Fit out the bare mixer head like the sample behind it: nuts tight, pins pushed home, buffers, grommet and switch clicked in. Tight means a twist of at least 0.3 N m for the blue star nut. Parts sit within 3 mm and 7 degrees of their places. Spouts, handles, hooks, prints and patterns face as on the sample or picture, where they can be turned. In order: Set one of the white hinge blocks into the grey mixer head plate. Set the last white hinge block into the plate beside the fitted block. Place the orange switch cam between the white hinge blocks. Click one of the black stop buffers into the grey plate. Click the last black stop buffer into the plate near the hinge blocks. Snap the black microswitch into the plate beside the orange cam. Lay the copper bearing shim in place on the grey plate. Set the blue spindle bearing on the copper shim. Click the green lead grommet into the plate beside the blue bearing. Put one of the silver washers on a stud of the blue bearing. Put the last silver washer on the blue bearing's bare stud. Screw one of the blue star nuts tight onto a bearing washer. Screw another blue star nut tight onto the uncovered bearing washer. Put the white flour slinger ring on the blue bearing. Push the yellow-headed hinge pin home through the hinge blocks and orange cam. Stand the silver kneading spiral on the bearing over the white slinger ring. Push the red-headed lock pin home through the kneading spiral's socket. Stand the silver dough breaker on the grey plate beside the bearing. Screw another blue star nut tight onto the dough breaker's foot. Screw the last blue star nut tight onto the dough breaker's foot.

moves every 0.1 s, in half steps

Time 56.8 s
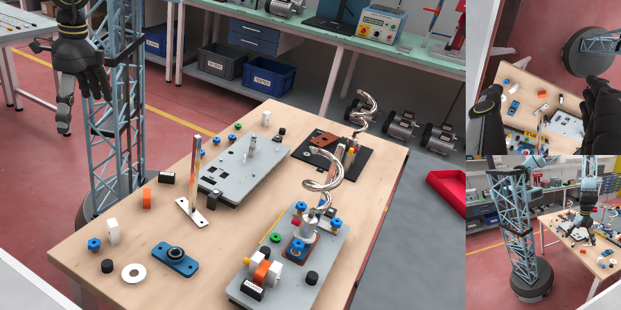C533 R418612459499600500513500599152t500408676i530590678m500590678r470590678e488458498

hold
Ri500503499r500503499
Ri500513494r500513494
Ri500520490r500520490
Ri500528482r500528482
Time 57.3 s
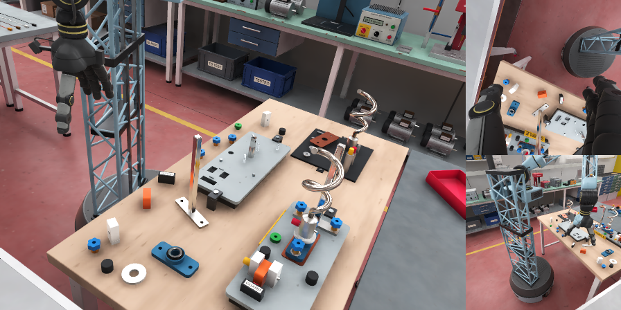C533 R418612459500600500513500599152t500408676i530601674m500590678r470601674e488458498

Ri500522485r500522485
Ri500515489r500515489
Ri500507494r500507494
hold
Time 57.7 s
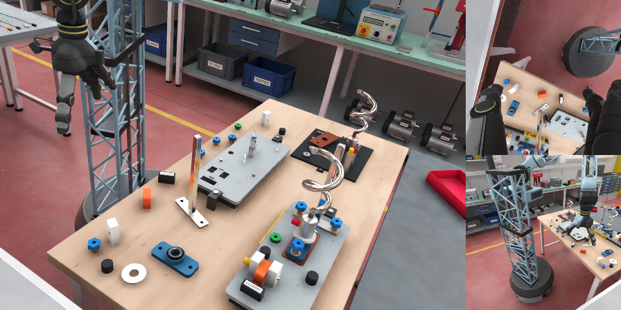C533 R418612459500600500513500599152t500407676i530623659m500590678r470623659e488458498

Ri500501499r500501499
B497500496
Ri500503497r500503497 B490500485
Ri500504496r500504496 B481500471
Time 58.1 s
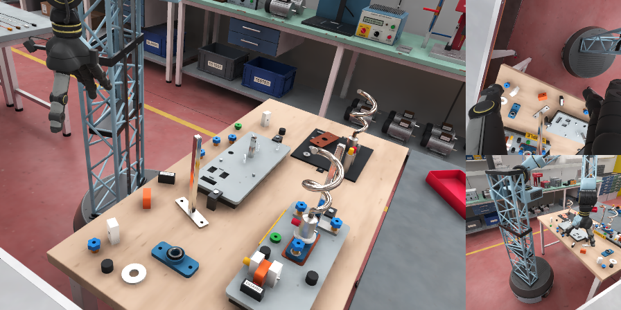C533 R412612460499600500515500599152t500407676i530621660m500590678r470621660e485458497

R493500502 B472501457
R494500500 B465502445
B460502437
R497498500 B457503434
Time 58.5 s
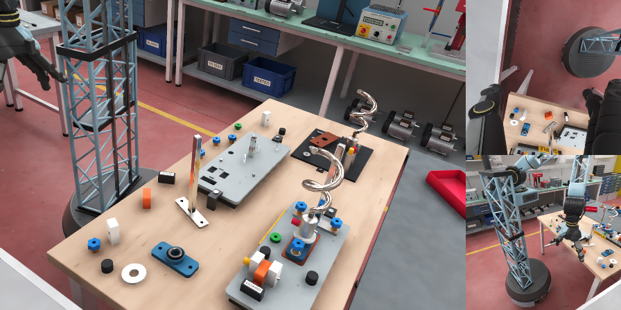C533 R374612467499600500532500595152t500407676i530621660m500590678r470621660e455458492

B456503433
B457503436
B461502442
R502500501 B467502450
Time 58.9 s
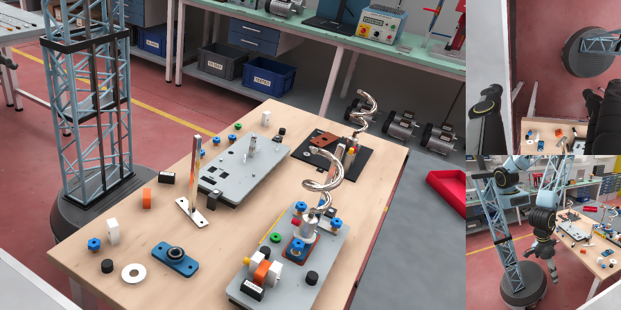C533 R332612483500600500549500587152t500407676i530621660m500590678r470621660e416458492

B475501462
R504500500 B484501476
B493500490
R507500498
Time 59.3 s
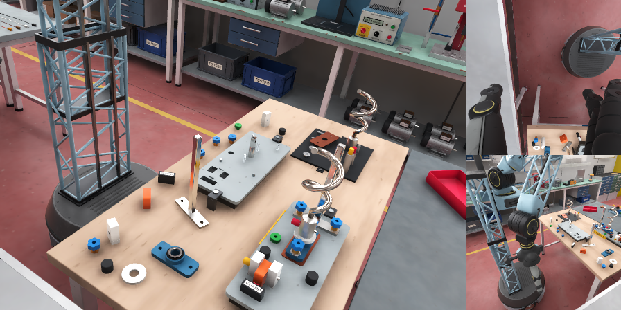C533 R320612490500600500554500584152t500407676i530621660m500590678r470621660e400458495

hold
hold
hold
hold
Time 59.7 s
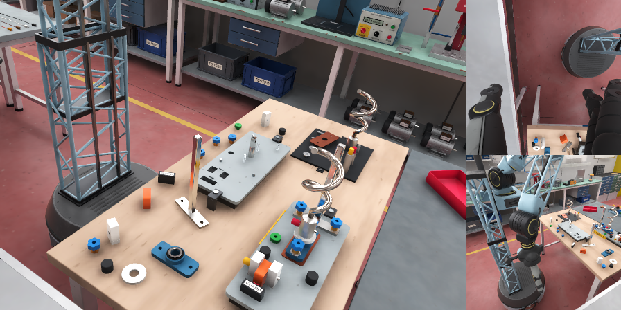C533 R321612490500600500554500584152t500407676i530621660m500590678r470621660e400458495

hold
Re503502503
R500498500e506504506
Re508506509
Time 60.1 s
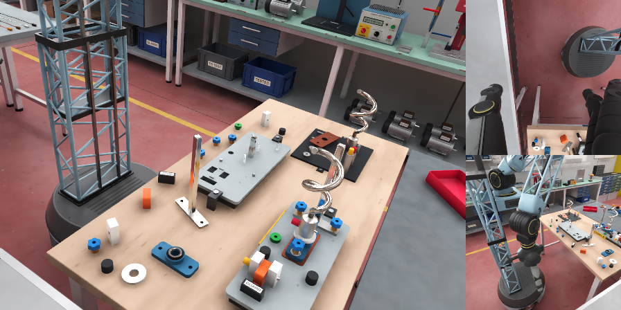C533 R321612490500600500554500584152t500407676i530621660m500590678r470621660e401459495

Re510508509
Re509510511
Re511510512
Re513512513
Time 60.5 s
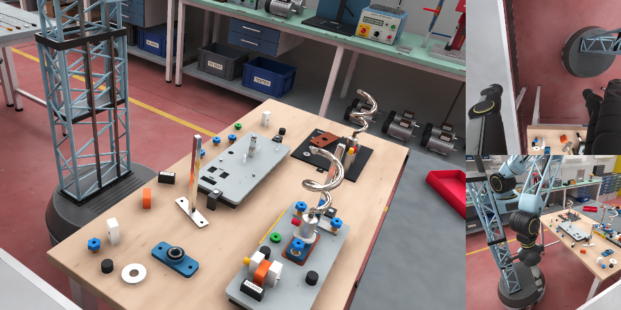C533 R321612490499600500554500584152t500407676i530621660m500590678r470621660e403460497

Re512514514
Re514516515
Re516518516
R502498501e515518518
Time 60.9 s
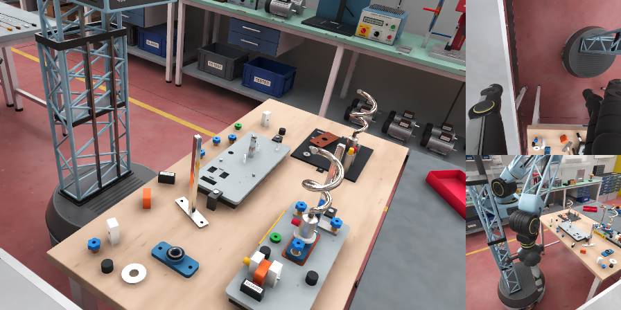C533 R321612490499600500554500584152t500407676i530621660m500590678r470621660e406464501

Re515518518
Re513520517
Re512520516
R498500499e512520516
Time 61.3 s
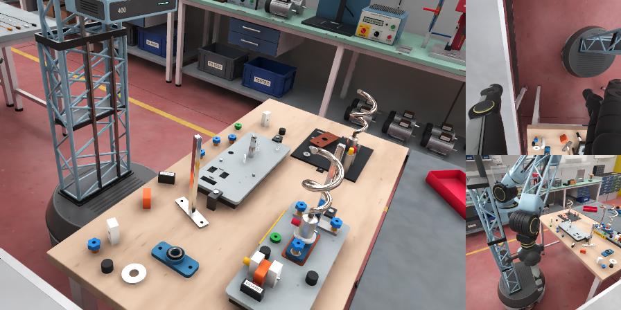C533 R321611490500600500554500584152t500407676i530621660m500590678r470621660e409467505

Re512522516
Re511522518
R502500501e513522519
Re513522519
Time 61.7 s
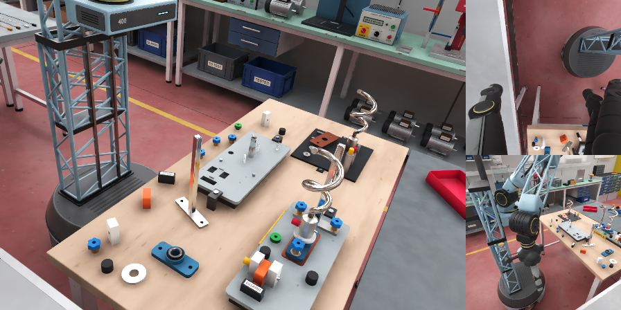C533 R321612490499600500554500584152t500407676i530621660m500590678r470621660e412472509

R500502500e511524518
Re511524518
Re511524518
Re512522516
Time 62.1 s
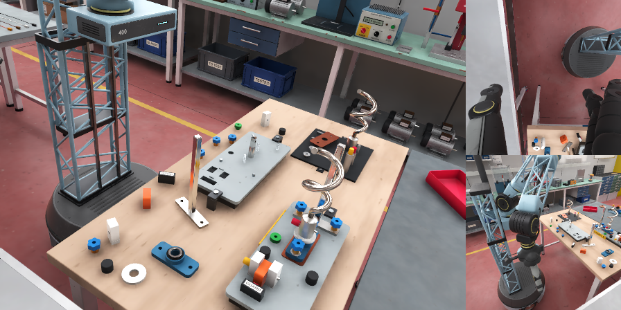C533 R321612490499600500554500584152t500407676i530621660m500590678r470621660e414477513

Re508520513
Re505516510
Re504512508
R502502501
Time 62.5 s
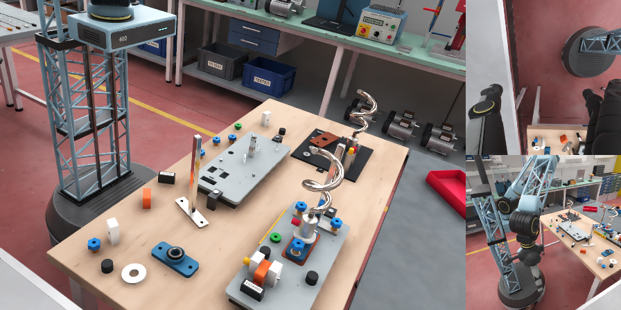C533 R321612490499600500554500584152t500407676i530621660m500590678r470621660e416480515

Re501508503
hold
hold
hold
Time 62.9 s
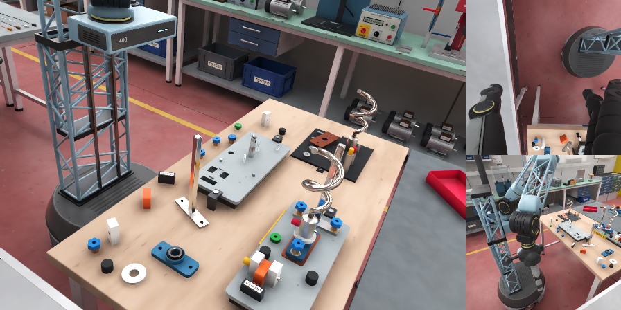C533 R321612490500600500554500584152t500407676i530621660m500590678r470621660e416481516

hold
E501499
E516494
E543485
E570475
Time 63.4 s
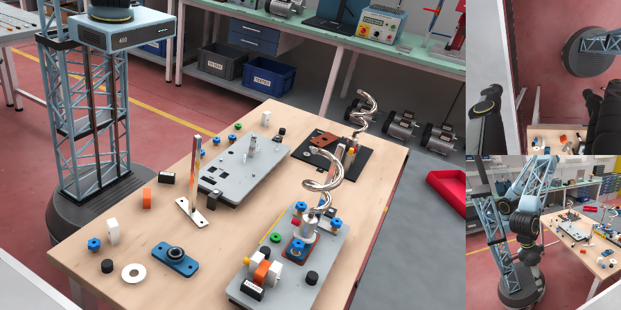C533 R321612490500600500554500584152t500407676i530621660m500590678r470621660e416481516

E583470
E573473
E547483
hold
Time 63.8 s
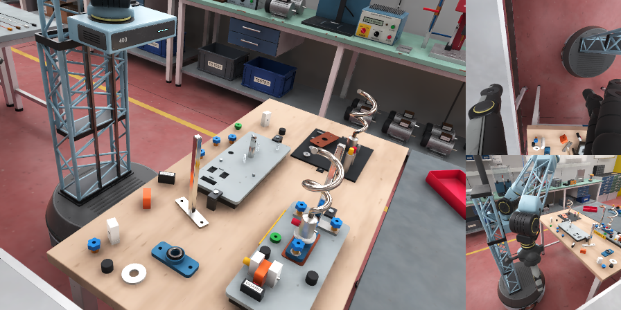C533 R321612490500600500554500584152t500407676i530621660m500590678r470621660e416481516

hold
hold
hold
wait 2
R518504489501494498500t500502500i500504497m500498500r500504497
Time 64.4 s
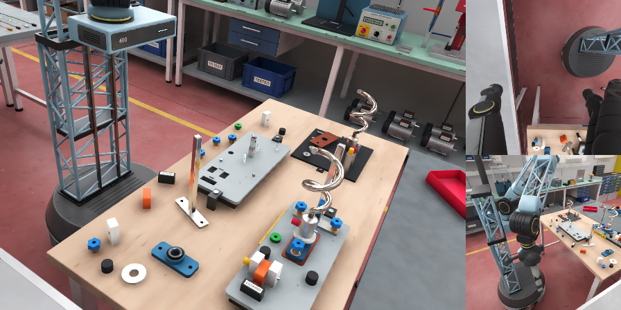C533 R321612490500600500554500584152t500407676i530621660m500590678r470621660e416481516

R541508477503490497500t500506500m500494500
R569512459504482495500t500509500m500491500
R591516446502476494500t500510500m500490500
R606520438504472493500t500510499m500490499
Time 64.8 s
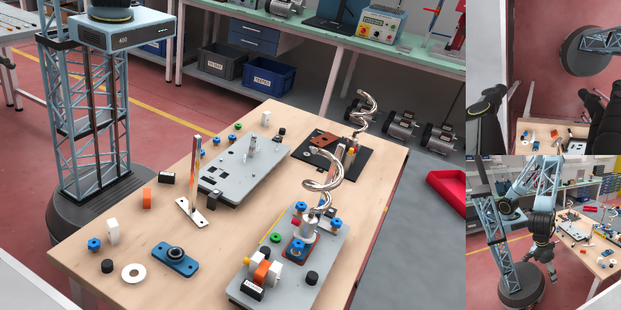C533 R337615480503600503541496591138t500418676i530625657m500579679r470625657e423482516

R613522436504472493500t500509499m500490499
R614526435503472490500t500507500m500490500
R611528435503470490500t500506500m500489500
R611530435503470490500t500506500m500489500
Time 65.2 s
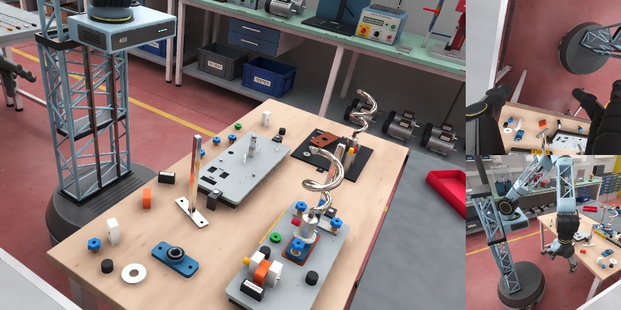C533 R362621466508599508519491598117t500426676i530625657m500566678r470625657e433485516

R614530435501470490500t500507500m500488500
R613532436501470490500t500508500m500489500
R610532436500472487500t500508499m500488500
R611534435500472487500t500509500m500488500
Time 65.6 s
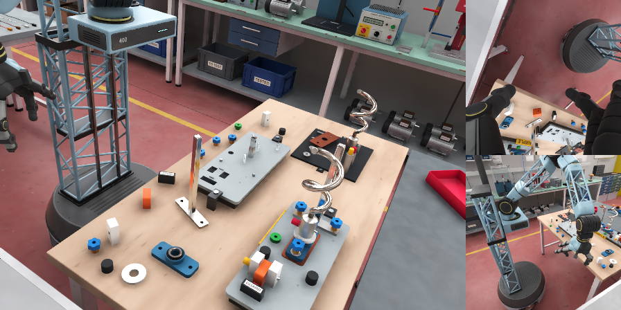C533 R386628452513598512497488599095t500434676i530625657m500553678r470625657e440491514

R611534435500472487500t500509500m500488500
R611534435499472489500t500509500m500488500
R610534433498472487500t500509500m500488500
R609536435499472486500t500510500m500489500
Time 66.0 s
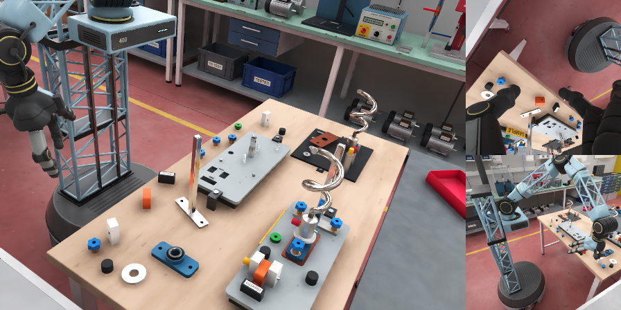C533 R410635438518597516475489596072t500444676i530625657m500539678r470625657e446500509

R609536435499472486500t500509500m500495500
R607538434496472486500t500510500m500495500
R606538435496474486500t500511500
R595538442496476486500t500512500m500498500
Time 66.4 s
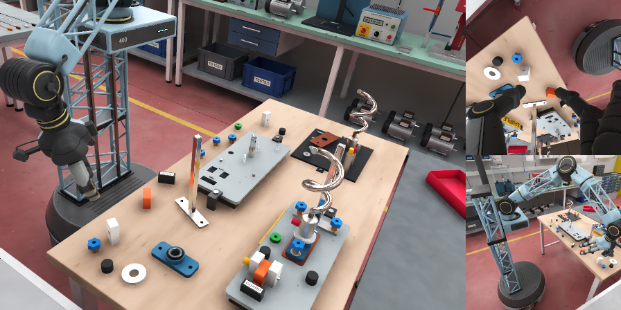C533 R434643424523595520454492589055t500455676i530625657m500533678r470625657e449512503

R579536451498480487500t500512500
R550532469498486490500t500506499i500498502m500489498r500498502
R521526484497492495500t500501500i500499500m500499500r500499500
R505518494t500502500i500500499m500501500r500500499
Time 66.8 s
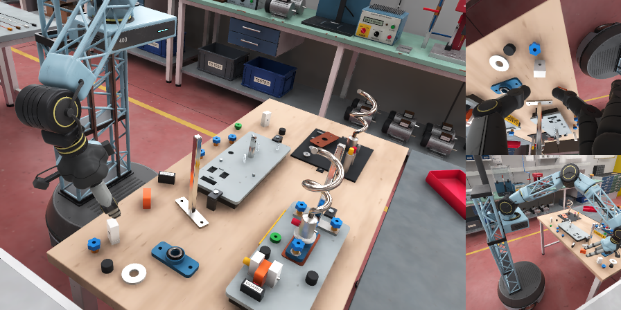C533 R443650418526594522446496584042t500462676i530623658m500528677r470623658e449522498

R501510496497498497500t500503500i500501499r500501499
R503504500t500503500
R502502501
R498500499m500501500
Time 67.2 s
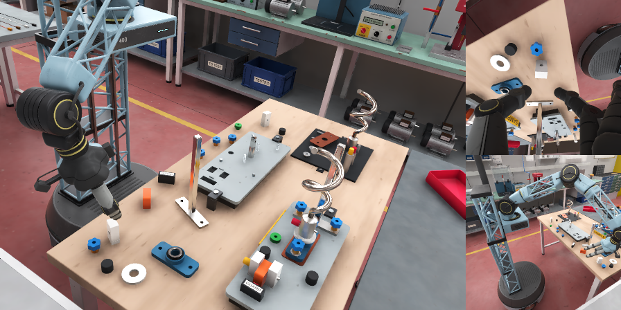C533 R444651418527594521445497583044t500465676i530625657m500532678r470625657e449522498

hold
hold
hold
R500500503
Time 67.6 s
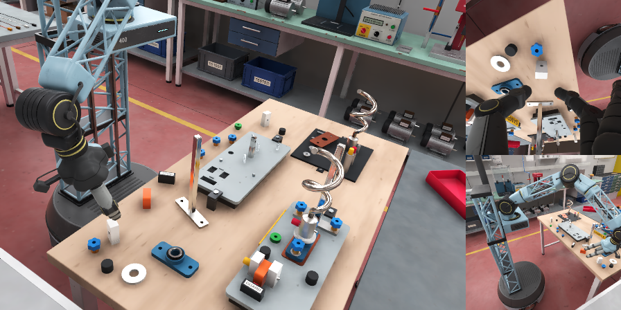C533 R444651418527594521445497583044t500465676i530625657m500532678r470625657e449522498

hold
R500506500
R503516500500502500500
R503532500
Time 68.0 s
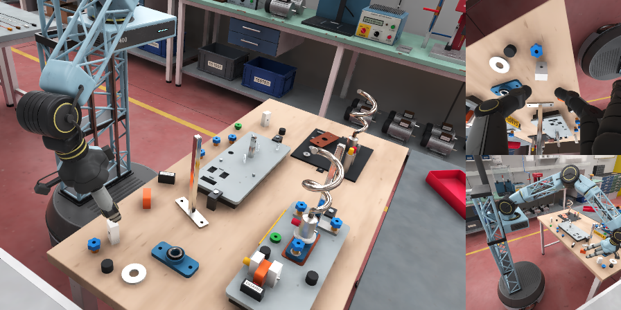C533 R444653418527594521445497584044t500465676i530625657m500532678r470625657e449523497

R506548500501504498500
R506556500501504498500
R503558500500504500500
R503546500
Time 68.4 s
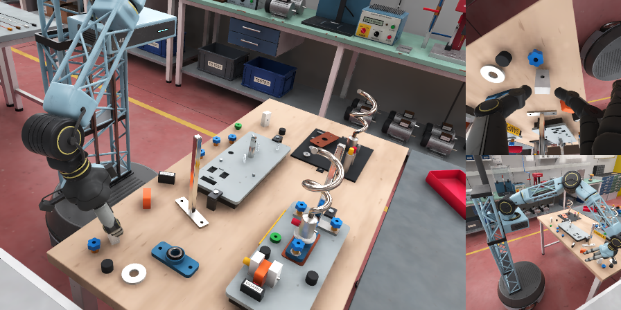C533 R445665418528594521448496585044t500465676i530625657m500532678r470625657e449531494

R502532501500502500500
R500516500
hold
hold
R500500500
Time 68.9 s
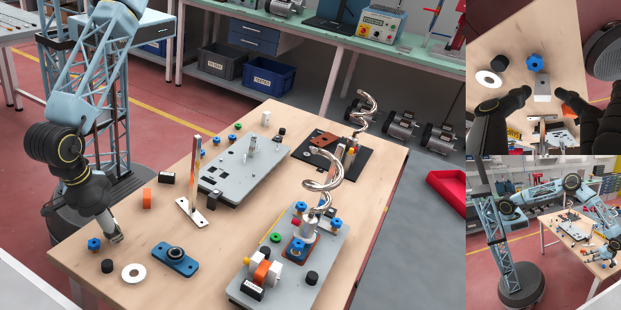C533 R445669418528594521448496585044t500465676i530625657m500532678r470625657e449534493

hold
Rt500504500m500497500
Rt500505500m500496500
Rt500505500m500496500
Rt500505500m500496500
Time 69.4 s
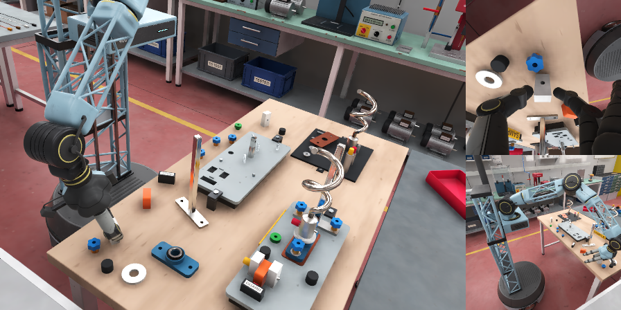C533 R445669418528594521448496585038t500468676i530625657m500530678r470625657e449534493

Rt500505500m500496500
Rt500505500m500496500
Rt500505500m500496500
Rt500505500m500496500
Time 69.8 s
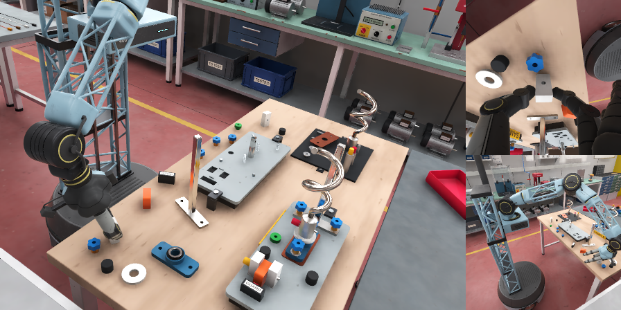C533 R445669418528594521448496585029t500473676i530625657m500526678r470625657e449534493

Rt500503499i500499501m500496499r500499501
Rt500508497i500494505m500487496r500494505
Rt500513495i500493506m500478492r500493506
Rt500514495i500493506m500477491r500493506
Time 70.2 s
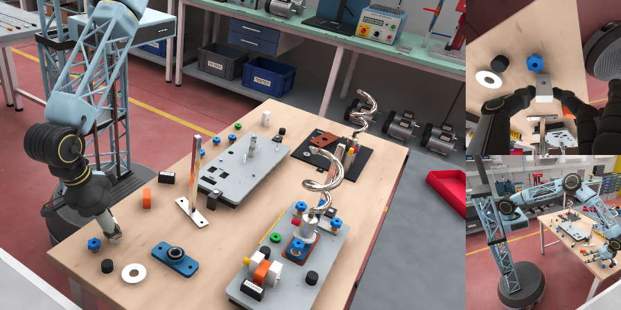C533 R445669418528594521448496585025t500475676i530619661m500524678r470619661e449534493

R500490500t500515495i500492506m500476491r500492506
R500472500500502500500i500492506r500492506
R508458509499506502500i500492506r500492506e504460517
R523452525499514502500i500492505r500492505
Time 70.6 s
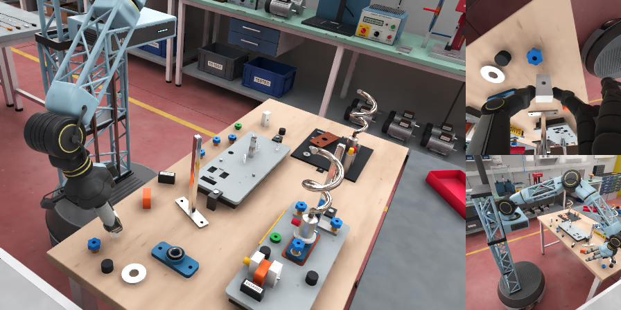C533 R446663419528594519451497587025t500475676i530611668m500524678r470611668e449530495

R544456551499522504500i500492505r500492505
R563464580500530506500
R572474607499534504500i500493504r500493504
R565482621499538504500
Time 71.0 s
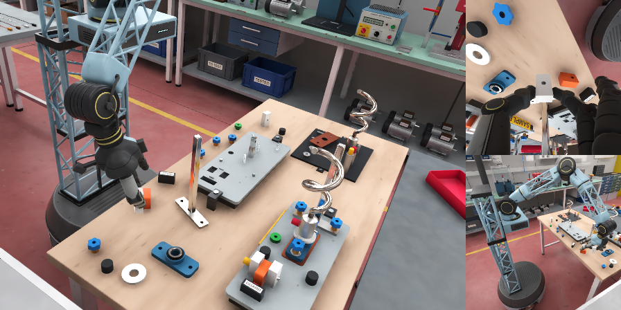C533 R459656437529595511473497596025t500476676i530602673m500524678r470602673e460513509

R555488629500538503500
R550492632500538503500i500497501r500497501
R550494632502538501500
R554496631502536501500i500497501r500497501
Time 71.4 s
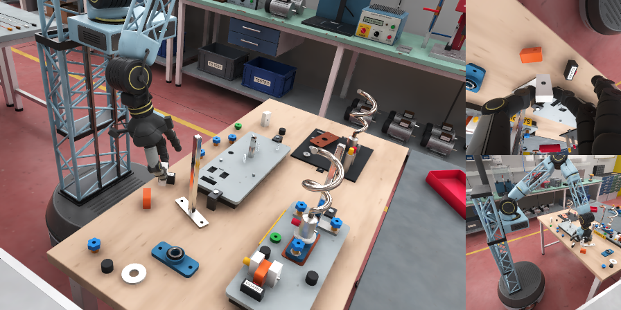C533 R469654462530595503499498600025t500476676i530598675m500524678r470598675e469497528

R567496621502536501500i500496501r500496501
R585496607501536498500
R603494583501536498500
R620494550503536497500
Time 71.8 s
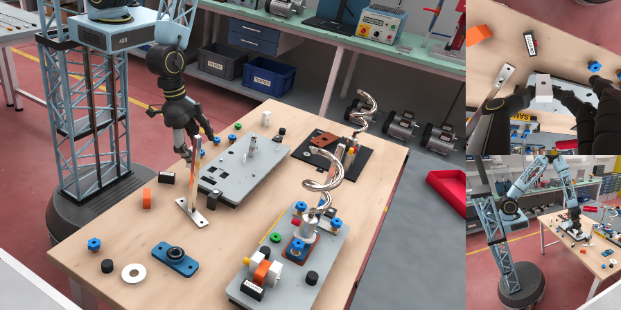C533 R490653485530595493530497595025t500476676i530594676m500524678r470594676e475487546

R624496522501534496500
R612500504501530496500
R583504495500524497500
R548512496500514497500
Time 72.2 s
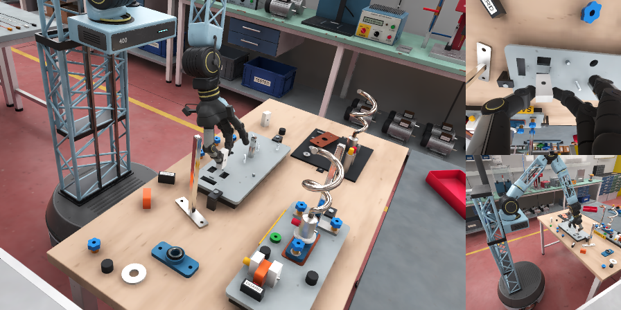C533 R511654486530594487549496587025t500476676i530594676m500524678r470594676e483489555

R521516497500508497500
R508512497
R504506498498502499500
R503502500
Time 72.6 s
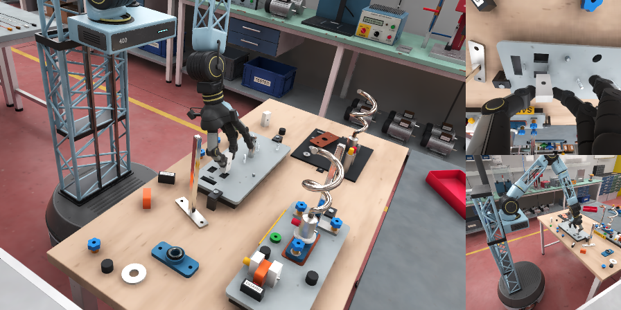C533 R513656486531594486551496586025t500476676i530594676m500524678r470594676e485491555

hold
hold
R497500497
hold
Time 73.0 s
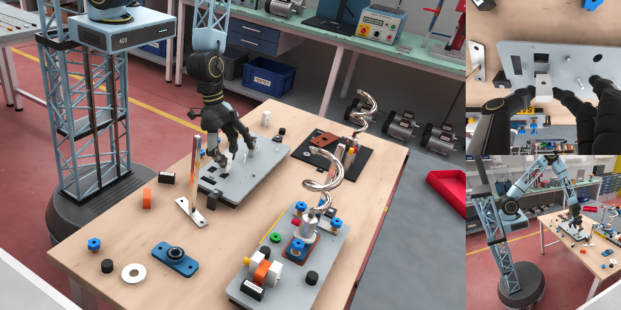C533 R513656486531594486551496586025t500476676i530594676m500524678r470594676e485491555

hold
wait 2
R500502497500502500500
R498506493503506500500
R497508492503506500500
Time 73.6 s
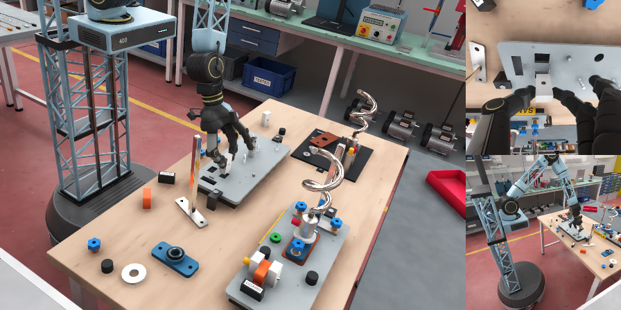C533 R513657485531594485552496585025t500476676i530594676m500524678r470594676e485492554

R497508492503504500500
R498508496
R500510500502502501500
R500512500
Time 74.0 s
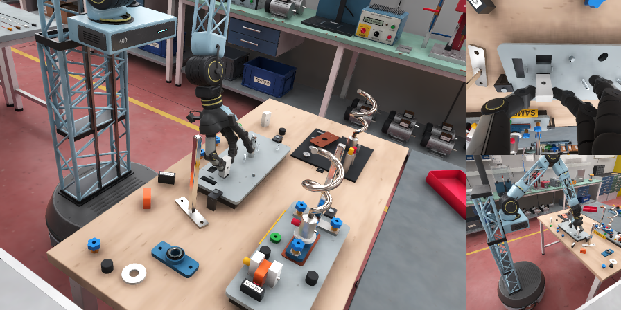C533 R513659484530594486555494583025t500476676i530594676m500524678r470594676e486494553

R500512500
R500512500
R500500500
hold
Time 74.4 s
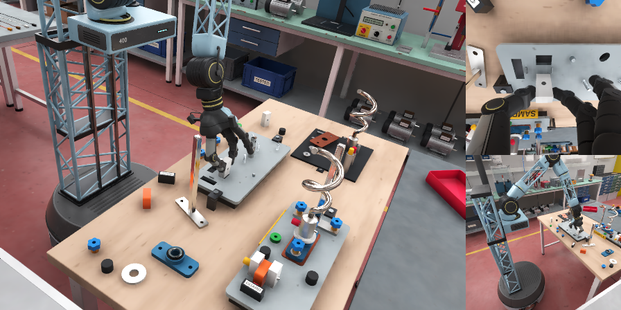C533 R513659484530594486555494583025t500476675i530594676m500524678r470594676e486494552

hold
hold
hold
hold
R499494502
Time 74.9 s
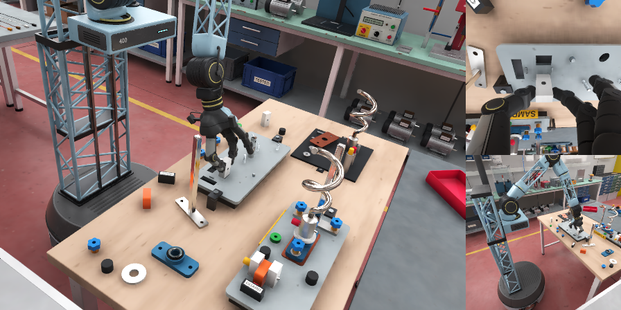C533 R513659484530594486555494583025t500476676i530594676m500524678r470594676e486494552

R499490502
R502490501
R500494500
R500496500
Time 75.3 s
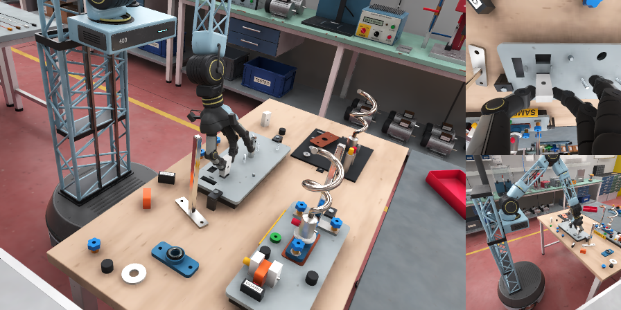C533 R513658484530594486555495583025t500476676i530594676m500524678r470594676e486493553

hold
hold
hold
hold
R500502500
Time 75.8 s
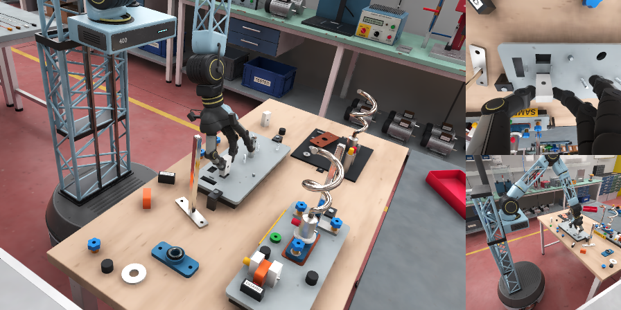C533 R513657484530594486555495583025t500476676i530594676m500524678r470594676e485493553

R499504502498498499500
R499506502
R499508502
R500510500
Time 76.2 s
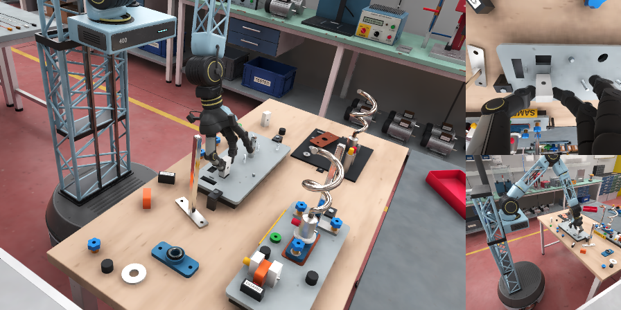C533 R513659484531594486554495584025t500476676i530594676m500524678r470594676e486493553

R500512500
R500512500
R500500500
hold
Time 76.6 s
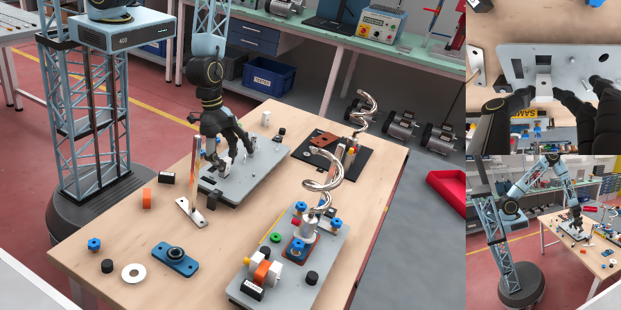C533 R513659484531594486554495584025t500476676i530594676m500524678r470594676e486494552

hold
hold
hold
hold
hold
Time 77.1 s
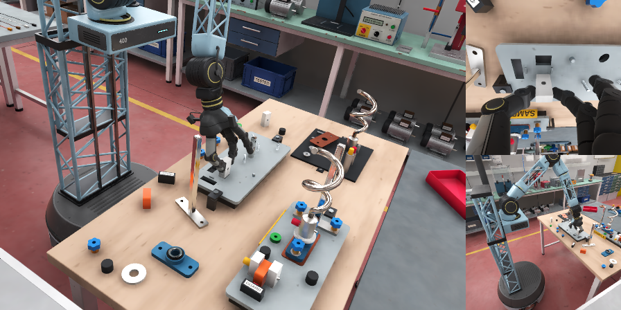C533 R513659484531594486554495584025t500476676i530594676m500524678r470594676e486494552

R499502502
R499504502
R500504500
R500506500
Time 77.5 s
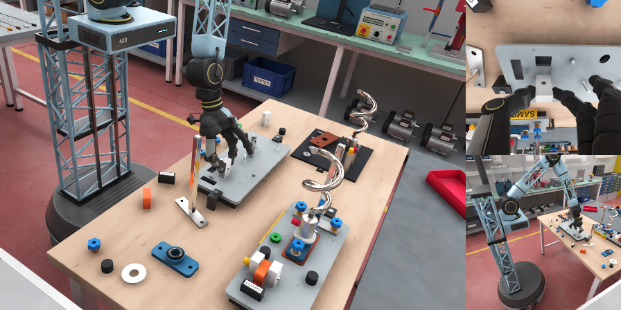C533 R513660484531594486554495584025t500476676i530594676m500524678r470594676e486494552

R500506500
R500506500
R498504499
R497504500
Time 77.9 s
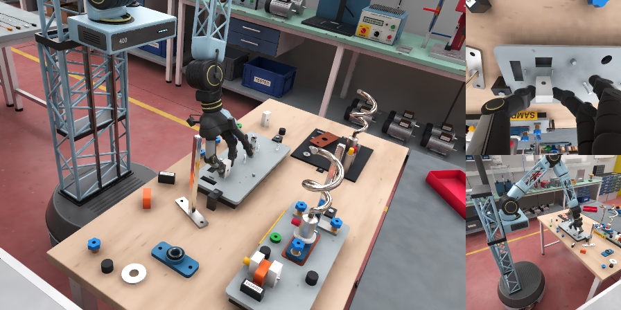C533 R513661484531594486554495584025t500476676i530594676m500524678r470594676e487495551

R499506502
R500506500
R500508500
hold
R499506502
R500502503
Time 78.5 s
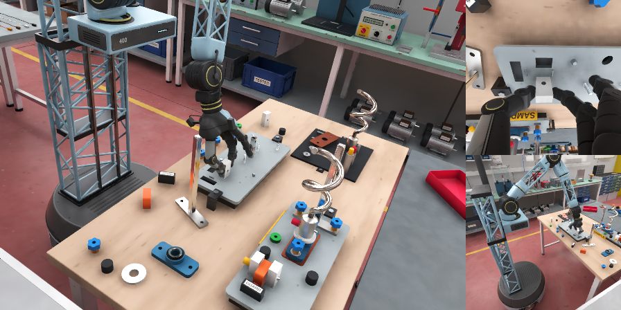C533 R513662484531594486554495584025t500476676i530594676m500524677r470594676e487496551

R502502501
R501502498
R498500499
hold
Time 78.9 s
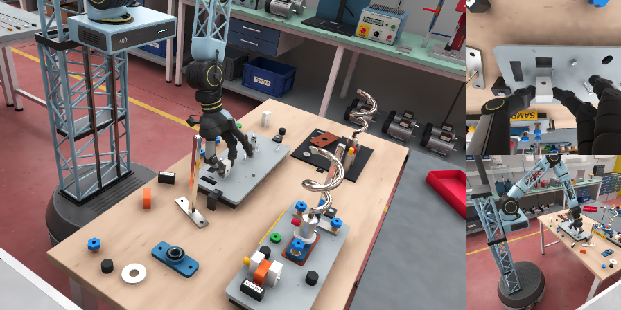C533 R513662484531594486554495584025t500476676i530594676m500524678r470594676e487496551

R498502499
R500504497
hold
R498504499
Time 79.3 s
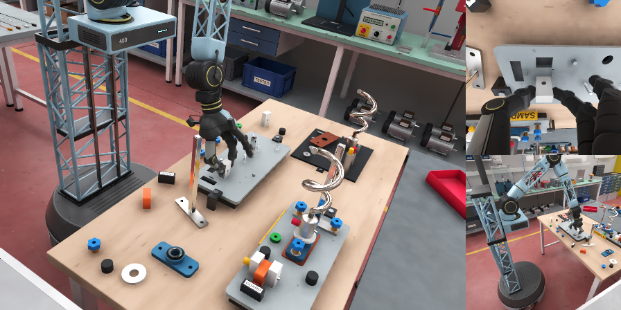C533 R513662484531594486554495584025t500476676i530594676m500524677r470594676e487496551

hold
R498502499
R497502500
hold
R499498502
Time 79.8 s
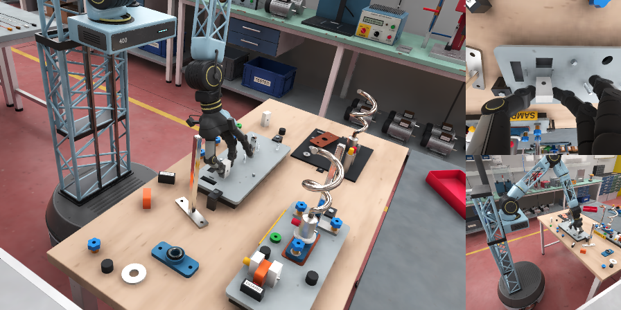C533 R513662484531594486554495584025t500476676i530594676m500524678r470594676e487496551

R499500502
R499504502
R499504502
R499506502
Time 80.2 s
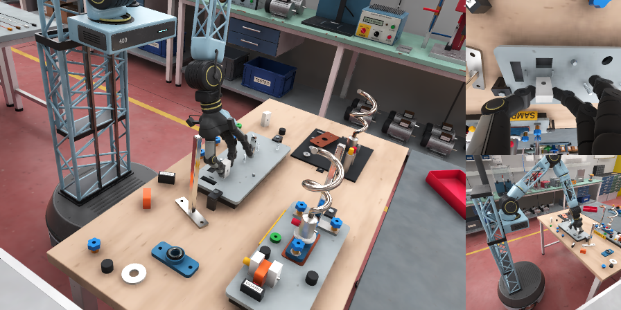C533 R513662484531594486554495584025t500476676i530594676m500524677r470594676e487496551

R500506503
R500504503
R502502504
hold
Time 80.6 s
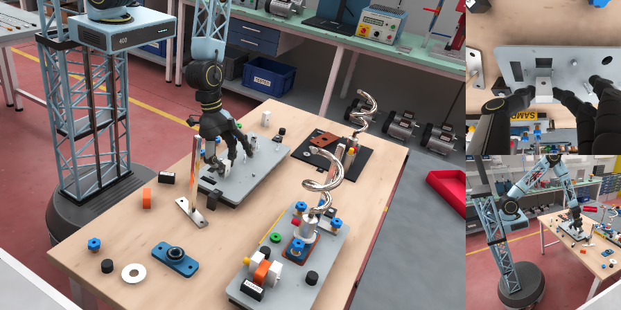C533 R513662484531594486554495584025t500476676i530594676m500523678r470594676e487496551

R504500501
hold
R503500500
R500498497
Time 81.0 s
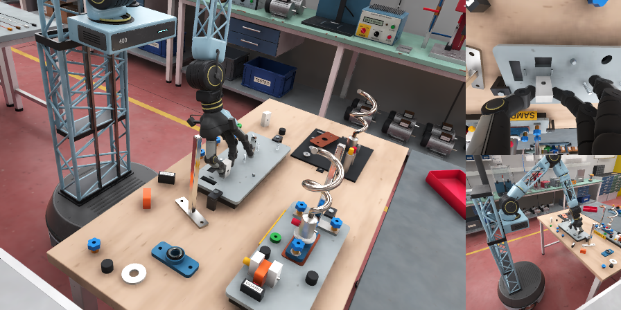C533 R513662484531594486554495584025t500476676i530594676m500523678r470594676e487496551

R501498496
R500502497
R500504500
R500506500
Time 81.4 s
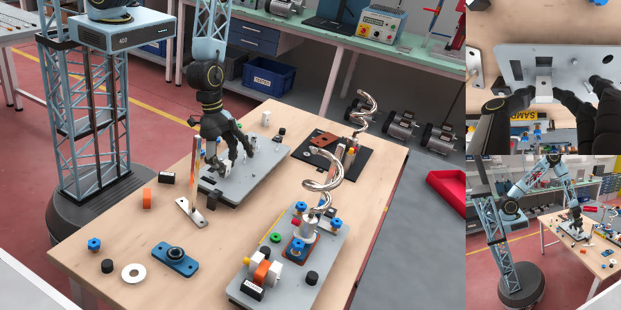C533 R513662484531594486554495584025t500476676i530594676m500524678r470594676e487496551

hold
hold
R500504497
R497502497
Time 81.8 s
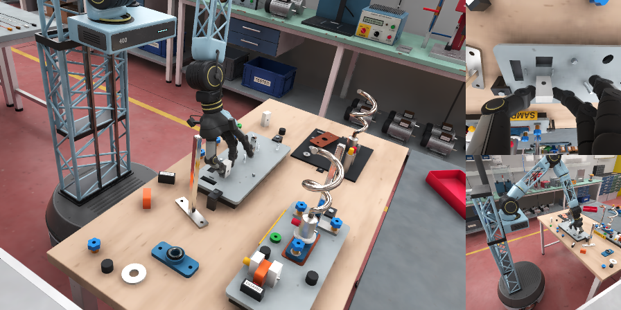C533 R513662484531594486554495584025t500476676i530594676m500524678r470594676e487496551

hold
R497502497
R495500496
R494500498
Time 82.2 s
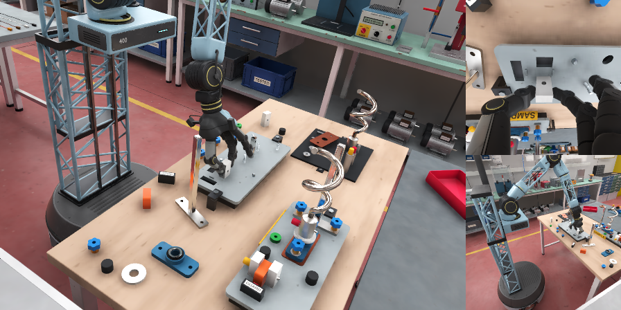C533 R513662484531594486554494584025t500476676i530594676m500524678r470594676e487496551

R495502496
R498504499
R500506500
hold
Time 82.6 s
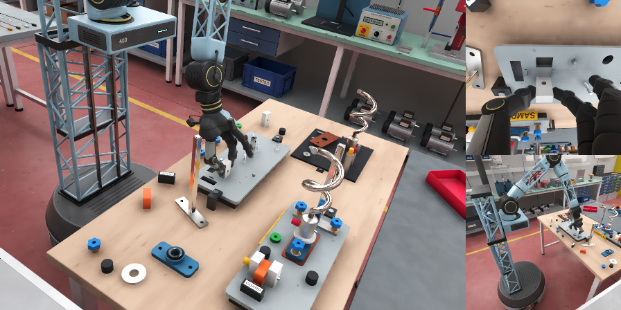C533 R513662484531594486554494584025t500476676i530594676m500524678r470594676e487496551

R498506499
R498508499
R498506499
R496504499
R496502499
R497504500
R499506502
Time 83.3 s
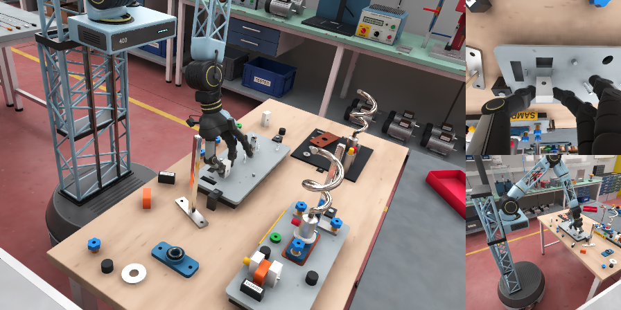C533 R513662484531594486554494584025t500476676i530594676m500524678r470594676e487496551

hold
hold
R497506500
R495504503
hold
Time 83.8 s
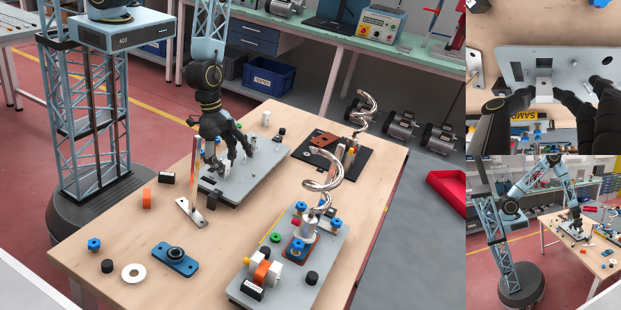C533 R512662484531594486554495584025t500476676i530594676m500524678r470594676e487496551

R495502503
R497500503
R499502504
R502500504
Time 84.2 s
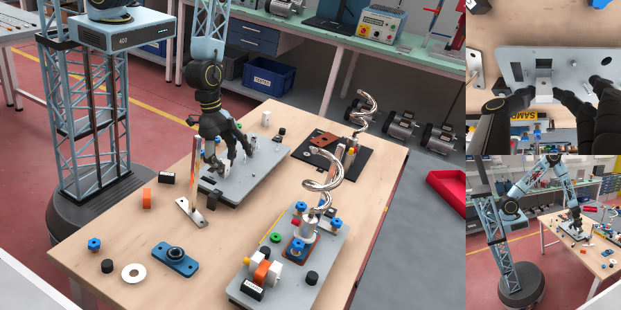C533 R512662484531594486554495584025t500476676i530594676m500524678r470594676e486495551

hold
R500502503
R499504504
hold
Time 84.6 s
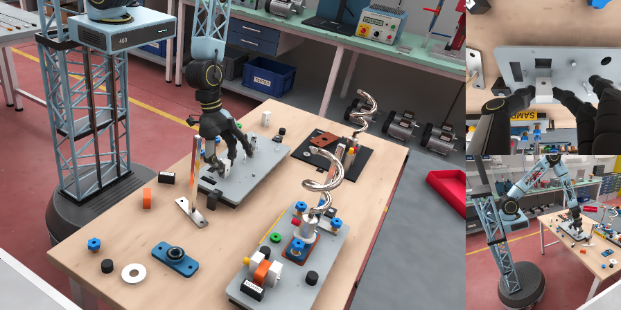C533 R512662485531594486554495584025t500476676i530594676m500523678r470594676e487495551

R500506503
hold
R499508502
hold
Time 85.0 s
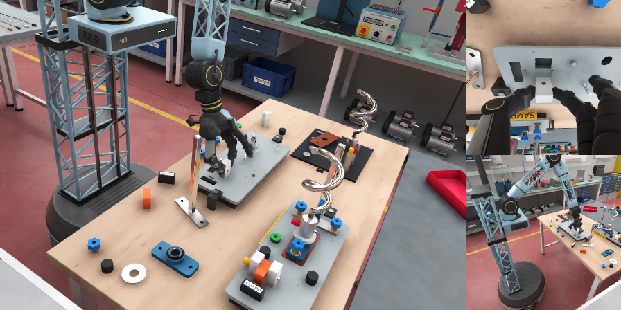C533 R513662484531594486554495584025t500476676i530594676m500524677r470594676e487496551

R499506502
hold
R500506500
R499504502
R500502506
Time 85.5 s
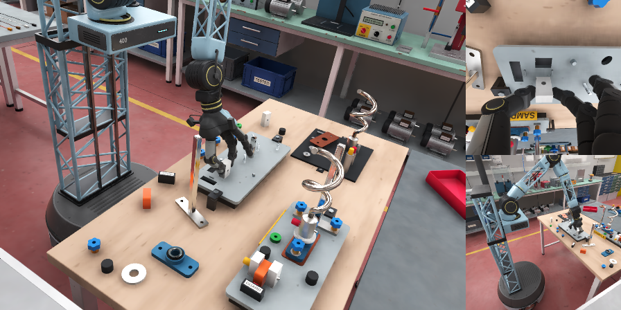C533 R513662484531594486554495584025t500476676i530594676m500524677r470594676e487496551

R502502504
hold
R503500503
R502500501500500500500
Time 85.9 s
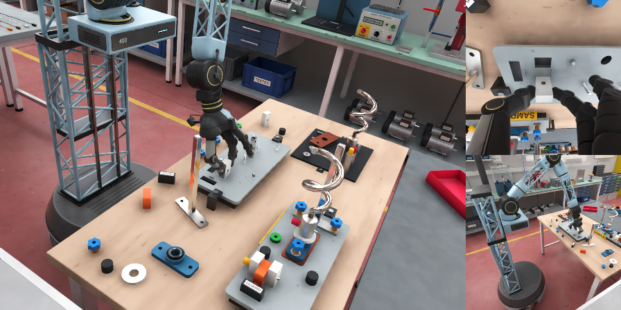C533 R513662484531594486555495584025t500475676i530594676m500523678r470594676e487495551

R500504500
hold
R502506501
hold
R502504501
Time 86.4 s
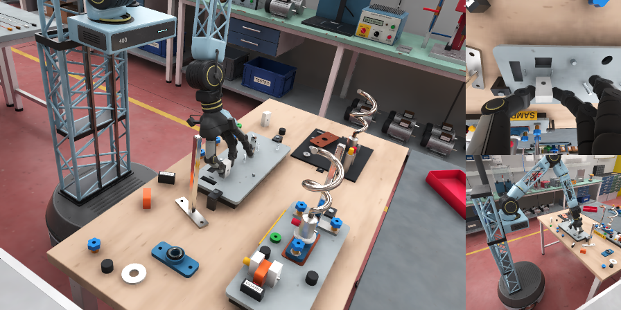C533 R513662484531594486554495584025t500475676i530594676m500523677r470594676e487496551

R506502500
hold
R506502500
R503500500
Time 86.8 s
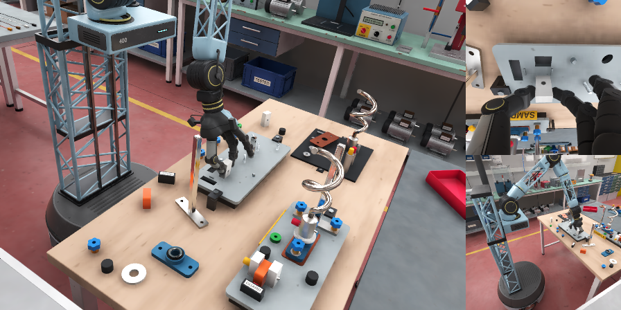C533 R514662484530594486554495584025t500475676i530594676m500523677r470594676e487496551

R501500498
R503498497
R501498496
R500502497
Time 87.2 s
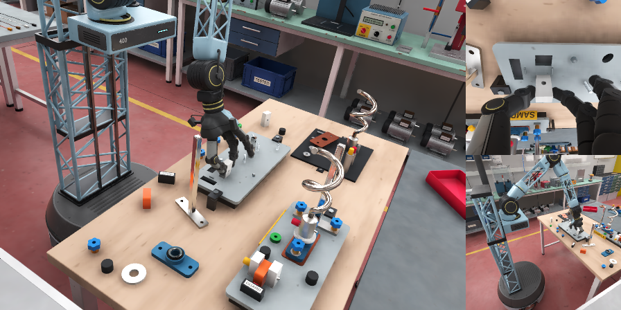C533 R514662484530594486554495584025t500476676i530594676m500523678r470594676e487496551

R498504499
R500506500
R500508497
R498506499
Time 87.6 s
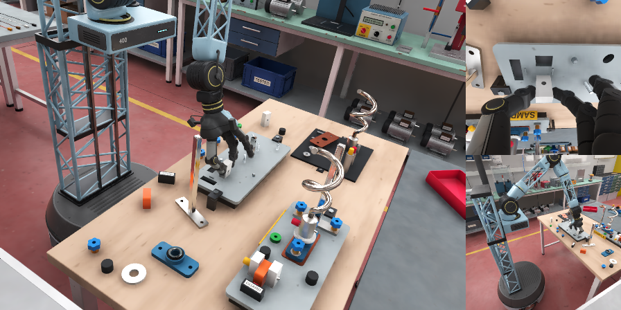C533 R513662484531594486554495584025t500476676i530594676m500524677r470594676e487496551

R498504499
R498502496
R497502495
hold
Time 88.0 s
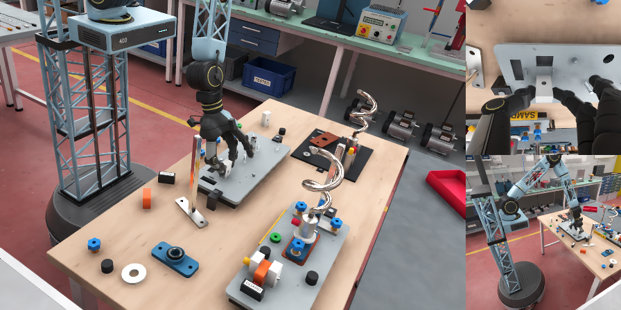C533 R513662483531594486554495584025t500476676i530594676m500524678r470594676e487496551

R495500496
R497500497
R498504499
R500504500
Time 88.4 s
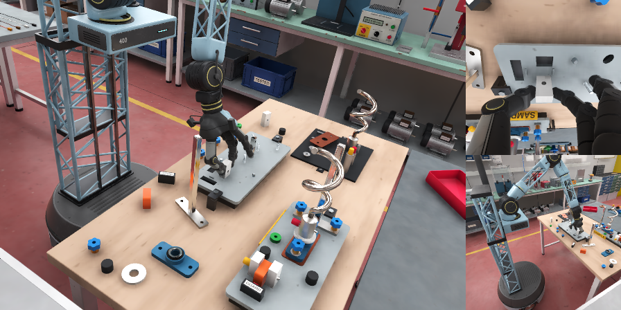C533 R513662483531594486554494584025t500476676i530594676m500524677r470594676e487496550

R498504499
R498506499
R497504497
R494502498
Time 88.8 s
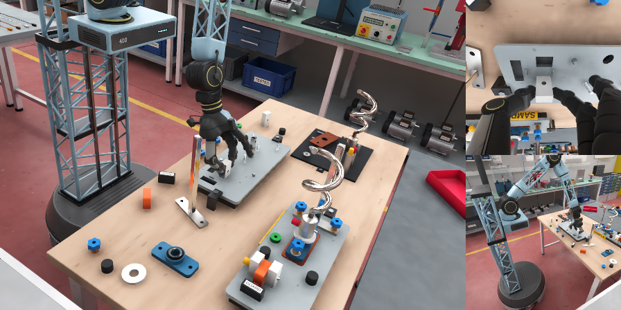C533 R513662484531594486554495584025t500476676i530594676m500524678r470594676e487496551

R493502496
R494500495
R494500498
R497502500
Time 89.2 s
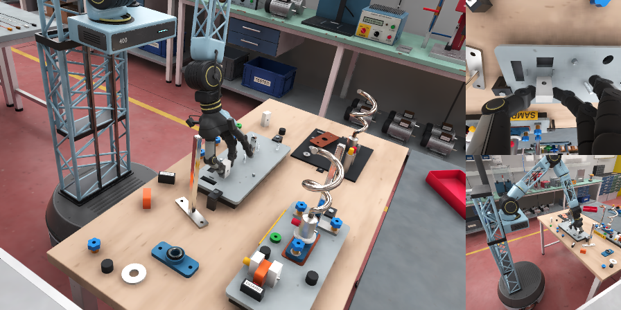C533 R513662484531594486554494584025t500476676i530594676m500524678r470594676e486496550

R499504502
hold
R497506500
hold
R494504498
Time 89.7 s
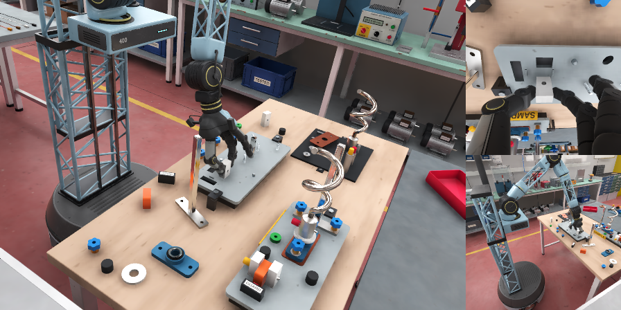C533 R513662484531594486554495584025t500476676i530594676m500524678r470594676e486496551

R494502500
R496502502
R499504502
R500506500
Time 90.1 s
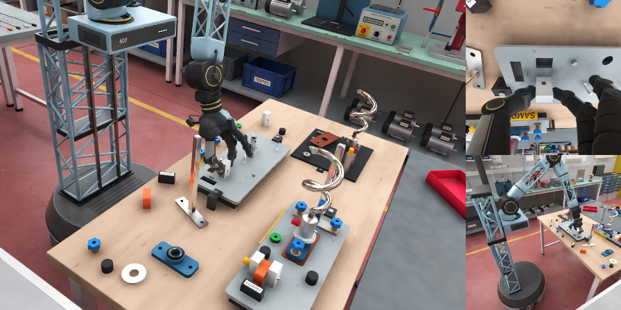C533 R512662484531594486554495584025t500476676i530594676m500524678r470594676e486495551

hold
R497506500
R496504502
R492504503
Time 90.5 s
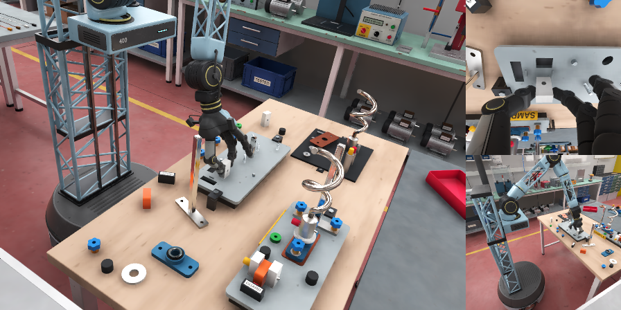C533 R512662484531594486554495584025t500476676i530594676m500524678r470594676e486495551

R493504502
R495502503
R496502502
R499502502
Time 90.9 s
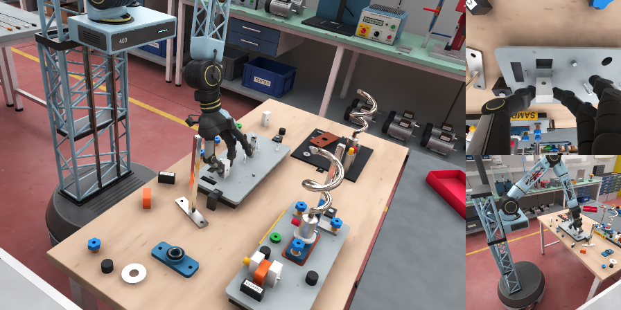C533 R512662484531594486554495584025t500476676i530594676m500524678r470594676e486495551

R500504500
R499506502
hold
R496506502
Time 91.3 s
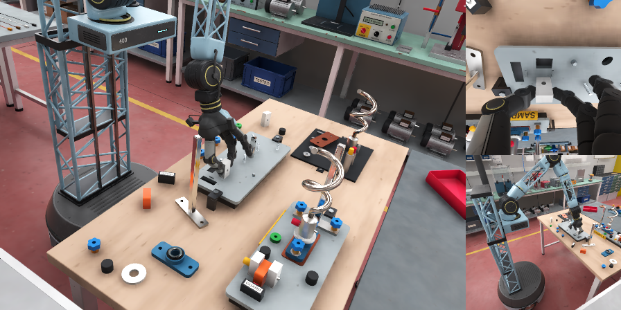C533 R512662484531594486554495584025t500476676i530594676m500524678r470594676e486495551

R496504505
R496502507
hold
R499502507
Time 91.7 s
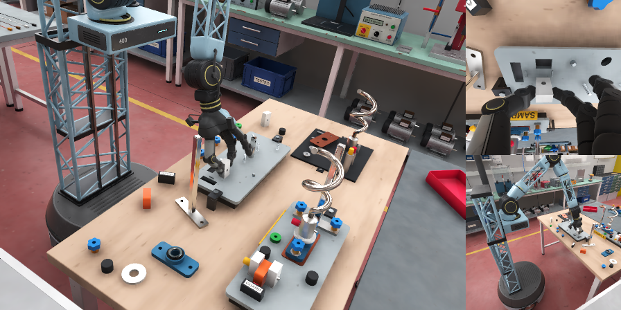C533 R512662485531594485554495584025t500476676i530594676m500524678r470594676e486495551

R500502503
hold
R500504500
R499506502
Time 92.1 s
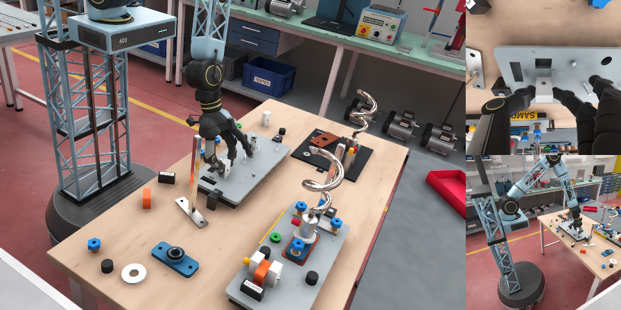C533 R513662484531594485554495584025t500476676i530594676m500524678r470594676e486495551

hold
R497506503
R498506506
R501502508
R500504506
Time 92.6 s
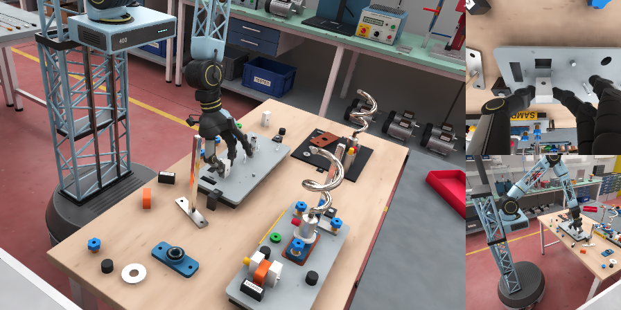C533 R512662485531594485555495584025t500476676i530594676m500523677r470594676e486495551

R498506499
hold
R497506500
hold
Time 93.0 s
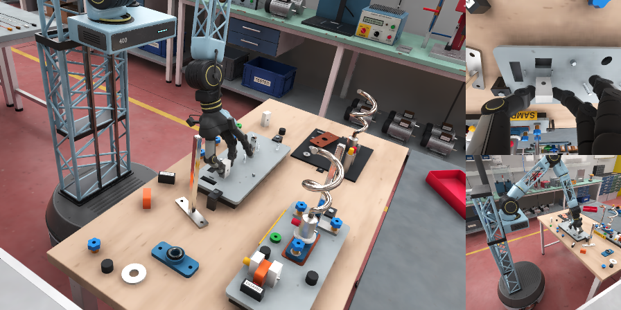C533 R513662484531594486554495584025t500475676i530594676m500523677r470594676e486495551

R499506502
R500504503
R502504504
R502502507
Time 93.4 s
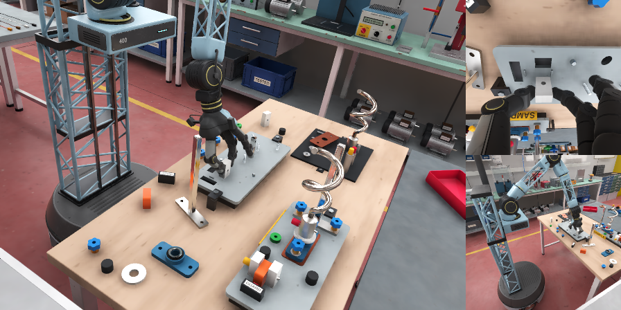C533 R513662484531594485555495584025t500475676i530594676m500523677r470594676e486495551

R503500505
R503500503
R502504501
R500504500
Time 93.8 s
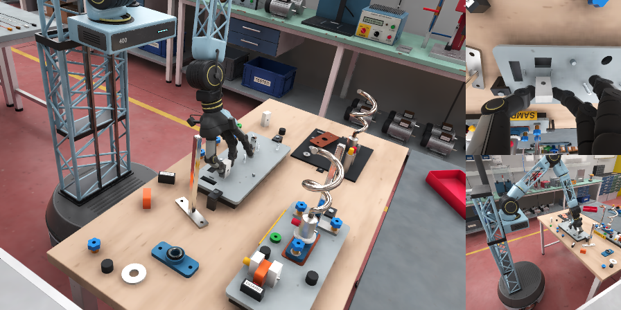C533 R513662484530594485555495584025t500475676i530594676m500523678r470594676e487495551

R500504500
R502506501
hold
R503506503
R506502502
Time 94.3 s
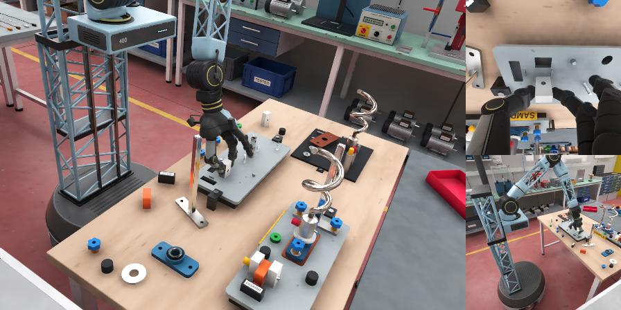C533 R513662484531594485555495584025t500475676i530594676m500523677r470594676e487495551

R507502504
hold
R506502502
hold
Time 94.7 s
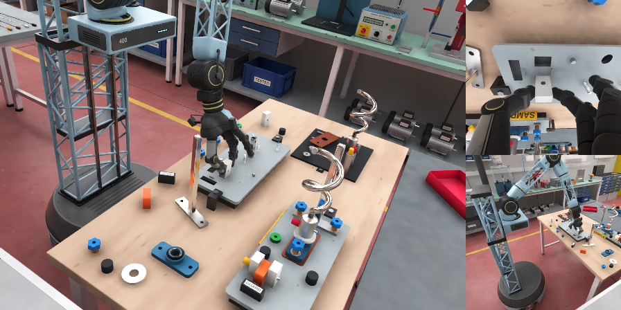C533 R514662484530594485555495584025t500475676i530594676m500523677r470594676e487495551

hold
hold
R500500500500500500500
hold
hold
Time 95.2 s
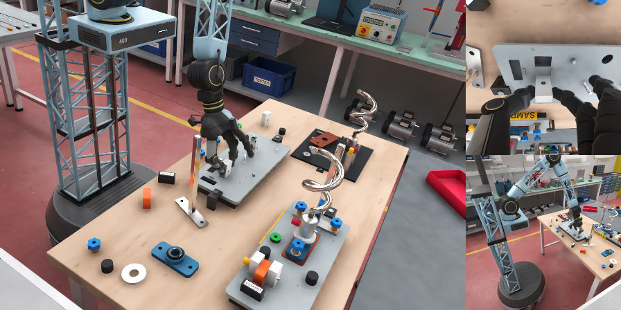C533 R514662484530594485555496584025t500475676i530594676m500523678r470594676e487495552

hold
R500500500
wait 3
Rt500511496m500484494
Rt500503499m500495499
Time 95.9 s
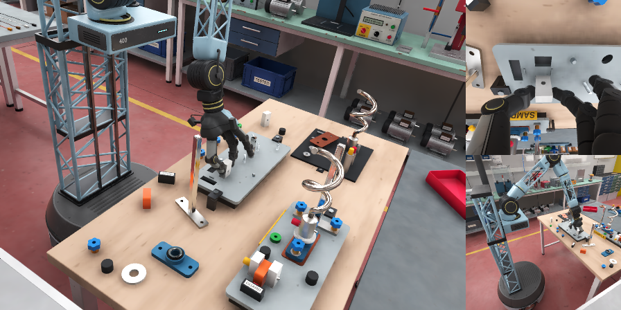C533 R513662484530594485555496584025t500475676i530594676m500523678r470594676e487495551

Rt500499500m500501500
hold
Rt500499500
Rt500499500m500501500
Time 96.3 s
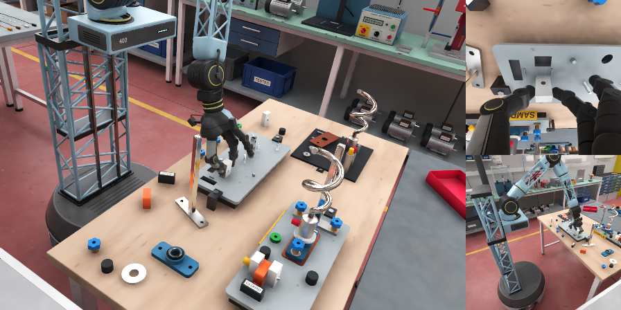C533 R514662484530594485555496584029t500473676i530594676m500525678r470594676e487495551

Rt500496500i500502499m500503500r500502499
Rt500492500i500512494m500508500r500512494
Rt500491500i500517491m500507500r500517491
Rt500495500i500521488m500504500r500521488
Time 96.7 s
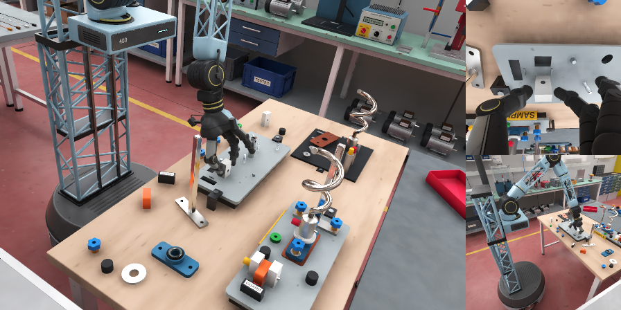C533 R514662484530594485555495584043t500466676i530607670m500532678r470607670e487495551

Ri500515491r500515491
Ri500512491r500512491
R500496500i500508493r500508493
R502480501
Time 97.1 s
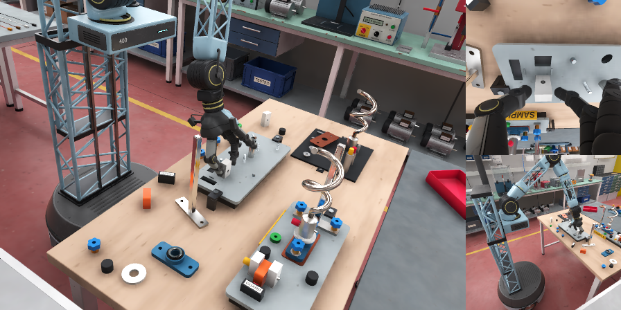C533 R514661484530594485555496584044t500465676i530619662m500532678r470619662e487495551

R505462504
R503444508500498500500i500505496r500505496
R503438515500496500500
R506446539500494500500i500505496r500505496
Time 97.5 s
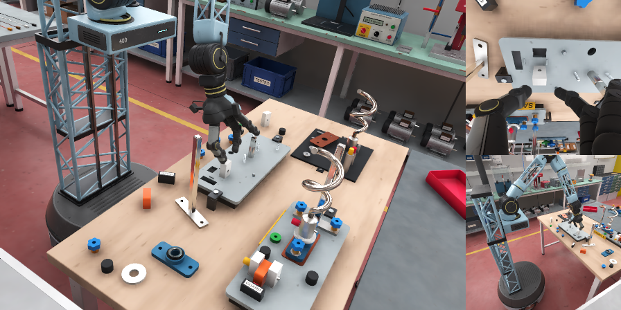C533 R514649487531594486553496585044t500465676i530622660m500532678r470622660e482487557

R509462566500492500500i500504496r500504496
R512474597499488502500
R512482618499486502500
R513488630499484502500i500501499r500501499
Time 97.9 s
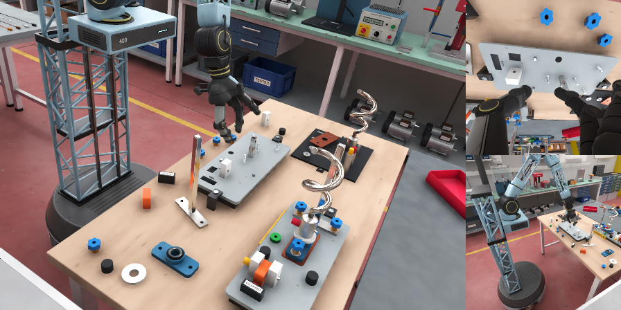C533 R517644509532594487545497589044t500465676i530625657m500532678r470625657e477478568

R513492630496484502500
R514496631496484502500e497476577
R514498631499484502500e502482581
R516498629499486502500
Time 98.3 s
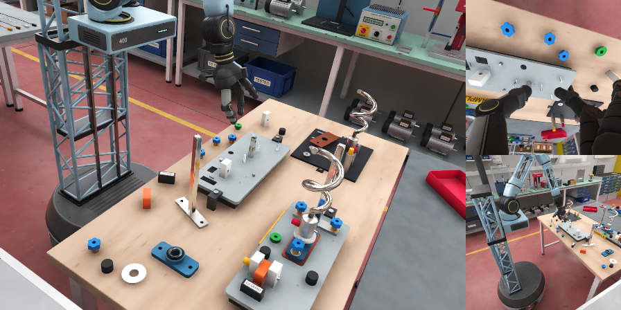C533 R520643533532594488536499593044t500465676i530625657m500532678r470625657e476472584

R517498625500488500500
R518500626
R522502627503496500500
R530502628
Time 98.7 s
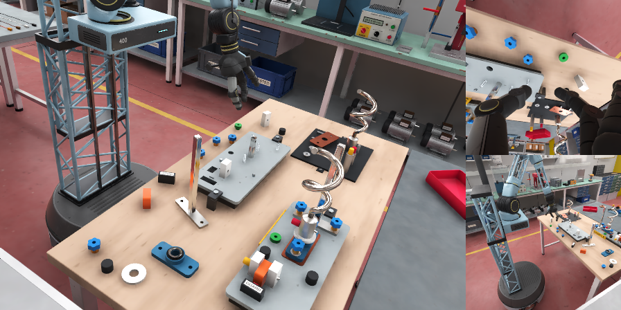C533 R524643561533594490530499595044t500465676i530625657m500532678r470625657e476470602

R534502626503498500500
R544502617
R558504605
R573510578504500498500
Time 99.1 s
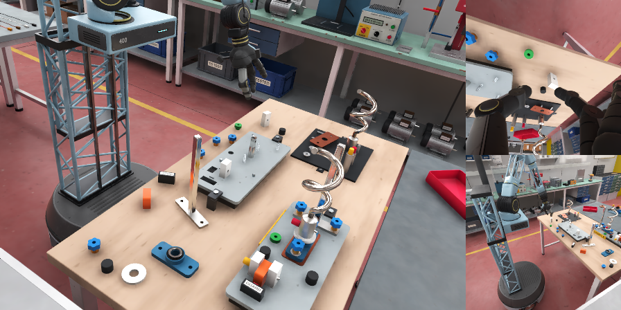C533 R536643589533594491530499596044t500465676i530625657m500532678r470625656e475471617

R583512548
R585516512
R579518491501498498500
R551522486
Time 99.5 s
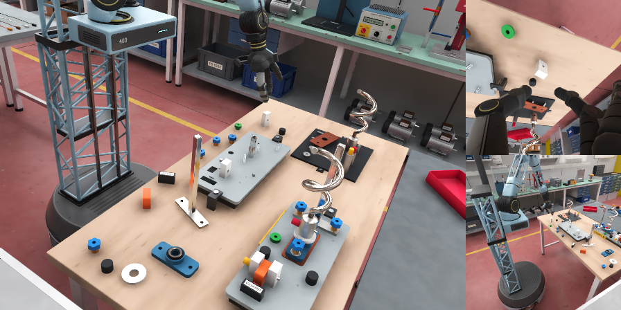C533 R553647591533594492530497596044t500465676i530625657m500532678r470625656e483476610

R523522491
R505516497
R503510500501500498500
hold
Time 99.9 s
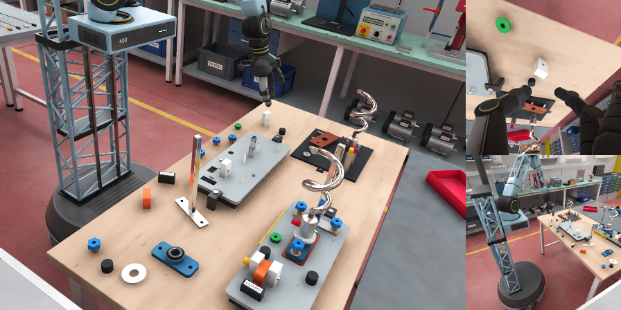C533 R555651591534594493529497596044t500465676i530625657m500532678r470625656e487479609

R501502498
hold
hold
hold
R498506499505506504500
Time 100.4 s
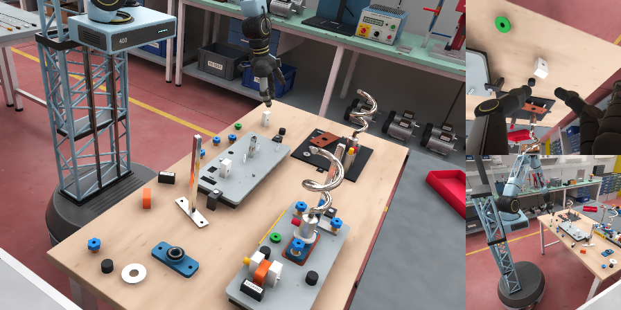C533 R555651591533594493530496595044t500465676i530625657m500532678r470625656e487480609

R500510497508512507500
R502512494508516509500
R501512498508516509500
R501512498509518511500
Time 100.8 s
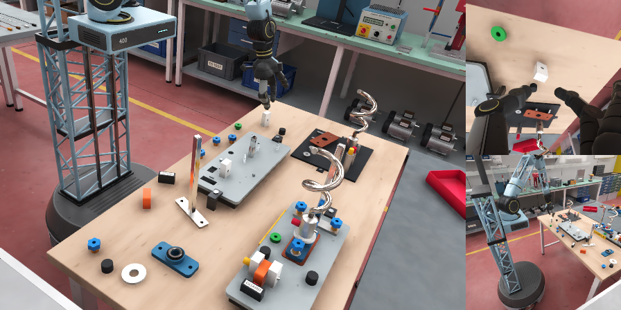C533 R555654590527596495541494591044t500465676i530625657m500532678r470625657e488481595

R503518497511522515500e511524420
R501526496513530519500e518536421
R501532498514534520500e522542422
R503532497513536522500e525546431
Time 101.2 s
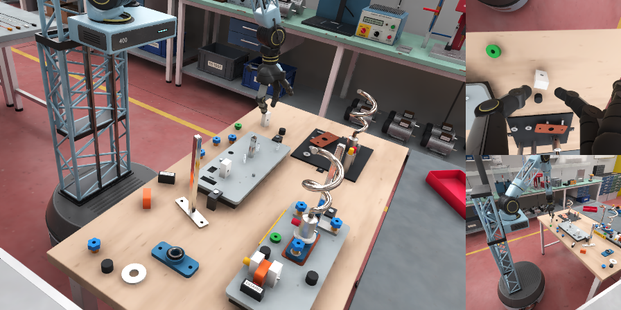C533 R555660590512599499562493578044t500465676i530625657m500532678r470625657e492488579

R503532497511532520500e525546450
R501532498508524515500e522540469
R501528498503512508500e519530484
R500524497500504503500
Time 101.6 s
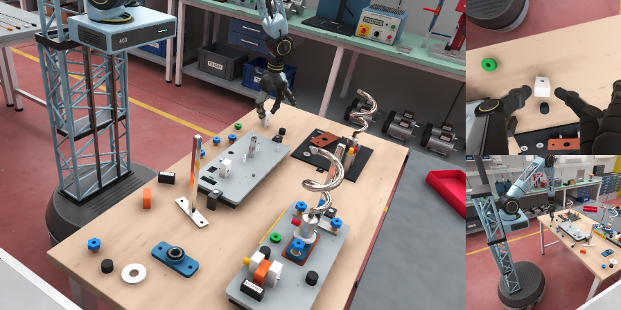C533 R555666589503600502573496568044t500465676i530625657m500532678r470625657e497496572

R500516500
R499508502
hold
hold
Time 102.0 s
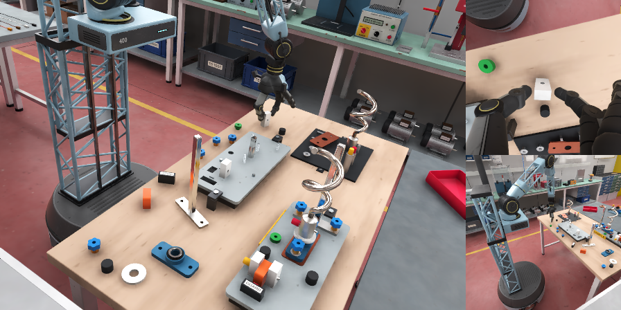C533 R555668589503600502573496568044t500465676i530625657m500532678r470625657e498498572

Rt500501500
Rt500504500m500496500
Rt500506500m500495500
hold
Rt500505500m500495500
Rt500505500m500495500
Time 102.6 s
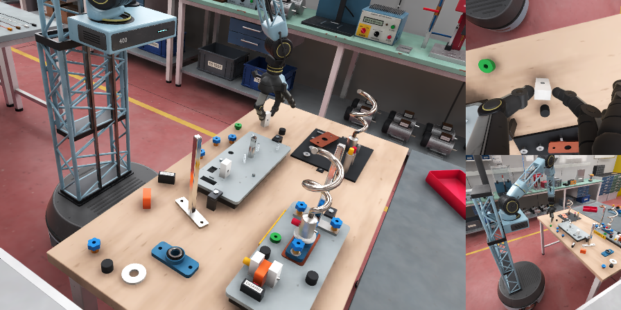C533 R555668589503600502573496568034t500470676i530625657m500528678r470625657e498498572

Rt500505500m500495500
Rt500505500m500495500
Rt500503499i500499501m500495499r500499501
Rt500509497i500494505m500486495r500494505
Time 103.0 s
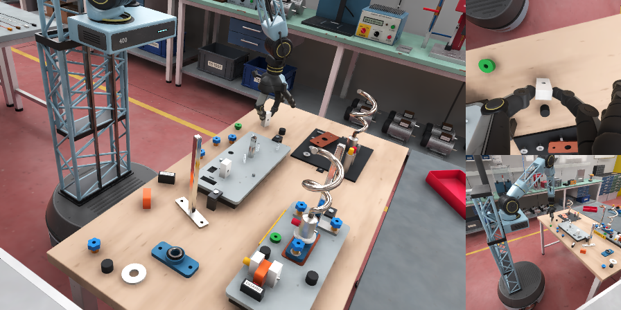C533 R555668589503600502573496568027t500474676i530625657m500524678r470625657e498498572

Rt500514495i500493506m500478491r500493506
R500488500t500515494i500493506m500477490r500493506
R501468498t500516494i500492506m500476491r500492506
R493444486500498500500i500492506m500477491r500492506
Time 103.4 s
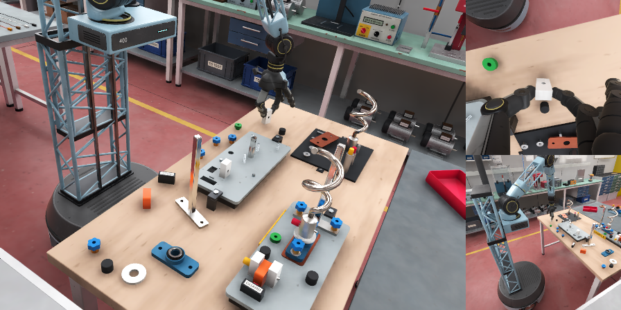C533 R555663589503600502573496568025t500475676i530615664m500523677r470615664e496495572

R482428469502496501500i500492506r500492506
R470420443502494501500i500492505r500492505
R460420418500492500500i500492505r500492505
R451430403500492500500i500492505r500492505
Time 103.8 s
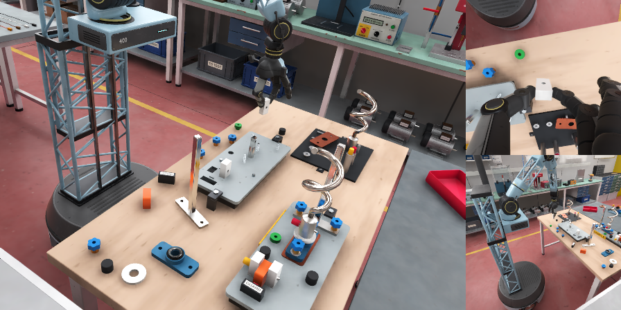C533 R548646575503600502569496572025t500475676i530606671m500523677r470606671e482484564

R447444396500492500500i500492505r500492505
R443460388502492501500
R442474384500492503500
R441484381499492502500
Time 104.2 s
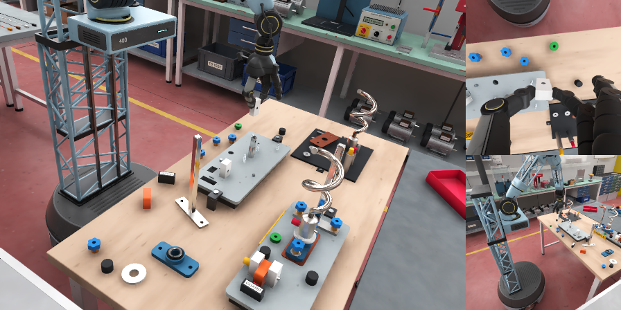C533 R536639551503600503565496576025t500475676i530599675m500523677r470599675e466477550

R440490383500492500500
R440496383500494500500
R439504381499494502500
R442510384499492502500
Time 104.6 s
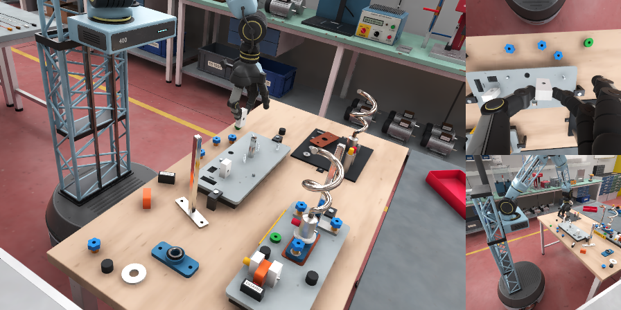C533 R523638526502600503560496580025t500475676i530599675m500523677r470599675e453477538

R441516384500492500500
R442526384500492500500
R445536386499492502500
R450546399499494502500e465544436
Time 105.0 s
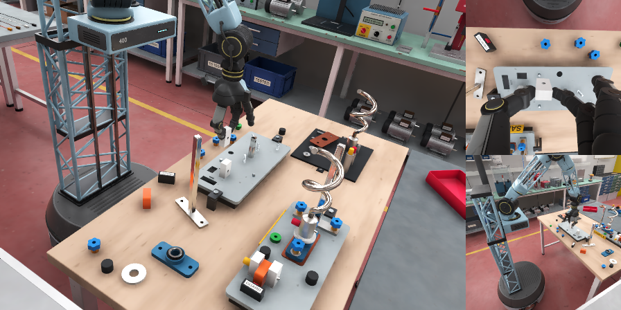C533 R510645501502600503555496583025t500475676i530599675m500523677r470599675e443483524

R457552415498494499500e471546441
R469550441498494499500
R485538471
R498524490
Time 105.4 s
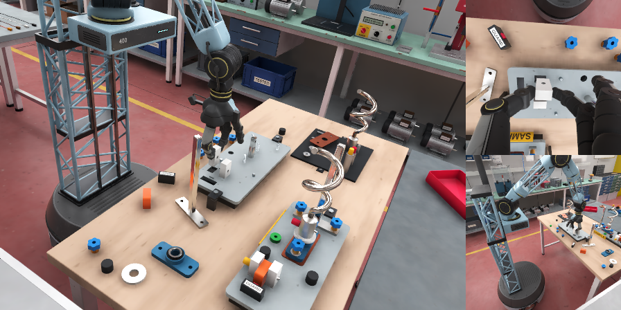C533 R505654491502600504553496585025t500475676i530599675m500523677r470599675e439491513

R498514496
R498508499
hold
hold
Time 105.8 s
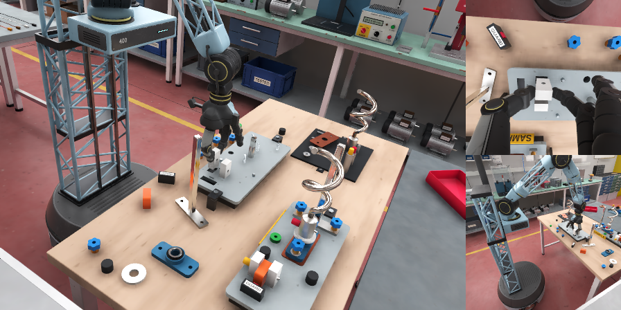C533 R504656490502600503553496585025t500475676i530599675m500523677r470599675e440493513

hold
hold
R500500500500498500500
R500504497502498501500
R498508496503496503500
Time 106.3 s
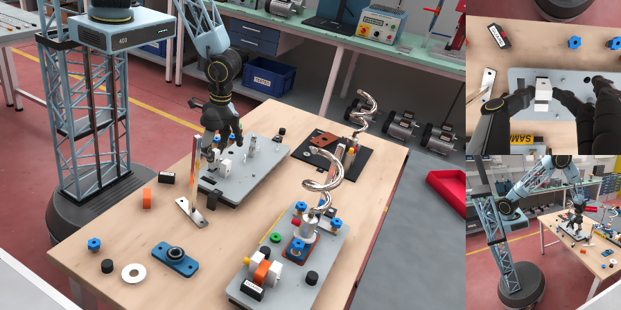C533 R504656490501600504552496585025t500475676i530599675m500523677r470599675e440493512

R498512496
R498512499
R500510500
R500510500
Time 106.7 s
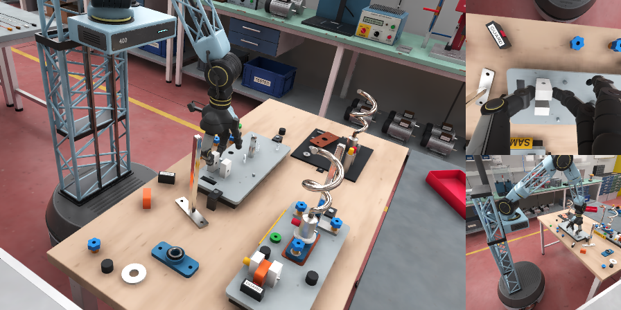C533 R504659490501600504551496586025t500475676i530599675m500523677r470599675e440495511

R500510500
R500512500
R500512500
hold
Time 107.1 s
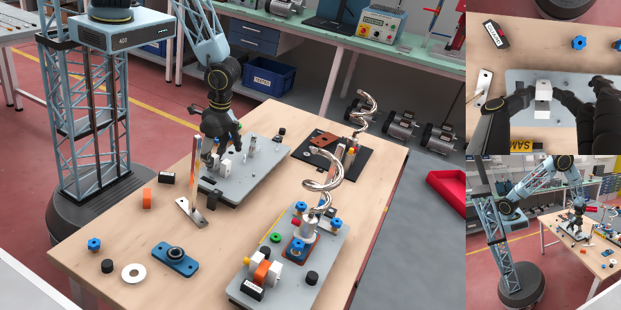C533 R504661490501600504551496586025t500475675i530599675m500523677r470599675e441497510

R500500500
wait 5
Rt500513496m500480493
Rt500505499m500491498
Rt500499500m500500501
Rm500501500
hold
Rt500499499m500501499
Rt500498500m500502500
Rt500493500i500506497m500506500r500506497
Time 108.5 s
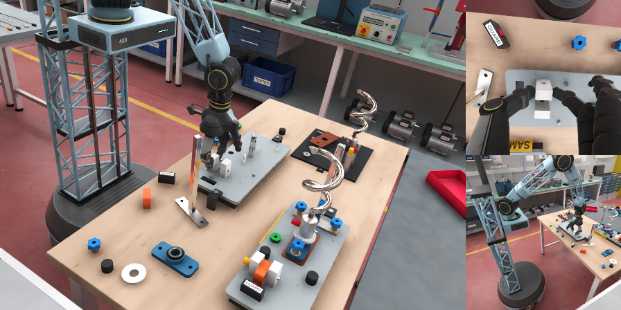C533 R504661490501600504551496586029t500473675i530599675m500525678r470599675e441497510

Rt500489500i500514491m500510500r500514491
Rt500488500i500518488m500512500r500518488
Rt500488500i500516488m500512500r500516488
Ri500513490r500513490
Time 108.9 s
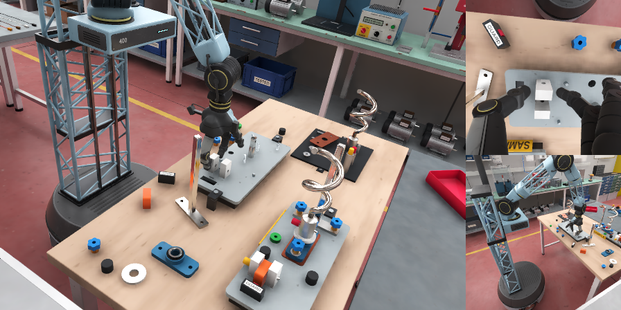C533 R504661490501600504551496586053t500461676i530616664m500537678r470616664e441497510

Ri500508493r500508493
Ri500505496r500505496
R500498500i500503498r500503498
R500484500
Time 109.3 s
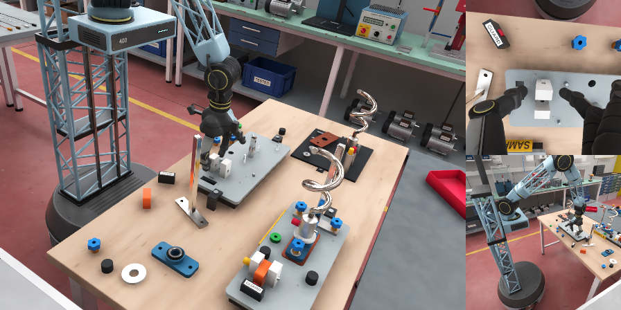C533 R504661490501600504551496586062t500457676i530624657m500542678r470625657e441497510

R499466502
R497454500499514502500i500501499r500501499
R497452500499530502500
R485460495500538503500
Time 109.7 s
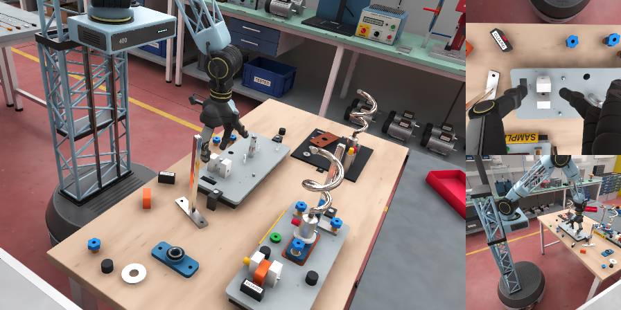C533 R504653490501600504557497582062t500457676i530623659m500542678r470623659e439490515

R465470491500542503500
R439482488499554502500
R420490486499568502500
R405494482499578502500
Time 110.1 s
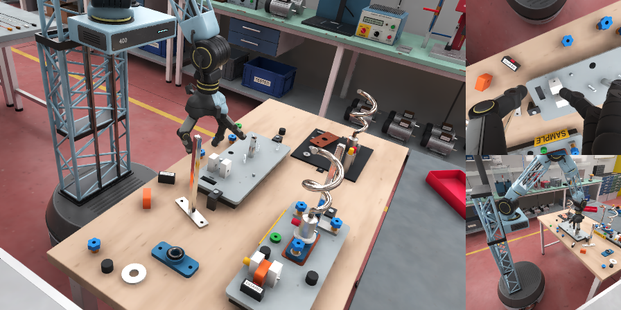C533 R495648488501600503583498556062t500457676i530623658m500542678r470623658e436483520

R399498479499582502500
R399500479499582502500
R402502476499580502500
R404504470499580502500
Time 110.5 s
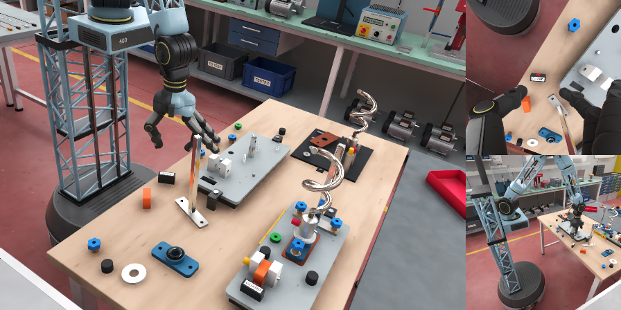C533 R471648483501600501600499490062t500457676i530623658m500542678r470623658e431477524

R407508465499580502500
R421512454499578502500
R440520441499574502500
R475530428497572500500
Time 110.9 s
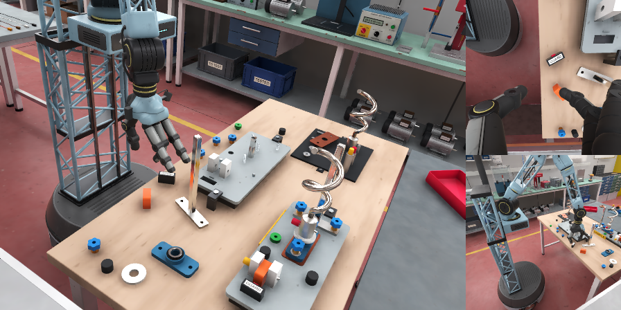C533 R453650473501600499577499436062t500457676i530623658m500542678r470623658e428479522

R508536420497574500500
R530538425497572500500
R538538438497566500500
R530534459497548497500
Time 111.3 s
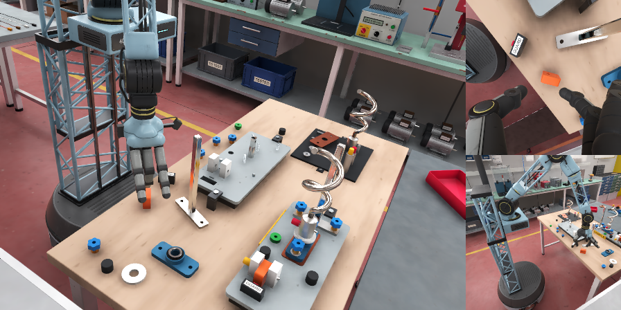C533 R457658457500600498533498406062t500457676i530623658m500542678r470623658e439489515

R516528482497530497500
R504518495497516500500
R504510498497508500500
hold
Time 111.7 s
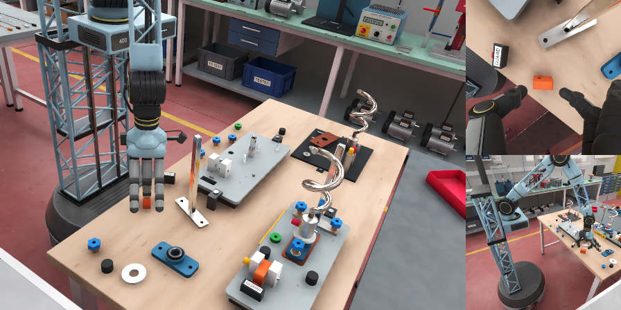C533 R459663454500600496518496402062t500457676i530623658m500542678r470623658e443493514

R500502500500502500500
hold
hold
hold
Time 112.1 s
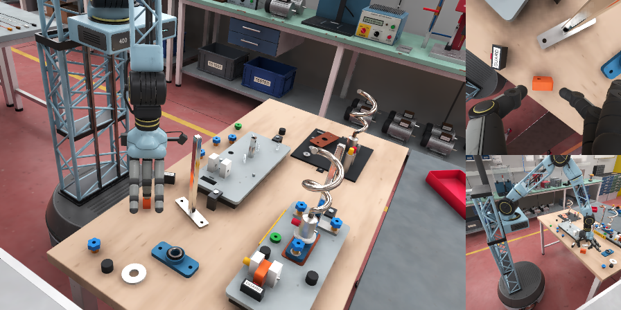C533 R459663454500600496517496401062t500457676i530623658m500542678r470623658e444494514

hold
R500512500
R500524500
R498536499
R500538497
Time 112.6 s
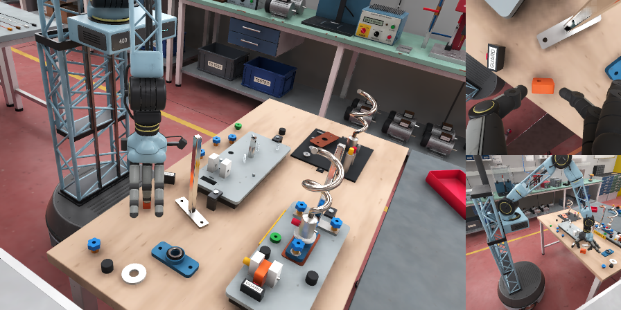C533 R459668454500600496517496401062t500457676i530623658m500542678r470623658e444497511

R500534500501498498500
R500522500
R499510502
hold
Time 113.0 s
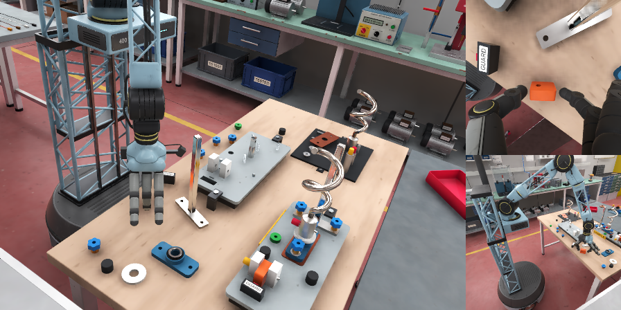C533 R459673454501600497517497402062t500457676i530623658m500542678r470623658e444501508

R500500500
hold
hold
hold
Rt500503500i500501499m500497500r500501499
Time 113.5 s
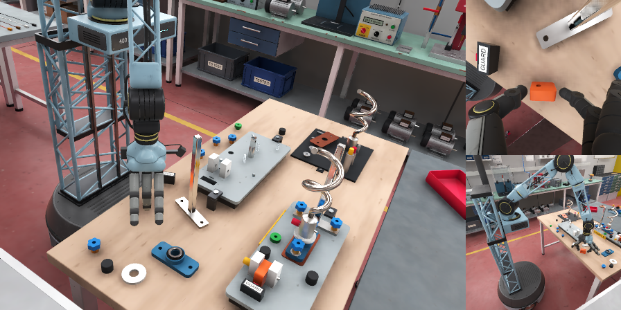C533 R459673454501600497518497402061t500457676i530623658m500541678r470623658e444501508

Rt500505500m500495500
hold
Rt500505500i500502498m500495500r500502498
Rt500505500m500495500
Rt500505500m500495500
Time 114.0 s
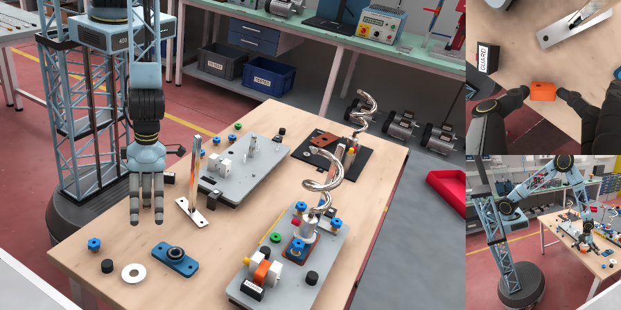C533 R459673454501600497518497402050t500462676i530622659m500536678r470622659e444501508

Rt500505500m500495500
Rt500500501m500499500
Rt500505499i500501499m500491498r500501499
Rt500511497i500497502m500482495r500497502
Rt500516495i500493505m500476492r500493505
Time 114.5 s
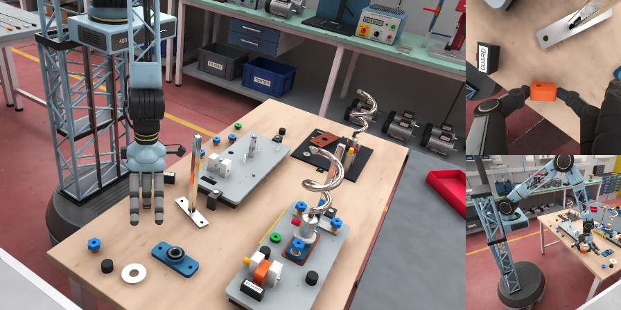C533 R459673454501600497518497402045t500464676i530620661m500532678r470620661e444501508

Ri500492506m500478493r500492506
R500490500500502500500t500516496i500494504m500477493r500495504
R500472500i500498501r500498501
R505448504500506500500i500501500r500499500
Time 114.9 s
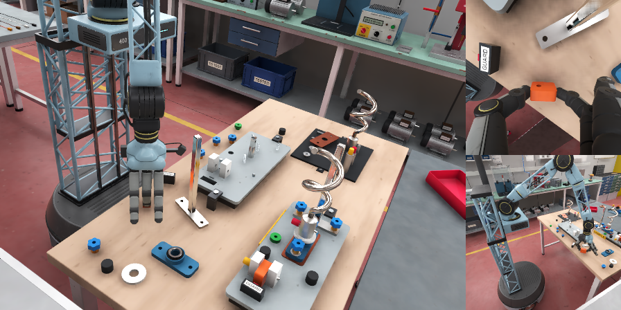C533 R459670454501600497517497401043t500465675i530606672m500532677r470609669e444499509

R514426512500514500500i500503498
R527408523500522500500i500503498r500495503
R539396541500526500500r500493504
R546402566502530501500i500498501r500493504
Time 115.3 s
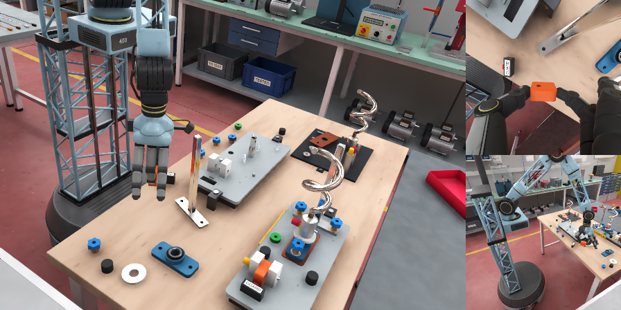C533 R465652459501600496502496400043t500466675i530608670m500532677r470605672e446485523

R548424594502530501500
R551452612502530501500r500496502
R552472621502530501500i500497502r500496502
R558488613502528501500
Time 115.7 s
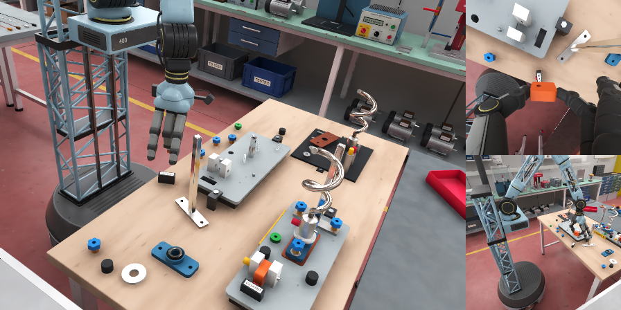C533 R475640481500600496479497402043t500466675i530606671m500532677r470599675e454473544

R565500593502524501500
R578508554502524501500
R590514512502524501500i500501499r500498500
R593518477500522500500
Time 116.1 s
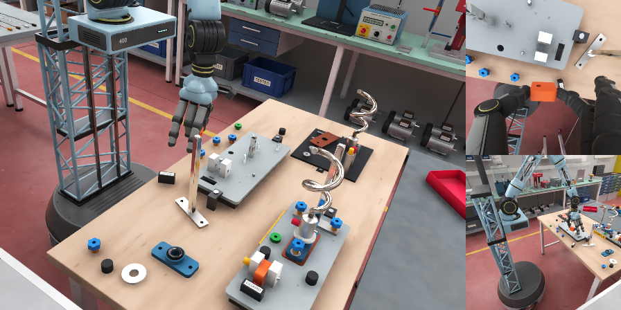C533 R492641494499600497461496408043t500466675i530603673m500532677r470597676e466475554

R589520458501520498500
R566520459501518498500i500498501r500499501
R536522473500512500500
R515520489498506499500i500496502
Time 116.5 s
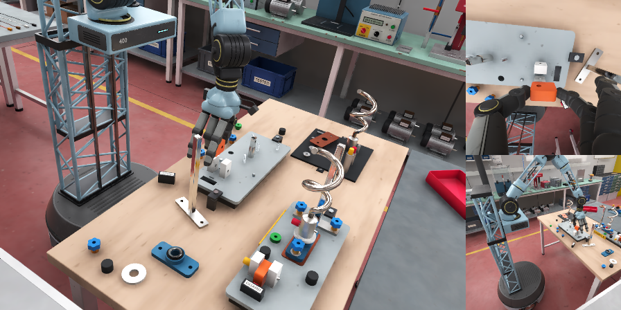C533 R506645486498600498450497414043t500466675i530603673m500532677r470596676e476484552

R505514494498504499500
R503508497
Ri500497501
R500500500
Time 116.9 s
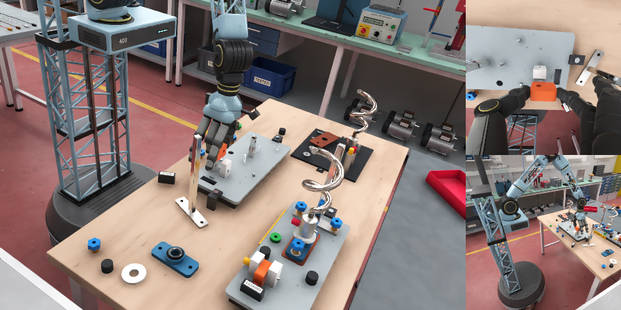C533 R507648486498600497448497415043t500466675i530600674m500532677r470595677e478486551

hold
Ri500496501
hold
hold
R500502500
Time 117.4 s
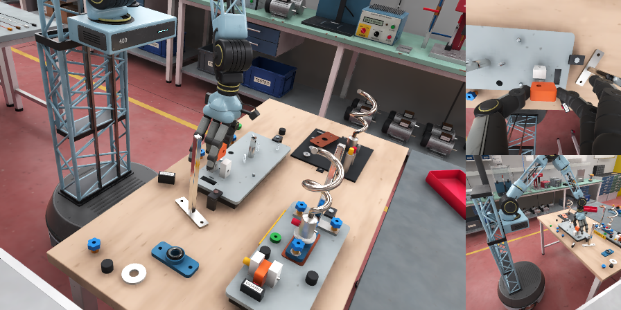C533 R507648486498600497448497415043t500466675i530594676m500532677r470595677e478486551

R500506497501500498500
R501508496
R500510497
R502512501
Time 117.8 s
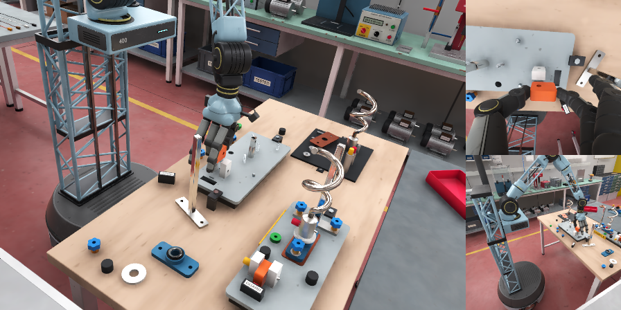C533 R507649485499600498448497415043t500466675i530594676m500532677r470595677e478487550

R502512501
R500510500
R498510499
R500510500
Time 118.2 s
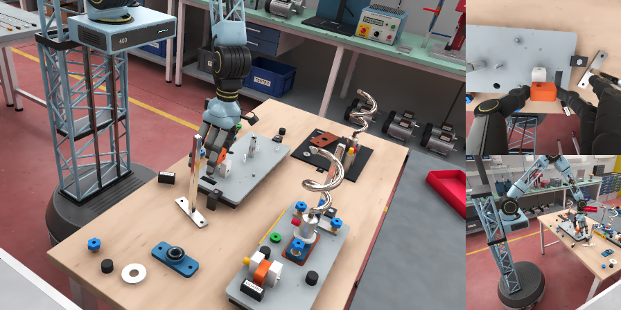C533 R507652485499600498448497415043t500466675i530594676m500532677r470595677e479489549

R500510500
R500510500498500499500
R500512500
R500512500
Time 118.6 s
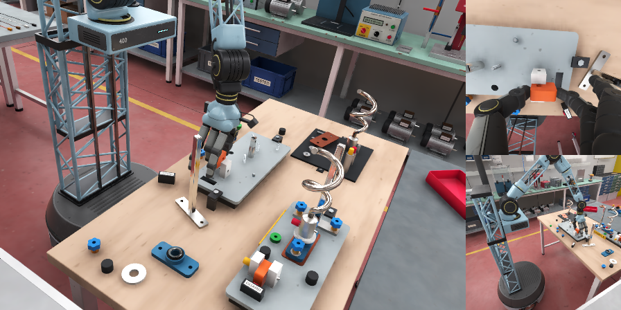C533 R507654485499600497448497415043t500466675i530594676m500532677r470595677e479490548

R499512502
R499510502
R500510500
R500510500
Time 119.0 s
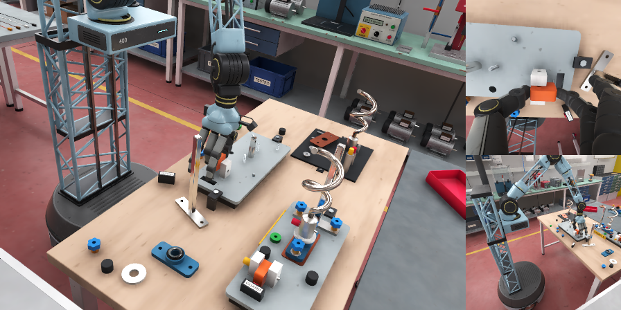C533 R507657485499600497448497415043t500466675i530594676m500532677r470595677e480492546

R500512500
R500510500
R498510499
R498510499
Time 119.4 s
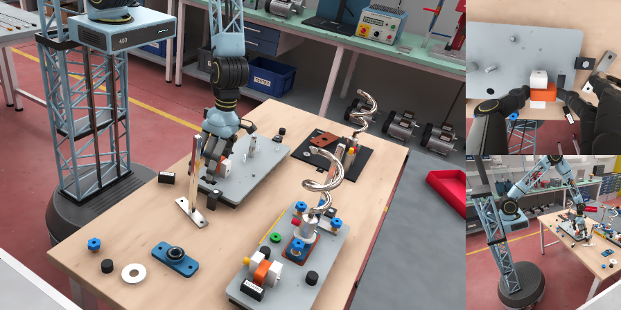C533 R507659485499600497448497415043t500466675i530594676m500532677r470595677e481493545

R500512500
R502512501
R500512500
R500510500
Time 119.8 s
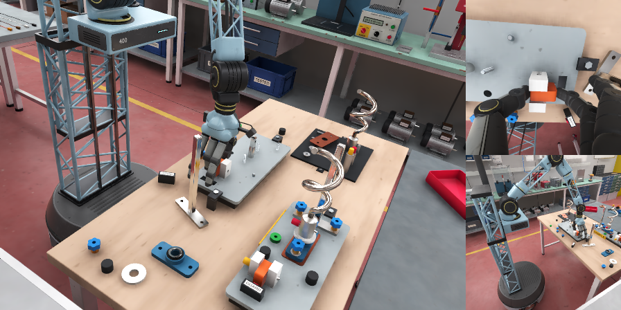C533 R507662485499600497448497415043t500466675i530594676m500532677r470595677e482495544

R500510500
hold
hold
R500500500
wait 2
Rt500511497m500483496
Rt500503499m500495499
Rt500499500m500501500
hold
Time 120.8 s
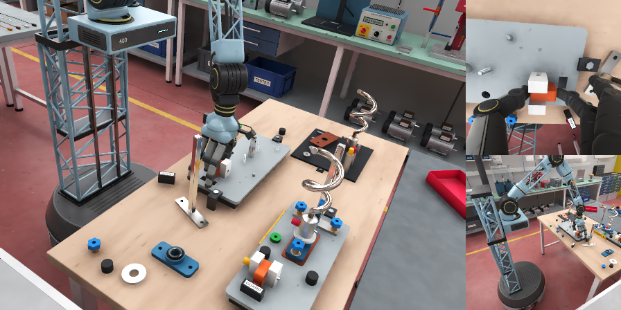C533 R507663485499600497448497415046t500464676i530594676m500534678r470595677e482496544

Rt500499500
Rt500499500m500501500
Rt500497500i500502499m500503500r500502499
Rt500494500i500513494m500506500r500512493
Rt500494500i500520489r500517491
Rt500496500r500519489
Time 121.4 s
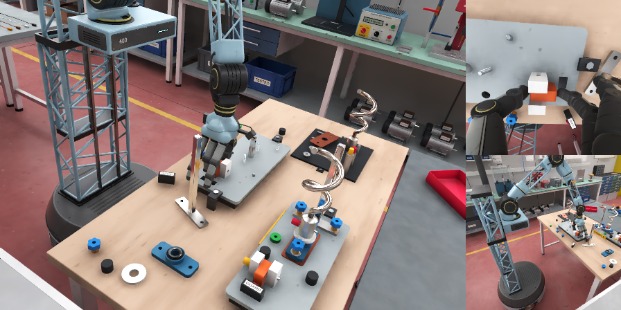C533 R507663485499600497448497415056t500459676i530605671m500539678r470604672e482496544

R500496500i500516489r500516489
R500480500i500512491
R496460502i500510492
R485448508500496500500r500505496
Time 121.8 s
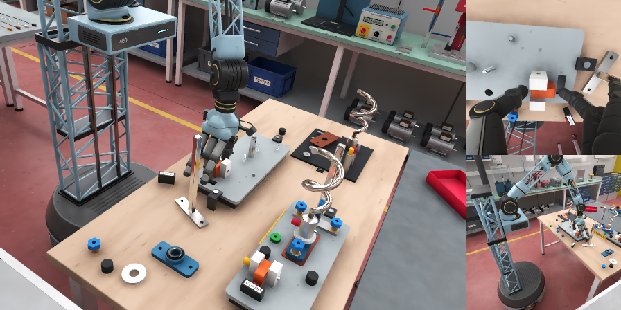C533 R507659485500600497448497415059t500458675i530621660m500540678r470617664e480493545

R466446515502490501500
R439446522502486501500
R416448518500484500500r500505496
R407456494500484500500r500504496
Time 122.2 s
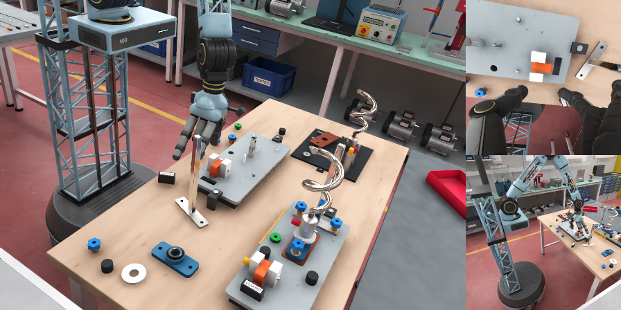C533 R495647489500600497456497410059t500458675i530624657m500540678r470621660e470481549

R410464460502484501500
R418474424502482501500r500504497
R426482399502480501500r500505496
R433490385500480500500r500503497
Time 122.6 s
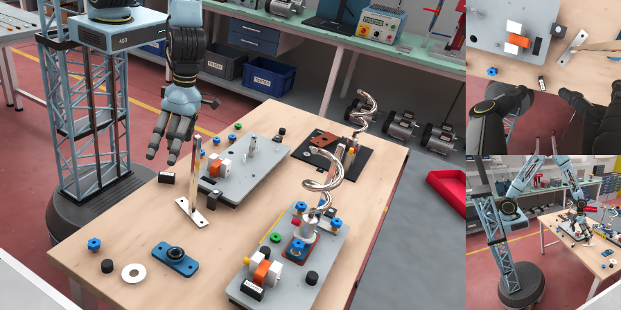C533 R477641475500600497469497405059t500458675i530624657m500540678r470624658e456477540

R441494378500480500500
R448496376499480502500
R454498376499480502500r500503497
R455502374497480500500
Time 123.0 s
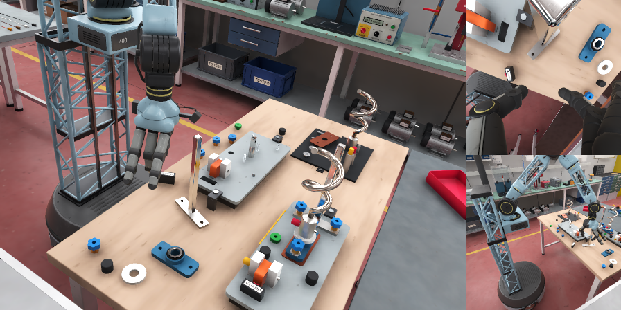C533 R466640449500600498484498401059t500458675i530624657m500540678r470621660e448484525

R455506372498480499500
R456508373498480499500
R461514374497480500500
R462522375497480500500
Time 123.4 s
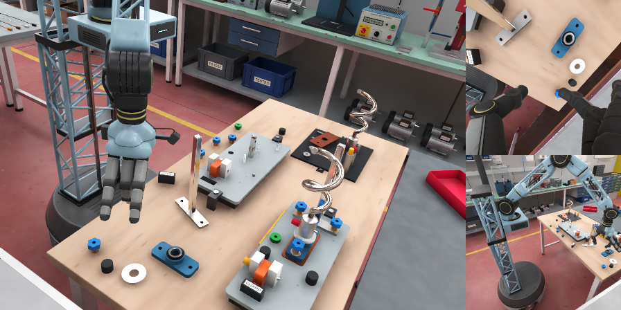C533 R456642421500600498500498400059t500458675i530624657m500540678r470622659e440497509

R464532379498480499500
R465548393498482499500
R471562414497482500500
R483576446496484499500
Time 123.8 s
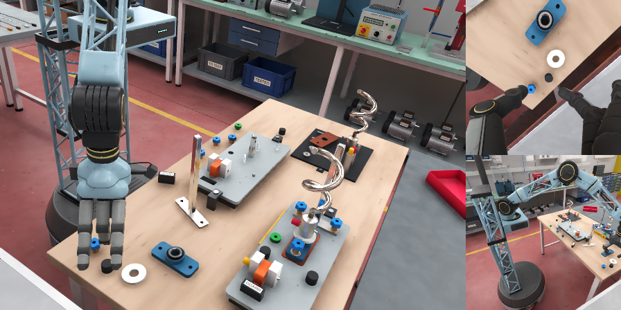C533 R448652398500600498514498401059t500458675i530624657m500540678r470622659e434517494

R492578472496488499500
R497562492497492500500
R501540498497494500500
R503520500
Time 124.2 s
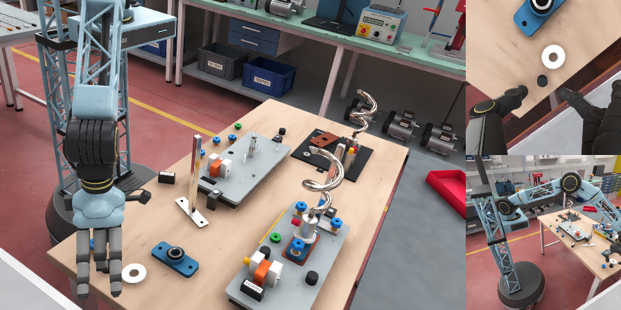C533 R447665394501600497521497402059t500458675i530624657m500540678r470622659e432528490

R502512501498498499500
hold
R502504501
hold
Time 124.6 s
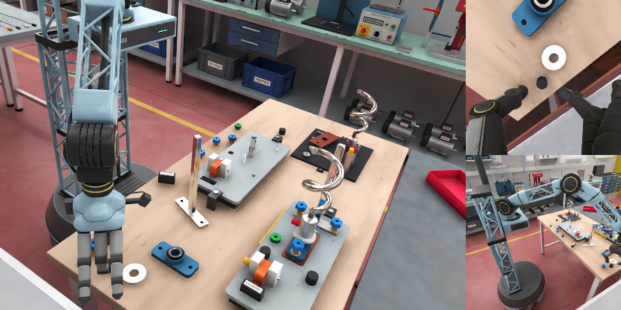C533 R447667394501600497522497403059t500458675i530624657m500540678r470622659e432529489

hold
hold
R500508503t500502500m500498500r500502498
R503518503t500504500m500495500
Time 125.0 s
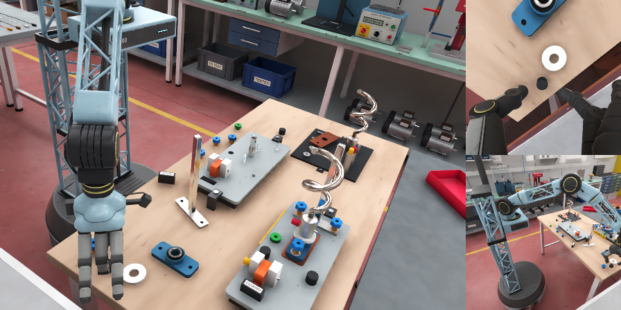C533 R447668395501600497522496403059t500458675i530624657m500540678r470622659e432529489

R503530503
R504534501499500502500t500504500m500496500r500503497
R502528501t500504500m500496500
R502520501t500504500m500496500
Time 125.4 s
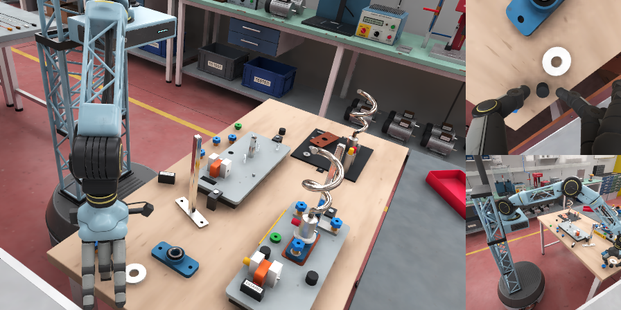C533 R448674395500600496522496403049t500462676i530624657m500535678r470621660e433533488

Rt500504500m500496500
Rt500501500m500499500
Rt500504499i500498502m500493499r500503498
R499500502t500501500i500501500m500499500r500504496
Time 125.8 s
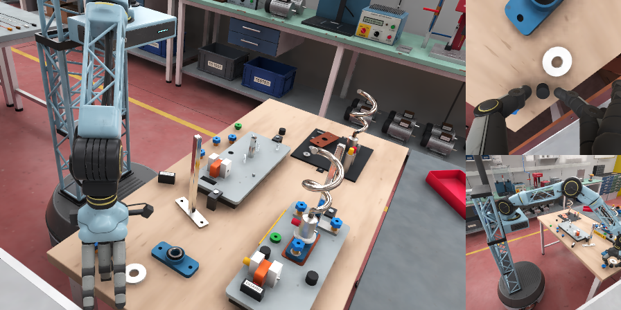C533 R448675395500600496522496403040t500466675i530624658m500529677r470622660e433534488

Rt500502500m500498500
Rt500508499i500496503m500490498r500498501
Rt500502501i500500499m500498501r500501499
Rt500504501i500502498m500497501
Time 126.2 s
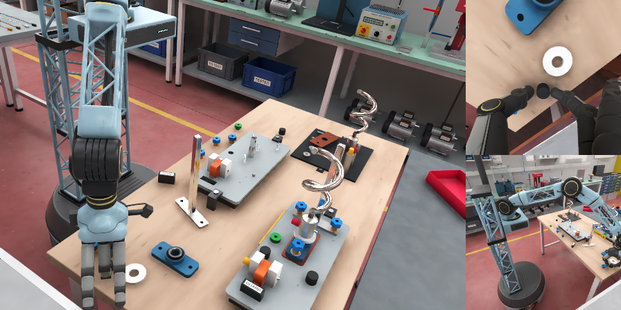C533 R448675395501600496522496403031t500470675i530619662m500525677r470623658e433534488

Rt500503501m500498502
Rt500505500m500496500
Rt500505500m500495500
Rt500505500m500494500
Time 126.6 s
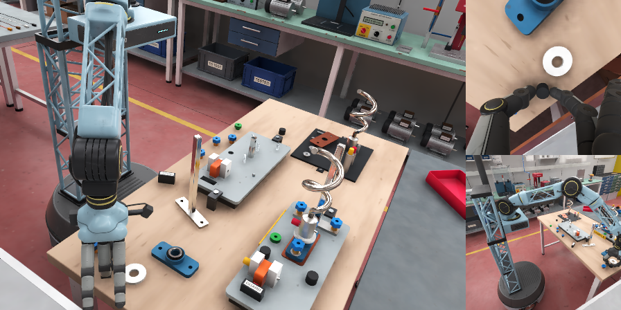C533 R448675395501600496522496403023t500474676i530621660m500521678r470624657e433534488

Rt500505500
Rt500503499m500496498
R500500500t500507497i500500499m500488495r500495504
Rt500512495i500496503m500481491r500493506
R500490500t500513495i500493505m500480492r500492506
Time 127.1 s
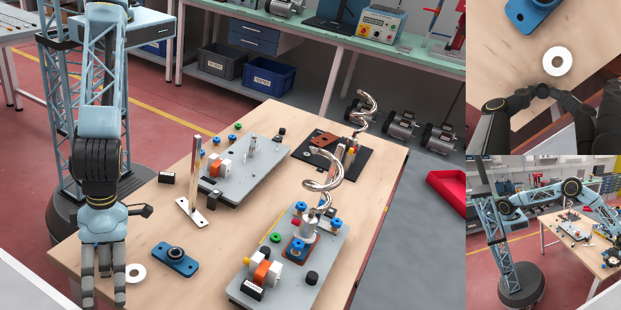C533 R448675395501600496522496403020t500476676i530618663m500519678r470621660e433534488

R500472500t500513495i500494505m500480492r500492506
R514458496i500496503r500492506
R536456489r500492505
R565460477i500498501r500492505
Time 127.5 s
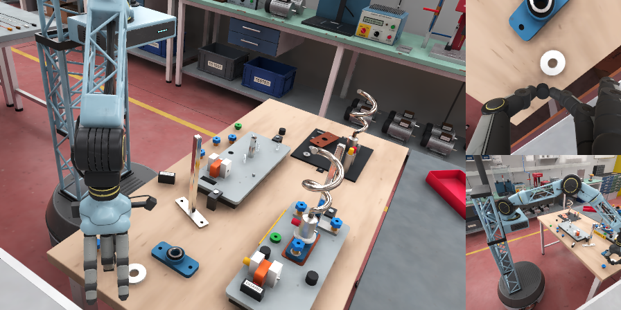C533 R451668394501600496522496403020t500476675i530610669m500519677r470611667e435531489

R594462467r500492505
R614464466r500492505
R623466471501500498500i500496502r500492504
R625468483i500495503r500491504
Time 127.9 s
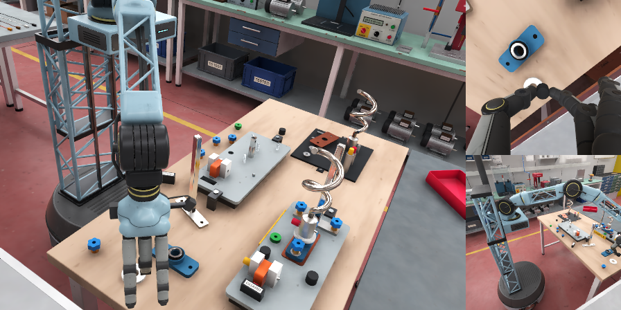C533 R474660387501600497522497403020t500476675i530607670m500519677r470602673e445540490

R626470500
R623472526i500495503r500496502
R613476552
R600480578500498500500
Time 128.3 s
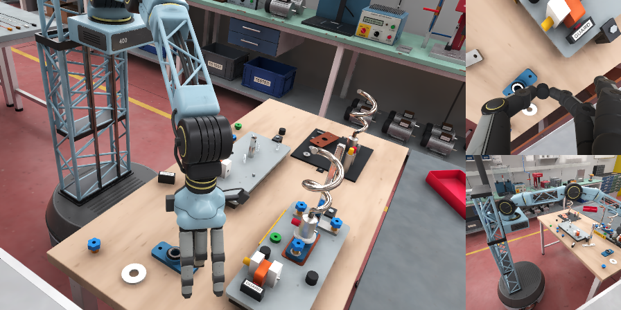C533 R500654392501600497522497403020t500476675i530602674m500519677r470595676e457545494

R584484599501494498500
R570490612501488498500
R557492620500478500500
R549496624500470500500
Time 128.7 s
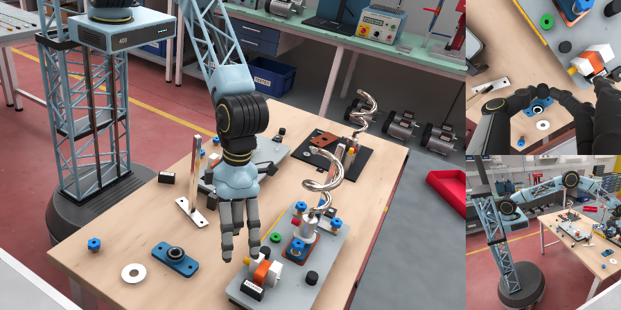C533 R514652411502600497529497404020t500476675i530601674m500519677r470595676e467526506

R545498626500466500500
R539500626502464501500
R535502628502462501500
R532504628502460501500
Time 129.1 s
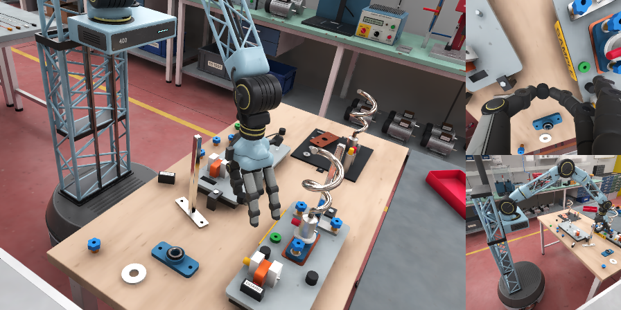C533 R525652442502600497555496417020t500476675i530601674m500519677r470595676e471511518

R532504628502460501500
R534506626502462501500
R532510628500464500500
R527516618500470500500
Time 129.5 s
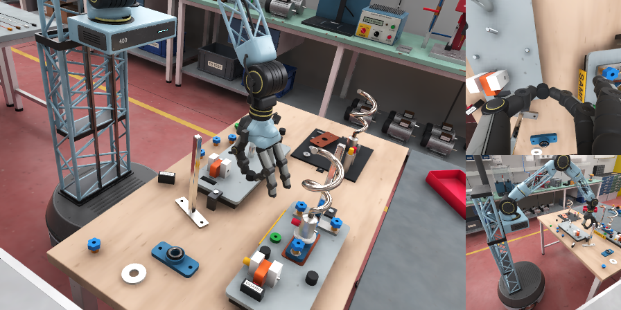C533 R532654470503600497577496436020t500476675i530601674m500519677r470595676e474501529

R523518602502476501500
R517522572502484501500
R510522538502492501500
R504518514
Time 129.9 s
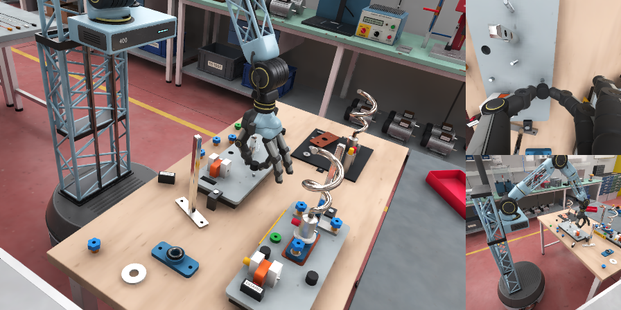C533 R536658486502600497585497447020t500476675i530601674m500519677r470595676e478499535

R500514506501498498500
R502508504
hold
R500502500
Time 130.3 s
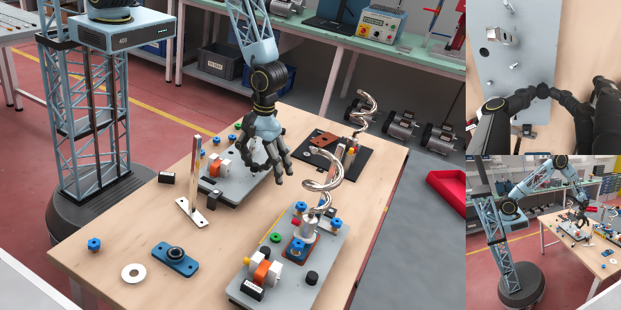C533 R536660487503600498585496447020t500476675i530601674m500519677r470595676e478500534

hold
hold
hold
R502500501
R503504503
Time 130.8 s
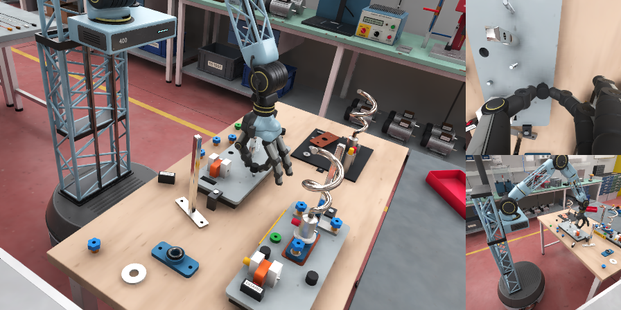C533 R536660487503600498585496447020t500476675i530601674m500519677r470595676e478500534

R503508503
R502512501
R500512500
R498510499
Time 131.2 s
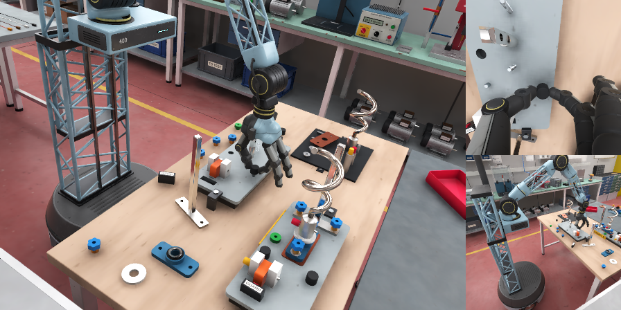C533 R537663487503600498585496447020t500476675i530601674m500519677r470595676e479502534

R500510500
R500510500
R500512500
R500512500
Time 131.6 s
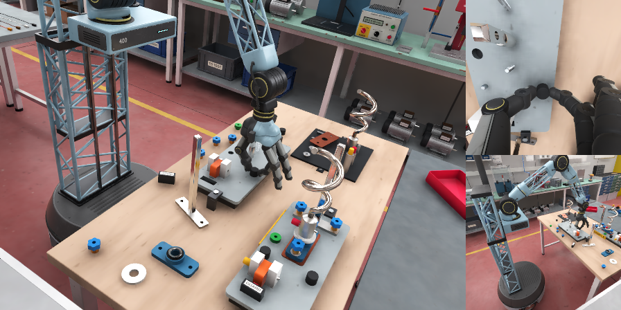C533 R537665487503600498585496447020t500476675i530601674m500519677r470595676e480504533

R500510500
hold
hold
hold
R499508502t500521492i500501499m500467485r500502499
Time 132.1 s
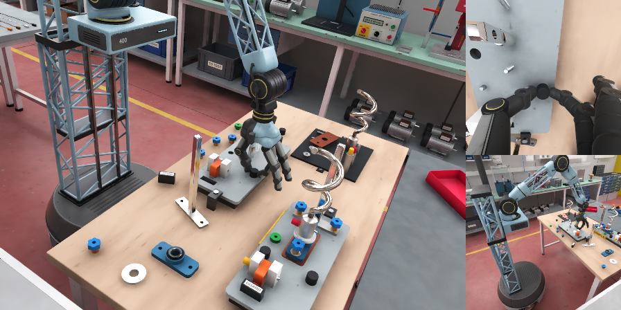C533 R537666487503600498585496447020t500477675i530601674m500519677r470595676e480504533

R499512502t500528487m500457476
R500516500t500529487i500500499m500456475r500501500
R500520500i500497501r500499501
R500524500i500496502
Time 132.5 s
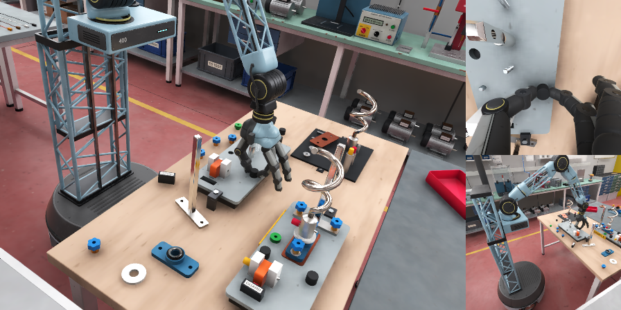C533 R537666487503600498585496447018t500478675i530599674m500519677r470596676e480504533

R500528500i500495502
R500532500
R499532502
R499528502
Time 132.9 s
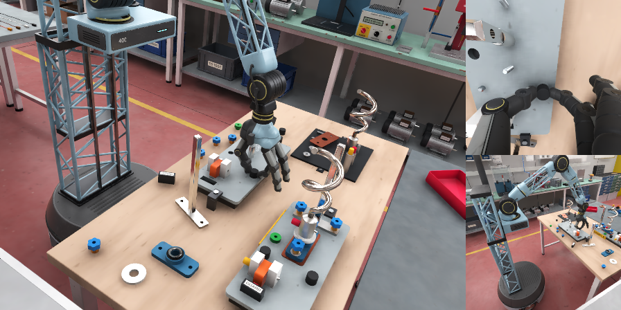C533 R536667487503600498585496447018t500478674i530595676m500519677r470595676e481505532

R500524500
R500518500
R500514500
R500510500
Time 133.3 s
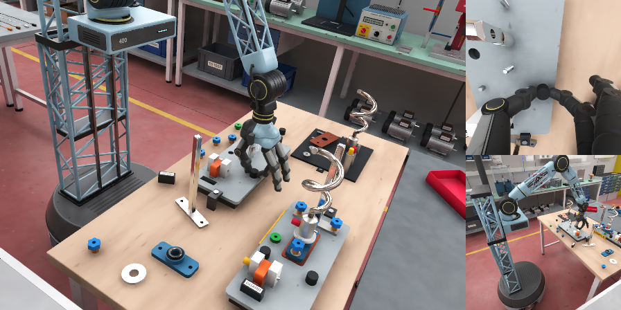C533 R537666487503600498585496447018t500478674i530595676m500519677r470595676e481505533

R499504502
R499500502
R500498500
hold
R499498502
hold
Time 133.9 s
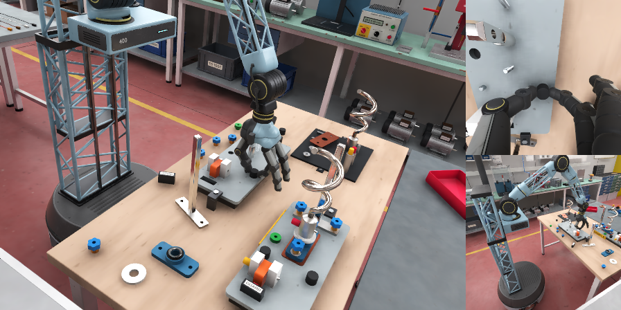C533 R537666487503600498585496447018t500478675i530595676m500519677r470595676e480504533

hold
Rt500519492m500470486
Rt500505499m500492498
Rt500499500m500500501
Rm500500499
Rt500499499m500500499
Rm500500499
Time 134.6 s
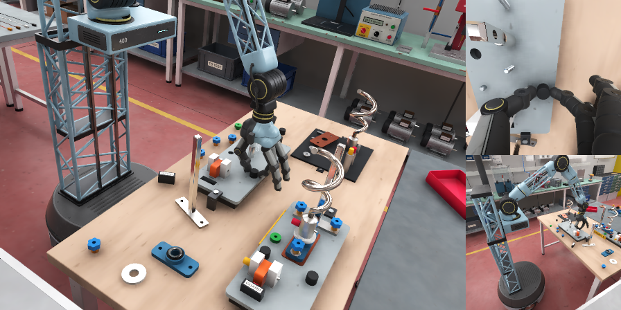C533 R536666487503600498585496447023t500475675i530595676m500522678r470595676e480504533

Rt500497500m500502500
Rt500492501i500512494m500508500r500512494
Rt500492501i500517491m500510500r500517491
Rt500494501i500517490m500507500r500517490
Ri500516489m500502500r500515489
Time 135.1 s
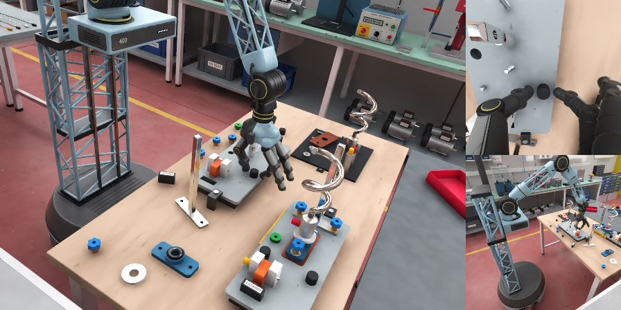C533 R536666487503600498585496447039t500469676i530609668m500531678r470610669e480504533

Ri500514490r500513490
R500494500r500511491
R500476500i500506495
R504460501500498500500
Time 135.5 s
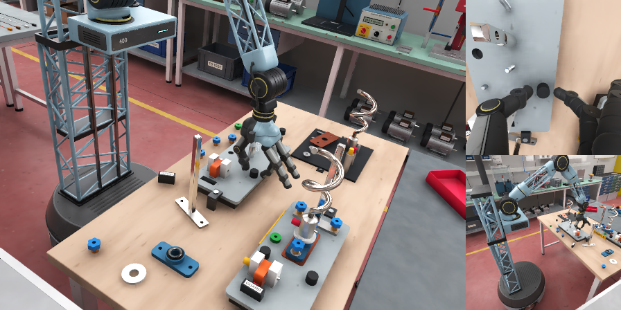C533 R536665487503600498585496447040t500468676i530623659m500530678r470622659e480503533

R515454507500492500500r500502499
R536458520502484501500i500503497
R565468540500474503500
R590476561499468502500i500505496
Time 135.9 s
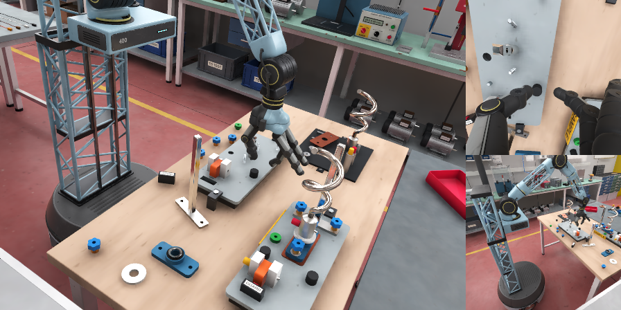C533 R544655491503600499591497458039t500468676i530621660m500530678r470625657e480499537

R596484588500466500500
R589490605500464500500i500503497
R577496616500462500500
R565500624500462500500
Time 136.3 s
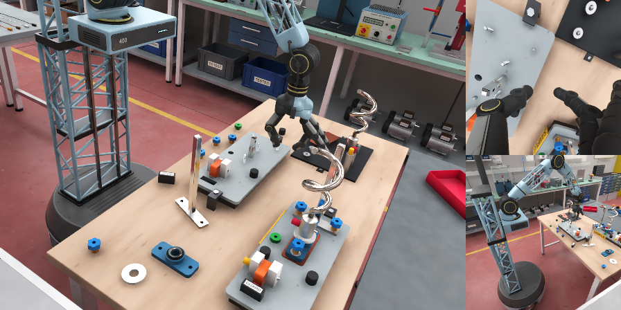C533 R562653509503600499598497480039t500468676i530625657m500530678r470625657e488500547

R555502629500462500500
R547502630500464500500
R537508635501464498500
R526514636503462500500e522502542
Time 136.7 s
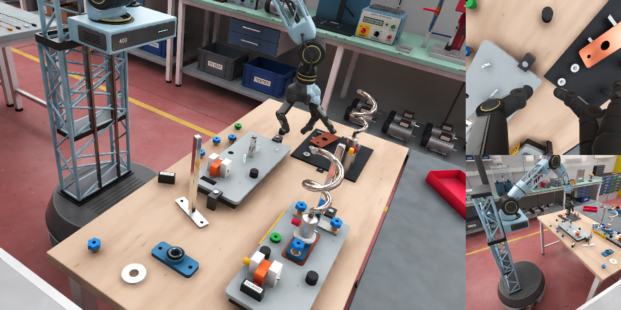C533 R574654541503600500599497511039t500468676i530625656m500530678r470625657e494500559

R512522637500462500500e522504542
R496532631500464500500e521504547
R480540615501468498500e519504543
R474542588501472498500
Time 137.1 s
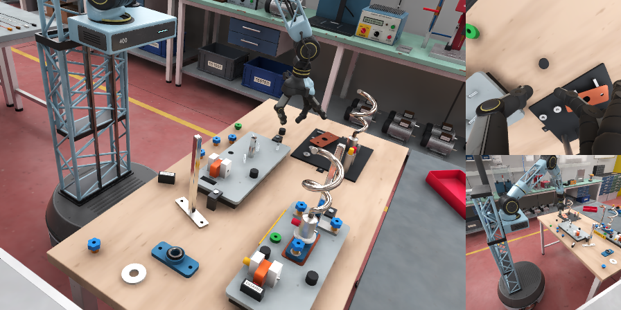C533 R574660568503600501593497537039t500468676i530625656m500530678r470625657e499501569

R481536550503482500500
R492528522502490501500
R498520506500494500500
R497512503
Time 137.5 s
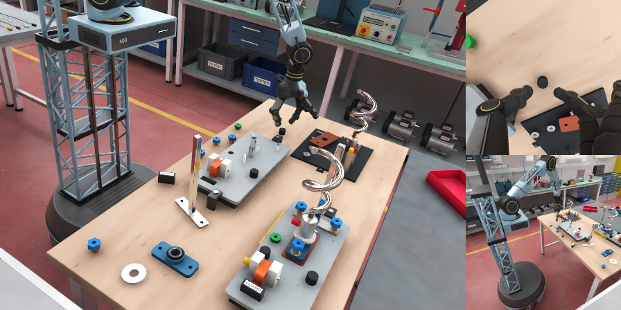C533 R572667576502600501588497547039t500468676i530625656m500530678r470625657e502504571

R497506503
hold
hold
hold
hold
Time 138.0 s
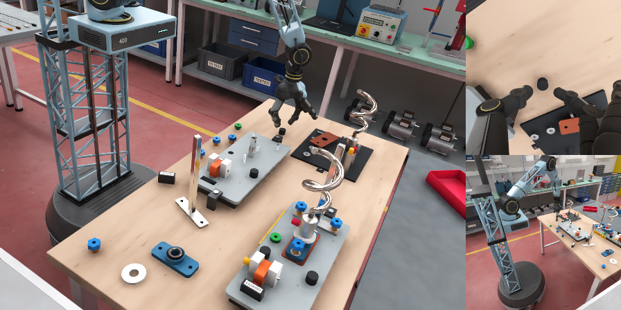C533 R571667576503600501588497547039t500468676i530625656m500530678r470625657e502504571

R501508498
R500518500
R500530500501498498500
R500534500
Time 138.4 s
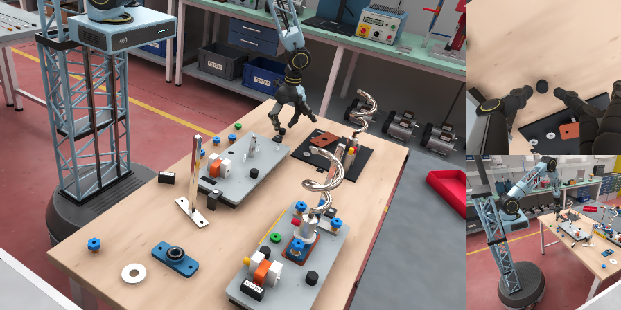C533 R571672576503600502588496548039t500468676i530625656m500530678r470625657e503507571

R498530499500500500500
R500520500
hold
hold
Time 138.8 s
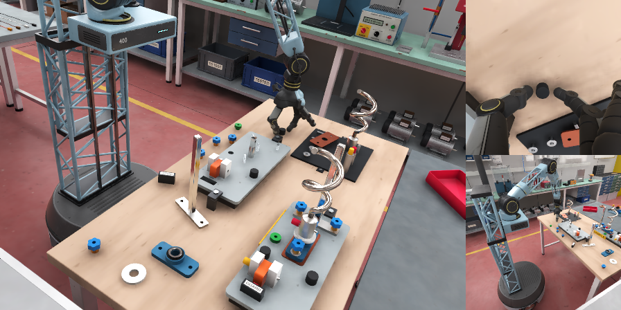C533 R572676576503600502588497547039t500468676i530625656m500530678r470625657e505510571

hold
Rt500503500m500497500
Rt500505500m500496500
Rm500496500
Rt500505500m500496500
Rt500505500m500496500
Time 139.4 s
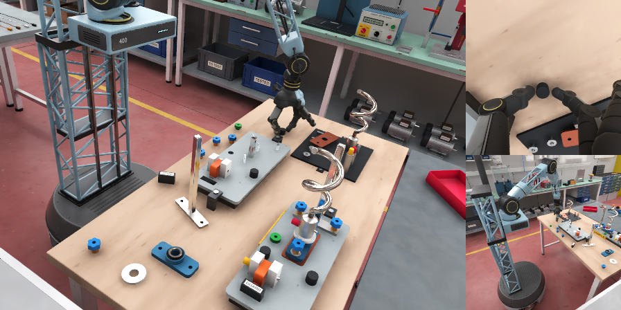C533 R571676576503600502588497547031t500472676i530625656m500526678r470625657e505510571

Rt500505500m500496500
Rt500505500m500496500
Rt500505500m500496500
Rt500501500i500499501m500499500
Rt500505498i500497503m500492497r500498502
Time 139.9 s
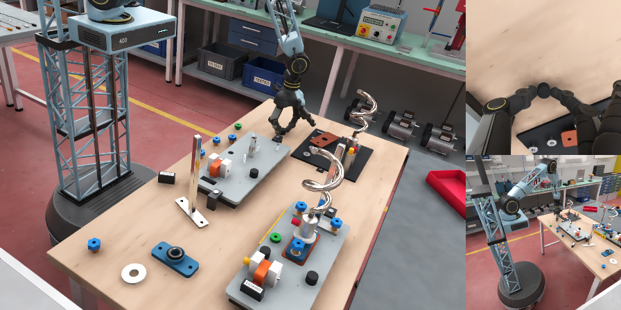C533 R571676576503600502588497547023t500477676i530625656m500523678r470625657e505510571

Rt500509496i500493506m500484494r500494505
Rt500513495i500493506m500480492r500493506
R500492500i500492506r500492506
R500474500500502500500i500492506m500480493r500492506
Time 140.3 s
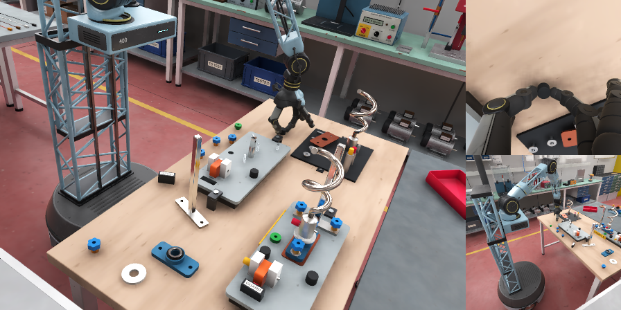C533 R571675576503600502588497547020t500478675i530618663m500521677r470618663e505509571

R494450492500508500500i500492506r500492506
R484430481500516500500i500492505r500492505
R469416463500524500500i500492505r500492505
R454406442502530501500i500492505r500492505
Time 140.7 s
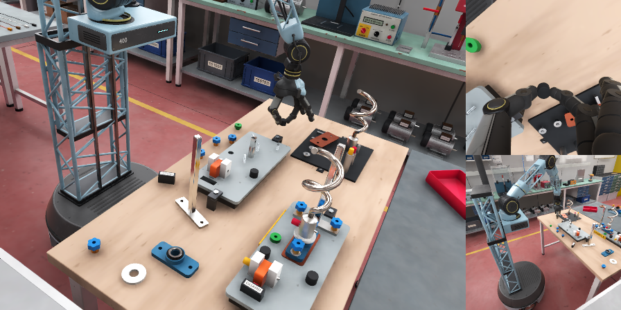C533 R568661572503600501593496537020t500478675i530608669m500521677r470608669e498498571

R440412425502534501500i500492505r500492505
R428426412500536503500i500492504r500492504
R422448404500536503500
R418464398502534501500
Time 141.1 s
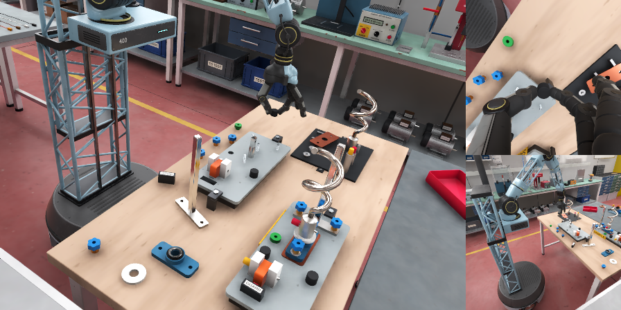C533 R556646557503600501599497515020t500478675i530600674m500521677r470600674e482483565

R415480396500536500500i500496502r500496502
R414490395499536502500
R415500396500534503500
R415510393500534503500
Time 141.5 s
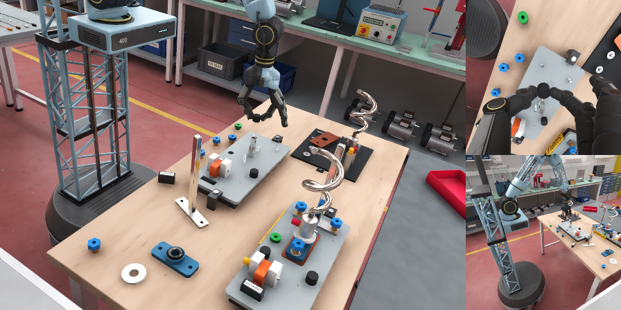C533 R535643532503600500599497486020t500478675i530595676m500521677r470595676e471478556

R417522394500536500500
R417534400500536500500
R423546408499532502500
R436556421499530502500
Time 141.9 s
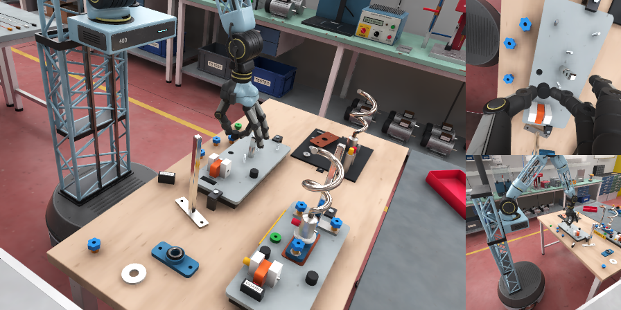C533 R517650510503600500592497461020t500478675i530595677m500521677r470595676e466481545

R456554447498524499500
R477542472498516499500
R491526489497508500500
R498516496499504502500
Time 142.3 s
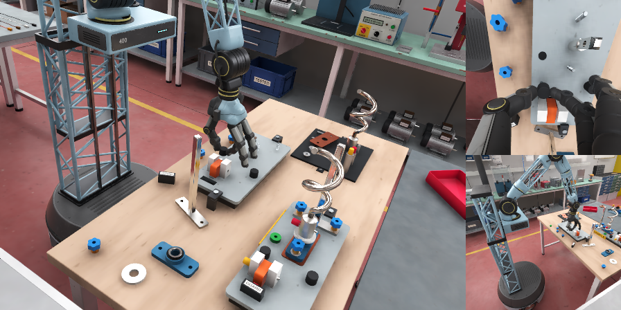C533 R511659502503600499586497449020t500478675i530595677m500521677r470595676e468487538

R498510499
hold
hold
hold
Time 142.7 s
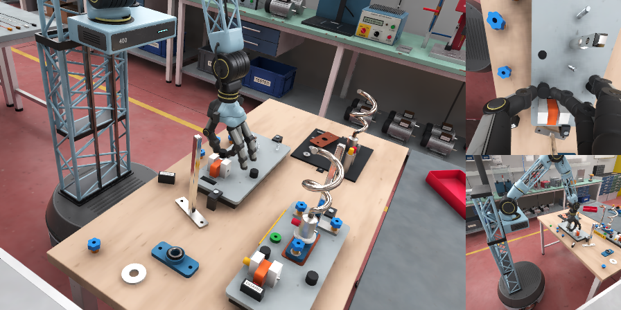C533 R511660502503600499586497448020t500478675i530595677m500521677r470595676e468488537

hold
hold
R499502502
R498506506
R498508506
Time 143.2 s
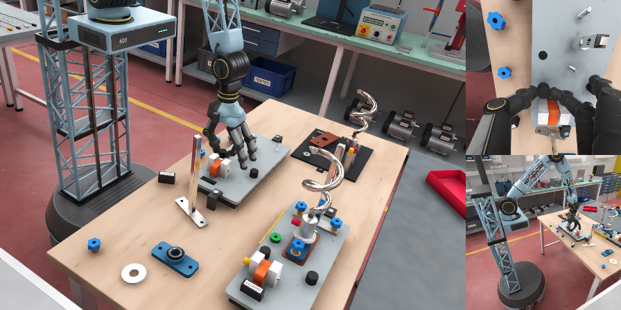C533 R510661503503600498586497448020t500478675i530595677m500521677r470595676e469488538

R497510503
R500510500
R500510500
R500510500
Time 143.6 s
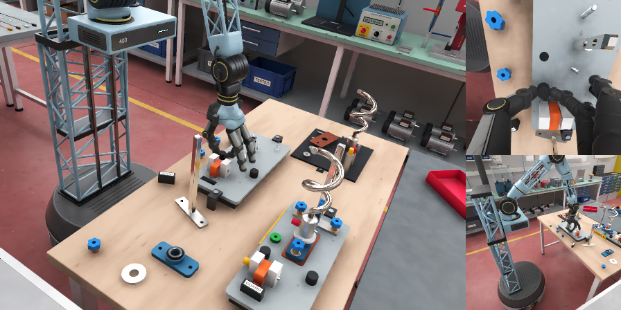C533 R510663503502600499586497448020t500478675i530595677m500521677r470595676e470489537

R500512500
R501512498
R500512500
hold
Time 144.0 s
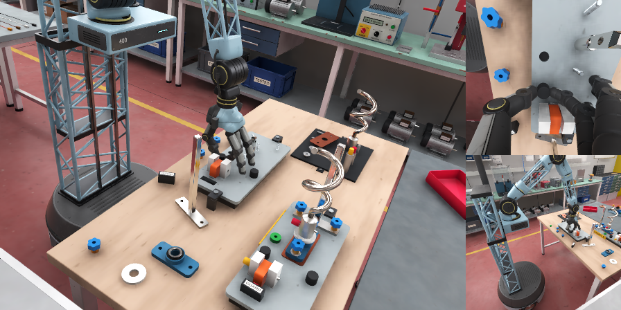C533 R510666503502600498586497448020t500478675i530595677m500521677r470595676e471491536

R500504503
hold
hold
R500500500
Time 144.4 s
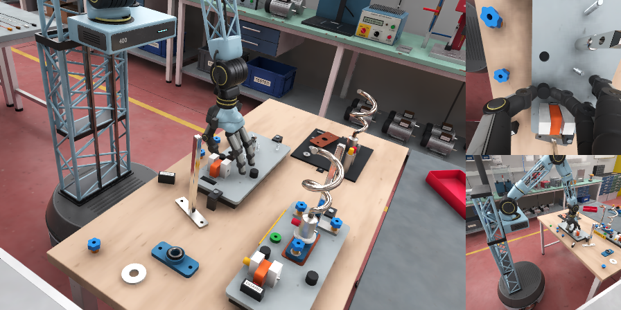C533 R510666503503600498586497448020t500478675i530595677m500521677r470595676e471491536

hold
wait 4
R502504501t500519492i500502499m500471487r500502499
R502508501t500528487m500458477
R502512501t500529486i500501499m500457476r500501499
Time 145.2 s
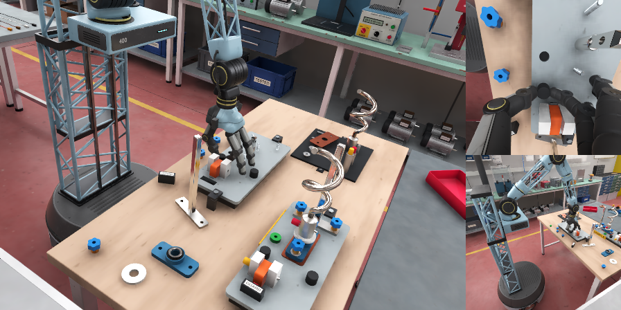C533 R510666503503600498586497448019t500479675i530596676m500520677r470596676e471491536

R502516501t500529486
R502520501i500499500r500499500
R502524501
R502528501
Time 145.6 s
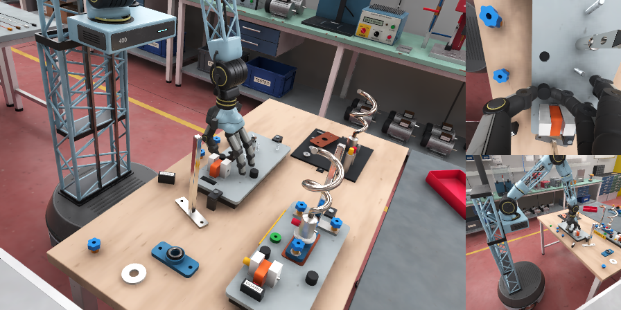C533 R510666503503600498586497448018t500479674i530595676m500521677r470595676e471492535

R502530501
R502532501
R503528503
R501502498
R503502500
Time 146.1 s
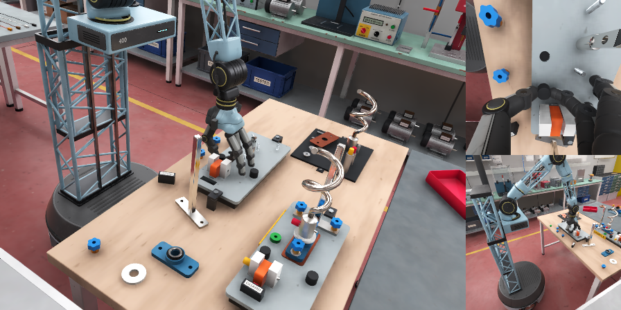C533 R510666503503600498586497448018t500479674i530595676m500520676r470595676e471492535

hold
hold
hold
hold
R500500500
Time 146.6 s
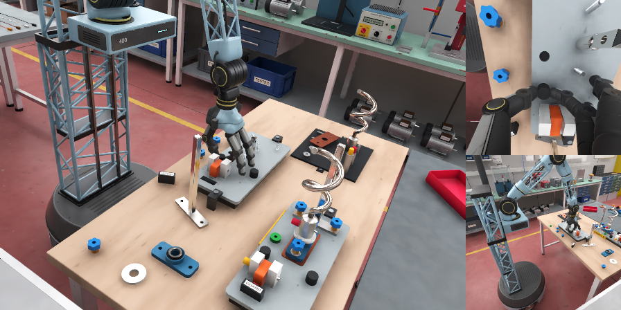C533 R510666503503600498586497448018t500479674i530595676m500520676r470595676e471492535

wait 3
Rt500525489m500463482r500499500
Rt500511496m500483494r500499500
Rt500499500m500499500r500501500
Rm500501500r500501500
hold
Rt500500499
Rt500498500m500501500
Rt500493500i500507497m500506500r500507497
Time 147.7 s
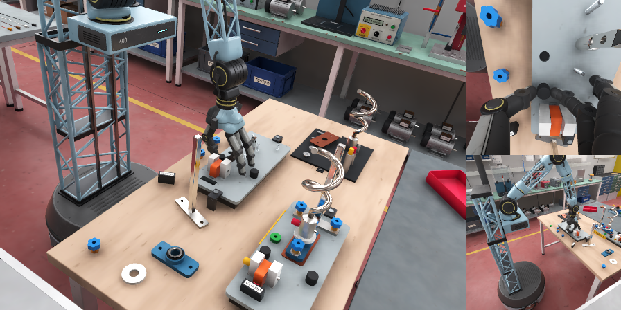C533 R510666503503600498586497448024t500476675i530595676m500523677r470595676e471492535

Rt500487501i500516491m500512501r500516491
Rt500485501i500517491m500515501r500517490
Rt500486501i500516490m500513501r500516490
Rt500489500i500514490m500510500r500514490
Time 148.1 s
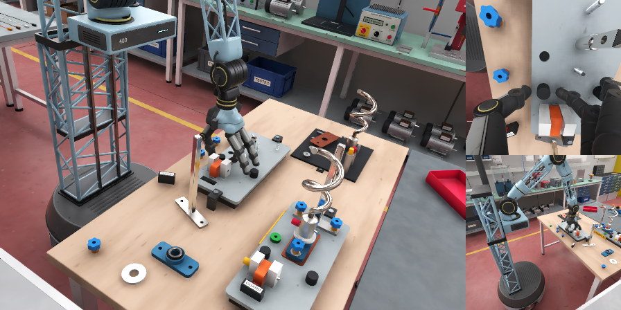C533 R510666503503600498586497448047t500464675i530610668m500535678r470610668e471492535

Rt500493500i500511491r500511491
Ri500508493m500503500r500507494
Ri500505496r500504496
R502486501
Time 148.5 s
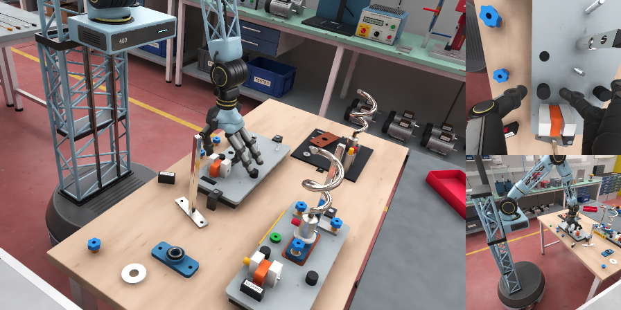C533 R510666503503600498586497448063t500456676i530624658m500542678r470623658e471492535

R502470501r500502499
R500462500497484500500
R500464494496462502500
R501460480497440503500
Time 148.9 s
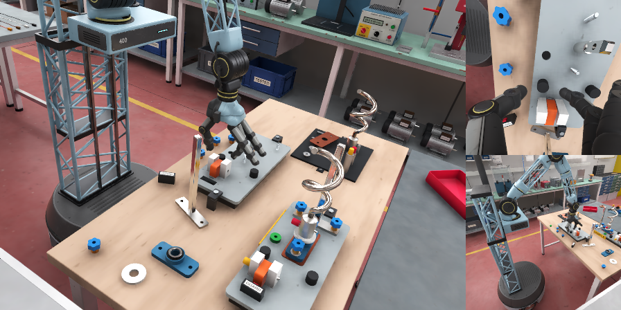C533 R510659502503600497592497460063t500456676i530625657m500542678r470625656e468487538

R500456466496422505500
R498456453493412505500
R495462448493410508500
R489466446495412509500
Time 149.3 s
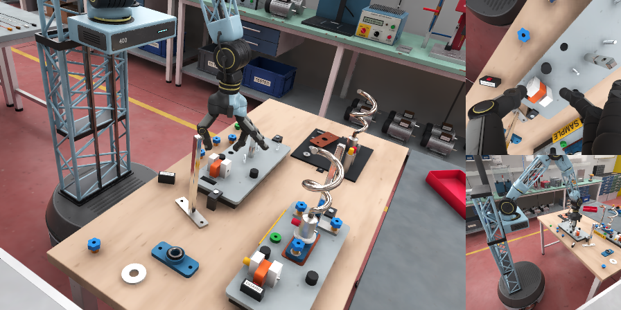C533 R510650493501600494598501522063t500456676i530625657m500542678r470625657e457483533

R480470446495412509500
R469474450495412509500
R462480452495410509500
R453488457497410510500
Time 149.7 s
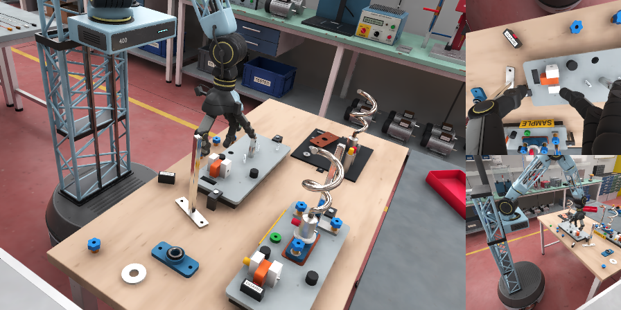C533 R504645482499600491562508578063t500456676i530625657m500542678r470625657e445483525

R445496463497412510500
R441504470495412512500
R439510479497412513500
R440518490498412514500
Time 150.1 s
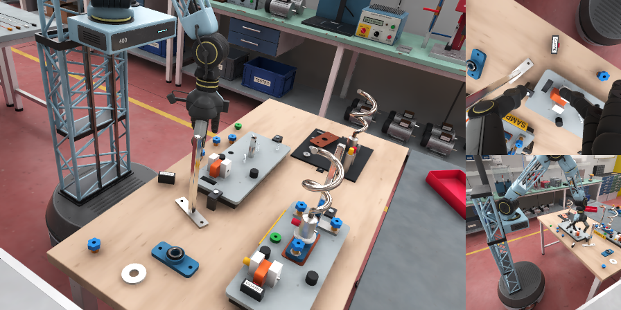C533 R491645476497599487499513599063t500456676i530625657m500542678r470625657e433483519

R439524498498412514500
R443532509497410516500
R446538517498412517500
R452542522498412517500
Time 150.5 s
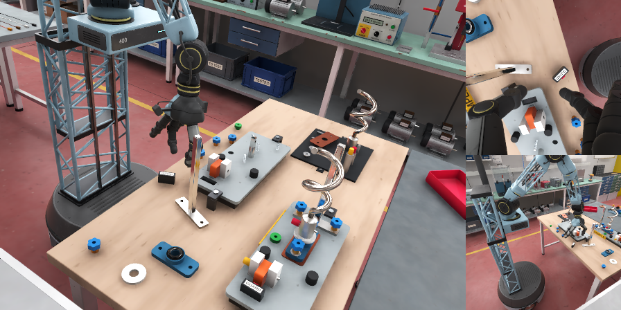C533 R479652477496599484436510576063t500456676i530625657m500542678r470625657e426485515

R455542522500414518500
R463542521500420518500e502520483
R473542519500428516500e507522482
R484534513501448511500e512518486
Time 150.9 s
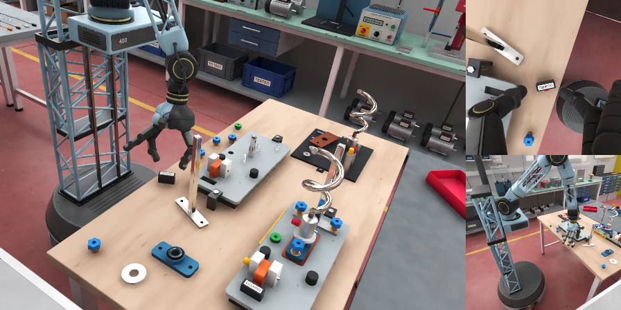C533 R470661481494598481403499525063t500456676i530625657m500542678r470625657e427489511

R492522506499468507500e511514491
R499512502499484504500
R500508500500492503500
R500504500500494503500
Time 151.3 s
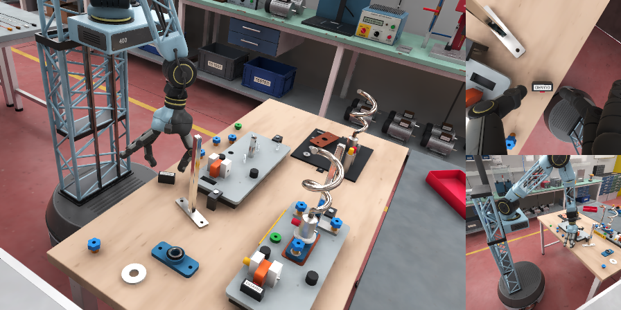C533 R469664482494598480400495509063t500456676i530625657m500542678r470625657e428491510

hold
hold
hold
hold
R500508500
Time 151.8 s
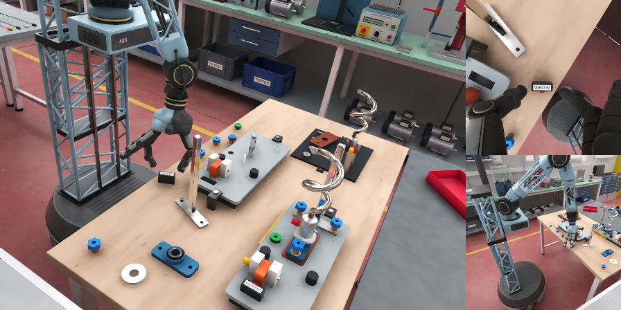C533 R469665482493598480400495507063t500456676i530625657m500542678r470625657e428491510

R500520500
R501532498
R501536498
R498530499
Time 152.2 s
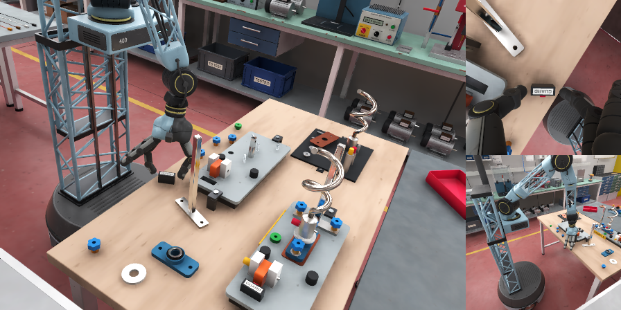C533 R470671482493598480400494507063t500456676i530625657m500542678r470625657e431496507

R499520502500498497500
hold
R500502500500500500500
hold
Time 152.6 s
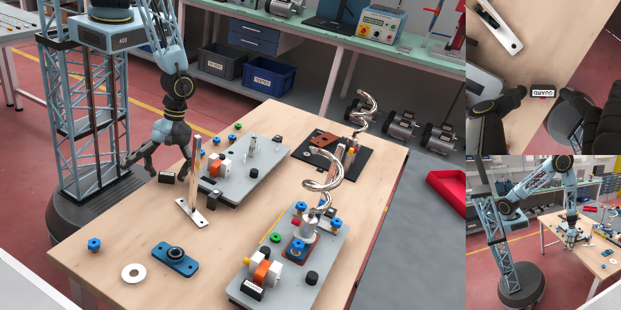C533 R469673482494598480400495507063t500456676i530625657m500542678r470625657e432498506

R500500500
Rt500501500m500498500
Rt500505500m500495500
hold
Rt500505500m500495500
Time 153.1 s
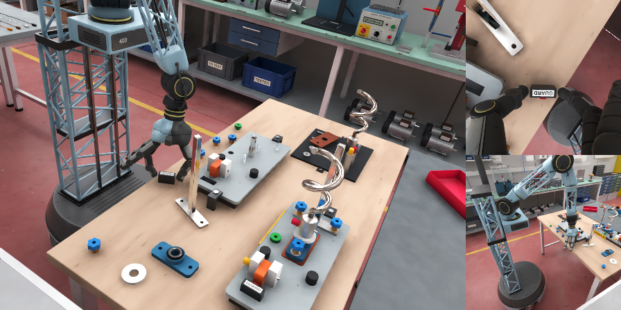C533 R469673482494598480400495507056t500459676i530625657m500538678r470625657e432498506

Rt500505500m500495500
Rt500505500m500495500
Rt500505500m500495500
Rt500505500m500495500
Rt500502500m500495499r500499501
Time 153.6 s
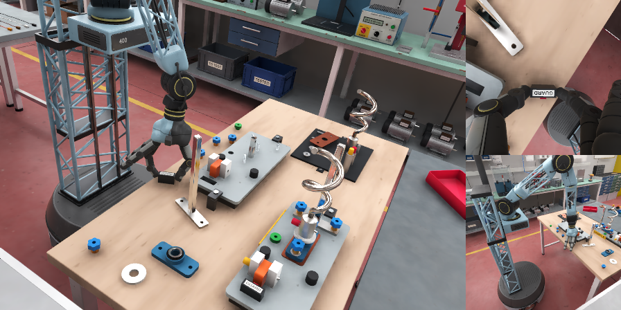C533 R469673482494598480400495507047t500464676i530625657m500534678r470625657e432498506

Rt500507498i500496503m500487496r500496503
Rt500512497i500492506m500480494r500492507
Rt500513496i500492507m500479494
R500498500t500514496i500492506m500479494r500492506
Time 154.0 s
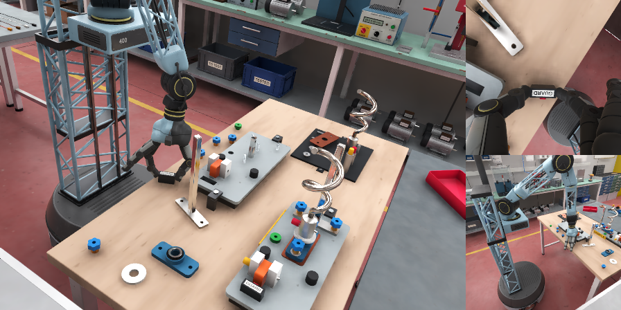C533 R469673482494598480400495507045t500464676i530618662m500532677r470619662e432498506

R500484500i500492506r500492506
R502468501500504500500i500491506r500492506
R510458498500510500500i500497502r500492505
R525456495500518500500e487478512
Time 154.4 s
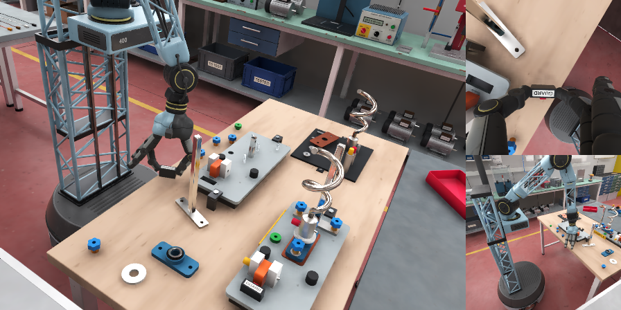C533 R471666481493598480401495512044t500465675i530604673m500532677r470608670e431493509

R555462492500526500500
R580468487503532500500r500494503
R602472482503538500500i500503498r500493504
R606474481500538500500
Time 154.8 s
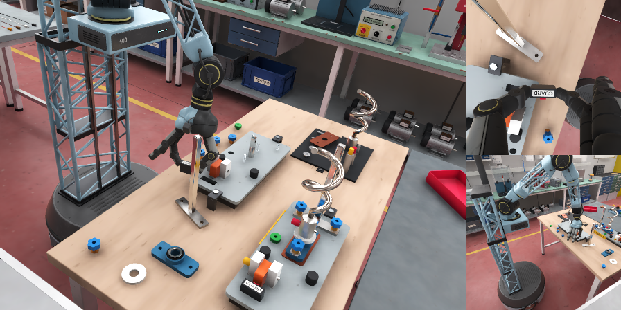C533 R489659478488598483407495537044t500465675i530604673m500532677r470601674e434494509

R591480483499532502500r500494503
R567492489500524500500
R538506493498516499500
R514516496498510499500
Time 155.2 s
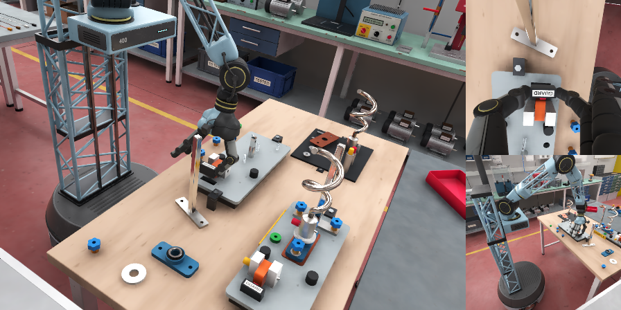C533 R501659476485598485415495552044t500465675i530604673m500532677r470597676e442499508

R504516498r500498501
R503510500498502499500
hold
R502500501500502500500
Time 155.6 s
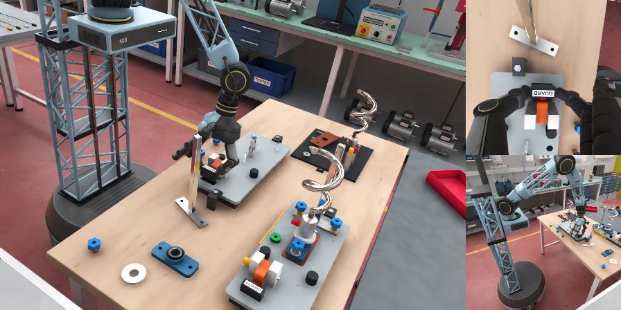C533 R502661476485598485415496553044t500465675i530604673m500532677r470595676e444501508

hold
R498500499
hold
hold
R500500500
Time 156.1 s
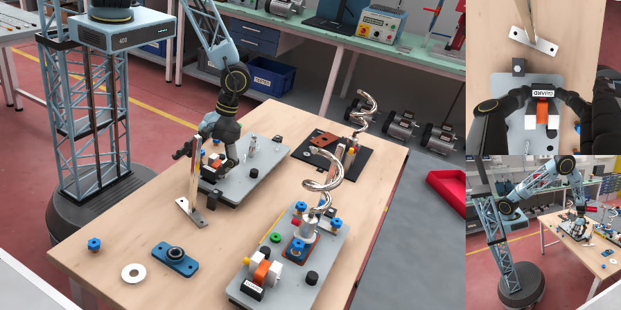C533 R501661476485598485416495554044t500465675i530604673m500532677r470595676e444501508

hold
hold
R500504500
R502510501499498502500
R502512501
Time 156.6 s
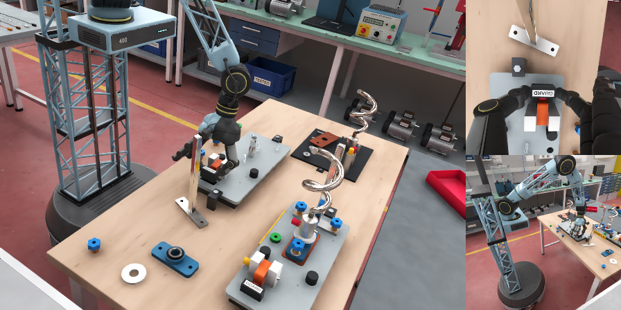C533 R502662476485598485415495553044t500465675i530604673m500532677r470595676e445502508

R500512500
R498512499
R499512502
R502510501
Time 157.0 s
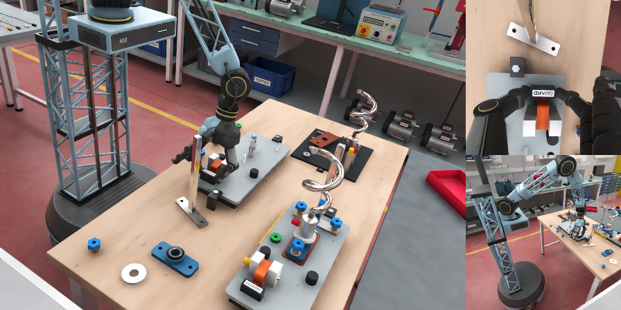C533 R502665476484598485415495553044t500465675i530604673m500532678r470595676e446504507

R500510500e498510493
R500510500
R499510502
R500506500
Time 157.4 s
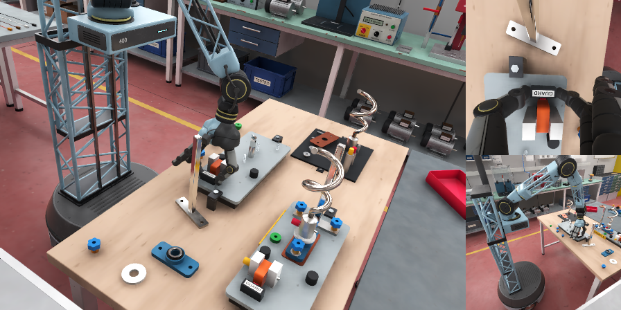C533 R502666476485598484415495553044t500465675i530604673m500532677r470595676e447505506

hold
hold
R500500500
hold
hold
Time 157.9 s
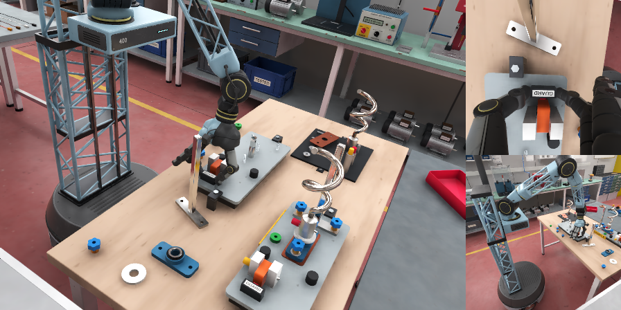C533 R502666476485598484415495553044t500465675i530605673m500533678r470595676e446505506

hold
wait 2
R499502502t500518495i500504497m500471491r500501499
R499508502t500528490i500505497m500457482r500502499
R500512500t500531489i500504497m500454479r500501499
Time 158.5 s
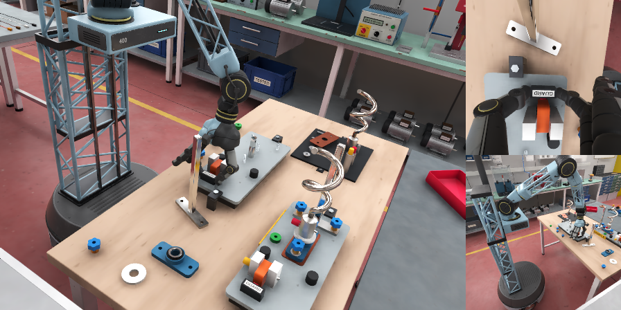C533 R502666476485598484415495553043t500466675i530605672m500532677r470596676e447505506

R498516499
R497520500r500499500
R499524502i500503498
R499528502
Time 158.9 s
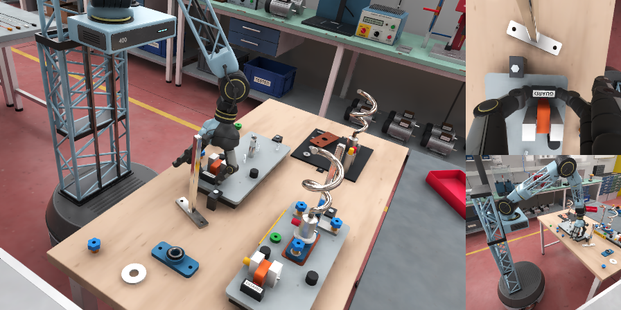C533 R502667476486598483415497553043t500466674i530603673m500533677r470595676e447505506

R499534502
R497538500
R501502498502500501500
R500502500
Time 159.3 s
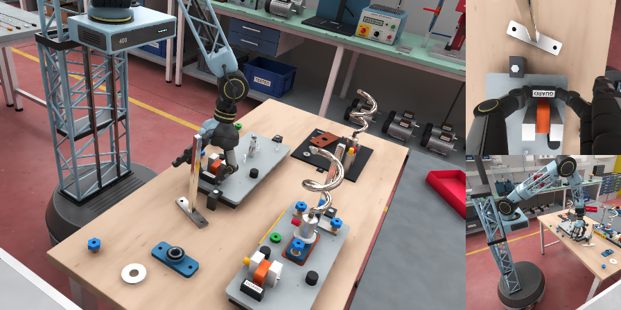C533 R502667476487598483415498553043t500466675i530604673m500533677r470595676e447505507

hold
hold
hold
hold
R500500500500500500500
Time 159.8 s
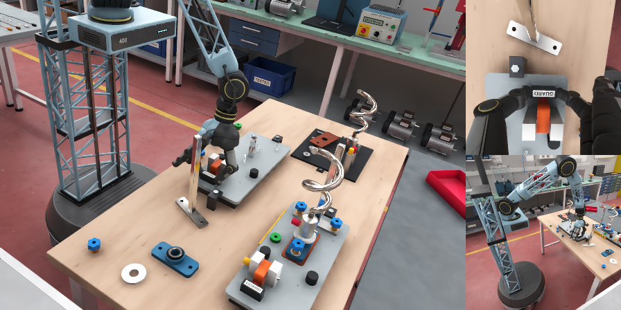C533 R502667476486598484415497553043t500466675i530604673m500533677r470595676e447505507

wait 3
Rt500527491m500458483r500499500
Rt500513497i500502499m500480495
Rt500499500i500501500m500499500r500501500
Rm500501500r500501500
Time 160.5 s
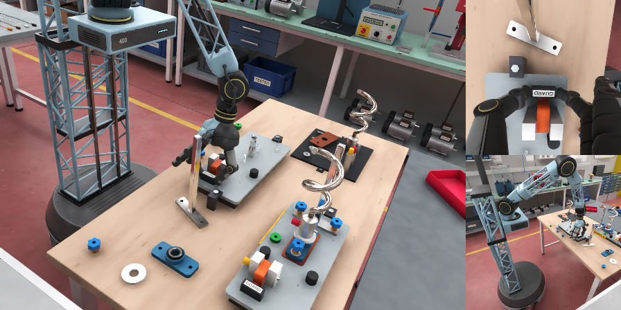C533 R502667476486598484415497553044t500466675i530605672m500533677r470594676e447505507

Ri500499500
Rt500500499
Rt500498500i500502499m500501500r500502499
Rt500494500i500509495m500505500r500507497
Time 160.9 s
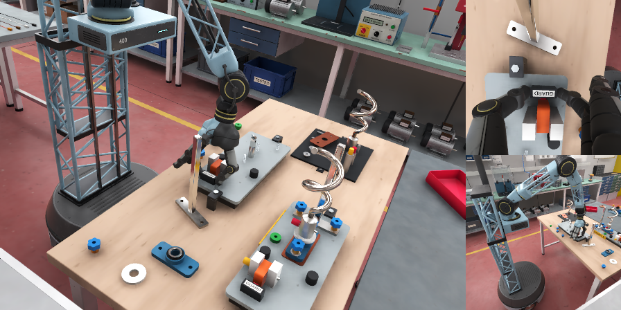C533 R502667476486598484415497553048t500464675i530600675m500535677r470596676e447505507

Rt500493501i500515490m500506501r500516491
Rt500492501i500518487r500519489
Rt500493501r500516489
R500488500502500501500t500494501i500510492r500514490
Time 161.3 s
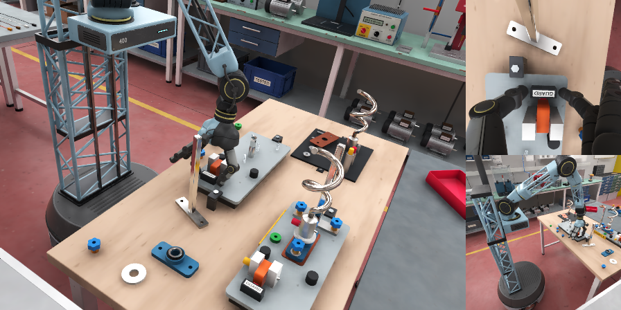C533 R502666476486598483415497553060t500457675i530618663m500541678r470614665e447504507

R500468500502500504500i500506495r500509492
R509452508502502501500t500500501i500504496r500507495
R524444521501506498500t500502500i500503497
R551442541503510497500t500503500r500503497
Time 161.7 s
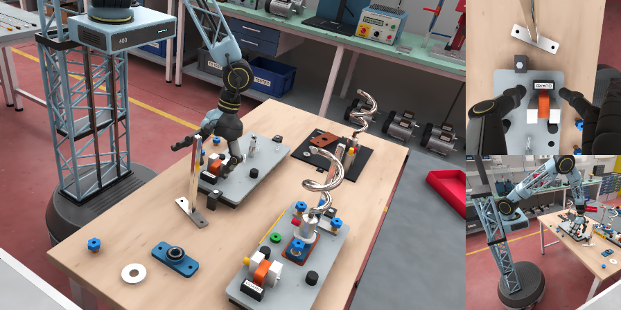C533 R504657478486598485417496555063t500455676i530621660m500541678r470623659e445499510

R580444563504514495500i500505496
R597454578504516495500
R604464584504516495500i500503497
R607476587504516495500
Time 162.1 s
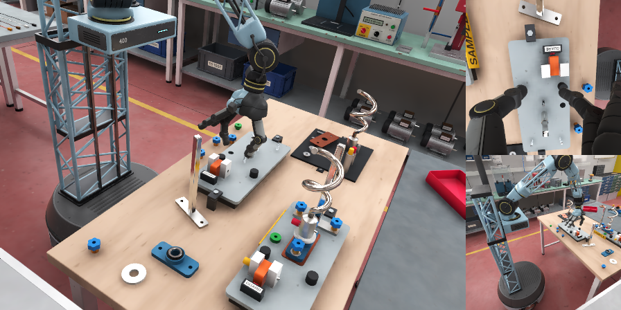C533 R524647493488599489423498564061t500456676i530625657m500541678r470624657e453496517

R608484590502516494500e560514528
R608490590502514494500
R608494590504514495500
R609498588504516495500
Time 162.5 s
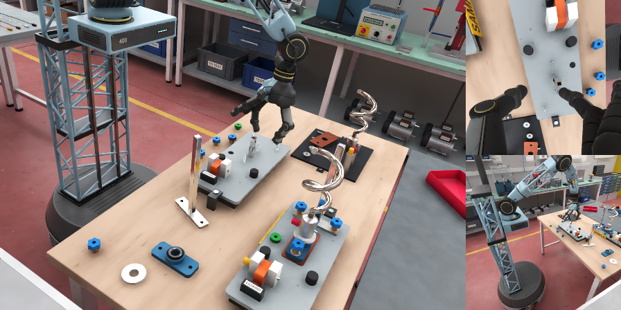C533 R547644513490599492431499572061t500456676i530625657m500541678r470624657e467500524

R609502588505516494500
R606504588505516494500
R606508588502516494500
R608514590502514494500
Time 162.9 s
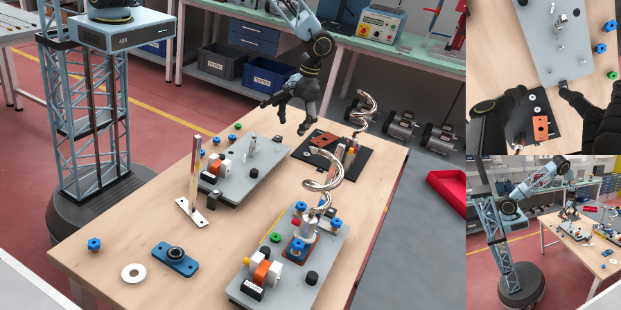C533 R571645532492600496441499581061t500456676i530625657m500541678r470625657e483508532

R608520590505514494500
R604528584505516494500
R603538583504516495500
R594548578504514495500e566578546
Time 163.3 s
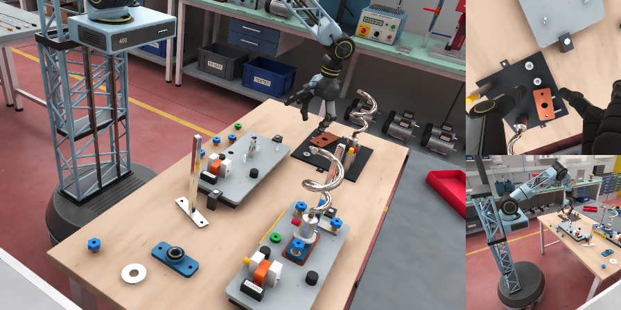C533 R594651551495600500451497587061t500456676i530625657m500541678r470625657e499521543

R580554566502514494500e556578540
R554550544502510494500e538560530
R526540522501506496500
R509526505
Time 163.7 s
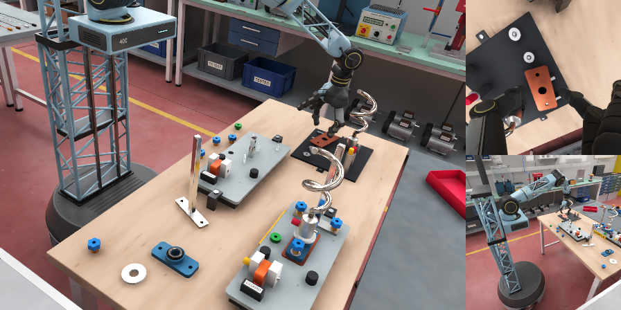C533 R606661561496600502457496590061t500456676i530625657m500541678r470625657e508535550

R503516500500502497500
R502508501
R502502501501500498500
R500500500
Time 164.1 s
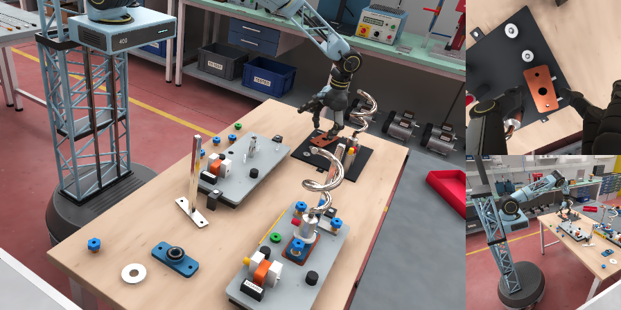C533 R607664562498600502458497591061t500456676i530625657m500541678r470625657e509536551

hold
hold
hold
hold
R503502503500492500500t500503500m500497500
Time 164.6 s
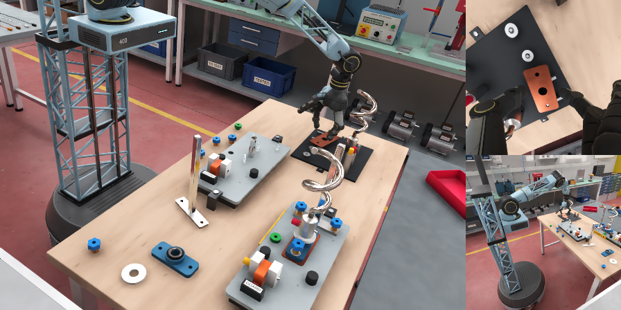C533 R607664562498600503458497591061t500456676i530625657m500541678r470625657e509536550

R508506507500482500500t500505500m500495500
R513512509498470499500t500506500m500495500
R516516512498462499500t500506500m500495500
R515518510498464499500t500506500m500495500
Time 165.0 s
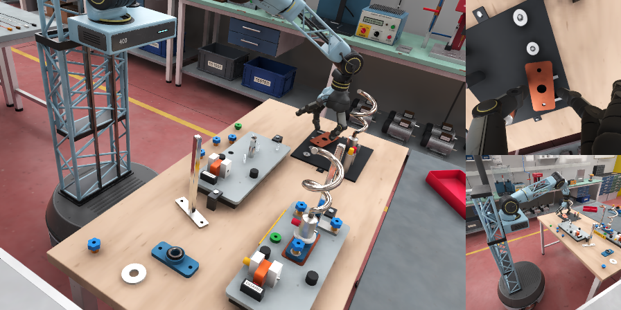C533 R609666564498600502440497580051t500461676i530625657m500536678r470625657e510540551

R512522508500472497500t500508498i500497502m500488497r500498502
R506522505500486497500t500502500i500500501m500499500r500501500
R502520501t500501500m500500501
R500512500500500500500i500502499m500503501
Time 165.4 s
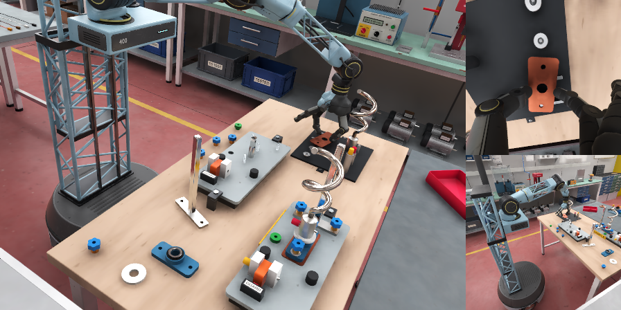C533 R611671565499600501431498572042t500466676i530624657m500531678r470625657e512545552

hold
hold
hold
Rt500504500m500497500
Rt500505500m500495500
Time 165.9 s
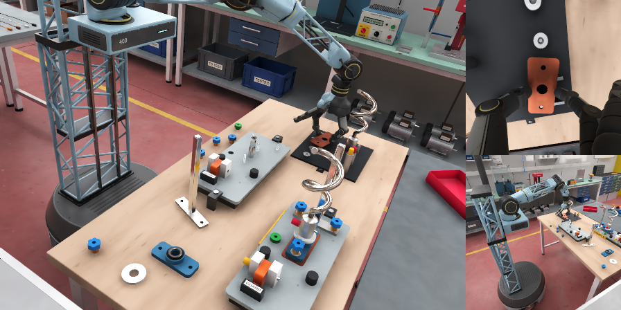C533 R611671565499600501431498572042t500466676i530625657m500531678r470624658e512545552

Rt500505500
Rt500506500m500495500
Rt500506500m500501500
Rt500506500m500501500
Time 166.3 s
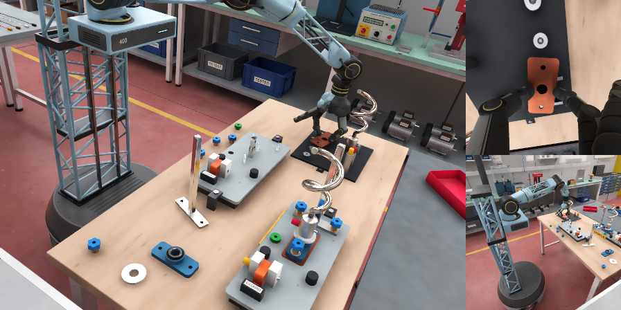C533 R611671565499600501431498572034t500471676i530625657m500528678r470624658e512545552

Rt500502499m500496499
Rt500505498i500497502m500489497r500498502
Rt500508497i500493506m500483495r500494505
Rt500509497i500493506m500482495r500490508
Ri500492506r500491507
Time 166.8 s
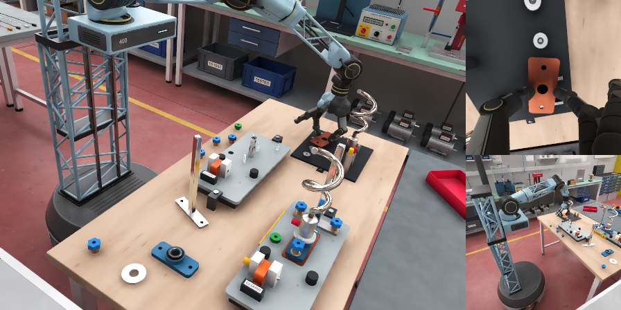C533 R611671565499600501431498572034t500472676i530620661m500529678r470619662e512545552

Ri500492506r500492506
Rt500510497i500492506r500492505
Ri500492505r500492505
Ri500492505r500492505
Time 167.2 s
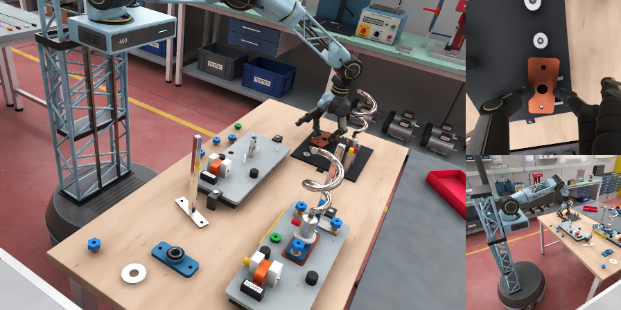C533 R611671565499600501431498572034t500472676i530610668m500529679r470608669e512545552

R500490500i500492505r500492505
R500468500i500492504r500492504
R487442491500498500500
R466422476500494500500
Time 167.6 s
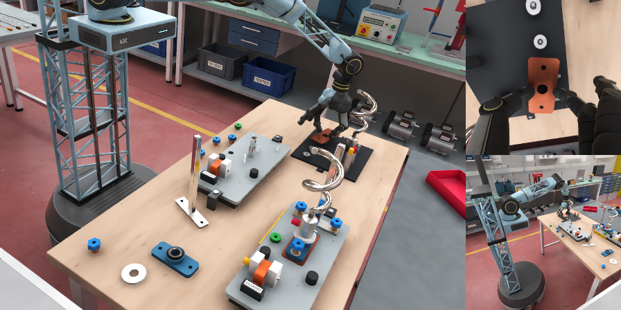C533 R610665564498600501430498572034t500472676i530600674m500529679r470599674e510540551

R441414458500492500500i500495502r500496502
R421416445500490500500
R403428435500490500500e418408432
R392442429502490501500e411418432
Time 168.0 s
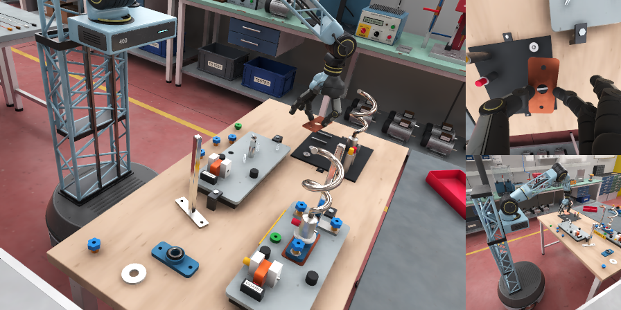C533 R597650555499600500426499567034t500472676i530596675m500529679r470596676e496520540

R388460422502490501500
R385474422500490503500
R383484421500490503500
R382490420502490501500
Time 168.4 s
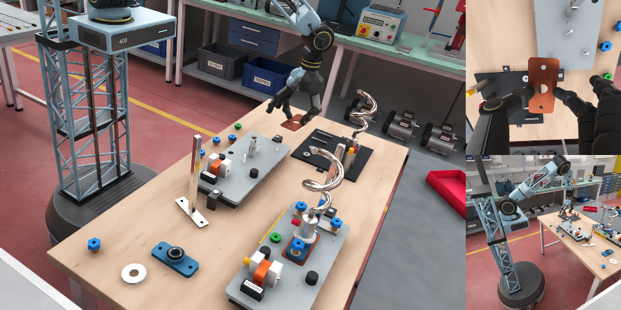C533 R573643539499600500421499562034t500472676i530595676m500529679r470595676e477505528

R383492418502492501500
R383492421500492503500
R392494429500490503500
R410496439500492503500
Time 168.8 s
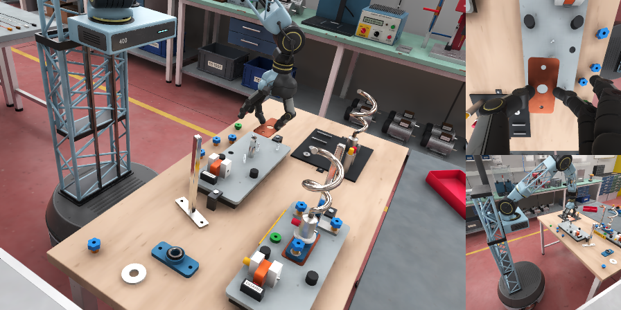C533 R545641521499600501417499555034t500472676i530595676m500529679r470595676e458496520

R436502455500496503500
R467512477500498500500
R487516491500498500500
R494512498
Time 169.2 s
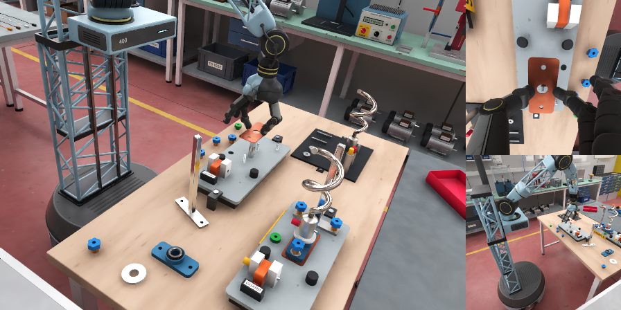C533 R536643514499600501415499553034t500472676i530595676m500529679r470595676e451495517

R497506497
hold
R500500500
hold
hold
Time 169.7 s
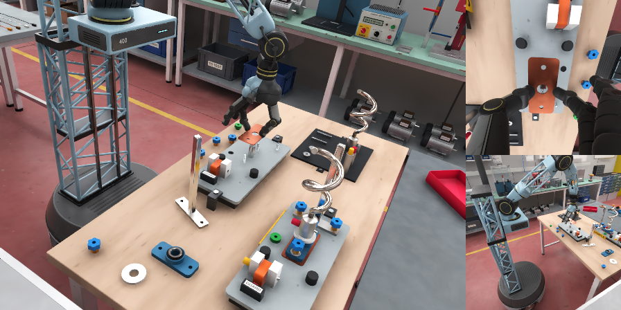C533 R535644514498600501415498553034t500472676i530595676m500529679r470595676e452496516

hold
R500500500500500503500
R499504502e502510491
R499508504500500503500e503512490
R499510502502500501500e504510495
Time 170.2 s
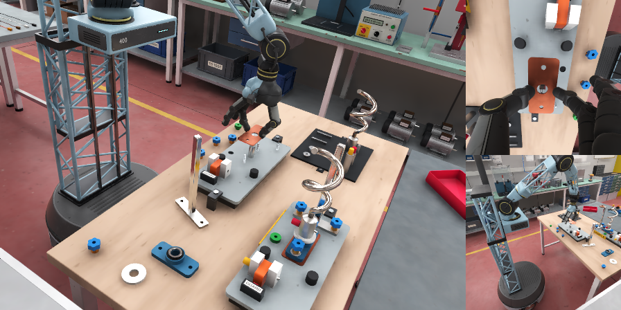C533 R535645514497600501415497553034t500472676i530595676m500529679r470595676e452497515

R502510501
R500510500
R499510502
R499510502
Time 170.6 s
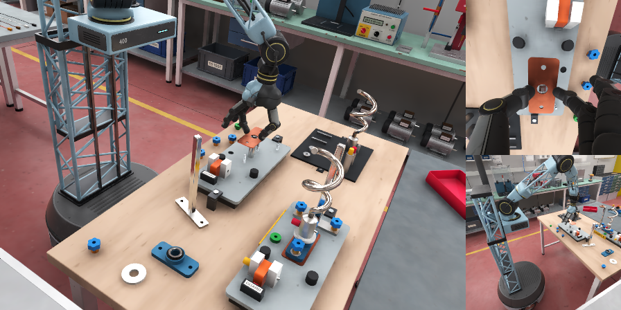C533 R535648514497600502415496553034t500472676i530595676m500529679r470595676e453499515

R500510500
R498510499
R498510499
R500510500
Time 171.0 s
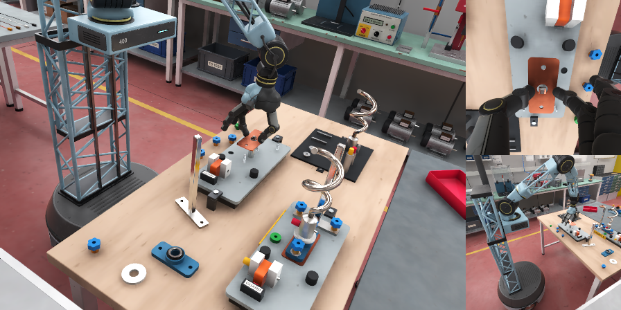C533 R535650514496600502415496553034t500472676i530595676m500529679r470595676e454500514

R500510500
R500510500
R500510500
R500510500
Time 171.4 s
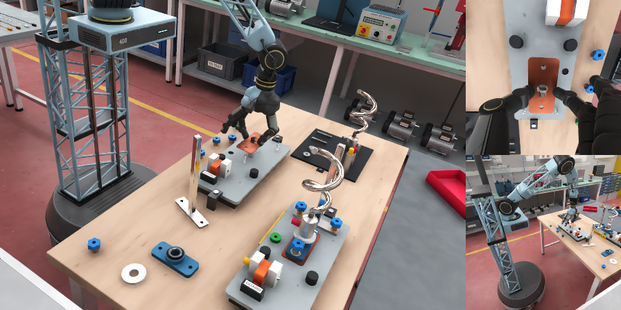C533 R535652514496600501415496553034t500472676i530595676m500529679r470595676e455502514

R500510500
R500510500
R500510500
R500510500
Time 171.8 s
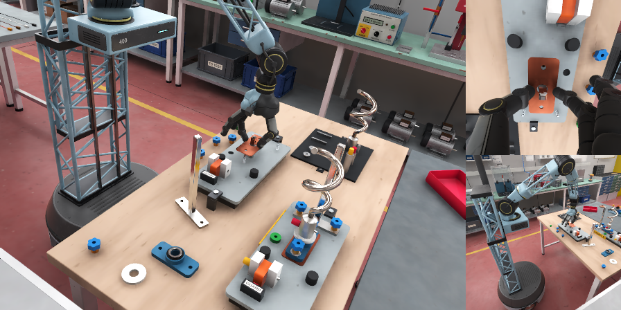C533 R535655514497600502415496553034t500472676i530595676m500529679r470595676e456503513

R500510500
R499510502
R499510502
R500510500
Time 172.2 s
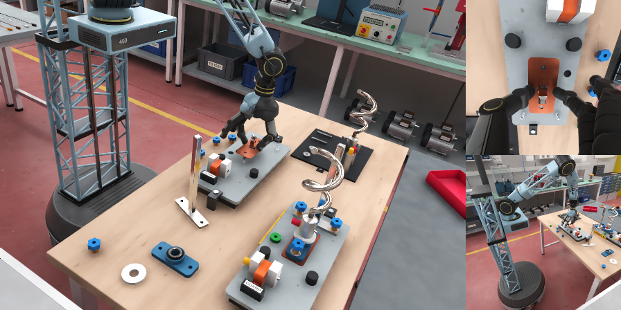C533 R535658514496600501415496553034t500472676i530595676m500529679r470595676e457505513

R500510500
R500510500
R500510500
R500510500
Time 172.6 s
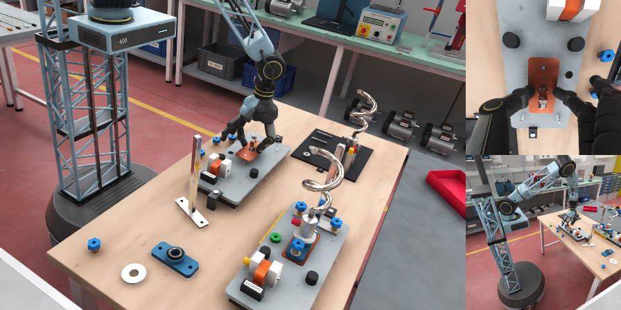C533 R535660514496600501415496553034t500472676i530595676m500529679r470595676e458506512

R500510500
R500508500
R500508500
R498510499
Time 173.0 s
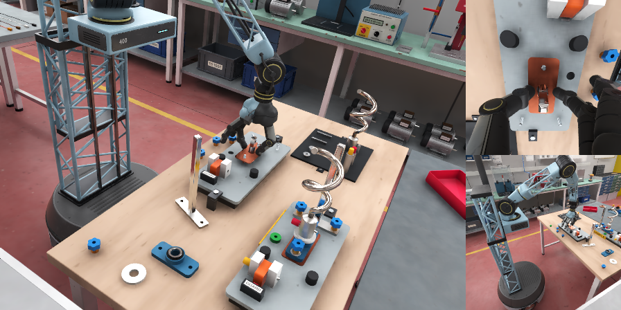C533 R535663514497600501415496553034t500472676i530595676m500529679r470595676e459508512

R498512499
R500510500
R502510501
R502510501
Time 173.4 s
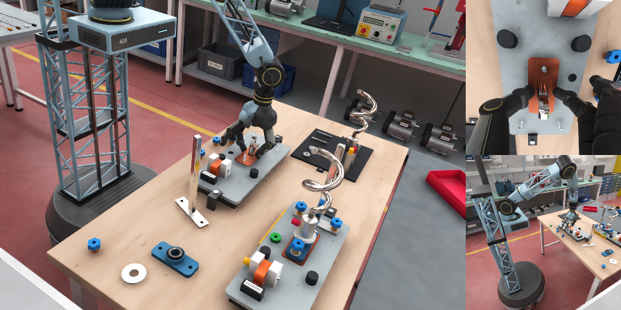C533 R535665514496600501415496553034t500472676i530595676m500529679r470595676e461510512

R499510502
hold
hold
R500500500
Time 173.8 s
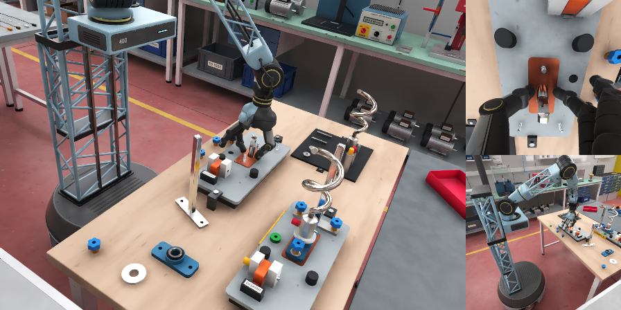C533 R535666514497600501415497553034t500472676i530595676m500529679r470595676e461510511

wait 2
R500502500t500509497m500483495
Rt500503498i500508496m500491496r500508496
Rt500492500i500517491m500503499r500520488
Rt500486500i500525484m500511499r500521487
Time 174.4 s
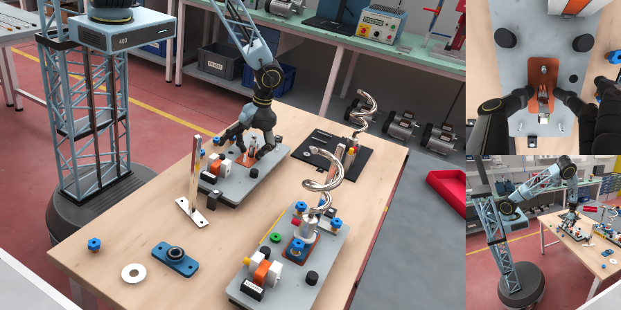C533 R535667514497600501415497553036t500470675i530606670m500529678r470607670e461510511

R500500500t500485500i500519487m500514500r500516489
Rt500485500i500514489m500510500r500514490
Rt500492500
Rt500497500
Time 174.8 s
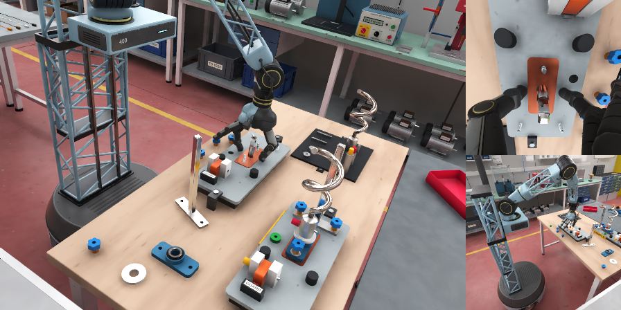C533 R535667514497600501415496553062t500456676i530623658m500541678r470622659e461510511

R500496500t500501500
R500478500r500501499
R498460499500502500500
R493446486500510500500
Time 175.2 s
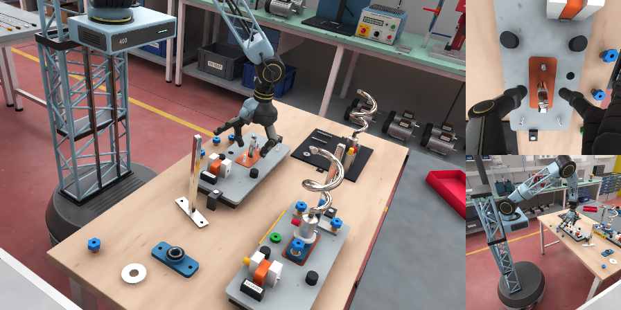C533 R535662514497600501415496553061t500456676i530624657m500541678r470624657e459507512

R485442466500520500500
R474440433500530500500
R467444403500538500500
R468454380500542500500
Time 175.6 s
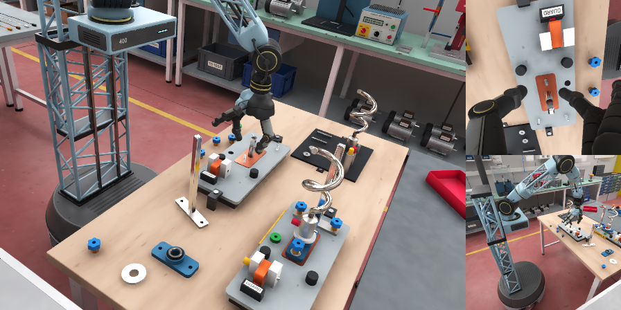C533 R529648498497600502431497573061t500456676i530624657m500541678r470624657e450500512

R474466370500544500500
R481478365500544500500
R485486364498544499500
R487492362498544499500e485538466
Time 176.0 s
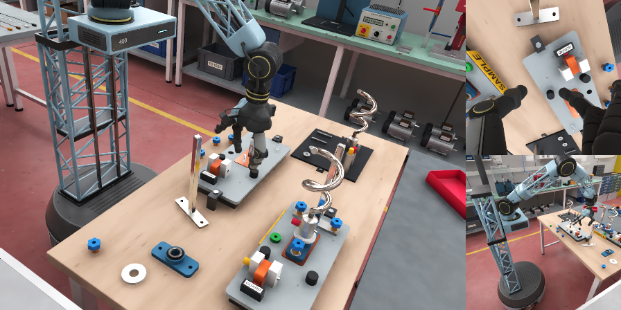C533 R525644469498600503459497591061t500456676i530624657m500541678r470624657e443503506

R485496364498544499500e489546464
R483502364498544499500
R480504364497544500500
R473508366497544500500
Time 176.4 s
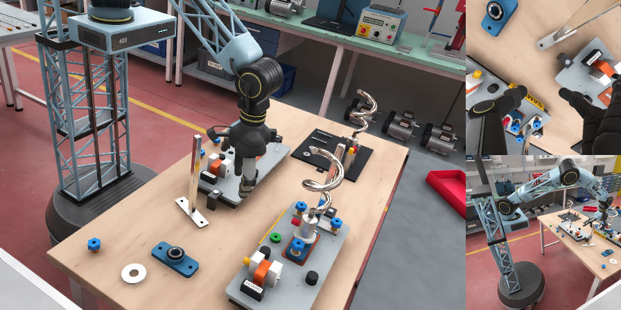C533 R521644439499600503491497600061t500456676i530624657m500541678r470624657e441515498

R462516370498542499500
R444526378498542499500
R428534391497544500500
R412544412497544500500
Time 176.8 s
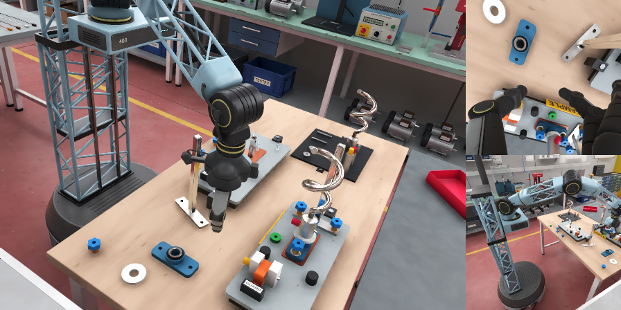C533 R508650414500600503524497597061t500456676i530624657m500541678r470624657e439529491

R400552432498542499500
R397556454500540500500
R411552468500534500500
R446542486500522500500
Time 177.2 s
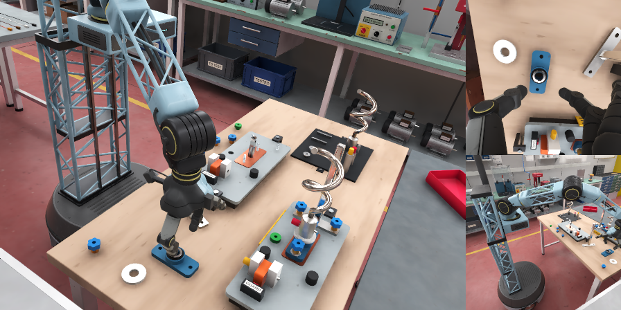C533 R488662405502600504549496587061t500456676i530624657m500541678r470624657e430535487

R474532493497514500500
R490520499499508502500
R496512499
R498504499500502500500
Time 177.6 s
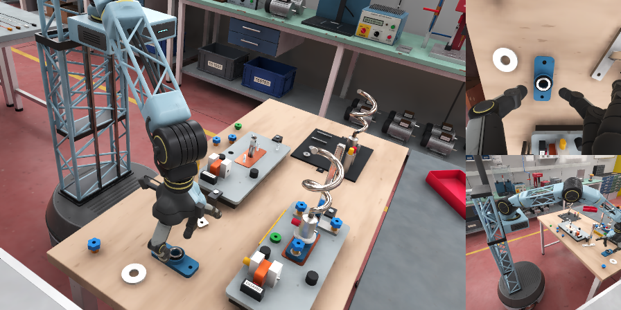C533 R486666404501600503553496584061t500456676i530624657m500541678r470624657e429538486

R499502502
hold
hold
hold
R500510503
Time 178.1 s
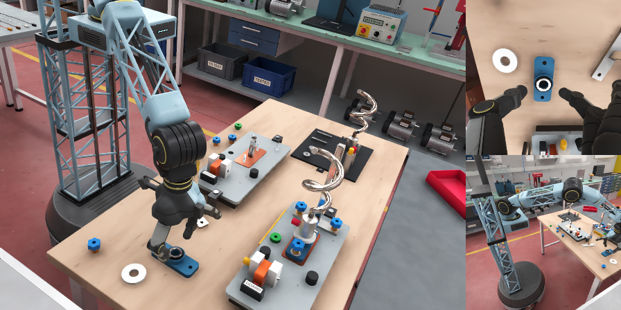C533 R485666405502600503554497584061t500456676i530624657m500541678r470624657e429537486

R499522504
R498534506
R498540506
R499534504
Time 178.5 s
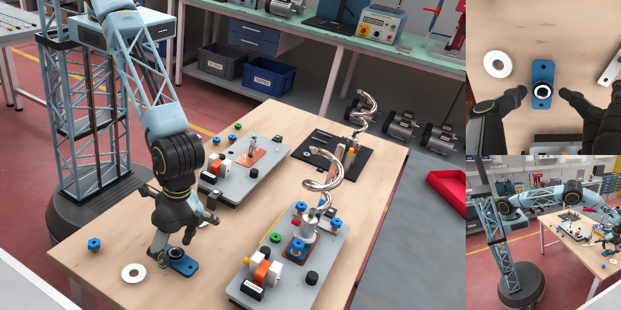C533 R485673406502600503554496584061t500456676i530624657m500541678r470624657e430541485

R500522500
hold
hold
R500500500
hold
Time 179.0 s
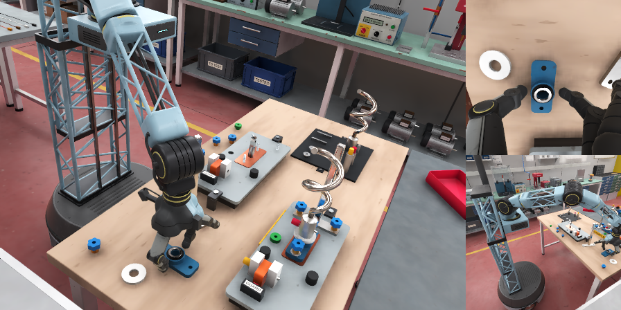C533 R485675406502600503554497584061t500456676i530624657m500541678r470624657e430543484

Rt500501500m500499500
Rt500505500m500495500
hold
Rt500505500m500495500
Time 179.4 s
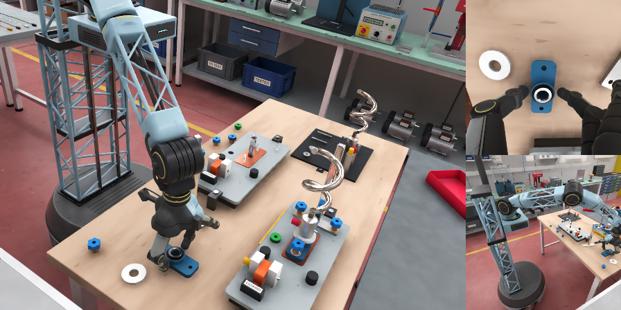C533 R485675406502600503554497584054t500460676i530624657m500537678r470624657e430543484

Rt500505500m500495500
Rt500505500m500495500
Rt500505500m500495500
Rt500505500m500496500
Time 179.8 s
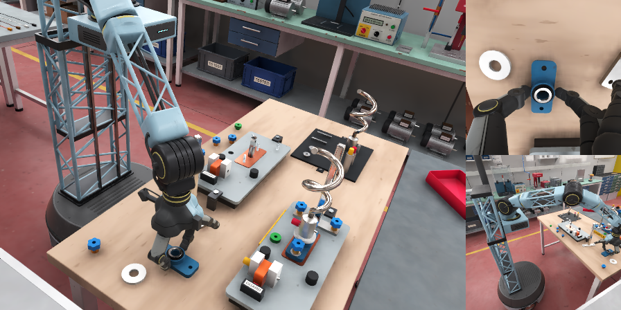C533 R485675406502600503554497584044t500464676i530624657m500532678r470624657e430543484

Rt500499500m500495500
Rt500510497i500498502m500484495r500497503
Rt500522493i500493505m500467487r500493506
Rt500532488i500493506m500455478r500493506
R500496500i500492506m500457479r500492506
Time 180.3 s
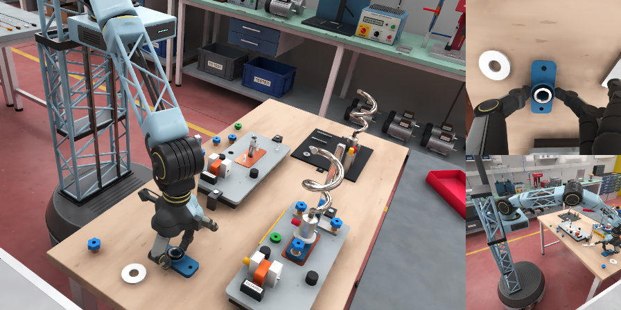C533 R485675406502600503554497584040t500466675i530619661m500529677r470619661e430543484

R500480500500502500500t500532488i500492506m500456479r500492506e492486503
R504460501500506500500i500492506r500492506e492476503
R522442508500514500500i500492505r500492505
R545432518500522500500t500531489i500492505m500455479r500492505
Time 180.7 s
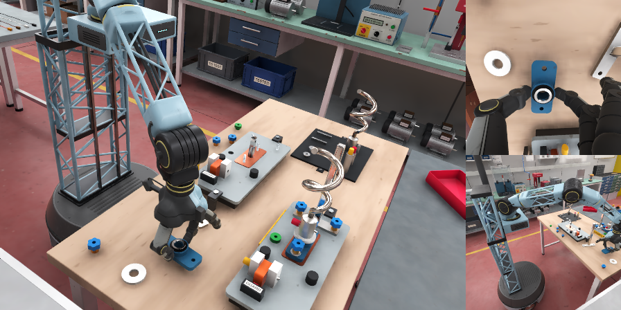C533 R488667407502600503560496580040t500466675i530609669m500530677r470609669e430539485

R573426531499532502500i500492505r500492505
R593422543499540502500i500492505r500492505
R600426559500542500500i500492504r500492504
R595434571500542500500i500493503
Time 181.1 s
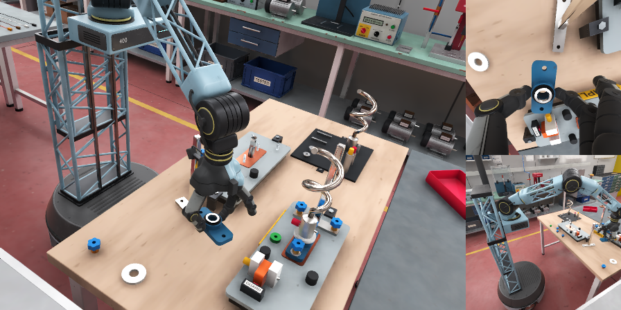C533 R508652417502600501581497559040t500467675i530599674m500530677r470599674e441527493

R582442589500542500500
R569450604500542500500i500496502r500496501
R552460618500542500500
R534472626500542500500
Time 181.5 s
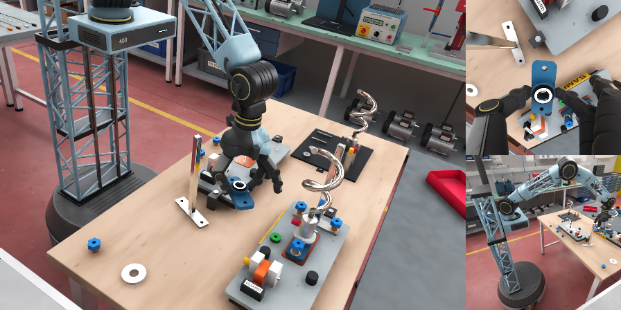C533 R521643440502600500595498531040t500467675i530595676m500530677r470594676e451510505

R521480632502542501500
R514486634502542501500
R510490635500542500500
R509492637501542498500
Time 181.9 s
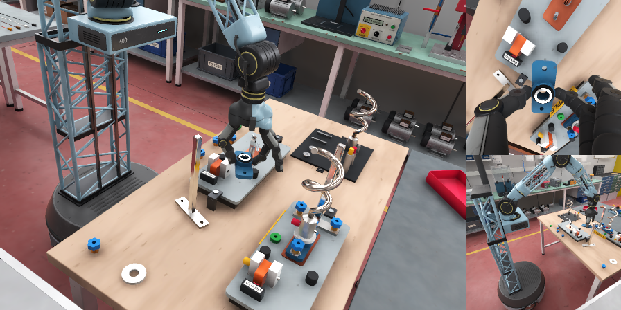C533 R524642465502600499600498503040t500467675i530594677m500530677r470594676e457494521

R510490635503542500500
R514492634502542501500
R526492633502542501500
R532492628501540498500
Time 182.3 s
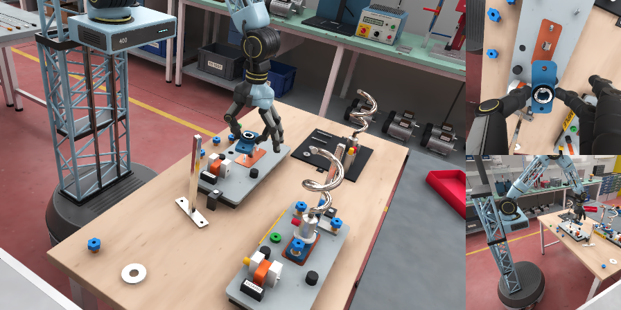C533 R529640497503600498595497468040t500467675i530594677m500530677r470594676e464483539

R534494611501536498500
R532498588502530501500
R523506554502520501500
R513514525500510500500
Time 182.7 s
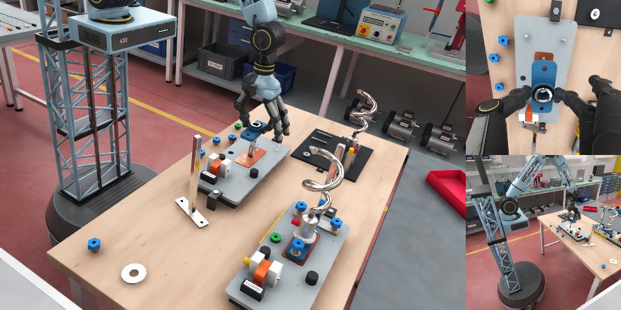C533 R535641514503600498586497450040t500467675i530594677m500530677r470594676e472480552

R502512507500506500500
R500506503
R502500504
R500498503501500498500
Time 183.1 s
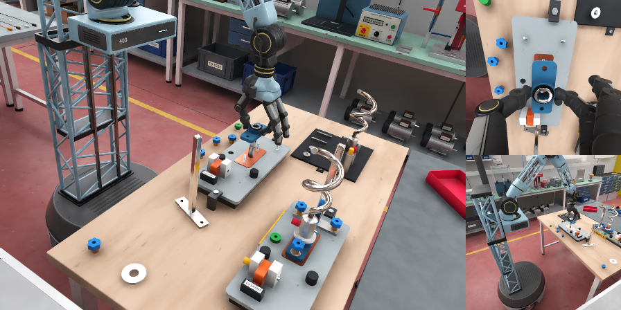C533 R535643514503600498585497448040t500467675i530594677m500530677r470594676e474482553

R500498500
hold
hold
hold
R500498500
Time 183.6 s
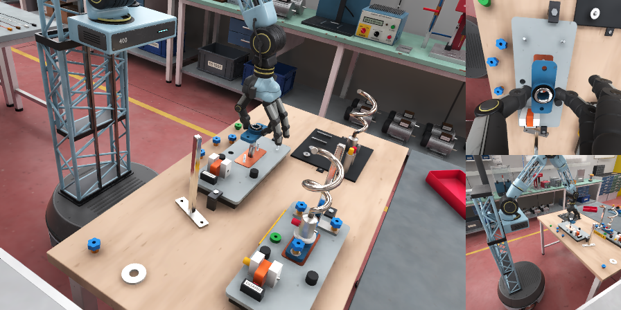C533 R535643514503600498585496448040t500467675i530594677m500530677r470594676e473482552

R501500498
R501504498
R500506500
R500508500
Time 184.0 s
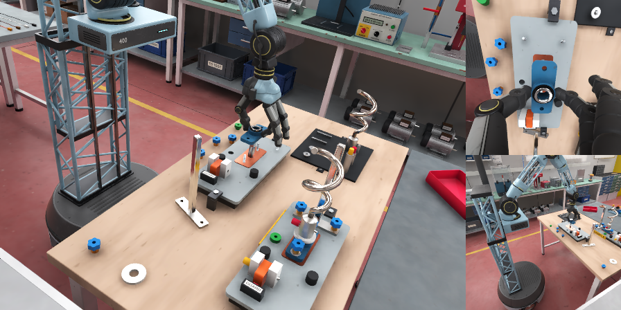C533 R536645514503600498585497448040t500467675i530594677m500530677r470594676e474483552

R500508500
R500508500
R499506502
R499506502
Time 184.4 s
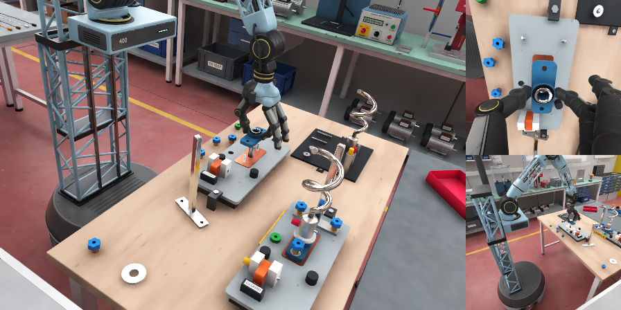C533 R536647514503600498585496448040t500467675i530594677m500530677r470594676e475484551

R498508499
R498510499
R500508500
R499508502
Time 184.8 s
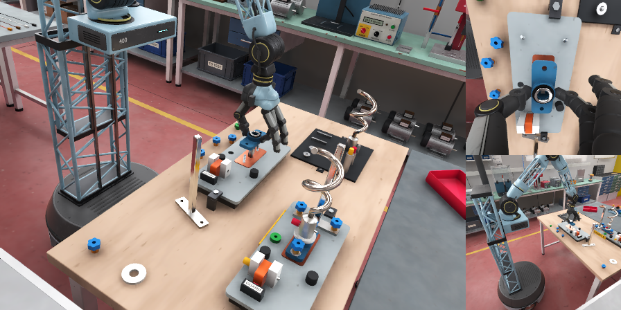C533 R536650514503600498585497448040t500467675i530594677m500530677r470594676e477486550

R500508500
R500508500
R500506500
R499506502
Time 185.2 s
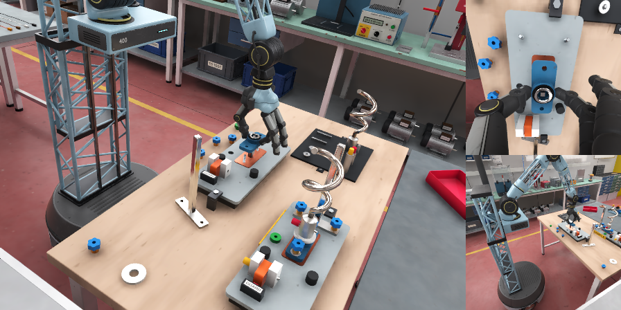C533 R536652514503600498585496448040t500467675i530594677m500530677r470594676e478487550

R499508502
R500510500
R500508500
R500506500
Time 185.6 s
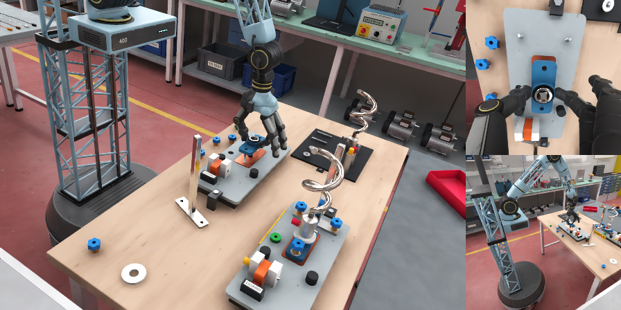C533 R536655514503600498585497448040t500467675i530594677m500530677r470594676e479489549

R500506500
R500508500
R500508500
R499508502
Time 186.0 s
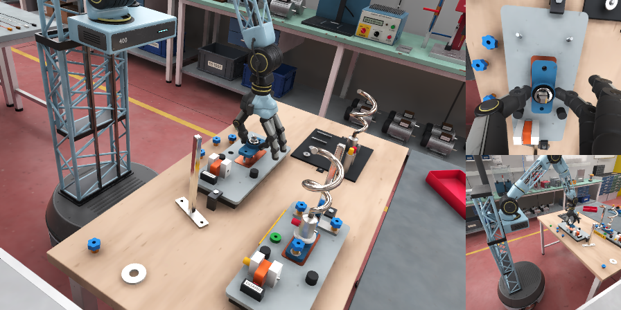C533 R536657514503600498585496448040t500467675i530594677m500530677r470594676e480490548

R499508502
R497508500
R498508499
R500508500
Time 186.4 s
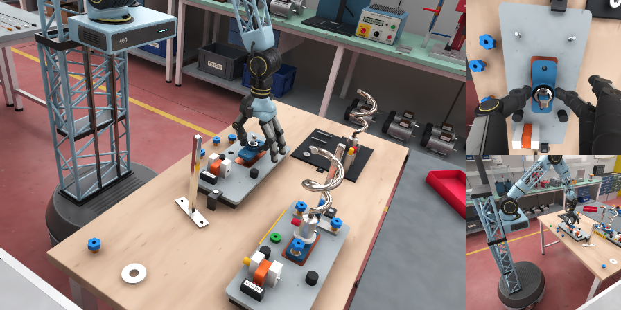C533 R535660514503600498585497448040t500467675i530594677m500530677r470594676e481492547

R500508500
R500508500
R500508500
R500508500
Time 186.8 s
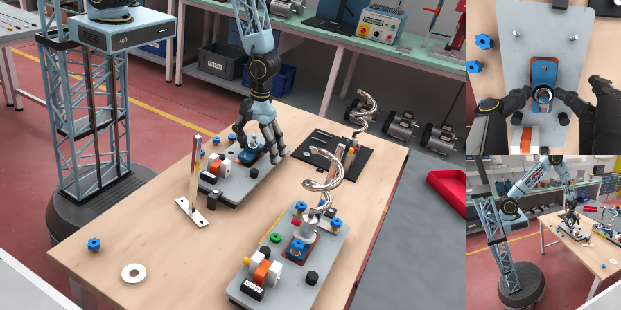C533 R536662514503600498585496448040t500467675i530594677m500530677r470594676e482494547

R500508500
R498510499
R498510499
R500506500
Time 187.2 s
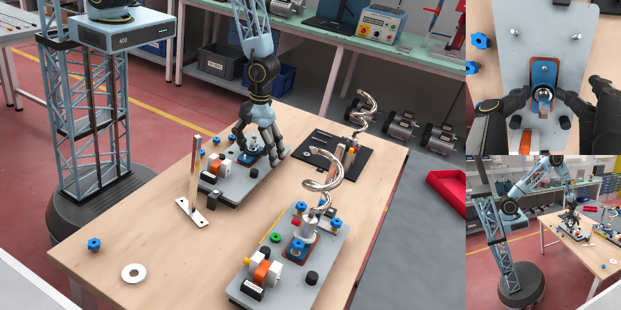C533 R536665514503600498585496448040t500467675i530594677m500530677r470594676e483495546

R500496500
hold
hold
hold
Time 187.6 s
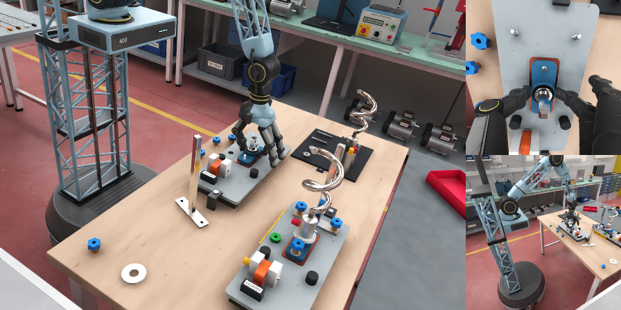C533 R536665514503600498585496448040t500467675i530594677m500530677r470594676e483495546

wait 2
R500500500t500526491m500460483
Rt500511497m500482495
Rt500499500m500500501
hold
Rm500501500
Rt500500499
Rt500498500i500504498m500503499r500504498
Rt500494500i500510495m500507499r500510495
Rt500493501i500517491m500508500r500516492
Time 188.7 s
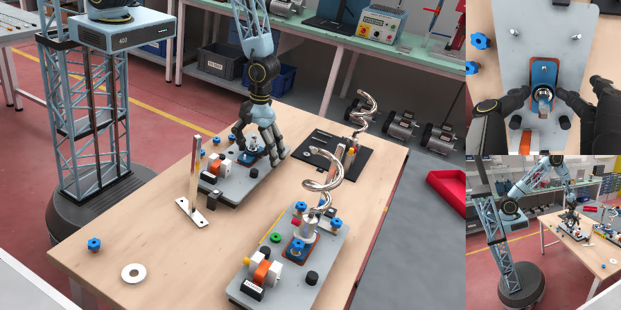C533 R536665514503600498585496448049t500463675i530598675m500534678r470598674e483495546

Rt500495500i500517490m500505500r500521488
Rt500498500i500516489r500515490
R500486500i500514489r500513490
R500468500i500511492r500509493
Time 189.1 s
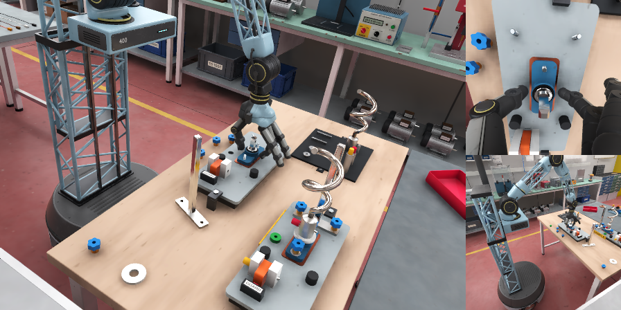C533 R536664514503600498585496448058t500458675i530617663m500539678r470617663e483495546

R498458506500494500500
R497460516502488501500i500503497
R495472540502482501500i500501499
R490486570499474502500
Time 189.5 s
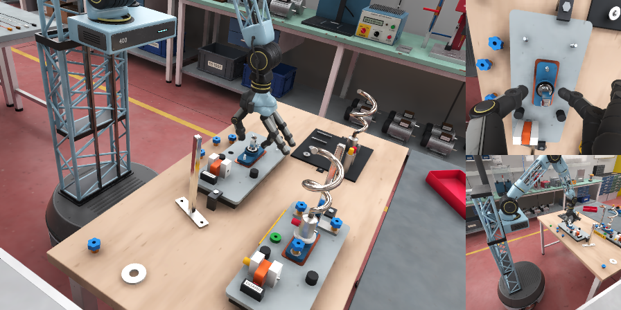C533 R535656517503600499588497453058t500458675i530624658m500539678r470624657e479488549

R485498600499466502500
R484504620502462501500r500500499
R481508626502458501500
R481508626500458503500r500501499
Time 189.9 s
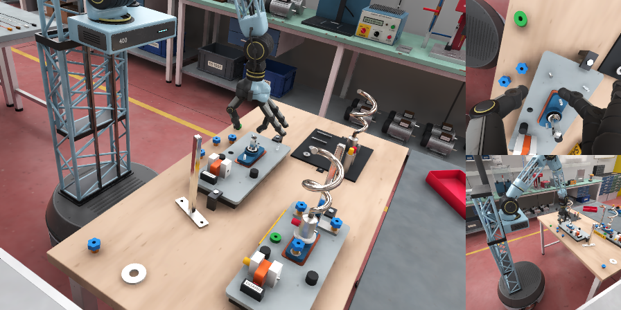C533 R532656539503600499597497477058t500458675i530625657m500539678r470623659e480484560

R483508628500458503500r500505496
R484508626502460501500r500505496
R484510608502464501500r500503497
R487514586502472501500
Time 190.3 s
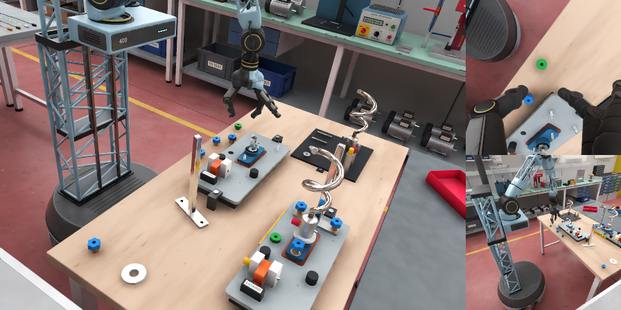C533 R528658568502600500599498511058t500458675i530625657m500539678r470625657e484481573

R493520554502480501500
R496522523502488501500r500503497
R498518506502494501500
R499512502501496498500
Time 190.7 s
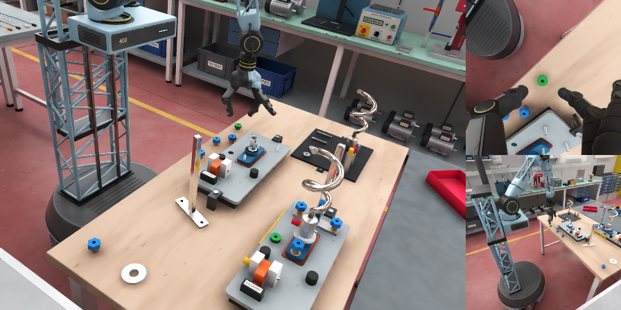C533 R527662576501600500598499522058t500458675i530625657m500539678r470622659e487484577

hold
R500502500500500500500
hold
hold
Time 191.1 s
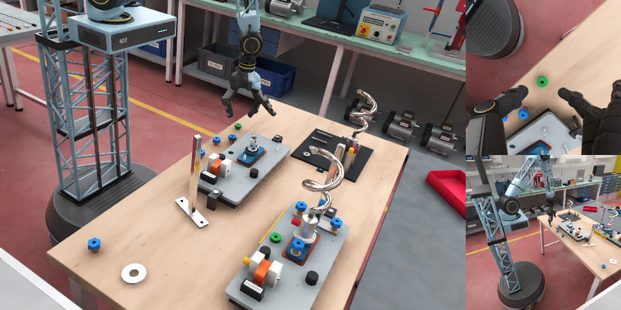C533 R527663576501600501597499523058t500458675i530625657m500539678r470623659e488484576

hold
Rt500502500m500498500r500502498
Rt500506500m500494500
Rt500509500m500491500
Rt500511500m500489500
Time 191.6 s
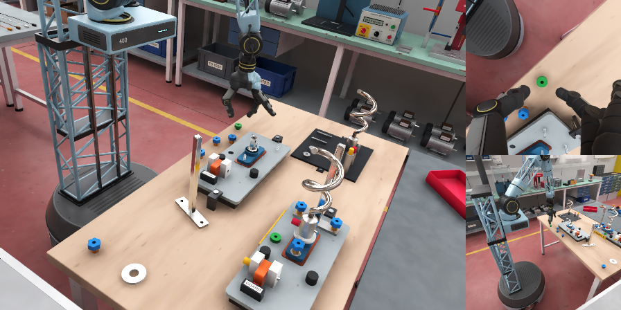C533 R527663576501600501597499523046t500464676i530625657m500533678r470622660e488484576

Rt500511500m500489500
Rt500511500m500489500
Rt500511500m500490500
Rt500505499i500499501m500492498r500502498
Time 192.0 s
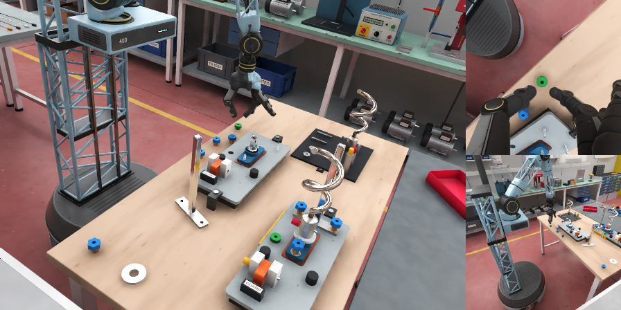C533 R527663576501600501597499523021t500476676i530625657m500521678r470622660e488484576

Rt500499500i500500501m500500501r500503497
Rt500501500m500499500
Rt500501500m500499500
Rt500513496i500497503m500480492r500501499
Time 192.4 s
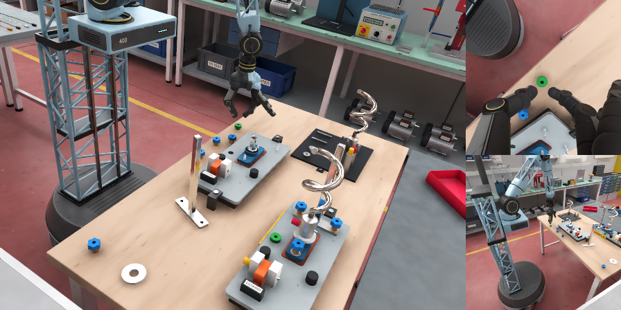C533 R527663576501600501597499523018t500477675i530624658m500518677r470621660e488484576

Rt500501500i500501499m500499500r500504496
Rm500502501r500504496
Rt500507498i500499500m500491497r500502498
Rt500498501i500501499m500504502r500505496
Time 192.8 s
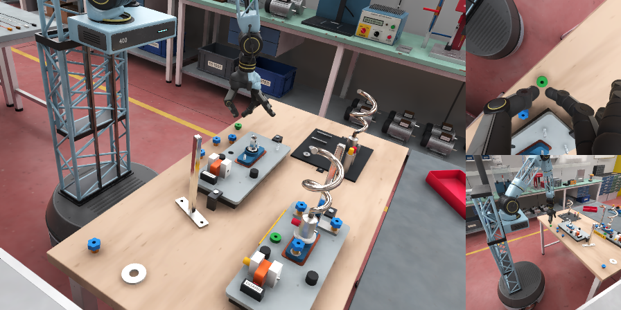C533 R527663576501600501597499523004t500482674i530623658m500510675r470619662e488484576

Rt500500501m500501501
Rt500497502m500509504r500505496
Rr500504496
Rr500502498
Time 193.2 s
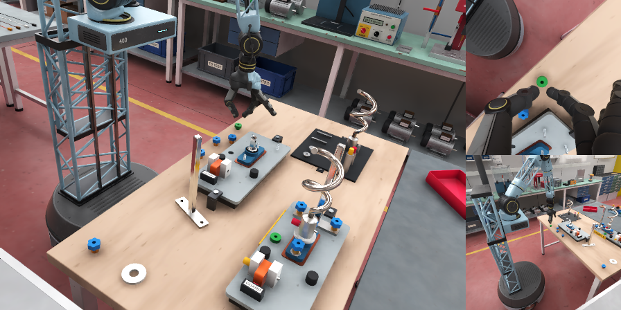C533 R527663576501600501597499523013t500480676i530625657m500517678r470624658e488484576

hold
Rm500501500
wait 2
R500504500
R500514500
R499524502
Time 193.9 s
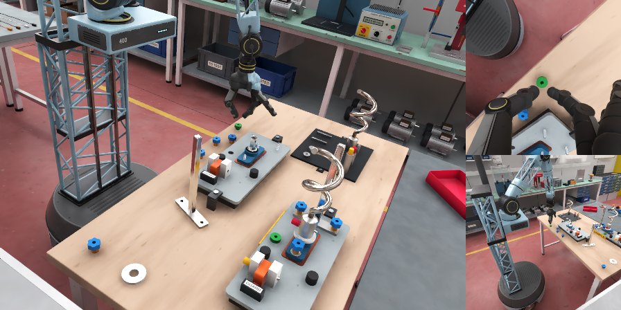C533 R527665576501600501597499523014t500480676i530625657m500518678r470625657e489485576

R499532502
R500534500
R500528500
R500516500
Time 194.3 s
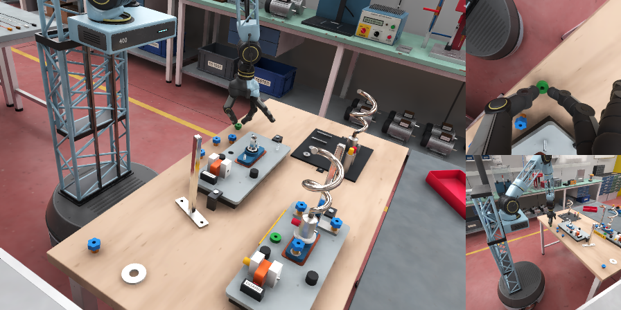C533 R527671576501600501597499523014t500480676i530625657m500518678r470625657e494491576

R500506500
R500502500
hold
hold
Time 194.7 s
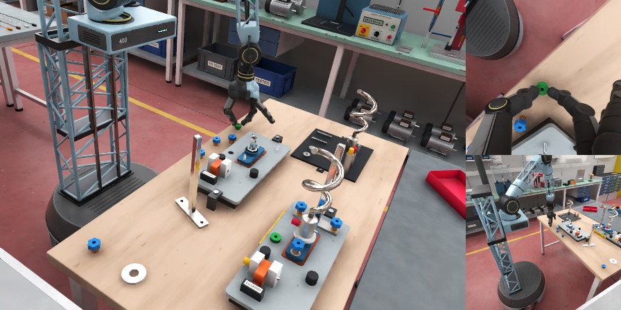C533 R527672576501600501597499523014t500480676i530625657m500518678r470625657e494491577

hold
Rt500502500m500497500
Rt500505500m500495500
Rm500494500
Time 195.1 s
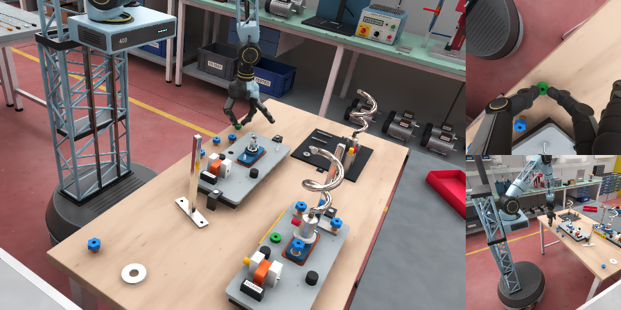C533 R527672576501600500597499523012t500481676i530625657m500517679r470625657e494491577

Rt500505500m500499499
Rt500506500
hold
Rt500506500
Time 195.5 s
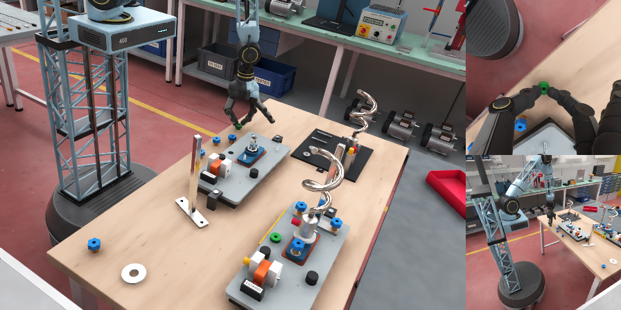C533 R527672576501600500597499523010t500484677i530625657m500517678r470625657e494491577

Rt500507499
Rt500504498i500499501m500496498
Rt500506497i500495504m500491497r500495504
Rt500508496i500493506m500486495r500493506
Ri500493506r500493506
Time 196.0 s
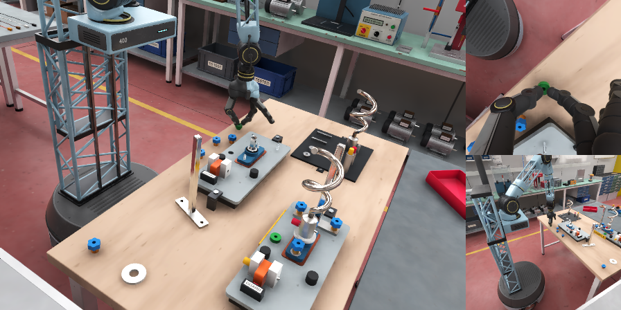C533 R527672576501600500597499523006t500488676i530621660m500517678r470621660e494491577

Ri500492506r500492506
Ri500492506r500492506
Ri500492506r500492506
Ri500492505r500492505
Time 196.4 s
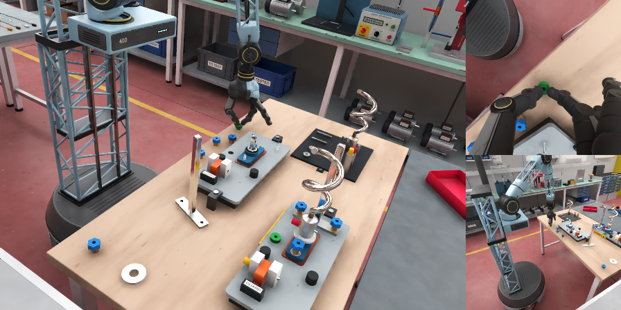C533 R527672576501600500597499523006t500488676i530613666m500517678r470613666e494491577

Ri500492505r500492505
R498496499i500493505r500492505
R498478499500498500500i500492504r500492505
R499462492500492500500i500495503
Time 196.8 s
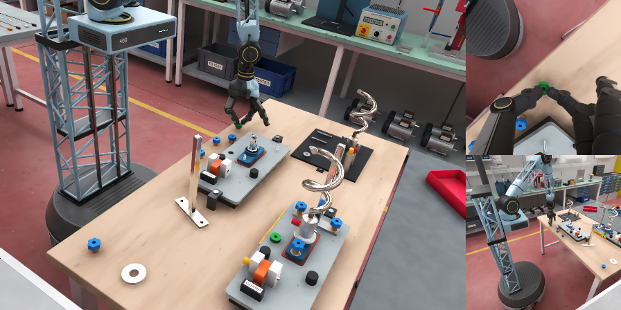C533 R527671576501600501597499523006t500488676i530605672m500517678r470604672e493490577

R495456475500484500500i500500499r500497501
R492462448500478500500i500498500r500499500
R488472416500468500500e461484441
R486480393500462500500i500495502r500497501e463490436
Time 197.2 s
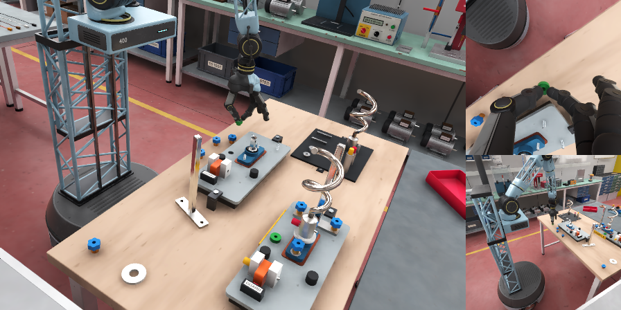C533 R526663568501600500593499536006t500488676i530600674m500516678r470599675e485484568

R484484383500460500500i500495502e464496435
R487484380500460500500e464498438
R485482382500460500500r500498501e459500431
R486484385500460500500e453504423
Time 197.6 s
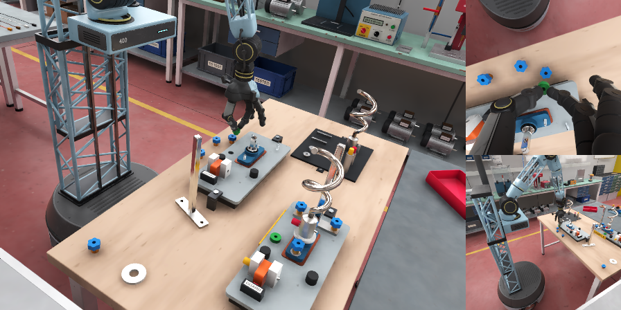C533 R523659544501600501578498562006t500488676i530595676m500516678r470596676e476483553

R485488392500462500500
R485492400500466500500
R490500423500474500500
R494512458498484499500
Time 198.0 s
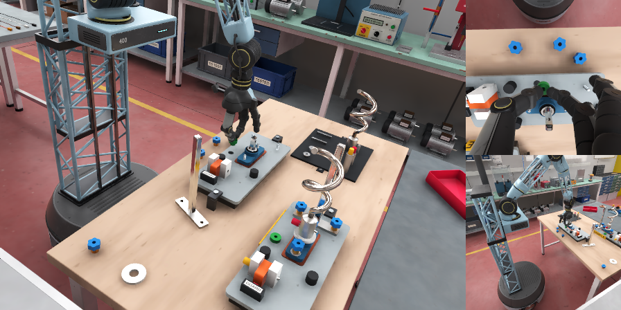C533 R519657520501600502557498582006t500488676i530594676m500516678r470595676e466486538

R499518483498490499500
R501514496497494500500
R500508497499496502500
hold
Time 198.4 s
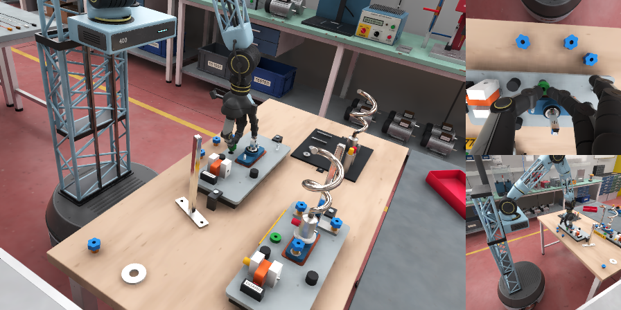C533 R519660517501600501553499585006t500488676i530594676m500516678r470595676e467488536

hold
R500500500
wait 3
R499502502
R497506500
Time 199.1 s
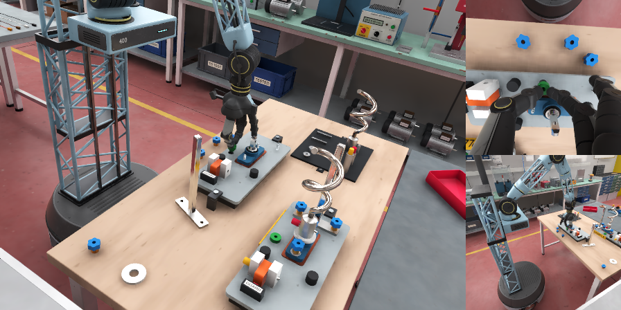C533 R519660517500600501553499585006t500488676i530594676m500516678r470595676e467489535

R497508500
R500510500
R500510500
R500512500
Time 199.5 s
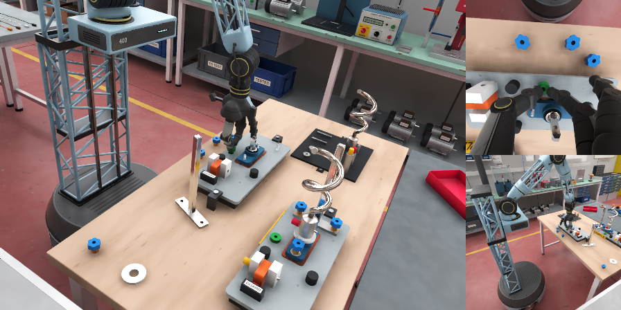C533 R519662517500600501553499585006t500488676i530594676m500516678r470595676e468490535

R500512500
R500512500
R500512500
hold
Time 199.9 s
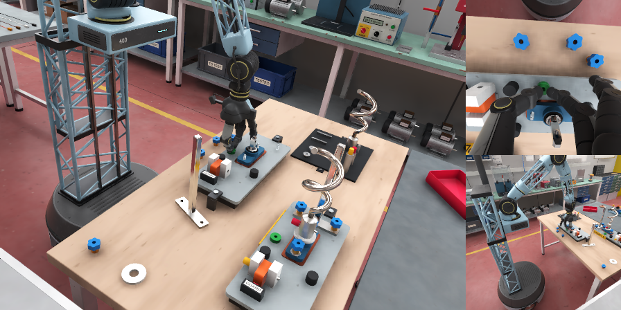C533 R519664517500600501553499585006t500487676i530594676m500516678r470595676e470491534

R500500500
hold
hold
hold
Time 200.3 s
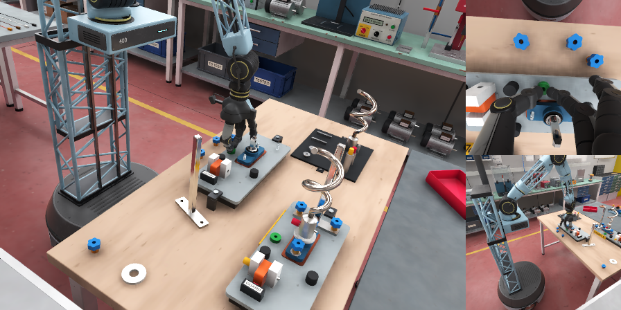C533 R519664517500600501553499585006t500487676i530594676m500516678r470595676e470491535

hold
hold
R499502502
R499506502
R500512500
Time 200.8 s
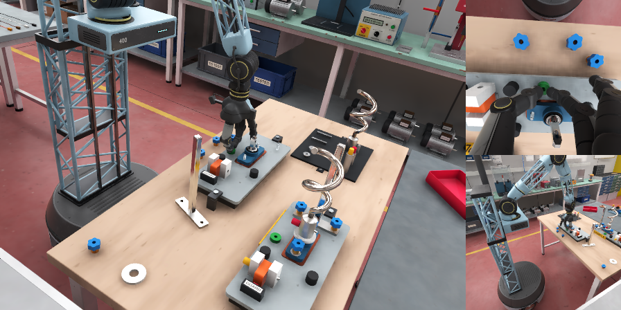C533 R519664517500600501553499585006t500487676i530594676m500516678r470595676e470491535

R500516500
R499520502
R499524502
R499528502
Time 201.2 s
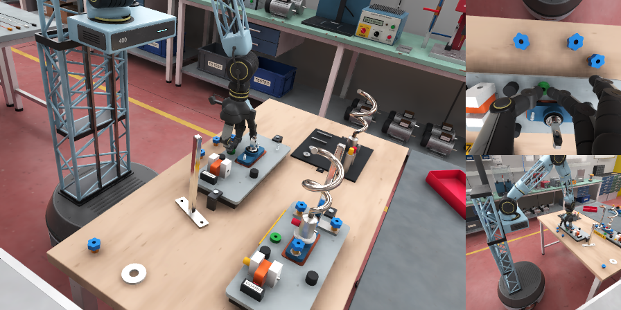C533 R518665517501600501553499585006t500488675i530594676m500517677r470595676e470492534

R499532502
R499538502
R501502498
R502502501
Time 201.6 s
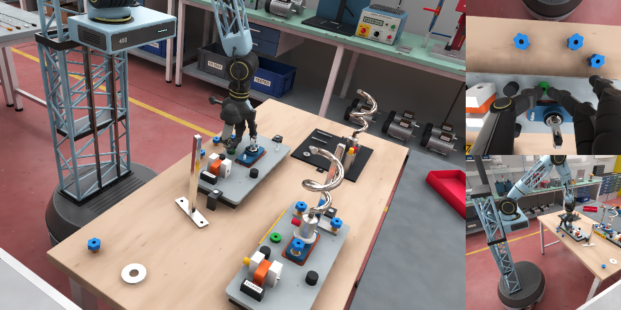C533 R519665517500600501553499585006t500488675i530594676m500517678r470595676e470492534

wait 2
R500504500
hold
R500500500
hold
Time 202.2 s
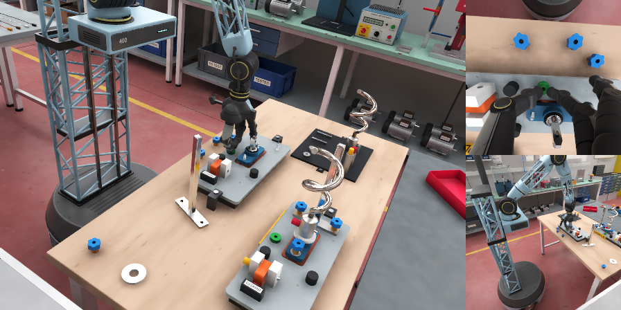C533 R519665517500600501553499585006t500487675i530594676m500516678r470595676e470492534

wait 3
Rt500504498i500507497m500491496r500506497
Rt500498499i500516492m500496498r500517491
Rt500493500i500522487m500501500r500521487
Ri500520487m500502500r500519488
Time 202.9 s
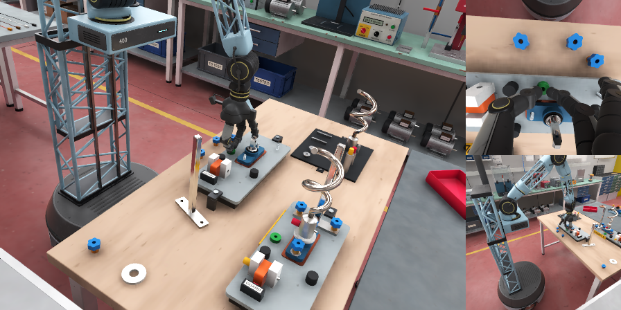C533 R519665517500600501553499585008t500485675i530612667m500516678r470612667e470492534

Rt500492501i500515488r500514489
R500498500t500495501i500510492r500510492
R500484500t500498500
R499468502
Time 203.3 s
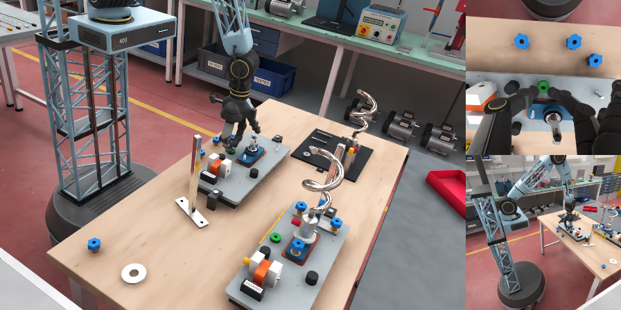C533 R519663517500600501553499585016t500479676i530624657m500518678r470622660e469491534

R499446502t500501500r500503497
R499432502
R499446502
R498472499r500503497
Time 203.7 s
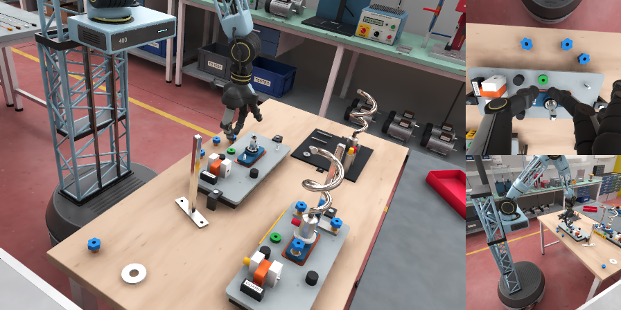C533 R518651517501600501553499585015t500480676i530625657m500518678r470622660e462483538

R501492498
hold
hold
Rr500504496
R500500500
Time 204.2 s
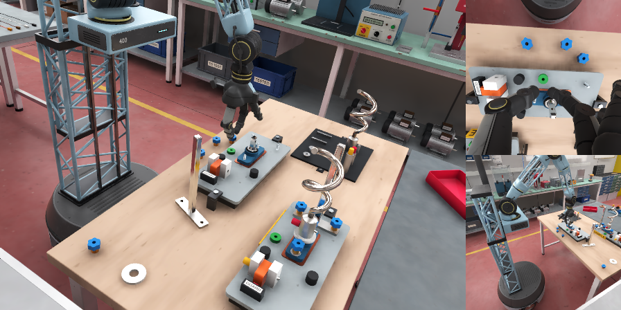C533 R518650517500600501553499585015t500480676i530625657m500518678r470622659e461482538

Rt500491504m500508503
Rt500469508m500531507
Rt500444505m500552504
Rt500437497m500561497r500503497
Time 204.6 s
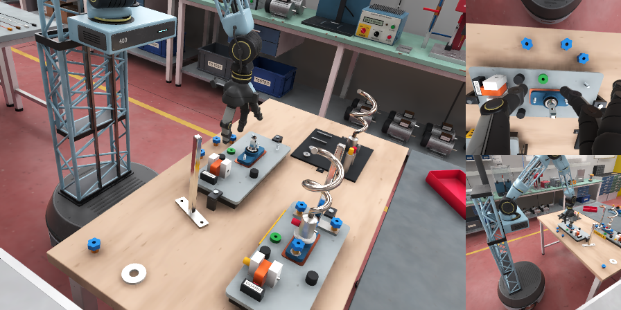C533 R518650517500600501553499585086t500445684i530625657m500555685r470622660e461482538

Rt500451493m500546494
Rt500473493m500526494
Rt500487495
Rt500495498
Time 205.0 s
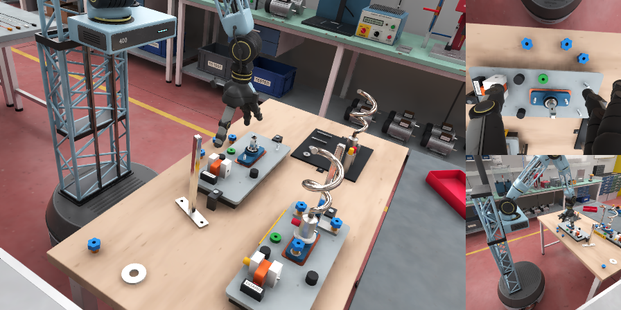C533 R518650517500600501553499585152t500410677i530625657m500590679r470621660e461482538

R502500501t500499499m500500499
R519498506500504500500t500503499m500495500
R543494511501508498500t500508500m500492500
R578492520501514498500t500509499m500490500
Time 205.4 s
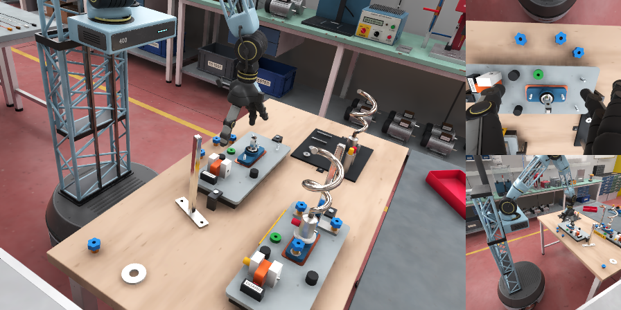C533 R525649519501600502556498583147t500414676i530625657m500584678r470621660e463483539

R606492527500520500500t500510500m500490500
R624494533500524500500t500509500m500490500
R630498535500526500500t500508500m500490500
R632504534500526500500t500506500m500489500
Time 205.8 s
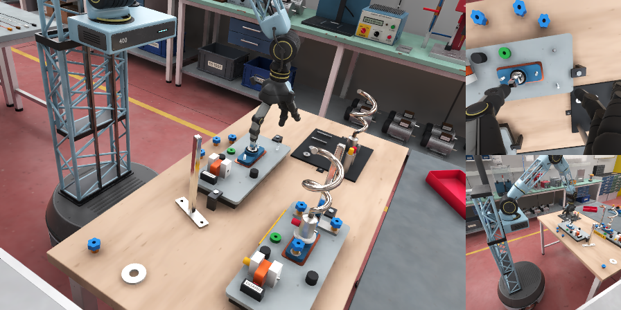C533 R548648525501600502568498573126t500423676i530625657m500573678r470621660e477490545

R632512534500524497500m500489500
R630530535500524497500t500494500m500489500
R623544532500526497500m500489500
R607558526500524497500m500489500
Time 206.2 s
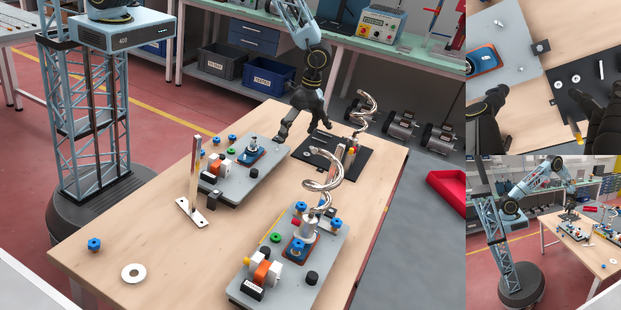C533 R579655532501600502583498556116t500419676i530625657m500558678r470621660e494504552

R585566520500520497500m500489500
R551556512500514497500m500488497
R523540504500508497500m500488492
R506524500500504497500m500488487
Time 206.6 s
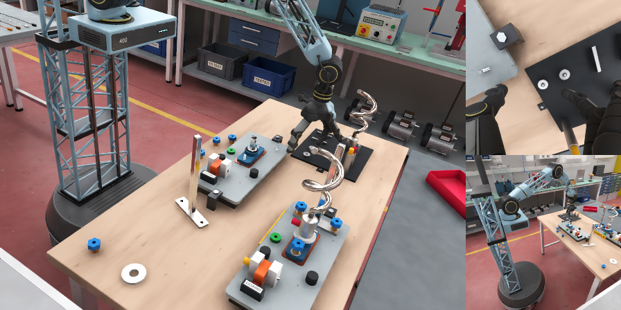C533 R588666535501600502587498548102t500417676i530625657m500542673r470621660e504518555

R500516500500502497500m500490485
R503508500m500490489
R500504500m500490494
Rt500510500m500501500
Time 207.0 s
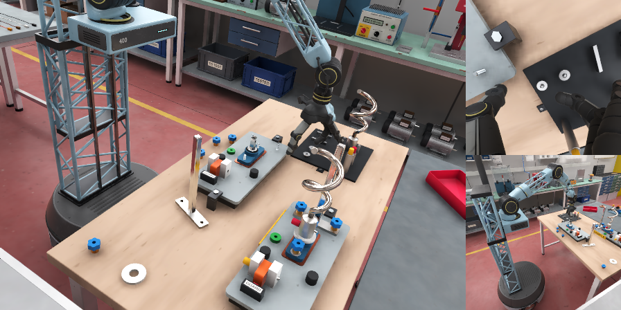C533 R589668535502600502588497548091t500416676i530625657m500530660r470621660e505520555

Rt500519500i500497503m500497498r500502498
Rt500523501i500493506m500494497r500498502
Rt500520501i500493506m500490496r500494505
Rt500514500i500492506m500491498r500492506
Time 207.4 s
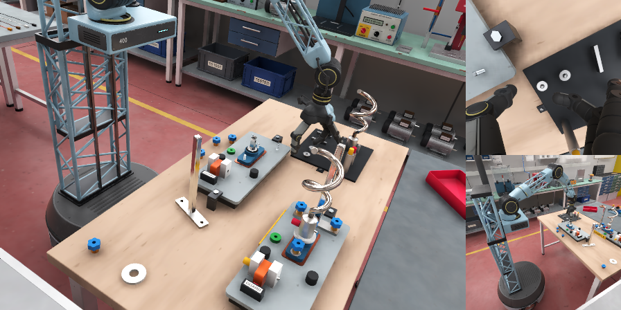C533 R589668535502600502588497548063t500438677i530619662m500524658r470617663e505520555

R498498499500502500500t500504499i500505495m500502502r500505496
Rt500503500m500502503r500509492
R500500500500500500500t500505500
Rt500505500
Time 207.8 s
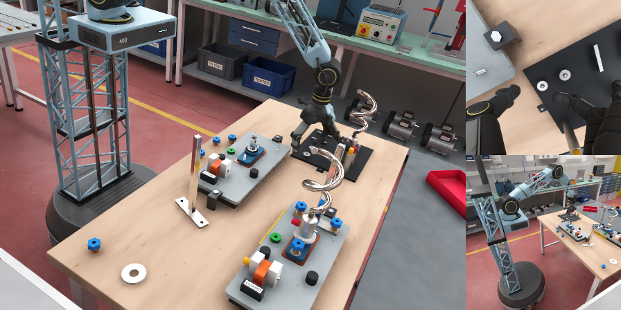C533 R589668535502600502588497547057t500445676i530624657m500525660r470621660e505520555

Rt500501500
Rt500497500
hold
Rt500488500i500500501m500498499
Rt500492501i500498502m500495498r500501499
Rt500497501i500493506m500492497r500497503
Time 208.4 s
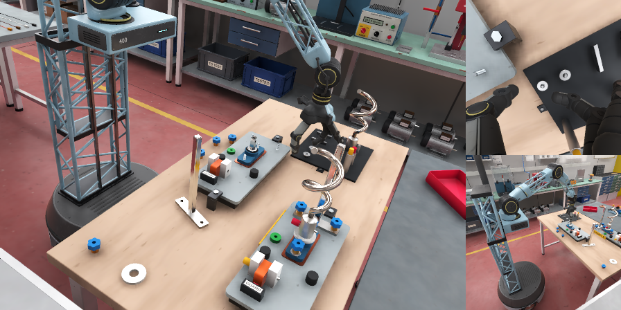C533 R589668535502600502588497547063t500437676i530625657m500524659r470621660e505520555

Rt500502500i500493506r500493506
Rt500503500i500492506r500492506
Rt500503500i500492506m500499499r500492506
Ri500492506r500494504
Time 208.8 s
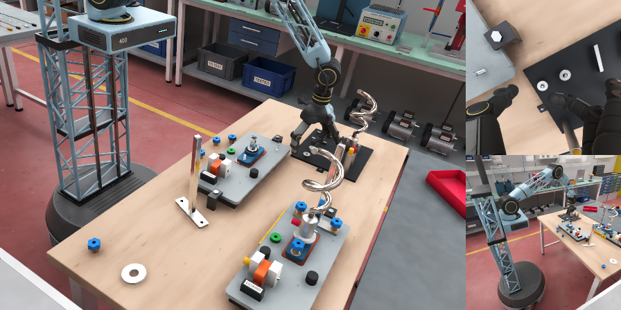C533 R589668535502600502588497547055t500439677i530615664m500517657r470613667e505520555

Rt500502500i500492505r500494504
Ri500492505
Ri500492505r500495503
Ri500492505
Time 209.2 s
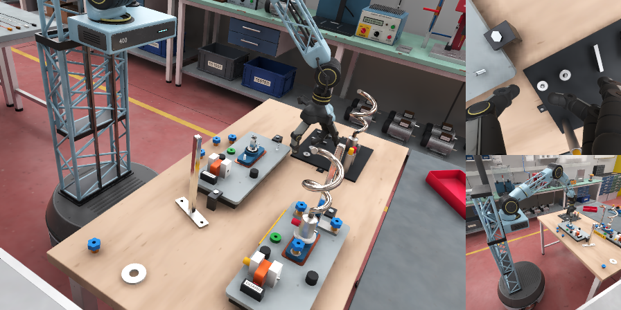C533 R589668535502600502588497547053t500441676i530606671m500517657r470607671e505520555

R500504500i500492505r500497502
R500514500i500493503r500497502
R500524500
R500534500i500497501r500499500
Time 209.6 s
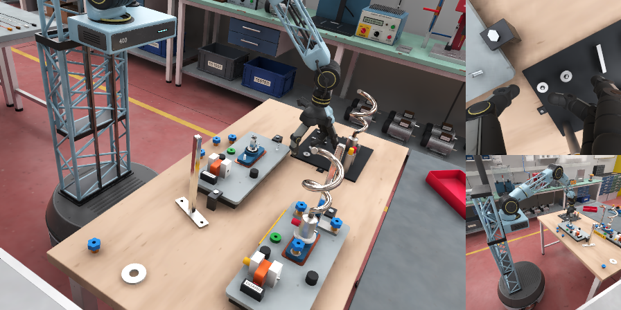C533 R589671535502600502588497547053t500441676i530597675m500517657r470603673e505522555

R501534498i500498501r500501499
R501526498i500498501r500500499
R498516499r500497501
Rr500496502
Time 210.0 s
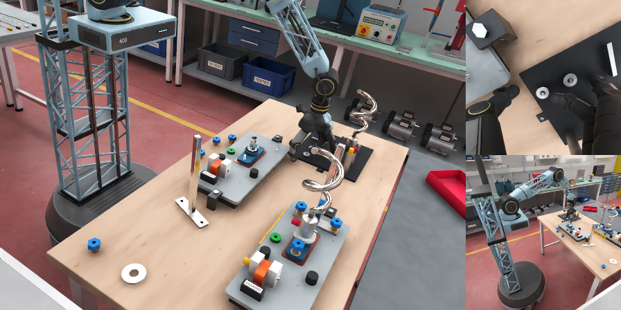C533 R589676535502600502588497547053t500441676i530595676m500518657r470602673e507526554

Rr500494503
hold
R499504502
Rr500498501
Rt500498500m500499501r500498501
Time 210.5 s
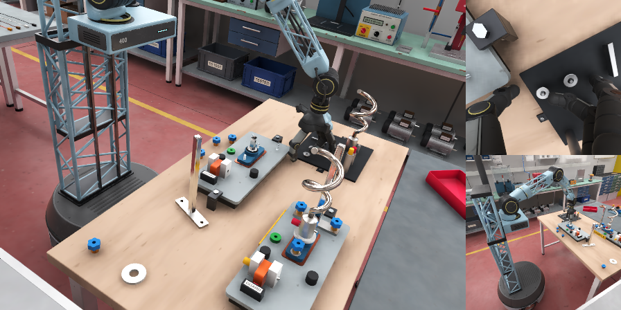C533 R589676535502600501588498548053t500441676i530595676m500517657r470596676e507526555

Rt500499500m500498500r500498500
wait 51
R498502499
R498500499
hold
hold
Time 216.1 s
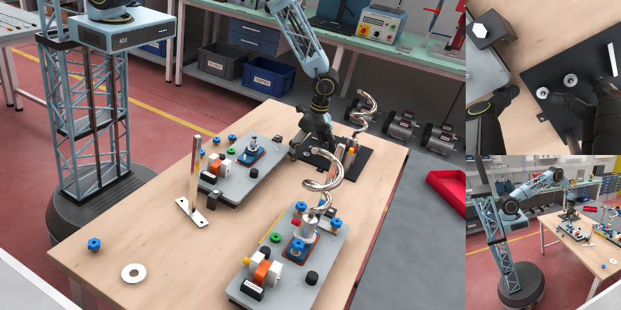C533 R589676535502600501588498548052t500441676i530595676m500516657r470594676e507526555

hold
R500502500500500500500
hold
hold
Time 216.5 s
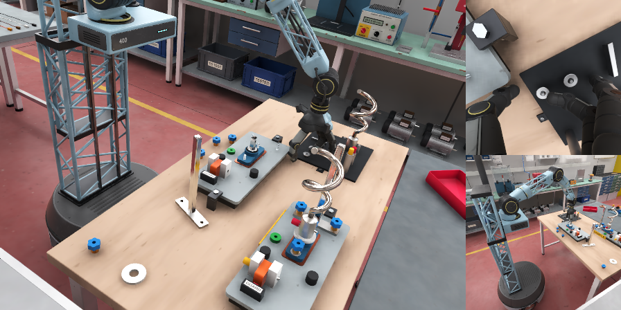C533 R589676535502600501588498548052t500441676i530595676m500516657r470594676e507526555

hold
R499484502
R497466500
R494452498498506499500
R483452496500512500500
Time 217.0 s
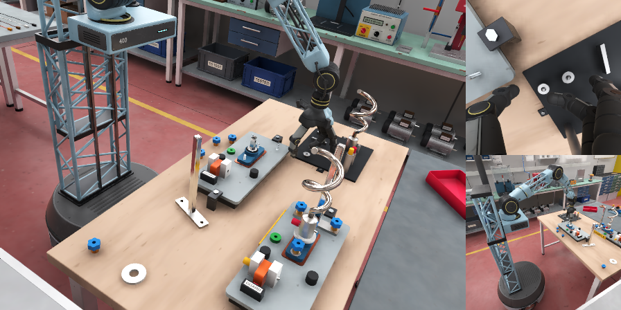C533 R588670535502600501589498546052t500440676i530595676m500516657r470594676e505521555

R455458491500518500500t500484500i500530481m500501503r500531481
R423466482500524500500t500486500m500499503
R395468475500530500500
R379470472502534501500t500494499m500496501
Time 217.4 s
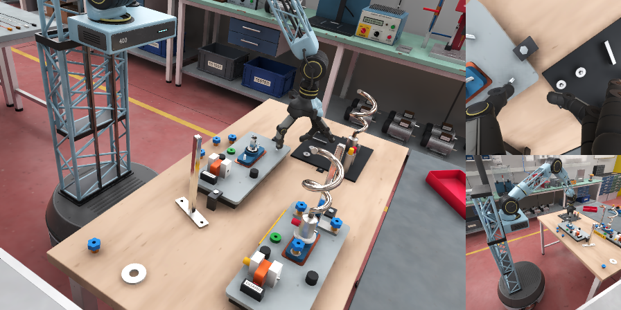C533 R573662531503600500595497530064t500429677i530622659m500516660r470623659e497507555

R374472471502536501500t500495499m500495500
R382474472502534501500t500498499m500495500
R393484477502528504500t500496499m500495500
R421492482500520503500t500502499m500495500
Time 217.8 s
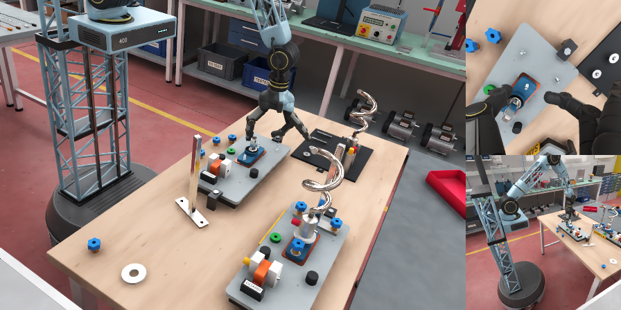C533 R548657526504600500600496506060t500427676i530624657m500510660r470625657e486493554

R454506489500514503500t500505500
R480516496500510503500t500503500
R494518498t500502500
R498512499500502500500
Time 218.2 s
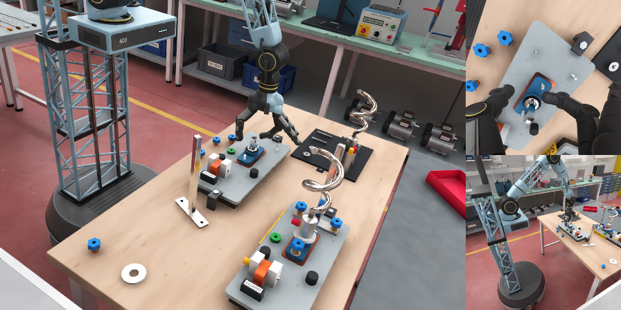C533 R542659524502600500600498498053t500431676i530624657m500507660r470625657e485492553

Rt500499500
Rt500498500
Rt500497500
Rt500497500
R500500500t500495500
Rt500496501m500497499r500499501
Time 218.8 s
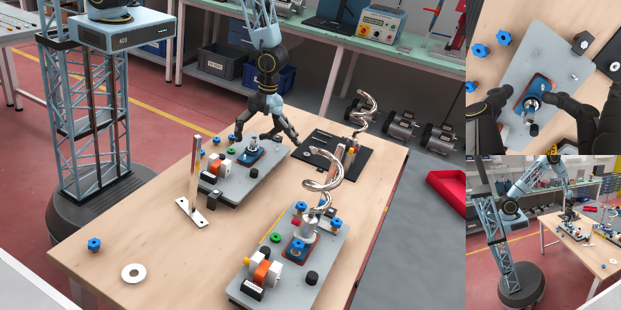C533 R542660524503600500600497498056t500427676i530624657m500507660r470625657e485492553

Rt500495500m500499500r500500499
Rt500500499r500500499
Rt500501500m500501501r500501499
hold
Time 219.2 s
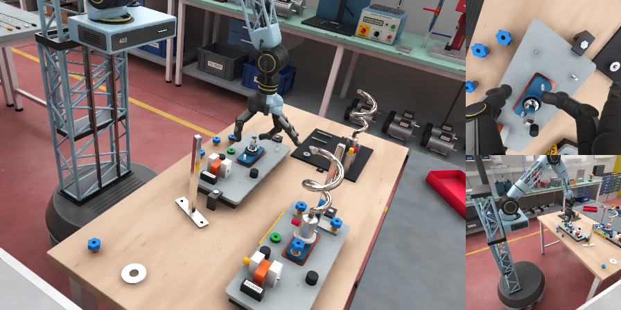C533 R542660524503600500600497498057t500426676i530624657m500506660r470624657e485492553

Rt500502500m500501500
hold
Rt500502500
hold
Rt500501500
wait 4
R521498510500498500500t500501500m500511501
R544494519500494500500t500500501m500519500
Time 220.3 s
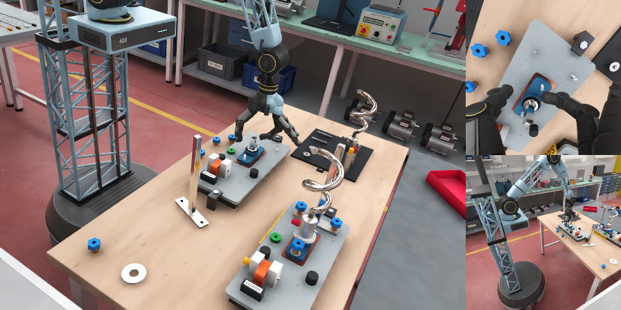C533 R543659525503600500600497498056t500428676i530624657m500508660r470625657e485493553

R578492532500490500500t500498501i500499500m500514499r500498502
R601492542500488500500t500496500i500500499m500511500r500499500
R617500551500484500500t500500499
R623506553500484500500t500505499r500501499
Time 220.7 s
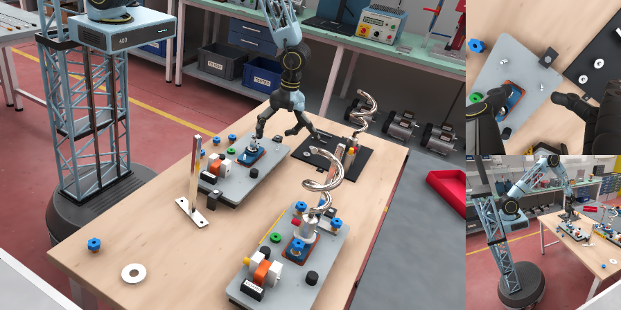C533 R564658533502600500600498507075t500426676i530620661m500524660r470623658e494499559

R624512552500484500500t500509499e560562538
R622516552498484499500t500511500
R606520546500486497500t500512500
R582522533500488497500t500512500
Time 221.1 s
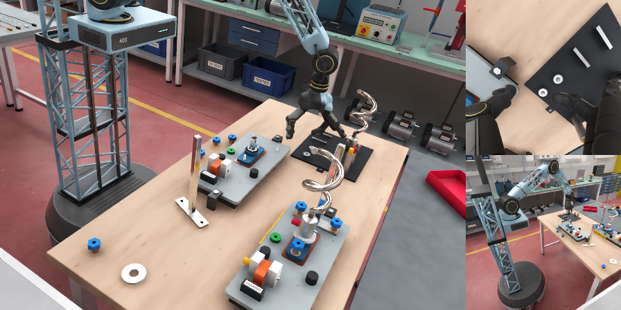C533 R589662544502600500598498519066t500436676i530619662m500525660r470625656e506513566

R548522518500492497500t500512500
R522522508
R506518502500498497500t500504500
R503512500t500501500
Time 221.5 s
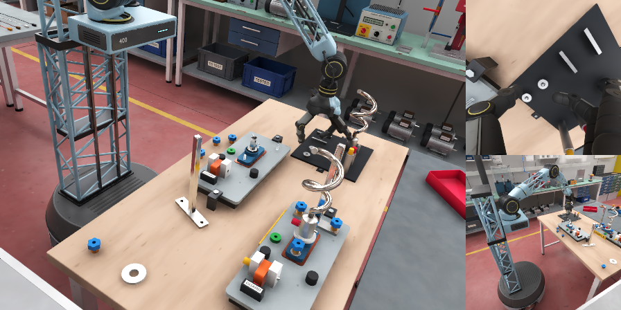C533 R596666547502600500597498523055t500447676i530619662m500525660r470625657e510520567

Rt500498500
R500502500500500500500t500496501
Rt500484501m500499500
Rt500488501i500504497m500496498r500497503
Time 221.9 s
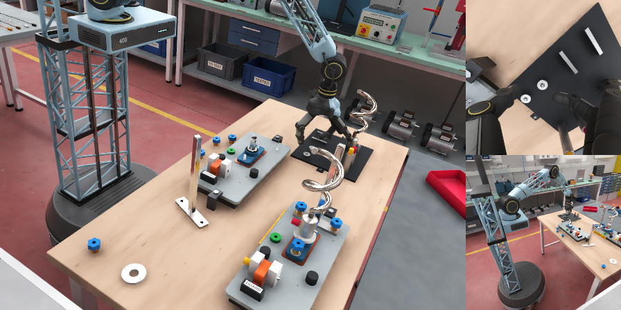C533 R596667547502600500597497523059t500443676i530619662m500525660r470625657e510521567

Rt500495500i500499500m500493497r500493506
Rt500502500i500495504m500493497r500493506
Ri500492506r500493506
Ri500492506r500492506
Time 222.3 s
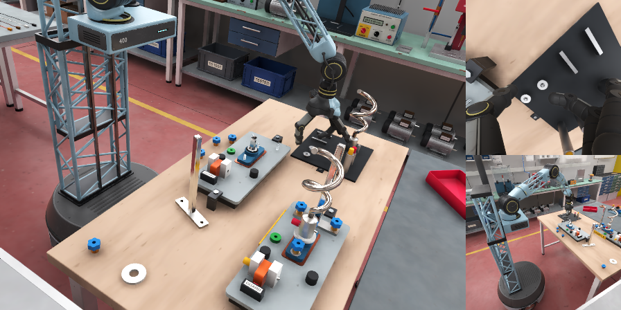C533 R596667547503600500597497523058t500437677i530617663m500519657r470619662e510521567

Rt500503500i500492506r500492506
Ri500492505r500492506
Ri500492505r500492505
Ri500495503
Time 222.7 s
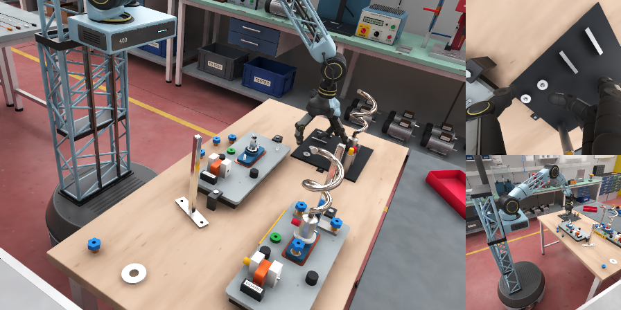C533 R596667547503600500597497523054t500440676i530607670m500518657r470611668e510521567

Ri500495503r500497502
Ri500496502r500496502
Rr500496502
Ri500498501r500497501
Ri500497501r500497501
Rr500496502
Ri500497501r500495502
Ri500497501r500495502
Ri500497501
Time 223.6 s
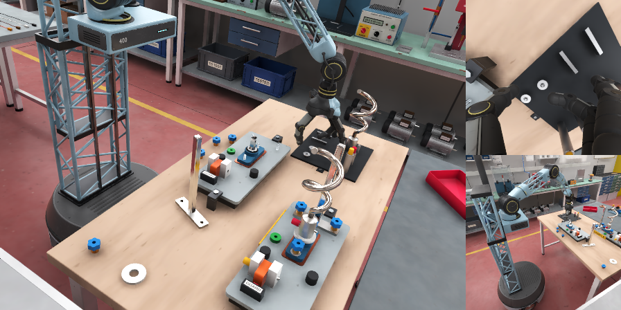C533 R596667547503600500597497523054t500441677i530596676m500518657r470596676e510521567

Rr500498501
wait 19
Rt500487499i500516492m500510503r500515492
Ri500530481r500530481
Rt500492499
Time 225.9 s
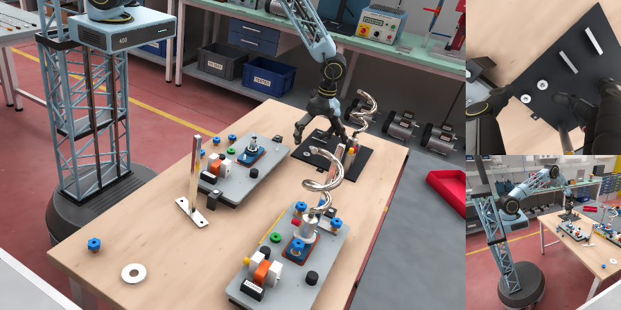C533 R596667547503600500597497523068t500433676i530609669m500524659r470608669e510521567

Rt500501500
Rt500503500
Rt500504500
Rt500507499
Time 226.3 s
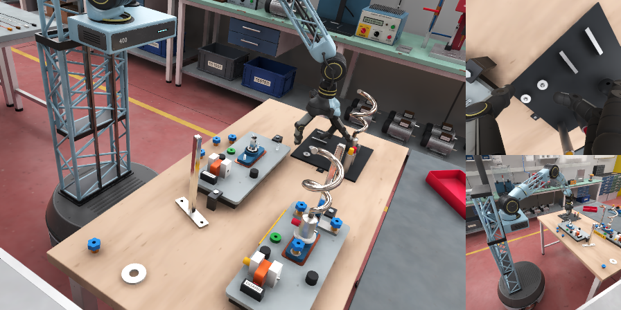C533 R596667547503600500597497523071t500433676i530624657m500527660r470623659e510521567

Rt500509500
Rt500511500
Rt500510500
Rt500508500
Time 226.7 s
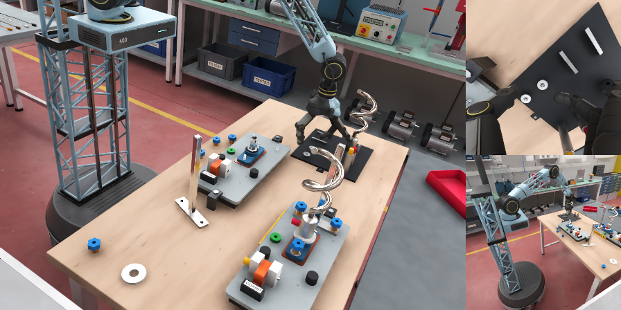C533 R596667547503600500597497523060t500444676i530624657m500527660r470623659e510521567

hold
Rt500501500
Rt500499500
Rt500497500
Rt500496500
Rt500489501m500496499
Rt500501501i500497503m500485494r500499501
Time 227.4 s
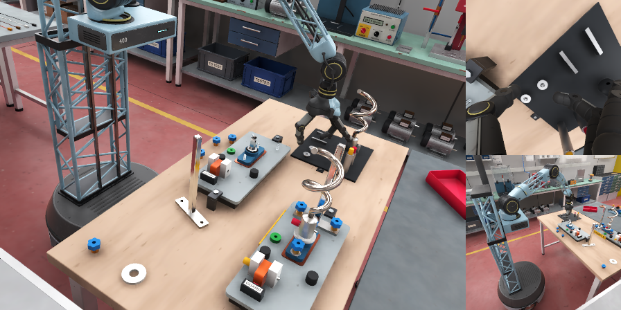C533 R596667547503600500597497523061t500441676i530624657m500526660r470623659e510521567

Rt500516499i500494505m500476487r500495504
Rt500488499i500499501m500505501r500500499
Rt500487499i500503497r500503497
Rt500487500m500517508
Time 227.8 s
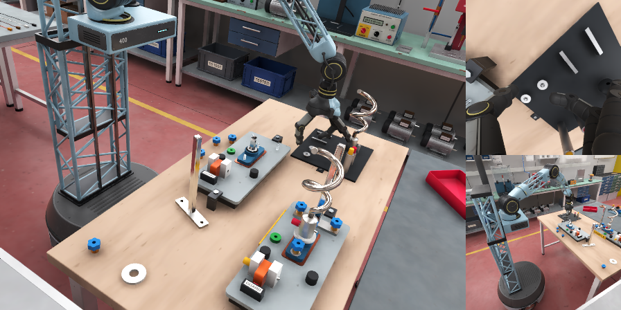C533 R596667547503600500597497523064t500436676i530623659m500524658r470622659e510521567

Rt500500499r500504497
Rt500503500
Rt500501500
Rt500501500
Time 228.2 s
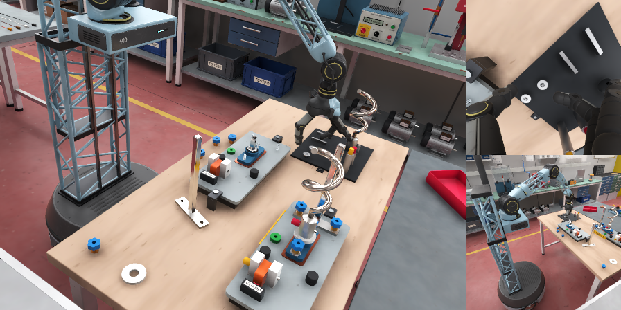C533 R596667547503600500597497523067t500437676i530621660m500528660r470625657e510521567

Rt500504500
Rt500507500
hold
Rt500505500
Rt500504500
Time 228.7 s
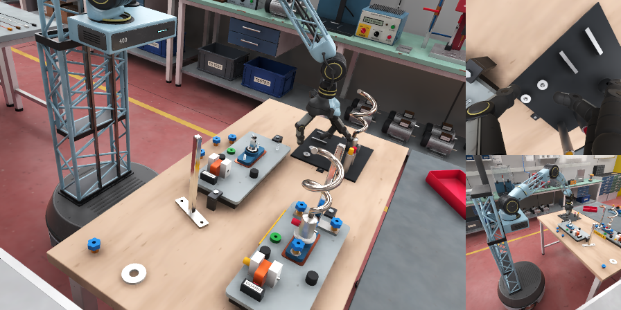C533 R596667547503600500597497523059t500445676i530621660m500528660r470625657e510521567

hold
Rt500501500
hold
Rt500498500
hold
Rt500490500i500503497m500496498
Rt500504501i500500499m500484493r500497503
Rt500518499i500497503m500474486r500493506
Rt500527497i500494505m500474485r500491508
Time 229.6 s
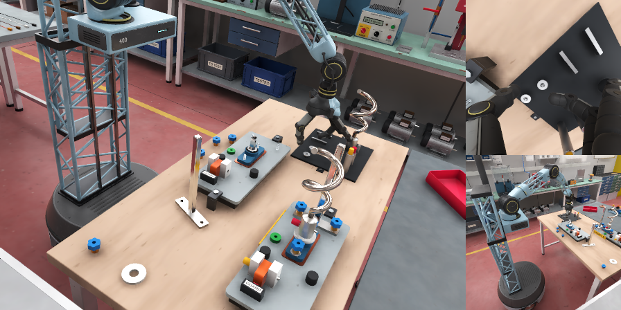C533 R596667547503600500597497523053t500443677i530619662m500519656r470624658e510521567

Rt500486499i500507494m500513506r500502498
Rt500480500
Rt500481501
Ri500503497
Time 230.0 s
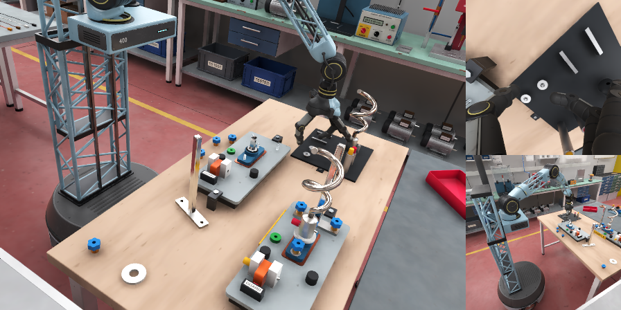C533 R596667547503600500597497523061t500440676i530624658m500524659r470623658e510521567

Rt500497500m500504501
Rt500495500
hold
Rt500500499
Rt500505499
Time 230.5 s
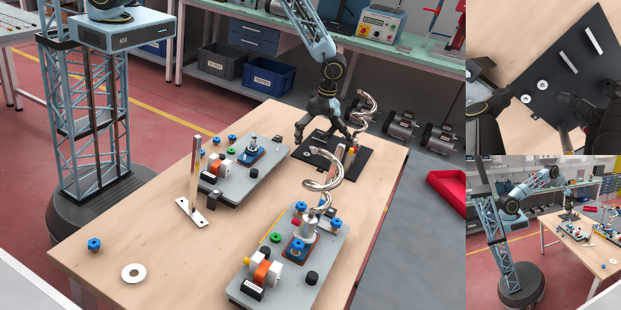C533 R596667547503600500597497523069t500435676i530625657m500527660r470624657e510521567

Rt500507499
Rt500507500
Rt500507500
Rt500506500
hold
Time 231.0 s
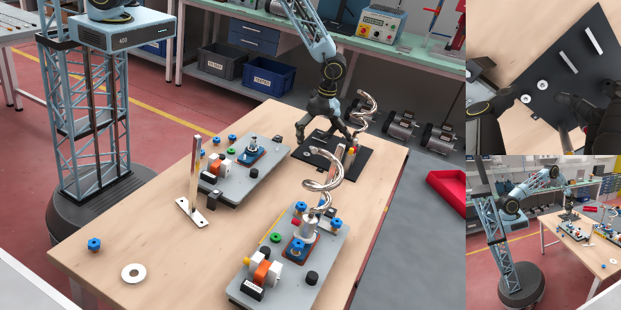C533 R596667547503600500597497523059t500445676i530625657m500527660r470624657e510521567

Rt500502500
Rt500500501
Rt500499500
Rt500498500
Rt500491500i500499501m500495498
Rt500504501i500494505m500484493r500495504
Rt500519499i500493506m500474486r500493506
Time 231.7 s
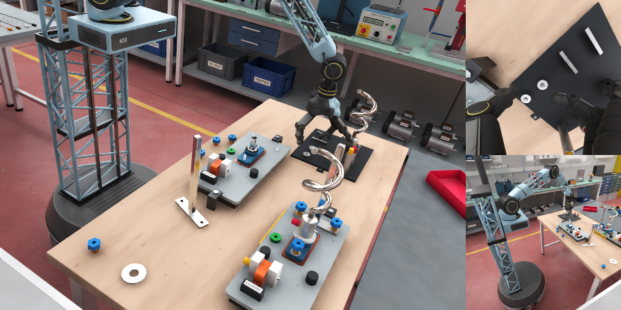C533 R596667547503600500597497523058t500442676i530623658m500523658r470624658e510521567

Rt500527498i500492506m500475486r500493506
Rt500483499i500504496m500514506r500504497
Rt500477500
Rt500478500
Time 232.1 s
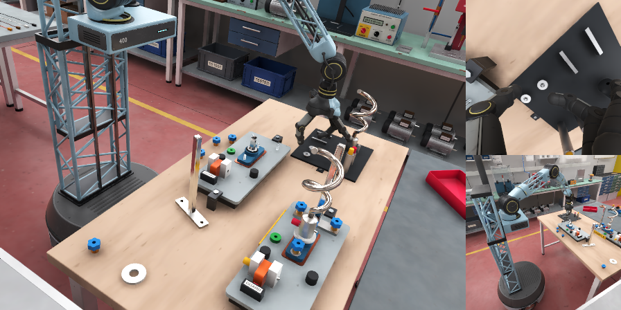C533 R596667547503600500597497523058t500441676i530623658m500522658r470624658e510521567

Rt500494499
Rt500497500m500503501
Rt500496500
hold
Rt500501499
Rt500506499
Rt500508500
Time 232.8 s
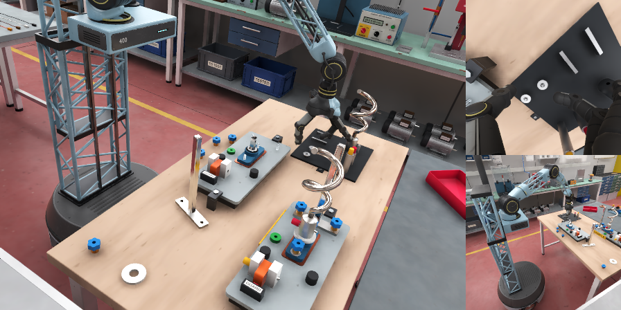C533 R596667547503600500597497523068t500436676i530624657m500527660r470624658e510521567

Rt500508500
Rt500508500
Rt500506500
hold
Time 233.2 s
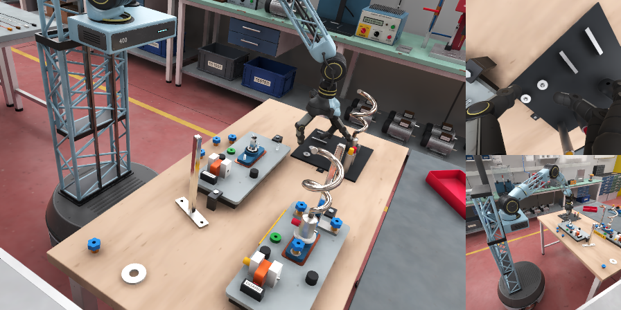C533 R596667547503600500597497523058t500446675i530624657m500527660r470624658e510521567

Rt500507500m500504506
Rt500502500m500522518
Rm500522517
Rt500499500
hold
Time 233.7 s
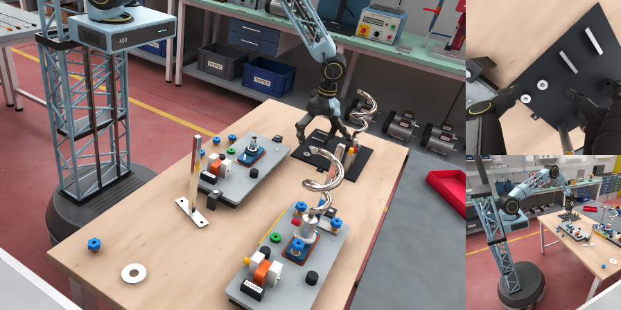C533 R596667547503600500597497523078t500448676i530624657m500549677r470624658e510521567

hold
Rt500499500
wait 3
Rt500503500m500498500
Rt500506497m500494497
Rt500510492m500491492
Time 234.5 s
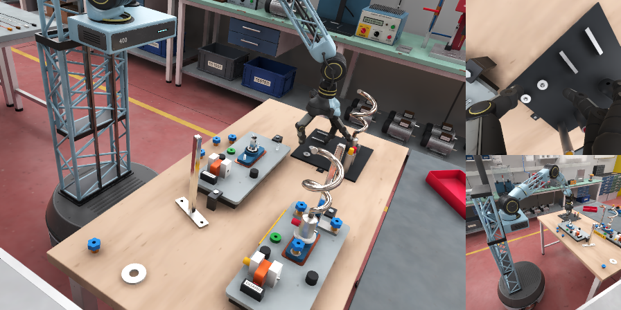C533 R596667547503600500597497523072t500451675i530624657m500546676r470624658e510521567

Rt500511487m500489487
Rt500511484m500490485
Rt500511488m500490489
Rm500490495
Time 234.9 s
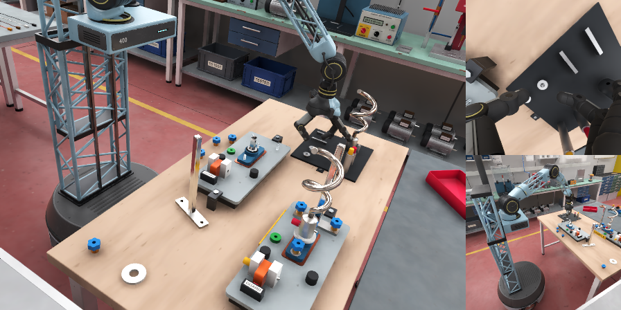C533 R596667547503600500597497523045t500465659i530624657m500533661r470624658e510521567

Rm500491499
Rt500503500m500496500
Rt500502501m500497500
Rt500494505m500498499
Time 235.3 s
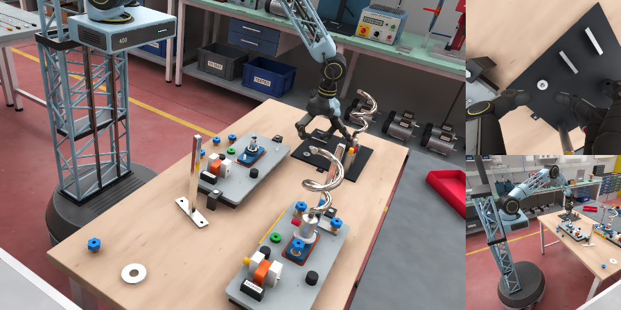C533 R596667547503600500597497523034t500469657i530624657m500526660r470624658e510521567

Rt500504501m500499500
Rt500504500
hold
hold
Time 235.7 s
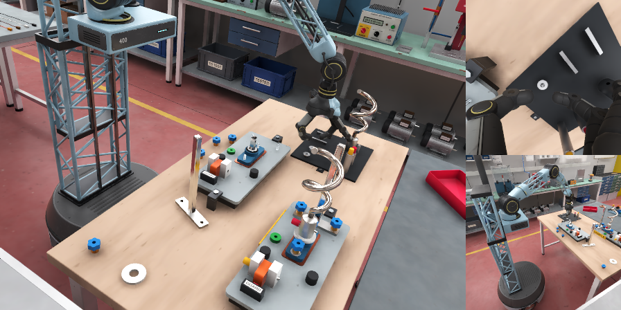C533 R596667547503600500597497523032t500471658i530624657m500526660r470624658e510521567

R499510502
R499522502
R500536500
R501540498
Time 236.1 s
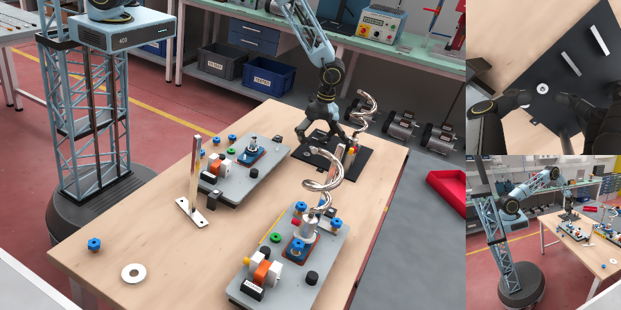C533 R596673547502600500597498523031t500472658i530624657m500526660r470624658e511524567

R500534500
R500522500
R500508500
hold
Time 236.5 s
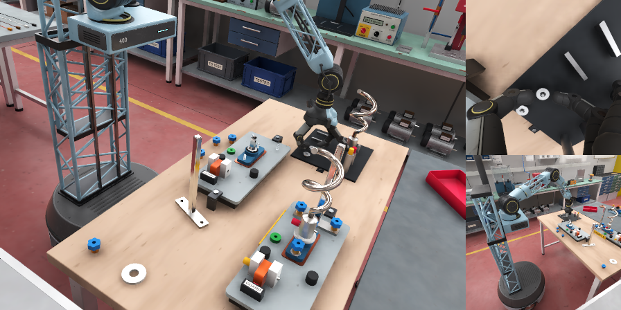C533 R596677547502600500597497523031t500472658i530624657m500526660r470624658e513528567

hold
Rm500498500
Rt500504500m500495500
Rm500495500
Rt500504500m500495500
Rt500504500m500495500
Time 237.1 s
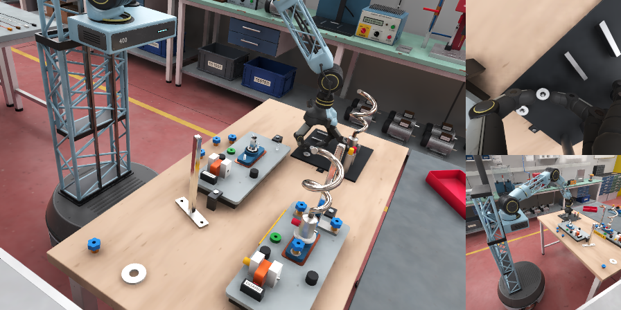C533 R596677547503600500597497523023t500475658i530624657m500521660r470624658e512528567

Rm500495500
Rt500504500m500495500
Rt500504500m500495500
Rt500501498i500500501m500497498
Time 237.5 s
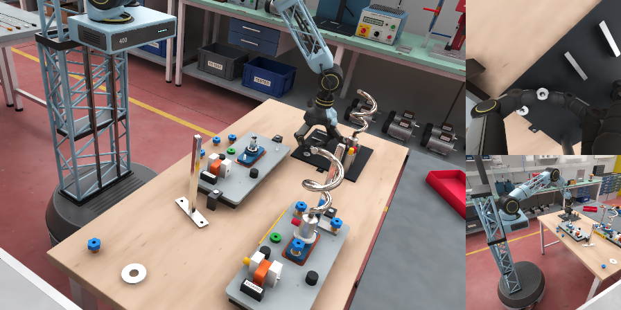C533 R596677547503600500597497523017t500477659i530624657m500518661r470624658e512528567

Rt500502497i500498502m500494496r500497502
Rt500504496i500493506m500491494r500493506
Ri500493506m500492495r500490508
Rt500506498i500492506m500491496r500492506
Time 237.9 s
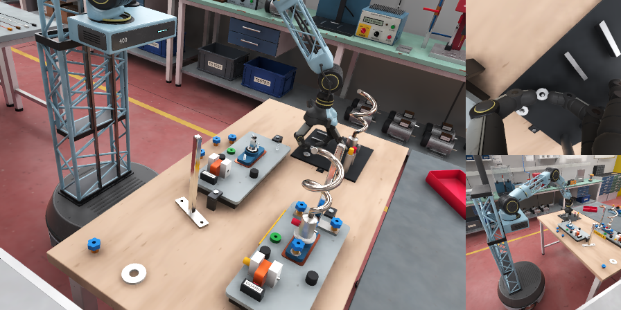C533 R596677547503600500597497523017t500477658i530621660m500517660r470617663e512528567

Ri500492506r500494504
Ri500492506r500497502
R500496500i500492505
R500478500i500492505
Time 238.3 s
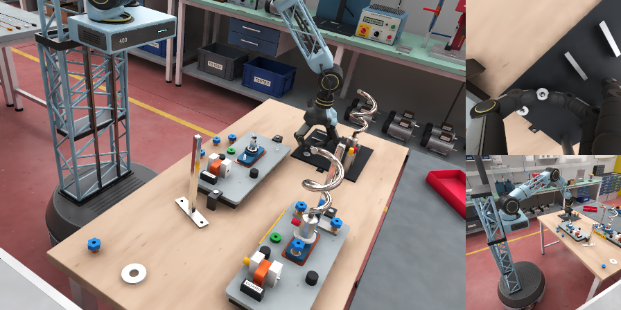C533 R596677547502600500597497523017t500477658i530612667m500518661r470606672e512528567

R497458500t500505497i500492505r500502498
R485448495500502500500i500492505m500490495
R468450485502506501500i500492505
R435458471502510501500
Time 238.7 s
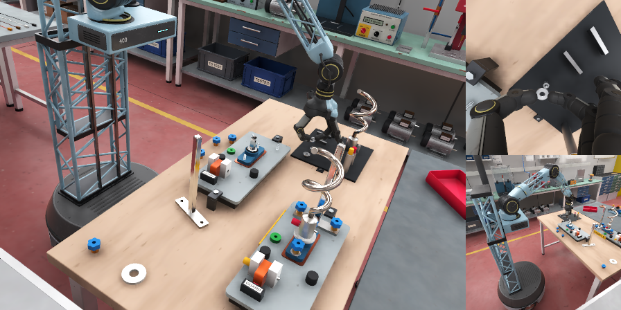C533 R593667546503600501598497521017t500477658i530601674m500517661r470602674e509519566

R402468458500514500500
R380472450500516500500
R372472446500516503500
R371474445500516503500
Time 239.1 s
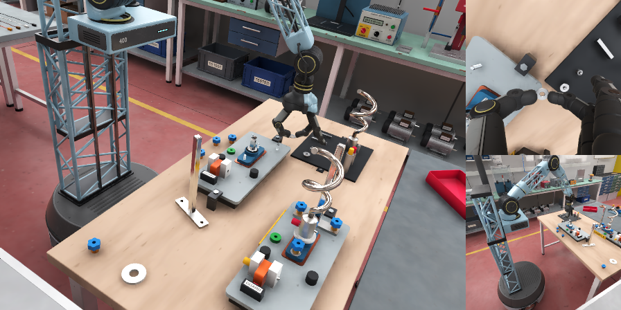C533 R569660536503600500599497510017t500477658i530598676m500517661r470602674e497502561

R372476446502516501500
R389482452502514501500
R412490461500512503500
R447506478500508503500
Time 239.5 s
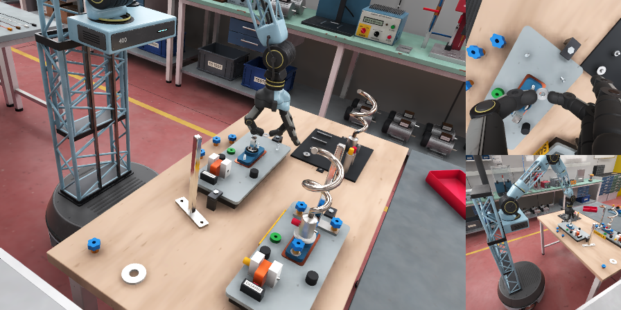C533 R545657526503600500600497500017t500477658i530598676m500517661r470602674e485491555

R477516490
R491516495500502503500
R497510497
R500504500
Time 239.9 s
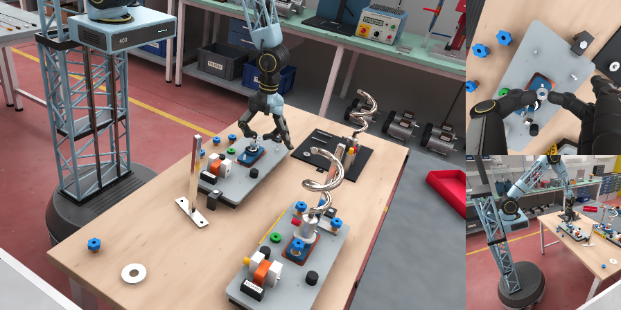C533 R542659524502600500600498498017t500477658i530598676m500517661r470602674e485492553

R500502500
hold
hold
hold
R500502500
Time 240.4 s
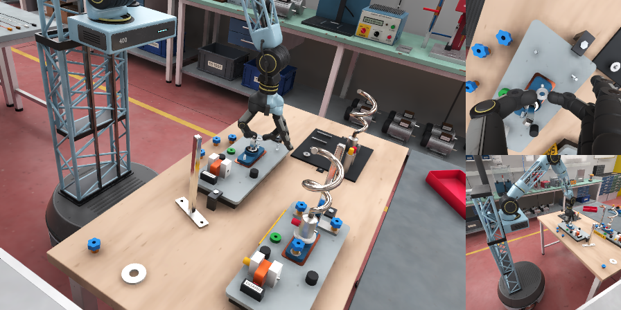C533 R542660524502600500600498498017t500477658i530598676m500517661r470602674e485493553

R500506500
R500510500
R500512500
R500512500
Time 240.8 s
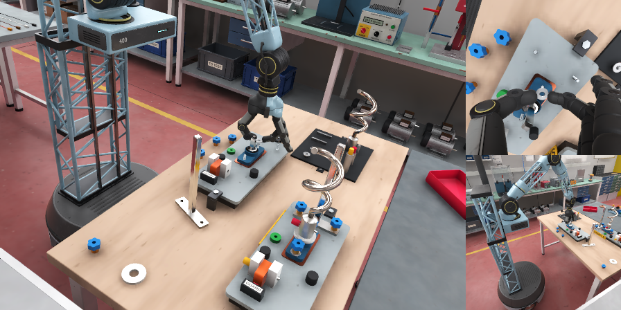C533 R542662524502600500600498498017t500477658i530598676m500517661r470602674e486494553

R500512500
R500510500
R500510500
R500510500
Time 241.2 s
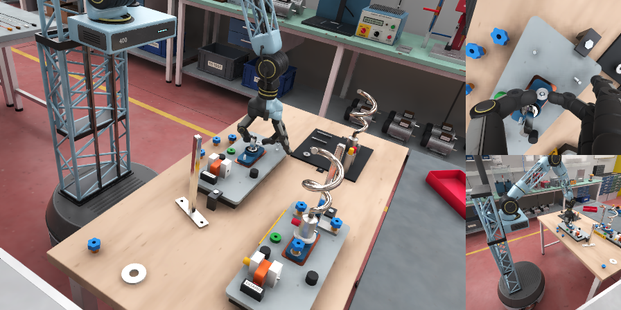C533 R542664524502600500600498498017t500477658i530598676m500517661r470602674e487496552

R500512500
R500512500
R499512502
R499510502
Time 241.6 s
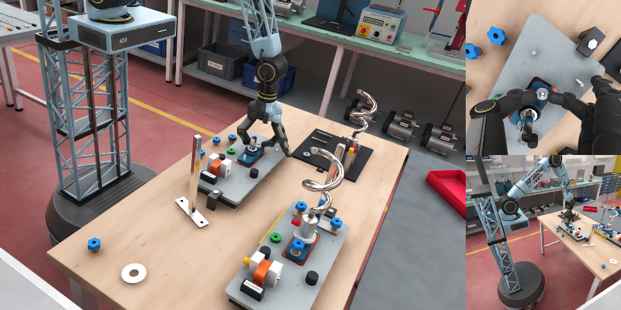C533 R542667524502600500600498498017t500477658i530598676m500517661r470602674e488497551

R500510500
R500508500
R500502500
hold
hold
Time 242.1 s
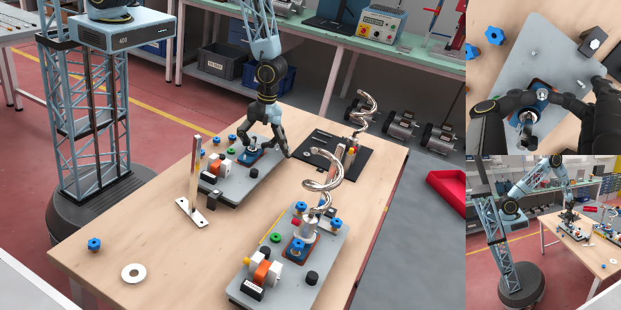C533 R542668524502600500600498498017t500477658i530598676m500517661r470602674e489498551

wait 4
Rt500504498m500493496r500504497
Rt500501500m500498499r500502499
Rt500499500m500501500r500501500
hold
Rt500498500m500502500
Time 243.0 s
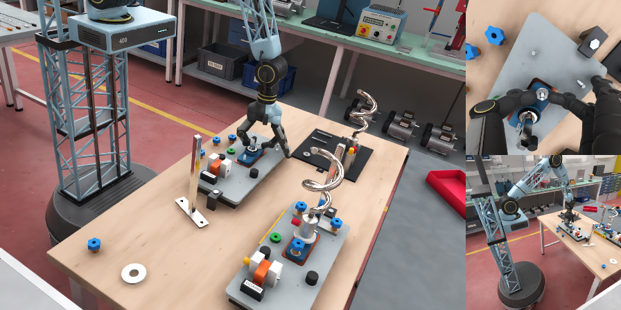C533 R542668524502600500600498498018t500477658i530598676m500518661r470602674e489498551

Rt500498500
Rt500495500i500505497m500505500r500504497
Rt500493501i500513492m500507500r500511493
Rt500493500i500519488r500513491
Rt500494500i500519487r500513491
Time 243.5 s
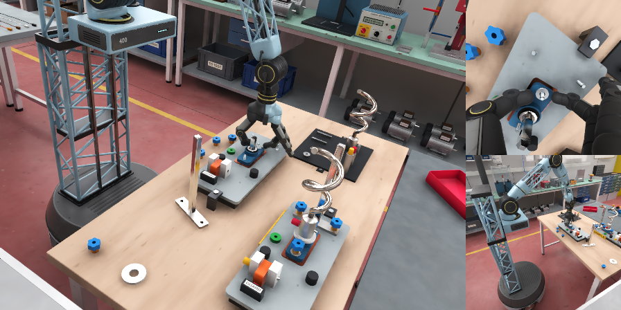C533 R542668524502600500600498498031t500470658i530612667m500525661r470612667e489498551

Ri500514490
Rt500500499i500508493
R500496500t500502500i500505496m500500499r500505496
R500480500t500503500i500503497r500505495
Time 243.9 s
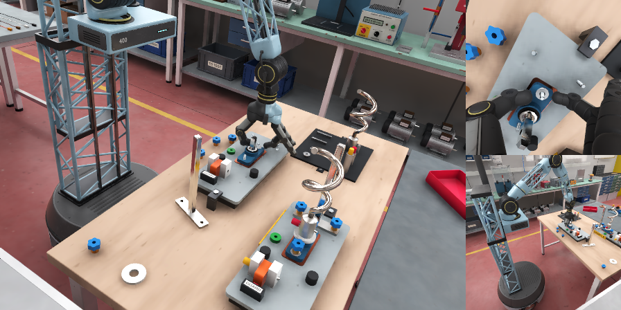C533 R542667524502600500600498498033t500469657i530621661m500525660r470619662e489498551

R500464500t500504501i500505496r500505495
R506456502500494500500t500503500r500505496
R520462504500488500500
R549478510500484500500i500501499r500505496
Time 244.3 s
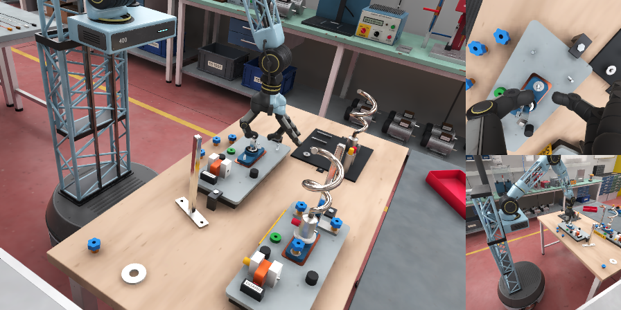C533 R544660525502600500600498502030t500472658i530625657m500525660r470620661e486493553

R575496517500478500500r500505496
R602508522500470500500
R618512525500466500500
R626514529500466497500
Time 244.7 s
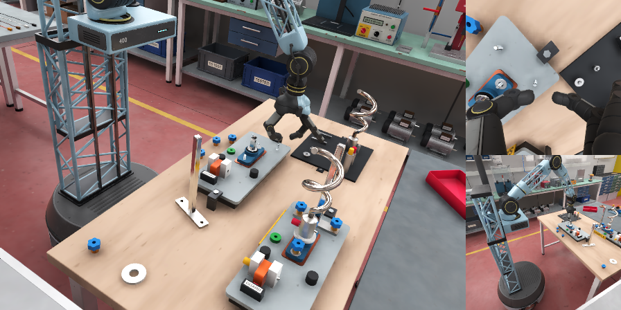C533 R564660529502600501597498523030t500472658i530625657m500525660r470623658e494502554

R621514528500468497500r500502498
R601516523500472497500
R576518515500478497500
R543522508500486497500
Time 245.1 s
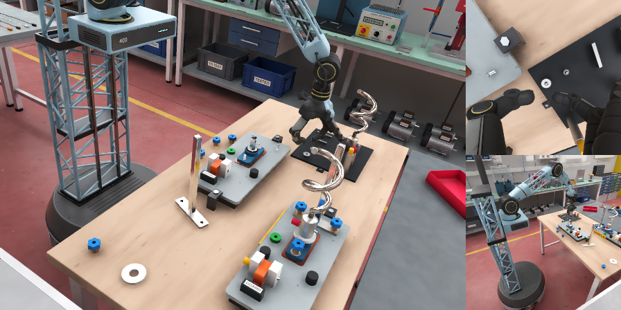C533 R587664534502600501590498542030t500472658i530625657m500525660r470623659e503516555

R514522502498492499500r500503497
R502518501498494499500
R503510500
hold
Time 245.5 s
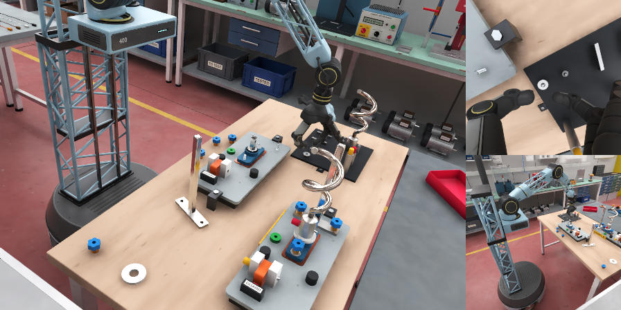C533 R589668534502600501588498547030t500472658i530625657m500525660r470623659e505520555

R500502500
hold
hold
hold
R499508502
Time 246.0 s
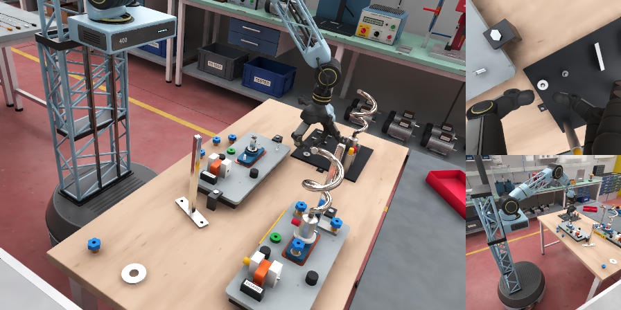C533 R589668534502600501588498547030t500472658i530625657m500525660r470622659e505520555

R499520502
R500532503
R500536503
R499530502
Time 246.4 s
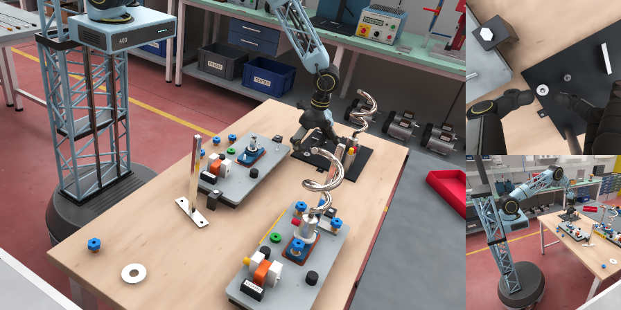C533 R589673535502600501588498547030t500472658i530625657m500525660r470622659e506524555

R497520500
R498510499
hold
hold
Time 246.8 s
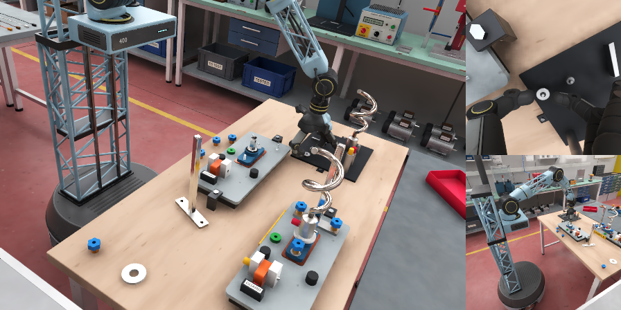C533 R589677535502600501588498547030t500472658i530625657m500525660r470622659e507526555

hold
Rt500503500m500497500r500502498
Rt500505500m500495500
hold
Rt500504500m500495500
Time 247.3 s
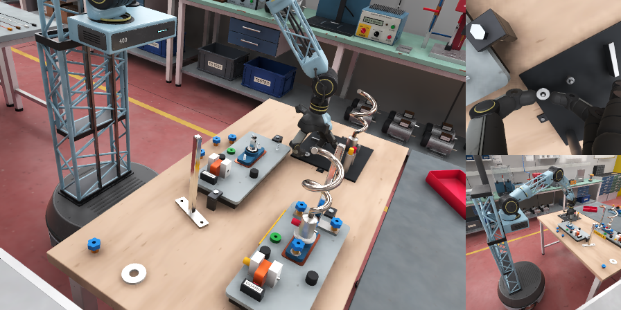C533 R589677535502600501588498547022t500476658i530625657m500522660r470622660e507526555

Rt500503500m500495500
Rt500503500m500495500
Rt500499500m500500501
R500500500502500501500t500500499i500499501m500497498
Rt500502498i500495504m500495497r500499500
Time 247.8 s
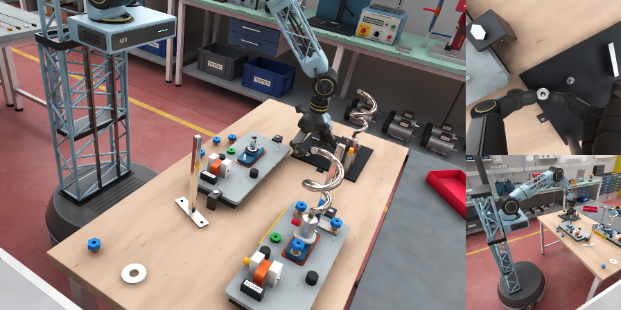C533 R589676535502600501588498547018t500477658i530625657m500519660r470621660e507526554

Rt500505498i500493506m500491496r500495504
Ri500493506r500492506
Ri500492506r500494505
Ri500492506r500496503
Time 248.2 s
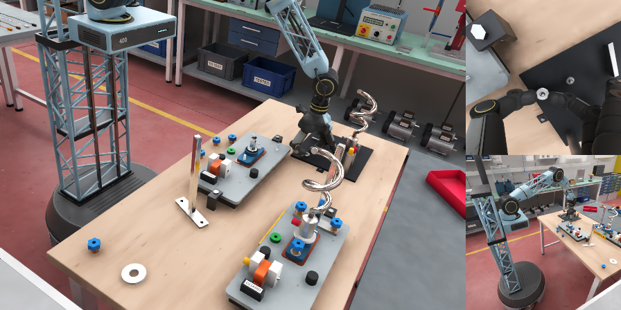C533 R589676535502600501588498547018t500477658i530617664m500518660r470610669e507526554

Ri500492506r500498501
Ri500492505
R500490500t500506497i500492505
R500470500r500496502
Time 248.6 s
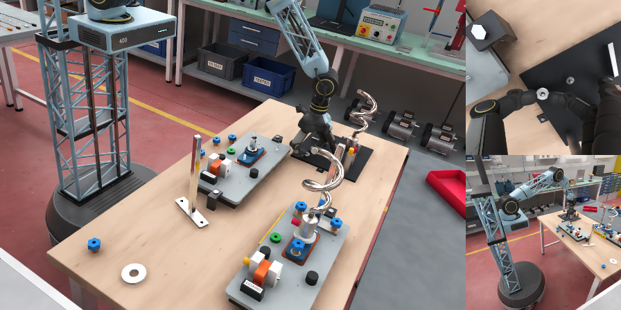C533 R589676535502600501588498547018t500477658i530606671m500518660r470608670e507526554

R497456495i500494503m500492496r500495503
R493452484i500495503r500494503
R483458459i500495502r500495503
R467468424500500500500i500496502r500496502
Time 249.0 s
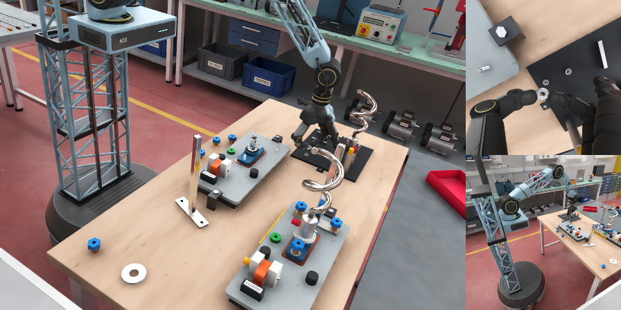C533 R587666531502600501588498547018t500477658i530601674m500518660r470602673e503519553

R450476402r500496502
R434480396500500500500i500496502
R422482407500504500500
R416482426500514500500r500497501
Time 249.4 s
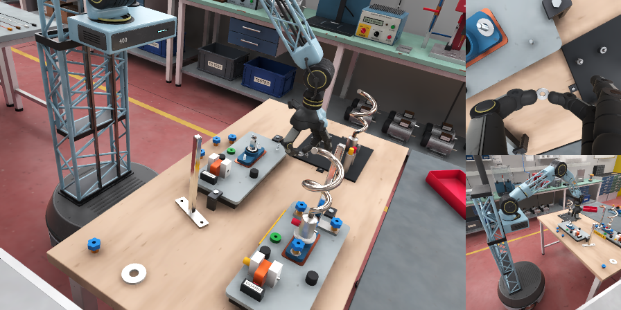C533 R576662512502600501588497547018t500477658i530597676m500518660r470599675e493513541

R409482446499530502500
R398482462499548502500
R386482479500562500500i500499500r500498501
R382484493502570501500
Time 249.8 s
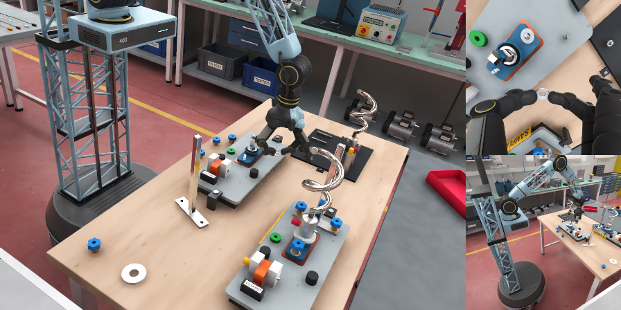C533 R555659502503600500598497521018t500477658i530595676m500518660r470596676e484501539

R391488507502564501500
R408494516502550501500
R432504515500532503500
R461514509500518503500
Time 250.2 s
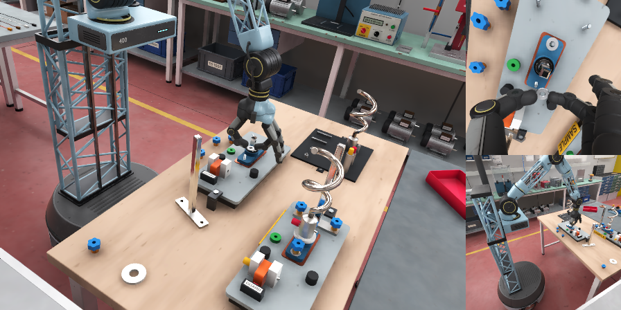C533 R532657503503600499597497476018t500477658i530594676m500518660r470595677e478492543

R486516504502508501500
R496512502502504501500
R497506500
R499504502
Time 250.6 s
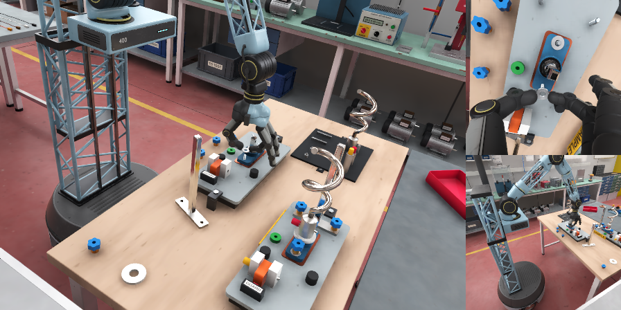C533 R529660504502600500596498472018t500477658i530594676m500518660r470594677e478493543

hold
hold
hold
hold
R500502500
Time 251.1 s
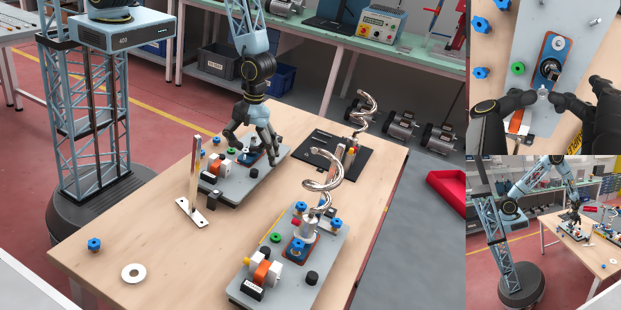C533 R529660504502600500596498472018t500477658i530594676m500518660r470594677e478493543

R501504498
R501506498
R500510500
R500512500
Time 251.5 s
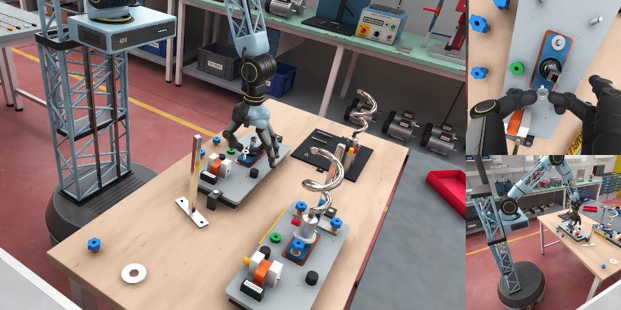C533 R530661504502600500596498472018t500477658i530594676m500518660r470594677e479494542

R500512500
R500510500
R499510502
R500510500
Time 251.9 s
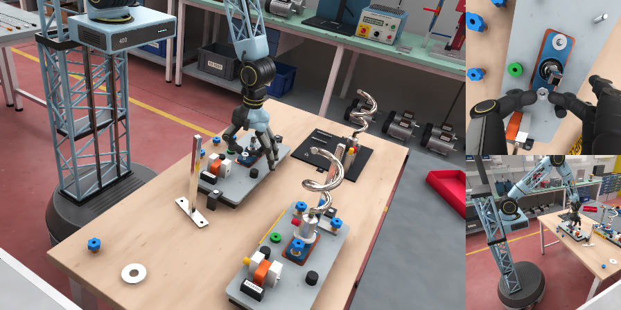C533 R530664504502600500596498472018t500477658i530594676m500518660r470594677e480495541

R500512500
R500512500
R499512502
R499512502
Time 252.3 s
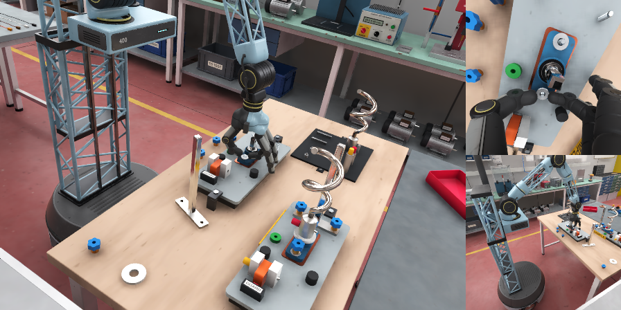C533 R530666504502600500596498472018t500477658i530594676m500518660r470594677e481497540

R500512500
hold
hold
R500498500
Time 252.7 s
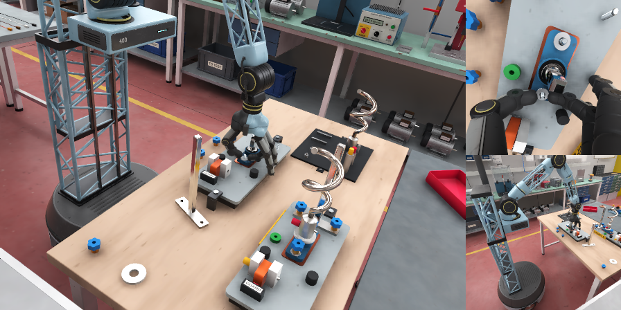C533 R530668504502600500596498472017t500477658i530594676m500518660r470594677e482498540

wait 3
Rt500503499m500496499
Rt500501500m500499500
Rt500499500m500501500
hold
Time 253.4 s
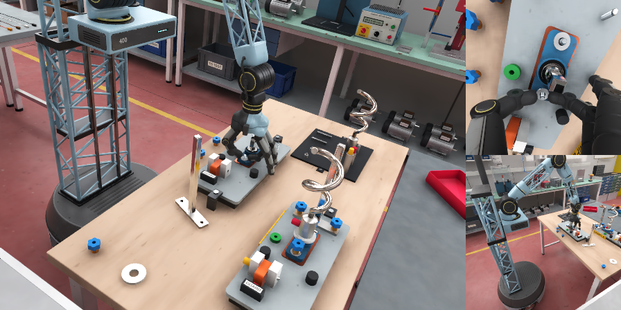C533 R530668504502600500596498472017t500477658i530594676m500518661r470594677e482498540

Rt500498500m500502500
Rt500497500i500506497m500504500r500506497
Rt500494500i500516491m500507500r500517491
Rt500496500i500520489r500517491
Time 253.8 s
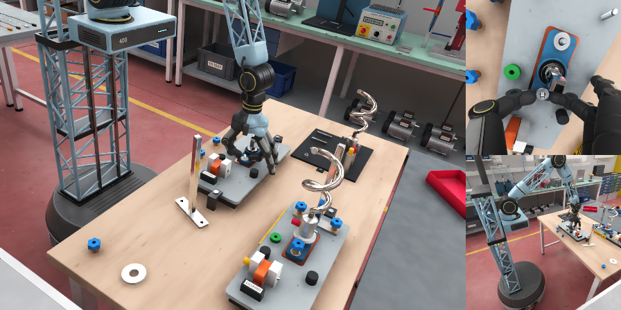C533 R530668504502600500596498472022t500475658i530597675m500521660r470597675e482498540

Ri500520488r500516490
Ri500515489r500512491
Ri500510492r500510492
Rr500509492
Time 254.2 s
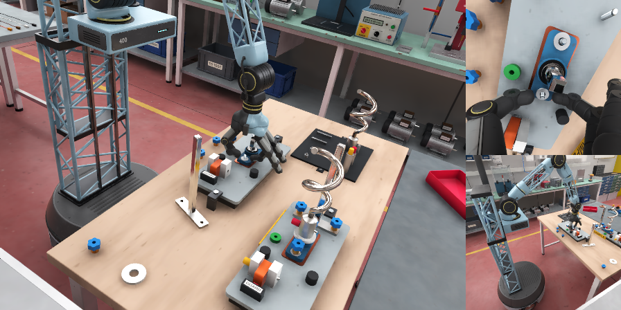C533 R530668504502600500596498472030t500472658i530621660m500526660r470618662e482498540

R500492500i500503497r500506495
R500480500i500501499
R499466502r500502498
R499456502
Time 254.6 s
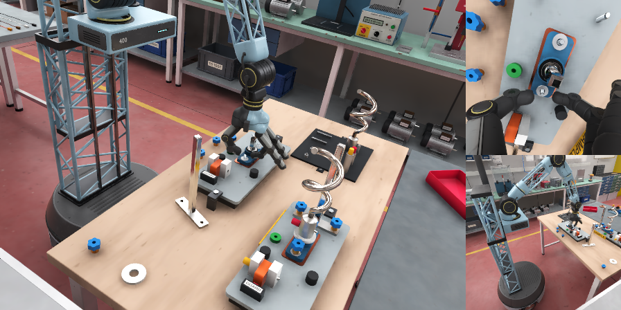C533 R530665504502600500596498472031t500472658i530624658m500526660r470624657e480495541

R500466500
R500490500
R500506500
hold
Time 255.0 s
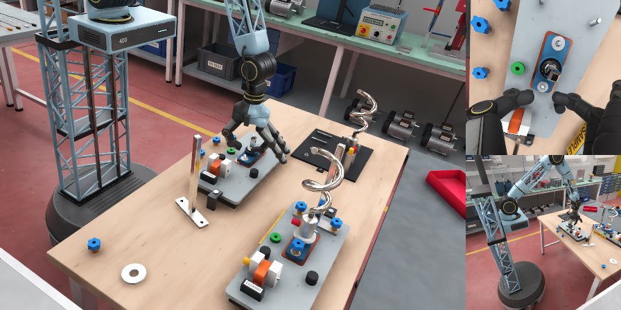C533 R530660504502600500596498472031t500472658i530625657m500526660r470624657e478493542

hold
hold
hold
Rt500498502m500502502
Rt500486512m500516512
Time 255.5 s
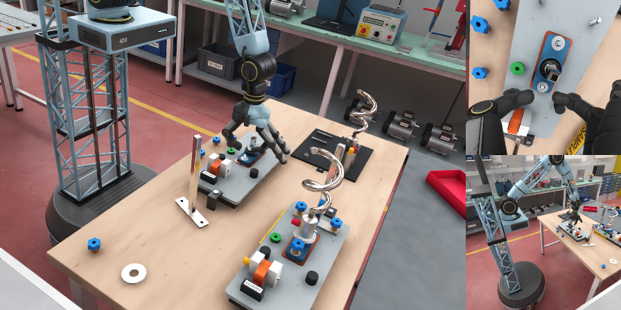C533 R530660504502600500596498472031t500471659i530625657m500526661r470625657e479493542

Rt500463520m500540519
Rt500447517m500550516
Rt500452508m500544507
Rm500528499
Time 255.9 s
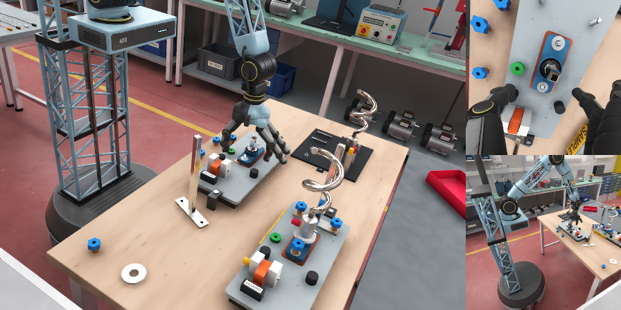C533 R530660504502600500596498472128t500424680i530625657m500575681r470625657e479493542

Rt500483496m500515497
Rm500507498
hold
R503492505500508500500t500501499m500497500
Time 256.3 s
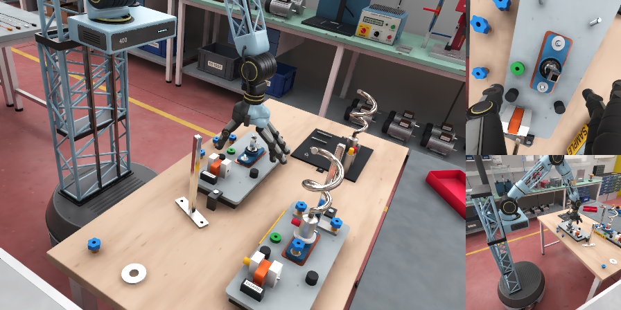C533 R530660504502600500596498472152t500409676i530625657m500590678r470625657e479493542

R507480516500520503500t500505500m500492500
R508460536502536507500t500509500m500489500
R507440556503554508500t500510500m500489500
R494434569502566510500t500510500m500490500e513456595
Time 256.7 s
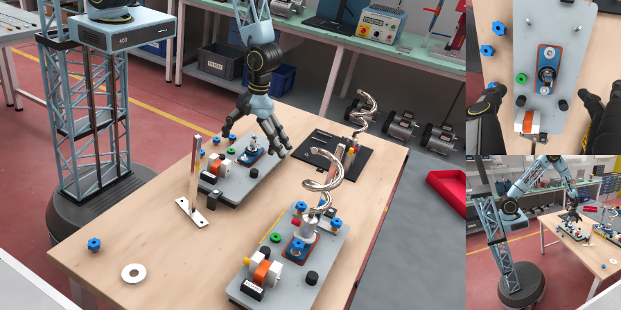C533 R531652511499600501585501448138t500417676i530625657m500578678r470625657e480488553

R470442572502570513500t500508500m500490500
R443458567501574514500t500507500m500489500
R415478556500576516500t500506499m500489500
R401498542498576517500t500507499m500489500
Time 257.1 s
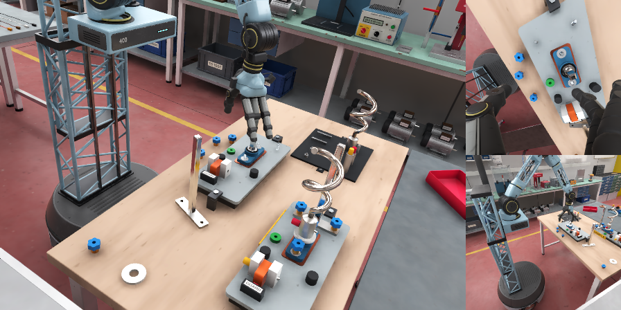C533 R520643525491600504545507411116t500426677i530625657m500566678r470625657e480478570

R397518525497574516500t500507499m500489500
R405540500496572517500t500508500m500489500
R420560473493572518500t500509500m500488500
R441572458493570518500t500509500m500488500
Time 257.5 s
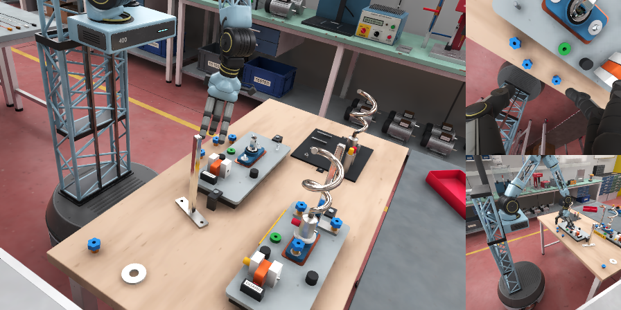C533 R500650526483598508490506401095t500434676i530625657m500553678r470625657e484482573

R462574452491564516500t500509500m500488500
R477562459491550513500t500509500m500488500
R489544480494532510500t500510500m500488500
R497526495496518505500t500510500m500489500
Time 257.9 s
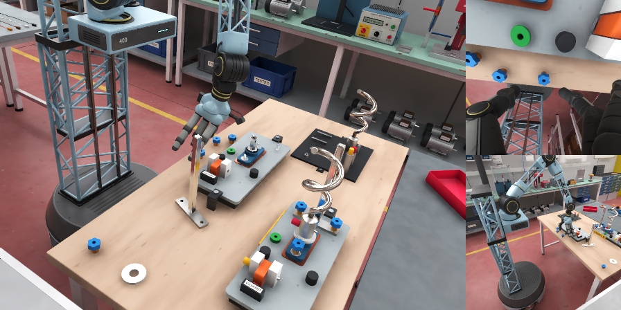C533 R494663519477597510453498412071t500444676i530625657m500539678r470625657e495496568

R500514497497510503500t500510500m500495500
R500508497t500510500m500496500
Rt500511500
R499502502498500499500t500512500
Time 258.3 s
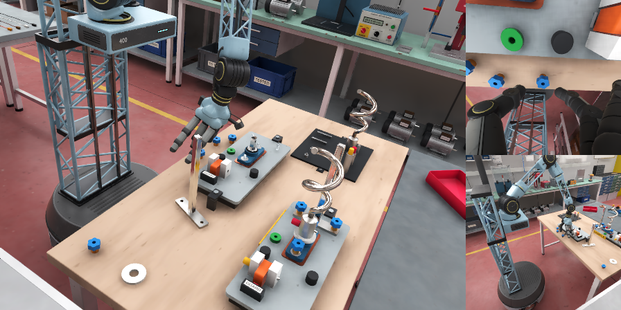C533 R494666518476596511449496414054t500455676i530625657m500532678r470625657e497499568

Rt500504500m500498500
Rt500502499i500498502m500494498r500498502
Rt500502500i500500499m500500499r500500501
Rt500505500m500501500
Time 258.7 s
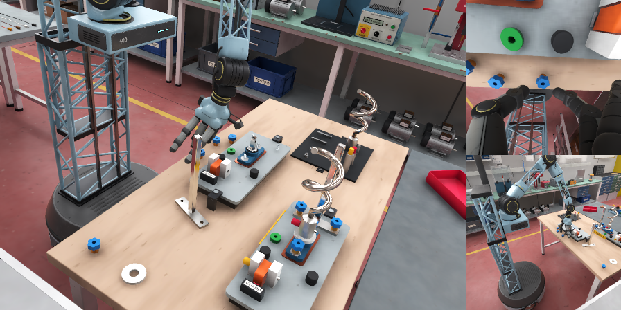C533 R494666518476597510449496414044t500461676i530624658m500528677r470624657e497498568

Rm500503501
Rt500501500i500503497m500500501
R498504499t500503499i500503497m500495499r500498502
R498514499502500501500t500502500i500505496m500501500r500500499
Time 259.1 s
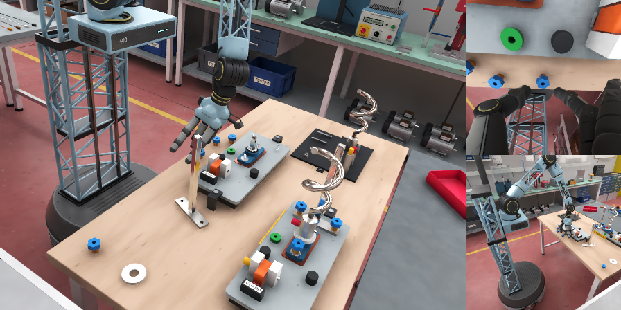C533 R493666518476597510449496414042t500464676i530620661m500530678r470624657e497499568

R498524499m500502500
R498534499
R500532500i500504496r500505496
R500524500r500505496
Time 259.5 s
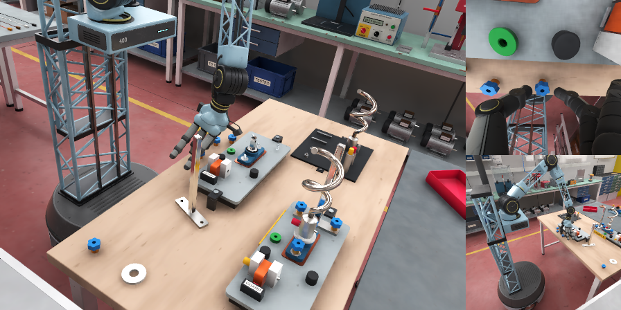C533 R493672518475596511448497414042t500466676i530623659m500531678r470620661e500504565

R501514498
Ri500504496
R500500500
hold
hold
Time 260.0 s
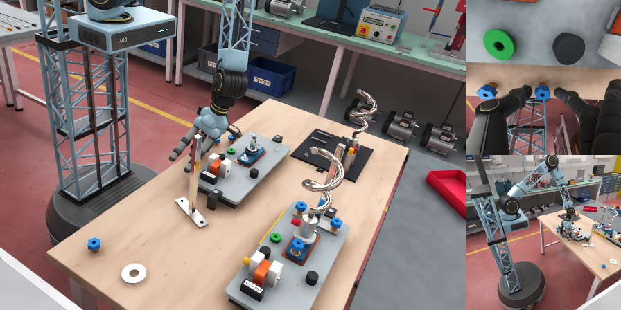C533 R493674518476596511449496414042t500466676i530622659m500531678r470625657e500505564

Rt500503500i500503497m500497500
Rt500505500m500495500
Rt500505500
Rt500505500i500503497m500495500
Rt500505500m500495500
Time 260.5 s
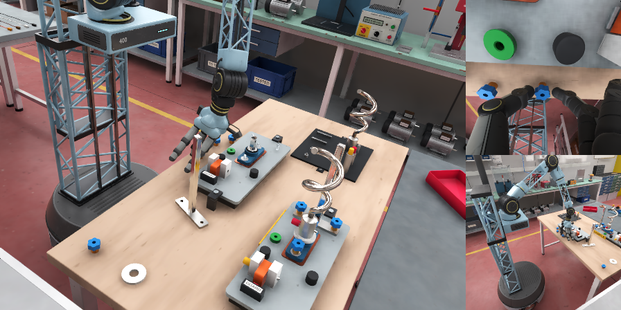C533 R493674518476596511449496414033t500470676i530621660m500527678r470625657e500505564

Rt500505500
Rt500505500m500495500
Rt500503499i500503497m500495498r500499501
Rt500507497i500500499m500487495r500496503
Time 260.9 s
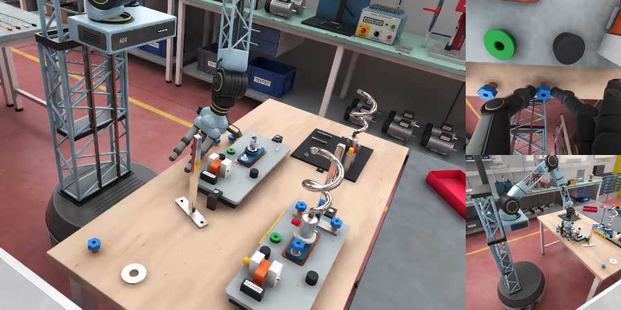C533 R493674518476596511449496414027t500474676i530620661m500524678r470625657e500505564

Rt500512495i500496503m500480492r500492506
R500490500t500513495i500494505r500493506
R500474500500498500500i500495504m500480493r500492506
R500452500500486497500i500496503r500492506
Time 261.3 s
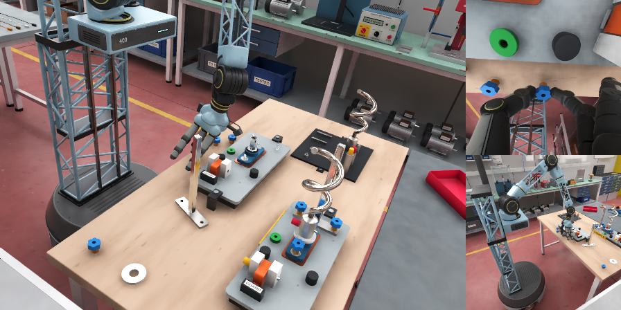C533 R493670518476596510450497413025t500475675i530612667m500523677r470615664e499503565

R502432501501470496500r500492506
R505410504501456493500i500497502r500492505
R513392503501444493500r500492505
R529390506500440494500i500498501r500492505
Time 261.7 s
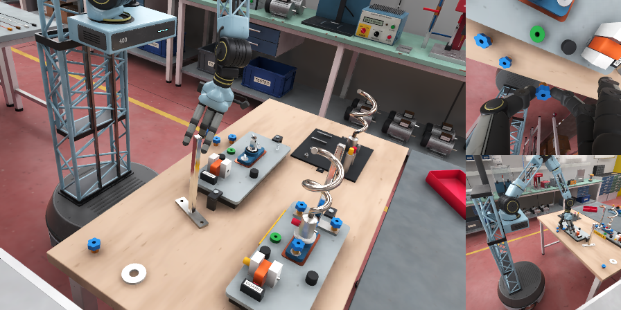C533 R495653518479598504478499403025t500475675i530609670m500523677r470607670e489486572

R553402509500440494500r500492505
R577424511500438497500i500498501
R600448512498438499500i500496502r500497501
R616474515497436500500
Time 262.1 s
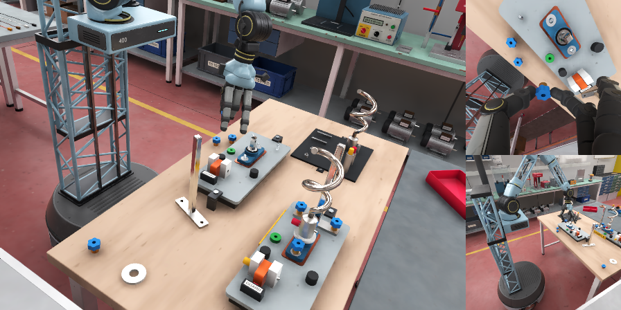C533 R514635521483598492529498404025t500475675i530605672m500523677r470599675e481476582

R623494516496436502500i500495503r500499500
R618514517496438502500i500495502r500497501e544536522
R605532513496442502500
R577550511495448503500i500497501r500496502
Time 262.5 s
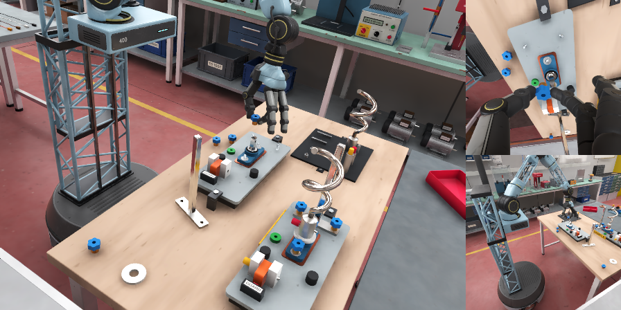C533 R538639523486597483569497427025t500475675i530599674m500523677r470597675e489483586

R544564507495456503500i500495502
R520562504497466503500
R504548501499476502500
R500530500497484500500
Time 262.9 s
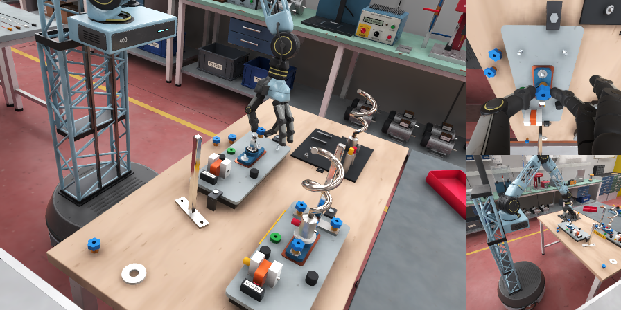C533 R542651524488597478584498445025t500475675i530595676m500523677r470595677e496491586

R497518500498492499500
R499508502498496499500
R498504499500498500500
R500502500
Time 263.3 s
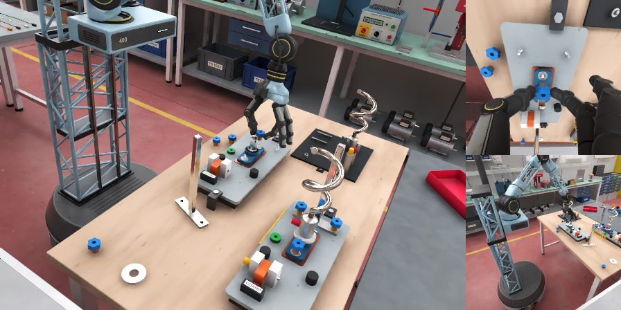C533 R542653524489597477585497448025t500475675i530595676m500523677r470595677e497492586

hold
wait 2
R500502500
R499506502
R500510503
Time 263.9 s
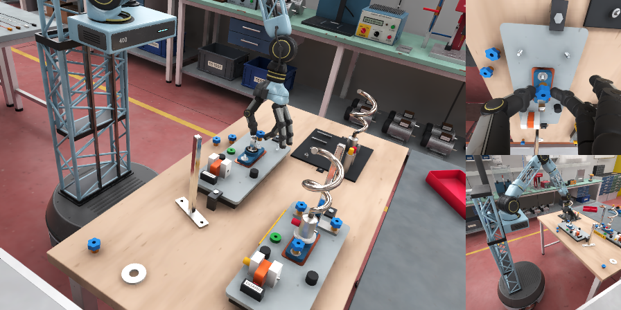C533 R542653524489597477585497448025t500475675i530595676m500523677r470595677e498493586

R500512503
R500512500
R500510500
R500510500
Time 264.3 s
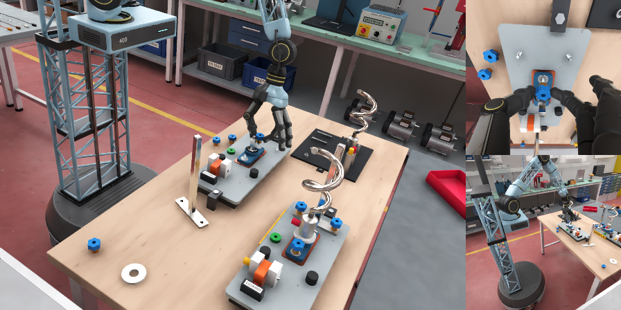C533 R542656525489597477585497448025t500475675i530595676m500523677r470595677e499495586

R500510500
R498510499
R498512499
R500512500
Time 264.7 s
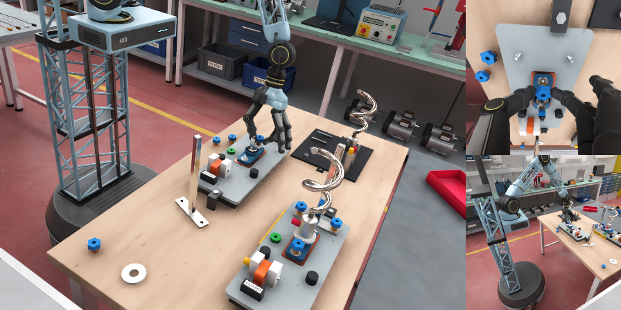C533 R542658525489597477585497448025t500475675i530595676m500523677r470595677e500496585

R500508500
hold
hold
hold
R500500500
hold
hold
hold
R500500500
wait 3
Rt500510497m500486495
Rt500503499m500495499
Rt500499500m500501500
hold
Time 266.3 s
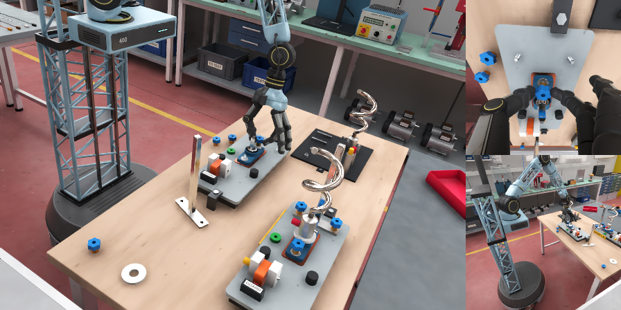C533 R542659525489597477585497448027t500474675i530595676m500523678r470595677e500497585

Rt500499500
Rt500499500m500501500
Rt500497500m500503500
Rt500496500m500504500
Rm500503500
Rt500498500i500513493m500502500r500514493
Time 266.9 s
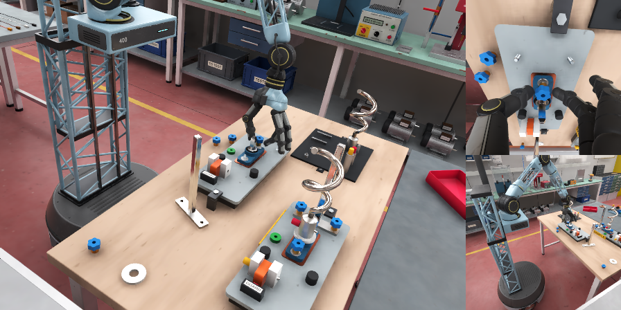C533 R542659525489597477585497448035t500469676i530595676m500528678r470595676e501497585

R497500503i500517491r500519490
R488498529i500517490m500501500r500518489
R482496548i500516489r500512491
R487496518498498499500i500513490m500499500r500509493
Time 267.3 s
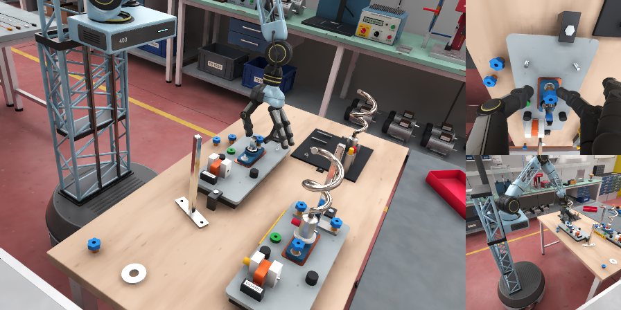C533 R540659530489597476585497448043t500469676i530613666m500535679r470614666e500495589

R491500474m500493499r500509492
R476500458m500491498
R464500462m500490498r500504497
R507500458m500489498
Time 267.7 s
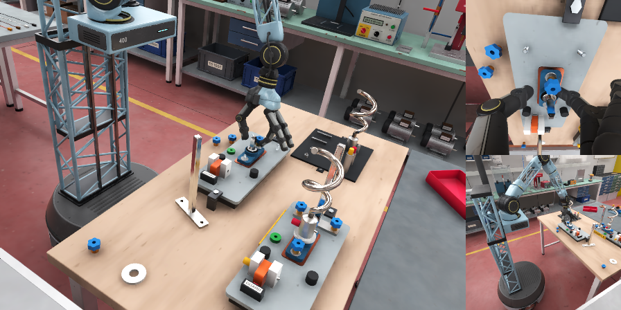C533 R536659524490597476586496449043t500469676i530622659m500535679r470622659e499494585

R559500453m500489498
R556500487i500501499m500497500
R524500531m500502500r500500499
R529498549i500501499m500504501
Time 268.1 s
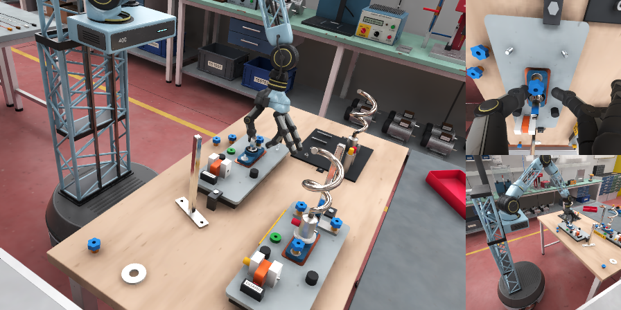C533 R544658521489597476586498449040t500463677i530623658m500526677r470623659e501498583

R541502541t500506499r500502498
R498502543t500510499r500505496
R441500544t500511498r500505496
R443498511t500506499
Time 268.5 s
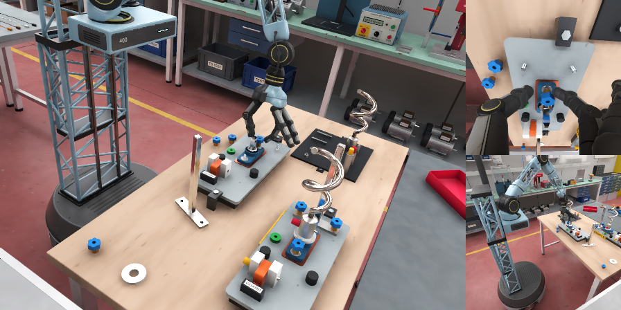C533 R541659531490596476586496449039t500470676i530624657m500531679r470624657e500496590

R476498469t500501500i500501500
R475502452t500498500
R461500459m500494499
R505500457m500492498
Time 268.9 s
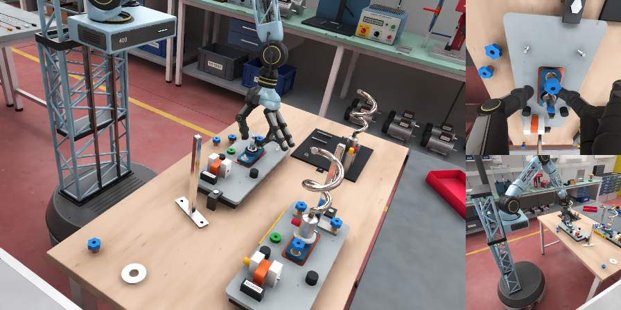C533 R536658524490597476586496449043t500469676i530625657m500535679r470623658e499494585

R559502453m500491498
R557502489m500497499
R522500532m500501500
R529498549m500502501
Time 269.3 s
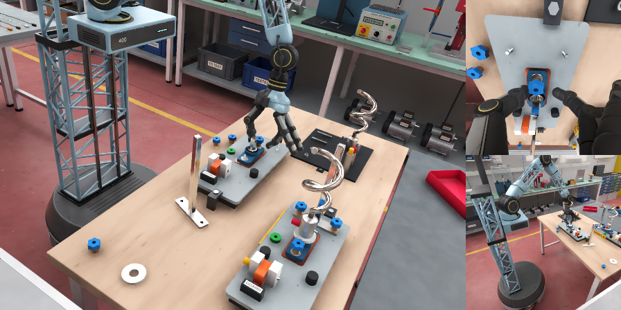C533 R544659522489597476586497449042t500463677i530625657m500528677r470623658e501498583

R541502541t500506500
R498502543t500509499
R442500543t500511499
R443498511t500506499r500502498
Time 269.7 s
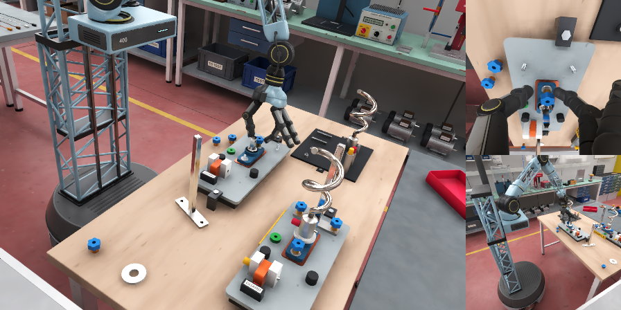C533 R541659531490596476586496449039t500469676i530625657m500531679r470623658e501496589

R476498469t500501500
R475502452t500499500
R461500459t500498500m500494499
R505500457m500492498
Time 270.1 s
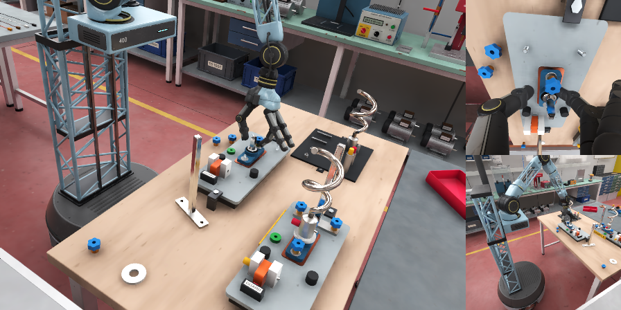C533 R536659523490597476586496449041t500469676i530624657m500533679r470623659e499494584

R560502454m500491498
R557502489m500497499
R522500532m500501500
R529498549
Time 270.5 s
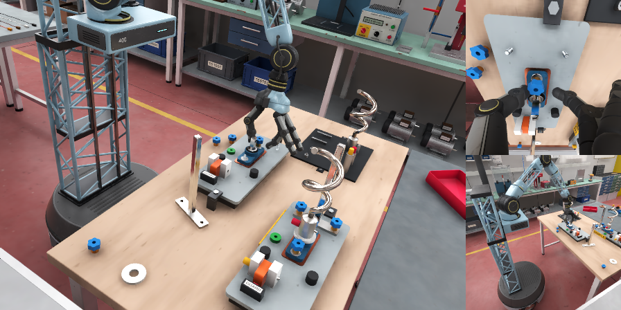C533 R544659522489597476586497449042t500463677i530624657m500528677r470623659e501498582

R541502541t500506499
R498502543t500510498
R441500544t500512498
R443498511t500506499
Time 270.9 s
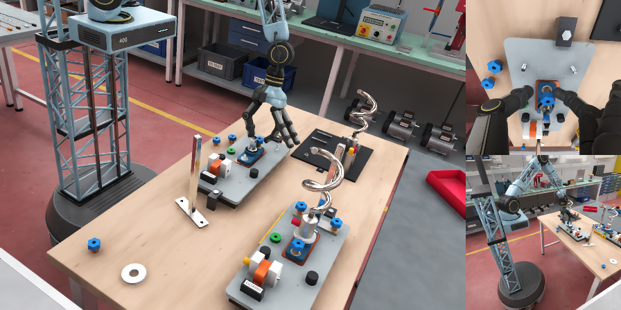C533 R541659531490596476586496449038t500470676i530624657m500531678r470623659e501496589

R476498469t500501500
R475502452t500498501
R461500459t500498500m500494499
R505500457t500498500m500492499
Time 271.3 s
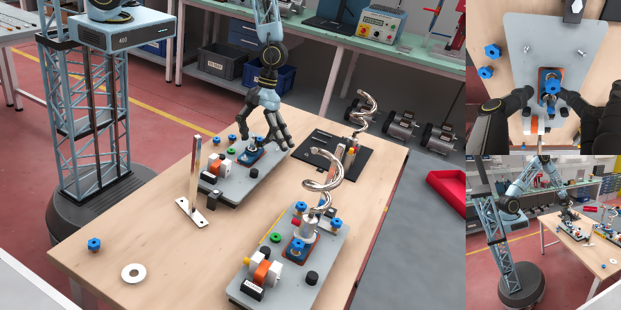C533 R536659524490597476586496449043t500470676i530624657m500535679r470623659e499494584

R560502454m500491499
R559502487m500497500
R522500532m500501500
R529498549
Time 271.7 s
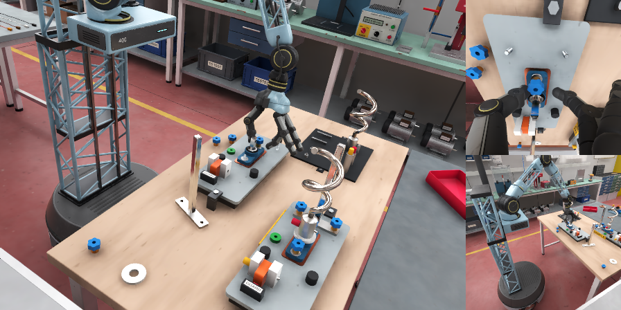C533 R544659520489597476586497449041t500463677i530624657m500528678r470623659e501498582

R541502541t500506499
R498502543t500510498
R441500544t500512498
R443498511t500506499
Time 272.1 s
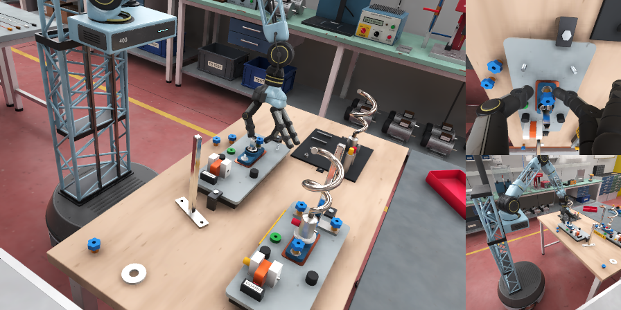C533 R541659531490596476586496449038t500470675i530624657m500531678r470623659e501496589

R476498469t500501500
R475502452t500498501
R461500459m500494499
R505500457m500492499
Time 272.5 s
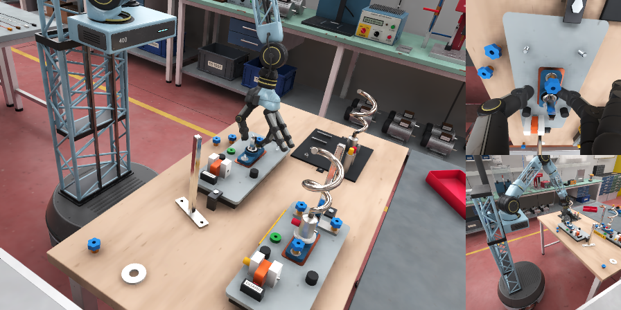C533 R536659523490597476586496449041t500469676i530624657m500533678r470623659e499494584

R560502454t500499500m500491499
R559502487m500497500
R522500532m500501500
R529498549
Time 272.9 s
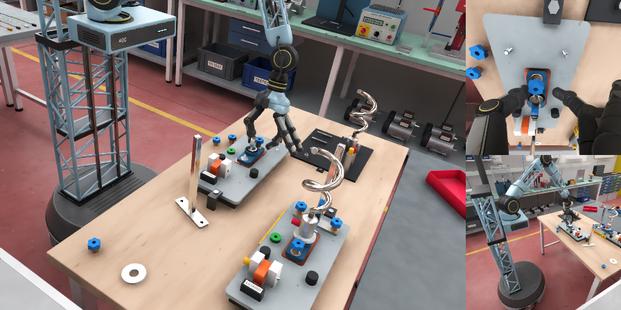C533 R544659522489597476586497449042t500463677i530624657m500528678r470623659e501498582

R542500544t500506499
R498502543t500509498
R442500543t500511498
R443498511t500505499
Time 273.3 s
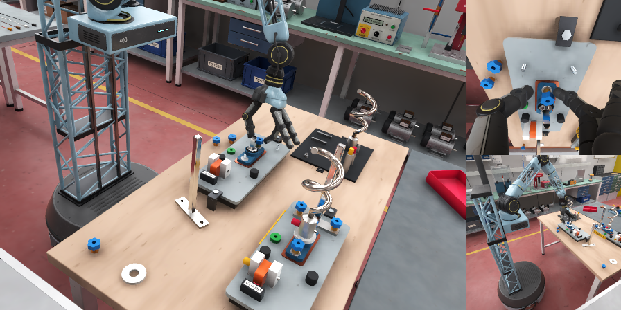C533 R542660530489596476586497449038t500468676i530624657m500529678r470623659e501496589

R476498469t500501500
R475502452t500499500
R461500459m500494499
R505500457m500492499
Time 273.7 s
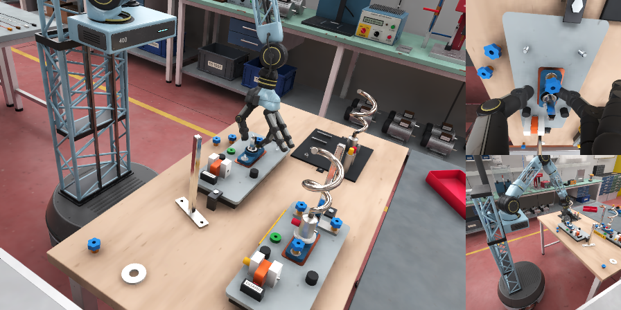C533 R536659523490597476586496449041t500469676i530624657m500533678r470623659e499494584

R560502454m500491499
R557502489m500497500
R522500532m500501500
R529498549
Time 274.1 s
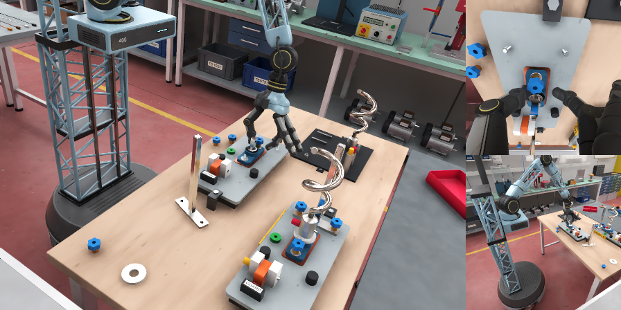C533 R543659521489596476586497449041t500464677i530624657m500528678r470623659e501498582

R545500543
R516500527t500508498
R474500509t500514498
R463498497t500514498
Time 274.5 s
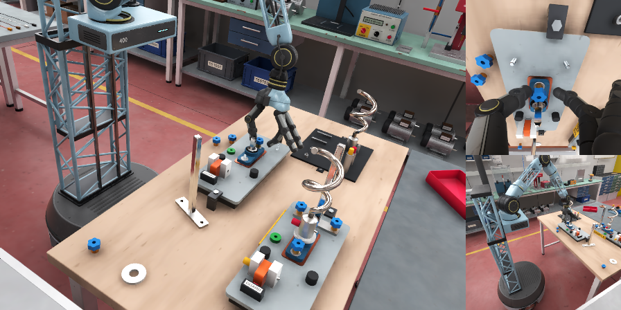C533 R543660525489596476586497449039t500467676i530624657m500529678r470623659e501498585

R480498493t500508499
Rt500501500
Rt500497500
hold
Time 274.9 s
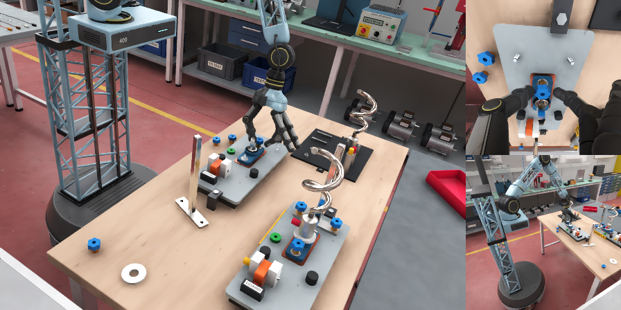C533 R542660525490596476586497449035t500471675i530624657m500529678r470623659e501497585

hold
R490500531
R480500551502502501500
R485500521
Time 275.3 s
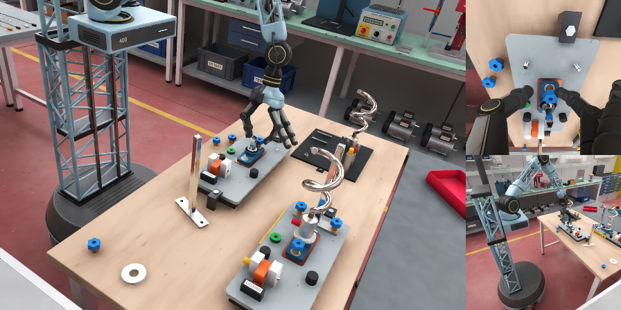C533 R540659531489597476585497448045t500469675i530624657m500536679r470623659e500495588

R491502474m500494499
R475502455m500491499
R460500458m500492499
R504500456m500490498
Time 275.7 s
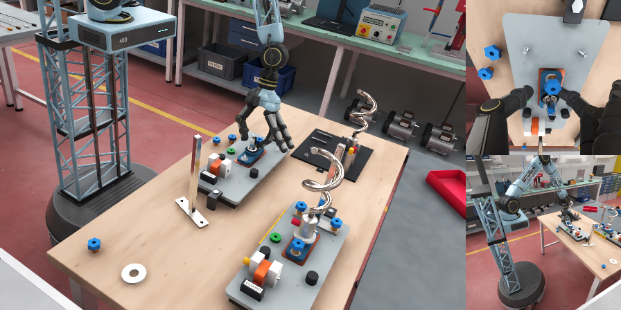C533 R536660523489597477585497448041t500468675i530624657m500533679r470623659e499495583

R559500453m500489498
R557502486m500497500
R524500531m500502501
R529498546t500504500
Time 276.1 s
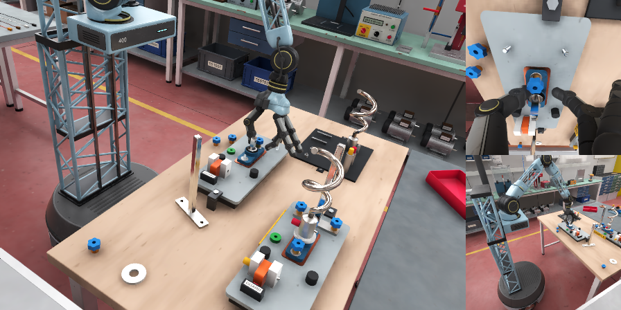C533 R543660521488597477585498448040t500464676i530624657m500527678r470623659e501499581

R545502546498496499500t500505499m500503500
R515502529500480497500
R471500509500468497500t500514498
R460498492500476497500t500514498
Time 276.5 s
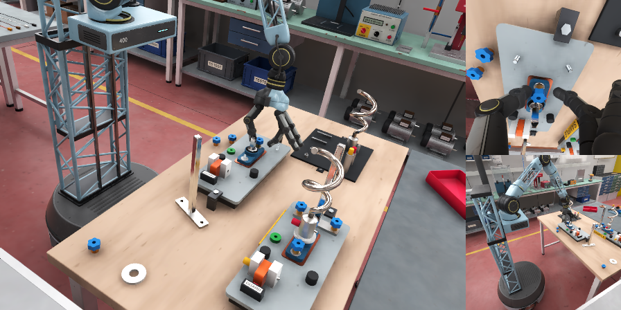C533 R545660526492596475592498460041t500465676i530624657m500529678r470623659e500497584

R480498493t500510498
Rt500501500
Rt500497500
R500498497t500499500m500499500r500502498
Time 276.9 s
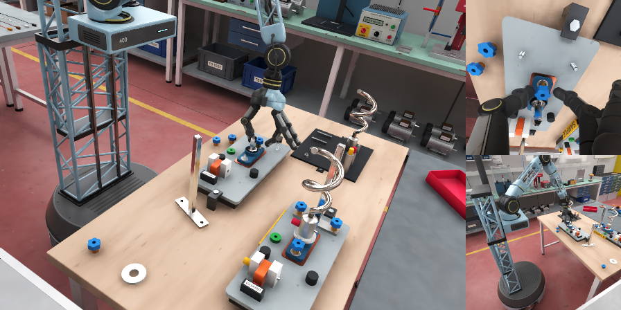C533 R542660525494597475593497464036t500471675i530624657m500530678r470623659e499495583

R498500499t500499500m500495500
Rt500499500
Rm500495500
Rm500495500
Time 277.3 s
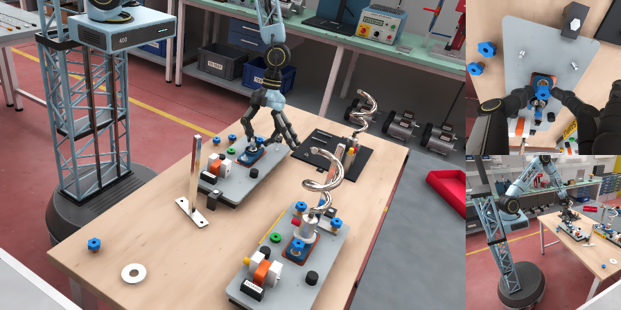C533 R542660525493597475593497464031t500470675i530624657m500524678r470622659e499495583

Rm500495500
Rm500499500
Rt500507498i500499501m500490496r500501499
R500500500t500517495i500496504m500474489r500498502
Rt500527489i500492506m500460479r500495504
Rt500527488i500492507m500458476r500492506
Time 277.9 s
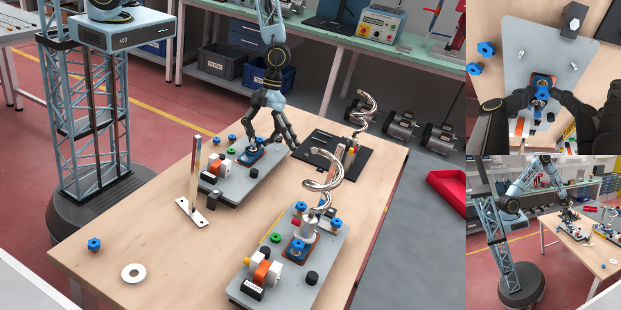C533 R542660525493597475593497464024t500473675i530621661m500521677r470619662e499495583

Rt500528488i500492506m500457476r500492506
R499498502500504500500i500492506r500494504
R500498500500516500500i500492506r500498501
R500498500502530501500i500497502
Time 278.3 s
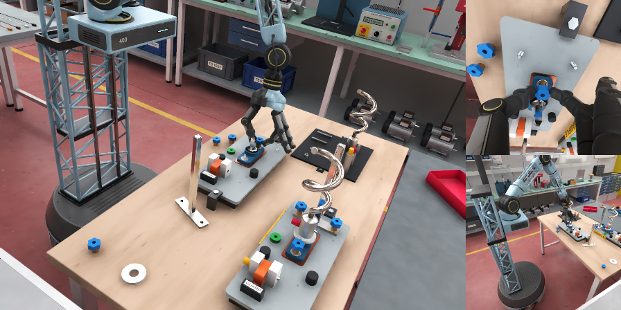C533 R542660525492597475591497460023t500474674i530608670m500521677r470606672e500496583

R501498498500538503500
R501498498499540502500
R500498500500540500500i500499501r500504497
R500498500500540500500
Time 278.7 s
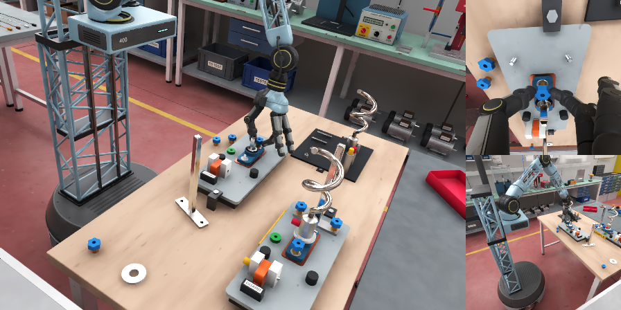C533 R542660524486596478579497439023t500474674i530608670m500520677r470603673e502499585

R500498500500530500500
R500500500500492500500
Ri500501499
hold
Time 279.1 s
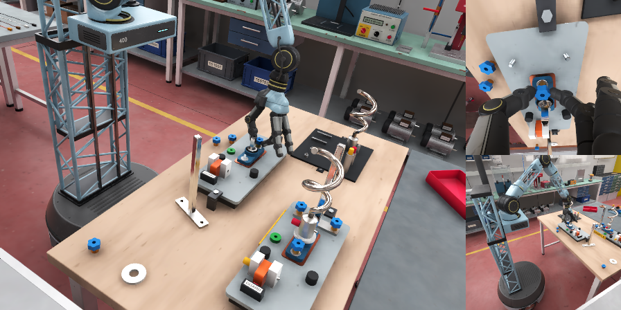C533 R542660524485597479576497435023t500474674i530607671m500520677r470601674e502499585

Ri500500499m500458477
Ri500497502
Rt500520493i500497502m500469486r500505497
Rt500506498i500500501m500490497r500502499
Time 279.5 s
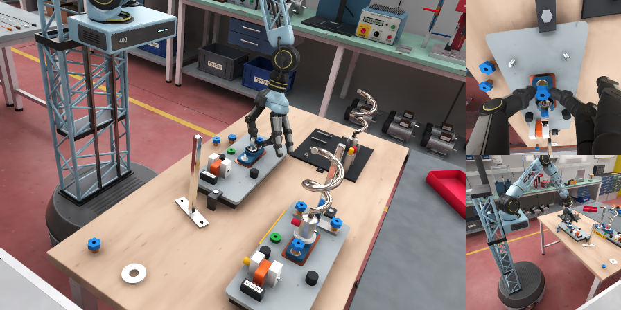C533 R542660524485597479575497434023t500474674i530605672m500520677r470602674e502499585

Rt500499500i500502499m500500501r500501500
Rm500501500r500499500
hold
Rt500500499m500500499r500498501
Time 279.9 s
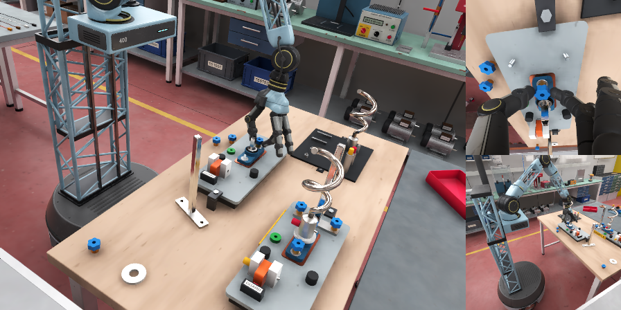C533 R542660524485597479575497434028t500472675i530608671m500522677r470601674e502499585

Rt500497500i500503498m500504500r500502500
Rt500493500i500507495m500509500r500510494
Rt500491501i500511492m500510500r500517488
Rt500495501i500509493m500506500r500513491
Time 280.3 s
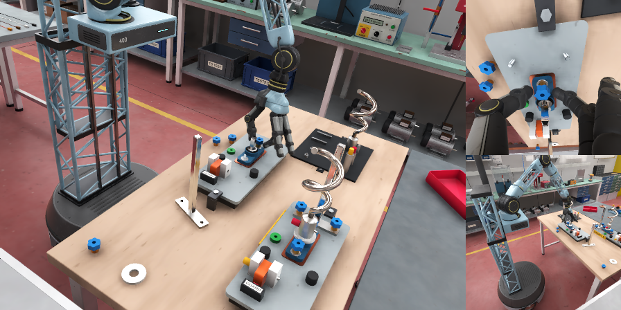C533 R542660524485597479575497434039t500467675i530613667m500529677r470607671e502499585

R499494502t500499501i500509493m500502501r500516487
R499478502i500508493
R499464502502496501500t500502501i500508493r500509492
R499460502506482502500i500505496r500509492
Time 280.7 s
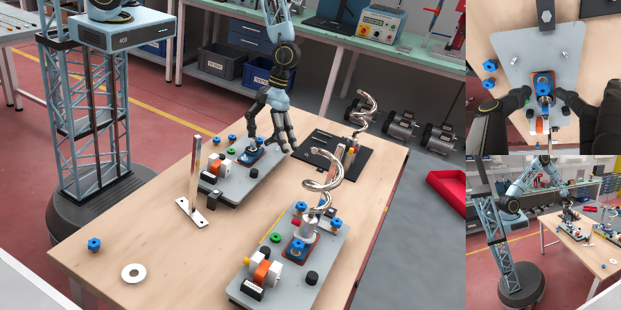C533 R542656525484597479576498435043t500465676i530620661m500532678r470617663e500496585

R493466505510466503500t500501500i500505496r500509492
R481482516513452503500r500505496
R473496532516442503500i500501499r500505496
R462510544520428504500i500501499r500502498
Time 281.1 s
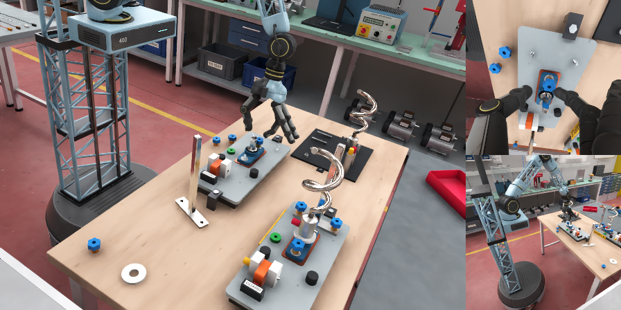C533 R539652528488598483593505463042t500466676i530623658m500531678r470624658e493489578

R456518549520418504500
R453522549520414501500i500502498r500501499
R453522552518414500500
R454520550518414497500r500503497
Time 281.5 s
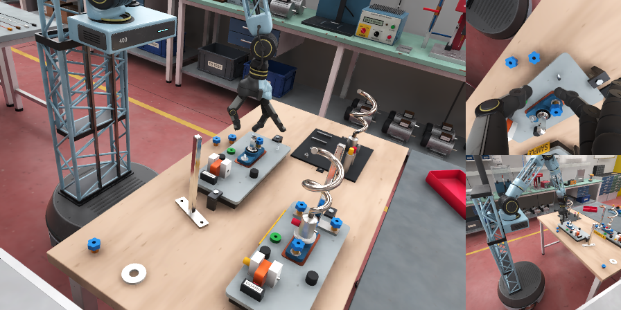C533 R529656539494599492596508527042t500466676i530623659m500531678r470623659e484484566

R455524549517416496500
R460528540515422495500i500503497
R471532531512434495500
R484526515508456497500
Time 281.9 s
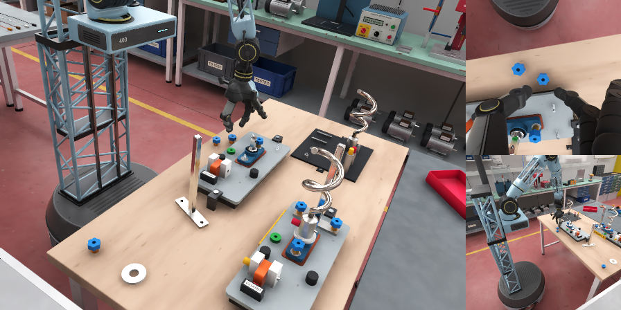C533 R521662549500600500565500576042t500466676i530623659m500531678r470622659e478485553

R495520506505474497500
R499512502503486497500
R497508500501492498500
hold
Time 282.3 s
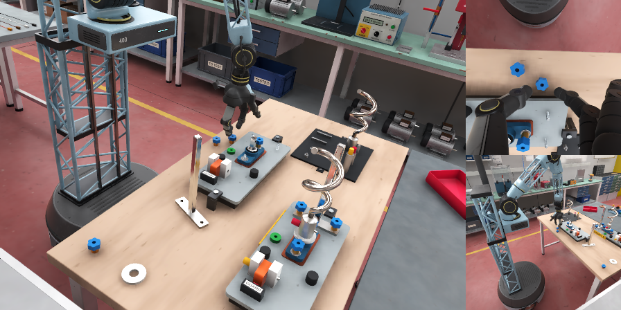C533 R521665549502600503554497584042t500466676i530622659m500531678r470622659e478488549

hold
R500500500500500500500
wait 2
R498510499
R498520499
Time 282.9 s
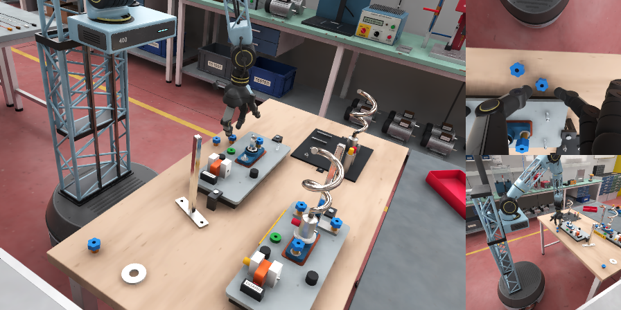C533 R521666549502600503553497584042t500466676i530622659m500531678r470622659e479488549

R500532497
R498536499
R497532500
R500520500
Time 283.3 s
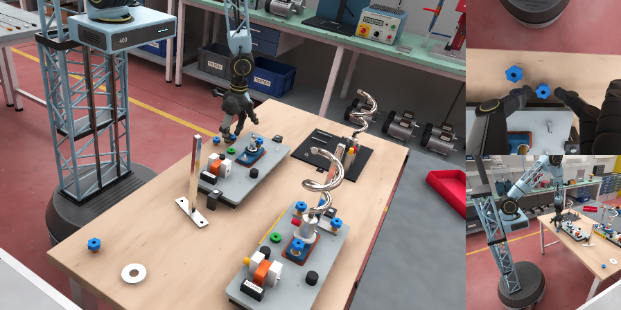C533 R520673549502600503554497584042t500466676i530622659m500531678r470622659e483493548

R500508500
hold
hold
R500500500
Rt500502500i500502498m500498500r500502498
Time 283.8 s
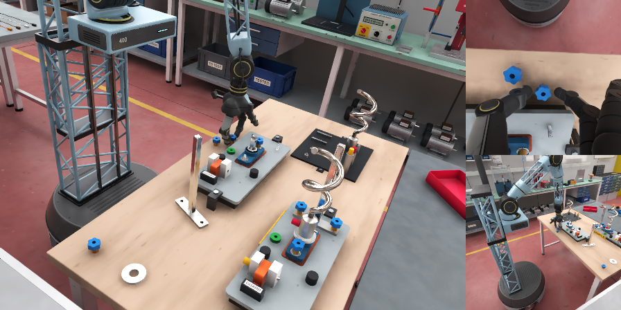C533 R520674549502600503554497584042t500466676i530622659m500531678r470622659e484494548

Rt500505500m500495500
Rm500495500
Rt500505500m500495500r500503497
Rt500505500m500495500
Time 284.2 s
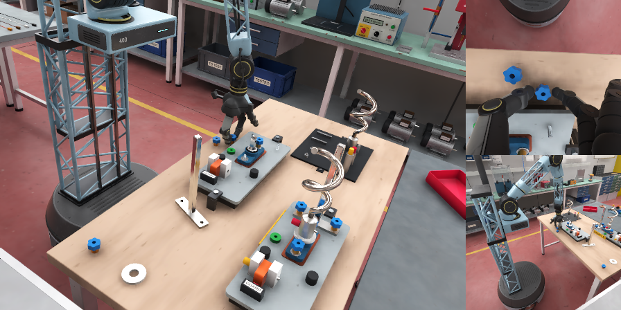C533 R520674549502600503554497584033t500471676i530621660m500527678r470621660e484494548

Rt500505500m500495500
Rt500505500m500495500
Rt500502500m500496499
Rt500506498i500500499m500488496r500501499
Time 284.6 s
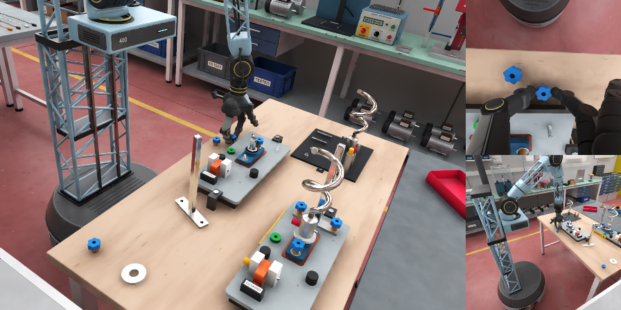C533 R520674549502600503554497584027t500474676i530621660m500524679r470621660e484494548

Rt500511495i500496503m500481492r500497502
R500498500t500513495i500493505m500479492r500493505
R500484500t500514495i500494505m500479492r500493505
R500466500500506500500i500496503r500496503
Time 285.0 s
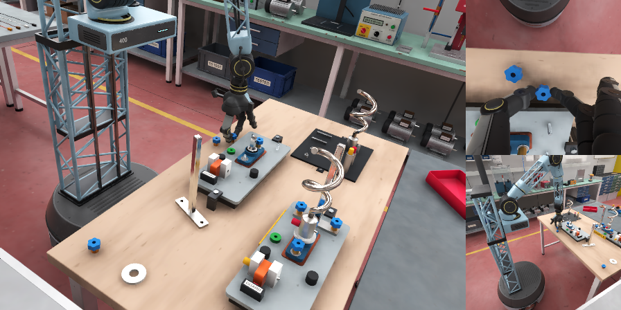C533 R520672549502600503554497584024t500475675i530610669m500522678r470609670e483493548

R500450494500522500500i500498501r500499501
R503436487502540501500i500498501
R505422473500556503500
R508414457499568502500i500496503
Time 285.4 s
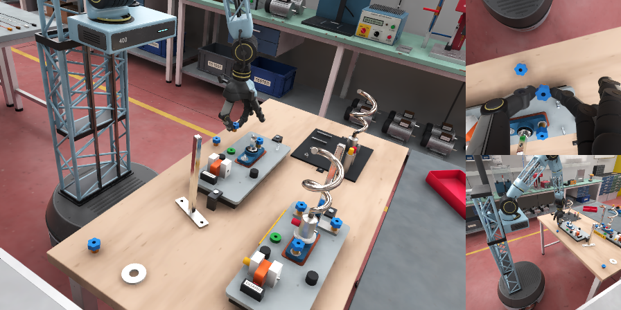C533 R521657545502600502579497562024t500475675i530608670m500522678r470609670e475484551

R512420439500572500500i500495503r500499500
R515436424502572501500
R519458408502572501500i500500499
R522478400500572500500i500499500r500496502
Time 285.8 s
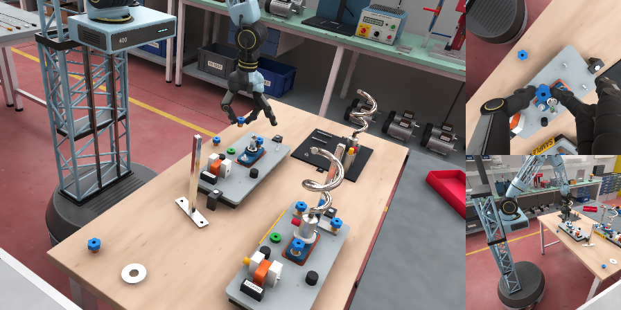C533 R525645527502600501599497512024t500475675i530604672m500522678r470607670e467477552

R523496396499572502500i500497501r500493504
R522508398497572500500i500494503r500493504
R518522415498562499500
R513528435498550499500i500494503r500496502
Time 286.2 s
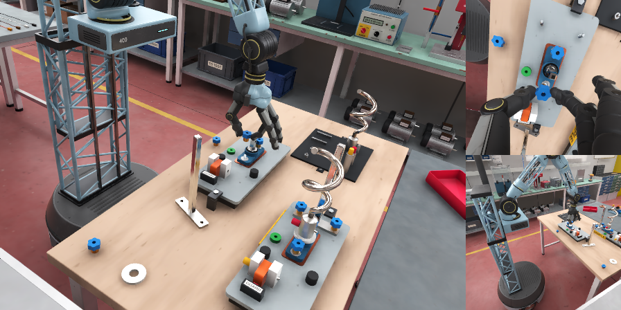C533 R529648508502600500593498463024t500475675i530599674m500522678r470600674e472483548

R507530461498536499500
R503526484498522499500
R498516499498512499500
R499510502498506499500i500498500r500498501
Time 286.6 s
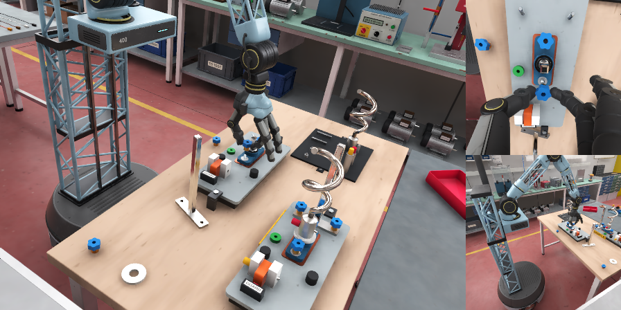C533 R529652504503600499585497448024t500475675i530596676m500522678r470598675e476487546

R500506500
hold
hold
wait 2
R499502502
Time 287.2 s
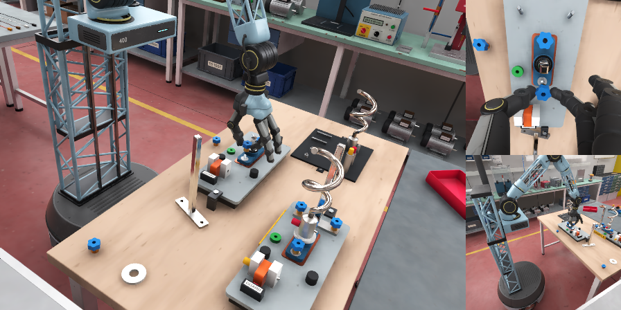C533 R529653504503600498585497448024t500475675i530594676m500522678r470597676e476488546

R497508500500502500500
R497512500
R500512500
R500510500
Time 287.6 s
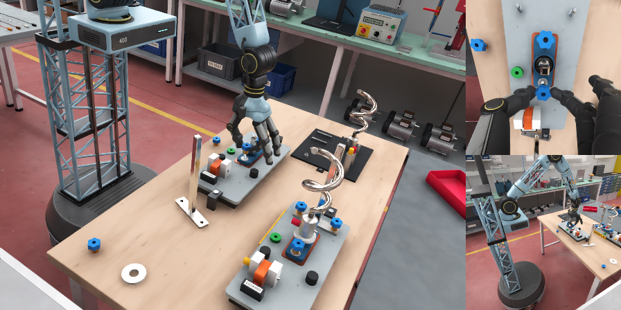C533 R529655504503600498585497447024t500475675i530594676m500522678r470597676e477489546

R500510500
R500510500
R500510500
R499512502
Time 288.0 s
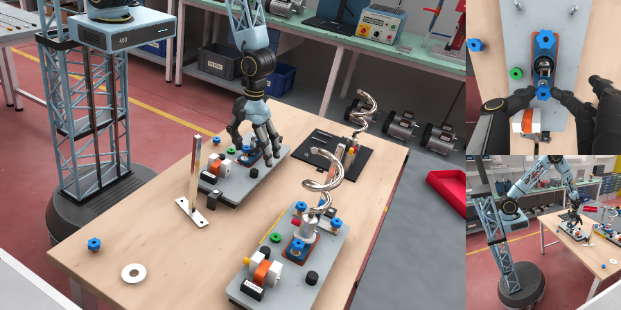C533 R529657504503600498585497447024t500475675i530594676m500522678r470597676e478490545

R499512502
R500512500
hold
R498500499
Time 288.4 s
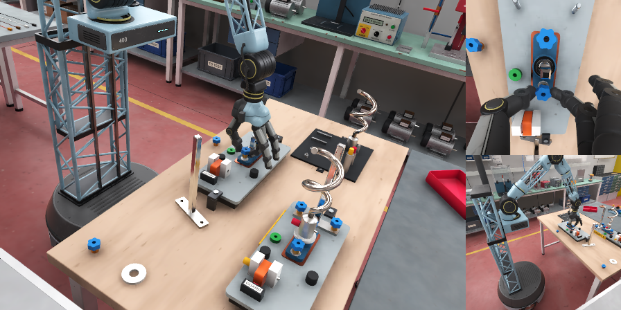C533 R529659504503600498585497447024t500475675i530594676m500522678r470597676e479492544

R500500500
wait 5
Rt500507498m500489497
Rt500501500m500499500
Rt500499500m500501500
R498502499
Rt500499500m500500499
Rt500499500i500502499m500501500r500502499
Rt500495500i500504498m500505500r500504498
Rt500494500m500506500
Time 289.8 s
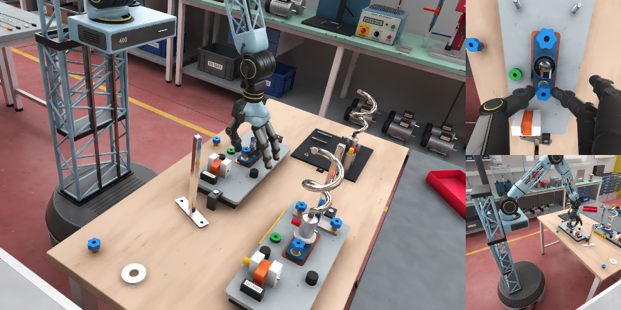C533 R529659504503600498585497447030t500472676i530595675m500526678r470598675e479492544

Rt500496500i500506497m500504500r500505497
Rt500499500i500516492r500514491
R494498516i500517491r500516490
R485496545i500519488r500516489
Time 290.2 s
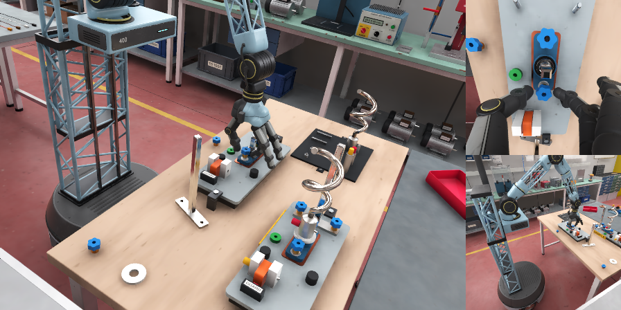C533 R529659505503600498585497447038t500468676i530610668m500530678r470610668e479491545

R484496537i500513490r500513490
R492500493m500495499
R486502461m500491498
R463500460m500490498
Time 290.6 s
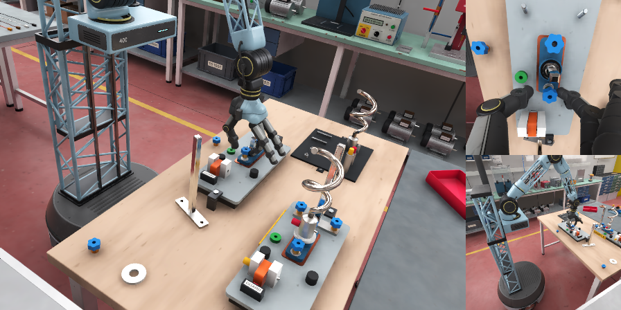C533 R527659506503600498585497448043t500469676i530622659m500535679r470623659e478490545

R480500462m500490498
R539500452m500488498
R566502467499500502500
R538502514i500501499m500501500r500501499
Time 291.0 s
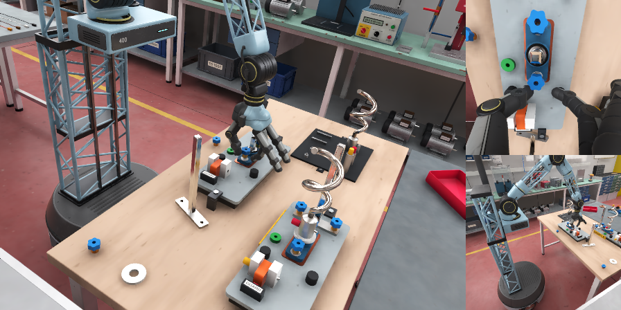C533 R529659498503600498585497447034t500469676i530623659m500526677r470623658e479494541

R520498544m500504501
R542502546i500501499
R526502541t500507499
R467502548t500511498
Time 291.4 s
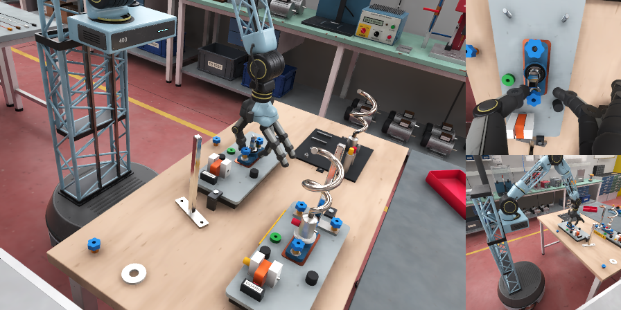C533 R535659506502600498585497448043t500463677i530624658m500529678r470624657e482493547

R434500531
R461498487t500502500i500501500
R480502459t500499500
R461502456m500494499
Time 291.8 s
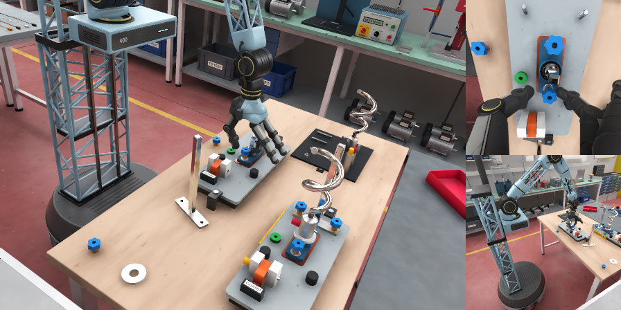C533 R527659506503600498585496448041t500470676i530625657m500534679r470624657e478490545

R479500460m500493498
R539500452m500491498
R567502468
R536502513m500500501r500501500
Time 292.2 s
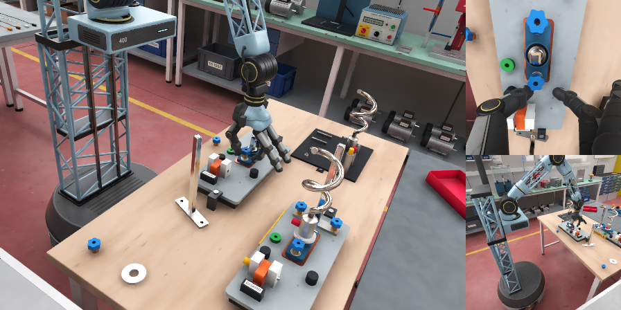C533 R531659497502600498585498448038t500466676i530625657m500528677r470624657e479494541

R520498544t500502500
R540502545t500505500
R525502542t500507499m500501500
R467502548t500511499r500501499
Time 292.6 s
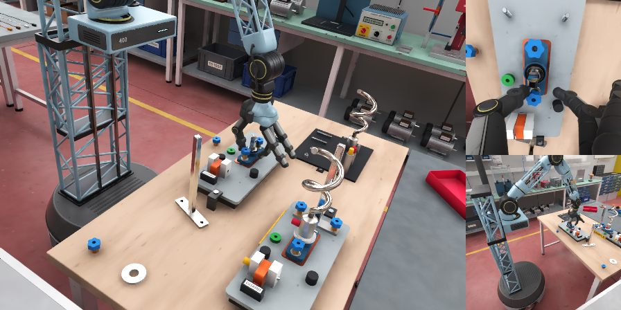C533 R535659506502600498585497448043t500463677i530625657m500529678r470623658e482493547

R434500531t500509499r500502498
R461496487t500502500
R480500459t500499500
R463502455m500494499
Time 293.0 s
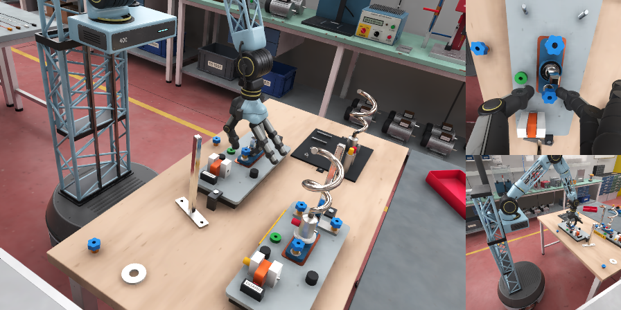C533 R527659506503600498585496448042t500470676i530624657m500535679r470623659e478490545

R479500460m500493499
R536500452m500491498
R564502468
R539502513m500500499
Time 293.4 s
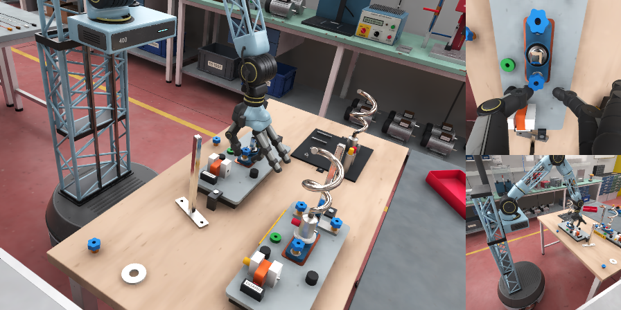C533 R530660497502600498585497448038t500467676i530624657m500528678r470623659e479494541

R522498542m500501500
R540500545t500505499m500502501
R523502541
R467500548t500511498
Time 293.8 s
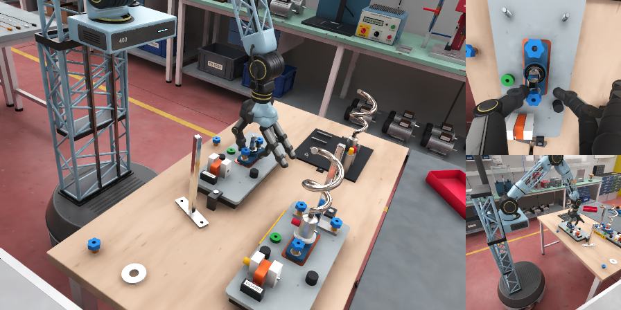C533 R535659506502600498585497448044t500463677i530624657m500530678r470623659e482494546

R434498531t500509498
R461496487t500502500
R480502459m500498499
R461502456m500494498
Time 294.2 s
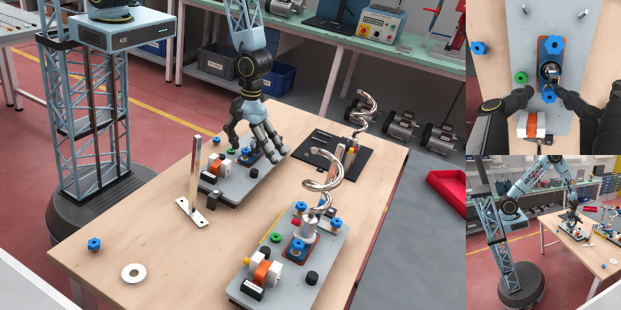C533 R527659506503600498585496448042t500469676i530624657m500535679r470623659e478490545

R477500462t500499500m500493498
R538500453m500491498
R567502468
R538502511m500500501
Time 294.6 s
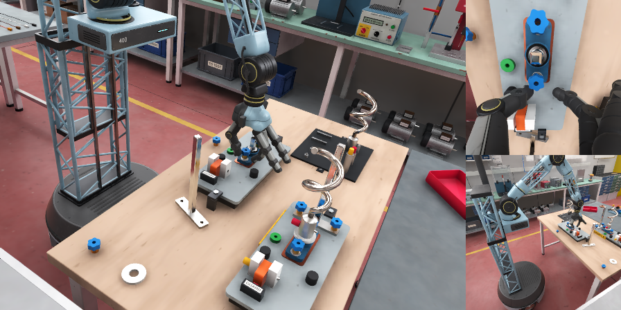C533 R531660497502600498585498448038t500466676i530624657m500528677r470623659e479494541

R520498541m500501501
R540502545t500505499
R525502542t500507499m500501500
R467500548t500511499
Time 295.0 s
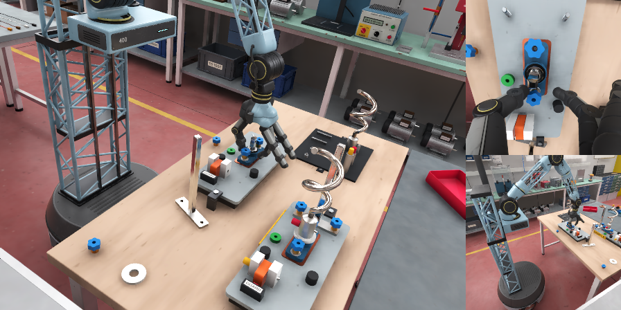C533 R535659506502600498585497448043t500463677i530624657m500529678r470623659e482494546

R434500531t500509499
R461498487t500502500
R480502459t500499500
R461502456m500494499
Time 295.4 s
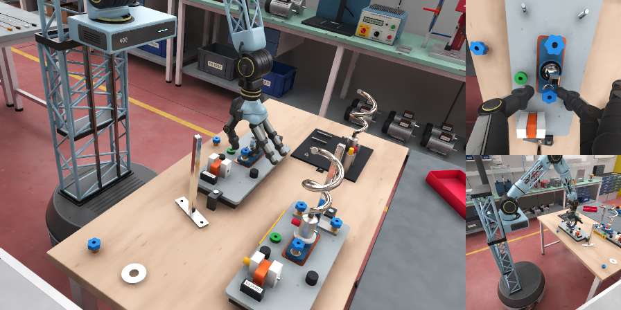C533 R528659507503600497585496448041t500470676i530624657m500534679r470623659e478490545

R479498460m500493499
R538500453m500491498
R567504468
R538502511m500499500
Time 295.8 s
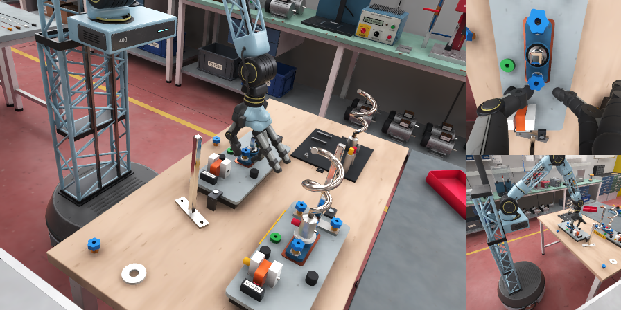C533 R531660497502600498585498448038t500466676i530624657m500528678r470623659e479494541

R519498543m500501500
R540502545t500505499
R525502542t500507498
R467500548t500511498m500501500
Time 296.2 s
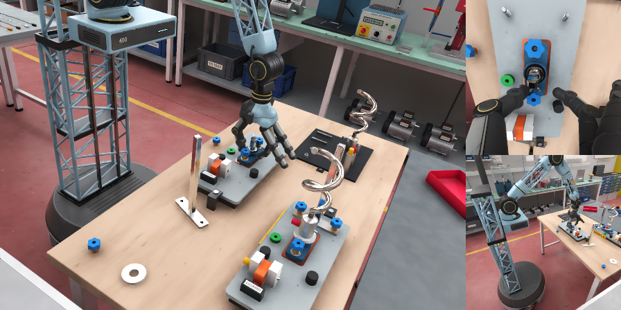C533 R535660506502600498585497448043t500463677i530624657m500529678r470623659e482494546

R434498531t500509498
R461496487t500502500
R480502459t500499501
R463502455t500498501m500494499
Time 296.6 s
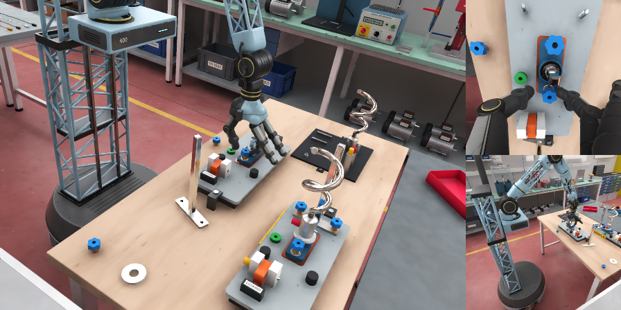C533 R527660506503600498585496448041t500470675i530624657m500534679r470623659e478491545

R479500460m500493499
R538500453m500491499
R564502468m500495499
R536502513m500500501
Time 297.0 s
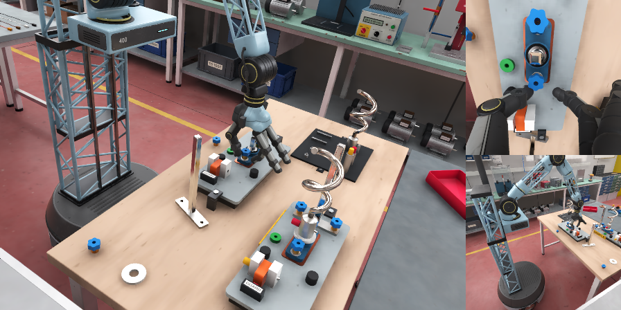C533 R531660497502600498585498448038t500466676i530624657m500528678r470623659e479494541

R520498541m500501500
R542502546t500504499m500502500
R536502538
R496502526t500510498
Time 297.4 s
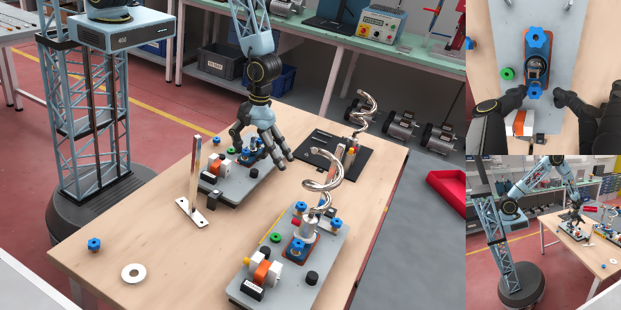C533 R533660502501600498586498448048t500458677i530624657m500529678r470623659e481494544

R468498507t500515497
R470498495501502498500t500512498
R488500495t500504499
Rt500498501
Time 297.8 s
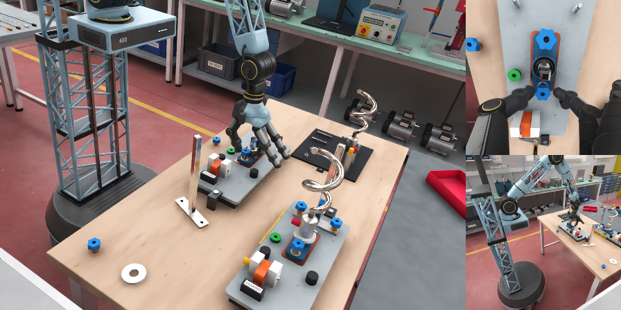C533 R530660504503600498585497448035t500472675i530624657m500530678r470623659e479492544

R497500497
Rt500496501
Rt500498500
R497498519t500499500
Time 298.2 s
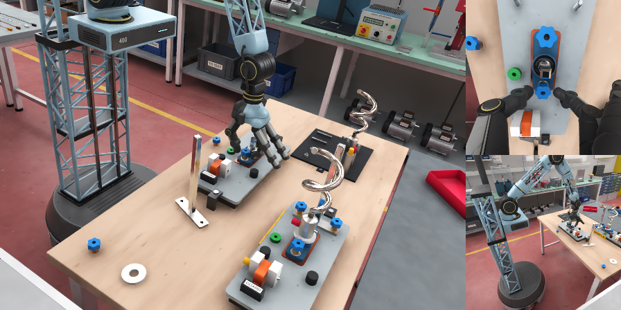C533 R529660504502600498585497448038t500468676i530624657m500530678r470623659e479492543

R485498548500502500500
R482498540
R491500492
R486502461m500491499
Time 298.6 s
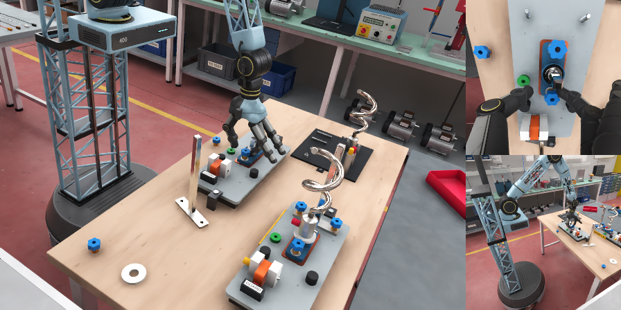C533 R527660509503600498585497447045t500468676i530624657m500536679r470623659e479490546

R463500457m500490498
R479500460m500490498
R536500452m500488498
R564502468m500494499
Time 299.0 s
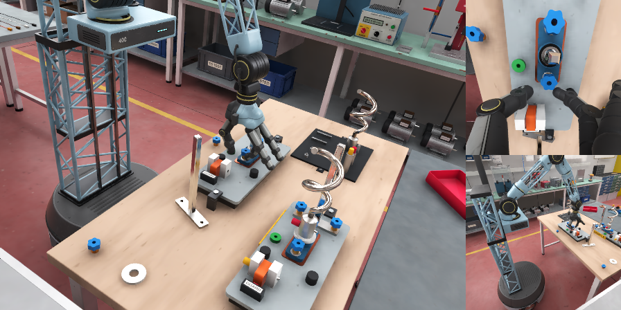C533 R527660499503600498585497447036t500468676i530624657m500527677r470623659e477493540

R539502513m500501500
R520498541m500503501
R541500548t500503500m500504501
R536502541
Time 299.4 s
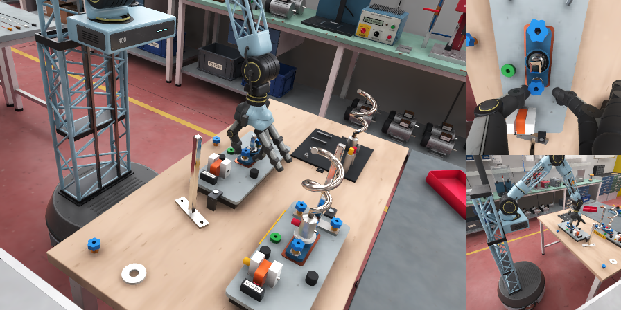C533 R532660501502600498585498448045t500460677i530624657m500528678r470623659e480494543

R495500522t500510498
R463498500498492499500t500514498
R468498491500472497500t500511498
R490500496501460498500t500504499
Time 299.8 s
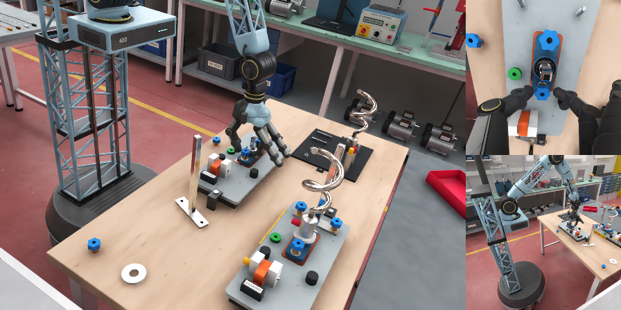C533 R530660504503600498590496457036t500470676i530624657m500529678r470623659e478492542

R498502499500456500500t500499500
R497500497500464500500t500497500
hold
R500500500
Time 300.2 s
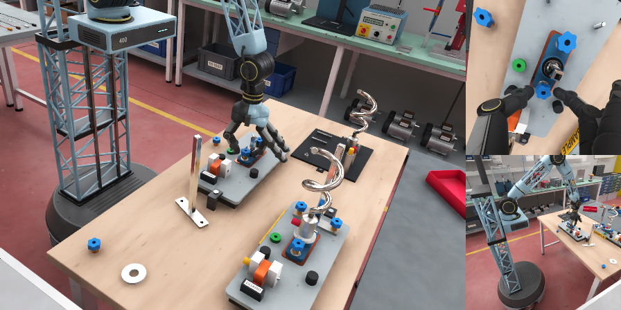C533 R529660503503600499598497479037t500469676i530624657m500529678r470623659e475492538

R502500504500500500500
hold
R500500500
Rt500501500m500498500r500502498
Rt500504500m500495500
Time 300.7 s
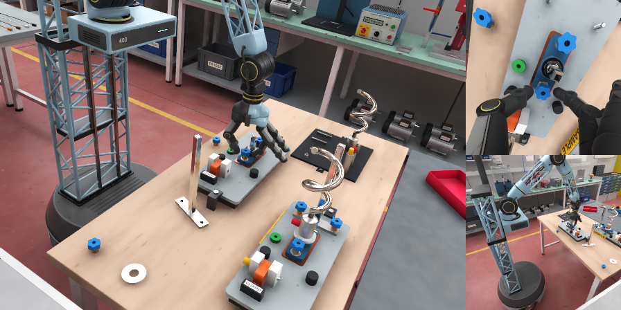C533 R529660504503600499598497479037t500469676i530624657m500529678r470623659e475493538

hold
Rt500504500m500495500
Rt500504500m500495500
Rt500504500m500495500
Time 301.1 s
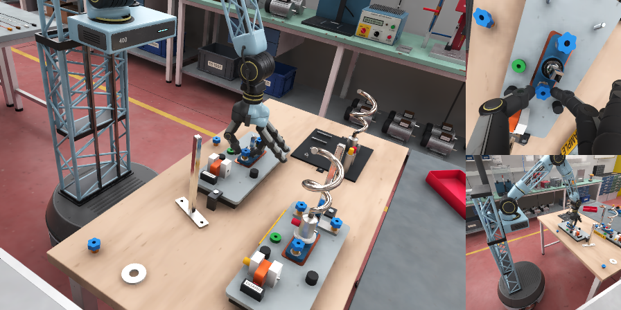C533 R529660504503600499598497479027t500473676i530624657m500523679r470622659e475493538

Rt500501500m500498499
Rt500511496i500497502m500482493r500500499
Rt500522491i500494505m500466483r500497503
Rt500530486i500493506m500456475r500494505
R500498500500502500500t500529487i500492506m500457476r500493505
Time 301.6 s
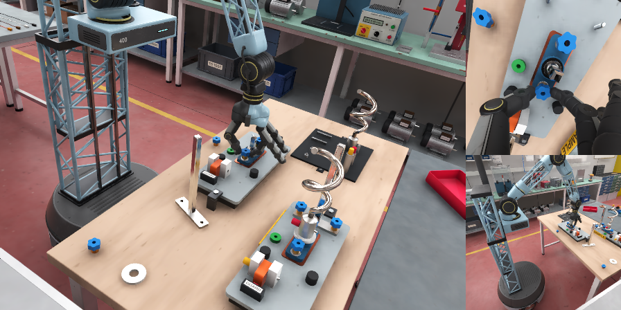C533 R529660504503600499598497479024t500474675i530621660m500521677r470619662e475493538

R500498500500516500500t500529487i500492506m500457476r500492506
R500498500500530500500i500492506r500492505
R500498500500538500500i500492505r500492505
R500498500500540500500i500492505r500493504
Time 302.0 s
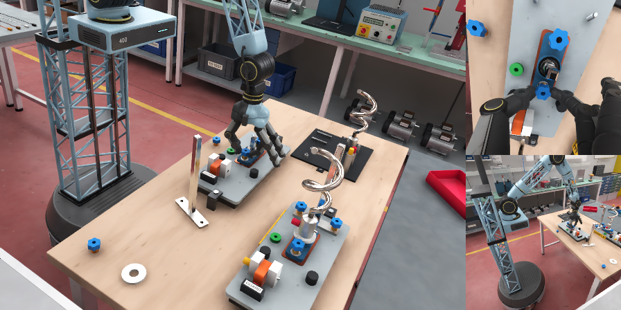C533 R529660504503600499593497462023t500475675i530610668m500521677r470608670e477493541

R500498500500540500500i500492505r500492504
R502500501500490500500i500492505r500493504
Ri500492504r500493503
Ri500495502r500494503
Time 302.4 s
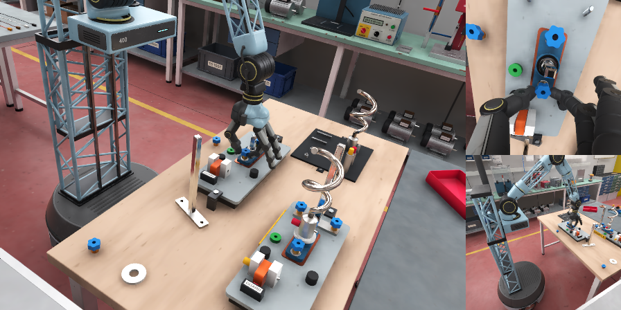C533 R529660503503600498591497460023t500475675i530602673m500521677r470601674e477493541

hold
Ri500496501r500497501
R500500500
hold
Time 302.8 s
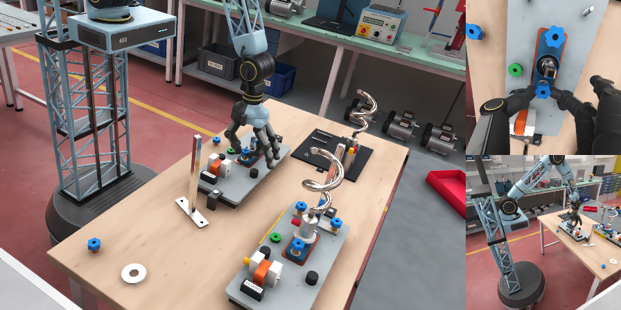C533 R529660503503600498591497460022t500475675i530596675m500521677r470595676e477493541

hold
hold
R500500500
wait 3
Rt500525489m500463481
Rt500511496m500483494
Rt500499500m500499500
Rm500501500
hold
Rt500500499
Rt500498500i500502499m500502500r500502499
Rt500494500i500509496m500507500r500509496
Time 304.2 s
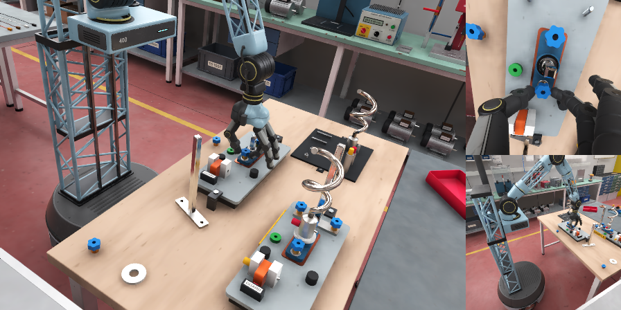C533 R529660503503600499592497460028t500472675i530594676m500523678r470595676e477493541

Rt500493501i500519490m500508500r500519490
Ri500518490m500506500r500520488
R500498500t500498501i500516489r500516489
R500484503i500513490r500512490
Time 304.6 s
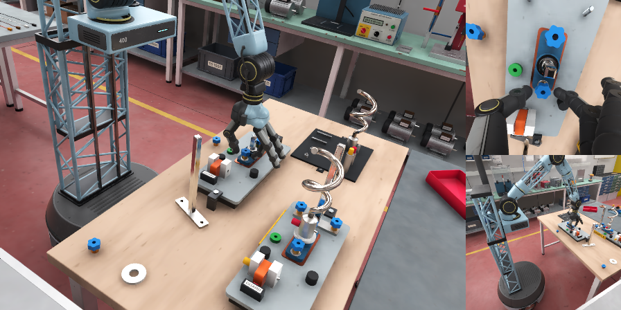C533 R529660503503600499592497460041t500466676i530612667m500530678r470613666e477493541

R500466503t500501500i500510492r500509493
R505456494r500506495
R511458478i500504497
R523468446r500501499
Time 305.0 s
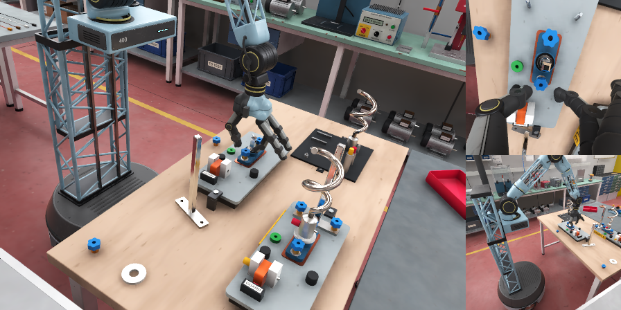C533 R530653502503600498592496460041t500467676i530623658m500531678r470624658e474488543

R535476414500498500500
R537484389
R530488376500496500500
R516490371500496500500
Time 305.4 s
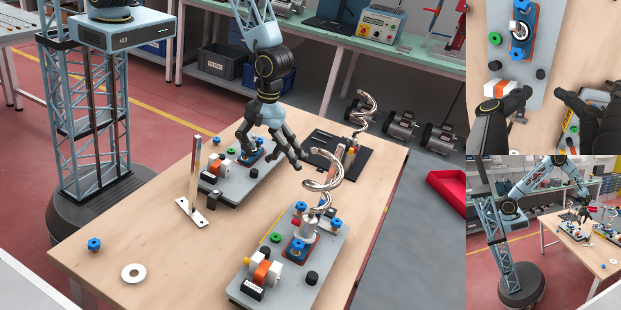C533 R537648480503600499592497462041t500467676i530625657m500531678r470625657e473496533

R501492369
R484496371500498500500
R472498373
R459498375498498499500
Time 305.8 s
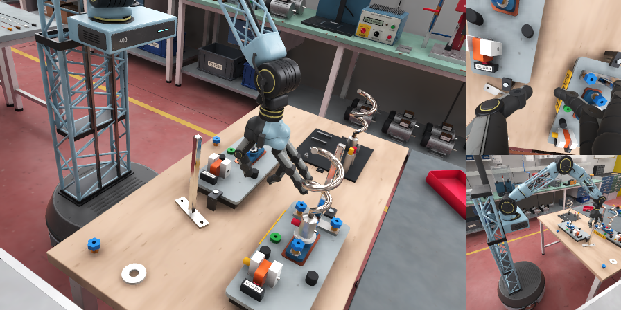C533 R535647452502600500593498463041t500467676i530625657m500531678r470625657e470508519

R448498379498496499500
R440502383
R435504386498498499500
R428506393497498500500
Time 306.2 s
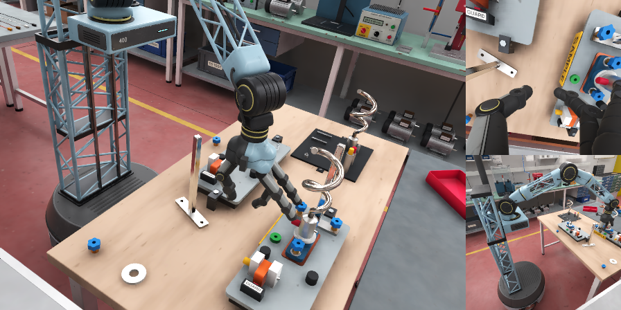C533 R522647426502600500594498465041t500467676i530625657m500531678r470625657e462518507

R421508398497498500500
R413512404500496500500
R402516411
R395522423
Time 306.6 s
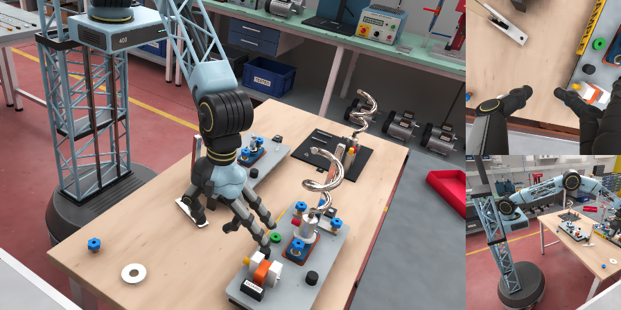C533 R503650406502600500595498468041t500467676i530625657m500531678r470625657e451529496

R390526437497498500500
R386532452497496500500
R381540467
R389542479500498500500
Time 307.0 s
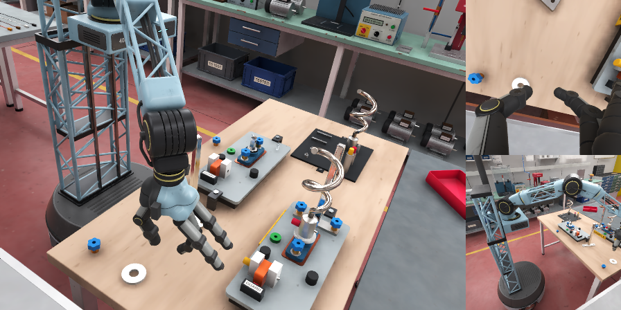C533 R479657395502600500595498470041t500467676i530625657m500531678r470625657e438533490

R407540486499498502500
R440534493
R471528497
R489520501
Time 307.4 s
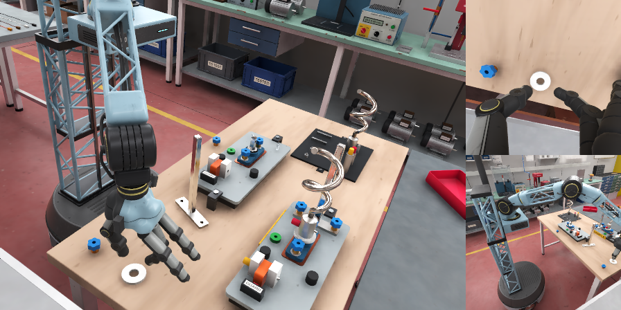C533 R465664393502600499596498470041t500467676i530625657m500531678r470625657e431535487

R494512500
R497506500
hold
hold
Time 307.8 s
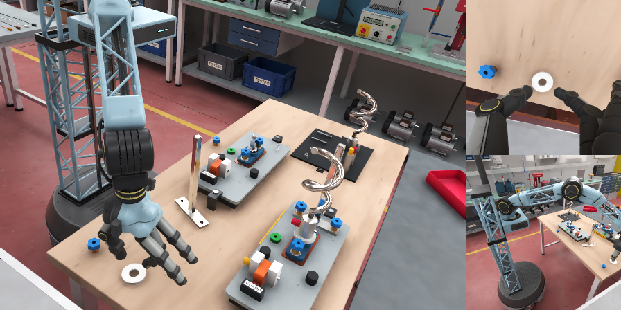C533 R464666393501600499595498470041t500467676i530625657m500531678r470625657e431536486

hold
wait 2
R500510500
R500520500
R502532501
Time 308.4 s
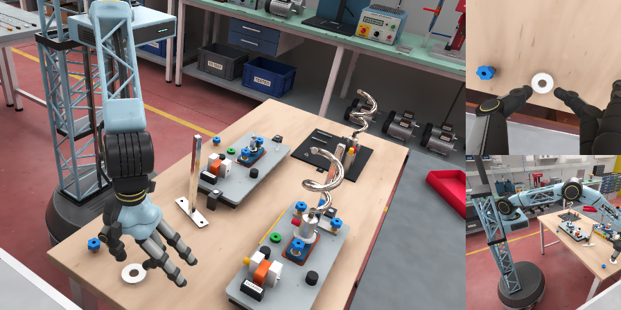C533 R464668393501600499595498470041t500467676i530625657m500531678r470625657e431537486

R503534500
R500528500500498500500
R500520500
R500508500500500500500
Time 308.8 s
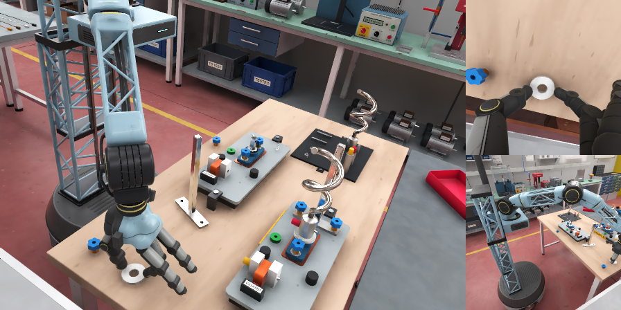C533 R464675393501600500596499471041t500467676i530625657m500531678r470625657e432542485

hold
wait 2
Rt500503500m500497500
Rt500505500m500496500
hold
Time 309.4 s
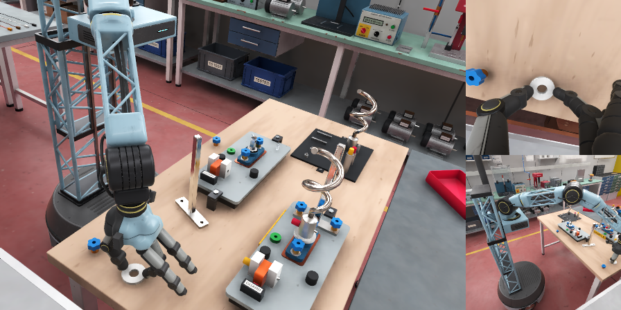C533 R464675393501600500596499471035t500470676i530625657m500528678r470625657e432542485

Rt500505500m500496500
Rt500505500m500496500
Rt500505500m500496500
Rt500501500m500499500
Rt500504498i500497502m500493498r500497503
Rt500509497i500493506m500486496r500493506
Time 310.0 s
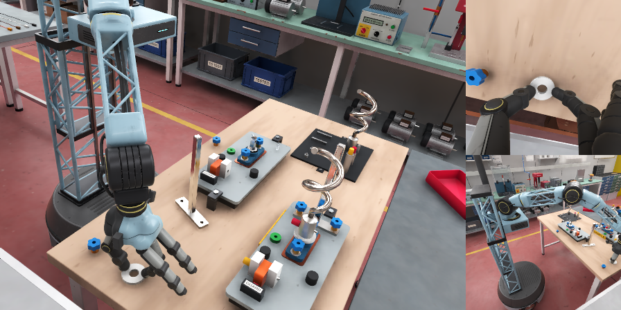C533 R464675393501600500596499471030t500473676i530624657m500526678r470624657e432542485

Rt500512496i500493506m500482494r500493506
Rt500511497i500492506m500486495r500492506
Rt500508498i500492506m500492498r500492506
Rt500495503i500507494m500508505r500507494
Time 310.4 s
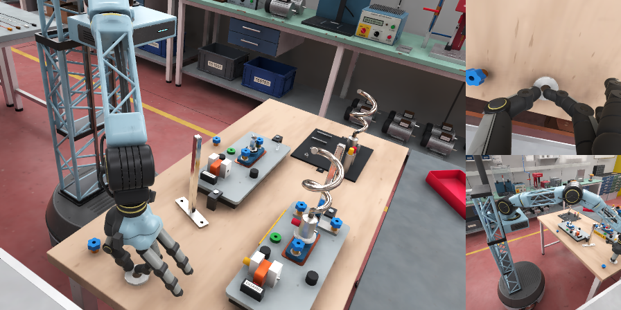C533 R464675393501600500596499471003t500483673i530616664m500509673r470617664e432542485

Rt500497503m500507505
Rt500498503m500504504
Rt500501502
Rt500503501m500497501
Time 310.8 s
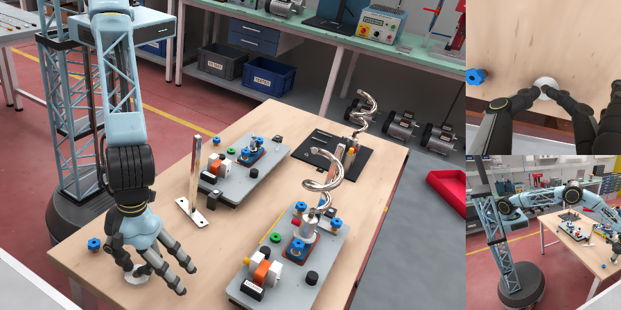C533 R464674393501600500596499471009t500482675i530624658m500515678r470624657e432542485

Rt500504500m500496500
Rt500505500m500496500
Rt500505500m500495500
R502498501t500497500m500504500
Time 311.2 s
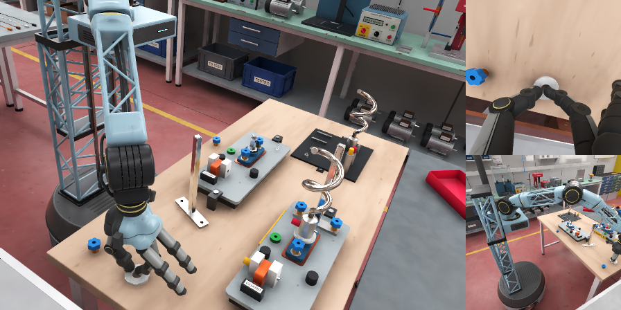C533 R464674393501600500596499471001t500486676i530624657m500510678r470624657e432542485

R502486501t500491500m500508500
R500470500t500488500m500512500
R498454499t500488500m500513500
R500452500t500488500m500512500
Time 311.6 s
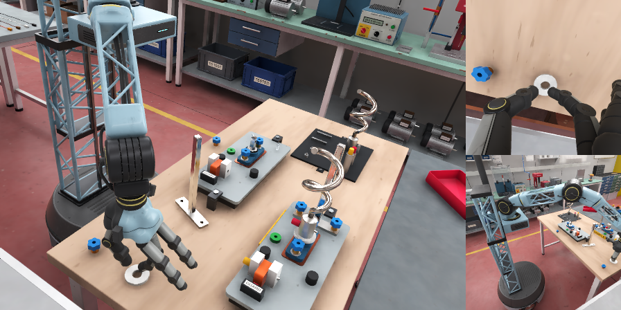C533 R464669393501600499596499471020t500477676i530624657m500520678r470624657e431538486

Rt500490500m500510500
R500498500
R500510500
R500506500
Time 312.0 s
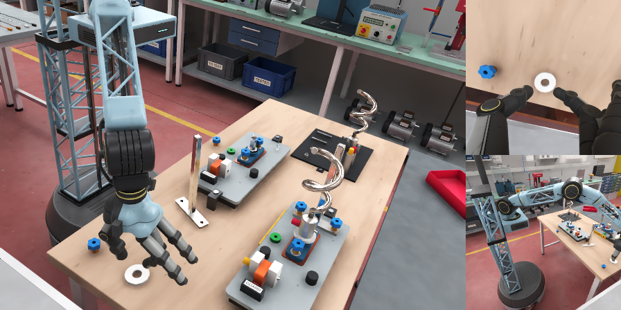C533 R464666393501600500596499471039t500468676i530624657m500530678r470624657e431536486

R500502500
hold
hold
hold
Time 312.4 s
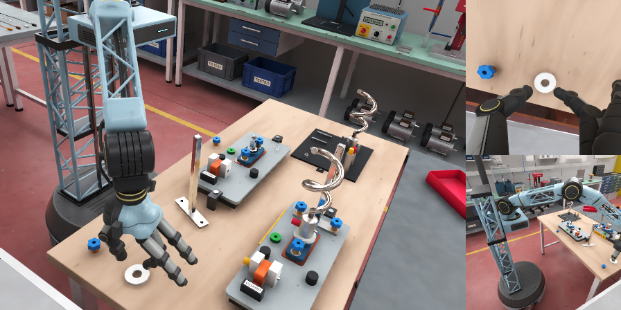C533 R464667393501600500596499471040t500467676i530624657m500530678r470624657e431537486

hold
hold
R504508498
R508518499
R510532498
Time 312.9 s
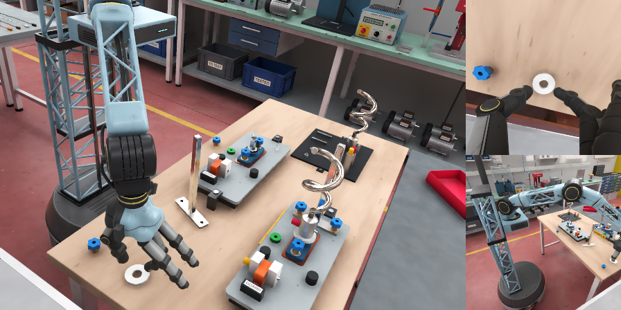C533 R465669392501600500596499471040t500467676i530624657m500530678r470624657e432538486

R507536498
R503532500
R501518498
hold
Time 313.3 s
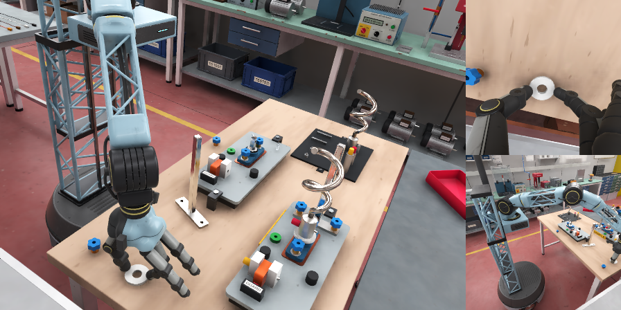C533 R466675392501600500596499471040t500467676i530624657m500530678r470624657e433544485

R499502502
hold
hold
Rt500501500m500498500
Rt500505500m500495500
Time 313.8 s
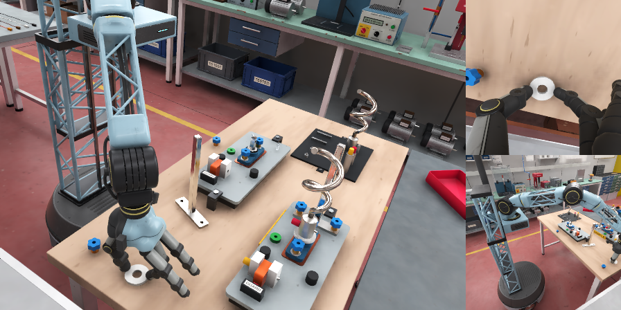C533 R466675392501600500596499471039t500468676i530624657m500530678r470624657e433544485

hold
Rm500495500
Rt500505500m500500499
R500502500t500505500
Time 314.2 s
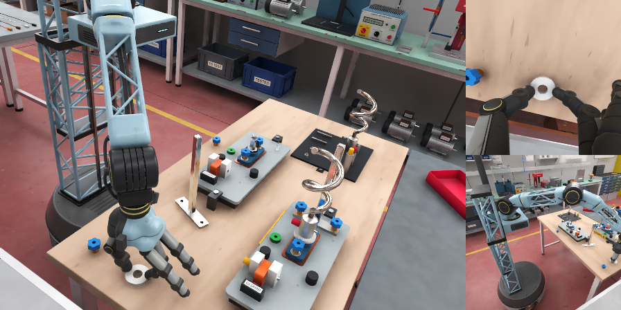C533 R466675392501600500596499471032t500472676i530624657m500528678r470624657e433544485

Rt500505500
Rt500505500
Rt500505500m500501500
Rt500502499m500497499
R503502500t500506498i500495504m500490498r500495505
Rt500510496i500493506m500483495r500493506
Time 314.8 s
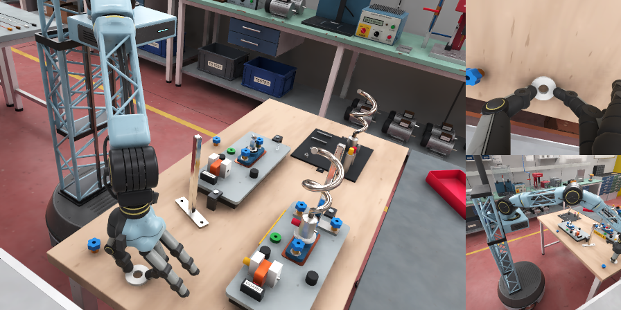C533 R466675392501600500596499471031t500475676i530624658m500529678r470624657e433544485

Rt500511496i500492506m500482495r500493506
Ri500492506r500492506
Ri500492506r500492506
Ri500492505r500492506
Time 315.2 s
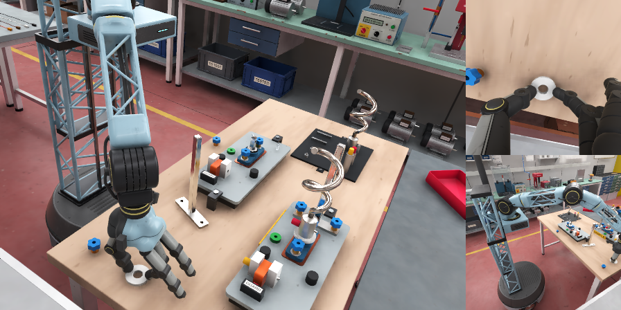C533 R466675392501600500596499471030t500475676i530614665m500528678r470614665e433544485

Ri500492505r500492505
R500498500i500492505r500492505
R502482501i500492505r500493504
R503460503i500492505r500492504
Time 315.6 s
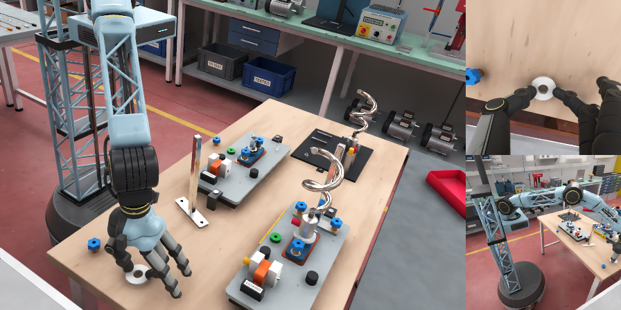C533 R466674392501600500596499471030t500475676i530604671m500528678r470605671e433543485

R519432511i500491504
R537412521i500493503r500494503
R556402533r500494503
R567398542
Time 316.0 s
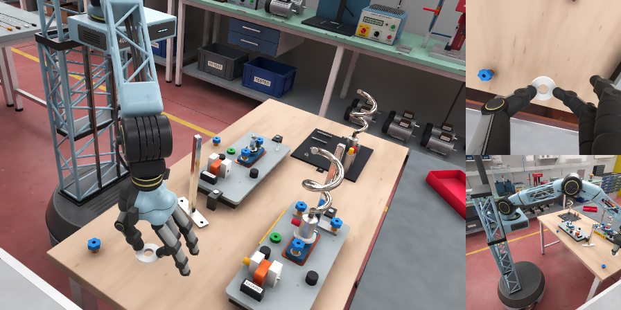C533 R473657396502600499596498471030t500475676i530595676m500528678r470598675e436529490

R573402553
R574408561
R576420571
R578432581
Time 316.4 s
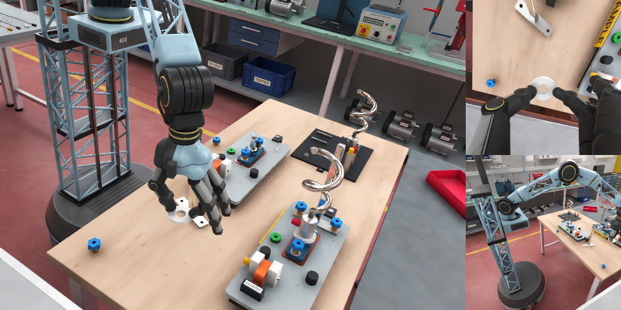C533 R489637409501600499596498471030t500475676i530595676m500528678r470595676e442512500

R578446591502498501500
R576456599
R573468605
R569476610
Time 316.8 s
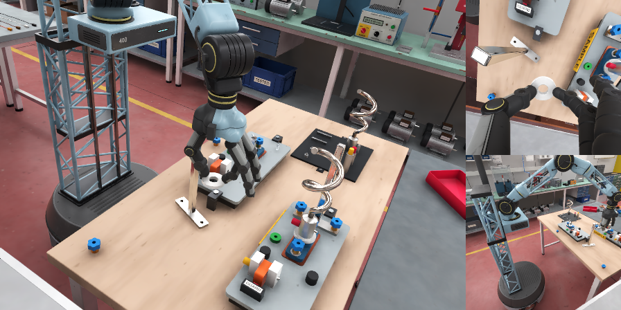C533 R504628427501600499596499472030t500475676i530595676m500528678r470595676e450498513

R567484613
R565490614
R563496617
R559502619
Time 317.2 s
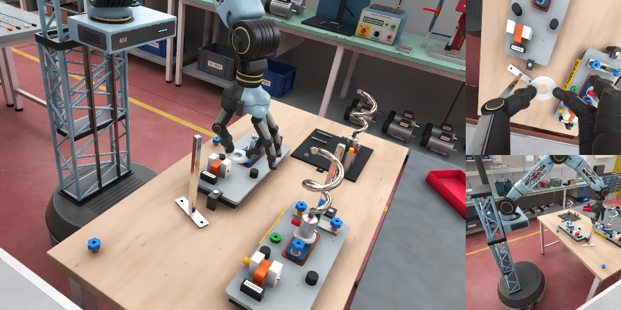C533 R520625454501600499596499471030t500475676i530595676m500528678r470595676e457489526

R555506621
R552510621
R543516622
R535524625
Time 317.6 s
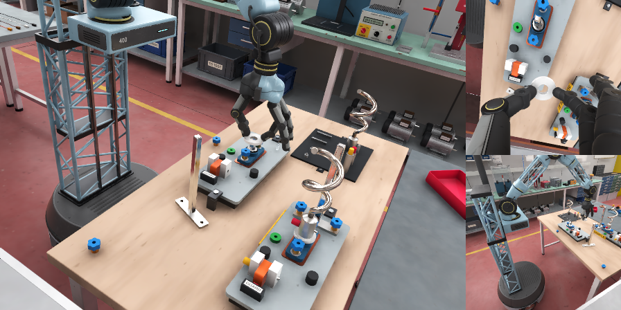C533 R531628480501600499596499471030t500475676i530595676m500528678r470595676e463483538

R527532626
R518538621
R507542609
R501542591
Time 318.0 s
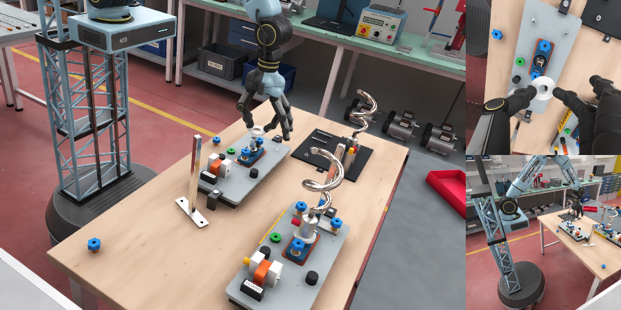C533 R535635506501600499596499471030t500475676i530595676m500528678r470595676e469480549

R497538558
R498530527
R498520509
R499510504
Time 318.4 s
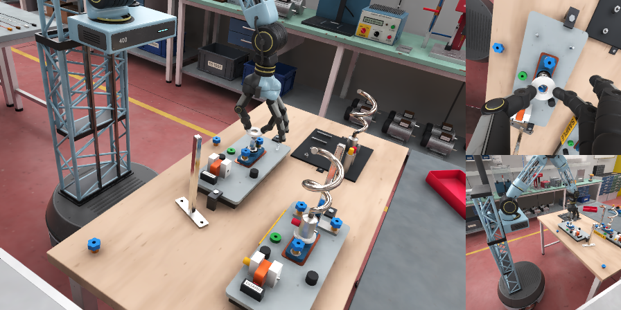C533 R535642514501600499596499471030t500475676i530595676m500528678r470595676e472481551

R502504504
R502502501
R500502500
hold
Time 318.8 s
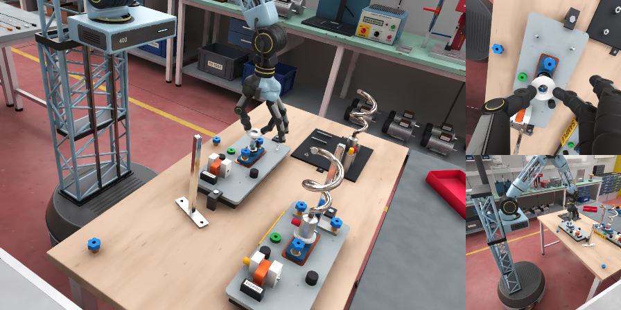C533 R535643515501600499596499472030t500475676i530595676m500528678r470595676e473482551

hold
hold
R501500498501500498500
R503504497503500497500
R503508497
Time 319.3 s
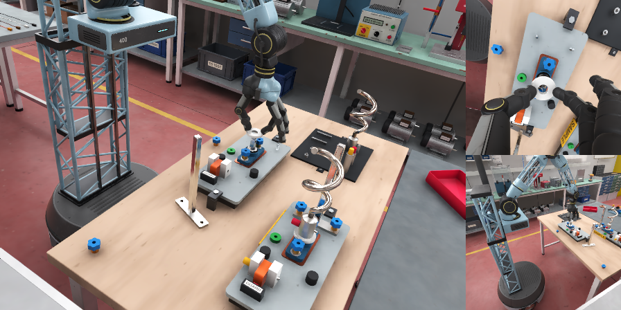C533 R535643515502600500596498472030t500475676i530595676m500528678r470595676e472482550

R500510497501500498500
R500510500
R500512500
R500512500
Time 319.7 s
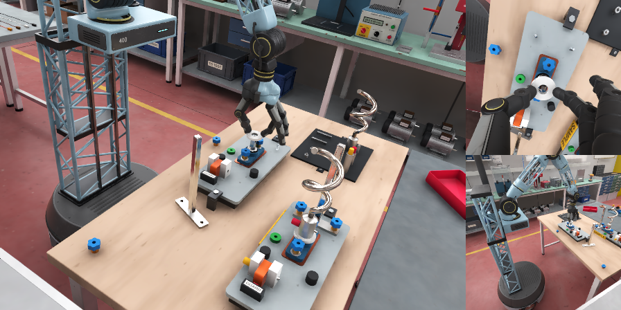C533 R535646514503600501596498472030t500475676i530595676m500528678r470595676e473484548

R500512500
R497510500
R500510500
R500512500
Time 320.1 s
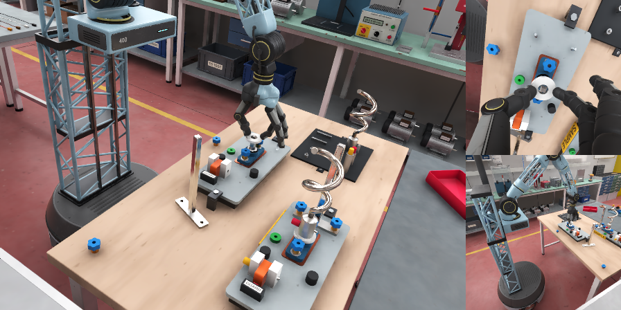C533 R535648514503600501596498472030t500475676i530595676m500528678r470595676e474485547

R500512500
R500510500
R500510500
R500512500
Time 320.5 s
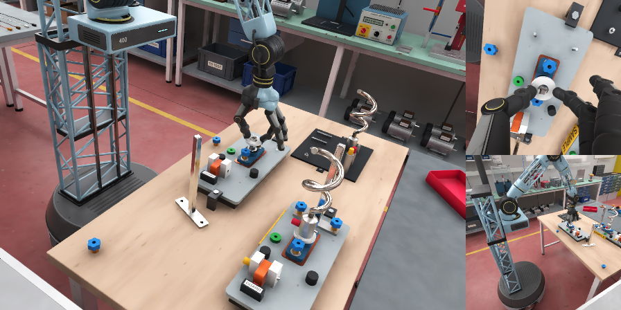C533 R535651514503600501596498472030t500475676i530595676m500528678r470595676e475487547

R498512499
R498510499
R499510502
R500512500
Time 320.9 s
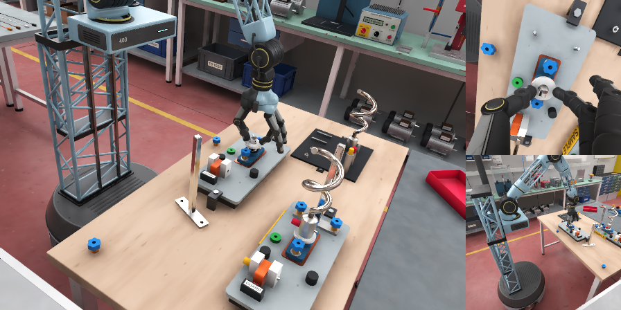C533 R535653514503600501596498472030t500475676i530595676m500528678r470595676e476488546

R500512500
R500510500
R500510500
R500512500
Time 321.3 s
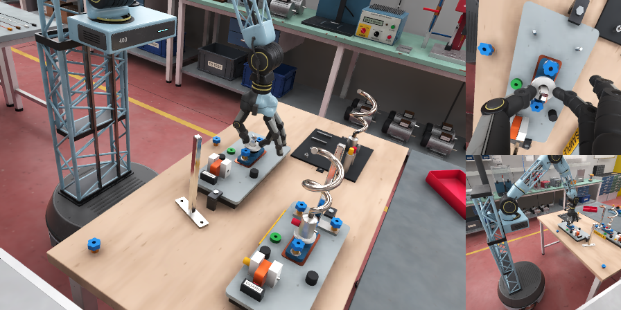C533 R535656514503600501596498472030t500475676i530595676m500528678r470595676e478490545

R500510500
hold
hold
R500500500
hold
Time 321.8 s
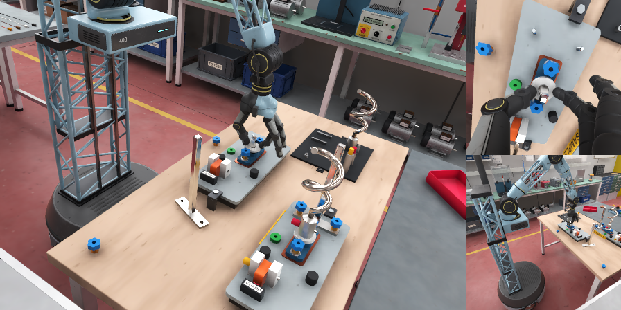C533 R535657514503600501596498472030t500475676i530595676m500529678r470595676e478490545

hold
Rr500500499
Rt500506497i500508496m500488496r500509495
Rt500497500i500520489m500496499r500522487
Rt500492500i500524486m500502500r500522487
Rt500492500i500520487m500503500r500516489
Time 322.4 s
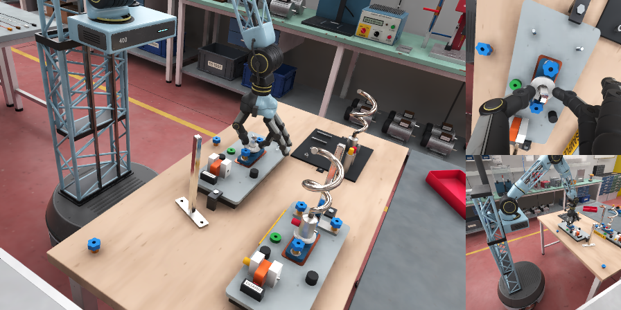C533 R536657514503600501596498472034t500471676i530616665m500528678r470614665e478490545

Rt500492500i500513490r500512491
Rt500496500r500509493
Rt500499500
R500496500
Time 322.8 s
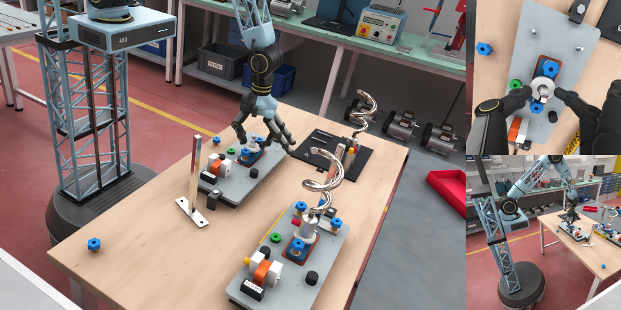C533 R535657514503600501596498472042t500466676i530623658m500531678r470625657e478490545

R500478500
R497462497500498500500
R490466487500492500500
R484484473500486500500
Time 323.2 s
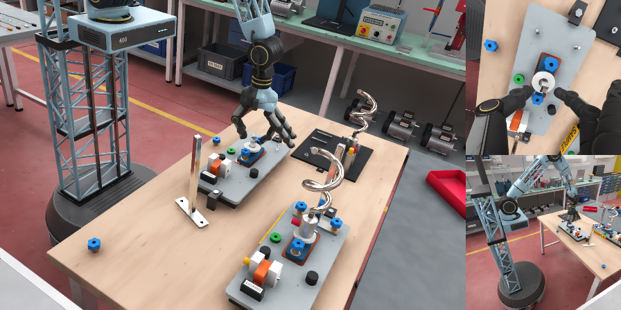C533 R534651512503600501597498475041t500466676i530623658m500531678r470625657e475487546

R477516456498482499500
R472540450498480499500
R479548466498482499500
R492540485498488499500
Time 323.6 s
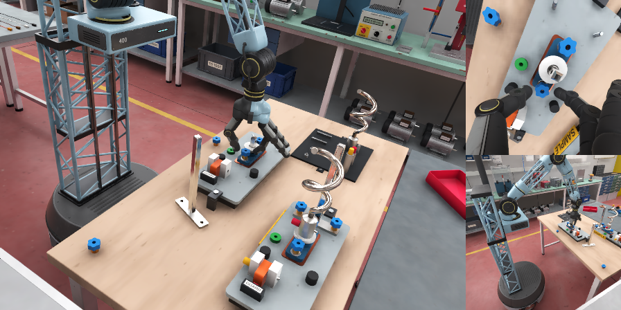C533 R529658504503600500599497489041t500466676i530623658m500531678r470625657e473491537

R498522499497494500500
hold
hold
hold
Rt500502500m500498500
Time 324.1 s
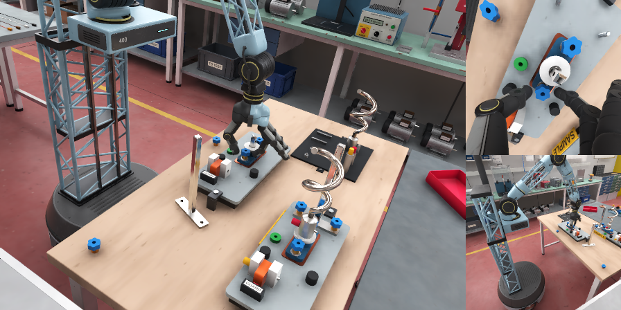C533 R529660504503600499599497490041t500466676i530623658m500531678r470625657e474493537

Rt500504500m500495500
Rt500504500
Rt500504500m500496500
Rt500504500m500496500
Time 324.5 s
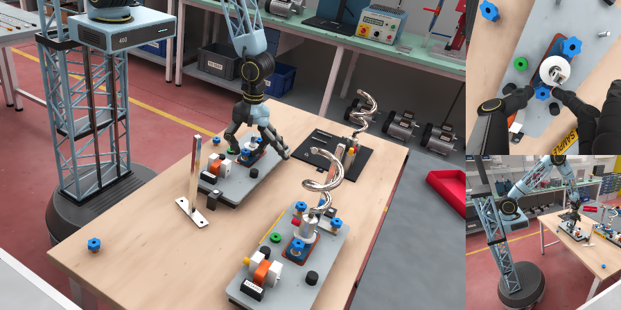C533 R529660504503600499599497490032t500471676i530623658m500526678r470625657e474493537

Rt500504500m500496500
Rt500504500m500496500
Rt500499500m500496500
Rt500501500m500499500
Rt500512496i500499501m500482493r500497502
Rt500525490i500496504m500466483r500494505
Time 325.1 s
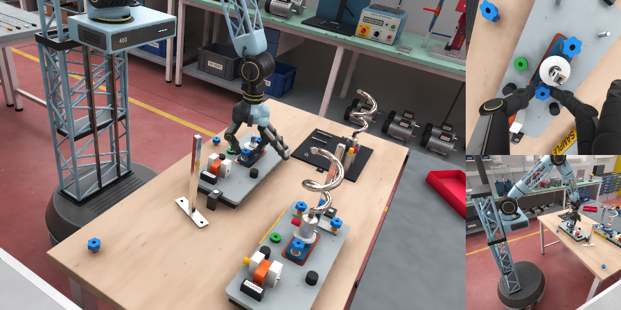C533 R529660504503600499599497490025t500473676i530623659m500522677r470623658e474493537

Rt500531486i500492507m500457476r500493506
Ri500491507r500492506
R500498500501506498500i500492506r500492506
R500498500501512498500i500492506r500492506
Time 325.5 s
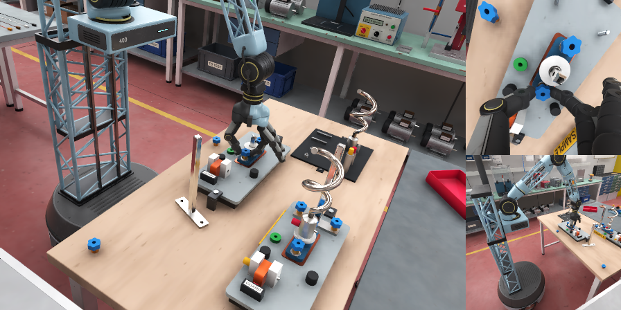C533 R529660504504600500599496487023t500475675i530613666m500521677r470614665e474493537

R500498500500514500500i500492505r500492505
R500498500499514502500i500493505r500492505
R500498500500514500500i500497502r500492505
R500498500500514500500i500497502r500492505
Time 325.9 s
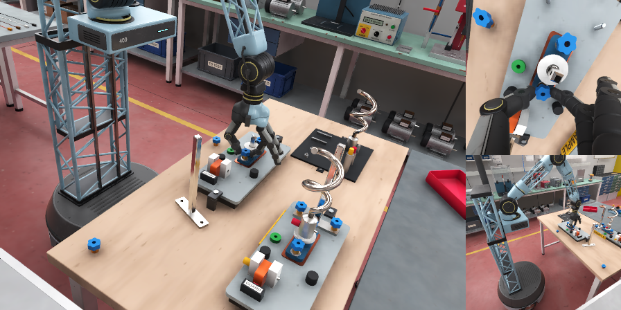C533 R529660504504600499598496478023t500475675i530607671m500521677r470605671e475493538

R500500500500500500500i500501499r500492505
hold
hold
hold
hold
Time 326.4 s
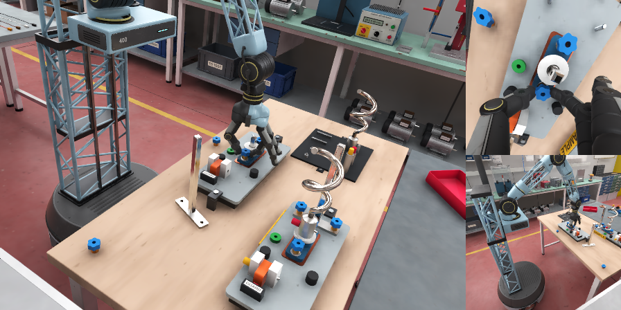C533 R529660504503600499598497481023t500475675i530603673m500521677r470598676e475493538

Rt500527489m500461480r500500499
Rt500512496i500502499m500481493
Rt500499500i500501500m500499500r500501500
Rm500501500r500501500
hold
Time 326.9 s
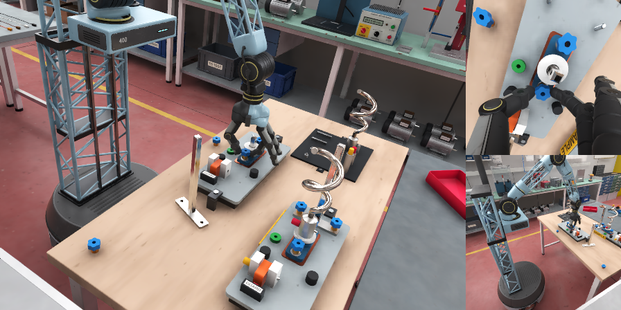C533 R529660504503600499598496480027t500473675i530603673m500523678r470599675e475493538

Rt500500499i500499501
Rt500498500i500501499m500502500r500503498
Rt500495500i500506496m500506500r500507496
Rt500493500i500513491m500508500r500516490
Rt500495501i500514490m500506501r500516490
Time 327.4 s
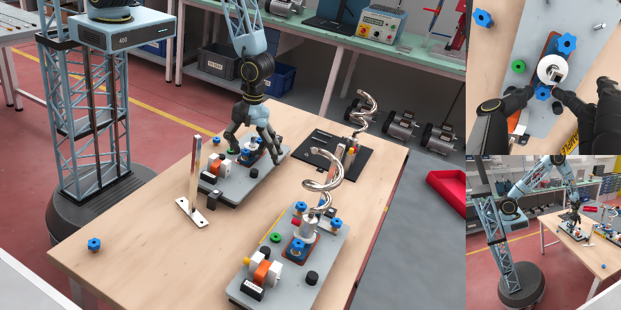C533 R529660504503600499598497480033t500470675i530606671m500527678r470602673e475493538

Rt500498501i500512491r500515489
R500486500i500510492r500512491
R500468500t500501500i500507494r500508493
R504456501503500497500m500499500r500506495
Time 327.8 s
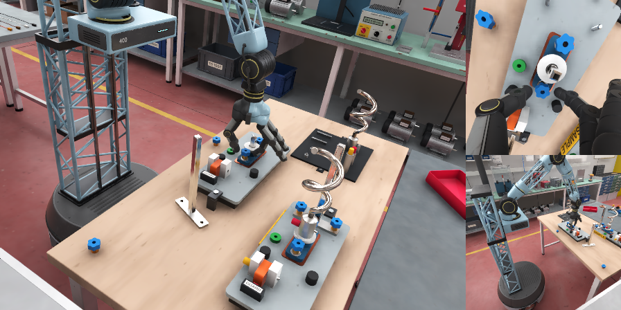C533 R529657504503600499598497480041t500467676i530623659m500531678r470622660e474491539

R513454500507500492500i500502498
R537458500512500489500i500503497
R568462503516498485500
R595472505520498480500
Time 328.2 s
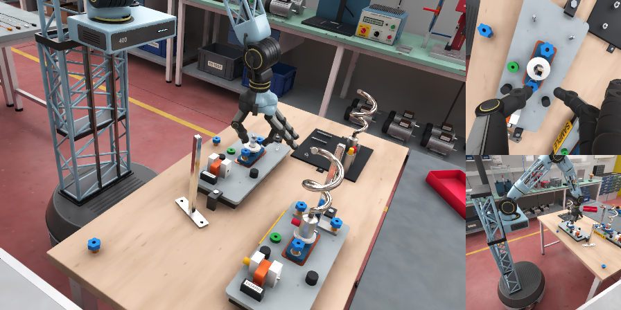C533 R535649504510599505597492479040t500467676i530622660m500530678r470625657e467488534

R610480507524500478500i500504496
R614488506525500477500
R617492505524502476500
R617496508527512478500
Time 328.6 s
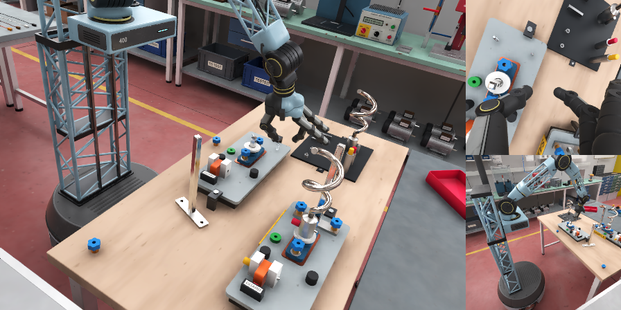C533 R562645507526594523595479477040t500467676i530622659m500530678r470625657e466500522

R617498508531522482500
R615500507536532486500
R615502507540538490500
R615500507543540492500
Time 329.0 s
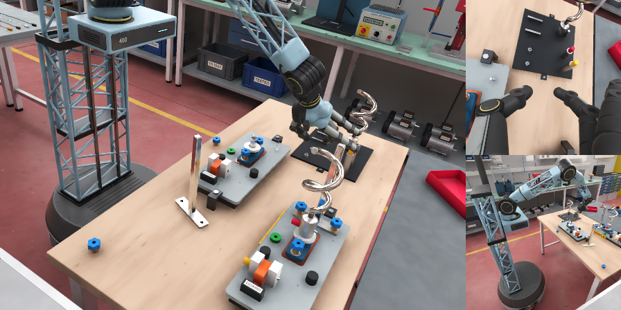C533 R587644508541583538586480452040t500467676i530622659m500530678r470625657e471517514

R615500504545540497500
R605502503541534495500
R588506505534526495500
R560512507524516494500
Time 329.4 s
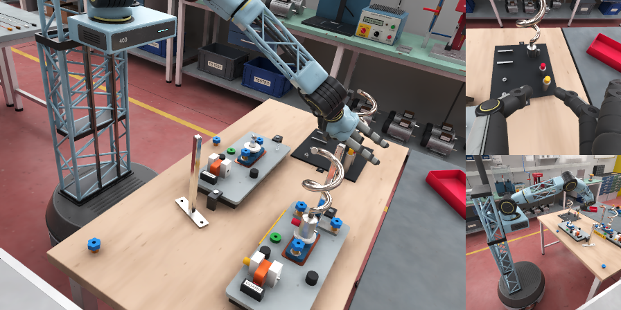C533 R607644509551571548572494431040t500467676i530622659m500530678r470625657e480537512

R532516506514508496500
R515518505508506497500
R507512504
R504506501
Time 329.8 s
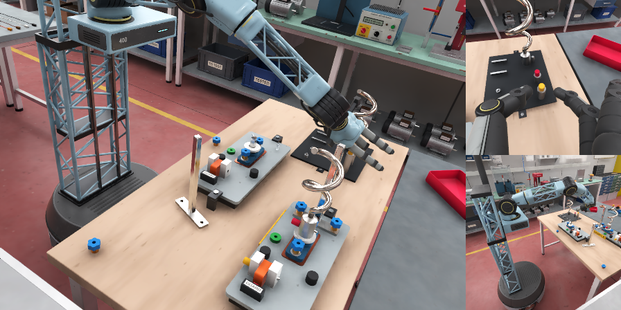C533 R614647511556565552568500427040t500467676i530622659m500530678r470625657e482544511

R502502501501500498500
hold
R500502500
hold
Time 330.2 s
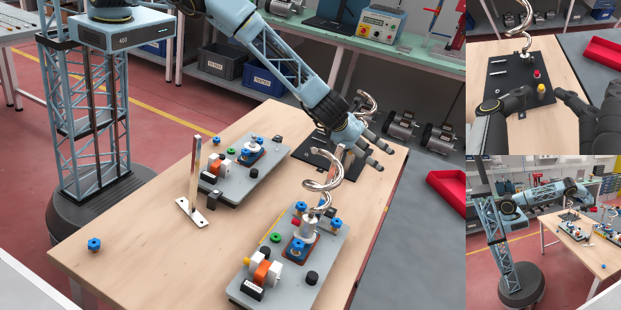C533 R614647511556564552568500427040t500467676i530622659m500530678r470625657e482545511

hold
hold
R505510507t500502500i500503497m500497500
R510520513m500495499
R514536520t500512497i500500499m500481494r500497503
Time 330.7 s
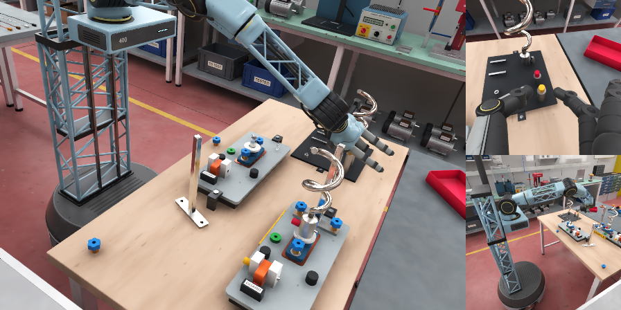C533 R615650512556564552568500427037t500468676i530621660m500528678r470625657e483547512

R517540520t500502500i500503497m500499500r500499500
R514536517t500506499i500503497m500492498r500499501
R509526511t500497502m500508503r500502498
Rt500498501i500505496
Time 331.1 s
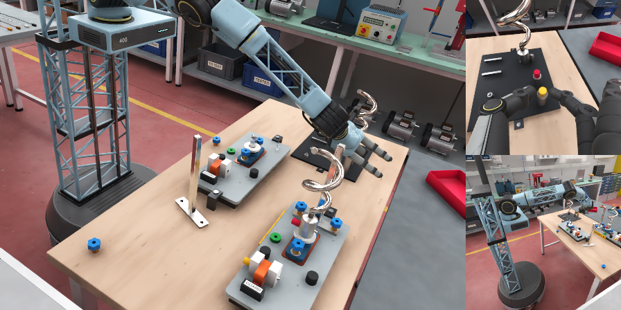C533 R618657516556564552568500427024t500473675i530619662m500520676r470625657e486553513

hold
R500500500r500502498
Ri500504496
Rt500502500m500498500r500502498
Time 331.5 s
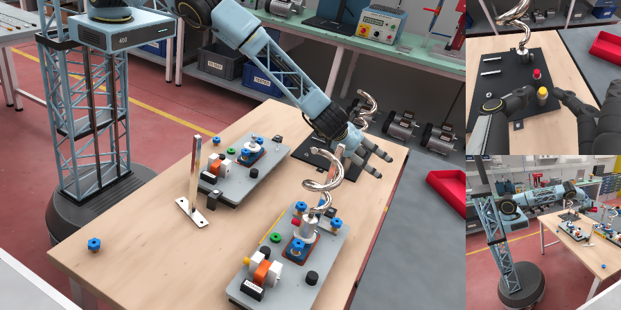C533 R619657516556564552568500427032t500471676i530622659m500526678r470623659e486553513

Rt500505500i500502498m500495500r500502498
hold
Rt500505500m500495500
Rt500505500m500495500
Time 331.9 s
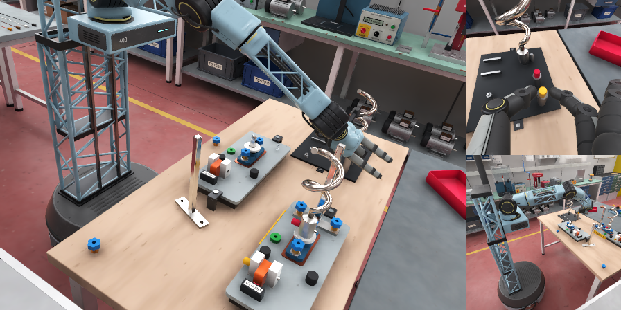C533 R619657516556564552568500427021t500476676i530621660m500521678r470622660e486553513

Rt500505500m500495500
Rt500505500m500495500
Rt500505500m500495500
Rt500499500m500498500
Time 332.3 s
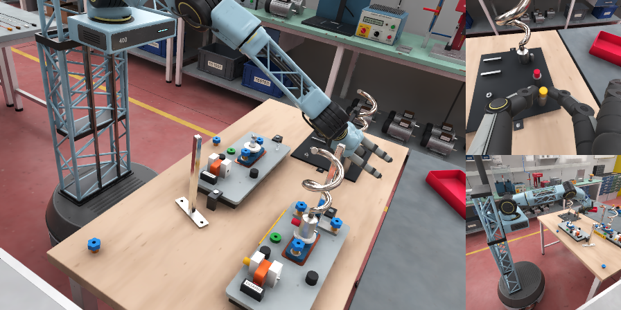C533 R619657516556564552568500427014t500480676i530621660m500517679r470622660e486553513

Rt500507497i500502498m500487495r500501499
Rt500515493i500498502m500475488r500498502
Rt500523490i500494505m500467482r500494505
R500496500t500522490i500492506r500492506
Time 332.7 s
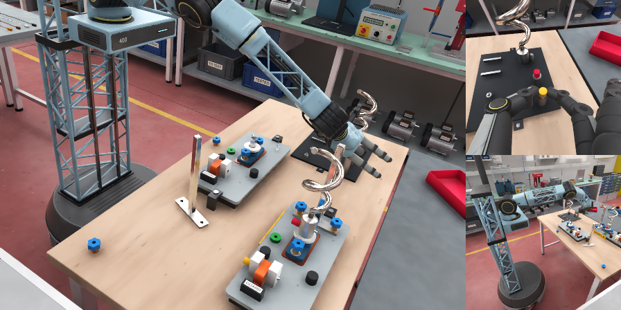C533 R619657516556564552568500427010t500482675i530618663m500514677r470618663e486553513

R500480500i500491506r500491506
R500460500i500493505m500468483r500493505
R500446500i500492505r500492505
R500438500i500492505r500492505
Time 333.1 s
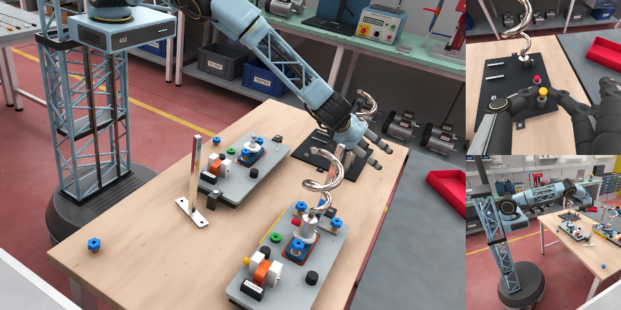C533 R619649516556564552568500427009t500482675i530608670m500515677r470608670e485548514

R499438502
R497438500i500494503r500494503
R496444499496498499500
R486452498491494495500i500496502r500495502
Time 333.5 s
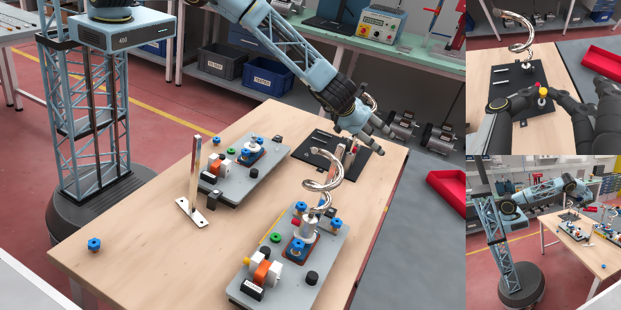C533 R618636516556565551569498427009t500482675i530601674m500515677r470601674e483538515

R460466497482488490500i500495502r500495502
R430482495473482485500
R405494497460472479500i500496502r500496502
R389500500450462473500
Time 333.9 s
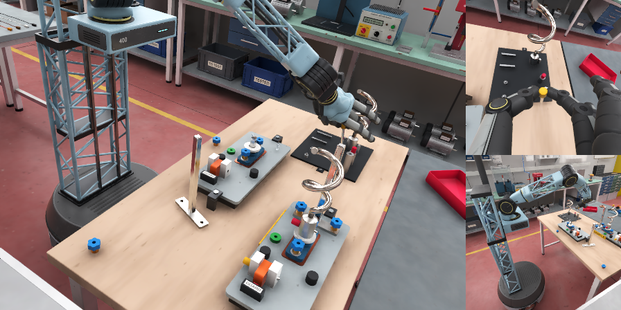C533 R605633515557568545576477439009t500482675i530596676m500515677r470596675e470524510

R387502506444454470500
R389504510443452472500
R393504517441450473500
R394502522441448473500
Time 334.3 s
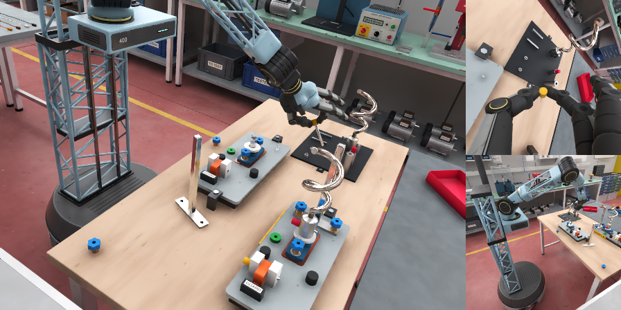C533 R578634518560573533579439492009t500482675i530595676m500515677r470594677e449513502

R393502524441446476500
R393502524440448480500
R392504528442450482500
R387504530442452485500
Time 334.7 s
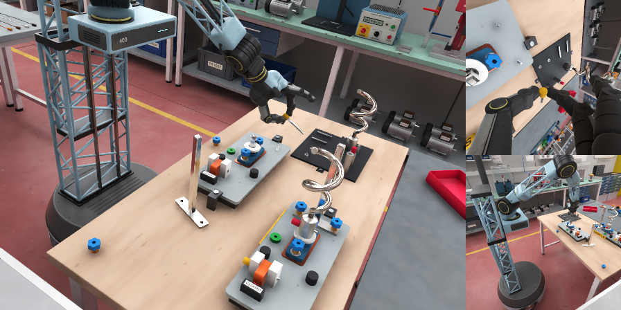C533 R558634522561576524564436542009t500482675i530595676m500515677r470594677e430504501

R381508525447456488500
R378510525453464491500
R375516519464480496500
R372520511474496499500
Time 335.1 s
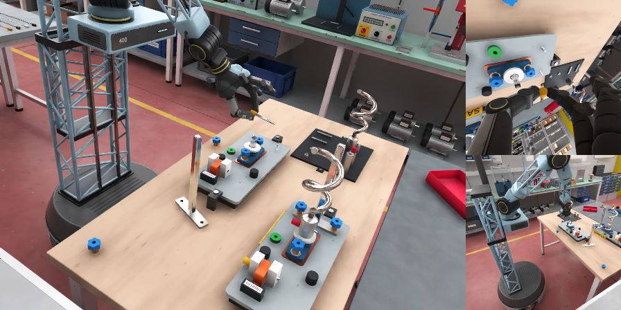C533 R528637528562578511543455578009t500482675i530595676m500515677r470594677e419491507

R374528497479504500500
R378538482482506500500e473480513
R384548466483506501500e470504492
R391554452483508501500e470520477
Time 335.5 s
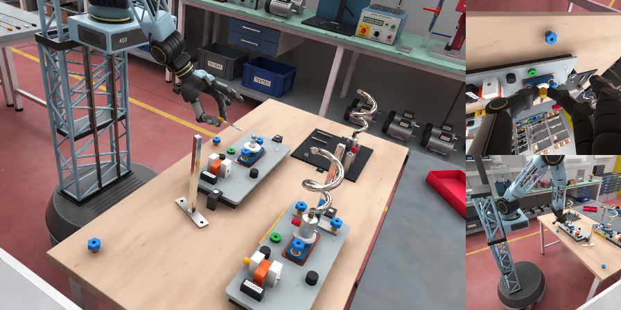C533 R502645523563578497546466582009t500482675i530595676m500515677r470594677e412486510

R403560441482508500500e473536467
R414566431482508500500e474548459
R427566435484506500500e476554458
R442558442486506501500e480552462
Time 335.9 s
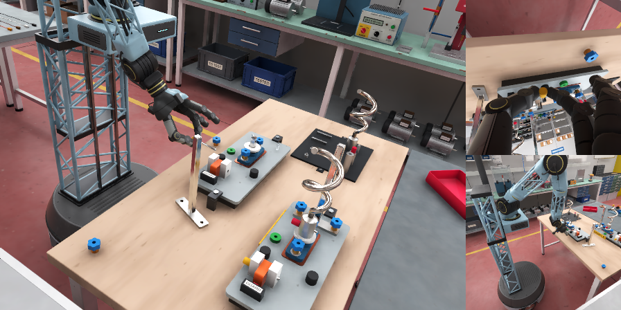C533 R486657510563576486549474583009t500482675i530595676m500515677r470594677e405497501

R463546463489504501500e496542470
R482532482e508530481
R495520493497502500500e512518489
R497512497e508512494
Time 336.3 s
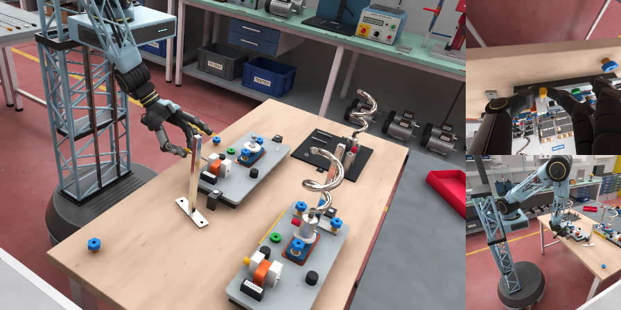C533 R481665505563575481551479583009t500482675i530595676m500515677r470594677e404504496

R498506499499502502500e505506497
Re503502500
hold
hold
hold
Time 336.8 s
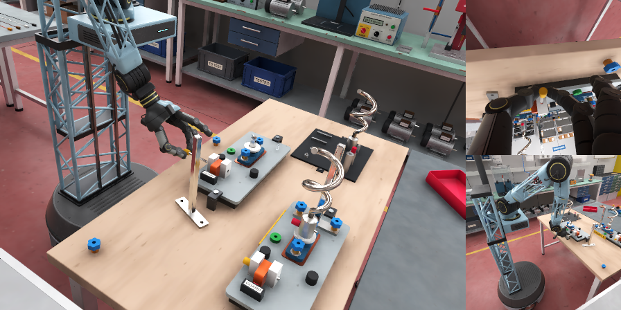C533 R480666505563575480552479583009t500482675i530595676m500515677r470594677e404505496

R501500498498498499500
R504502495497498497500
R508502494498498496500
R511500494
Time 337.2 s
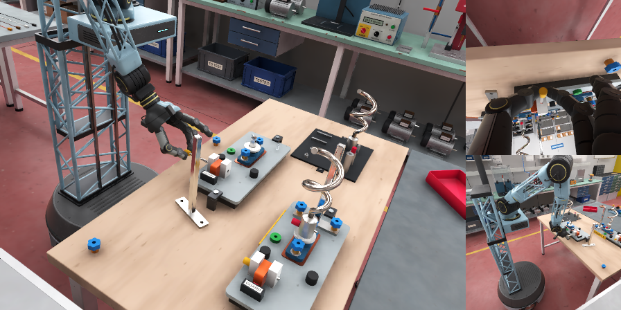C533 R481666504564574480550479584009t500482675i530595676m500515677r470594677e404506495

R511500493
R511500494
R510500495
R508498494
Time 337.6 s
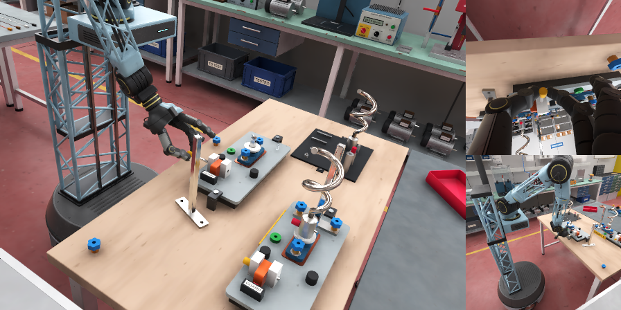C533 R483666503564574480550479584009t500482675i530595676m500515677r470594677e405506495

R510498495
R510500495
R510500495
R509500492
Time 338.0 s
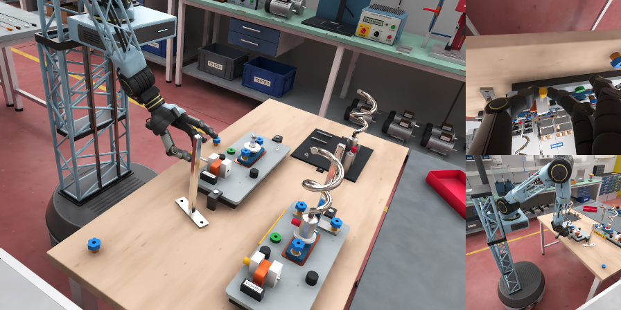C533 R486666501564574480550479584009t500482675i530595676m500515677r470594677e406506495

R509500492
R510500495
R510500495
R510500495
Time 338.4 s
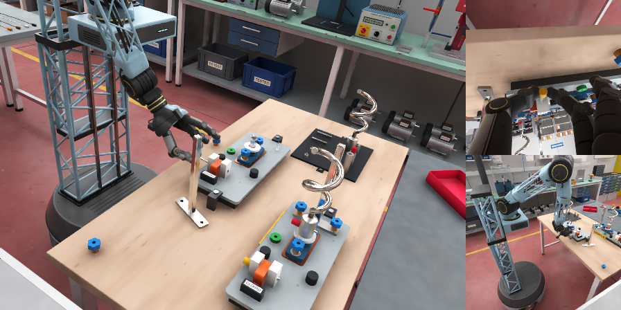C533 R488666500564574480550479584009t500482675i530595676m500515677r470594677e407506495

R510500495
R511498494
R511498493
R510500495
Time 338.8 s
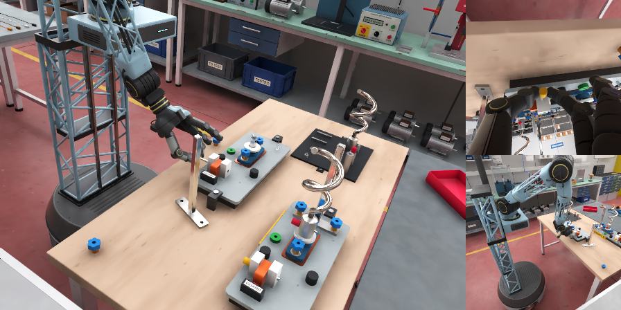C533 R490666499564574480550479584009t500482675i530595676m500515677r470594677e409506495

R510500495
R510500495
R510498495
R510500495
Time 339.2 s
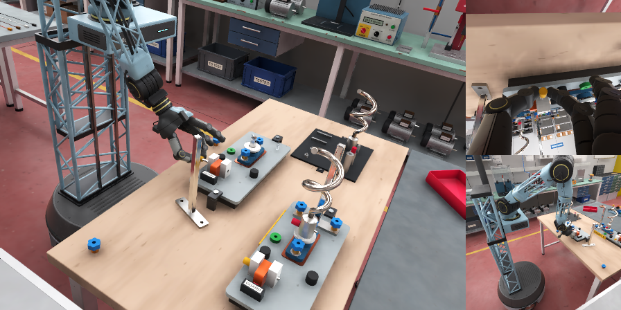C533 R492666497564574480550479584009t500482675i530595676m500515677r470594677e410506495

R509500492
R511500493
R511498494e498502499
R510498495
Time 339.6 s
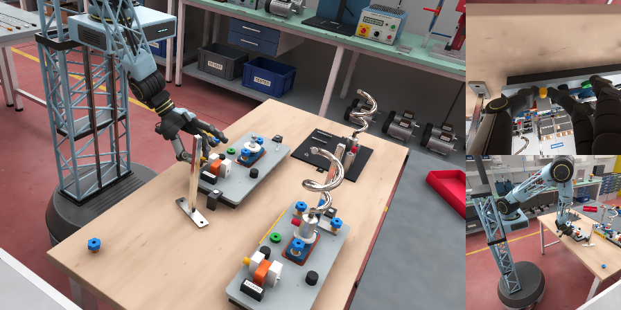C533 R494666496564574480550479584009t500482675i530595676m500515677r470594677e411506495

R508500494
R510500495
R510500495
R511500494
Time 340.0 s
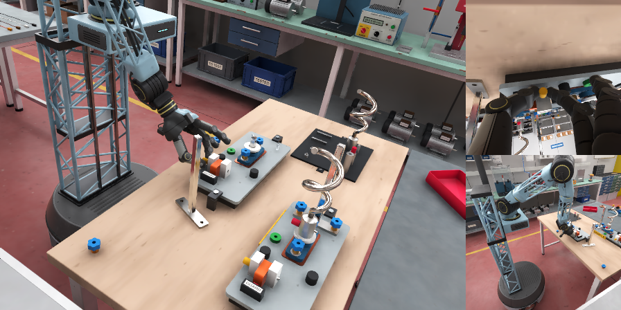C533 R496666495564574480550479584009t500482675i530595676m500515677r470594677e412507495

R511500494
R508498494
R503498497
hold
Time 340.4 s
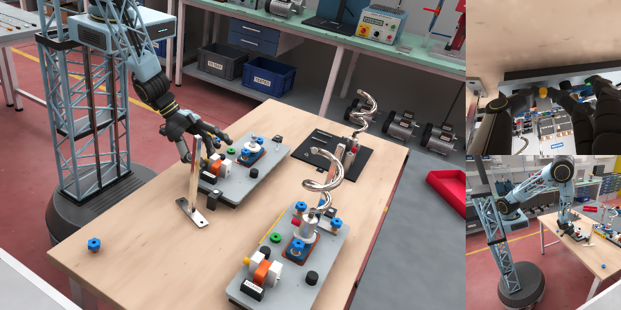C533 R498666494564574480550479584009t500482675i530595676m500515677r470594677e413507495

hold
Rt500519492i500499500m500471486
Rt500509497m500486495
Rt500499500i500501500m500499500
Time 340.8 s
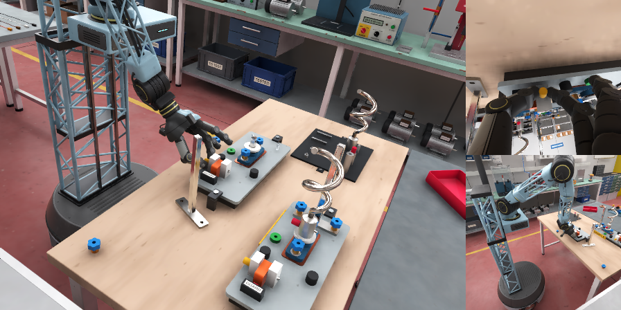C533 R498666494564574480550479584010t500482675i530594677m500515678r470594677e413507495

Ri500501500m500501500
hold
R503502500t500500499m500500499
Rt500498499m500501499
hold
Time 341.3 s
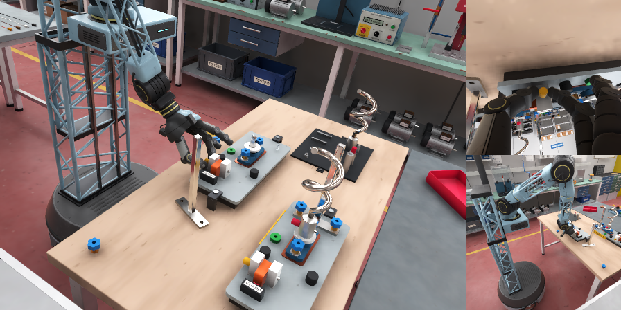C533 R498666494564574480550479584015t500479675i530596676m500517678r470594677e413507495

Rt500498500m500501500
R490500505
R478500513
R474500515i500508496m500502500r500509496
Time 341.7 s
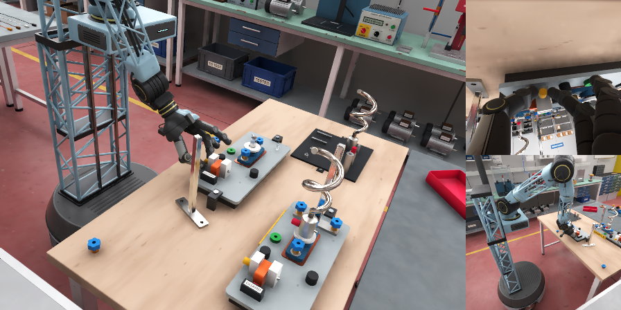C533 R497666494564574480550479584017t500478675i530596676m500518677r470594677e412507495

R478500513t500500501i500516491r500517491
R487500510i500517490r500523486
Rt500500501i500515490r500520486
R499500502i500513490m500501501
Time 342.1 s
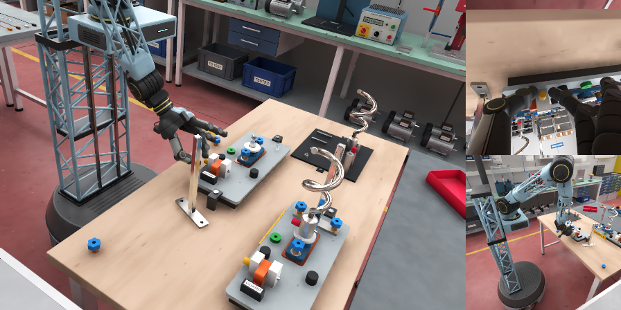C533 R493666497564574480550479584019t500478676i530611668m500520677r470613667e410506495

Rt500499500i500511491r500508493
Rt500501500i500509493r500505496
Rt500504500m500496500
Rt500505500m500494500
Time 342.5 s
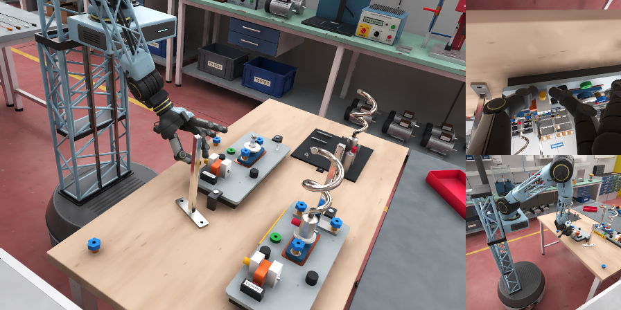C533 R493666497564574480550479584019t500478676i530624657m500520678r470625657e411506495

Rt500505500
Rt500505500m500494500
Rt500505500m500494500
Rt500505500m500494500
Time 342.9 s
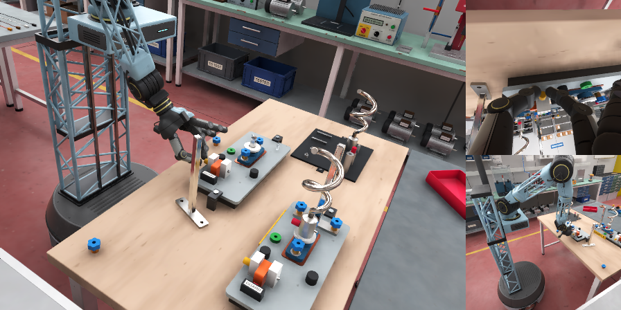C533 R493666497564574480550479584007t500483676i530625657m500514678r470625657e411506495

Rt500505500m500494500
Rt500505500
R504500498t500501500m500498499
R507500495t500506497i500498502m500489495r500499501
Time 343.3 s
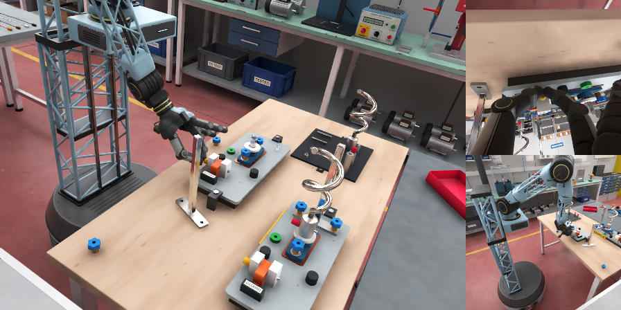C533 R493666497564574480550479584000t500488676i530625657m500509679r470625657e411506495

R510500495t500505498i500493506m500491496r500492507
R510498495t500503499i500493506m500494498
R504498498t500507497i500494505m500487495
R499502502t500514494i500494505m500478489r500496503e493504496
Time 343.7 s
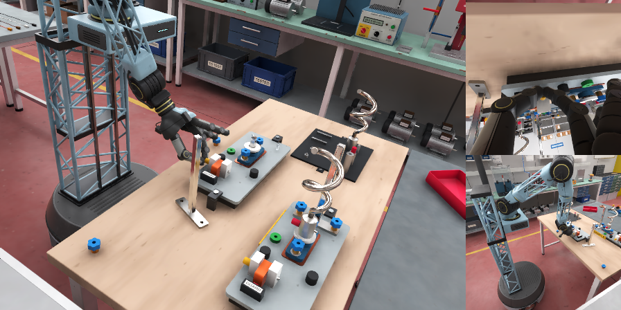C533 R494666496564574480550479584000t500489676i530619662m500508678r470618663e411506496

R493504505t500519491i500492506m500471484r500495504
R490500505i500492506r500494504
Rt500514493m500477488r500493505
Rt500510496i500495504m500483492
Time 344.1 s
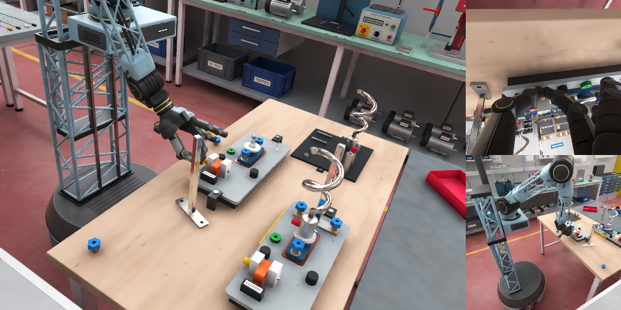C533 R493666497564574480550479584000t500490675i530610669m500507678r470611668e410506495

Rt500512495m500480490r500494504
Rt500514494i500498501m500477488r500496502
R495498503t500512494i500502499m500479489r500498501
R482492511t500498498i500505496m500496496r500507495
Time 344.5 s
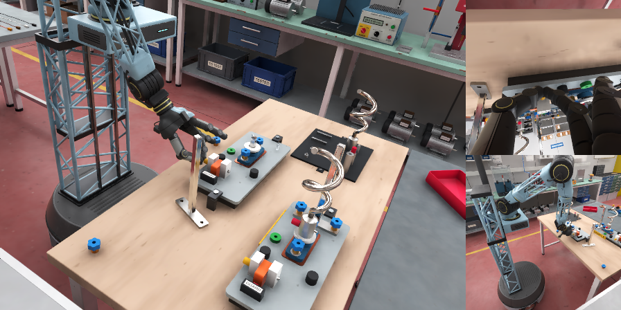C533 R492666497564574480550479584000t500490675i530605672m500507678r470605672e410506495

R476484524t500479501i500513490m500520500r500514490
R487480539500504503500t500472500i500519485m500531500r500517487
R511480552502508504500t500474501i500519485e544472522
R541480566503510505500r500508493e572474527
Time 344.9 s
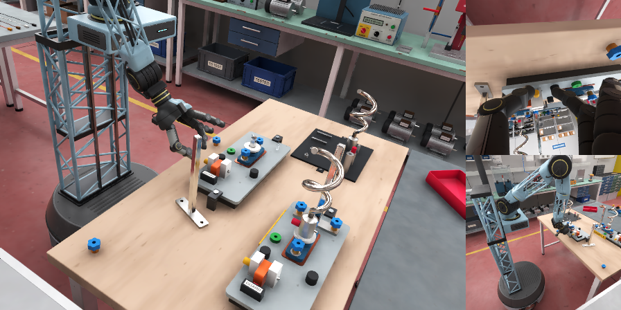C533 R490662503563575479552480583032t500471676i530614666m500526678r470619661e413501499

R558482574505512507500m500507500e592478531
R571484574502512507500e587488527
R579486573502514507500e572504517
R582488570502514507500e566516509
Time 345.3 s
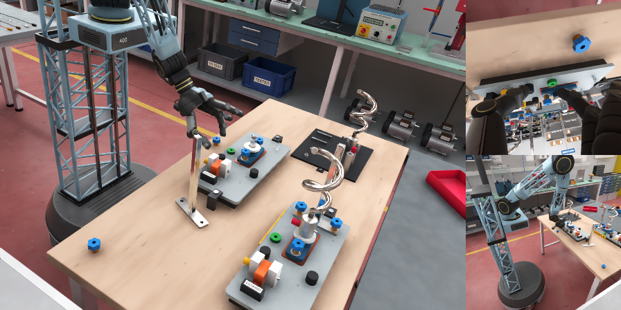C533 R505658520557578475561480577054t500460676i530623658m500538678r470625657e430499504

R589490568502514507500e567526505
R597492568503514505500e567538499
R597494565503514505500e571540503
R595494561503516505500e587526525
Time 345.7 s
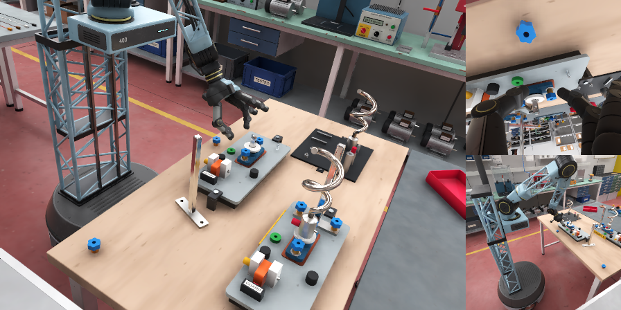C533 R523657533551581471569482570055t500460676i530623658m500538678r470625657e445506505

R598496561502516507500e601512548
R604498560502514507500e605508559
R608498558500516506500e604514563
R614498561502518504500e601522566
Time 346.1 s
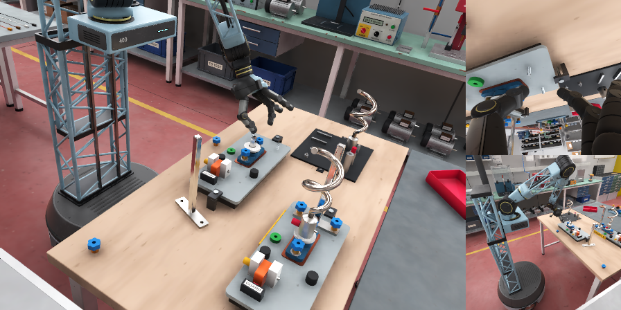C533 R544656545543584467577485561055t500460676i530623658m500538678r470625656e468509517

R623500566500518506500e600528570
R627502564500518506500e598538571
R627504561499518504500e593548569
R628506557499518504500e588556570
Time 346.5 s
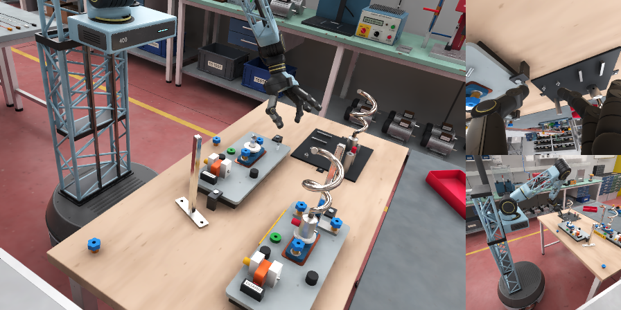C533 R574657560533586461587489548055t500460676i530623658m500538678r470625656e489517532

R630508554499518504500e585566573
R627510548497518503500e579572573
R622514542497518500500
R612516533497516500500
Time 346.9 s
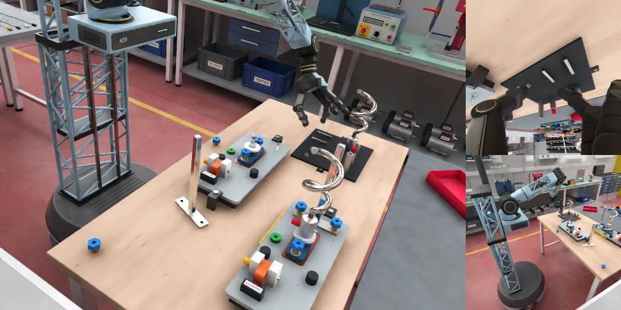C533 R601660571524586456593493536055t500460676i530623658m500538678r470625656e507533548

R604518523497512500500
R598520515497512500500
R589522507497512500500
R581524501496510499500
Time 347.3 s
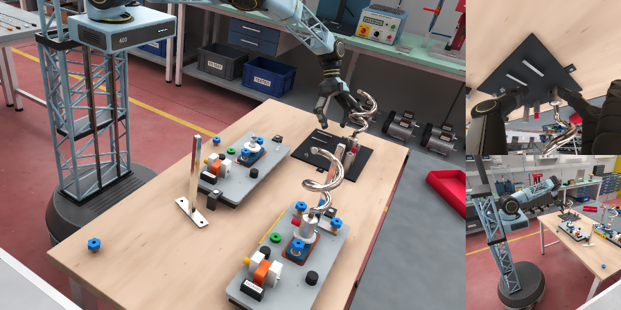C533 R622664575516587453597496526055t500460676i530623658m500538678r470625656e518550565

R565520492496508499500
R541512483497504497500
R522506477497502497500
R510502479497502497500
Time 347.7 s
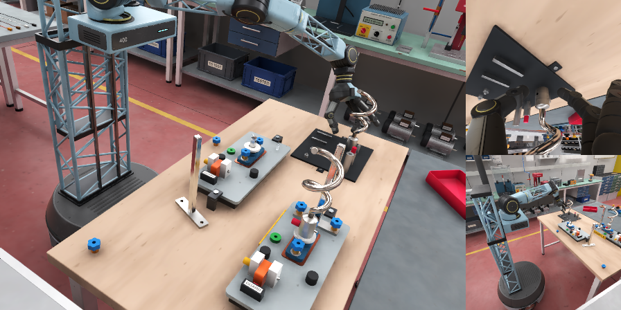C533 R631667574514586451598496521055t500460676i530623658m500538678r470625656e522561574

R506502487
R504500493
hold
hold
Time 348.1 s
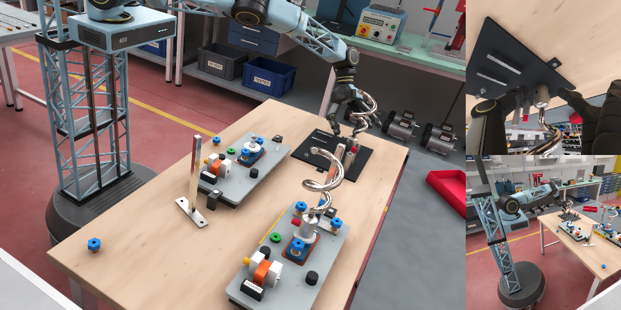C533 R633667572514585450598496521055t500460676i530623658m500538678r470625656e522562574

hold
hold
R501500490500498500500
R503502479500494500500
R504504461502490501500
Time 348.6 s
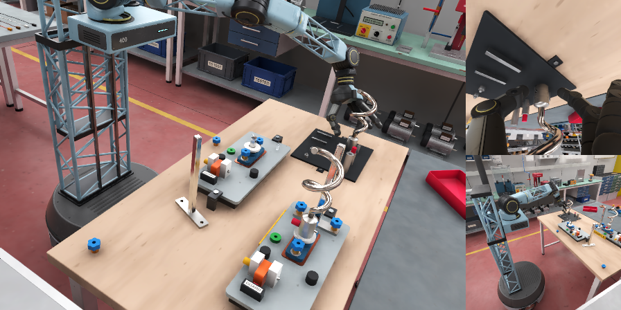C533 R633668570515585450597496523055t500460676i530623658m500538678r470625656e521562572

R506504453503486500500
R508504451501490498500
R508506454
R509506468500498500500
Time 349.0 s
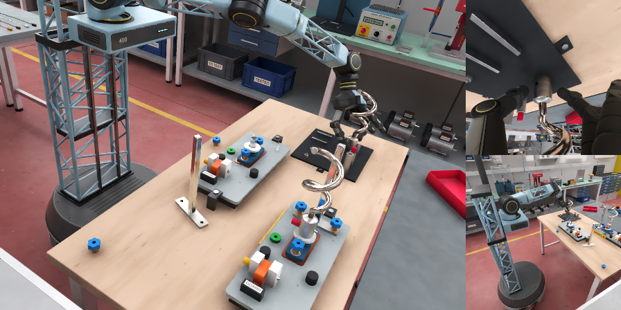C533 R635669560519586452596496529055t500460676i530623658m500538678r470625656e520562566

R505504478
hold
R500500497
hold
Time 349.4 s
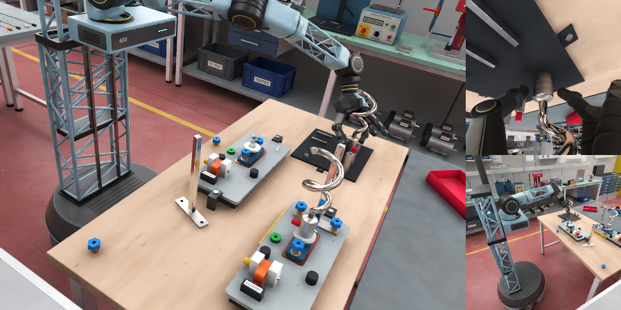C533 R635669557519586452595496530055t500460676i530623658m500538678r470625656e519563565

hold
Rt500502500i500501499m500499500
Rt500505500m500495500
hold
Rt500505500i500502498m500495500
Rt500505500m500495500
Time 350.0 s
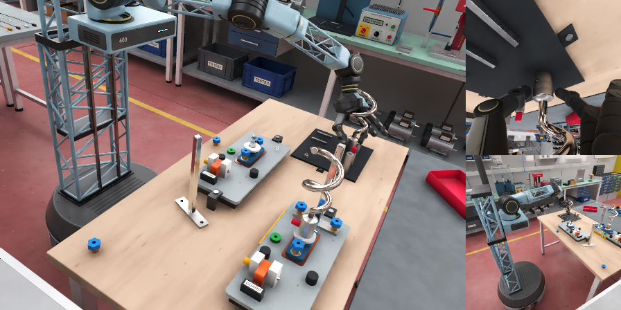C533 R635669557519586452595496530045t500464676i530622659m500533678r470625656e519563565

Rt500505500m500496500
Rt500505500m500496500
Rt500505500m500496500
Rt500501500m500496500
Rm500496501
Rt500507498i500502498m500492498r500499501
Rt500519494i500499501m500475491r500494505
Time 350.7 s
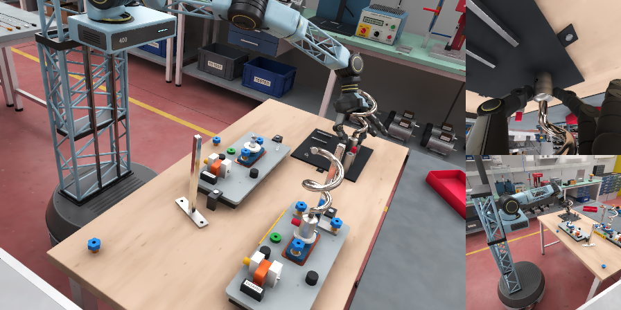C533 R635669557519586452595496530035t500469676i530622660m500527678r470625657e519563565

Rt500530488i500496504m500460480r500493506
Rt500532486i500493506m500457477r500493506
R500496500t500532487i500491507m500456477r500492506
R499492502i500492506r500492506
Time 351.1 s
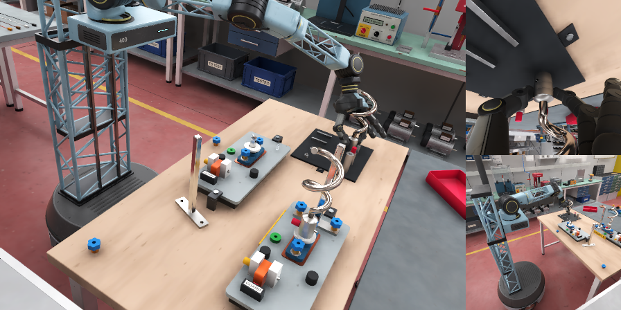C533 R635670557519586452595496529031t500472675i530615665m500526677r470617663e519563565

R499484502i500494505r500492506
R500468500r500492505
R498454499i500497502r500492505
R491442498r500492505
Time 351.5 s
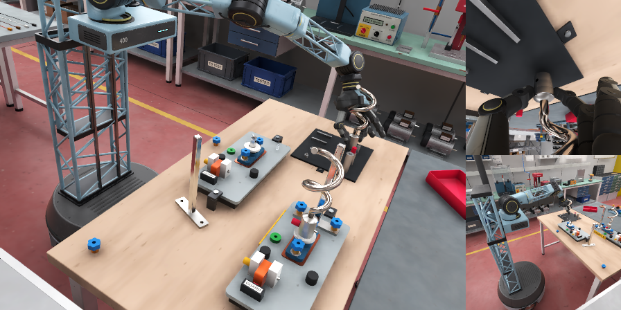C533 R635666557519586452595496530031t500472675i530608670m500526678r470607670e519560564

R481432494m500455476r500492505
R462434486
R443442477
R420454468502502501500
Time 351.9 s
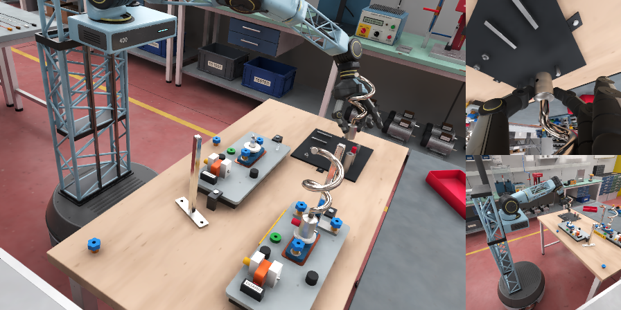C533 R628654554519585451595496530031t500472675i530606672m500526678r470600675e514547556

R400458459
R384460451
R374462447502502501500e423418418
R371466447502504501500e419422425
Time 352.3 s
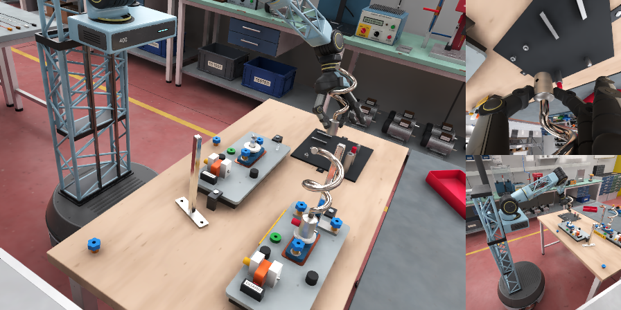C533 R605647544519585451596496529031t500472675i530606672m500526678r470599675e500528540

R371466447
R371464447
R368466448
R370468446502504501500
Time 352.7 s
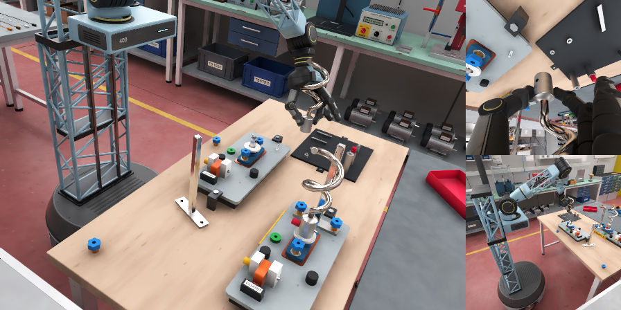C533 R577641533519585451596495528031t500472675i530606672m500526678r470599675e481511528

R371468447e406436462
R376470451e407440467
R381474451
R396480458
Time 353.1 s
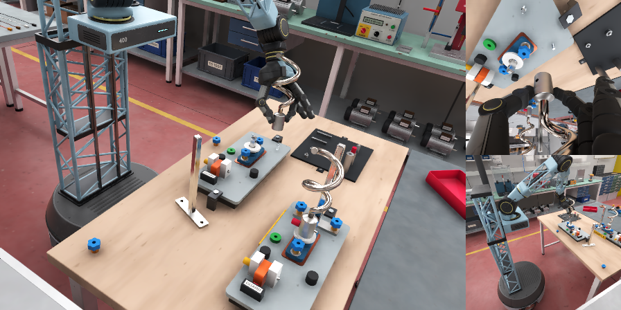C533 R551636522518585451596495527031t500472675i530606672m500526678r470599675e462497521

R415488467500504503500
R439496476
R461500485
R477500493
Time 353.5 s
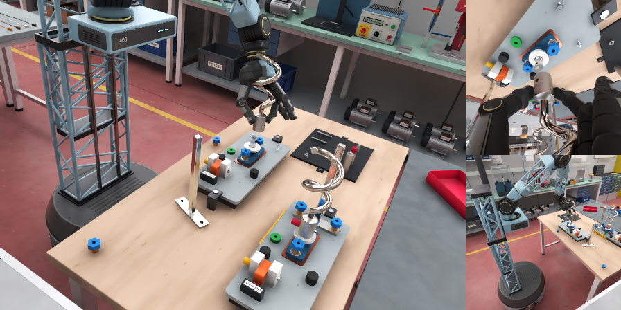C533 R537636516517585451597496526031t500472675i530606672m500526678r470599675e452492520

R489500498e492506491
Re497508492
R497498500
hold
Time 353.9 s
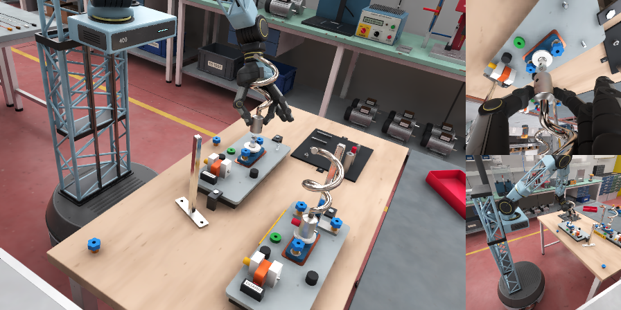C533 R536637515517585451597496526031t500472675i530606672m500526678r470599675e451493518

R499494502503500500500
hold
hold
hold
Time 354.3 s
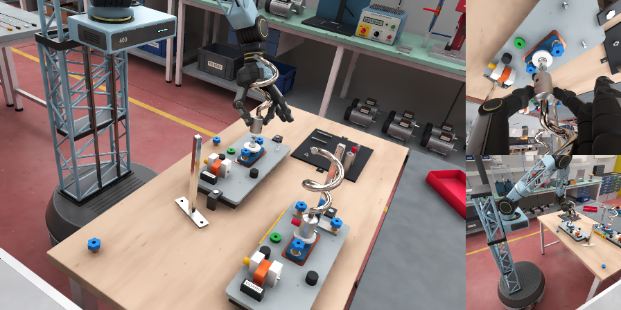C533 R535637515517586451597496525031t500472675i530606672m500526678r470599675e451493518

R499496502503500500500
R499500502506498500500
R497502500506498500500
R497504500507498501500
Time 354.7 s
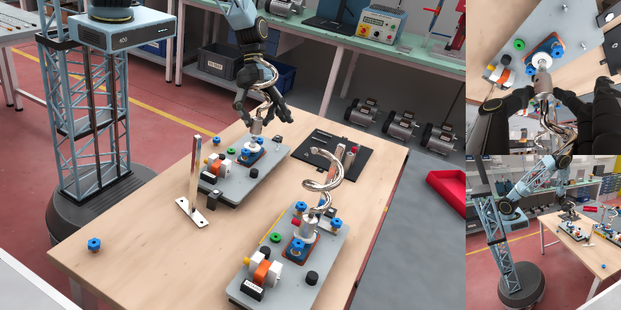C533 R535638515517587454596495526031t500472675i530606672m500526678r470599675e450494517

R500504500508498499500
R500504500508498499500
R498504499506498500500
R499504502
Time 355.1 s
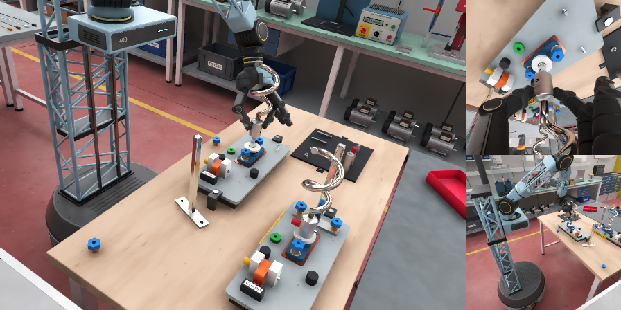C533 R535641515517589458596494527031t500472675i530606672m500526678r470599675e449495514

R499504502
R497504503
R496508502
R499494502
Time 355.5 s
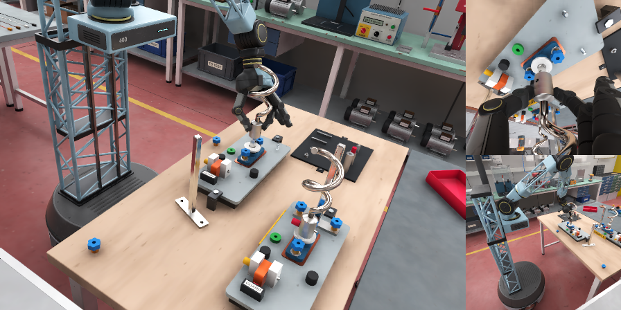C533 R535642515518589459596494528031t500472675i530606672m500526678r470599675e449496514

hold
hold
hold
hold
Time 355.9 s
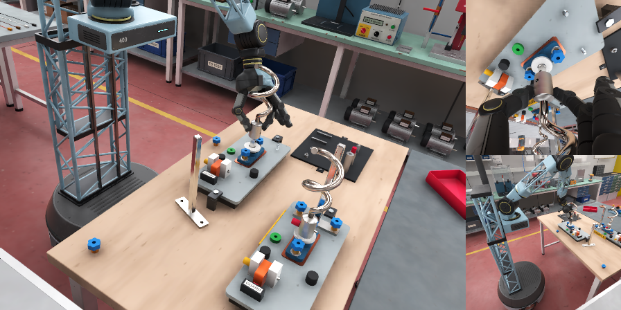C533 R535642515518589458596494527031t500472675i530606672m500526678r470599675e449496514

hold
R499492502
R499488502
R497484500
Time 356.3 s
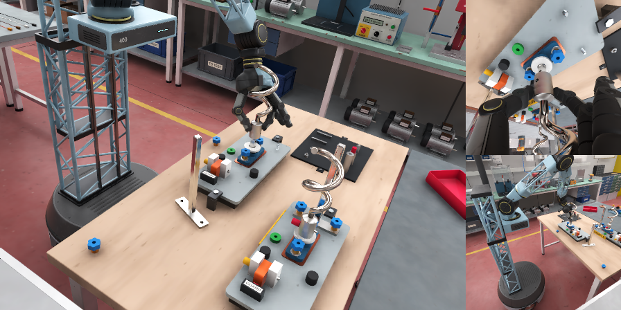C533 R535642515518589459596494527031t500472675i530606672m500526678r470599675e449495514

R499482502
R499484502
hold
hold
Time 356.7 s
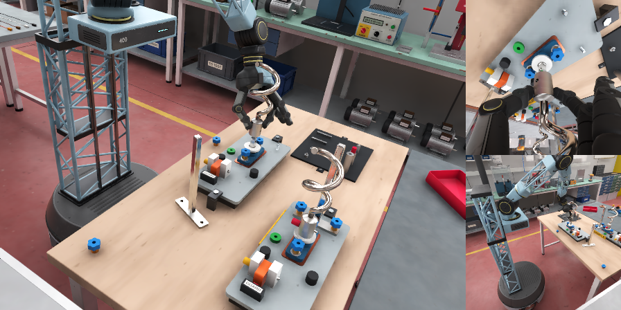C533 R535640515518589459596494527031t500472675i530606672m500526678r470599675e448494515

hold
hold
hold
R499494502497500500500
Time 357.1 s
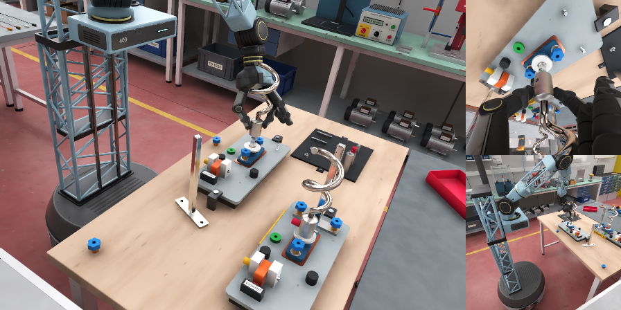C533 R535640515518589459596494527031t500472675i530606672m500526678r470599675e448494515

R497498500493498496500
R497502500493498496500
R497502500
R499504502
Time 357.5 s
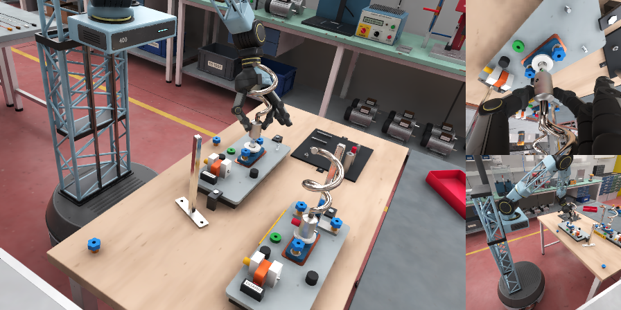C533 R535641514519587455596494528031t500472675i530606672m500526678r470599675e450495515

R500504503
R500504503
R499506502
R499506502
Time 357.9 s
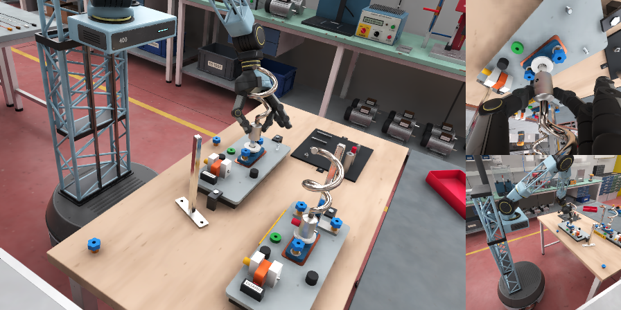C533 R535644514519587455596494529031t500472675i530606672m500526678r470599675e451497515

R499504502
R499504502
R499504502
R499504502e502512494
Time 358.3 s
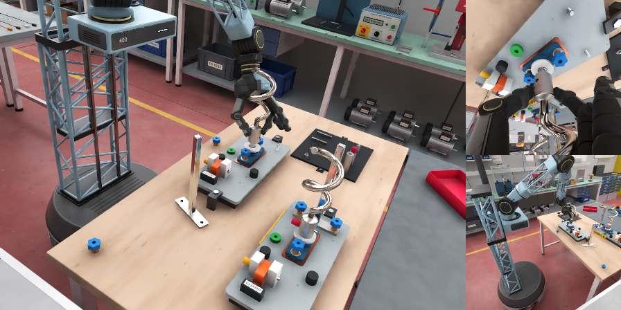C533 R535646514519587455596494529031t500472675i530606672m500526678r470599675e452498514

R499504502
R497506500t500530488m500454475
R499506502
R499504502
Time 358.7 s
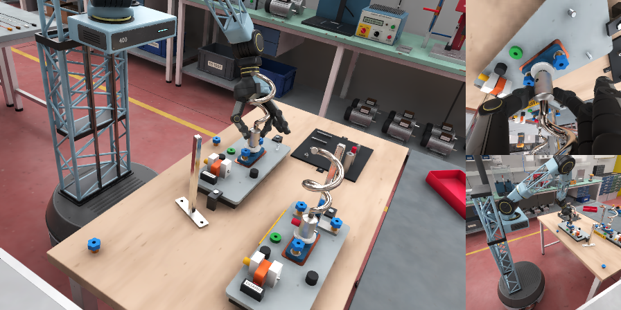C533 R535649514519587455596494529031t500472676i530606672m500526678r470599675e453501512

R499504502
R499504502
R499504502
R499504502
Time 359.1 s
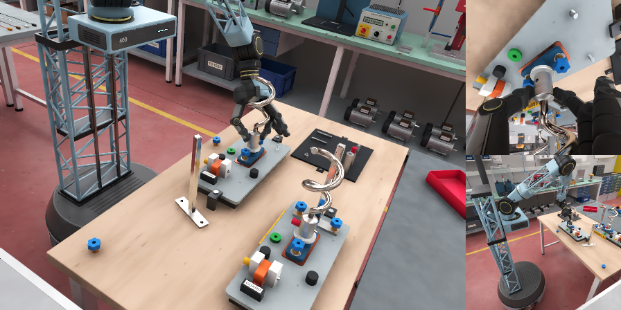C533 R535651514519587455596494528031t500472676i530606672m500526678r470599675e454503512

hold
R499496502
R499494502
hold
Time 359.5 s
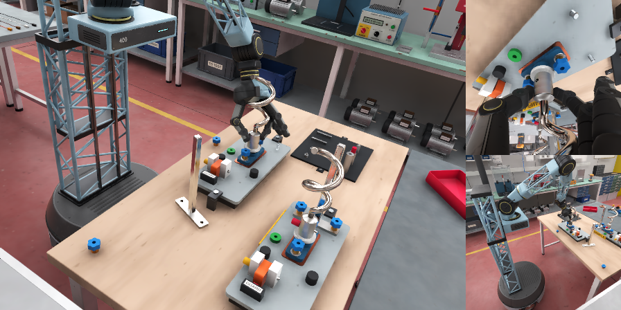C533 R535651514519587455596494528031t500472676i530606672m500526678r470599675e454503512

hold
hold
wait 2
R500500500t500517494i500501499m500473489
Rt500502500i500501500m500497500
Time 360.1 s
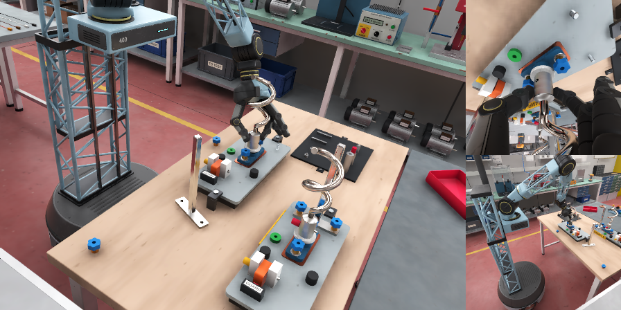C533 R535651514519587455596494529031t500472676i530605672m500526678r470599675e454503512

Rt500499500m500500501
Ri500502499m500500499
Rt500499499m500500499
Ri500499501m500500499
Rt500496500i500499500m500503500
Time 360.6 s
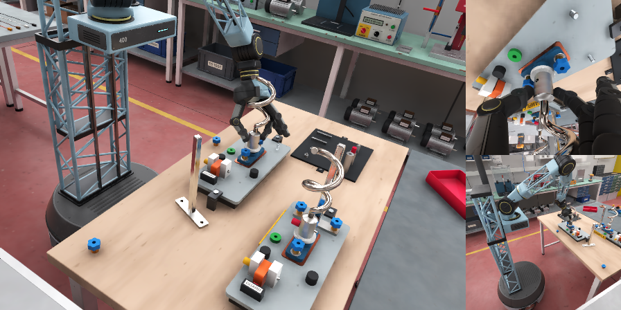C533 R535651514519587455596494529036t500469675i530606672m500529678r470599675e454503512

Rt500492500i500509494m500507500r500512492
Ri500512491m500507500r500515491
Rt500495500i500512491m500504500r500516490
Rt500499500i500514489r500515489
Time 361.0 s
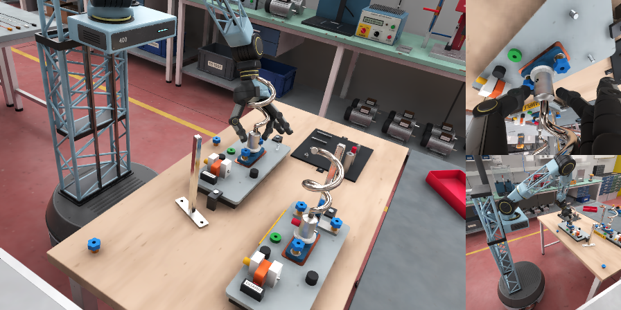C533 R535651514519587455596494529049t500463676i530611668m500535678r470613666e454503512

Ri500513489
R498500509i500511491
R493500526i500509492r500505496
R490500539i500505496r500505496
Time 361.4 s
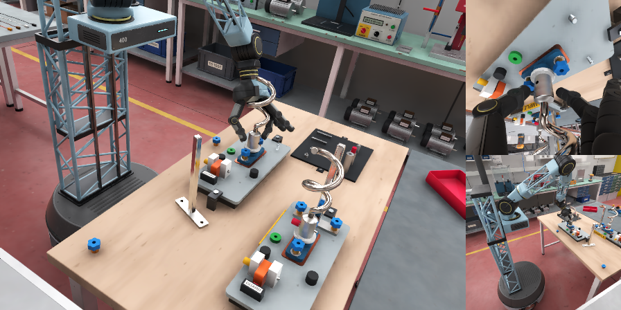C533 R535651517519587455596494528049t500463676i530620661m500535678r470620661e455503512

R490500549i500505496r500505496
R488496551503500503500
R488492548510500506500e496490505
R488480548519500508500e479482500
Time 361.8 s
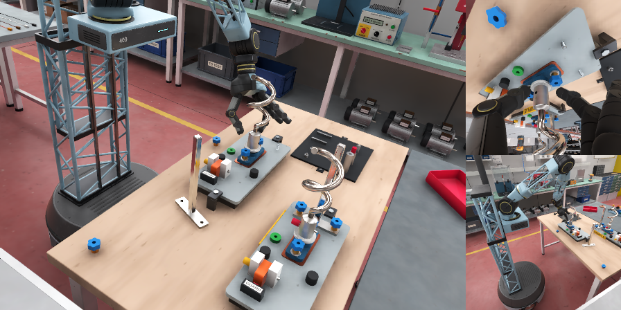C533 R532650527518589458596494528049t500463676i530623658m500535678r470624657e457501515

R487462546526502512500i500502498e463470500
R486454556532502515500
R487462570535500514500
R486478575537500516500
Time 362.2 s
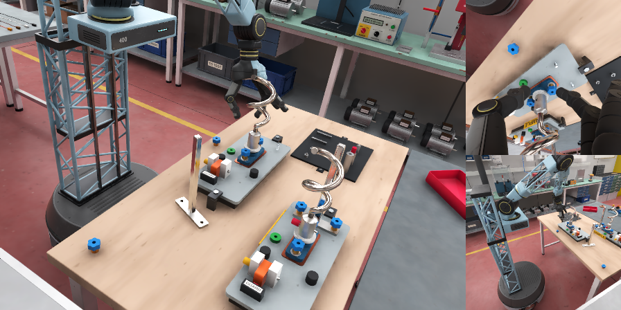C533 R529643540509597478596497527049t500463676i530623659m500535678r470625657e450496515

R484496571535500514500
R486506559528500511500i500503497
R490508539519500508500
R496504523512500505500
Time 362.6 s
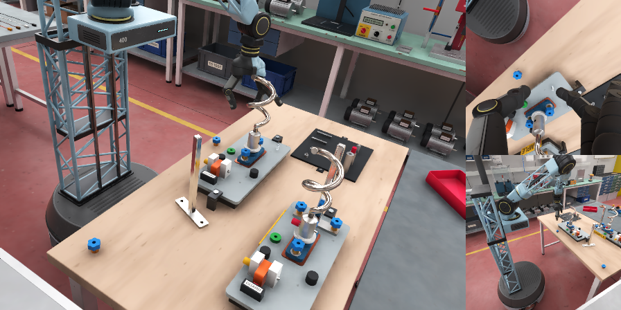C533 R526643553501600497596500527049t500463676i530623659m500535678r470625657e448501509

R498502509
hold
R499500502502500501500
hold
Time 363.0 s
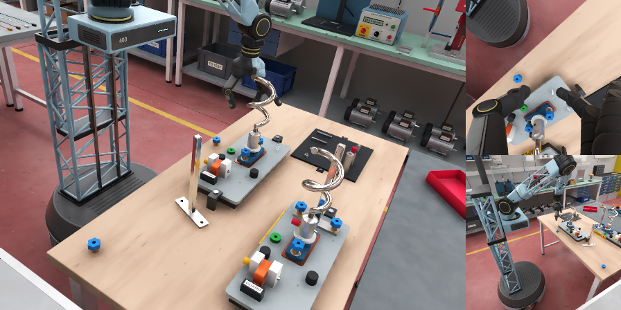C533 R526643555500600499596500527049t500463676i530622659m500535678r470625657e448502508

hold
R500500500 B496500500
B485500500
B473500500
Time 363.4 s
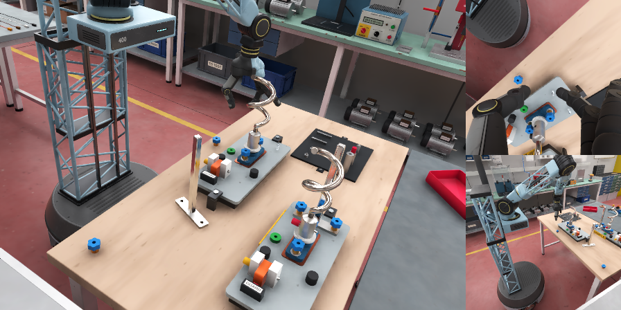C533 R524643556500600500596500527049t500463676i530622659m500535678r470625657e446503510

B467500499
B474500499
hold
hold
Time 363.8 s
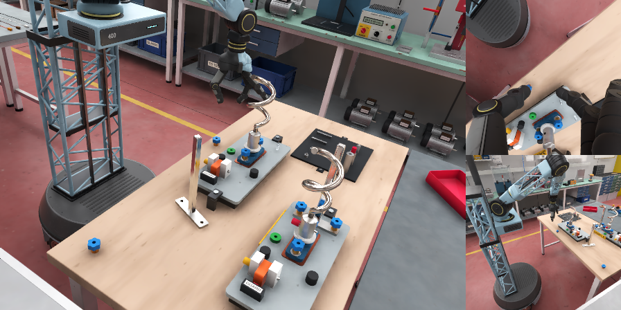C533 R515643562500600499596500527049t500463676i530622659m500535678r470625657e437502515

hold
hold
hold
hold
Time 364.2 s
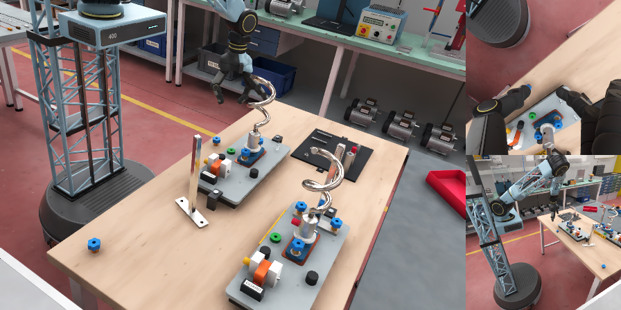C533 R515643561500600500596500527049t500463676i530622659m500535678r470625657e437503515

hold
hold
R517498496497512497500t500502500i500502498m500498500
R539498491497528495500t500504500m500495500
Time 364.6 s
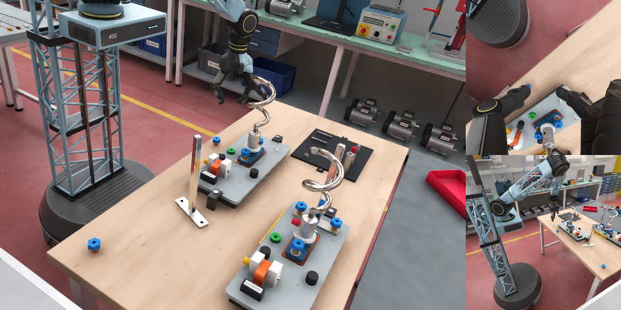C533 R517643561501600499597500524049t500463676i530622659m500535678r470625657e438502516

R567496486494546492500t500504500
R586494479492560488500t500504500m500495500
R602494477492568482500t500504500m500495500
R606494475491572479500t500504500
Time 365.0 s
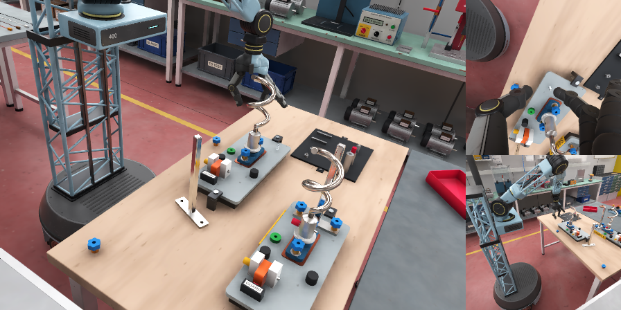C533 R534642557507599492598492483039t500467676i530621660m500529678r470625657e448501522

R609496475493574478500t500507499i500502498m500489497r500498502
R609500475495574475500t500500501i500503497m500499500r500499500
R609502475497574473500t500502500m500497500
R609504475498572472500t500499501i500505496m500504502r500500499
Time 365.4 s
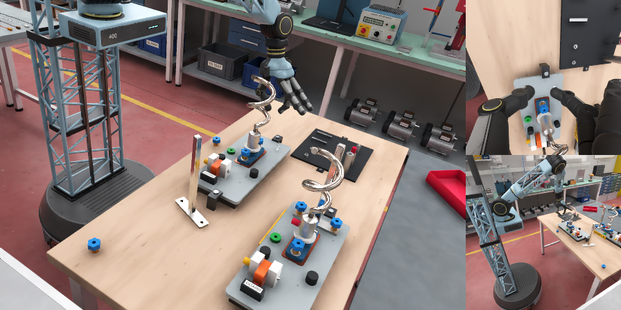C533 R557642551516597482572477434030t500471676i530620661m500524677r470622660e461503531

R610506476499572467500m500503501r500505496
R609508475500572466500r500505496
R609506475503570466500i500501499
R609508475506568463500
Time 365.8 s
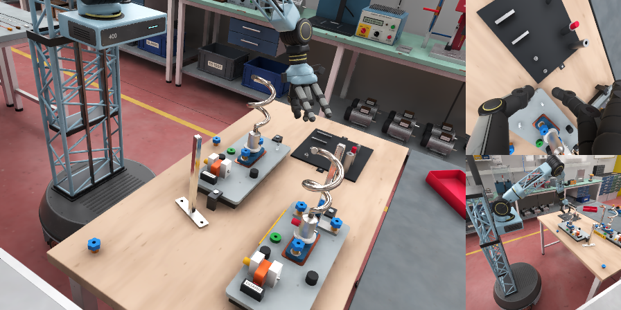C533 R578643546524593474529467410033t500470676i530625657m500527678r470623658e475509540

R610510476507568461500
R609510478508568460500
R609512478510566458500
R606514478511564457500
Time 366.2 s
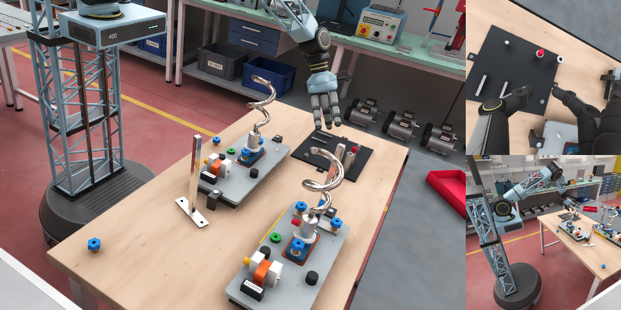C533 R602645541533588465472473408033t500470676i530625657m500527678r470624657e487520549

R598518478511558459500
R584520479510548464500
R554522486506534471500
R526520491503520481500
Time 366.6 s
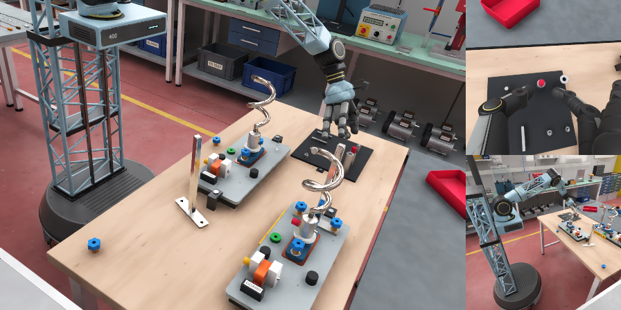C533 R622650536540581457432495427033t500470676i530625657m500527678r470625657e496532555

R511514494502510489500
R505510494501506493500
R503506497
hold
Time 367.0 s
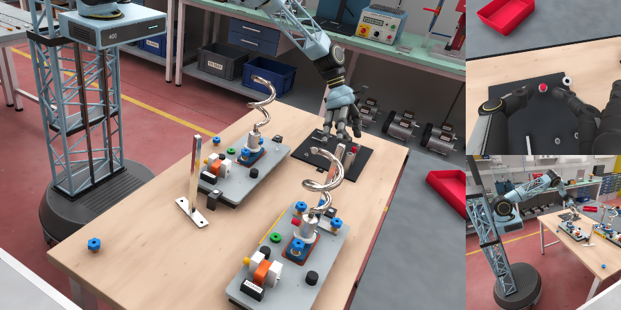C533 R624652535542579455427500431033t500470676i530625657m500527678r470625657e498535557

hold
hold
hold
R504510495
R506524490
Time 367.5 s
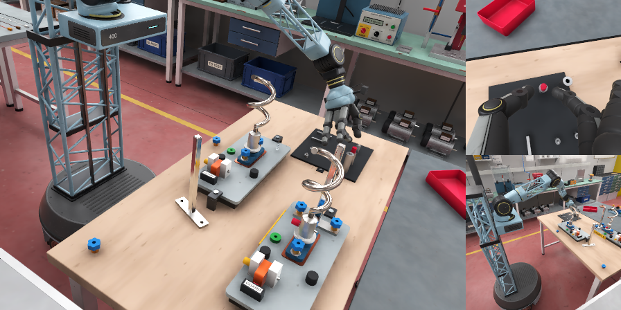C533 R624653535542579455428499431033t500470676i530625657m500527678r470625657e498535557

R510540485
R512548484
R510540488501500498500
R507526492
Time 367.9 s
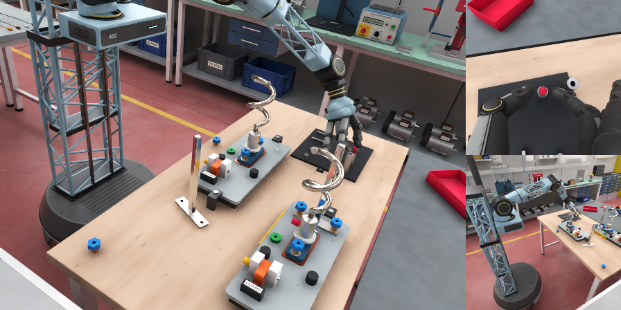C533 R626661532542579455428500431033t500470676i530625657m500527678r470625657e500544556

R501510496
hold
hold
hold
hold
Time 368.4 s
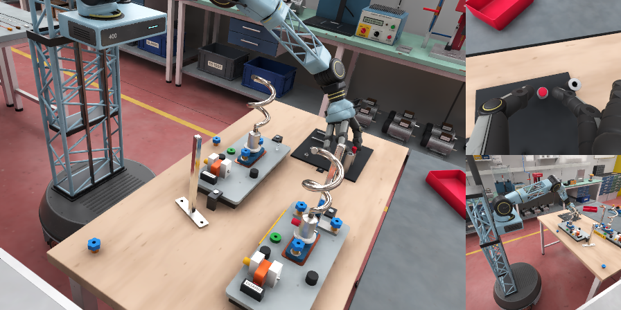C533 R627663531543579456428500431033t500470676i530625657m500527678r470625657e500545556

Rt500503500m500498500
R500500500t500506500m500494500
hold
Rt500506500m500494500
Rt500506500m500494500
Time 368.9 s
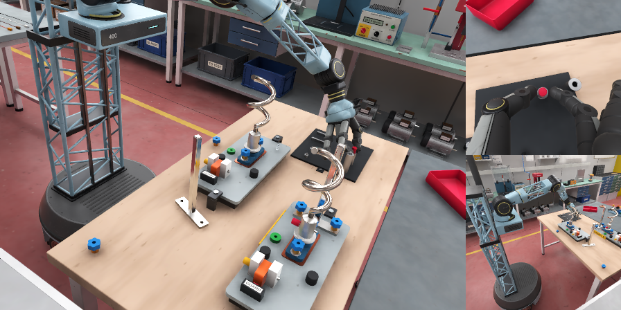C533 R627663531543579456428500431022t500476676i530625657m500521678r470625657e500545556

Rt500506500m500494500
Rt500506500m500494500
Rt500506500m500494500
Rt500505498i500499501m500493497
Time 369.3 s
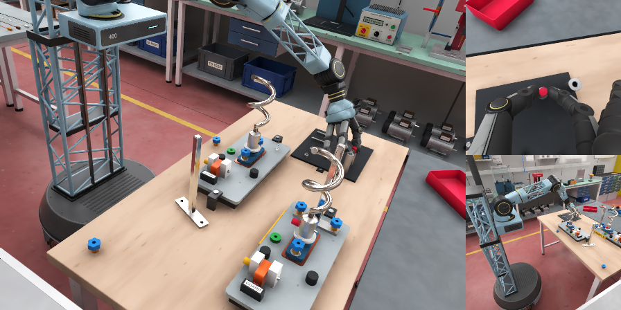C533 R627663531543579456428500431013t500481677i530625657m500517679r470625657e500545556

Rt500513494i500495504m500480490r500497503
Rt500520490i500493506m500468483r500493506
Rt500522489i500493506m500467482r500492506
R500496500t500522489i500492506m500466482r500492506
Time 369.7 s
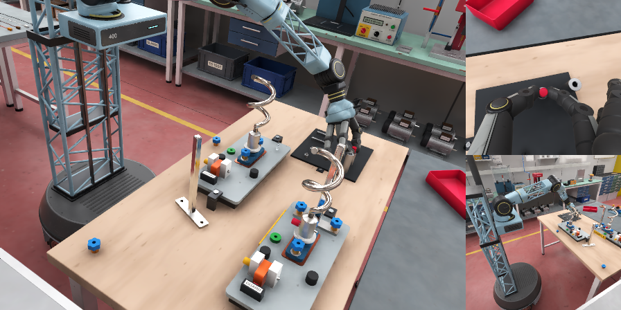C533 R627663531543579456428500431010t500482675i530619662m500515678r470619662e500545556

R500480500t500522490i500492506r500492506
R500460500t500521490i500492506r500492505
R500444500i500492505r500492505
R499438502i500492505r500492505
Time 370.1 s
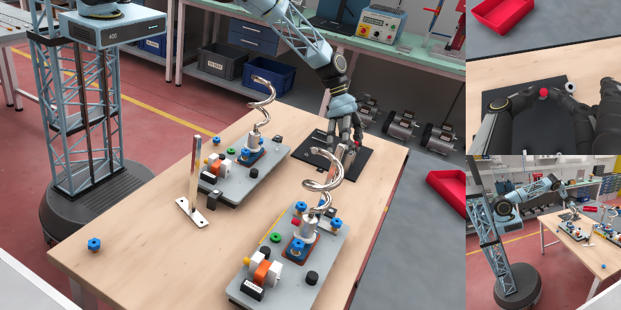C533 R627656531543579456428500431009t500483675i530610669m500515678r470609669e499540556

R497444500497494503500r500492505
R491452498493486508500i500494503r500492505
R466468497487474512500i500495503r500492504
R442478497481460516500
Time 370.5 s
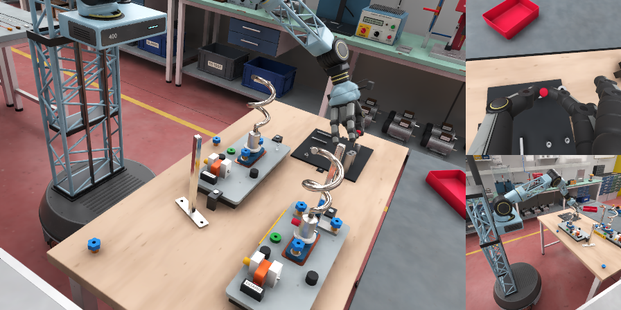C533 R624646531543579456435493424009t500483675i530602673m500515678r470600674e495531554

R416490499473448519500i500496502
R401498499466440524500i500498501r500497501
R394506509465436525500
R393506517465438525500i500499500
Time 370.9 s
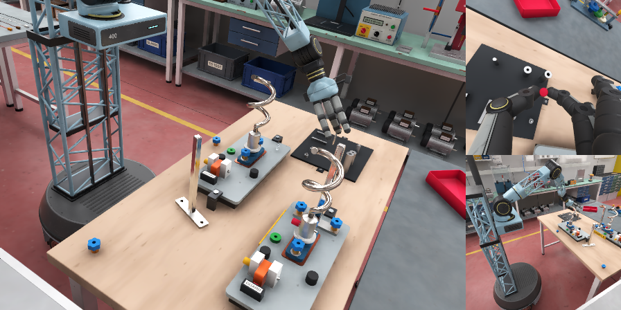C533 R604645532550576458476466409009t500483675i530599675m500515678r470595676e485514551

R394508525462438526500
R399508532461438524500
R401508536461440524500i500497501
R401508536459440523500e474458512
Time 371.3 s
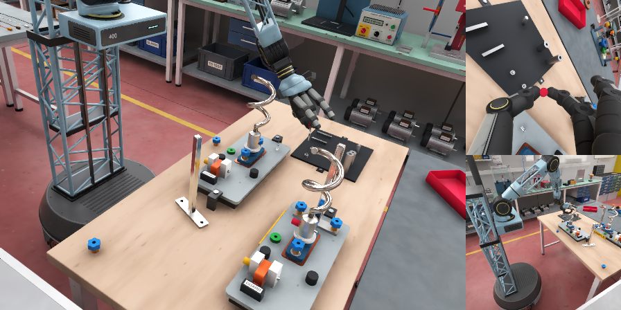C533 R582646538556573461525440424009t500483675i530597675m500515678r470595676e478501553

R402508540456440523500e478462513
R401508536455442522500e483466517
R399506532455442522500e486468520
R398508523455442522500e487474518
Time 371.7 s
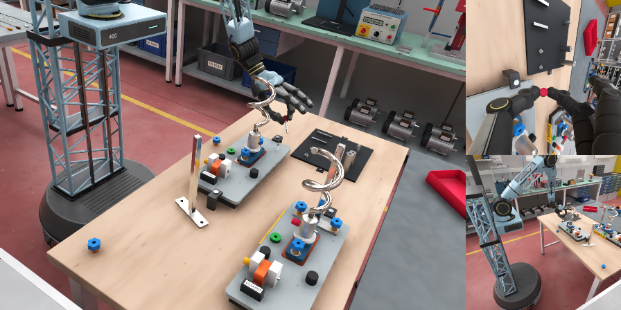C533 R560648546561570463561429466009t500483675i530595676m500515678r470595676e474493556

R398508505453444521500
R397510488452444519500
R401508471450444518500
R404510455450446518500
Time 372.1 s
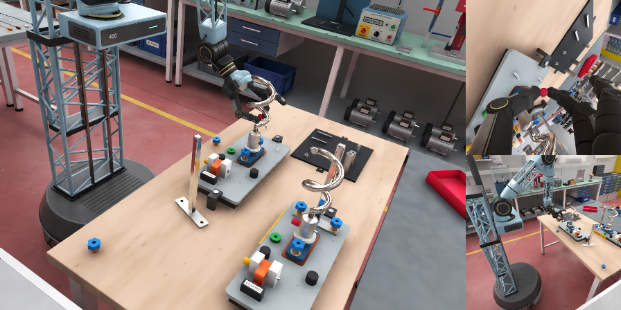C533 R541649546566567466574434515009t500483675i530595676m500515678r470595676e471490557

R412512443447448518500
R418512435447448515500e497514473
R429514439451454514500e499520467
R440516444458462512500
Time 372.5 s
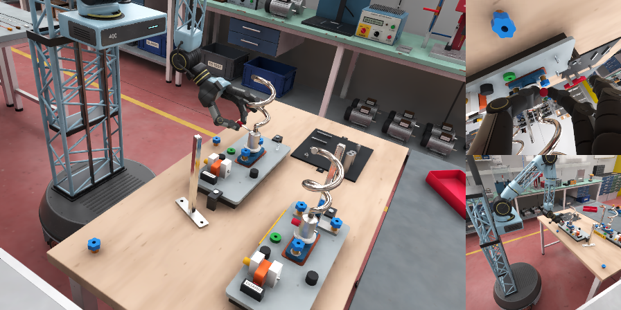C533 R520652532572562469562463569009t500483675i530595676m500515678r470595676e470493551

R465518464471474509500
R483518483482484506500
R494514495490492502500
R497510497494498500500
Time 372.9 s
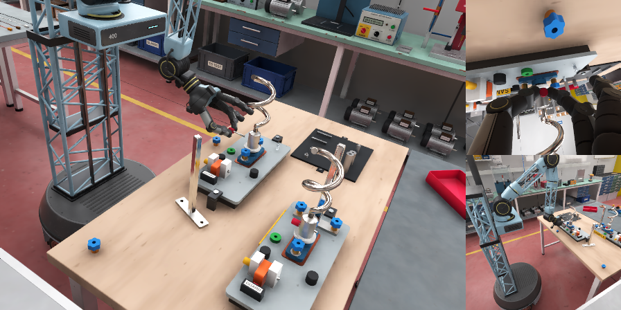C533 R515655527574561470552477582009t500483675i530595676m500515678r470595676e472498549

R498504499497500500500
R498500499499500502500
hold
R501500498
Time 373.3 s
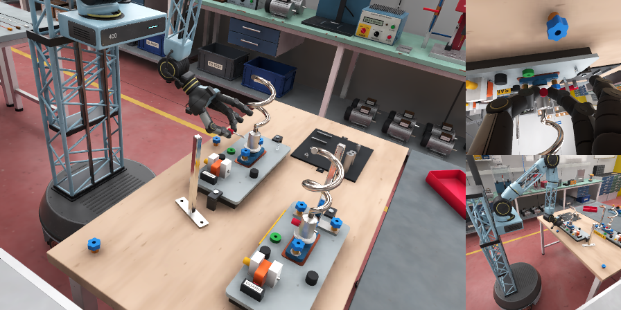C533 R515656527573561469552479583009t500483675i530595676m500515678r470595676e473498549

hold
R500500500
hold
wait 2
R501500496498496499500
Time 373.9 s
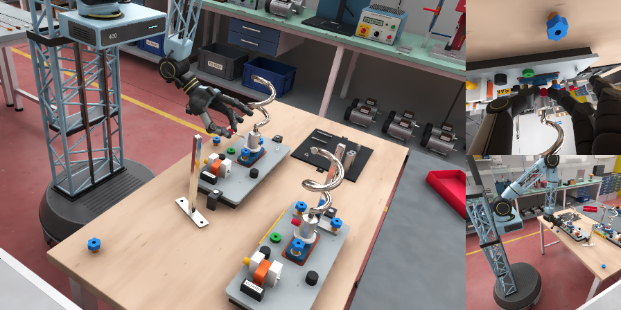C533 R515656527573561469552479583009t500483675i530595676m500515678r470595676e473498549

R505498491498492499500
R506498490500492497500
R509498492
R510500495
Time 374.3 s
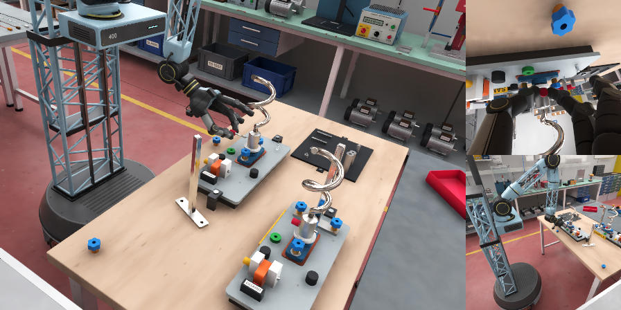C533 R517656525576559472548479585009t500483675i530595676m500515678r470595676e472499547

R510500495
R510500495
R511500494
R511500494
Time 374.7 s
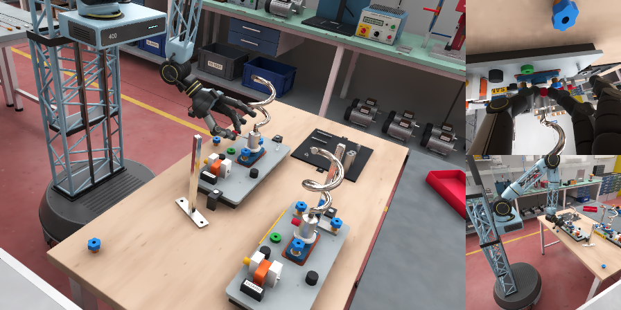C533 R519656524575560472548479585009t500483675i530595676m500515678r470595676e472499547

R511500494
R512500492
R515498492
R515498492
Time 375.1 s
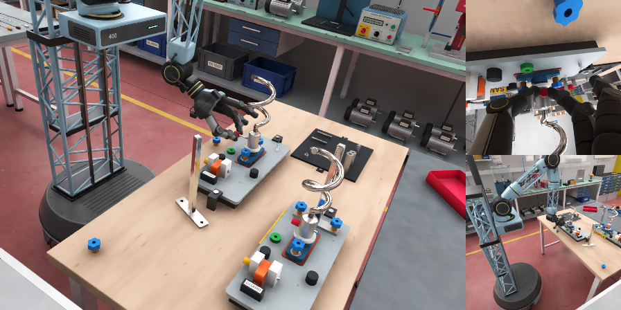C533 R520656523575560472548479585009t500483675i530595676m500516678r470595676e472499547

R515500492
R516500490500500500500
R516500490
R515498492
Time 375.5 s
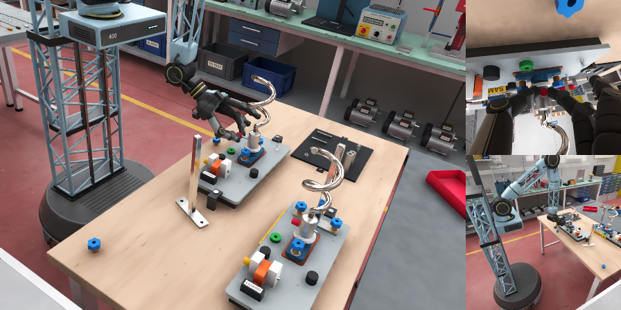C533 R522656522575560472548479585009t500483675i530595676m500516678r470595676e472498548

R515500492
R515500492
R516500490
R516498490
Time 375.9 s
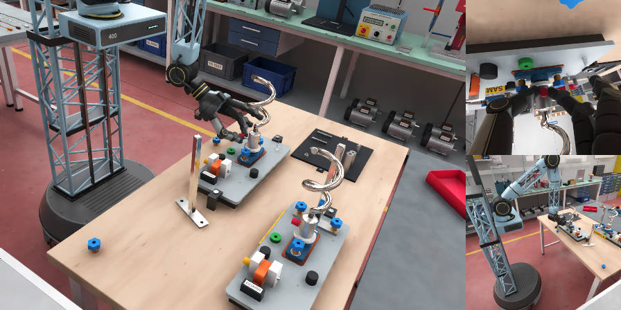C533 R525656520575560473548479585009t500483675i530595676m500516678r470595676e473499548

R516498490
R515500492
R515500492
hold
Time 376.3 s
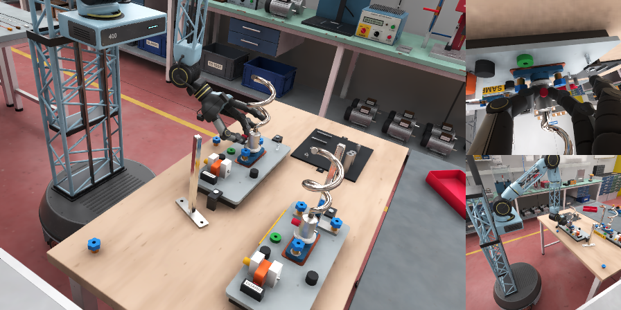C533 R527656519575560473548479585009t500483675i530595676m500516678r470595676e473499548

R507500498
R503500500
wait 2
Rt500510496m500481492
Rt500499500m500499500
Rm500501500
hold
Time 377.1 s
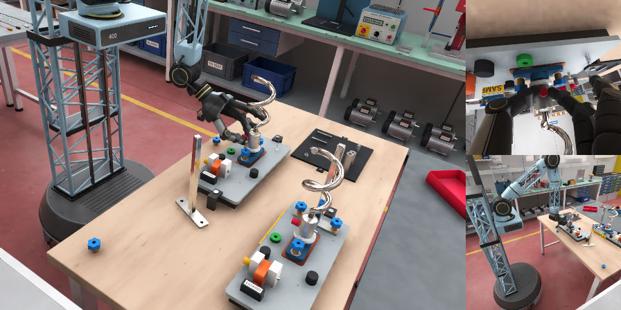C533 R527656519575560472548479585013t500481675i530595676m500518678r470595676e473499548

Rt500500499
Rt500499500m500501500
Rt500497500m500502500
Rt500497500m500503500
Rt500497500m500502500
Rt500499500i500510495r500510495
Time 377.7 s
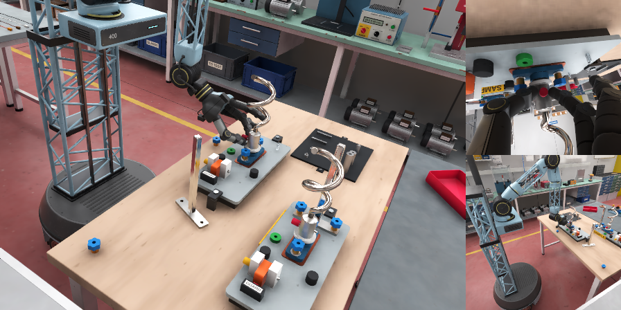C533 R527656519575560472548479585019t500478675i530595676m500520678r470595676e473499548

R493500505i500517491r500519489
R482500511i500517490r500520488
R476500516t500500501i500516489r500519487
R477500515i500514489r500513490
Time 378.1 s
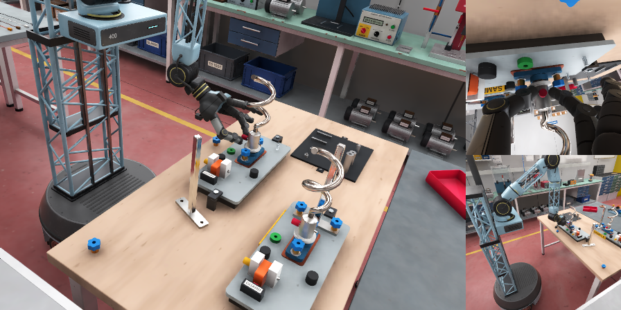C533 R524656521575560472548479585019t500478675i530613666m500520678r470615664e473499548

R484500510i500511491r500509493
Ri500507494
hold
Ri500502499
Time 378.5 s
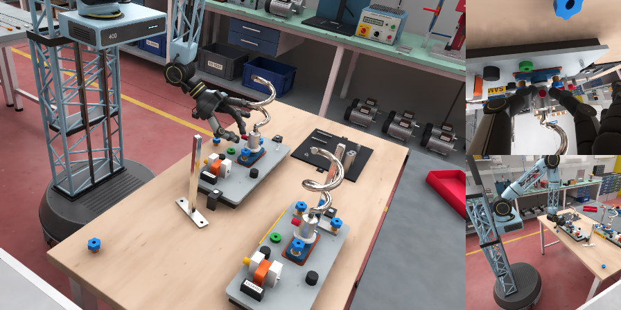C533 R522656522575560472548479585019t500478676i530623658m500520678r470624657e473499548

hold
Rt500504500m500496500
Rt500506500m500495500
Rm500495500
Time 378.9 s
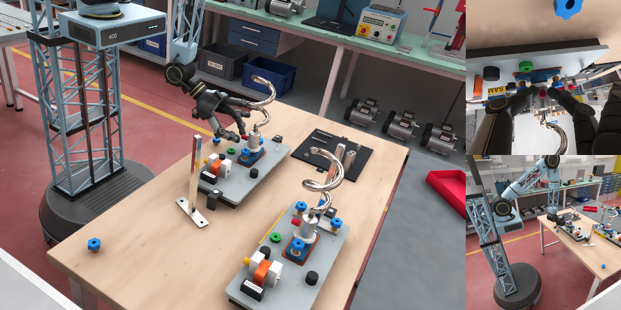C533 R522656522575560472548479585013t500481676i530625657m500517678r470624657e473499548

Rt500506500m500494500
Rt500506500m500494500
Rt500506500m500494500
Rt500506500m500494500
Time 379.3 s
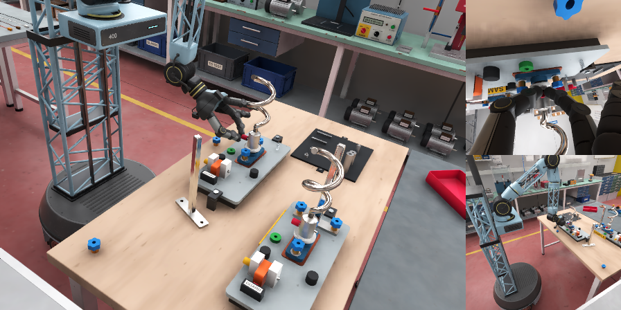C533 R522656522575560472548479585000t500487676i530625657m500511678r470624657e473499548

Rt500503499m500496498
R503500500t500509496i500497502m500487494r500496504
R505500497t500515493i500493506m500479489r500493506
R510500495t500510496i500492506m500486494r500493506
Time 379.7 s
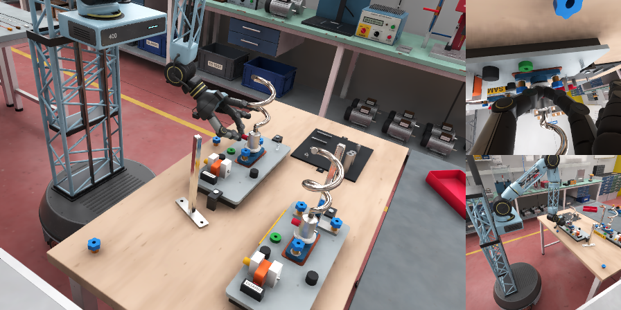C533 R522656522575560473548479585000t500490675i530620661m500509678r470620661e473499548

R512498492t500511496i500492506m500483493r500492506
R513498490t500512495i500492506m500480491r500492506
R513500490t500514494i500492505m500477489r500492506
R516500490t500515492i500492505m500475487r500492505
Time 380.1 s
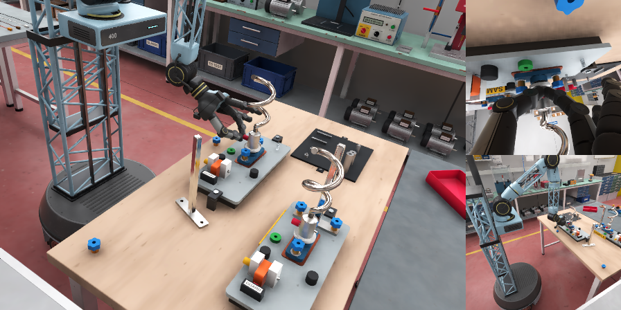C533 R523656522575560473548479585000t500491675i530610668m500509678r470611668e473499548

R519500487t500517491i500492505m500472485r500492505
R523498485i500492505m500471484r500493504
R520498486i500492505r500493504
R515498489i500492504m500471485r500494503
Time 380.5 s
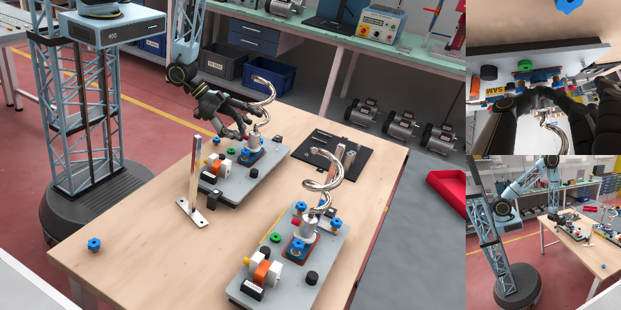C533 R524656522575561473548479585000t500491675i530601673m500509678r470602673e473498548

R512498492
R508498494i500496502r500496502
R503498497i500497501r500496502
R500498500
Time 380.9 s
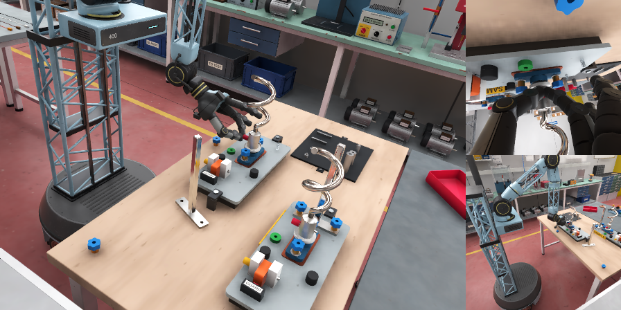C533 R523656522575560473548479585000t500491675i530596676m500508678r470597675e473498548

R497500500
R496500502r500498500
Rt500514494i500499500m500476488r500498500
Rt500508496i500498501m500485493r500497501
Ri500499501r500499501
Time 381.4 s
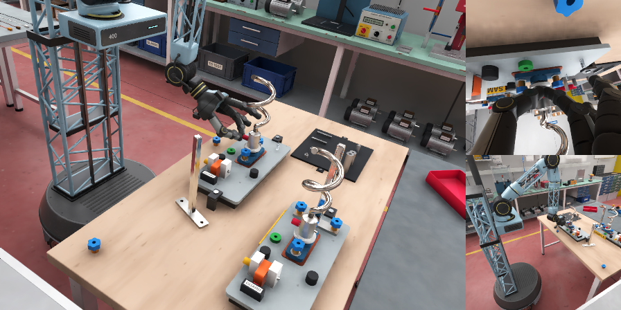C533 R523656522575560472548479585000t500490675i530594677m500508678r470594677e473499548

Rt500510496m500482492
R490494505t500506497i500505498m500488494r500505498
R475488513502502501500t500494499i500517491m500503498r500517491e486484498
R460474519511510502500t500483500i500523487m500517500r500521488
R451460521525518505500t500481501m500520501r500524483
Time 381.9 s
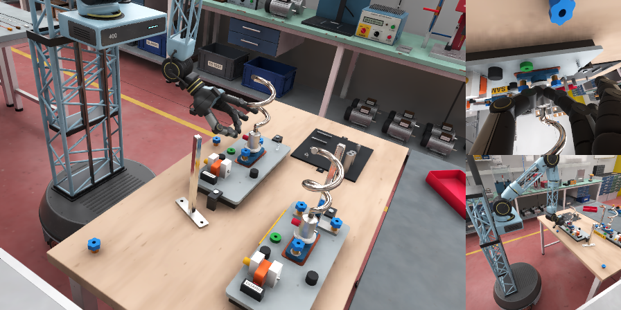C533 R519654524574561472549478584000t500488675i530603672m500509677r470603672e470495548

R443448517535526509500t500484501i500514489r500515489
R440440509538530509500r500511491
R438436499539532510500
R443438480539534510500i500505496
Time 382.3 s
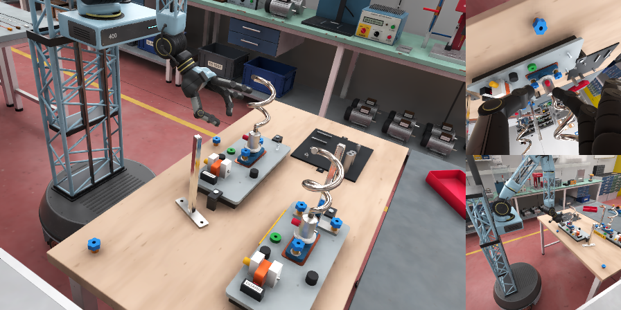C533 R505641527565572475568460562034t500470676i530617664m500528678r470624658e451476552

R452440464536534510500
R465454454531530510500e409450511
R481470449523524510500i500505496e435472499
R492482451518522507500e448488484
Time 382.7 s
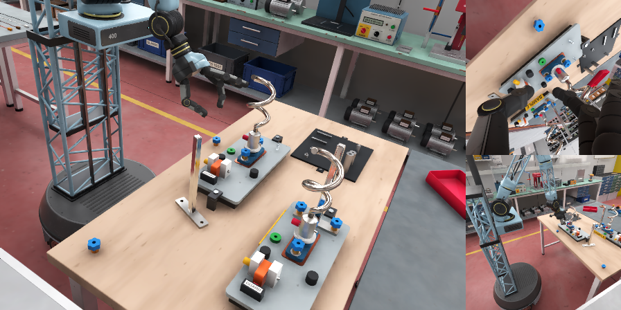C533 R497632518554581478582454535035t500470676i530622659m500528678r470625657e432465554

R493484449518522507500e447494476
R493484449519522506500i500503497
R497486445518524507500
R502490439518526507500
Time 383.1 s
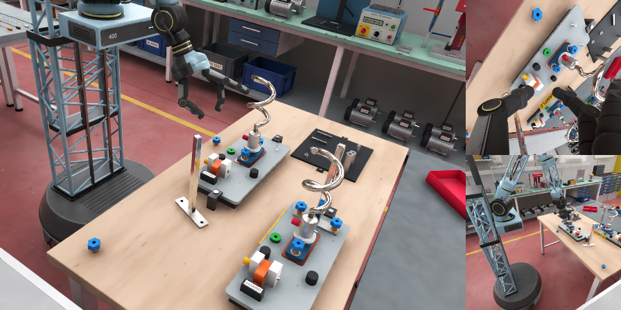C533 R496629507546586481589456514035t500470676i530623659m500528678r470625657e421465548

R505492436519528508500
R503492429521532510500
R509492407524542512500e477534444
R514496388527552515500e513540451
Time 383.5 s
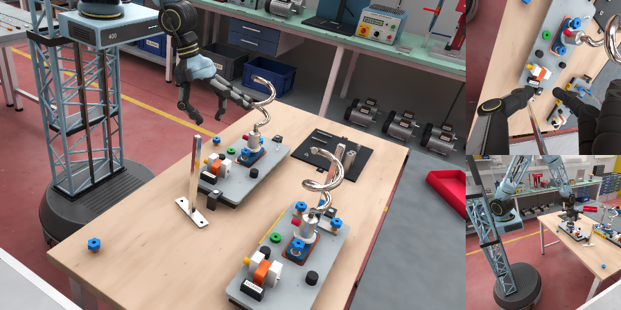C533 R496627491535592484591463484035t500470676i530622659m500528678r470625657e412470536

R521502381527558518500
R522506382524558518500
R523512390518556518500
R521520408513550519500
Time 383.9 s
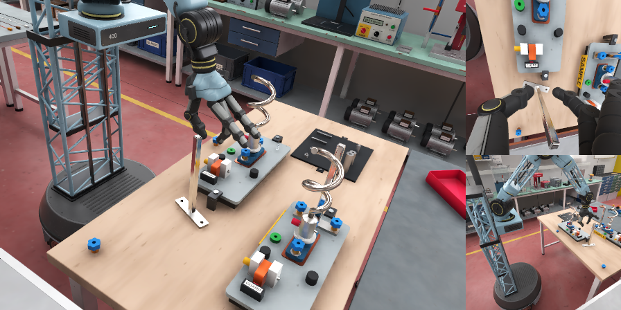C533 R500628466517598492579482441035t500470676i530622659m500528678r470625657e422482526

R520528440508536515500
R510530467504526511500
R496524480500518506500
R489514485499512504500
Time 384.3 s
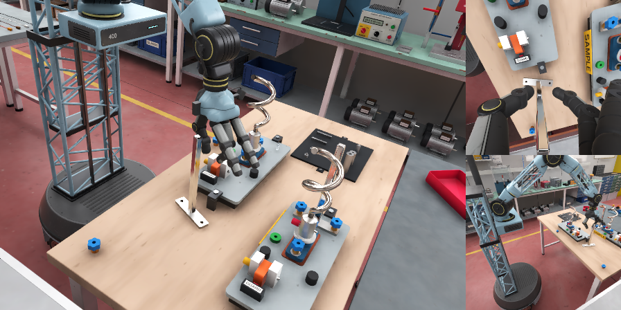C533 R502634456507600495565492424035t500470676i530622659m500528678r470625657e433491522

R488506490499508504500
R494502495500504503500
R497502497
R497500497500502500500
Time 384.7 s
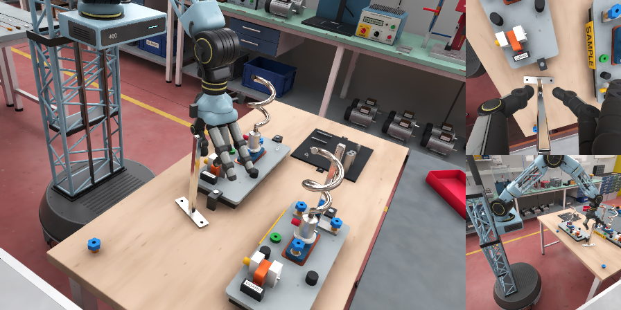C533 R500635455504600495562493422035t500470676i530622659m500528678r470625657e434492521

hold
hold
hold
hold
R491502495
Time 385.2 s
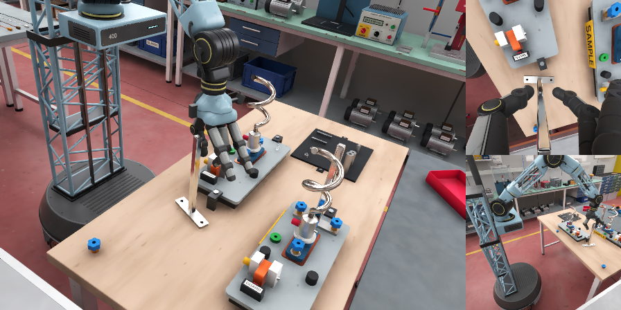C533 R500635455504600494561493421035t500470676i530622659m500528678r470625657e434492522

R480504486499498502500
R469508478
R464508474
R470508477
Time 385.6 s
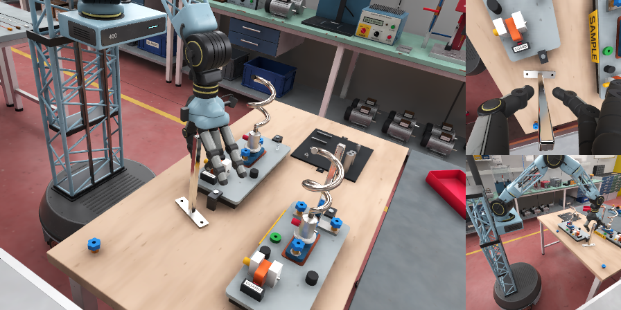C533 R494636450504600494562493422035t500470676i530622659m500528678r470625657e431493520

R480504483
R491502492
hold
hold
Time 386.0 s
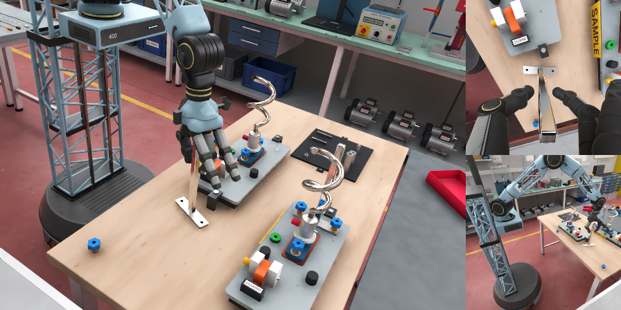C533 R492637448504600494562493422035t500470676i530622659m500528678r470625657e430493518

Rt500501500i500502498m500498500
Rt500505500m500494500
hold
Rt500505500i500503497m500494500
Rt500505500m500494500
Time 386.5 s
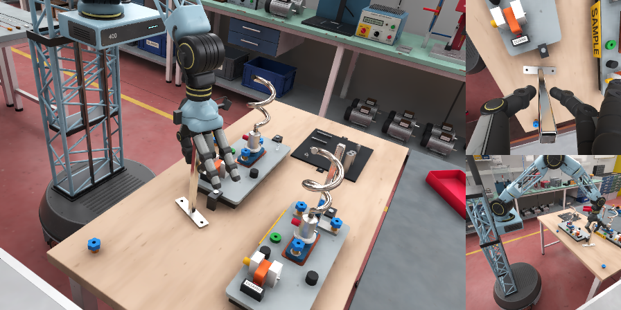C533 R492637448504600494562493422025t500474676i530621660m500523678r470625657e430493519

Rt500505500m500494500
Rt500505500m500494500
Rt500505500m500494500
Rt500501500m500499499
Rt500510496i500502498m500482492r500497503
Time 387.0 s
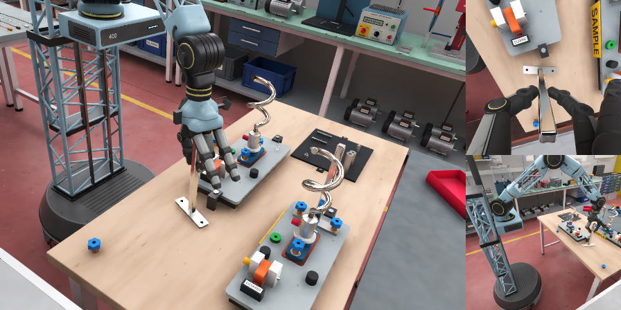C533 R492637448504600494562493422015t500478676i530621660m500517679r470625657e430493519

Rt500521490i500498501m500467482r500493506
Rt500530485i500495504m500456473
Ri500493505r500492506
R500496500i500495504r500492506
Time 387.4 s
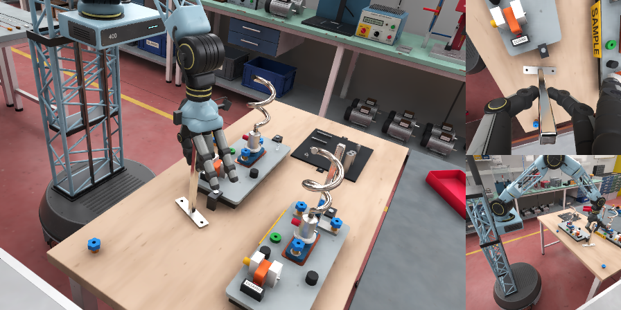C533 R492637448504600494562493422011t500480675i530613667m500515677r470618663e430493518

R500494500i500497502r500492506
R501488498i500499500r500492505
R504480498r500492505
R512468495500498500500i500501499r500492505
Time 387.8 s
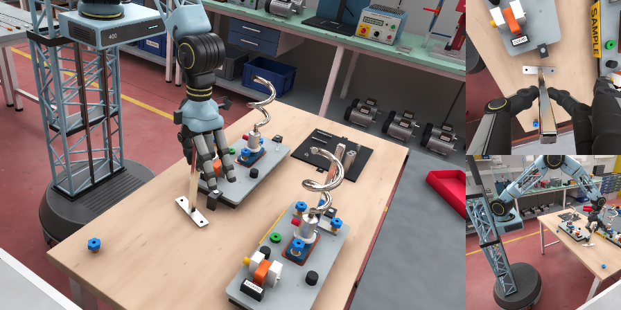C533 R492637448504600494562493422011t500480675i530606672m500515677r470609669e430493519

R522456493r500492505
R536442489500496500500r500492504
R552436489500494500500
R570434492500494500500
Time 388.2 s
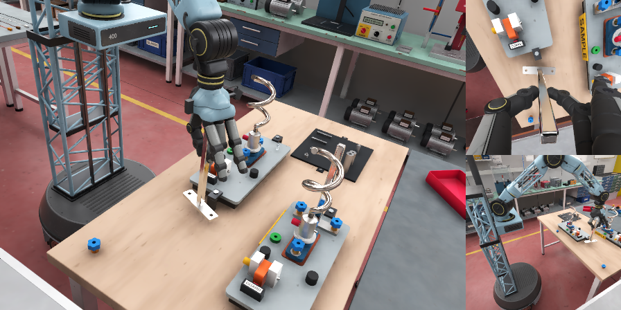C533 R498628446504600494564493423011t500480675i530603673m500515677r470599674e432492520

R585438499500494500500r500496501e530514502
R596444511500492500500e537516506
R598450527500490500500
R603456549500490500500
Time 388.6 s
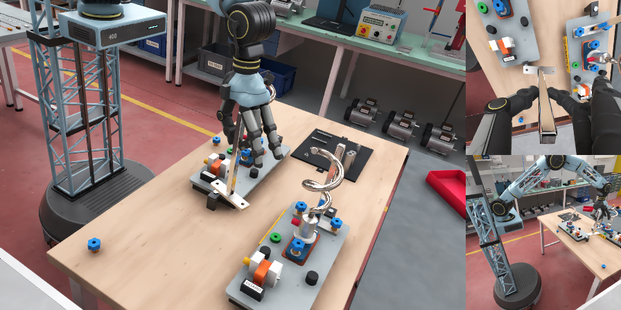C533 R519616447504600495569494427011t500480675i530603673m500515677r470594676e440495522

R600464568498492499500
R593472582498492499500
R585476591500492500500
R579482602500492500500
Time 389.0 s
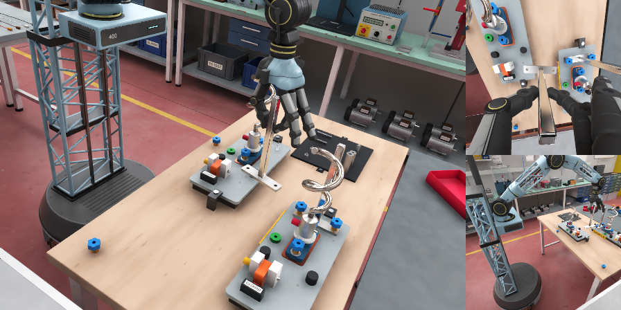C533 R540611464504600495573493432011t500480675i530603673m500515677r470594676e451495530

R573488608500490500500
R567488613501490498500e530486539
R560490615501492498500e527486539
R549494618500492500500e523480544
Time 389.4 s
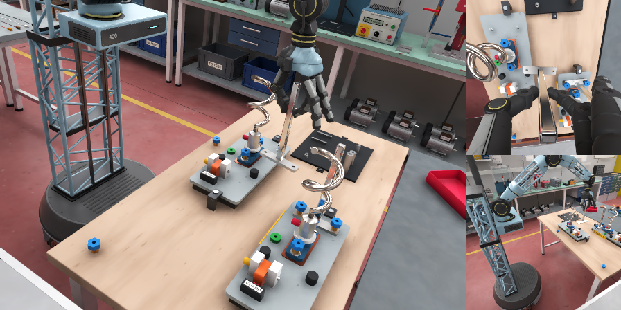C533 R554610484505600495577493436011t500480675i530603673m500515677r470594676e458492539

R538496622500490500500e521476547
R521498620501490498500
R502502618501492498500
R484504608500492500500
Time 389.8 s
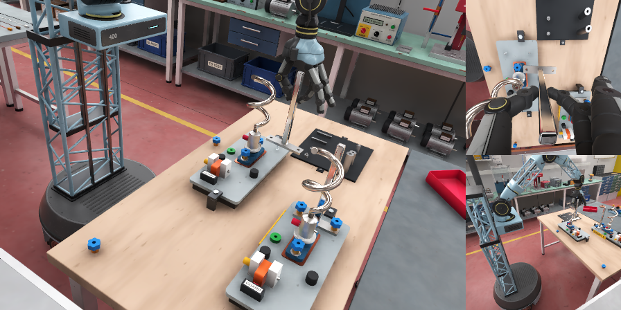C533 R560611513506600496581493442011t500480675i530603673m500515677r470594676e461485549

R471506599502492501500
R462508581502494501500
R459510563502496501500
R464512545500496500500
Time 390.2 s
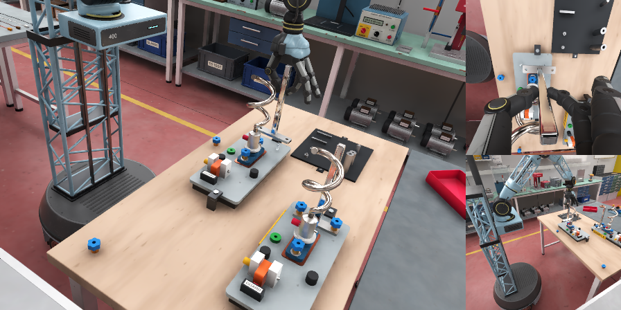C533 R555614530505600496584493446011t500480675i530603673m500515677r470594676e458478557

R471510531500496500500
R480506517
R488502508
R493498505
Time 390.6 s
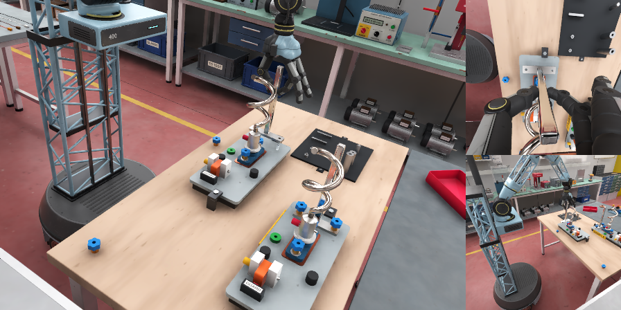C533 R549617536506600496585493448011t500480675i530603673m500515677r470594676e457476559

hold
hold
hold
hold
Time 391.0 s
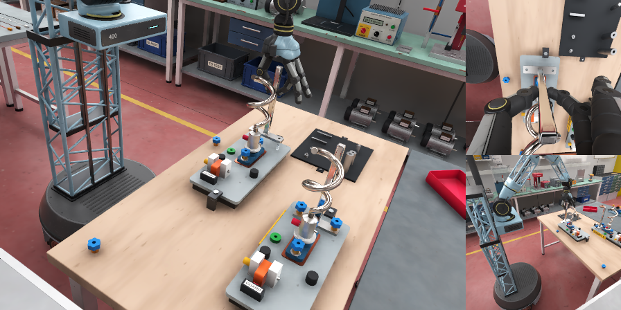C533 R549618536505600496585493448011t500480675i530603673m500515677r470594676e457476559

hold
hold
hold
hold
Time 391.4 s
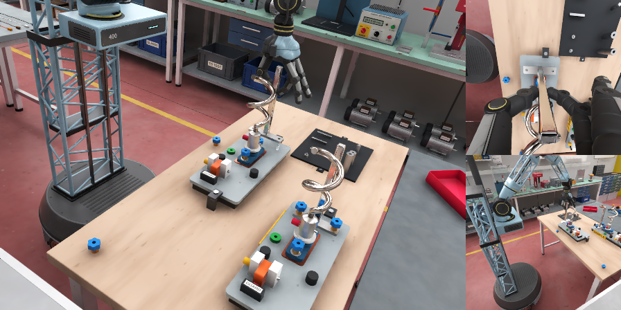C533 R549618536505600496585493448011t500480675i530603673m500515677r470594676e457476559

R497492500
hold
hold
R499492502
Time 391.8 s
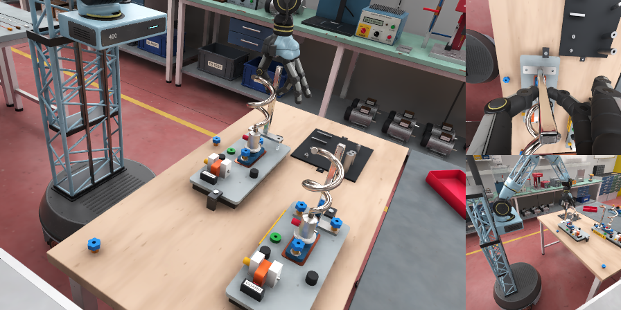C533 R549618536505600496585493448011t500480675i530603673m500515677r470594676e456476559

hold
hold
R498498499500498500500
R498502499
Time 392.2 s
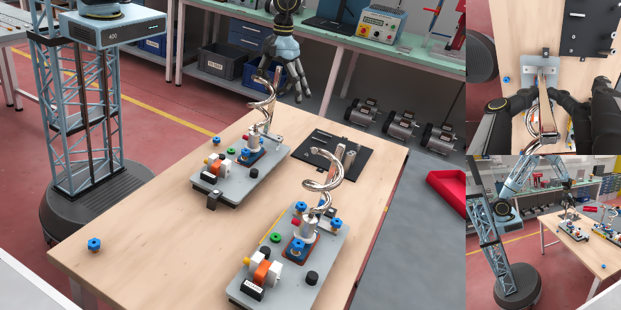C533 R549618536505600496585493448011t500480675i530603673m500515677r470594676e457476559

R501504498
R501504498
R500504500
R498504499
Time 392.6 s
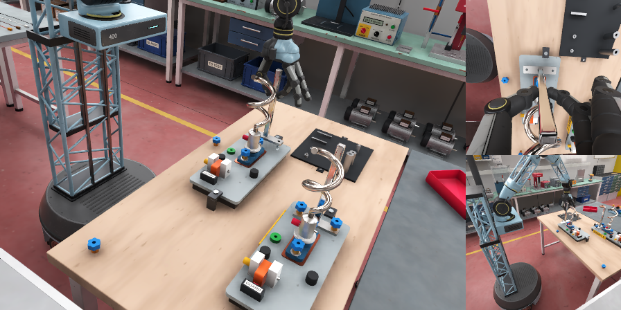C533 R549621536505600496585493448011t500480675i530603673m500515677r470594676e458478558

R498504499
R499504502
R499504502
R499504502
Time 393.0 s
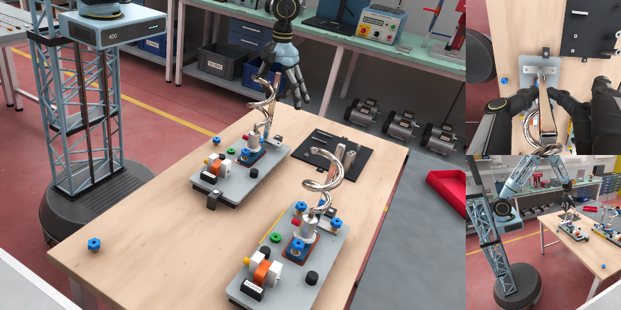C533 R549623536505600496585493448011t500480675i530603673m500515677r470594676e459479558

R499504502
R499504502
R500502500e502506489
R498502499e502506489
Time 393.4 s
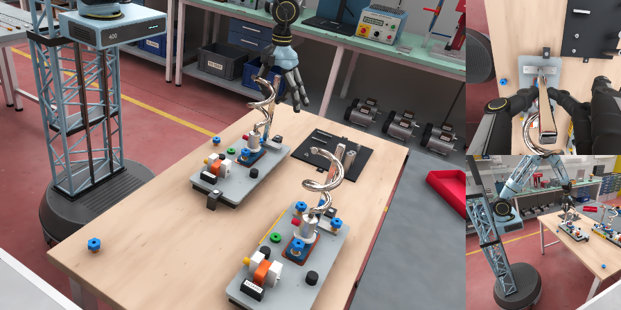C533 R549625536505600496585493448011t500480675i530603673m500515677r470594676e460480557

R498504499e504506495
R499506502e504506498
R499504502e504506498
Re503502500
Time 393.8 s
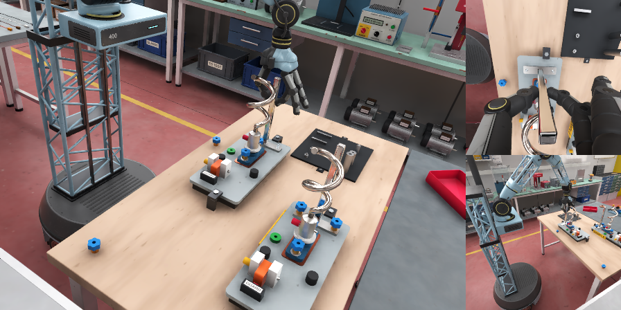C533 R549627536505600496585493448011t500480675i530603673m500515677r470594676e460481556

R497496500
hold
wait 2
R500492500
hold
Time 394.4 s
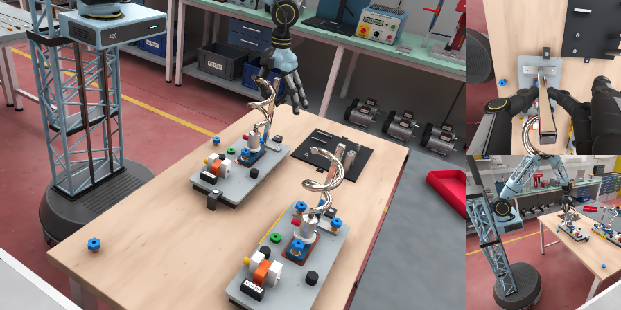C533 R549627536505600496585493448011t500480675i530603673m500515677r470594676e460481556

R500494500
hold
R500500500t500521490i500503498m500469484
Rt500506498i500501499m500490497
Rt500499500i500501500m500500501
Rm500501500
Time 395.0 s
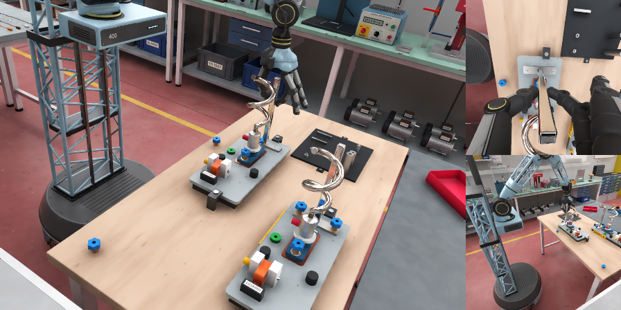C533 R549627536506600496585493448013t500479675i530601675m500516678r470594676e460481556

Rt500500499
Rt500500499m500500499
Rt500497499i500503498m500504499r500504498
Rt500492500i500510494m500510499r500513494
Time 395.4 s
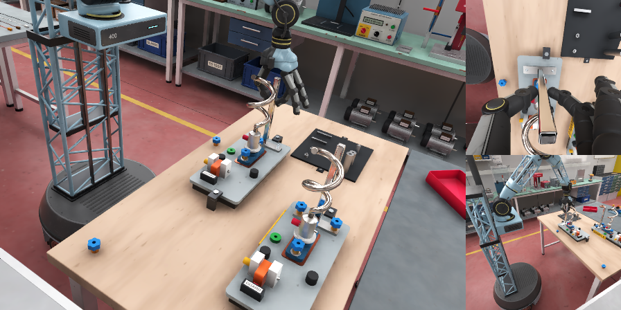C533 R549627536505600496585493448019t500477675i530604673m500519678r470596675e461481556

Rt500487501i500513491m500514500r500520489
Ri500512491
Rt500494501i500511491r500515489
Ri500509492r500512491
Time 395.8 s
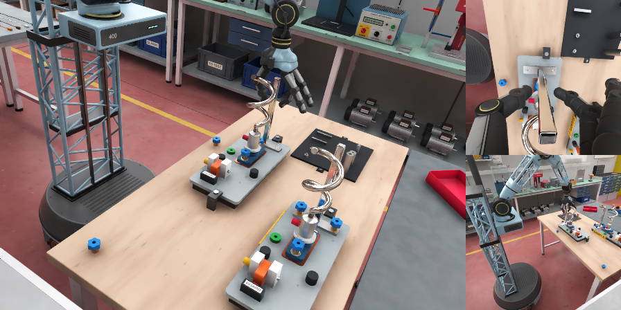C533 R549627536505600496585493448042t500466676i530618662m500531678r470617663e461481556

R502498504i500507494
R510498519i500505496r500506496
R520496535
R526494543500502500500
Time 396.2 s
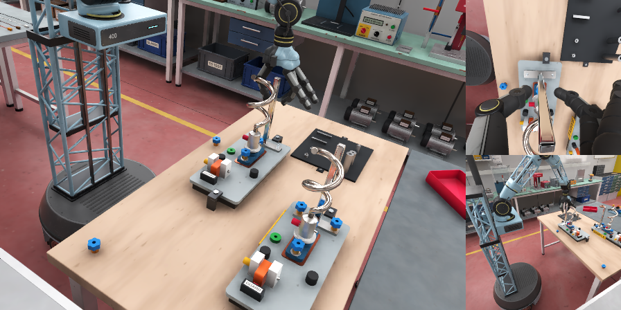C533 R552627541505600496585493448043t500466676i530625657m500532678r470624658e462481558

R525490551503508500500
R515488563507522501500r500501498
R500486577511538502500
R483484596516552503500r500503497
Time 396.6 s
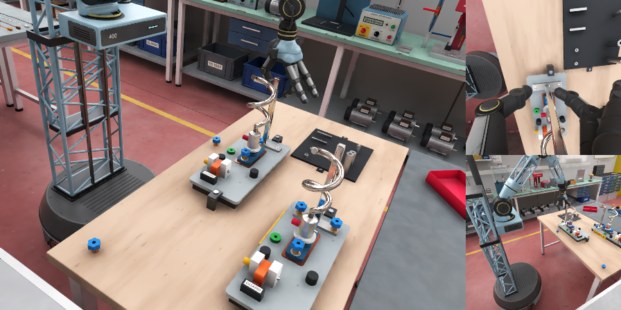C533 R554624556504600501572498431043t500466676i530625657m500532678r470621661e464479564

R470482611519562503500
R460480614519564506500
R452480611519564508500e475464542
R443482606518566510500r500504496e469464539
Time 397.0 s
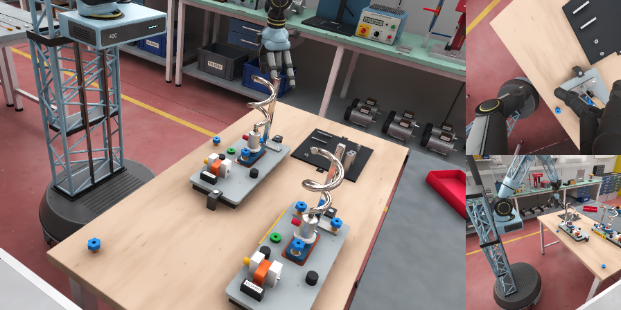C533 R545620580503599512532511406043t500466676i530625657m500532678r470622659e460472575

R431484599518564513500
R419488576518560513500
R411496545518556513500r500503498
R408512506517552514500
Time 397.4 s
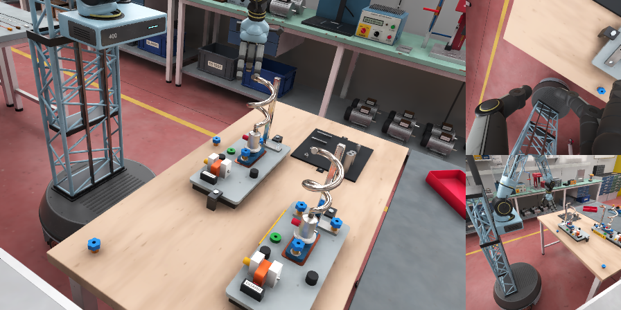C533 R528619594503597523486523404043t500466676i530625657m500532678r470623659e452464582

R414528471515550516500
R427548437517554520500
R442562414517560523500
R457572403516562524500
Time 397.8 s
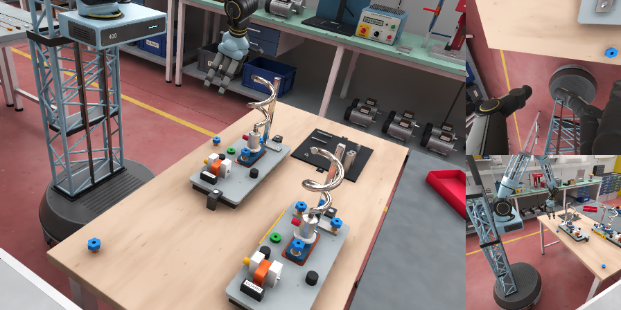C533 R513630581501594534444528422043t500466676i530625657m500532678r470625657e450466572

R468576399515560526500
R475578400515560529500e537568413
R481580399515560529500
R484580399514558530500
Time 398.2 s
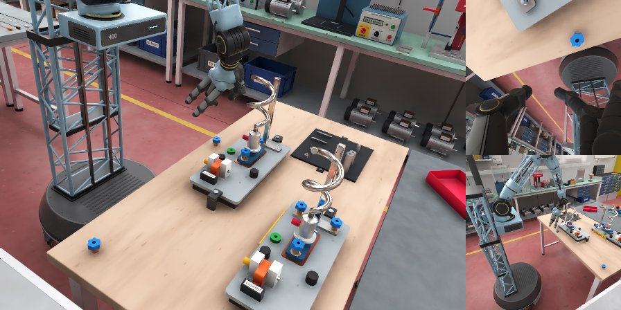C533 R508644562499590544414522453043t500466676i530625657m500532678r470625657e458480554

R488578403512556532500
R492574414511550530500
R492568430509542526500
R494550455507530519500
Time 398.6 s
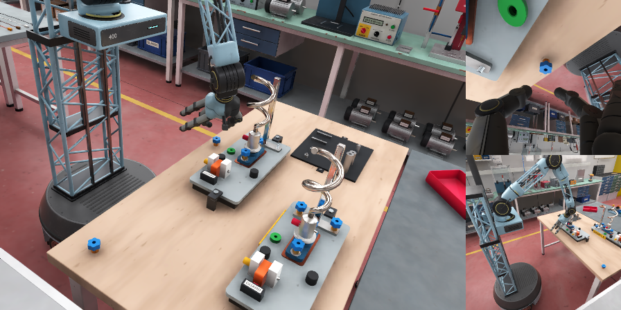C533 R506662543497585553400501493043t500466676i530625657m500532678r470625657e466498541

R497532479504518511500
R499518492500510506500
R500510497500506503500
R500506500
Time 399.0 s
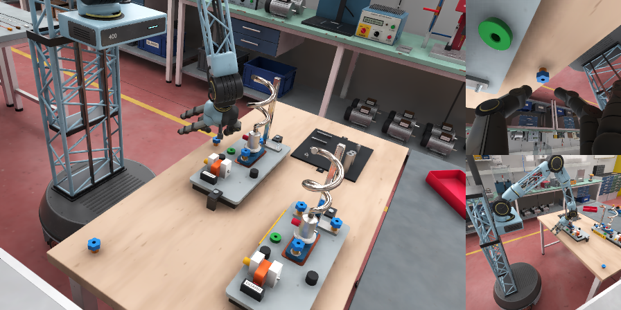C533 R505666541497583555400497500043t500466676i530625657m500532678r470625657e469504538

R500502500
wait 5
R500500500
hold
hold
R500510500
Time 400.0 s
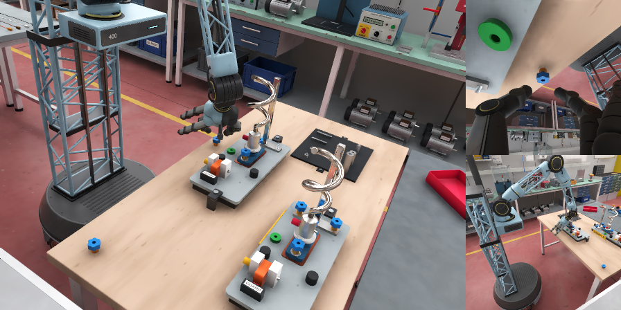C533 R506666541498584555400497500043t500466676i530625657m500532678r470625657e469504538

R500522500
R500532500500498500500
R500536500
R500532500
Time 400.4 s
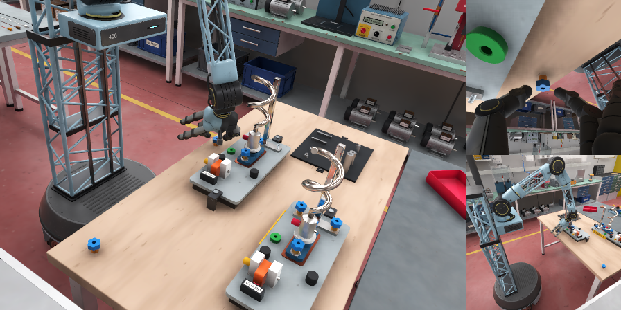C533 R505672541497584555400497499043t500466676i530625657m500532678r470625657e471509536

R500520500
R500510500
hold
hold
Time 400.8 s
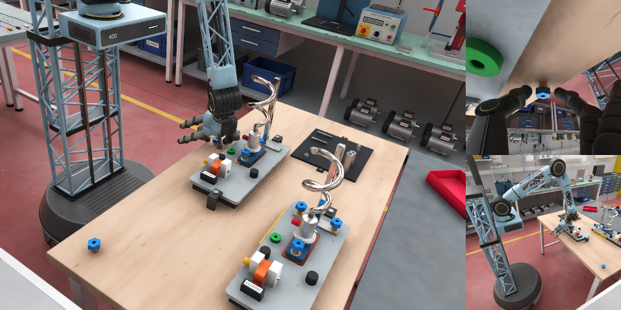C533 R506675541497584555400497499043t500466676i530625657m500532678r470625657e472511535

hold
Rt500502500m500499500
Rt500506500m500496500
hold
Rt500505500m500496500
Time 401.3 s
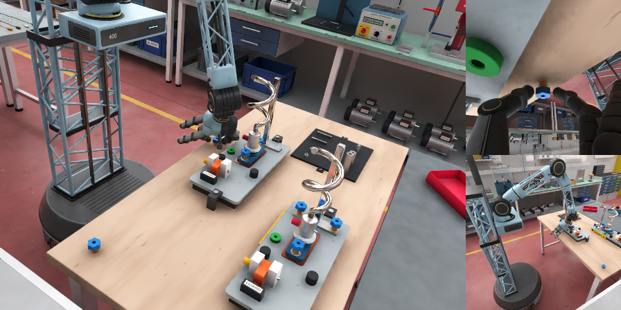C533 R506675541497584555400497499036t500470676i530625657m500529678r470625657e472511535

Rt500505500m500496500
Rt500505500m500496500
Rt500505500m500496500
Rt500505500m500496500
Rt500503499i500499501m500496499r500499501
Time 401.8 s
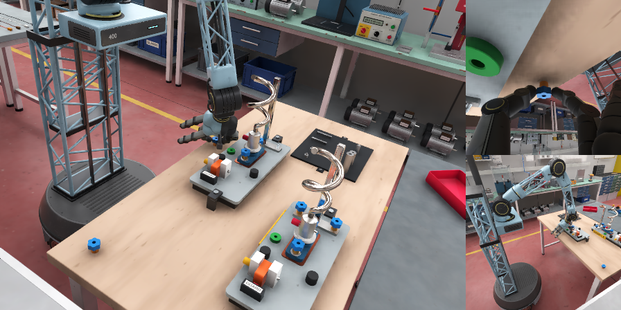C533 R506675541497584555400497499027t500475676i530625657m500525678r470625657e472511535

Rt500507497i500496503m500488496r500494505
Rt500512495i500492507m500480493r500493506
Rt500513495m500480492r500492506
R500496500t500513495i500492506m500479492r500492506
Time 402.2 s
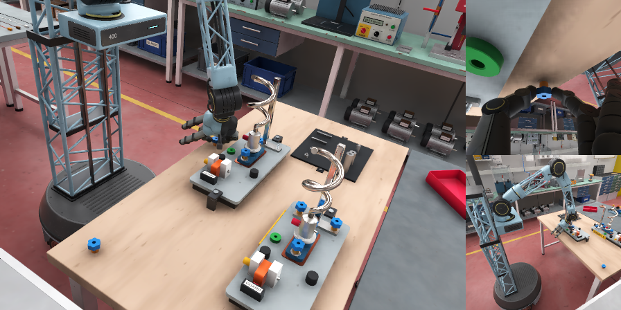C533 R506675541497584555400497499024t500476675i530618663m500524677r470617663e472511535

R500482500i500492506r500492506
R500466497498496499500i500492506m500480493r500492505
R496454480494488498500i500492505r500492505
R491446458493482496500i500493505r500492505
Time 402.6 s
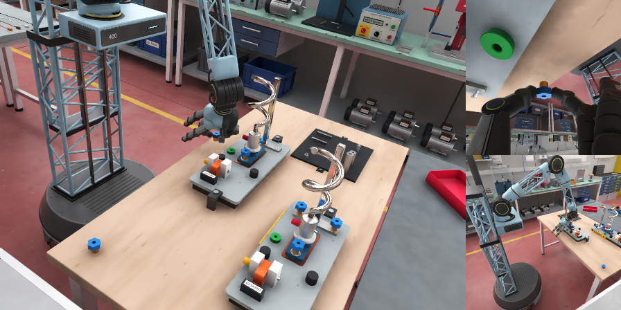C533 R505667538495585552400498494024t500476675i530608670m500524677r470608669e470506538

R486440430491472495500i500496502r500492505
R484436408491466495500i500496502r500492505e478468505
R488434395490462497500i500501499r500492504e480478499
R490436389490460497500
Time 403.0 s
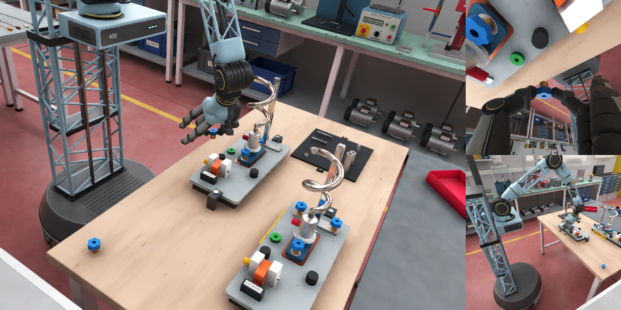C533 R502655520488589545404501473024t500476675i530600675m500524677r470599674e466499539

R500440389491460498500
R514442388493460499500i500506496r500497501
R537448392493460499500
R559458403494462500500
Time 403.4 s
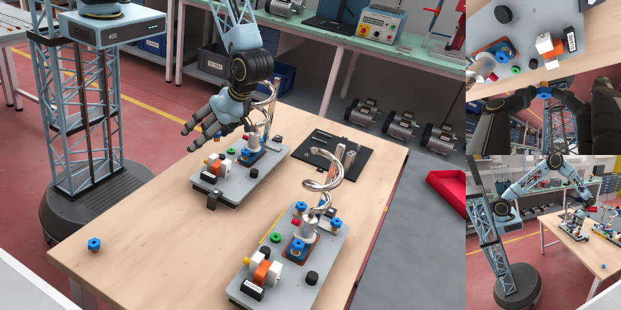C533 R506641494477591534418500443024t500476675i530603673m500524677r470595676e465500537

R586470424495462503500
R609482444495460503500
R624496475497460503500
R628508504497460503500
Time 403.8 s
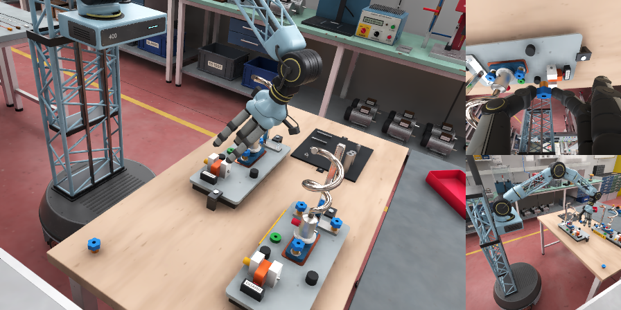C533 R529637483466591523438497422024t500476675i530603673m500524677r470594676e477516537

R619518539499460504500
R606526570500460506500
R587532596499460507500
R571536611501460508500e550530567
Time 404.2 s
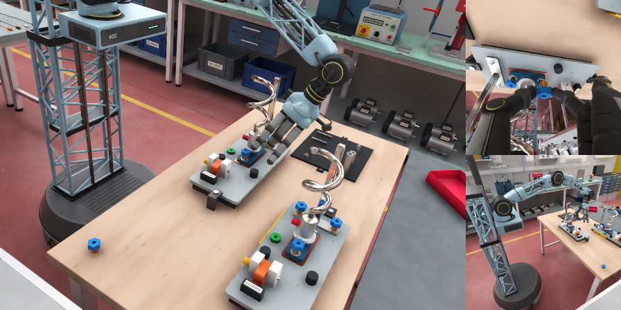C533 R550643499456589511464494407024t500476675i530603673m500524677r470594676e491531547

R556536619503462508500
R543538619505464510500
R534536608505466510500
R525534593503472508500
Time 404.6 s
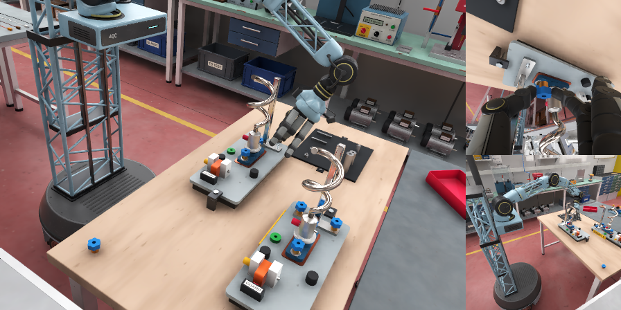C533 R559651523448585501490496401024t500476675i530603673m500524677r470594676e500536561

R516530558502482507500
R508524528502488504500
R502516510503494503500
R500510506502498501500
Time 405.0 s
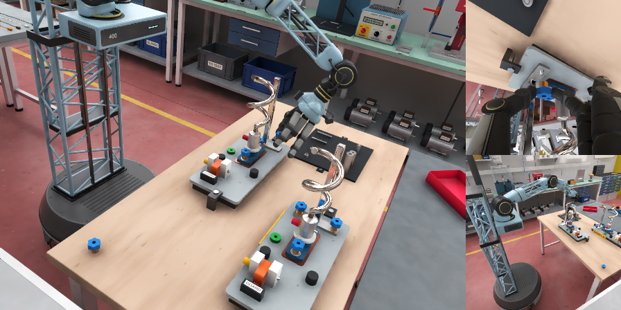C533 R561655529445584498498497400024t500476675i530603673m500524677r470594676e504541567

hold
R502502501
hold
R500500500500498500500
hold
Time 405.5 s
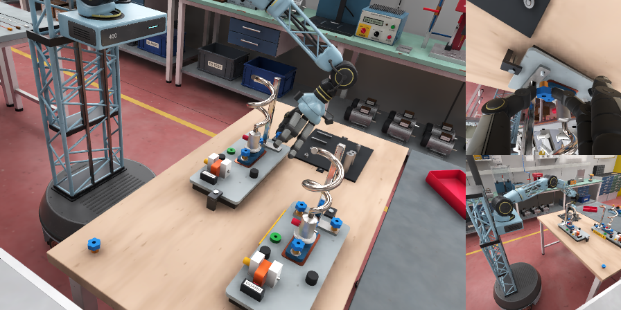C533 R561656529445584498498497400024t500476675i530603673m500524677r470594676e504541567

hold
R500502500
R500506500
R500510503
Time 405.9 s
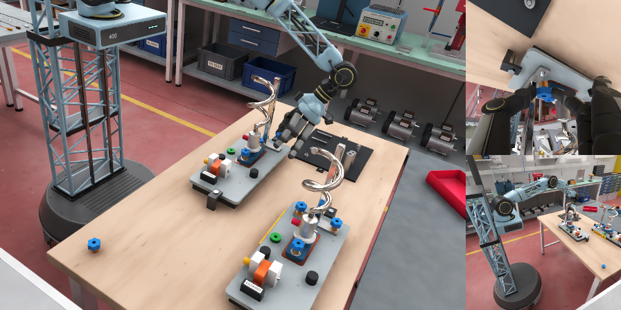C533 R561656529445584498499497400024t500476675i530603673m500524677r470594676e504542567

R500512503
R499512502
R500512500
R500510500
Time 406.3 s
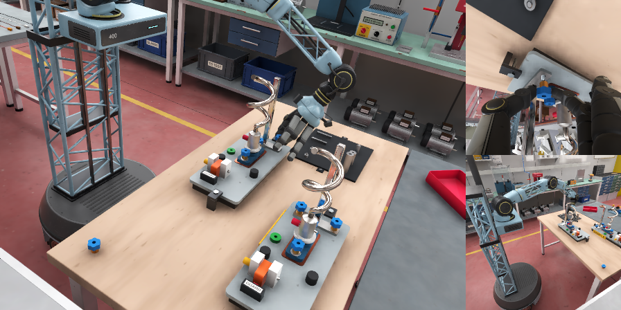C533 R561659529445584498499497400024t500476675i530603673m500524677r470594676e505544567

R500510500
R500510500
R500512500
R498512499
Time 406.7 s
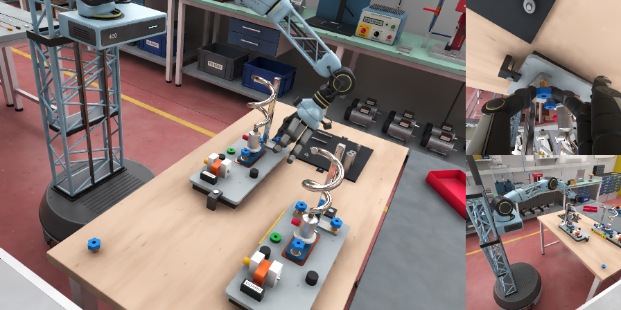C533 R561661530445584498499497400024t500476675i530603673m500524677r470594676e505545567

R498508499
hold
hold
R498502499
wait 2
Rt500508498i500503498m500488496
Rt500501500i500501500m500498500
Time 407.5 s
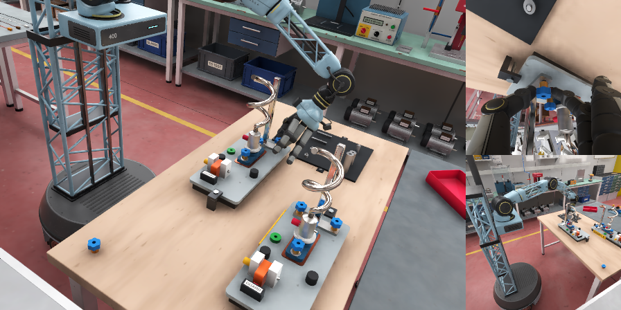C533 R561662530445584498499497400025t500476676i530603674m500524677r470594676e505546567

Rt500499500m500501500
hold
Rt500499500m500501500
Ri500498501m500501500
Rt500495500i500501499m500504500r500504498
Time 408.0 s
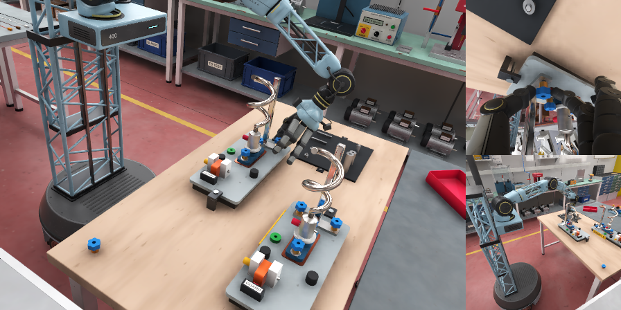C533 R561662529445584498499497400028t500474676i530604673m500525678r470594676e505546567

Rt500495500i500501500m500504500
Rt500495499i500501500m500503500
Rt500498500i500509494m500501500r500512494
R508498509t500499500i500511492r500519489
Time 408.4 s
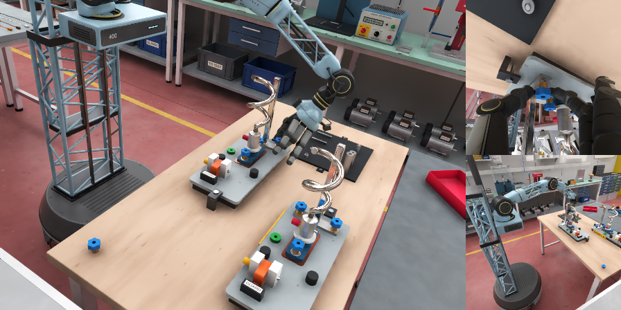C533 R561662529445584498499497400037t500469675i530606672m500529678r470600674e505546567

R526496531i500516488r500519488
R528494535502500501500m500501500r500515489
R498496509i500511491r500509493
R465498491m500492499
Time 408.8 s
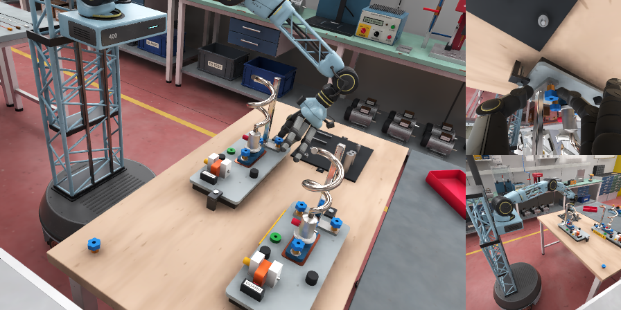C533 R564662533445583498499497400045t500468676i530619662m500536679r470620661e506548569

R448498505i500504496m500491499
R452498504i500505496m500490499
R475498455m500490498
R500498423m500492498
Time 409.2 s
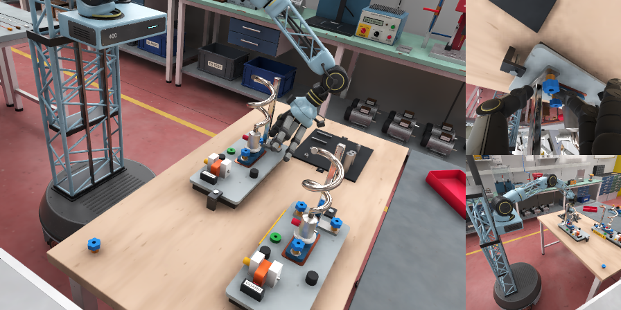C533 R556661530445584498500497400036t500468676i530620661m500527678r470622659e504540567

R522502459m500501500r500501499
R541500496t500506499m500503501
R553500493t500508499i500502498m500504501r500501499
R545502494498500499500t500510498
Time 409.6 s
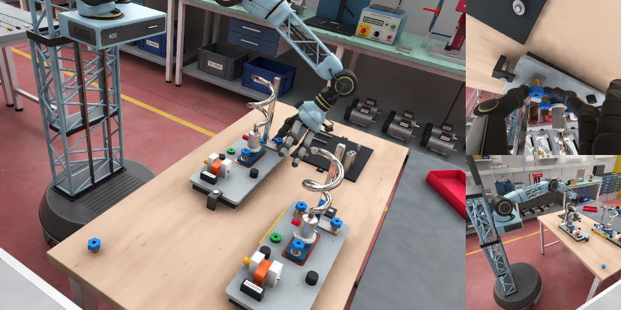C533 R563661526445583498500498400044t500461677i530622659m500528678r470623658e505551565

R523500541t500512498
R498500572t500512497i500503497
R476498543t500504499e497446510
R457498498t500499500i500504496r500501499
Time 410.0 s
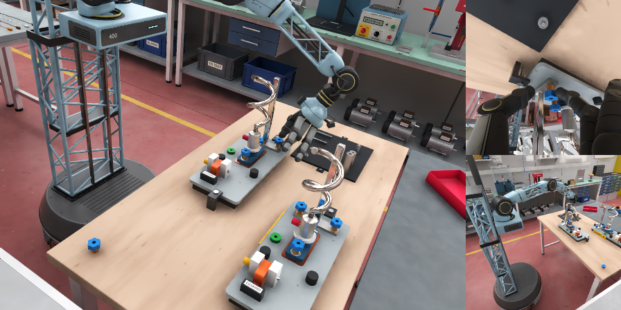C533 R565661534445584497500497400039t500472675i530621660m500534679r470623658e506547569

R445500503t500496501m500493499
R454498505m500493499
R478500458i500505496m500494499
R501502422
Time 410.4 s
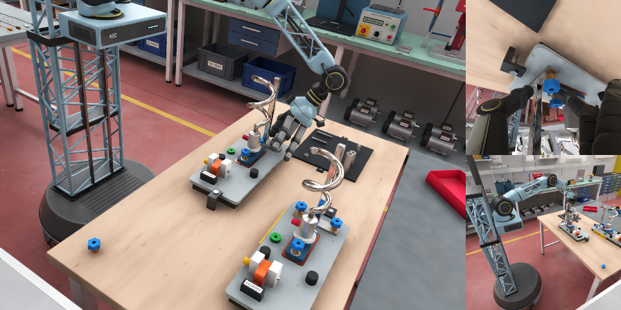C533 R556661530445584497500497400037t500469676i530622660m500529678r470624657e503539567

R524502457i500504497m500499500
R541500496t500506499i500500499m500501500
R553498493t500509498m500502500
R545500494t500510498i500500499
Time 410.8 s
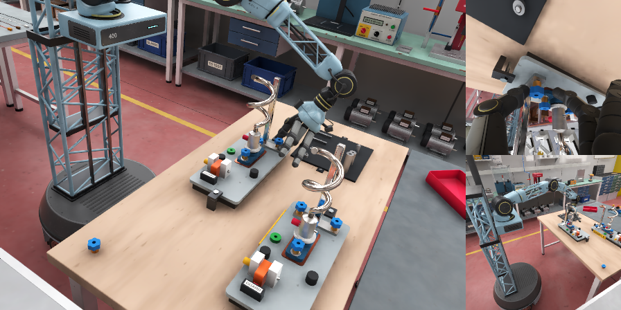C533 R562662526445584498500498400044t500461677i530623658m500528678r470624657e505551565

R523500541t500512497i500503497
R498498572t500512498i500503497
R476498540t500504499
R457500498t500499501
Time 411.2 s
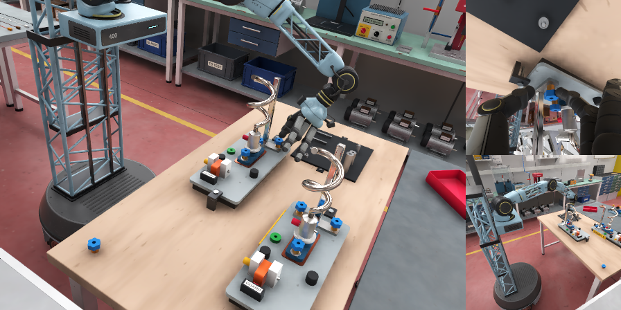C533 R564661534446584497500497400041t500472675i530619662m500536679r470624657e506547569

R445502503t500497501i500503497m500493499
R455498503t500497501i500506495m500492500
R478498455
R498500422m500494499
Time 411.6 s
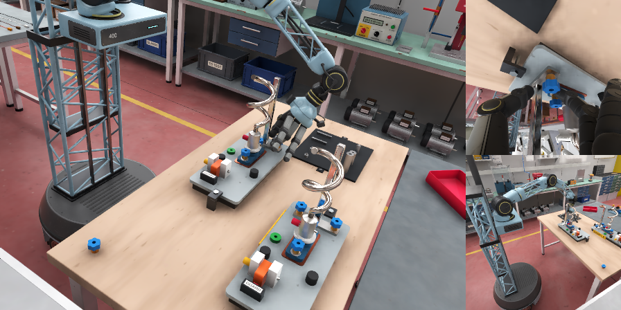C533 R556661530446584498500497400036t500469676i530621660m500529678r470624657e504539567

R522502459t500499500m500500499
R541500496m500502500
R553500493t500509498
R545502494t500510498
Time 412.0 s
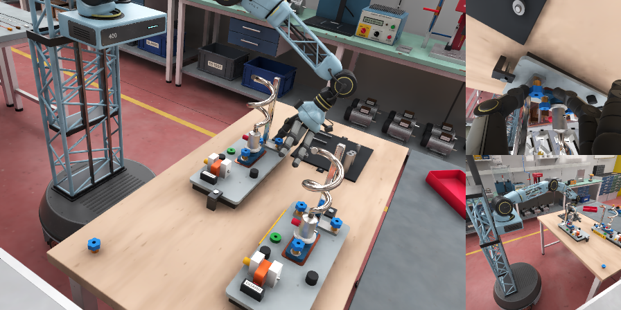C533 R563662526445584498499498400045t500461677i530624657m500529678r470624657e505551565

R523500541t500512497
R498500572t500512497
R476498540t500504499e495446512
R457498498t500498501e486446488
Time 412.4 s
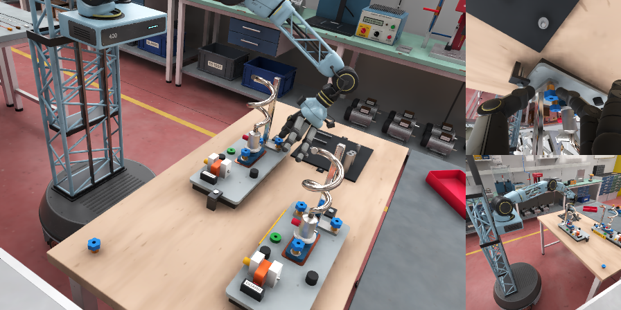C533 R564662534445584497500497400041t500472674i530624657m500536679r470624657e506548569

R445500503m500492499
R456498505m500493499
R480500456m500494499
R500502423m500494499
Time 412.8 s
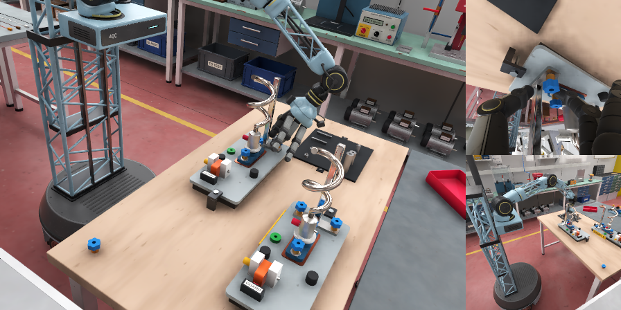C533 R556662530446584497500497400036t500469676i530624657m500529678r470624657e504540567

R524502457t500499500m500499500
R539500494m500501500
R552500492t500508498m500502500
R546500492t500510498
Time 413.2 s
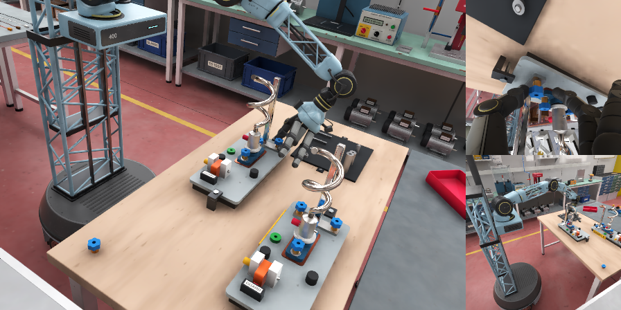C533 R563662526445584498500498400044t500461677i530625657m500528678r470624657e505551565

R524500542t500512497
R498498572t500512497m500501500
R476498540t500504499
R459498496t500499501
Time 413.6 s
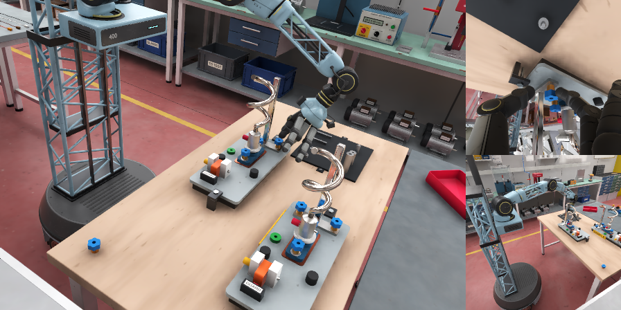C533 R564662534445584497500497400041t500472674i530625657m500536679r470624657e506548569

R445500503t500497501m500493499
R454498505t500497501m500493499
R477500456m500493499
R501502422
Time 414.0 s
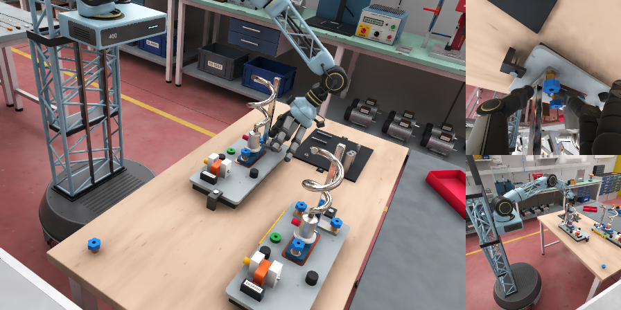C533 R556662530445584498500497400037t500469676i530625657m500529678r470624657e504540567

R524502457m500499500
R539500494m500501500
R553498493t500509499
R546500495t500510498
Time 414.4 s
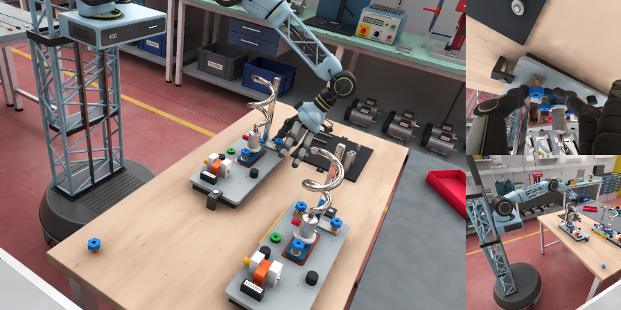C533 R563662526445584498500498400044t500461677i530625657m500528678r470624657e505551565

R524500542t500512498
R498500572t500512497m500501500
R476498540t500504499e495446509
R457498498t500498500
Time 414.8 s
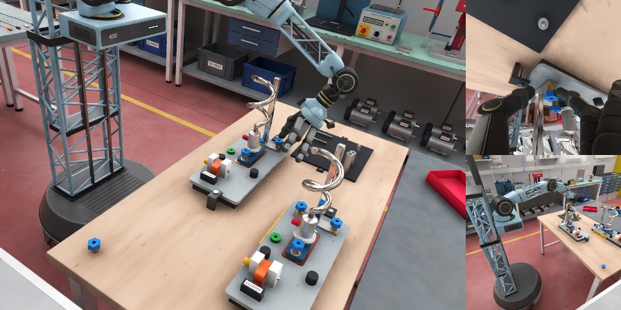C533 R564662534445584497500497400040t500472675i530625657m500536679r470624657e506548569

R445500503m500493500
R455498506m500493500
R478500455
R500502421m500494499
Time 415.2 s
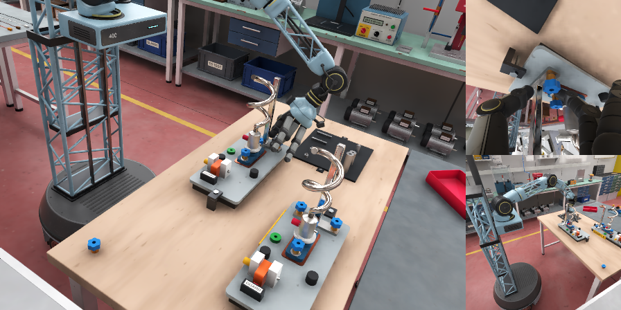C533 R556662530445584497500497400037t500469675i530625657m500529678r470624657e504540567

R524502457m500500499
R541500496m500501500
R553498493t500509499m500502500
R538500483t500510498
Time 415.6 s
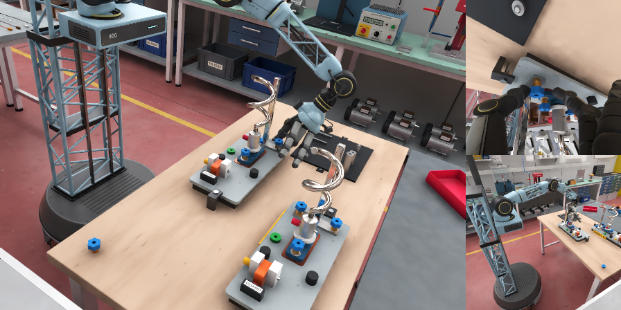C533 R563662526445584498500498400044t500461677i530625657m500528678r470624657e505551565

R499500507t500512498
R470500532t500513498
R472498526t500512498
hold
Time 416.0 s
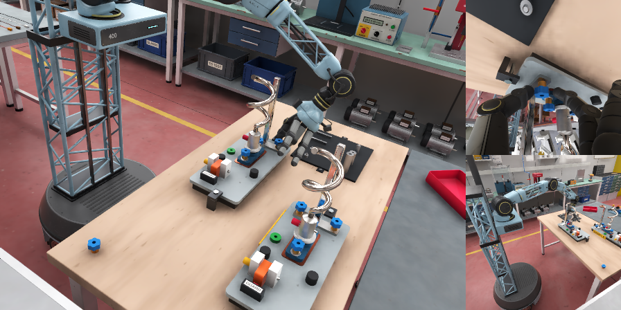C533 R561662529445584498499497400035t500471675i530625657m500529678r470624657e505547567

Rt500503499
Rt500502499
Rt500501500
R498500499t500500499
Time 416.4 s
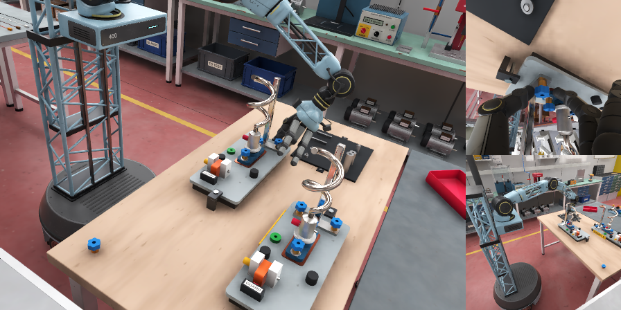C533 R561662529445584498499497400034t500471675i530625657m500529678r470624657e505546567

Rt500499500
R505500507
R525500529t500499500
R530500542t500498501
R501500517
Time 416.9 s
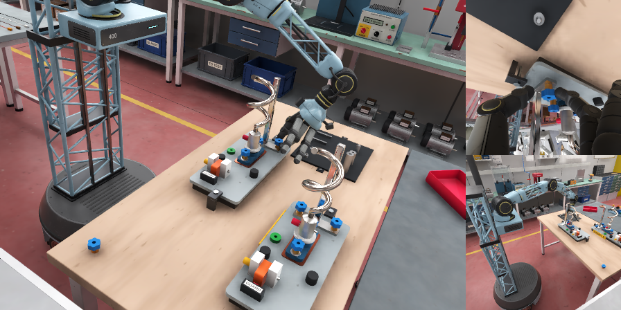C533 R565662533445584498499497400042t500470675i530625657m500535679r470624657e506549569

R466500494m500493499
R448500503t500499500m500491499
R452500506t500499500m500490499
R473500461m500490498
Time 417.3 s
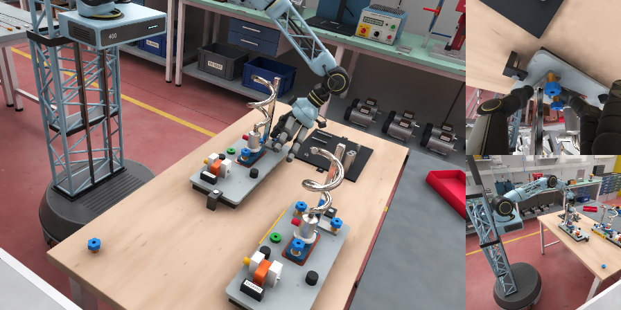C533 R557662534445584498500497400041t500469676i530625657m500533679r470624657e504540569

R495500422m500491498
R520502452m500499500
R538500496m500503501
R551500496t500509498m500504501
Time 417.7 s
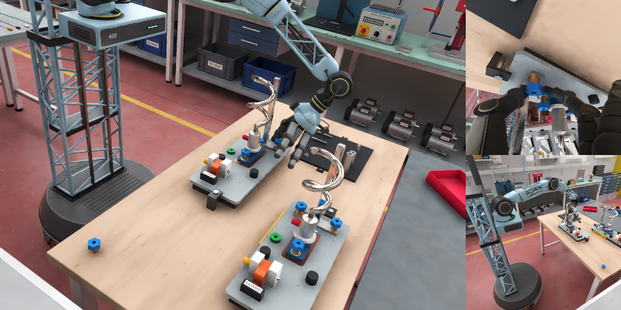C533 R560662526445584499499498400042t500461677i530625657m500526678r470624657e505547565

R548502491t500510498
R527500536t500512498
R500498574t500512498
R478496547t500505499e497444516
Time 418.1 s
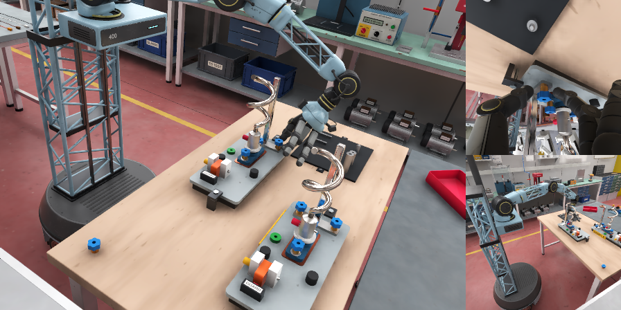C533 R565663533445584498499497400036t500470676i530625657m500530678r470624657e507551569

R460500500t500499500e486448488
R445502500t500497501m500492499
R451498508m500492499
R476498464m500493499
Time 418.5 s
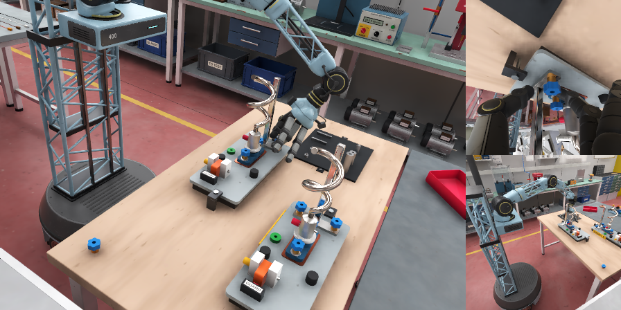C533 R556663534445584498499497400039t500470676i530625657m500532679r470624657e504539568

R500500423
R522502450t500499500m500500499
R538500493m500502500
R551500496t500508498
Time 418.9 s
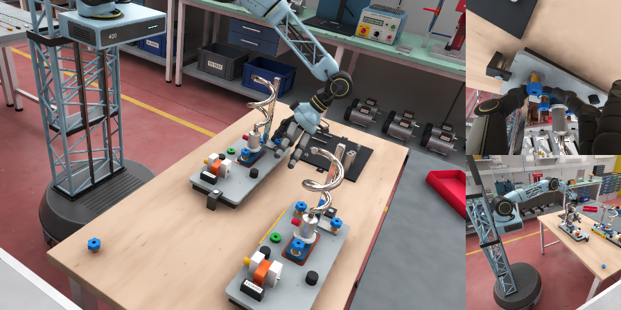C533 R559663526445584499499498400043t500462677i530625657m500528677r470624657e504547565

R548502491t500509498
R527500533t500511497
R504498572t500512497
R478498547t500505499
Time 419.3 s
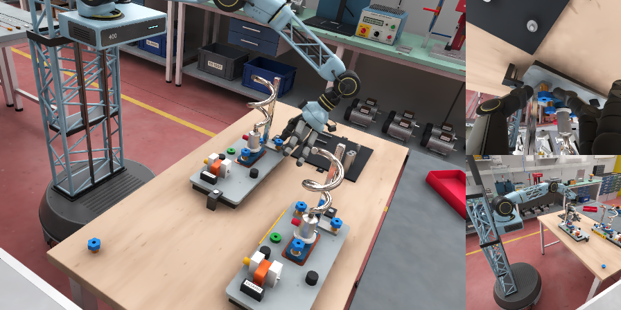C533 R565663533445584498499497400036t500470675i530625657m500529678r470624657e507551569

R460498500t500499500
R445502500t500497501m500492499
R445500506m500492500
R470498461m500491499
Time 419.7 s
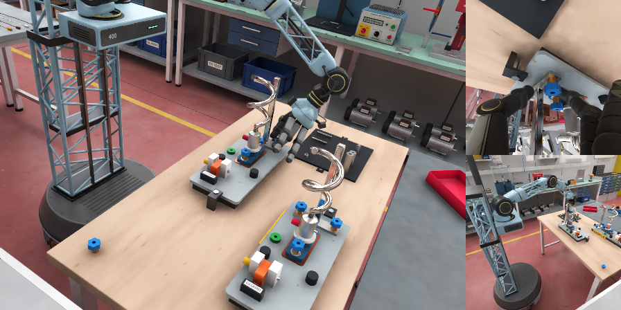C533 R556663534445584498500497400040t500469675i530625657m500533679r470624657e504540569

R497500421
R522502450m500500499
R539500494m500502500
R551500496t500508498
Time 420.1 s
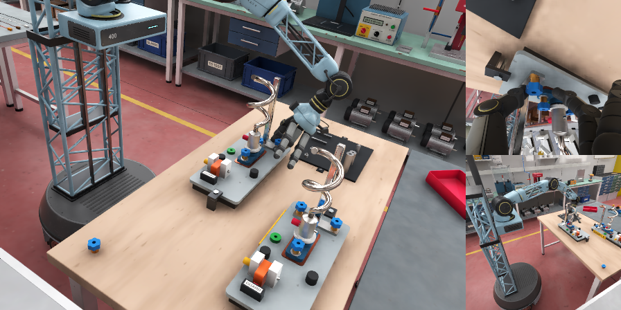C533 R559663526445583498499498400043t500462677i530625657m500528678r470624657e504547565

R547500485t500509498
R509500502t500512497
R477498530498494499500t500515497
R474496530500468500500t500514497
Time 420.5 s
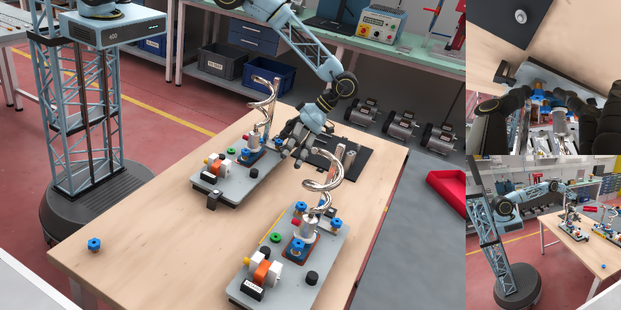C533 R562663528445584497501497400038t500467676i530625657m500529678r470624657e506549567

R487498515500442500500e498434536
R498500509500432500500t500505499
R498498506500436500500t500503500
R497498503498462499500t500501500
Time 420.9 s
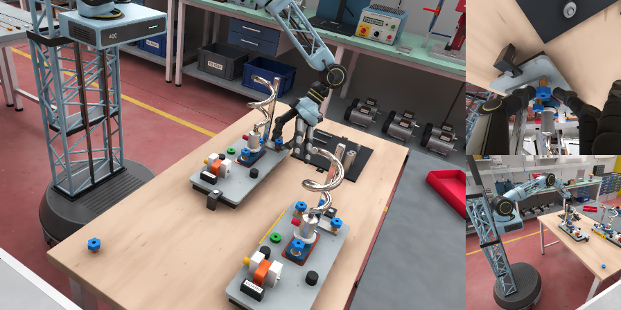C533 R561663530452584474544498410032t500474674i530625657m500529678r470624657e505536575

R498500499498488499500
R500502497500498500500t500498501
R500500500t500498501
Rm500498500
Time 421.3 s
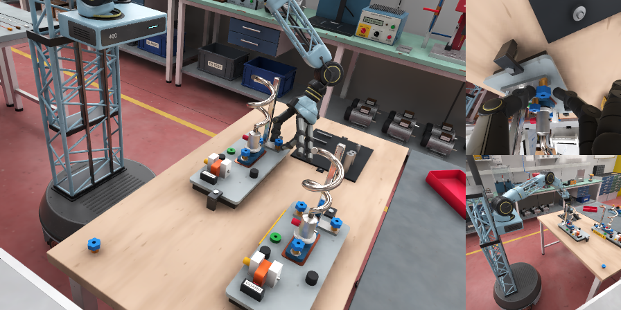C533 R561663530453584471550498413033t500472675i530625657m500529678r470624657e505534576

R500500500t500498501m500496500
Rm500496500
Rm500496500
Rm500496500
Rm500496500
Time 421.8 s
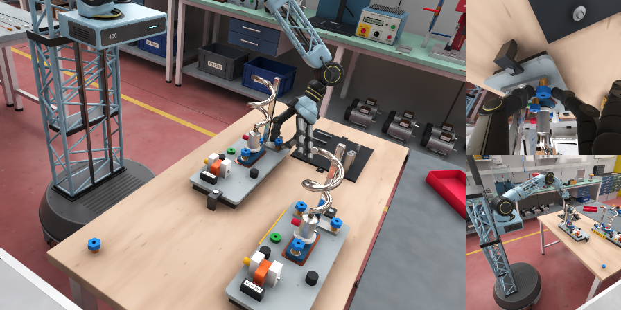C533 R561663530453584471550498413031t500471676i530625657m500525678r470624657e505534576

Rt500501500m500500501
Rt500509497i500498501m500488496r500497503
Rt500519493i500495504m500473488r500494505
Rt500528488i500492506m500459478r500493506
R500498500500504500500t500528487i500492506m500457476r500492506
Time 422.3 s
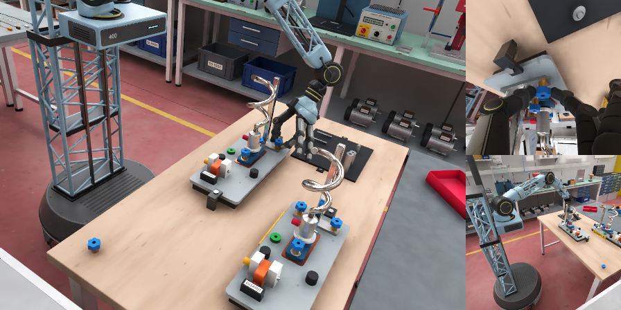C533 R561663530453584471550498413024t500474675i530621660m500522677r470621660e505534576

R501498498500518500500t500529487i500492506r500492506
R501498498500532500500t500528488i500492505r500492506
R503498497500538500500i500492505r500492505
R503498497500540500500i500492505r500492505
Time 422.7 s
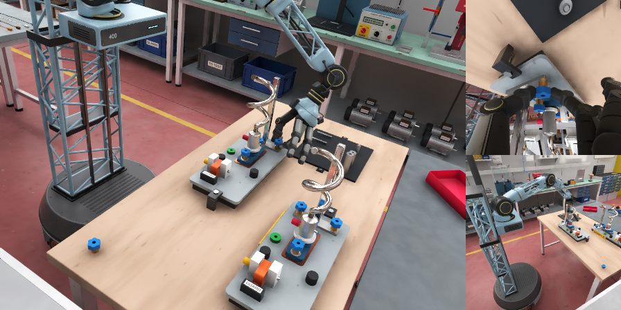C533 R560663530449584479535497407023t500475675i530611667m500521677r470612667e506539573

R501498496500540500500i500492505r500492505
R501498496500540500500i500492505r500492505
R501498496500540500500i500492504r500492505
R501498496500540500500i500492504r500493503
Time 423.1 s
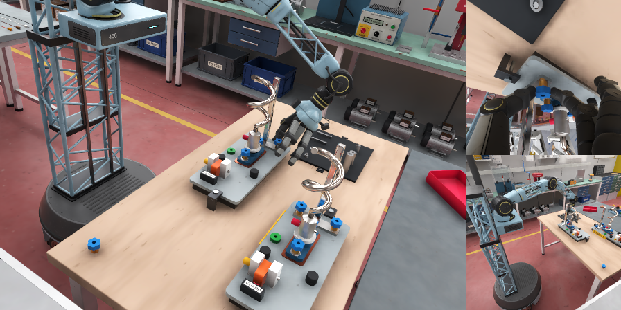C533 R560663529445584496504497400023t500475675i530601673m500521677r470601674e505546568

R501498496500530500500
R503498497500520500500
R503498497500516500500t500529487i500498501r500498501
R501498498500516500500
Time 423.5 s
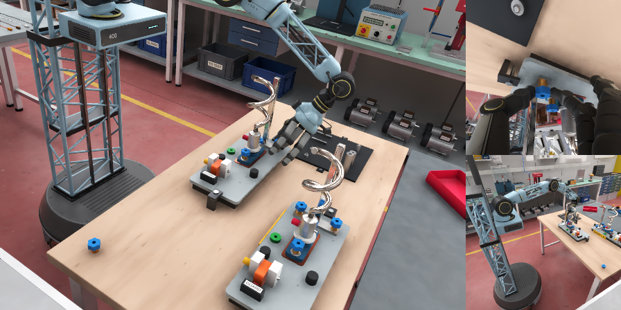C533 R560663529445584505488498401023t500475675i530596676m500521677r470596675e505549564

R501498498500514500500
R503498497500514500500
R503498497498516499500
R503498497498516499500
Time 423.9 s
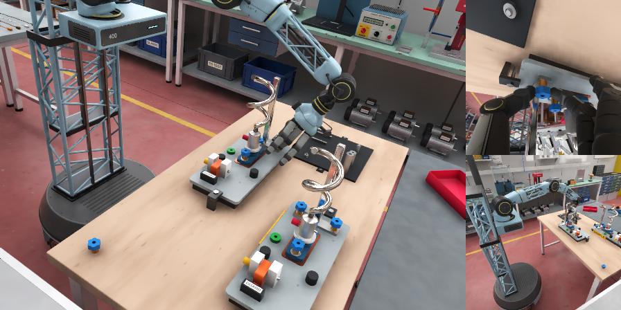C533 R560663529446584510479498402023t500475675i530595676m500521677r470595676e504550562

R501498496500516500500
R501498496500516500500
R501498496500516500500
R503496497499516502500
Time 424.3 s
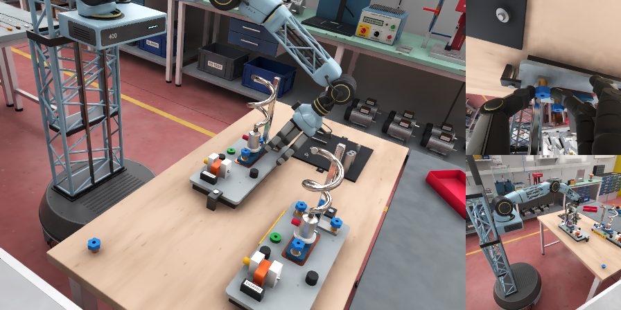C533 R560663529447584515470498405023t500474675i530595676m500521676r470595676e503551560

Rm500459479
hold
hold
hold
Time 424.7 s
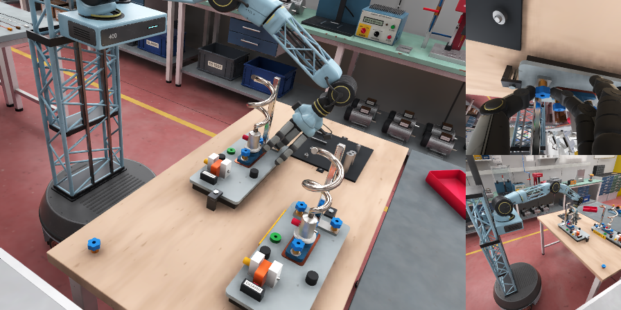C533 R560663529447583517466498406023t500475675i530595676m500521676r470595676e503552560

R500500500500500500500
hold
hold
hold
R500500500500500500500
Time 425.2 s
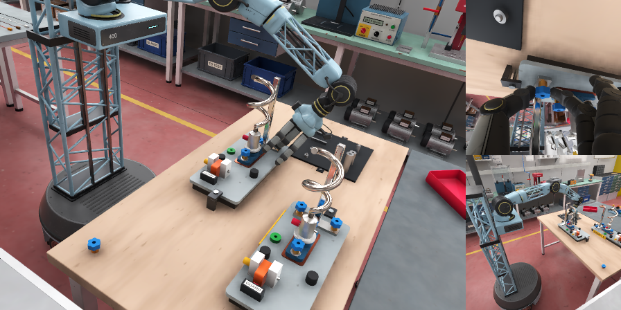C533 R560663529447583516468498405023t500475675i530595676m500521676r470595676e503552560

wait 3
Rt500527488m500463481
Rt500512496m500482494
Rt500499500m500499500
Rm500500501
Rm500501500
Rt500500499
Rt500499499m500501499
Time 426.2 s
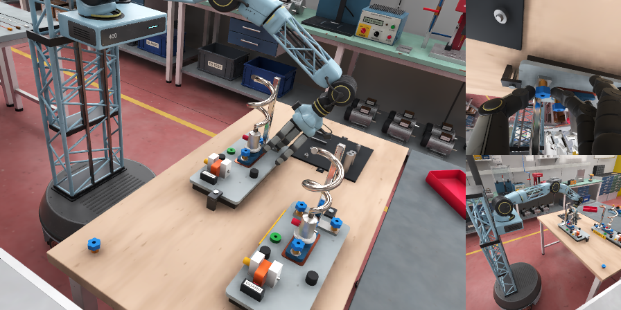C533 R560663529447583516468498405028t500472675i530595676m500523677r470595676e503552560

Rt500494500i500505497m500506500r500505497
Rt500492500i500516492m500508500r500516491
Rt500494501i500517491m500508501r500517491
Rt500498501i500520487m500504501r500516490
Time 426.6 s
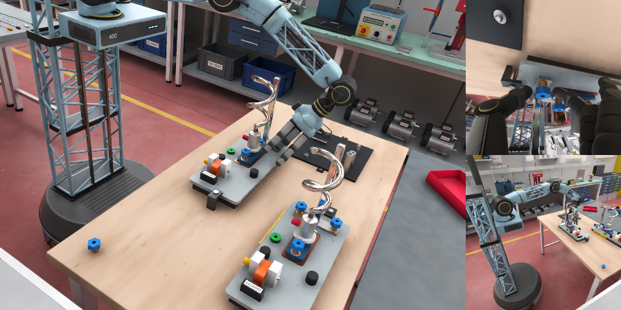C533 R560663529447583516468498405042t500466675i530610668m500531677r470610668e503552560

R500484500498504499500i500514490r500514490
R500462497498506499500i500511491r500512490
R496454486498504499500i500507494r500509493
R487462473r500505496
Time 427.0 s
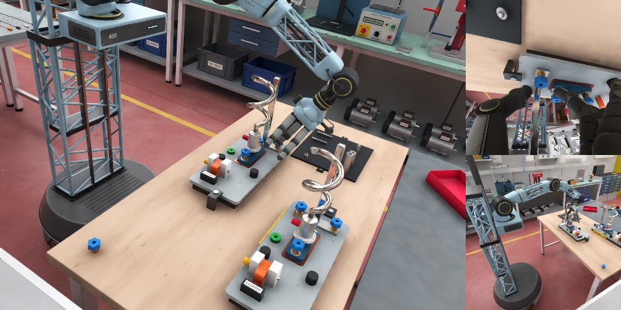C533 R560656527448584517465497406042t500466676i530623658m500532678r470623658e502547560

R473476445498502499500
R458486414r500501499
R444496391500504497500
R436504384500504497500
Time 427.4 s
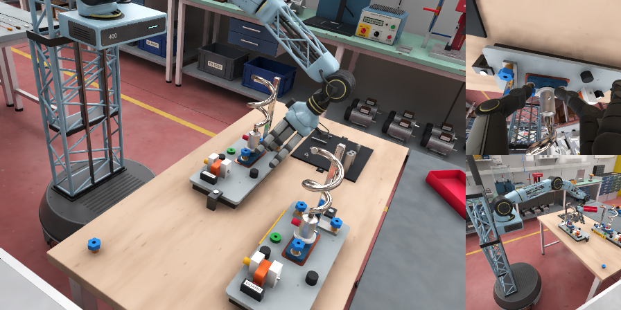C533 R552654511450585517463497407042t500466676i530624657m500532678r470624657e497543551

R432504383498504499500
R429504383497504497500
R425508385497504497500
R421506387497504497500
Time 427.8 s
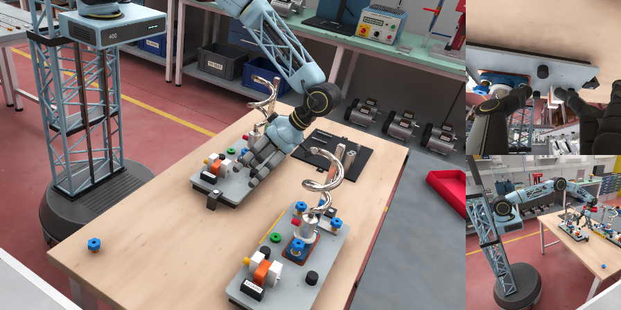C533 R534655483452586518460497408042t500466676i530624657m500532678r470625657e489543539

R418506390
R416506396497502497500e451500440
R410508399498504496500e449498443
R406504401498504496500e451498447
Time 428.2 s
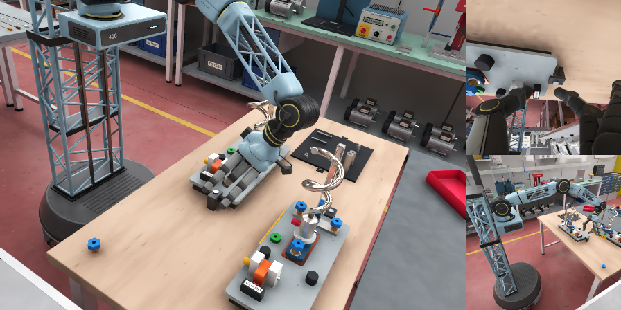C533 R515657461455587519457497410042t500466676i530624657m500532678r470625657e479544526

R403506404497504497500e449500449
R402506405
R398506410497504497500
R396506413
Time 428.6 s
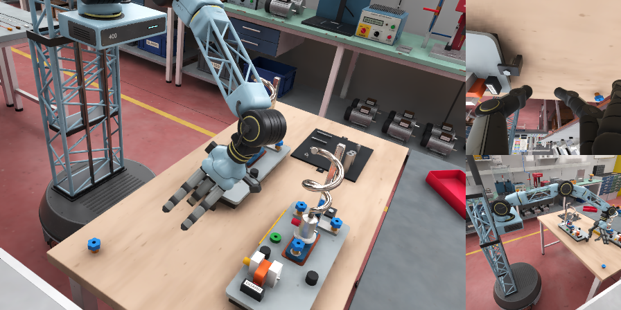C533 R494658441457588519455497411042t500466676i530624657m500532678r470625657e468545515

R392504417497504497500
R389506420498504496500
R386506423
R385506428497504497500
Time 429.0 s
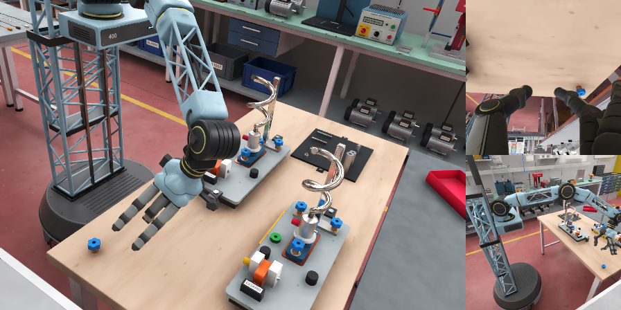C533 R469660424459589520453497412042t500466676i530624657m500532678r470625657e455546505

R383508434
R380508437497504497500
R389512442
R403514451498502499500
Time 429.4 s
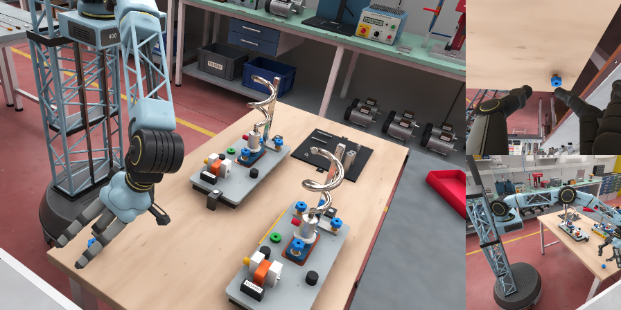C533 R445662411461590520450497413042t500466676i530624657m500532678r470625657e442549498

R435516468498502499500
R466518484
R488516492
R495512496
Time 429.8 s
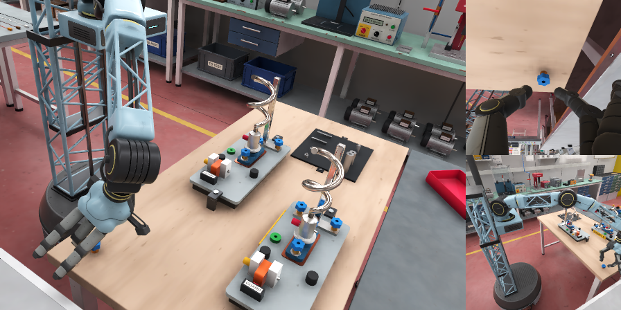C533 R438665407462590520449497414042t500466676i530624657m500532678r470625657e436553495

hold
R499502502
hold
hold
R500500500
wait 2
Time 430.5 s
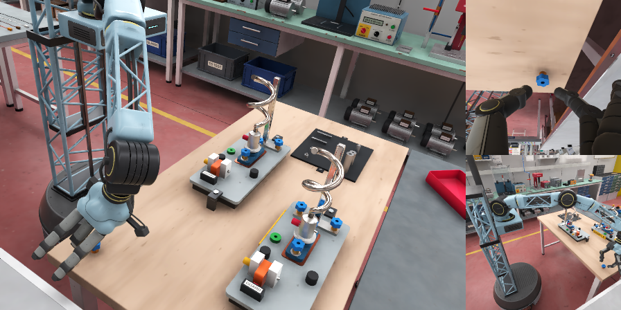C533 R438666407462590519449497414042t500466676i530624657m500532678r470625657e436553494

R499506502500492500500
R499514502500484500500
R502522501498478499500e503486503
R503528503498476499500
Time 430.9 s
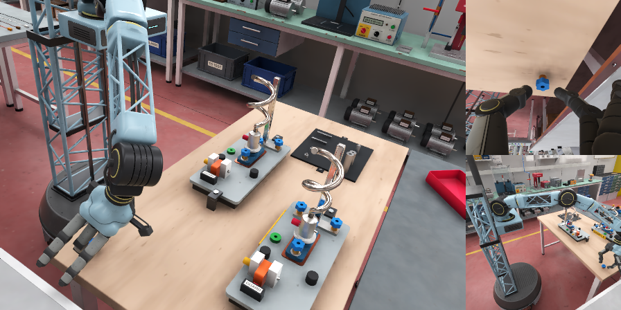C533 R437670407460591514461497408042t500466676i530624657m500532678r470625657e437552495

R500530503500482500500
R502526501
R501516498
hold
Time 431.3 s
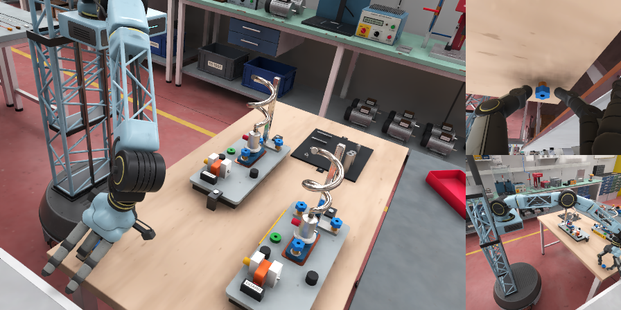C533 R438674407459590512466497406042t500466676i530624657m500532678r470625657e438554495

hold
Rt500502500m500498500
Rt500505500m500495500
hold
Rt500505500m500495500
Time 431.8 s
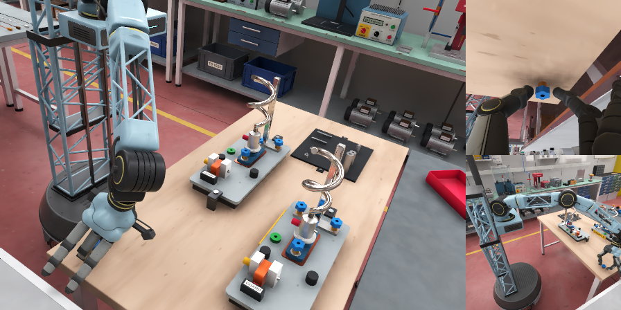C533 R438674407459590512466497406035t500470676i530624657m500528678r470625657e437553495

Rt500505500m500495500
Rt500505500m500495500
Rt500505500m500495500
Rt500502499m500496499
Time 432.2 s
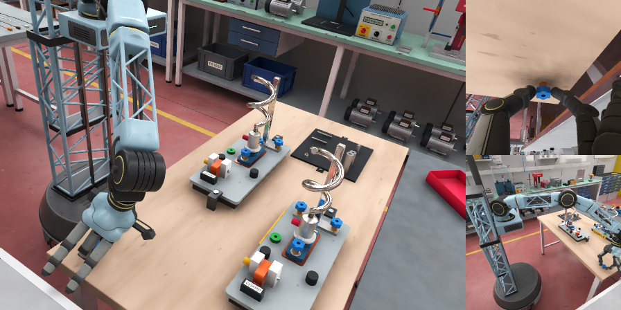C533 R438674407459590512466497406027t500474676i530624657m500524679r470625657e437553495

Rt500506498i500495504m500489496r500495504
Rt500511496i500493506m500481493r500493506
R499496502t500513495i500493506m500480492r500493506
R499482502t500514495i500492506m500480492r500492506
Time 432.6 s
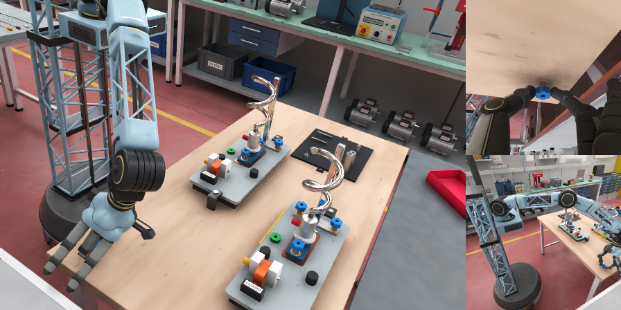C533 R437674407459590512466497406025t500475675i530618663m500522678r470618662e437553495

R499464504500496497500i500492506m500480493r500492506
R496452523502486494500i500492506r500492506
R492448546506476490500i500492505r500492505e499390526
R491452566508470488500i500492505r500492505
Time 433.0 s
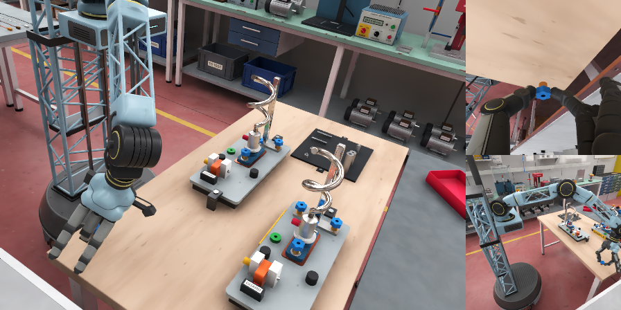C533 R436664414463592510478501403024t500475675i530608670m500522678r470608669e437537498

R490458576508468488500i500492505r500492505e500382543
R491462582508468488500i500492505r500492505e508392549
R496462591508464488500r500492504e513396559
R499464602507460485500e521398568
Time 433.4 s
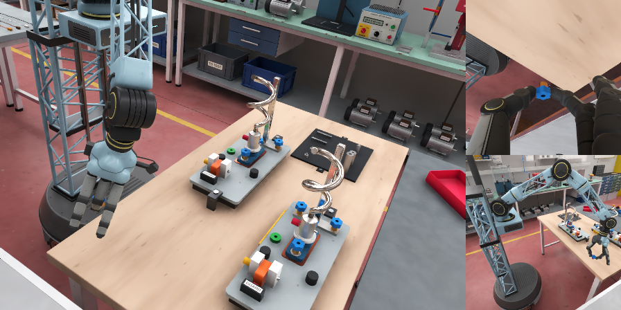C533 R435656432470595505505507400024t500475675i530600675m500522678r470599675e439513509

R506466613507456485500e512400571
R518466621506454487500r500497501
R529472625506450487500
R539476626505448485500
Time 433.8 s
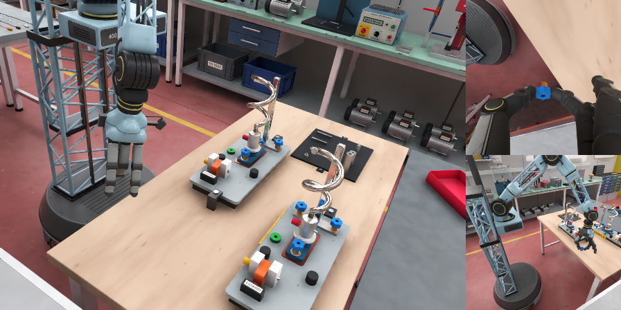C533 R440650458480598499541507409024t500475675i530599675m500522678r470595676e438491524

R549482624505448485500
R557486620503450487500
R563490617502450489500
R568492614499448489500
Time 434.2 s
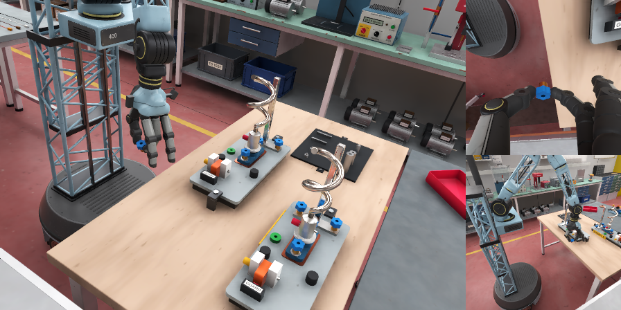C533 R451647481489599494570503428024t500475675i530599675m500522678r470595676e435478537

R572494612498448490500
R576496611497448492500
R580498606495448490500
R584500601492448491500
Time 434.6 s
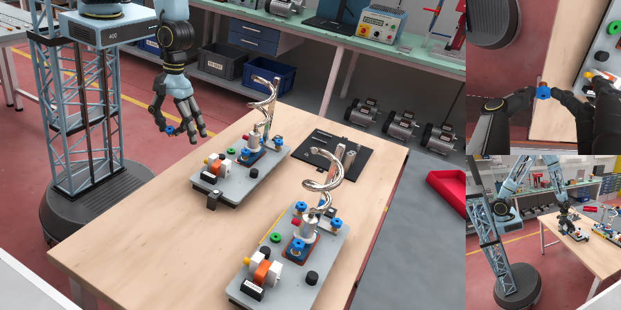C533 R470646507501599487594494466024t500475675i530599675m500522678r470595676e439471549

R579500592492452493500
R576502581492456493500
R572504570492460493500
R570504560493464496500
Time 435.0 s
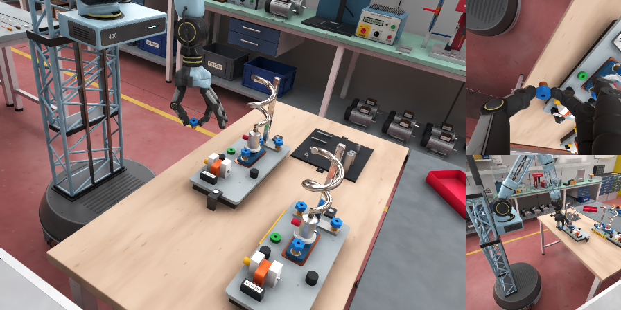C533 R487647523510598483599489498024t500475675i530599675m500522678r470595676e450470563

R571504556491466498500
R572504551490466497500
R575504548490464497500
R577504542488464495500
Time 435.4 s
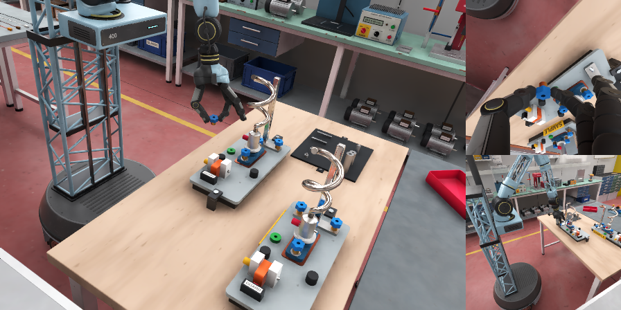C533 R503648534517596479596488525024t500475675i530599675m500522678r470595676e461472576

R582506539487464497500
R599510538484460497500e558528571
R616512534481456497500
R611516524480456499500
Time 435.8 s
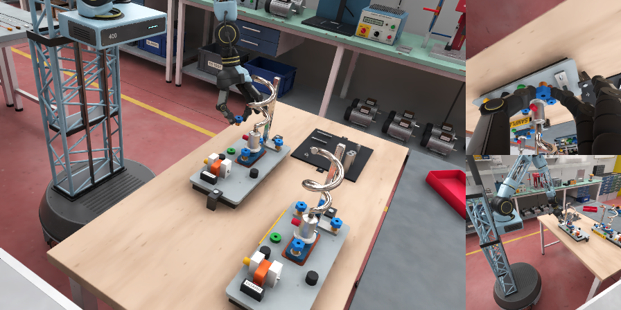C533 R526650541526593475584492554024t500475675i530599675m500522678r470595676e473478590

R595518518483462498500
R560518510489474498500
R530518502491486498500
R510514501494492498500
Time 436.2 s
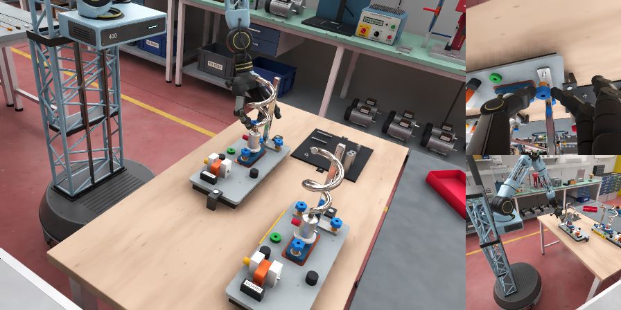C533 R537654543530591472573497568024t500475675i530599675m500522678r470595676e483486600

R504510501
R501506498498498499500
hold
R500500500
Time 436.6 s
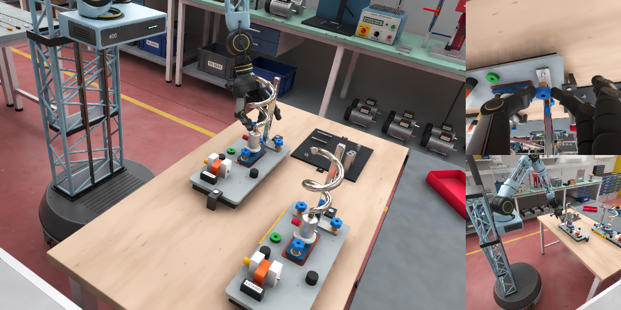C533 R538655543531591471572497569024t500475675i530599675m500522678r470595676e484488602

hold
hold
hold
R499504502
R497508503
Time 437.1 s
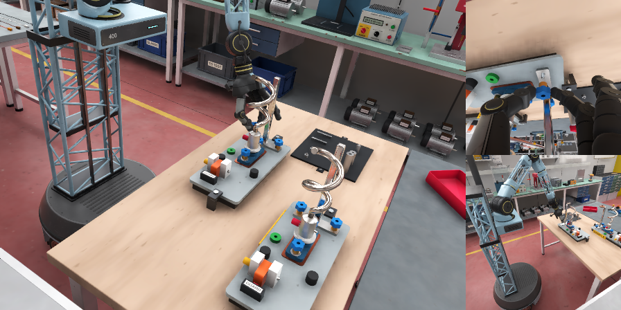C533 R538656543532590471572497569024t500475675i530599675m500522678r470595676e485488602

R499510502
R499510502
R500512500
R500512500
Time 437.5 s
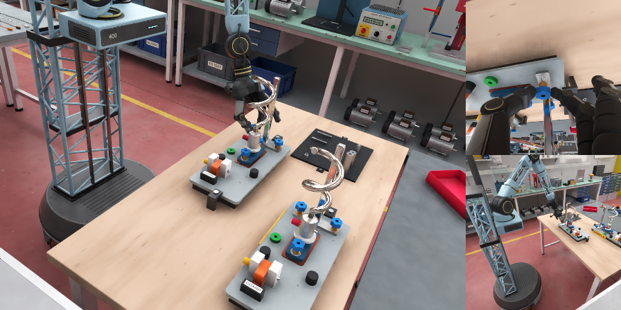C533 R537658544532590471572497569024t500475675i530599675m500522678r470595676e486490603

R500512500
R499512502
R500510500
R500510500
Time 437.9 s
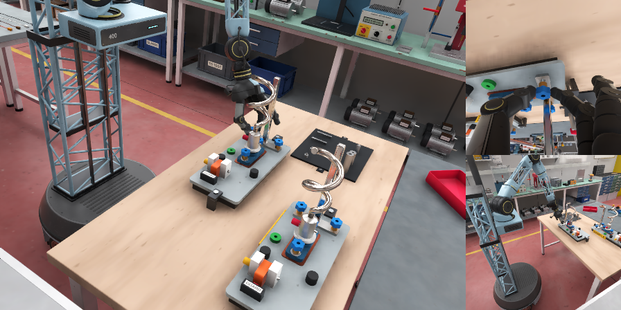C533 R537661544531590471572497569024t500475675i530599675m500522678r470595676e488492603

R498510499
hold
R500502500
hold
hold
R500500500
hold
hold
hold
R500500500
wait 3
Rt500509497m500486495
Rt500503499m500496499
Rt500499500m500501500
hold
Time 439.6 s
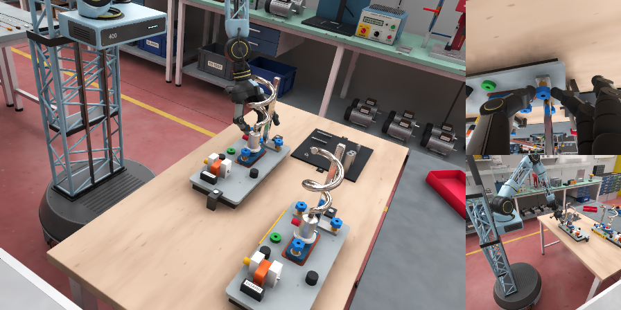C533 R537661544532590471572497569028t500473676i530599675m500524678r470595676e489493603

Rt500499500m500501500
Rt500499500
Rt500497500m500503500
Rt500495500m500505500
Rm500503500
Rt500498500i500511494m500503500r500512494
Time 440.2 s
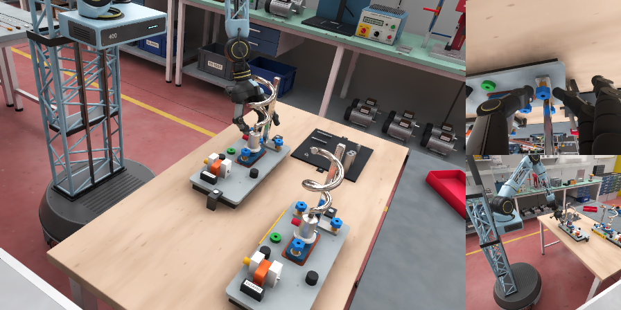C533 R537661544532590471572497569036t500469676i530599675m500528678r470595676e489493603

R493500499i500518488r500520489
R466498497i500517488r500520488
R451496492500498503500i500509493r500517488
R486496488i500507494r500511491
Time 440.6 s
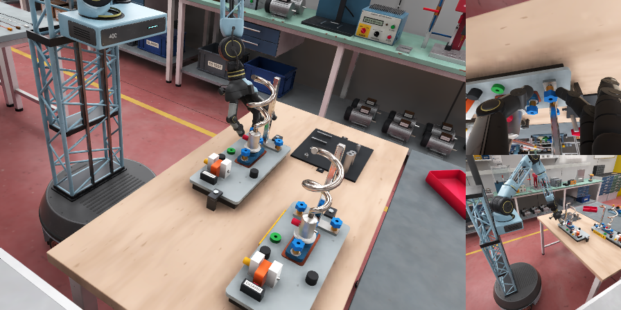C533 R531661543531591472571497570045t500468676i530613667m500536679r470618662e488491603

R528500482m500494499
R534500463m500492498
R525500458m500491498
R544500501m500490498
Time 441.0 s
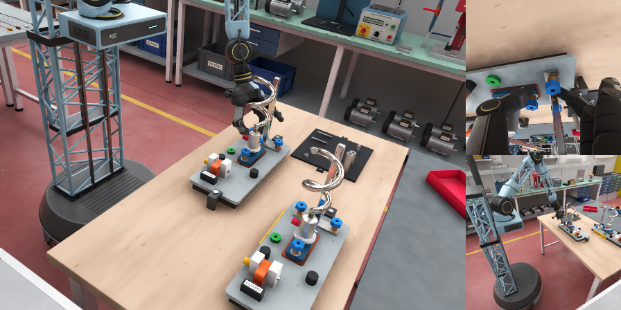C533 R538661537530591472572498570040t500468676i530613667m500532678r470623658e488492596

R559500548m500490498
R523500554m500498500r500501500
R474498530m500502501r500501499
R463500540t500506499m500503501
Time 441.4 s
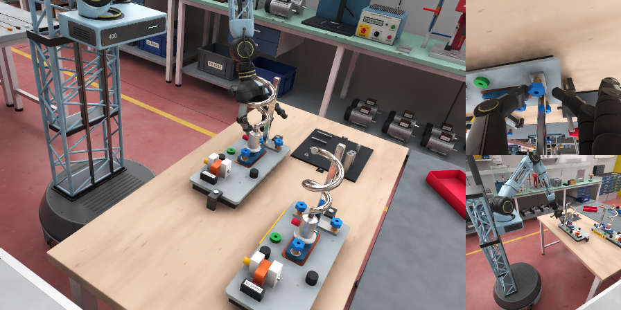C533 R540661545531591472571498570041t500463677i530613667m500527678r470623658e489493603

R472500545t500508499
R459500502t500509498m500502500
R445500453t500511498
R478500446501500498500t500505499
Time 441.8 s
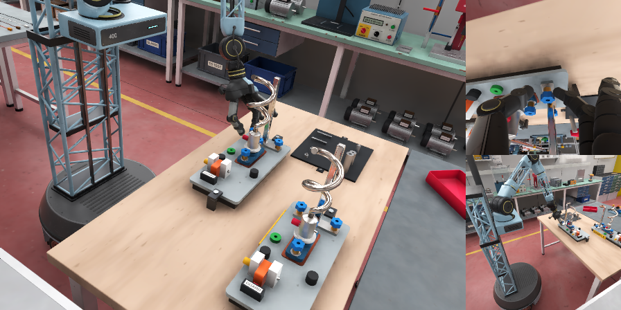C533 R531661544531591472571498570038t500470675i530613667m500532678r470624657e488492605

R526500467t500499500r500501500
R538500462m500496500
R529500457m500494499
R544500498m500493499
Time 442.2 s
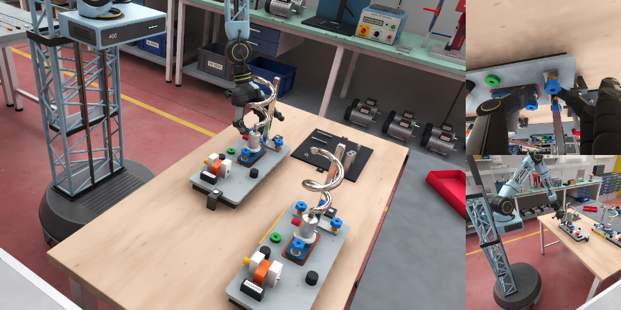C533 R538661537531591472571497570040t500469675i530613667m500532678r470625657e488492596

R557500547m500492499
R521500555m500498500
R473500532m500501500
R463500540t500505499
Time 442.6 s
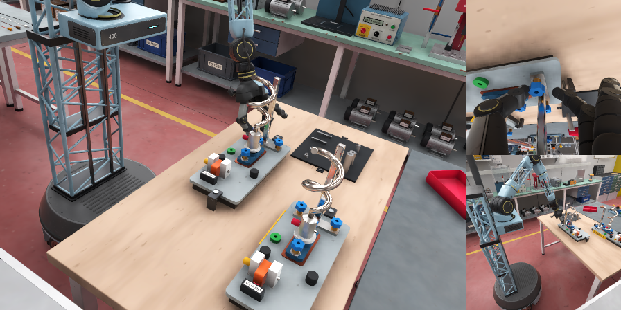C533 R540661545531591472571497570042t500463677i530613667m500528678r470625657e489493603

R472500545t500507499
R458500503t500509499
R445500453t500511498
R478502446t500505499
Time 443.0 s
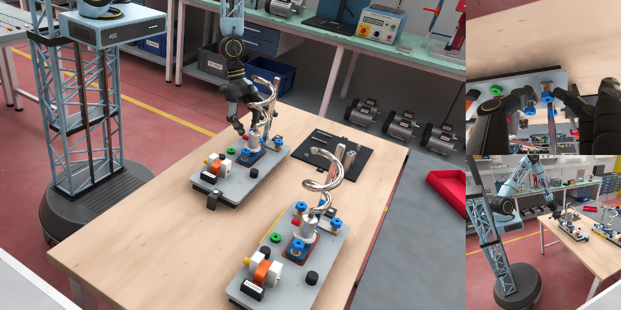C533 R531661543531591472571497570039t500470676i530613667m500532678r470625657e488492605

R526500467t500500499
R535500462t500498501
R527502457m500494500
R543500500
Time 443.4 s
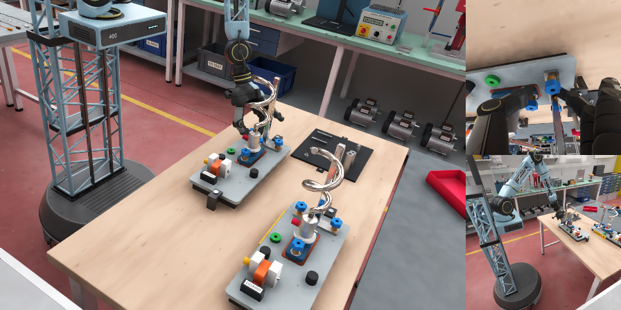C533 R538661537531591472571497570040t500469676i530613667m500532679r470625657e488493596

R557500547t500499500m500492499
R523500554m500498500
R473500532
R463500540t500505499m500502500
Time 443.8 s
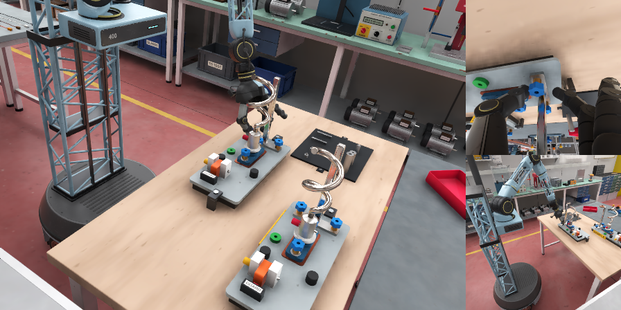C533 R540661545531591472571497570042t500463677i530613667m500528678r470625657e489493603

R474500546t500507499
R458500503t500509498
R445500453t500511498
R478500446t500505499
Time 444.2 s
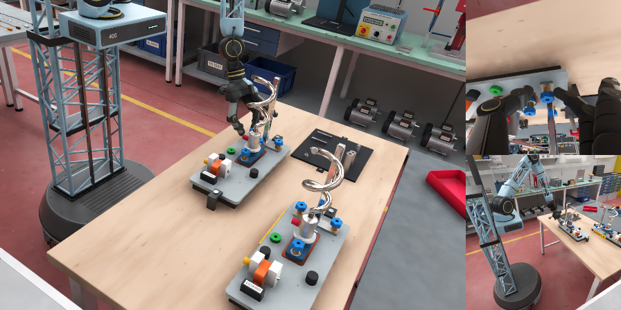C533 R531661543531591472571497570039t500470676i530613667m500532678r470625657e488492605

R526500467t500501500
R535500462t500498500m500495499
R527502457m500494499
R543500500m500493499
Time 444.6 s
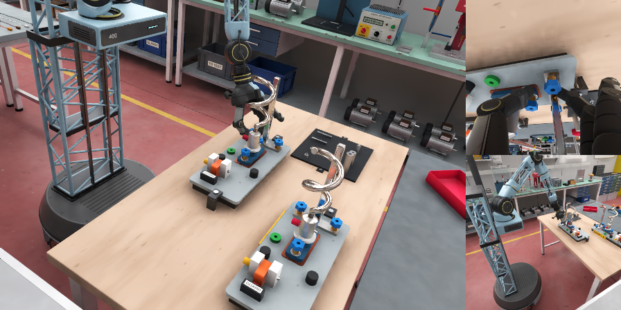C533 R538662537531591472571497570040t500469676i530613667m500532678r470625657e488493597

R557500547m500492499
R521500555m500498500
R473500532m500501500
R463500540
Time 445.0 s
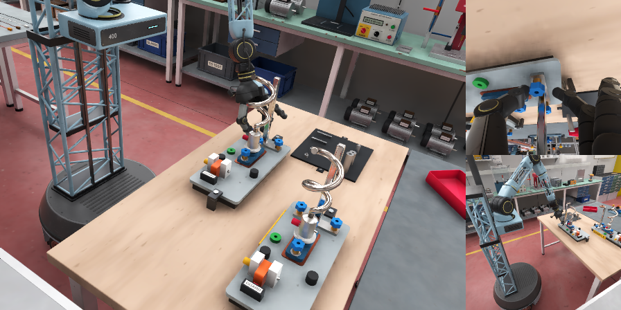C533 R540662545531591472571497570042t500463676i530613667m500528678r470625657e489493603

R474500546t500507499
R458500503t500509499
R445500453t500511498
R478500446t500505499
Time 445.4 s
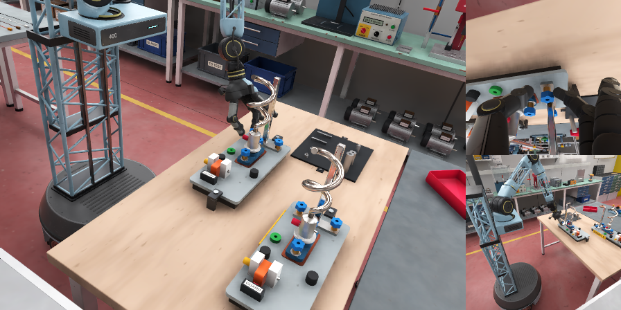C533 R531662543531591472571497570039t500470675i530613667m500532678r470625657e489492605

R526500467t500499500
R535500462
R527502457m500494499
R543500500m500493499
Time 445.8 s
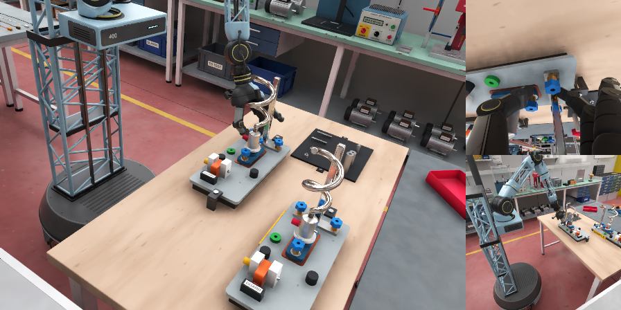C533 R538662537531591472571497570040t500469676i530613667m500532678r470625657e488493597

R557500547m500492499
R521500555m500498500
R473500532m500501500
R463500540t500506499
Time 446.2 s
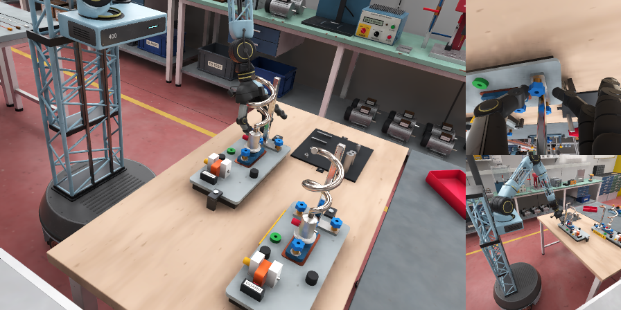C533 R541662544531591472571497570042t500463677i530613667m500528678r470625657e490494603

R474500546t500507499
R458500503t500509498
R445500453t500511498
R478500446t500505499
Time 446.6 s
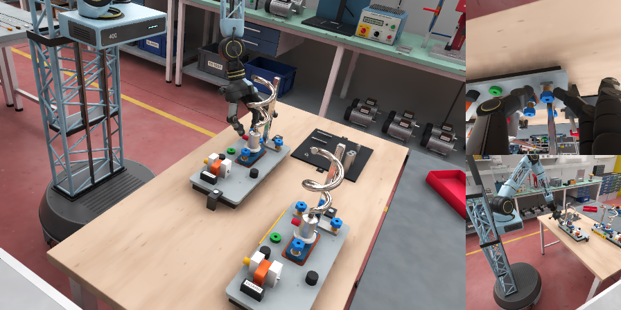C533 R531662543531591472571497570039t500470675i530613667m500532678r470624657e489493606

R526500467t500500501
R535500462t500498501
R527502457m500494499
R541500498t500499500m500493500
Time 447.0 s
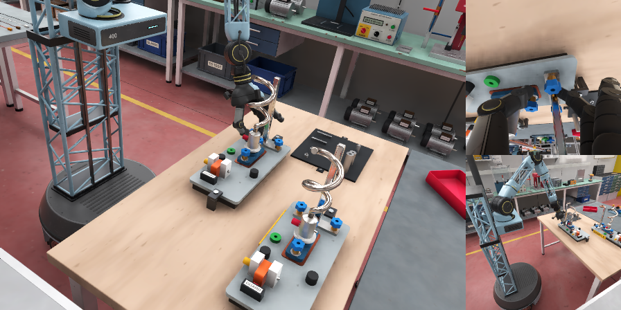C533 R538662537531591472571497570040t500469676i530613667m500532678r470624657e489493597

R557500547m500492499
R523500556m500498500
R474498533m500501500
R460500540m500502500
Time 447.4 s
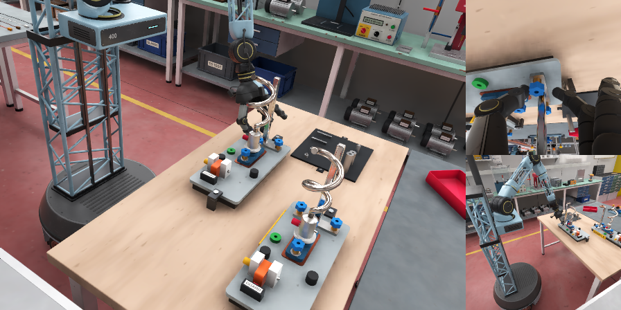C533 R540662545531591472571497570042t500463677i530613667m500528678r470625657e490494603

R479500546t500507498
R495500506t500509498
R498500462t500511497
R498500459t500512497
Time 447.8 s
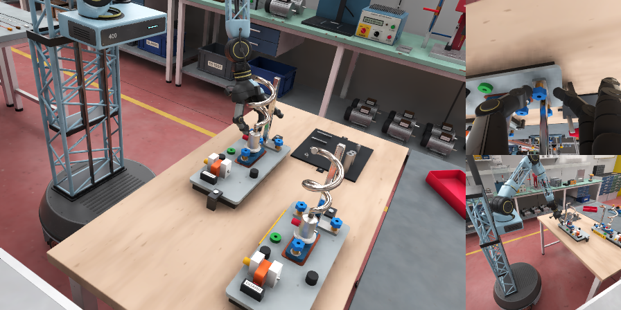C533 R538662546531591472571497570040t500466676i530613667m500529678r470625657e490494605

hold
R498498499t500501500
Rt500499501
Rt500498501
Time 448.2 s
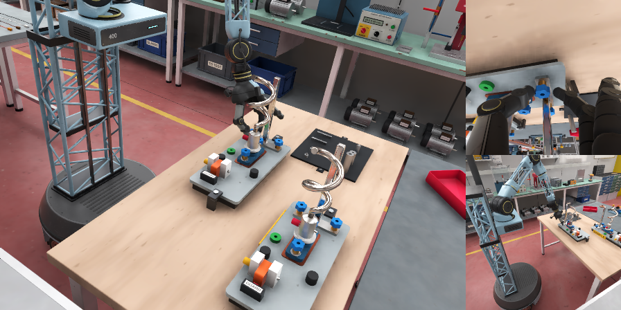C533 R538662544531591472571497570036t500471675i530613667m500529678r470625657e489493603

Rt500498501
R493500499
R464502493
R448502490t500499500
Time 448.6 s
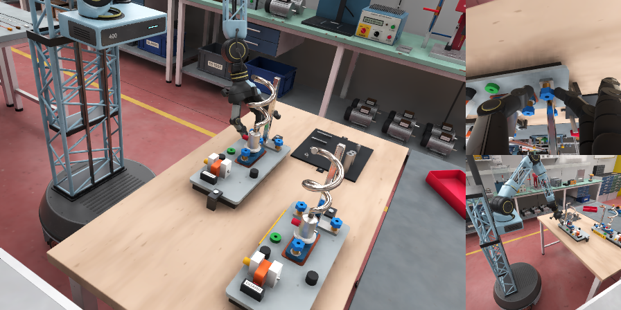C533 R533662543531591472571497570041t500469676i530613667m500534679r470625657e489493603

R485500490
R526502482499502502500m500493499
R534502461m500491499
R527500457m500490499
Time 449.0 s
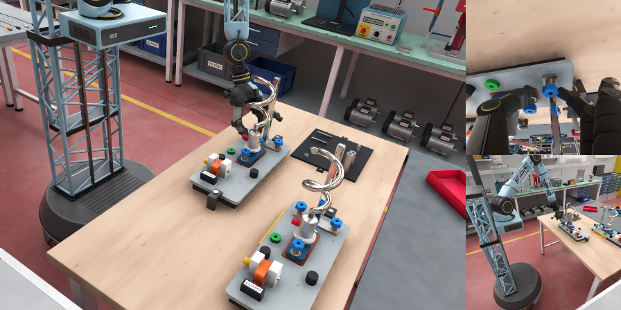C533 R536662538531591471572498570044t500469676i530613667m500536679r470625657e489494600

R543498500m500490498
R559500548m500489498
R523500554m500498499
R473500532m500503500
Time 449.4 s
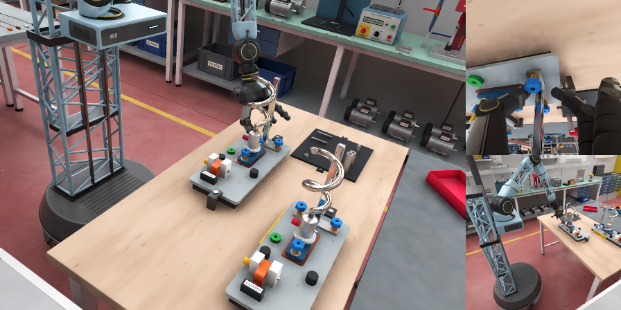C533 R543662544531591471572498570039t500464677i530613667m500526677r470625657e490495603

R462500538t500505499m500504501
R475500547t500506499
R491500508t500508498
R495500466500496500500t500512498
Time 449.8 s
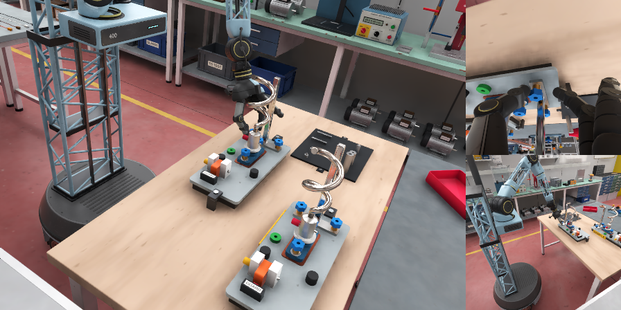C533 R538662548531591471572498570044t500462677i530613667m500529678r470625657e490494608

R497500461501478498500t500512497
R497498479501462498500t500508498
R495498493500454500500t500502500
R497500497500458500500t500499501
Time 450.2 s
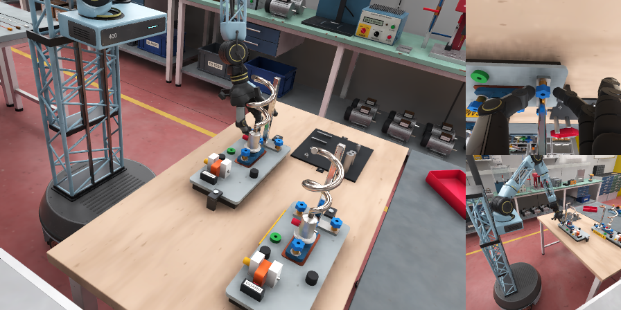C533 R537662543538591480550498587034t500472675i530613667m500529678r470625657e488492596

R500500497501474498500t500498501
Rt500497501
hold
Rt500498500
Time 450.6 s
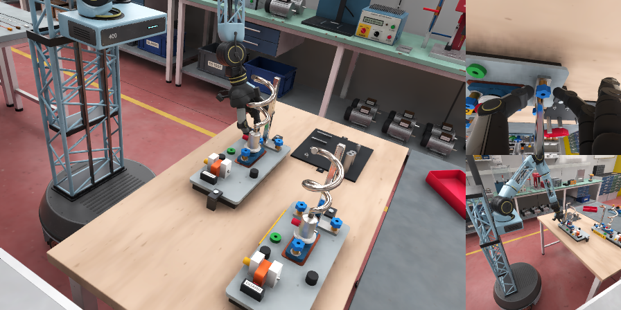C533 R537662543539590484543497590037t500469676i530613667m500529678r470625657e487492591

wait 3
R498502499
hold
hold
R500498500i500512490m500499500
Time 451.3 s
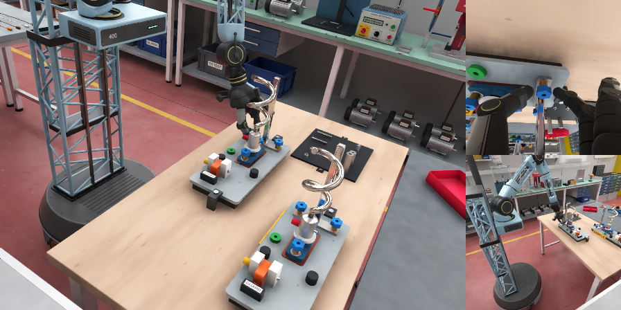C533 R537663543539590484543497590037t500469676i530613667m500529678r470625657e487492590

Rt500504500m500496500
Rt500505500m500495500
Rm500495500
Rt500505500i500503497m500495500
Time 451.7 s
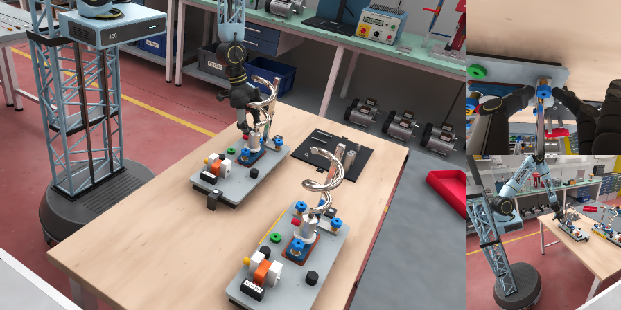C533 R537662543539590484543497590030t500472676i530622659m500525678r470625657e487492590

Rt500505500m500499500
Rt500502500
Rt500511496i500501499m500481493r500498502
Rt500522491i500498502m500463483r500495505
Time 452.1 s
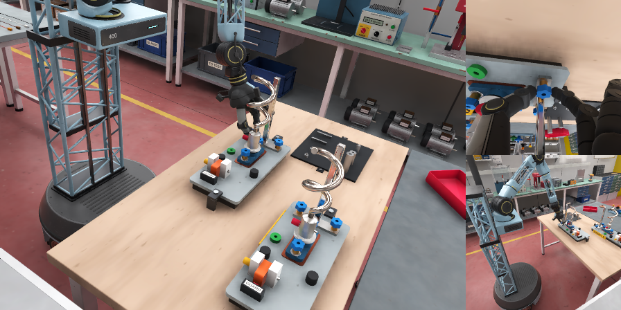C533 R537662543539590484543497590025t500475676i530621661m500523678r470624658e486492590

Rt500530486i500494505m500454474r500491508
Ri500492506m500455475r500491507
R500500500500510500500t500530486i500492506m500455475r500492506
R500500500500526500500i500494504r500492506
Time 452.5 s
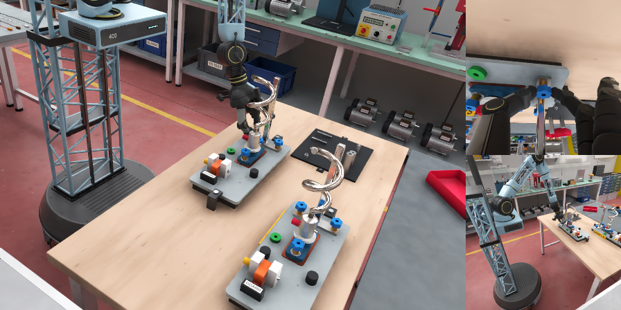C533 R537663543539591482548497588023t500476675i530610669m500522678r470614666e487492591

R500500503499536502500i500498502r500492505
R500500503499540502500r500492505
R500500503500540500500
R500500503500540500500i500499500r500494503
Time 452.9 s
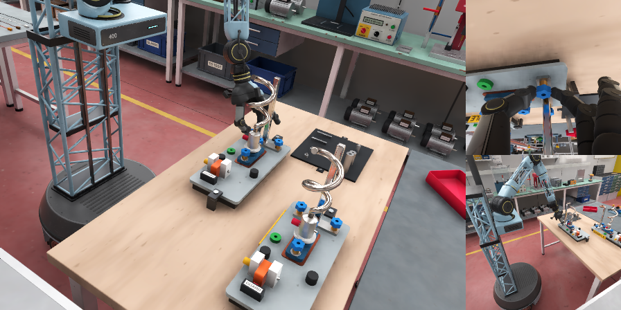C533 R538663543532591472570497571023t500476675i530608670m500522677r470605671e489494601

R500500503500534500500i500497502r500494503
R502500501500524500500i500495503
R500500500500498500500i500495503m500456476r500495502
Ri500498501r500495502
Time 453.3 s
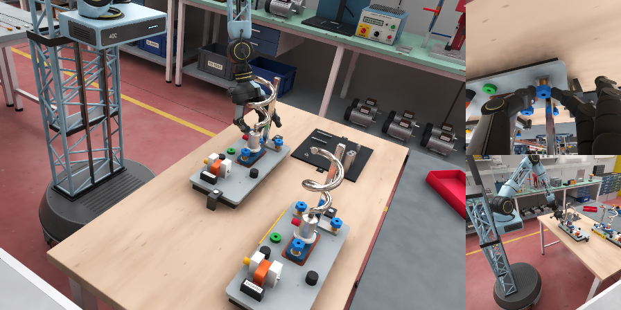C533 R538663543529591469577497564023t500476675i530604673m500522677r470600674e490495605

Ri500498501r500495502
hold
hold
Rt500527488i500498501m500459479
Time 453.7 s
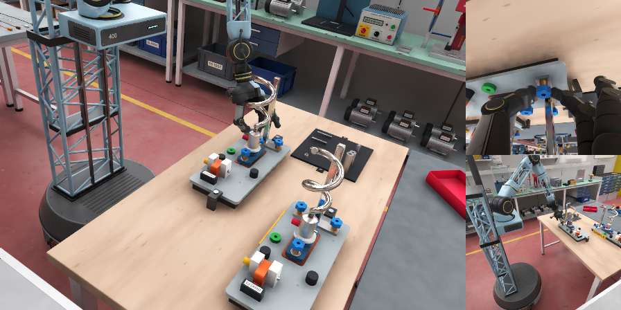C533 R538663543530591470575497566023t500476675i530602673m500522677r470595676e490495605

Rt500512496i500499500m500480493
Rt500499500i500501500m500499500r500501500
Rm500501500
Ri500501500
R498500499500502500500t500500499
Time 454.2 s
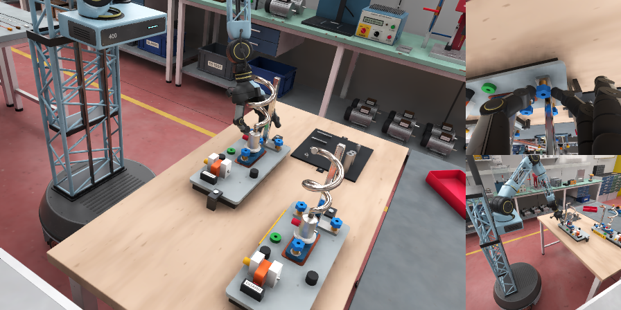C533 R538663543530591470576497565027t500474676i530603673m500524678r470596676e490494605

Rt500499500i500500499m500501500r500499500
R500500500t500494500i500504497m500505500r500505497
Rt500489500i500509494m500510500r500516491
Rt500487500i500514490m500513500r500520489
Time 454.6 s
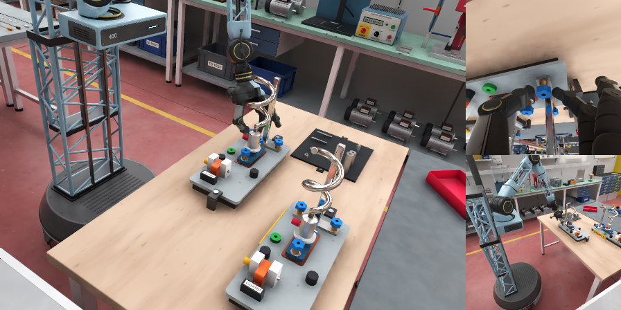C533 R538663543529591470576497565036t500469676i530606671m500529678r470601673e490495605

Rt500487500i500514490m500512500r500519488
Rt500488500i500513490m500511500r500514490
Rt500491500i500509493m500509500r500507494
Ri500506495r500505496
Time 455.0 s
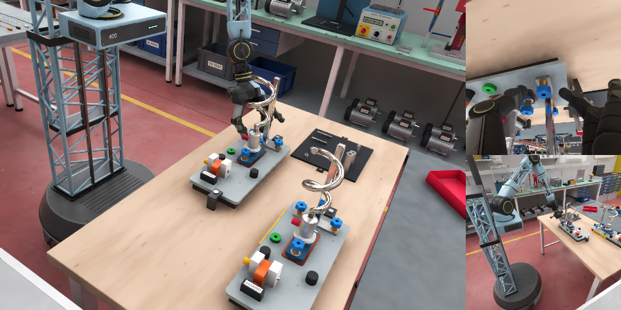C533 R538663543529591470576497565063t500456676i530622660m500542678r470621661e490495605

Rr500504497
hold
hold
R500486500
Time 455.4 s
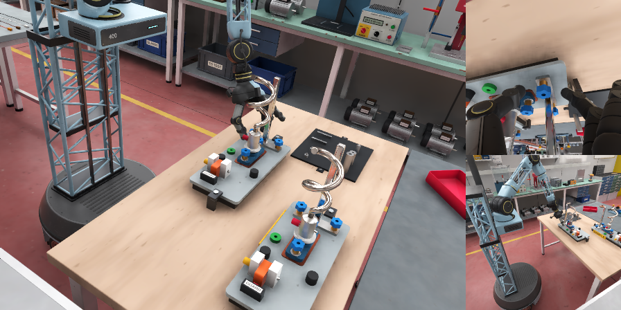C533 R538663543529591470576497565069t500453676i530625657m500545678r470624658e490495605

R500466500
R494446498503500503500
R485434495508500507500
R478430489509498511500
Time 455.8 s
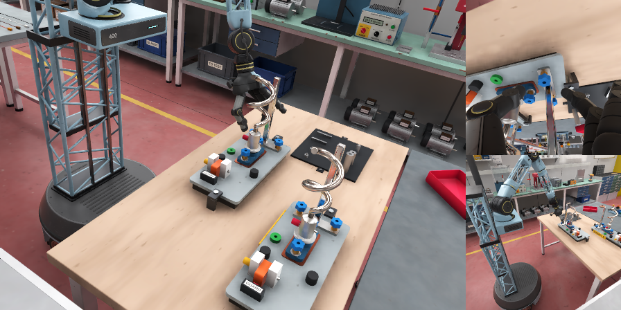C533 R537654543528591471576497565069t500453676i530625657m500545678r470624657e482485599

R472430487509498511500
R468430488509498511500e416440426
R464430487512498510500e416446438
R455418485515500513500e408444450
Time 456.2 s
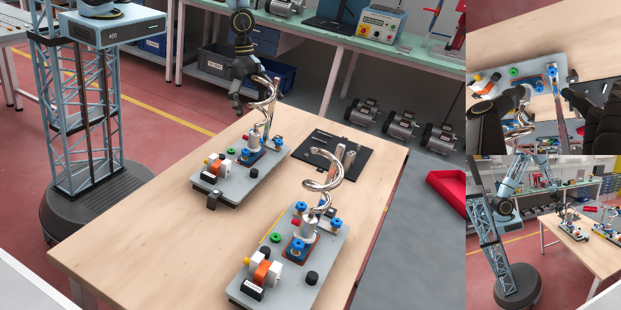C533 R530638540521595478575499566069t500453676i530625657m500545678r470624657e464471585

R448404481515498516500e402444466
R440392480517498517500e399444479
R435386478518498518500e400450485
R435392478518498518500e410458491
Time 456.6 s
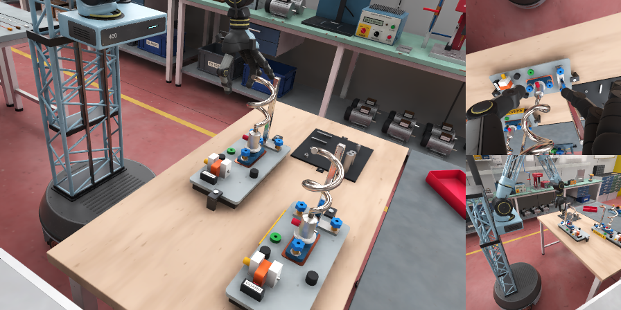C533 R517615537510599489574500567069t500453676i530625657m500545678r470624657e443459581

R437404478517498517500e428468498
R452428482514498515500e452480504
R469456490511500509500
R482478493
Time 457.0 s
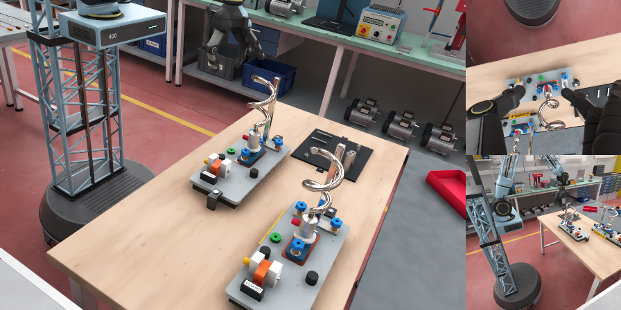C533 R506599533502600499573500568069t500453676i530625657m500545678r470624657e431454581

R488488495502500504500
R493492499502500504500
R498496499
hold
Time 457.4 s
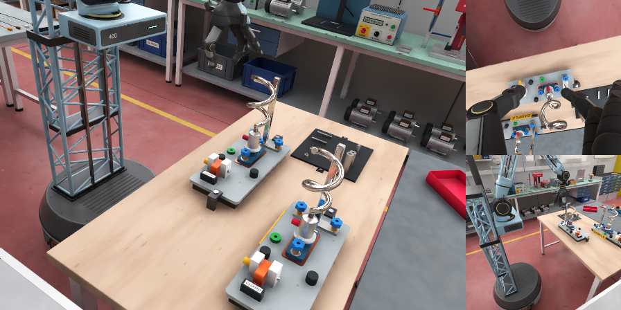C533 R505598533500600500574500568069t500453676i530625657m500545678r470624657e430454581

hold
hold
hold
hold
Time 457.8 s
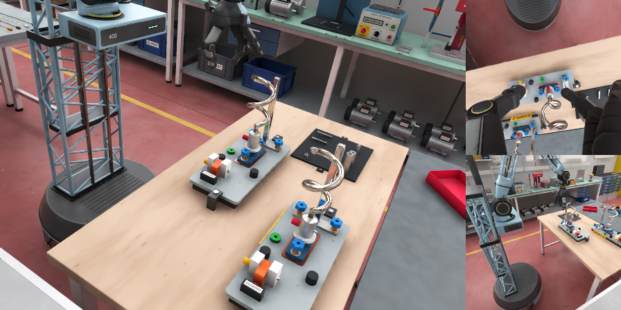C533 R505598533500600500574500568069t500453676i530625657m500545678r470624657e430454581

hold
hold
hold
hold
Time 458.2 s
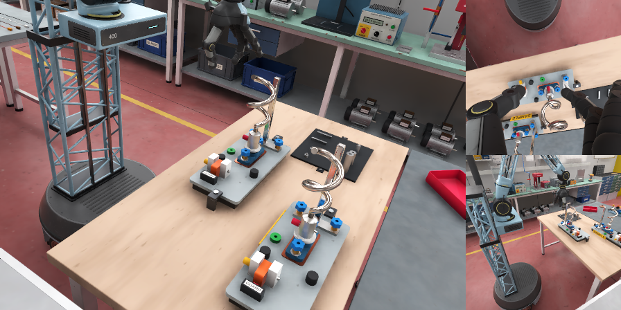C533 R505598533500600500574500568069t500453676i530625657m500545678r470624657e430454581

done
